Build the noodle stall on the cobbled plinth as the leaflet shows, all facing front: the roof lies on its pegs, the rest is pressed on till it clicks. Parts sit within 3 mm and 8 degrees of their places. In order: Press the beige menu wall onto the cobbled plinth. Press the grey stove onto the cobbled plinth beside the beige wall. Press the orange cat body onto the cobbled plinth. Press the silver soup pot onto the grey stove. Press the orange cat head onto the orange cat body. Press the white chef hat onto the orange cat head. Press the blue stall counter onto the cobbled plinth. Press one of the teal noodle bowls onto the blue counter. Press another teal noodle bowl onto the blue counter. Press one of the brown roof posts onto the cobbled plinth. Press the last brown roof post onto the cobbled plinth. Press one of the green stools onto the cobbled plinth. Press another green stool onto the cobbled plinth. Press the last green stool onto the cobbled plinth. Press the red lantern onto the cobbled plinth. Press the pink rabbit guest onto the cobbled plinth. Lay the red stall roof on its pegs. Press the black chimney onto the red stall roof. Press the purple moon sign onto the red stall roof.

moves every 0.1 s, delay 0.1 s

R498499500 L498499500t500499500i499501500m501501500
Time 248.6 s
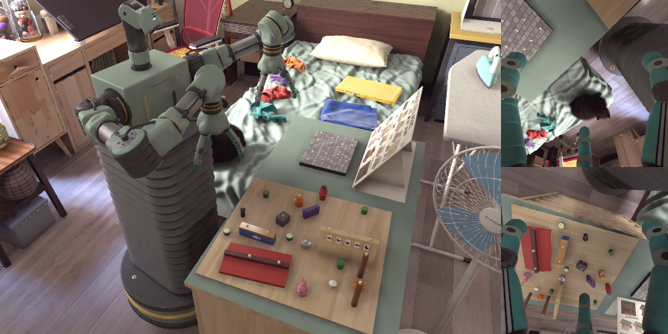C538 R470670483500600500559500580142t500418647i571541647m429541647e431630429 L515659556500600500441500419142t500582647i571459647m429459647e525625620

R491499496 L504501500500491500500t500491500i492505500m508505500
R481499490 L513504500500477500500t500488500i490506500m510506500
R468499482 L522508501500463500500t500489500i490505500m510505500
R457499476 L527510501500455500500t500492500i490505500m509505500
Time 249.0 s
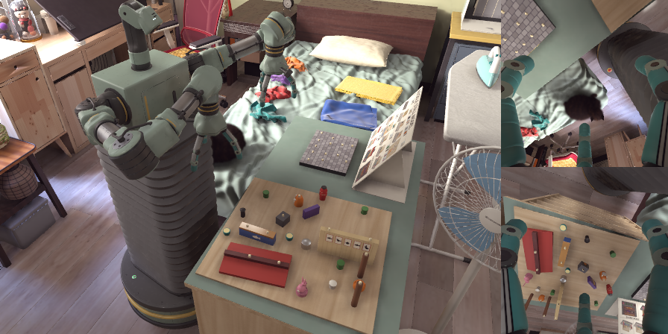C538 R466670481500600500559500580142t500418647i571541647m429541647e426630426 L519660556500600500459500409126t500571647i561465647m439465647e525627621

R455499475 L530511501500451500500t500494500i490505500m510505500
R461499479 L531511501500450499500t500495500i490506500m510506500
R474499486 L531511501501450499500t500495500i491506500m509506500
R486499494 L531511502501450499500t500493500i490506500m510506500
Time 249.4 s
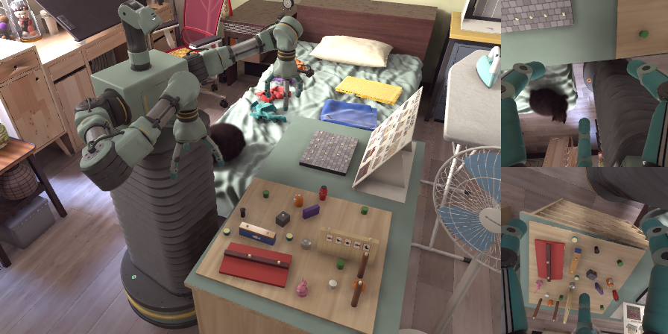C538 R453670473500600500560500580142t500418647i571541647m429541647e414631419 L530664556500600500516500401104t500563647i550471647m450471647e526631622

L532512502500450499500t500492500i490506500m510506500
L532512502500450499500t500492500i490506500m510506500
R499499500 L531511501500450499500t500492500i490506500m510506500
L530511501500450500500t500491500i490506500m511506500
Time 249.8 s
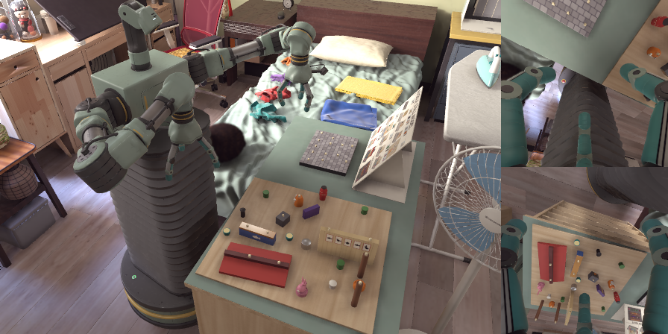C538 R452670472500600500559500580142t500418647i571541647m429541647e412631418 L541669557500600500569500427080t500554647i539478647m461478647e527635621

L530511501500450499500t500491500i489506500m511506500
L530511501500450499500t500489500i489506500m511506500e503505493
L531511501500450499500t500488500i495503500m505503500e503503492
L531511501500450499500t500488500i495503500m505503500e503504492
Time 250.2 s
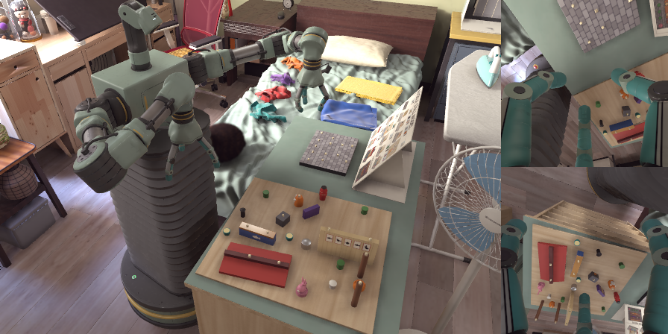C538 R452671472500600500559500580142t500418647i571541647m429541647e412632418 L552673558500600500598500478054t500541647i527484647m473484647e527637620

L531511501500450499500t500487500e504504489
L531511501500450499500t500496499i493504498m507504498
L530511501500449500500t500486495i480511491m520511491
L530511501500449500500t500496499i496502499m504502499e505506485
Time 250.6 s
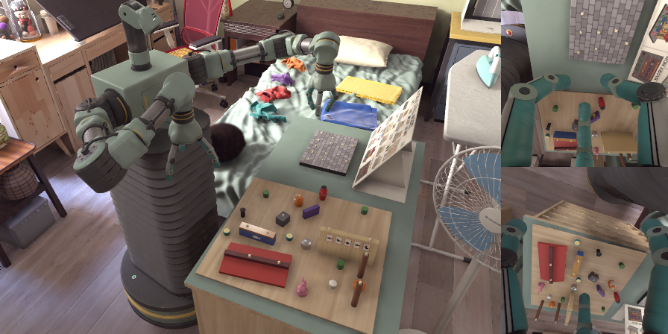C538 R452671472500600500559500580142t500418647i571541647m429541647e412632418 L563677559500600500593500537034t500530646i519489645m481489645e529639617

L531511501500450499500t500488497i490506496m510506496e506504482
L531510501500450499500t500503502i511494504m489494504
L531511501500450499500i509495503m491495503
L530511502500449499500e506504478
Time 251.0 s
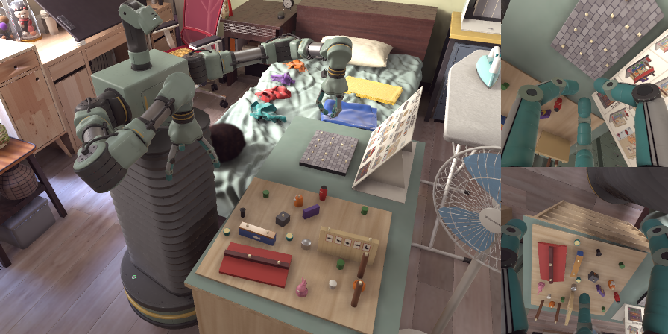C538 R452671472500600500559500580142t500418647i571541647m429541647e412631418 L575682560500600500556500583031t500525645i519489645m481489645e530641612

L531511501500450499500t500502501
L531511501500450499500
L529510501500453499500
L525509501500457499500e504501473
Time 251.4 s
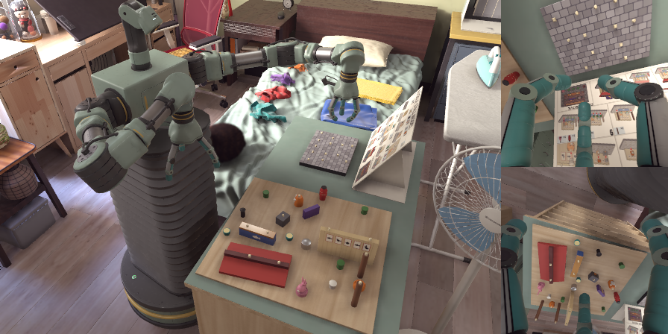C538 R452670472500600500559500580142t500418647i571541647m429541647e412631418 L586686560500600500501500600039t500527646i524486646m476486646e532642604

L518506501500468499500e503499478
L509502500500482499500e502500484
Le501501491
hold
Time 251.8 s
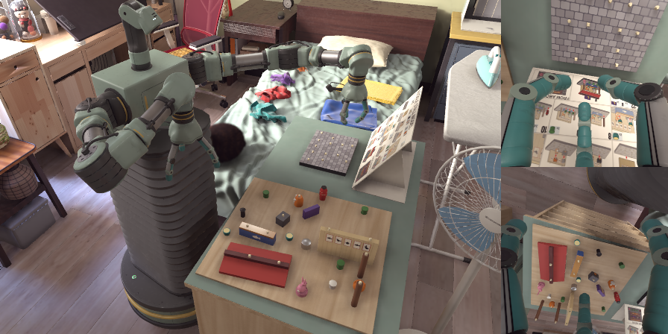C538 R452671472500600500559500580142t500418647i571541647m429541647e412632418 L591688561500600500473500596039t500527646i524486646m476486646e533643600

hold
hold
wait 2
R498499500 L497497500
R497498500 L496497500
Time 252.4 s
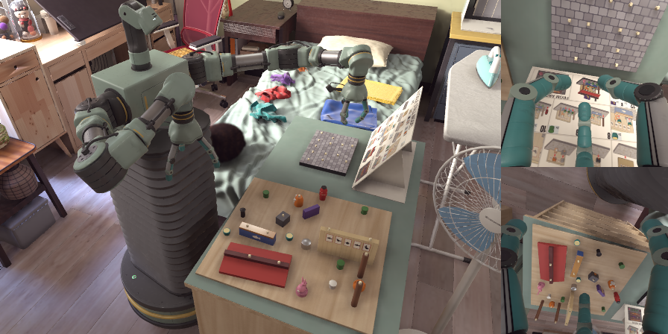C538 R452670472500600500559500580142t500418647i571541647m429541647e412631418 L591688561500600500473500596039t500527646i524486646m476486646e533642600

hold
L497497500
hold
L498498500
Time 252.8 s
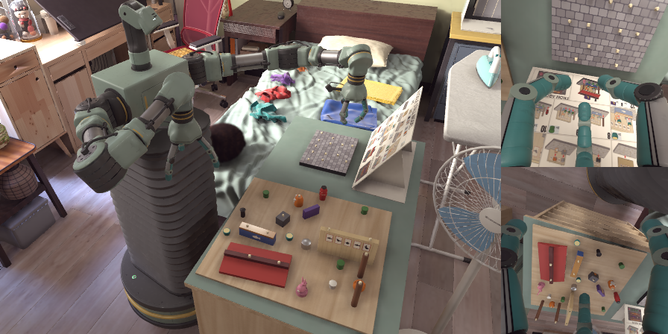C538 R451670472500600500559500580142t500418647i571541647m429541647e412631418 L590687561500600500473500596039t500527646i524486646m476486646e533642601

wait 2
B501500495
B502499484
B504499470
B506499456
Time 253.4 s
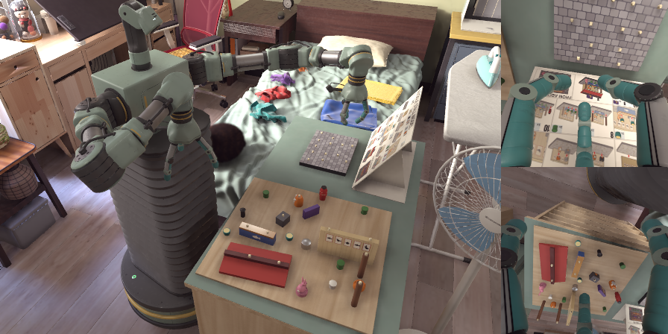C538 R449670471499600500562500579142t500418647i571541647m429541647e407631417 L591688555500600500476500597039t500527646i524486646m476486646e535642594

B507498445
B508497435
B509497428
B510497423
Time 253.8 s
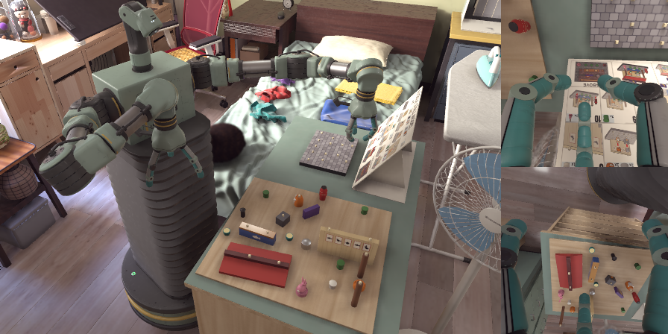C538 R437670461500600500574500567142t500418647i571541647m429541647e385631415 L591688521500600500492500600039t500527646i524486646m476486646e543642567

B510497421
B510497422
B510497425
B509497431
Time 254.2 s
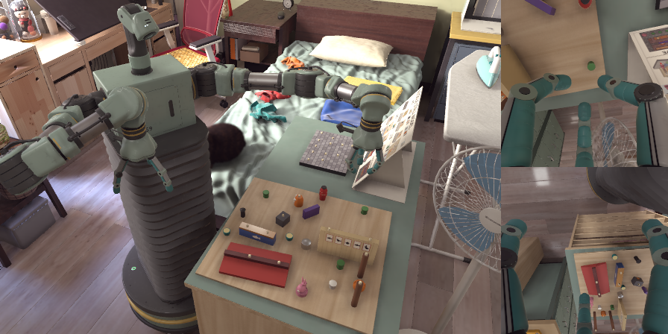C538 R419670452500600500587500549142t500418647i571541647m429541647e358631419 L582688476500600500515500599039t500527646i524486646m476486646e546642532

B508498439
L498498502500500500500 B507499450
B505499462
B503499476
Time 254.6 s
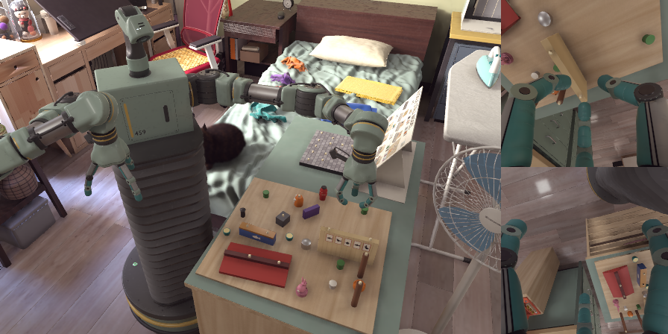C538 R404670447500600500594500534142t500418647i571541647m429541647e340631425 L569687444500600500531500595039t500527646i524486646m476486646e543642508

B501499489
hold
hold
hold
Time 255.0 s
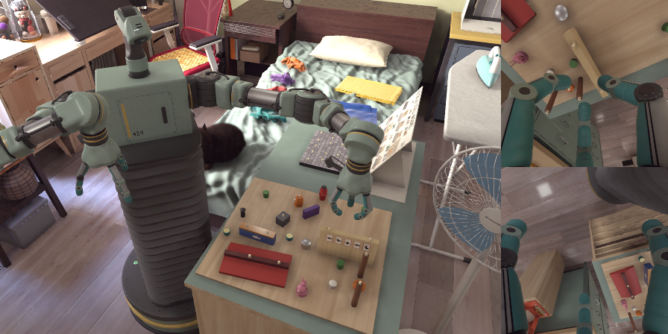C538 R401670447500600500595500531142t500418647i571541647m429541647e338631426 L566687439500600500534500594039t500527646i524486646m476486646e542642505

hold
hold
hold
hold
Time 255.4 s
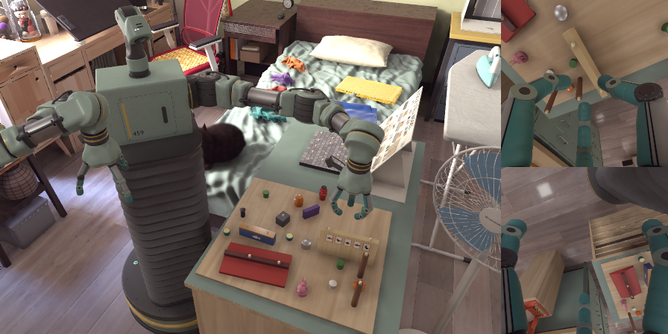C538 R401670447500600500595500531142t500418647i571541647m429541647e338631426 L566688439500600500534500594039t500527646i524486646m476486646e542642505

hold
L503510498
L506524495
L507540493
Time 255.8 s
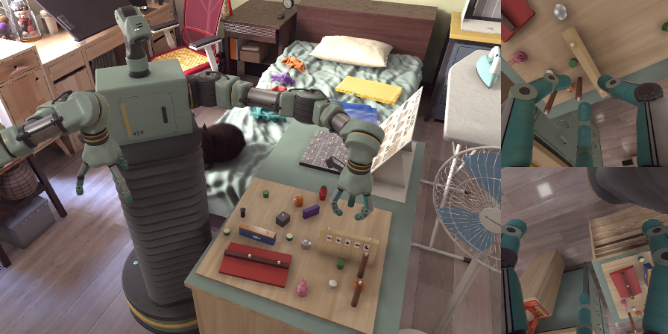C538 R401670447500600500595500531142t500418647i571541647m429541647e338631426 L567691438500600500534500594039t500527646i524486646m476486646e541644503

L506548494
L504545497
L501536500
L499520501
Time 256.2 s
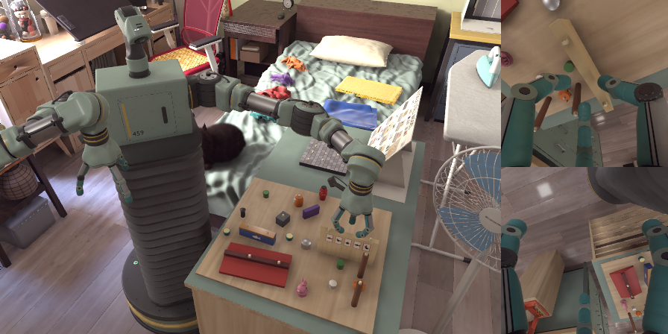C538 R401670447500600500595500531142t500418647i571541647m429541647e338631426 L569706436500600500534500594039t500527646i524486646m476486646e540652501

L498509502
hold
hold
hold
L499507502500499500500
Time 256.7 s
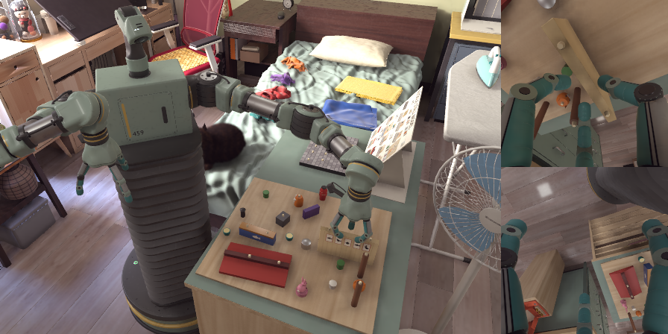C538 R401670447500600500595500531142t500418647i571541647m429541647e338631426 L569709437500600500534500594039t500527646i524486646m476486646e541654502

L499516502
L498523502
L498523501
L498515501
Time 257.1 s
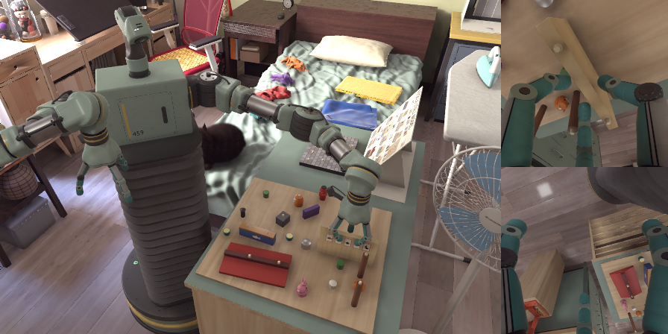C538 R401670447500600500595500531142t500418647i571541647m429541647e338631426 L569715437500600500533500594039t500527646i524486646m476486646e540658502

L498507502
hold
Lt500496500i497502500m503502500
Li496502500m504502500
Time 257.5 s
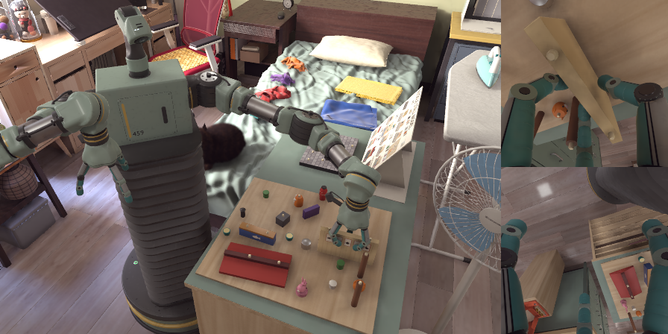C538 R401670447500600500595500531142t500418647i571541647m429541647e338631426 L569718437500600500533500594039t500527646i524486646m476486646e540659502

Lt500495500i496502500m504502500
Lt500495500i496502500m504502500
Lt500496500i496502500m504502500
Lt500499500i498501500m502501500
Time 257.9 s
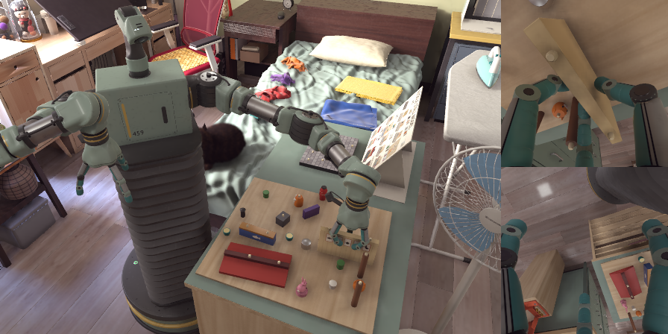C538 R401670447500600500595500531142t500418647i571541647m429541647e338631426 L569718437500600500533500594028t500521646i519489646m481489646e540659502

Lt500494497i492505496m508505496
Lt500487494i484510491m516510491
Lt500480489i476514484m524514484
Lt500472482i471518476m529518476
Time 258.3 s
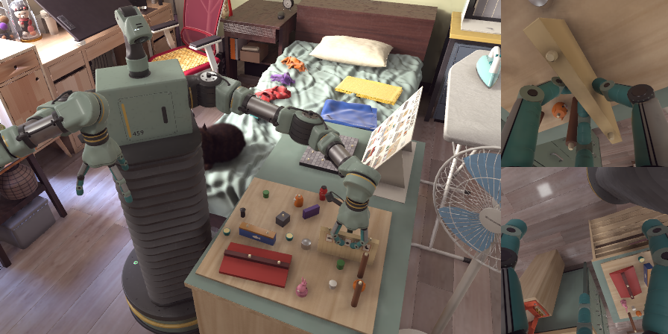C538 R401670447500600500595500531142t500418647i571541647m429541647e338631426 L569718437500600500533500594015t500519646i511492643m489492643e540659502

Lt500470481i478518480m522518480
L498493501t500469480i480519482m520519482
L498487501i481520482m519520482
L499477501t500469480
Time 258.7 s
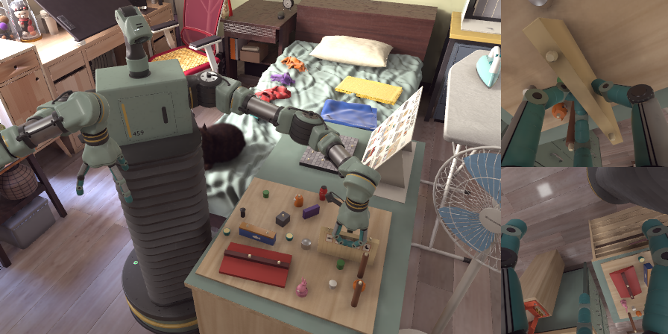C538 R401670447500600500595500531142t500418647i571541647m429541647e338631426 L569718437500600500533500594009t500518645i505492641m494492641e540659502

L499472501
L498475501i482521481m518521481
hold
hold
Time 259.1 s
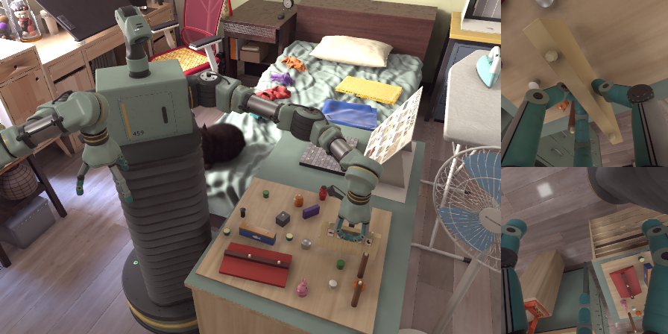C538 R401670447500600500595500531142t500418647i571541647m429541647e338631426 L569710437500600500533500594009t500518645i505492641m494492641e541655502

Li483522482m517522482
hold
hold
L499483504i484522483m516522483
L500470509500502500500
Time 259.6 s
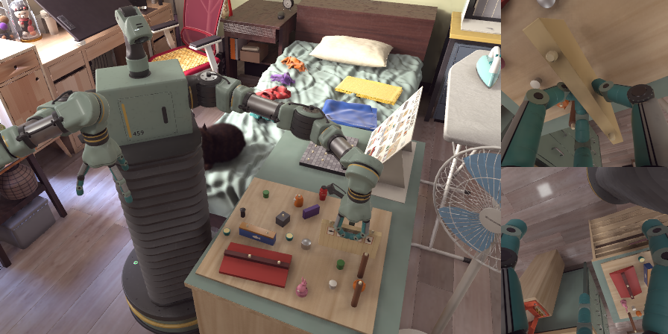C538 R401670447500600500595500531142t500418647i571541647m429541647e338631426 L569710437500600500533500594009t500518645i505492642m494493642e541654502

L505461526500508500500i485522483m515522483
L509465544500516500500
L514477563500522500500t500468479i486523484m514523484
L516489574500526500500
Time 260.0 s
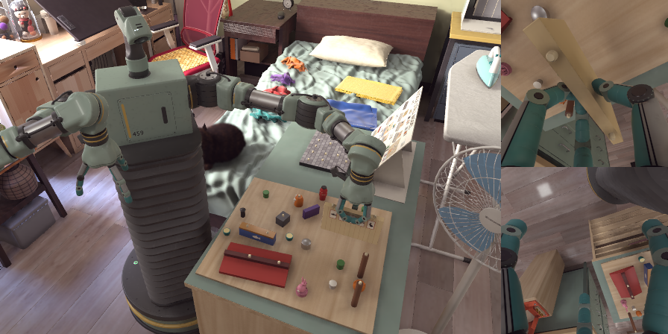C538 R401670447500600500595500531142t500418647i571541647m429541647e338631426 L572698449500600500547500589009t500518645i505493642m494493642e547649515

L517497579500528500500i487523484m513523484
L517499579500529500500
L517499578501529500500i488523485m512523485
L517499578501529500500
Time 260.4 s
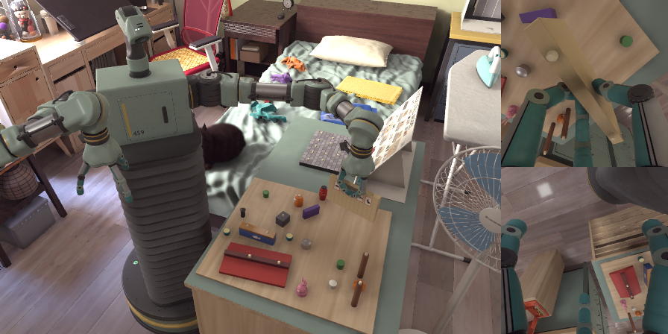C538 R401670447500600500595500531142t500418647i571541647m429541647e338631426 L577699476501600500573500568009t500518645i505493642m494493642e553648542

L517499579501528500500t500468478i489524485m511523485
L518500579501528500500
L518500579501528500500i490524486m510524486
L518500579501529500500
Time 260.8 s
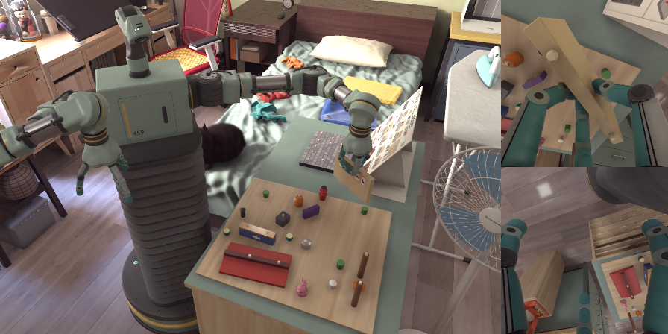C538 R401670447500600500595500531142t500418647i571541647m429541647e338631426 L583699502501600500591499540009t500519645i506493642m494493642e551648566

L518499579501529500500t500467477i491524486m509524486
L517499579501529500500
L517499579500529500500
L518499579500529500500
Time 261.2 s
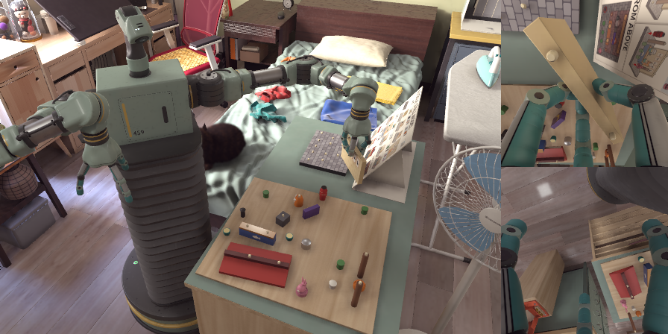C538 R401670447500600500595500531142t500418647i571541647m429541647e338631426 L589700530500600501600500508009t500519645i506493642m494493642e545647585

L518499578500529500500i492524487m508524487e480495541
L518500577501528500500e480494535
L517503574501527500500e484496528
L515508567501524499500
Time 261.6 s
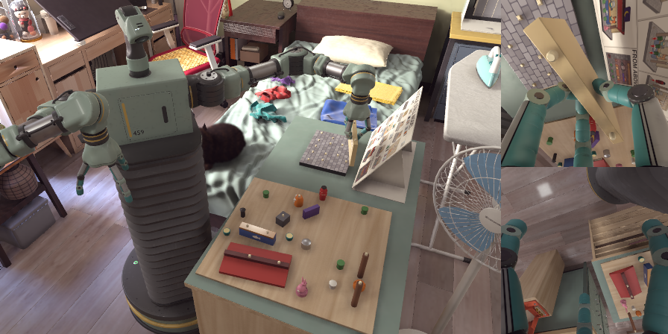C538 R401670447500600500595500531142t500418647i571541647m429541647e338632426 L594701556500600501597500475009t500519645i506493642m494493642e537645598

L510515546500517499500
L504521525500510499500
L500517508
L499508502
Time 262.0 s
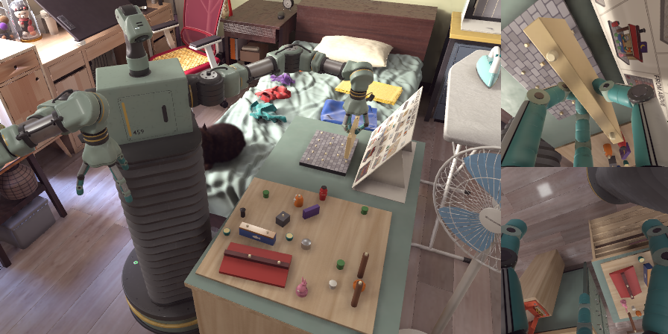C538 R401670447500600500595500531142t500418647i571541647m429541647e338631426 L597708568501600500591500460009t500519645i506493642m494493642e535646602

hold
hold
Lt500466476
hold
L499499501
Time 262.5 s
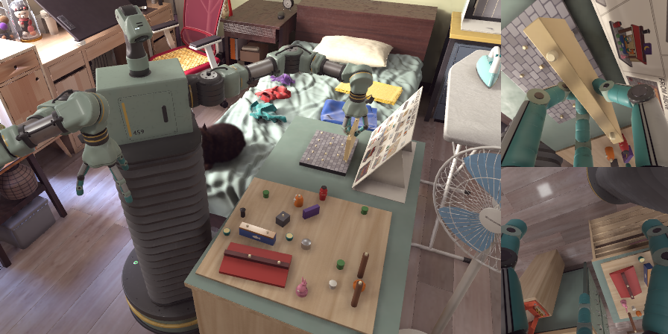C538 R401670447500600500595500531142t500418647i571541647m429541647e338631426 L597708568501600501591499460009t500519645i506493642m494493642e534646602

L500503501501500501500
L500506501
L501508501501501501500
L500507501
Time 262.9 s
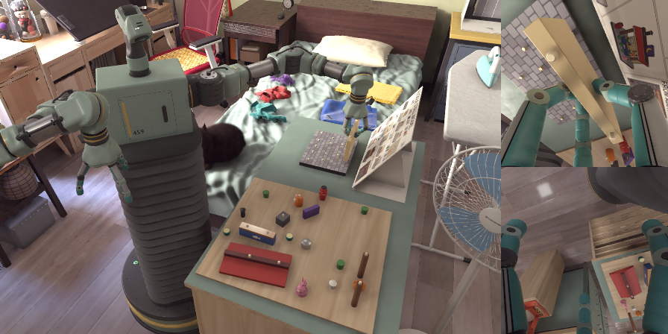C538 R401670447500600500595500531142t500418647i571541647m429541647e338631426 L597711568500600502591501459009t500519645i506493642m494493642e535646601

L499504501
L499502501500500500500
L498502501t500466475i493524488m508524488
L499504500
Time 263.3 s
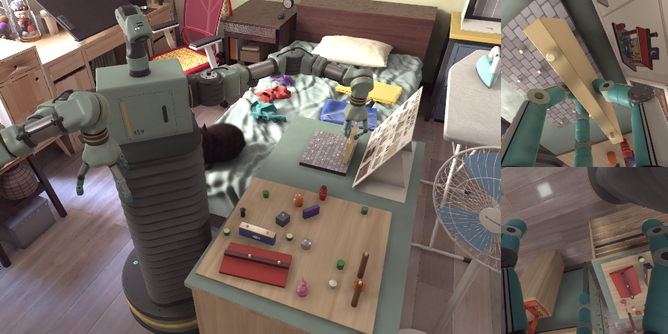C538 R401670447500600500595500531142t500418647i571541647m429541647e338631426 L597713568499600502591501459009t500519645i506493642m494493642e536647601

L499506500
L499506500
hold
hold
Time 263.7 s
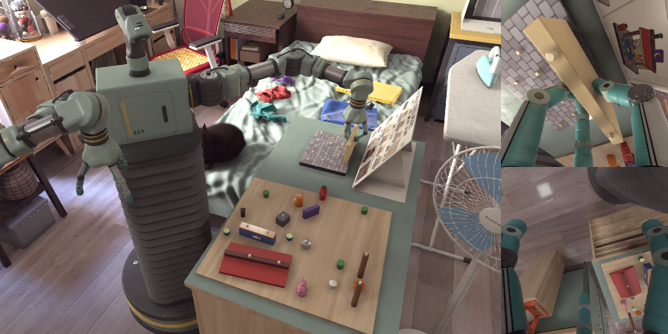C538 R401670447500600500595500531142t500418647i571541647m429541647e338631426 L597715568499600502591501459009t500519645i506493642m494493642e536648600

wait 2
L498504501
L498507501
L498511501
L499513501
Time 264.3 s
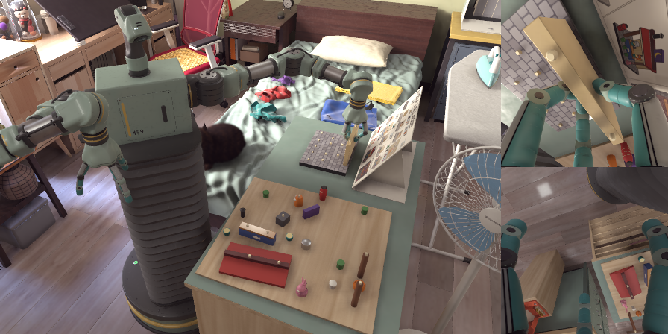C538 R401670447500600500595500531142t500418647i571541647m429541647e338631426 L597715568500600502591501459009t500519645i506494642m494494642e536648600

L499513501t500469482i476517477m524517477
hold
hold
L499510501m523517478
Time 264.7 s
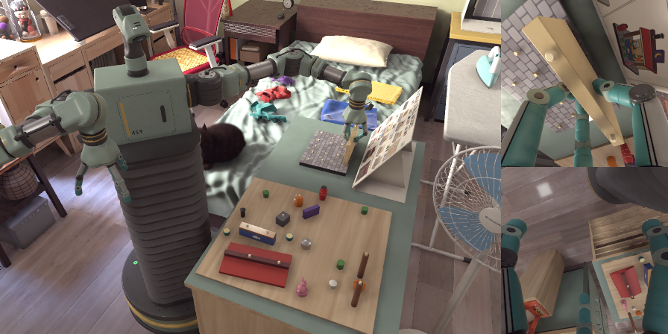C538 R401670447500600500595500531142t500418647i571541647m429541647e338631426 L598716568501600501591500459008t500518644i505493641m495493641e536648600

L498506501e502504498
L498501501t500471483e502504498
L498497501
L498493501
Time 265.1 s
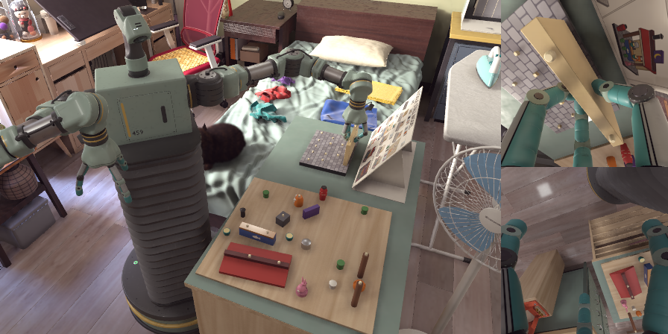C538 R401670447500600500595500531142t500418647i571541647m429541647e338632426 L598716568500600501591501459009t500518644i505492642m495492641e536649600

L497493501
hold
L497494501
Lt500471482
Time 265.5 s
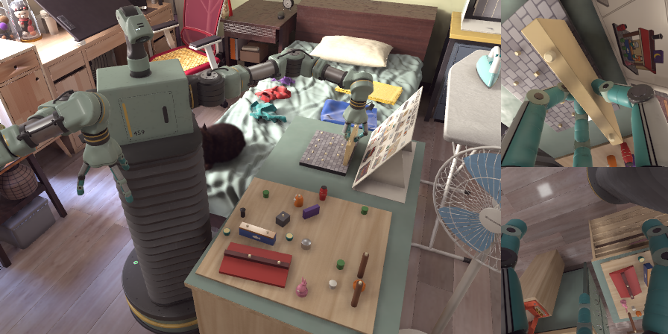C538 R402670447500600500595500531142t500418647i571541647m429541647e337631426 L598715568499600502591501459009t500518645i505492642m495492642e536648601

hold
hold
L498496501t500484493i487510490m513510490
Lt500500501i499500500m501500500
Lt500501500i501499500m499499500
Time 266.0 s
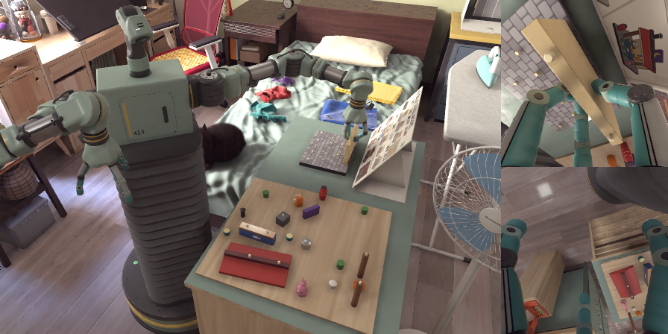C538 R401670447500600500595500531142t500418647i571541647m429541647e337632426 L598715568500600502591501459010t500519645i505492642m495492642e536648601

Lt500502499i502499500m498499500
Lt500502498i503499499m498499499
Lt500504499i509496501m492496501
Lt500506501i511496503m489496503
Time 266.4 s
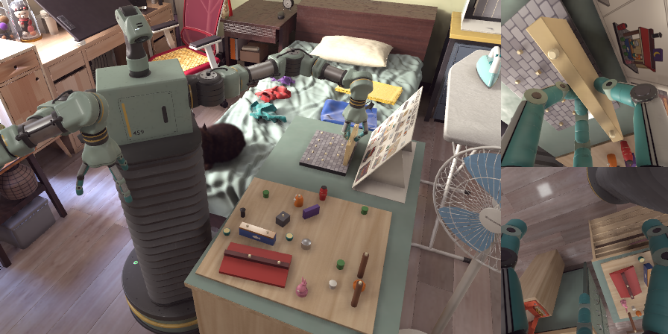C538 R401670447500600500595500531142t500418647i571541647m429541647e338632426 L597715568499600502591501459016t500523645i508491642m492491642e536648601

Lt500506501i511497503m488497503
Lt500501501i508498503m491498503
Li505499502
L498491500i503500501m497499501
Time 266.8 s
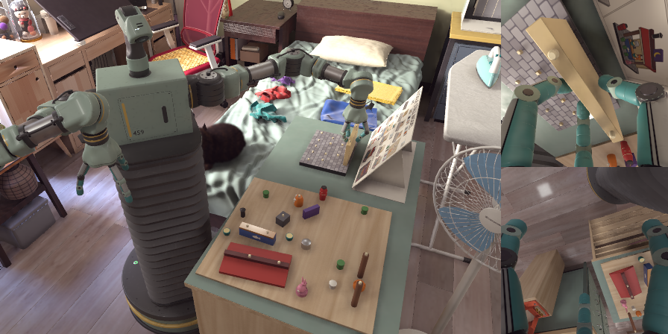C538 R401670447500600500595500531142t500418647i571541647m429541647e338631426 L597715568499600502591501459035t500528646i520487646m480487646e536648601

L498479500
L495465496500499500500t500509500i509496500m491496500
L489453489499497499500t500510500i510495500m490495500
L477456476499495499500e496488504
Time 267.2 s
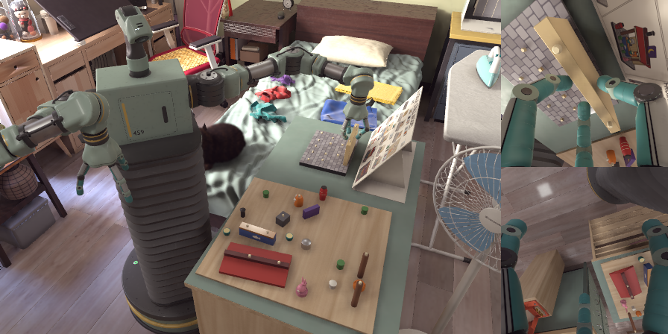C538 R401670447500600500595500531142t500418647i571541647m429541647e338631426 L597708567499600502591501460044t500530646i525486646m475485646e535644601

L465469461498492498500e496497505
L456488449497489497500e498509504
L452501443496488497500e502516499
L450509442495488498500
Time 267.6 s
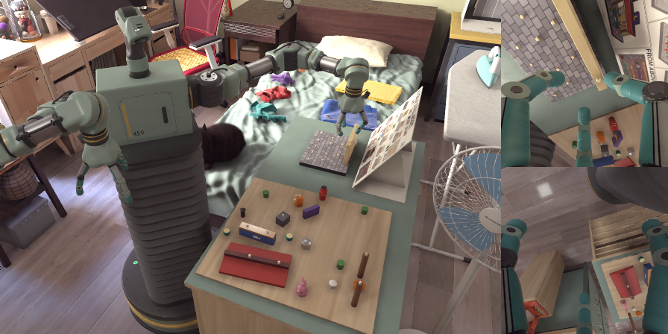C538 R401670447500600500595500531142t500418647i571541647m429541647e338631426 L586698554503600500595497469057t500536646i532482646m468482646e534645603

L450512443495488498500
L450512443495488498500
L450511443495487498500
L449511442495487498500
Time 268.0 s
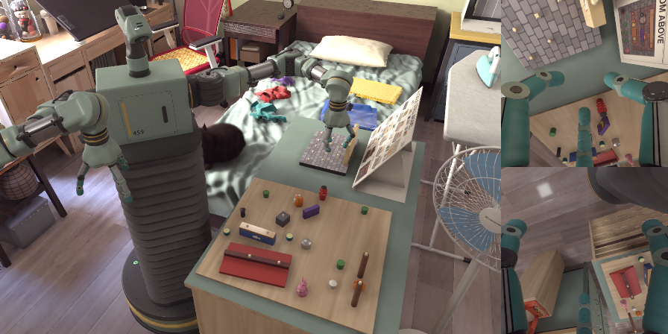C538 R401670447500600500595500531142t500418647i571541647m429541647e338631426 L570703533506600495598493483057t500536646i532482646m468481646e537650599

L449512442495487498500e519507464
L450512442495488498500e521504457
L450512442494488499500
L450511442494488499500
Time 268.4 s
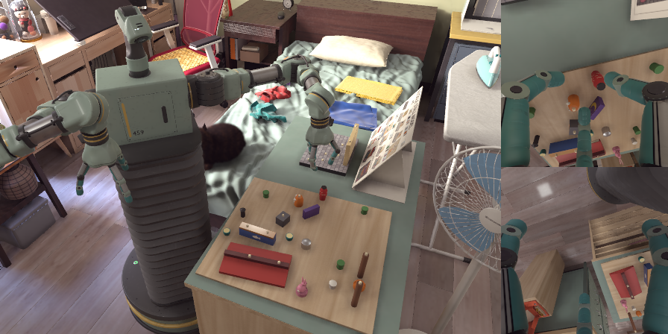C538 R401670447500600500595500531142t500418647i571541647m429541647e338632426 L554707512510599491599489498057t500536646i532482646m468481646e544651586

L450512443494488499500
L450512443494488499500
L450512443494488499500
Re500499500 L451514445494488499500e508494422
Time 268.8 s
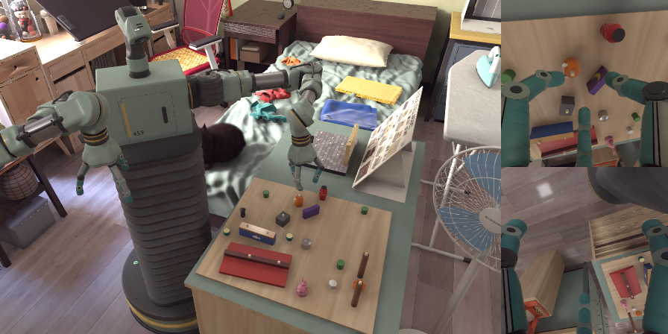C538 R401670447500600500595500531142t500418647i571541647m429541647e338631426 L539712491514598487598488512057t500536646i532482646m468481646e551649563

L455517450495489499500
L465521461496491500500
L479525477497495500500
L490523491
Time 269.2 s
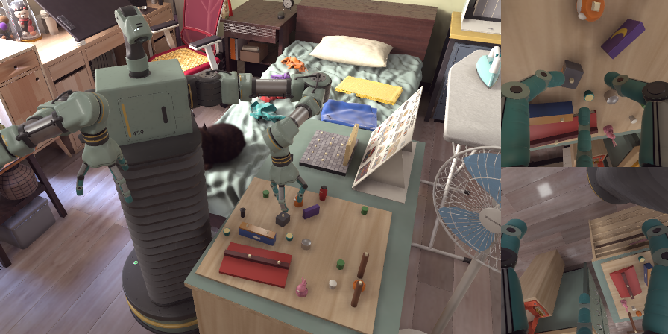C538 R401670447500600500595500531142t500418647i571541647m429541647e338631426 L525719474517597484596487525057t500536646i532482646m468481646e553650542

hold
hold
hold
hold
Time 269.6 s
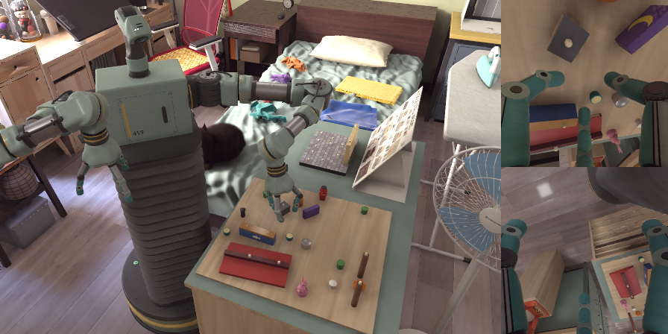C538 R401670447500600500595500531142t500418647i571541647m429541647e338631426 L524723473517597483596488526057t500536646i532482646m468481646e553651540

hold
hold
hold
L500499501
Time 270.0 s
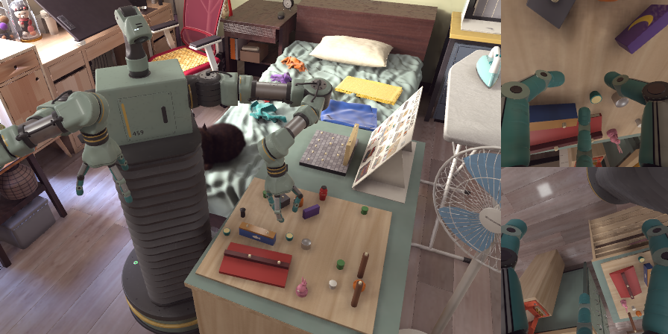C538 R401670447500600500595500531142t500418647i571541647m429541647e338631426 L524723473517597483596488525057t500536646i532482646m468481646e553651540

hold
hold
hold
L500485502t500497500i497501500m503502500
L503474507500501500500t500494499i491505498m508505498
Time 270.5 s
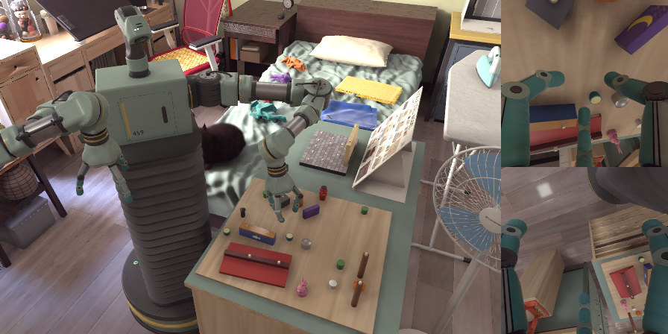C538 R401670447500600500595500531142t500418647i571541647m429541647e338631426 L525723473517597483596488526056t500536646i531482646m469482646e553651541

L515471523500504500500t500498500i497501500m502501500
L527478542500508500500t500493498i490506497m509505497
L535486555500510500500t500501501i502499501m498499501
L536490557500511500500
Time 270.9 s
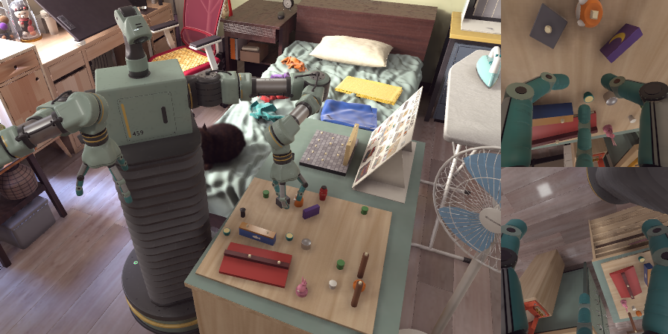C538 R401670447500600500595500531142t500418647i571541647m429541647e338631426 L532715484515597481598488519041t500530645i523486645m476486645e552649559

L531494548500509500500
L523495535500507500500
L513497520
hold
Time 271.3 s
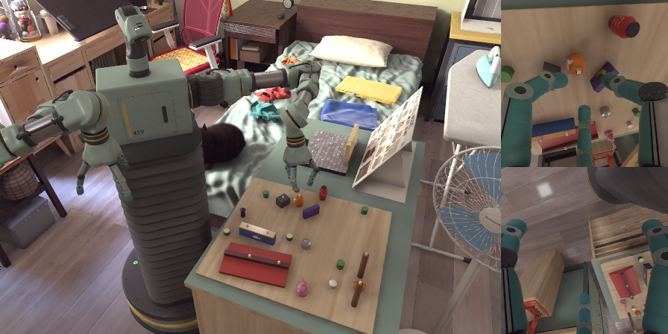C538 R401670447500600500595500531142t500418647i571541647m429541647e338631426 L540713498513597480599488510049t500533647i528484647m472484646e547650579

hold
hold
hold
B500499500
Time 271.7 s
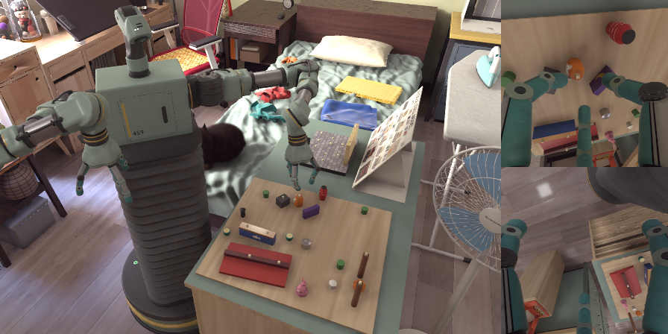C538 R401670447500600500595500531142t500418647i571541647m429541647e338631426 L541714499513597480599488509050t500533647i528484647m471484646e547650579

B498491500
B495477500
B493465501
B493464501
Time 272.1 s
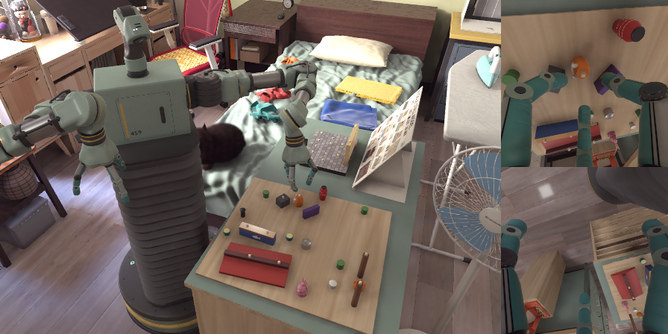C538 R395670446499600500595501531142t500418647i571541647m429541647e329631425 L534714498513597480599489509050t500533647i528484647m471484646e539650578

B495474500
hold
L510505502500500501500
L511505502
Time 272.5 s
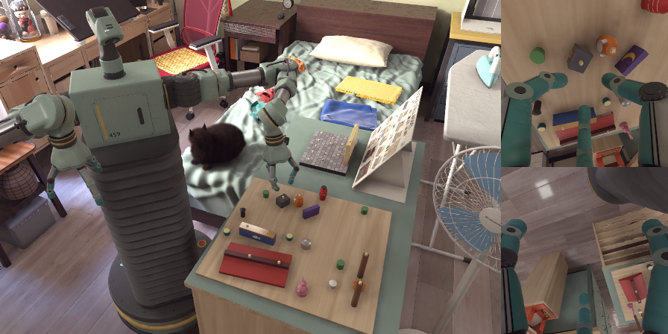C538 R385670445500600500595499531142t500418647i571541647m429541647e324631424 L524713497514597480599487509050t500533647i528484647m471483646e532650578

hold
hold
hold
hold
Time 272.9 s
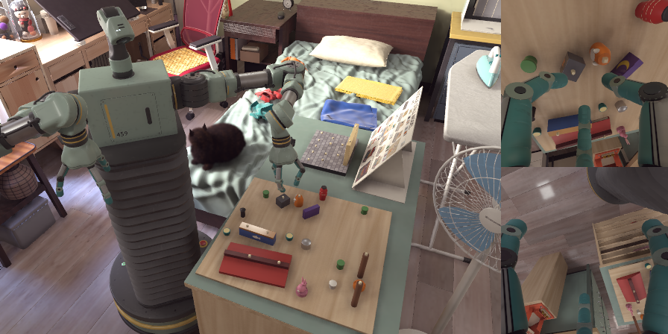C538 R387670445500600500595500531142t500418647i571541647m429541647e323631424 L526713497514597480599488509050t500533647i528484647m471483646e533650578

hold
hold
hold
hold
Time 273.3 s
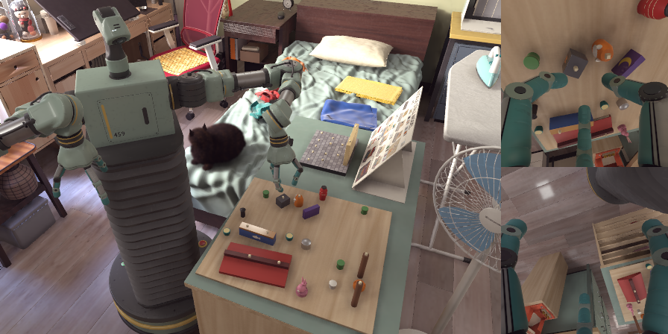C538 R387670445500600500595500531142t500418647i571541647m429541647e323631424 L526714497514597480599488509050t500533647i528484647m471483646e532650578

hold
L496507501500499500500
L496517500500498500500
L497527500500497500500
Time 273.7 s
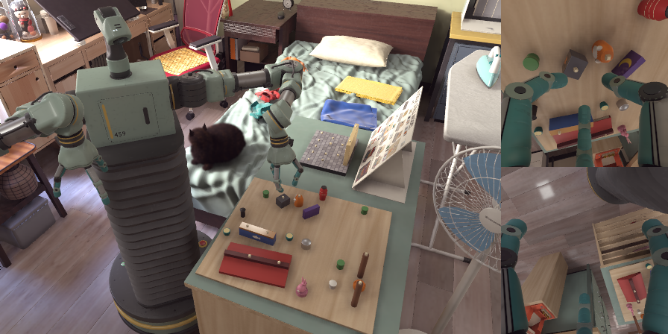C538 R386670445500600500595500531142t500418647i571541647m429541647e323631424 L526716497514597480599488510050t500533647i528484647m471483646e533650577

L497529500500496500500
L497528501
L497525501
L498522501
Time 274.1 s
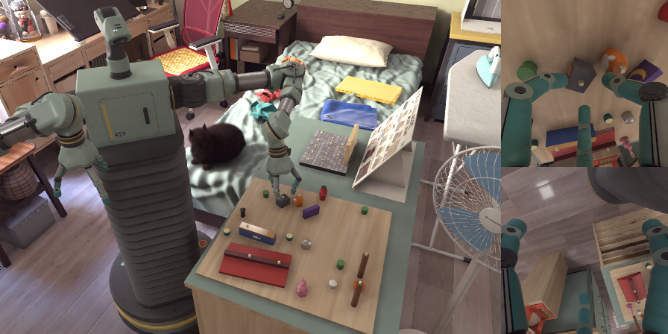C538 R387670445500600500595500531142t500418647i571541647m429541647e323631424 L525726497514597481598488514050t500533647i528484647m471483646e534651574

L499518501
L499511501
L499505501
hold
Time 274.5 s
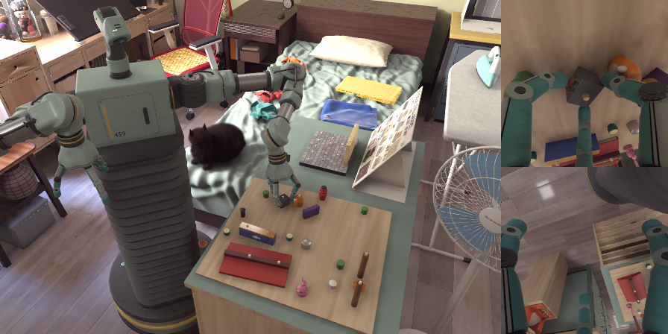C538 R387670445500600500595500531142t500418647i571541647m429541647e323631424 L525731497514597481598488514050t500533647i528484647m471483646e534651573

Lt500496500i496502500m503502500
Lt500495500m504502500
Lt500495500i496502500
Lt500499500m500501500
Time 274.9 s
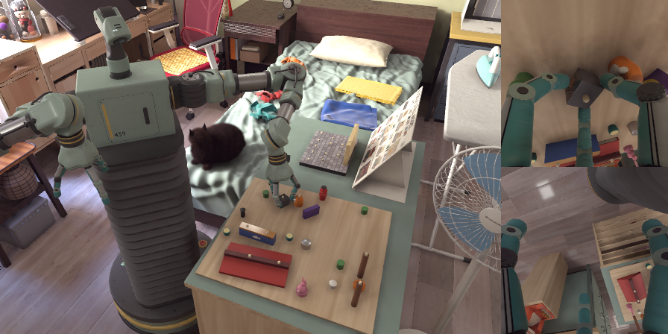C538 R387670445500600500595500531142t500418647i571541647m429541647e323631424 L525731497514597481598488514044t500530647i525486647m473484647e534651573

Lt500488495i486508494m515510494
Lt500476489i472516484m529518484
Lt500468483i466520475m538523474
hold
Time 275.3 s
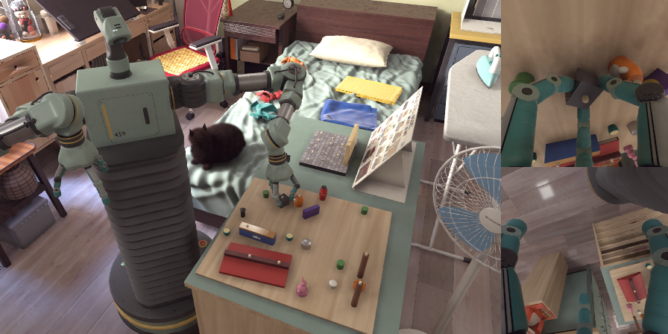C538 R387670445500600500595500531142t500418647i571541647m429541647e323631424 L525731497514597481598488514037t500527646i519489645m476484646e534651573

L499497500m536524474
L499494500i469517477
L499488500m535525474
L499480501
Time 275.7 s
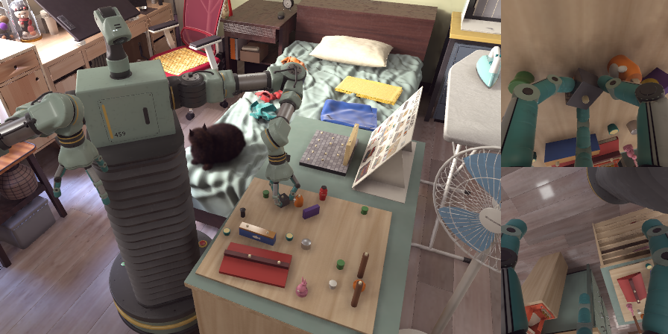C538 R387670445500600500595500531142t500418647i571541647m429541647e323631424 L525730497514597481598488514036t500527645i519489644m476484646e534651573

L498474501
L498478501
hold
L499495501
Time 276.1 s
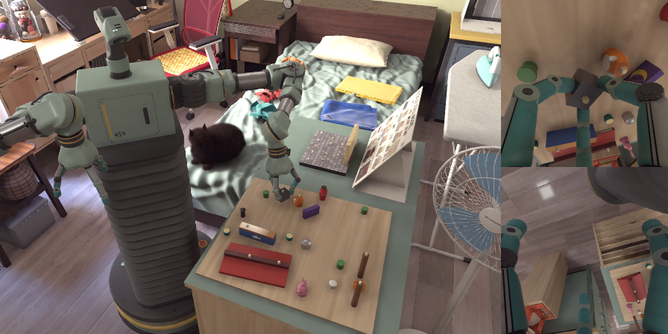C538 R387670445500600500595500531142t500418647i571541647m429541647e323631424 L525724497514597481598488513036t500527645i519489644m476484646e533651575

Li469517478m535526474
hold
hold
L505497512500498499500
L513497526500496500500
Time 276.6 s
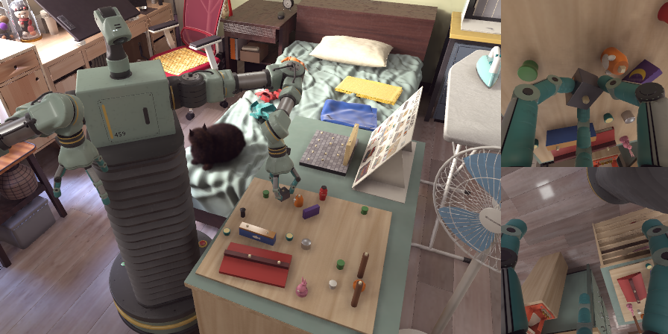C538 R387670445500600500595500531142t500418647i571541647m429541647e323631424 L525723497514597481598488514036t500527645i519489644m476484646e533651576

L522496544500493500500m535526473e481500547
L528495557500492501500e473501559
L532495565500490501500e466501565
L535495568500490501500e462500562
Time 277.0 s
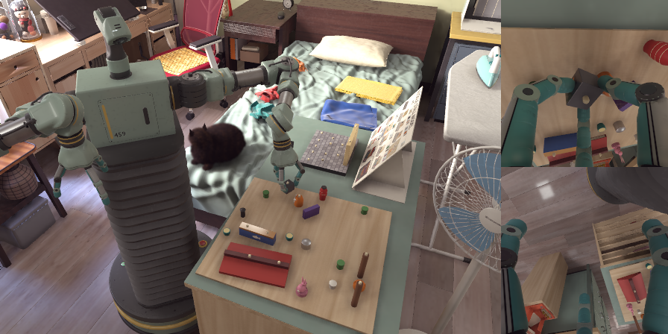C538 R387670445500600500595500531142t500418647i571541647m429541647e323631424 L532723512515597482597489521036t500527645i519489644m476485646e524651595

L537495568500489500500i469516479m534527473
L540495567501489500500
L543495566501489500500
L547494564501489501500e474496528
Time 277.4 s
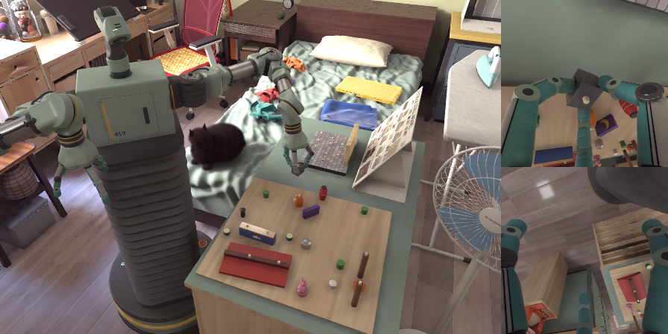C538 R387670446500600500595500531142t500418647i571541647m429541647e323631424 L545721535517597484594489533036t500527646i518489644m475485646e511649611

L550494561500489501500
L553494558500489500500
L556495555500489500500
L559494552500489500500e505501496
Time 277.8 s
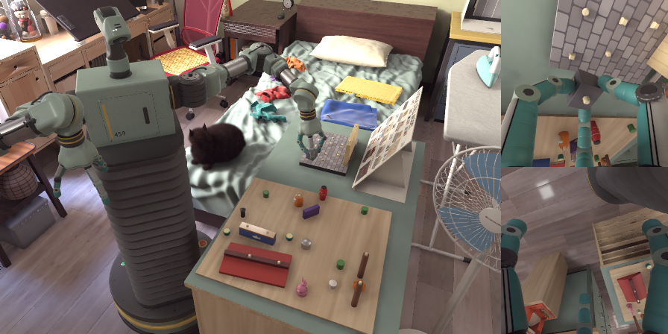C538 R387670446500600500595500531142t500418647i571541647m429541647e323631424 L562720557517598486589491545036t500527646i517489644m475486646e505648616

L561494550500489500500i471517480e512503489
L561495548500489499500e518504483
L558499545501489499500e521504478
L551504540501490499500e523506475
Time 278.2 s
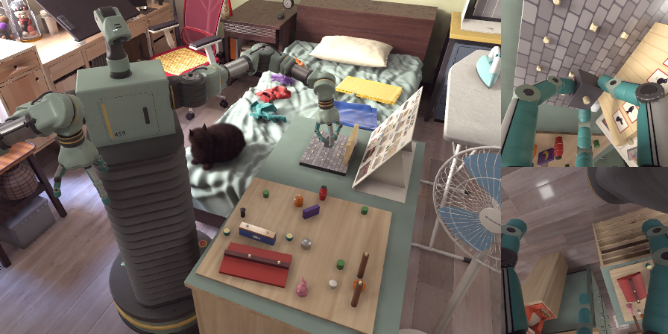C538 R387670445500600500595500531142t500418647i571541647m429541647e323631424 L582719574518598488582491556036t500527646i517489644m475486646e510649612

L535513528i472517480m536526472e518510479
L519519515e513514485
L506517506e507511492
L500509502500499499500
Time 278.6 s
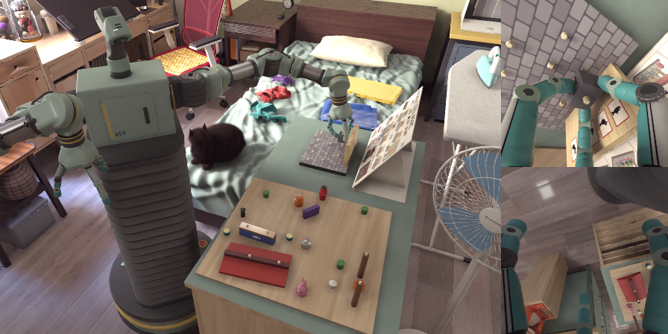C538 R387670445500600500595500531142t500418647i571541647m429541647e323632424 L594724583519598490578491562036t500527646i518489644m475486646e515653606

hold
hold
Lt500469483i473516481
hold
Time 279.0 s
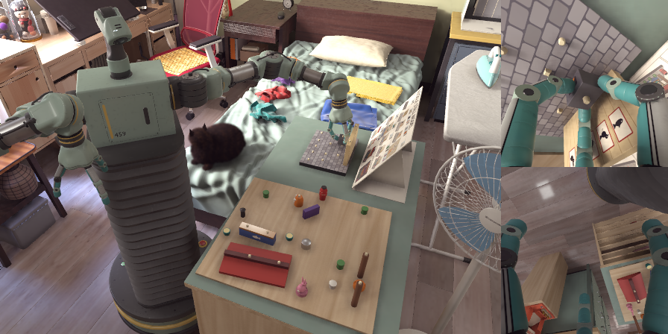C538 R387670445500600500595500531142t500418647i571541647m429541647e323631424 L594726584520598490578491562036t500527646i518489644m475486646e515653606

L500499500500501499500
L500500499501503498500
L500501499501503497500
L500501499
L499502500500501499500
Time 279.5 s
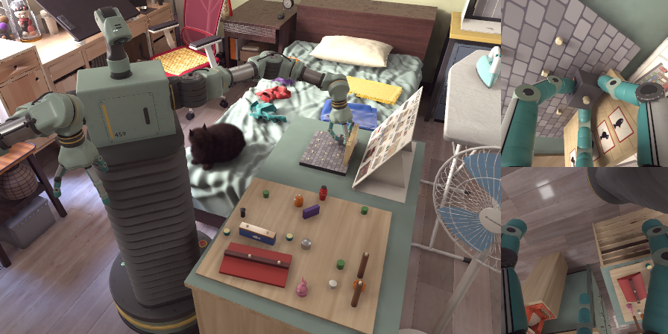C538 R387670445500600500595500531142t500418647i571541647m429541647e323631424 L594726583522597490579488560036t500527645i518489644m475486646e515654607

L499502501t499469483i473516482m536527471
L499504501
L499507501
L499507500
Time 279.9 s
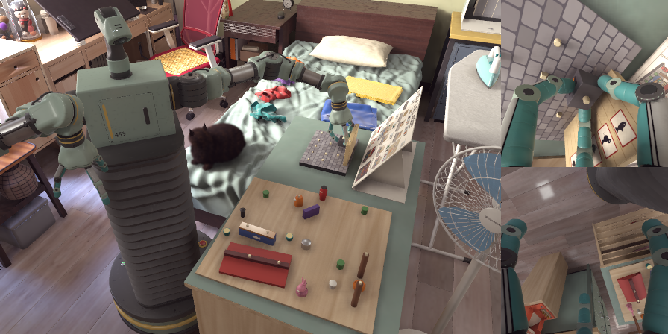C538 R387670445500600500595500531142t500418647i571541647m429541647e323631424 L595728583522597490579488560036t500527645i518489644m475486646e515655606

hold
Lt499470484i474516483m535526472
hold
Lt499469484m536526471
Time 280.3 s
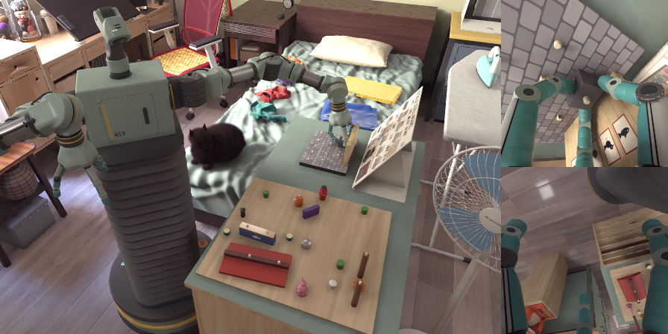C538 R387670445500600500595500531142t500418647i571541647m429541647e323631424 L594729583522597490579488560036t500528646i518489644m475486646e515655606

hold
L499502500
L499505500
L499509500
L499512501t499469484i475515484m535526473
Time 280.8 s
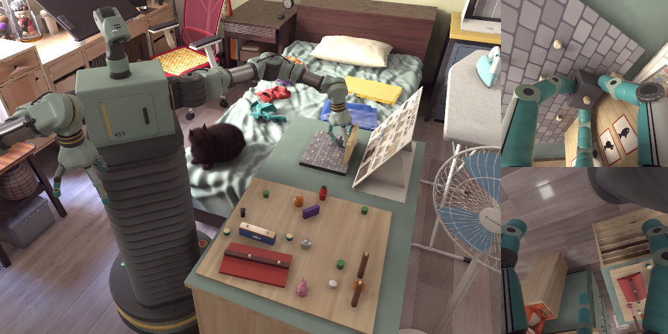C538 R386670445500600500595500531142t500418647i571541647m429541647e323631424 L594729583522597490579488560036t500528646i518489644m475486645e515655606

L499514501i470518477m537521475
L500514501
hold
Li472516480
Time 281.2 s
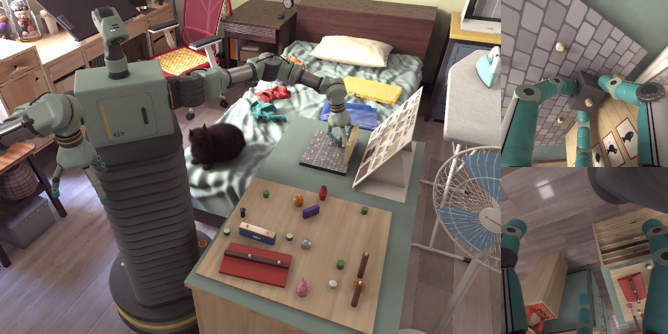C538 R386670445500600500595500531142t500418647i571541647m429541647e323631424 L594730584523597490579487560034t500527645i516490642m476485645e515656606

L501510499
L501506499
L502501499
L502497499
L501494499
L501493499
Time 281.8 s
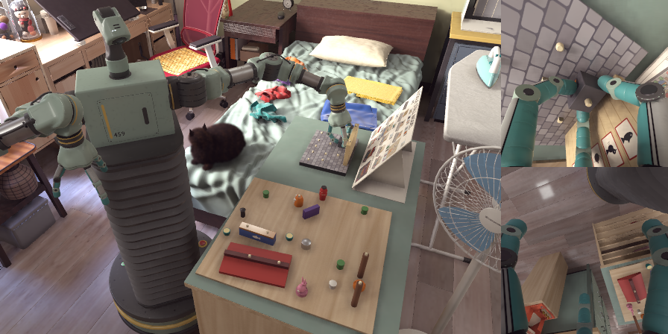C538 R387670445500600500595500531142t500418647i571541647m429541647e323631424 L594730584522597490579488560034t500527645i516490642m477484645e515655606

hold
Li472518478
hold
L498494500
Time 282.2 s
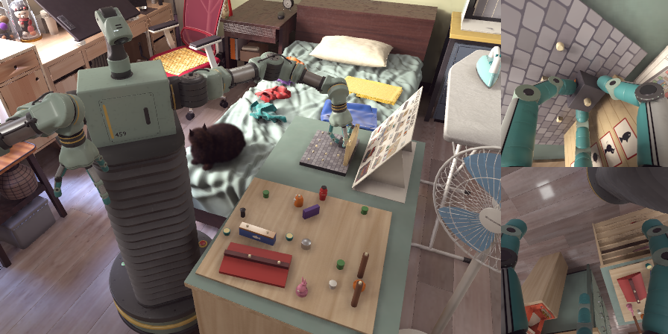C538 R387670445500600500595500531142t500418647i571541647m429541647e323631424 L595730583521597490579489560034t500527645i516490643m477483645e515654606

hold
Lt500484493i484510491m519514490
Lt500499500i499500500m501500500
Lt500501500i501499500m499499500
Lt500502500i502499500m498499500
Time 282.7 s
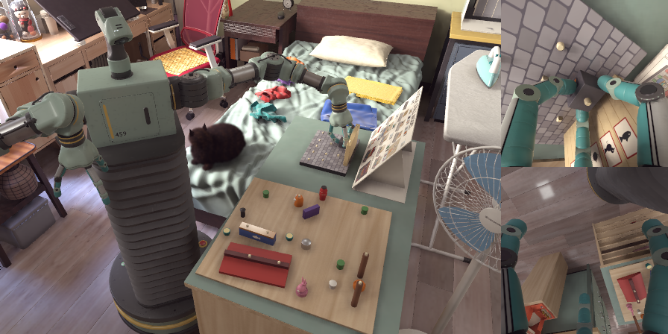C538 R387670445500600500595500531142t500418647i571541647m429541647e323631424 L595729583522597490579488560037t500528646i517489643m476482646e515654606

Lt500503499i503499499m497499499
hold
Lt500502500i502499500
Li503498501m500501500
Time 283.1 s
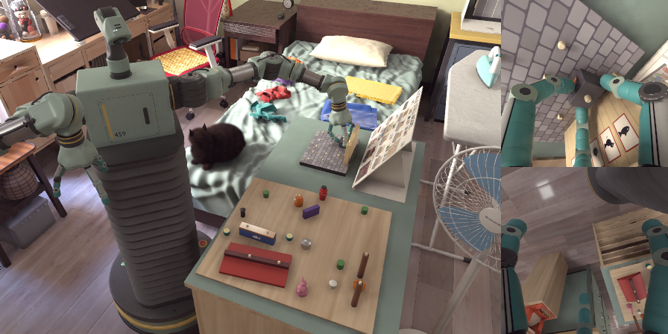C538 R387670445500600500595500531142t500418647i571541647m429541647e323631424 L594728583522597490579488560042t500531645i520488643m473481645e515654606

L498492500t500502501i506496503m499501501
L497478500i508496503m498502501
L490466493i505498503m497502501e495485507
L477459481t500495499i495504499m506506498e489483514
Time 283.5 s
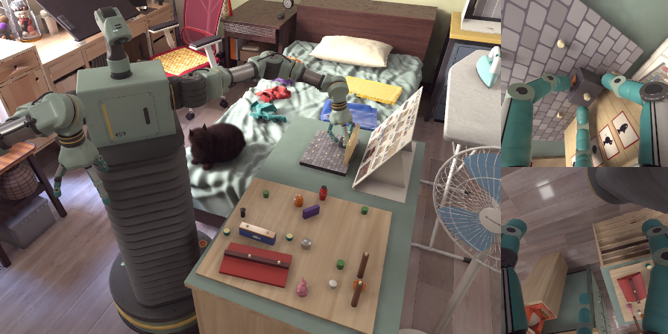C538 R387670445500600500595500531142t500418647i571541647m429541647e323631424 L594725583522597490579488560049t500533646i526485645m472482646e514651607

L462465467t500498501i500500501m502502501
L450478457t500494499i493504498m508505498
L444490450t500486496i484509494m516509494
L441496445t500501501i503499501m499499501e493498507
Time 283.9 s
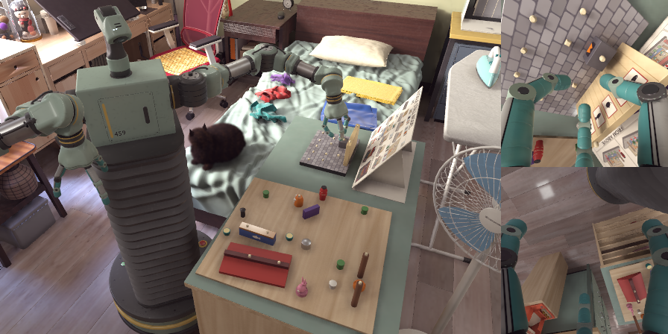C538 R387670445500600500595500531142t500418647i571541647m429541647e323631424 L582715571522597491579488560039t500528646i522487645m476486645e509646613

L442498443t500505501i507496502e500501500
L445498440e508502492
L449498437499501500500e518501481
L452498434m498499500e525502472
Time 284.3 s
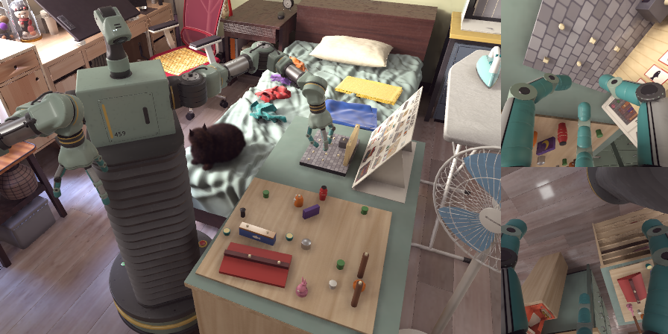C538 R387670445500600500595500531142t500418647i571541647m429541647e323631424 L564714551522597491579487560043t500530646i525486646m475485647e510646612

L457498431e532502462
L461499429500501501500e537505453
L465498428e539506443
L468498426
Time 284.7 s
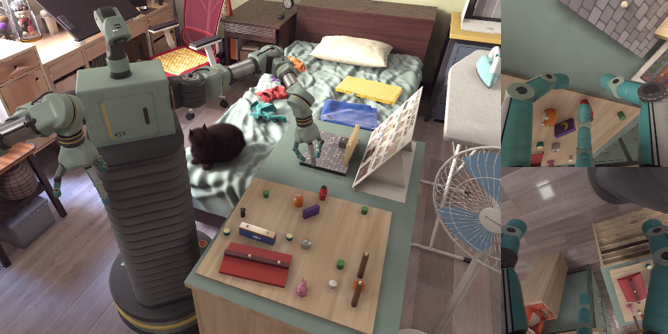C538 R387670445500600500595500531142t500418647i571541647m429541647e323631424 L551714527522597490580488559045t500531646i526485646m474485647e522648598

L471500428
L473503431
L478510446
L486519467
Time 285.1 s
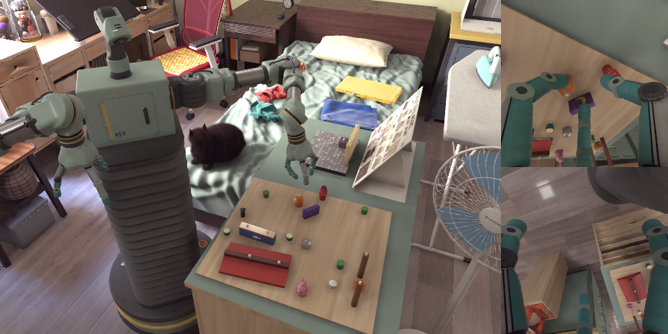C538 R387670445500600500595500531142t500418647i571541647m429541647e323631424 L542715502522597491580488559045t500531646i526485646m474485647e533649575

L493521487
hold
hold
hold
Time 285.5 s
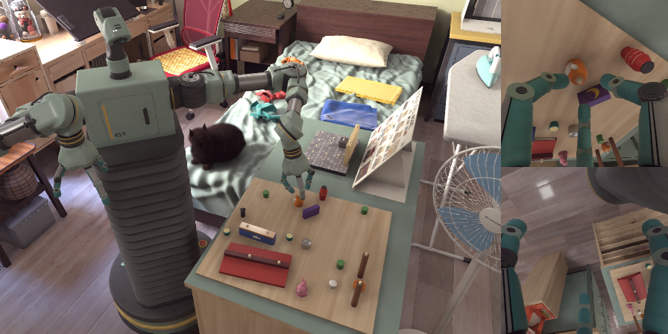C538 R387670445500600500595500531142t500418647i571541647m429541647e323631424 L540721496522597491580488559045t500531646i526485646m474485647e535650571

hold
hold
L498509500500501499500
L497519501
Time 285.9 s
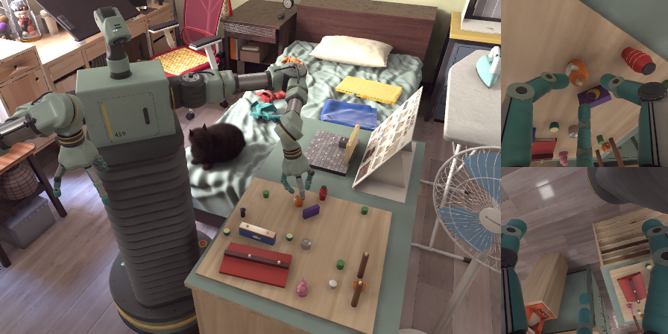C538 R387670445500600500595500531142t500418647i571541647m429541647e323631424 L540721496522597490580488559045t500531646i526485646m474485647e535650571

L497527502
L498526502
L499517501
hold
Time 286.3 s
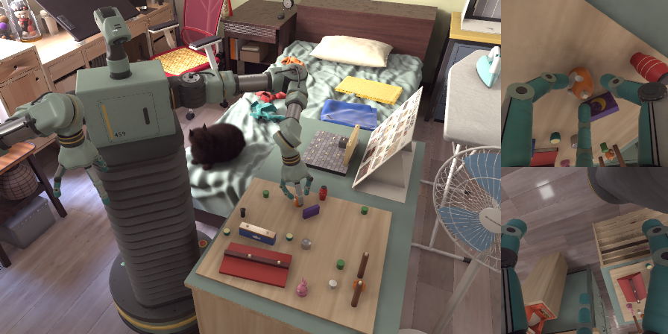C538 R387670445500600500595500531142t500418647i571541647m429541647e323631424 L540730496522597490581487558045t500531646i526485646m474485647e535651568

hold
Lt500497500i497502500m503502500
Lt500489500i491505500m509505500
Lt500493498i490505497m510506496
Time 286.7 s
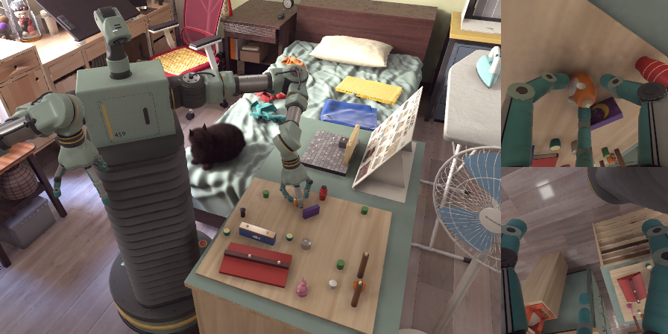C538 R387670445500600500595500531142t500418647i571541647m429541647e323631424 L540732496522597490581487558039t500527646i524486646m476486647e535651568

Lt500499500i499501500m502501500
Lt500501500i499500500m501500500
Lt500487496i485509493m515508494
Lt500474488i470517481m530517481
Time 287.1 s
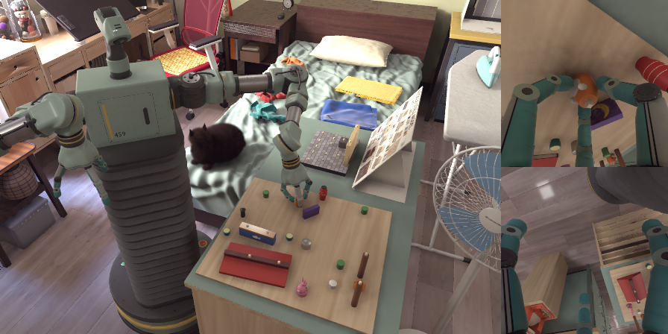C538 R387670445500600500595500531142t500418647i571541647m429541647e323631424 L540732496522597490581487558029t500523646i519489646m481489646e535651568

Lt500469482i464521471m536521471
Lt500471483i466520472m534520472
Li466520473
hold
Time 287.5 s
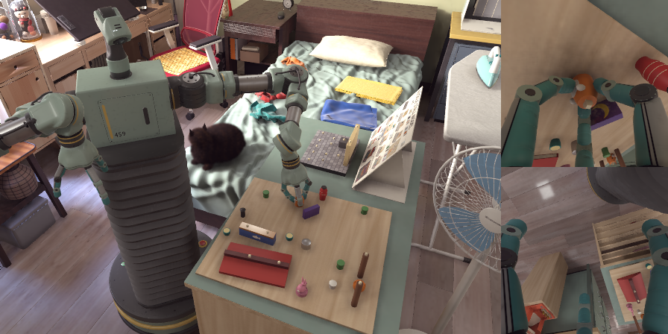C538 R387670445500600500595500531142t500418647i571541647m429541647e323631424 L540732496522597490580487558025t500521645i517489645m483490645e535651568

L498494501m534520473
L498488501
L499479501
L499474501
L499478501
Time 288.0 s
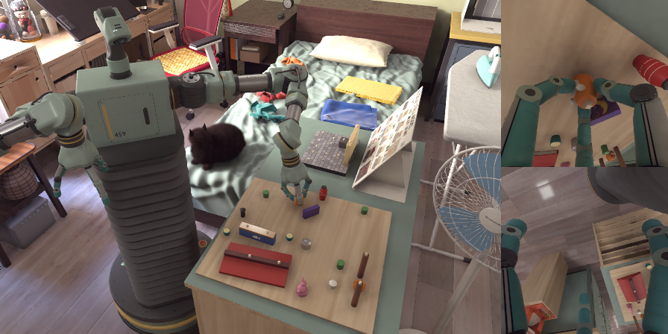C538 R387670445500600500595500531142t500418647i571541647m429541647e323631424 L539728496522597490580487558025t500521645i517489645m483490645e535651570

hold
hold
L499498500
hold
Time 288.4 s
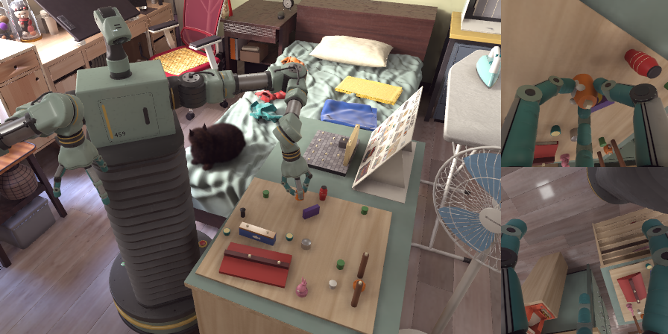C538 R387670445500600500595500531142t500418647i571541647m429541647e323631424 L539724496522597490580487558025t500521645i517489645m483490645e535650570

hold
L503497513
L509496527
L516495547500501501500e486494546
L520495560501502501500e479493558
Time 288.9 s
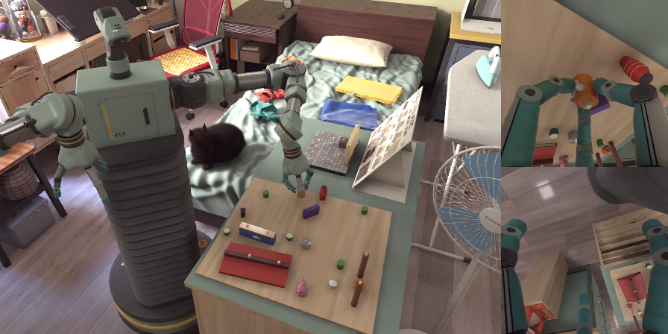C538 R387670445500600500595500531142t500418647i571541647m429541647e323631424 L542723503522597490581488558025t500521645i517489645m483490645e532649578

L525494569501503501500e472493563
L528494572501503501500e468492560
L534494570501502501500e468492553
L539494568502502501500i467521473m535519473e471492543
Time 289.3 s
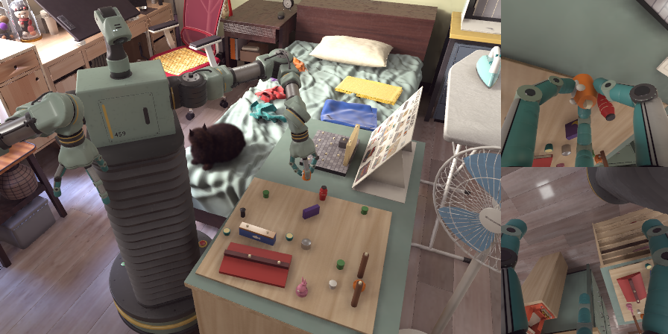C538 R387670446500600500595500531142t500418647i571541647m429541647e323631424 L551722527520598490583488555025t500521645i517489645m483490645e521646599

L546493563502502501500e478493529
L551493559502502501500e484493520
L556493555501503501500e493495508
L559493551e500498500
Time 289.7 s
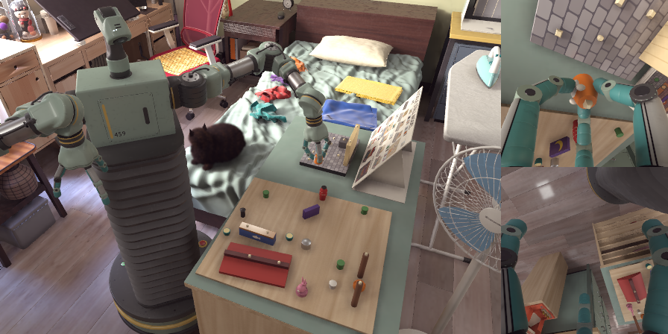C538 R387670445500600500595500531142t500418647i571541647m429541647e323631424 L567720548518598492584489553025t500521645i517489645m483489645e514644607

L558497546501503500500e507503492
L552503540
L536513528
L519519516
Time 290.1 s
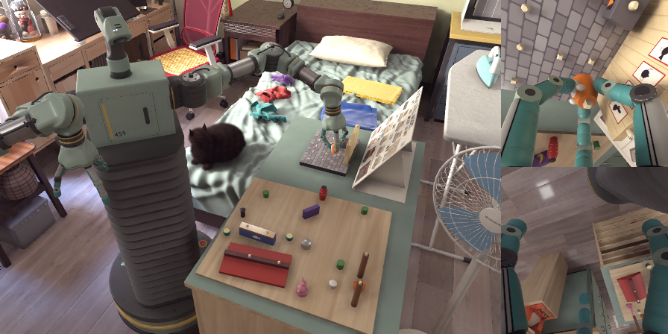C538 R387670445500600500595500531142t500418647i571541647m429541647e323631424 L585721563517598492586490550025t500521645i517489645m483489645e517646604

L506516505
L500508502
hold
hold
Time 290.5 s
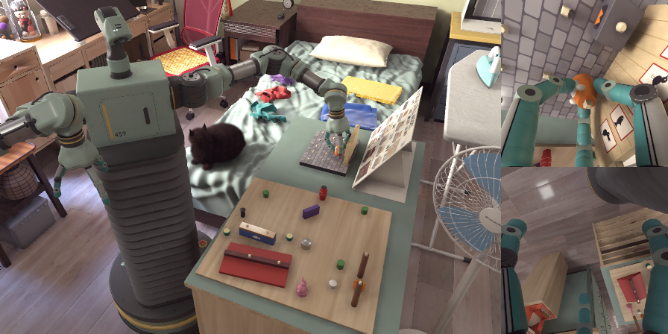C538 R387670445500600500595500531142t500418647i571541647m429541647e323631424 L587726565517598492586489550025t500521645i517489645m483489645e518647603

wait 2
L499499500500501500500
L499500500
L498503501
L498505501
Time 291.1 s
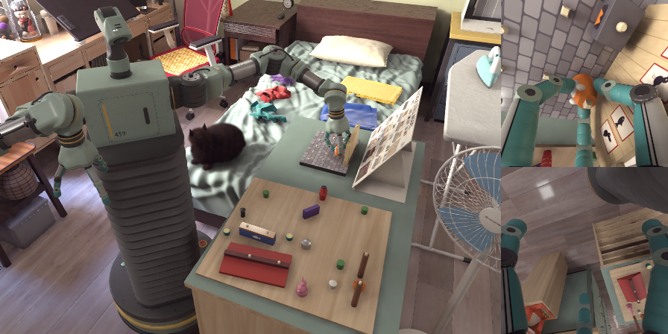C538 R387670445500600500595500531142t500418647i571541647m429541647e323631424 L587726564517598492586489550025t500521645i517489645m483489645e518647603

L499507501
L499508500
hold
L498503501
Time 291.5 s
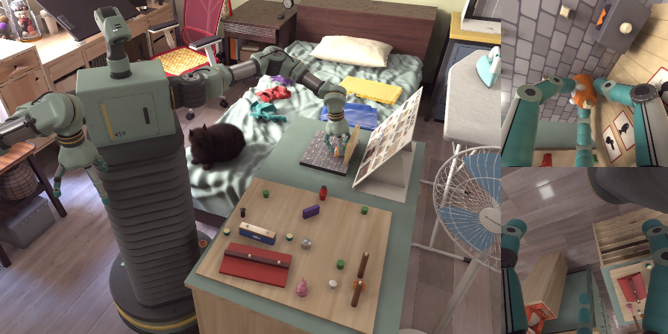C538 R387670445500600500595500531142t500418647i571541647m429541647e323631424 L587729564518598492586489550025t500521645i517489645m483490645e518648603

hold
L498502501500500500500
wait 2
L498505501
L498509501
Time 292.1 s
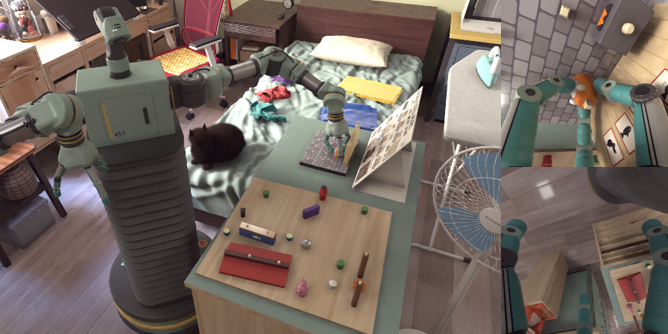C538 R387670445500600500595500531142t500418647i571541647m429541647e323631424 L587729564518598492586488549025t500521645i517489645m483490645e518648603

L498512501
L499515501i467520474m534520474
hold
hold
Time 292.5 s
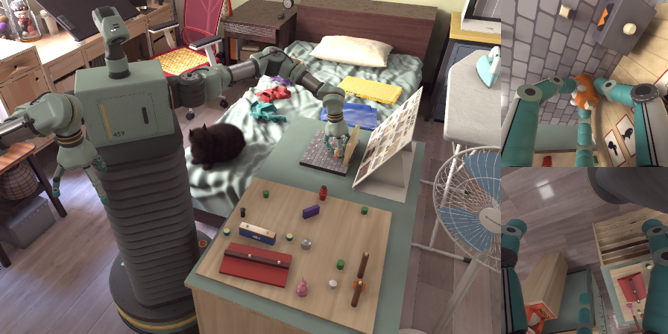C538 R386670445500600500595500531142t500418647i571541647m429541647e323631424 L586730564519598492586487549025t500522645i517490644m482491644e518649603

hold
hold
L499508501
L499504501
L499499501
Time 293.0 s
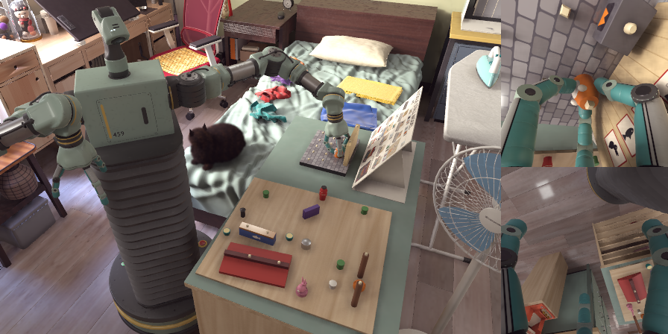C538 R386670445500600500595500531142t500418647i571541647m429541647e323631424 L586730564519598492586487549025t500522645i517491644m483491644e518648603

L499496501
L499496501
hold
L498496501
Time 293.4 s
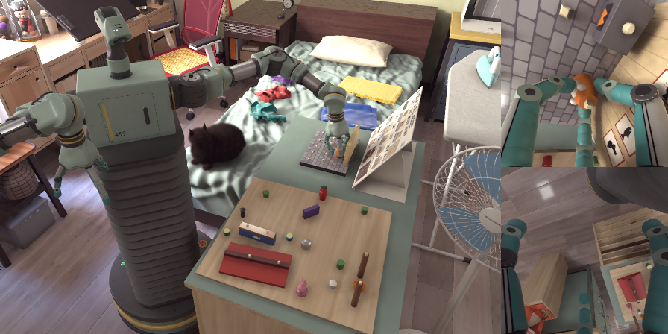C538 R387670445500600500595500531142t500418647i571541647m429541647e323631424 L587729564518598492586489549025t500521645i517490644m483490645e518648603

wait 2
Lt500478489i473516482m527516482
Lt500492497i490506495m510506495
Lt500501500i501500500m499500500
Lt500502500i501499500m499499500
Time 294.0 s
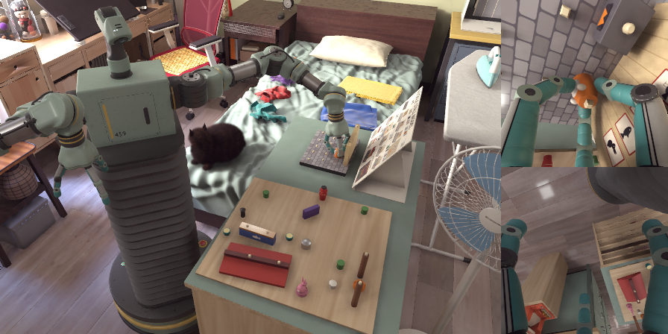C538 R387670445500600500595500531142t500418647i571541647m429541647e323631424 L586729564518598492586489549028t500523646i518490645m481490645e518648603

Lt500502500i502499500m499499500
Lt500501499
hold
Lm500500499
L499497501
L499485500e499498501
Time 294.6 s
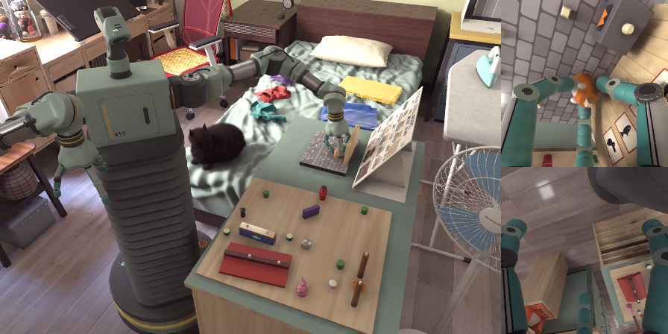C538 R387670445500600500595500531142t500418647i571541647m429541647e323631424 L586729565518598492586489550032t500525645i520488645m480489645e518647603

L497471498t500501500m500500499e496492504
L486462488500498500500t500500501i501499500m499499500e495488506
L472462475500495500500t500502501i503498500m497498501e495487506
L458473460500492500500t500502501i504498501m496497502
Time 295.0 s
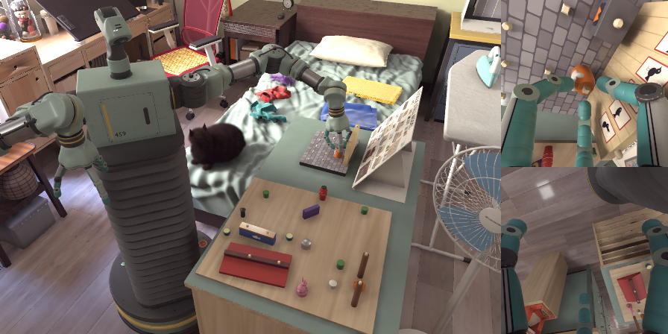C538 R387670446500600500595500531142t500418647i571541647m429541647e323631424 L584720562518598492586489550033t500526645i520488645m479488644e516644605

L449486450500490500500t500503501i504498501
L444496445500489501500m497498501
L442500443499488501500e512502484
L443501442499488501500e518508475
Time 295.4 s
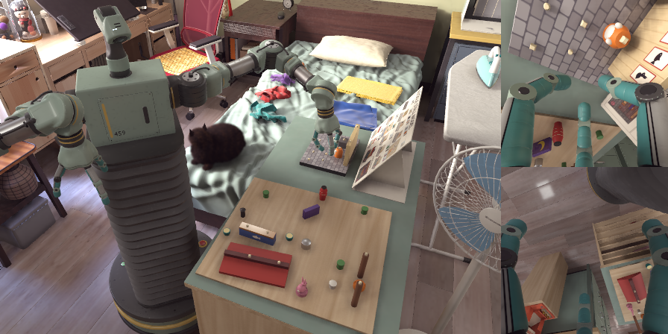C538 R387670445500600500595500531142t500418647i571541647m429541647e323631424 L568715545519598495579488560041t500528646i524486646m476486646e517642603

L446501440499487500500
L451499436499487500500
L456500432499487500500
L462500429500487500500
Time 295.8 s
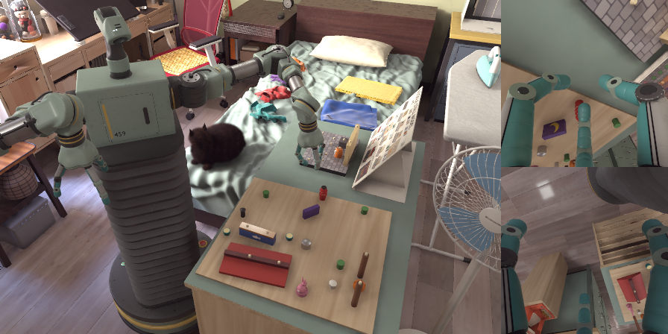C538 R387670446500600500595500531142t500418647i571541647m429541647e323631424 L551716523519598497569489571042t500529646i524486646m475485646e526645591

L468500426500488500500
L475500424499488500500
L481500422499488500500
L487500421499488500500
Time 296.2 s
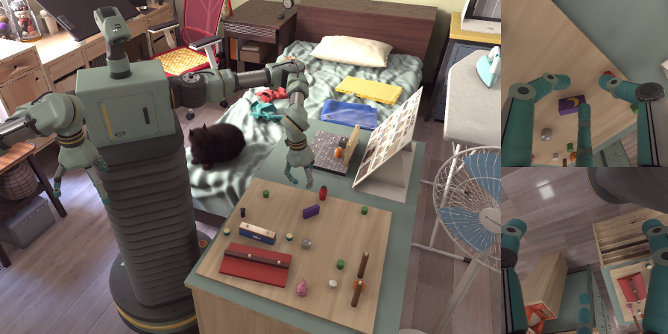C538 R387670445500600500595500531142t500418647i571541647m429541647e323631424 L542717498520598499558489581042t500529646i524486646m475485646e536650565

L491500420499488500500e504512412
L494500420499488499500e497509413
L496500421499488499500e491506416
L496504425499489499500
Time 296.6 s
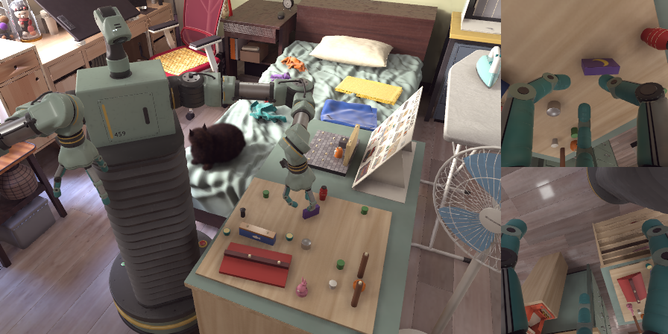C538 R387670445500600500595500531142t500418647i571541647m429541647e323631424 L541717470520598502546489588042t500529646i524486646m475485646e537654535

L496508433499490499500
L497516454
L498521476499497499500
L499518494
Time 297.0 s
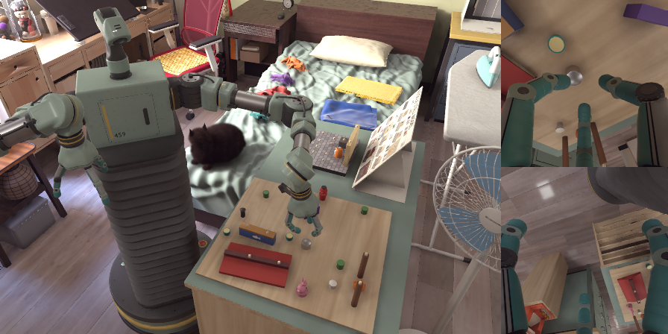C538 R387670445500600500595500531142t500418647i571541647m429541647e323631424 L541721449520598504536489593042t500529646i524486646m475485646e533657517

hold
hold
hold
hold
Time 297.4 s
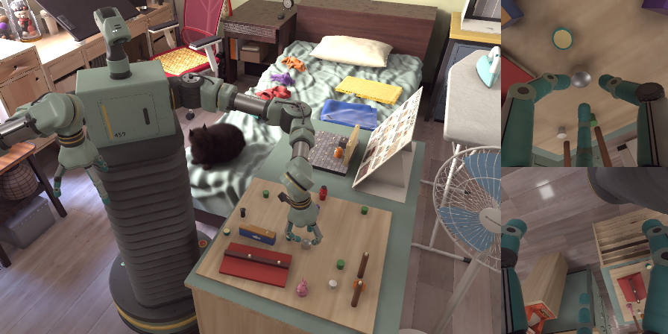C538 R387670446500600500595500531142t500418647i571541647m429541647e323631424 L541725448520598503536490593042t500529646i524486646m475485646e533659517

L499506500
L499514501500499499500
L499520501
L499519501
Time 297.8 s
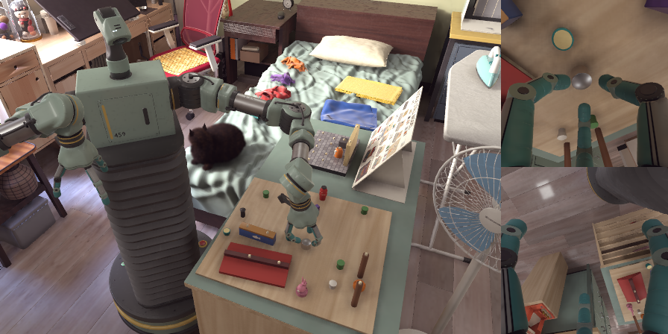C538 R387670445500600500595500531142t500418647i571541647m429541647e323631424 L541728448521598503535489593042t500529646i524486646m475485646e532661516

L499512501
L499505501
hold
Lt500496500i497501500m503502500
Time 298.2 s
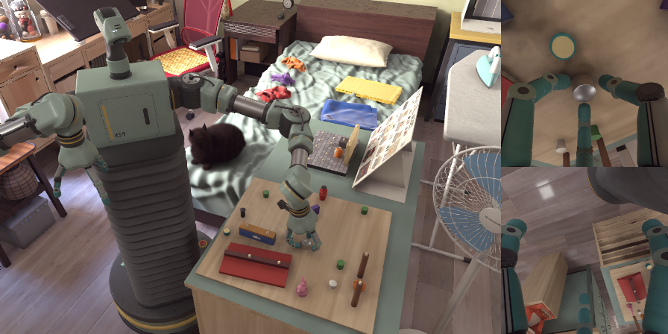C538 R387670445500600500595500531142t500418647i571541647m429541647e323631424 L541733448521598503535489593042t500529646i524486646m475485646e532663516

Lt500495500i492505500m509505500
hold
Lt500495500i497502500m504502500
Lt500495500i497501500m503502500
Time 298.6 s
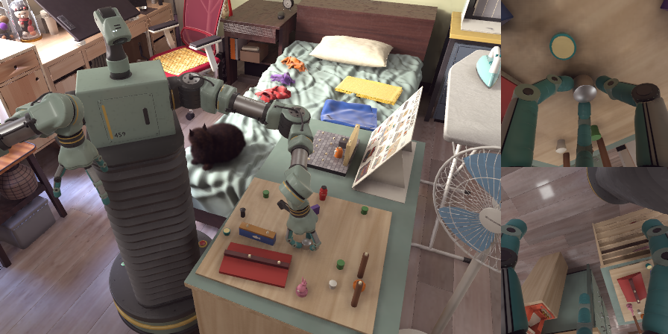C538 R387670445500600500595500531142t500418647i571541647m429541647e323631424 L541733448521598503535489593029t500524646i518490646m482489647e532663516

Lt500499500i499500500m501501500
Lt500491496i486508493m514509493
Lt500482490i475515484m525515483
Lt500475486i469518477m532518476
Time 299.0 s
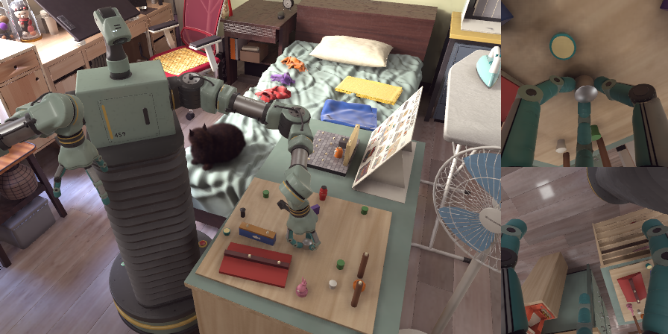C538 R387670445500600500595500531142t500418647i571541647m429541647e323631424 L541733448521598503535489593025t500522646i517490646m483490646e532663516

Lt500471482i466520472m535520471
Li465520471m535520471
L499494501
L499488501
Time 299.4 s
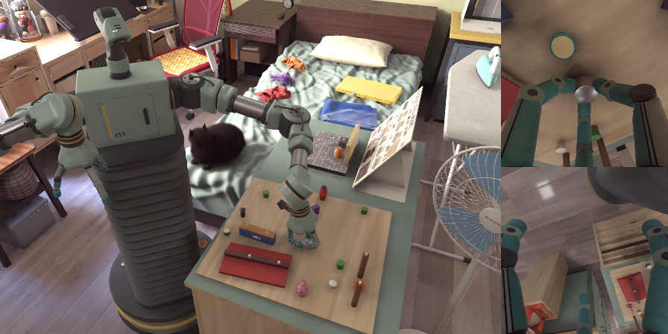C538 R387670445500600500595500531142t500418647i571541647m429541647e323631424 L541733448521598503535489593023t500520645i516490645m484490645e532663516

L499479501
L499473501
L498478501
hold
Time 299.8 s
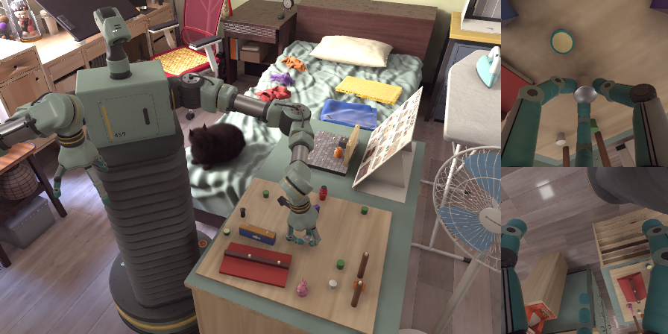C538 R387670445500600500595500531142t500418647i571541647m429541647e323631424 L541726448521598503535489593023t500520645i516490645m484490645e533659517

hold
L499498500
hold
hold
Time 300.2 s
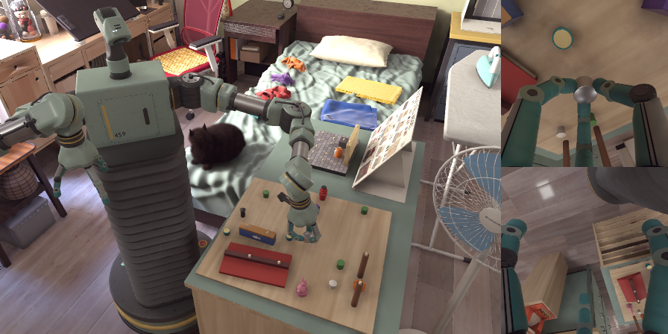C538 R387670445500600500595500531142t500418647i571541647m429541647e323631424 L541725448521598503535489593023t500520645i516490645m484490645e533659516

L500486507500501500500
L503476515500502500500
L508473535500504501500
L512480555500506501500
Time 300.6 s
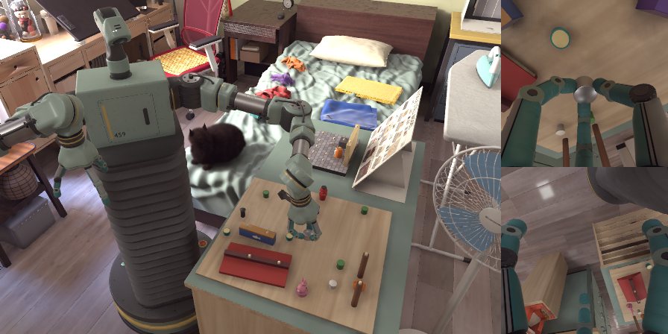C538 R387670445500600500595500531142t500418647i571541647m429541647e323631424 L541720450521598503536489593023t500520645i516490645m484490645e535656521

L516487571500508501500
L518490577500508501500
L519491578501509501500
L519492578501509501500
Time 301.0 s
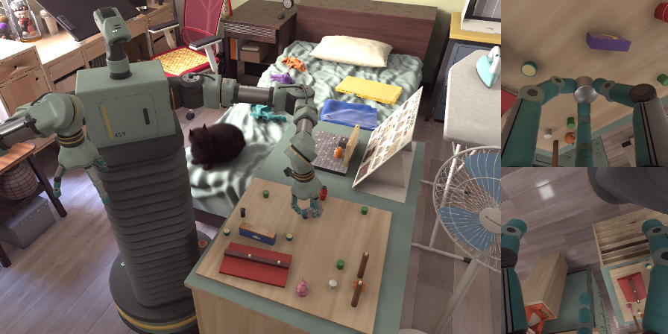C538 R387670446500600500595500531142t500418647i571541647m429541647e323631424 L546716474520598501544490589023t500520645i516490645m484490645e538653547

L519491577501509501500
L521491577501509502500
L524491577501509501500
L527491576500509501500e479488569
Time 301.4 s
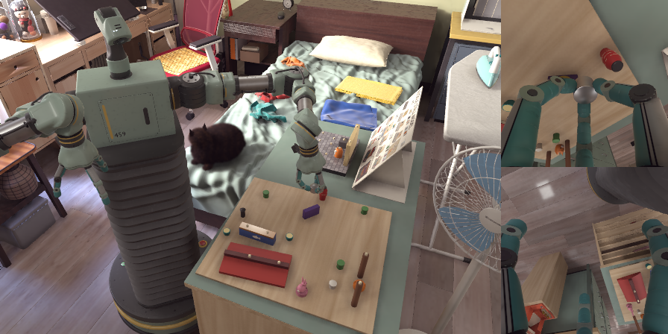C538 R387670445500600500595500531142t500418647i571541647m429541647e323631424 L553714500519598500554490584023t500520645i516490645m484490645e534648574

L529491575500509501500e476491562
L531491574500508501500e474493556
L533492573501508501500e474494549
L535492572501509500500
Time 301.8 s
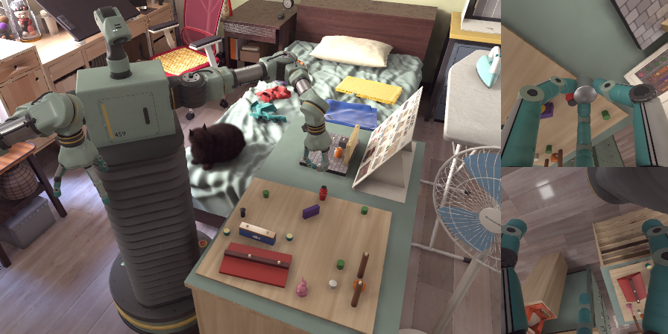C538 R387670446500600500595500531142t500418647i571541647m429541647e323631424 L562711526517598498562491578023t500520645i516490645m484490645e524645594

L538491570500509500500
L540491569500509500500
L542491569500509500500
L543491568500509500500e491496511
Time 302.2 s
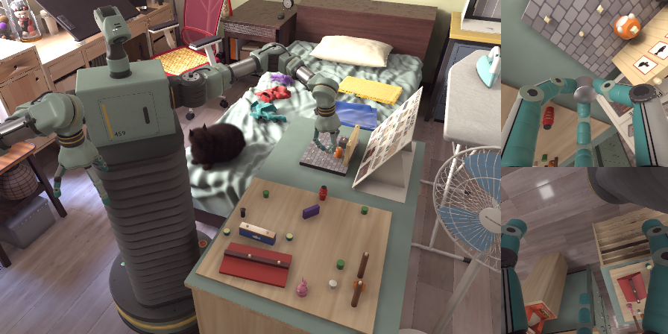C538 R387670445500600500595500531142t500418647i571541647m429541647e323631424 L575709550516599496570491571023t500520645i516490645m484490645e517643604

L543491568500509500500t500473484i465521470m536520471e497499504
L542494565500509500500e501502498
L536508557501508500500
L528523546501506499500
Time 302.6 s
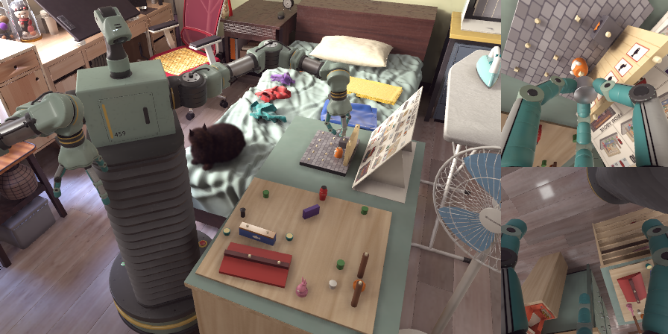C538 R387670445500600500595500531142t500418647i571541647m429541647e323631424 L590708575515599494578492562023t500520645i516490645m485490645e516643605

L517533528501504499500
L508531514
L502520505
L499509501
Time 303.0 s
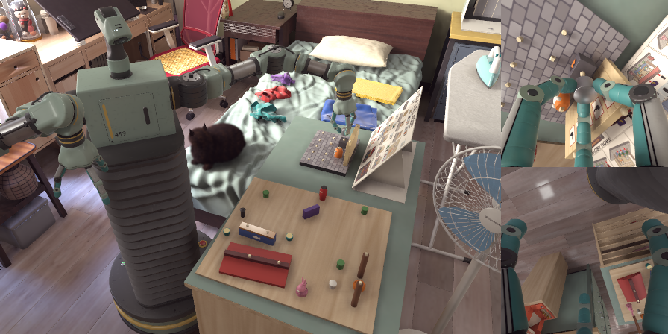C538 R387670445500600500595500531142t500418647i571541647m429541647e323631424 L595718583515599494580492559023t500520645i516490645m485490645e518648603

hold
hold
hold
hold
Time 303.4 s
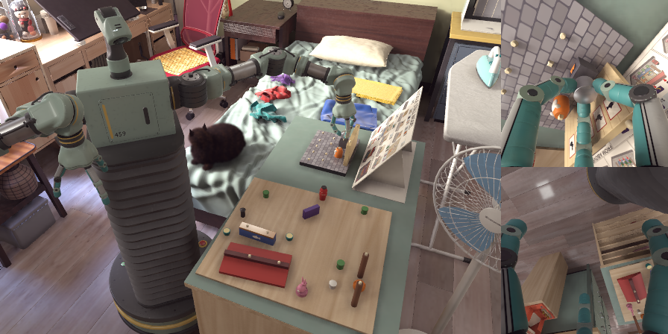C538 R387670445500600500595500531142t500418647i571541647m429541647e323631424 L595719583515599494580491559023t500520645i516490645m485490645e518648603

L500500501499500501500
L500502500498501502500
L500502500
L499502500
L499502500499500500500
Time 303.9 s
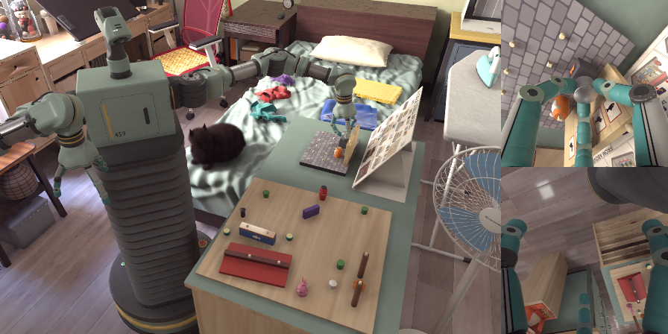C538 R387670445500600500595500531142t500418647i571541647m429541647e323631424 L595720583513599492581494559023t500520645i516490645m485490645e519649601

L498504501i464520469m535520471
L499506501
L499507501
L499505500
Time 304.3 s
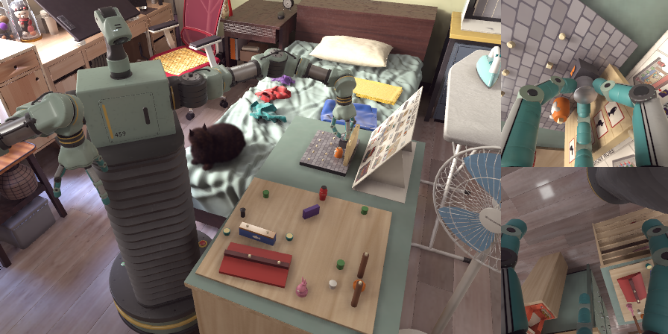C538 R387670445500600500595500531142t500418647i571541647m429541647e323631424 L595722583513599492581494559023t500520645i516490645m484490645e519650601

hold
hold
hold
L499506500
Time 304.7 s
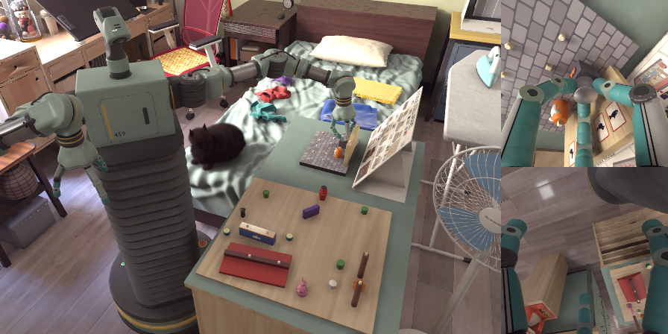C538 R387670445500600500595500531142t500418647i571541647m429541647e323631424 L595723583514599492581494559022t500520645i516490645m484490645e519650601

L499509500
L499512500i465520471
L499514500
L499514501t500472483i466520472m535521471
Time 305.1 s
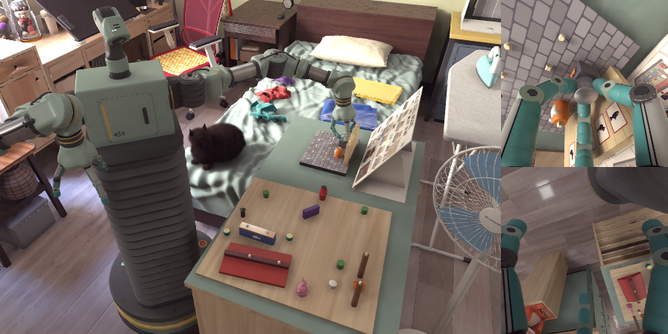C538 R386670445500600500595500531142t500418647i571541647m429541647e323631424 L595723583514599491581493559022t500520645i516491644m484490645e520650601

L500514501
hold
hold
L500508501
L500504501
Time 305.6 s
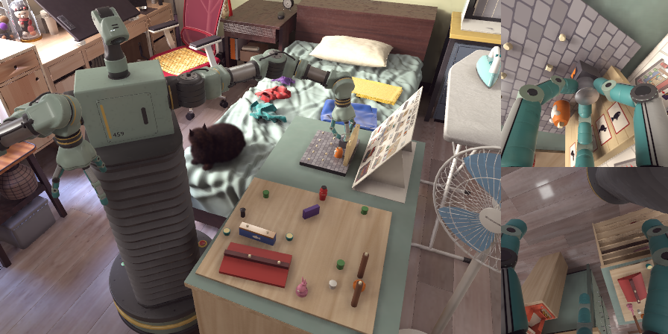C538 R386670445500600500595500531142t500418647i571541647m429541647e323631424 L595723582515599491581493559022t500521645i515492644m484492645e520651601

L500499501
L500496501
L500496501
L500496501
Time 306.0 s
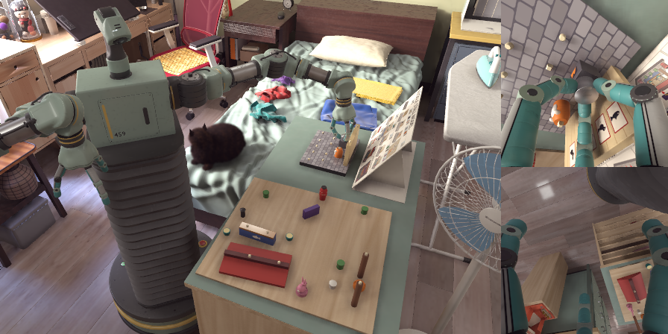C538 R387670445500600500595500531142t500418647i571541647m429541647e323631424 L595723582513599492581494559022t500521645i516491644m484491645e519649601

hold
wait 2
Lt500478489i472516481m528516481
Lt500492497i490506495m511506495
Lt500501500i501500500m499500500
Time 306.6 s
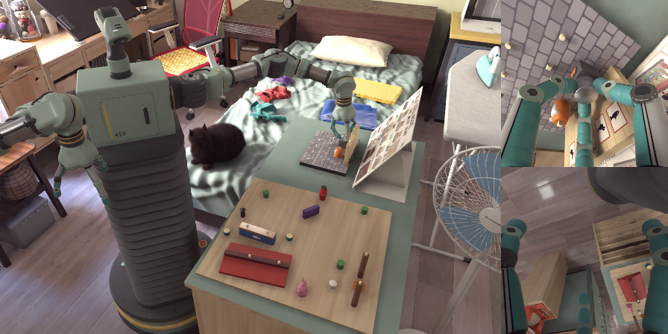C538 R387670445500600500595500531142t500418647i571541647m429541647e323631424 L595723582513599491581495559023t500521645i516491645m484491645e519649601

Lt500502500i501499500m499499500
Lt500503499i502499499m498499499
hold
Lt500501500
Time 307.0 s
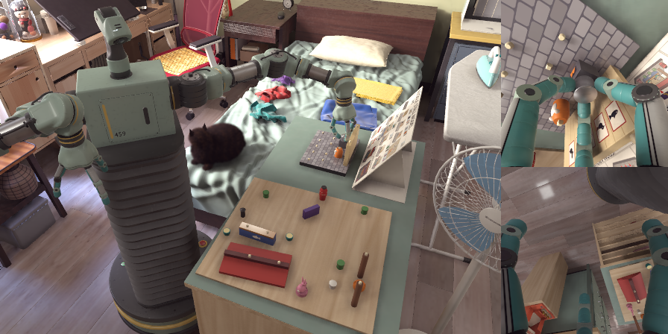C538 R387670445500600500595500531142t500418647i571541647m429541647e323631424 L595723583513599491581494559029t500524645i519489645m482489646e519649601

Lt500498500
L498496500t500498500i499501500e500502499
L498485500e501498501
L497472499500501500500t500501502i501499502m499499502e499492501
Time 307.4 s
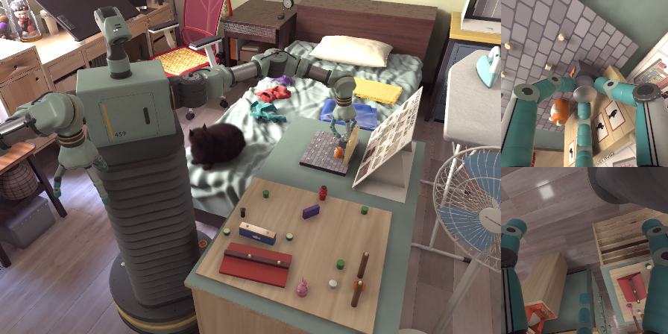C538 R387670445500600500595500531142t500418647i571541647m429541647e323631424 L595720582513599492581494559029t500523645i519489645m481489645e519649602

L494458492501503500500t500497499i495503498m506504498
L490450483501506500500t500490497i486507494m514508494
L482454465502511500500t500485494i481511490m519511490
L474465451503516500500t500504502i505497503m494497503
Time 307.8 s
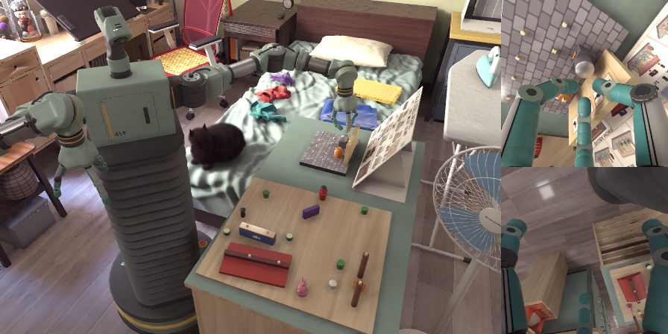C538 R387670445500600500595500531142t500418647i571541647m429541647e323631424 L593707577513599492584493554007t500514642i509495641m492495641e518642603

L468480438503519500500t500509504e504491494
L466490434503521500500
L466496432503522501500
L466497432503522501500
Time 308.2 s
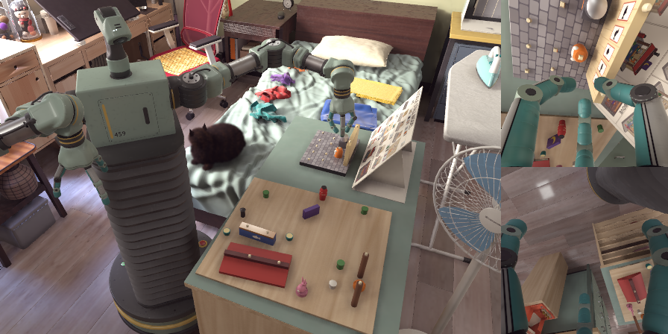C538 R387670445500600500595500531142t500418647i571541647m429541647e323631424 L583702555511599493594492532029t500523646i519489646m481489646e519639601

L466498432503522501500m499499500
L467498431503522501500
L469498430503522501500e523510460
L471498429503522501500e524516454
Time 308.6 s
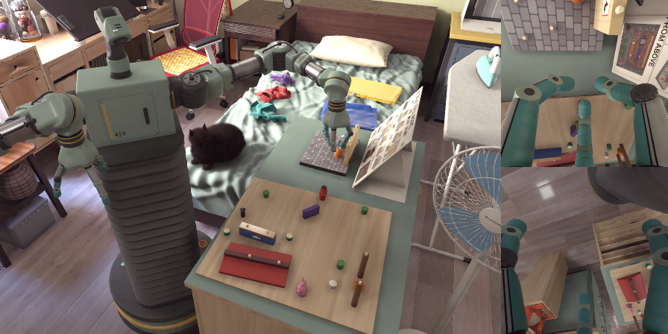C538 R387670445500600500595500531142t500418647i571541647m429541647e323631424 L573702531508600495599492506031t500523646i520489646m480489647e526640591

L474497428502522501500
L476497428502522501500
L478497427502523501500
L479498426502523501500
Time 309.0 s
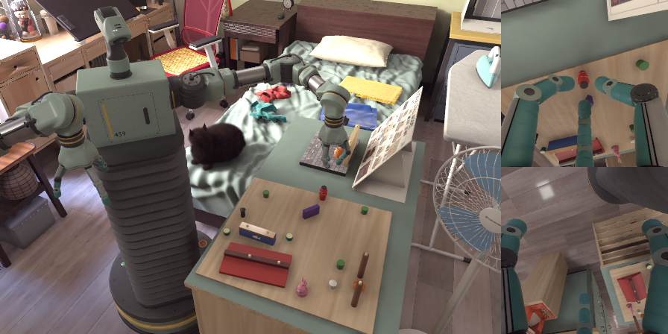C538 R387670445500600500595500531142t500418647i571541647m429541647e323631424 L566701506506600496598494480031t500523646i520489646m480488647e534646573

L482498426502522501500
L484498425502522501500
L486497425502522501500
L487497425502522501500
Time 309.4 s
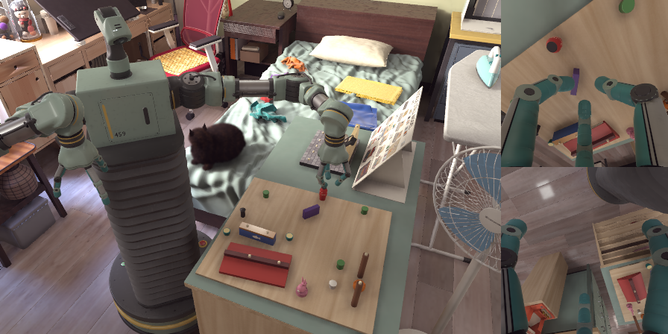C538 R387670445500600500595500531142t500418647i571541647m429541647e323631424 L561701480503600498589496455031t500523646i520489646m480488647e538653548

L488497425501522501500
L489497425501522501500
L489497429501521500500
L490497434501519500500
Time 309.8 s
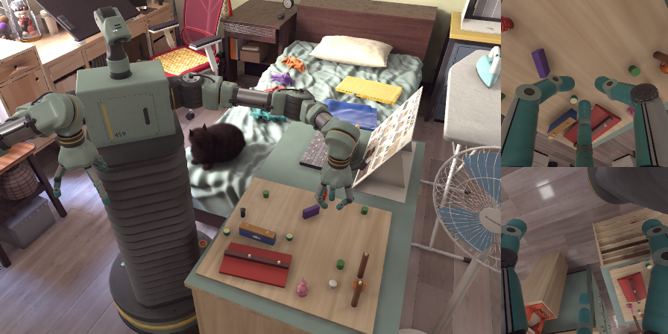C538 R387670445500600500595500531142t500418647i571541647m429541647e323631424 L559701454500600499574499433031t500523646i520489646m480488647e535653521

L492497447501516500500
L494497462500512500500
L496497479
hold
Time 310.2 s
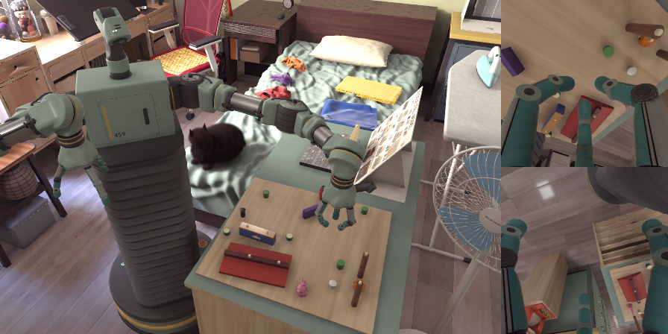C538 R387670445500600500595500531142t500418647i571541647m429541647e323631424 L557701439500600500563500422031t500523646i520489646m480488647e528650503

hold
hold
hold
hold
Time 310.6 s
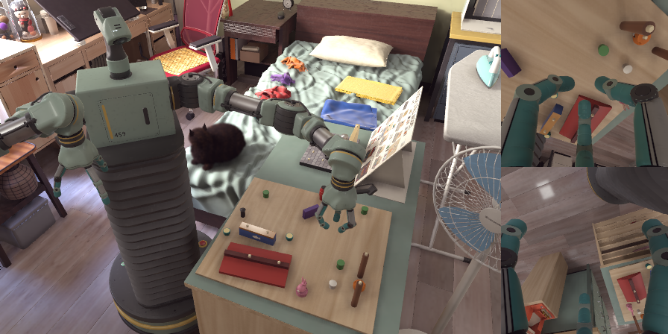C538 R387670446500600500595500531142t500418647i571541647m429541647e323631424 L557701438500600500563500422031t500523646i520489646m480488647e527650502

B503502500
B512507500
B524515500
B534521500
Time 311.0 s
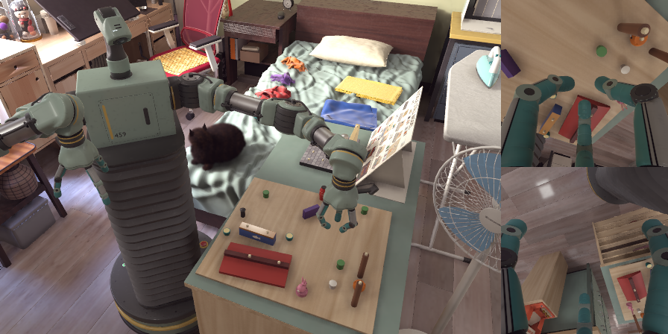C538 R391670441500600500595500531142t500418647i571541647m429541647e327631421 L561699434501600499563499422031t500523646i520489646m480488647e531650498

B540525500
B541525500
B536522500
B525516500
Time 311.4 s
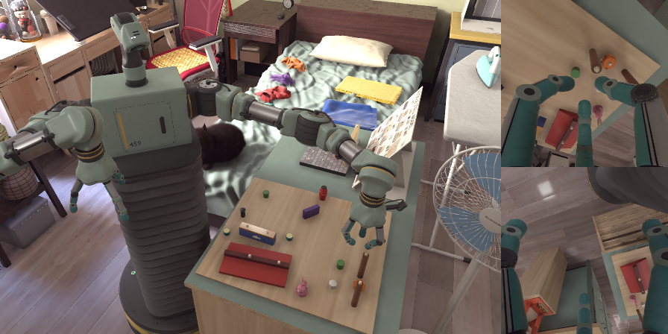C538 R407671428499600501595501531142t500418647i571541647m429541647e342631408 L577702421500600500563500422031t500523646i520489646m480488647e546650486

B512508500
hold
hold
hold
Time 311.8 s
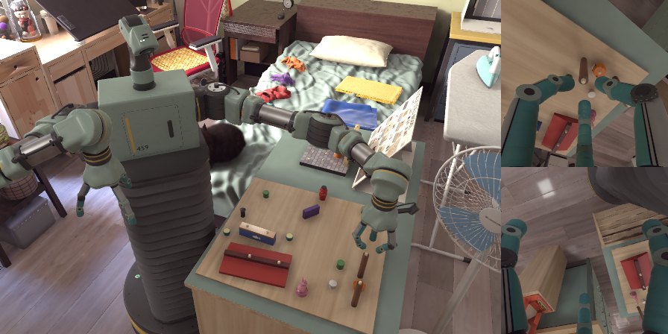C538 R407670428500600500595500531142t500418647i571541647m429541647e344631406 L578700421500600499563499422031t500523646i520489646m480488647e549650485

hold
hold
hold
hold
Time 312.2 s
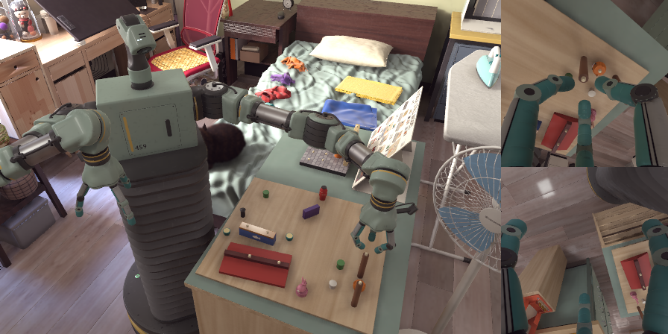C538 R409670427499600500595500531142t500418647i571541647m429541647e345631406 L579701419500600500563500422031t500523646i520489646m480488647e548650484

hold
hold
hold
hold
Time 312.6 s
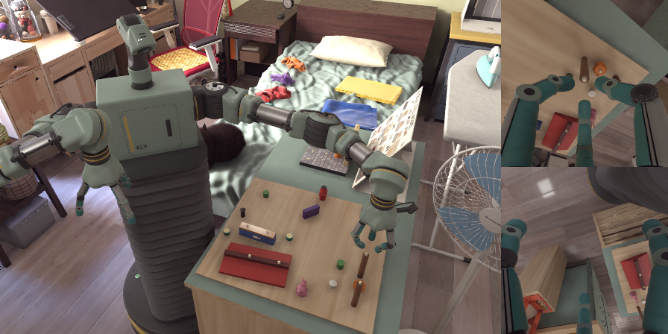C538 R408670428500600500595500531142t500418647i571541647m429541647e345631406 L578700420500600500563500422031t500523646i520489646m480488647e549650484

L497509500
L495518501
L495524501
L496524501
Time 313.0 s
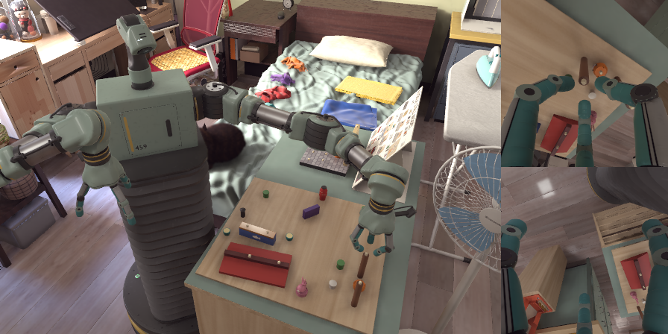C538 R408670427500600500595500531142t500418647i571541647m429541647e345631406 L578706420500600500563500422031t500523646i520489646m480488647e549653485

L497524501
L497525501
L498523501
L499520501
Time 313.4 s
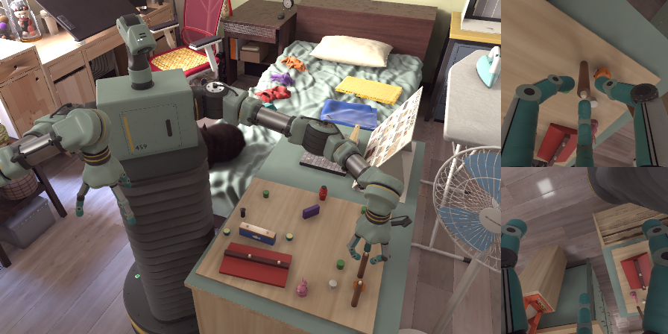C538 R408670427500600500595500531142t500418647i571541647m429541647e345631406 L577715420500600500563500422031t500523646i520489646m480488647e548658485

L499513501
hold
hold
Lt500496500i497502500m503502500
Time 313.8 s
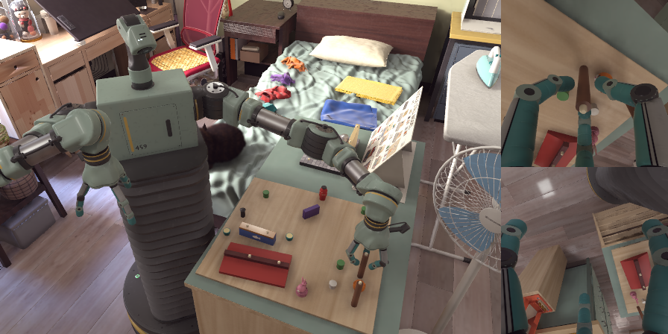C538 R408670427500600500595500531142t500418647i571541647m429541647e345631406 L578718420500600500563500422031t500523646i520489646m480488647e548660485

Lt500492500i493504500m507504500
Lt500492497i490506495m510506495
Lt500498500i498501500m502501500
Lt500497501i497502501m503502501
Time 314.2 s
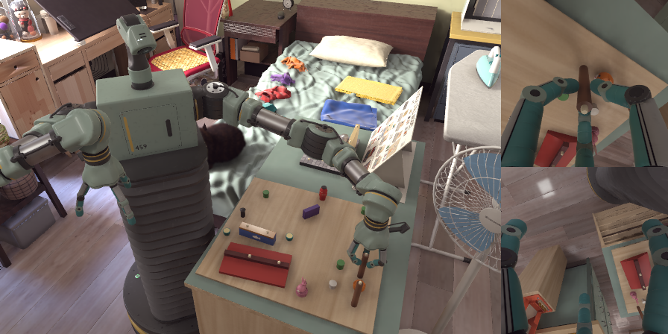C538 R408670427500600500595500531142t500418647i571541647m429541647e345631406 L577718420500600500563500422015t500516645i513493645m487493645e548660485

Lt500494498i493504497m507504497
Lt500481490i476513484m524513484
Lt500473481i467519471m533519471
Lt500474483m532518473
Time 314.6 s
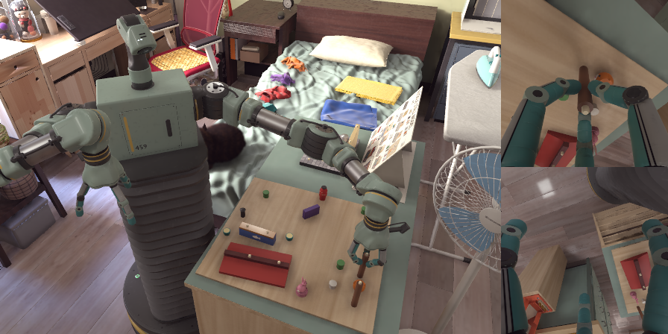C538 R408670427500600500595500531142t500418647i571541647m429541647e345631406 L577718420500600500563500422011t500513645i512494645m489493645e548660485

Lt500474482i467518471m532519472
L498497501i466518471
L498493501m531520472
L498488502
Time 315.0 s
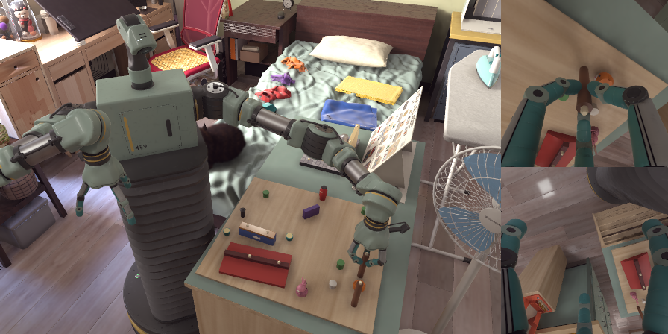C538 R408670427500600500595500531142t500418647i571541647m429541647e345631406 L577718420500600500563500422010t500513644i512494645m490493644e548660485

L499479502
L499474502
L499477501
hold
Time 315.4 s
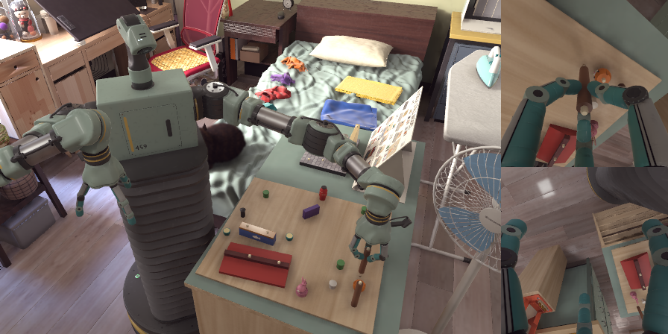C538 R408670427500600500595500531142t500418647i571541647m429541647e345631406 L578711420500600500563500422010t500513644i512494645m489493644e549656485

hold
hold
L496498511
L494497523
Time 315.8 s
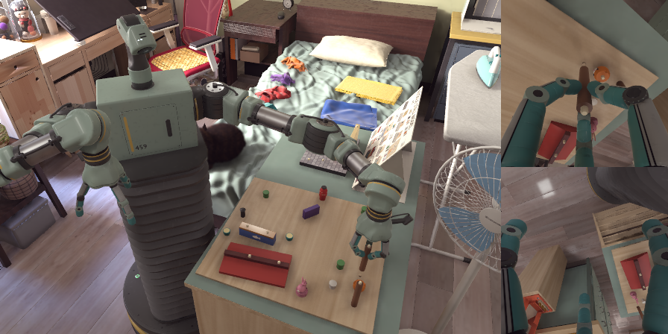C538 R408670427500600500595500531142t500418647i571541647m429541647e345631406 L577710420500600500563500422010t500513644i512494645m489493644e549656486

L491496540
L489496551
L487495559500500499500i465517470m531521472
L486497562
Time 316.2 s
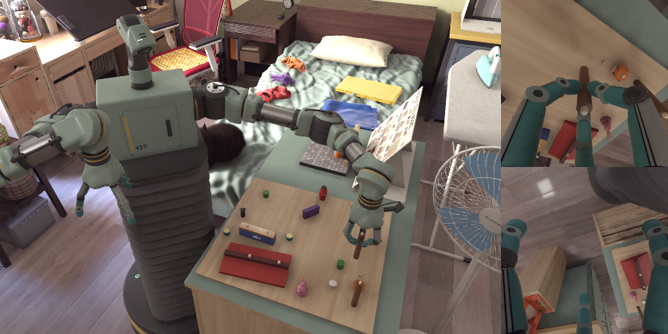C538 R408670428500600500595500531142t500418647i571541647m429541647e345631406 L574710435501600499563499422010t500513644i512494645m489493644e556657504

L486502558
L488509549
L492516532
L496519516
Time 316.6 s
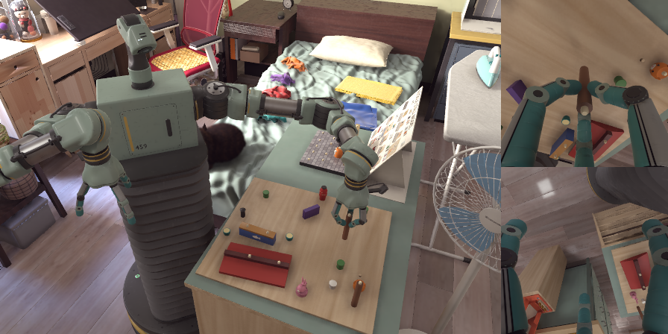C538 R408670428500600500595500531142t500418647i571541647m429541647e345631406 L570712452502600500563499422010t500513644i512494645m489493644e559658522

L498514505
hold
hold
hold
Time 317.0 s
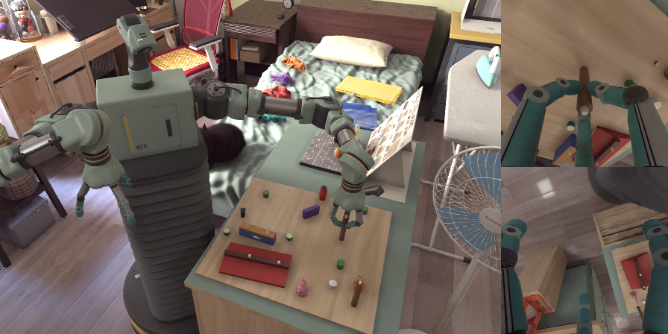C538 R408670427500600500595500531142t500418647i571541647m429541647e345631406 L569716453501600500563499422010t500513644i512494645m489493644e559659524

L499504501
L499509501
L499509501
hold
hold
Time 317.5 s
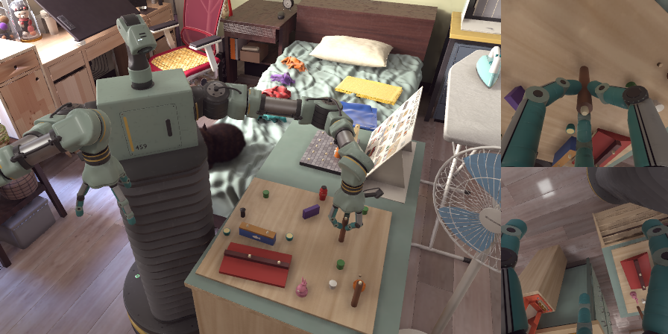C538 R408670427500600500595500531142t500418647i571541647m429541647e345631406 L570719453501600500563499422010t500513644i512494645m489493644e559660524

hold
Lt500486492i480509487m517512488
Lt500499500i499500500m501500500
Lt500502500i501499500m499499500
Lt500503500i502499500m498499500
Lt500503500i502499500m497499500
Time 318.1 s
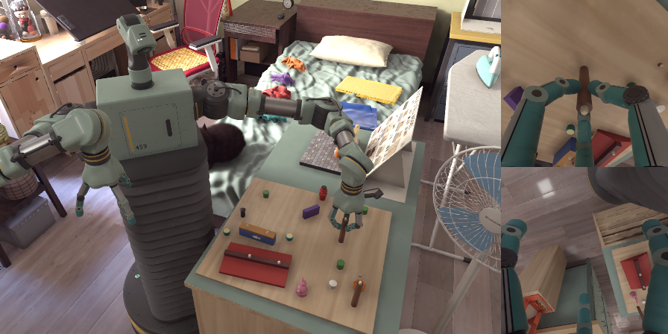C538 R408670428500600500595500531142t500418647i571541647m429541647e345631406 L570719453501600500563499422014t500515645i514493645m488492645e559660524

Lt500505500i505497500m495498500
Lt500506501i506496501m494497501
hold
Lt500503501
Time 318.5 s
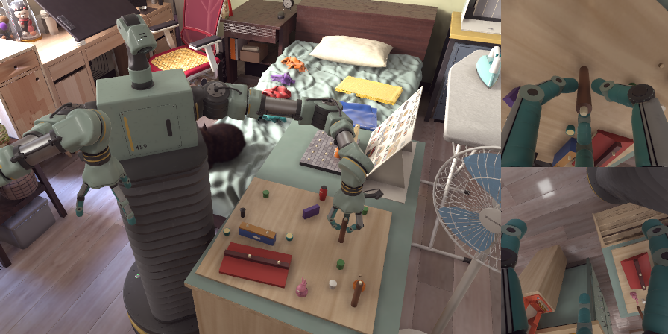C538 R408670427500600500595500531142t500418647i571541647m429541647e345631406 L570719453501600500563499422025t500521645i518490646m483490645e559660524

Lt500502501m498499501
L499491501
L499478501
L499462499499497500500t500508500i507496500m493496500
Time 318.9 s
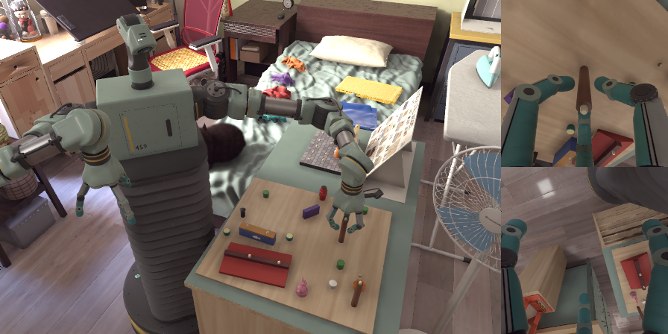C538 R408670427500600500595500531142t500418647i571541647m429541647e345631406 L570717453501600500563499422030t500523646i520489646m480488646e559659524

L499450496499493500500
L499454489498482501500
L500470479497469502500
L500490471497458503500
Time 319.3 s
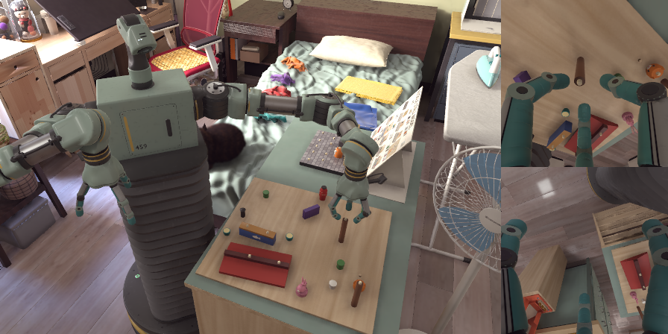C538 R408670428500600500595500531142t500418647i571541647m429541647e345631406 L570703450501600498575498434045t500531646i527485646m474485646e559655521

L501504466496453504500e493517467
L501511466496451504500
L501513466496450505500
L501513467496450505500
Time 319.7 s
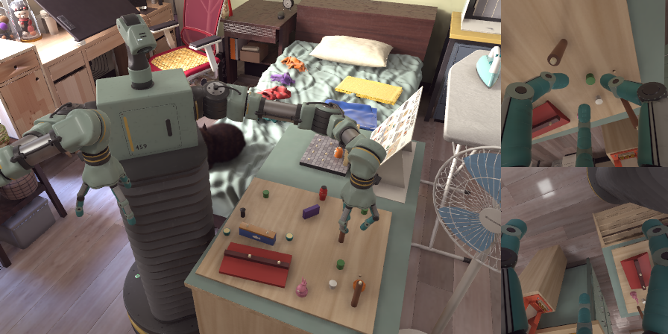C538 R408670427500600500595500531142t500418647i571541647m429541647e345631406 L571705438498600493599501485046t500531646i527485646m474485646e557660510

L501513467497450506500
L501513467497451506500e488512468
L501513466497451507500e488507468
L502512466497451508500e487506468
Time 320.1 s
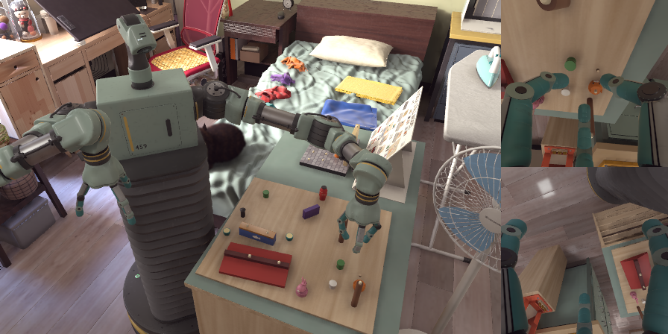C538 R408670427500600500595500531142t500418647i571541647m429541647e345631406 L572710426496599488590509542046t500531646i527485646m474484646e554665500

L501512466497451509500e486505466
L501515467498451509500e483507466
L501518467498452509500e481507465
L501523473499461508500e481508469
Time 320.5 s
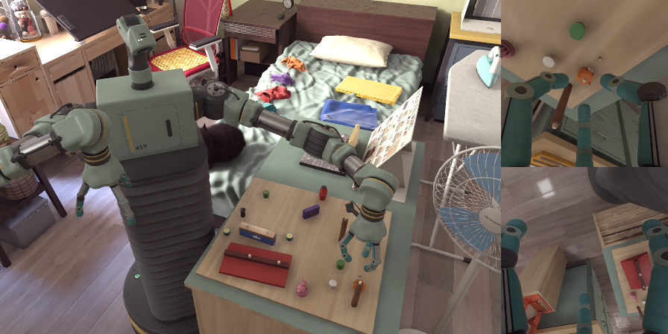C538 R408670427500600500595500531142t500418647i571541647m429541647e345631406 L574716414494598482551518584046t500531646i527485646m474484646e549667489

L500527484499475505500e487509479
L499523493499488502500
L499514499
hold
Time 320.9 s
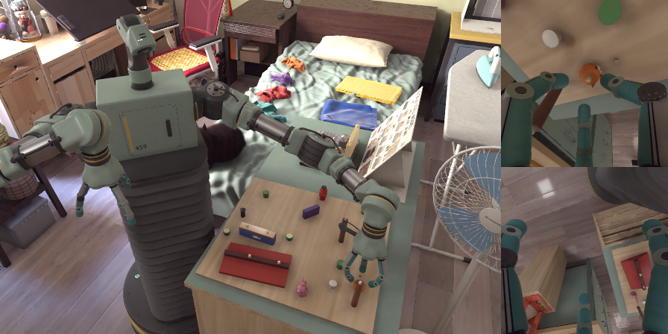C538 R408670427500600500595500531142t500418647i571541647m429541647e345631406 L574724409494598480530521593046t500531646i527485646m474484646e546670485

hold
L498498501500500500500
hold
hold
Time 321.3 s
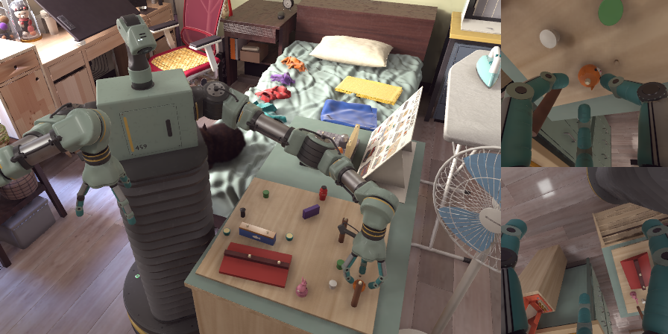C538 R408670427500600500595500531142t500418647i571541647m429541647e345631406 L574725410494598480530521593046t500531646i527485646m474484646e546670485

L498507502
L498515502500501500500
L498522502
L498520501
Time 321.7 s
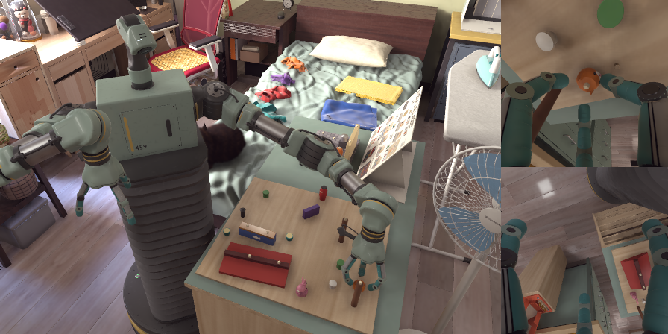C538 R408670427500600500595500531142t500418647i571541647m429541647e345631406 L574729410493598480531521593046t500531646i527485646m474484646e546672485

L498514501
hold
hold
Lt500497500i497501500m503502500
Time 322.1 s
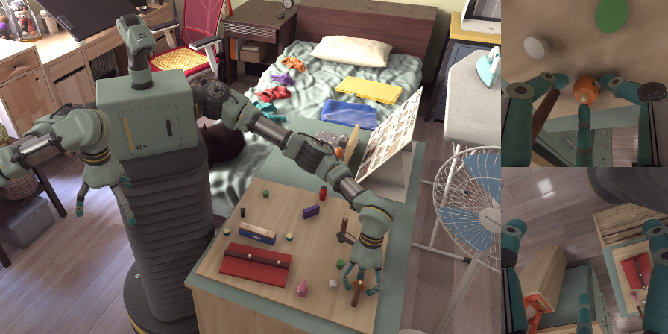C538 R408670427500600500595500531142t500418647i571541647m429541647e345631406 L574733410493598480531521593046t500530646i527485646m474484646e545674484

Lt500493500i494503500m506504500
Lt500493498i490505497m510506497
Lt500482492i477513488m523514488
Lt500472485i466520476m534520476
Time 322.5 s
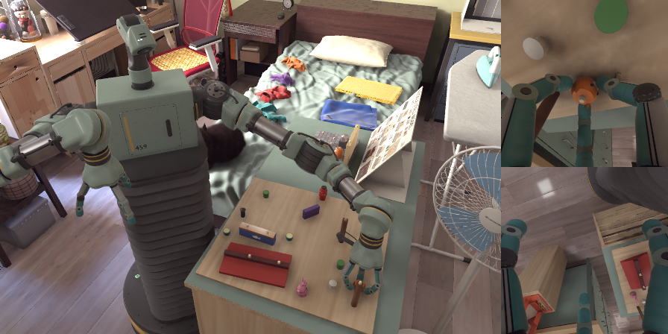C538 R408670427500600500595500531142t500418647i571541647m429541647e345631406 L574733410493598480531521593030t500524645i520489645m481489645e545674484

Lt500471484i466520475m534519474
Li467519476m533519475
Lm532519476
Li466517476
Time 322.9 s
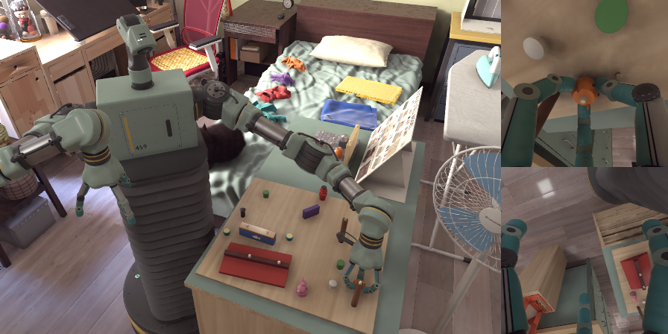C538 R408670427500600500595500531142t500418647i571541647m429541647e345631406 L574733410493598480531521593027t500522644i519490644m482489644e545674484

L499493501
L499488501
L498478501
L498473502
L498477501
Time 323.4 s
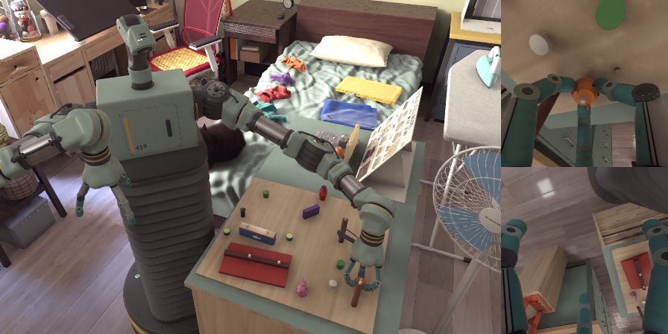C538 R408670427500600500595500531142t500418647i571541647m429541647e345631406 L574728410493598480531521593027t500522644i519490644m482489644e546671485

hold
L498495501
hold
hold
hold
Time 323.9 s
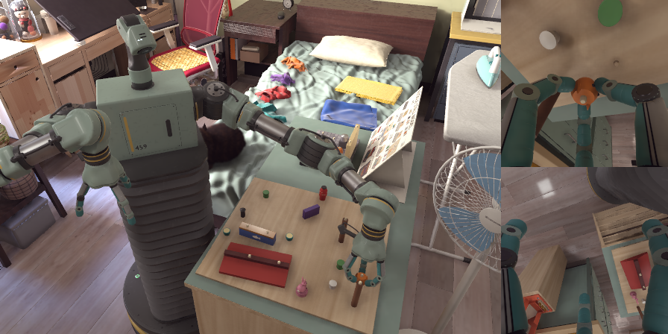C538 R408670427500600500595500531142t500418647i571541647m429541647e345631406 L574725410493598480531521593027t500522644i519490644m482489644e546670485

hold
hold
L498498502i466517477m531521476
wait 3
L500486506500499500500
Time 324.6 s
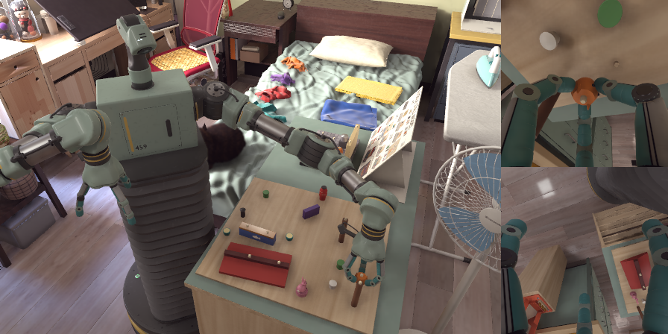C538 R408670427500600500595500531142t500418647i571541647m429541647e345631406 L574725410493598480531521593027t500522645i519490644m482490644e547670485

L502476513501497500500
L507472532501491500500
L512478551502486500500
L517484567503481501500
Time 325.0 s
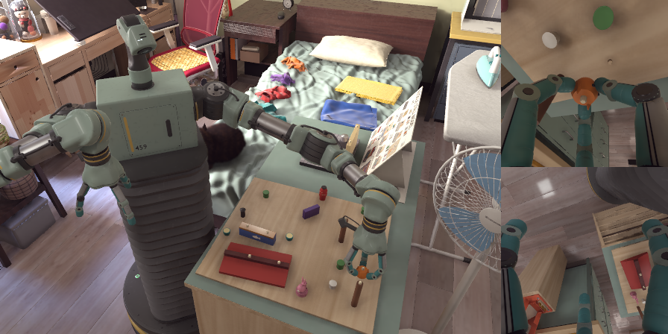C538 R408670427500600500595500531142t500418647i571541647m429541647e345631406 L575719416495598481525520595027t500522644i519490644m482490644e552668495

L519486573503479501500
L519488574503478501500
L518488574503478501500
L518488574503478501500
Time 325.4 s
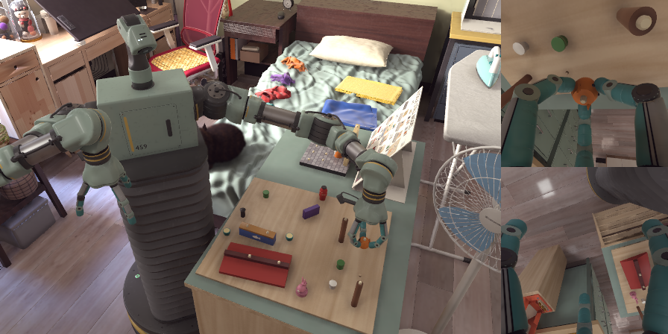C538 R408670428500600500595500531142t500418647i571541647m429541647e345631406 L581715440498598483501517599027t500522645i519490644m482490644e558665519

L517488575503478501500
L516488576502478501500
L515488576502478500500
L513487576502478500500
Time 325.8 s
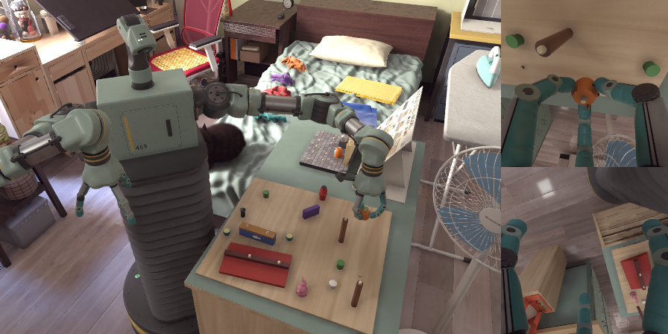C538 R408670427500600500595500531142t500418647i571541647m429541647e345631406 L587711466502599485475514596027t500522645i519490644m482490644e558655543

L510487576502479500500
L507487576501478500500
L505487577501478500500
L503487577501478500500
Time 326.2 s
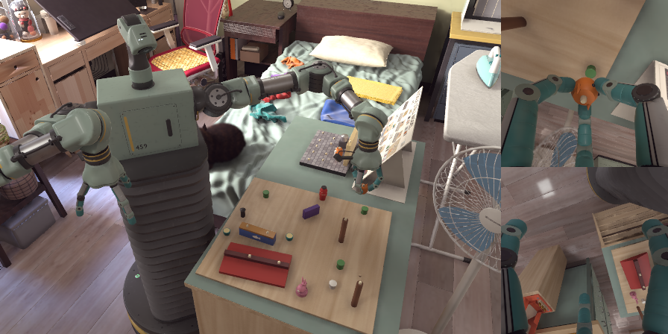C538 R408670428500600500595500531142t500418647i571541647m429541647e344631406 L590708492505599488452513587027t500522645i519490644m482490644e552633562

L501488576501478500500
L499490568500481500500e473473538
L498491557500484499500e476483533
L498492549500486499500e480500533
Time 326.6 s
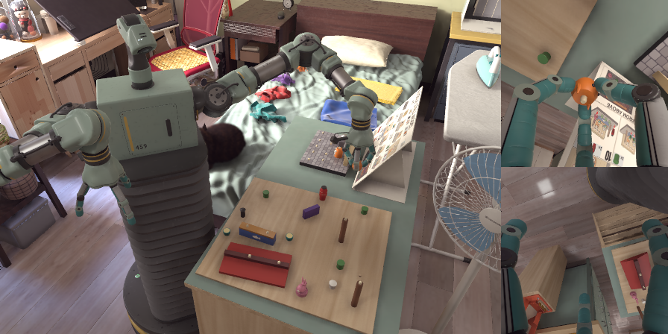C538 R408670428500600500595500531142t500418647i571541647m429541647e345631406 L590704517508599490432513572027t500522645i519490644m482490644e541622575

L497491549501486499500e479517539
L497491554501485499500e476527544
L496491560500483499500e472527544
L495491567500481499500e467520542
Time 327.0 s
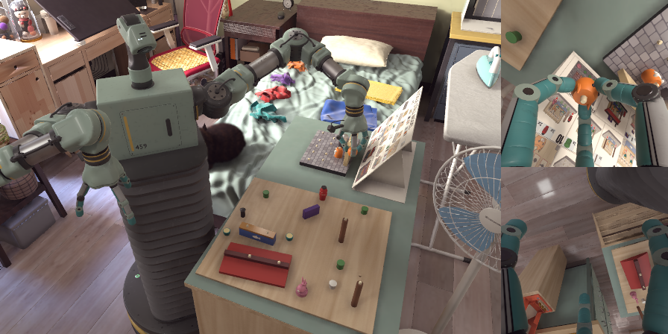C538 R408670427500600500595500531142t500418647i571541647m429541647e345631406 L589702534511599492421514560027t500522645i519490644m482490644e532628590

L495492572500479499500e465515538
L495500570500480499500e465519535
L496512561499483499500e471528529
L497530541500489499500e482542520
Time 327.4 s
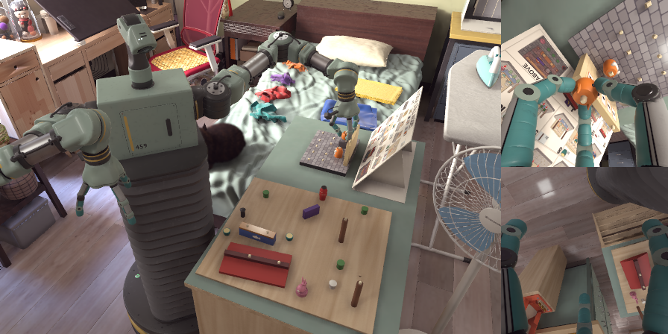C538 R408670428500600500595500531142t500418647i571541647m429541647e345631406 L587701557514599495409515539027t500522645i519490644m482490644e520635602

L498543521500494500500e494549510
Re501499500 L499544507e500546503
L499535501e502534499
L499520500
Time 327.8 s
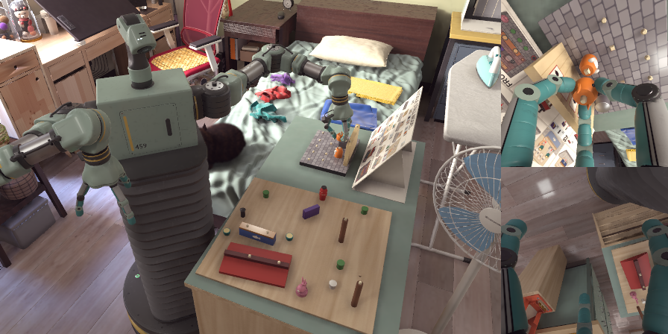C538 R408670428500600500595500531142t500418647i571541647m429541647e345631406 L587714565515599495407515532027t500522645i519490644m482490644e518650605

hold
hold
Lt500472484
hold
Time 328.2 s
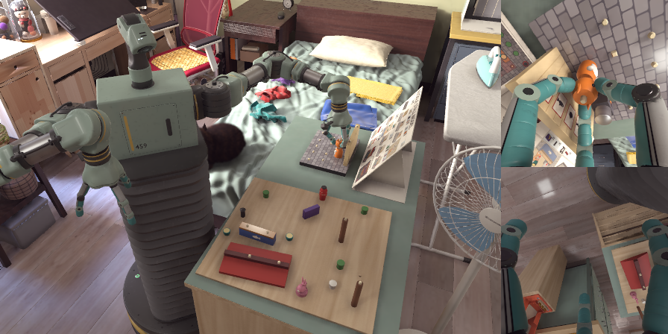C538 R408670427500600500595500531142t500418647i571541647m429541647e344631406 L586718565515599495407515532027t500522645i519490644m482490644e518652604

R499499501
hold
hold
L499499500
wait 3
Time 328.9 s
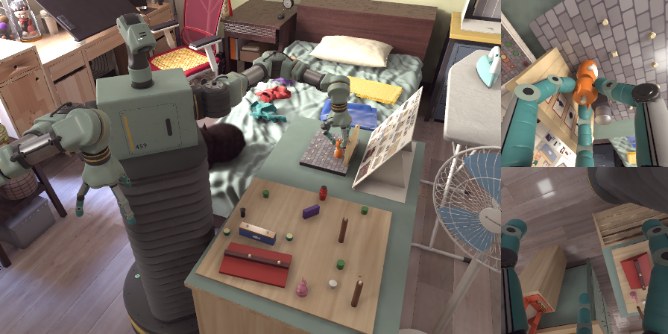C538 R408670428500600500595500531142t500418647i571541647m429541647e344631406 L587718565515599495407515532027t500522644i519490644m482490644e518652604

L500499500
L500500500
L500501500
L500501500
L500502500
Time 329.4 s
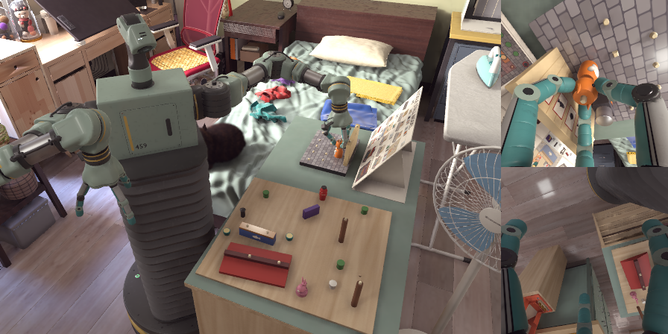C538 R408670428500600500595500531142t500418647i571541647m429541647e344631406 L587719565515599495407515532027t500522644i519490644m482490644e518653604

L499503501
L499506501
L498508501e502509498
Le502509498
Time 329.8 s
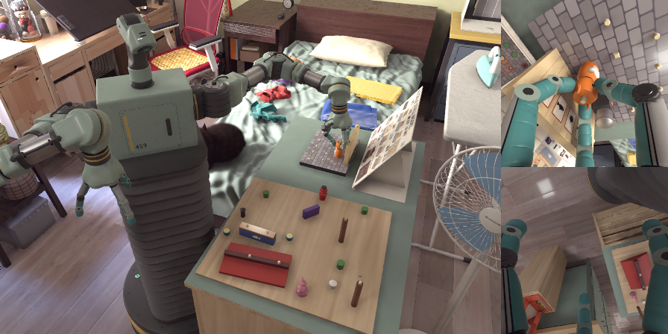C538 R408670428500600500595500531142t500418647i571541647m429541647e344631406 L587720565515599495407516532027t500522644i519490644m482490644e519654604

hold
L500504501
hold
hold
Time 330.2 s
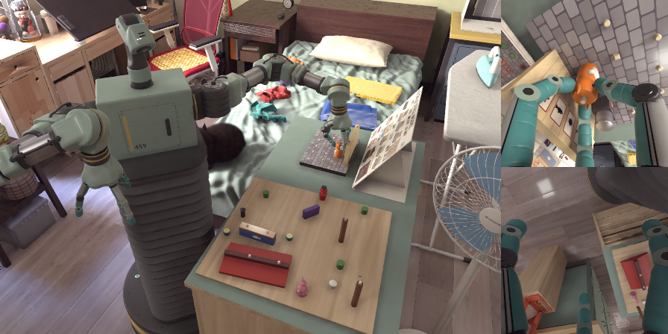C538 R408670427500600500595500531142t500418647i571541647m429541647e345631406 L587721565515599495407516532027t500522644i519490644m482490644e519655604

L500507501
L500511501
L500514501
L500514501i467519476m533519476e501512498
L500514501
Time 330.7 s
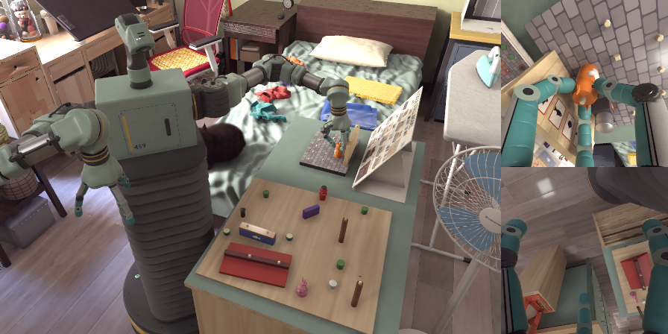C538 R407670427500600500595500531142t500418647i571541647m429541647e345631406 L587722565516599495407516532027t500521644i519489644m482489644e519656604

hold
hold
hold
L500509501
L500504501
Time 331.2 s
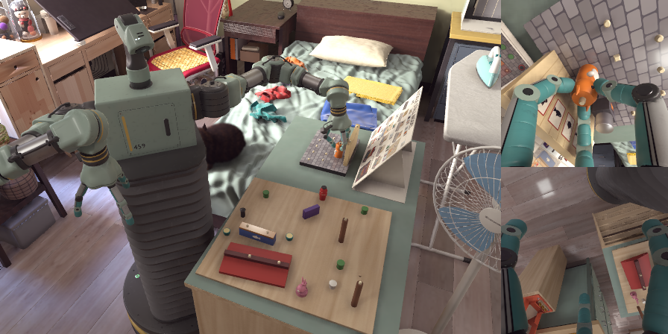C538 R407670427500600500595500531142t500418647i571541647m429541647e345631406 L587722565516599495407516532027t500521644i519489644m482489644e518657604

L500500501
L500497501500500501500
L500497501
hold
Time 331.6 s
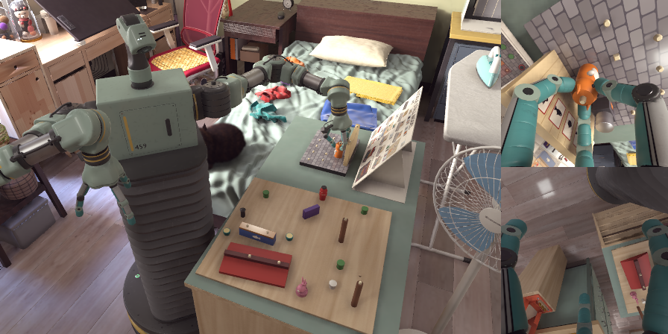C538 R408670428500600500595500531142t500418647i571541647m429541647e345631406 L587721565515599496407515532027t500522644i519490644m482489644e518656604

hold
Lt500479489i473514483m526515483
Lt500492497i490505496m510506496
Lt500501500i500500501m499500500
Lt500502500i501499500m498499500
hold
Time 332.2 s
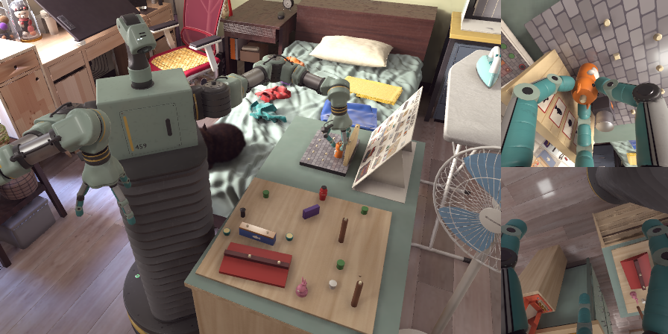C538 R408670428500600500595500531142t500418647i571541647m429541647e345631406 L587721565515599495407516532032t500524645i521489645m480488645e518656604

hold
L499496500
L499485500
L499470498t500504502i502497502m498500502
L496455490501503500500t500495499i491504498m507505498
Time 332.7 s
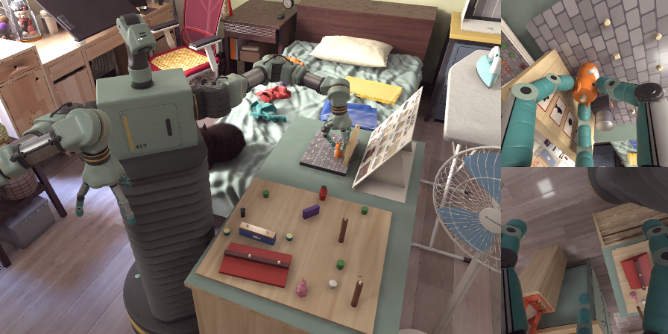C538 R408670428500600500595500531142t500418647i571541647m429541647e345631406 L587719565515599495407515532033t500525645i521489645m480488645e518654604

L493449477501508500500t500485494i480511490m519511490
L488456457502515500500t500477490i472516483m527515483
L485470441503521500500t500505503i507496504m493495504e525482479
L482485429504525500500i516490509e533490471
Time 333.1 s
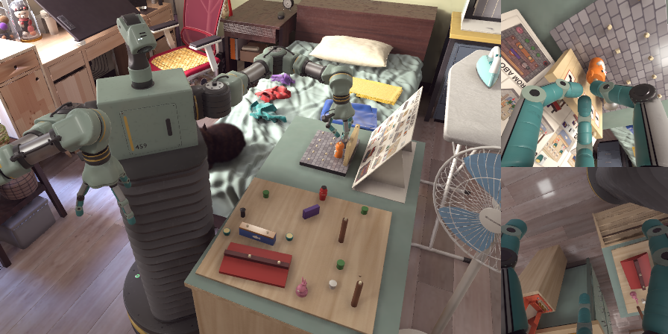C538 R408670428500600500595500531142t500418647i571541647m429541647e344631406 L585704555515599496411515542000t500510639i506499638m494498637e523645601

L481495425505526500500m485490508e536496467
L480498423504527500500e539496460
L480500423504527500500e540498455
L479500423504527501500e541502448
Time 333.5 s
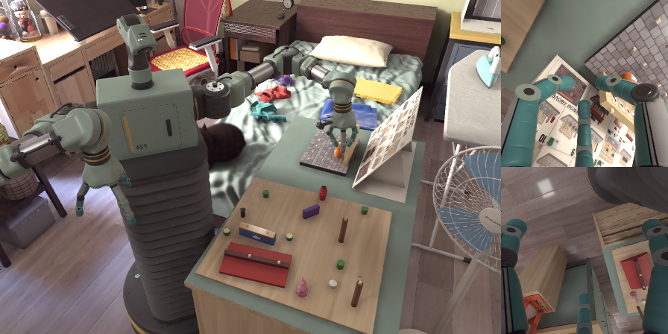C538 R408670427500600500595500531142t500418647i571541647m429541647e345631406 L580702529513599497428512568033t500525647i521488647m479488646e536643589

L479500423503527500500
L480500423503527500500
L480500423503528500500
L480500423503528500500
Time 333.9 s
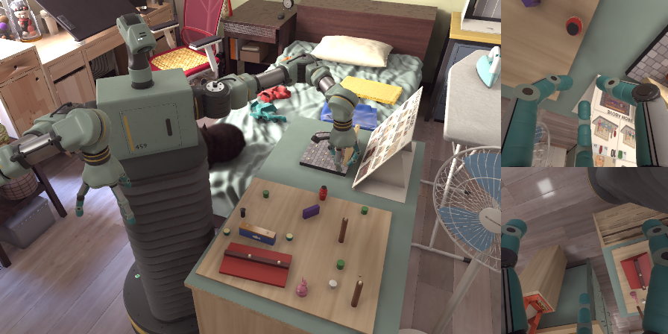C538 R408670427500600500595500531142t500418647i571541647m429541647e344631406 L575702503512599497453508588034t500525647i522488647m479488646e550644569

L480500423503527500500
L480500423503527500500
L480500423503527500500
L480500423503527500500
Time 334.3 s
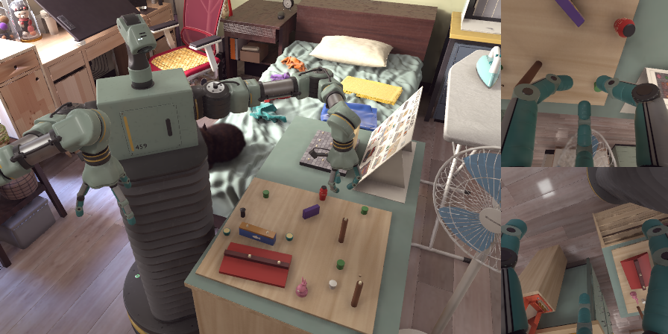C538 R408670427500600500595500531142t500418647i571541647m429541647e345631406 L569703476510599498484504599034t500525647i522488647m479488646e558649544

L480500423503527500500
L480499423503527500500e497504418
L480500423503527500500e490502418
L480499423502527500500e484499419
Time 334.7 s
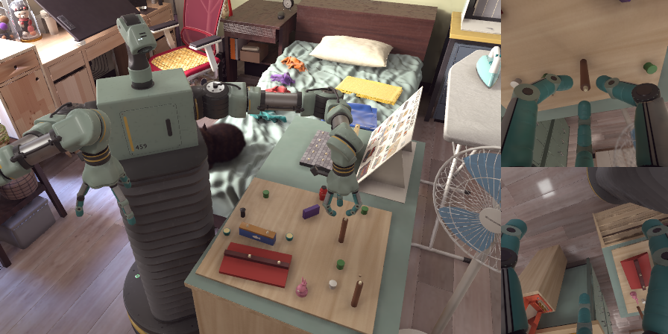C538 R408670427500600500595500531142t500418647i571541647m429541647e345631406 L564704449509600499516500599034t500525647i522488647m479488646e559652517

L480501424502527500500e478500420
L481509428502526501500e474500427
L482521434502524500500e470507433
L486534450501518500500
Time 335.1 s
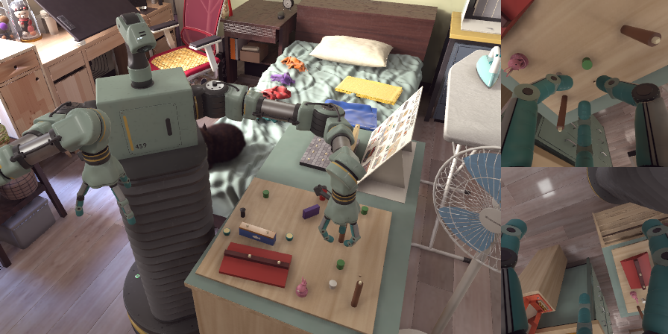C538 R408670427500600500595500531142t500418647i571541647m429541647e345631406 L558706423507600500546497589034t500525647i522488647m479488646e552652491

L490542466500513500500
L495544483
L498538494
L500523499
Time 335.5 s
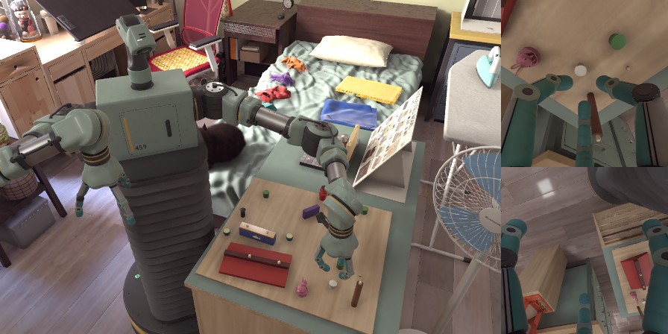C538 R408670427500600500595500531142t500418647i571541647m429541647e345631406 L556720411507600500559496581034t500525647i522487647m479488646e547659482

hold
L499502501
hold
hold
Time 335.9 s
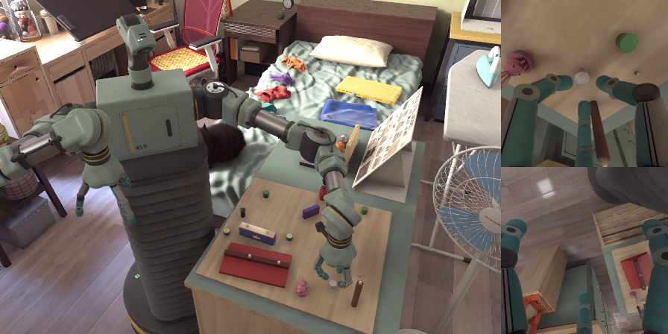C538 R408670427500600500595500531142t500418647i571541647m429541647e345631406 L556724410507600499559496581034t500525647i522488647m479488646e546661482

hold
L498506502
L497514503
L497520503
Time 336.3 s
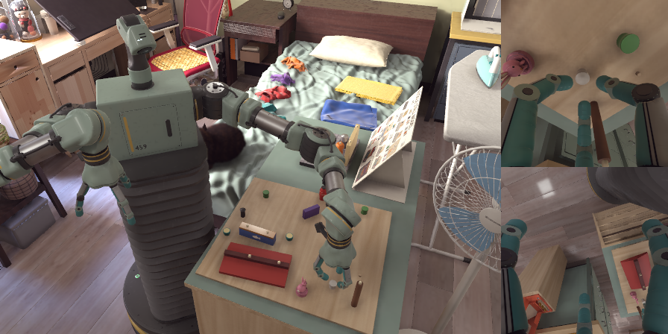C538 R408670427500600500595500531142t500418647i571541647m429541647e345631406 L556726411507600499559496581034t500525647i522488647m479488646e546663482

L498520502
L499513501
hold
hold
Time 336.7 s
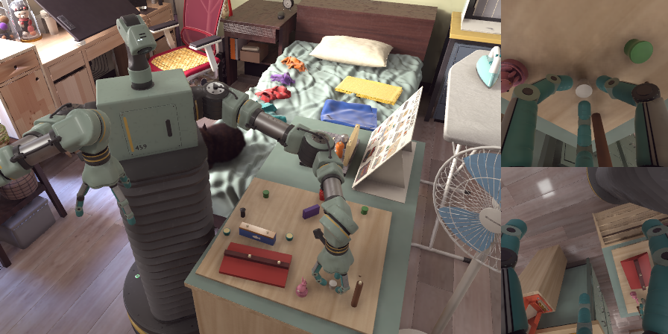C538 R408670427500600500595500531142t500418647i571541647m429541647e345631406 L555732411507600499559496581034t500525647i522488647m479488646e546666482

Lt500495500i496502500m503502500
Lt500494500i495503500m508505500
Lt500494500i495503500m504502500
Lt500494500i495503500m504502500
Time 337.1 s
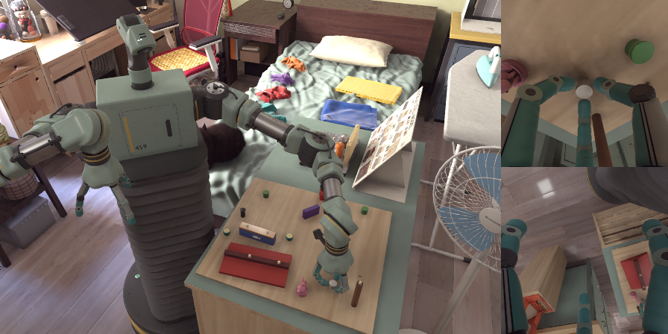C538 R408670427500600500595500531142t500418647i571541647m429541647e345631406 L555732411507600499559497581024t500520647i518490647m484491647e546666482

Lt500499499i498501499
Lt500492497i489506495m510506496
Lt500485492i480511488m520512488
Lt500478488i474515481m527515481
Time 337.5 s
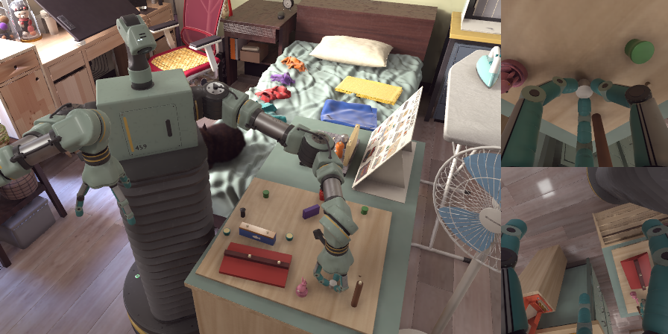C538 R408670427500600500595500531142t500418647i571541647m429541647e345631406 L555732411507600499559497581017t500516646i514491646m486492646e546666482

Lt500476486i471517478m530517477
Lt500472482i467520472m534519471
L499497501i467521471m535519470
L499494501t500472481
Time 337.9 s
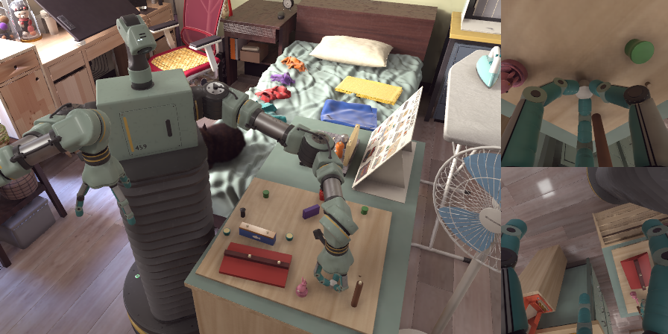C538 R408670427500600500595500531142t500418647i571541647m429541647e345631406 L555732411507600499559497581015t500515645i513492645m486493645e546666482

L499488501m535519469
L499479501
L499474501
L499478501
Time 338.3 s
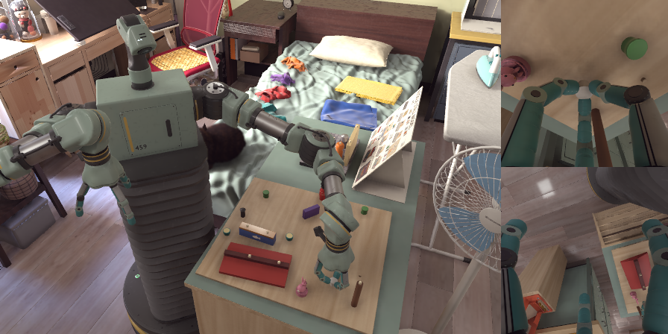C538 R408670427500600500595500531142t500418647i571541647m429541647e345631406 L556726411507600499559497581015t500515645i513491645m486493645e546663482

hold
hold
hold
hold
L499487506500501500500
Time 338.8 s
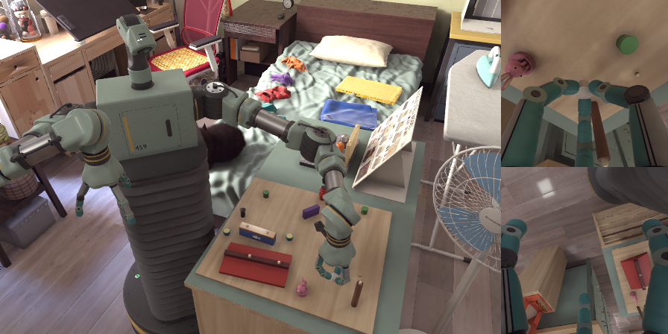C538 R408670427500600500595500531142t500418647i571541647m429541647e345631406 L556724411507600499559496581015t500515645i513491645m486493645e547661482

L499476513
L500473532500502500500
L501478552500503500500
L502484568500504500500
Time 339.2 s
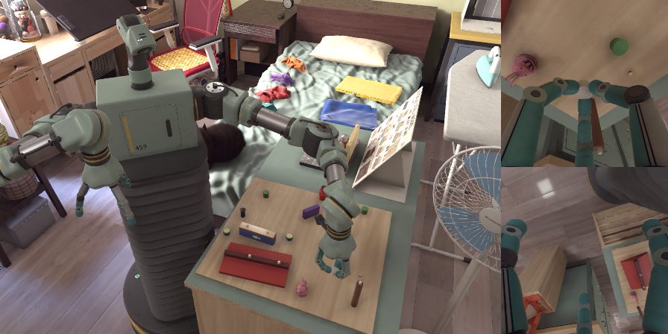C538 R408670427500600500595500531142t500418647i571541647m429541647e345631406 L555717419507600499560496580015t500515645i513491645m486493645e552658491

L503487574499504501500
L503488576500504501500t500473482i468522471m536519469
L503489576500504501500
L502489577501504501500
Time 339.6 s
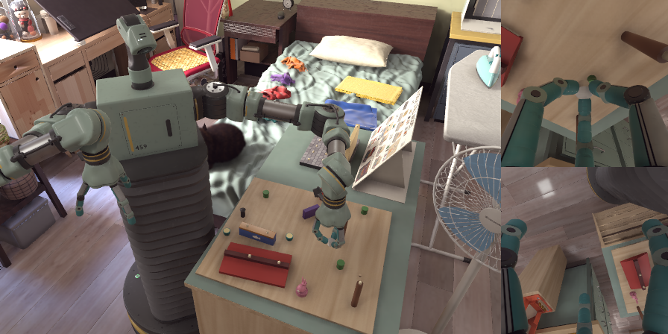C538 R408670428500600500595500531142t500418647i571541647m429541647e345631406 L556713441507600498564497577015t500515645i513492645m487492645e559655516

L503489576500504501500
L506488576500505501500
L510488576500505501500
L514488575500505501500
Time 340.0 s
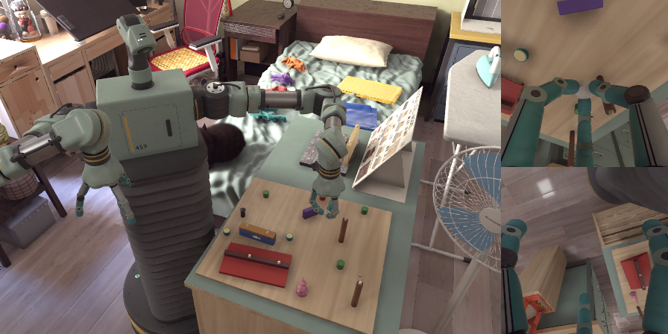C538 R408670428500600500595500531142t500418647i571541647m429541647e345631406 L557710470506600497568498573015t500515645i513492645m487492645e558651543

L518488573500504501500
L522488572500504501500
L526487570500504500500e475487564
L531487569500504500500
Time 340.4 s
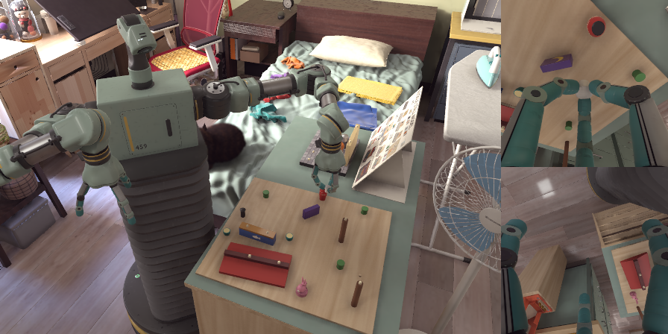C538 R408670428500600500595500531142t500418647i571541647m429541647e344631406 L563707492505600496571499570015t500515645i513492645m487492645e550644567

L535488566500505500500
L539488565500505501500
L542488563500505500500
L544487561500504500500
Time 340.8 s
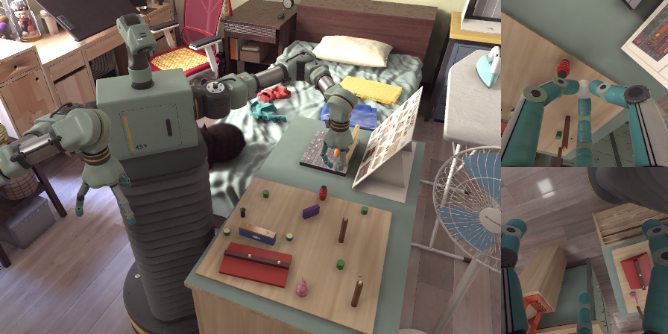C538 R408670428500600500595500531142t500418647i571541647m429541647e344631406 L574703515504600495575500566015t500515645i513492645m487492645e541640583

L545488560500504500500e486491517
L546488559500504500500e490492511
L545489559500504500500e494494506
L543489557500504499500e498492501
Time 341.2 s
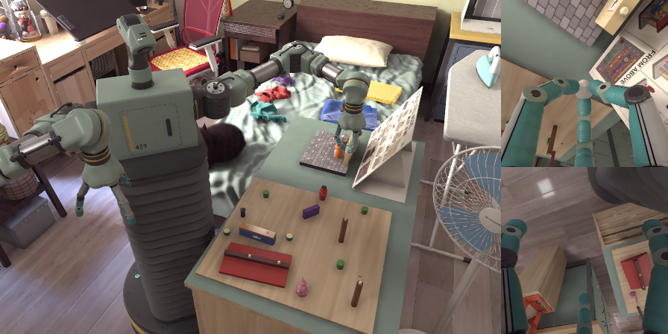C538 R408670428500600500595500531142t500418647i571541647m429541647e344631406 L590699536503600495578501562015t500515645i513492645m487492645e536637588

L540489552500504499500i468523471m536519468e502493496
L532490542500503499500e504496494
L523492532
L512495518500502500500
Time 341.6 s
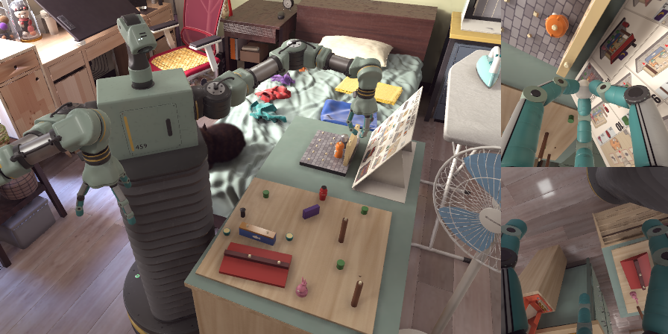C538 R408670428500600500595500531142t500418647i571541647m429541647e344631406 L602696553503600494581501559015t500515645i514492645m487492645e537635587

L505497509
hold
hold
hold
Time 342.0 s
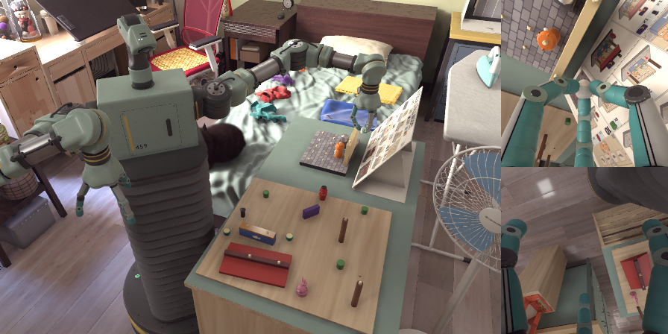C538 R408670428500600500595500531142t500418647i571541647m429541647e344631406 L605696556503600494581501558015t500515645i514492645m487492645e537635586

B497497500
B489488500
B479476500
B472468500
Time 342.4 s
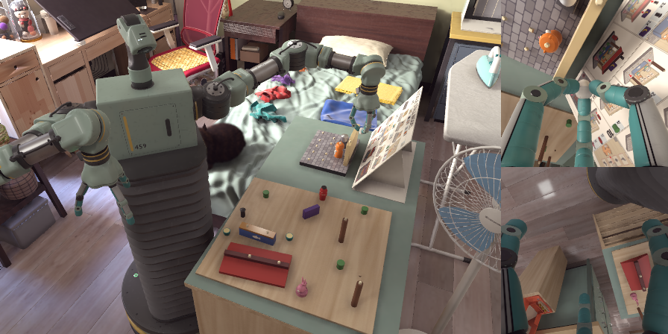C538 R404670429499600501595501531142t500418647i571541647m429541647e338631409 L601697558502600494581502558015t500515645i514492645m487492645e531635589

B471468500
B478476500
B489489500
L510507495501500501500
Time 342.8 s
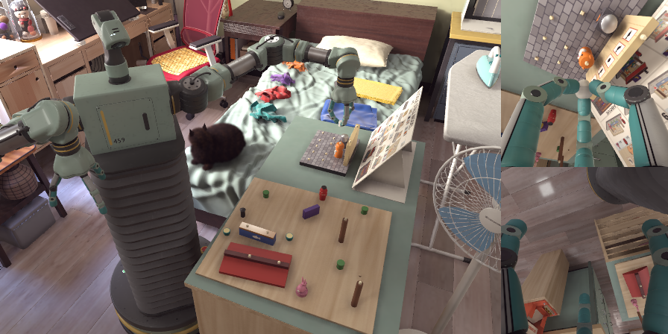C538 R387670437501600500595499531142t500418647i571541647m429541647e326631414 L583693566504600493581500558015t500515645i514492645m487492645e519635594

hold
hold
hold
hold
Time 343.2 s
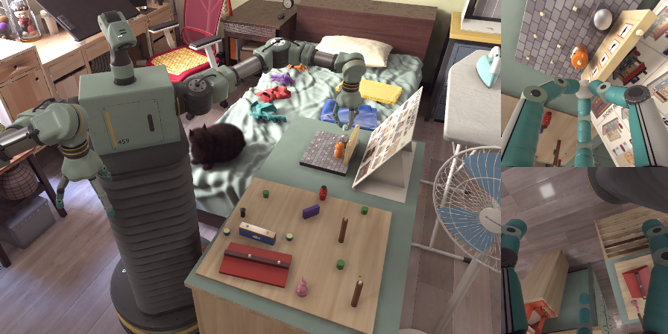C538 R392670435499600501595501531142t500418647i571541647m429541647e327631414 L589697564502600495581501558015t500515645i514492645m487492645e520635594

hold
hold
hold
hold
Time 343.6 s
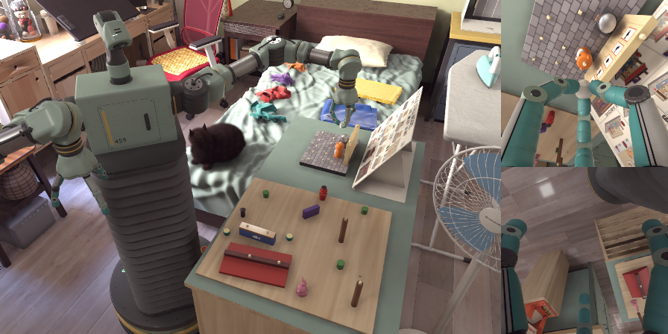C538 R390670436500600500595500531142t500418647i571541647m429541647e327631414 L587696564503600494581501558015t500515645i514492645m487492645e520635594

hold
L497497501
hold
R498499501 L497503501499500499500
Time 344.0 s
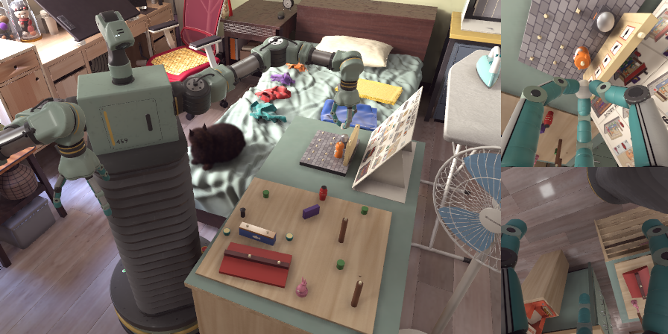C538 R390670436500600500595500531142t500418647i571541647m429541647e327631414 L587696564503600494581501558015t500515645i514492645m487492645e519635594

L498513502498500498500
L498524502497500498500
L498531502
L498531501
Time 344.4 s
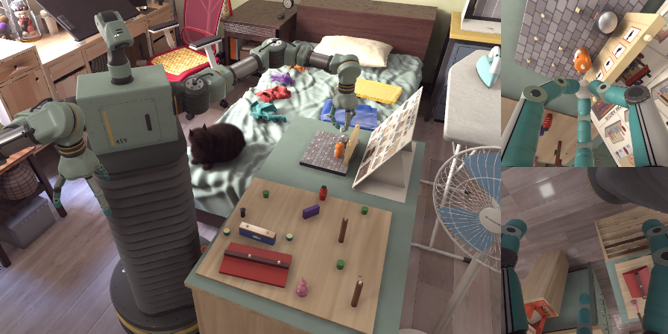C538 R391670435500600500595500531142t500418647i571541647m429541647e327631414 L587703565505600492581501558015t500515645i514492645m487492645e518638596

L498527500
L498518500
Lt500473483i468522472m535520467
hold
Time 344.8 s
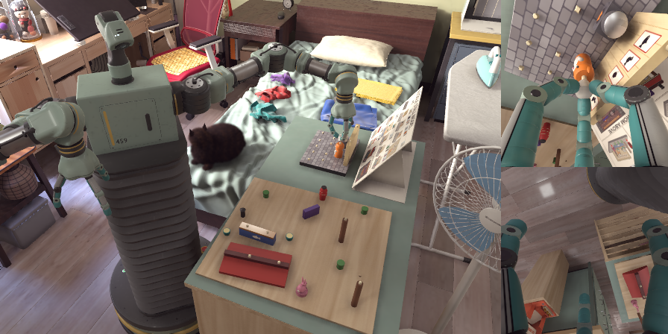C538 R391670435500600500595500531142t500418647i571541647m429541647e327631414 L587710565505600492581501558015t500515645i514493645m487492645e519642596

L499499501
hold
hold
L500500500501500499500
L500502499501500498500
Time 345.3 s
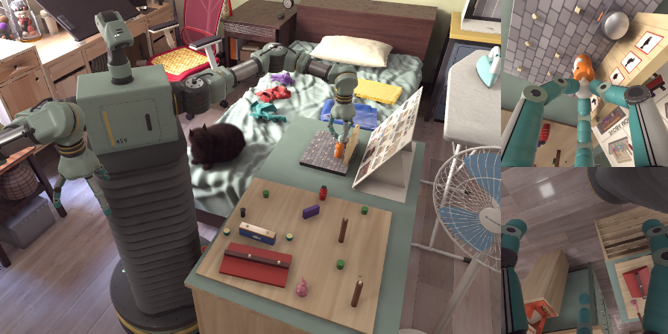C538 R391670435500600500595500531142t500418647i571541647m429541647e327631414 L587711565505600492581500558015t500515645i514493645m487492645e519642596

L500503499
L499502500
L499502501
L499503501
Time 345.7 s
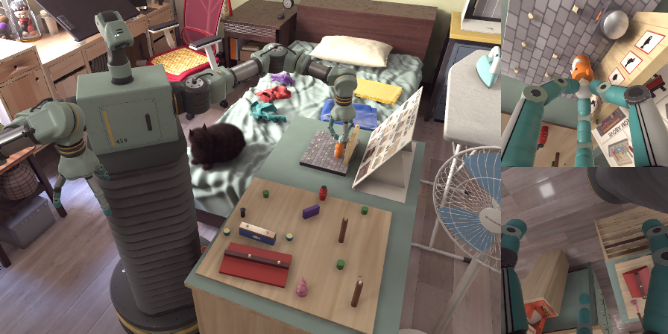C538 R391670435500600500595500531142t500418647i571541647m429541647e327631414 L587712564507600493581499558015t500515645i514493645m487492645e519642596

L499506501
L499507501
L499506500e501507499
hold
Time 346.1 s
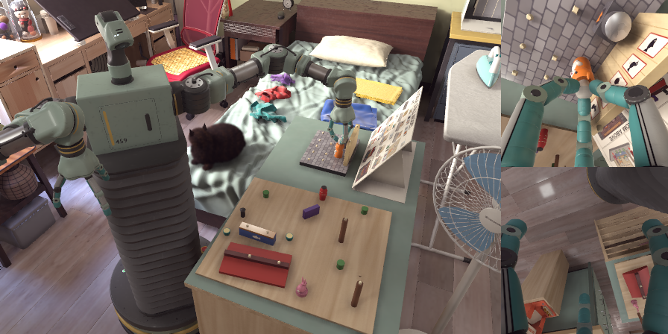C538 R391670435500600500595500531142t500418647i571541647m429541647e327631414 L587714564507600493581499558015t500515645i514493645m488492645e519643596

hold
hold
hold
L499505500
L499508500
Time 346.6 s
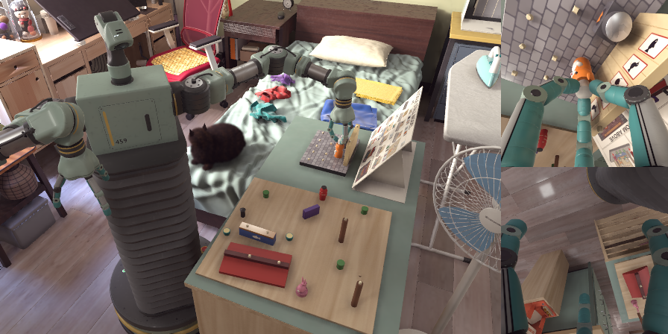C538 R391670435500600500595500531142t500418647i571541647m429541647e327631414 L587714564507600493581499558015t500515645i514493645m488492645e519644596

L499512500
L499514501i467520473m534520469
L499515501t500472481i465519470m533520471
L500514501
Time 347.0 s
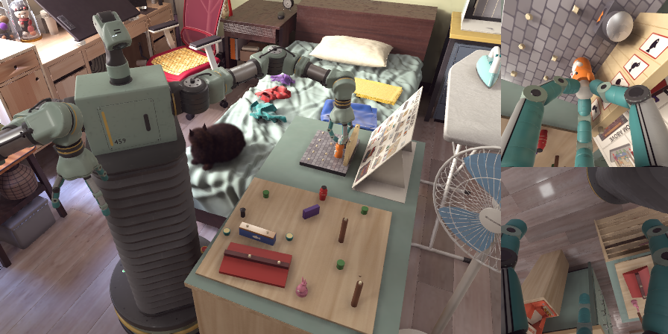C538 R390670435500600500595500531142t500418647i571541647m429541647e327631414 L587715564508599493581498558015t500516645i514493644m487493644e519645596

hold
Li466519472
L500509501
L500504501
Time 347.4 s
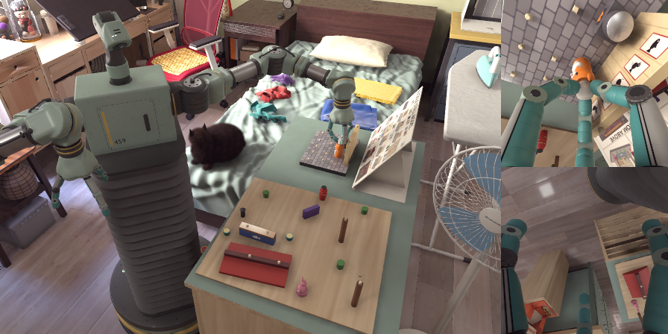C538 R390670435500600500595500531142t500418647i571541647m429541647e327631414 L587715564508599493581498558015t500516644i513493644m487494644e519645596

L500500501
L500497500
L500496500
L499497500
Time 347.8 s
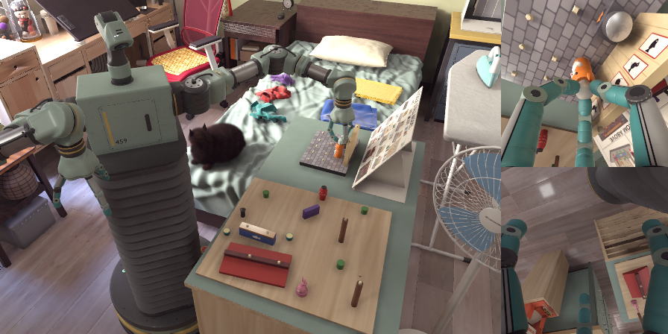C538 R391670435500600500595500531142t500418647i571541647m429541647e327631414 L587715564506600493581499558015t500515644i513492645m487493645e519644596

hold
hold
L499502500
L499506500
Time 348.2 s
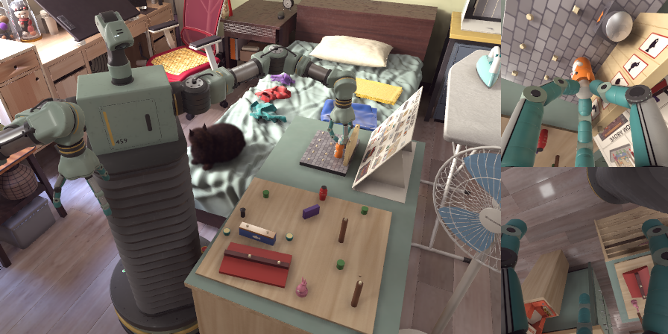C538 R391670435500600500595500531142t500418647i571541647m429541647e327631414 L587715564507600493581499558015t500515644i513492645m487493645e519644596

L499507501
hold
L500503501
L500499500t500478488i473516480m528515480
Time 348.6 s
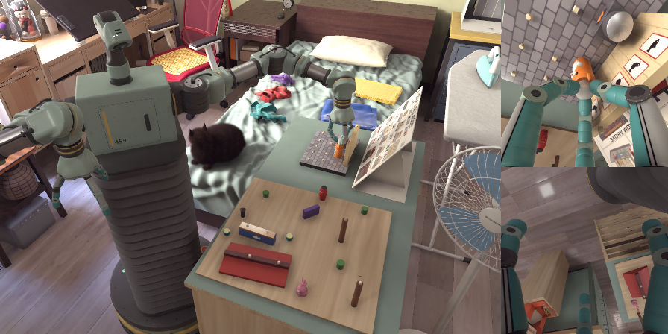C538 R390670435500600500595500531142t500418647i571541647m429541647e327631414 L587715564507599493581498558015t500515644i513492644m486493645e519644596

Lt500492497i490506495m511506495
Lt500501500i500500501m499500500
Lt500502500i501499500m499499500
Lt500503500i502499500m498499500
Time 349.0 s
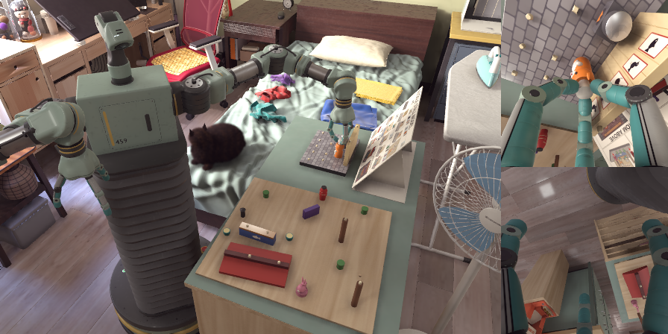C538 R391670435500600500595500531142t500418647i571541647m429541647e327631414 L587714564507600493581499558019t500518645i515491646m485492646e519643596

Lt500503499i502499499m498499499
L499499501
Lt500500499
Lt500499500i501500500
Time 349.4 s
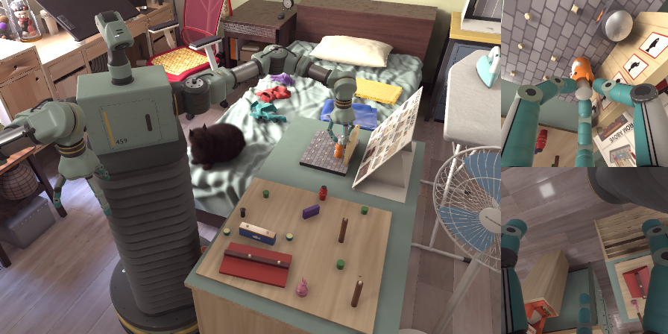C538 R391670435500600500595500531142t500418647i571541647m429541647e327631414 L587715564507600493581499558024t500520644i517490645m483491645e519644596

hold
Lt500500501i501499501m498499501
Lt500503501i502498501m497498501
Lt500504501i503498501m497497501
Lt500504501m498498501
Li502499501m498498501
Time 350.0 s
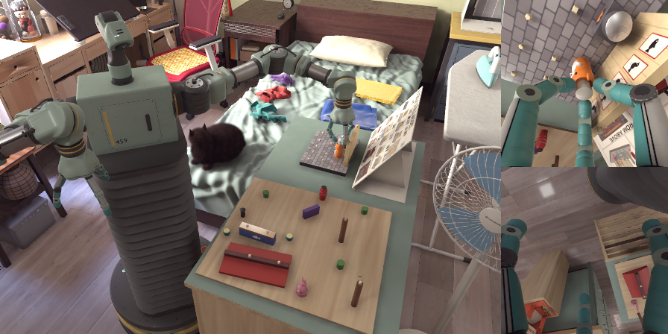C538 R391670435500600500595500531142t500418647i571541647m429541647e327631414 L587715564507600493581499558029t500522645i519489646m480489646e519644596

L498491500
L498479500t500501501i501500501e500495500
L492468493500498500500t500510501i509495500m492495500
L482463480500497500500
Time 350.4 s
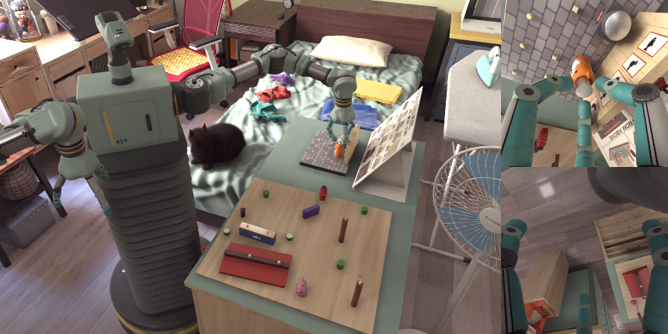C538 R391670435500600500595500531142t500418647i571541647m429541647e327631414 L587710564507600493581499558035t500526647i522487647m478487646e518642597

L469470465501495501500i507496500
L458484453501493501500
L452497446501492502500e502503498
L450505443500492502500
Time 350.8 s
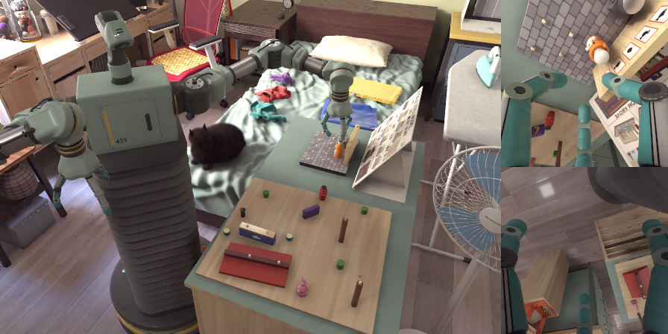C538 R391670435500600500595500531142t500418647i571541647m429541647e327631414 L577703552507600494577499563051t500533647i528483647m471484646e517638598

L450507441500492502500
L449507442500491502500
L448506441500491502500
L449506442500491502500e522512471
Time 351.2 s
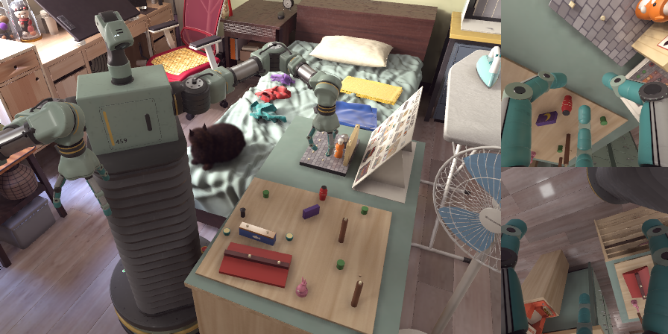C538 R391670435500600500595500531142t500418647i571541647m429541647e327631414 L561705531505600496571500571051t500534647i529483647m471483646e522641593

L449506442500492501500e525514463
L449507442501492502500
L449507442501491502500
L449507442500491502500
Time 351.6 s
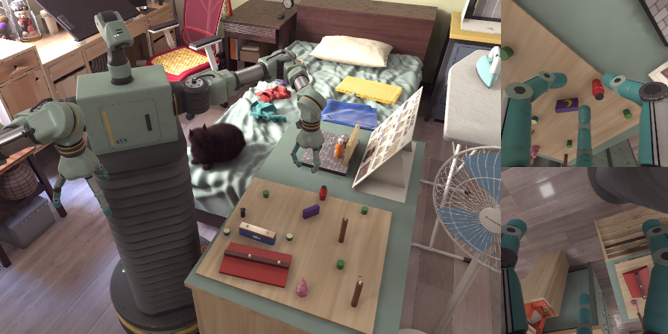C538 R391670435500600500595500531142t500418647i571541647m429541647e327631414 L545708511504600497564500577051t500534647i529483647m471483646e531645579

L449506442500491501500
L449506442500492501500
L449506442501492501500
L449506443501491502500
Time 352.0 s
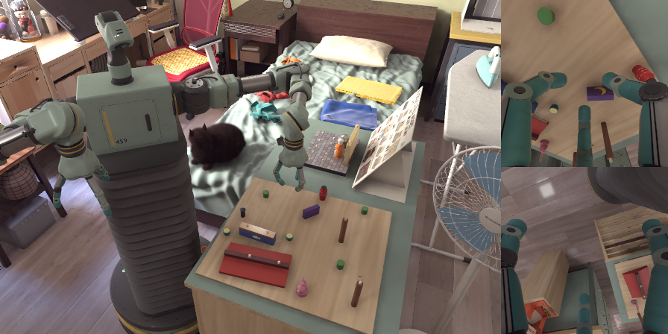C538 R391670435500600500595500531142t500418647i571541647m429541647e327631414 L528711490503600498555500583051t500534647i529483647m471483646e539649557

L449507443501491502500e507512417
L449507442500491502500
L451508444500492501500
L455512449500493501500
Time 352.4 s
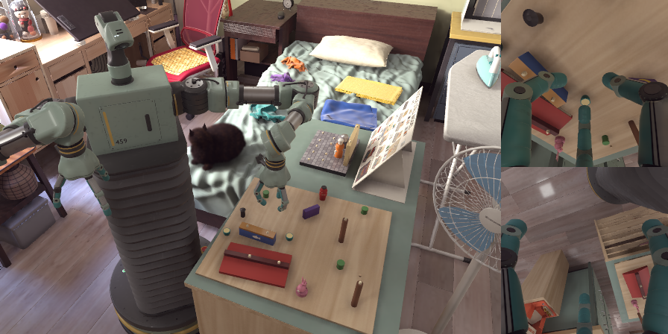C538 R391670435500600500595500531142t500418647i571541647m429541647e327631414 L512714469501600500546500589051t500534647i529483647m471483646e542654530

L465518461500494501500
L478523477
L490521491
L497513499
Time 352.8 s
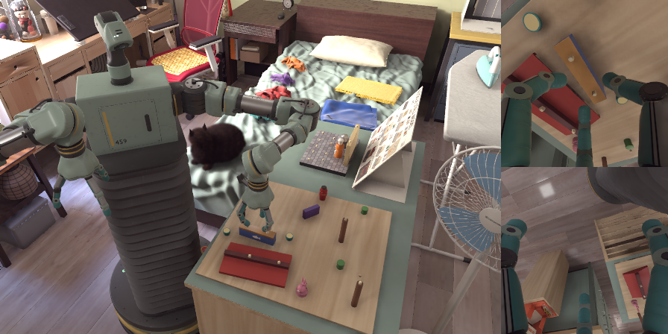C538 R391670435500600500595500531142t500418647i571541647m429541647e327631414 L502720456500600500540500591051t500534647i529483647m471483646e539659515

hold
hold
hold
L497506501
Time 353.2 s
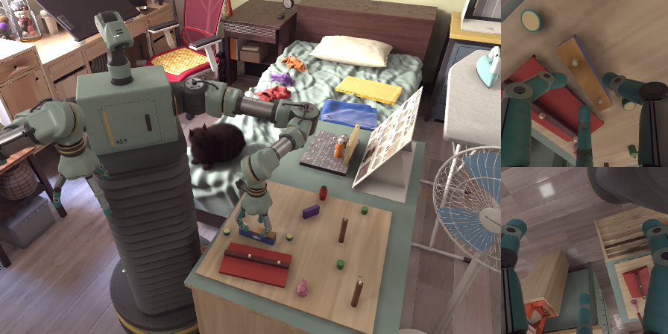C538 R391670436500600500595500531142t500418647i571541647m429541647e327631414 L501723456500600500540500591051t500534647i529483647m471483646e539660515

L496514502
L496520503
L497520502
L499514501
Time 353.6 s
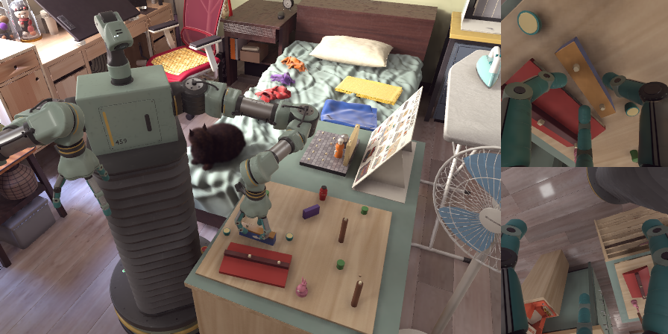C538 R391670435500600500595500531142t500418647i571541647m429541647e327631414 L501728456500600500541500591051t500534647i529483647m471483646e539663515

L499506501
hold
Lt500495500i496502500m503502500
Lt500494500i496503500m504502500
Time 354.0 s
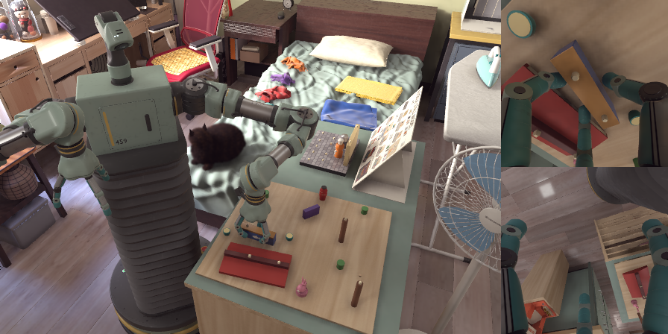C538 R391670435500600500595500531142t500418647i571541647m429541647e327631414 L501731456500600500541500591051t500533647i529483647m471483646e539664515

Li496503500
Lt500495500i496503500m504502500
Li496502500m504502500
Lt500499500m504502500
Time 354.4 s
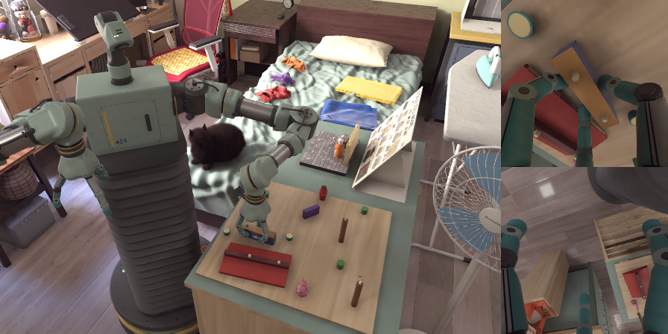C538 R391670435500600500595500531142t500418647i571541647m429541647e327631414 L501731456500600500540500591039t500527647i524487647m476486646e539664515

Lt500492497i491505496m508505497
Lt500485493i483510491m515509492
Lt500479490i478514487m521513488
Lt500471484i472519480m527518480
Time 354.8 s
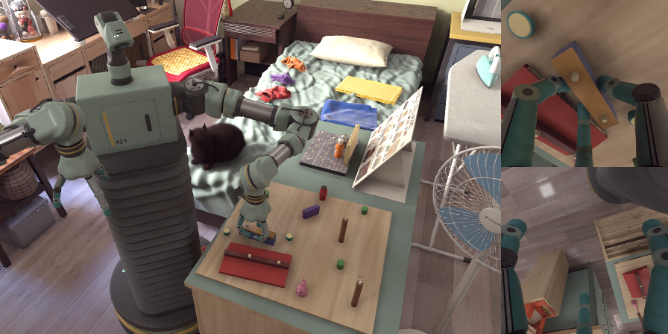C538 R391670435500600500595500531142t500418647i571541647m429541647e327631414 L501731456500600500540500591028t500525646i516488644m484488644e539664515

Lt500469481i476521480m524519481
L499494501t500465480i481523483m519521484
L499488500t500465479i486523486m514521487
L499479500t500467481i487524485m513522486
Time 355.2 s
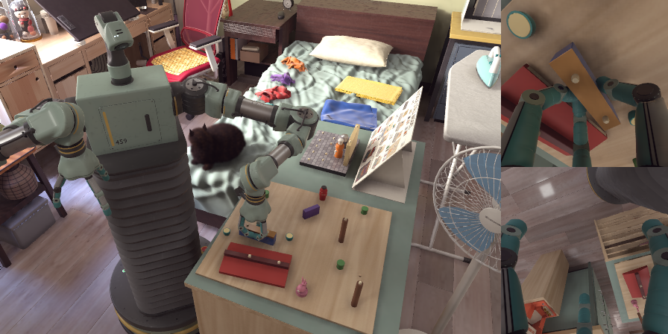C538 R391670435500600500595500531142t500418647i571541647m429541647e327631414 L501730456500600500540500591018t500524646i506488641m493488640e539663515

L499473500m513523486
L499477501i488525485m512523486
hold
Li489526485m511523486
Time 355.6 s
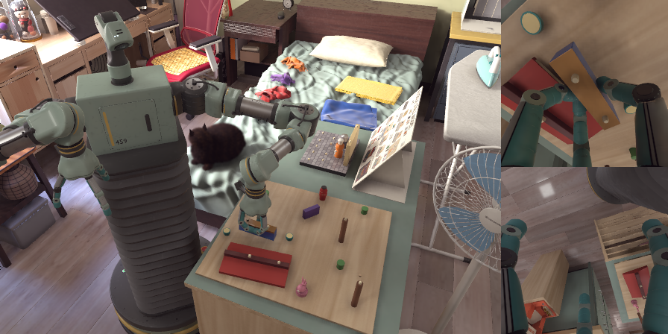C538 R391670435500600500595500531142t500418647i571541647m429541647e327631414 L501723456500600499540500591018t500524646i506489641m494489641e539660516

Lt500466480i490526485m510524487
hold
Li492527486m508524488
L502498506501502499500
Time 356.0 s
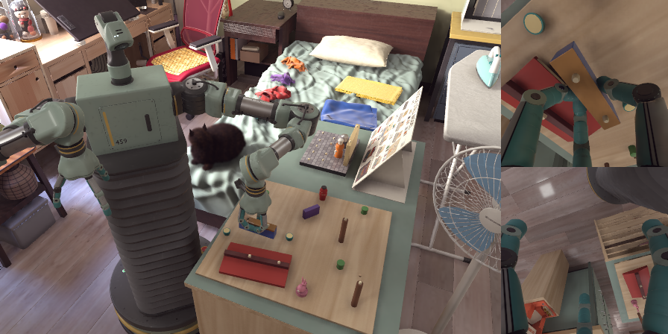C538 R391670435500600500595500531142t500418647i571541647m429541647e327631414 L501723456500600500540500591017t500525646i506489641m494489641e539660516

L509497517500506499500i493527487m507525488
L520495531500511499500t500465479i494528487m506525489
L530493546500517500500
L537493556500521500500i496528488m504525490
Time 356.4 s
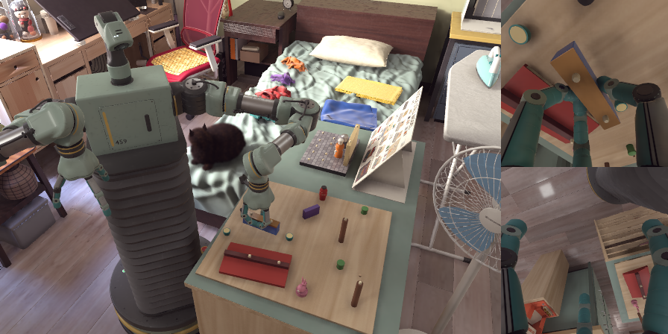C538 R391670435500600500595500531142t500418647i571541647m429541647e327631414 L506722465501600500550500586017t500525646i506489641m494489641e541658526

L540492562500523500500
L541492564500524500500t500465478m503526489
L542492564500524499500
L542492564500525499500
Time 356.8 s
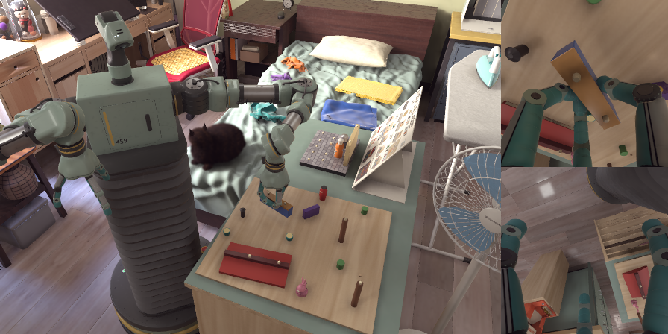C538 R391670436500600500595500531142t500418647i571541647m429541647e327631414 L520720486500600499572500569017t500526646i506490641m494490641e540651554

L542492564500525499500
L542491564500525499500t500464478i497527489m503525490e475481571
L542491564500525499500e471483566
L542492564500525499500e469484559
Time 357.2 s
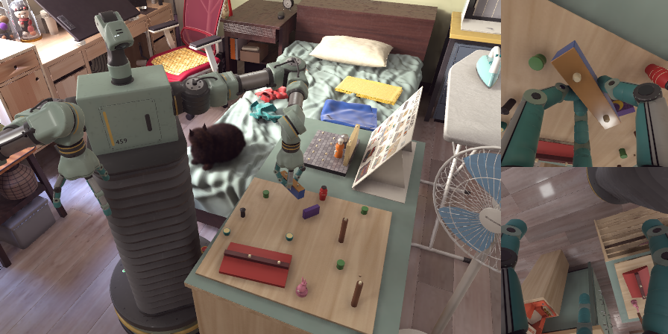C538 R391670435500600500595500531142t500418647i571541647m429541647e327631414 L534718508501600498589500546017t500526646i506490641m494490641e531644579

L542492565500525499500
L542492565500525498500
L542492565500525498500
L542491564501525498500e474483529
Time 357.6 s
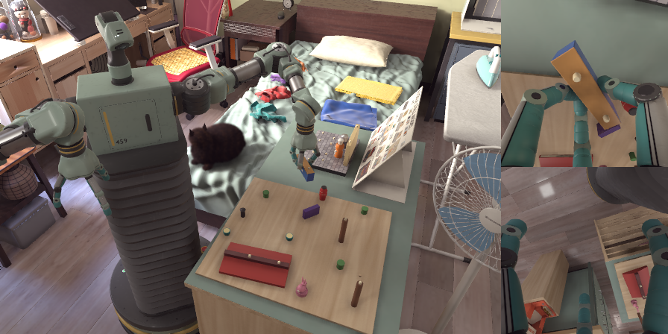C538 R391670435500600500595500531142t500418647i571541647m429541647e327631414 L548716531502600498598499518017t500526646i506490641m494490641e519638595

L542491564501525498500t500463477m502525490e477487524
L542491564500525499500
L542492564500525499500
L543493565500525499500
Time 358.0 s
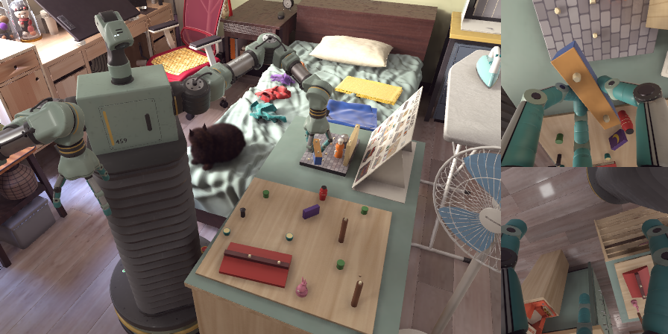C538 R391670435500600500595500531142t500418647i571541647m429541647e327631414 L562713553502600497599498489017t500526646i506490641m493490641e512634602

L543493564501525498500e496497503
L538502559501523498500i498526490m502525491
L531517548500519498500
L520530533500513499500
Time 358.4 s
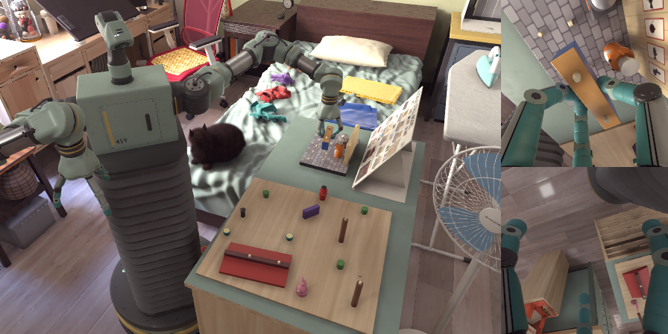C538 R391670435500600500595500531142t500418647i571541647m429541647e327631414 L575714574502600497593497463017t500526646i506490642m493490641e512634602

L511533518500507499500
L504526507
hold
Lt500463476
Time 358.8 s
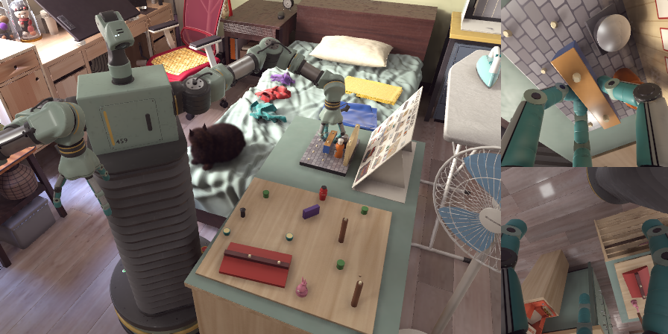C538 R391670435500600500595500531142t500418647i571541647m429541647e327631414 L578725578502600497591497458017t500526646i506490642m493490641e514639601

hold
hold
hold
L498500500500500501500
L498502500499500502500
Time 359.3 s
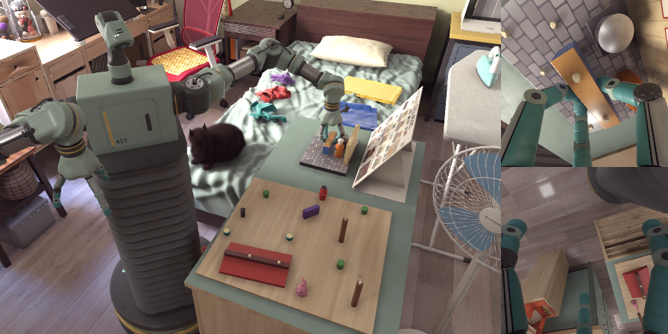C538 R391670435500600500595500531142t500418647i571541647m429541647e327631414 L578725578503600497591496458017t500526646i506490642m493490641e514640601

L498502501
L499502501
L499502501
L499503500
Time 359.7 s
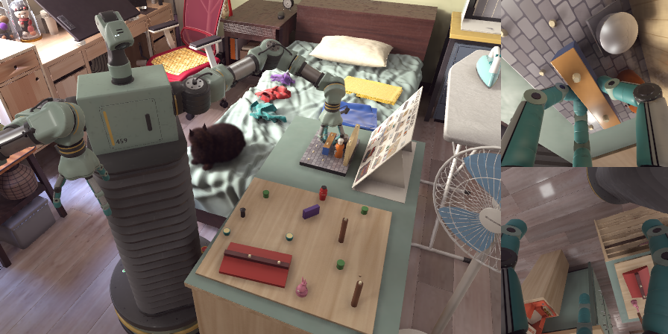C538 R391670435500600500595500531142t500418647i571541647m429541647e327631414 L578726578501600496591498458017t500526646i506490642m493490641e515640600

L499505501
L499507501
hold
hold
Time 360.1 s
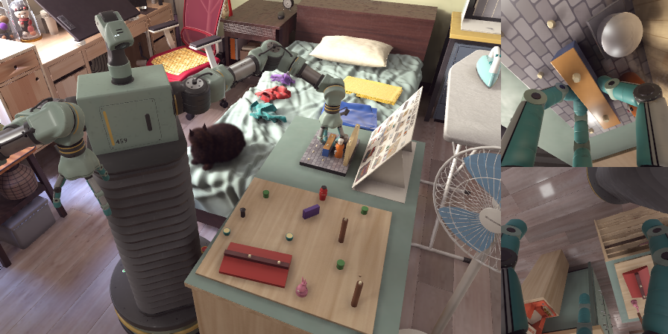C538 R391670435500600500595500531142t500418647i571541647m429541647e327631414 L578728578501600496591498458017t500525646i506490642m493490641e515641600

hold
hold
L499505500
L498509500
L498512500e502510499
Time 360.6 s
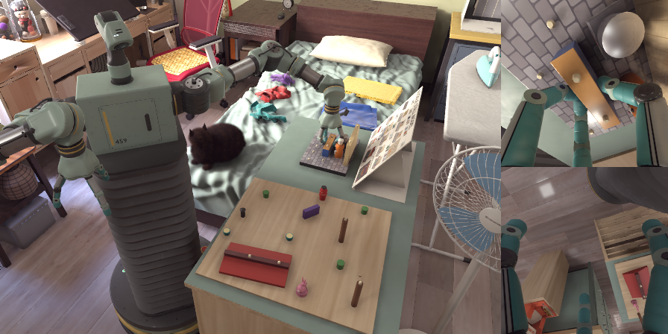C538 R390670435500600500595500531142t500418647i571541647m429541647e327631414 L578728578501600496591497458017t500526646i506490641m493490641e515642600

L499515500t500466482i479518479m520518480
hold
hold
Li480519481m519518482
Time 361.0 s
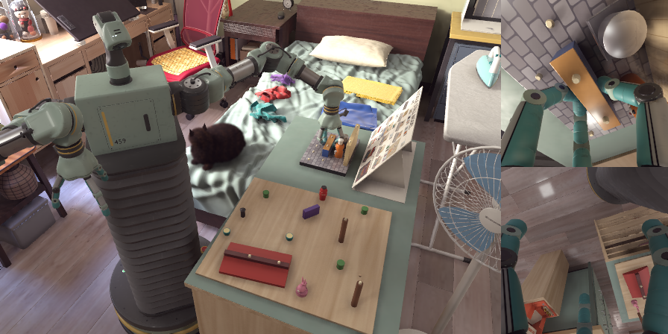C538 R390670435500600500595500531142t500418647i571541647m429541647e327631414 L578729578503600496591496458017t500525645i505489640m495489640e515643600

hold
L498507501
L498502501
L498498501
L498495501
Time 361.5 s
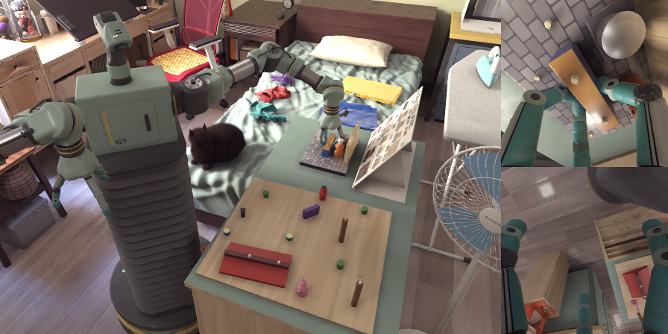C538 R391670435500600500595500531142t500418647i571541647m429541647e327631414 L578729578502600496591496458017t500524645i505488641m495488640e515643600

L497494501
hold
Li480521480
hold
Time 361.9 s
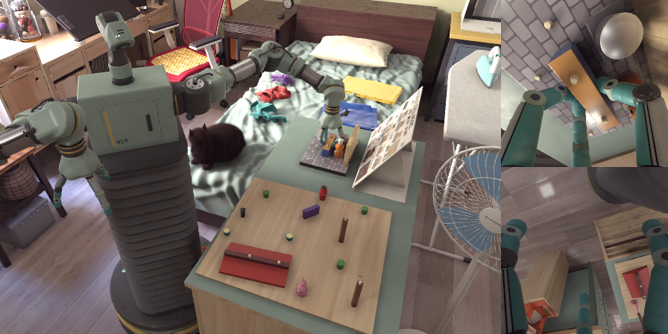C538 R391670435500600500595500531142t500418647i571541647m429541647e327631414 L578729578501600496591497458018t500524645i505488641m495488641e515642601

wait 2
Lt500483493i489511491m511510492
Lt500499500i499500500m501500500
Lt500501500i501499500m499499500
Lt500502500i502499500m498499500
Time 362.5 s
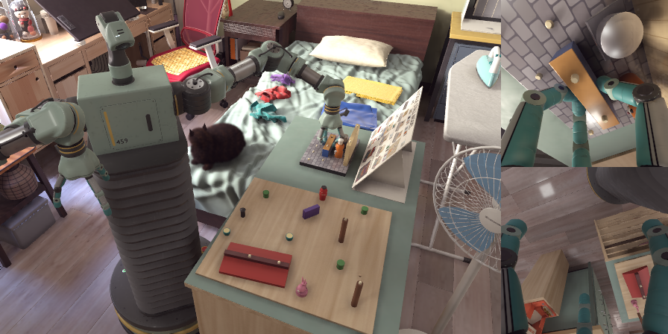C538 R391670435500600500595500531142t500418647i571541647m429541647e327631414 L577728578501600496591497458022t500527647i507487642m493487641e514642601

Lt500502499i503498500m497498500
L499498501t500505499i511496502m490496502
Lt500507499i515496503m486497503
Lt500506500i515498504m485498504
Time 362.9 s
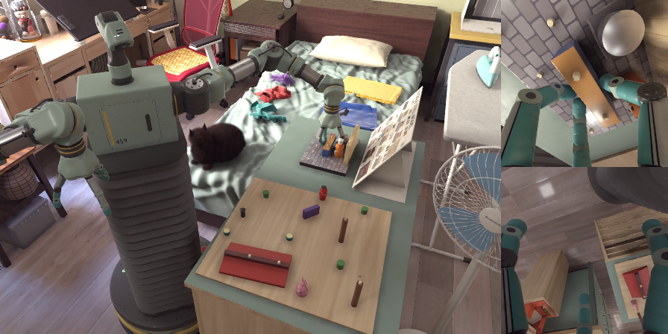C538 R391670435500600500595500531142t500418647i571541647m429541647e327631414 L577728578501600496591498458034t500532646i515485643m485485643e515642600

Lt500501501i511499503m489499503
Lt500497501i507500502m493499502
L499492501m496500501
L499480501
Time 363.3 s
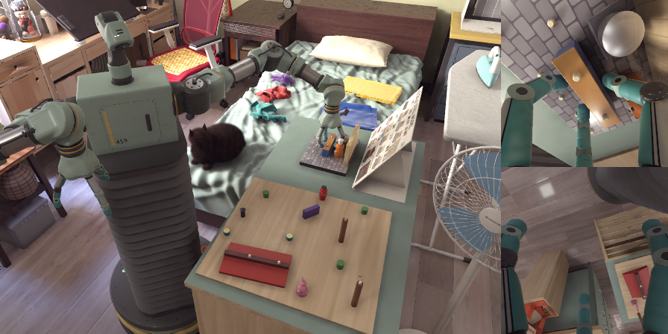C538 R391670435500600500595500531142t500418647i571541647m429541647e327631414 L577728578501600496591498458047t500532647i526484646m474484646e515642600

L498464499
L496450496i501500500e493476503
L488450484t500495500i496503500m503502500e491475504
L476462467e492481504
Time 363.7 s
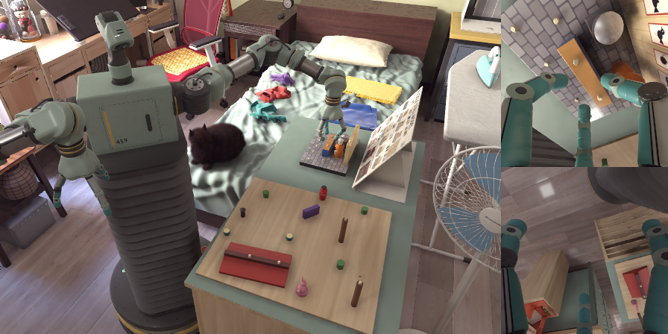C538 R391670435500600500595500531142t500418647i571541647m429541647e327631414 L577714577501600496591497458046t500531647i527484646m474485646e512634602

L465480451m503502500
L459493442500499500500t500494498i493504497m507504498
L457500438t500499500i499500500m501501500
L457503437500499501500i501500501m500500501e511503490
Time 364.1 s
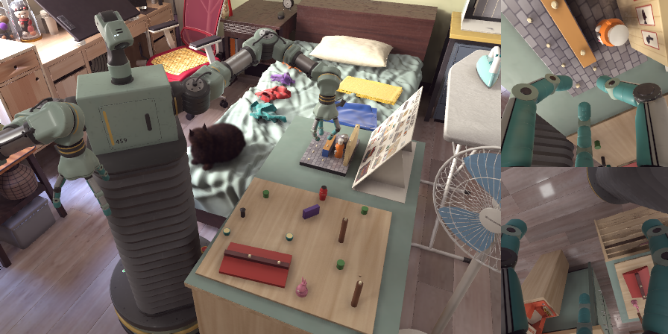C538 R391670435500600500595500531142t500418647i571541647m429541647e327631414 L565709558501600497591497459032t500524646i520488645m479488645e511630602

L456504437500499501500t500502501e516506485
L455504438e520508480
L454503438500499500500e523510476
L452503440e526512470
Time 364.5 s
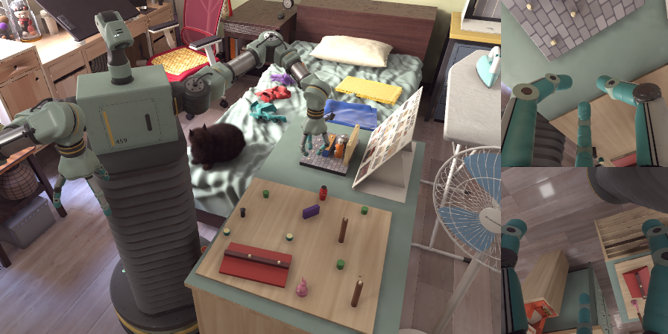C538 R391670435500600500595500531142t500418647i571541647m429541647e327631414 L551711536501600497591498459037t500526647i523487647m477487647e517632596

L451503441500499500500e528516467
L449503442500499501500
L448504444500499501500
L447503445
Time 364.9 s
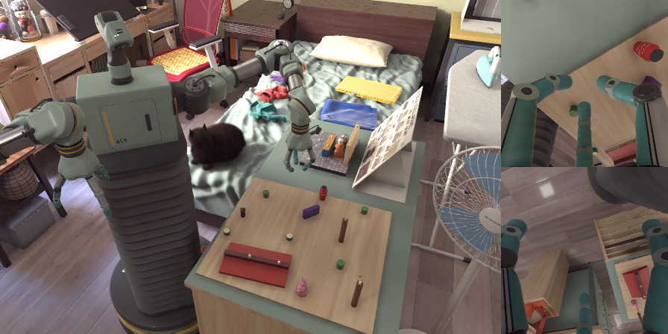C538 R391670435500600500595500531142t500418647i571541647m429541647e327631414 L535713515501600498592498460037t500526647i523487647m477487647e527638585

L445504447501499500500
L443503448
L441504450500499500500
L440503451500499500500
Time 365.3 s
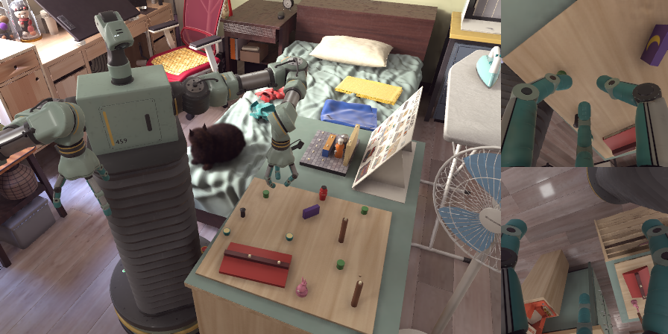C538 R391670435500600500595500531142t500418647i571541647m429541647e327631414 L517714496501600499592499461037t500526647i523487647m477487647e538647563

L439503453500498501500
L439503453e504531408
L438504454
L438503454
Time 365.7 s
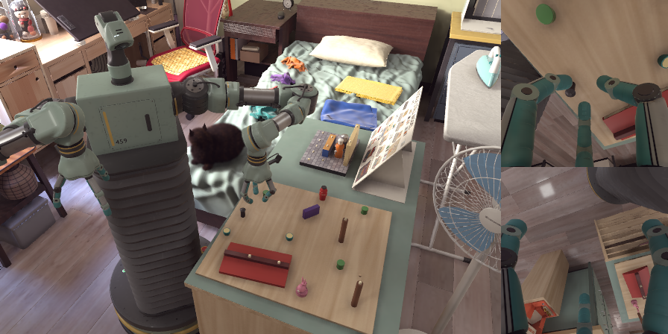C538 R391670435500600500595500531142t500418647i571541647m429541647e327631414 L497716479500600499593499463037t500526647i523487647m477487647e542658534

L440506456501499500500
L445510460
L457516469
L474521482
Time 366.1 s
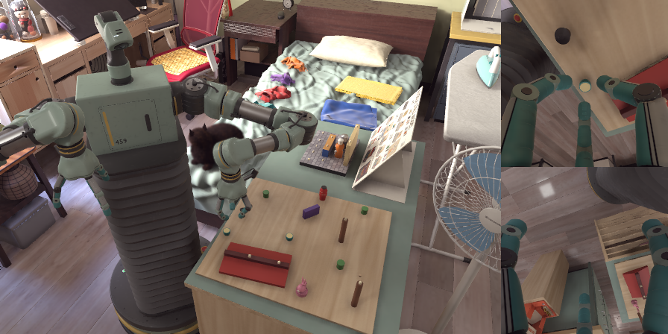C538 R390670435500600500595500531142t500418647i571541647m429541647e327631414 L478720463500600501593500463037t500526647i523487647m477487647e535666505

L489520493
L497513500
hold
hold
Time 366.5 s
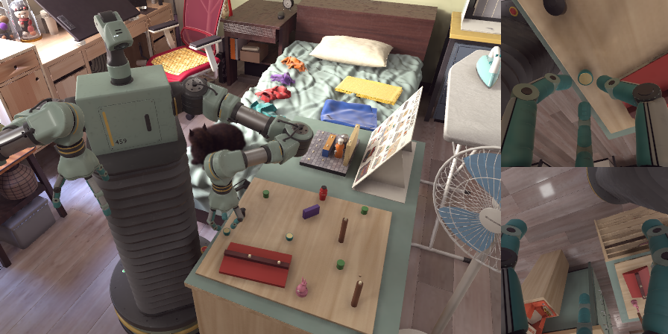C538 R391670436500600500595500531142t500418647i571541647m429541647e327631414 L476725462500600500593500464037t500526647i523487647m477487647e533670502

hold
L499499500
hold
hold
L501507501
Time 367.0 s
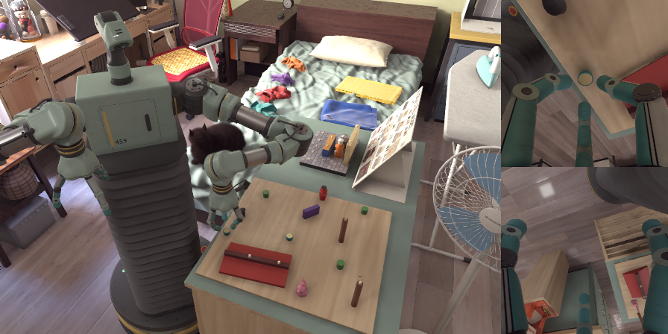C538 R391670435500600500595500531142t500418647i571541647m429541647e327631414 L476725462500600500593500463037t500526647i523487647m477487647e533670503

L501515500
L501521500
L500520501
L500513501
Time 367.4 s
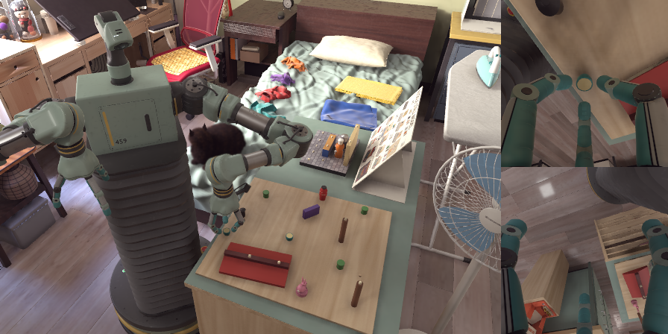C538 R391670435500600500595500531142t500418647i571541647m429541647e327631414 L477730462500600500593500463037t500526647i523487647m477487647e533674504

hold
hold
Lt500496500i495502500m504502500
Lt500490500i495503500m509505500
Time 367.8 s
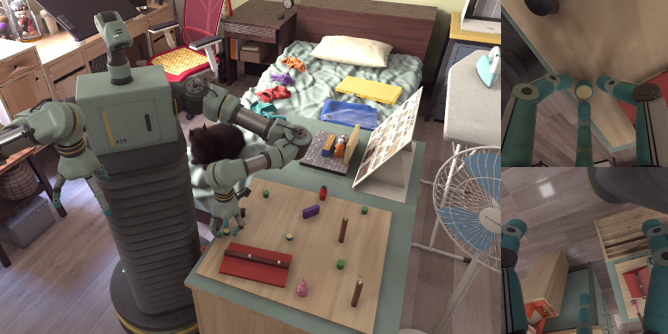C538 R391670435500600500595500531142t500418647i571541647m429541647e327631414 L477733462500600500593500463037t500526647i523487647m477487647e533675504

Lt500495500i495503500m505503500
Lt500495500i495503500m505503500
Lt500497499i495502498m504503498
Lt500490496i487507493m513508493
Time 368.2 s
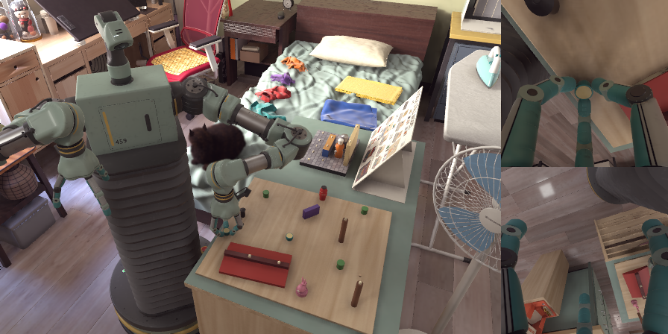C538 R391670435500600500595500531142t500418647i571541647m429541647e327631414 L477733462500600500593500463023t500519647i517490647m483490647e533675504

Lt500497499i495503498m505503498
Lt500491496i488507494m513507494
Lt500484492i480512489m520511488
Lt500482491i478513486m523512486
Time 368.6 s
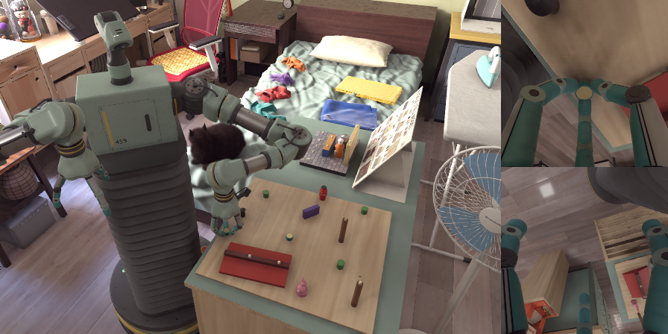C538 R391670435500600500595500531142t500418647i571541647m429541647e327631414 L477733462500600500593500463019t500517646i515491646m485492646e533675504

Lt500480489i475515483m526514483
Lt500472482i466520472m535519472
L499498501t500471481i465521470m535520470
L499494501t500471481
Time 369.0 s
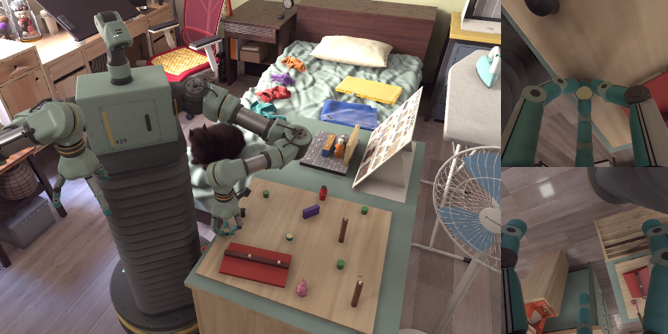C538 R391670435500600500595500531142t500418647i571541647m429541647e327631414 L477733462500600500593500463017t500516646i514492646m486492646e533674504

L499488501m535520470
L499480501
L499474501
L499479501
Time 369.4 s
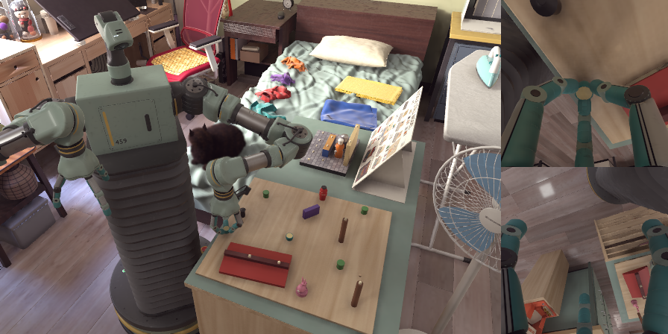C538 R391670435500600500595500531142t500418647i571541647m429541647e327631414 L477729462500600500593500463017t500516645i514492646m486492646e533672503

hold
L500496501
hold
hold
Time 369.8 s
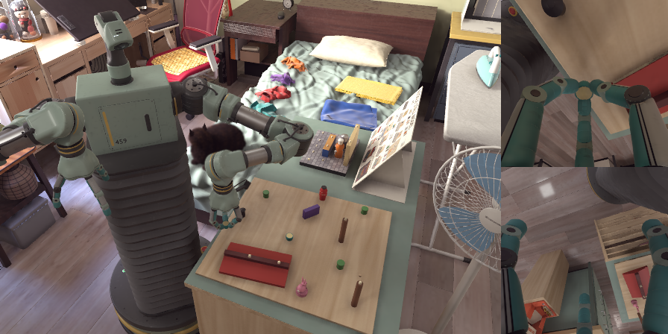C538 R391670435500600500595500531142t500418647i571541647m429541647e327631414 L477725462500600500593500463017t500516645i514492646m486492646e533670503

hold
L503487504500499500500
L510477509500497500500
L526475522499494500500
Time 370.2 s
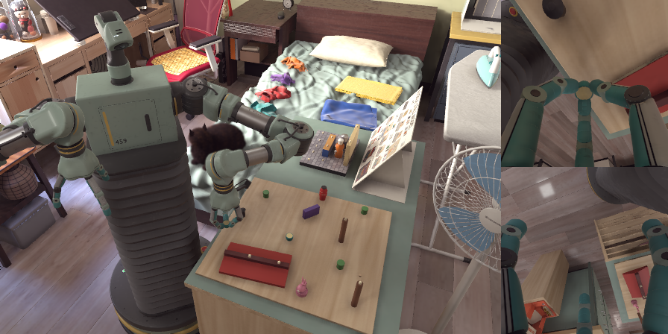C538 R391670435500600500595500531142t500418647i571541647m429541647e327631414 L479721463500600500594500465017t500516645i514492646m486492646e534668504

L542483535500490500500
L555490546500488500500
L560494550500487500500
L562494551500486500500
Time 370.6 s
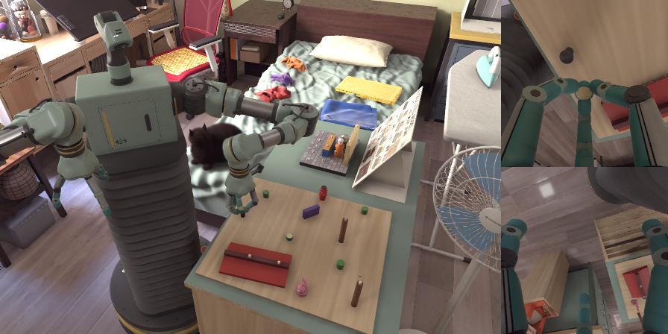C538 R391670435500600500595500531142t500418647i571541647m429541647e327631414 L494718476500600500597500476017t500516645i514492646m486492646e541661529

L561495550500486500500
L561494550500486499500
L560494550500486499500
L559494552500486499500e480463573
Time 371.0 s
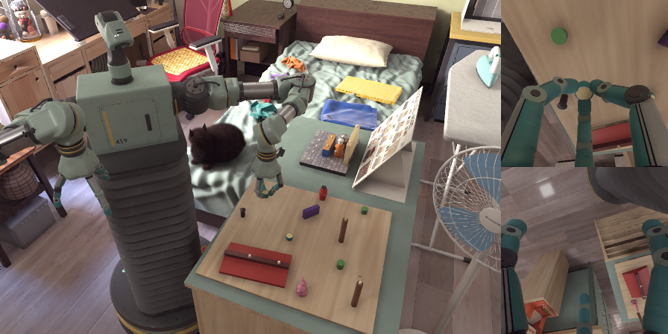C538 R391670435500600500595500531142t500418647i571541647m429541647e327631414 L515716494500600500600500493017t500516645i514492646m486492646e539648560

L558494554500486500500e475467567
L556494556500486500500e473473558
L555494557500486500500
L553494559500486499500
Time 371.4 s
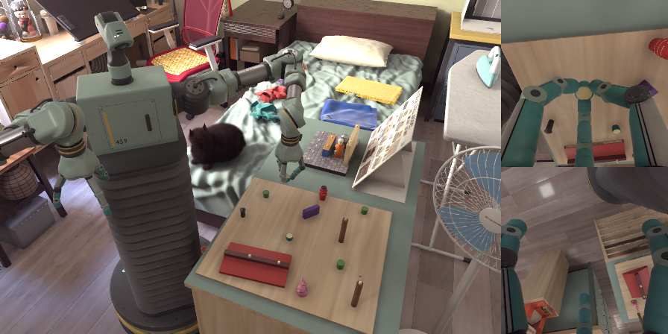C538 R391670435500600500595500531142t500418647i571541647m429541647e327631414 L534715513500600500600501509017t500516645i514492646m486492646e529638582

L552495560500486499500
L550494562500486499500
L548494563500486499500e477490527
L546494565501486499500e479493524
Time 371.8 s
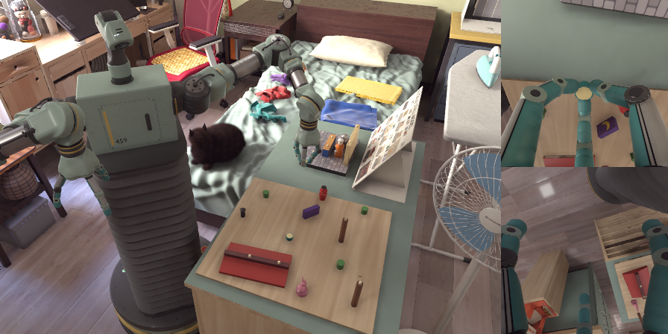C538 R391670435500600500595500531142t500418647i571541647m429541647e327631414 L551713535500600499597500526017t500516645i514492646m486492646e519631594

L545495565501486500500
L544494566500486500500
L543494566500486500500
L543494567500486499500
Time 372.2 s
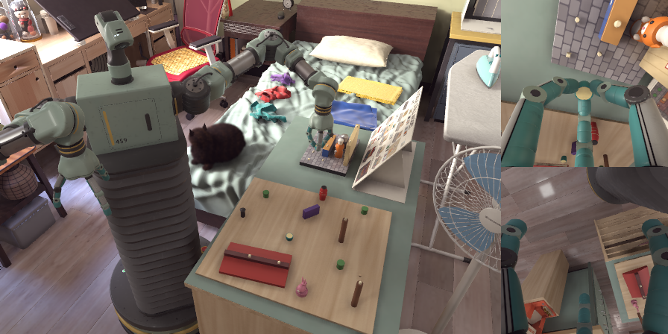C538 R391670435500600500595500531142t500418647i571541647m429541647e327631414 L566712557500600499591501541017t500516645i514492646m486492646e514630599

L543495566501486499500e501507501
L540499563501487499500
L536504555500489499500
L525513538500492499500
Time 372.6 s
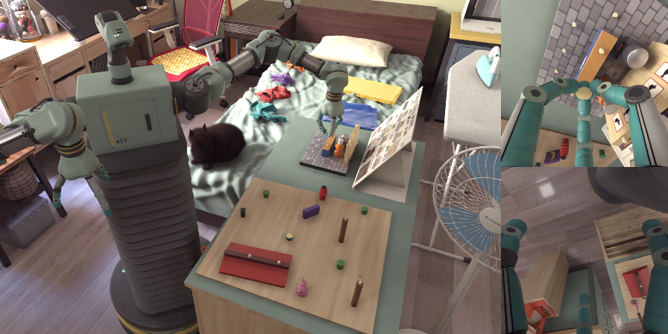C538 R391670435500600500595500531142t500418647i571541647m429541647e327631414 L579712579500600499584500555017t500516645i514492646m486492646e515633599

L513520521
L503517507
hold
hold
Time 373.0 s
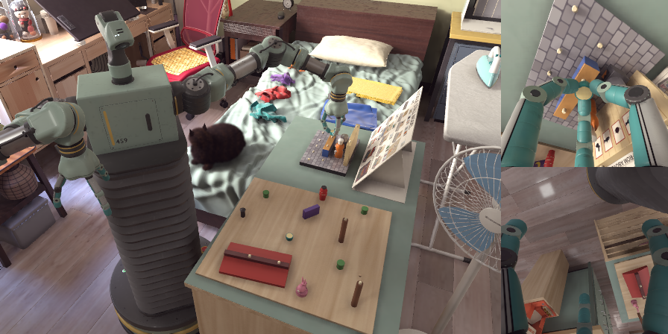C538 R391670435500600500595500531142t500418647i571541647m429541647e327631414 L583718584500600499581500558017t500516645i514492646m486492646e516637598

hold
L499499501
hold
L500499500501500500500
L499500500501500501500
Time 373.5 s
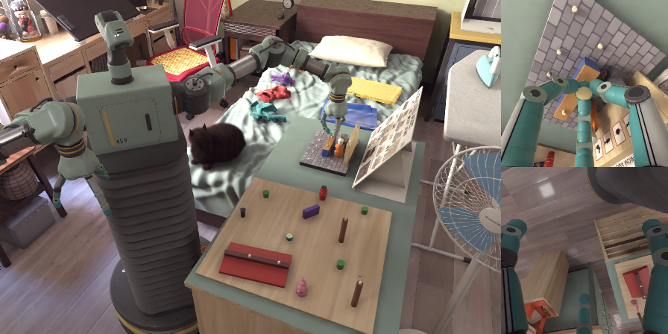C538 R391670435500600500595500531142t500418647i571541647m429541647e327631414 L583718584501600500581500558017t500516645i514492646m486492646e517637598

L499502500
L499504501
L499506501
L499508501
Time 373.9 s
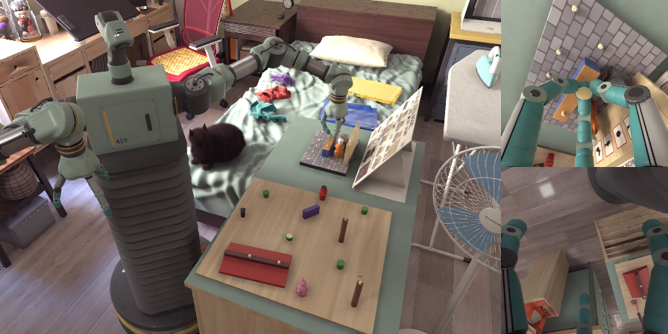C538 R391670435500600500595500531142t500418647i571541647m429541647e327631414 L583719584500600501581500558017t500516645i514492646m486492646e518637597

L499507500
hold
L499502501
hold
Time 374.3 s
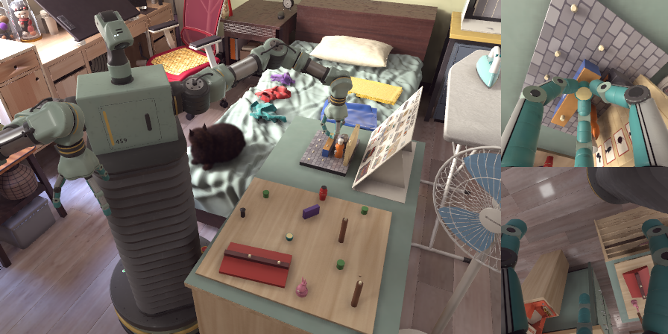C538 R390670435500600500595500531142t500418647i571541647m429541647e327631414 L583721584500600501581500558016t500515645i514492646m486492646e518638597

hold
L499505500
L499509500
L499512500
L499514500
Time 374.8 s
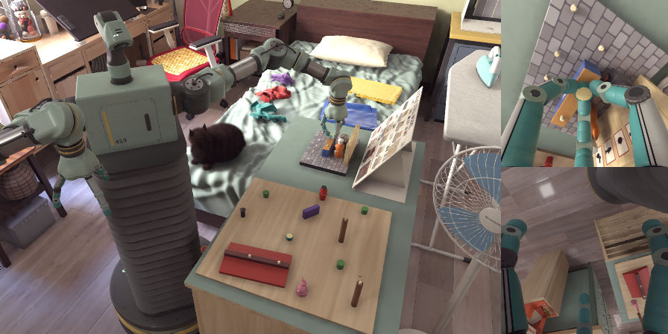C538 R390670435500600500595500531142t500418647i571541647m429541647e327631414 L583722584500600500581500558016t500515645i514492645m486492645e518639596

L499514501
hold
hold
L500512501
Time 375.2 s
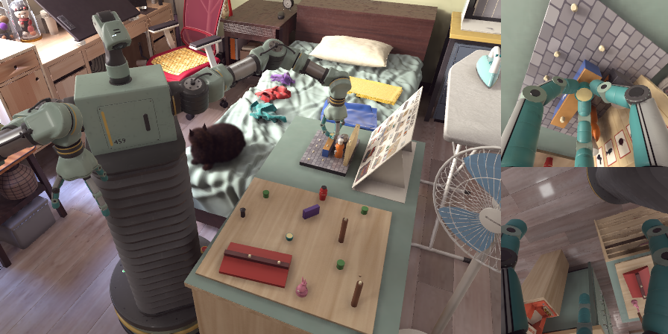C538 R390670435500600500595500531142t500418647i571541647m429541647e327631414 L583722584501600500581499558016t500516645i514492645m486492645e518639596

L500508501
L500504501
L500499501
L500496501
L499496501
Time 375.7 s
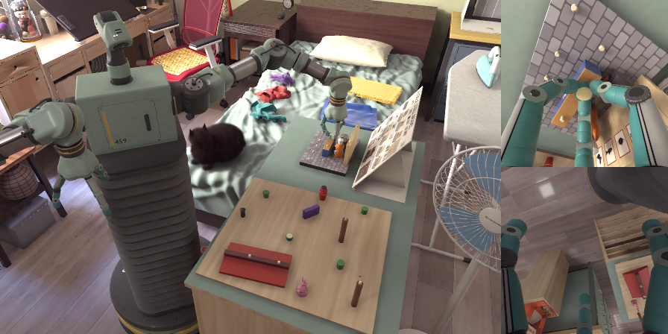C538 R391670435500600500595500531142t500418647i571541647m429541647e327631414 L583722584500600501581500558016t500515645i515492645m486492645e518638596

L499496501i464520470m535521470
hold
hold
Lt500478487i471517479m528517479
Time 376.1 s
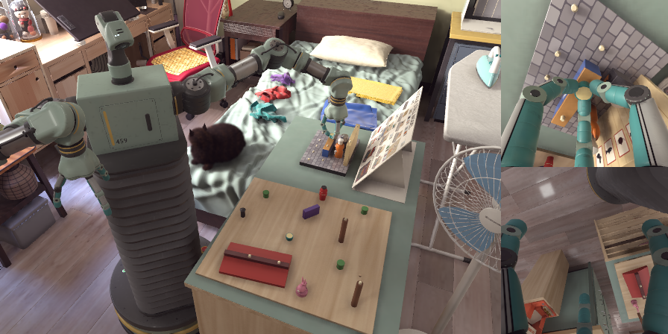C538 R391670435500600500595500531142t500418647i571541647m429541647e327631414 L583721584499600500581500558016t500516645i514492646m486492646e518638597

Lt500492497i489506495m511506495
Lt500501500i501500500m499500500
Lt500502500i501499500m499499500
Lt500503499i502499499m498499499
Lt500504499i503499499m497499499
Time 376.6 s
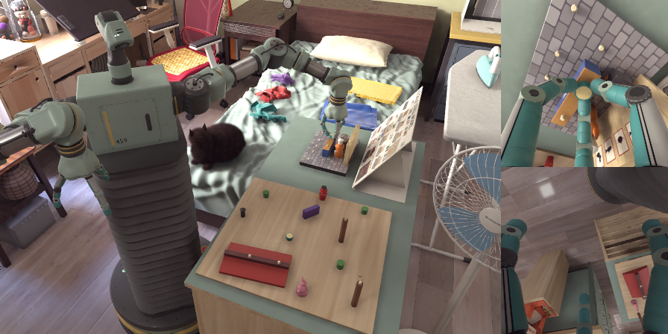C538 R391670435500600500595500531142t500418647i571541647m429541647e327631414 L583721584500600500581500558022t500518646i517490647m484490647e518638597

Lt500507501i506497500m493497500
Lm494497500
Lt500504501m496497501
Lt500502500
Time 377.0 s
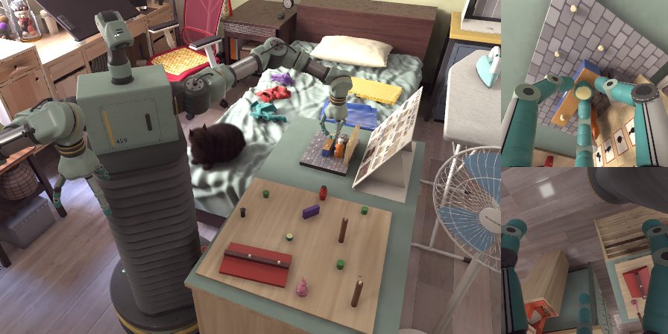C538 R391670435500600500595500531142t500418647i571541647m429541647e327631414 L583721584500600501581500558034t500525646i522488646m478488646e518638597

L499497500
L499486500t500501500e498497501
L497473497
L491464484
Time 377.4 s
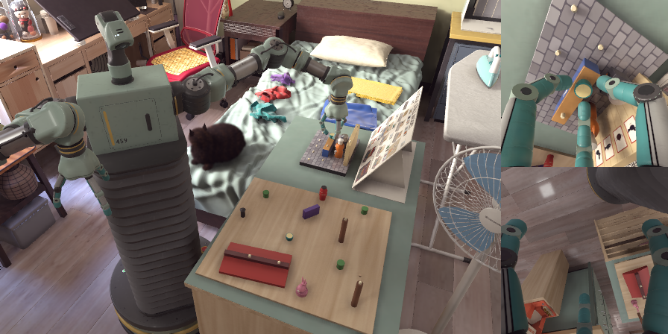C538 R391670435500600500595500531142t500418647i571541647m429541647e327631414 L583718584500600500581500558037t500526646i523487646m477487647e517636597

L483463468
L475475449
L470489439500499500500e501492497
L467500432e506499493
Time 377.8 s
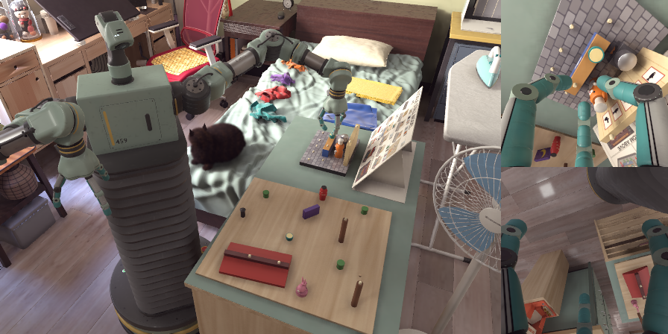C538 R390670435500600500595500531142t500418647i571541647m429541647e327631414 L577708570500600501581500558037t500526646i523487646m477487647e515630597

L467504430e510505490
L466505430500499500500
L466505431
L465504431499499500500
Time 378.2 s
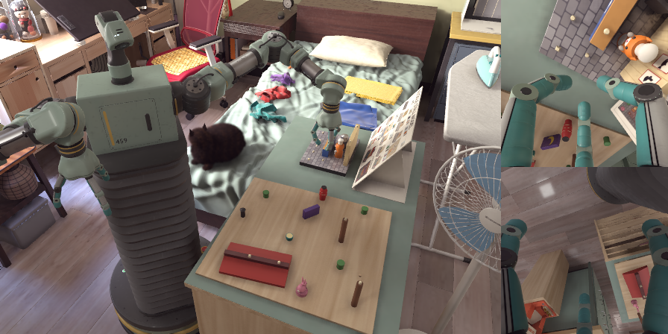C538 R391670435500600500595500531142t500418647i571541647m429541647e327631414 L567710545500600501581499559037t500526646i523487646m477486647e519631593

L465504431499499500500
L466504430
L466505430499499500500e527523461
L466505430
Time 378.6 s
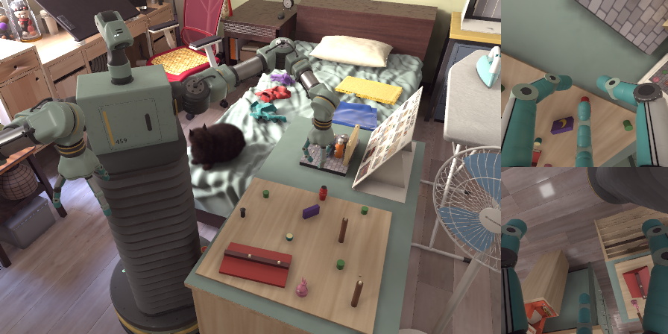C538 R391670435500600500595500531142t500418647i571541647m429541647e327631414 L556712521500600501580499560037t500526646i523487646m477486647e528635583

L466504431499499500500
L466504431
L466504431500499500500
L466504430
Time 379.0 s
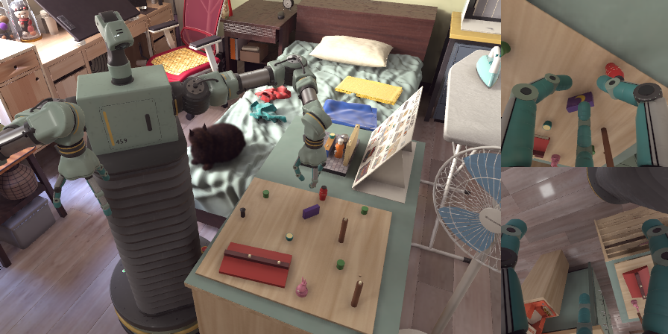C538 R391670435500600500595500531142t500418647i571541647m429541647e327631414 L546714496500600501579499561037t500526646i523487646m477486647e537645566

L466504430499499500500
L466504430499499500500
L466505432
L467508436499499500500e498525429
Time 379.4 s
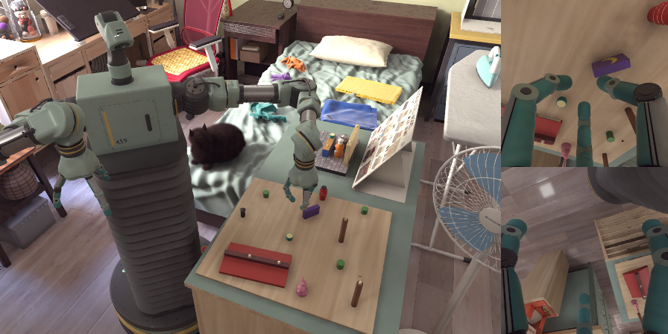C538 R391670435500600500595500531142t500418647i571541647m429541647e327631414 L535716472500600500579500562037t500526646i523487646m477486647e541657542

L471512444e495519439
L480519462e494516457
L489523480
L496517494
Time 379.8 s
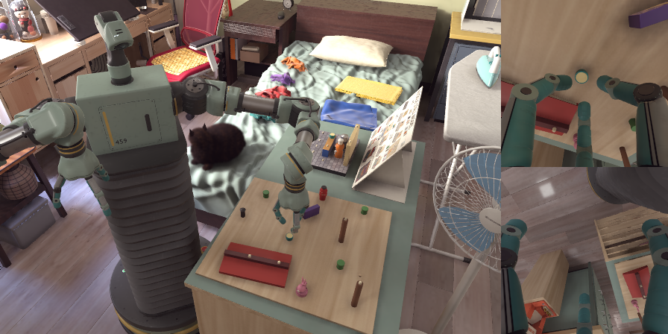C538 R391670435500600500595500531142t500418647i571541647m429541647e327631414 L528722456500600500578500562037t500526646i523487646m477486647e540663526

L499509500
hold
L499499501500500500500
hold
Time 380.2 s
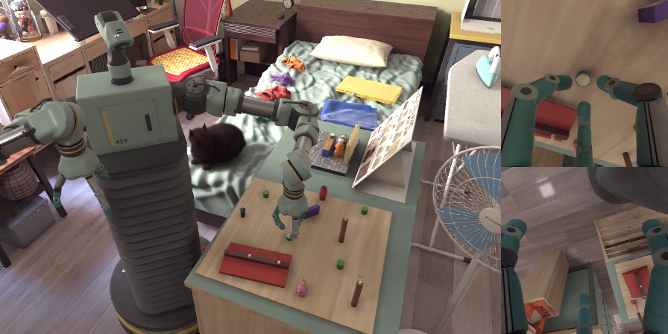C538 R391670436500600500595500531142t500418647i571541647m429541647e327631414 L529725456500600500578500562037t500526646i523487646m477486647e540664526

hold
L498506500
L497514500
L497521501
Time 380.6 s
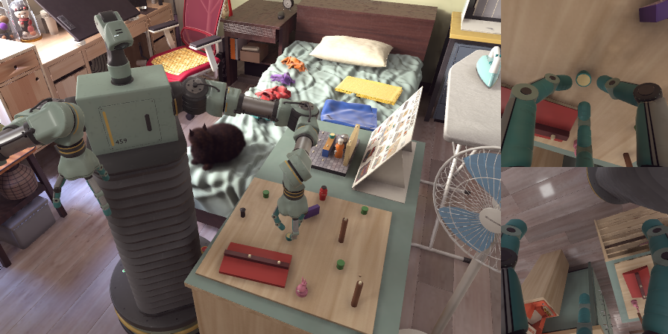C538 R391670435500600500595500531142t500418647i571541647m429541647e327631414 L528727456500600500578500562037t500526646i523487646m477486647e540665526

L498520501
L499513501
hold
hold
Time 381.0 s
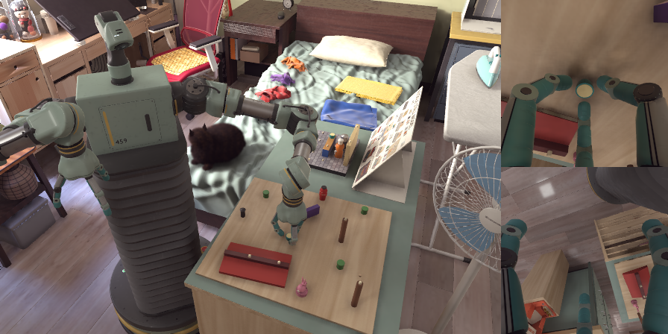C538 R391670435500600500595500531142t500418647i571541647m429541647e327631414 L528733456500600500578500562037t500526646i523487646m477486647e540667525

Lt500497500i497502500m504502500
Lt500490500i491505500m509506500
Lt500493498i490506496m510506496
Lt500499500i498501500m502502500
Lt500499500i498501499m503502499
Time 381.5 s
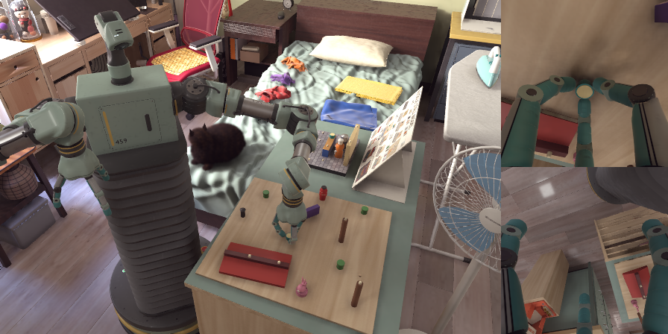C538 R391670435500600500595500531142t500418647i571541647m429541647e327631414 L528733456500600500578500562021t500519646i516491645m484491646e540667525

Lt500486495i484508492m516509492
Lt500475487i470517479m530517479
Lt500471481i465520471m535520470
Lt500472482
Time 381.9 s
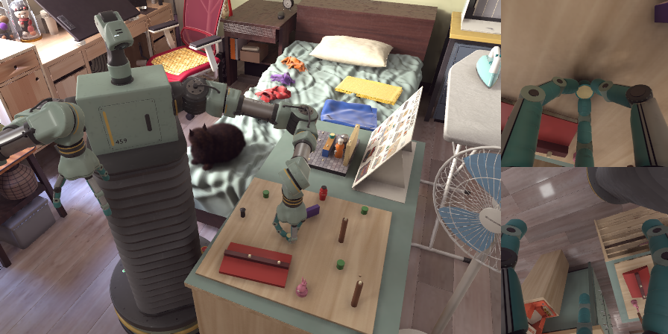C538 R391670435500600500595500531142t500418647i571541647m429541647e327631414 L528733456500600500578500562017t500517645i514492645m486492645e540667525

hold
hold
L499494501
L499488501
L499479501
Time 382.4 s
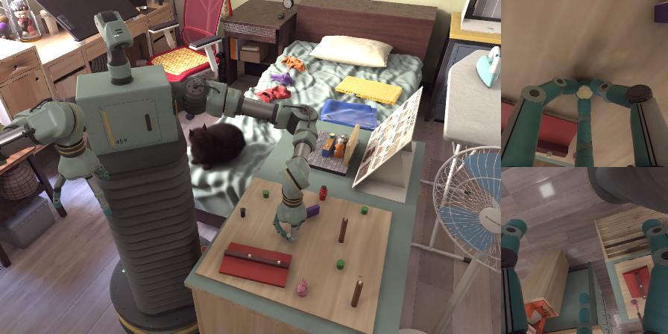C538 R391670435500600500595500531142t500418647i571541647m429541647e327631414 L528732456500600500578500562017t500516645i514492645m487492645e540667526

L499474500
L499478500
hold
L498495501
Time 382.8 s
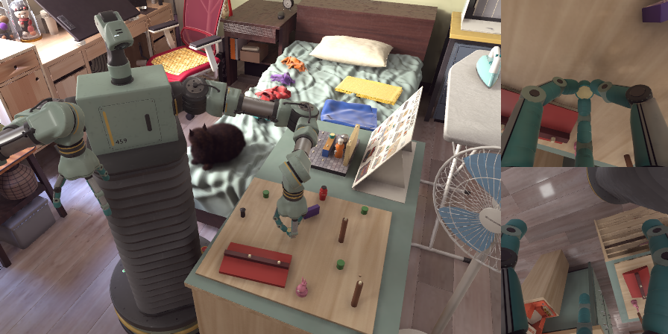C538 R391670435500600500595500531142t500418647i571541647m429541647e327631414 L528725456500600500578500562017t500516645i514492645m487492645e540664526

hold
hold
hold
L501487506
L505477513
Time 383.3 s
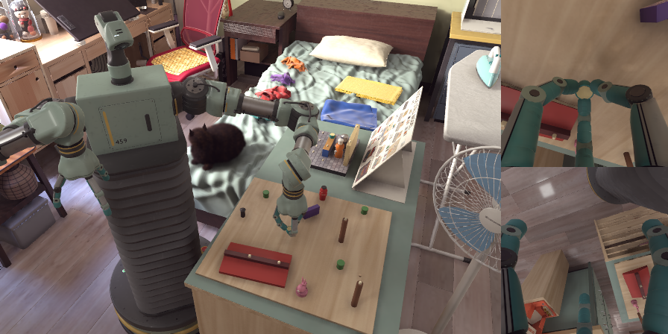C538 R391670435500600500595500531142t500418647i571541647m429541647e327631414 L528724456500600500578500562017t500516645i514492645m487492645e540664526

L514474532
L522481550
L528488565
L531492571500501500500
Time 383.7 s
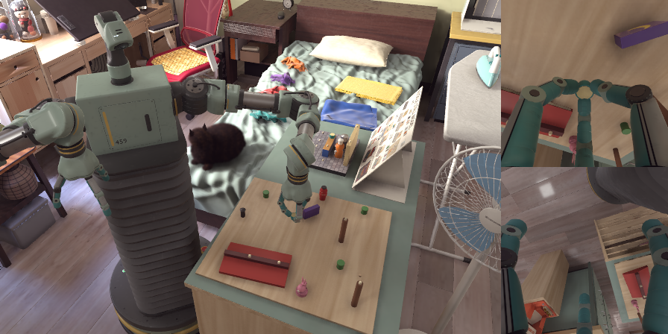C538 R391670435500600500595500531142t500418647i571541647m429541647e327631414 L534718470500600500578500562017t500516645i514492645m487492645e542657541

L531493573
L532492572
L531492572501501500500
L531492572e480468558
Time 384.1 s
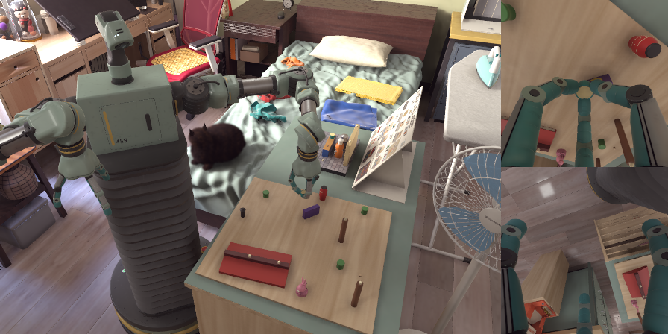C538 R391670436500600500595500531142t500418647i571541647m429541647e327631414 L545716495500600500579500562017t500516645i514492645m487492645e537645565

L532493573
L532493573500501500500
L532493573
L532493573500502499500
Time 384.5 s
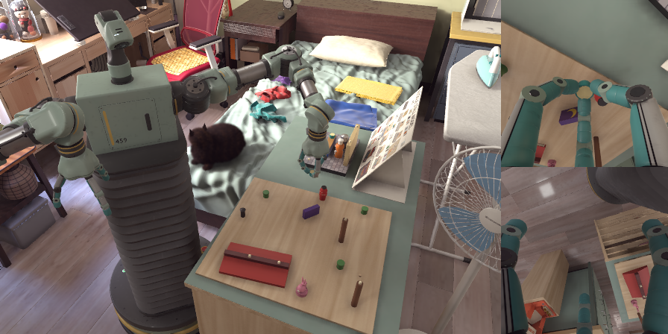C538 R391670435500600500595500531142t500418647i571541647m429541647e327631414 L555714520500600500580500560017t500516645i514492645m487492645e528635583

L532492572e474484535
L532493572
L531492572
L531493572500501500500
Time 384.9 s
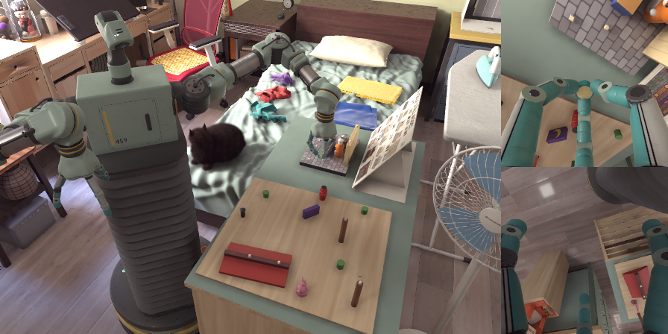C538 R391670435500600500595500531142t500418647i571541647m429541647e327631414 L565712545500600500580500559017t500516645i514492645m487492645e519630593

L530497569
L527503561500501499500e493505510
L518513543
L509519523
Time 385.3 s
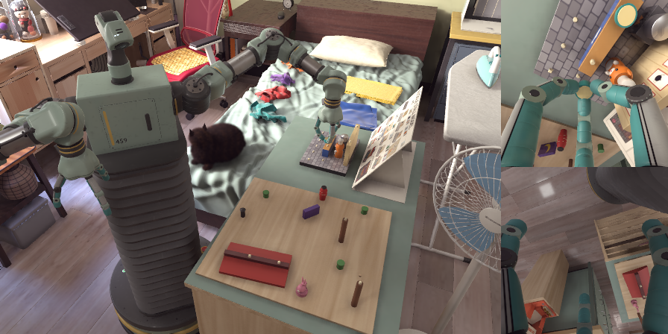C538 R391670435500600500595500531142t500418647i571541647m429541647e327631414 L574713566501600499581500559017t500516645i514492645m487492645e515630598

L502517508
hold
hold
hold
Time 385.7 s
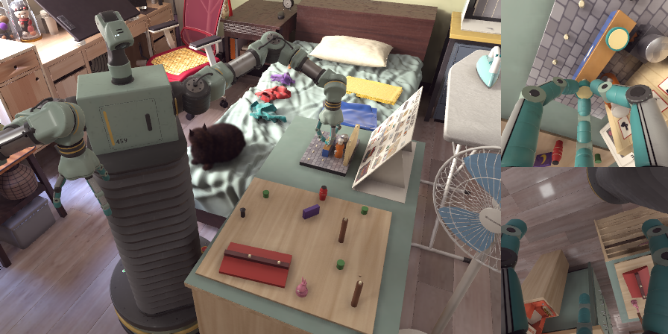C538 R391670435500600500595500531142t500418647i571541647m429541647e327631414 L575718568501600500581500559017t500516645i514492645m487492645e516632598

hold
hold
L499500501500501498500
L499501501500501496500
L499501501
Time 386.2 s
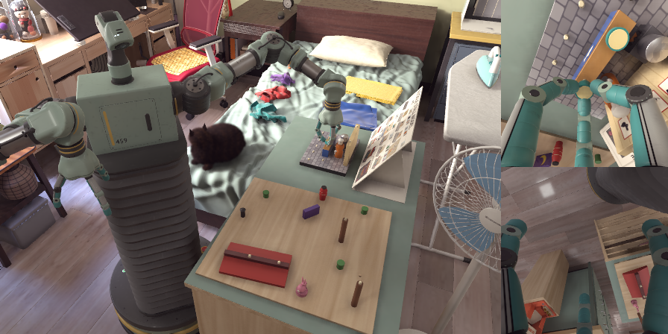C538 R391670435500600500595500531142t500418647i571541647m429541647e327631414 L575718568503600500581498558017t500516645i514492645m487492645e515632598

L499501501
L499502501
L499504500
L499506500
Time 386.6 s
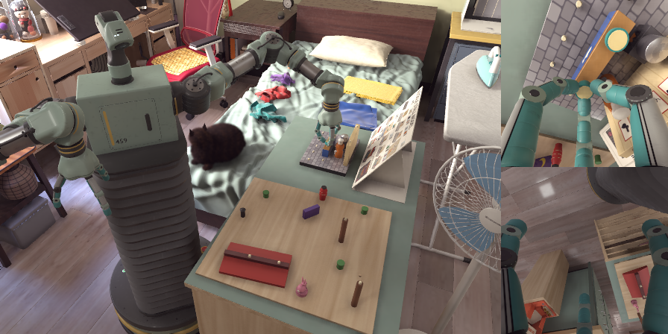C538 R391670435500600500595500531142t500418647i571541647m429541647e327631414 L575719568504600500581497558017t500516645i514492645m487492645e515633599

L499507500
L499505501
L499502501
hold
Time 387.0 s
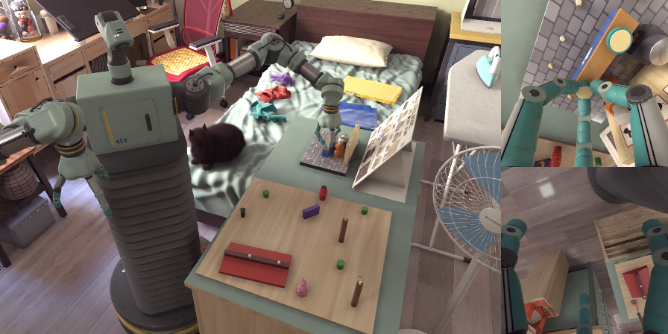C538 R390670435500600500595500531142t500418647i571541647m429541647e327631414 L575721568504600500581496558017t500516645i514492645m487492645e515634599

hold
L499505501
L498508501
L498512501
L499514501
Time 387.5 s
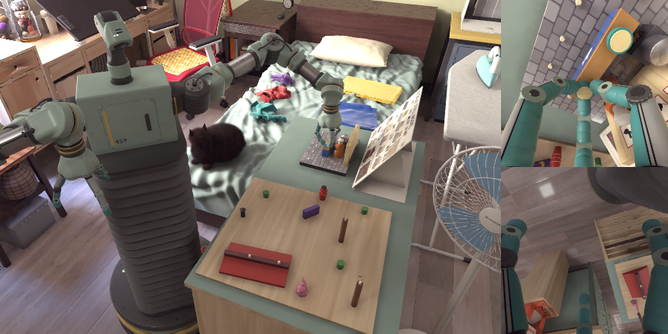C538 R390670435500600500595500531142t500418647i571541647m429541647e327631414 L575721568505600500581496558016t500516645i514492644m487492645e515634598

L499513501
hold
hold
hold
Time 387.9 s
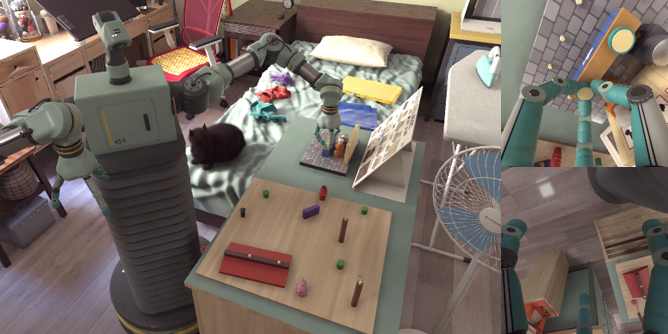C538 R390670435500600500595500531142t500418647i571541647m429541647e327631414 L575722568505600500581496558016t500517645i514493643m487493644e516634598

L500507502
L500502502
L500498502
L499495502
L499495502
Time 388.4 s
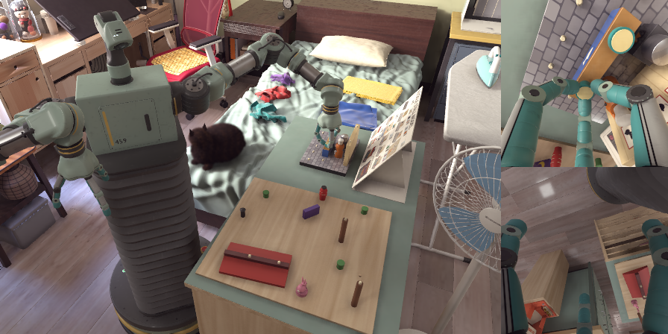C538 R391670435500600500595500531142t500418647i571541647m429541647e327631414 L575721568504600500581497558016t500517645i514492644m487493645e515634598

hold
hold
Lt500478488i473515481m527515480
L499496501t500492497i490506495m510506495
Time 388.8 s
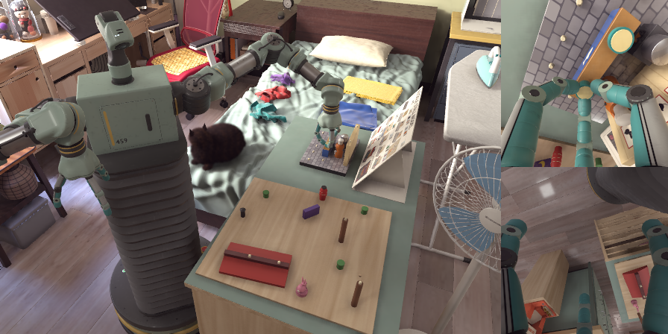C538 R391670435500600500595500531142t500418647i571541647m429541647e327631414 L575721568504600500582497558017t500517645i514492644m486492645e515633598

Lt500501500i501500500m499500500
Lt500502500i501499500m499499500
Lt500503499i502499499m498499499
Lt500504499i503499499m498499499
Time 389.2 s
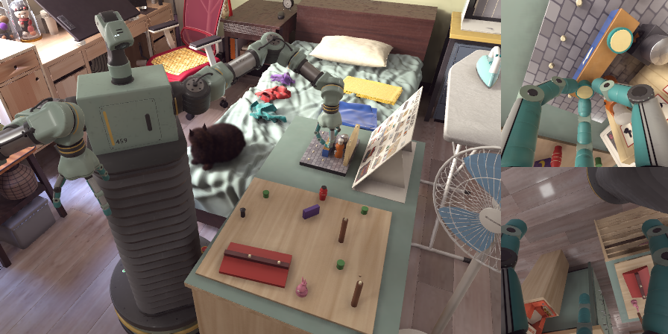C538 R391670435500600500595500531142t500418647i571541647m429541647e327631414 L575721568504600500581497558022t500520645i516491645m484491646e515633598

Lt500505500i506497500m494497500
Lt500504501i506497502m494496501
Lt500503501
Lt500502501
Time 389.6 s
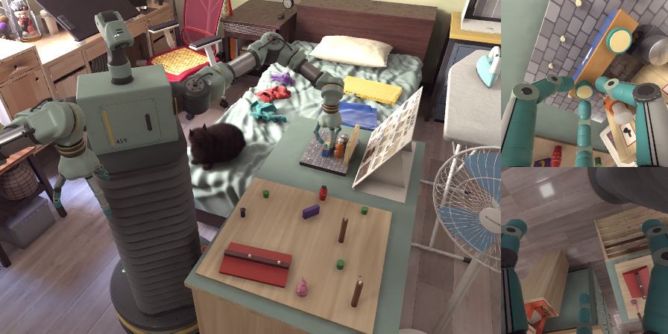C538 R391670435500600500595500531142t500418647i571541647m429541647e327631414 L575721568504600500581496558034t500525646i522488646m478487646e515633598

Li501499501
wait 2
Le499508503
Le498517506
Le496524509
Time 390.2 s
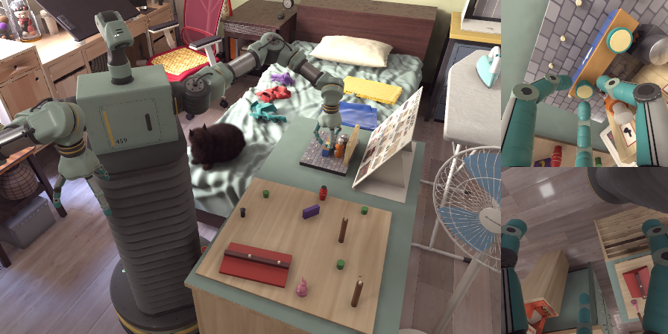C538 R391670435500600500595500531142t500418647i571541647m429541647e327631414 L575721568504600500581496558036t500526646i523487647m477487646e515635599

Le497528508
Le497528507
Le497529506
Le498528505
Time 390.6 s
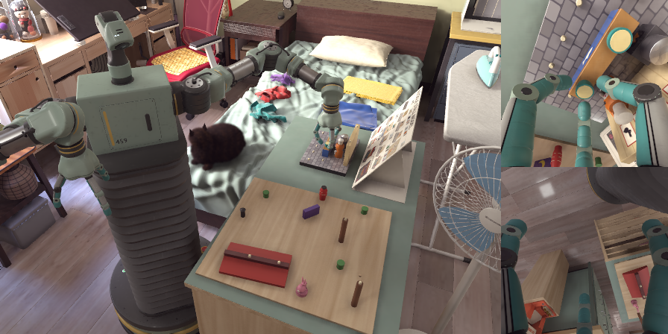C538 R391670435500600500595500531142t500418647i571541647m429541647e327631414 L575721568504600500582497558037t500526646i523487647m477487646e513644602

Le497528503
Le497528502
Le497528501
hold
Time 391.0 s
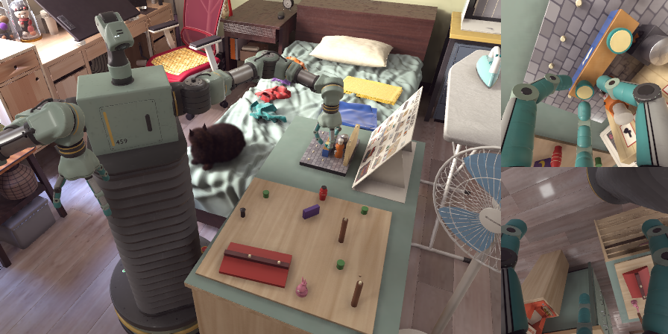C538 R391670435500600500595500531142t500418647i571541647m429541647e327631414 L575720568504600500581496558037t500526646i523487647m477487646e512654604

hold
hold
hold
L499485500
L499471497t500498501i498501500m502501501e502489499
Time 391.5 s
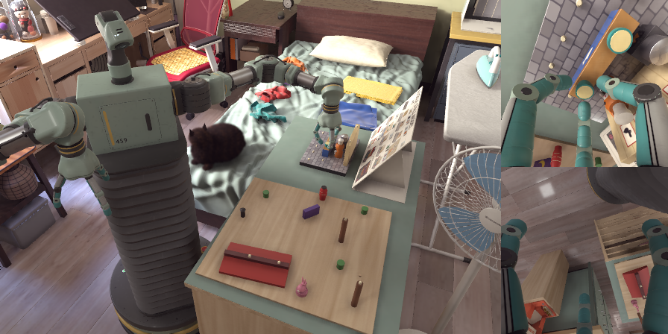C538 R391670435500600500595500531142t500418647i571541647m429541647e327631414 L575720568504600500581496558037t500526646i523487647m477487646e511656604

L497460483t500496499i493504497m506503498
L496458465500499501500t500498500i498501500m502501500
L495468445t500494498i492505497m507504497
L494480432500499501500t500500501i502499501m499500501e528494467
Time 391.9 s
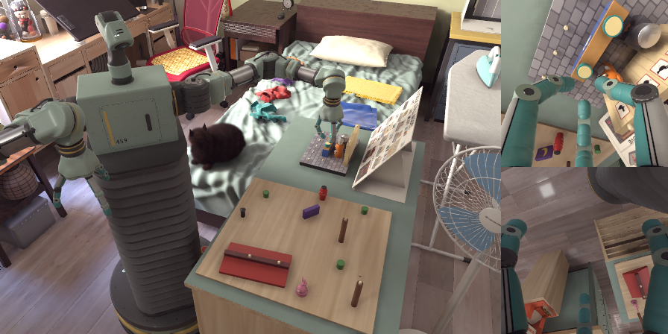C538 R391670436500600500595500531142t500418647i571541647m429541647e327631414 L575708561504600500581497558029t500523646i519489646m481489646e515650600

L493490424500499501500e532500460
L492492422e533503454
L492493422500499501500
L492493423500499501500t500501500
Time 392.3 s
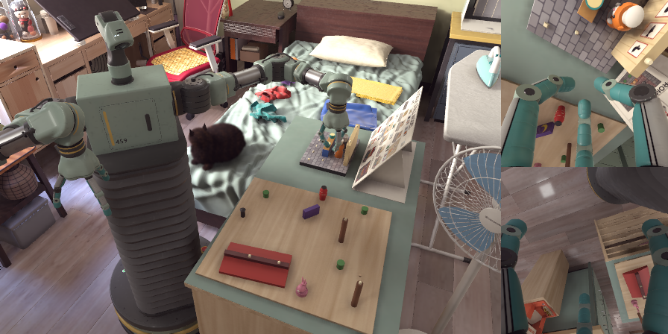C538 R391670435500600500595500531142t500418647i571541647m429541647e327631414 L574705536503600500581497559030t500523647i520489646m480489646e527650586

L492493423
L492492422499498501500
L492492422
L493493422
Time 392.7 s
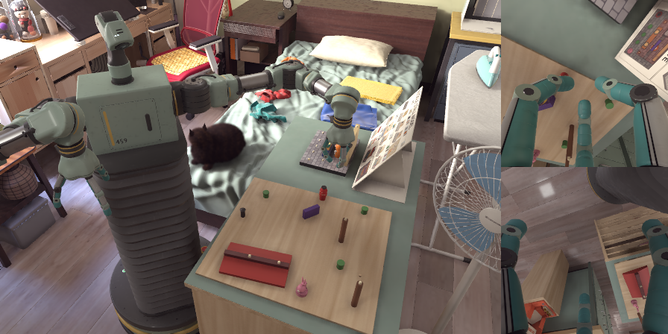C538 R391670435500600500595500531142t500418647i571541647m429541647e327631414 L573703509502600500580498561031t500524647i520488646m480489646e537649567

L493493422500499501500
L492493422
L492492422e505495423
Re501499500 L492493423500499500500e500493423
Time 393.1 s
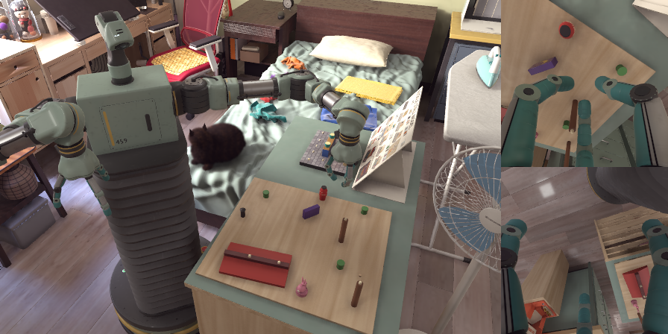C538 R391670435500600500595500531142t500418647i571541647m429541647e327631414 L572701482500600501579500562031t500524647i520488646m480489646e542648542

L492497428
L493503436499499500500
L495512456499499500500
L497519477
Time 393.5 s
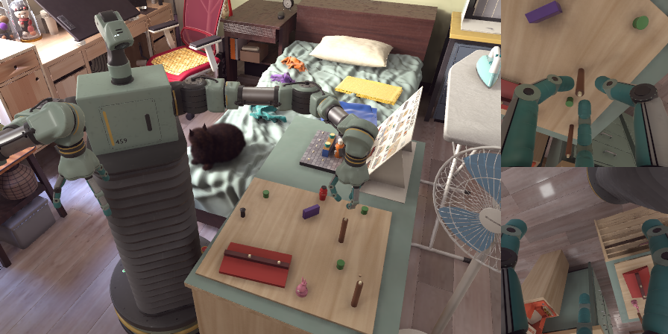C538 R391670435500600500595500531142t500418647i571541647m429541647e327631414 L570701457500600501578500562031t500524647i520488646m480489646e541647520

L498517493
hold
hold
hold
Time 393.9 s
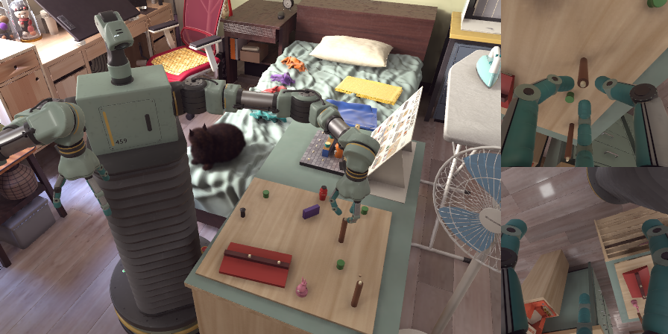C538 R391670436500600500595500531142t500418647i571541647m429541647e327631414 L570706454499600500578500563031t500524647i520488646m480489646e540649518

hold
L499498501
L499502501
L498510501
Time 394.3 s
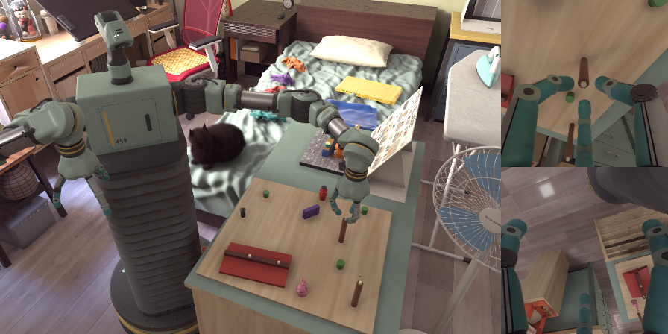C538 R391670435500600500595500531142t500418647i571541647m429541647e327631414 L570706454500600500578500563031t500524647i520488646m480489646e540649518

L497518500
L497522500
L497522500
L498520501
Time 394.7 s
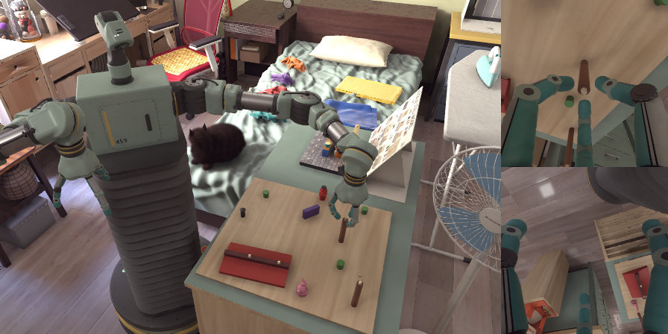C538 R391670435500600500595500531142t500418647i571541647m429541647e327631414 L570713453499600500578500563031t500524647i520488646m480489646e540652518

L498515501
hold
hold
L499499501
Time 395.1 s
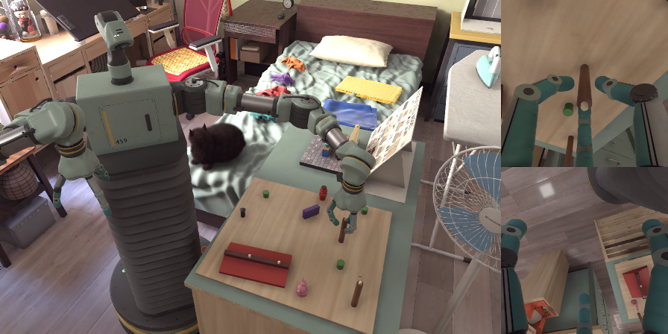C538 R391670435500600500595500531142t500418647i571541647m429541647e327631414 L570718453499600500578500563031t500524647i520488646m480489646e540654518

Lt500494500i493504500m507504500
Li491505500m508505500
Lt500494500i494503500m504502500
Lt500494500i495502500m504502500
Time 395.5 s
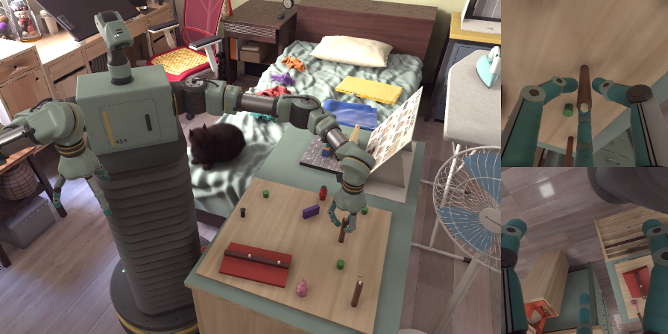C538 R391670435500600500595500531142t500418647i571541647m429541647e327631414 L570718453500600500578500563017t500518647i514492647m486492647e540654518

Lt500497499i497502499m504502499
Lt500490495i487508493m514508493
Lt500484491i480512486m521512486
Lt500485492i481511488m519511488
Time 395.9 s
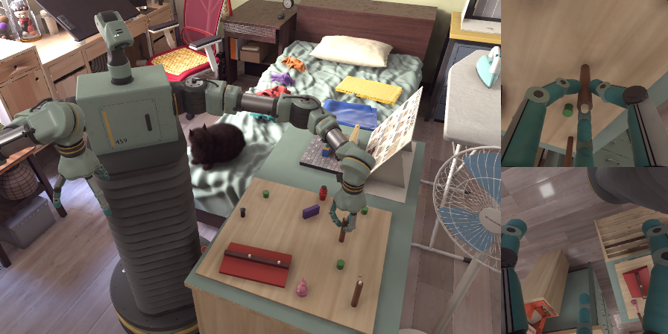C538 R391670435500600500595500531142t500418647i571541647m429541647e327631414 L570718453500600500578500563011t500514646i512494646m489493646e540654518

Lt500478487i473515479m527516479
Lt500472481i466519470m533519470
L498495501i466519469m534520469
L498491501t500472481i466519469
L498483501
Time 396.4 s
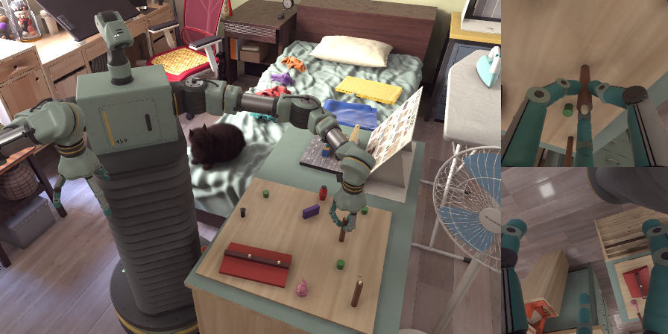C538 R391670435500600500595500531142t500418647i571541647m429541647e327631414 L570717453500600500578500563010t500513645i511494645m489494645e540654518

L499476501
L499475501
L499482501
hold
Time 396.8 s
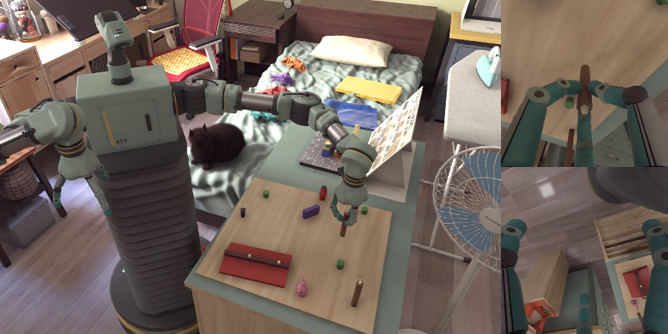C538 R391670435500600500595500531142t500418647i571541647m429541647e327631414 L570710453500600500578500563010t500513645i511494645m489494645e540651518

hold
hold
L499487506
L500476514
L504472534
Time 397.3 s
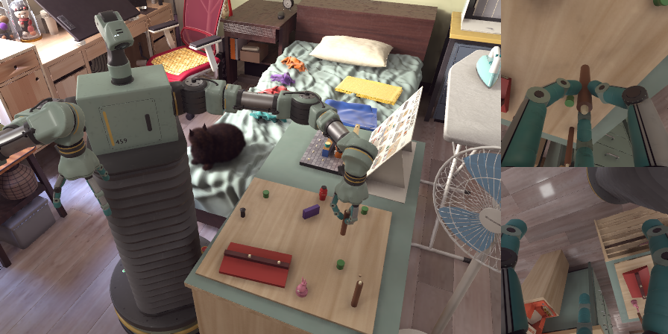C538 R391670435500600500595500531142t500418647i571541647m429541647e327631414 L570708454500600500578500563010t500513645i511494645m489494645e541649520

L507477554500501500500
L510484571
L511487577
L511488579500501500500
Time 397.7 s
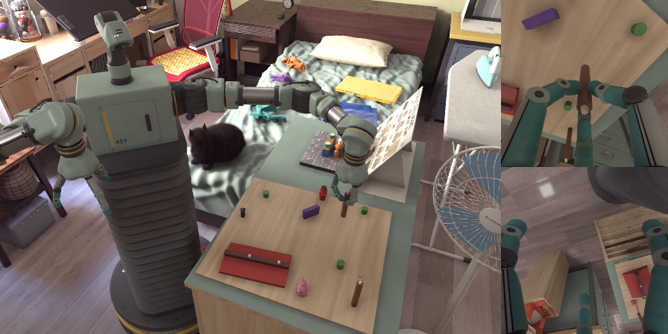C538 R391670435500600500595500531142t500418647i571541647m429541647e327631414 L572701472500600500578500562010t500513645i511494645m489494645e542647540

L511488578
L511488578500501500500
L510487578
L511487578500501501500e485504555
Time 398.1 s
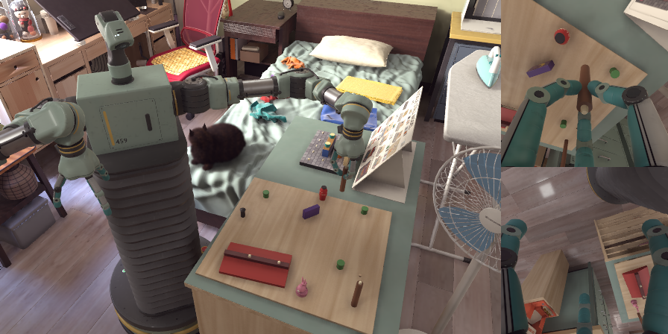C538 R391670435500600500595500531142t500418647i571541647m429541647e327631414 L575698499500600499579500561010t500513645i511494645m489494645e538648562

L511488579e483504550
L512488578e482504546
L511488578500501500500e481502543
L511488578
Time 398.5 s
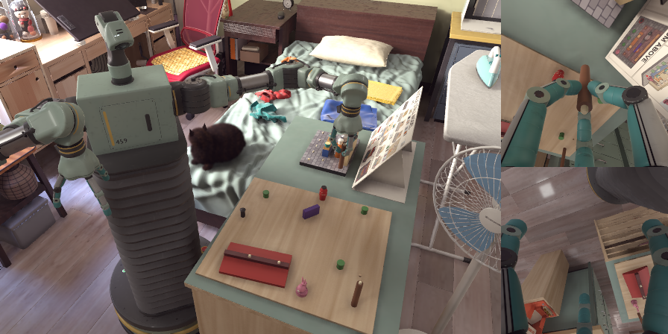C538 R391670435500600500595500531142t500418647i571541647m429541647e327631414 L579694526499600499579501561010t500513645i511494645m489494645e531649579

L511488579500501500500
L511488579t500473482m534521468
L511487579500501500500
L511487578e483487523
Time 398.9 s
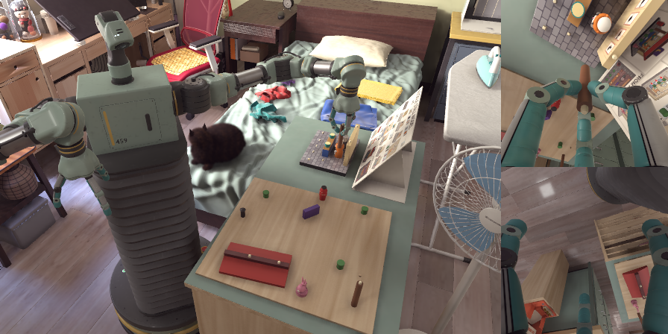C538 R391670435500600500595500531142t500418647i571541647m429541647e327631414 L582691553499600498580502560010t500513645i511494645m489494645e523646591

L511488578e487489517
L511493578500501500500
L511500576
L509516564
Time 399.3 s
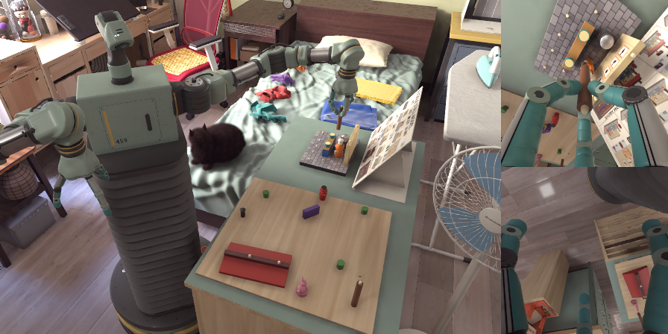C538 R391670435500600500595500531142t500418647i571541647m429541647e327631414 L585688579498600498581503559010t500513645i511494645m489494645e519642596

L506532550
L503547530
Re501500499 L501553516e500534501
L500548505
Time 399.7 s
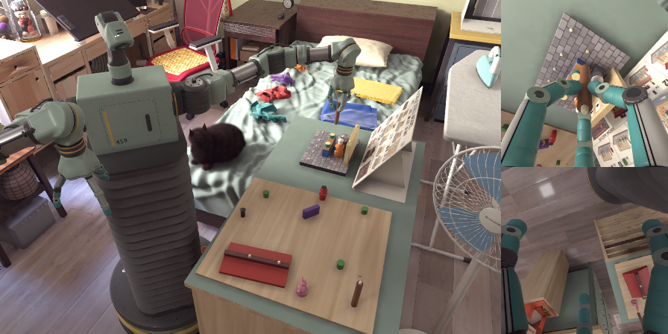C538 R391670435500600500595500531142t500418647i571541647m429541647e327631414 L587699595498600498581503559010t500513645i511494645m489494645e518649597

L499537501
L499522500
hold
hold
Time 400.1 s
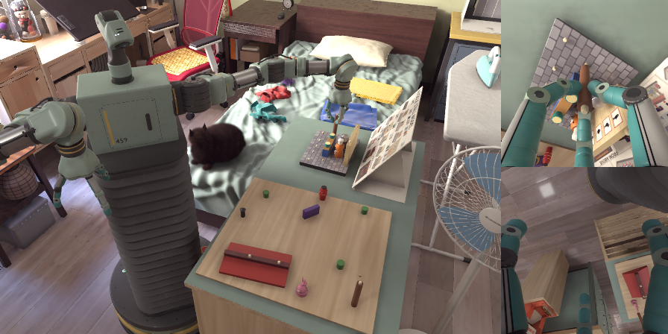C538 R391670435500600500595500531142t500418647i571541647m429541647e327631414 L588712596499600498581502559010t500513645i511494645m489494645e518655597

hold
L499500500501501500500
L500501500
L500502499
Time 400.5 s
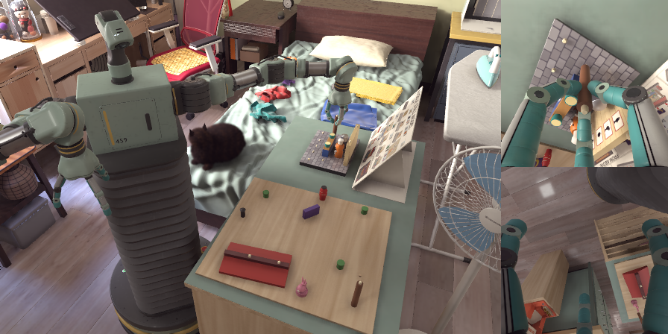C538 R391670435500600500595500531142t500418647i571541647m429541647e327631414 L588713596499600499581502558010t500513645i511494645m489494645e518656597

L499502500
L499502500500500499500
L499503501
L499506501
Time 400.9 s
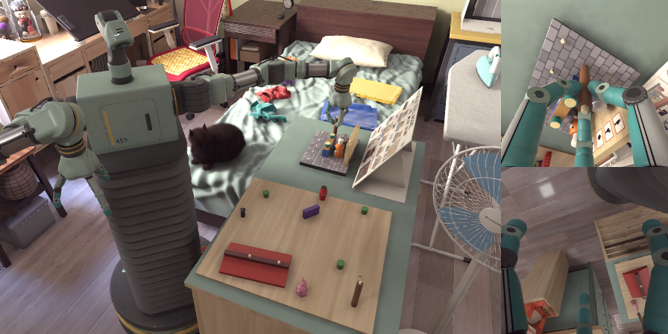C538 R391670435500600500595500531142t500418647i571541647m429541647e327631414 L588714596499600499581501558010t500513645i511494645m489494645e518656597

L498507501
L498506500
hold
L499502501
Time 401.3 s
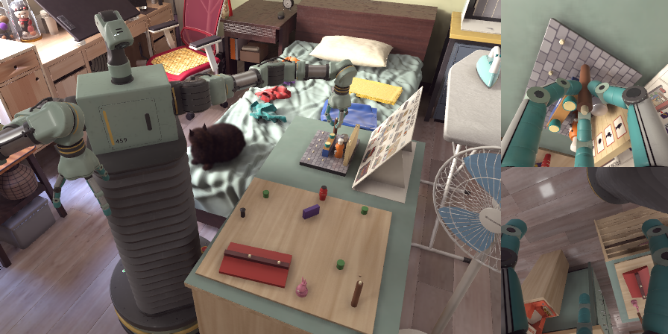C538 R390670435500600500595500531142t500418647i571541647m429541647e327631414 L588716596499600499581501558010t500513645i511494645m489494645e518657597

hold
hold
hold
L499505501
L499509501
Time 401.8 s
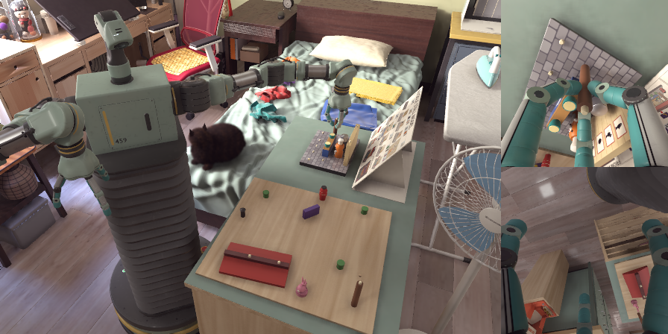C538 R391670435500600500595500531142t500418647i571541647m429541647e327631414 L588716596499600499581501558010t500513645i511494645m489494645e518657597

L499512501
L499514501
L499514501t500472481m534519469
hold
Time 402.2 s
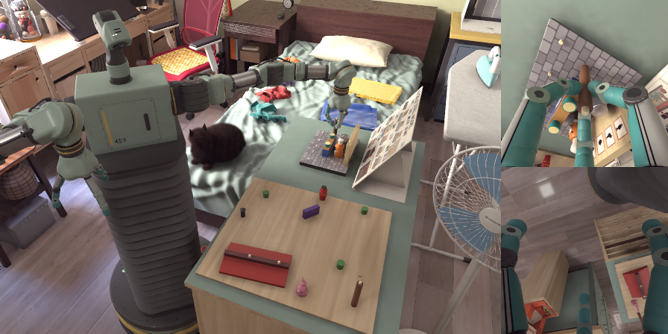C538 R390670435500600500595500531142t500418647i571541647m429541647e327631414 L588716595500600500582500558009t500514645i511495644m489494644e518658597

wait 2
L500509502
L500504502
L500499501
L499496501
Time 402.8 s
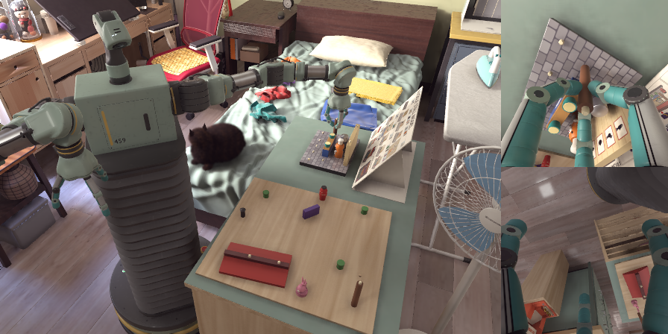C538 R390670435500600500595500531142t500418647i571541647m429541647e327631414 L588716596500600500581500558009t500514645i511494644m490494644e518658597

L499496501
hold
hold
hold
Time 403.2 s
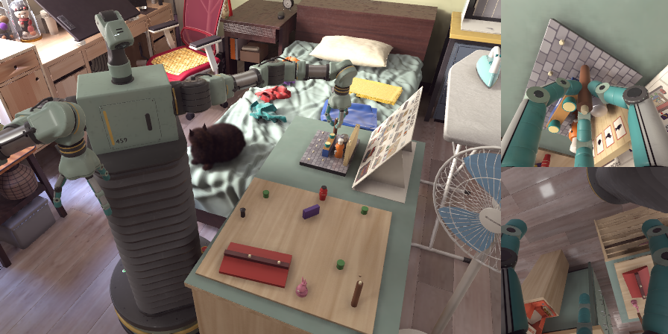C538 R391670436500600500595500531142t500418647i571541647m429541647e327631414 L588716596499600499581501558010t500513645i511494645m490494645e518657597

Lt500485492i480511487m519511487
Lt500499500i499500500m501500500
Lt500501500i501499500m499499500
Lt500502500i502499500m498499500
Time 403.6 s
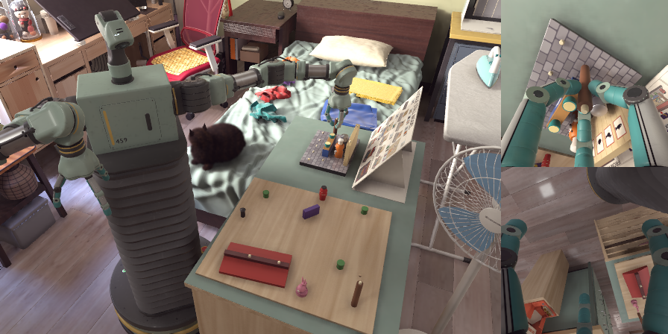C538 R391670435500600500595500531142t500418647i571541647m429541647e327631414 L588716596499600499581501558014t500516646i513493646m488492646e518657597

Lt500503499i502499499m498499499
Lt500505500i505497500m495497500
Lt500507500i506496500m494497500
Lt500504501i505497501m495497501
Lt500502501m497498501
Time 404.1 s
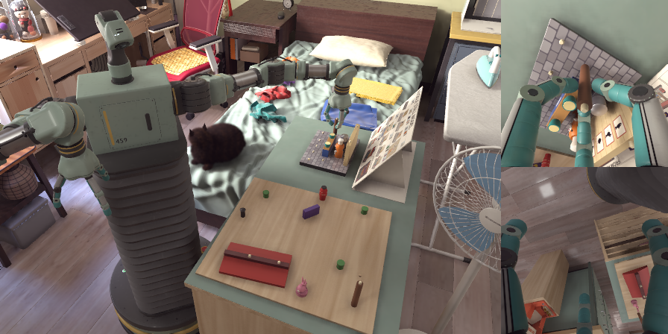C538 R391670435500600500595500531142t500418647i571541647m429541647e327631414 L588715596499600499581501558027t500522645i519490646m482490646e518657597

Li501499501m498499501
L499491500
L498477500e501491500
L498462493t500501500m499500500e503484499
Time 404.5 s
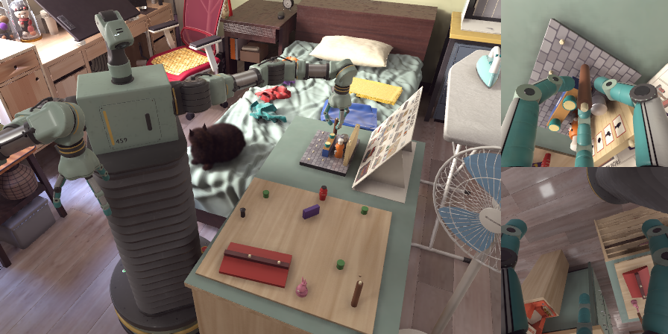C538 R391670435500600500595500531142t500418647i571541647m429541647e327631414 L588713596499600499581501558030t500522646i520489647m481489646e518656597

L497450483
L496452465
L494464446
L493480430500499500500
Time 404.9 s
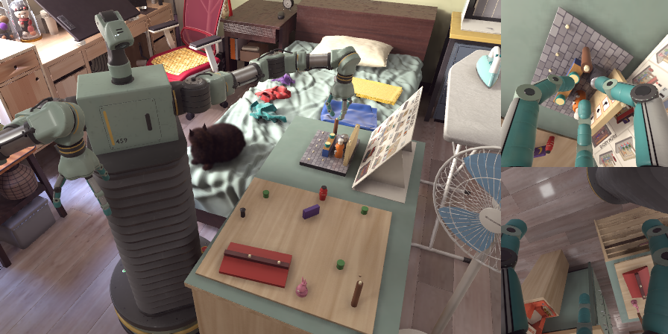C538 R391670435500600500595500531142t500418647i571541647m429541647e327631414 L587698586500600499581501558031t500523646i520489647m480489646e519648597

L493492423e516504481
L493498421e519508475
Re501500500 L493501420e521509470
L492502420499499500500e521508466
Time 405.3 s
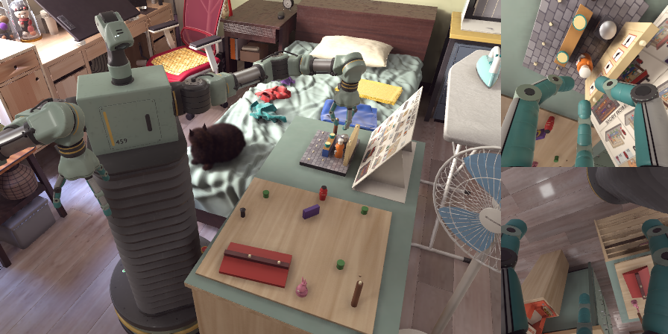C538 R391670435500600500595500531142t500418647i571541647m429541647e327631414 L587697559500600500581500559031t500523646i520489647m480489646e524650590

L492501420
L492501420500499500500
L492501420500499500500
L492501420
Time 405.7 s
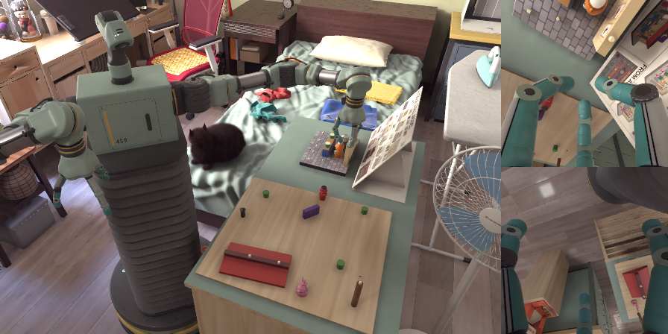C538 R391670435500600500595500531142t500418647i571541647m429541647e327631414 L585698531499600500580500560031t500523646i520489647m480489646e532650576

L492502420
L492501420499499500500
L492501421
L492501421500499499500
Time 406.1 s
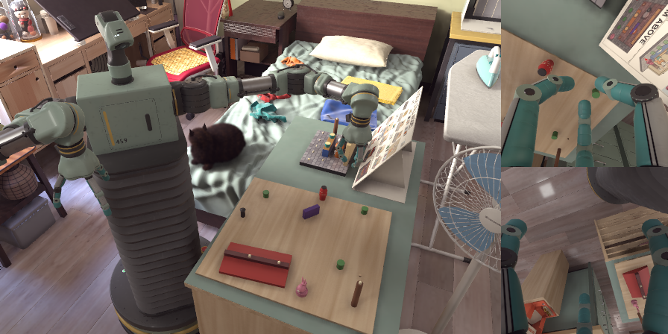C538 R391670435500600500595500531142t500418647i571541647m429541647e327631414 L584699504499600500580501561031t500523646i520489647m480489646e539648558

L492501420500499499500
L492501420e503493425
L492501420e497493422
L492501422499499500500
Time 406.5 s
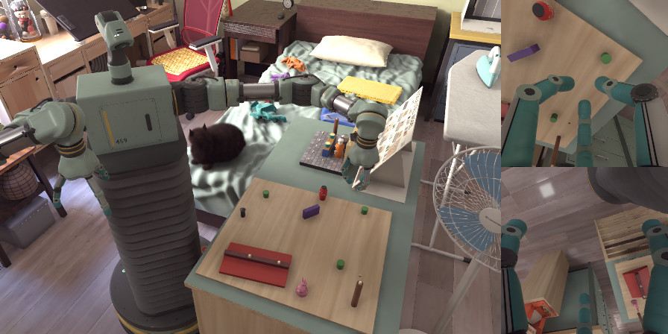C538 R391670435500600500595500531142t500418647i571541647m429541647e327631414 L583700476499600500579500561031t500523646i520489647m480489646e542646533

L493501426
L493500436500499499500
L494500450
L495499467
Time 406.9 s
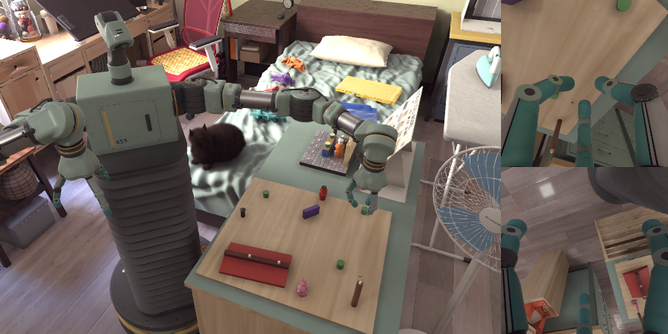C538 R391670435500600500595500531142t500418647i571541647m429541647e327631414 L582701452499600501578500562031t500523646i520489647m480489646e538645508

L497499484
hold
hold
hold
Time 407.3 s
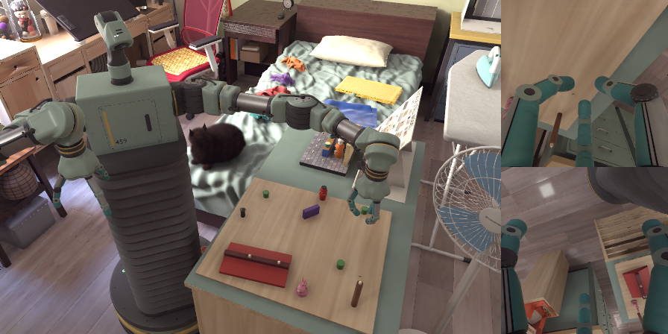C538 R391670435500600500595500531142t500418647i571541647m429541647e327631414 L582701448500600500578500562031t500523646i520489647m480489646e536645502

hold
hold
hold
L497498501
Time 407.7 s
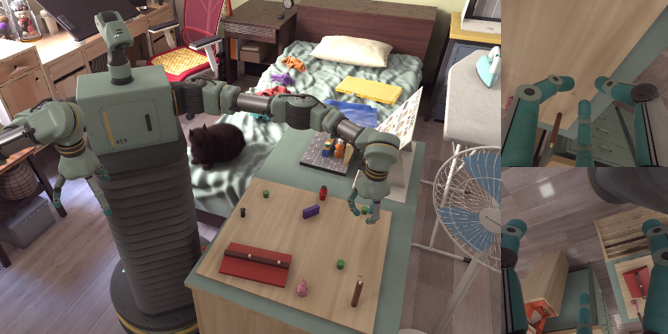C538 R391670435500600500595500531142t500418647i571541647m429541647e327631414 L582701448500600500578500562031t500523646i520489647m480489646e536645502

hold
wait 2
B502498500
B510493500
B520486500
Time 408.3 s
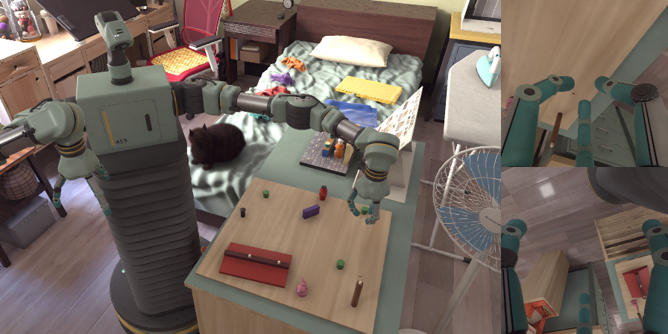C538 R390670435499600500595501531142t500418647i571541647m429541647e326631412 L581701447500600500578500562031t500523646i520489647m480489646e535645500

B531478500
B539472499
B545468499
B549466499
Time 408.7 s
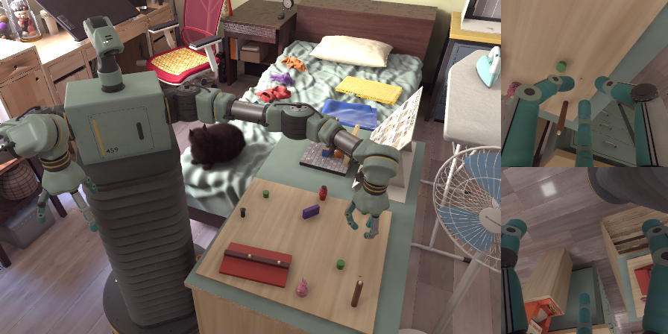C538 R384671415500600500595500531142t500418647i571541647m429541647e320631395 L575701428500600501578500562031t500523646i520489647m480489646e529645482

B549465500
B547466500
B541470500
B534476499
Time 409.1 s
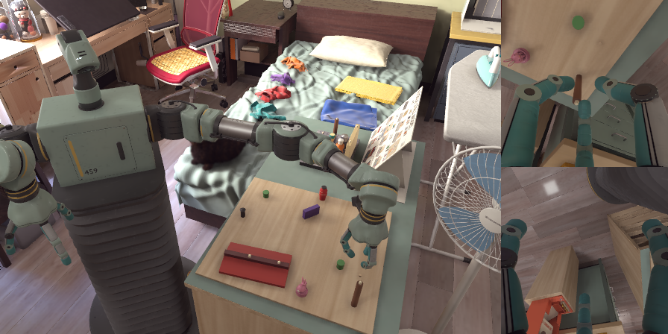C538 R377670393500600500595500531142t500418647i571541647m429541647e314631372 L568701405500600501578499562031t500523646i520489647m480489646e523645460

B525482499
B515489500
hold
hold
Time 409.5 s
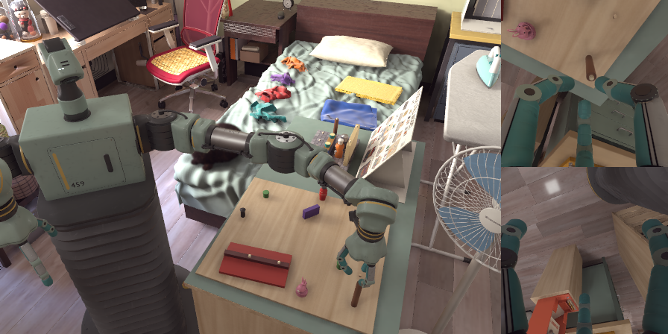C538 R374671384500600501595500531142t500418647i571541647m429541647e311631364 L565701396500600501578499562031t500523646i520489647m480489646e520645452

hold
hold
L497499498500500500500
hold
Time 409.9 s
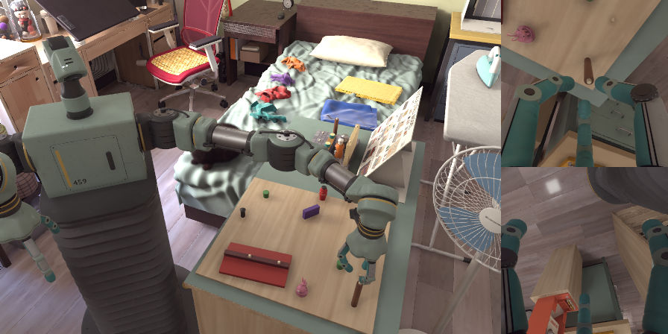C538 R375670386500600500595500531142t500418647i571541647m429541647e311631364 L566701398500600500578500562031t500523646i520489647m480489646e520645451

hold
hold
L498498503
hold
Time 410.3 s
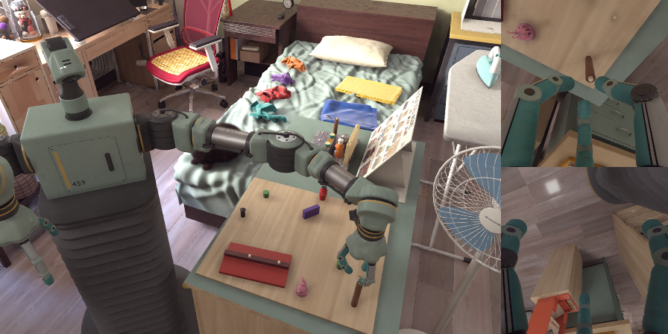C538 R375670385500600500595500531142t500418647i571541647m429541647e311631364 L566701397500600500578500562031t500523646i520489647m480489646e520645452

hold
hold
L497488501
L496481500
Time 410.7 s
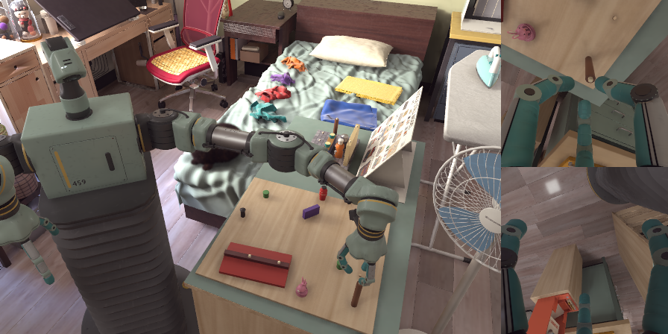C538 R375670385500600500595500531142t500418647i571541647m429541647e311631364 L565701397500600500578500562031t500523646i520489647m480489646e520644452

L487485496
L478498491
L475508489500499500500
L479511490
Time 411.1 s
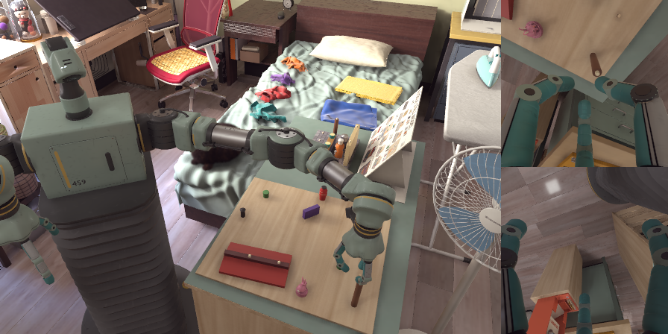C538 R375670385500600500595500531142t500418647i571541647m429541647e311631364 L561699395500600500578500562031t500523646i520489647m480489646e520644453

L486508494
hold
hold
hold
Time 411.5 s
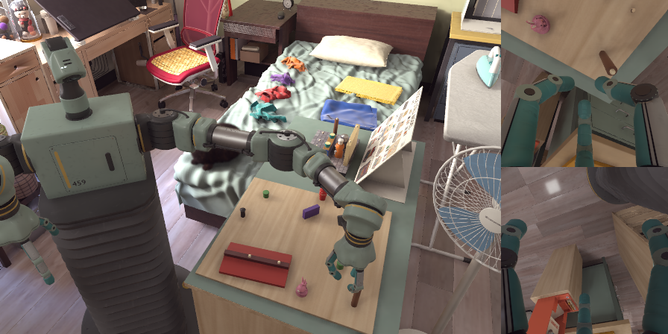C538 R375670385500600500595500531142t500418647i571541647m429541647e311631364 L558701393500600500578500563031t500523646i520489647m480489646e521645453

hold
B499509500
B499521500
B498530500
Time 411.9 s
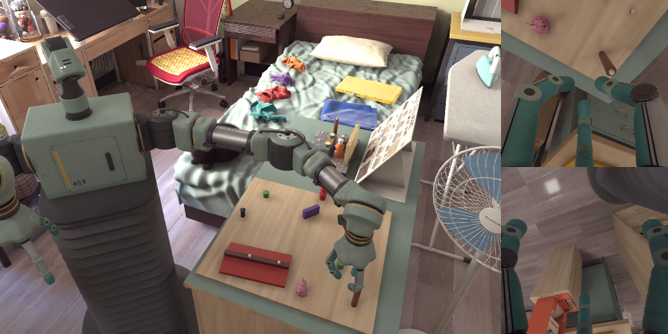C538 R376671386500600501595499531142t500418647i571541647m429541647e315631366 L559700393501600500578499563031t500523646i520489647m480489646e524645455

B498528500
B499517500
hold
hold
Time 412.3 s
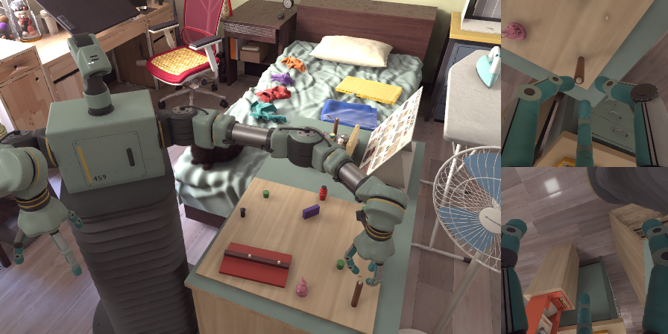C538 R388670390499600500595501531142t500418647i571541647m429541647e321631368 L571702398499600500578501563031t500523646i520489647m480489646e531645458

hold
hold
hold
hold
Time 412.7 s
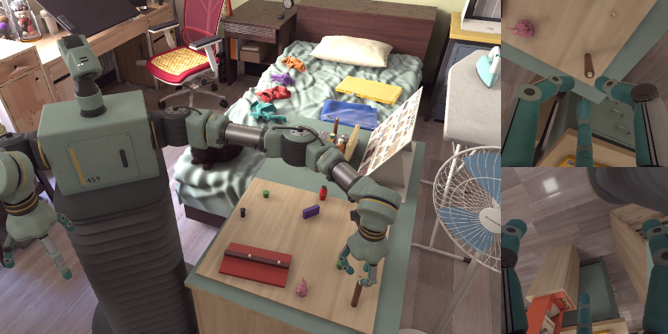C538 R384670389500600500595500531142t500418647i571541647m429541647e321631368 L567701396500600500578500563031t500523646i520489647m480489646e531645457

hold
hold
hold
hold
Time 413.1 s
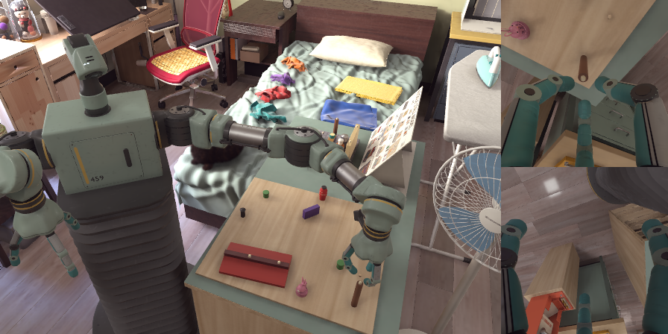C538 R385670389500600500595500531142t500418647i571541647m429541647e321631368 L568701397500600500578500563031t500523646i520489647m480489646e531645458

hold
hold
L500512502
L500524501
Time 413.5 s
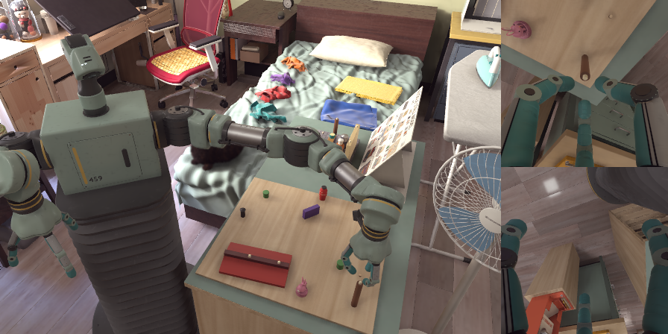C538 R385670389500600500595500531142t500418647i571541647m429541647e322631368 L568702397500600500578500563031t500523646i520489647m480489646e531645457

L499534501
L499534501
L498531501
R498499501 L499526501
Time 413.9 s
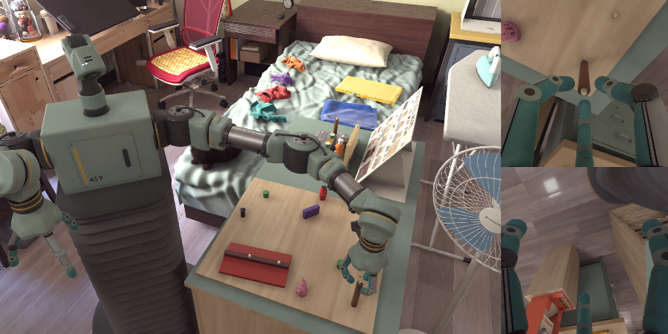C538 R385670389500600500595500531142t500418647i571541647m429541647e321631368 L568714397500600500578500563031t500523646i520489647m480489646e531652457

L499516501
hold
L498500501
Lt500496500i496502500m503502500
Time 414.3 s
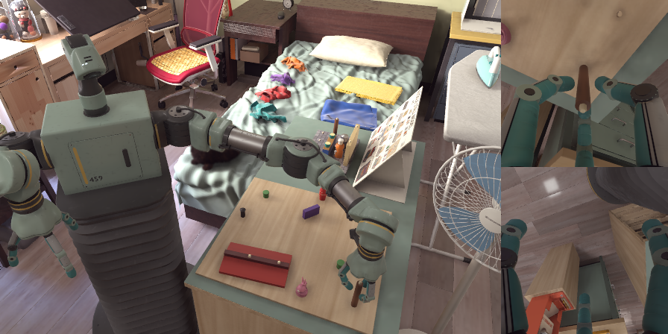C538 R385670389500600500595500531142t500418647i571541647m429541647e321631368 L568718397500600500578500563031t500523646i520489647m480489646e531654457

Lt500490500m509505500
Li495503500
Lt500495500i495503500m504502500
Lt500497500i495503500m503501500
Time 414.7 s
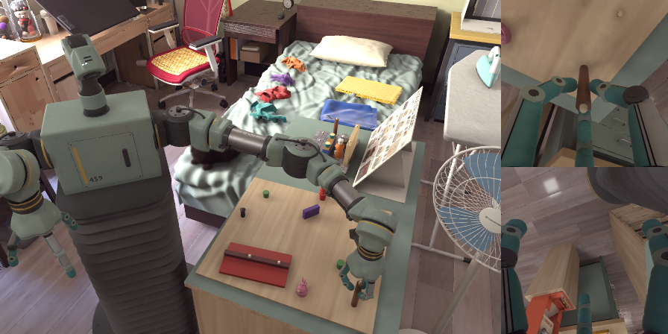C538 R385670389500600500595500531142t500418647i571541647m429541647e321631368 L568718397500600500578500563016t500514646i515491647m487493647e531654457

Lt500497498i495503497m505503497
Lt500489495i487508492m515508492
Lt500486492i482510488m519511487
Lt500487493i484509490m517509489
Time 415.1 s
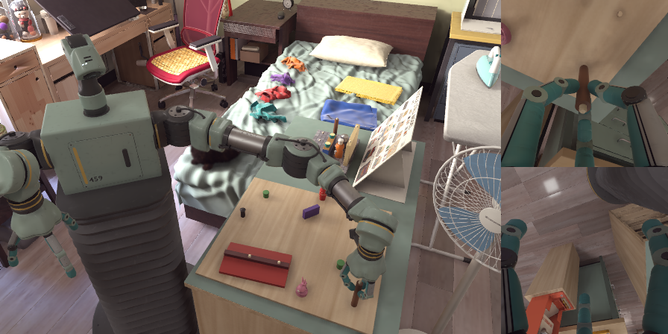C538 R385670389500600500595500531142t500418647i571541647m429541647e321631368 L568718397500600500578500563012t500513646i514492646m489494646e531654457

Lt500481489i476514483m524514483
Lt500480488i474515481m525514481
L498494501
L498488501m525514481
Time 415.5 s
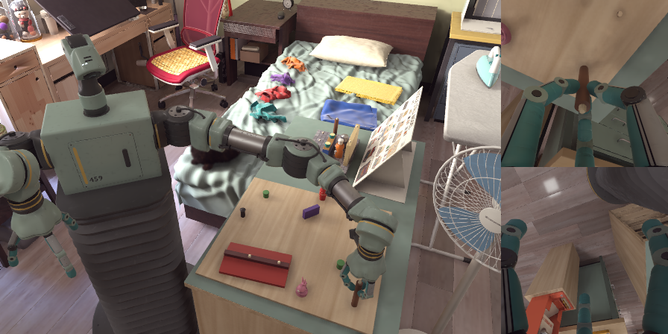C538 R385670389500600500595500531142t500418647i571541647m429541647e321631368 L568718397500600500578500563011t500512645i513493646m489495645e531654457

L498479501
L498473502
L498477502
hold
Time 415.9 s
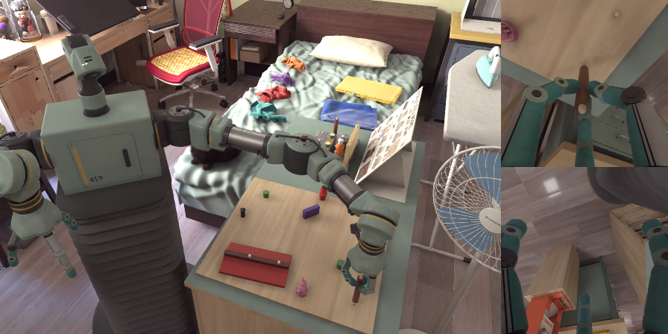C538 R385670389500600500595500531142t500418647i571541647m429541647e321631368 L568711397500600500578500563011t500512645i513493646m489495645e531650458

hold
hold
hold
L501498513
L504497528
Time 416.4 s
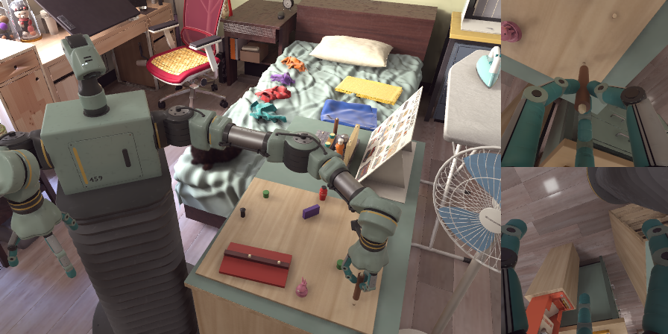C538 R385670389500600500595500531142t500418647i571541647m429541647e321631368 L568710397500600500578500563011t500512645i513493646m489495645e531650458

L509497548
L511496561
L513496570500501501500
L513496574m526513482
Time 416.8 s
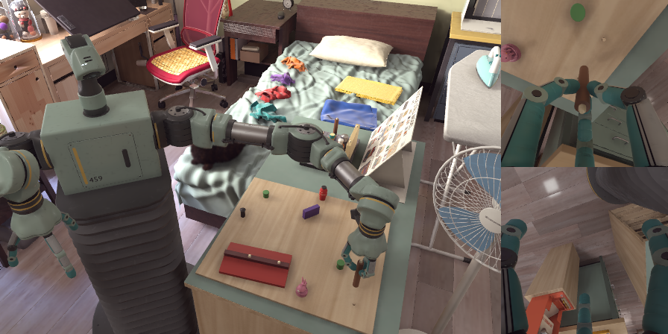C538 R385670389500600500595500531142t500418647i571541647m429541647e321631368 L571710413500600500578500563011t500512645i513493646m489495645e536650477

L513496575
L513496576
L513496576
L512496577500501500500
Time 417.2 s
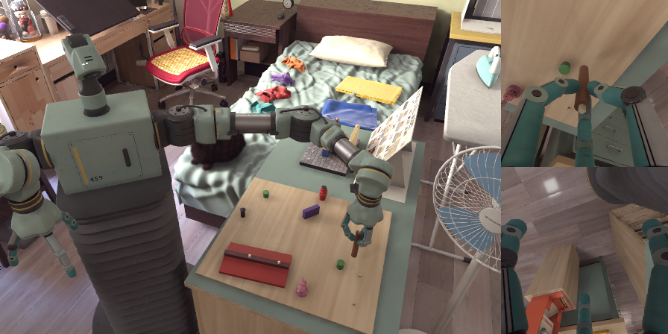C538 R385670389500600500595500531142t500418647i571541647m429541647e321631368 L575709438500600500579500562010t500512645i513493646m489494645e536649500

L511496577
L509495577501501501500
L507495577501501501500
L504496577e484498550
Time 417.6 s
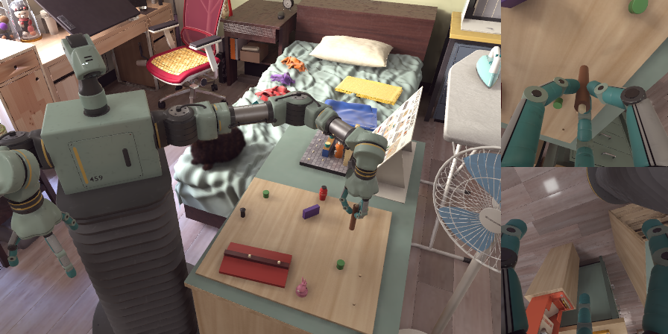C538 R385670389500600500595500531142t500418647i571541647m429541647e321631368 L578708464499600500579501561010t500512645i513493646m489494645e531648520

L502496578e481500550
L500496578500501500500e478500548
L498496578e476499546
L496496577501501500500e475497542
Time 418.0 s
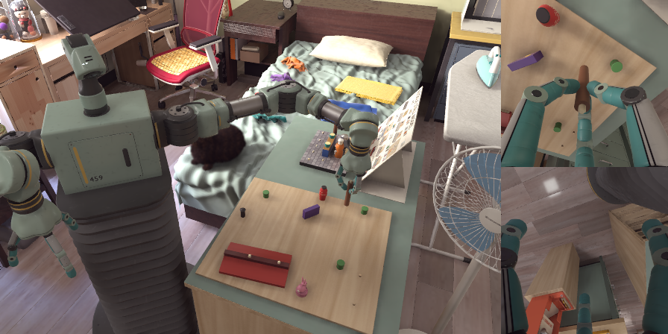C538 R385670389500600500595500531142t500418647i571541647m429541647e321631368 L579707491499600500580501560010t500512645i513493646m489494645e523648537

L494496577
L492496577501501500500
L491496578
L491496577500501501500e472495531
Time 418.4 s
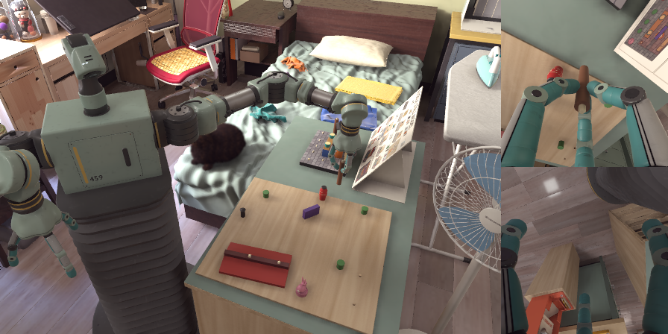C538 R385670389500600500595500531142t500418647i571541647m429541647e321631368 L576707517499600501580501560010t500512645i513493646m489494645e513646551

L491496577
L491497576
L491501572501501500500
L492506564
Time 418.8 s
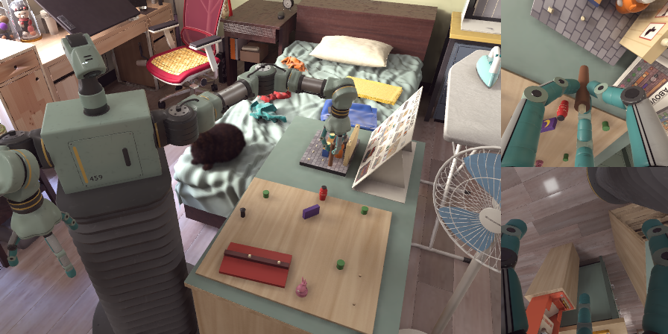C538 R385670389500600500595500531142t500418647i571541647m429541647e321631368 L573706543498600501581501559010t500512645i513493646m489494645e504644559

L494514543e490511509
L496520523e496516504
L498517507t500479487i472516478m527513479
Lt500481488i473515480m526512481
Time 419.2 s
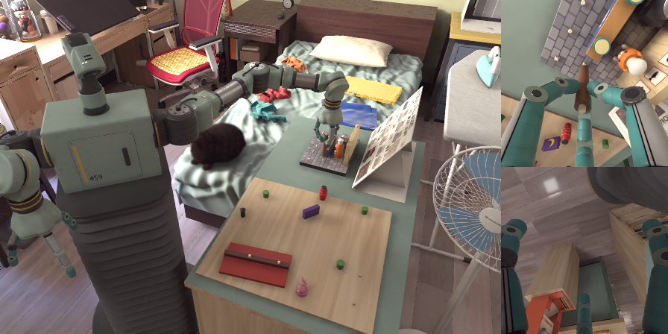C538 R385670389500600500595500531142t500418647i571541647m429541647e321631368 L570711557498600501581501558010t500512645i513493646m490494645e502648561

hold
hold
hold
hold
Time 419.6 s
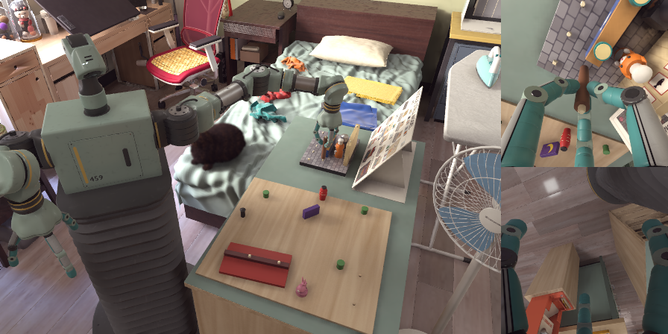C538 R385670389500600500595500531142t500418647i571541647m429541647e321631368 L570713557498600502581501558010t500512645i513492646m490494645e501648562

L499499499499500501500
L499500499
L499501499
L499502500
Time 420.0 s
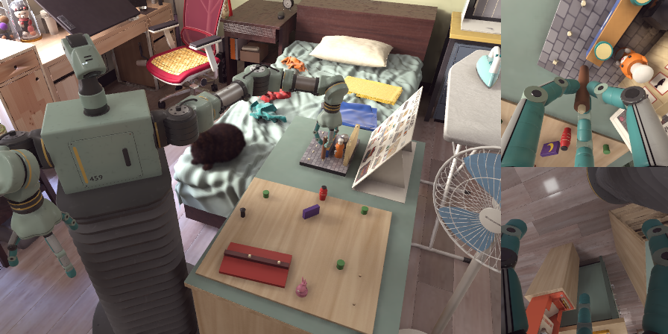C538 R385670389500600500595500531142t500418647i571541647m429541647e321631368 L570713557497600501581502558010t500512645i513492646m490494645e502648561

L499504501
L499506501
L499508501
hold
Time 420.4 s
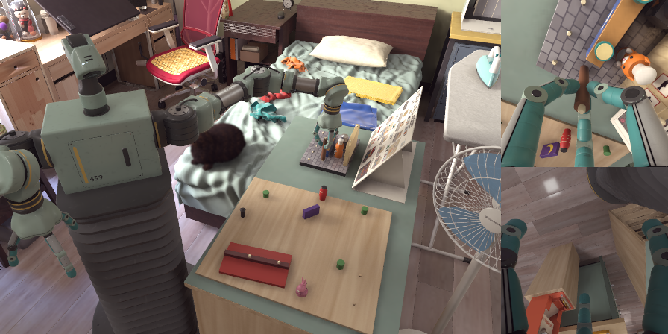C538 R385670389500600500595500531142t500418647i571541647m429541647e321631368 L570715557497600501581502558010t500512645i513492646m490494645e502649561

hold
Lt500479487i470517477m529514478
Lt500476484i467518472m532516473
Lt500473482i464520468m534518470
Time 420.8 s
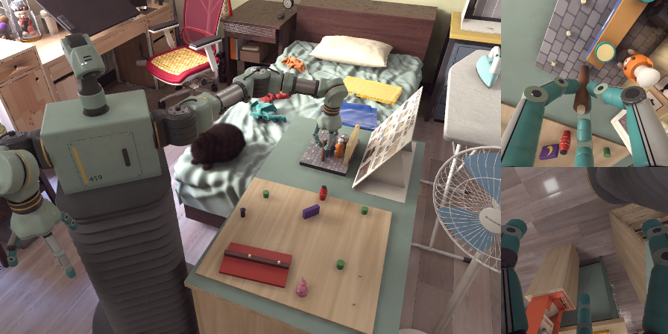C538 R385670389500600500595500531142t500418647i571541647m429541647e321631368 L570716557497600501581502558010t500511645i513492646m490494645e502650561

hold
L499503501t500474482
L499507501
L499510500
L499513501
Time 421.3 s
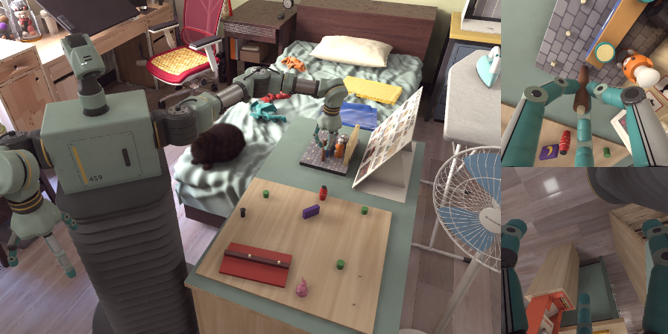C538 R385670389500600500595500531142t500418647i571541647m429541647e321631368 L570716557497600501581502558010t500511644i513492645m490494645e502650561

L499514501t500474482i465520470m534519470
hold
hold
hold
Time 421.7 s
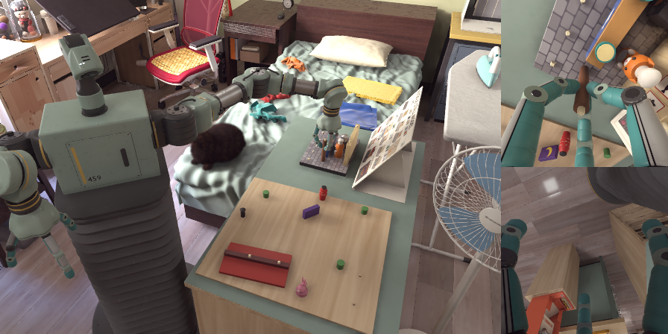C538 R384670389500600500595500531142t500418647i571541647m429541647e321631368 L570717556498600501581501558009t500511644i513493645m490495644e503651561

L499511501
L499506501
L499501501
L499497501
L499496501
hold
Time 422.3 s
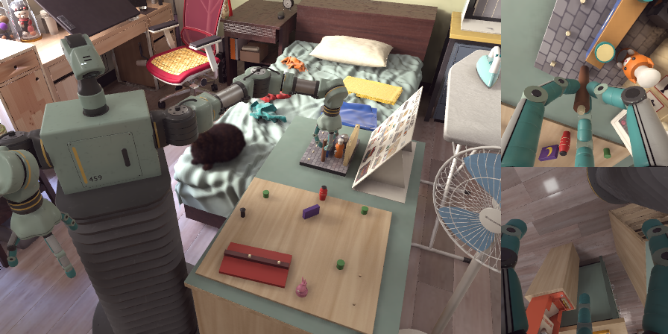C538 R385670389500600500595500531142t500418647i571541647m429541647e321631368 L571716557497600501581502558010t500511644i513493645m490495645e502649561

L498496500t500475484i467518473m532518473
Lt500481488i473515480m526515480
Lt500478486i471516477m528516477
Lt500475484i468518474m531517473
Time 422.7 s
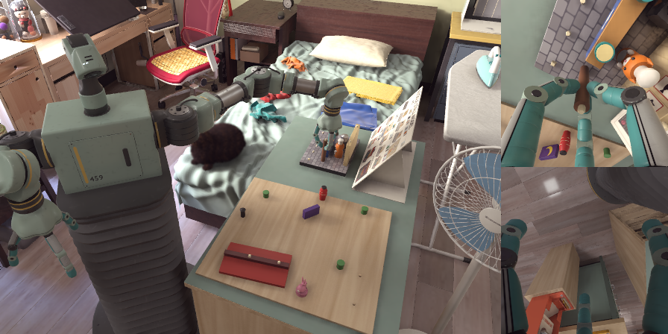C538 R385670389500600500595500531142t500418647i571541647m429541647e321631368 L571716557497600501581502558010t500512645i513493646m490495645e502649561

Lt500480488i473515481m526514480
Lt500493497i490506495m510505495
Lt500501500i501500500m499500500
Lt500502500i502499500m498499500
Lt500503499i502498499m497498499
L499498501t500503499i503498499m497498499
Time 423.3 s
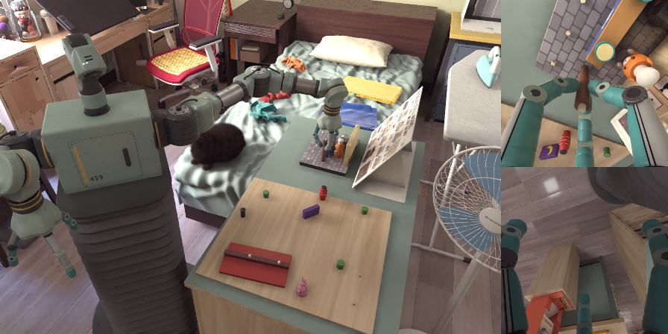C538 R385670389500600500595500531142t500418647i571541647m429541647e321631368 L570716556497600501581502558015t500515646i516492646m487494646e502649561

Lt500507500i504497500m494496500
Lt500506501m494496501
hold
Lt500502501m498498501
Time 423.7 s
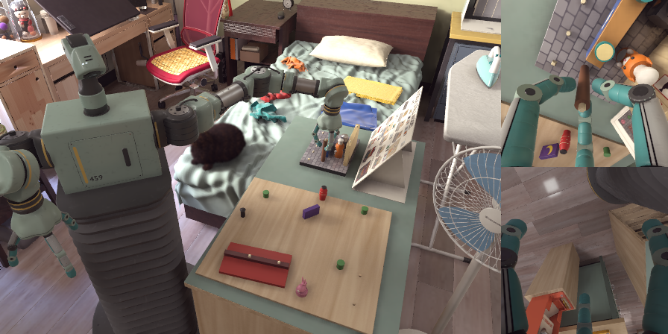C538 R385670389500600500595500531142t500418647i571541647m429541647e321631368 L571716557497600501581502558027t500521646i519489646m482490645e502649561

L499496500
L499485500t500501501m499499501
L500472496t500504501i503498501m496498501
L505466481500500499500t500504500e506486494
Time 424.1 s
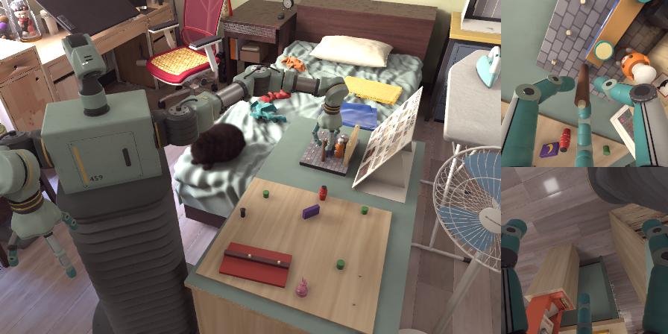C538 R385670389500600500595500531142t500418647i571541647m429541647e321631368 L571712556497600501581502558031t500523647i520489646m480489647e502647561

L511470462499499498500m497498500e512488488
L517485443499499498500e520498480
L520500434499498498500e526505474
L522510427499498498500e531514468
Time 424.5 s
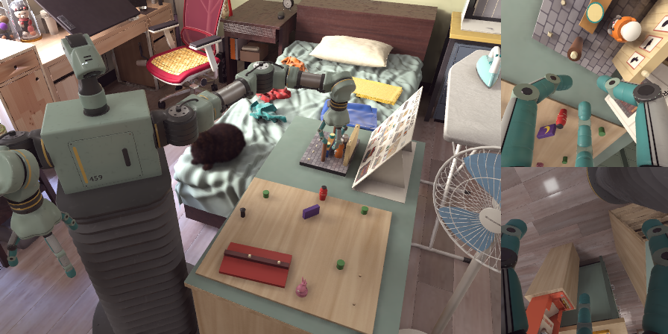C538 R385670389500600500595500531142t500418647i571541647m429541647e321631368 L576705540499600500581501559037t500526646i523487647m477487647e508644556

L523513426499498497500
L523514426499498497500
L522514426498498496500
L521514426
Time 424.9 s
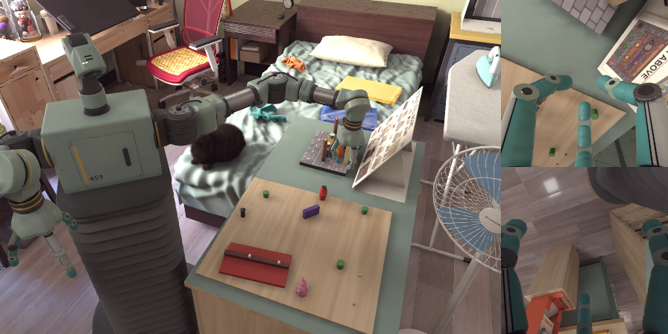C538 R385670389500600500595500531142t500418647i571541647m429541647e321631368 L586711515502600499579499561037t500526646i523487647m477487647e519649543

L521514427498499497500e528509448
L521516431499499497500e527507445
L519520439499498497500
L512524459
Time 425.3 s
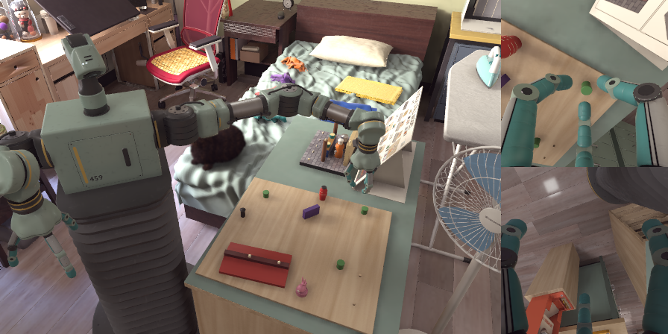C538 R385670389500600500595500531142t500418647i571541647m429541647e321631368 L594717491505600498578497562037t500526646i523487647m477487647e529651526

L505525479499499498500
L501518495
hold
hold
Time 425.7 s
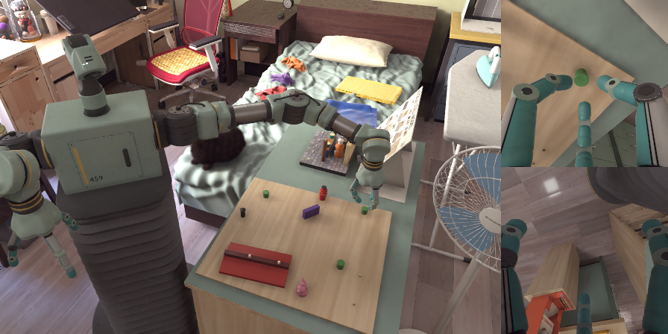C538 R385670389500600500595500531142t500418647i571541647m429541647e321631368 L596724486507600497577496563037t500526646i523487647m477487647e531651521

hold
L498498500
hold
L498502500
L497510499
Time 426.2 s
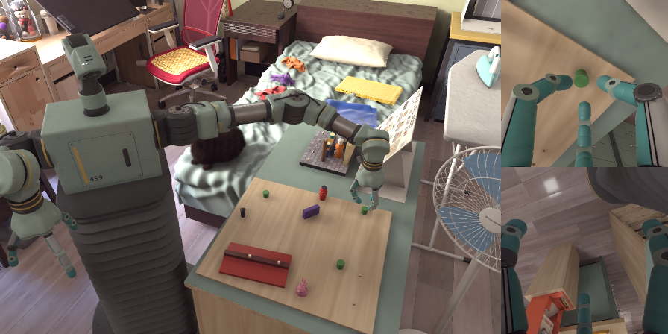C538 R385670389500600500595500531142t500418647i571541647m429541647e321631368 L596724486507600497577496563037t500526646i523487647m477487647e531651521

L496518498
L497521499
L498517500
hold
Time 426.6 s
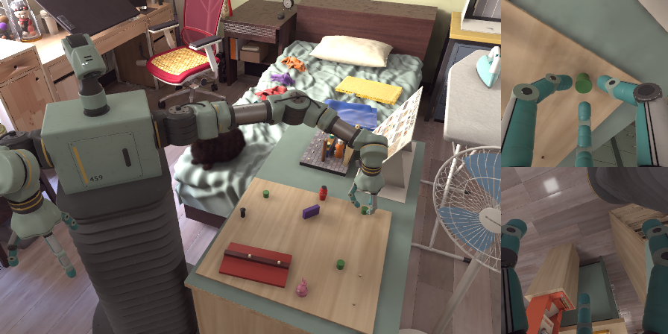C538 R385670389500600500595500531142t500418647i571541647m429541647e321631368 L596731485507600497577496563037t500526646i523487647m477487647e532652519

hold
L498499501
Lt500492500i495503500m507504500
Lt500490500m509505500
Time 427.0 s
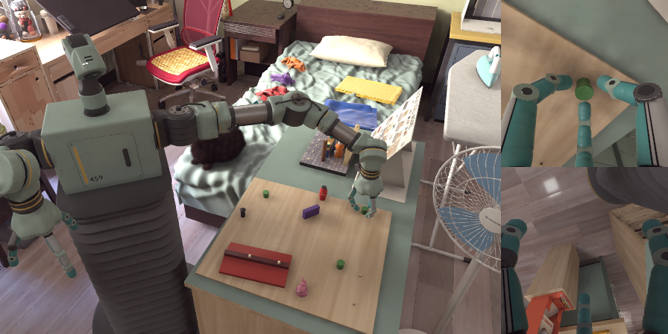C538 R385670389500600500595500531142t500418647i571541647m429541647e321631368 L596733485507600497577497563037t500526646i523487647m477487647e532652518

Lt500495500i495503500m505503500
Lt500495500i495503500m505503500
Lt500497499i495503498m504502498
Lt500489495i486508492m514508492
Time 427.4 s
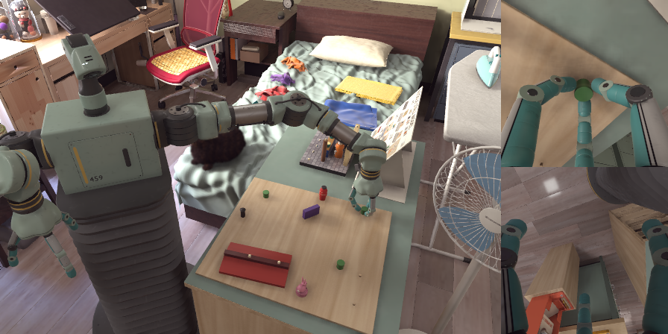C538 R385670389500600500595500531142t500418647i571541647m429541647e321631368 L596733485507600497577497563021t500518647i517491647m484491647e532652518

Lt500483491i478512486m522513486
Lm521512487
Lt500477486i471516478m529516478
Lt500472482i466519472m534519472
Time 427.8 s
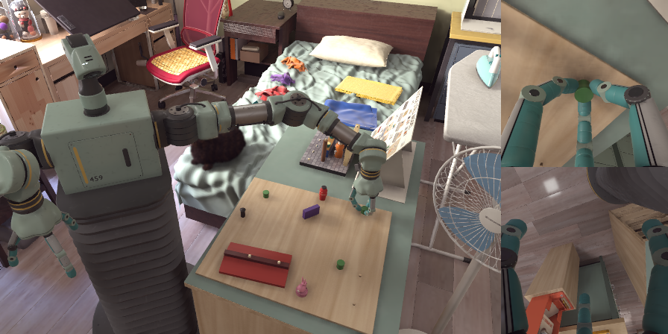C538 R385670389500600500595500531142t500418647i571541647m429541647e321631368 L595733485507600497577496563017t500516645i515492646m486492645e532652519

L499495500i465520471m534520471
L499491500t500472482
L499483500
L498475501
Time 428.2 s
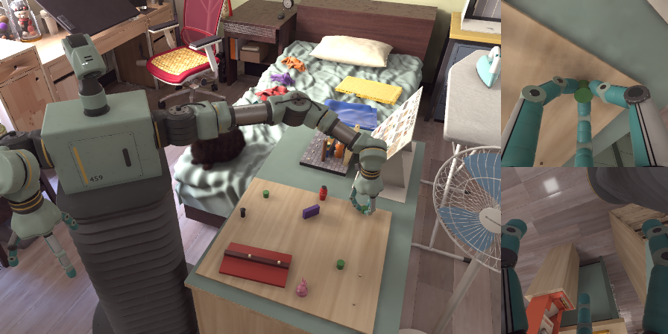C538 R385670389500600500595500531142t500418647i571541647m429541647e321631368 L596731485507600497577496563016t500515645i515492645m487492645e532652519

L498475501
L498483501
hold
L499497500
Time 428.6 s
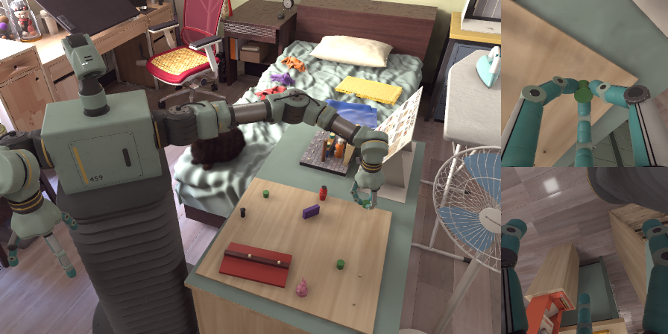C538 R385670389500600500595500531142t500418647i571541647m429541647e321631368 L595725485507600497577496563015t500515645i515492645m487492645e531651521

hold
hold
hold
hold
L498487505
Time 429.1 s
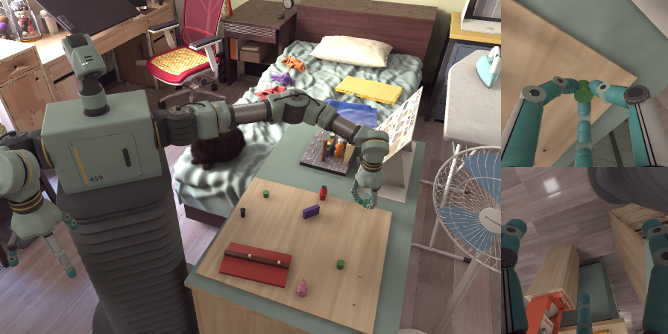C538 R385670389500600500595500531142t500418647i571541647m429541647e321631368 L596725485507600497577497563015t500515645i515492645m487492645e531651521

L497476511500501500500
L494470527e492501522
L490472544500501501500e488501532
L488475559500501501500e483500540
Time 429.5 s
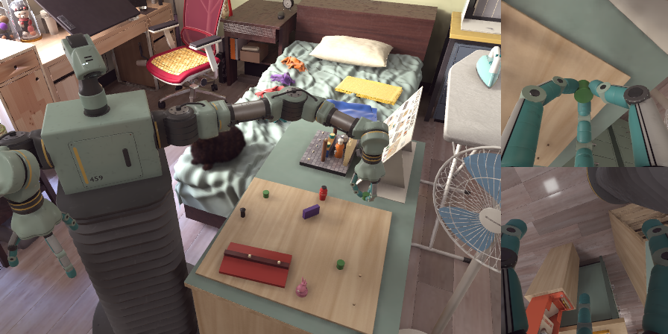C538 R385670389500600500595500531142t500418647i571541647m429541647e321631368 L594717492506600497578497562015t500515645i515492645m487492645e528651528

L487477566e480499541
L487478569501502501500
L487479569
L486479569501502501500
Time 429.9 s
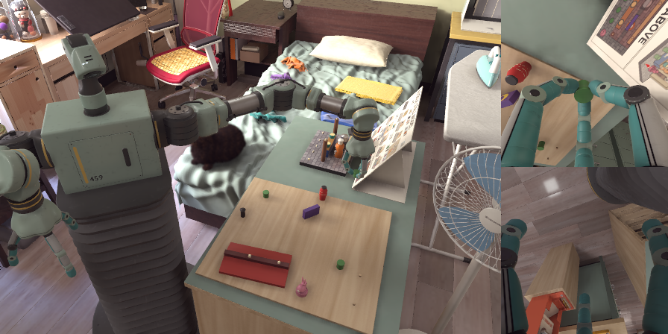C538 R385670389500600500595500531142t500418647i571541647m429541647e321631368 L589710515505600497579497561015t500515645i515492645m487492645e520650542

L486479569
L486478570501502501500e480489526
L487479569
L488480565
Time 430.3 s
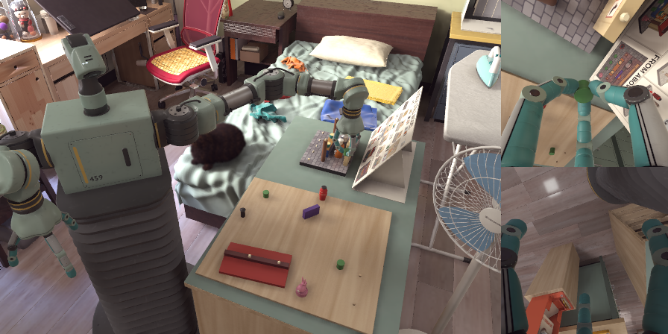C538 R385670389500600500595500531142t500418647i571541647m429541647e321631368 L584703538504600498580498559015t500515645i515492645m487492645e512646552

L489482559500501500500
L490485547
L492488536501501500500
L495492520
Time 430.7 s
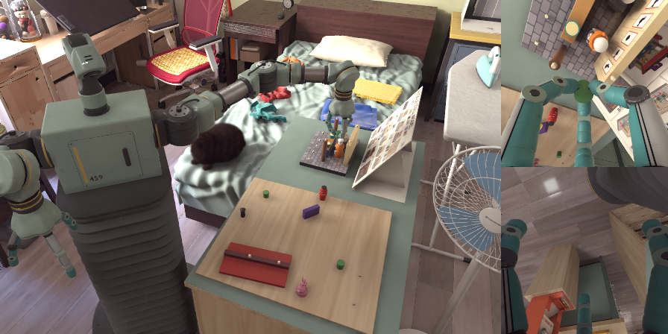C538 R385670389500600500595500531142t500418647i571541647m429541647e321631368 L580698555504600498581498558015t500515645i515492645m487492645e507641556

hold
L499498503t500472481i465518471
L499499501
hold
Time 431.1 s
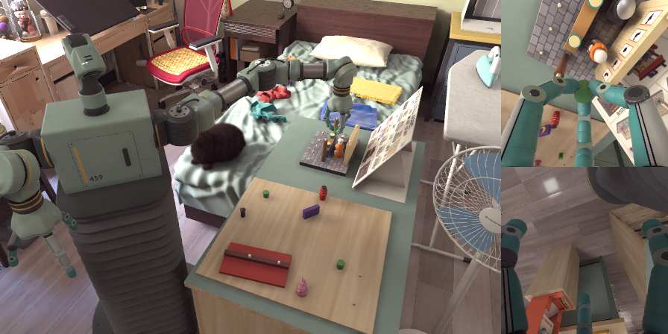C538 R385670389500600500595500531142t500418647i571541647m429541647e321631368 L580697558504600499581497558015t500514645i514491645m487492645e507641556

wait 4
L499499500
hold
hold
B496500500
B484502500
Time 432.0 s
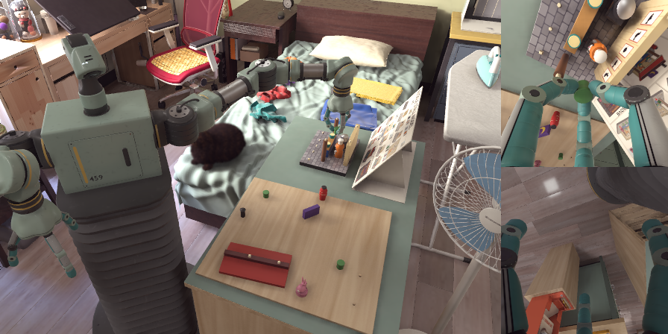C538 R385670389500600500595500531142t500418647i571541647m429541647e321631369 L580698558504600499581497558015t500514645i514491645m487492645e507641557

B468503500
B455505500
B446505500
L498499505499500500500 B444505500
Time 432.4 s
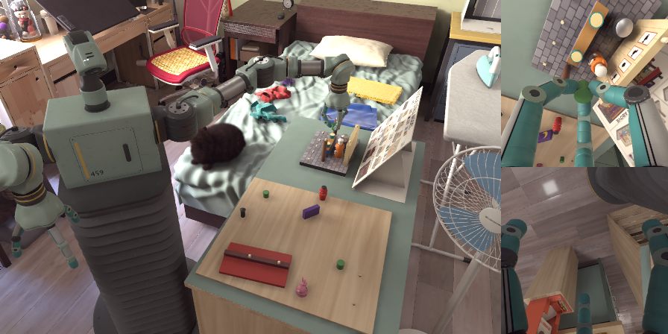C538 R382670403500600500595500531142t500418647i571541647m429541647e318631385 L577697571504600499581497558015t500514645i514491645m487492645e503641573

B450505500
B462504501
B479502501
hold
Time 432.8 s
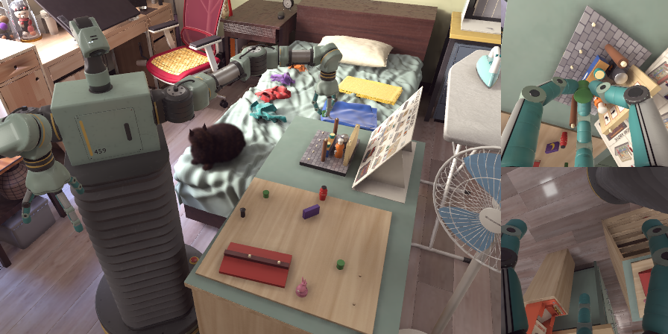C538 R377670424500600499595500531142t500418647i571541647m429541647e314631401 L572698592504600498581498558015t500514645i514491645m487492645e500641589

L500497493
hold
hold
hold
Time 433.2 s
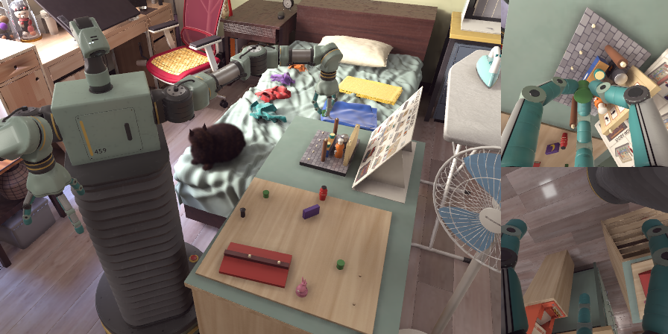C538 R378671420500600501595500531142t500418647i571541647m429541647e314631401 L573697589504600499581498558015t500514645i514491645m487492645e500641589

hold
hold
hold
hold
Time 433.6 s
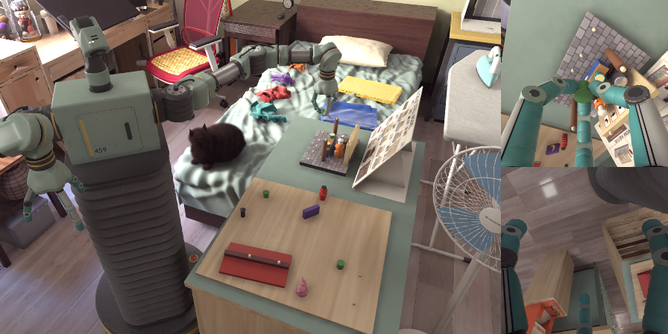C538 R378670423500600500595500531142t500418647i571541647m429541647e314631401 L573698591504600498581498558015t500514645i514491645m487492645e500641589

hold
hold
hold
L498510503
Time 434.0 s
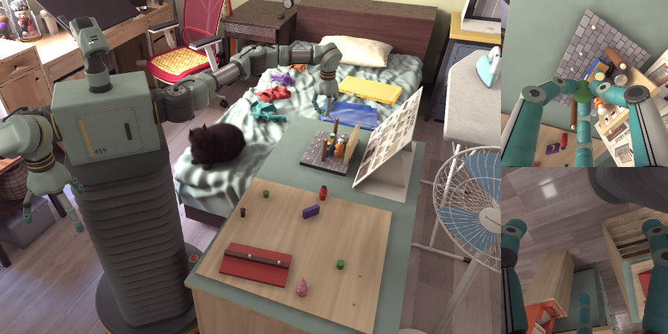C538 R378670422500600500595500531142t500418647i571541647m429541647e314631401 L573698591504600499581498558015t500514645i514491645m487492645e500641589

L498523504
L498539505
L498548505
L498553503
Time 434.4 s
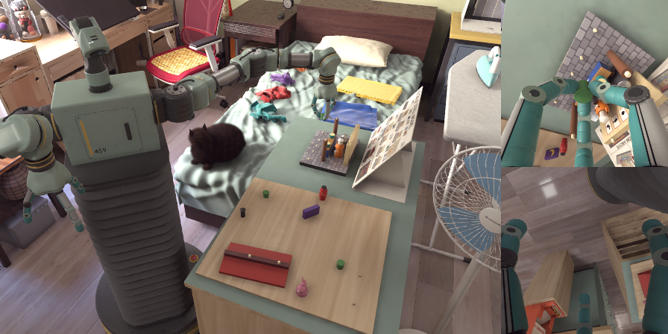C538 R378670422500600500595500531142t500418647i571541647m429541647e314631401 L572706592504600499581498558015t500514645i514491645m487492645e500647589

L498552502e502534497
L498544501e502531496
L499533500
L499519500
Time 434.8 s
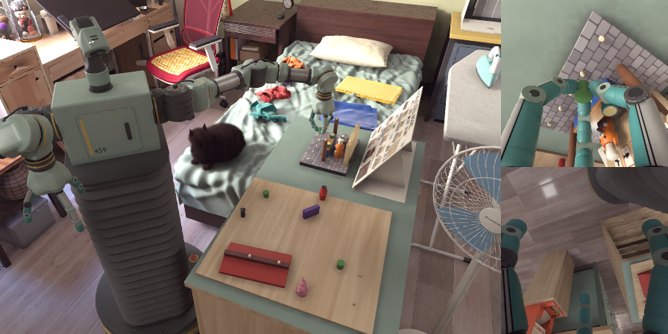C538 R378670422500600500595500531142t500418647i571541647m429541647e314631401 L572724592504600498581498558015t500514645i514491645m487492645e500657589

hold
hold
hold
L498499501501500499500
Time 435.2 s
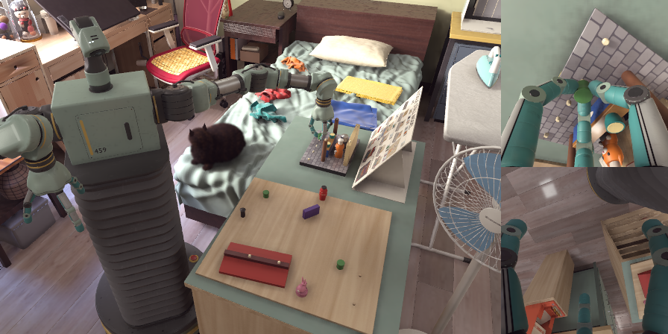C538 R378670422500600500595500531142t500418647i571541647m429541647e314631401 L572727592504600499581498558015t500514645i514491645m487492645e500659588

L498500501
L498503501
L499505501
L499508501
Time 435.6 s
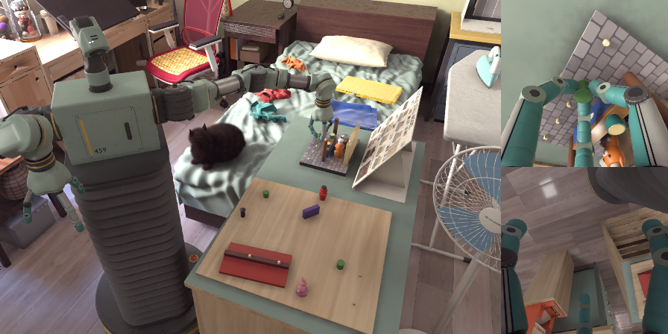C538 R378670422500600500595500531142t500418647i571541647m429541647e314631401 L572729592504600500581497558015t500514645i514491645m487492645e500660589

L499508500
L499507501
L499505501
hold
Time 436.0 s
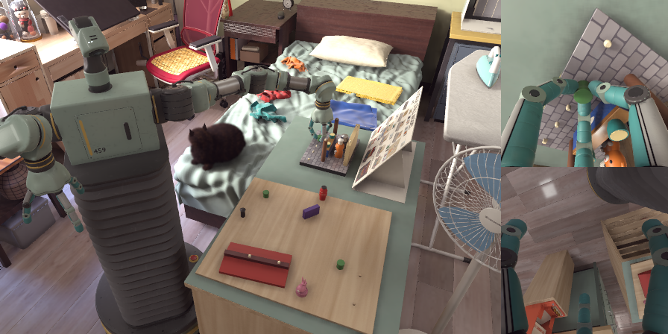C538 R378670422500600500595500531142t500418647i571541647m429541647e314631401 L572730592505600500581496558015t500514644i514491645m487492645e500661588

hold
L499507501t500474483i466520472
L499510501
L499511501
L498510501
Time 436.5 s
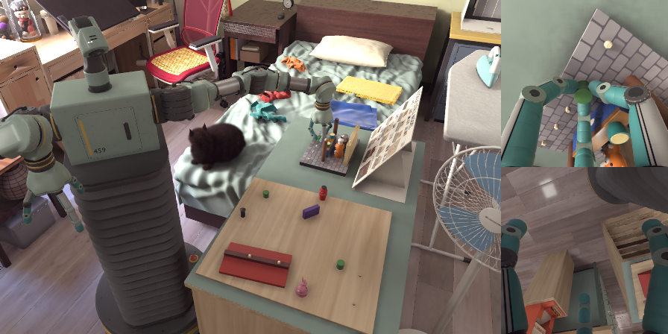C538 R378670422500600500595500531142t500418647i571541647m429541647e314631401 L572731592505600500581496558015t500514644i514492645m487492645e501661588

hold
L499510501500500501500
hold
hold
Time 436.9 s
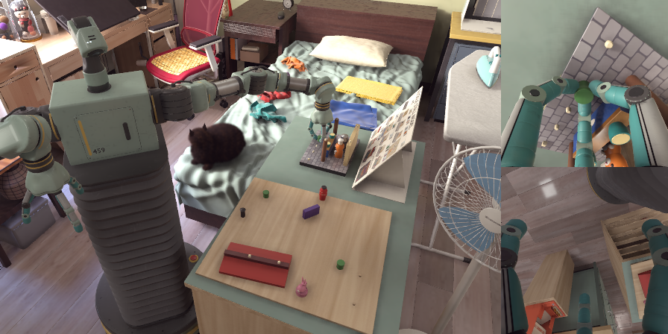C538 R377670422500600500595500531142t500418647i571541647m429541647e314631401 L572731592505600500581496558015t500515645i514492644m487493644e501661587

L499507502
L499504502
L499501502
L499498501
L499498501
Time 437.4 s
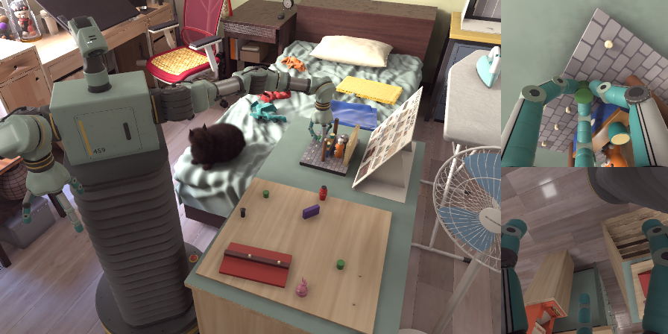C538 R378670422500600500595500531142t500418647i571541647m429541647e314631401 L572731592504600500581497558015t500515645i514492645m487493644e501661588

hold
hold
Lt500473482i466520471m534520471
hold
hold
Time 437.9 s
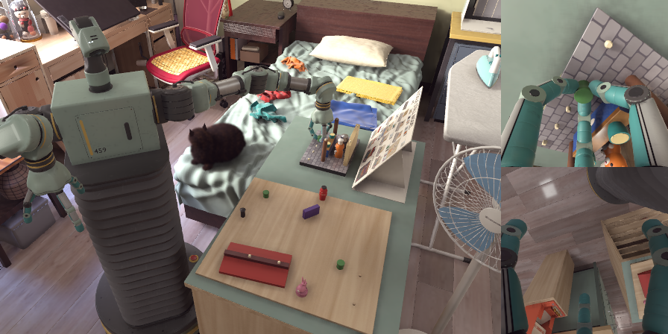C538 R378670422500600500595500531142t500418647i571541647m429541647e314631401 L572731592504600500581497558016t500515645i515492645m487492645e500660588

Lt500485492i480511488m519511488
Lt500500501i499500500m501500500
Lt500502500i501499500m499499500
Lt500502500i502499500m498499500
Lt500503499i502499500m498499500
Lt500506500i505497500m495497500
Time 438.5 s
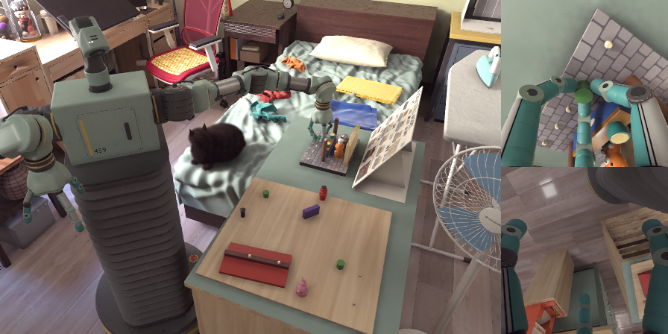C538 R378670422500600500595500531142t500418647i571541647m429541647e314631401 L572731592504600500581497558022t500518645i517490646m484491645e500660588

Lt500507501m494496501
Li504497501m495497501
Lt500503501
hold
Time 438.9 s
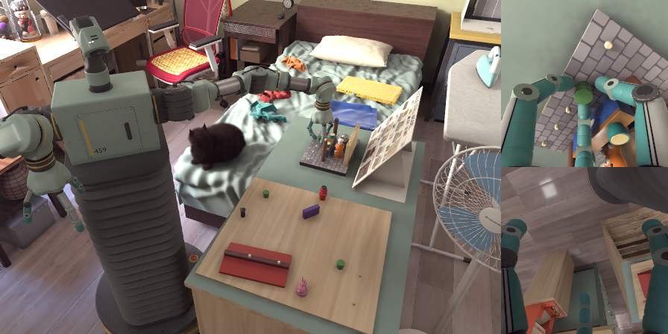C538 R378670422500600500595500531142t500418647i571541647m429541647e314631401 L572731592504600500581497558034t500525646i522487646m479487646e500660588

L499491500
L498478500t500501500i501500500m499500500
L492466491500498500500
L481460478499496500500t500501500e483481518
L468466461499492501500e476488522
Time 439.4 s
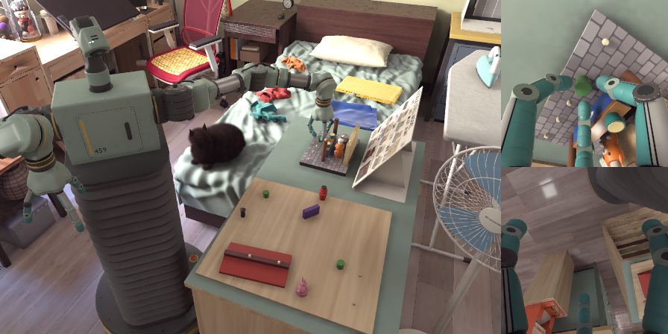C538 R378670422500600500595500531142t500418647i571541647m429541647e314631401 L571724591504600500581497559036t500526646i522487646m478487646e498655591

L458479449498490501500
L452490441498488502500
L450497437498487502500
L449499436498487503500e489512507
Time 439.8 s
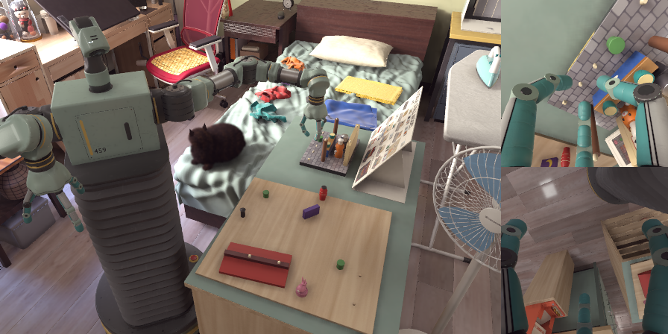C538 R378670422500600500595500531142t500418647i571541647m429541647e314631401 L558717573503600499573498568036t500526646i523487646m478487646e489655598

L449500436498487503500e495516502
L449500436497487503500
L449500436497487502500
L449499436498487502500
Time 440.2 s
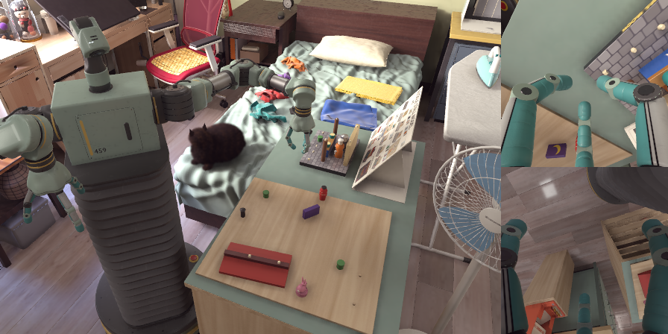C538 R378670422500600500595500531142t500418647i571541647m429541647e314631401 L542717551501600498562501579036t500526646i523487646m478487646e488660598

L449499436498487503500e517519484
L449499436498487503500e523521477
L450499436498487503500e528522471
L451501438498488503500e532519464
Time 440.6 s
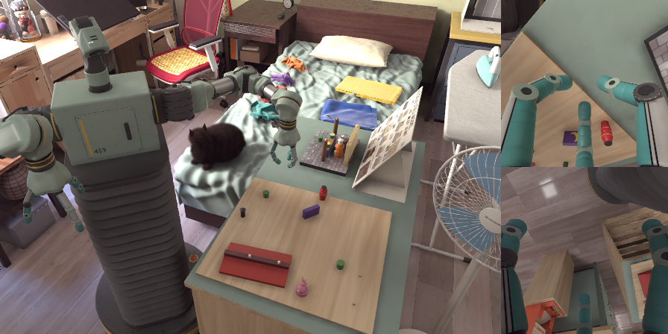C538 R378670422500600500595500531142t500418647i571541647m429541647e314631401 L526717528500600496549504587036t500526646i523487646m478487646e495666592

L454504442498488502500e533516460
L463512455499491502500e526516467
L476520472499494501500e515513478
L488521488e505510490
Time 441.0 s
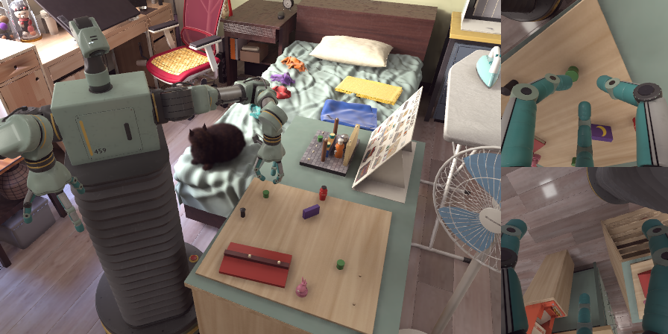C538 R378670422500600500595500531142t500418647i571541647m429541647e314631401 L512720509498600495538506593036t500526646i523487646m478487646e505671581

Le500506498
hold
L499500501
hold
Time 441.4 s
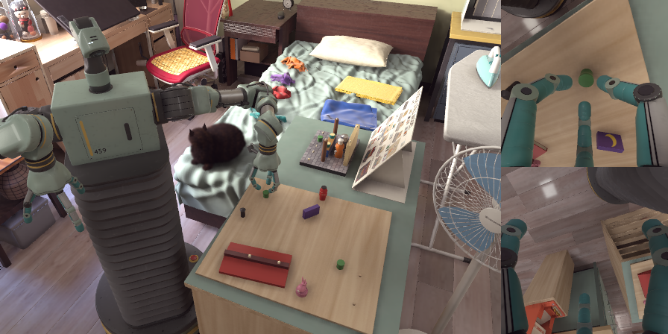C538 R378670422500600500595500531142t500418647i571541647m429541647e314631401 L511725507498600494536506593036t500526646i523487646m478487646e504673580

hold
L500507501
L500515501
L500520501
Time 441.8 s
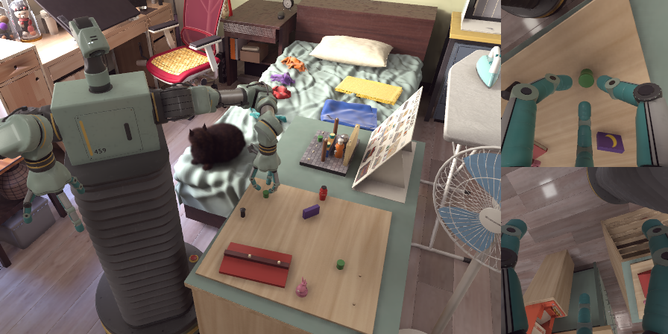C538 R378670422500600500595500531142t500418647i571541647m429541647e314631401 L511726507498600494536506593036t500526646i523487646m478487646e504673580

L499519501e500500500
L499512501499500501500e501496500
hold
hold
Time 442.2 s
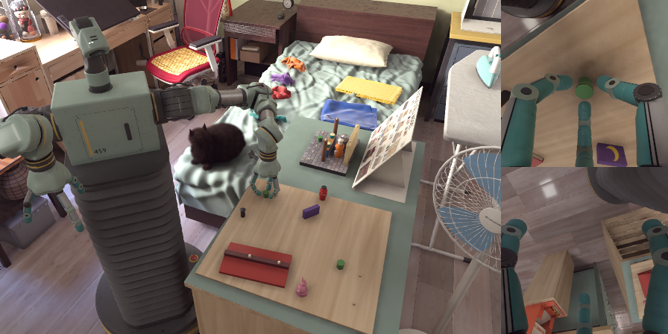C538 R378670422500600500595500531142t500418647i571541647m429541647e314631401 L511733507497600494536507593036t500526646i523487646m478487646e504673581

Lt500497500i496502500m503502500
Lt500492500i493504500m506503500
Lt500492497i490506496m510505496
Lt500498500i498501500m502501500
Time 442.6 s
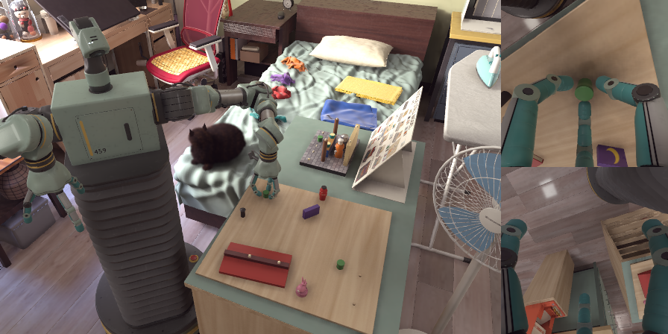C538 R378670422500600500595500531142t500418647i571541647m429541647e314631401 L511733507497600493536507593027t500521646i518489647m481489646e504673581

Lt500497501i497502501m503502501
Lt500494498i492504497m507504497
Lt500481490i476514484m523514485
Lt500472482i466519471m534519472
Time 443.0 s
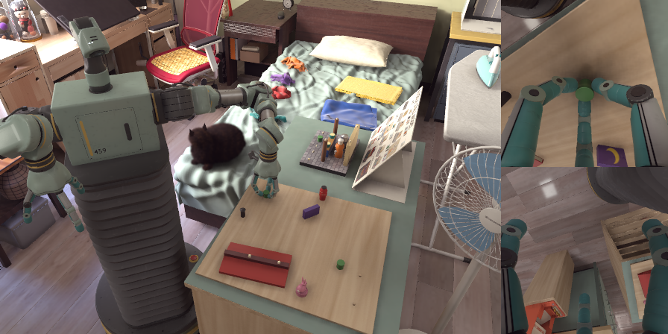C538 R378670422500600500595500531142t500418647i571541647m429541647e314631401 L511733507497600493536507593019t500518646i515492646m485491646e504673581

Li468519473m532518474
Li468519473m533518473
Lt500474483
L499494500
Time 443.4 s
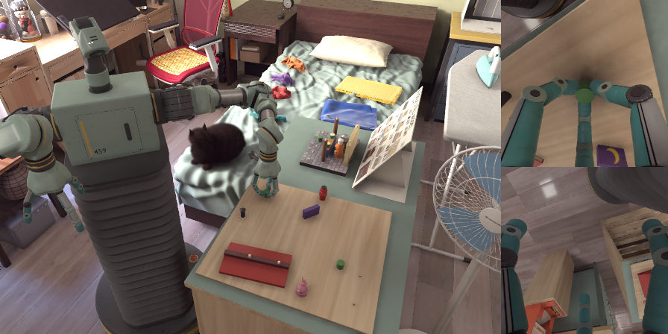C538 R378670422500600500595500531142t500418647i571541647m429541647e314631401 L511733507497600493536507593016t500516644i513492644m486492644e504673581

L499489500
L499480501
L499474501
L498478501
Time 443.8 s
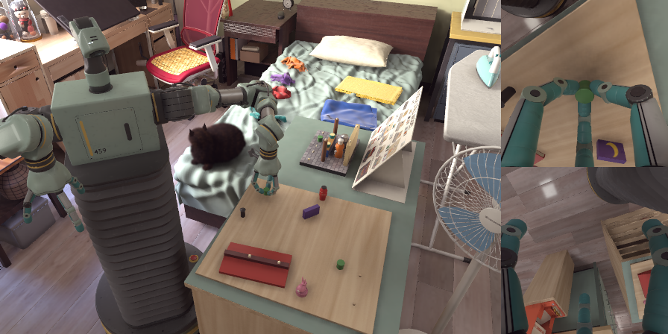C538 R378670422500600500595500531142t500418647i571541647m429541647e314631401 L511728507497600493536508593016t500516644i513492644m486492644e504671581

hold
hold
hold
hold
L508498510501494500500
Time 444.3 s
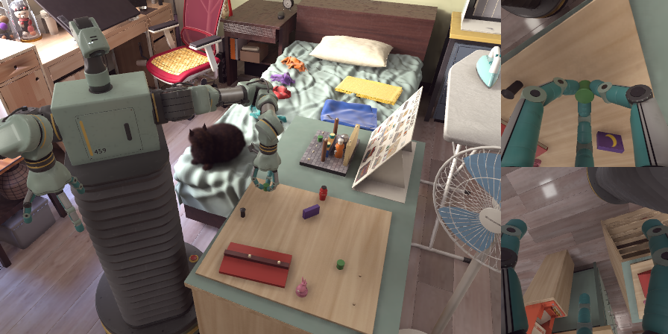C538 R378670422500600500595500531142t500418647i571541647m429541647e314631401 L511725507497600493536507593016t500516644i513492644m486492644e505670581

L516497522501487500500
L528496537501479500500e477504523
L536496547501473500500e472505527
L542495554501468500500e471504526
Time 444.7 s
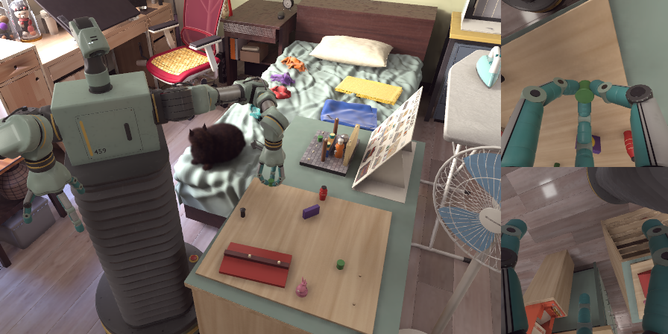C538 R378670422500600500595500531142t500418647i571541647m429541647e314631401 L519724517498600494517507598016t500516644i513492644m486492644e498671588

L545495558502466500500e475500522
L546495559502465500500
L546495559502465500500
L546495559501465500500
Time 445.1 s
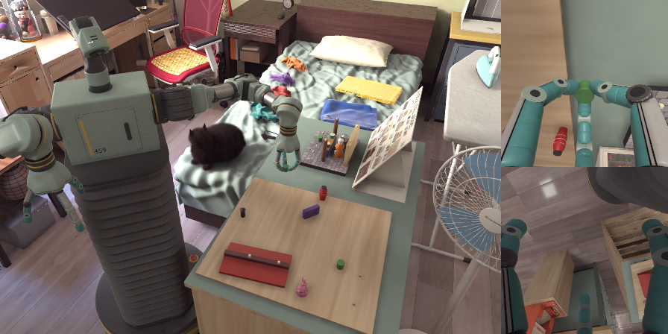C538 R378670422500600500595500531142t500418647i571541647m429541647e314631401 L534723537499600495476505597016t500516644i513492644m486492644e490671594

L546494559501465499500
L547494560501465499500i468520473e500497501
L547494560501464499500e504493499
L547495559501464499500e509490496
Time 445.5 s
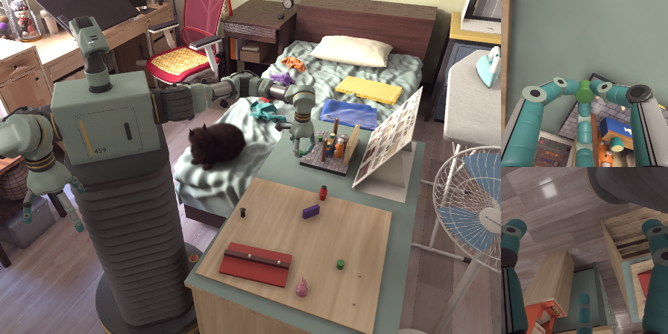C538 R378670422500600500595500531142t500418647i571541647m429541647e314631401 L549721558501600495439504579016t500516644i513492644m486492644e488669596

L546496558501465499500e514490492
L543500554501468499500
L537505548501472499500
L525514532501481499500
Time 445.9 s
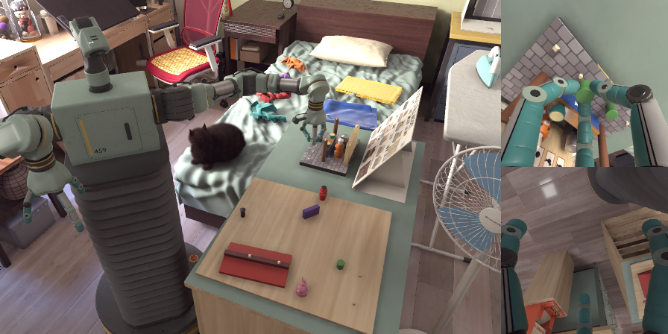C538 R378670422500600500595500531142t500418647i571541647m429541647e314631401 L564722577502600496413504550016t500516644i513492644m486492644e493666593

L513519517501489499500
L504516506
hold
hold
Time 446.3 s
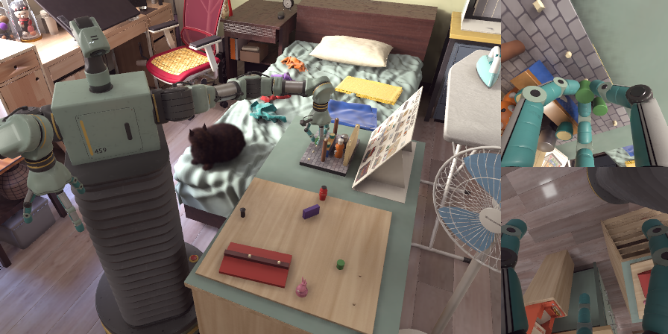C538 R378670422500600500595500531142t500418647i571541647m429541647e314631401 L567727582503600497409504541016t500516644i513492644m486492644e495669591

L499499500
Lm533519472
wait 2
L499499501
L498501501
L498503501
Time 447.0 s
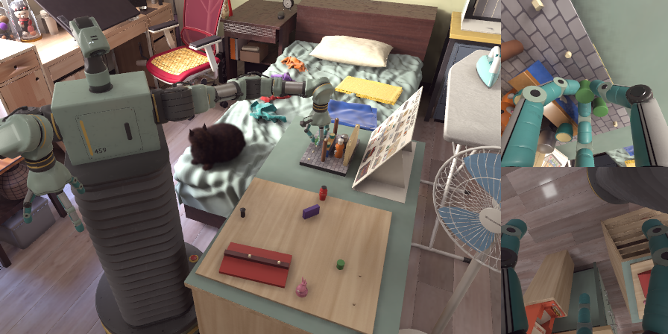C538 R378670422500600500595500531142t500418647i571541647m429541647e314631401 L567728582503600498409504541016t500516644i513492644m486492644e495669591

L498506500
L499507500
L499508500
L499507501
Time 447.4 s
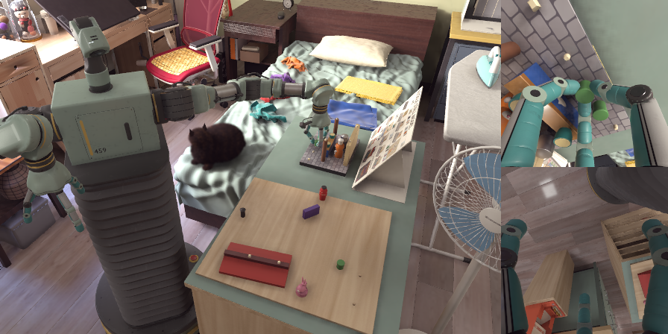C538 R378670422500600500595500531142t500418647i571541647m429541647e314631401 L567729582503600498409504541016t500516644i513492644m486492644e495670590

hold
hold
hold
hold
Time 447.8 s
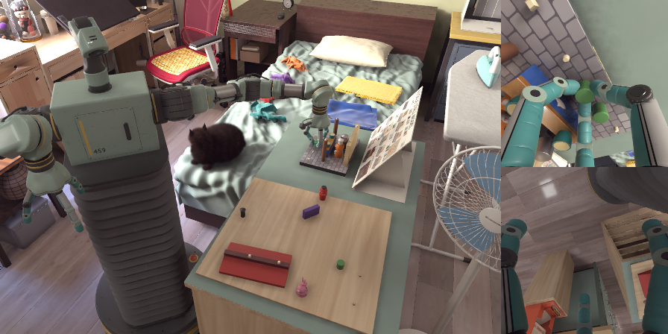C538 R378670422500600500595500531142t500418647i571541647m429541647e314631401 L567730582504600498409504541015t500516644i513492644m486492644e495671590

L499507501
L499510501
L500511501
L499511501i467519472m532519473
hold
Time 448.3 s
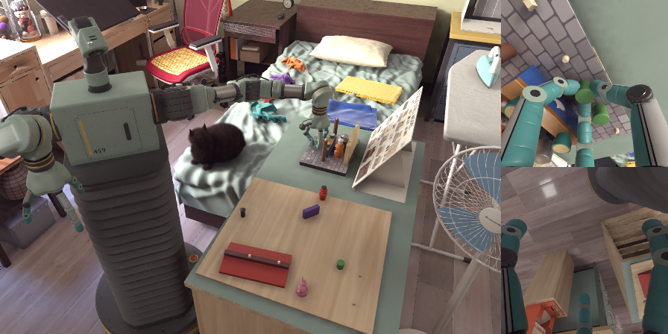C538 R377670422500600500595500531142t500418647i571541647m429541647e314631401 L567731582504600498409505541015t500516644i513492644m486492644e495671590

L500510501499500501500
L500510501
hold
L500507501
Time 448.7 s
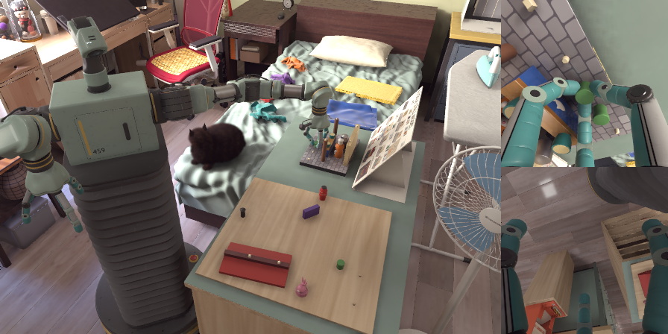C538 R377670422500600500595500531142t500418647i571541647m429541647e314631401 L567731582504600497409505541015t500516644i513492644m486492644e496671590

L500504501
L500501501
L499499501
L499499501
L499499501500500500500
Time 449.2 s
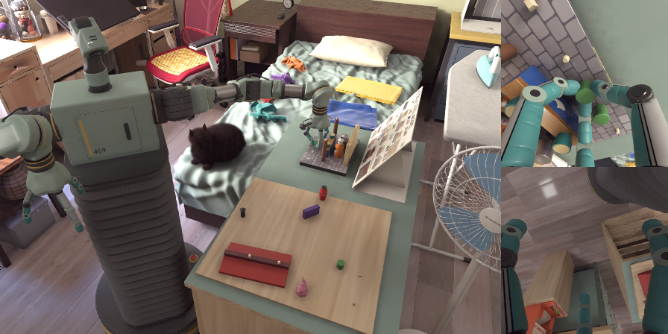C538 R378670422500600500595500531142t500418647i571541647m429541647e314631401 L567731582503600497409504541015t500516644i513492644m486493644e495671590

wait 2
Lt500486493i482511489m518510489
Lt500500499i499500500m501500500
Lt500501500i501499500m499499500
Lt500502500i502499500m498499500
Lt500503500i502499500m498499500
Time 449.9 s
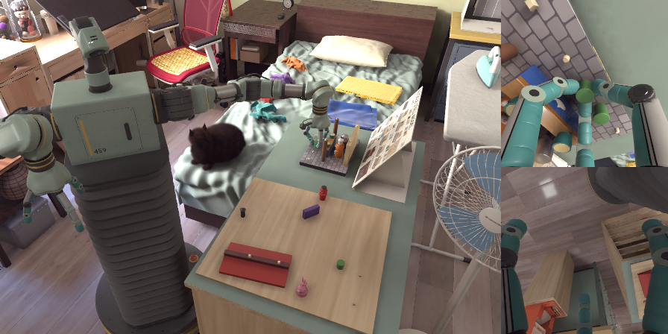C538 R378670422500600500595500531142t500418647i571541647m429541647e314631401 L567731582503600497409504541020t500518644i515491645m484491644e495671590

hold
hold
Lt500499500
L499491500t500502501i504498501m497498501
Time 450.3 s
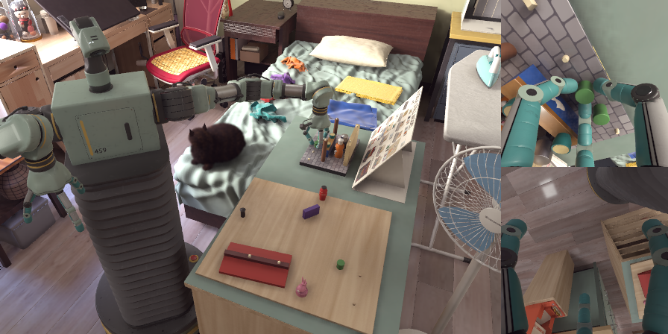C538 R378670422500600500595500531142t500418647i571541647m429541647e314631401 L567731582503600497409504541024t500521644i516491645m483491645e495671590

L499479500t500503501i505497501m496497501
L499463500t500504502i505497501m496497502e503482503
L499448500t500503501
L498439498500501500500t500502501i502499501m498499501
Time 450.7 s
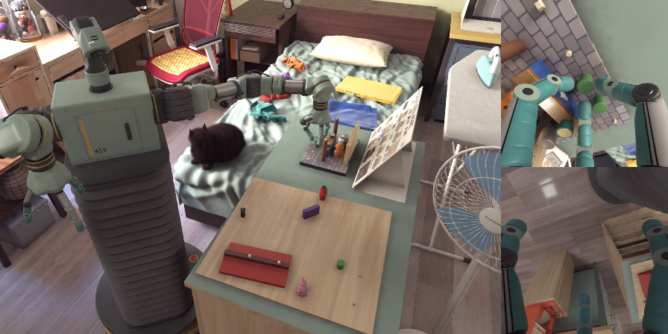C538 R378670422500600500595500531142t500418647i571541647m429541647e314631401 L567721582503600497409504541033t500524646i521488646m479488646e495666591

L498436492500502500500
L497442478500506500500t500502500i501499500m499499500
L495455460501511499500m499499500
L493472443501516499500t500501500e512488490
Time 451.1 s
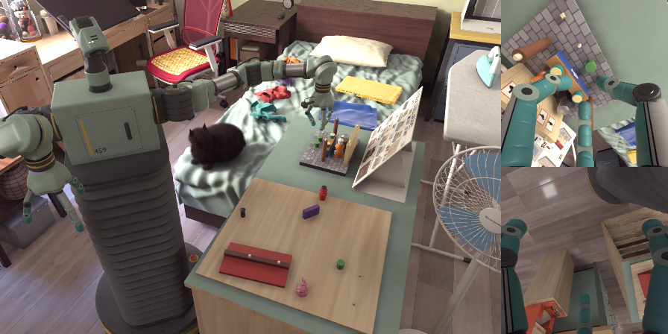C538 R378670422500600500595500531142t500418647i571541647m429541647e314631401 L567702576503600497412504547036t500526646i522487646m478487646e497653592

L491490432501519499500i501500500e516501485
L491502427501520500500e518507481
L490508426501520499500e520508478
L490509425501520499500e524506473
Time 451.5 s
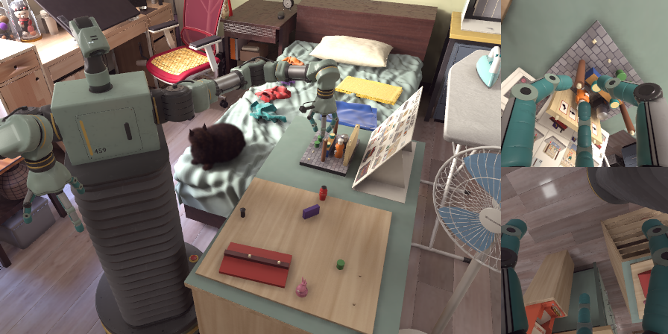C538 R378670422500600500595500531142t500418647i571541647m429541647e314631401 L565701551504600498424504565037t500526646i523487646m477487647e503654587

L490509425501521499500e525506469
L490510425501521500500
L490509425500521499500
L490510426500520499500
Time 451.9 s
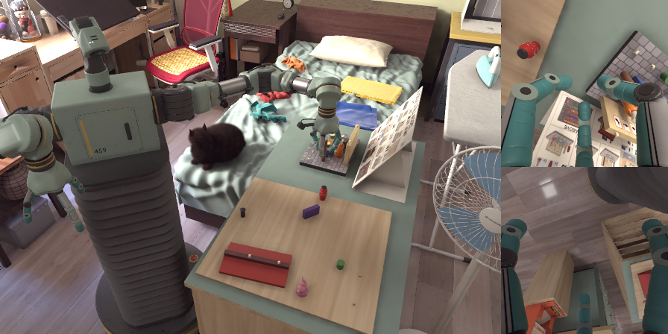C538 R378670422500600500595500531142t500418647i571541647m429541647e314631401 L563704525504600499443503582037t500526646i523487646m477487647e512655576

L490510426501520499500
L490509426501521499500
L490509425501521499500
L490509425501521499500
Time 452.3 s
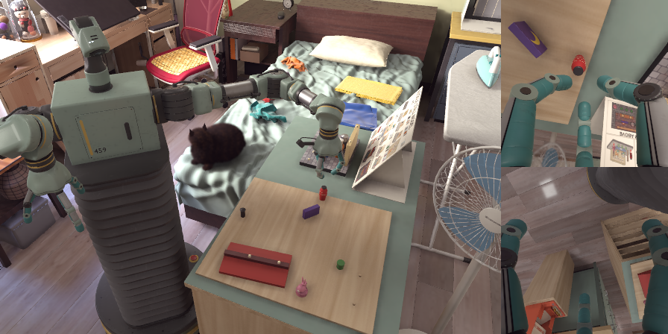C538 R378670422500600500595500531142t500418647i571541647m429541647e314631401 L561708500505600500464502593037t500526646i523487646m477487647e521652560

L490509425501520499500
L490509426501520500500
L490509426501521500500
L491509425501521499500
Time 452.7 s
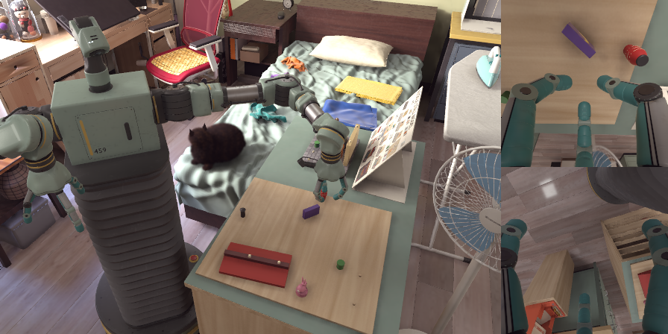C538 R378670422500600500595500531142t500418647i571541647m429541647e314631401 L559712474505600501488500599037t500526646i523487646m477487647e528648538

L490509425501521499500e502493424
L490509425501520499500e497494423
L490509426501520499500e492498421
L491508427501520499500e485500421
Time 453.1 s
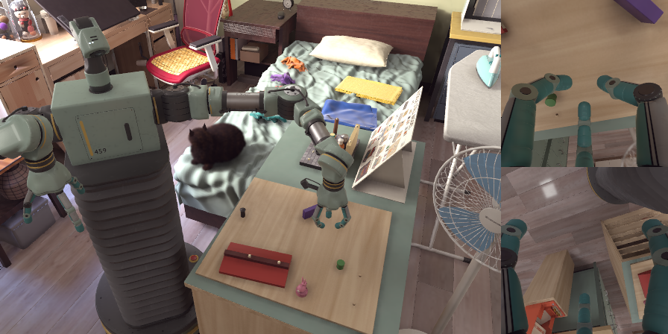C538 R378670422500600500595500531142t500418647i571541647m429541647e314631401 L557716448506600501512498599037t500526646i523487646m477487647e529646513

L491508431501519499500
L492507441500517499500
L493505454500513499500
L495503470500509499500
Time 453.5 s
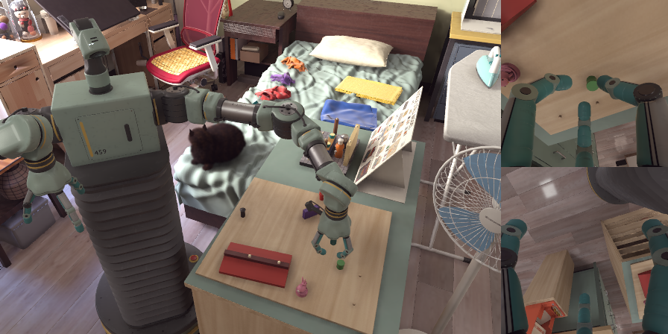C538 R378670422500600500595500531142t500418647i571541647m429541647e314631401 L556719426506600501532497595037t500526646i523487646m477487647e523647489

L496500485
hold
hold
hold
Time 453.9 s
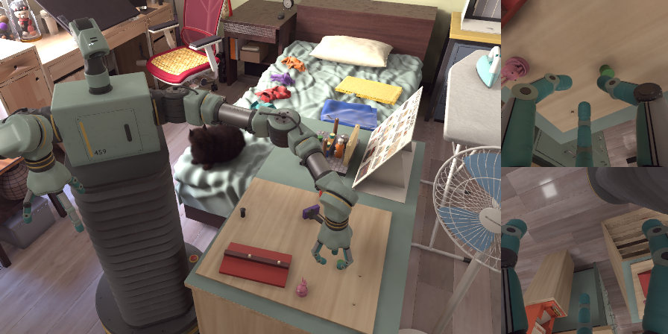C538 R378670422500600500595500531142t500418647i571541647m429541647e314631401 L555720422507600501536496593037t500526646i523487646m477487647e521648485

hold
B500501500
B497508500
B493520500
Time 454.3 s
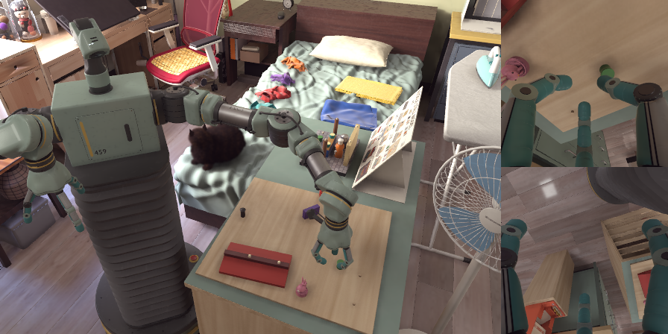C538 R378670422500600500595500531142t500418647i571541647m429541647e315631402 L556719422507600501536496593037t500526646i523487646m477487647e522648486

B490529500
B491527500
B494515501
hold
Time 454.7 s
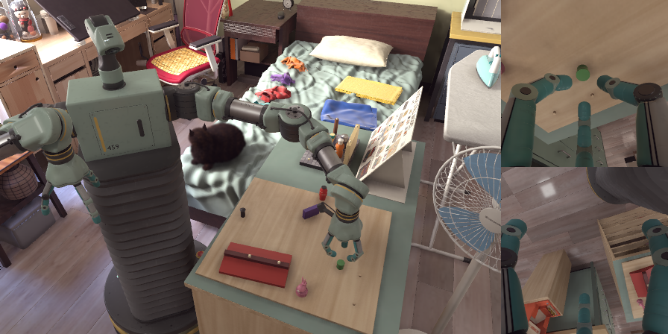C538 R389670431499600500595501531142t500418647i571541647m429541647e324631408 L567720431506600500536497593037t500526646i523487646m477487647e531648492

hold
hold
hold
hold
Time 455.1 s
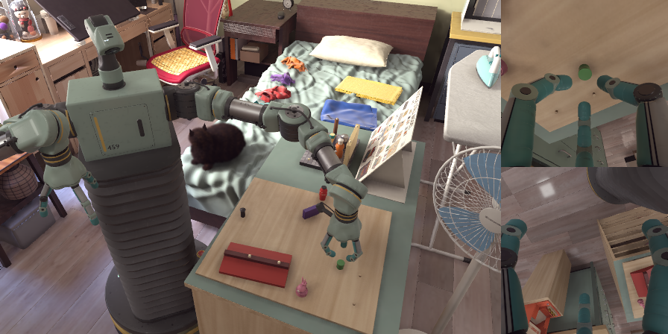C538 R385671428500600501595500531142t500418647i571541647m429541647e322631408 L563719428508600501536496593037t500526646i523487646m477487647e530648491

hold
hold
hold
hold
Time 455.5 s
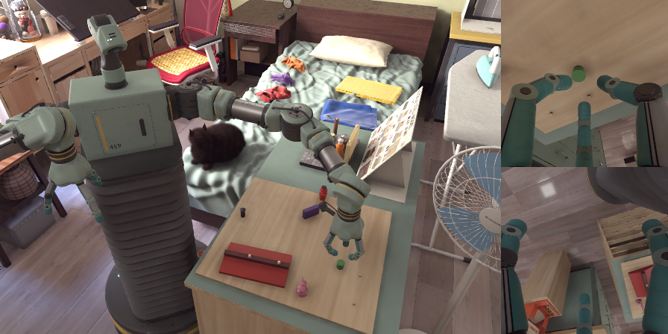C538 R387670429499600500595501531142t500418647i571541647m429541647e323631408 L565720430507600501536497593037t500526646i523487646m477487647e530648492

hold
hold
hold
L499503501500512500500
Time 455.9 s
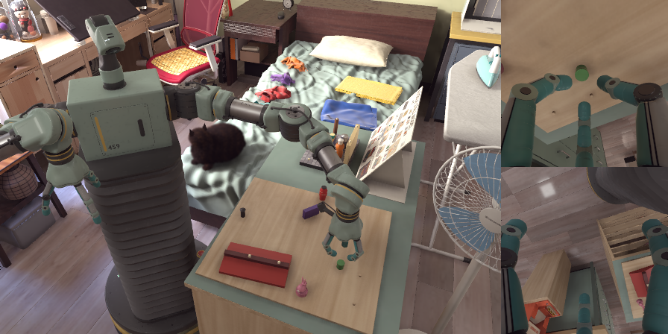C538 R387670429500600500595500531142t500418647i571541647m429541647e323631408 L564720429507600501536496593037t500526646i523487646m477487647e530648492

L499507500500524500500
L498510499500535500500
L498512499500538500500
L498516500500531500500
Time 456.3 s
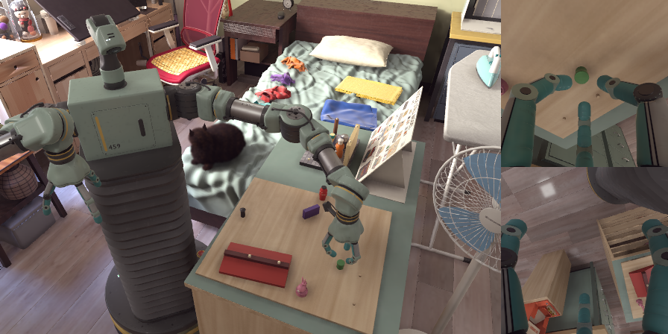C538 R387670429500600500595500531142t500418647i571541647m429541647e323631408 L564723428507600499565496576037t500526646i523487646m477487647e530650492

L499521501500521500500
L499522501
L498521501t500497500i497501500m503502500
L498513501499501500500t500490500i491505500m509505500
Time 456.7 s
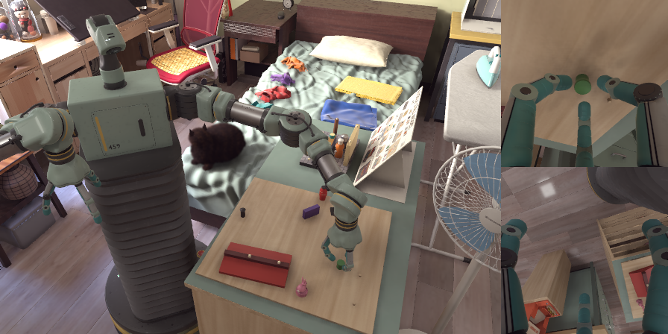C538 R387670429500600500595500531142t500418647i571541647m429541647e323631408 L564731428506600498577496563036t500526646i523487646m478487646e530654491

Lt500493497i491505496m510506496
R498499501 Lt500499500i499501500m502501500
Lt500498500i498501500m502501500
Lt500488496i485508493m515509493
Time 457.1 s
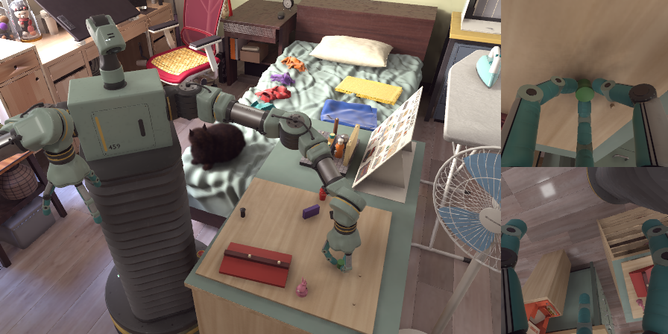C538 R387670429500600500595500531142t500418647i571541647m429541647e323631408 L564733428506600497578497563024t500520646i517490646m483490646e530655492

L499499501t500476487i471516480m529517479
Lt500472482i466520471m534520470
Li467519473m533519472
L498498501
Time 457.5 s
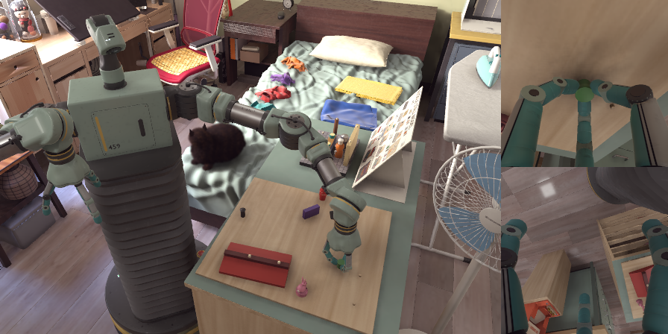C538 R387670429500600500595500531142t500418647i571541647m429541647e323631408 L564733428506600497578497563016t500516644i514492644m487492644e530655492

L498497501
L498493501i467518473
L498487501
L498479501
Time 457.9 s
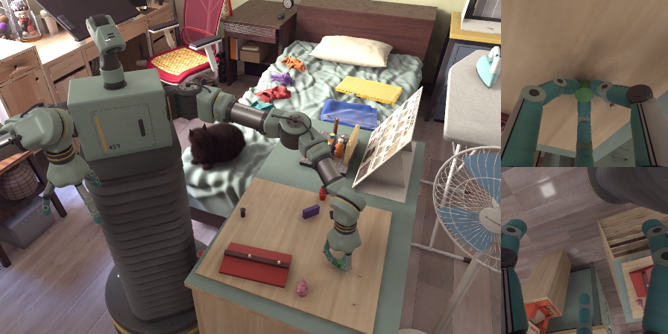C538 R387670429500600500595500531142t500418647i571541647m429541647e323631408 L564732428506600497578497563016t500516644i514492644m487492644e530654492

L499473501
L499478501
L498487502
hold
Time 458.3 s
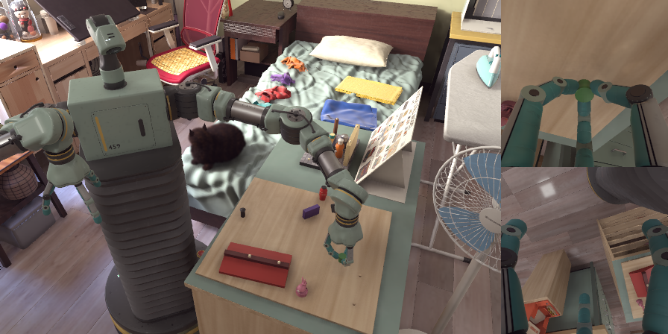C538 R387670429500600500595500531142t500418647i571541647m429541647e323631408 L564725428506600497578497563016t500516644i514492644m487492644e531651493

hold
L499498501
hold
L496497508
L492495521
L487493539
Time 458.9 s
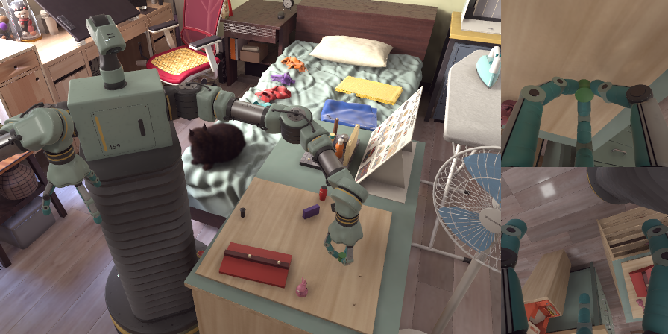C538 R387670429500600500595500531142t500418647i571541647m429541647e323631408 L564725429506600497578497563016t500516644i514492644m487492644e532650496

L481491556500501500500
L477490569
L474489575501501501500
L474489577
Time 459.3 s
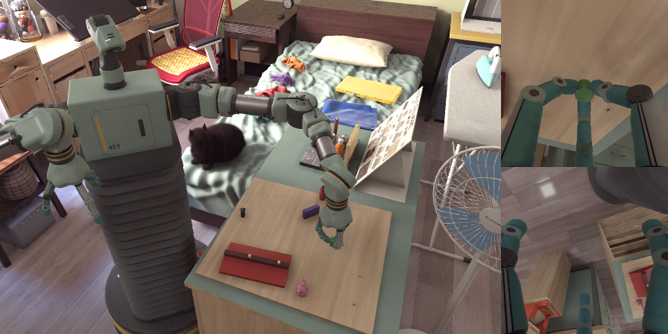C538 R387670429500600500595500531142t500418647i571541647m429541647e323631408 L558722448507600497578497562016t500516644i514492644m487492644e538648521

L474489578501501501500
L477489579
L480489580501501501500
L485489581501501501500
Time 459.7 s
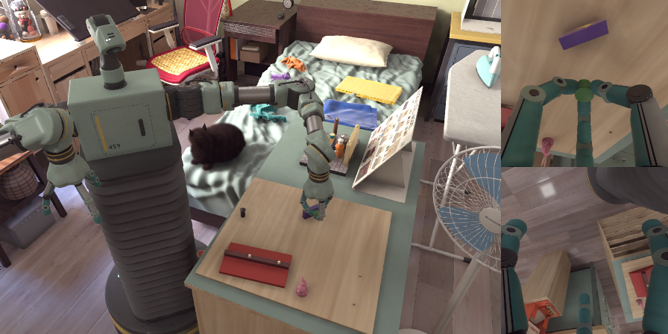C538 R387670429500600500595500531142t500418647i571541647m429541647e323631408 L549719474506600497579497562016t500516644i514492644m487492644e536650549

L490489581501501501500e477516575
L496489581501501501500e471517574
L502489581e466514570
L507489581501501501500e462508566
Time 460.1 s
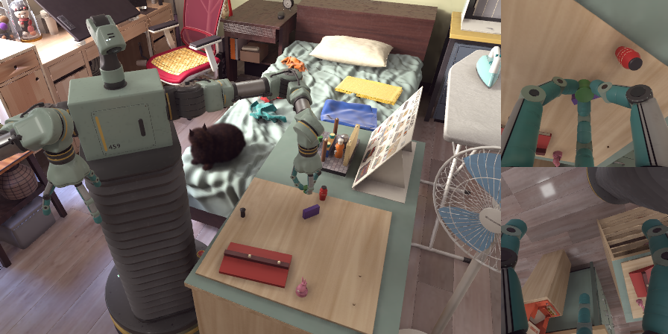C538 R387670429500600500595500531142t500418647i571541647m429541647e323631408 L545716501505600498579497561016t500516644i514492644m487492644e526656575

L512489581e460503559
L517489580e460499552
L522489578501501500500
L525489577
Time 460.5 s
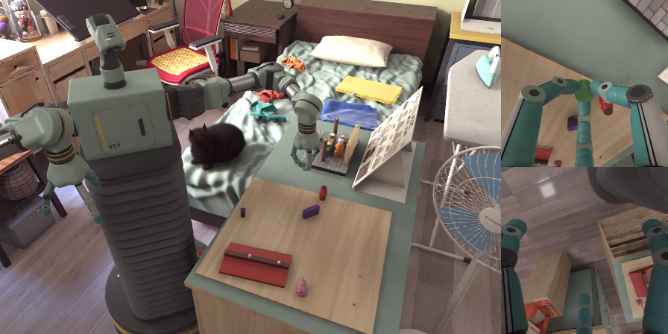C538 R387670429500600500595500531142t500418647i571541647m429541647e323631408 L550712532504600498580498560016t500516644i514492644m487492644e511656594

L527489576501501500500
L527493576501501500500e475488523
L527501574e478495518
L523516564e486505511
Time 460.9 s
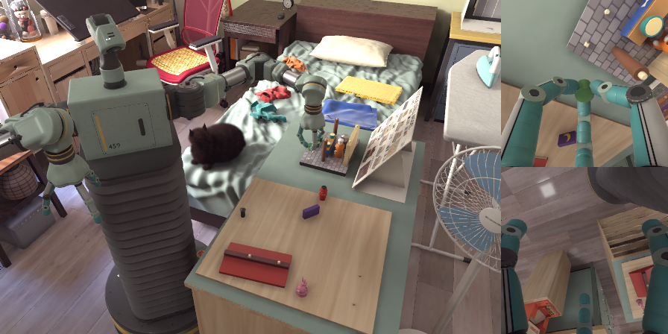C538 R387670429500600500595500531142t500418647i571541647m429541647e323631408 L557710555504600498581498559016t500516644i514492644m487492644e501652603

L517532548501501500500e491513506
L509544529e496523501
L504542514m531520473e498524499
L501530505e498518499
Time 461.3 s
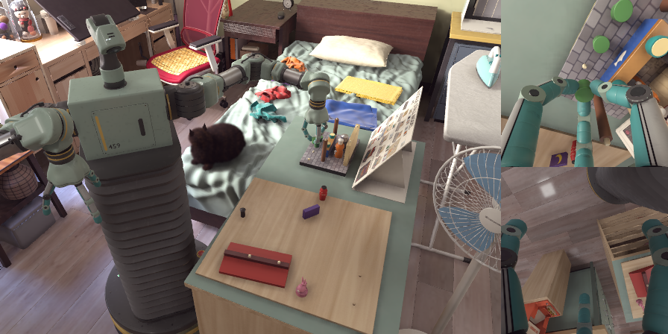C538 R387670429500600500595500531142t500418647i571541647m429541647e323631408 L562721571503600499581498558016t500516644i514492644m487492644e498658604

L499516502500500499500e500509499
hold
hold
hold
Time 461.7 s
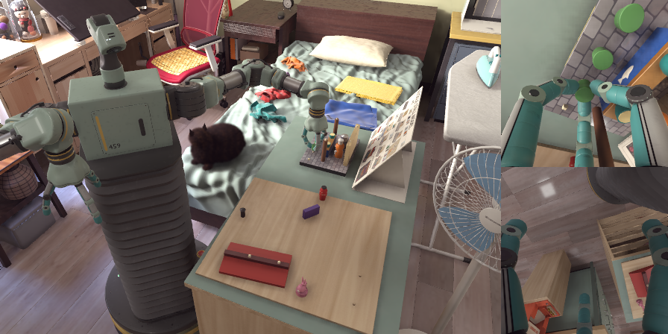C538 R387670429500600500595500531142t500418647i571541647m429541647e323631408 L563727572504600499581498558016t500516644i514492644m487492644e498660604

L499499500
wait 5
L499499500
L499500500
L499501500
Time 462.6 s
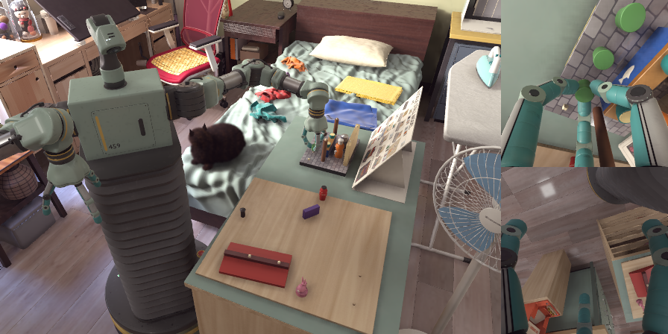C538 R387670429500600500595500531142t500418647i571541647m429541647e323631408 L563727571504600499581498558016t500516644i514492644m487492644e498660604

L499501500
L499502500
L499503500
L499506501
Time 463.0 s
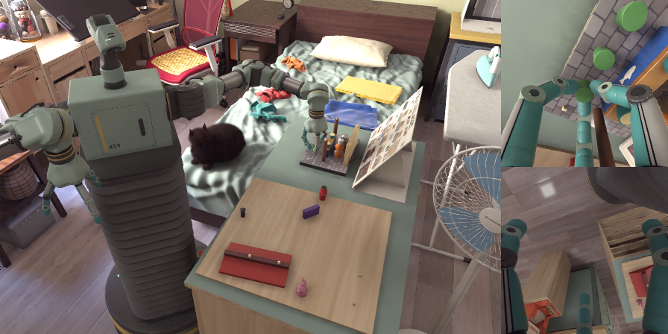C538 R387670429500600500595500531142t500418647i571541647m429541647e323631408 L563729571504600499581498558016t500516644i514492644m487492644e498661604

L499507500500500500500
L499507500
hold
hold
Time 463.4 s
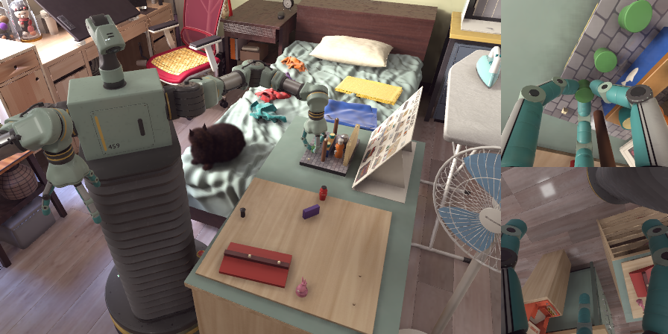C538 R386670429500600500595500531142t500418647i571541647m429541647e323631408 L562730571504600499581497558016t500516644i514492644m487492644e498661604

hold
L499507500
L499510500
L499511500
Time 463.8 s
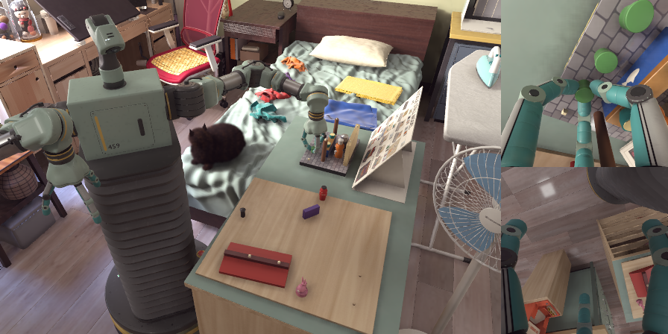C538 R386670429500600500595500531142t500418647i571541647m429541647e323631408 L562731571504600499581497558016t500516644i514492644m487492644e498662604

L499510500m532519473
hold
hold
hold
hold
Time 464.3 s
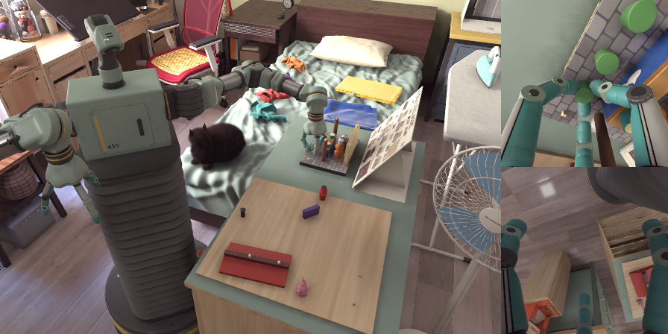C538 R386670429500600500595500531142t500418647i571541647m429541647e323631408 L562731571505600499581497558015t500516644i514492644m487492644e498662604

L500507501
L500504501
L500501500
L500499500
L500498500
hold
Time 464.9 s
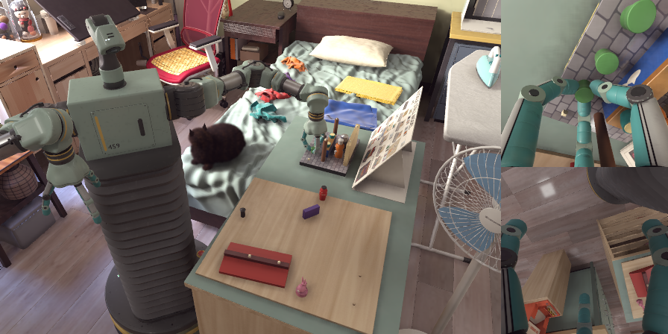C538 R387670429500600500595500531142t500418647i571541647m429541647e323631408 L562731571504600499581498558016t500516644i514492644m487492644e498661604

hold
L499499500
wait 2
Lt500486493i481511489m518511489
Lt500499500i499500500m501500500
Lt500501500i501499500m499499500
Lt500502500i502499500m498499500
Lt500503499i502499499m498499499
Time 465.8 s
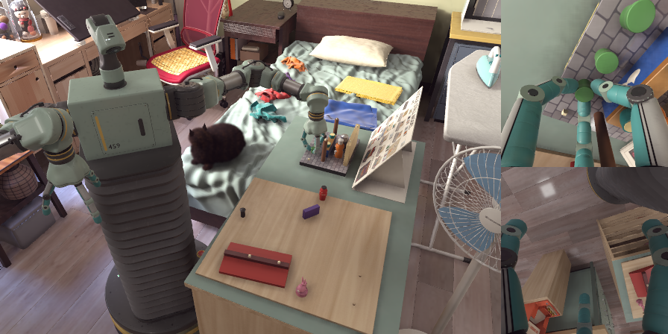C538 R387670429500600500595500531142t500418647i571541647m429541647e323631408 L562730571504600499581498558020t500518645i516491645m485491645e498661604

Lm498499500
Li501499500
hold
L498491500t500504501i504497501m494497501
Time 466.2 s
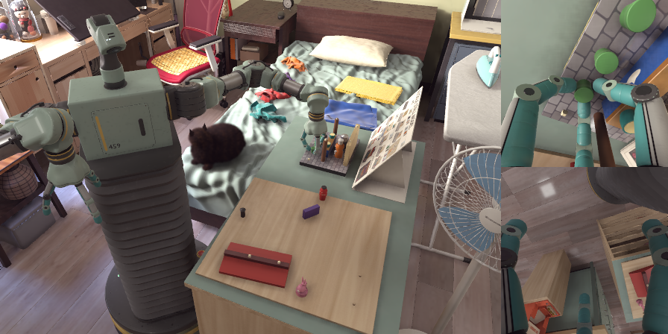C538 R387670429500600500595500531142t500418647i571541647m429541647e323631408 L563731571504600499581498558025t500521644i518490645m484490644e498661604

L497479498t500506502i505497502m493497502e500493501
L489471488t500506502i506497501m493497501
L475473471500499501500i504498501m496498501
L461479455t500502501
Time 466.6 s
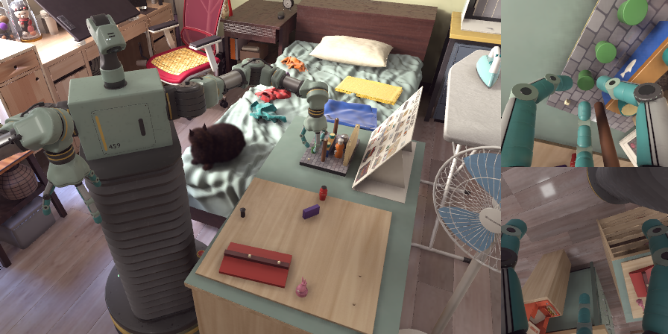C538 R387670429500600500595500531142t500418647i571541647m429541647e323631408 L560724567504600499581498558038t500527646i523487646m477487646e498658605

L454484444500498501500m499499501e505500496
L456485438500498501500t500501500e514502489
L464485433500498501500t500501500e527505477
L479486430500498502500
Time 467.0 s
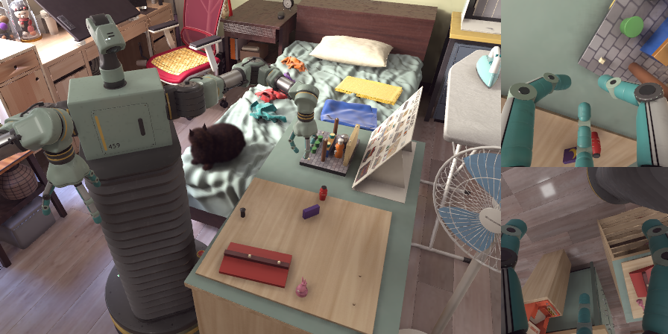C538 R386670429500600500595500531142t500418647i571541647m429541647e323631408 L546719546503600500580498560040t500528646i524486646m476486647e501658602

L497485427
L514486428500498502500
L529486430e551492436
L535489435500498501500
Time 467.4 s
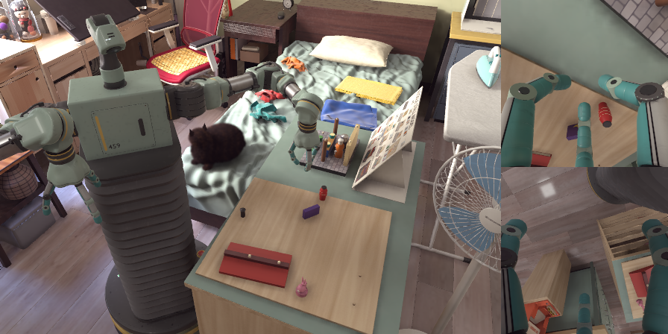C538 R387670429500600500595500531142t500418647i571541647m429541647e323631408 L550714522501600500579499562040t500528646i524486646m476486647e519657585

L537493441
L530502454
L518514472
L507518488
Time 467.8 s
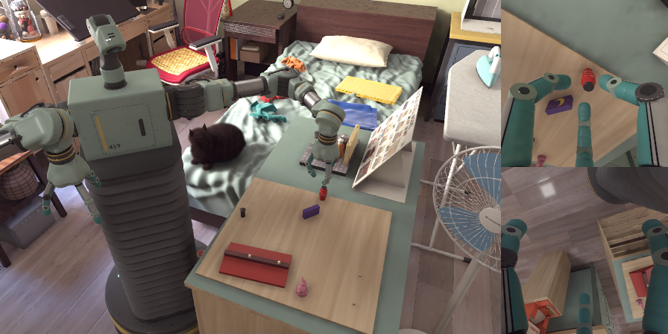C538 R387670429500600500595500531142t500418647i571541647m429541647e323631408 L561715505500600500578500563040t500528646i524486646m476486647e529654568

L501513498499500500500
hold
hold
L499498501
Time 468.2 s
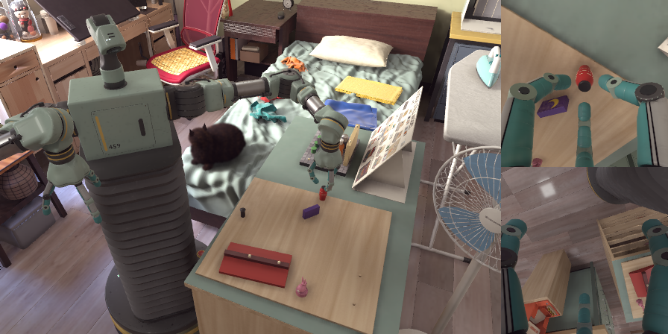C538 R387670429500600500595500531142t500418647i571541647m429541647e323631408 L562718504500600500578500563040t500528646i524486646m476486647e530654567

hold
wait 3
L498498502
hold
hold
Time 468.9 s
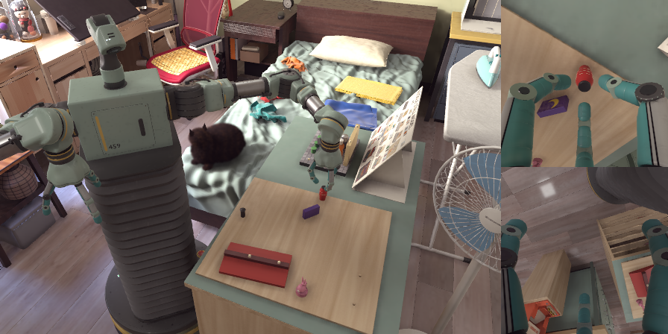C538 R387670429500600500595500531142t500418647i571541647m429541647e323631408 L562718504500600500578500563040t500528646i524486646m476486647e530654567

L499498501
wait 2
L499505498
L499511497
L500518497
L500519499
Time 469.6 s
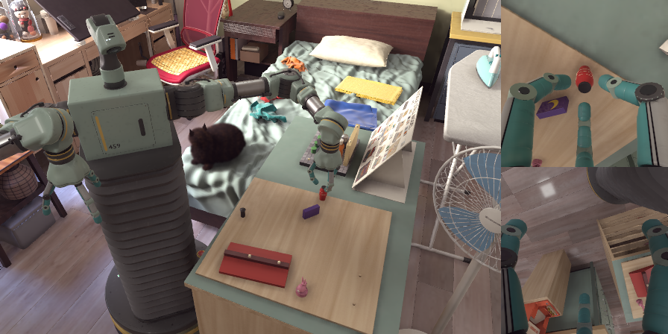C538 R387670429500600500595500531142t500418647i571541647m429541647e323631408 L562721504500600500578500563040t500528646i524486646m476486647e530654566

L499519500
L498516501
L498510501500499500500
hold
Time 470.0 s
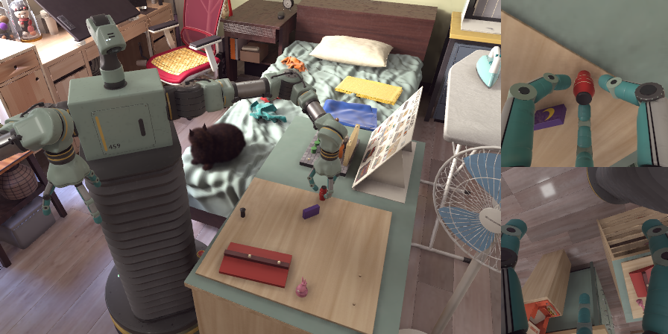C538 R387670429500600500595500531142t500418647i571541647m429541647e323631408 L562728503500600500578500563040t500528646i524486646m476486647e531654565

hold
Lt500496500i497501500m504502499
Lt500490500i492505500m505503499
Lt500490500m505503500
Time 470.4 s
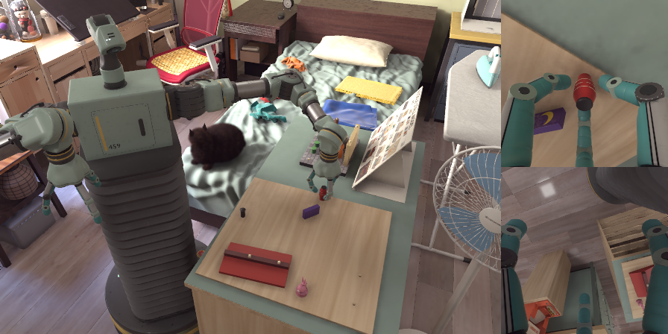C538 R387670429500600500595500531142t500418647i571541647m429541647e323631408 L562728503500600500577500563034t500525647i522488646m478487646e531654565

Lt500495500i496502500m504502500
Lt500497500i497501500m503502500
Lt500499500i499500500m501501500
Lt500491496i488507495m511506495
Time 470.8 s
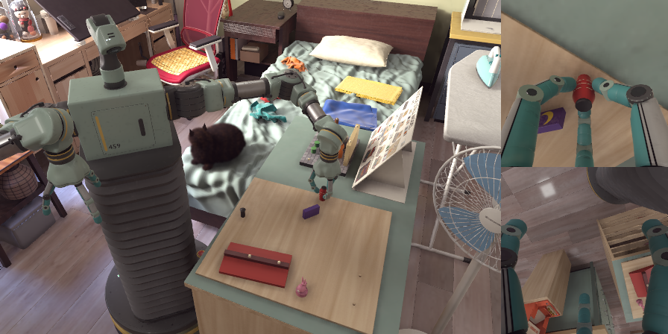C538 R387670429500600500595500531142t500418647i571541647m429541647e323631408 L562728503500600500577500563026t500519647i518490647m481489647e531654565

Lt500483491i479512487m520512488
Lt500477487i472516480m528516481
Lt500471482i466520472m535520473
Lt500471481i466521471m536520472
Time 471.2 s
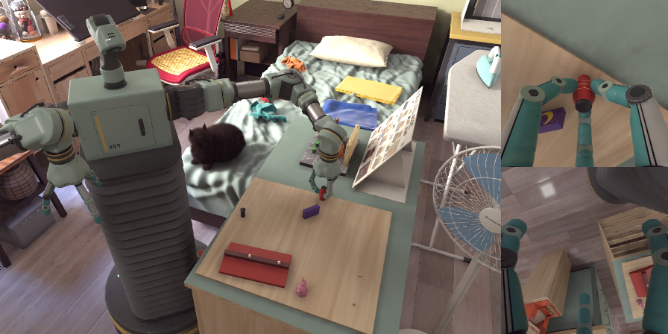C538 R387670429500600500595500531142t500418647i571541647m429541647e323631408 L562728503500600500577500563021t500517646i515491645m482490646e531654565

L499494501
L499488501
L499479501t500472482
L499474501e499502501
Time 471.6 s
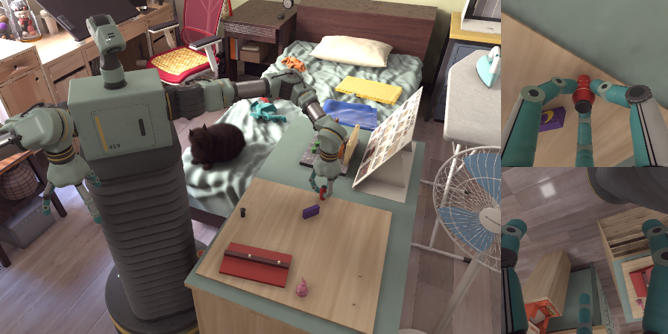C538 R387670429500600500595500531142t500418647i571541647m429541647e323631408 L562726503500600500577500563021t500516645i515490645m482490645e531654566

L498478500
hold
hold
L499498501
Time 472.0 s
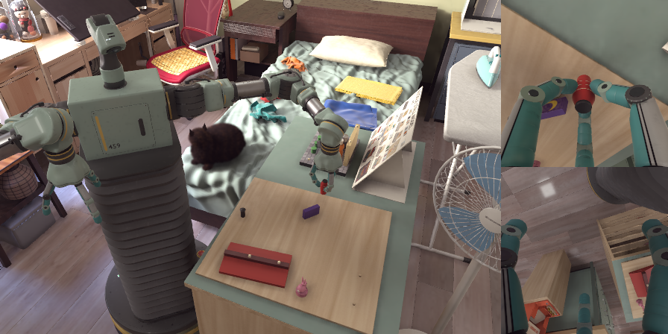C538 R387670429500600500595500531142t500418647i571541647m429541647e323631408 L562720503500600500577500563021t500516645i515490645m482490645e530654566

hold
L499498501
L498492504i466522471m536519471
L496481510
L492477525500499500500
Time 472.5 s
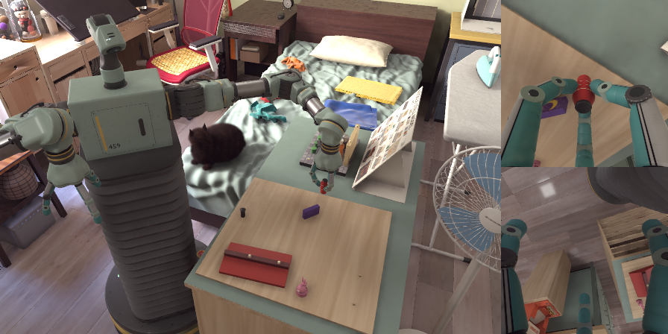C538 R387670429500600500595500531142t500418647i571541647m429541647e323631408 L562719504500600500577500563021t500516645i515491645m482490645e530654567

L487481546500498500500
L482490565500497500500e469509555
L479496576500496500500e460510562
L479498579500496500500e454507562
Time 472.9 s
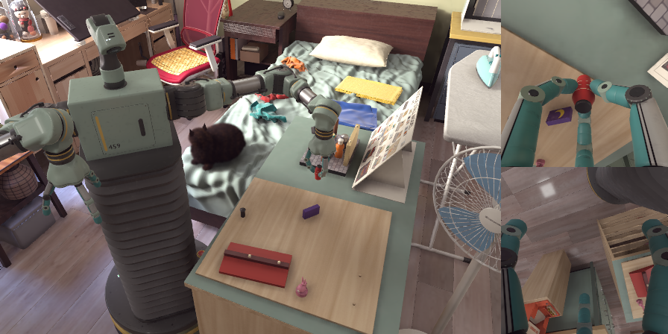C538 R387670429500600500595500531142t500418647i571541647m429541647e323631408 L556714523500600499575500566021t500516645i515491645m482490645e520657584

L482499580500496500500e452503556
L488499581500496500500e452499549
L496499581500495500500e454496542
L506499581500495500500e460494533
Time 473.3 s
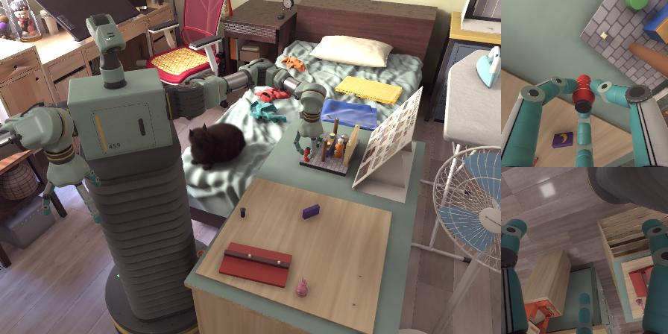C538 R387670429500600500595500531142t500418647i571541647m429541647e323631408 L551714550500600499572501569021t500516645i515491645m483490645e502657601

L516499579500495500500
L525499577500496500500
L534499574500496500500
L540499571500496500500e508493495
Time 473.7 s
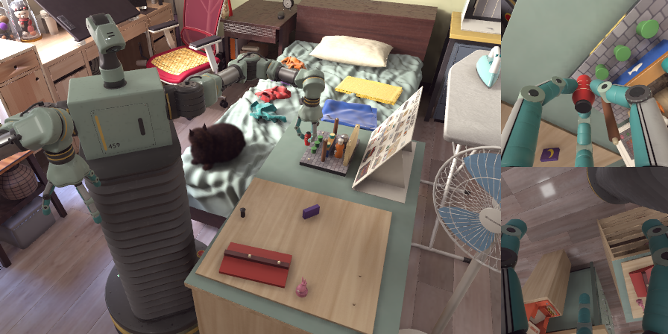C538 R387670429500600500595500531142t500418647i571541647m429541647e323631408 L559715579499600498568502573021t500516645i515491645m483490645e494654607

L544499569501496500500i467523470
L543501564501496500500
L540504558501496499500
L533509548500497499500
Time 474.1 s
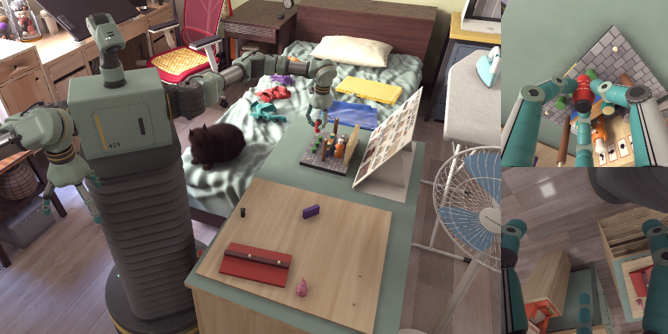C538 R387670429500600500595500531142t500418647i571541647m429541647e323631408 L572715599499600498565502576021t500516645i516491645m483490645e502652602

L522516531
L511521516
L503516505
hold
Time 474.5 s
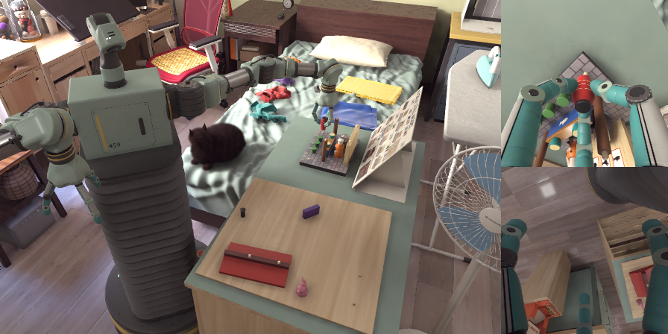C538 R387670429500600500595500531142t500418647i571541647m429541647e323631408 L577722607499600498564502577021t500516645i516491645m483490645e509655596

hold
hold
hold
hold
hold
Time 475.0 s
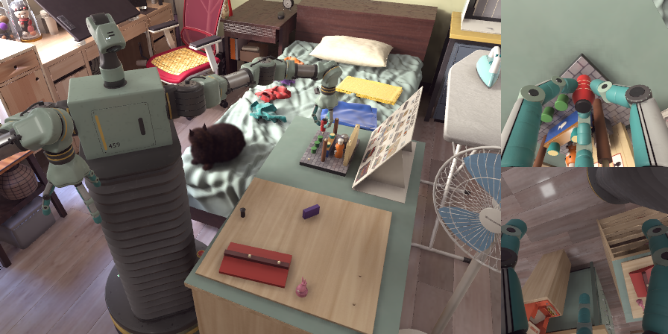C538 R387670429500600500595500531142t500418647i571541647m429541647e323631408 L577722608500600498564502577021t500516645i516491645m483490645e508655596

L499499500
hold
L499499500
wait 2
L499500500501500500500
L500501499
L500502499
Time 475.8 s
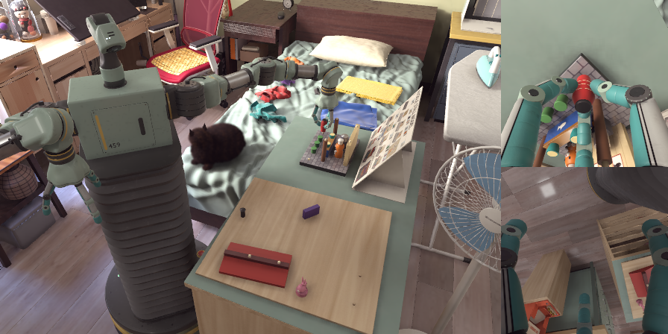C538 R387670429500600500595500531142t500418647i571541647m429541647e323631408 L578723607500600499564501577021t500516645i516491645m483490645e509656596

L499502500
L498502501
L498503501
L499505501
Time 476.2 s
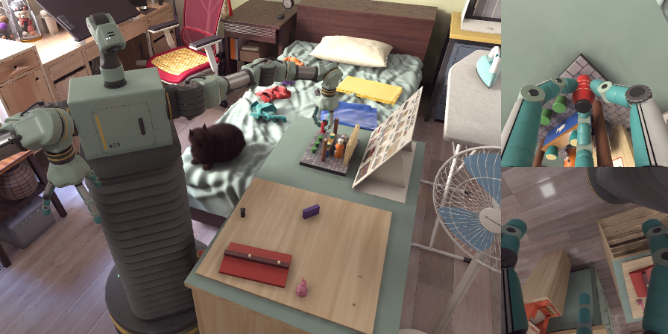C538 R387670429500600500595500531142t500418647i571541647m429541647e323631408 L578724607499600499564501577021t500516645i516491645m483490645e509656596

L499507500
L499506500
hold
Lm536518472
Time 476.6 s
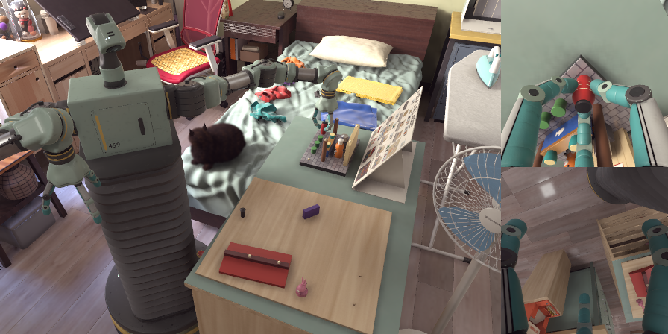C538 R386670429500600500595500531142t500418647i571541647m429541647e323631408 L578726607500600499564501577020t500516645i516491645m483490645e509658595

hold
hold
L499505500
L499509500
L499512500
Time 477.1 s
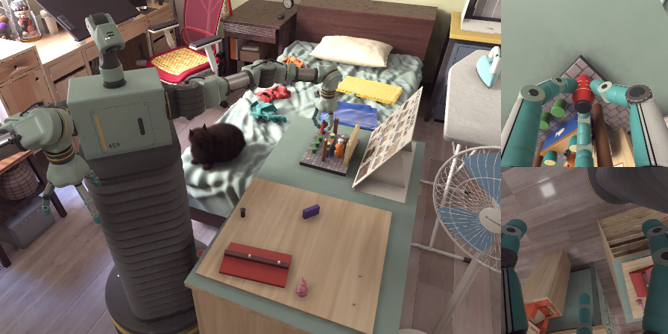C538 R386670429500600500595500531142t500418647i571541647m429541647e323631408 L578726607500600499564500577020t500516645i516491645m483489645e509658595

L499514501i465520472m534521473e500513498
L499514500
hold
hold
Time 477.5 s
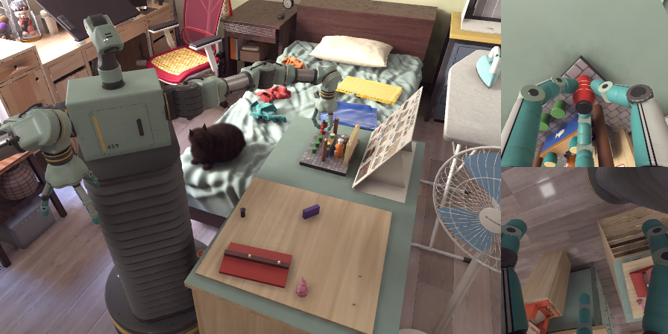C538 R386671428500600500595500531142t500418647i571541647m429541647e323631408 L577727607501600500564500577020t500517645i515492644m483491644e510660595

L500513501
L500508501
L500504501
L500500501
L499496500
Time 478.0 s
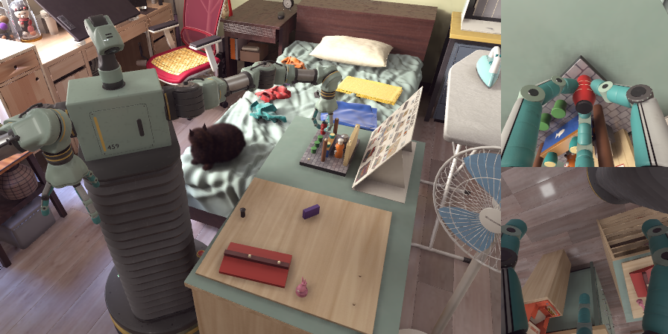C538 R386670429500600500595500531142t500418647i571541647m429541647e323631408 L578726607500600500564500577020t500517645i515492645m483490645e509659595

L499496500
L499496500
hold
hold
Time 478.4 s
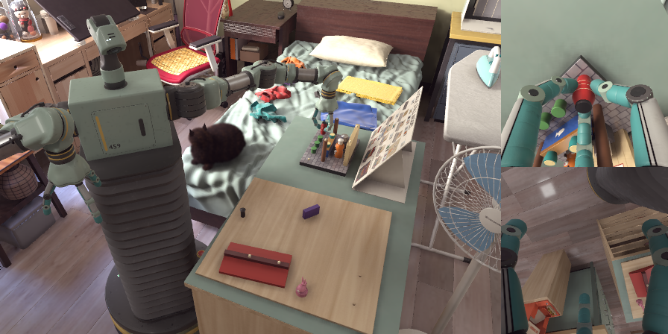C538 R387670429500600500595500531142t500418647i571541647m429541647e323631408 L578726607499600499564501577021t500517645i516491645m483490645e509658596

Lt500485492i480511488m520511489
Lt500499500i499500500m501500500
Lt500501500i501499500m499499500
Lt500502500i502499500m498499500
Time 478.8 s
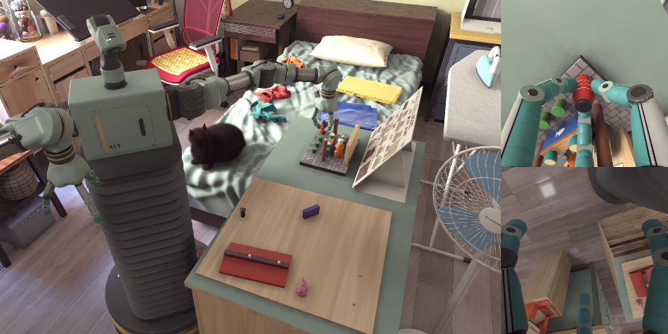C538 R387670429500600500595500531142t500418647i571541647m429541647e323631408 L578726607499600499564501577025t500519646i517490646m481489646e509658596

Lt500503499i502499499m498499499
Lt500506500i505497500m495498500
Lt500507500i506496500
Lt500506501i505497501m497498501
hold
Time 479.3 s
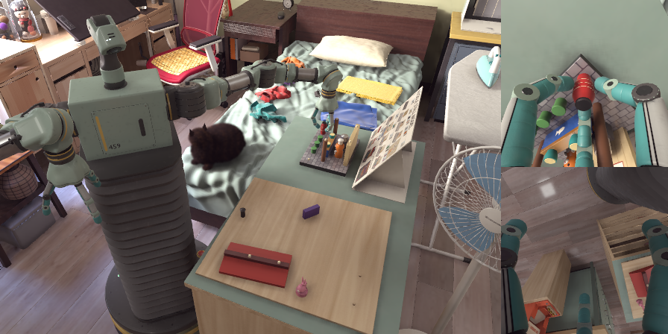C538 R387670429500600500595500531142t500418647i571541647m429541647e323631408 L578726607500600499564501577036t500526645i523487646m477487646e509658596

Lm499499501
L498492500
L498479500
L494466492500503500500t500504500i503498500m497498500
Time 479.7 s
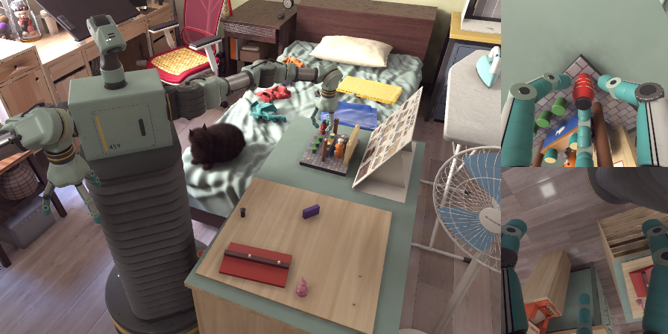C538 R387670429500600500595500531142t500418647i571541647m429541647e323631408 L578724607500600499564501577040t500527646i524486646m476486647e509657596

L486459477500509500500
L477465459500516500500m498499500
L468478444500522500500e477488520
L464490436499526500500e481498516
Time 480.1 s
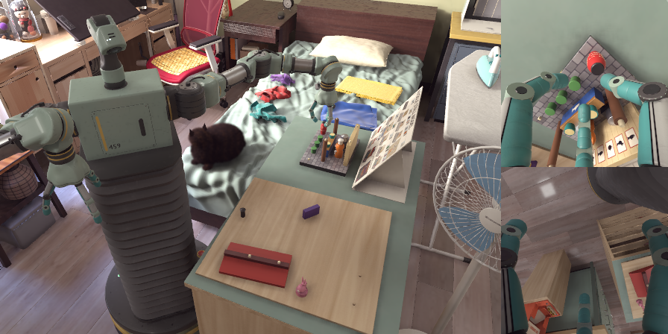C538 R387670429500600500595500531142t500418647i571541647m429541647e323631408 L572712595500600500575500567047t500531646i527484647m473485647e502649602

L462496431499528500500e486502511
L462498431499528500500e493502505
L461498430499528500500e500501500
L461498430499528501500e506501496
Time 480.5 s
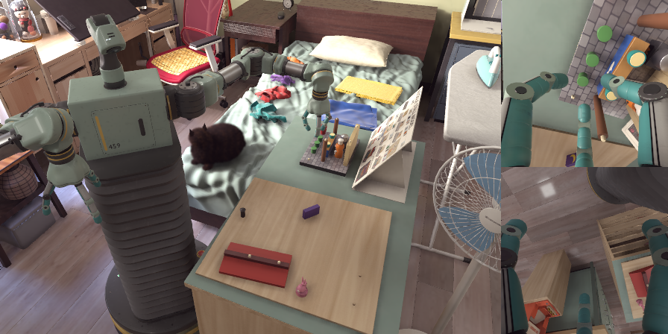C538 R387670429500600500595500531142t500418647i571541647m429541647e323631408 L560711571500600500592500539047t500531646i527484647m473485647e498649605

L461498430499528501500e512501491
L461498430499528501500e518501486
L462498430499528500500e523502480
L464498430499528500500e529502474
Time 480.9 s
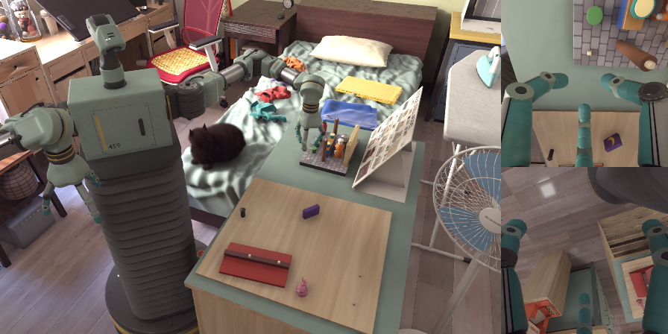C538 R387670429500600500595500531142t500418647i571541647m429541647e323631408 L548711547500600500600500507047t500531646i527484647m473485647e503649601

L466498429499528500500e535502466
L469498428500528500500e540501458
L472497427500528500500e542501449
L475497426500528500500
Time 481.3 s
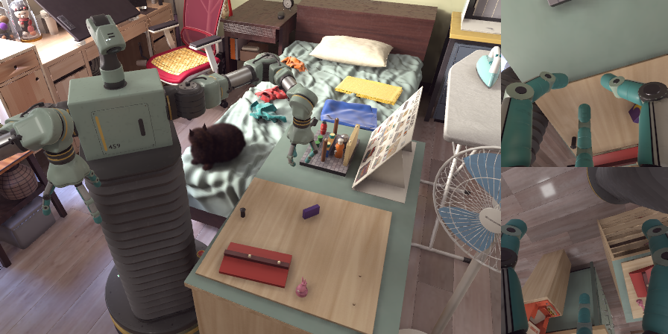C538 R387670429500600500595500531142t500418647i571541647m429541647e323631408 L539711522500600500597500474047t500531646i527484647m473485647e516650589

L478497424499528500500
L481497423499528501500
L485497423499528500500
L489498423500528500500
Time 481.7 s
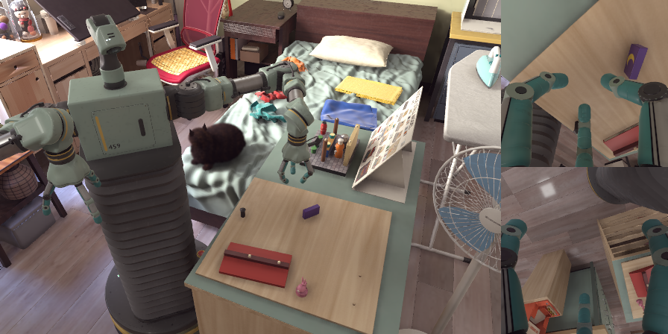C538 R387670429500600500595500531142t500418647i571541647m429541647e323631408 L533710495500600500583500444047t500531646i527484647m473485647e531649566

L492498422499528500500
L494498422500528500500
Re501500500 L496497422499528500500e509500419
L497497422499528500500
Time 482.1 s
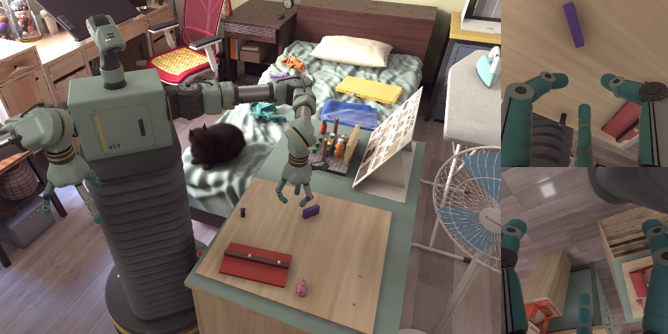C538 R387670429500600500595500531142t500418647i571541647m429541647e323631408 L532710468499600501560501420047t500531646i527484647m473485647e538650539

L498496422499528499500
L498497422499528499500
L497497422499528499500
L497497422499528500500
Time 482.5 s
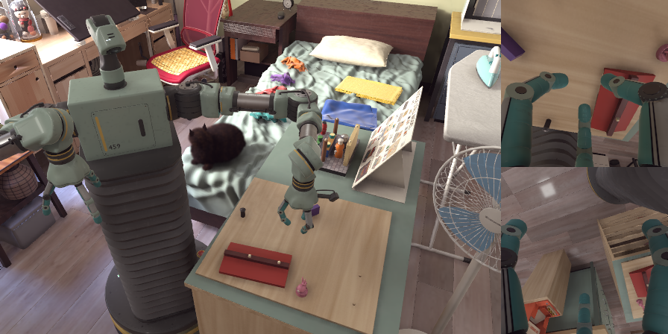C538 R387670429500600500595500531142t500418647i571541647m429541647e323631408 L533710441499600500530501405047t500531646i527484647m473485647e537649512

L497497422499527499500
L498499425499526499500
L498503430499525499500
L498511445500520499500
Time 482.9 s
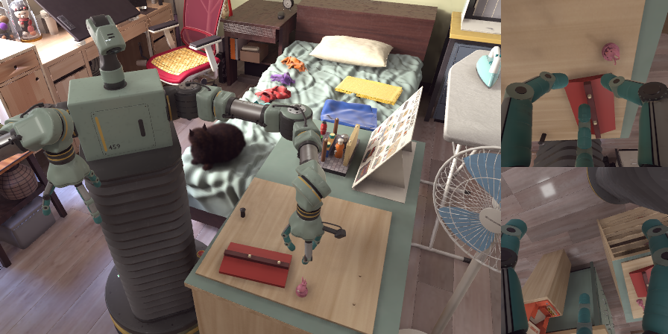C538 R387670429500600500595500531142t500418647i571541647m429541647e323631408 L534710415499600501499501400047t500531646i527484647m473485647e527648486

L499519467499512499500
L499521487499505499500
hold
hold
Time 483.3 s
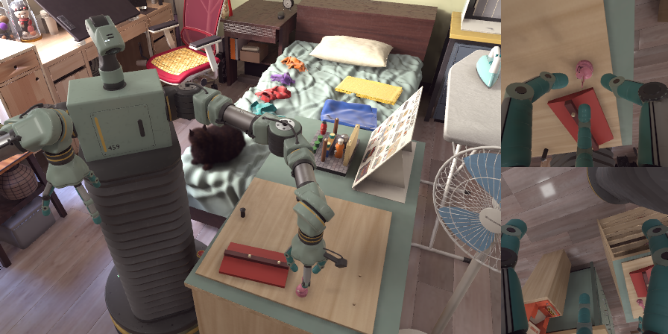C538 R386670429500600500595500531142t500418647i571541647m429541647e323631408 L534716406500600500488500401047t500531646i527484647m473485647e521651476

hold
L499499501500500500500
hold
hold
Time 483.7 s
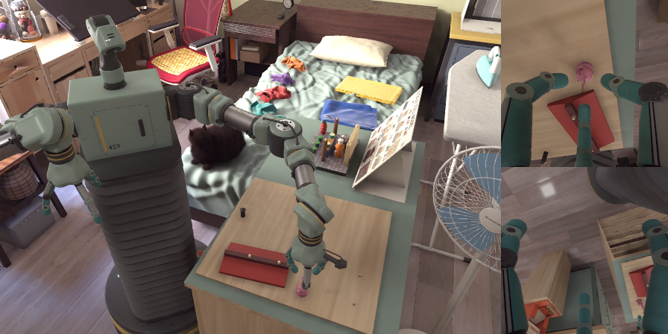C538 R387670429500600500595500531142t500418647i571541647m429541647e323631408 L534717406500600500488500401047t500531646i527484647m473485647e521651476

L497507503500498500500
L496516504500497500500
L496525504500497500500
L497527502
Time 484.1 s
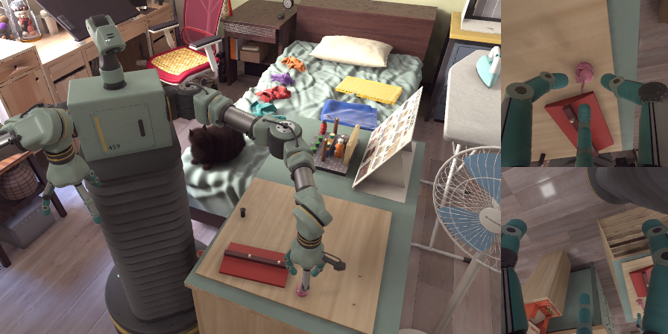C538 R387670429500600500595500531142t500418647i571541647m429541647e323631408 L533721407500600500490500400047t500531646i527484647m473485647e521654476

L498526501
L499523501
L499515502
hold
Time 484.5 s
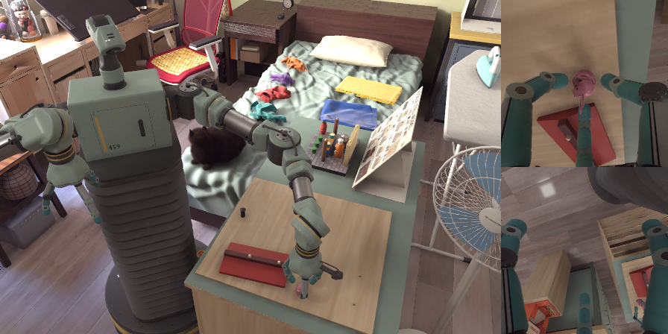C538 R387670429500600500595500531142t500418647i571541647m429541647e323631408 L533730407500600500491500400047t500531646i527484647m473485647e520659476

hold
L499499501t500497500i497502500m504502500
Lt500489501i490506500m509505500
Lm506504500
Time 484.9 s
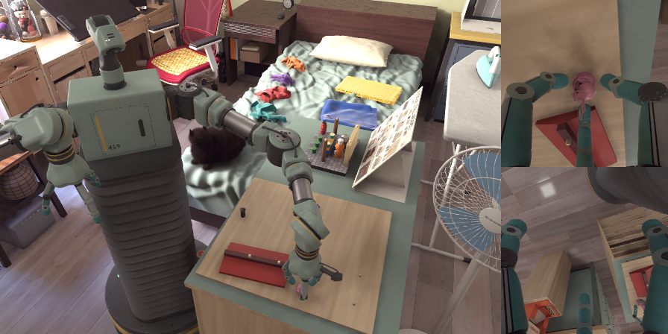C538 R387670429500600500595500531142t500418647i571541647m429541647e323631408 L533731407500600500491500400040t500528646i525486647m476486647e520659476

Lt500496500i496502500m505503500
Lt500498499i498501499m502501499
Lt500493497i492505496m509505496
Lt500488495i486508493m515508493
Lt500483493i480512489m521512489
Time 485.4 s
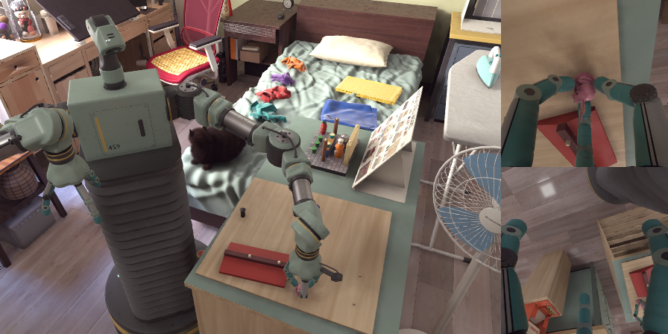C538 R387670429500600500595500531142t500418647i571541647m429541647e323631408 L533731407500600500491500400027t500521646i519489646m481489646e520659476

Lt500481491i476514486m524514486
Lt500474485i468518477m531518477
L499497501t500472483i466519474m532519475
L499493501i466520473m533519474
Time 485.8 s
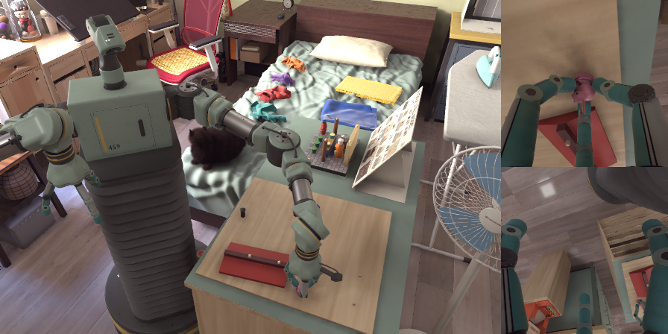C538 R387670429500600500595500531142t500418647i571541647m429541647e323631408 L533731407500600500491500400024t500520646i518490646m483490645e520659476

L499488501t500472483i466521473
L499479502t500472483i465521472m534520473
L499474502t500471482i464521471m535521472
L499478502
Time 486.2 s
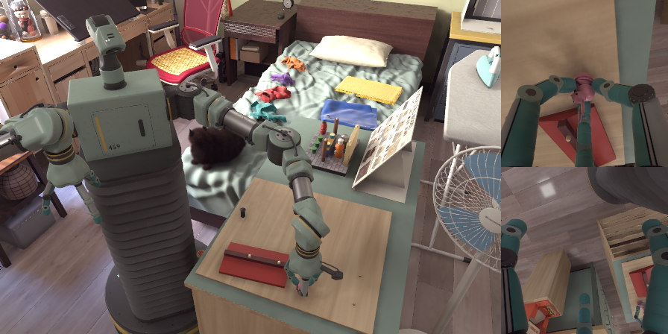C538 R387670429500600500595500531142t500418647i571541647m429541647e323631408 L533727407500600500491500400024t500519645i517489645m483490645e521656476

L498487502
hold
hold
hold
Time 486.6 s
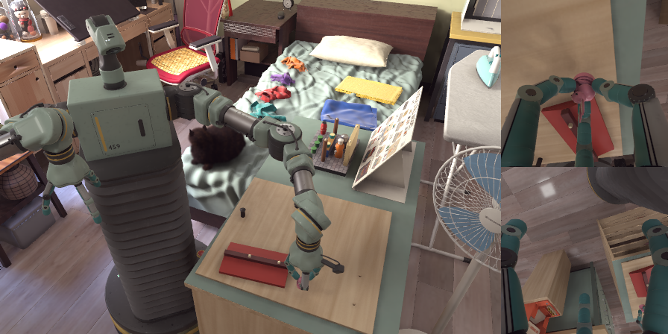C538 R387670429500600500595500531142t500418647i571541647m429541647e323631408 L533722407500600500491500400024t500519645i517489645m483490645e521654477

hold
L499498501
L500497508500496500500
L503495520500491500500
L507492538500483500500
L511489555500475500500
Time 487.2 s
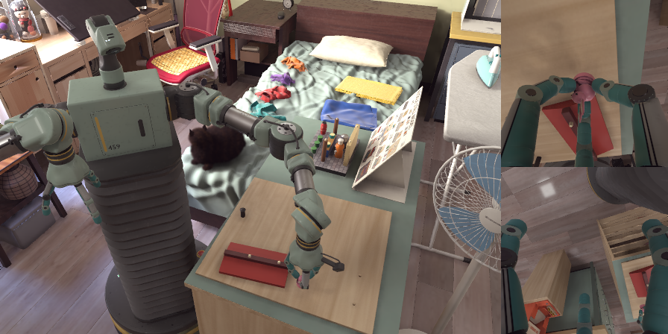C538 R386670429500600500595500531142t500418647i571541647m429541647e323631408 L533722410500600500497500400024t500519645i517489645m483490645e525654482

L513486568500469500500
L514485575500466500500
L514485578500465500500i465522471m535520472
L514485578500465500500
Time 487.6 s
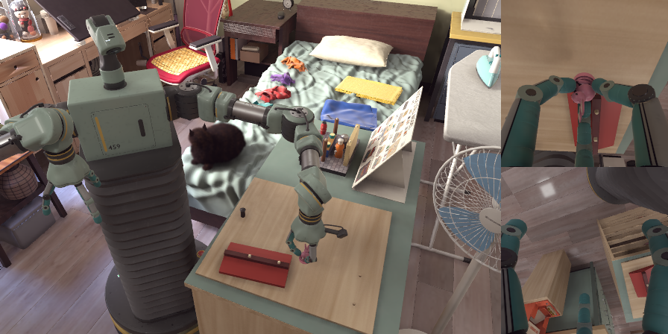C538 R387670429500600500595500531142t500418647i571541647m429541647e323631408 L537718433500600500532500405024t500519645i517489645m483490645e535652507

L514485578500465501500
L514485577500464501500
L514485578501464501500
L514485578501464500500
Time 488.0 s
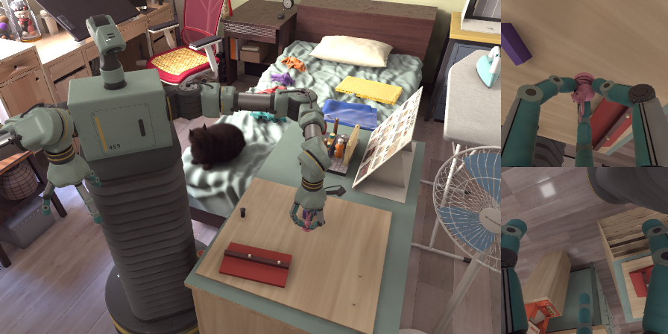C538 R387670429500600500595500531142t500418647i571541647m429541647e323631408 L542713459500600499568499427024t500519645i518490645m484490645e538651534

L514485578501465500500
L514485577501465500500
L514485577501465501500
L514485577500465501500
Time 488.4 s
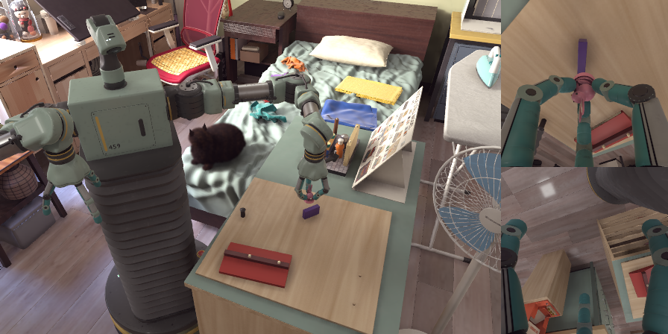C538 R387670429500600500595500531142t500418647i571541647m429541647e323631408 L546709486500600500592500461024t500519645i518490645m484490645e533649559

L514485577500465500500e474498564
L514485578500465500500e471500560
L514485575501465500500e469501555
L513486572501467500500e469499548
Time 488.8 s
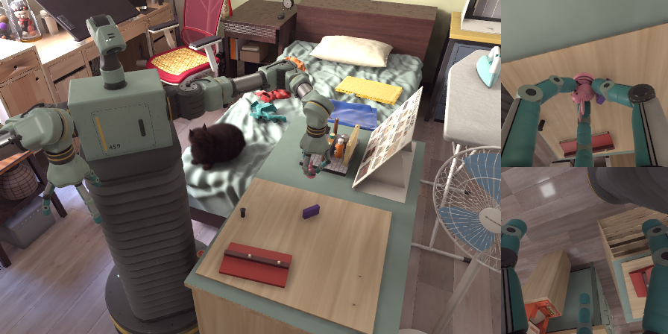C538 R387670429500600500595500531142t500418647i571541647m429541647e323631408 L550704512500600499600500501024t500519645i518490645m484490645e522648580

L511488563501471500500e472498539
L508490550501478500500e478497528
L505492533500485500500e486499517
L502495517
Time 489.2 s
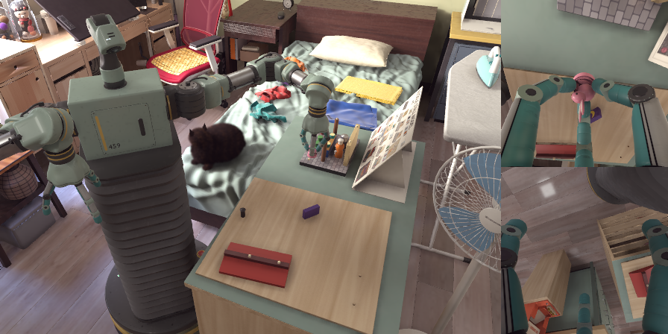C538 R387670429500600500595500531142t500418647i571541647m429541647e323631408 L554701533500600500594500533024t500519645i518490645m484490645e513648592

hold
hold
L499499501501500500500
hold
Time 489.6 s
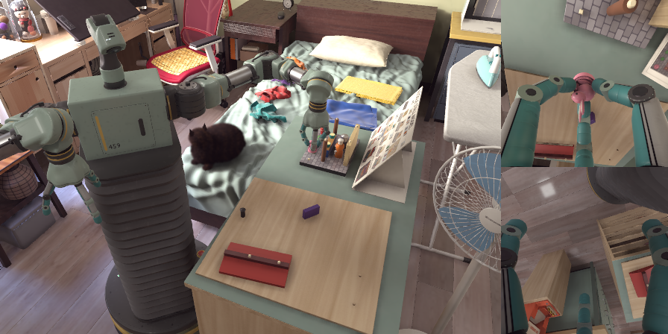C538 R387670429500600500595500531142t500418647i571541647m429541647e323631408 L554700535500600500593500538024t500519645i518490645m484490645e513648592

hold
B499501500
B491504500
B477509500
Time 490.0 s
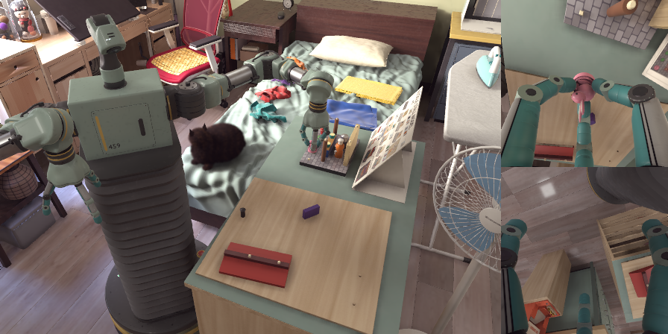C538 R387670429500600500595500531142t500418647i571541647m429541647e323631409 L554700536500600500593500538024t500519645i518490645m484490645e513648594

B463515500
B456518500
B459517500
L500499500499500500500 B470513500
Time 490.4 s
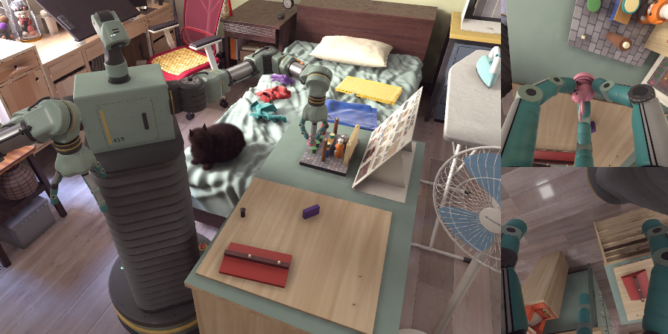C538 R387670446500600500595500531142t500418647i571541647m429541647e324631426 L555700553500600500593500538024t500519645i518490645m484490645e513648612

B486506500
hold
hold
Lm534521472
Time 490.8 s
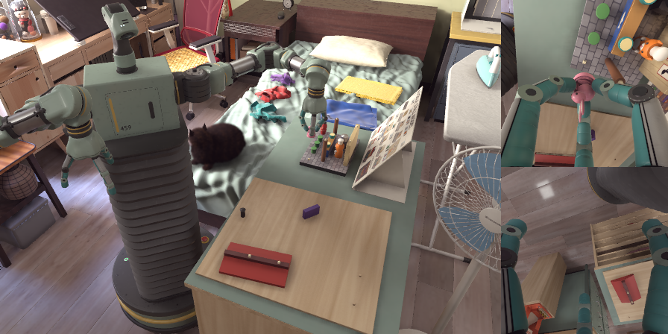C538 R388670451500600500595500531142t500418647i571541647m429541647e324631430 L556700558500600500593500538024t500519645i518490645m484490645e515648614

hold
L501500509
hold
hold
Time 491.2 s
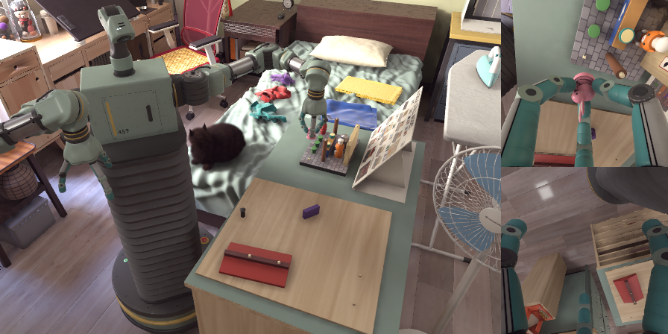C538 R388670452500600500595500531142t500418647i571541647m429541647e325631430 L556700558500600499593500538024t500519645i518490645m484490645e514648615

hold
hold
hold
hold
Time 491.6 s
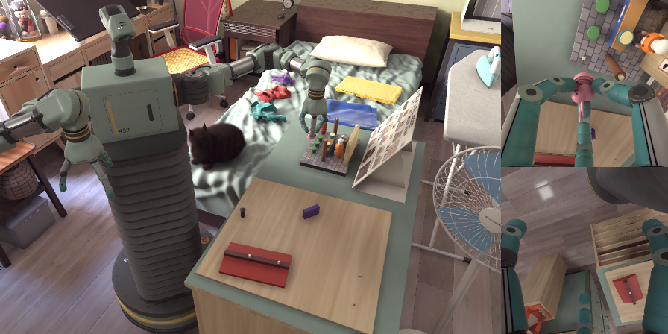C538 R388670451500600500595500531142t500418647i571541647m429541647e324631430 L556700557500600500593500538024t500519645i518490645m484490645e515648615

hold
L499508502
L499519502
L499532502
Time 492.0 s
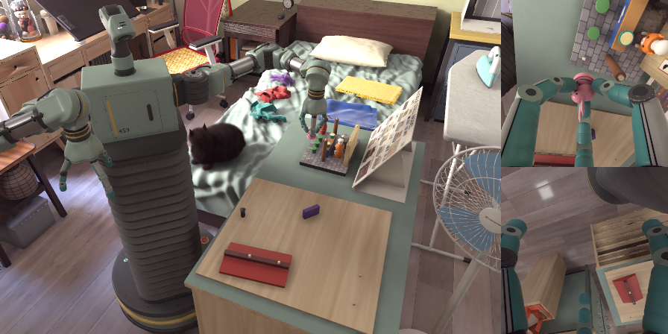C538 R388670451500600500595500531142t500418647i571541647m429541647e325631430 L556703558500600500593500538024t500519645i518490645m484490645e514649615

L499540502
L499544502e500519499
L499543501e500519499
L499536501e502517496
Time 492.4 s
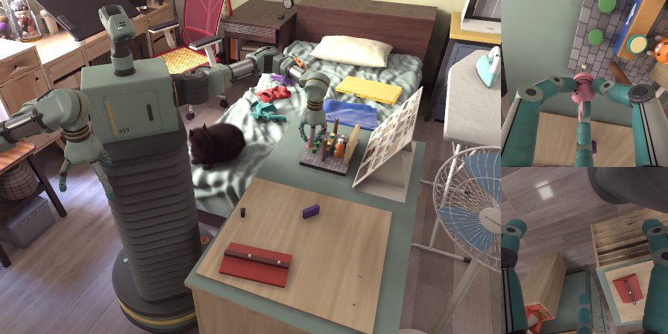C538 R388670451500600500595500531142t500418647i571541647m429541647e325631430 L556715558499600500593501538024t500519645i518490645m484490645e514654615

L498527500e502513496
L498515500
hold
hold
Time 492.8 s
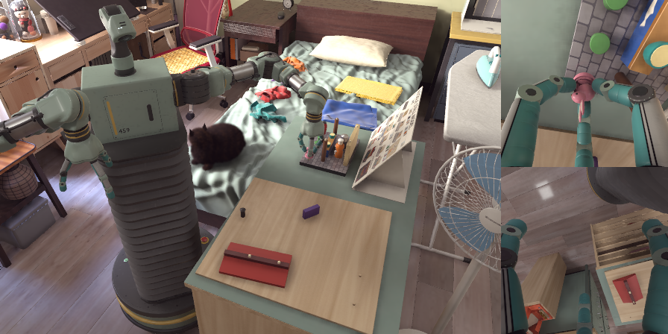C538 R388670451500600500595500531142t500418647i571541647m429541647e325631430 L556725558500600500593500538024t500519645i518490645m484490645e514658615

hold
L499500501501501500500
L499501500
L500502500
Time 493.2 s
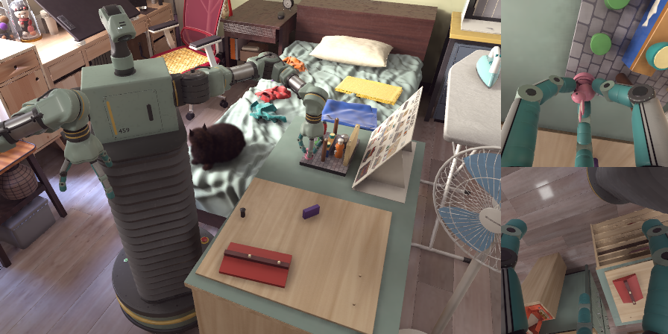C538 R388670451500600500595500531142t500418647i571541647m429541647e325631430 L556725558500600500593500537024t500519645i518490645m484490645e514658614

L499501500
L499502501
L498503501
L499506501
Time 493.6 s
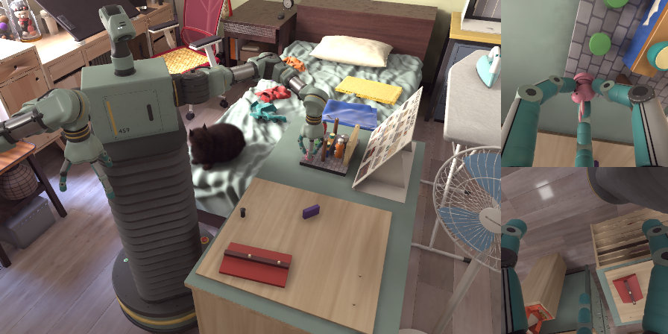C538 R388670451500600500595500531142t500418647i571541647m429541647e325631430 L556727558500600501593500537024t500519645i518490645m484490645e515658614

L499507501
L499506500
hold
Lt501471482i464522470m533521473
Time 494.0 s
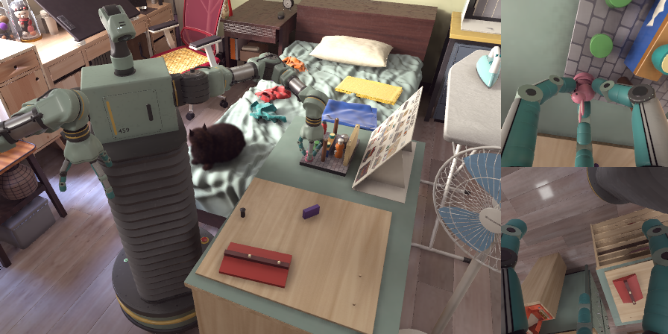C538 R388670451500600500595500531142t500418647i571541647m429541647e325631430 L556728558500600501593500537024t500519645i518490645m484490645e515658614

hold
L499502501
hold
L499504501
L499508501
L499511501
L499514501i465521472m534520472
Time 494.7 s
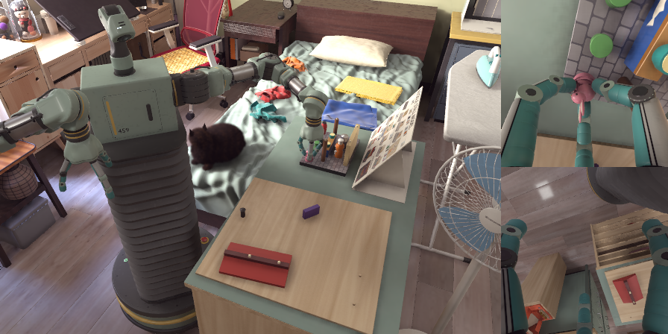C538 R388670451500600500595500531142t500418647i571541647m429541647e325631430 L556729558500600501593500537023t500519645i518490645m484490645e515659614

L499514501
L499514501
hold
hold
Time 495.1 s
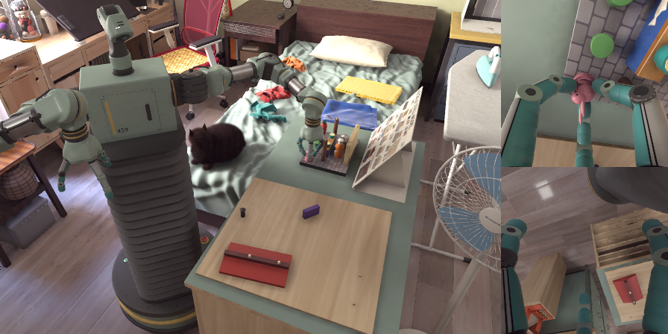C538 R387670451500600500595500531142t500418647i571541647m429541647e325631430 L556729558501600501593499537023t500520645i518490644m484491644e515659613

L500511502
L500506502
L500502502
L499498501
L499496501
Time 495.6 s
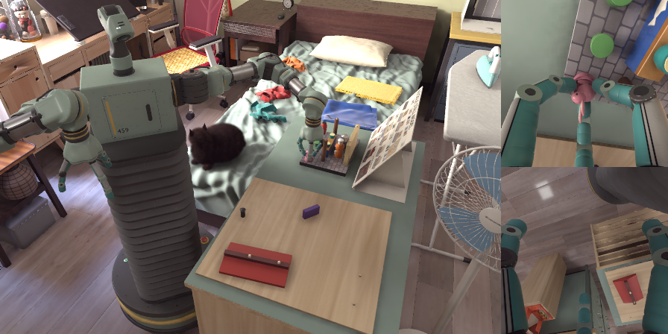C538 R388670451500600500595500531142t500418647i571541647m429541647e325631430 L556729558500600501593500537023t500519645i518490645m484490644e515658614

L499496501
R498499501
hold
hold
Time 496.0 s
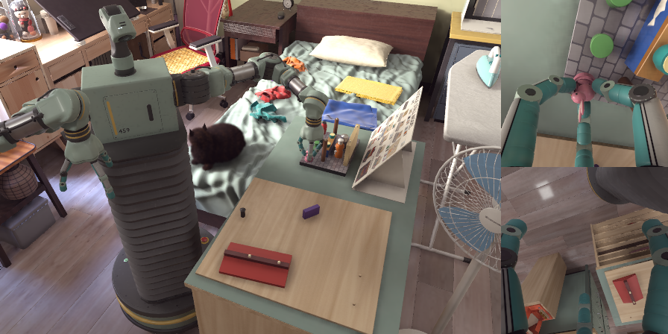C538 R388670451500600500595500531142t500418647i571541647m429541647e324631430 L556728558499600501593500537024t500519645i518490645m484490645e515658614

hold
Lt500477488i471517481m527516481
Lt500492497i489506495m510506495
Lt500501500i501500500m499500500
Lt500502500i501499500m499499500
Lt500503500i502499500m498499500
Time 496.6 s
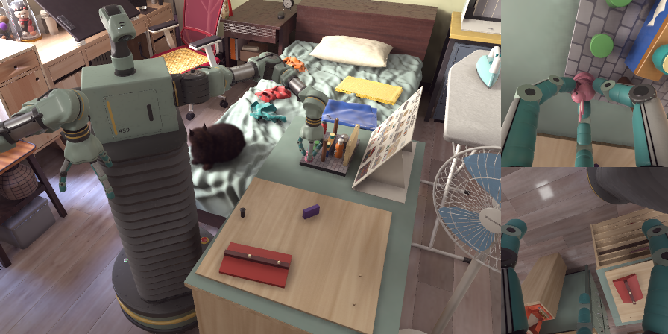C538 R388670451500600500595500531142t500418647i571541647m429541647e324631430 L556728558500600501593500537027t500521646i519489646m482489646e515658614

Li502499499
Lm499499499
Lt500500499
hold
Lt500501500i501499501m498499501
L499496500t500503501i502499501m497499501
L499485500t500504501m496499501e501498499
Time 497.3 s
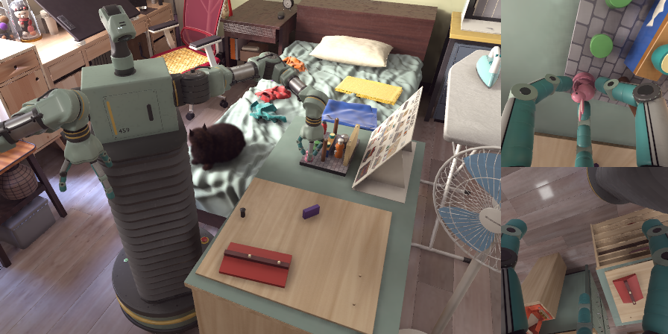C538 R388670451500600500595500531142t500418647i571541647m429541647e324631430 L556728558500600501593500537034t500524645i522487646m479487645e515658614

L498471498t500503501m497499501e501492500
L494456490500498500500e504487497
L488450479500495500500i501500501e509486491
L479457460500492500500e518492478
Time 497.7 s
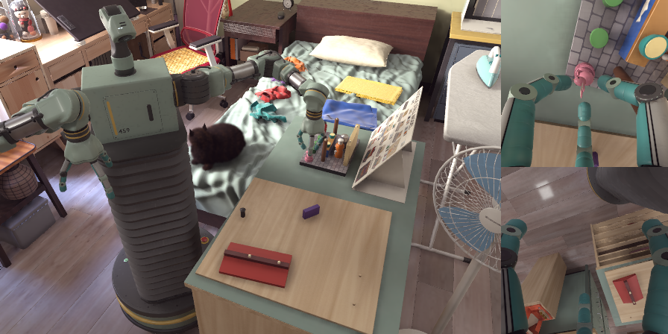C538 R388670451500600500595500531142t500418647i571541647m429541647e324631430 L555716555500600500592500539039t500527646i523486646m476486646e515654613

L472472445500489500500
L468487433500486500500
L465496430500485500500
L464500429500485500500
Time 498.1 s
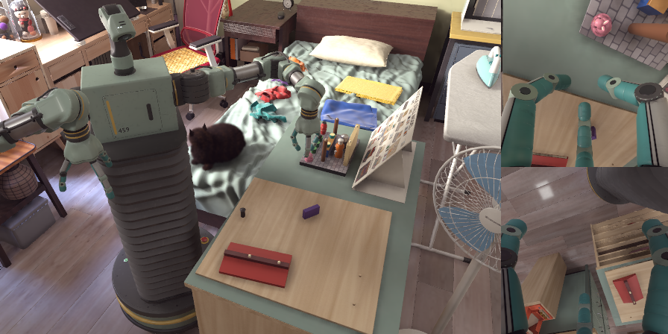C538 R388670451500600500595500531142t500418647i571541647m429541647e324631430 L546709534500600501585500552039t500527646i524486647m476486646e525653601

L464501429500485500500
L464502429499485500500
L464502429499484500500
L464502429499484500500
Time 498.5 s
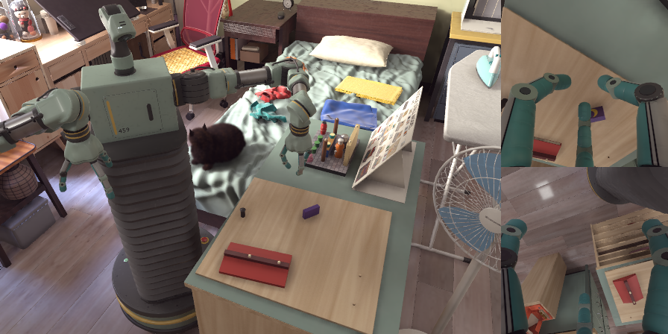C538 R388670451500600500595500531142t500418647i571541647m429541647e324631430 L535710509500600501575499566039t500527646i524486647m476486646e536650579

L464502429499484500500
L464502429499485500500
L464502428499485500500
L464502428499485500500e494494416
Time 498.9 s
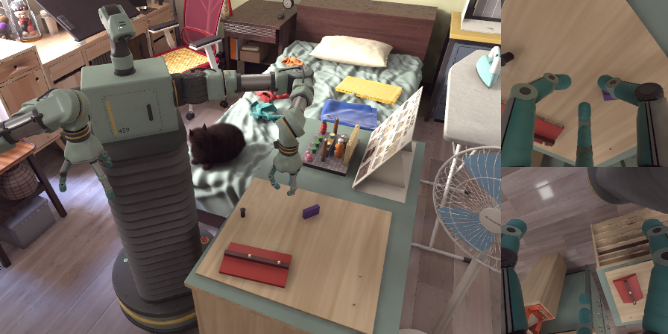C538 R388670451500600500595500531142t500418647i571541647m429541647e325631430 L524712484500600501562499579039t500527646i524486647m476486646e540647552

L464502428499484500500e488496417
L464502429499485500500e482498419
L464501429499485500500e477501423
L464502429499485500500e471504424
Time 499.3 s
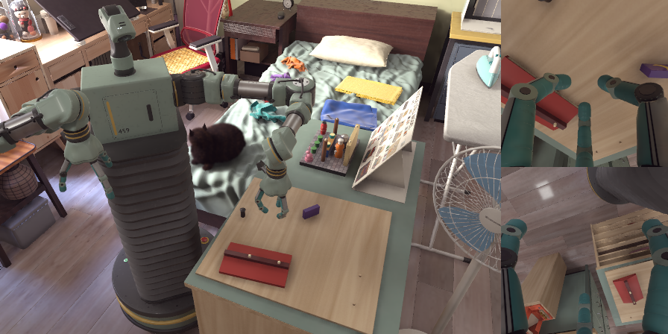C538 R388670451500600500595500531142t500418647i571541647m429541647e325631430 L513713459500600501547499588039t500527646i524486647m476486646e536645525

L464503430499485500500e466506427
L466506433499486500500e463506434
L470510441499487500500e463510442
L479518460499491499500
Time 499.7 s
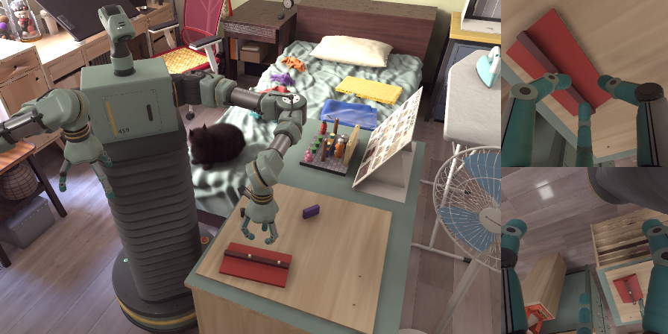C538 R388671451500600500595500531142t500418647i571541647m429541647e325631430 L503715435500600501531499595039t500527646i524486647m476486646e525647501

L488522479
L496518494
hold
hold
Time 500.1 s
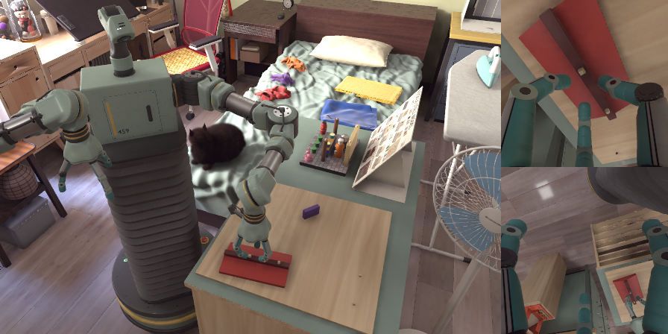C538 R388670451500600500595500531142t500418647i571541647m429541647e325631430 L500722429500600501527499596039t500527646i524486647m476486646e521652496

hold
hold
L500507501
L501515500500499501500
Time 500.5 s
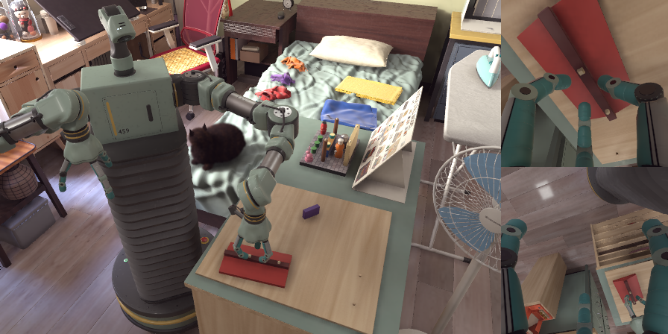C538 R388670451500600500595500531142t500418647i571541647m429541647e325631430 L500722429500600500527500596039t500527646i524486647m476486646e521652496

L501521501
L501520501
L500513501
hold
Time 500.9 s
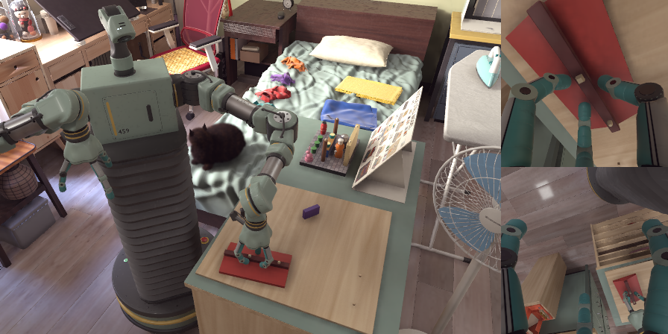C538 R388670451500600500595500531142t500418647i571541647m429541647e325631430 L501729429499600500526500597039t500527646i524486647m476486646e521656496

hold
Lt500497500i496502500m503502500
Lt500491500i495502500m504502500
Lt500496500
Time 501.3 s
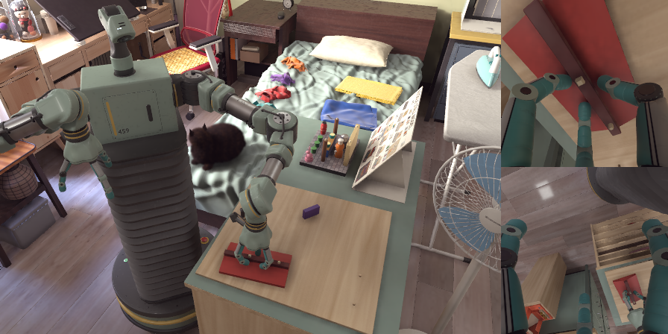C538 R388670451500600500595500531142t500418647i571541647m429541647e325631430 L500729429499600500526500597034t500524646i522487647m478487646e521656496

Lt500496500i495503499m504502500
Lt500501500i495503500m504502500
Lm504502500
Lt500495498i494504497m506504497
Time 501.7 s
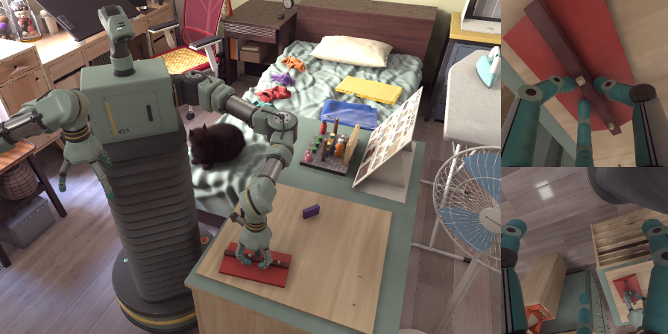C538 R388670451500600500595500531142t500418647i571541647m429541647e325631430 L500729429499600500526500597027t500522646i517490647m482489646e521656496

L500501502t500482492i480512488m520512488
Lt500472485i470518476m530518477
Lt500470482i470519474m530519475
L500498501t500470481i478519480m521519481
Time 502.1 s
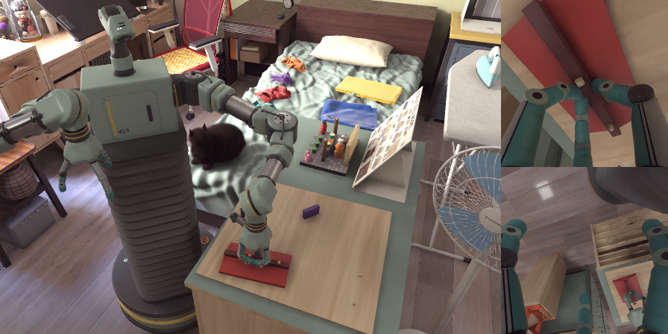C538 R388670451500600500595500531142t500418647i571541647m429541647e325631430 L500730429500600500526500597009t500518645i506492641m495492641e521657496

L499494501t500470481i479520480
L499488501m519520481
L499479501i480521480
L499472501
L499476501t500469480m519521481
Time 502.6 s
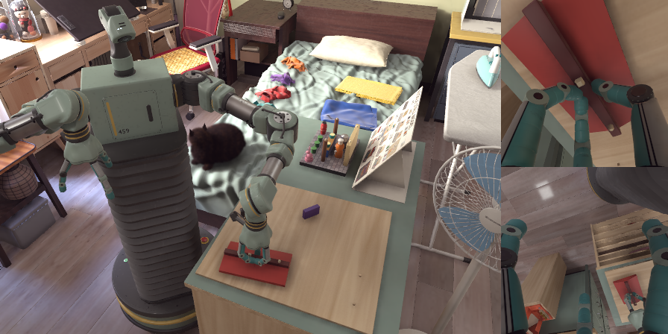C538 R388670451500600500595500531142t500418647i571541647m429541647e325631430 L501726429499600500526500597009t500518645i505492642m495492641e521654496

L499485501
Lt500470480i481522480m518521482
hold
Li482522481m517521482
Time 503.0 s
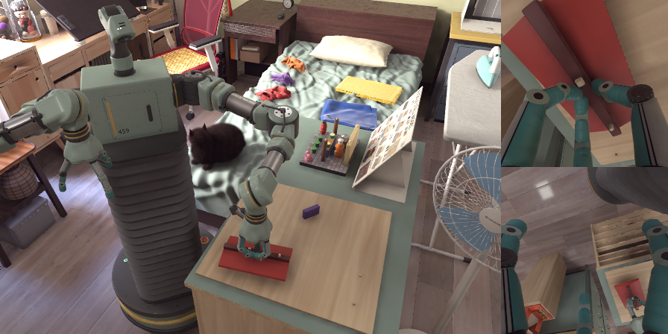C538 R388670451500600500595500531142t500418647i571541647m429541647e325631430 L501722429499600500526500597009t500518645i505492642m495492641e521652496

hold
L503496507500499499500
L509493517500496499500i483522482m516522483
L520490531500491500500
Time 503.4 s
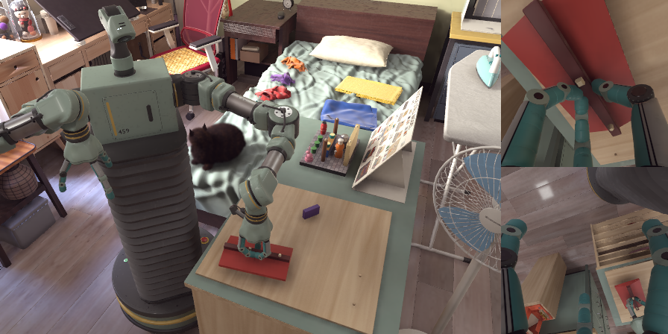C538 R388670451500600500595500531142t500418647i571541647m429541647e325631430 L502721431500600500525500597009t500518645i505492642m495492641e523652498

L529486545500487500500
L536483555500484500500t500469479i484523482m515522483
L540481561500483500500
L541481563500482500500i485523483m514522484
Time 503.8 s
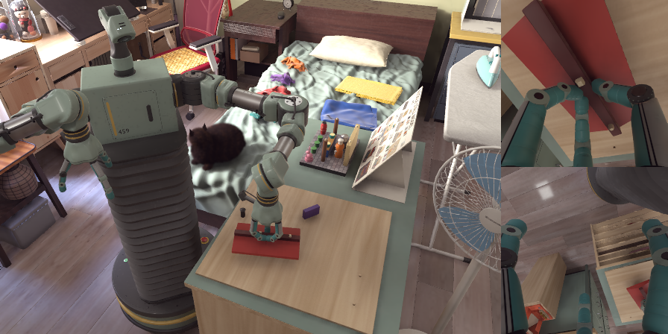C538 R388670451500600500595500531142t500418647i571541647m429541647e325631430 L512717448500600500508500600009t500518645i505493642m494492641e533649515

L541482563500482500500
L541481563500482500500
L541481563501482500500i486523484m513523485
L541481563501481500500
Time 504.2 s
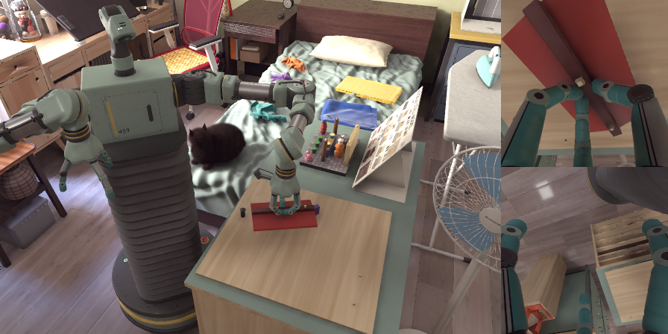C538 R388670451500600500595500531142t500418647i571541647m429541647e325631430 L526711470500600499487501599009t500518645i505493642m494493642e539648540

L541481563501481500500
L541481563500481500500t500468478i487524484m512523485
L541481563500482500500
L541481563500482500500
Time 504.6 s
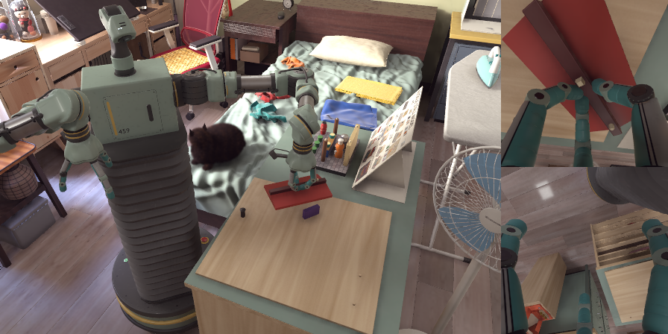C538 R388670451500600500595500531142t500418647i571541647m429541647e324631430 L540706492500600499465501594009t500518645i505493642m494493642e539648563

L541481563501482500500i488524485m511523486
L541481563501482500500
L541482563501482500500i489524485m510524486
L540482563501482500500e486507540
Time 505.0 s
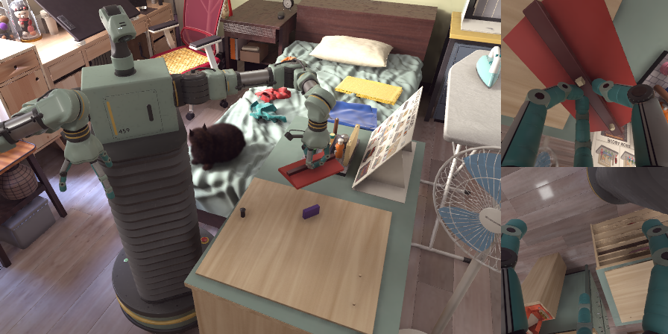C538 R388670451500600500595500531142t500418647i571541647m429541647e324631430 L554700513499600499446500584009t500518645i505493642m494493642e535650581

L540481563500482500500e487507535
L541481563500482500500t500467477i490525485m509524486
L541481563500481499500
L541481563501481499500
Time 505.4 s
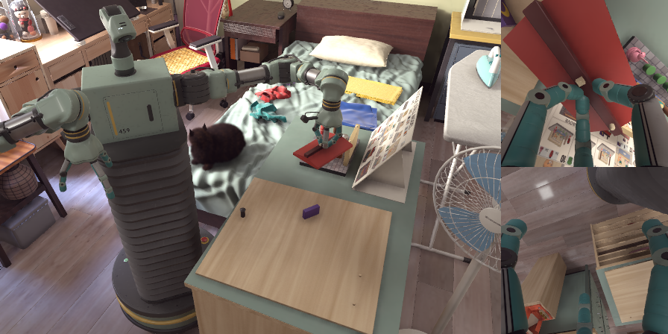C538 R388670451500600500595500531142t500418647i571541647m429541647e324631430 L568694535499600499429500571009t500519645i505493642m494493642e530651593

L541481563501482499500
L541481563501482500500
Re501499500 L541482563501482500500e496482507
L537492558501483500500e499485502
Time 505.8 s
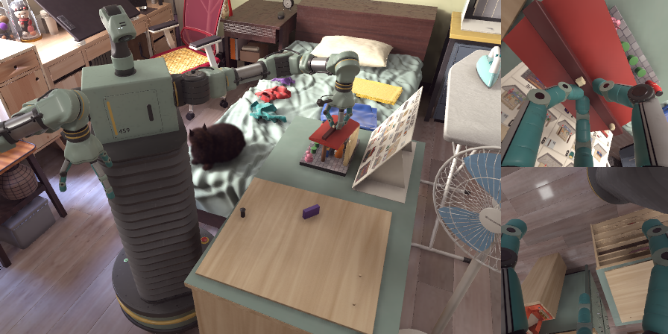C538 R388670451500600500595500531142t500418647i571541647m429541647e324631430 L581689557499600499416500554009t500519645i505493642m494493642e527648599

L531509549501486499500e498494502
L522524534501490499500
L512530519t500466476i491524486m509524487
L504524507
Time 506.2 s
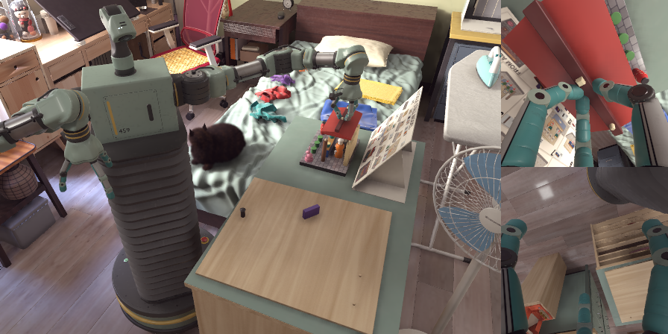C538 R388670451500600500595500531142t500418647i571541647m429541647e324631430 L590695571499600500409500542009t500519645i505493642m494493642e526648599

L500513502
hold
hold
L498497500
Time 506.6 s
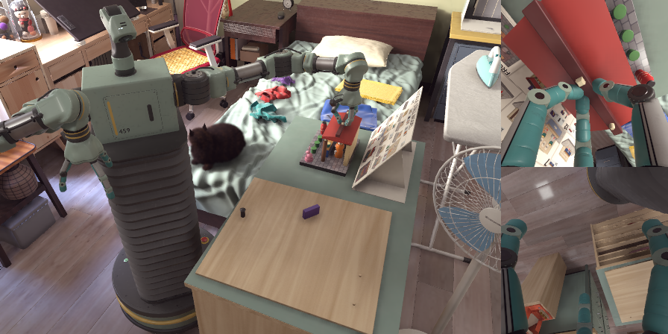C538 R388670451500600500595500531142t500418647i571541647m429541647e324631430 L590699572500600500409500541009t500519645i506493642m494493642e526649600

hold
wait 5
L498497500499500499500
L498498499499501499500
hold
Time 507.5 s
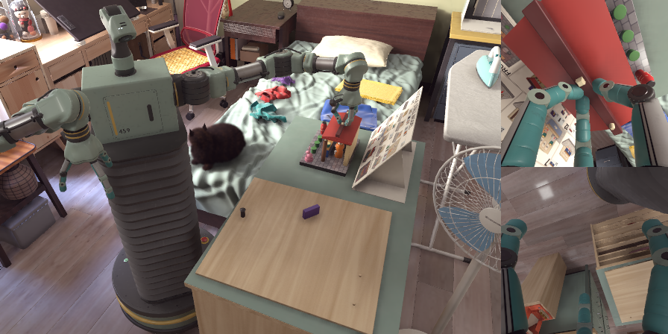C538 R388670451500600500595500531142t500418647i571541647m429541647e324631430 L590699571500600500409500542009t500519645i506493642m494493642e526649600

L499500500
L499501501
L499502501
L498504501
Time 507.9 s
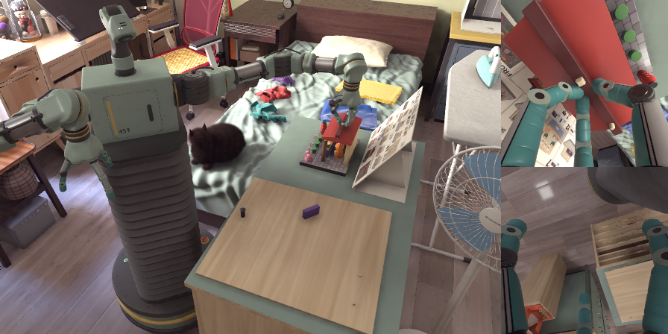C538 R388670451500600500595500531142t500418647i571541647m429541647e324631430 L590700571501600499409501542009t500519645i506493642m494493642e526650600

L498505501t500466475i492524487m508523488
L498504501
hold
hold
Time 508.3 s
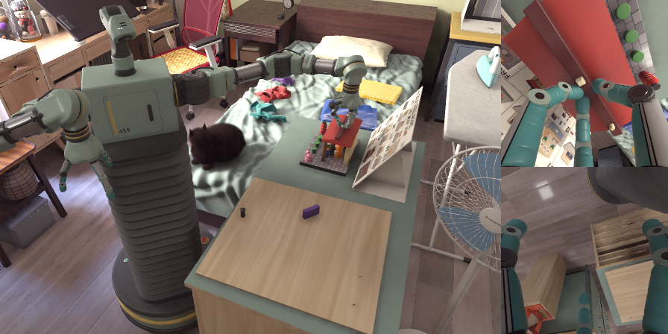C538 R388670451500600500595500531142t500418647i571541647m429541647e324631430 L590702571501600499409501542009t500519645i506493642m494493642e526650600

hold
L498499501t500481489i495513494m505512494
Lt500500501i499500500m501500500
Lt500501500i501499500m499499500
Lt500503500i502499500m498499500
Lt500503499i504499500m497499500
Lt500506500i510497501m491497501
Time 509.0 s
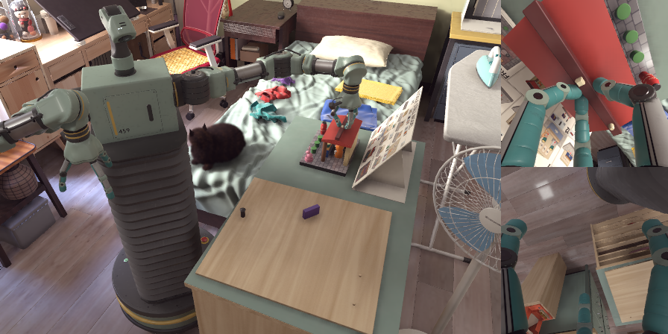C538 R388670451500600500595500531142t500418647i571541647m429541647e324631430 L590702571501600499409501542014t500521645i507491643m492491643e526650600

Lt500505501i515496503m486496503
Lt500502501i515496503m486497503
Li508498503m492498503
Li505499502m496499502
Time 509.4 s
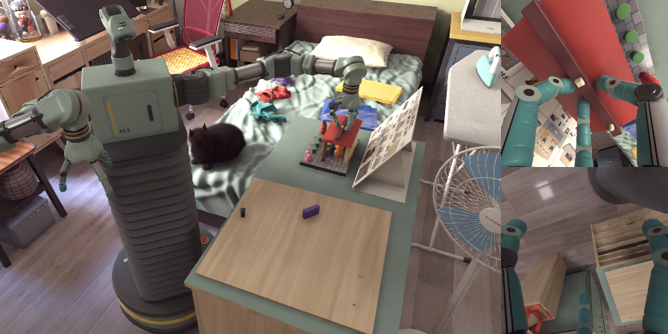C538 R388670451500600500595500531142t500418647i571541647m429541647e324631430 L590702571501600499409501542034t500526646i521487645m480488645e526650600

L498492501m497499501
L498480500i503500501m497499501
L491470494500505499500t500499500i498501500m502501500
L478465483500512499500t500494498i491505497m509505497
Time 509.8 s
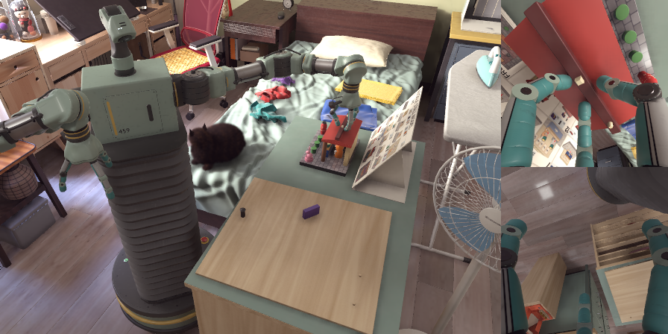C538 R388670451500600500595500531142t500418647i571541647m429541647e324631430 L590699571501600499409501542038t500526646i524487647m477487647e526648600

L463474472500520499500t500498500i495502499m504502499e494495510
L451489462500526500500t500493498i490505496m509505496e494501510
L445504456500530500500t500503501i503498501m497498501e496508508
L442512454501532501500t500503501m496498502e498508504
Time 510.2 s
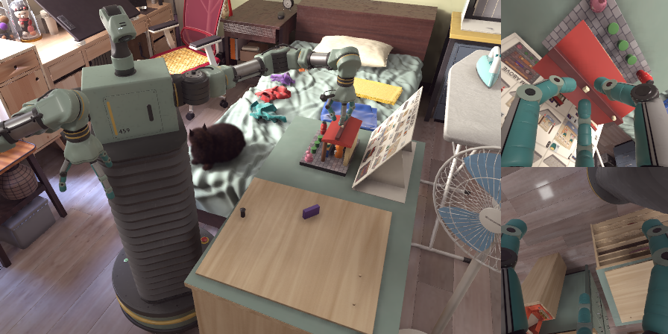C538 R388670451500600500595500531142t500418647i571541647m429541647e324631430 L578691561502600499422502562022t500520645i516491644m484491644e523648604

L441515453500533501500e502508498
Re501501499 L441515453500533501500e505508493
L440515452500533501500e508508487
L440514452500532501500
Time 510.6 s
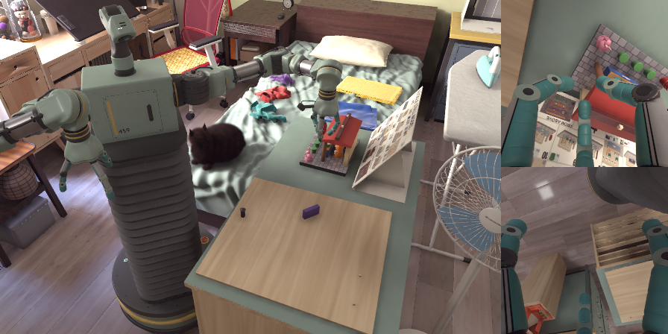C538 R388670451500600500595500531142t500418647i571541647m429541647e324631430 L560697544501600500451501587032t500524646i520488646m479488647e524650603

L440514453500532501500
L441514453500532501500
L442514453500533501500
L441514453500533501500
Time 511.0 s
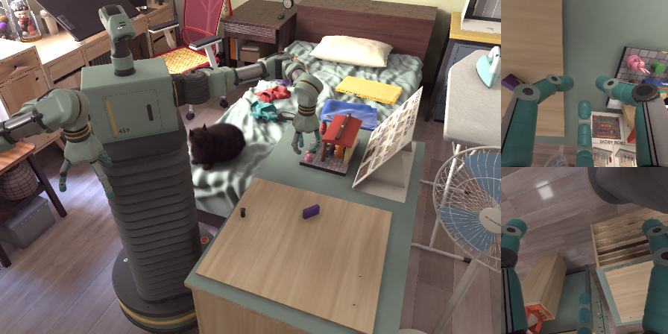C538 R388670451500600500595500531142t500418647i571541647m429541647e324631430 L540702527501600500487500599033t500525646i521488646m479488647e529650594

L441514454499533501500
L441513454499532501500
L441514454499532501500
L441513453500532500500
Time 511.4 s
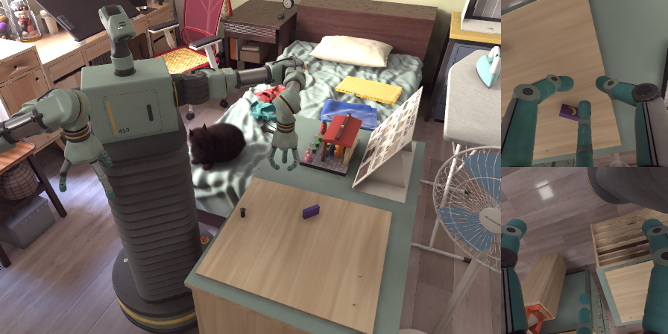C538 R388670451500600500595500531142t500418647i571541647m429541647e325631430 L521707510501600500525500597033t500525646i521488646m479488647e537649576

Re501500500 L441514453500533500500e510498420
L441514453500532500500e505498417
L444515456499531501500
L448519460499528501500
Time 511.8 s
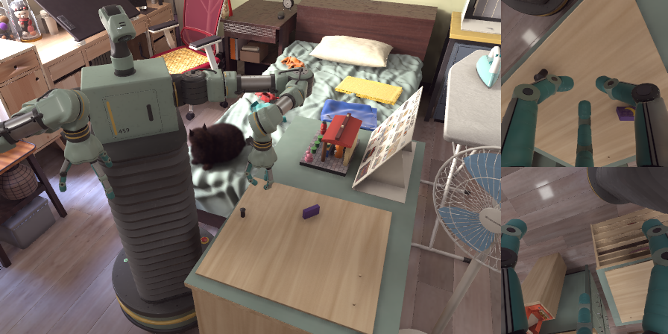C538 R388670451500600500595500531142t500418647i571541647m429541647e325631430 L502713493501600500560499580033t500525646i521488646m479488647e540649548

L460523470500522501500
L476526482500513500500
L489522493
L497513499
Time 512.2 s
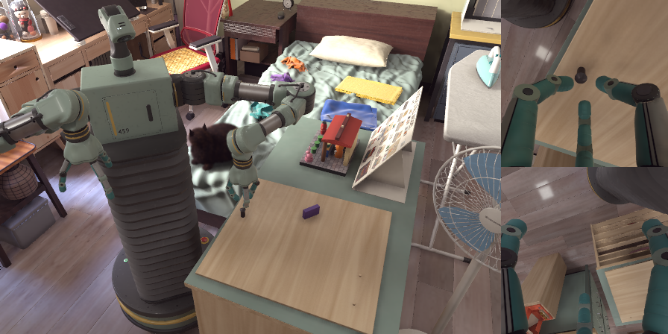C538 R388670451500600500595500531142t500418647i571541647m429541647e325631430 L490721482500600501577499563033t500525646i521488646m479488647e538653532

hold
hold
hold
hold
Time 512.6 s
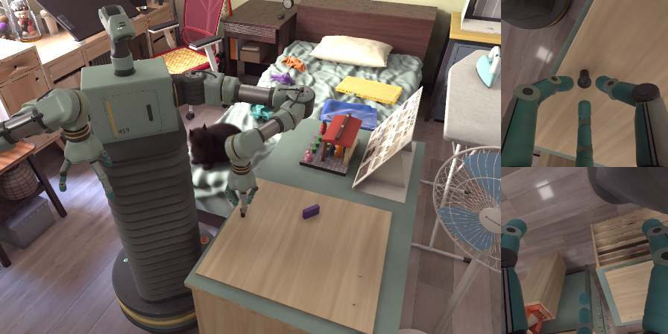C538 R388670451500600500595500531142t500418647i571541647m429541647e325631430 L490723482500600500577500563033t500525646i521488646m479488647e538653532

L499508501
L499517501
L499524502
L499523501
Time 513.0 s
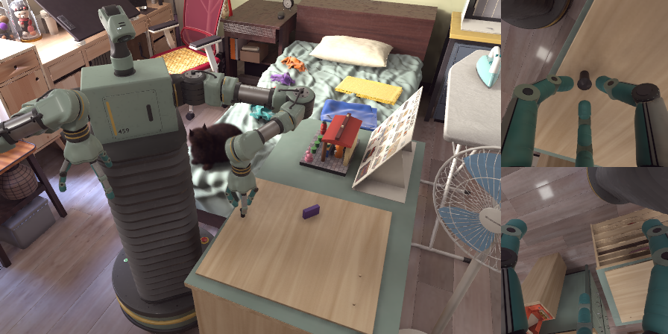C538 R388670451500600500595500531142t500418647i571541647m429541647e325631430 L490727482500600500577500563033t500525646i521488646m479488647e538656532

L499515501
hold
hold
Lt500496500i497502500m504502500
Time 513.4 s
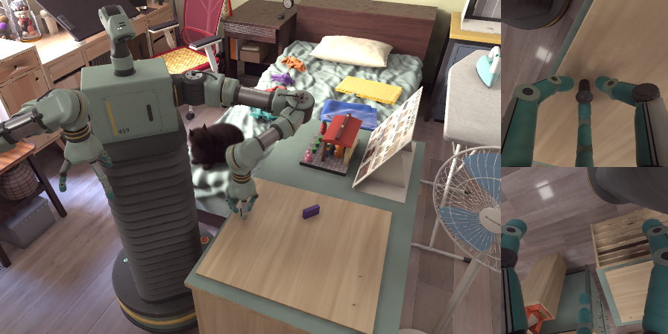C538 R388670451500600500595500531142t500418647i571541647m429541647e325631430 L490732482500600500577500563033t500525646i521488646m479488647e537658532

Lt500489500i490506500m511506500
Lt500489500
Lt500498499i497502499m504502498
Lt500493497i491505496m510506495
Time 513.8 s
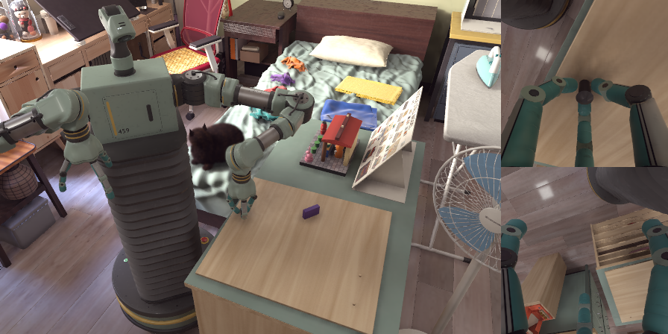C538 R388670451500600500595500531142t500418647i571541647m429541647e325631430 L490732482500600500577500563014t500515647i513492647m487493647e537658532

Lt500488494i485509491m515509491
Lt500485493i482510489m518511489
hold
L499498501
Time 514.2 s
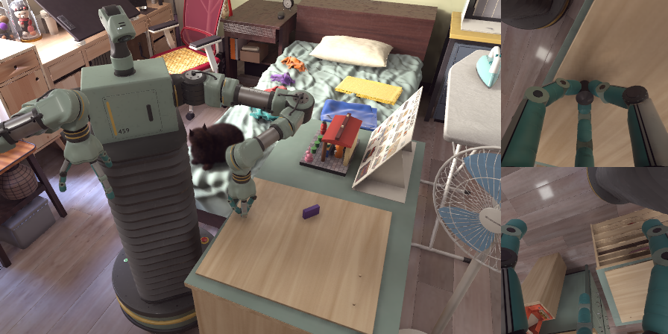C538 R388670451500600500595500531142t500418647i571541647m429541647e325631430 L490732482500600500577500563010t500514645i511494645m489494645e537658532

L499494501
L499489501
L499480501
L499474501
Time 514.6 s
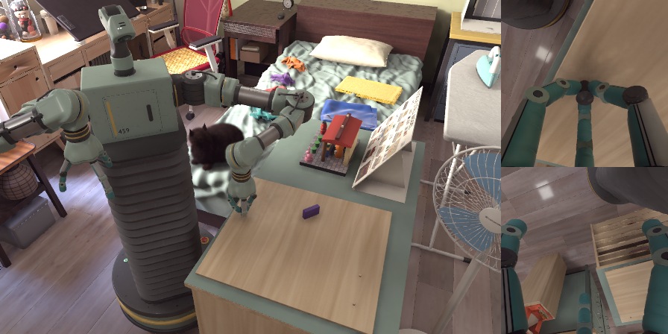C538 R388670451500600500595500531142t500418647i571541647m429541647e325631430 L490729482500600500577500563010t500514645i511494645m489494645e537657532

L499478501
Le501493500
L499496501500501500500
hold
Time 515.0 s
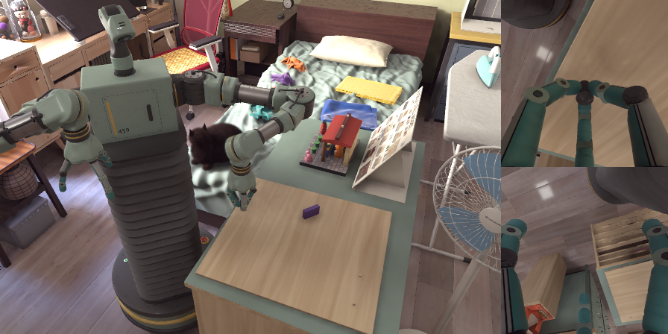C538 R388670451500600500595500531142t500418647i571541647m429541647e325631430 L490724482500600500578500563010t500514645i511494645m489494645e538654533

hold
hold
hold
L503486504
L509474510
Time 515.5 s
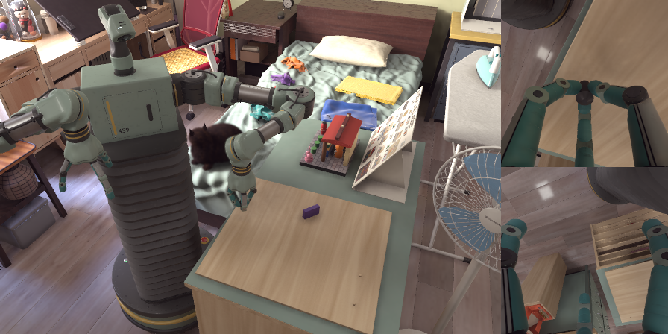C538 R388670451500600500595500531142t500418647i571541647m429541647e325631430 L490724482500600500578500563010t500514645i511494645m489494645e538654533

L525469524
L539474538
L551479549
L555481553501501500500
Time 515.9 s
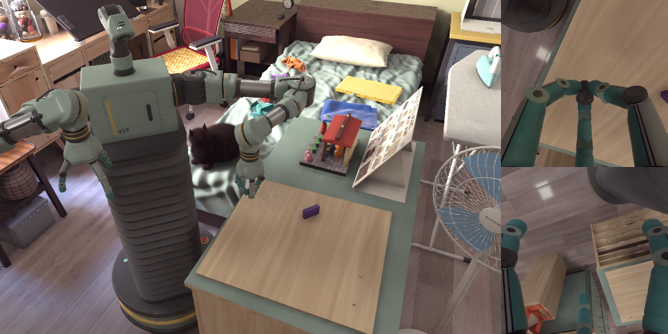C538 R388670451500600500595500531142t500418647i571541647m429541647e325631430 L501715493500600500578500563010t500514645i511494645m489494645e540649552

L557481554m517509489
L557482554501501500500
L556482554501501500500e481507574
L556482554e478509566
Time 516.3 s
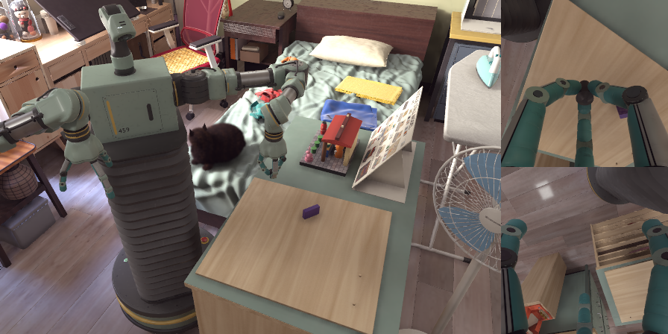C538 R388670451500600500595500531142t500418647i571541647m429541647e325631430 L520709512499600500579501562010t500513645i511494645m490494645e535650581

L556482555501501499500
L557481555501501499500
L557482555
L557482554501501499500e481493533
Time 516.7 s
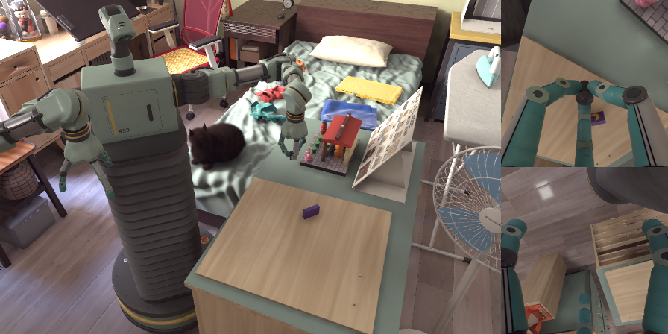C538 R388670451500600500595500531142t500418647i571541647m429541647e324631430 L539703531499600500579500561010t500513645i511494645m490494645e526651600

L557481554501501499500e485491526
Re500499500 L557481554e487489519
L557481554501501499500e491485512
L557482554e495483506
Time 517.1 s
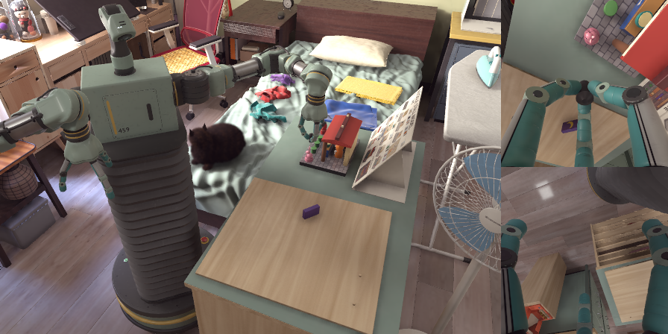C538 R388670451500600500595500531142t500418647i571541647m429541647e324631430 L559697550499600501580500560010t500513645i511494645m490494645e520648608

L557481554501502499500e499482500
L558481554e503483494
L558481554e508483487
L557482553502501499500e513486479
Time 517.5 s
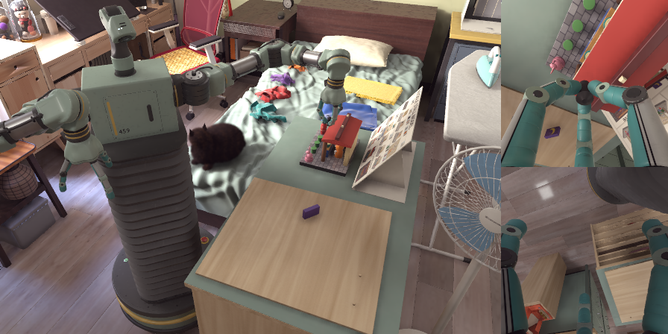C538 R388670451500600500595500531142t500418647i571541647m429541647e324631430 L578691569499600501581500559010t500513645i511494645m490494645e520642608

L553486550
L548492545
L534504532
L519516518501501499500
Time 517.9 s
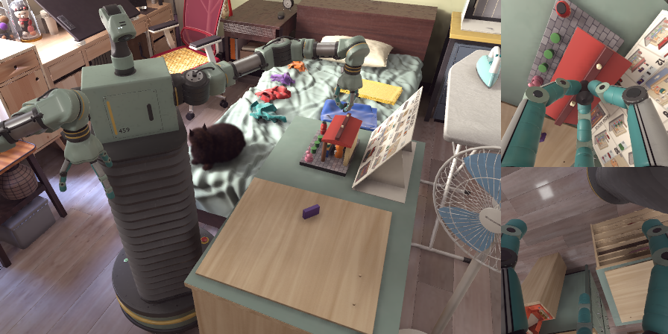C538 R388670451500600500595500531142t500418647i571541647m429541647e324631430 L594688586499600502581500559010t500513645i512494645m490494645e526638598

L507518507
hold
hold
hold
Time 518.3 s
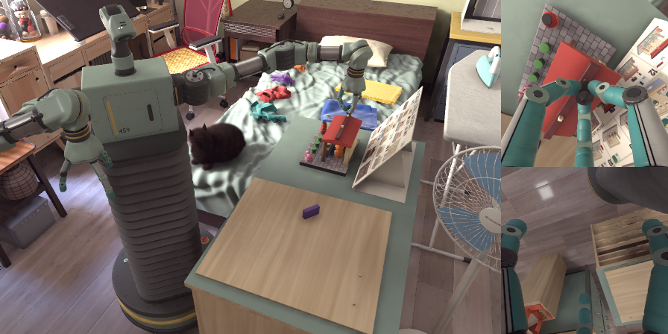C538 R388670451500600500595500531142t500418647i571541647m429541647e324631430 L596693588499600503581499558010t500513645i511494645m490494645e527640597

hold
L499499499498500498500
L499500499496500497500
L499500499
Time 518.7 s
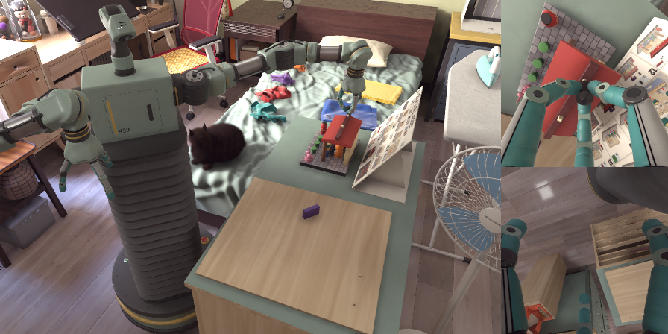C538 R388670451500600500595500531142t500418647i571541647m429541647e324631430 L597693587501600501581498558010t500513645i511494645m490494645e526641599

L499500500
L499502500
L499503500
L499506500
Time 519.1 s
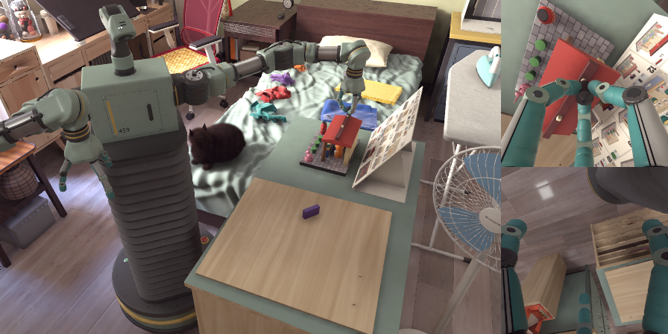C538 R388670451500600500595500531142t500418647i571541647m429541647e324631430 L597695587502600500581498558010t500513645i512494645m490494645e526642599

L498507500
L498507501i484508491
hold
hold
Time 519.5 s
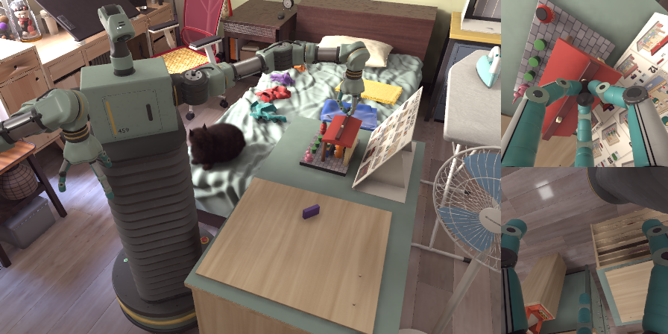C538 R388670451500600500595500531142t500418647i571541647m429541647e324631430 L596695587503600499581498558010t500514645i511494644m489494645e526642599

Li484509491m517509490
hold
hold
L499502501
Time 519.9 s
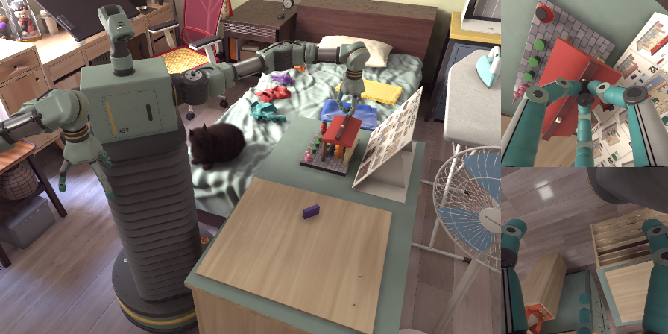C538 R388670451500600500595500531142t500418647i571541647m429541647e325631430 L596695587503600499581498558010t500514645i511494644m489494645e526642599

L499498501
L499495501
L499493501
L498493501
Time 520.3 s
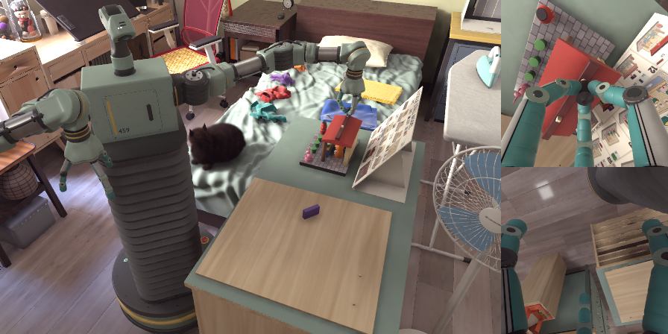C538 R389670451500600500595500531142t500418647i571541647m429541647e324631430 L597695587502600500581498558010t500514645i511494645m490494645e526641599

hold
hold
hold
L499498501i483510489
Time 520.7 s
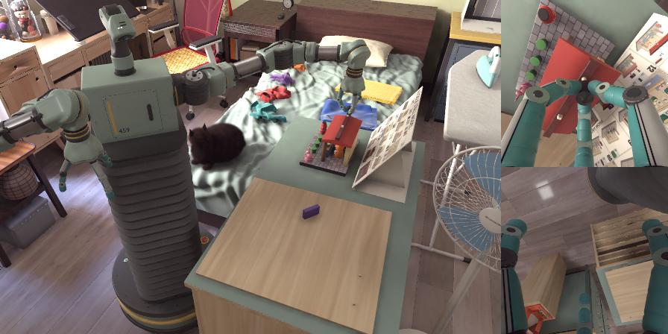C538 R388670451500600500595500531142t500418647i571541647m429541647e324631430 L596693587502600500581498558010t500514645i511494645m490494645e526641599

hold
L499498501501501500500
L499498500502501499500
L499499500503501499500
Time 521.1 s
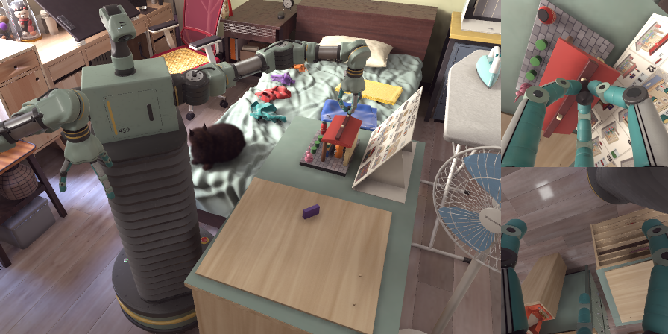C538 R388670451500600500595500531142t500418647i571541647m429541647e324631430 L597693587502600500582498558010t500514645i511494645m490494645e526641599

L499500500
L499501501
L499503500
L499505500
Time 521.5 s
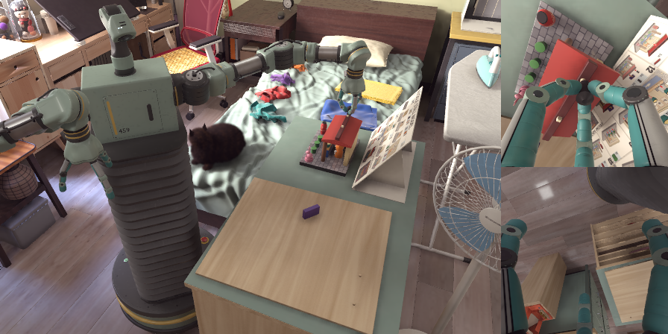C538 R388670451500600500595500531142t500418647i571541647m429541647e324631430 L597694587503600502582496557010t500514645i511494645m490494645e526641599

L498507500
L498506501
L498506501
hold
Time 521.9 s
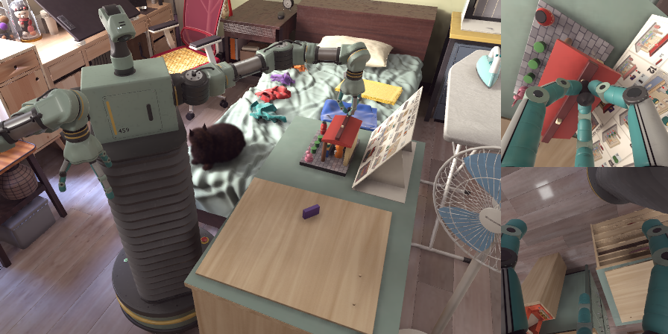C538 R388670451500600500595500531142t500418647i571541647m429541647e324631430 L597695587503600502582496557010t500514645i511495644m489495645e526641599

hold
Li484508491
L499505501
hold
L499508501
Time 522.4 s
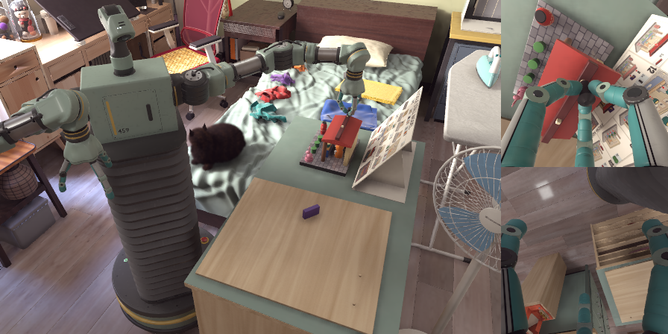C538 R388670451500600500595500531142t500418647i571541647m429541647e325631430 L597695587503600502582496557010t500514645i511495644m489495645e526641599

L499512501
L499515501
L499517501
L500513501
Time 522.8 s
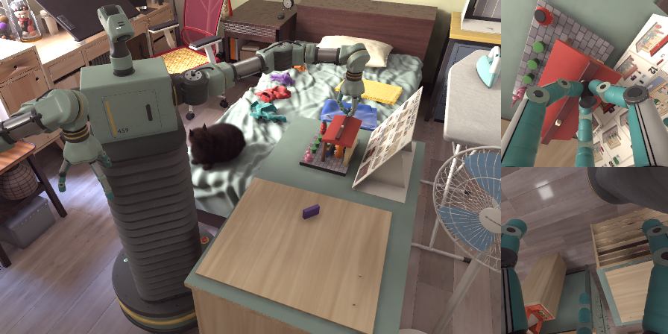C538 R388670451500600500595500531142t500418647i571541647m429541647e325631430 L597697587503600502582496557010t500515646i509495643m488495645e526642599

L499510501
hold
L500507500
L500502500e501505499
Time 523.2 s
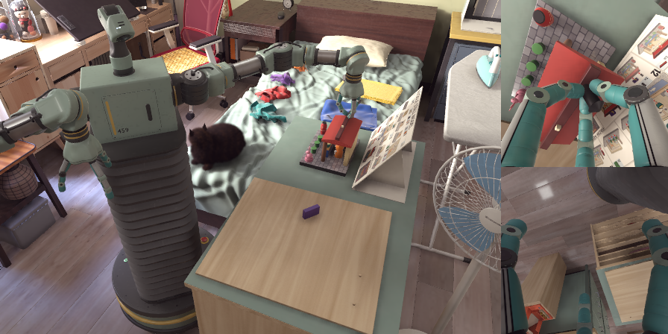C538 R388670451500600500595500531142t500418647i571541647m429541647e325631430 L596698587503600502582496557010t500516646i507495641m487495646e526643599

L500498500
L500495500
L500493500
hold
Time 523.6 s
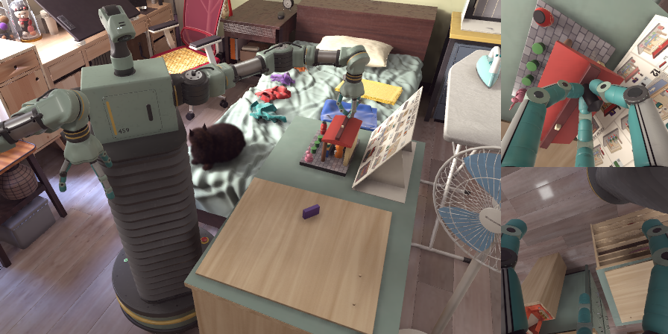C538 R388670451500600500595500531142t500418647i571541647m429541647e324631430 L597698587503600503582496557010t500515646i508494643m488494646e526643599

Lm519511488
L498497501t500488494i490507494m516509490
Li489508494
hold
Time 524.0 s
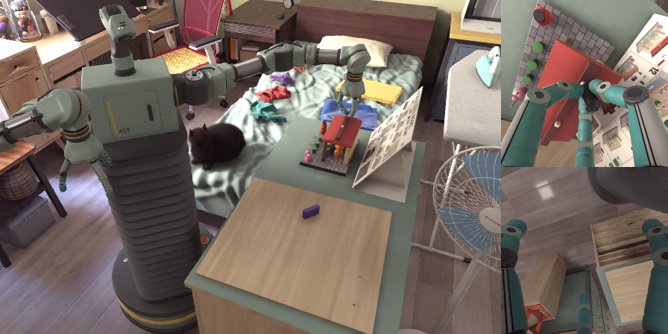C538 R388670451500600500595500531142t500418647i571541647m429541647e324631430 L597697587503600502582496557010t500515646i508494643m487494646e526643599

hold
hold
L498495501499500498500
L497493501498500495500
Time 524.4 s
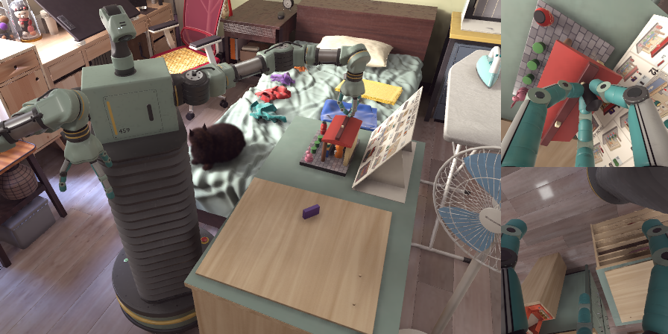C538 R388670451500600500595500531142t500418647i571541647m429541647e324631430 L597697587503600502582496557010t500516646i507495643m487495646e526643600

L496493503495500491500
L495495504492500487500
L494498504490500484500
L494499503490500483500
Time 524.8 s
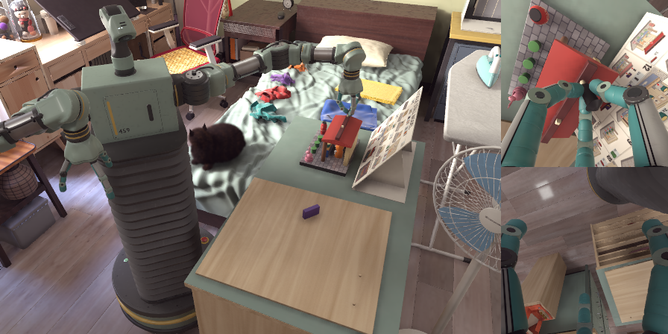C538 R388670451500600500595500531142t500418647i571541647m429541647e324631430 L596695587514599497581490558010t500516646i507495643m487495646e519646609

L494499503490500484500
L495499502491500485500
L496499502493500489500t500488494i488508492
hold
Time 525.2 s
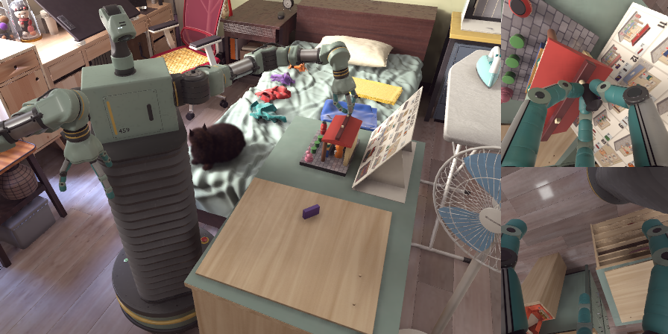C538 R388670451500600500595500531142t500418647i571541647m429541647e324631430 L595695588533594487578481559010t500516646i507495643m487495646e510654619

hold
hold
hold
hold
hold
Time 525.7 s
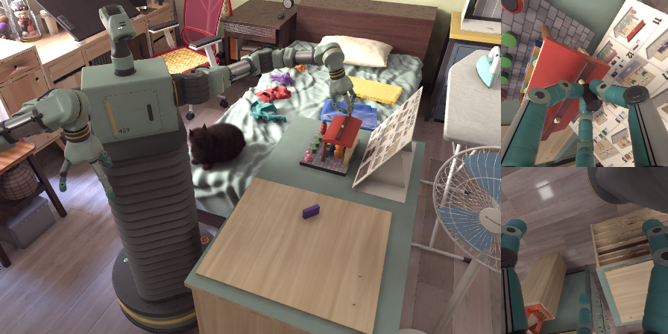C538 R388670451500600500595500531142t500418647i571541647m429541647e324631430 L595695588536592485578480560010t500516646i507495643m487495646e509655620

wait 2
L499500501
L498502501
L498503501
L498503501
L498502501
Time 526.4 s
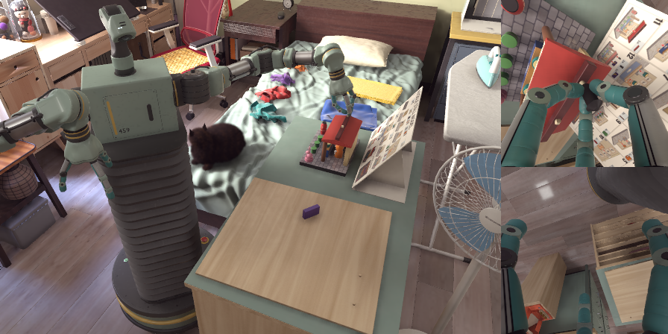C538 R388670451500600500595500531142t500418647i571541647m429541647e324631430 L595696588536592485578480560010t500516646i507495643m487495646e509655620

L499502500
L499502500
L499502500
hold
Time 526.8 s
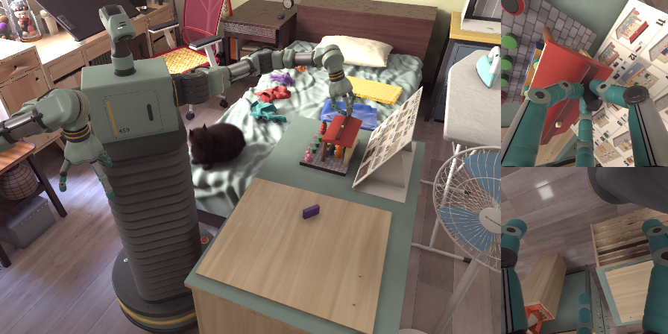C538 R388670451500600500595500531142t500418647i571541647m429541647e324631430 L595697588536592485578480560010t500516646i507495643m487495646e509656620

Lt500488495i488509491m516508491
hold
hold
L499499501
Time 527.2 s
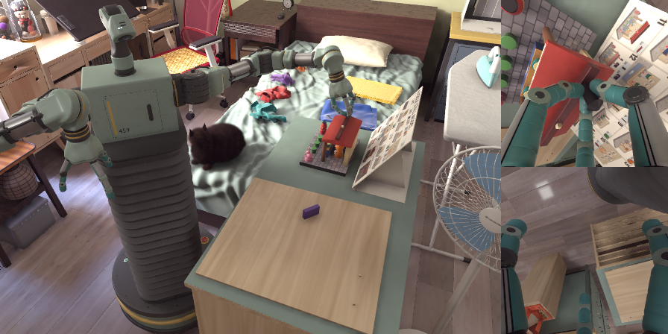C538 R388670451500600500595500531142t500418647i571541647m429541647e324631430 L595698588536592485578480560010t500516647i507495643m487495646e509656620

L499500501t500491496i491506494m512506493
Lt500497499i497502498m504502498
L498500501t500501500i501500500m499500500
Lt500502500i502499500m498499500
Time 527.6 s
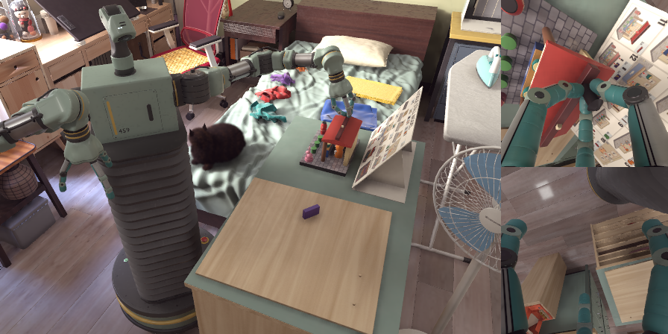C538 R388670451500600500595500531142t500418647i571541647m429541647e324631430 L595698588536592485578480560012t500517647i508494643m486495647e509656620

Lt500503500i503499500m498498500
Lt500504499i504498500m497498499
Lt500506499i509496502m494495499
Lt500504500i508496503m495496500
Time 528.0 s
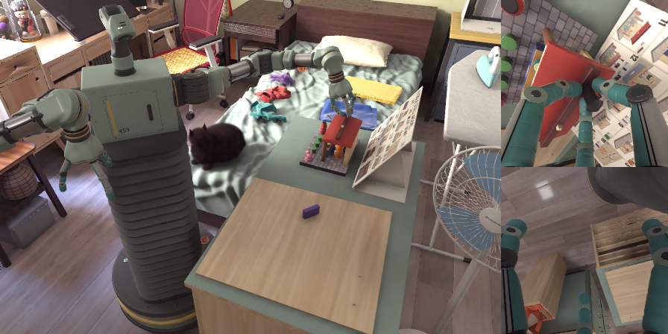C538 R388670451500600500595500531142t500418647i571541647m429541647e324631430 L595699588536592485578480560021t500522646i512492643m482492646e509656620

Lt500502500i507496503m497496500
Li504498502
Li503498501
hold
hold
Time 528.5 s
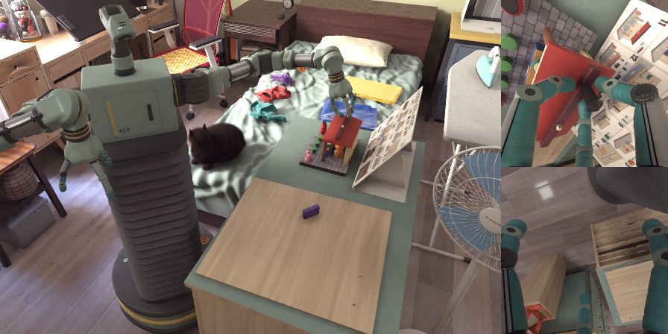C538 R388670451500600500595500531142t500418647i571541647m429541647e324631430 L595698588536592485578480560031t500523646i519488646m480489646e509656620

L502494501505500510500
Re501499500 L505490500510500521500e538465460
L507488498514500528500
L506490495513500528500t500496500i497502500m503501500
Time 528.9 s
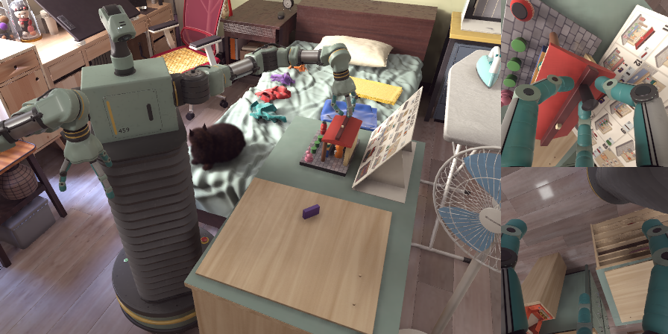C538 R388670451500600500595500531142t500418647i571541647m429541647e324631430 L596696589518598493581490558031t500523646i520488646m480488646e518647611

L502494496509500519500t500489500i490506500m510505500
L499497498504500510500t500489500
Lt500497499i497502499m503502499
Lt500493497i491506495m509505495
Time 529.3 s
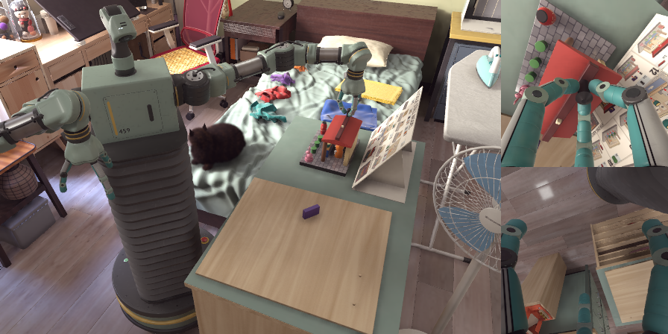C538 R388670451500600500595500531142t500418647i571541647m429541647e324631430 L597695588500600500582500558014t500514647i513492647m487492646e527642598

Lt500489494i486509491m513508492
Lt500490496i488507493m512507494
hold
Li489506494
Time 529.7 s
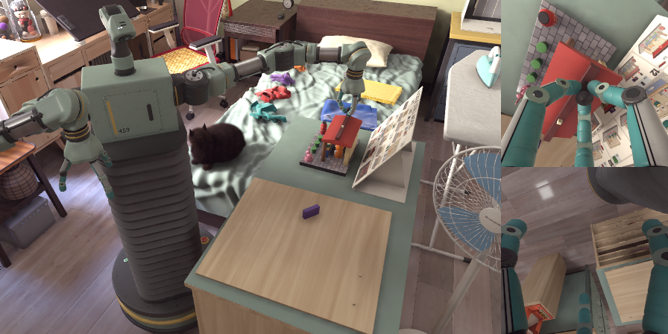C538 R388670451500600500595500531142t500418647i571541647m429541647e324631430 L597695588500600500582500558011t500513646i511494645m488493645e527642598

hold
hold
L499504501
L499509501
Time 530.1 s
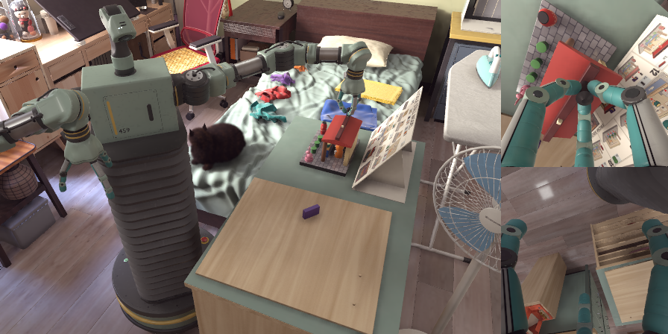C538 R388670451500600500595500531142t500418647i571541647m429541647e324631430 L597696588500600500582500558011t500513646i511493645m488493645e527642598

L499512501
L499512501t500491496i488506494m511507494
Lt500489495i487507493m513508493
Lt500488493i485508491m515508491
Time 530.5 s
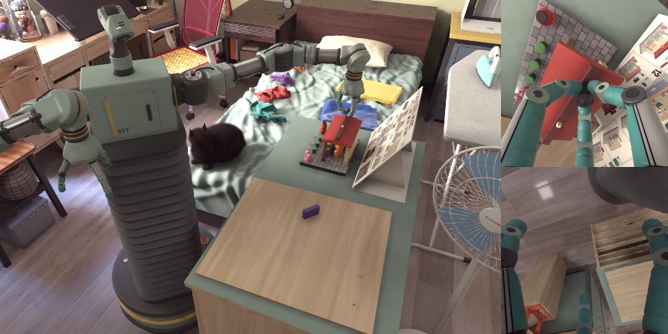C538 R388670451500600500595500531142t500418647i571541647m429541647e324631430 L596698588501600500582499558010t500513646i511494644m488494645e527643598

L500508501t500487493i485509491m516509491
L500507501
L500503501
L500498501
L500495502
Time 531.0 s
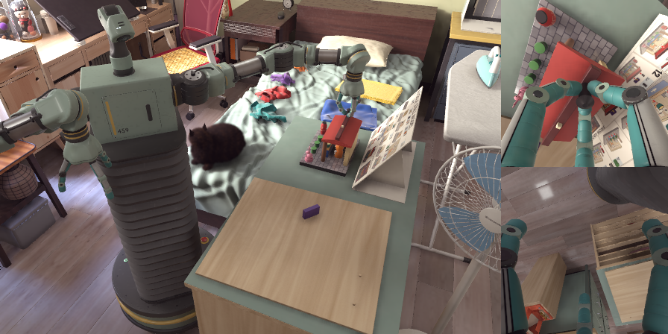C538 R388670451500600500595500531142t500418647i571541647m429541647e324631430 L596697588501600500582500558010t500513645i511494644m488494645e527643598

L500494502
L499494502
Lt500488494i484510490m516510490
hold
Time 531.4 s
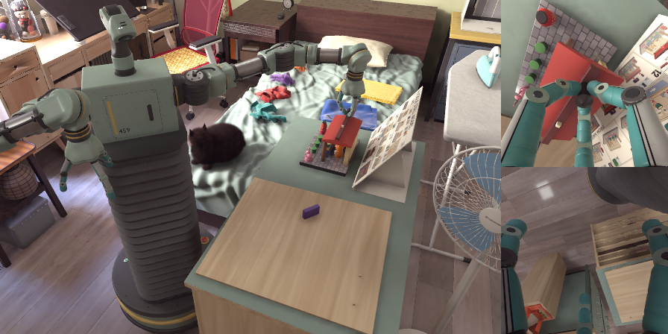C538 R388670451500600500595500531142t500418647i571541647m429541647e324631430 L597697588500600500582500558010t500512645i511493645m488493645e527642598

hold
L499497502
hold
L499498502
L499501502
L499502502t500494497i492505495m509505495
Lt500499500i499500500m501500500
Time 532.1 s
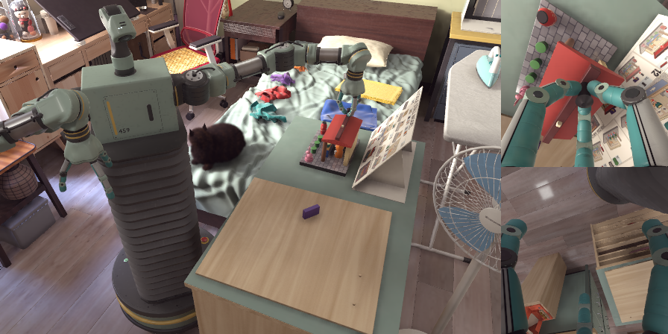C538 R388670451500600500595500531142t500418647i571541647m429541647e324631430 L597697588500600500582500558010t500513646i511493645m488493645e527642598

L499499501t500501500i501499500m499499500
Lt500503500i502499500m498499500
Lt500504500i503498500m497498500
Lt500507500i506497500m494497500
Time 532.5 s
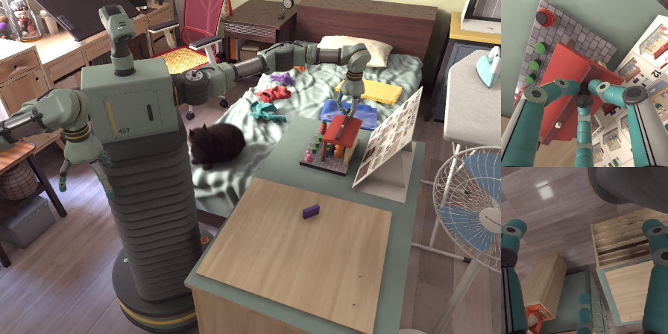C538 R388670451500600500595500531142t500418647i571541647m429541647e324631430 L597697588500600500582500558016t500516646i513492645m486491646e527642598

Lt500507501i507497501m493496501
Lm496498501
hold
hold
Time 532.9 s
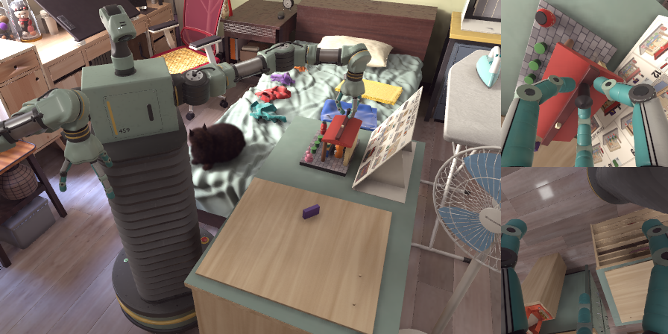C538 R388670451500600500595500531142t500418647i571541647m429541647e324631430 L597697588500600500582500558030t500522647i519489646m480488647e527642598

Lt500501500
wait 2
L498486500
L497474497500501500500t500504500i504498501m496498500
L490465484500508500500
L482468468500515500500m497498500e498488502
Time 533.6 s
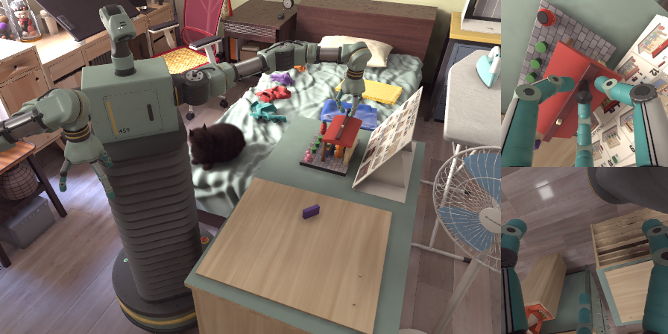C538 R388670451500600500595500531142t500418647i571541647m429541647e324631430 L597693587500600500582500557034t500525647i521488646m479488647e526639598

L474483452500524500500e496497506
L469499442500528500500e497504505
L466511437500531500500e500507501
L465515435500532501500e503508495
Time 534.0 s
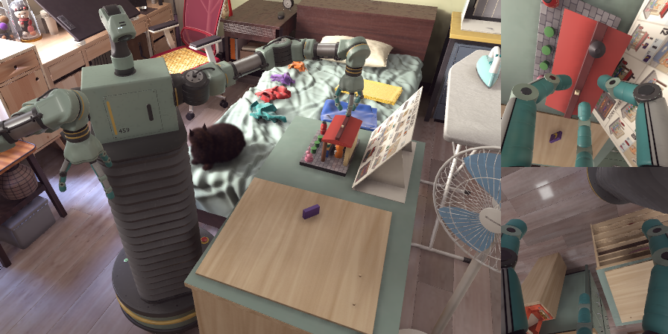C538 R388670451500600500595500531142t500418647i571541647m429541647e324631430 L589688571501600500594499533038t500527647i523487647m477486647e525639600

L464515435499532501500e508509488
L464515435499532501500e510511484
L464515435499532500500
L465515434499532500500
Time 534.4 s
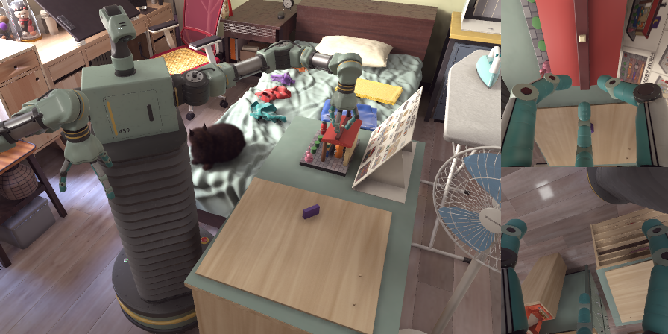C538 R388670451500600500595500531142t500418647i571541647m429541647e324631430 L578694548500600500600500496038t500527647i523487647m477486647e528642596

L465515435500532500500
L465515435500531501500
L465515435500531500500
L465515435499532500500
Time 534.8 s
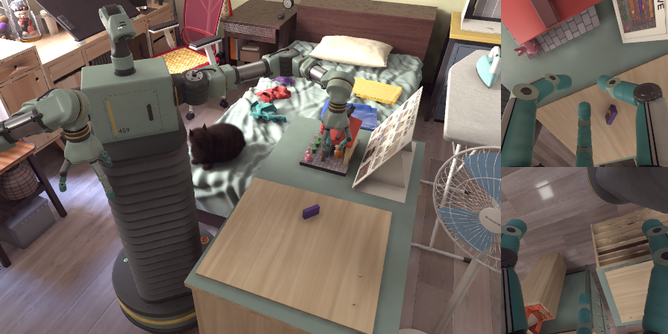C538 R388670451500600500595500531142t500418647i571541647m429541647e324631430 L567699525500600501591500459038t500527647i523487647m477486647e534645585

L465515435499532500500
L465515435499532500500
L466517436500531500500
L467520439500530500500
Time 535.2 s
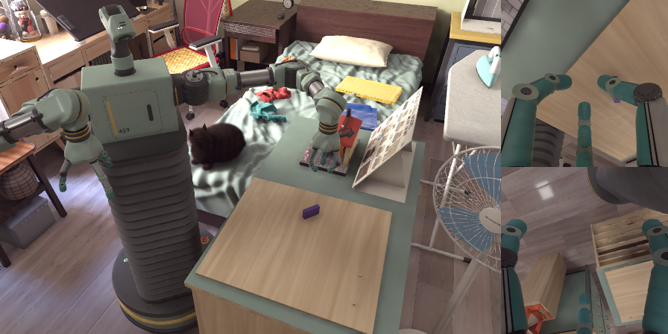C538 R388670451500600500595500531142t500418647i571541647m429541647e324631430 L557705502500600500570500428038t500527647i523487647m477486647e538651568

L473530450500524500500
L480538464499518500500
L488539481499510500500
L494533492
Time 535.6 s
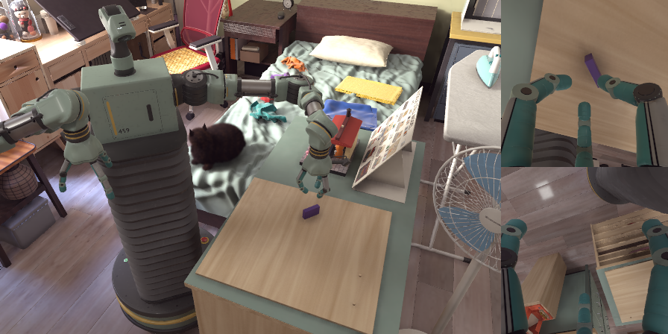C538 R388670451500600500595500531142t500418647i571541647m429541647e324631430 L549716485500600500547500412038t500527647i523487647m477486647e539657555

L497520499
hold
hold
hold
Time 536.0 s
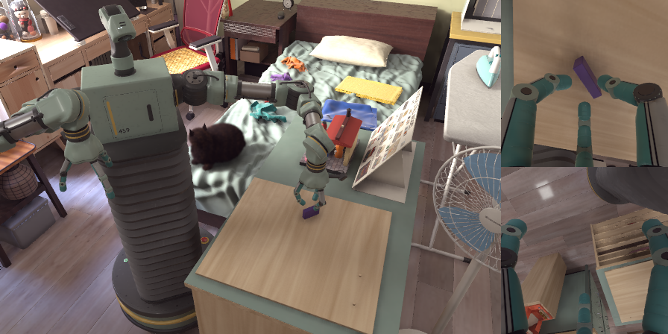C538 R388670451500600500595500531142t500418647i571541647m429541647e324630430 L548723484500600500545500411038t500527647i523487647m477486647e539659554

L499506500
L499514500
L499520500
L499519500
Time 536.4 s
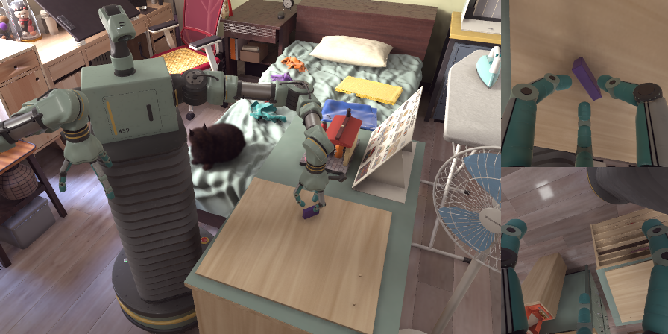C538 R388670451500600500595500531142t500418647i571541647m429541647e324631430 L548726484500600500545500411038t500527647i523487647m477486647e539660554

L499513500
hold
hold
Lt500495500i496502500m504502500
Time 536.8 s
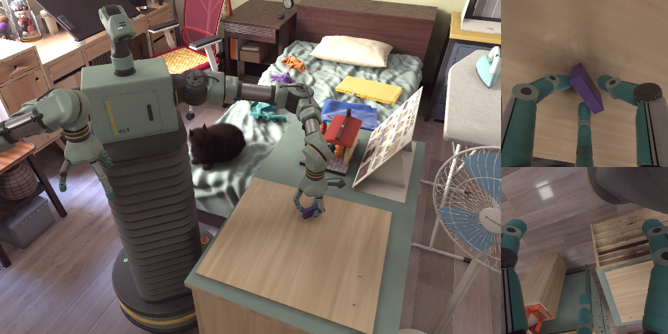C538 R388670451500600500595500531142t500418647i571541647m429541647e324631430 L548731483500600500545500411038t500527647i523487647m477486647e539661553

Li495503500
Lt500494500i495503500m504503500
Lt500494500i495503500m504503500
Lm504503500
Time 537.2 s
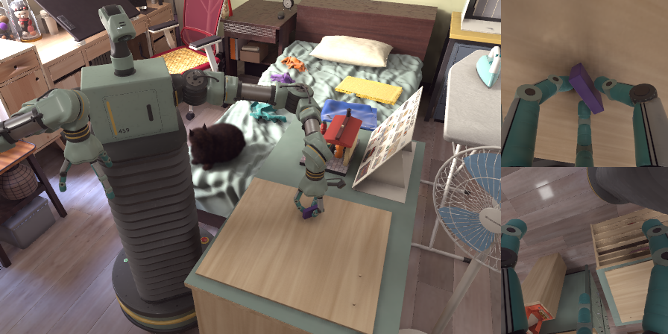C538 R388670451500600500595500531142t500418647i571541647m429541647e324631430 L548731483500600500545500411028t500521647i519489647m480489647e539661553

Lt500497499i495503498m504502499
Lt500491496i488507494m511506495
Lt500487493i484510490m515509491
Lt500485493i485510491m515510491
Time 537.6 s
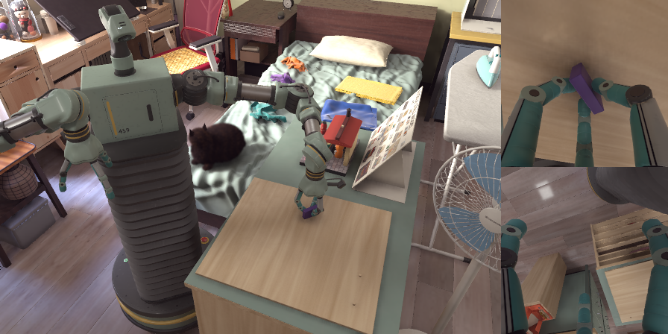C538 R388670451500600500595500531142t500418647i571541647m429541647e324631430 L548731483500600500545500411017t500518646i512491645m487491645e539661553

Lt500476486i479516484m520515485
L499497501t500471481i473519475m526518476
L499493501
L499488501t500470480i475520475m525519476
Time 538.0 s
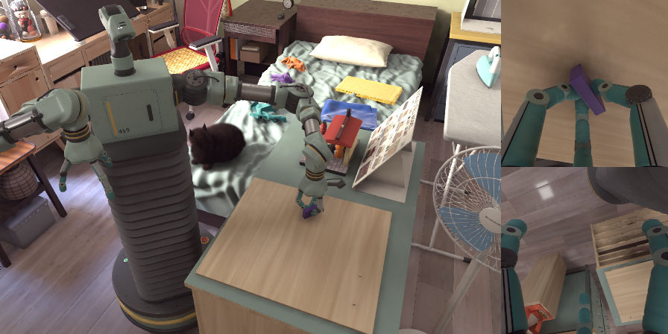C538 R388670451500600500595500531142t500418647i571541647m429541647e324631430 L548731484500600500545500411009t500517645i505492642m494492642e539661553

L499479501t500470481
L499474500
L498478501
hold
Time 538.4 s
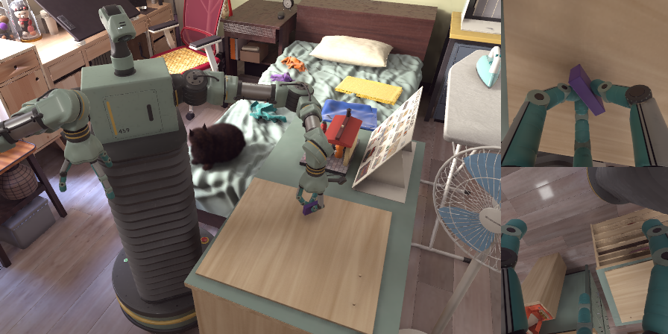C538 R388670451500600500595500531142t500418647i571541647m429541647e324631430 L548725483500600500545500411008t500516645i504492642m494492642e539659554

hold
hold
hold
L504492510500497500500
L510486522500495500500
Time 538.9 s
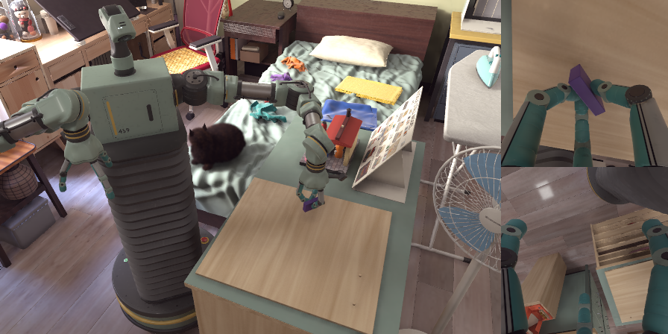C538 R388670451500600500595500531142t500418647i571541647m429541647e324631430 L548723484500600500545500411008t500516645i504492642m494492642e539659554

L517478537500492500500
L522473548499490499500
L526468556499488499500
L528466559499487499500
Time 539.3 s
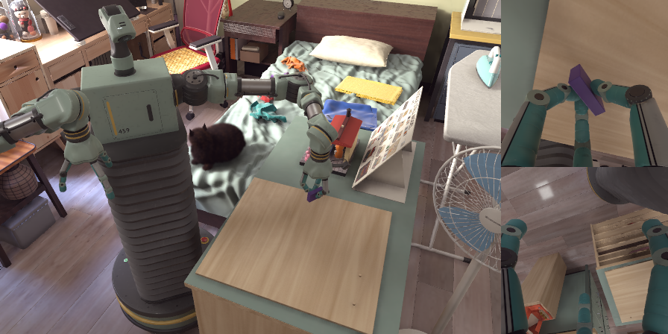C538 R388670451500600500595500531142t500418647i571541647m429541647e324631430 L554716496501600499554499416008t500516645i504492642m494492642e538652568

L528466560500487500500
L528466560499487500500e489481543
L528465561499486500500e486483542
L528465561499486500500e485486539
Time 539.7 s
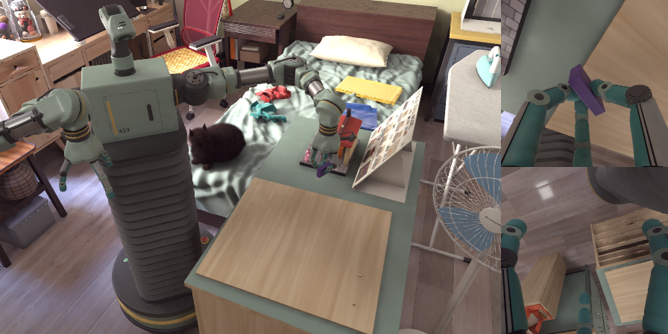C538 R388670451500600500595500531142t500418647i571541647m429541647e324631430 L563705517501600498566498425008t500516645i504492642m494492642e534644585

L529466562500487499500
L529466561500487499500
L528466561500487499500
L528465561499487500500
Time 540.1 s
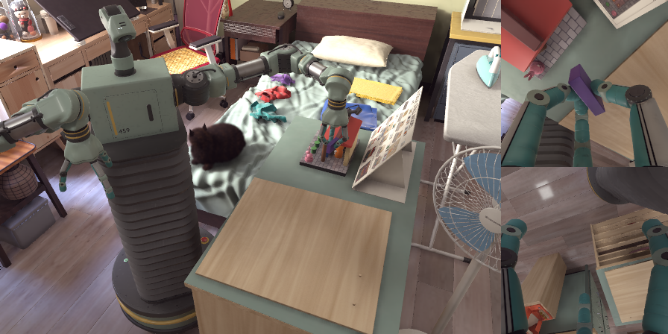C538 R388670451500600500595500531142t500418647i571541647m429541647e324631430 L573694538502600498577497437008t500516645i504492642m494492642e528639596

L528466561499487500500
L528470560499487500500e490487513
L524487553499488499500e494497510
L520506544500490499500e496505508
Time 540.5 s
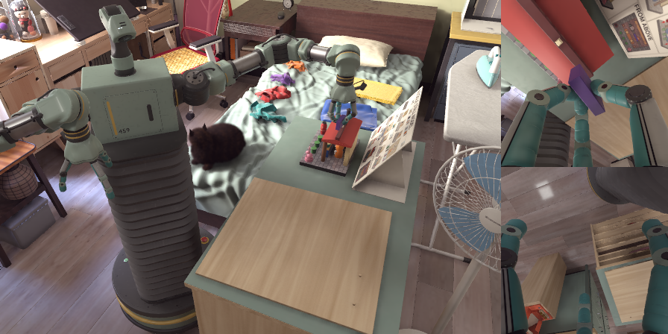C538 R388670451500600500595500531142t500418647i571541647m429541647e324631430 L582684559502600497586496449008t500516645i504491642m494492642e523634602

L512522528
L506525514
L501518504
hold
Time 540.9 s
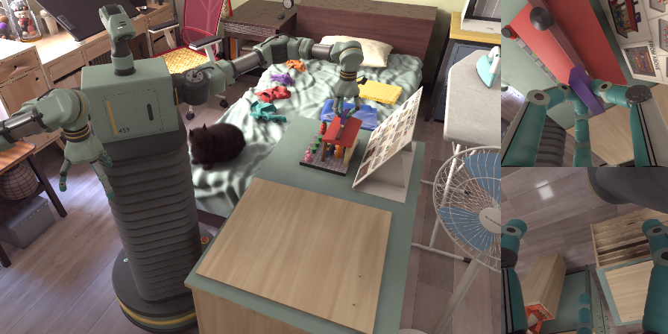C538 R388670451500600500595500531142t500418647i571541647m429541647e324631430 L586690568503600497589496455008t500516645i504491642m494492642e523637603

hold
hold
hold
hold
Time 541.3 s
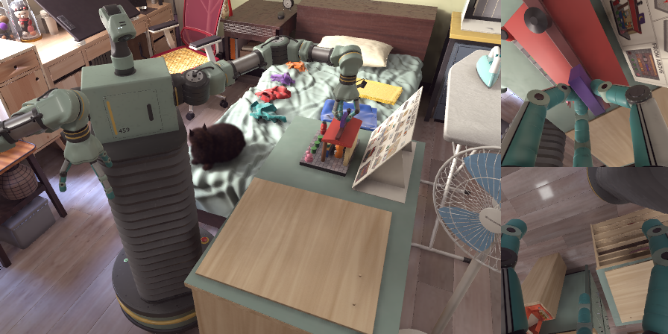C538 R388670451500600500595500531142t500418647i571541647m429541647e324631430 L586692568503600497589496455008t500516645i504491642m494492642e523638604

L498500501500499501500
L498501501501499502500
L498502501
L498502501
L499503501
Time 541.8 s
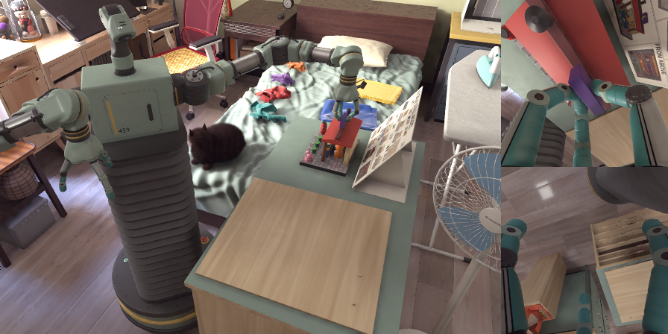C538 R388670451500600500595500531142t500418647i571541647m429541647e324631430 L586692568501600498590498456008t500516645i504491642m494492642e523638603

L499503500
L499505500
L498507500
L498506500
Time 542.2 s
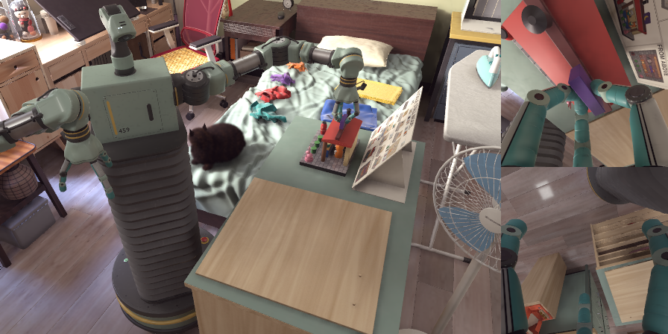C538 R388670451500600500595500531142t500418647i571541647m429541647e324631430 L586694568501600498590498456008t500516645i504491642m494492642e523638603

hold
hold
hold
L499504501
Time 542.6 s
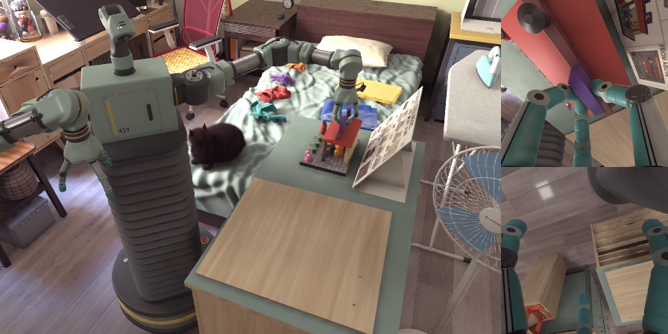C538 R388670451500600500595500531142t500418647i571541647m429541647e324631430 L586695568502600498590498456008t500516645i504491642m494492642e523639603

L499508501
L499511501
L499514501
hold
hold
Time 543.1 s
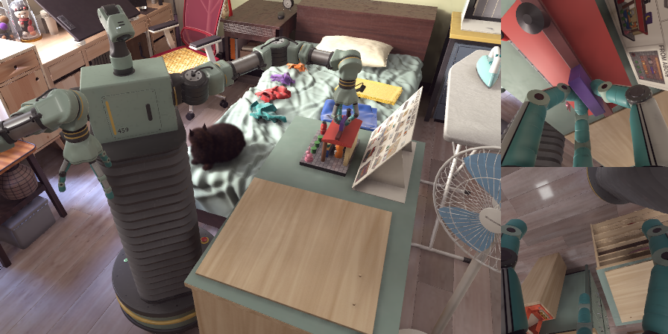C538 R388670451500600500595500531142t500418647i571541647m429541647e324631430 L586696568502600497590497456008t500516645i504492642m494492641e523639603

Lm524519477
hold
L499508501
L499503501
L499500501
L499498501
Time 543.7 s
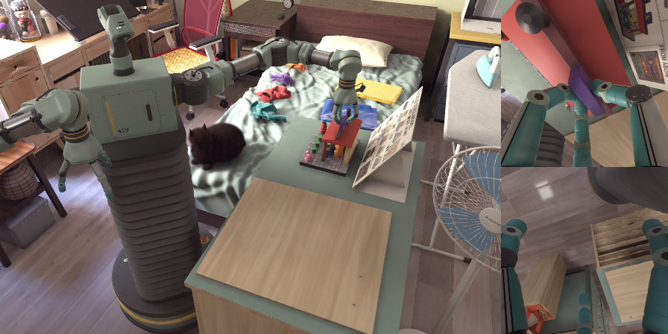C538 R388670451500600500595500531142t500418647i571541647m429541647e324631430 L586696568502600497590497456008t500516645i504491642m494491641e523639603

L499498501500500501500
Lt500471482
hold
hold
hold
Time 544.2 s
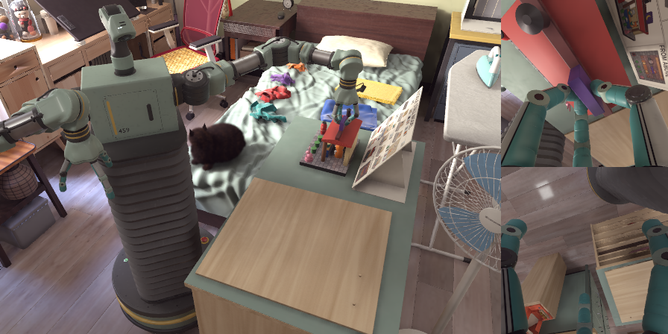C538 R388670451500600500595500531142t500418647i571541647m429541647e324631430 L586696568501600497590498456009t500516645i504491642m494491642e523638603

Lt500484492i486512489m514511490
Lt500501500i499500500m501500500
Lt500502500i501499500m499499500
Lt500502500i502499500m498499500
Lt500503500i503499500m498499500
Lt500506500i509497501m493498501
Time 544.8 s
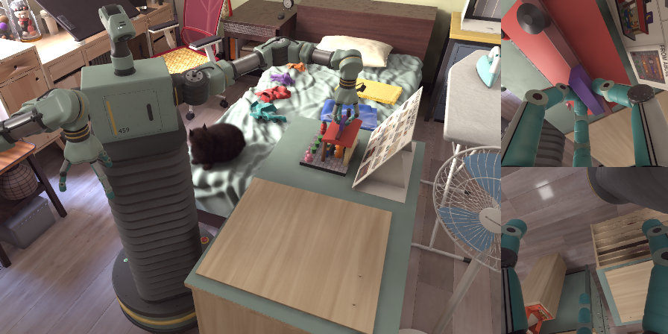C538 R388670451500600500595500531142t500418647i571541647m429541647e324631430 L586696568501600497590498456014t500519645i506489643m492490643e523638603

Lt500507501i513497503m490498503
Lt500504501i513498503m489498503
Lt500502501m492498503
Lm495499501
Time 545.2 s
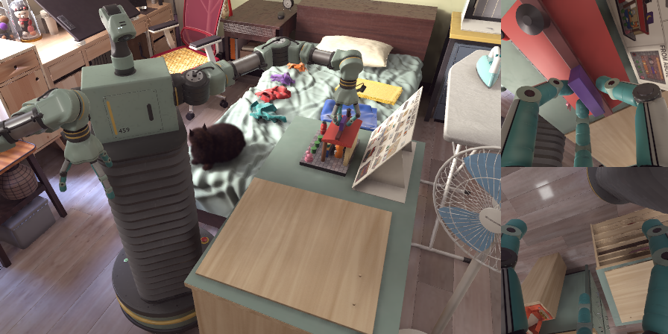C538 R388670451500600500595500531142t500418647i571541647m429541647e324631430 L586696568501600497590498456031t500525646i519487645m482488645e523638603

L498491501i502500501m497500501
L498478501i502500501
L498462501e501488495
L498451501m499500500e501483493
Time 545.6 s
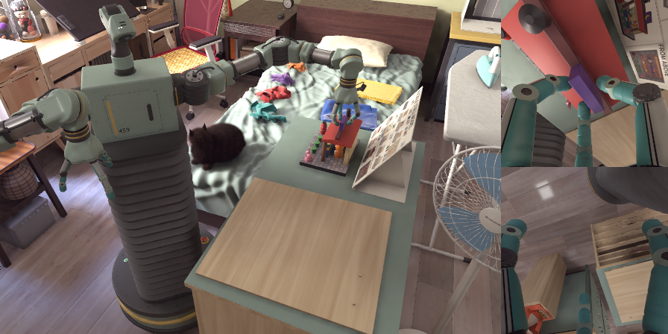C538 R388670451500600500595500531142t500418647i571541647m429541647e324631430 L586692568501600497590498456035t500526647i522487646m478487646e523636603

L489448499e497480498
L474452498e489479509
L457462497e481482521
L444473496e477490528
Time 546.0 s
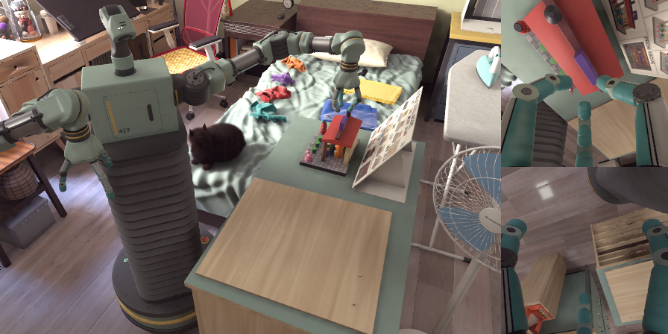C538 R388670451500600500595500531142t500418647i571541647m429541647e324631430 L582676567501600497590498456036t500526647i522487647m478487646e520629605

L443482496
L450489496
L466493498
L481496499
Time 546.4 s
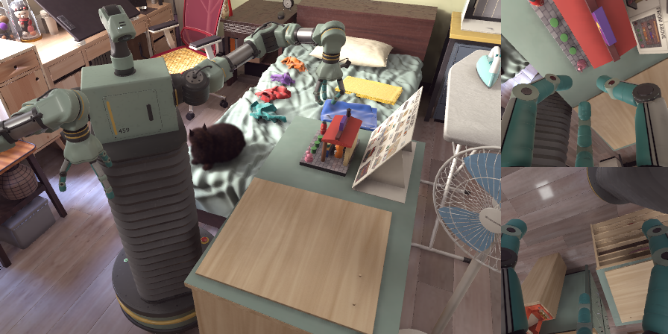C538 R388670451500600500595500531142t500418647i571541647m429541647e324631430 L564670565502600498590497456036t500526647i522487647m478487646e512628613

L493498500
hold
hold
hold
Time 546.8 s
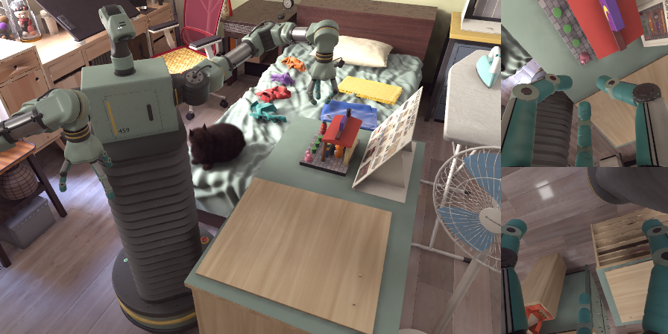C538 R388670451500600500595500531142t500418647i571541647m429541647e324631430 L561669565501600498590498456036t500526647i522487647m478487646e512628614

hold
hold
hold
hold
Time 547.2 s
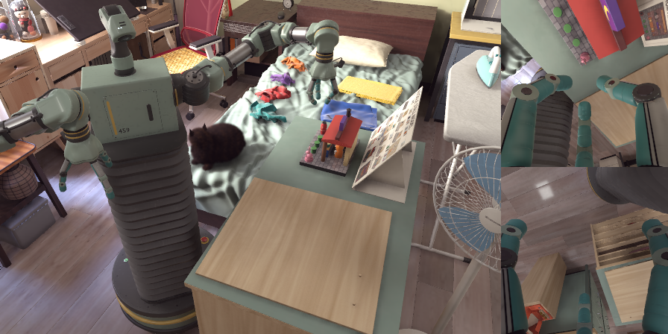C538 R388670451500600500595500531142t500418647i571541647m429541647e324631430 L561669565501600497590498456036t500526647i522487647m478487646e512628614

hold
hold
hold
hold
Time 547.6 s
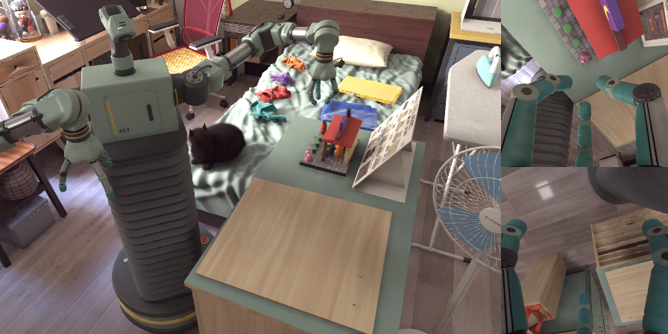C538 R388670451500600500595500531142t500418647i571541647m429541647e324631430 L561669565501600497590498456036t500526647i522487647m478487646e512628614

done
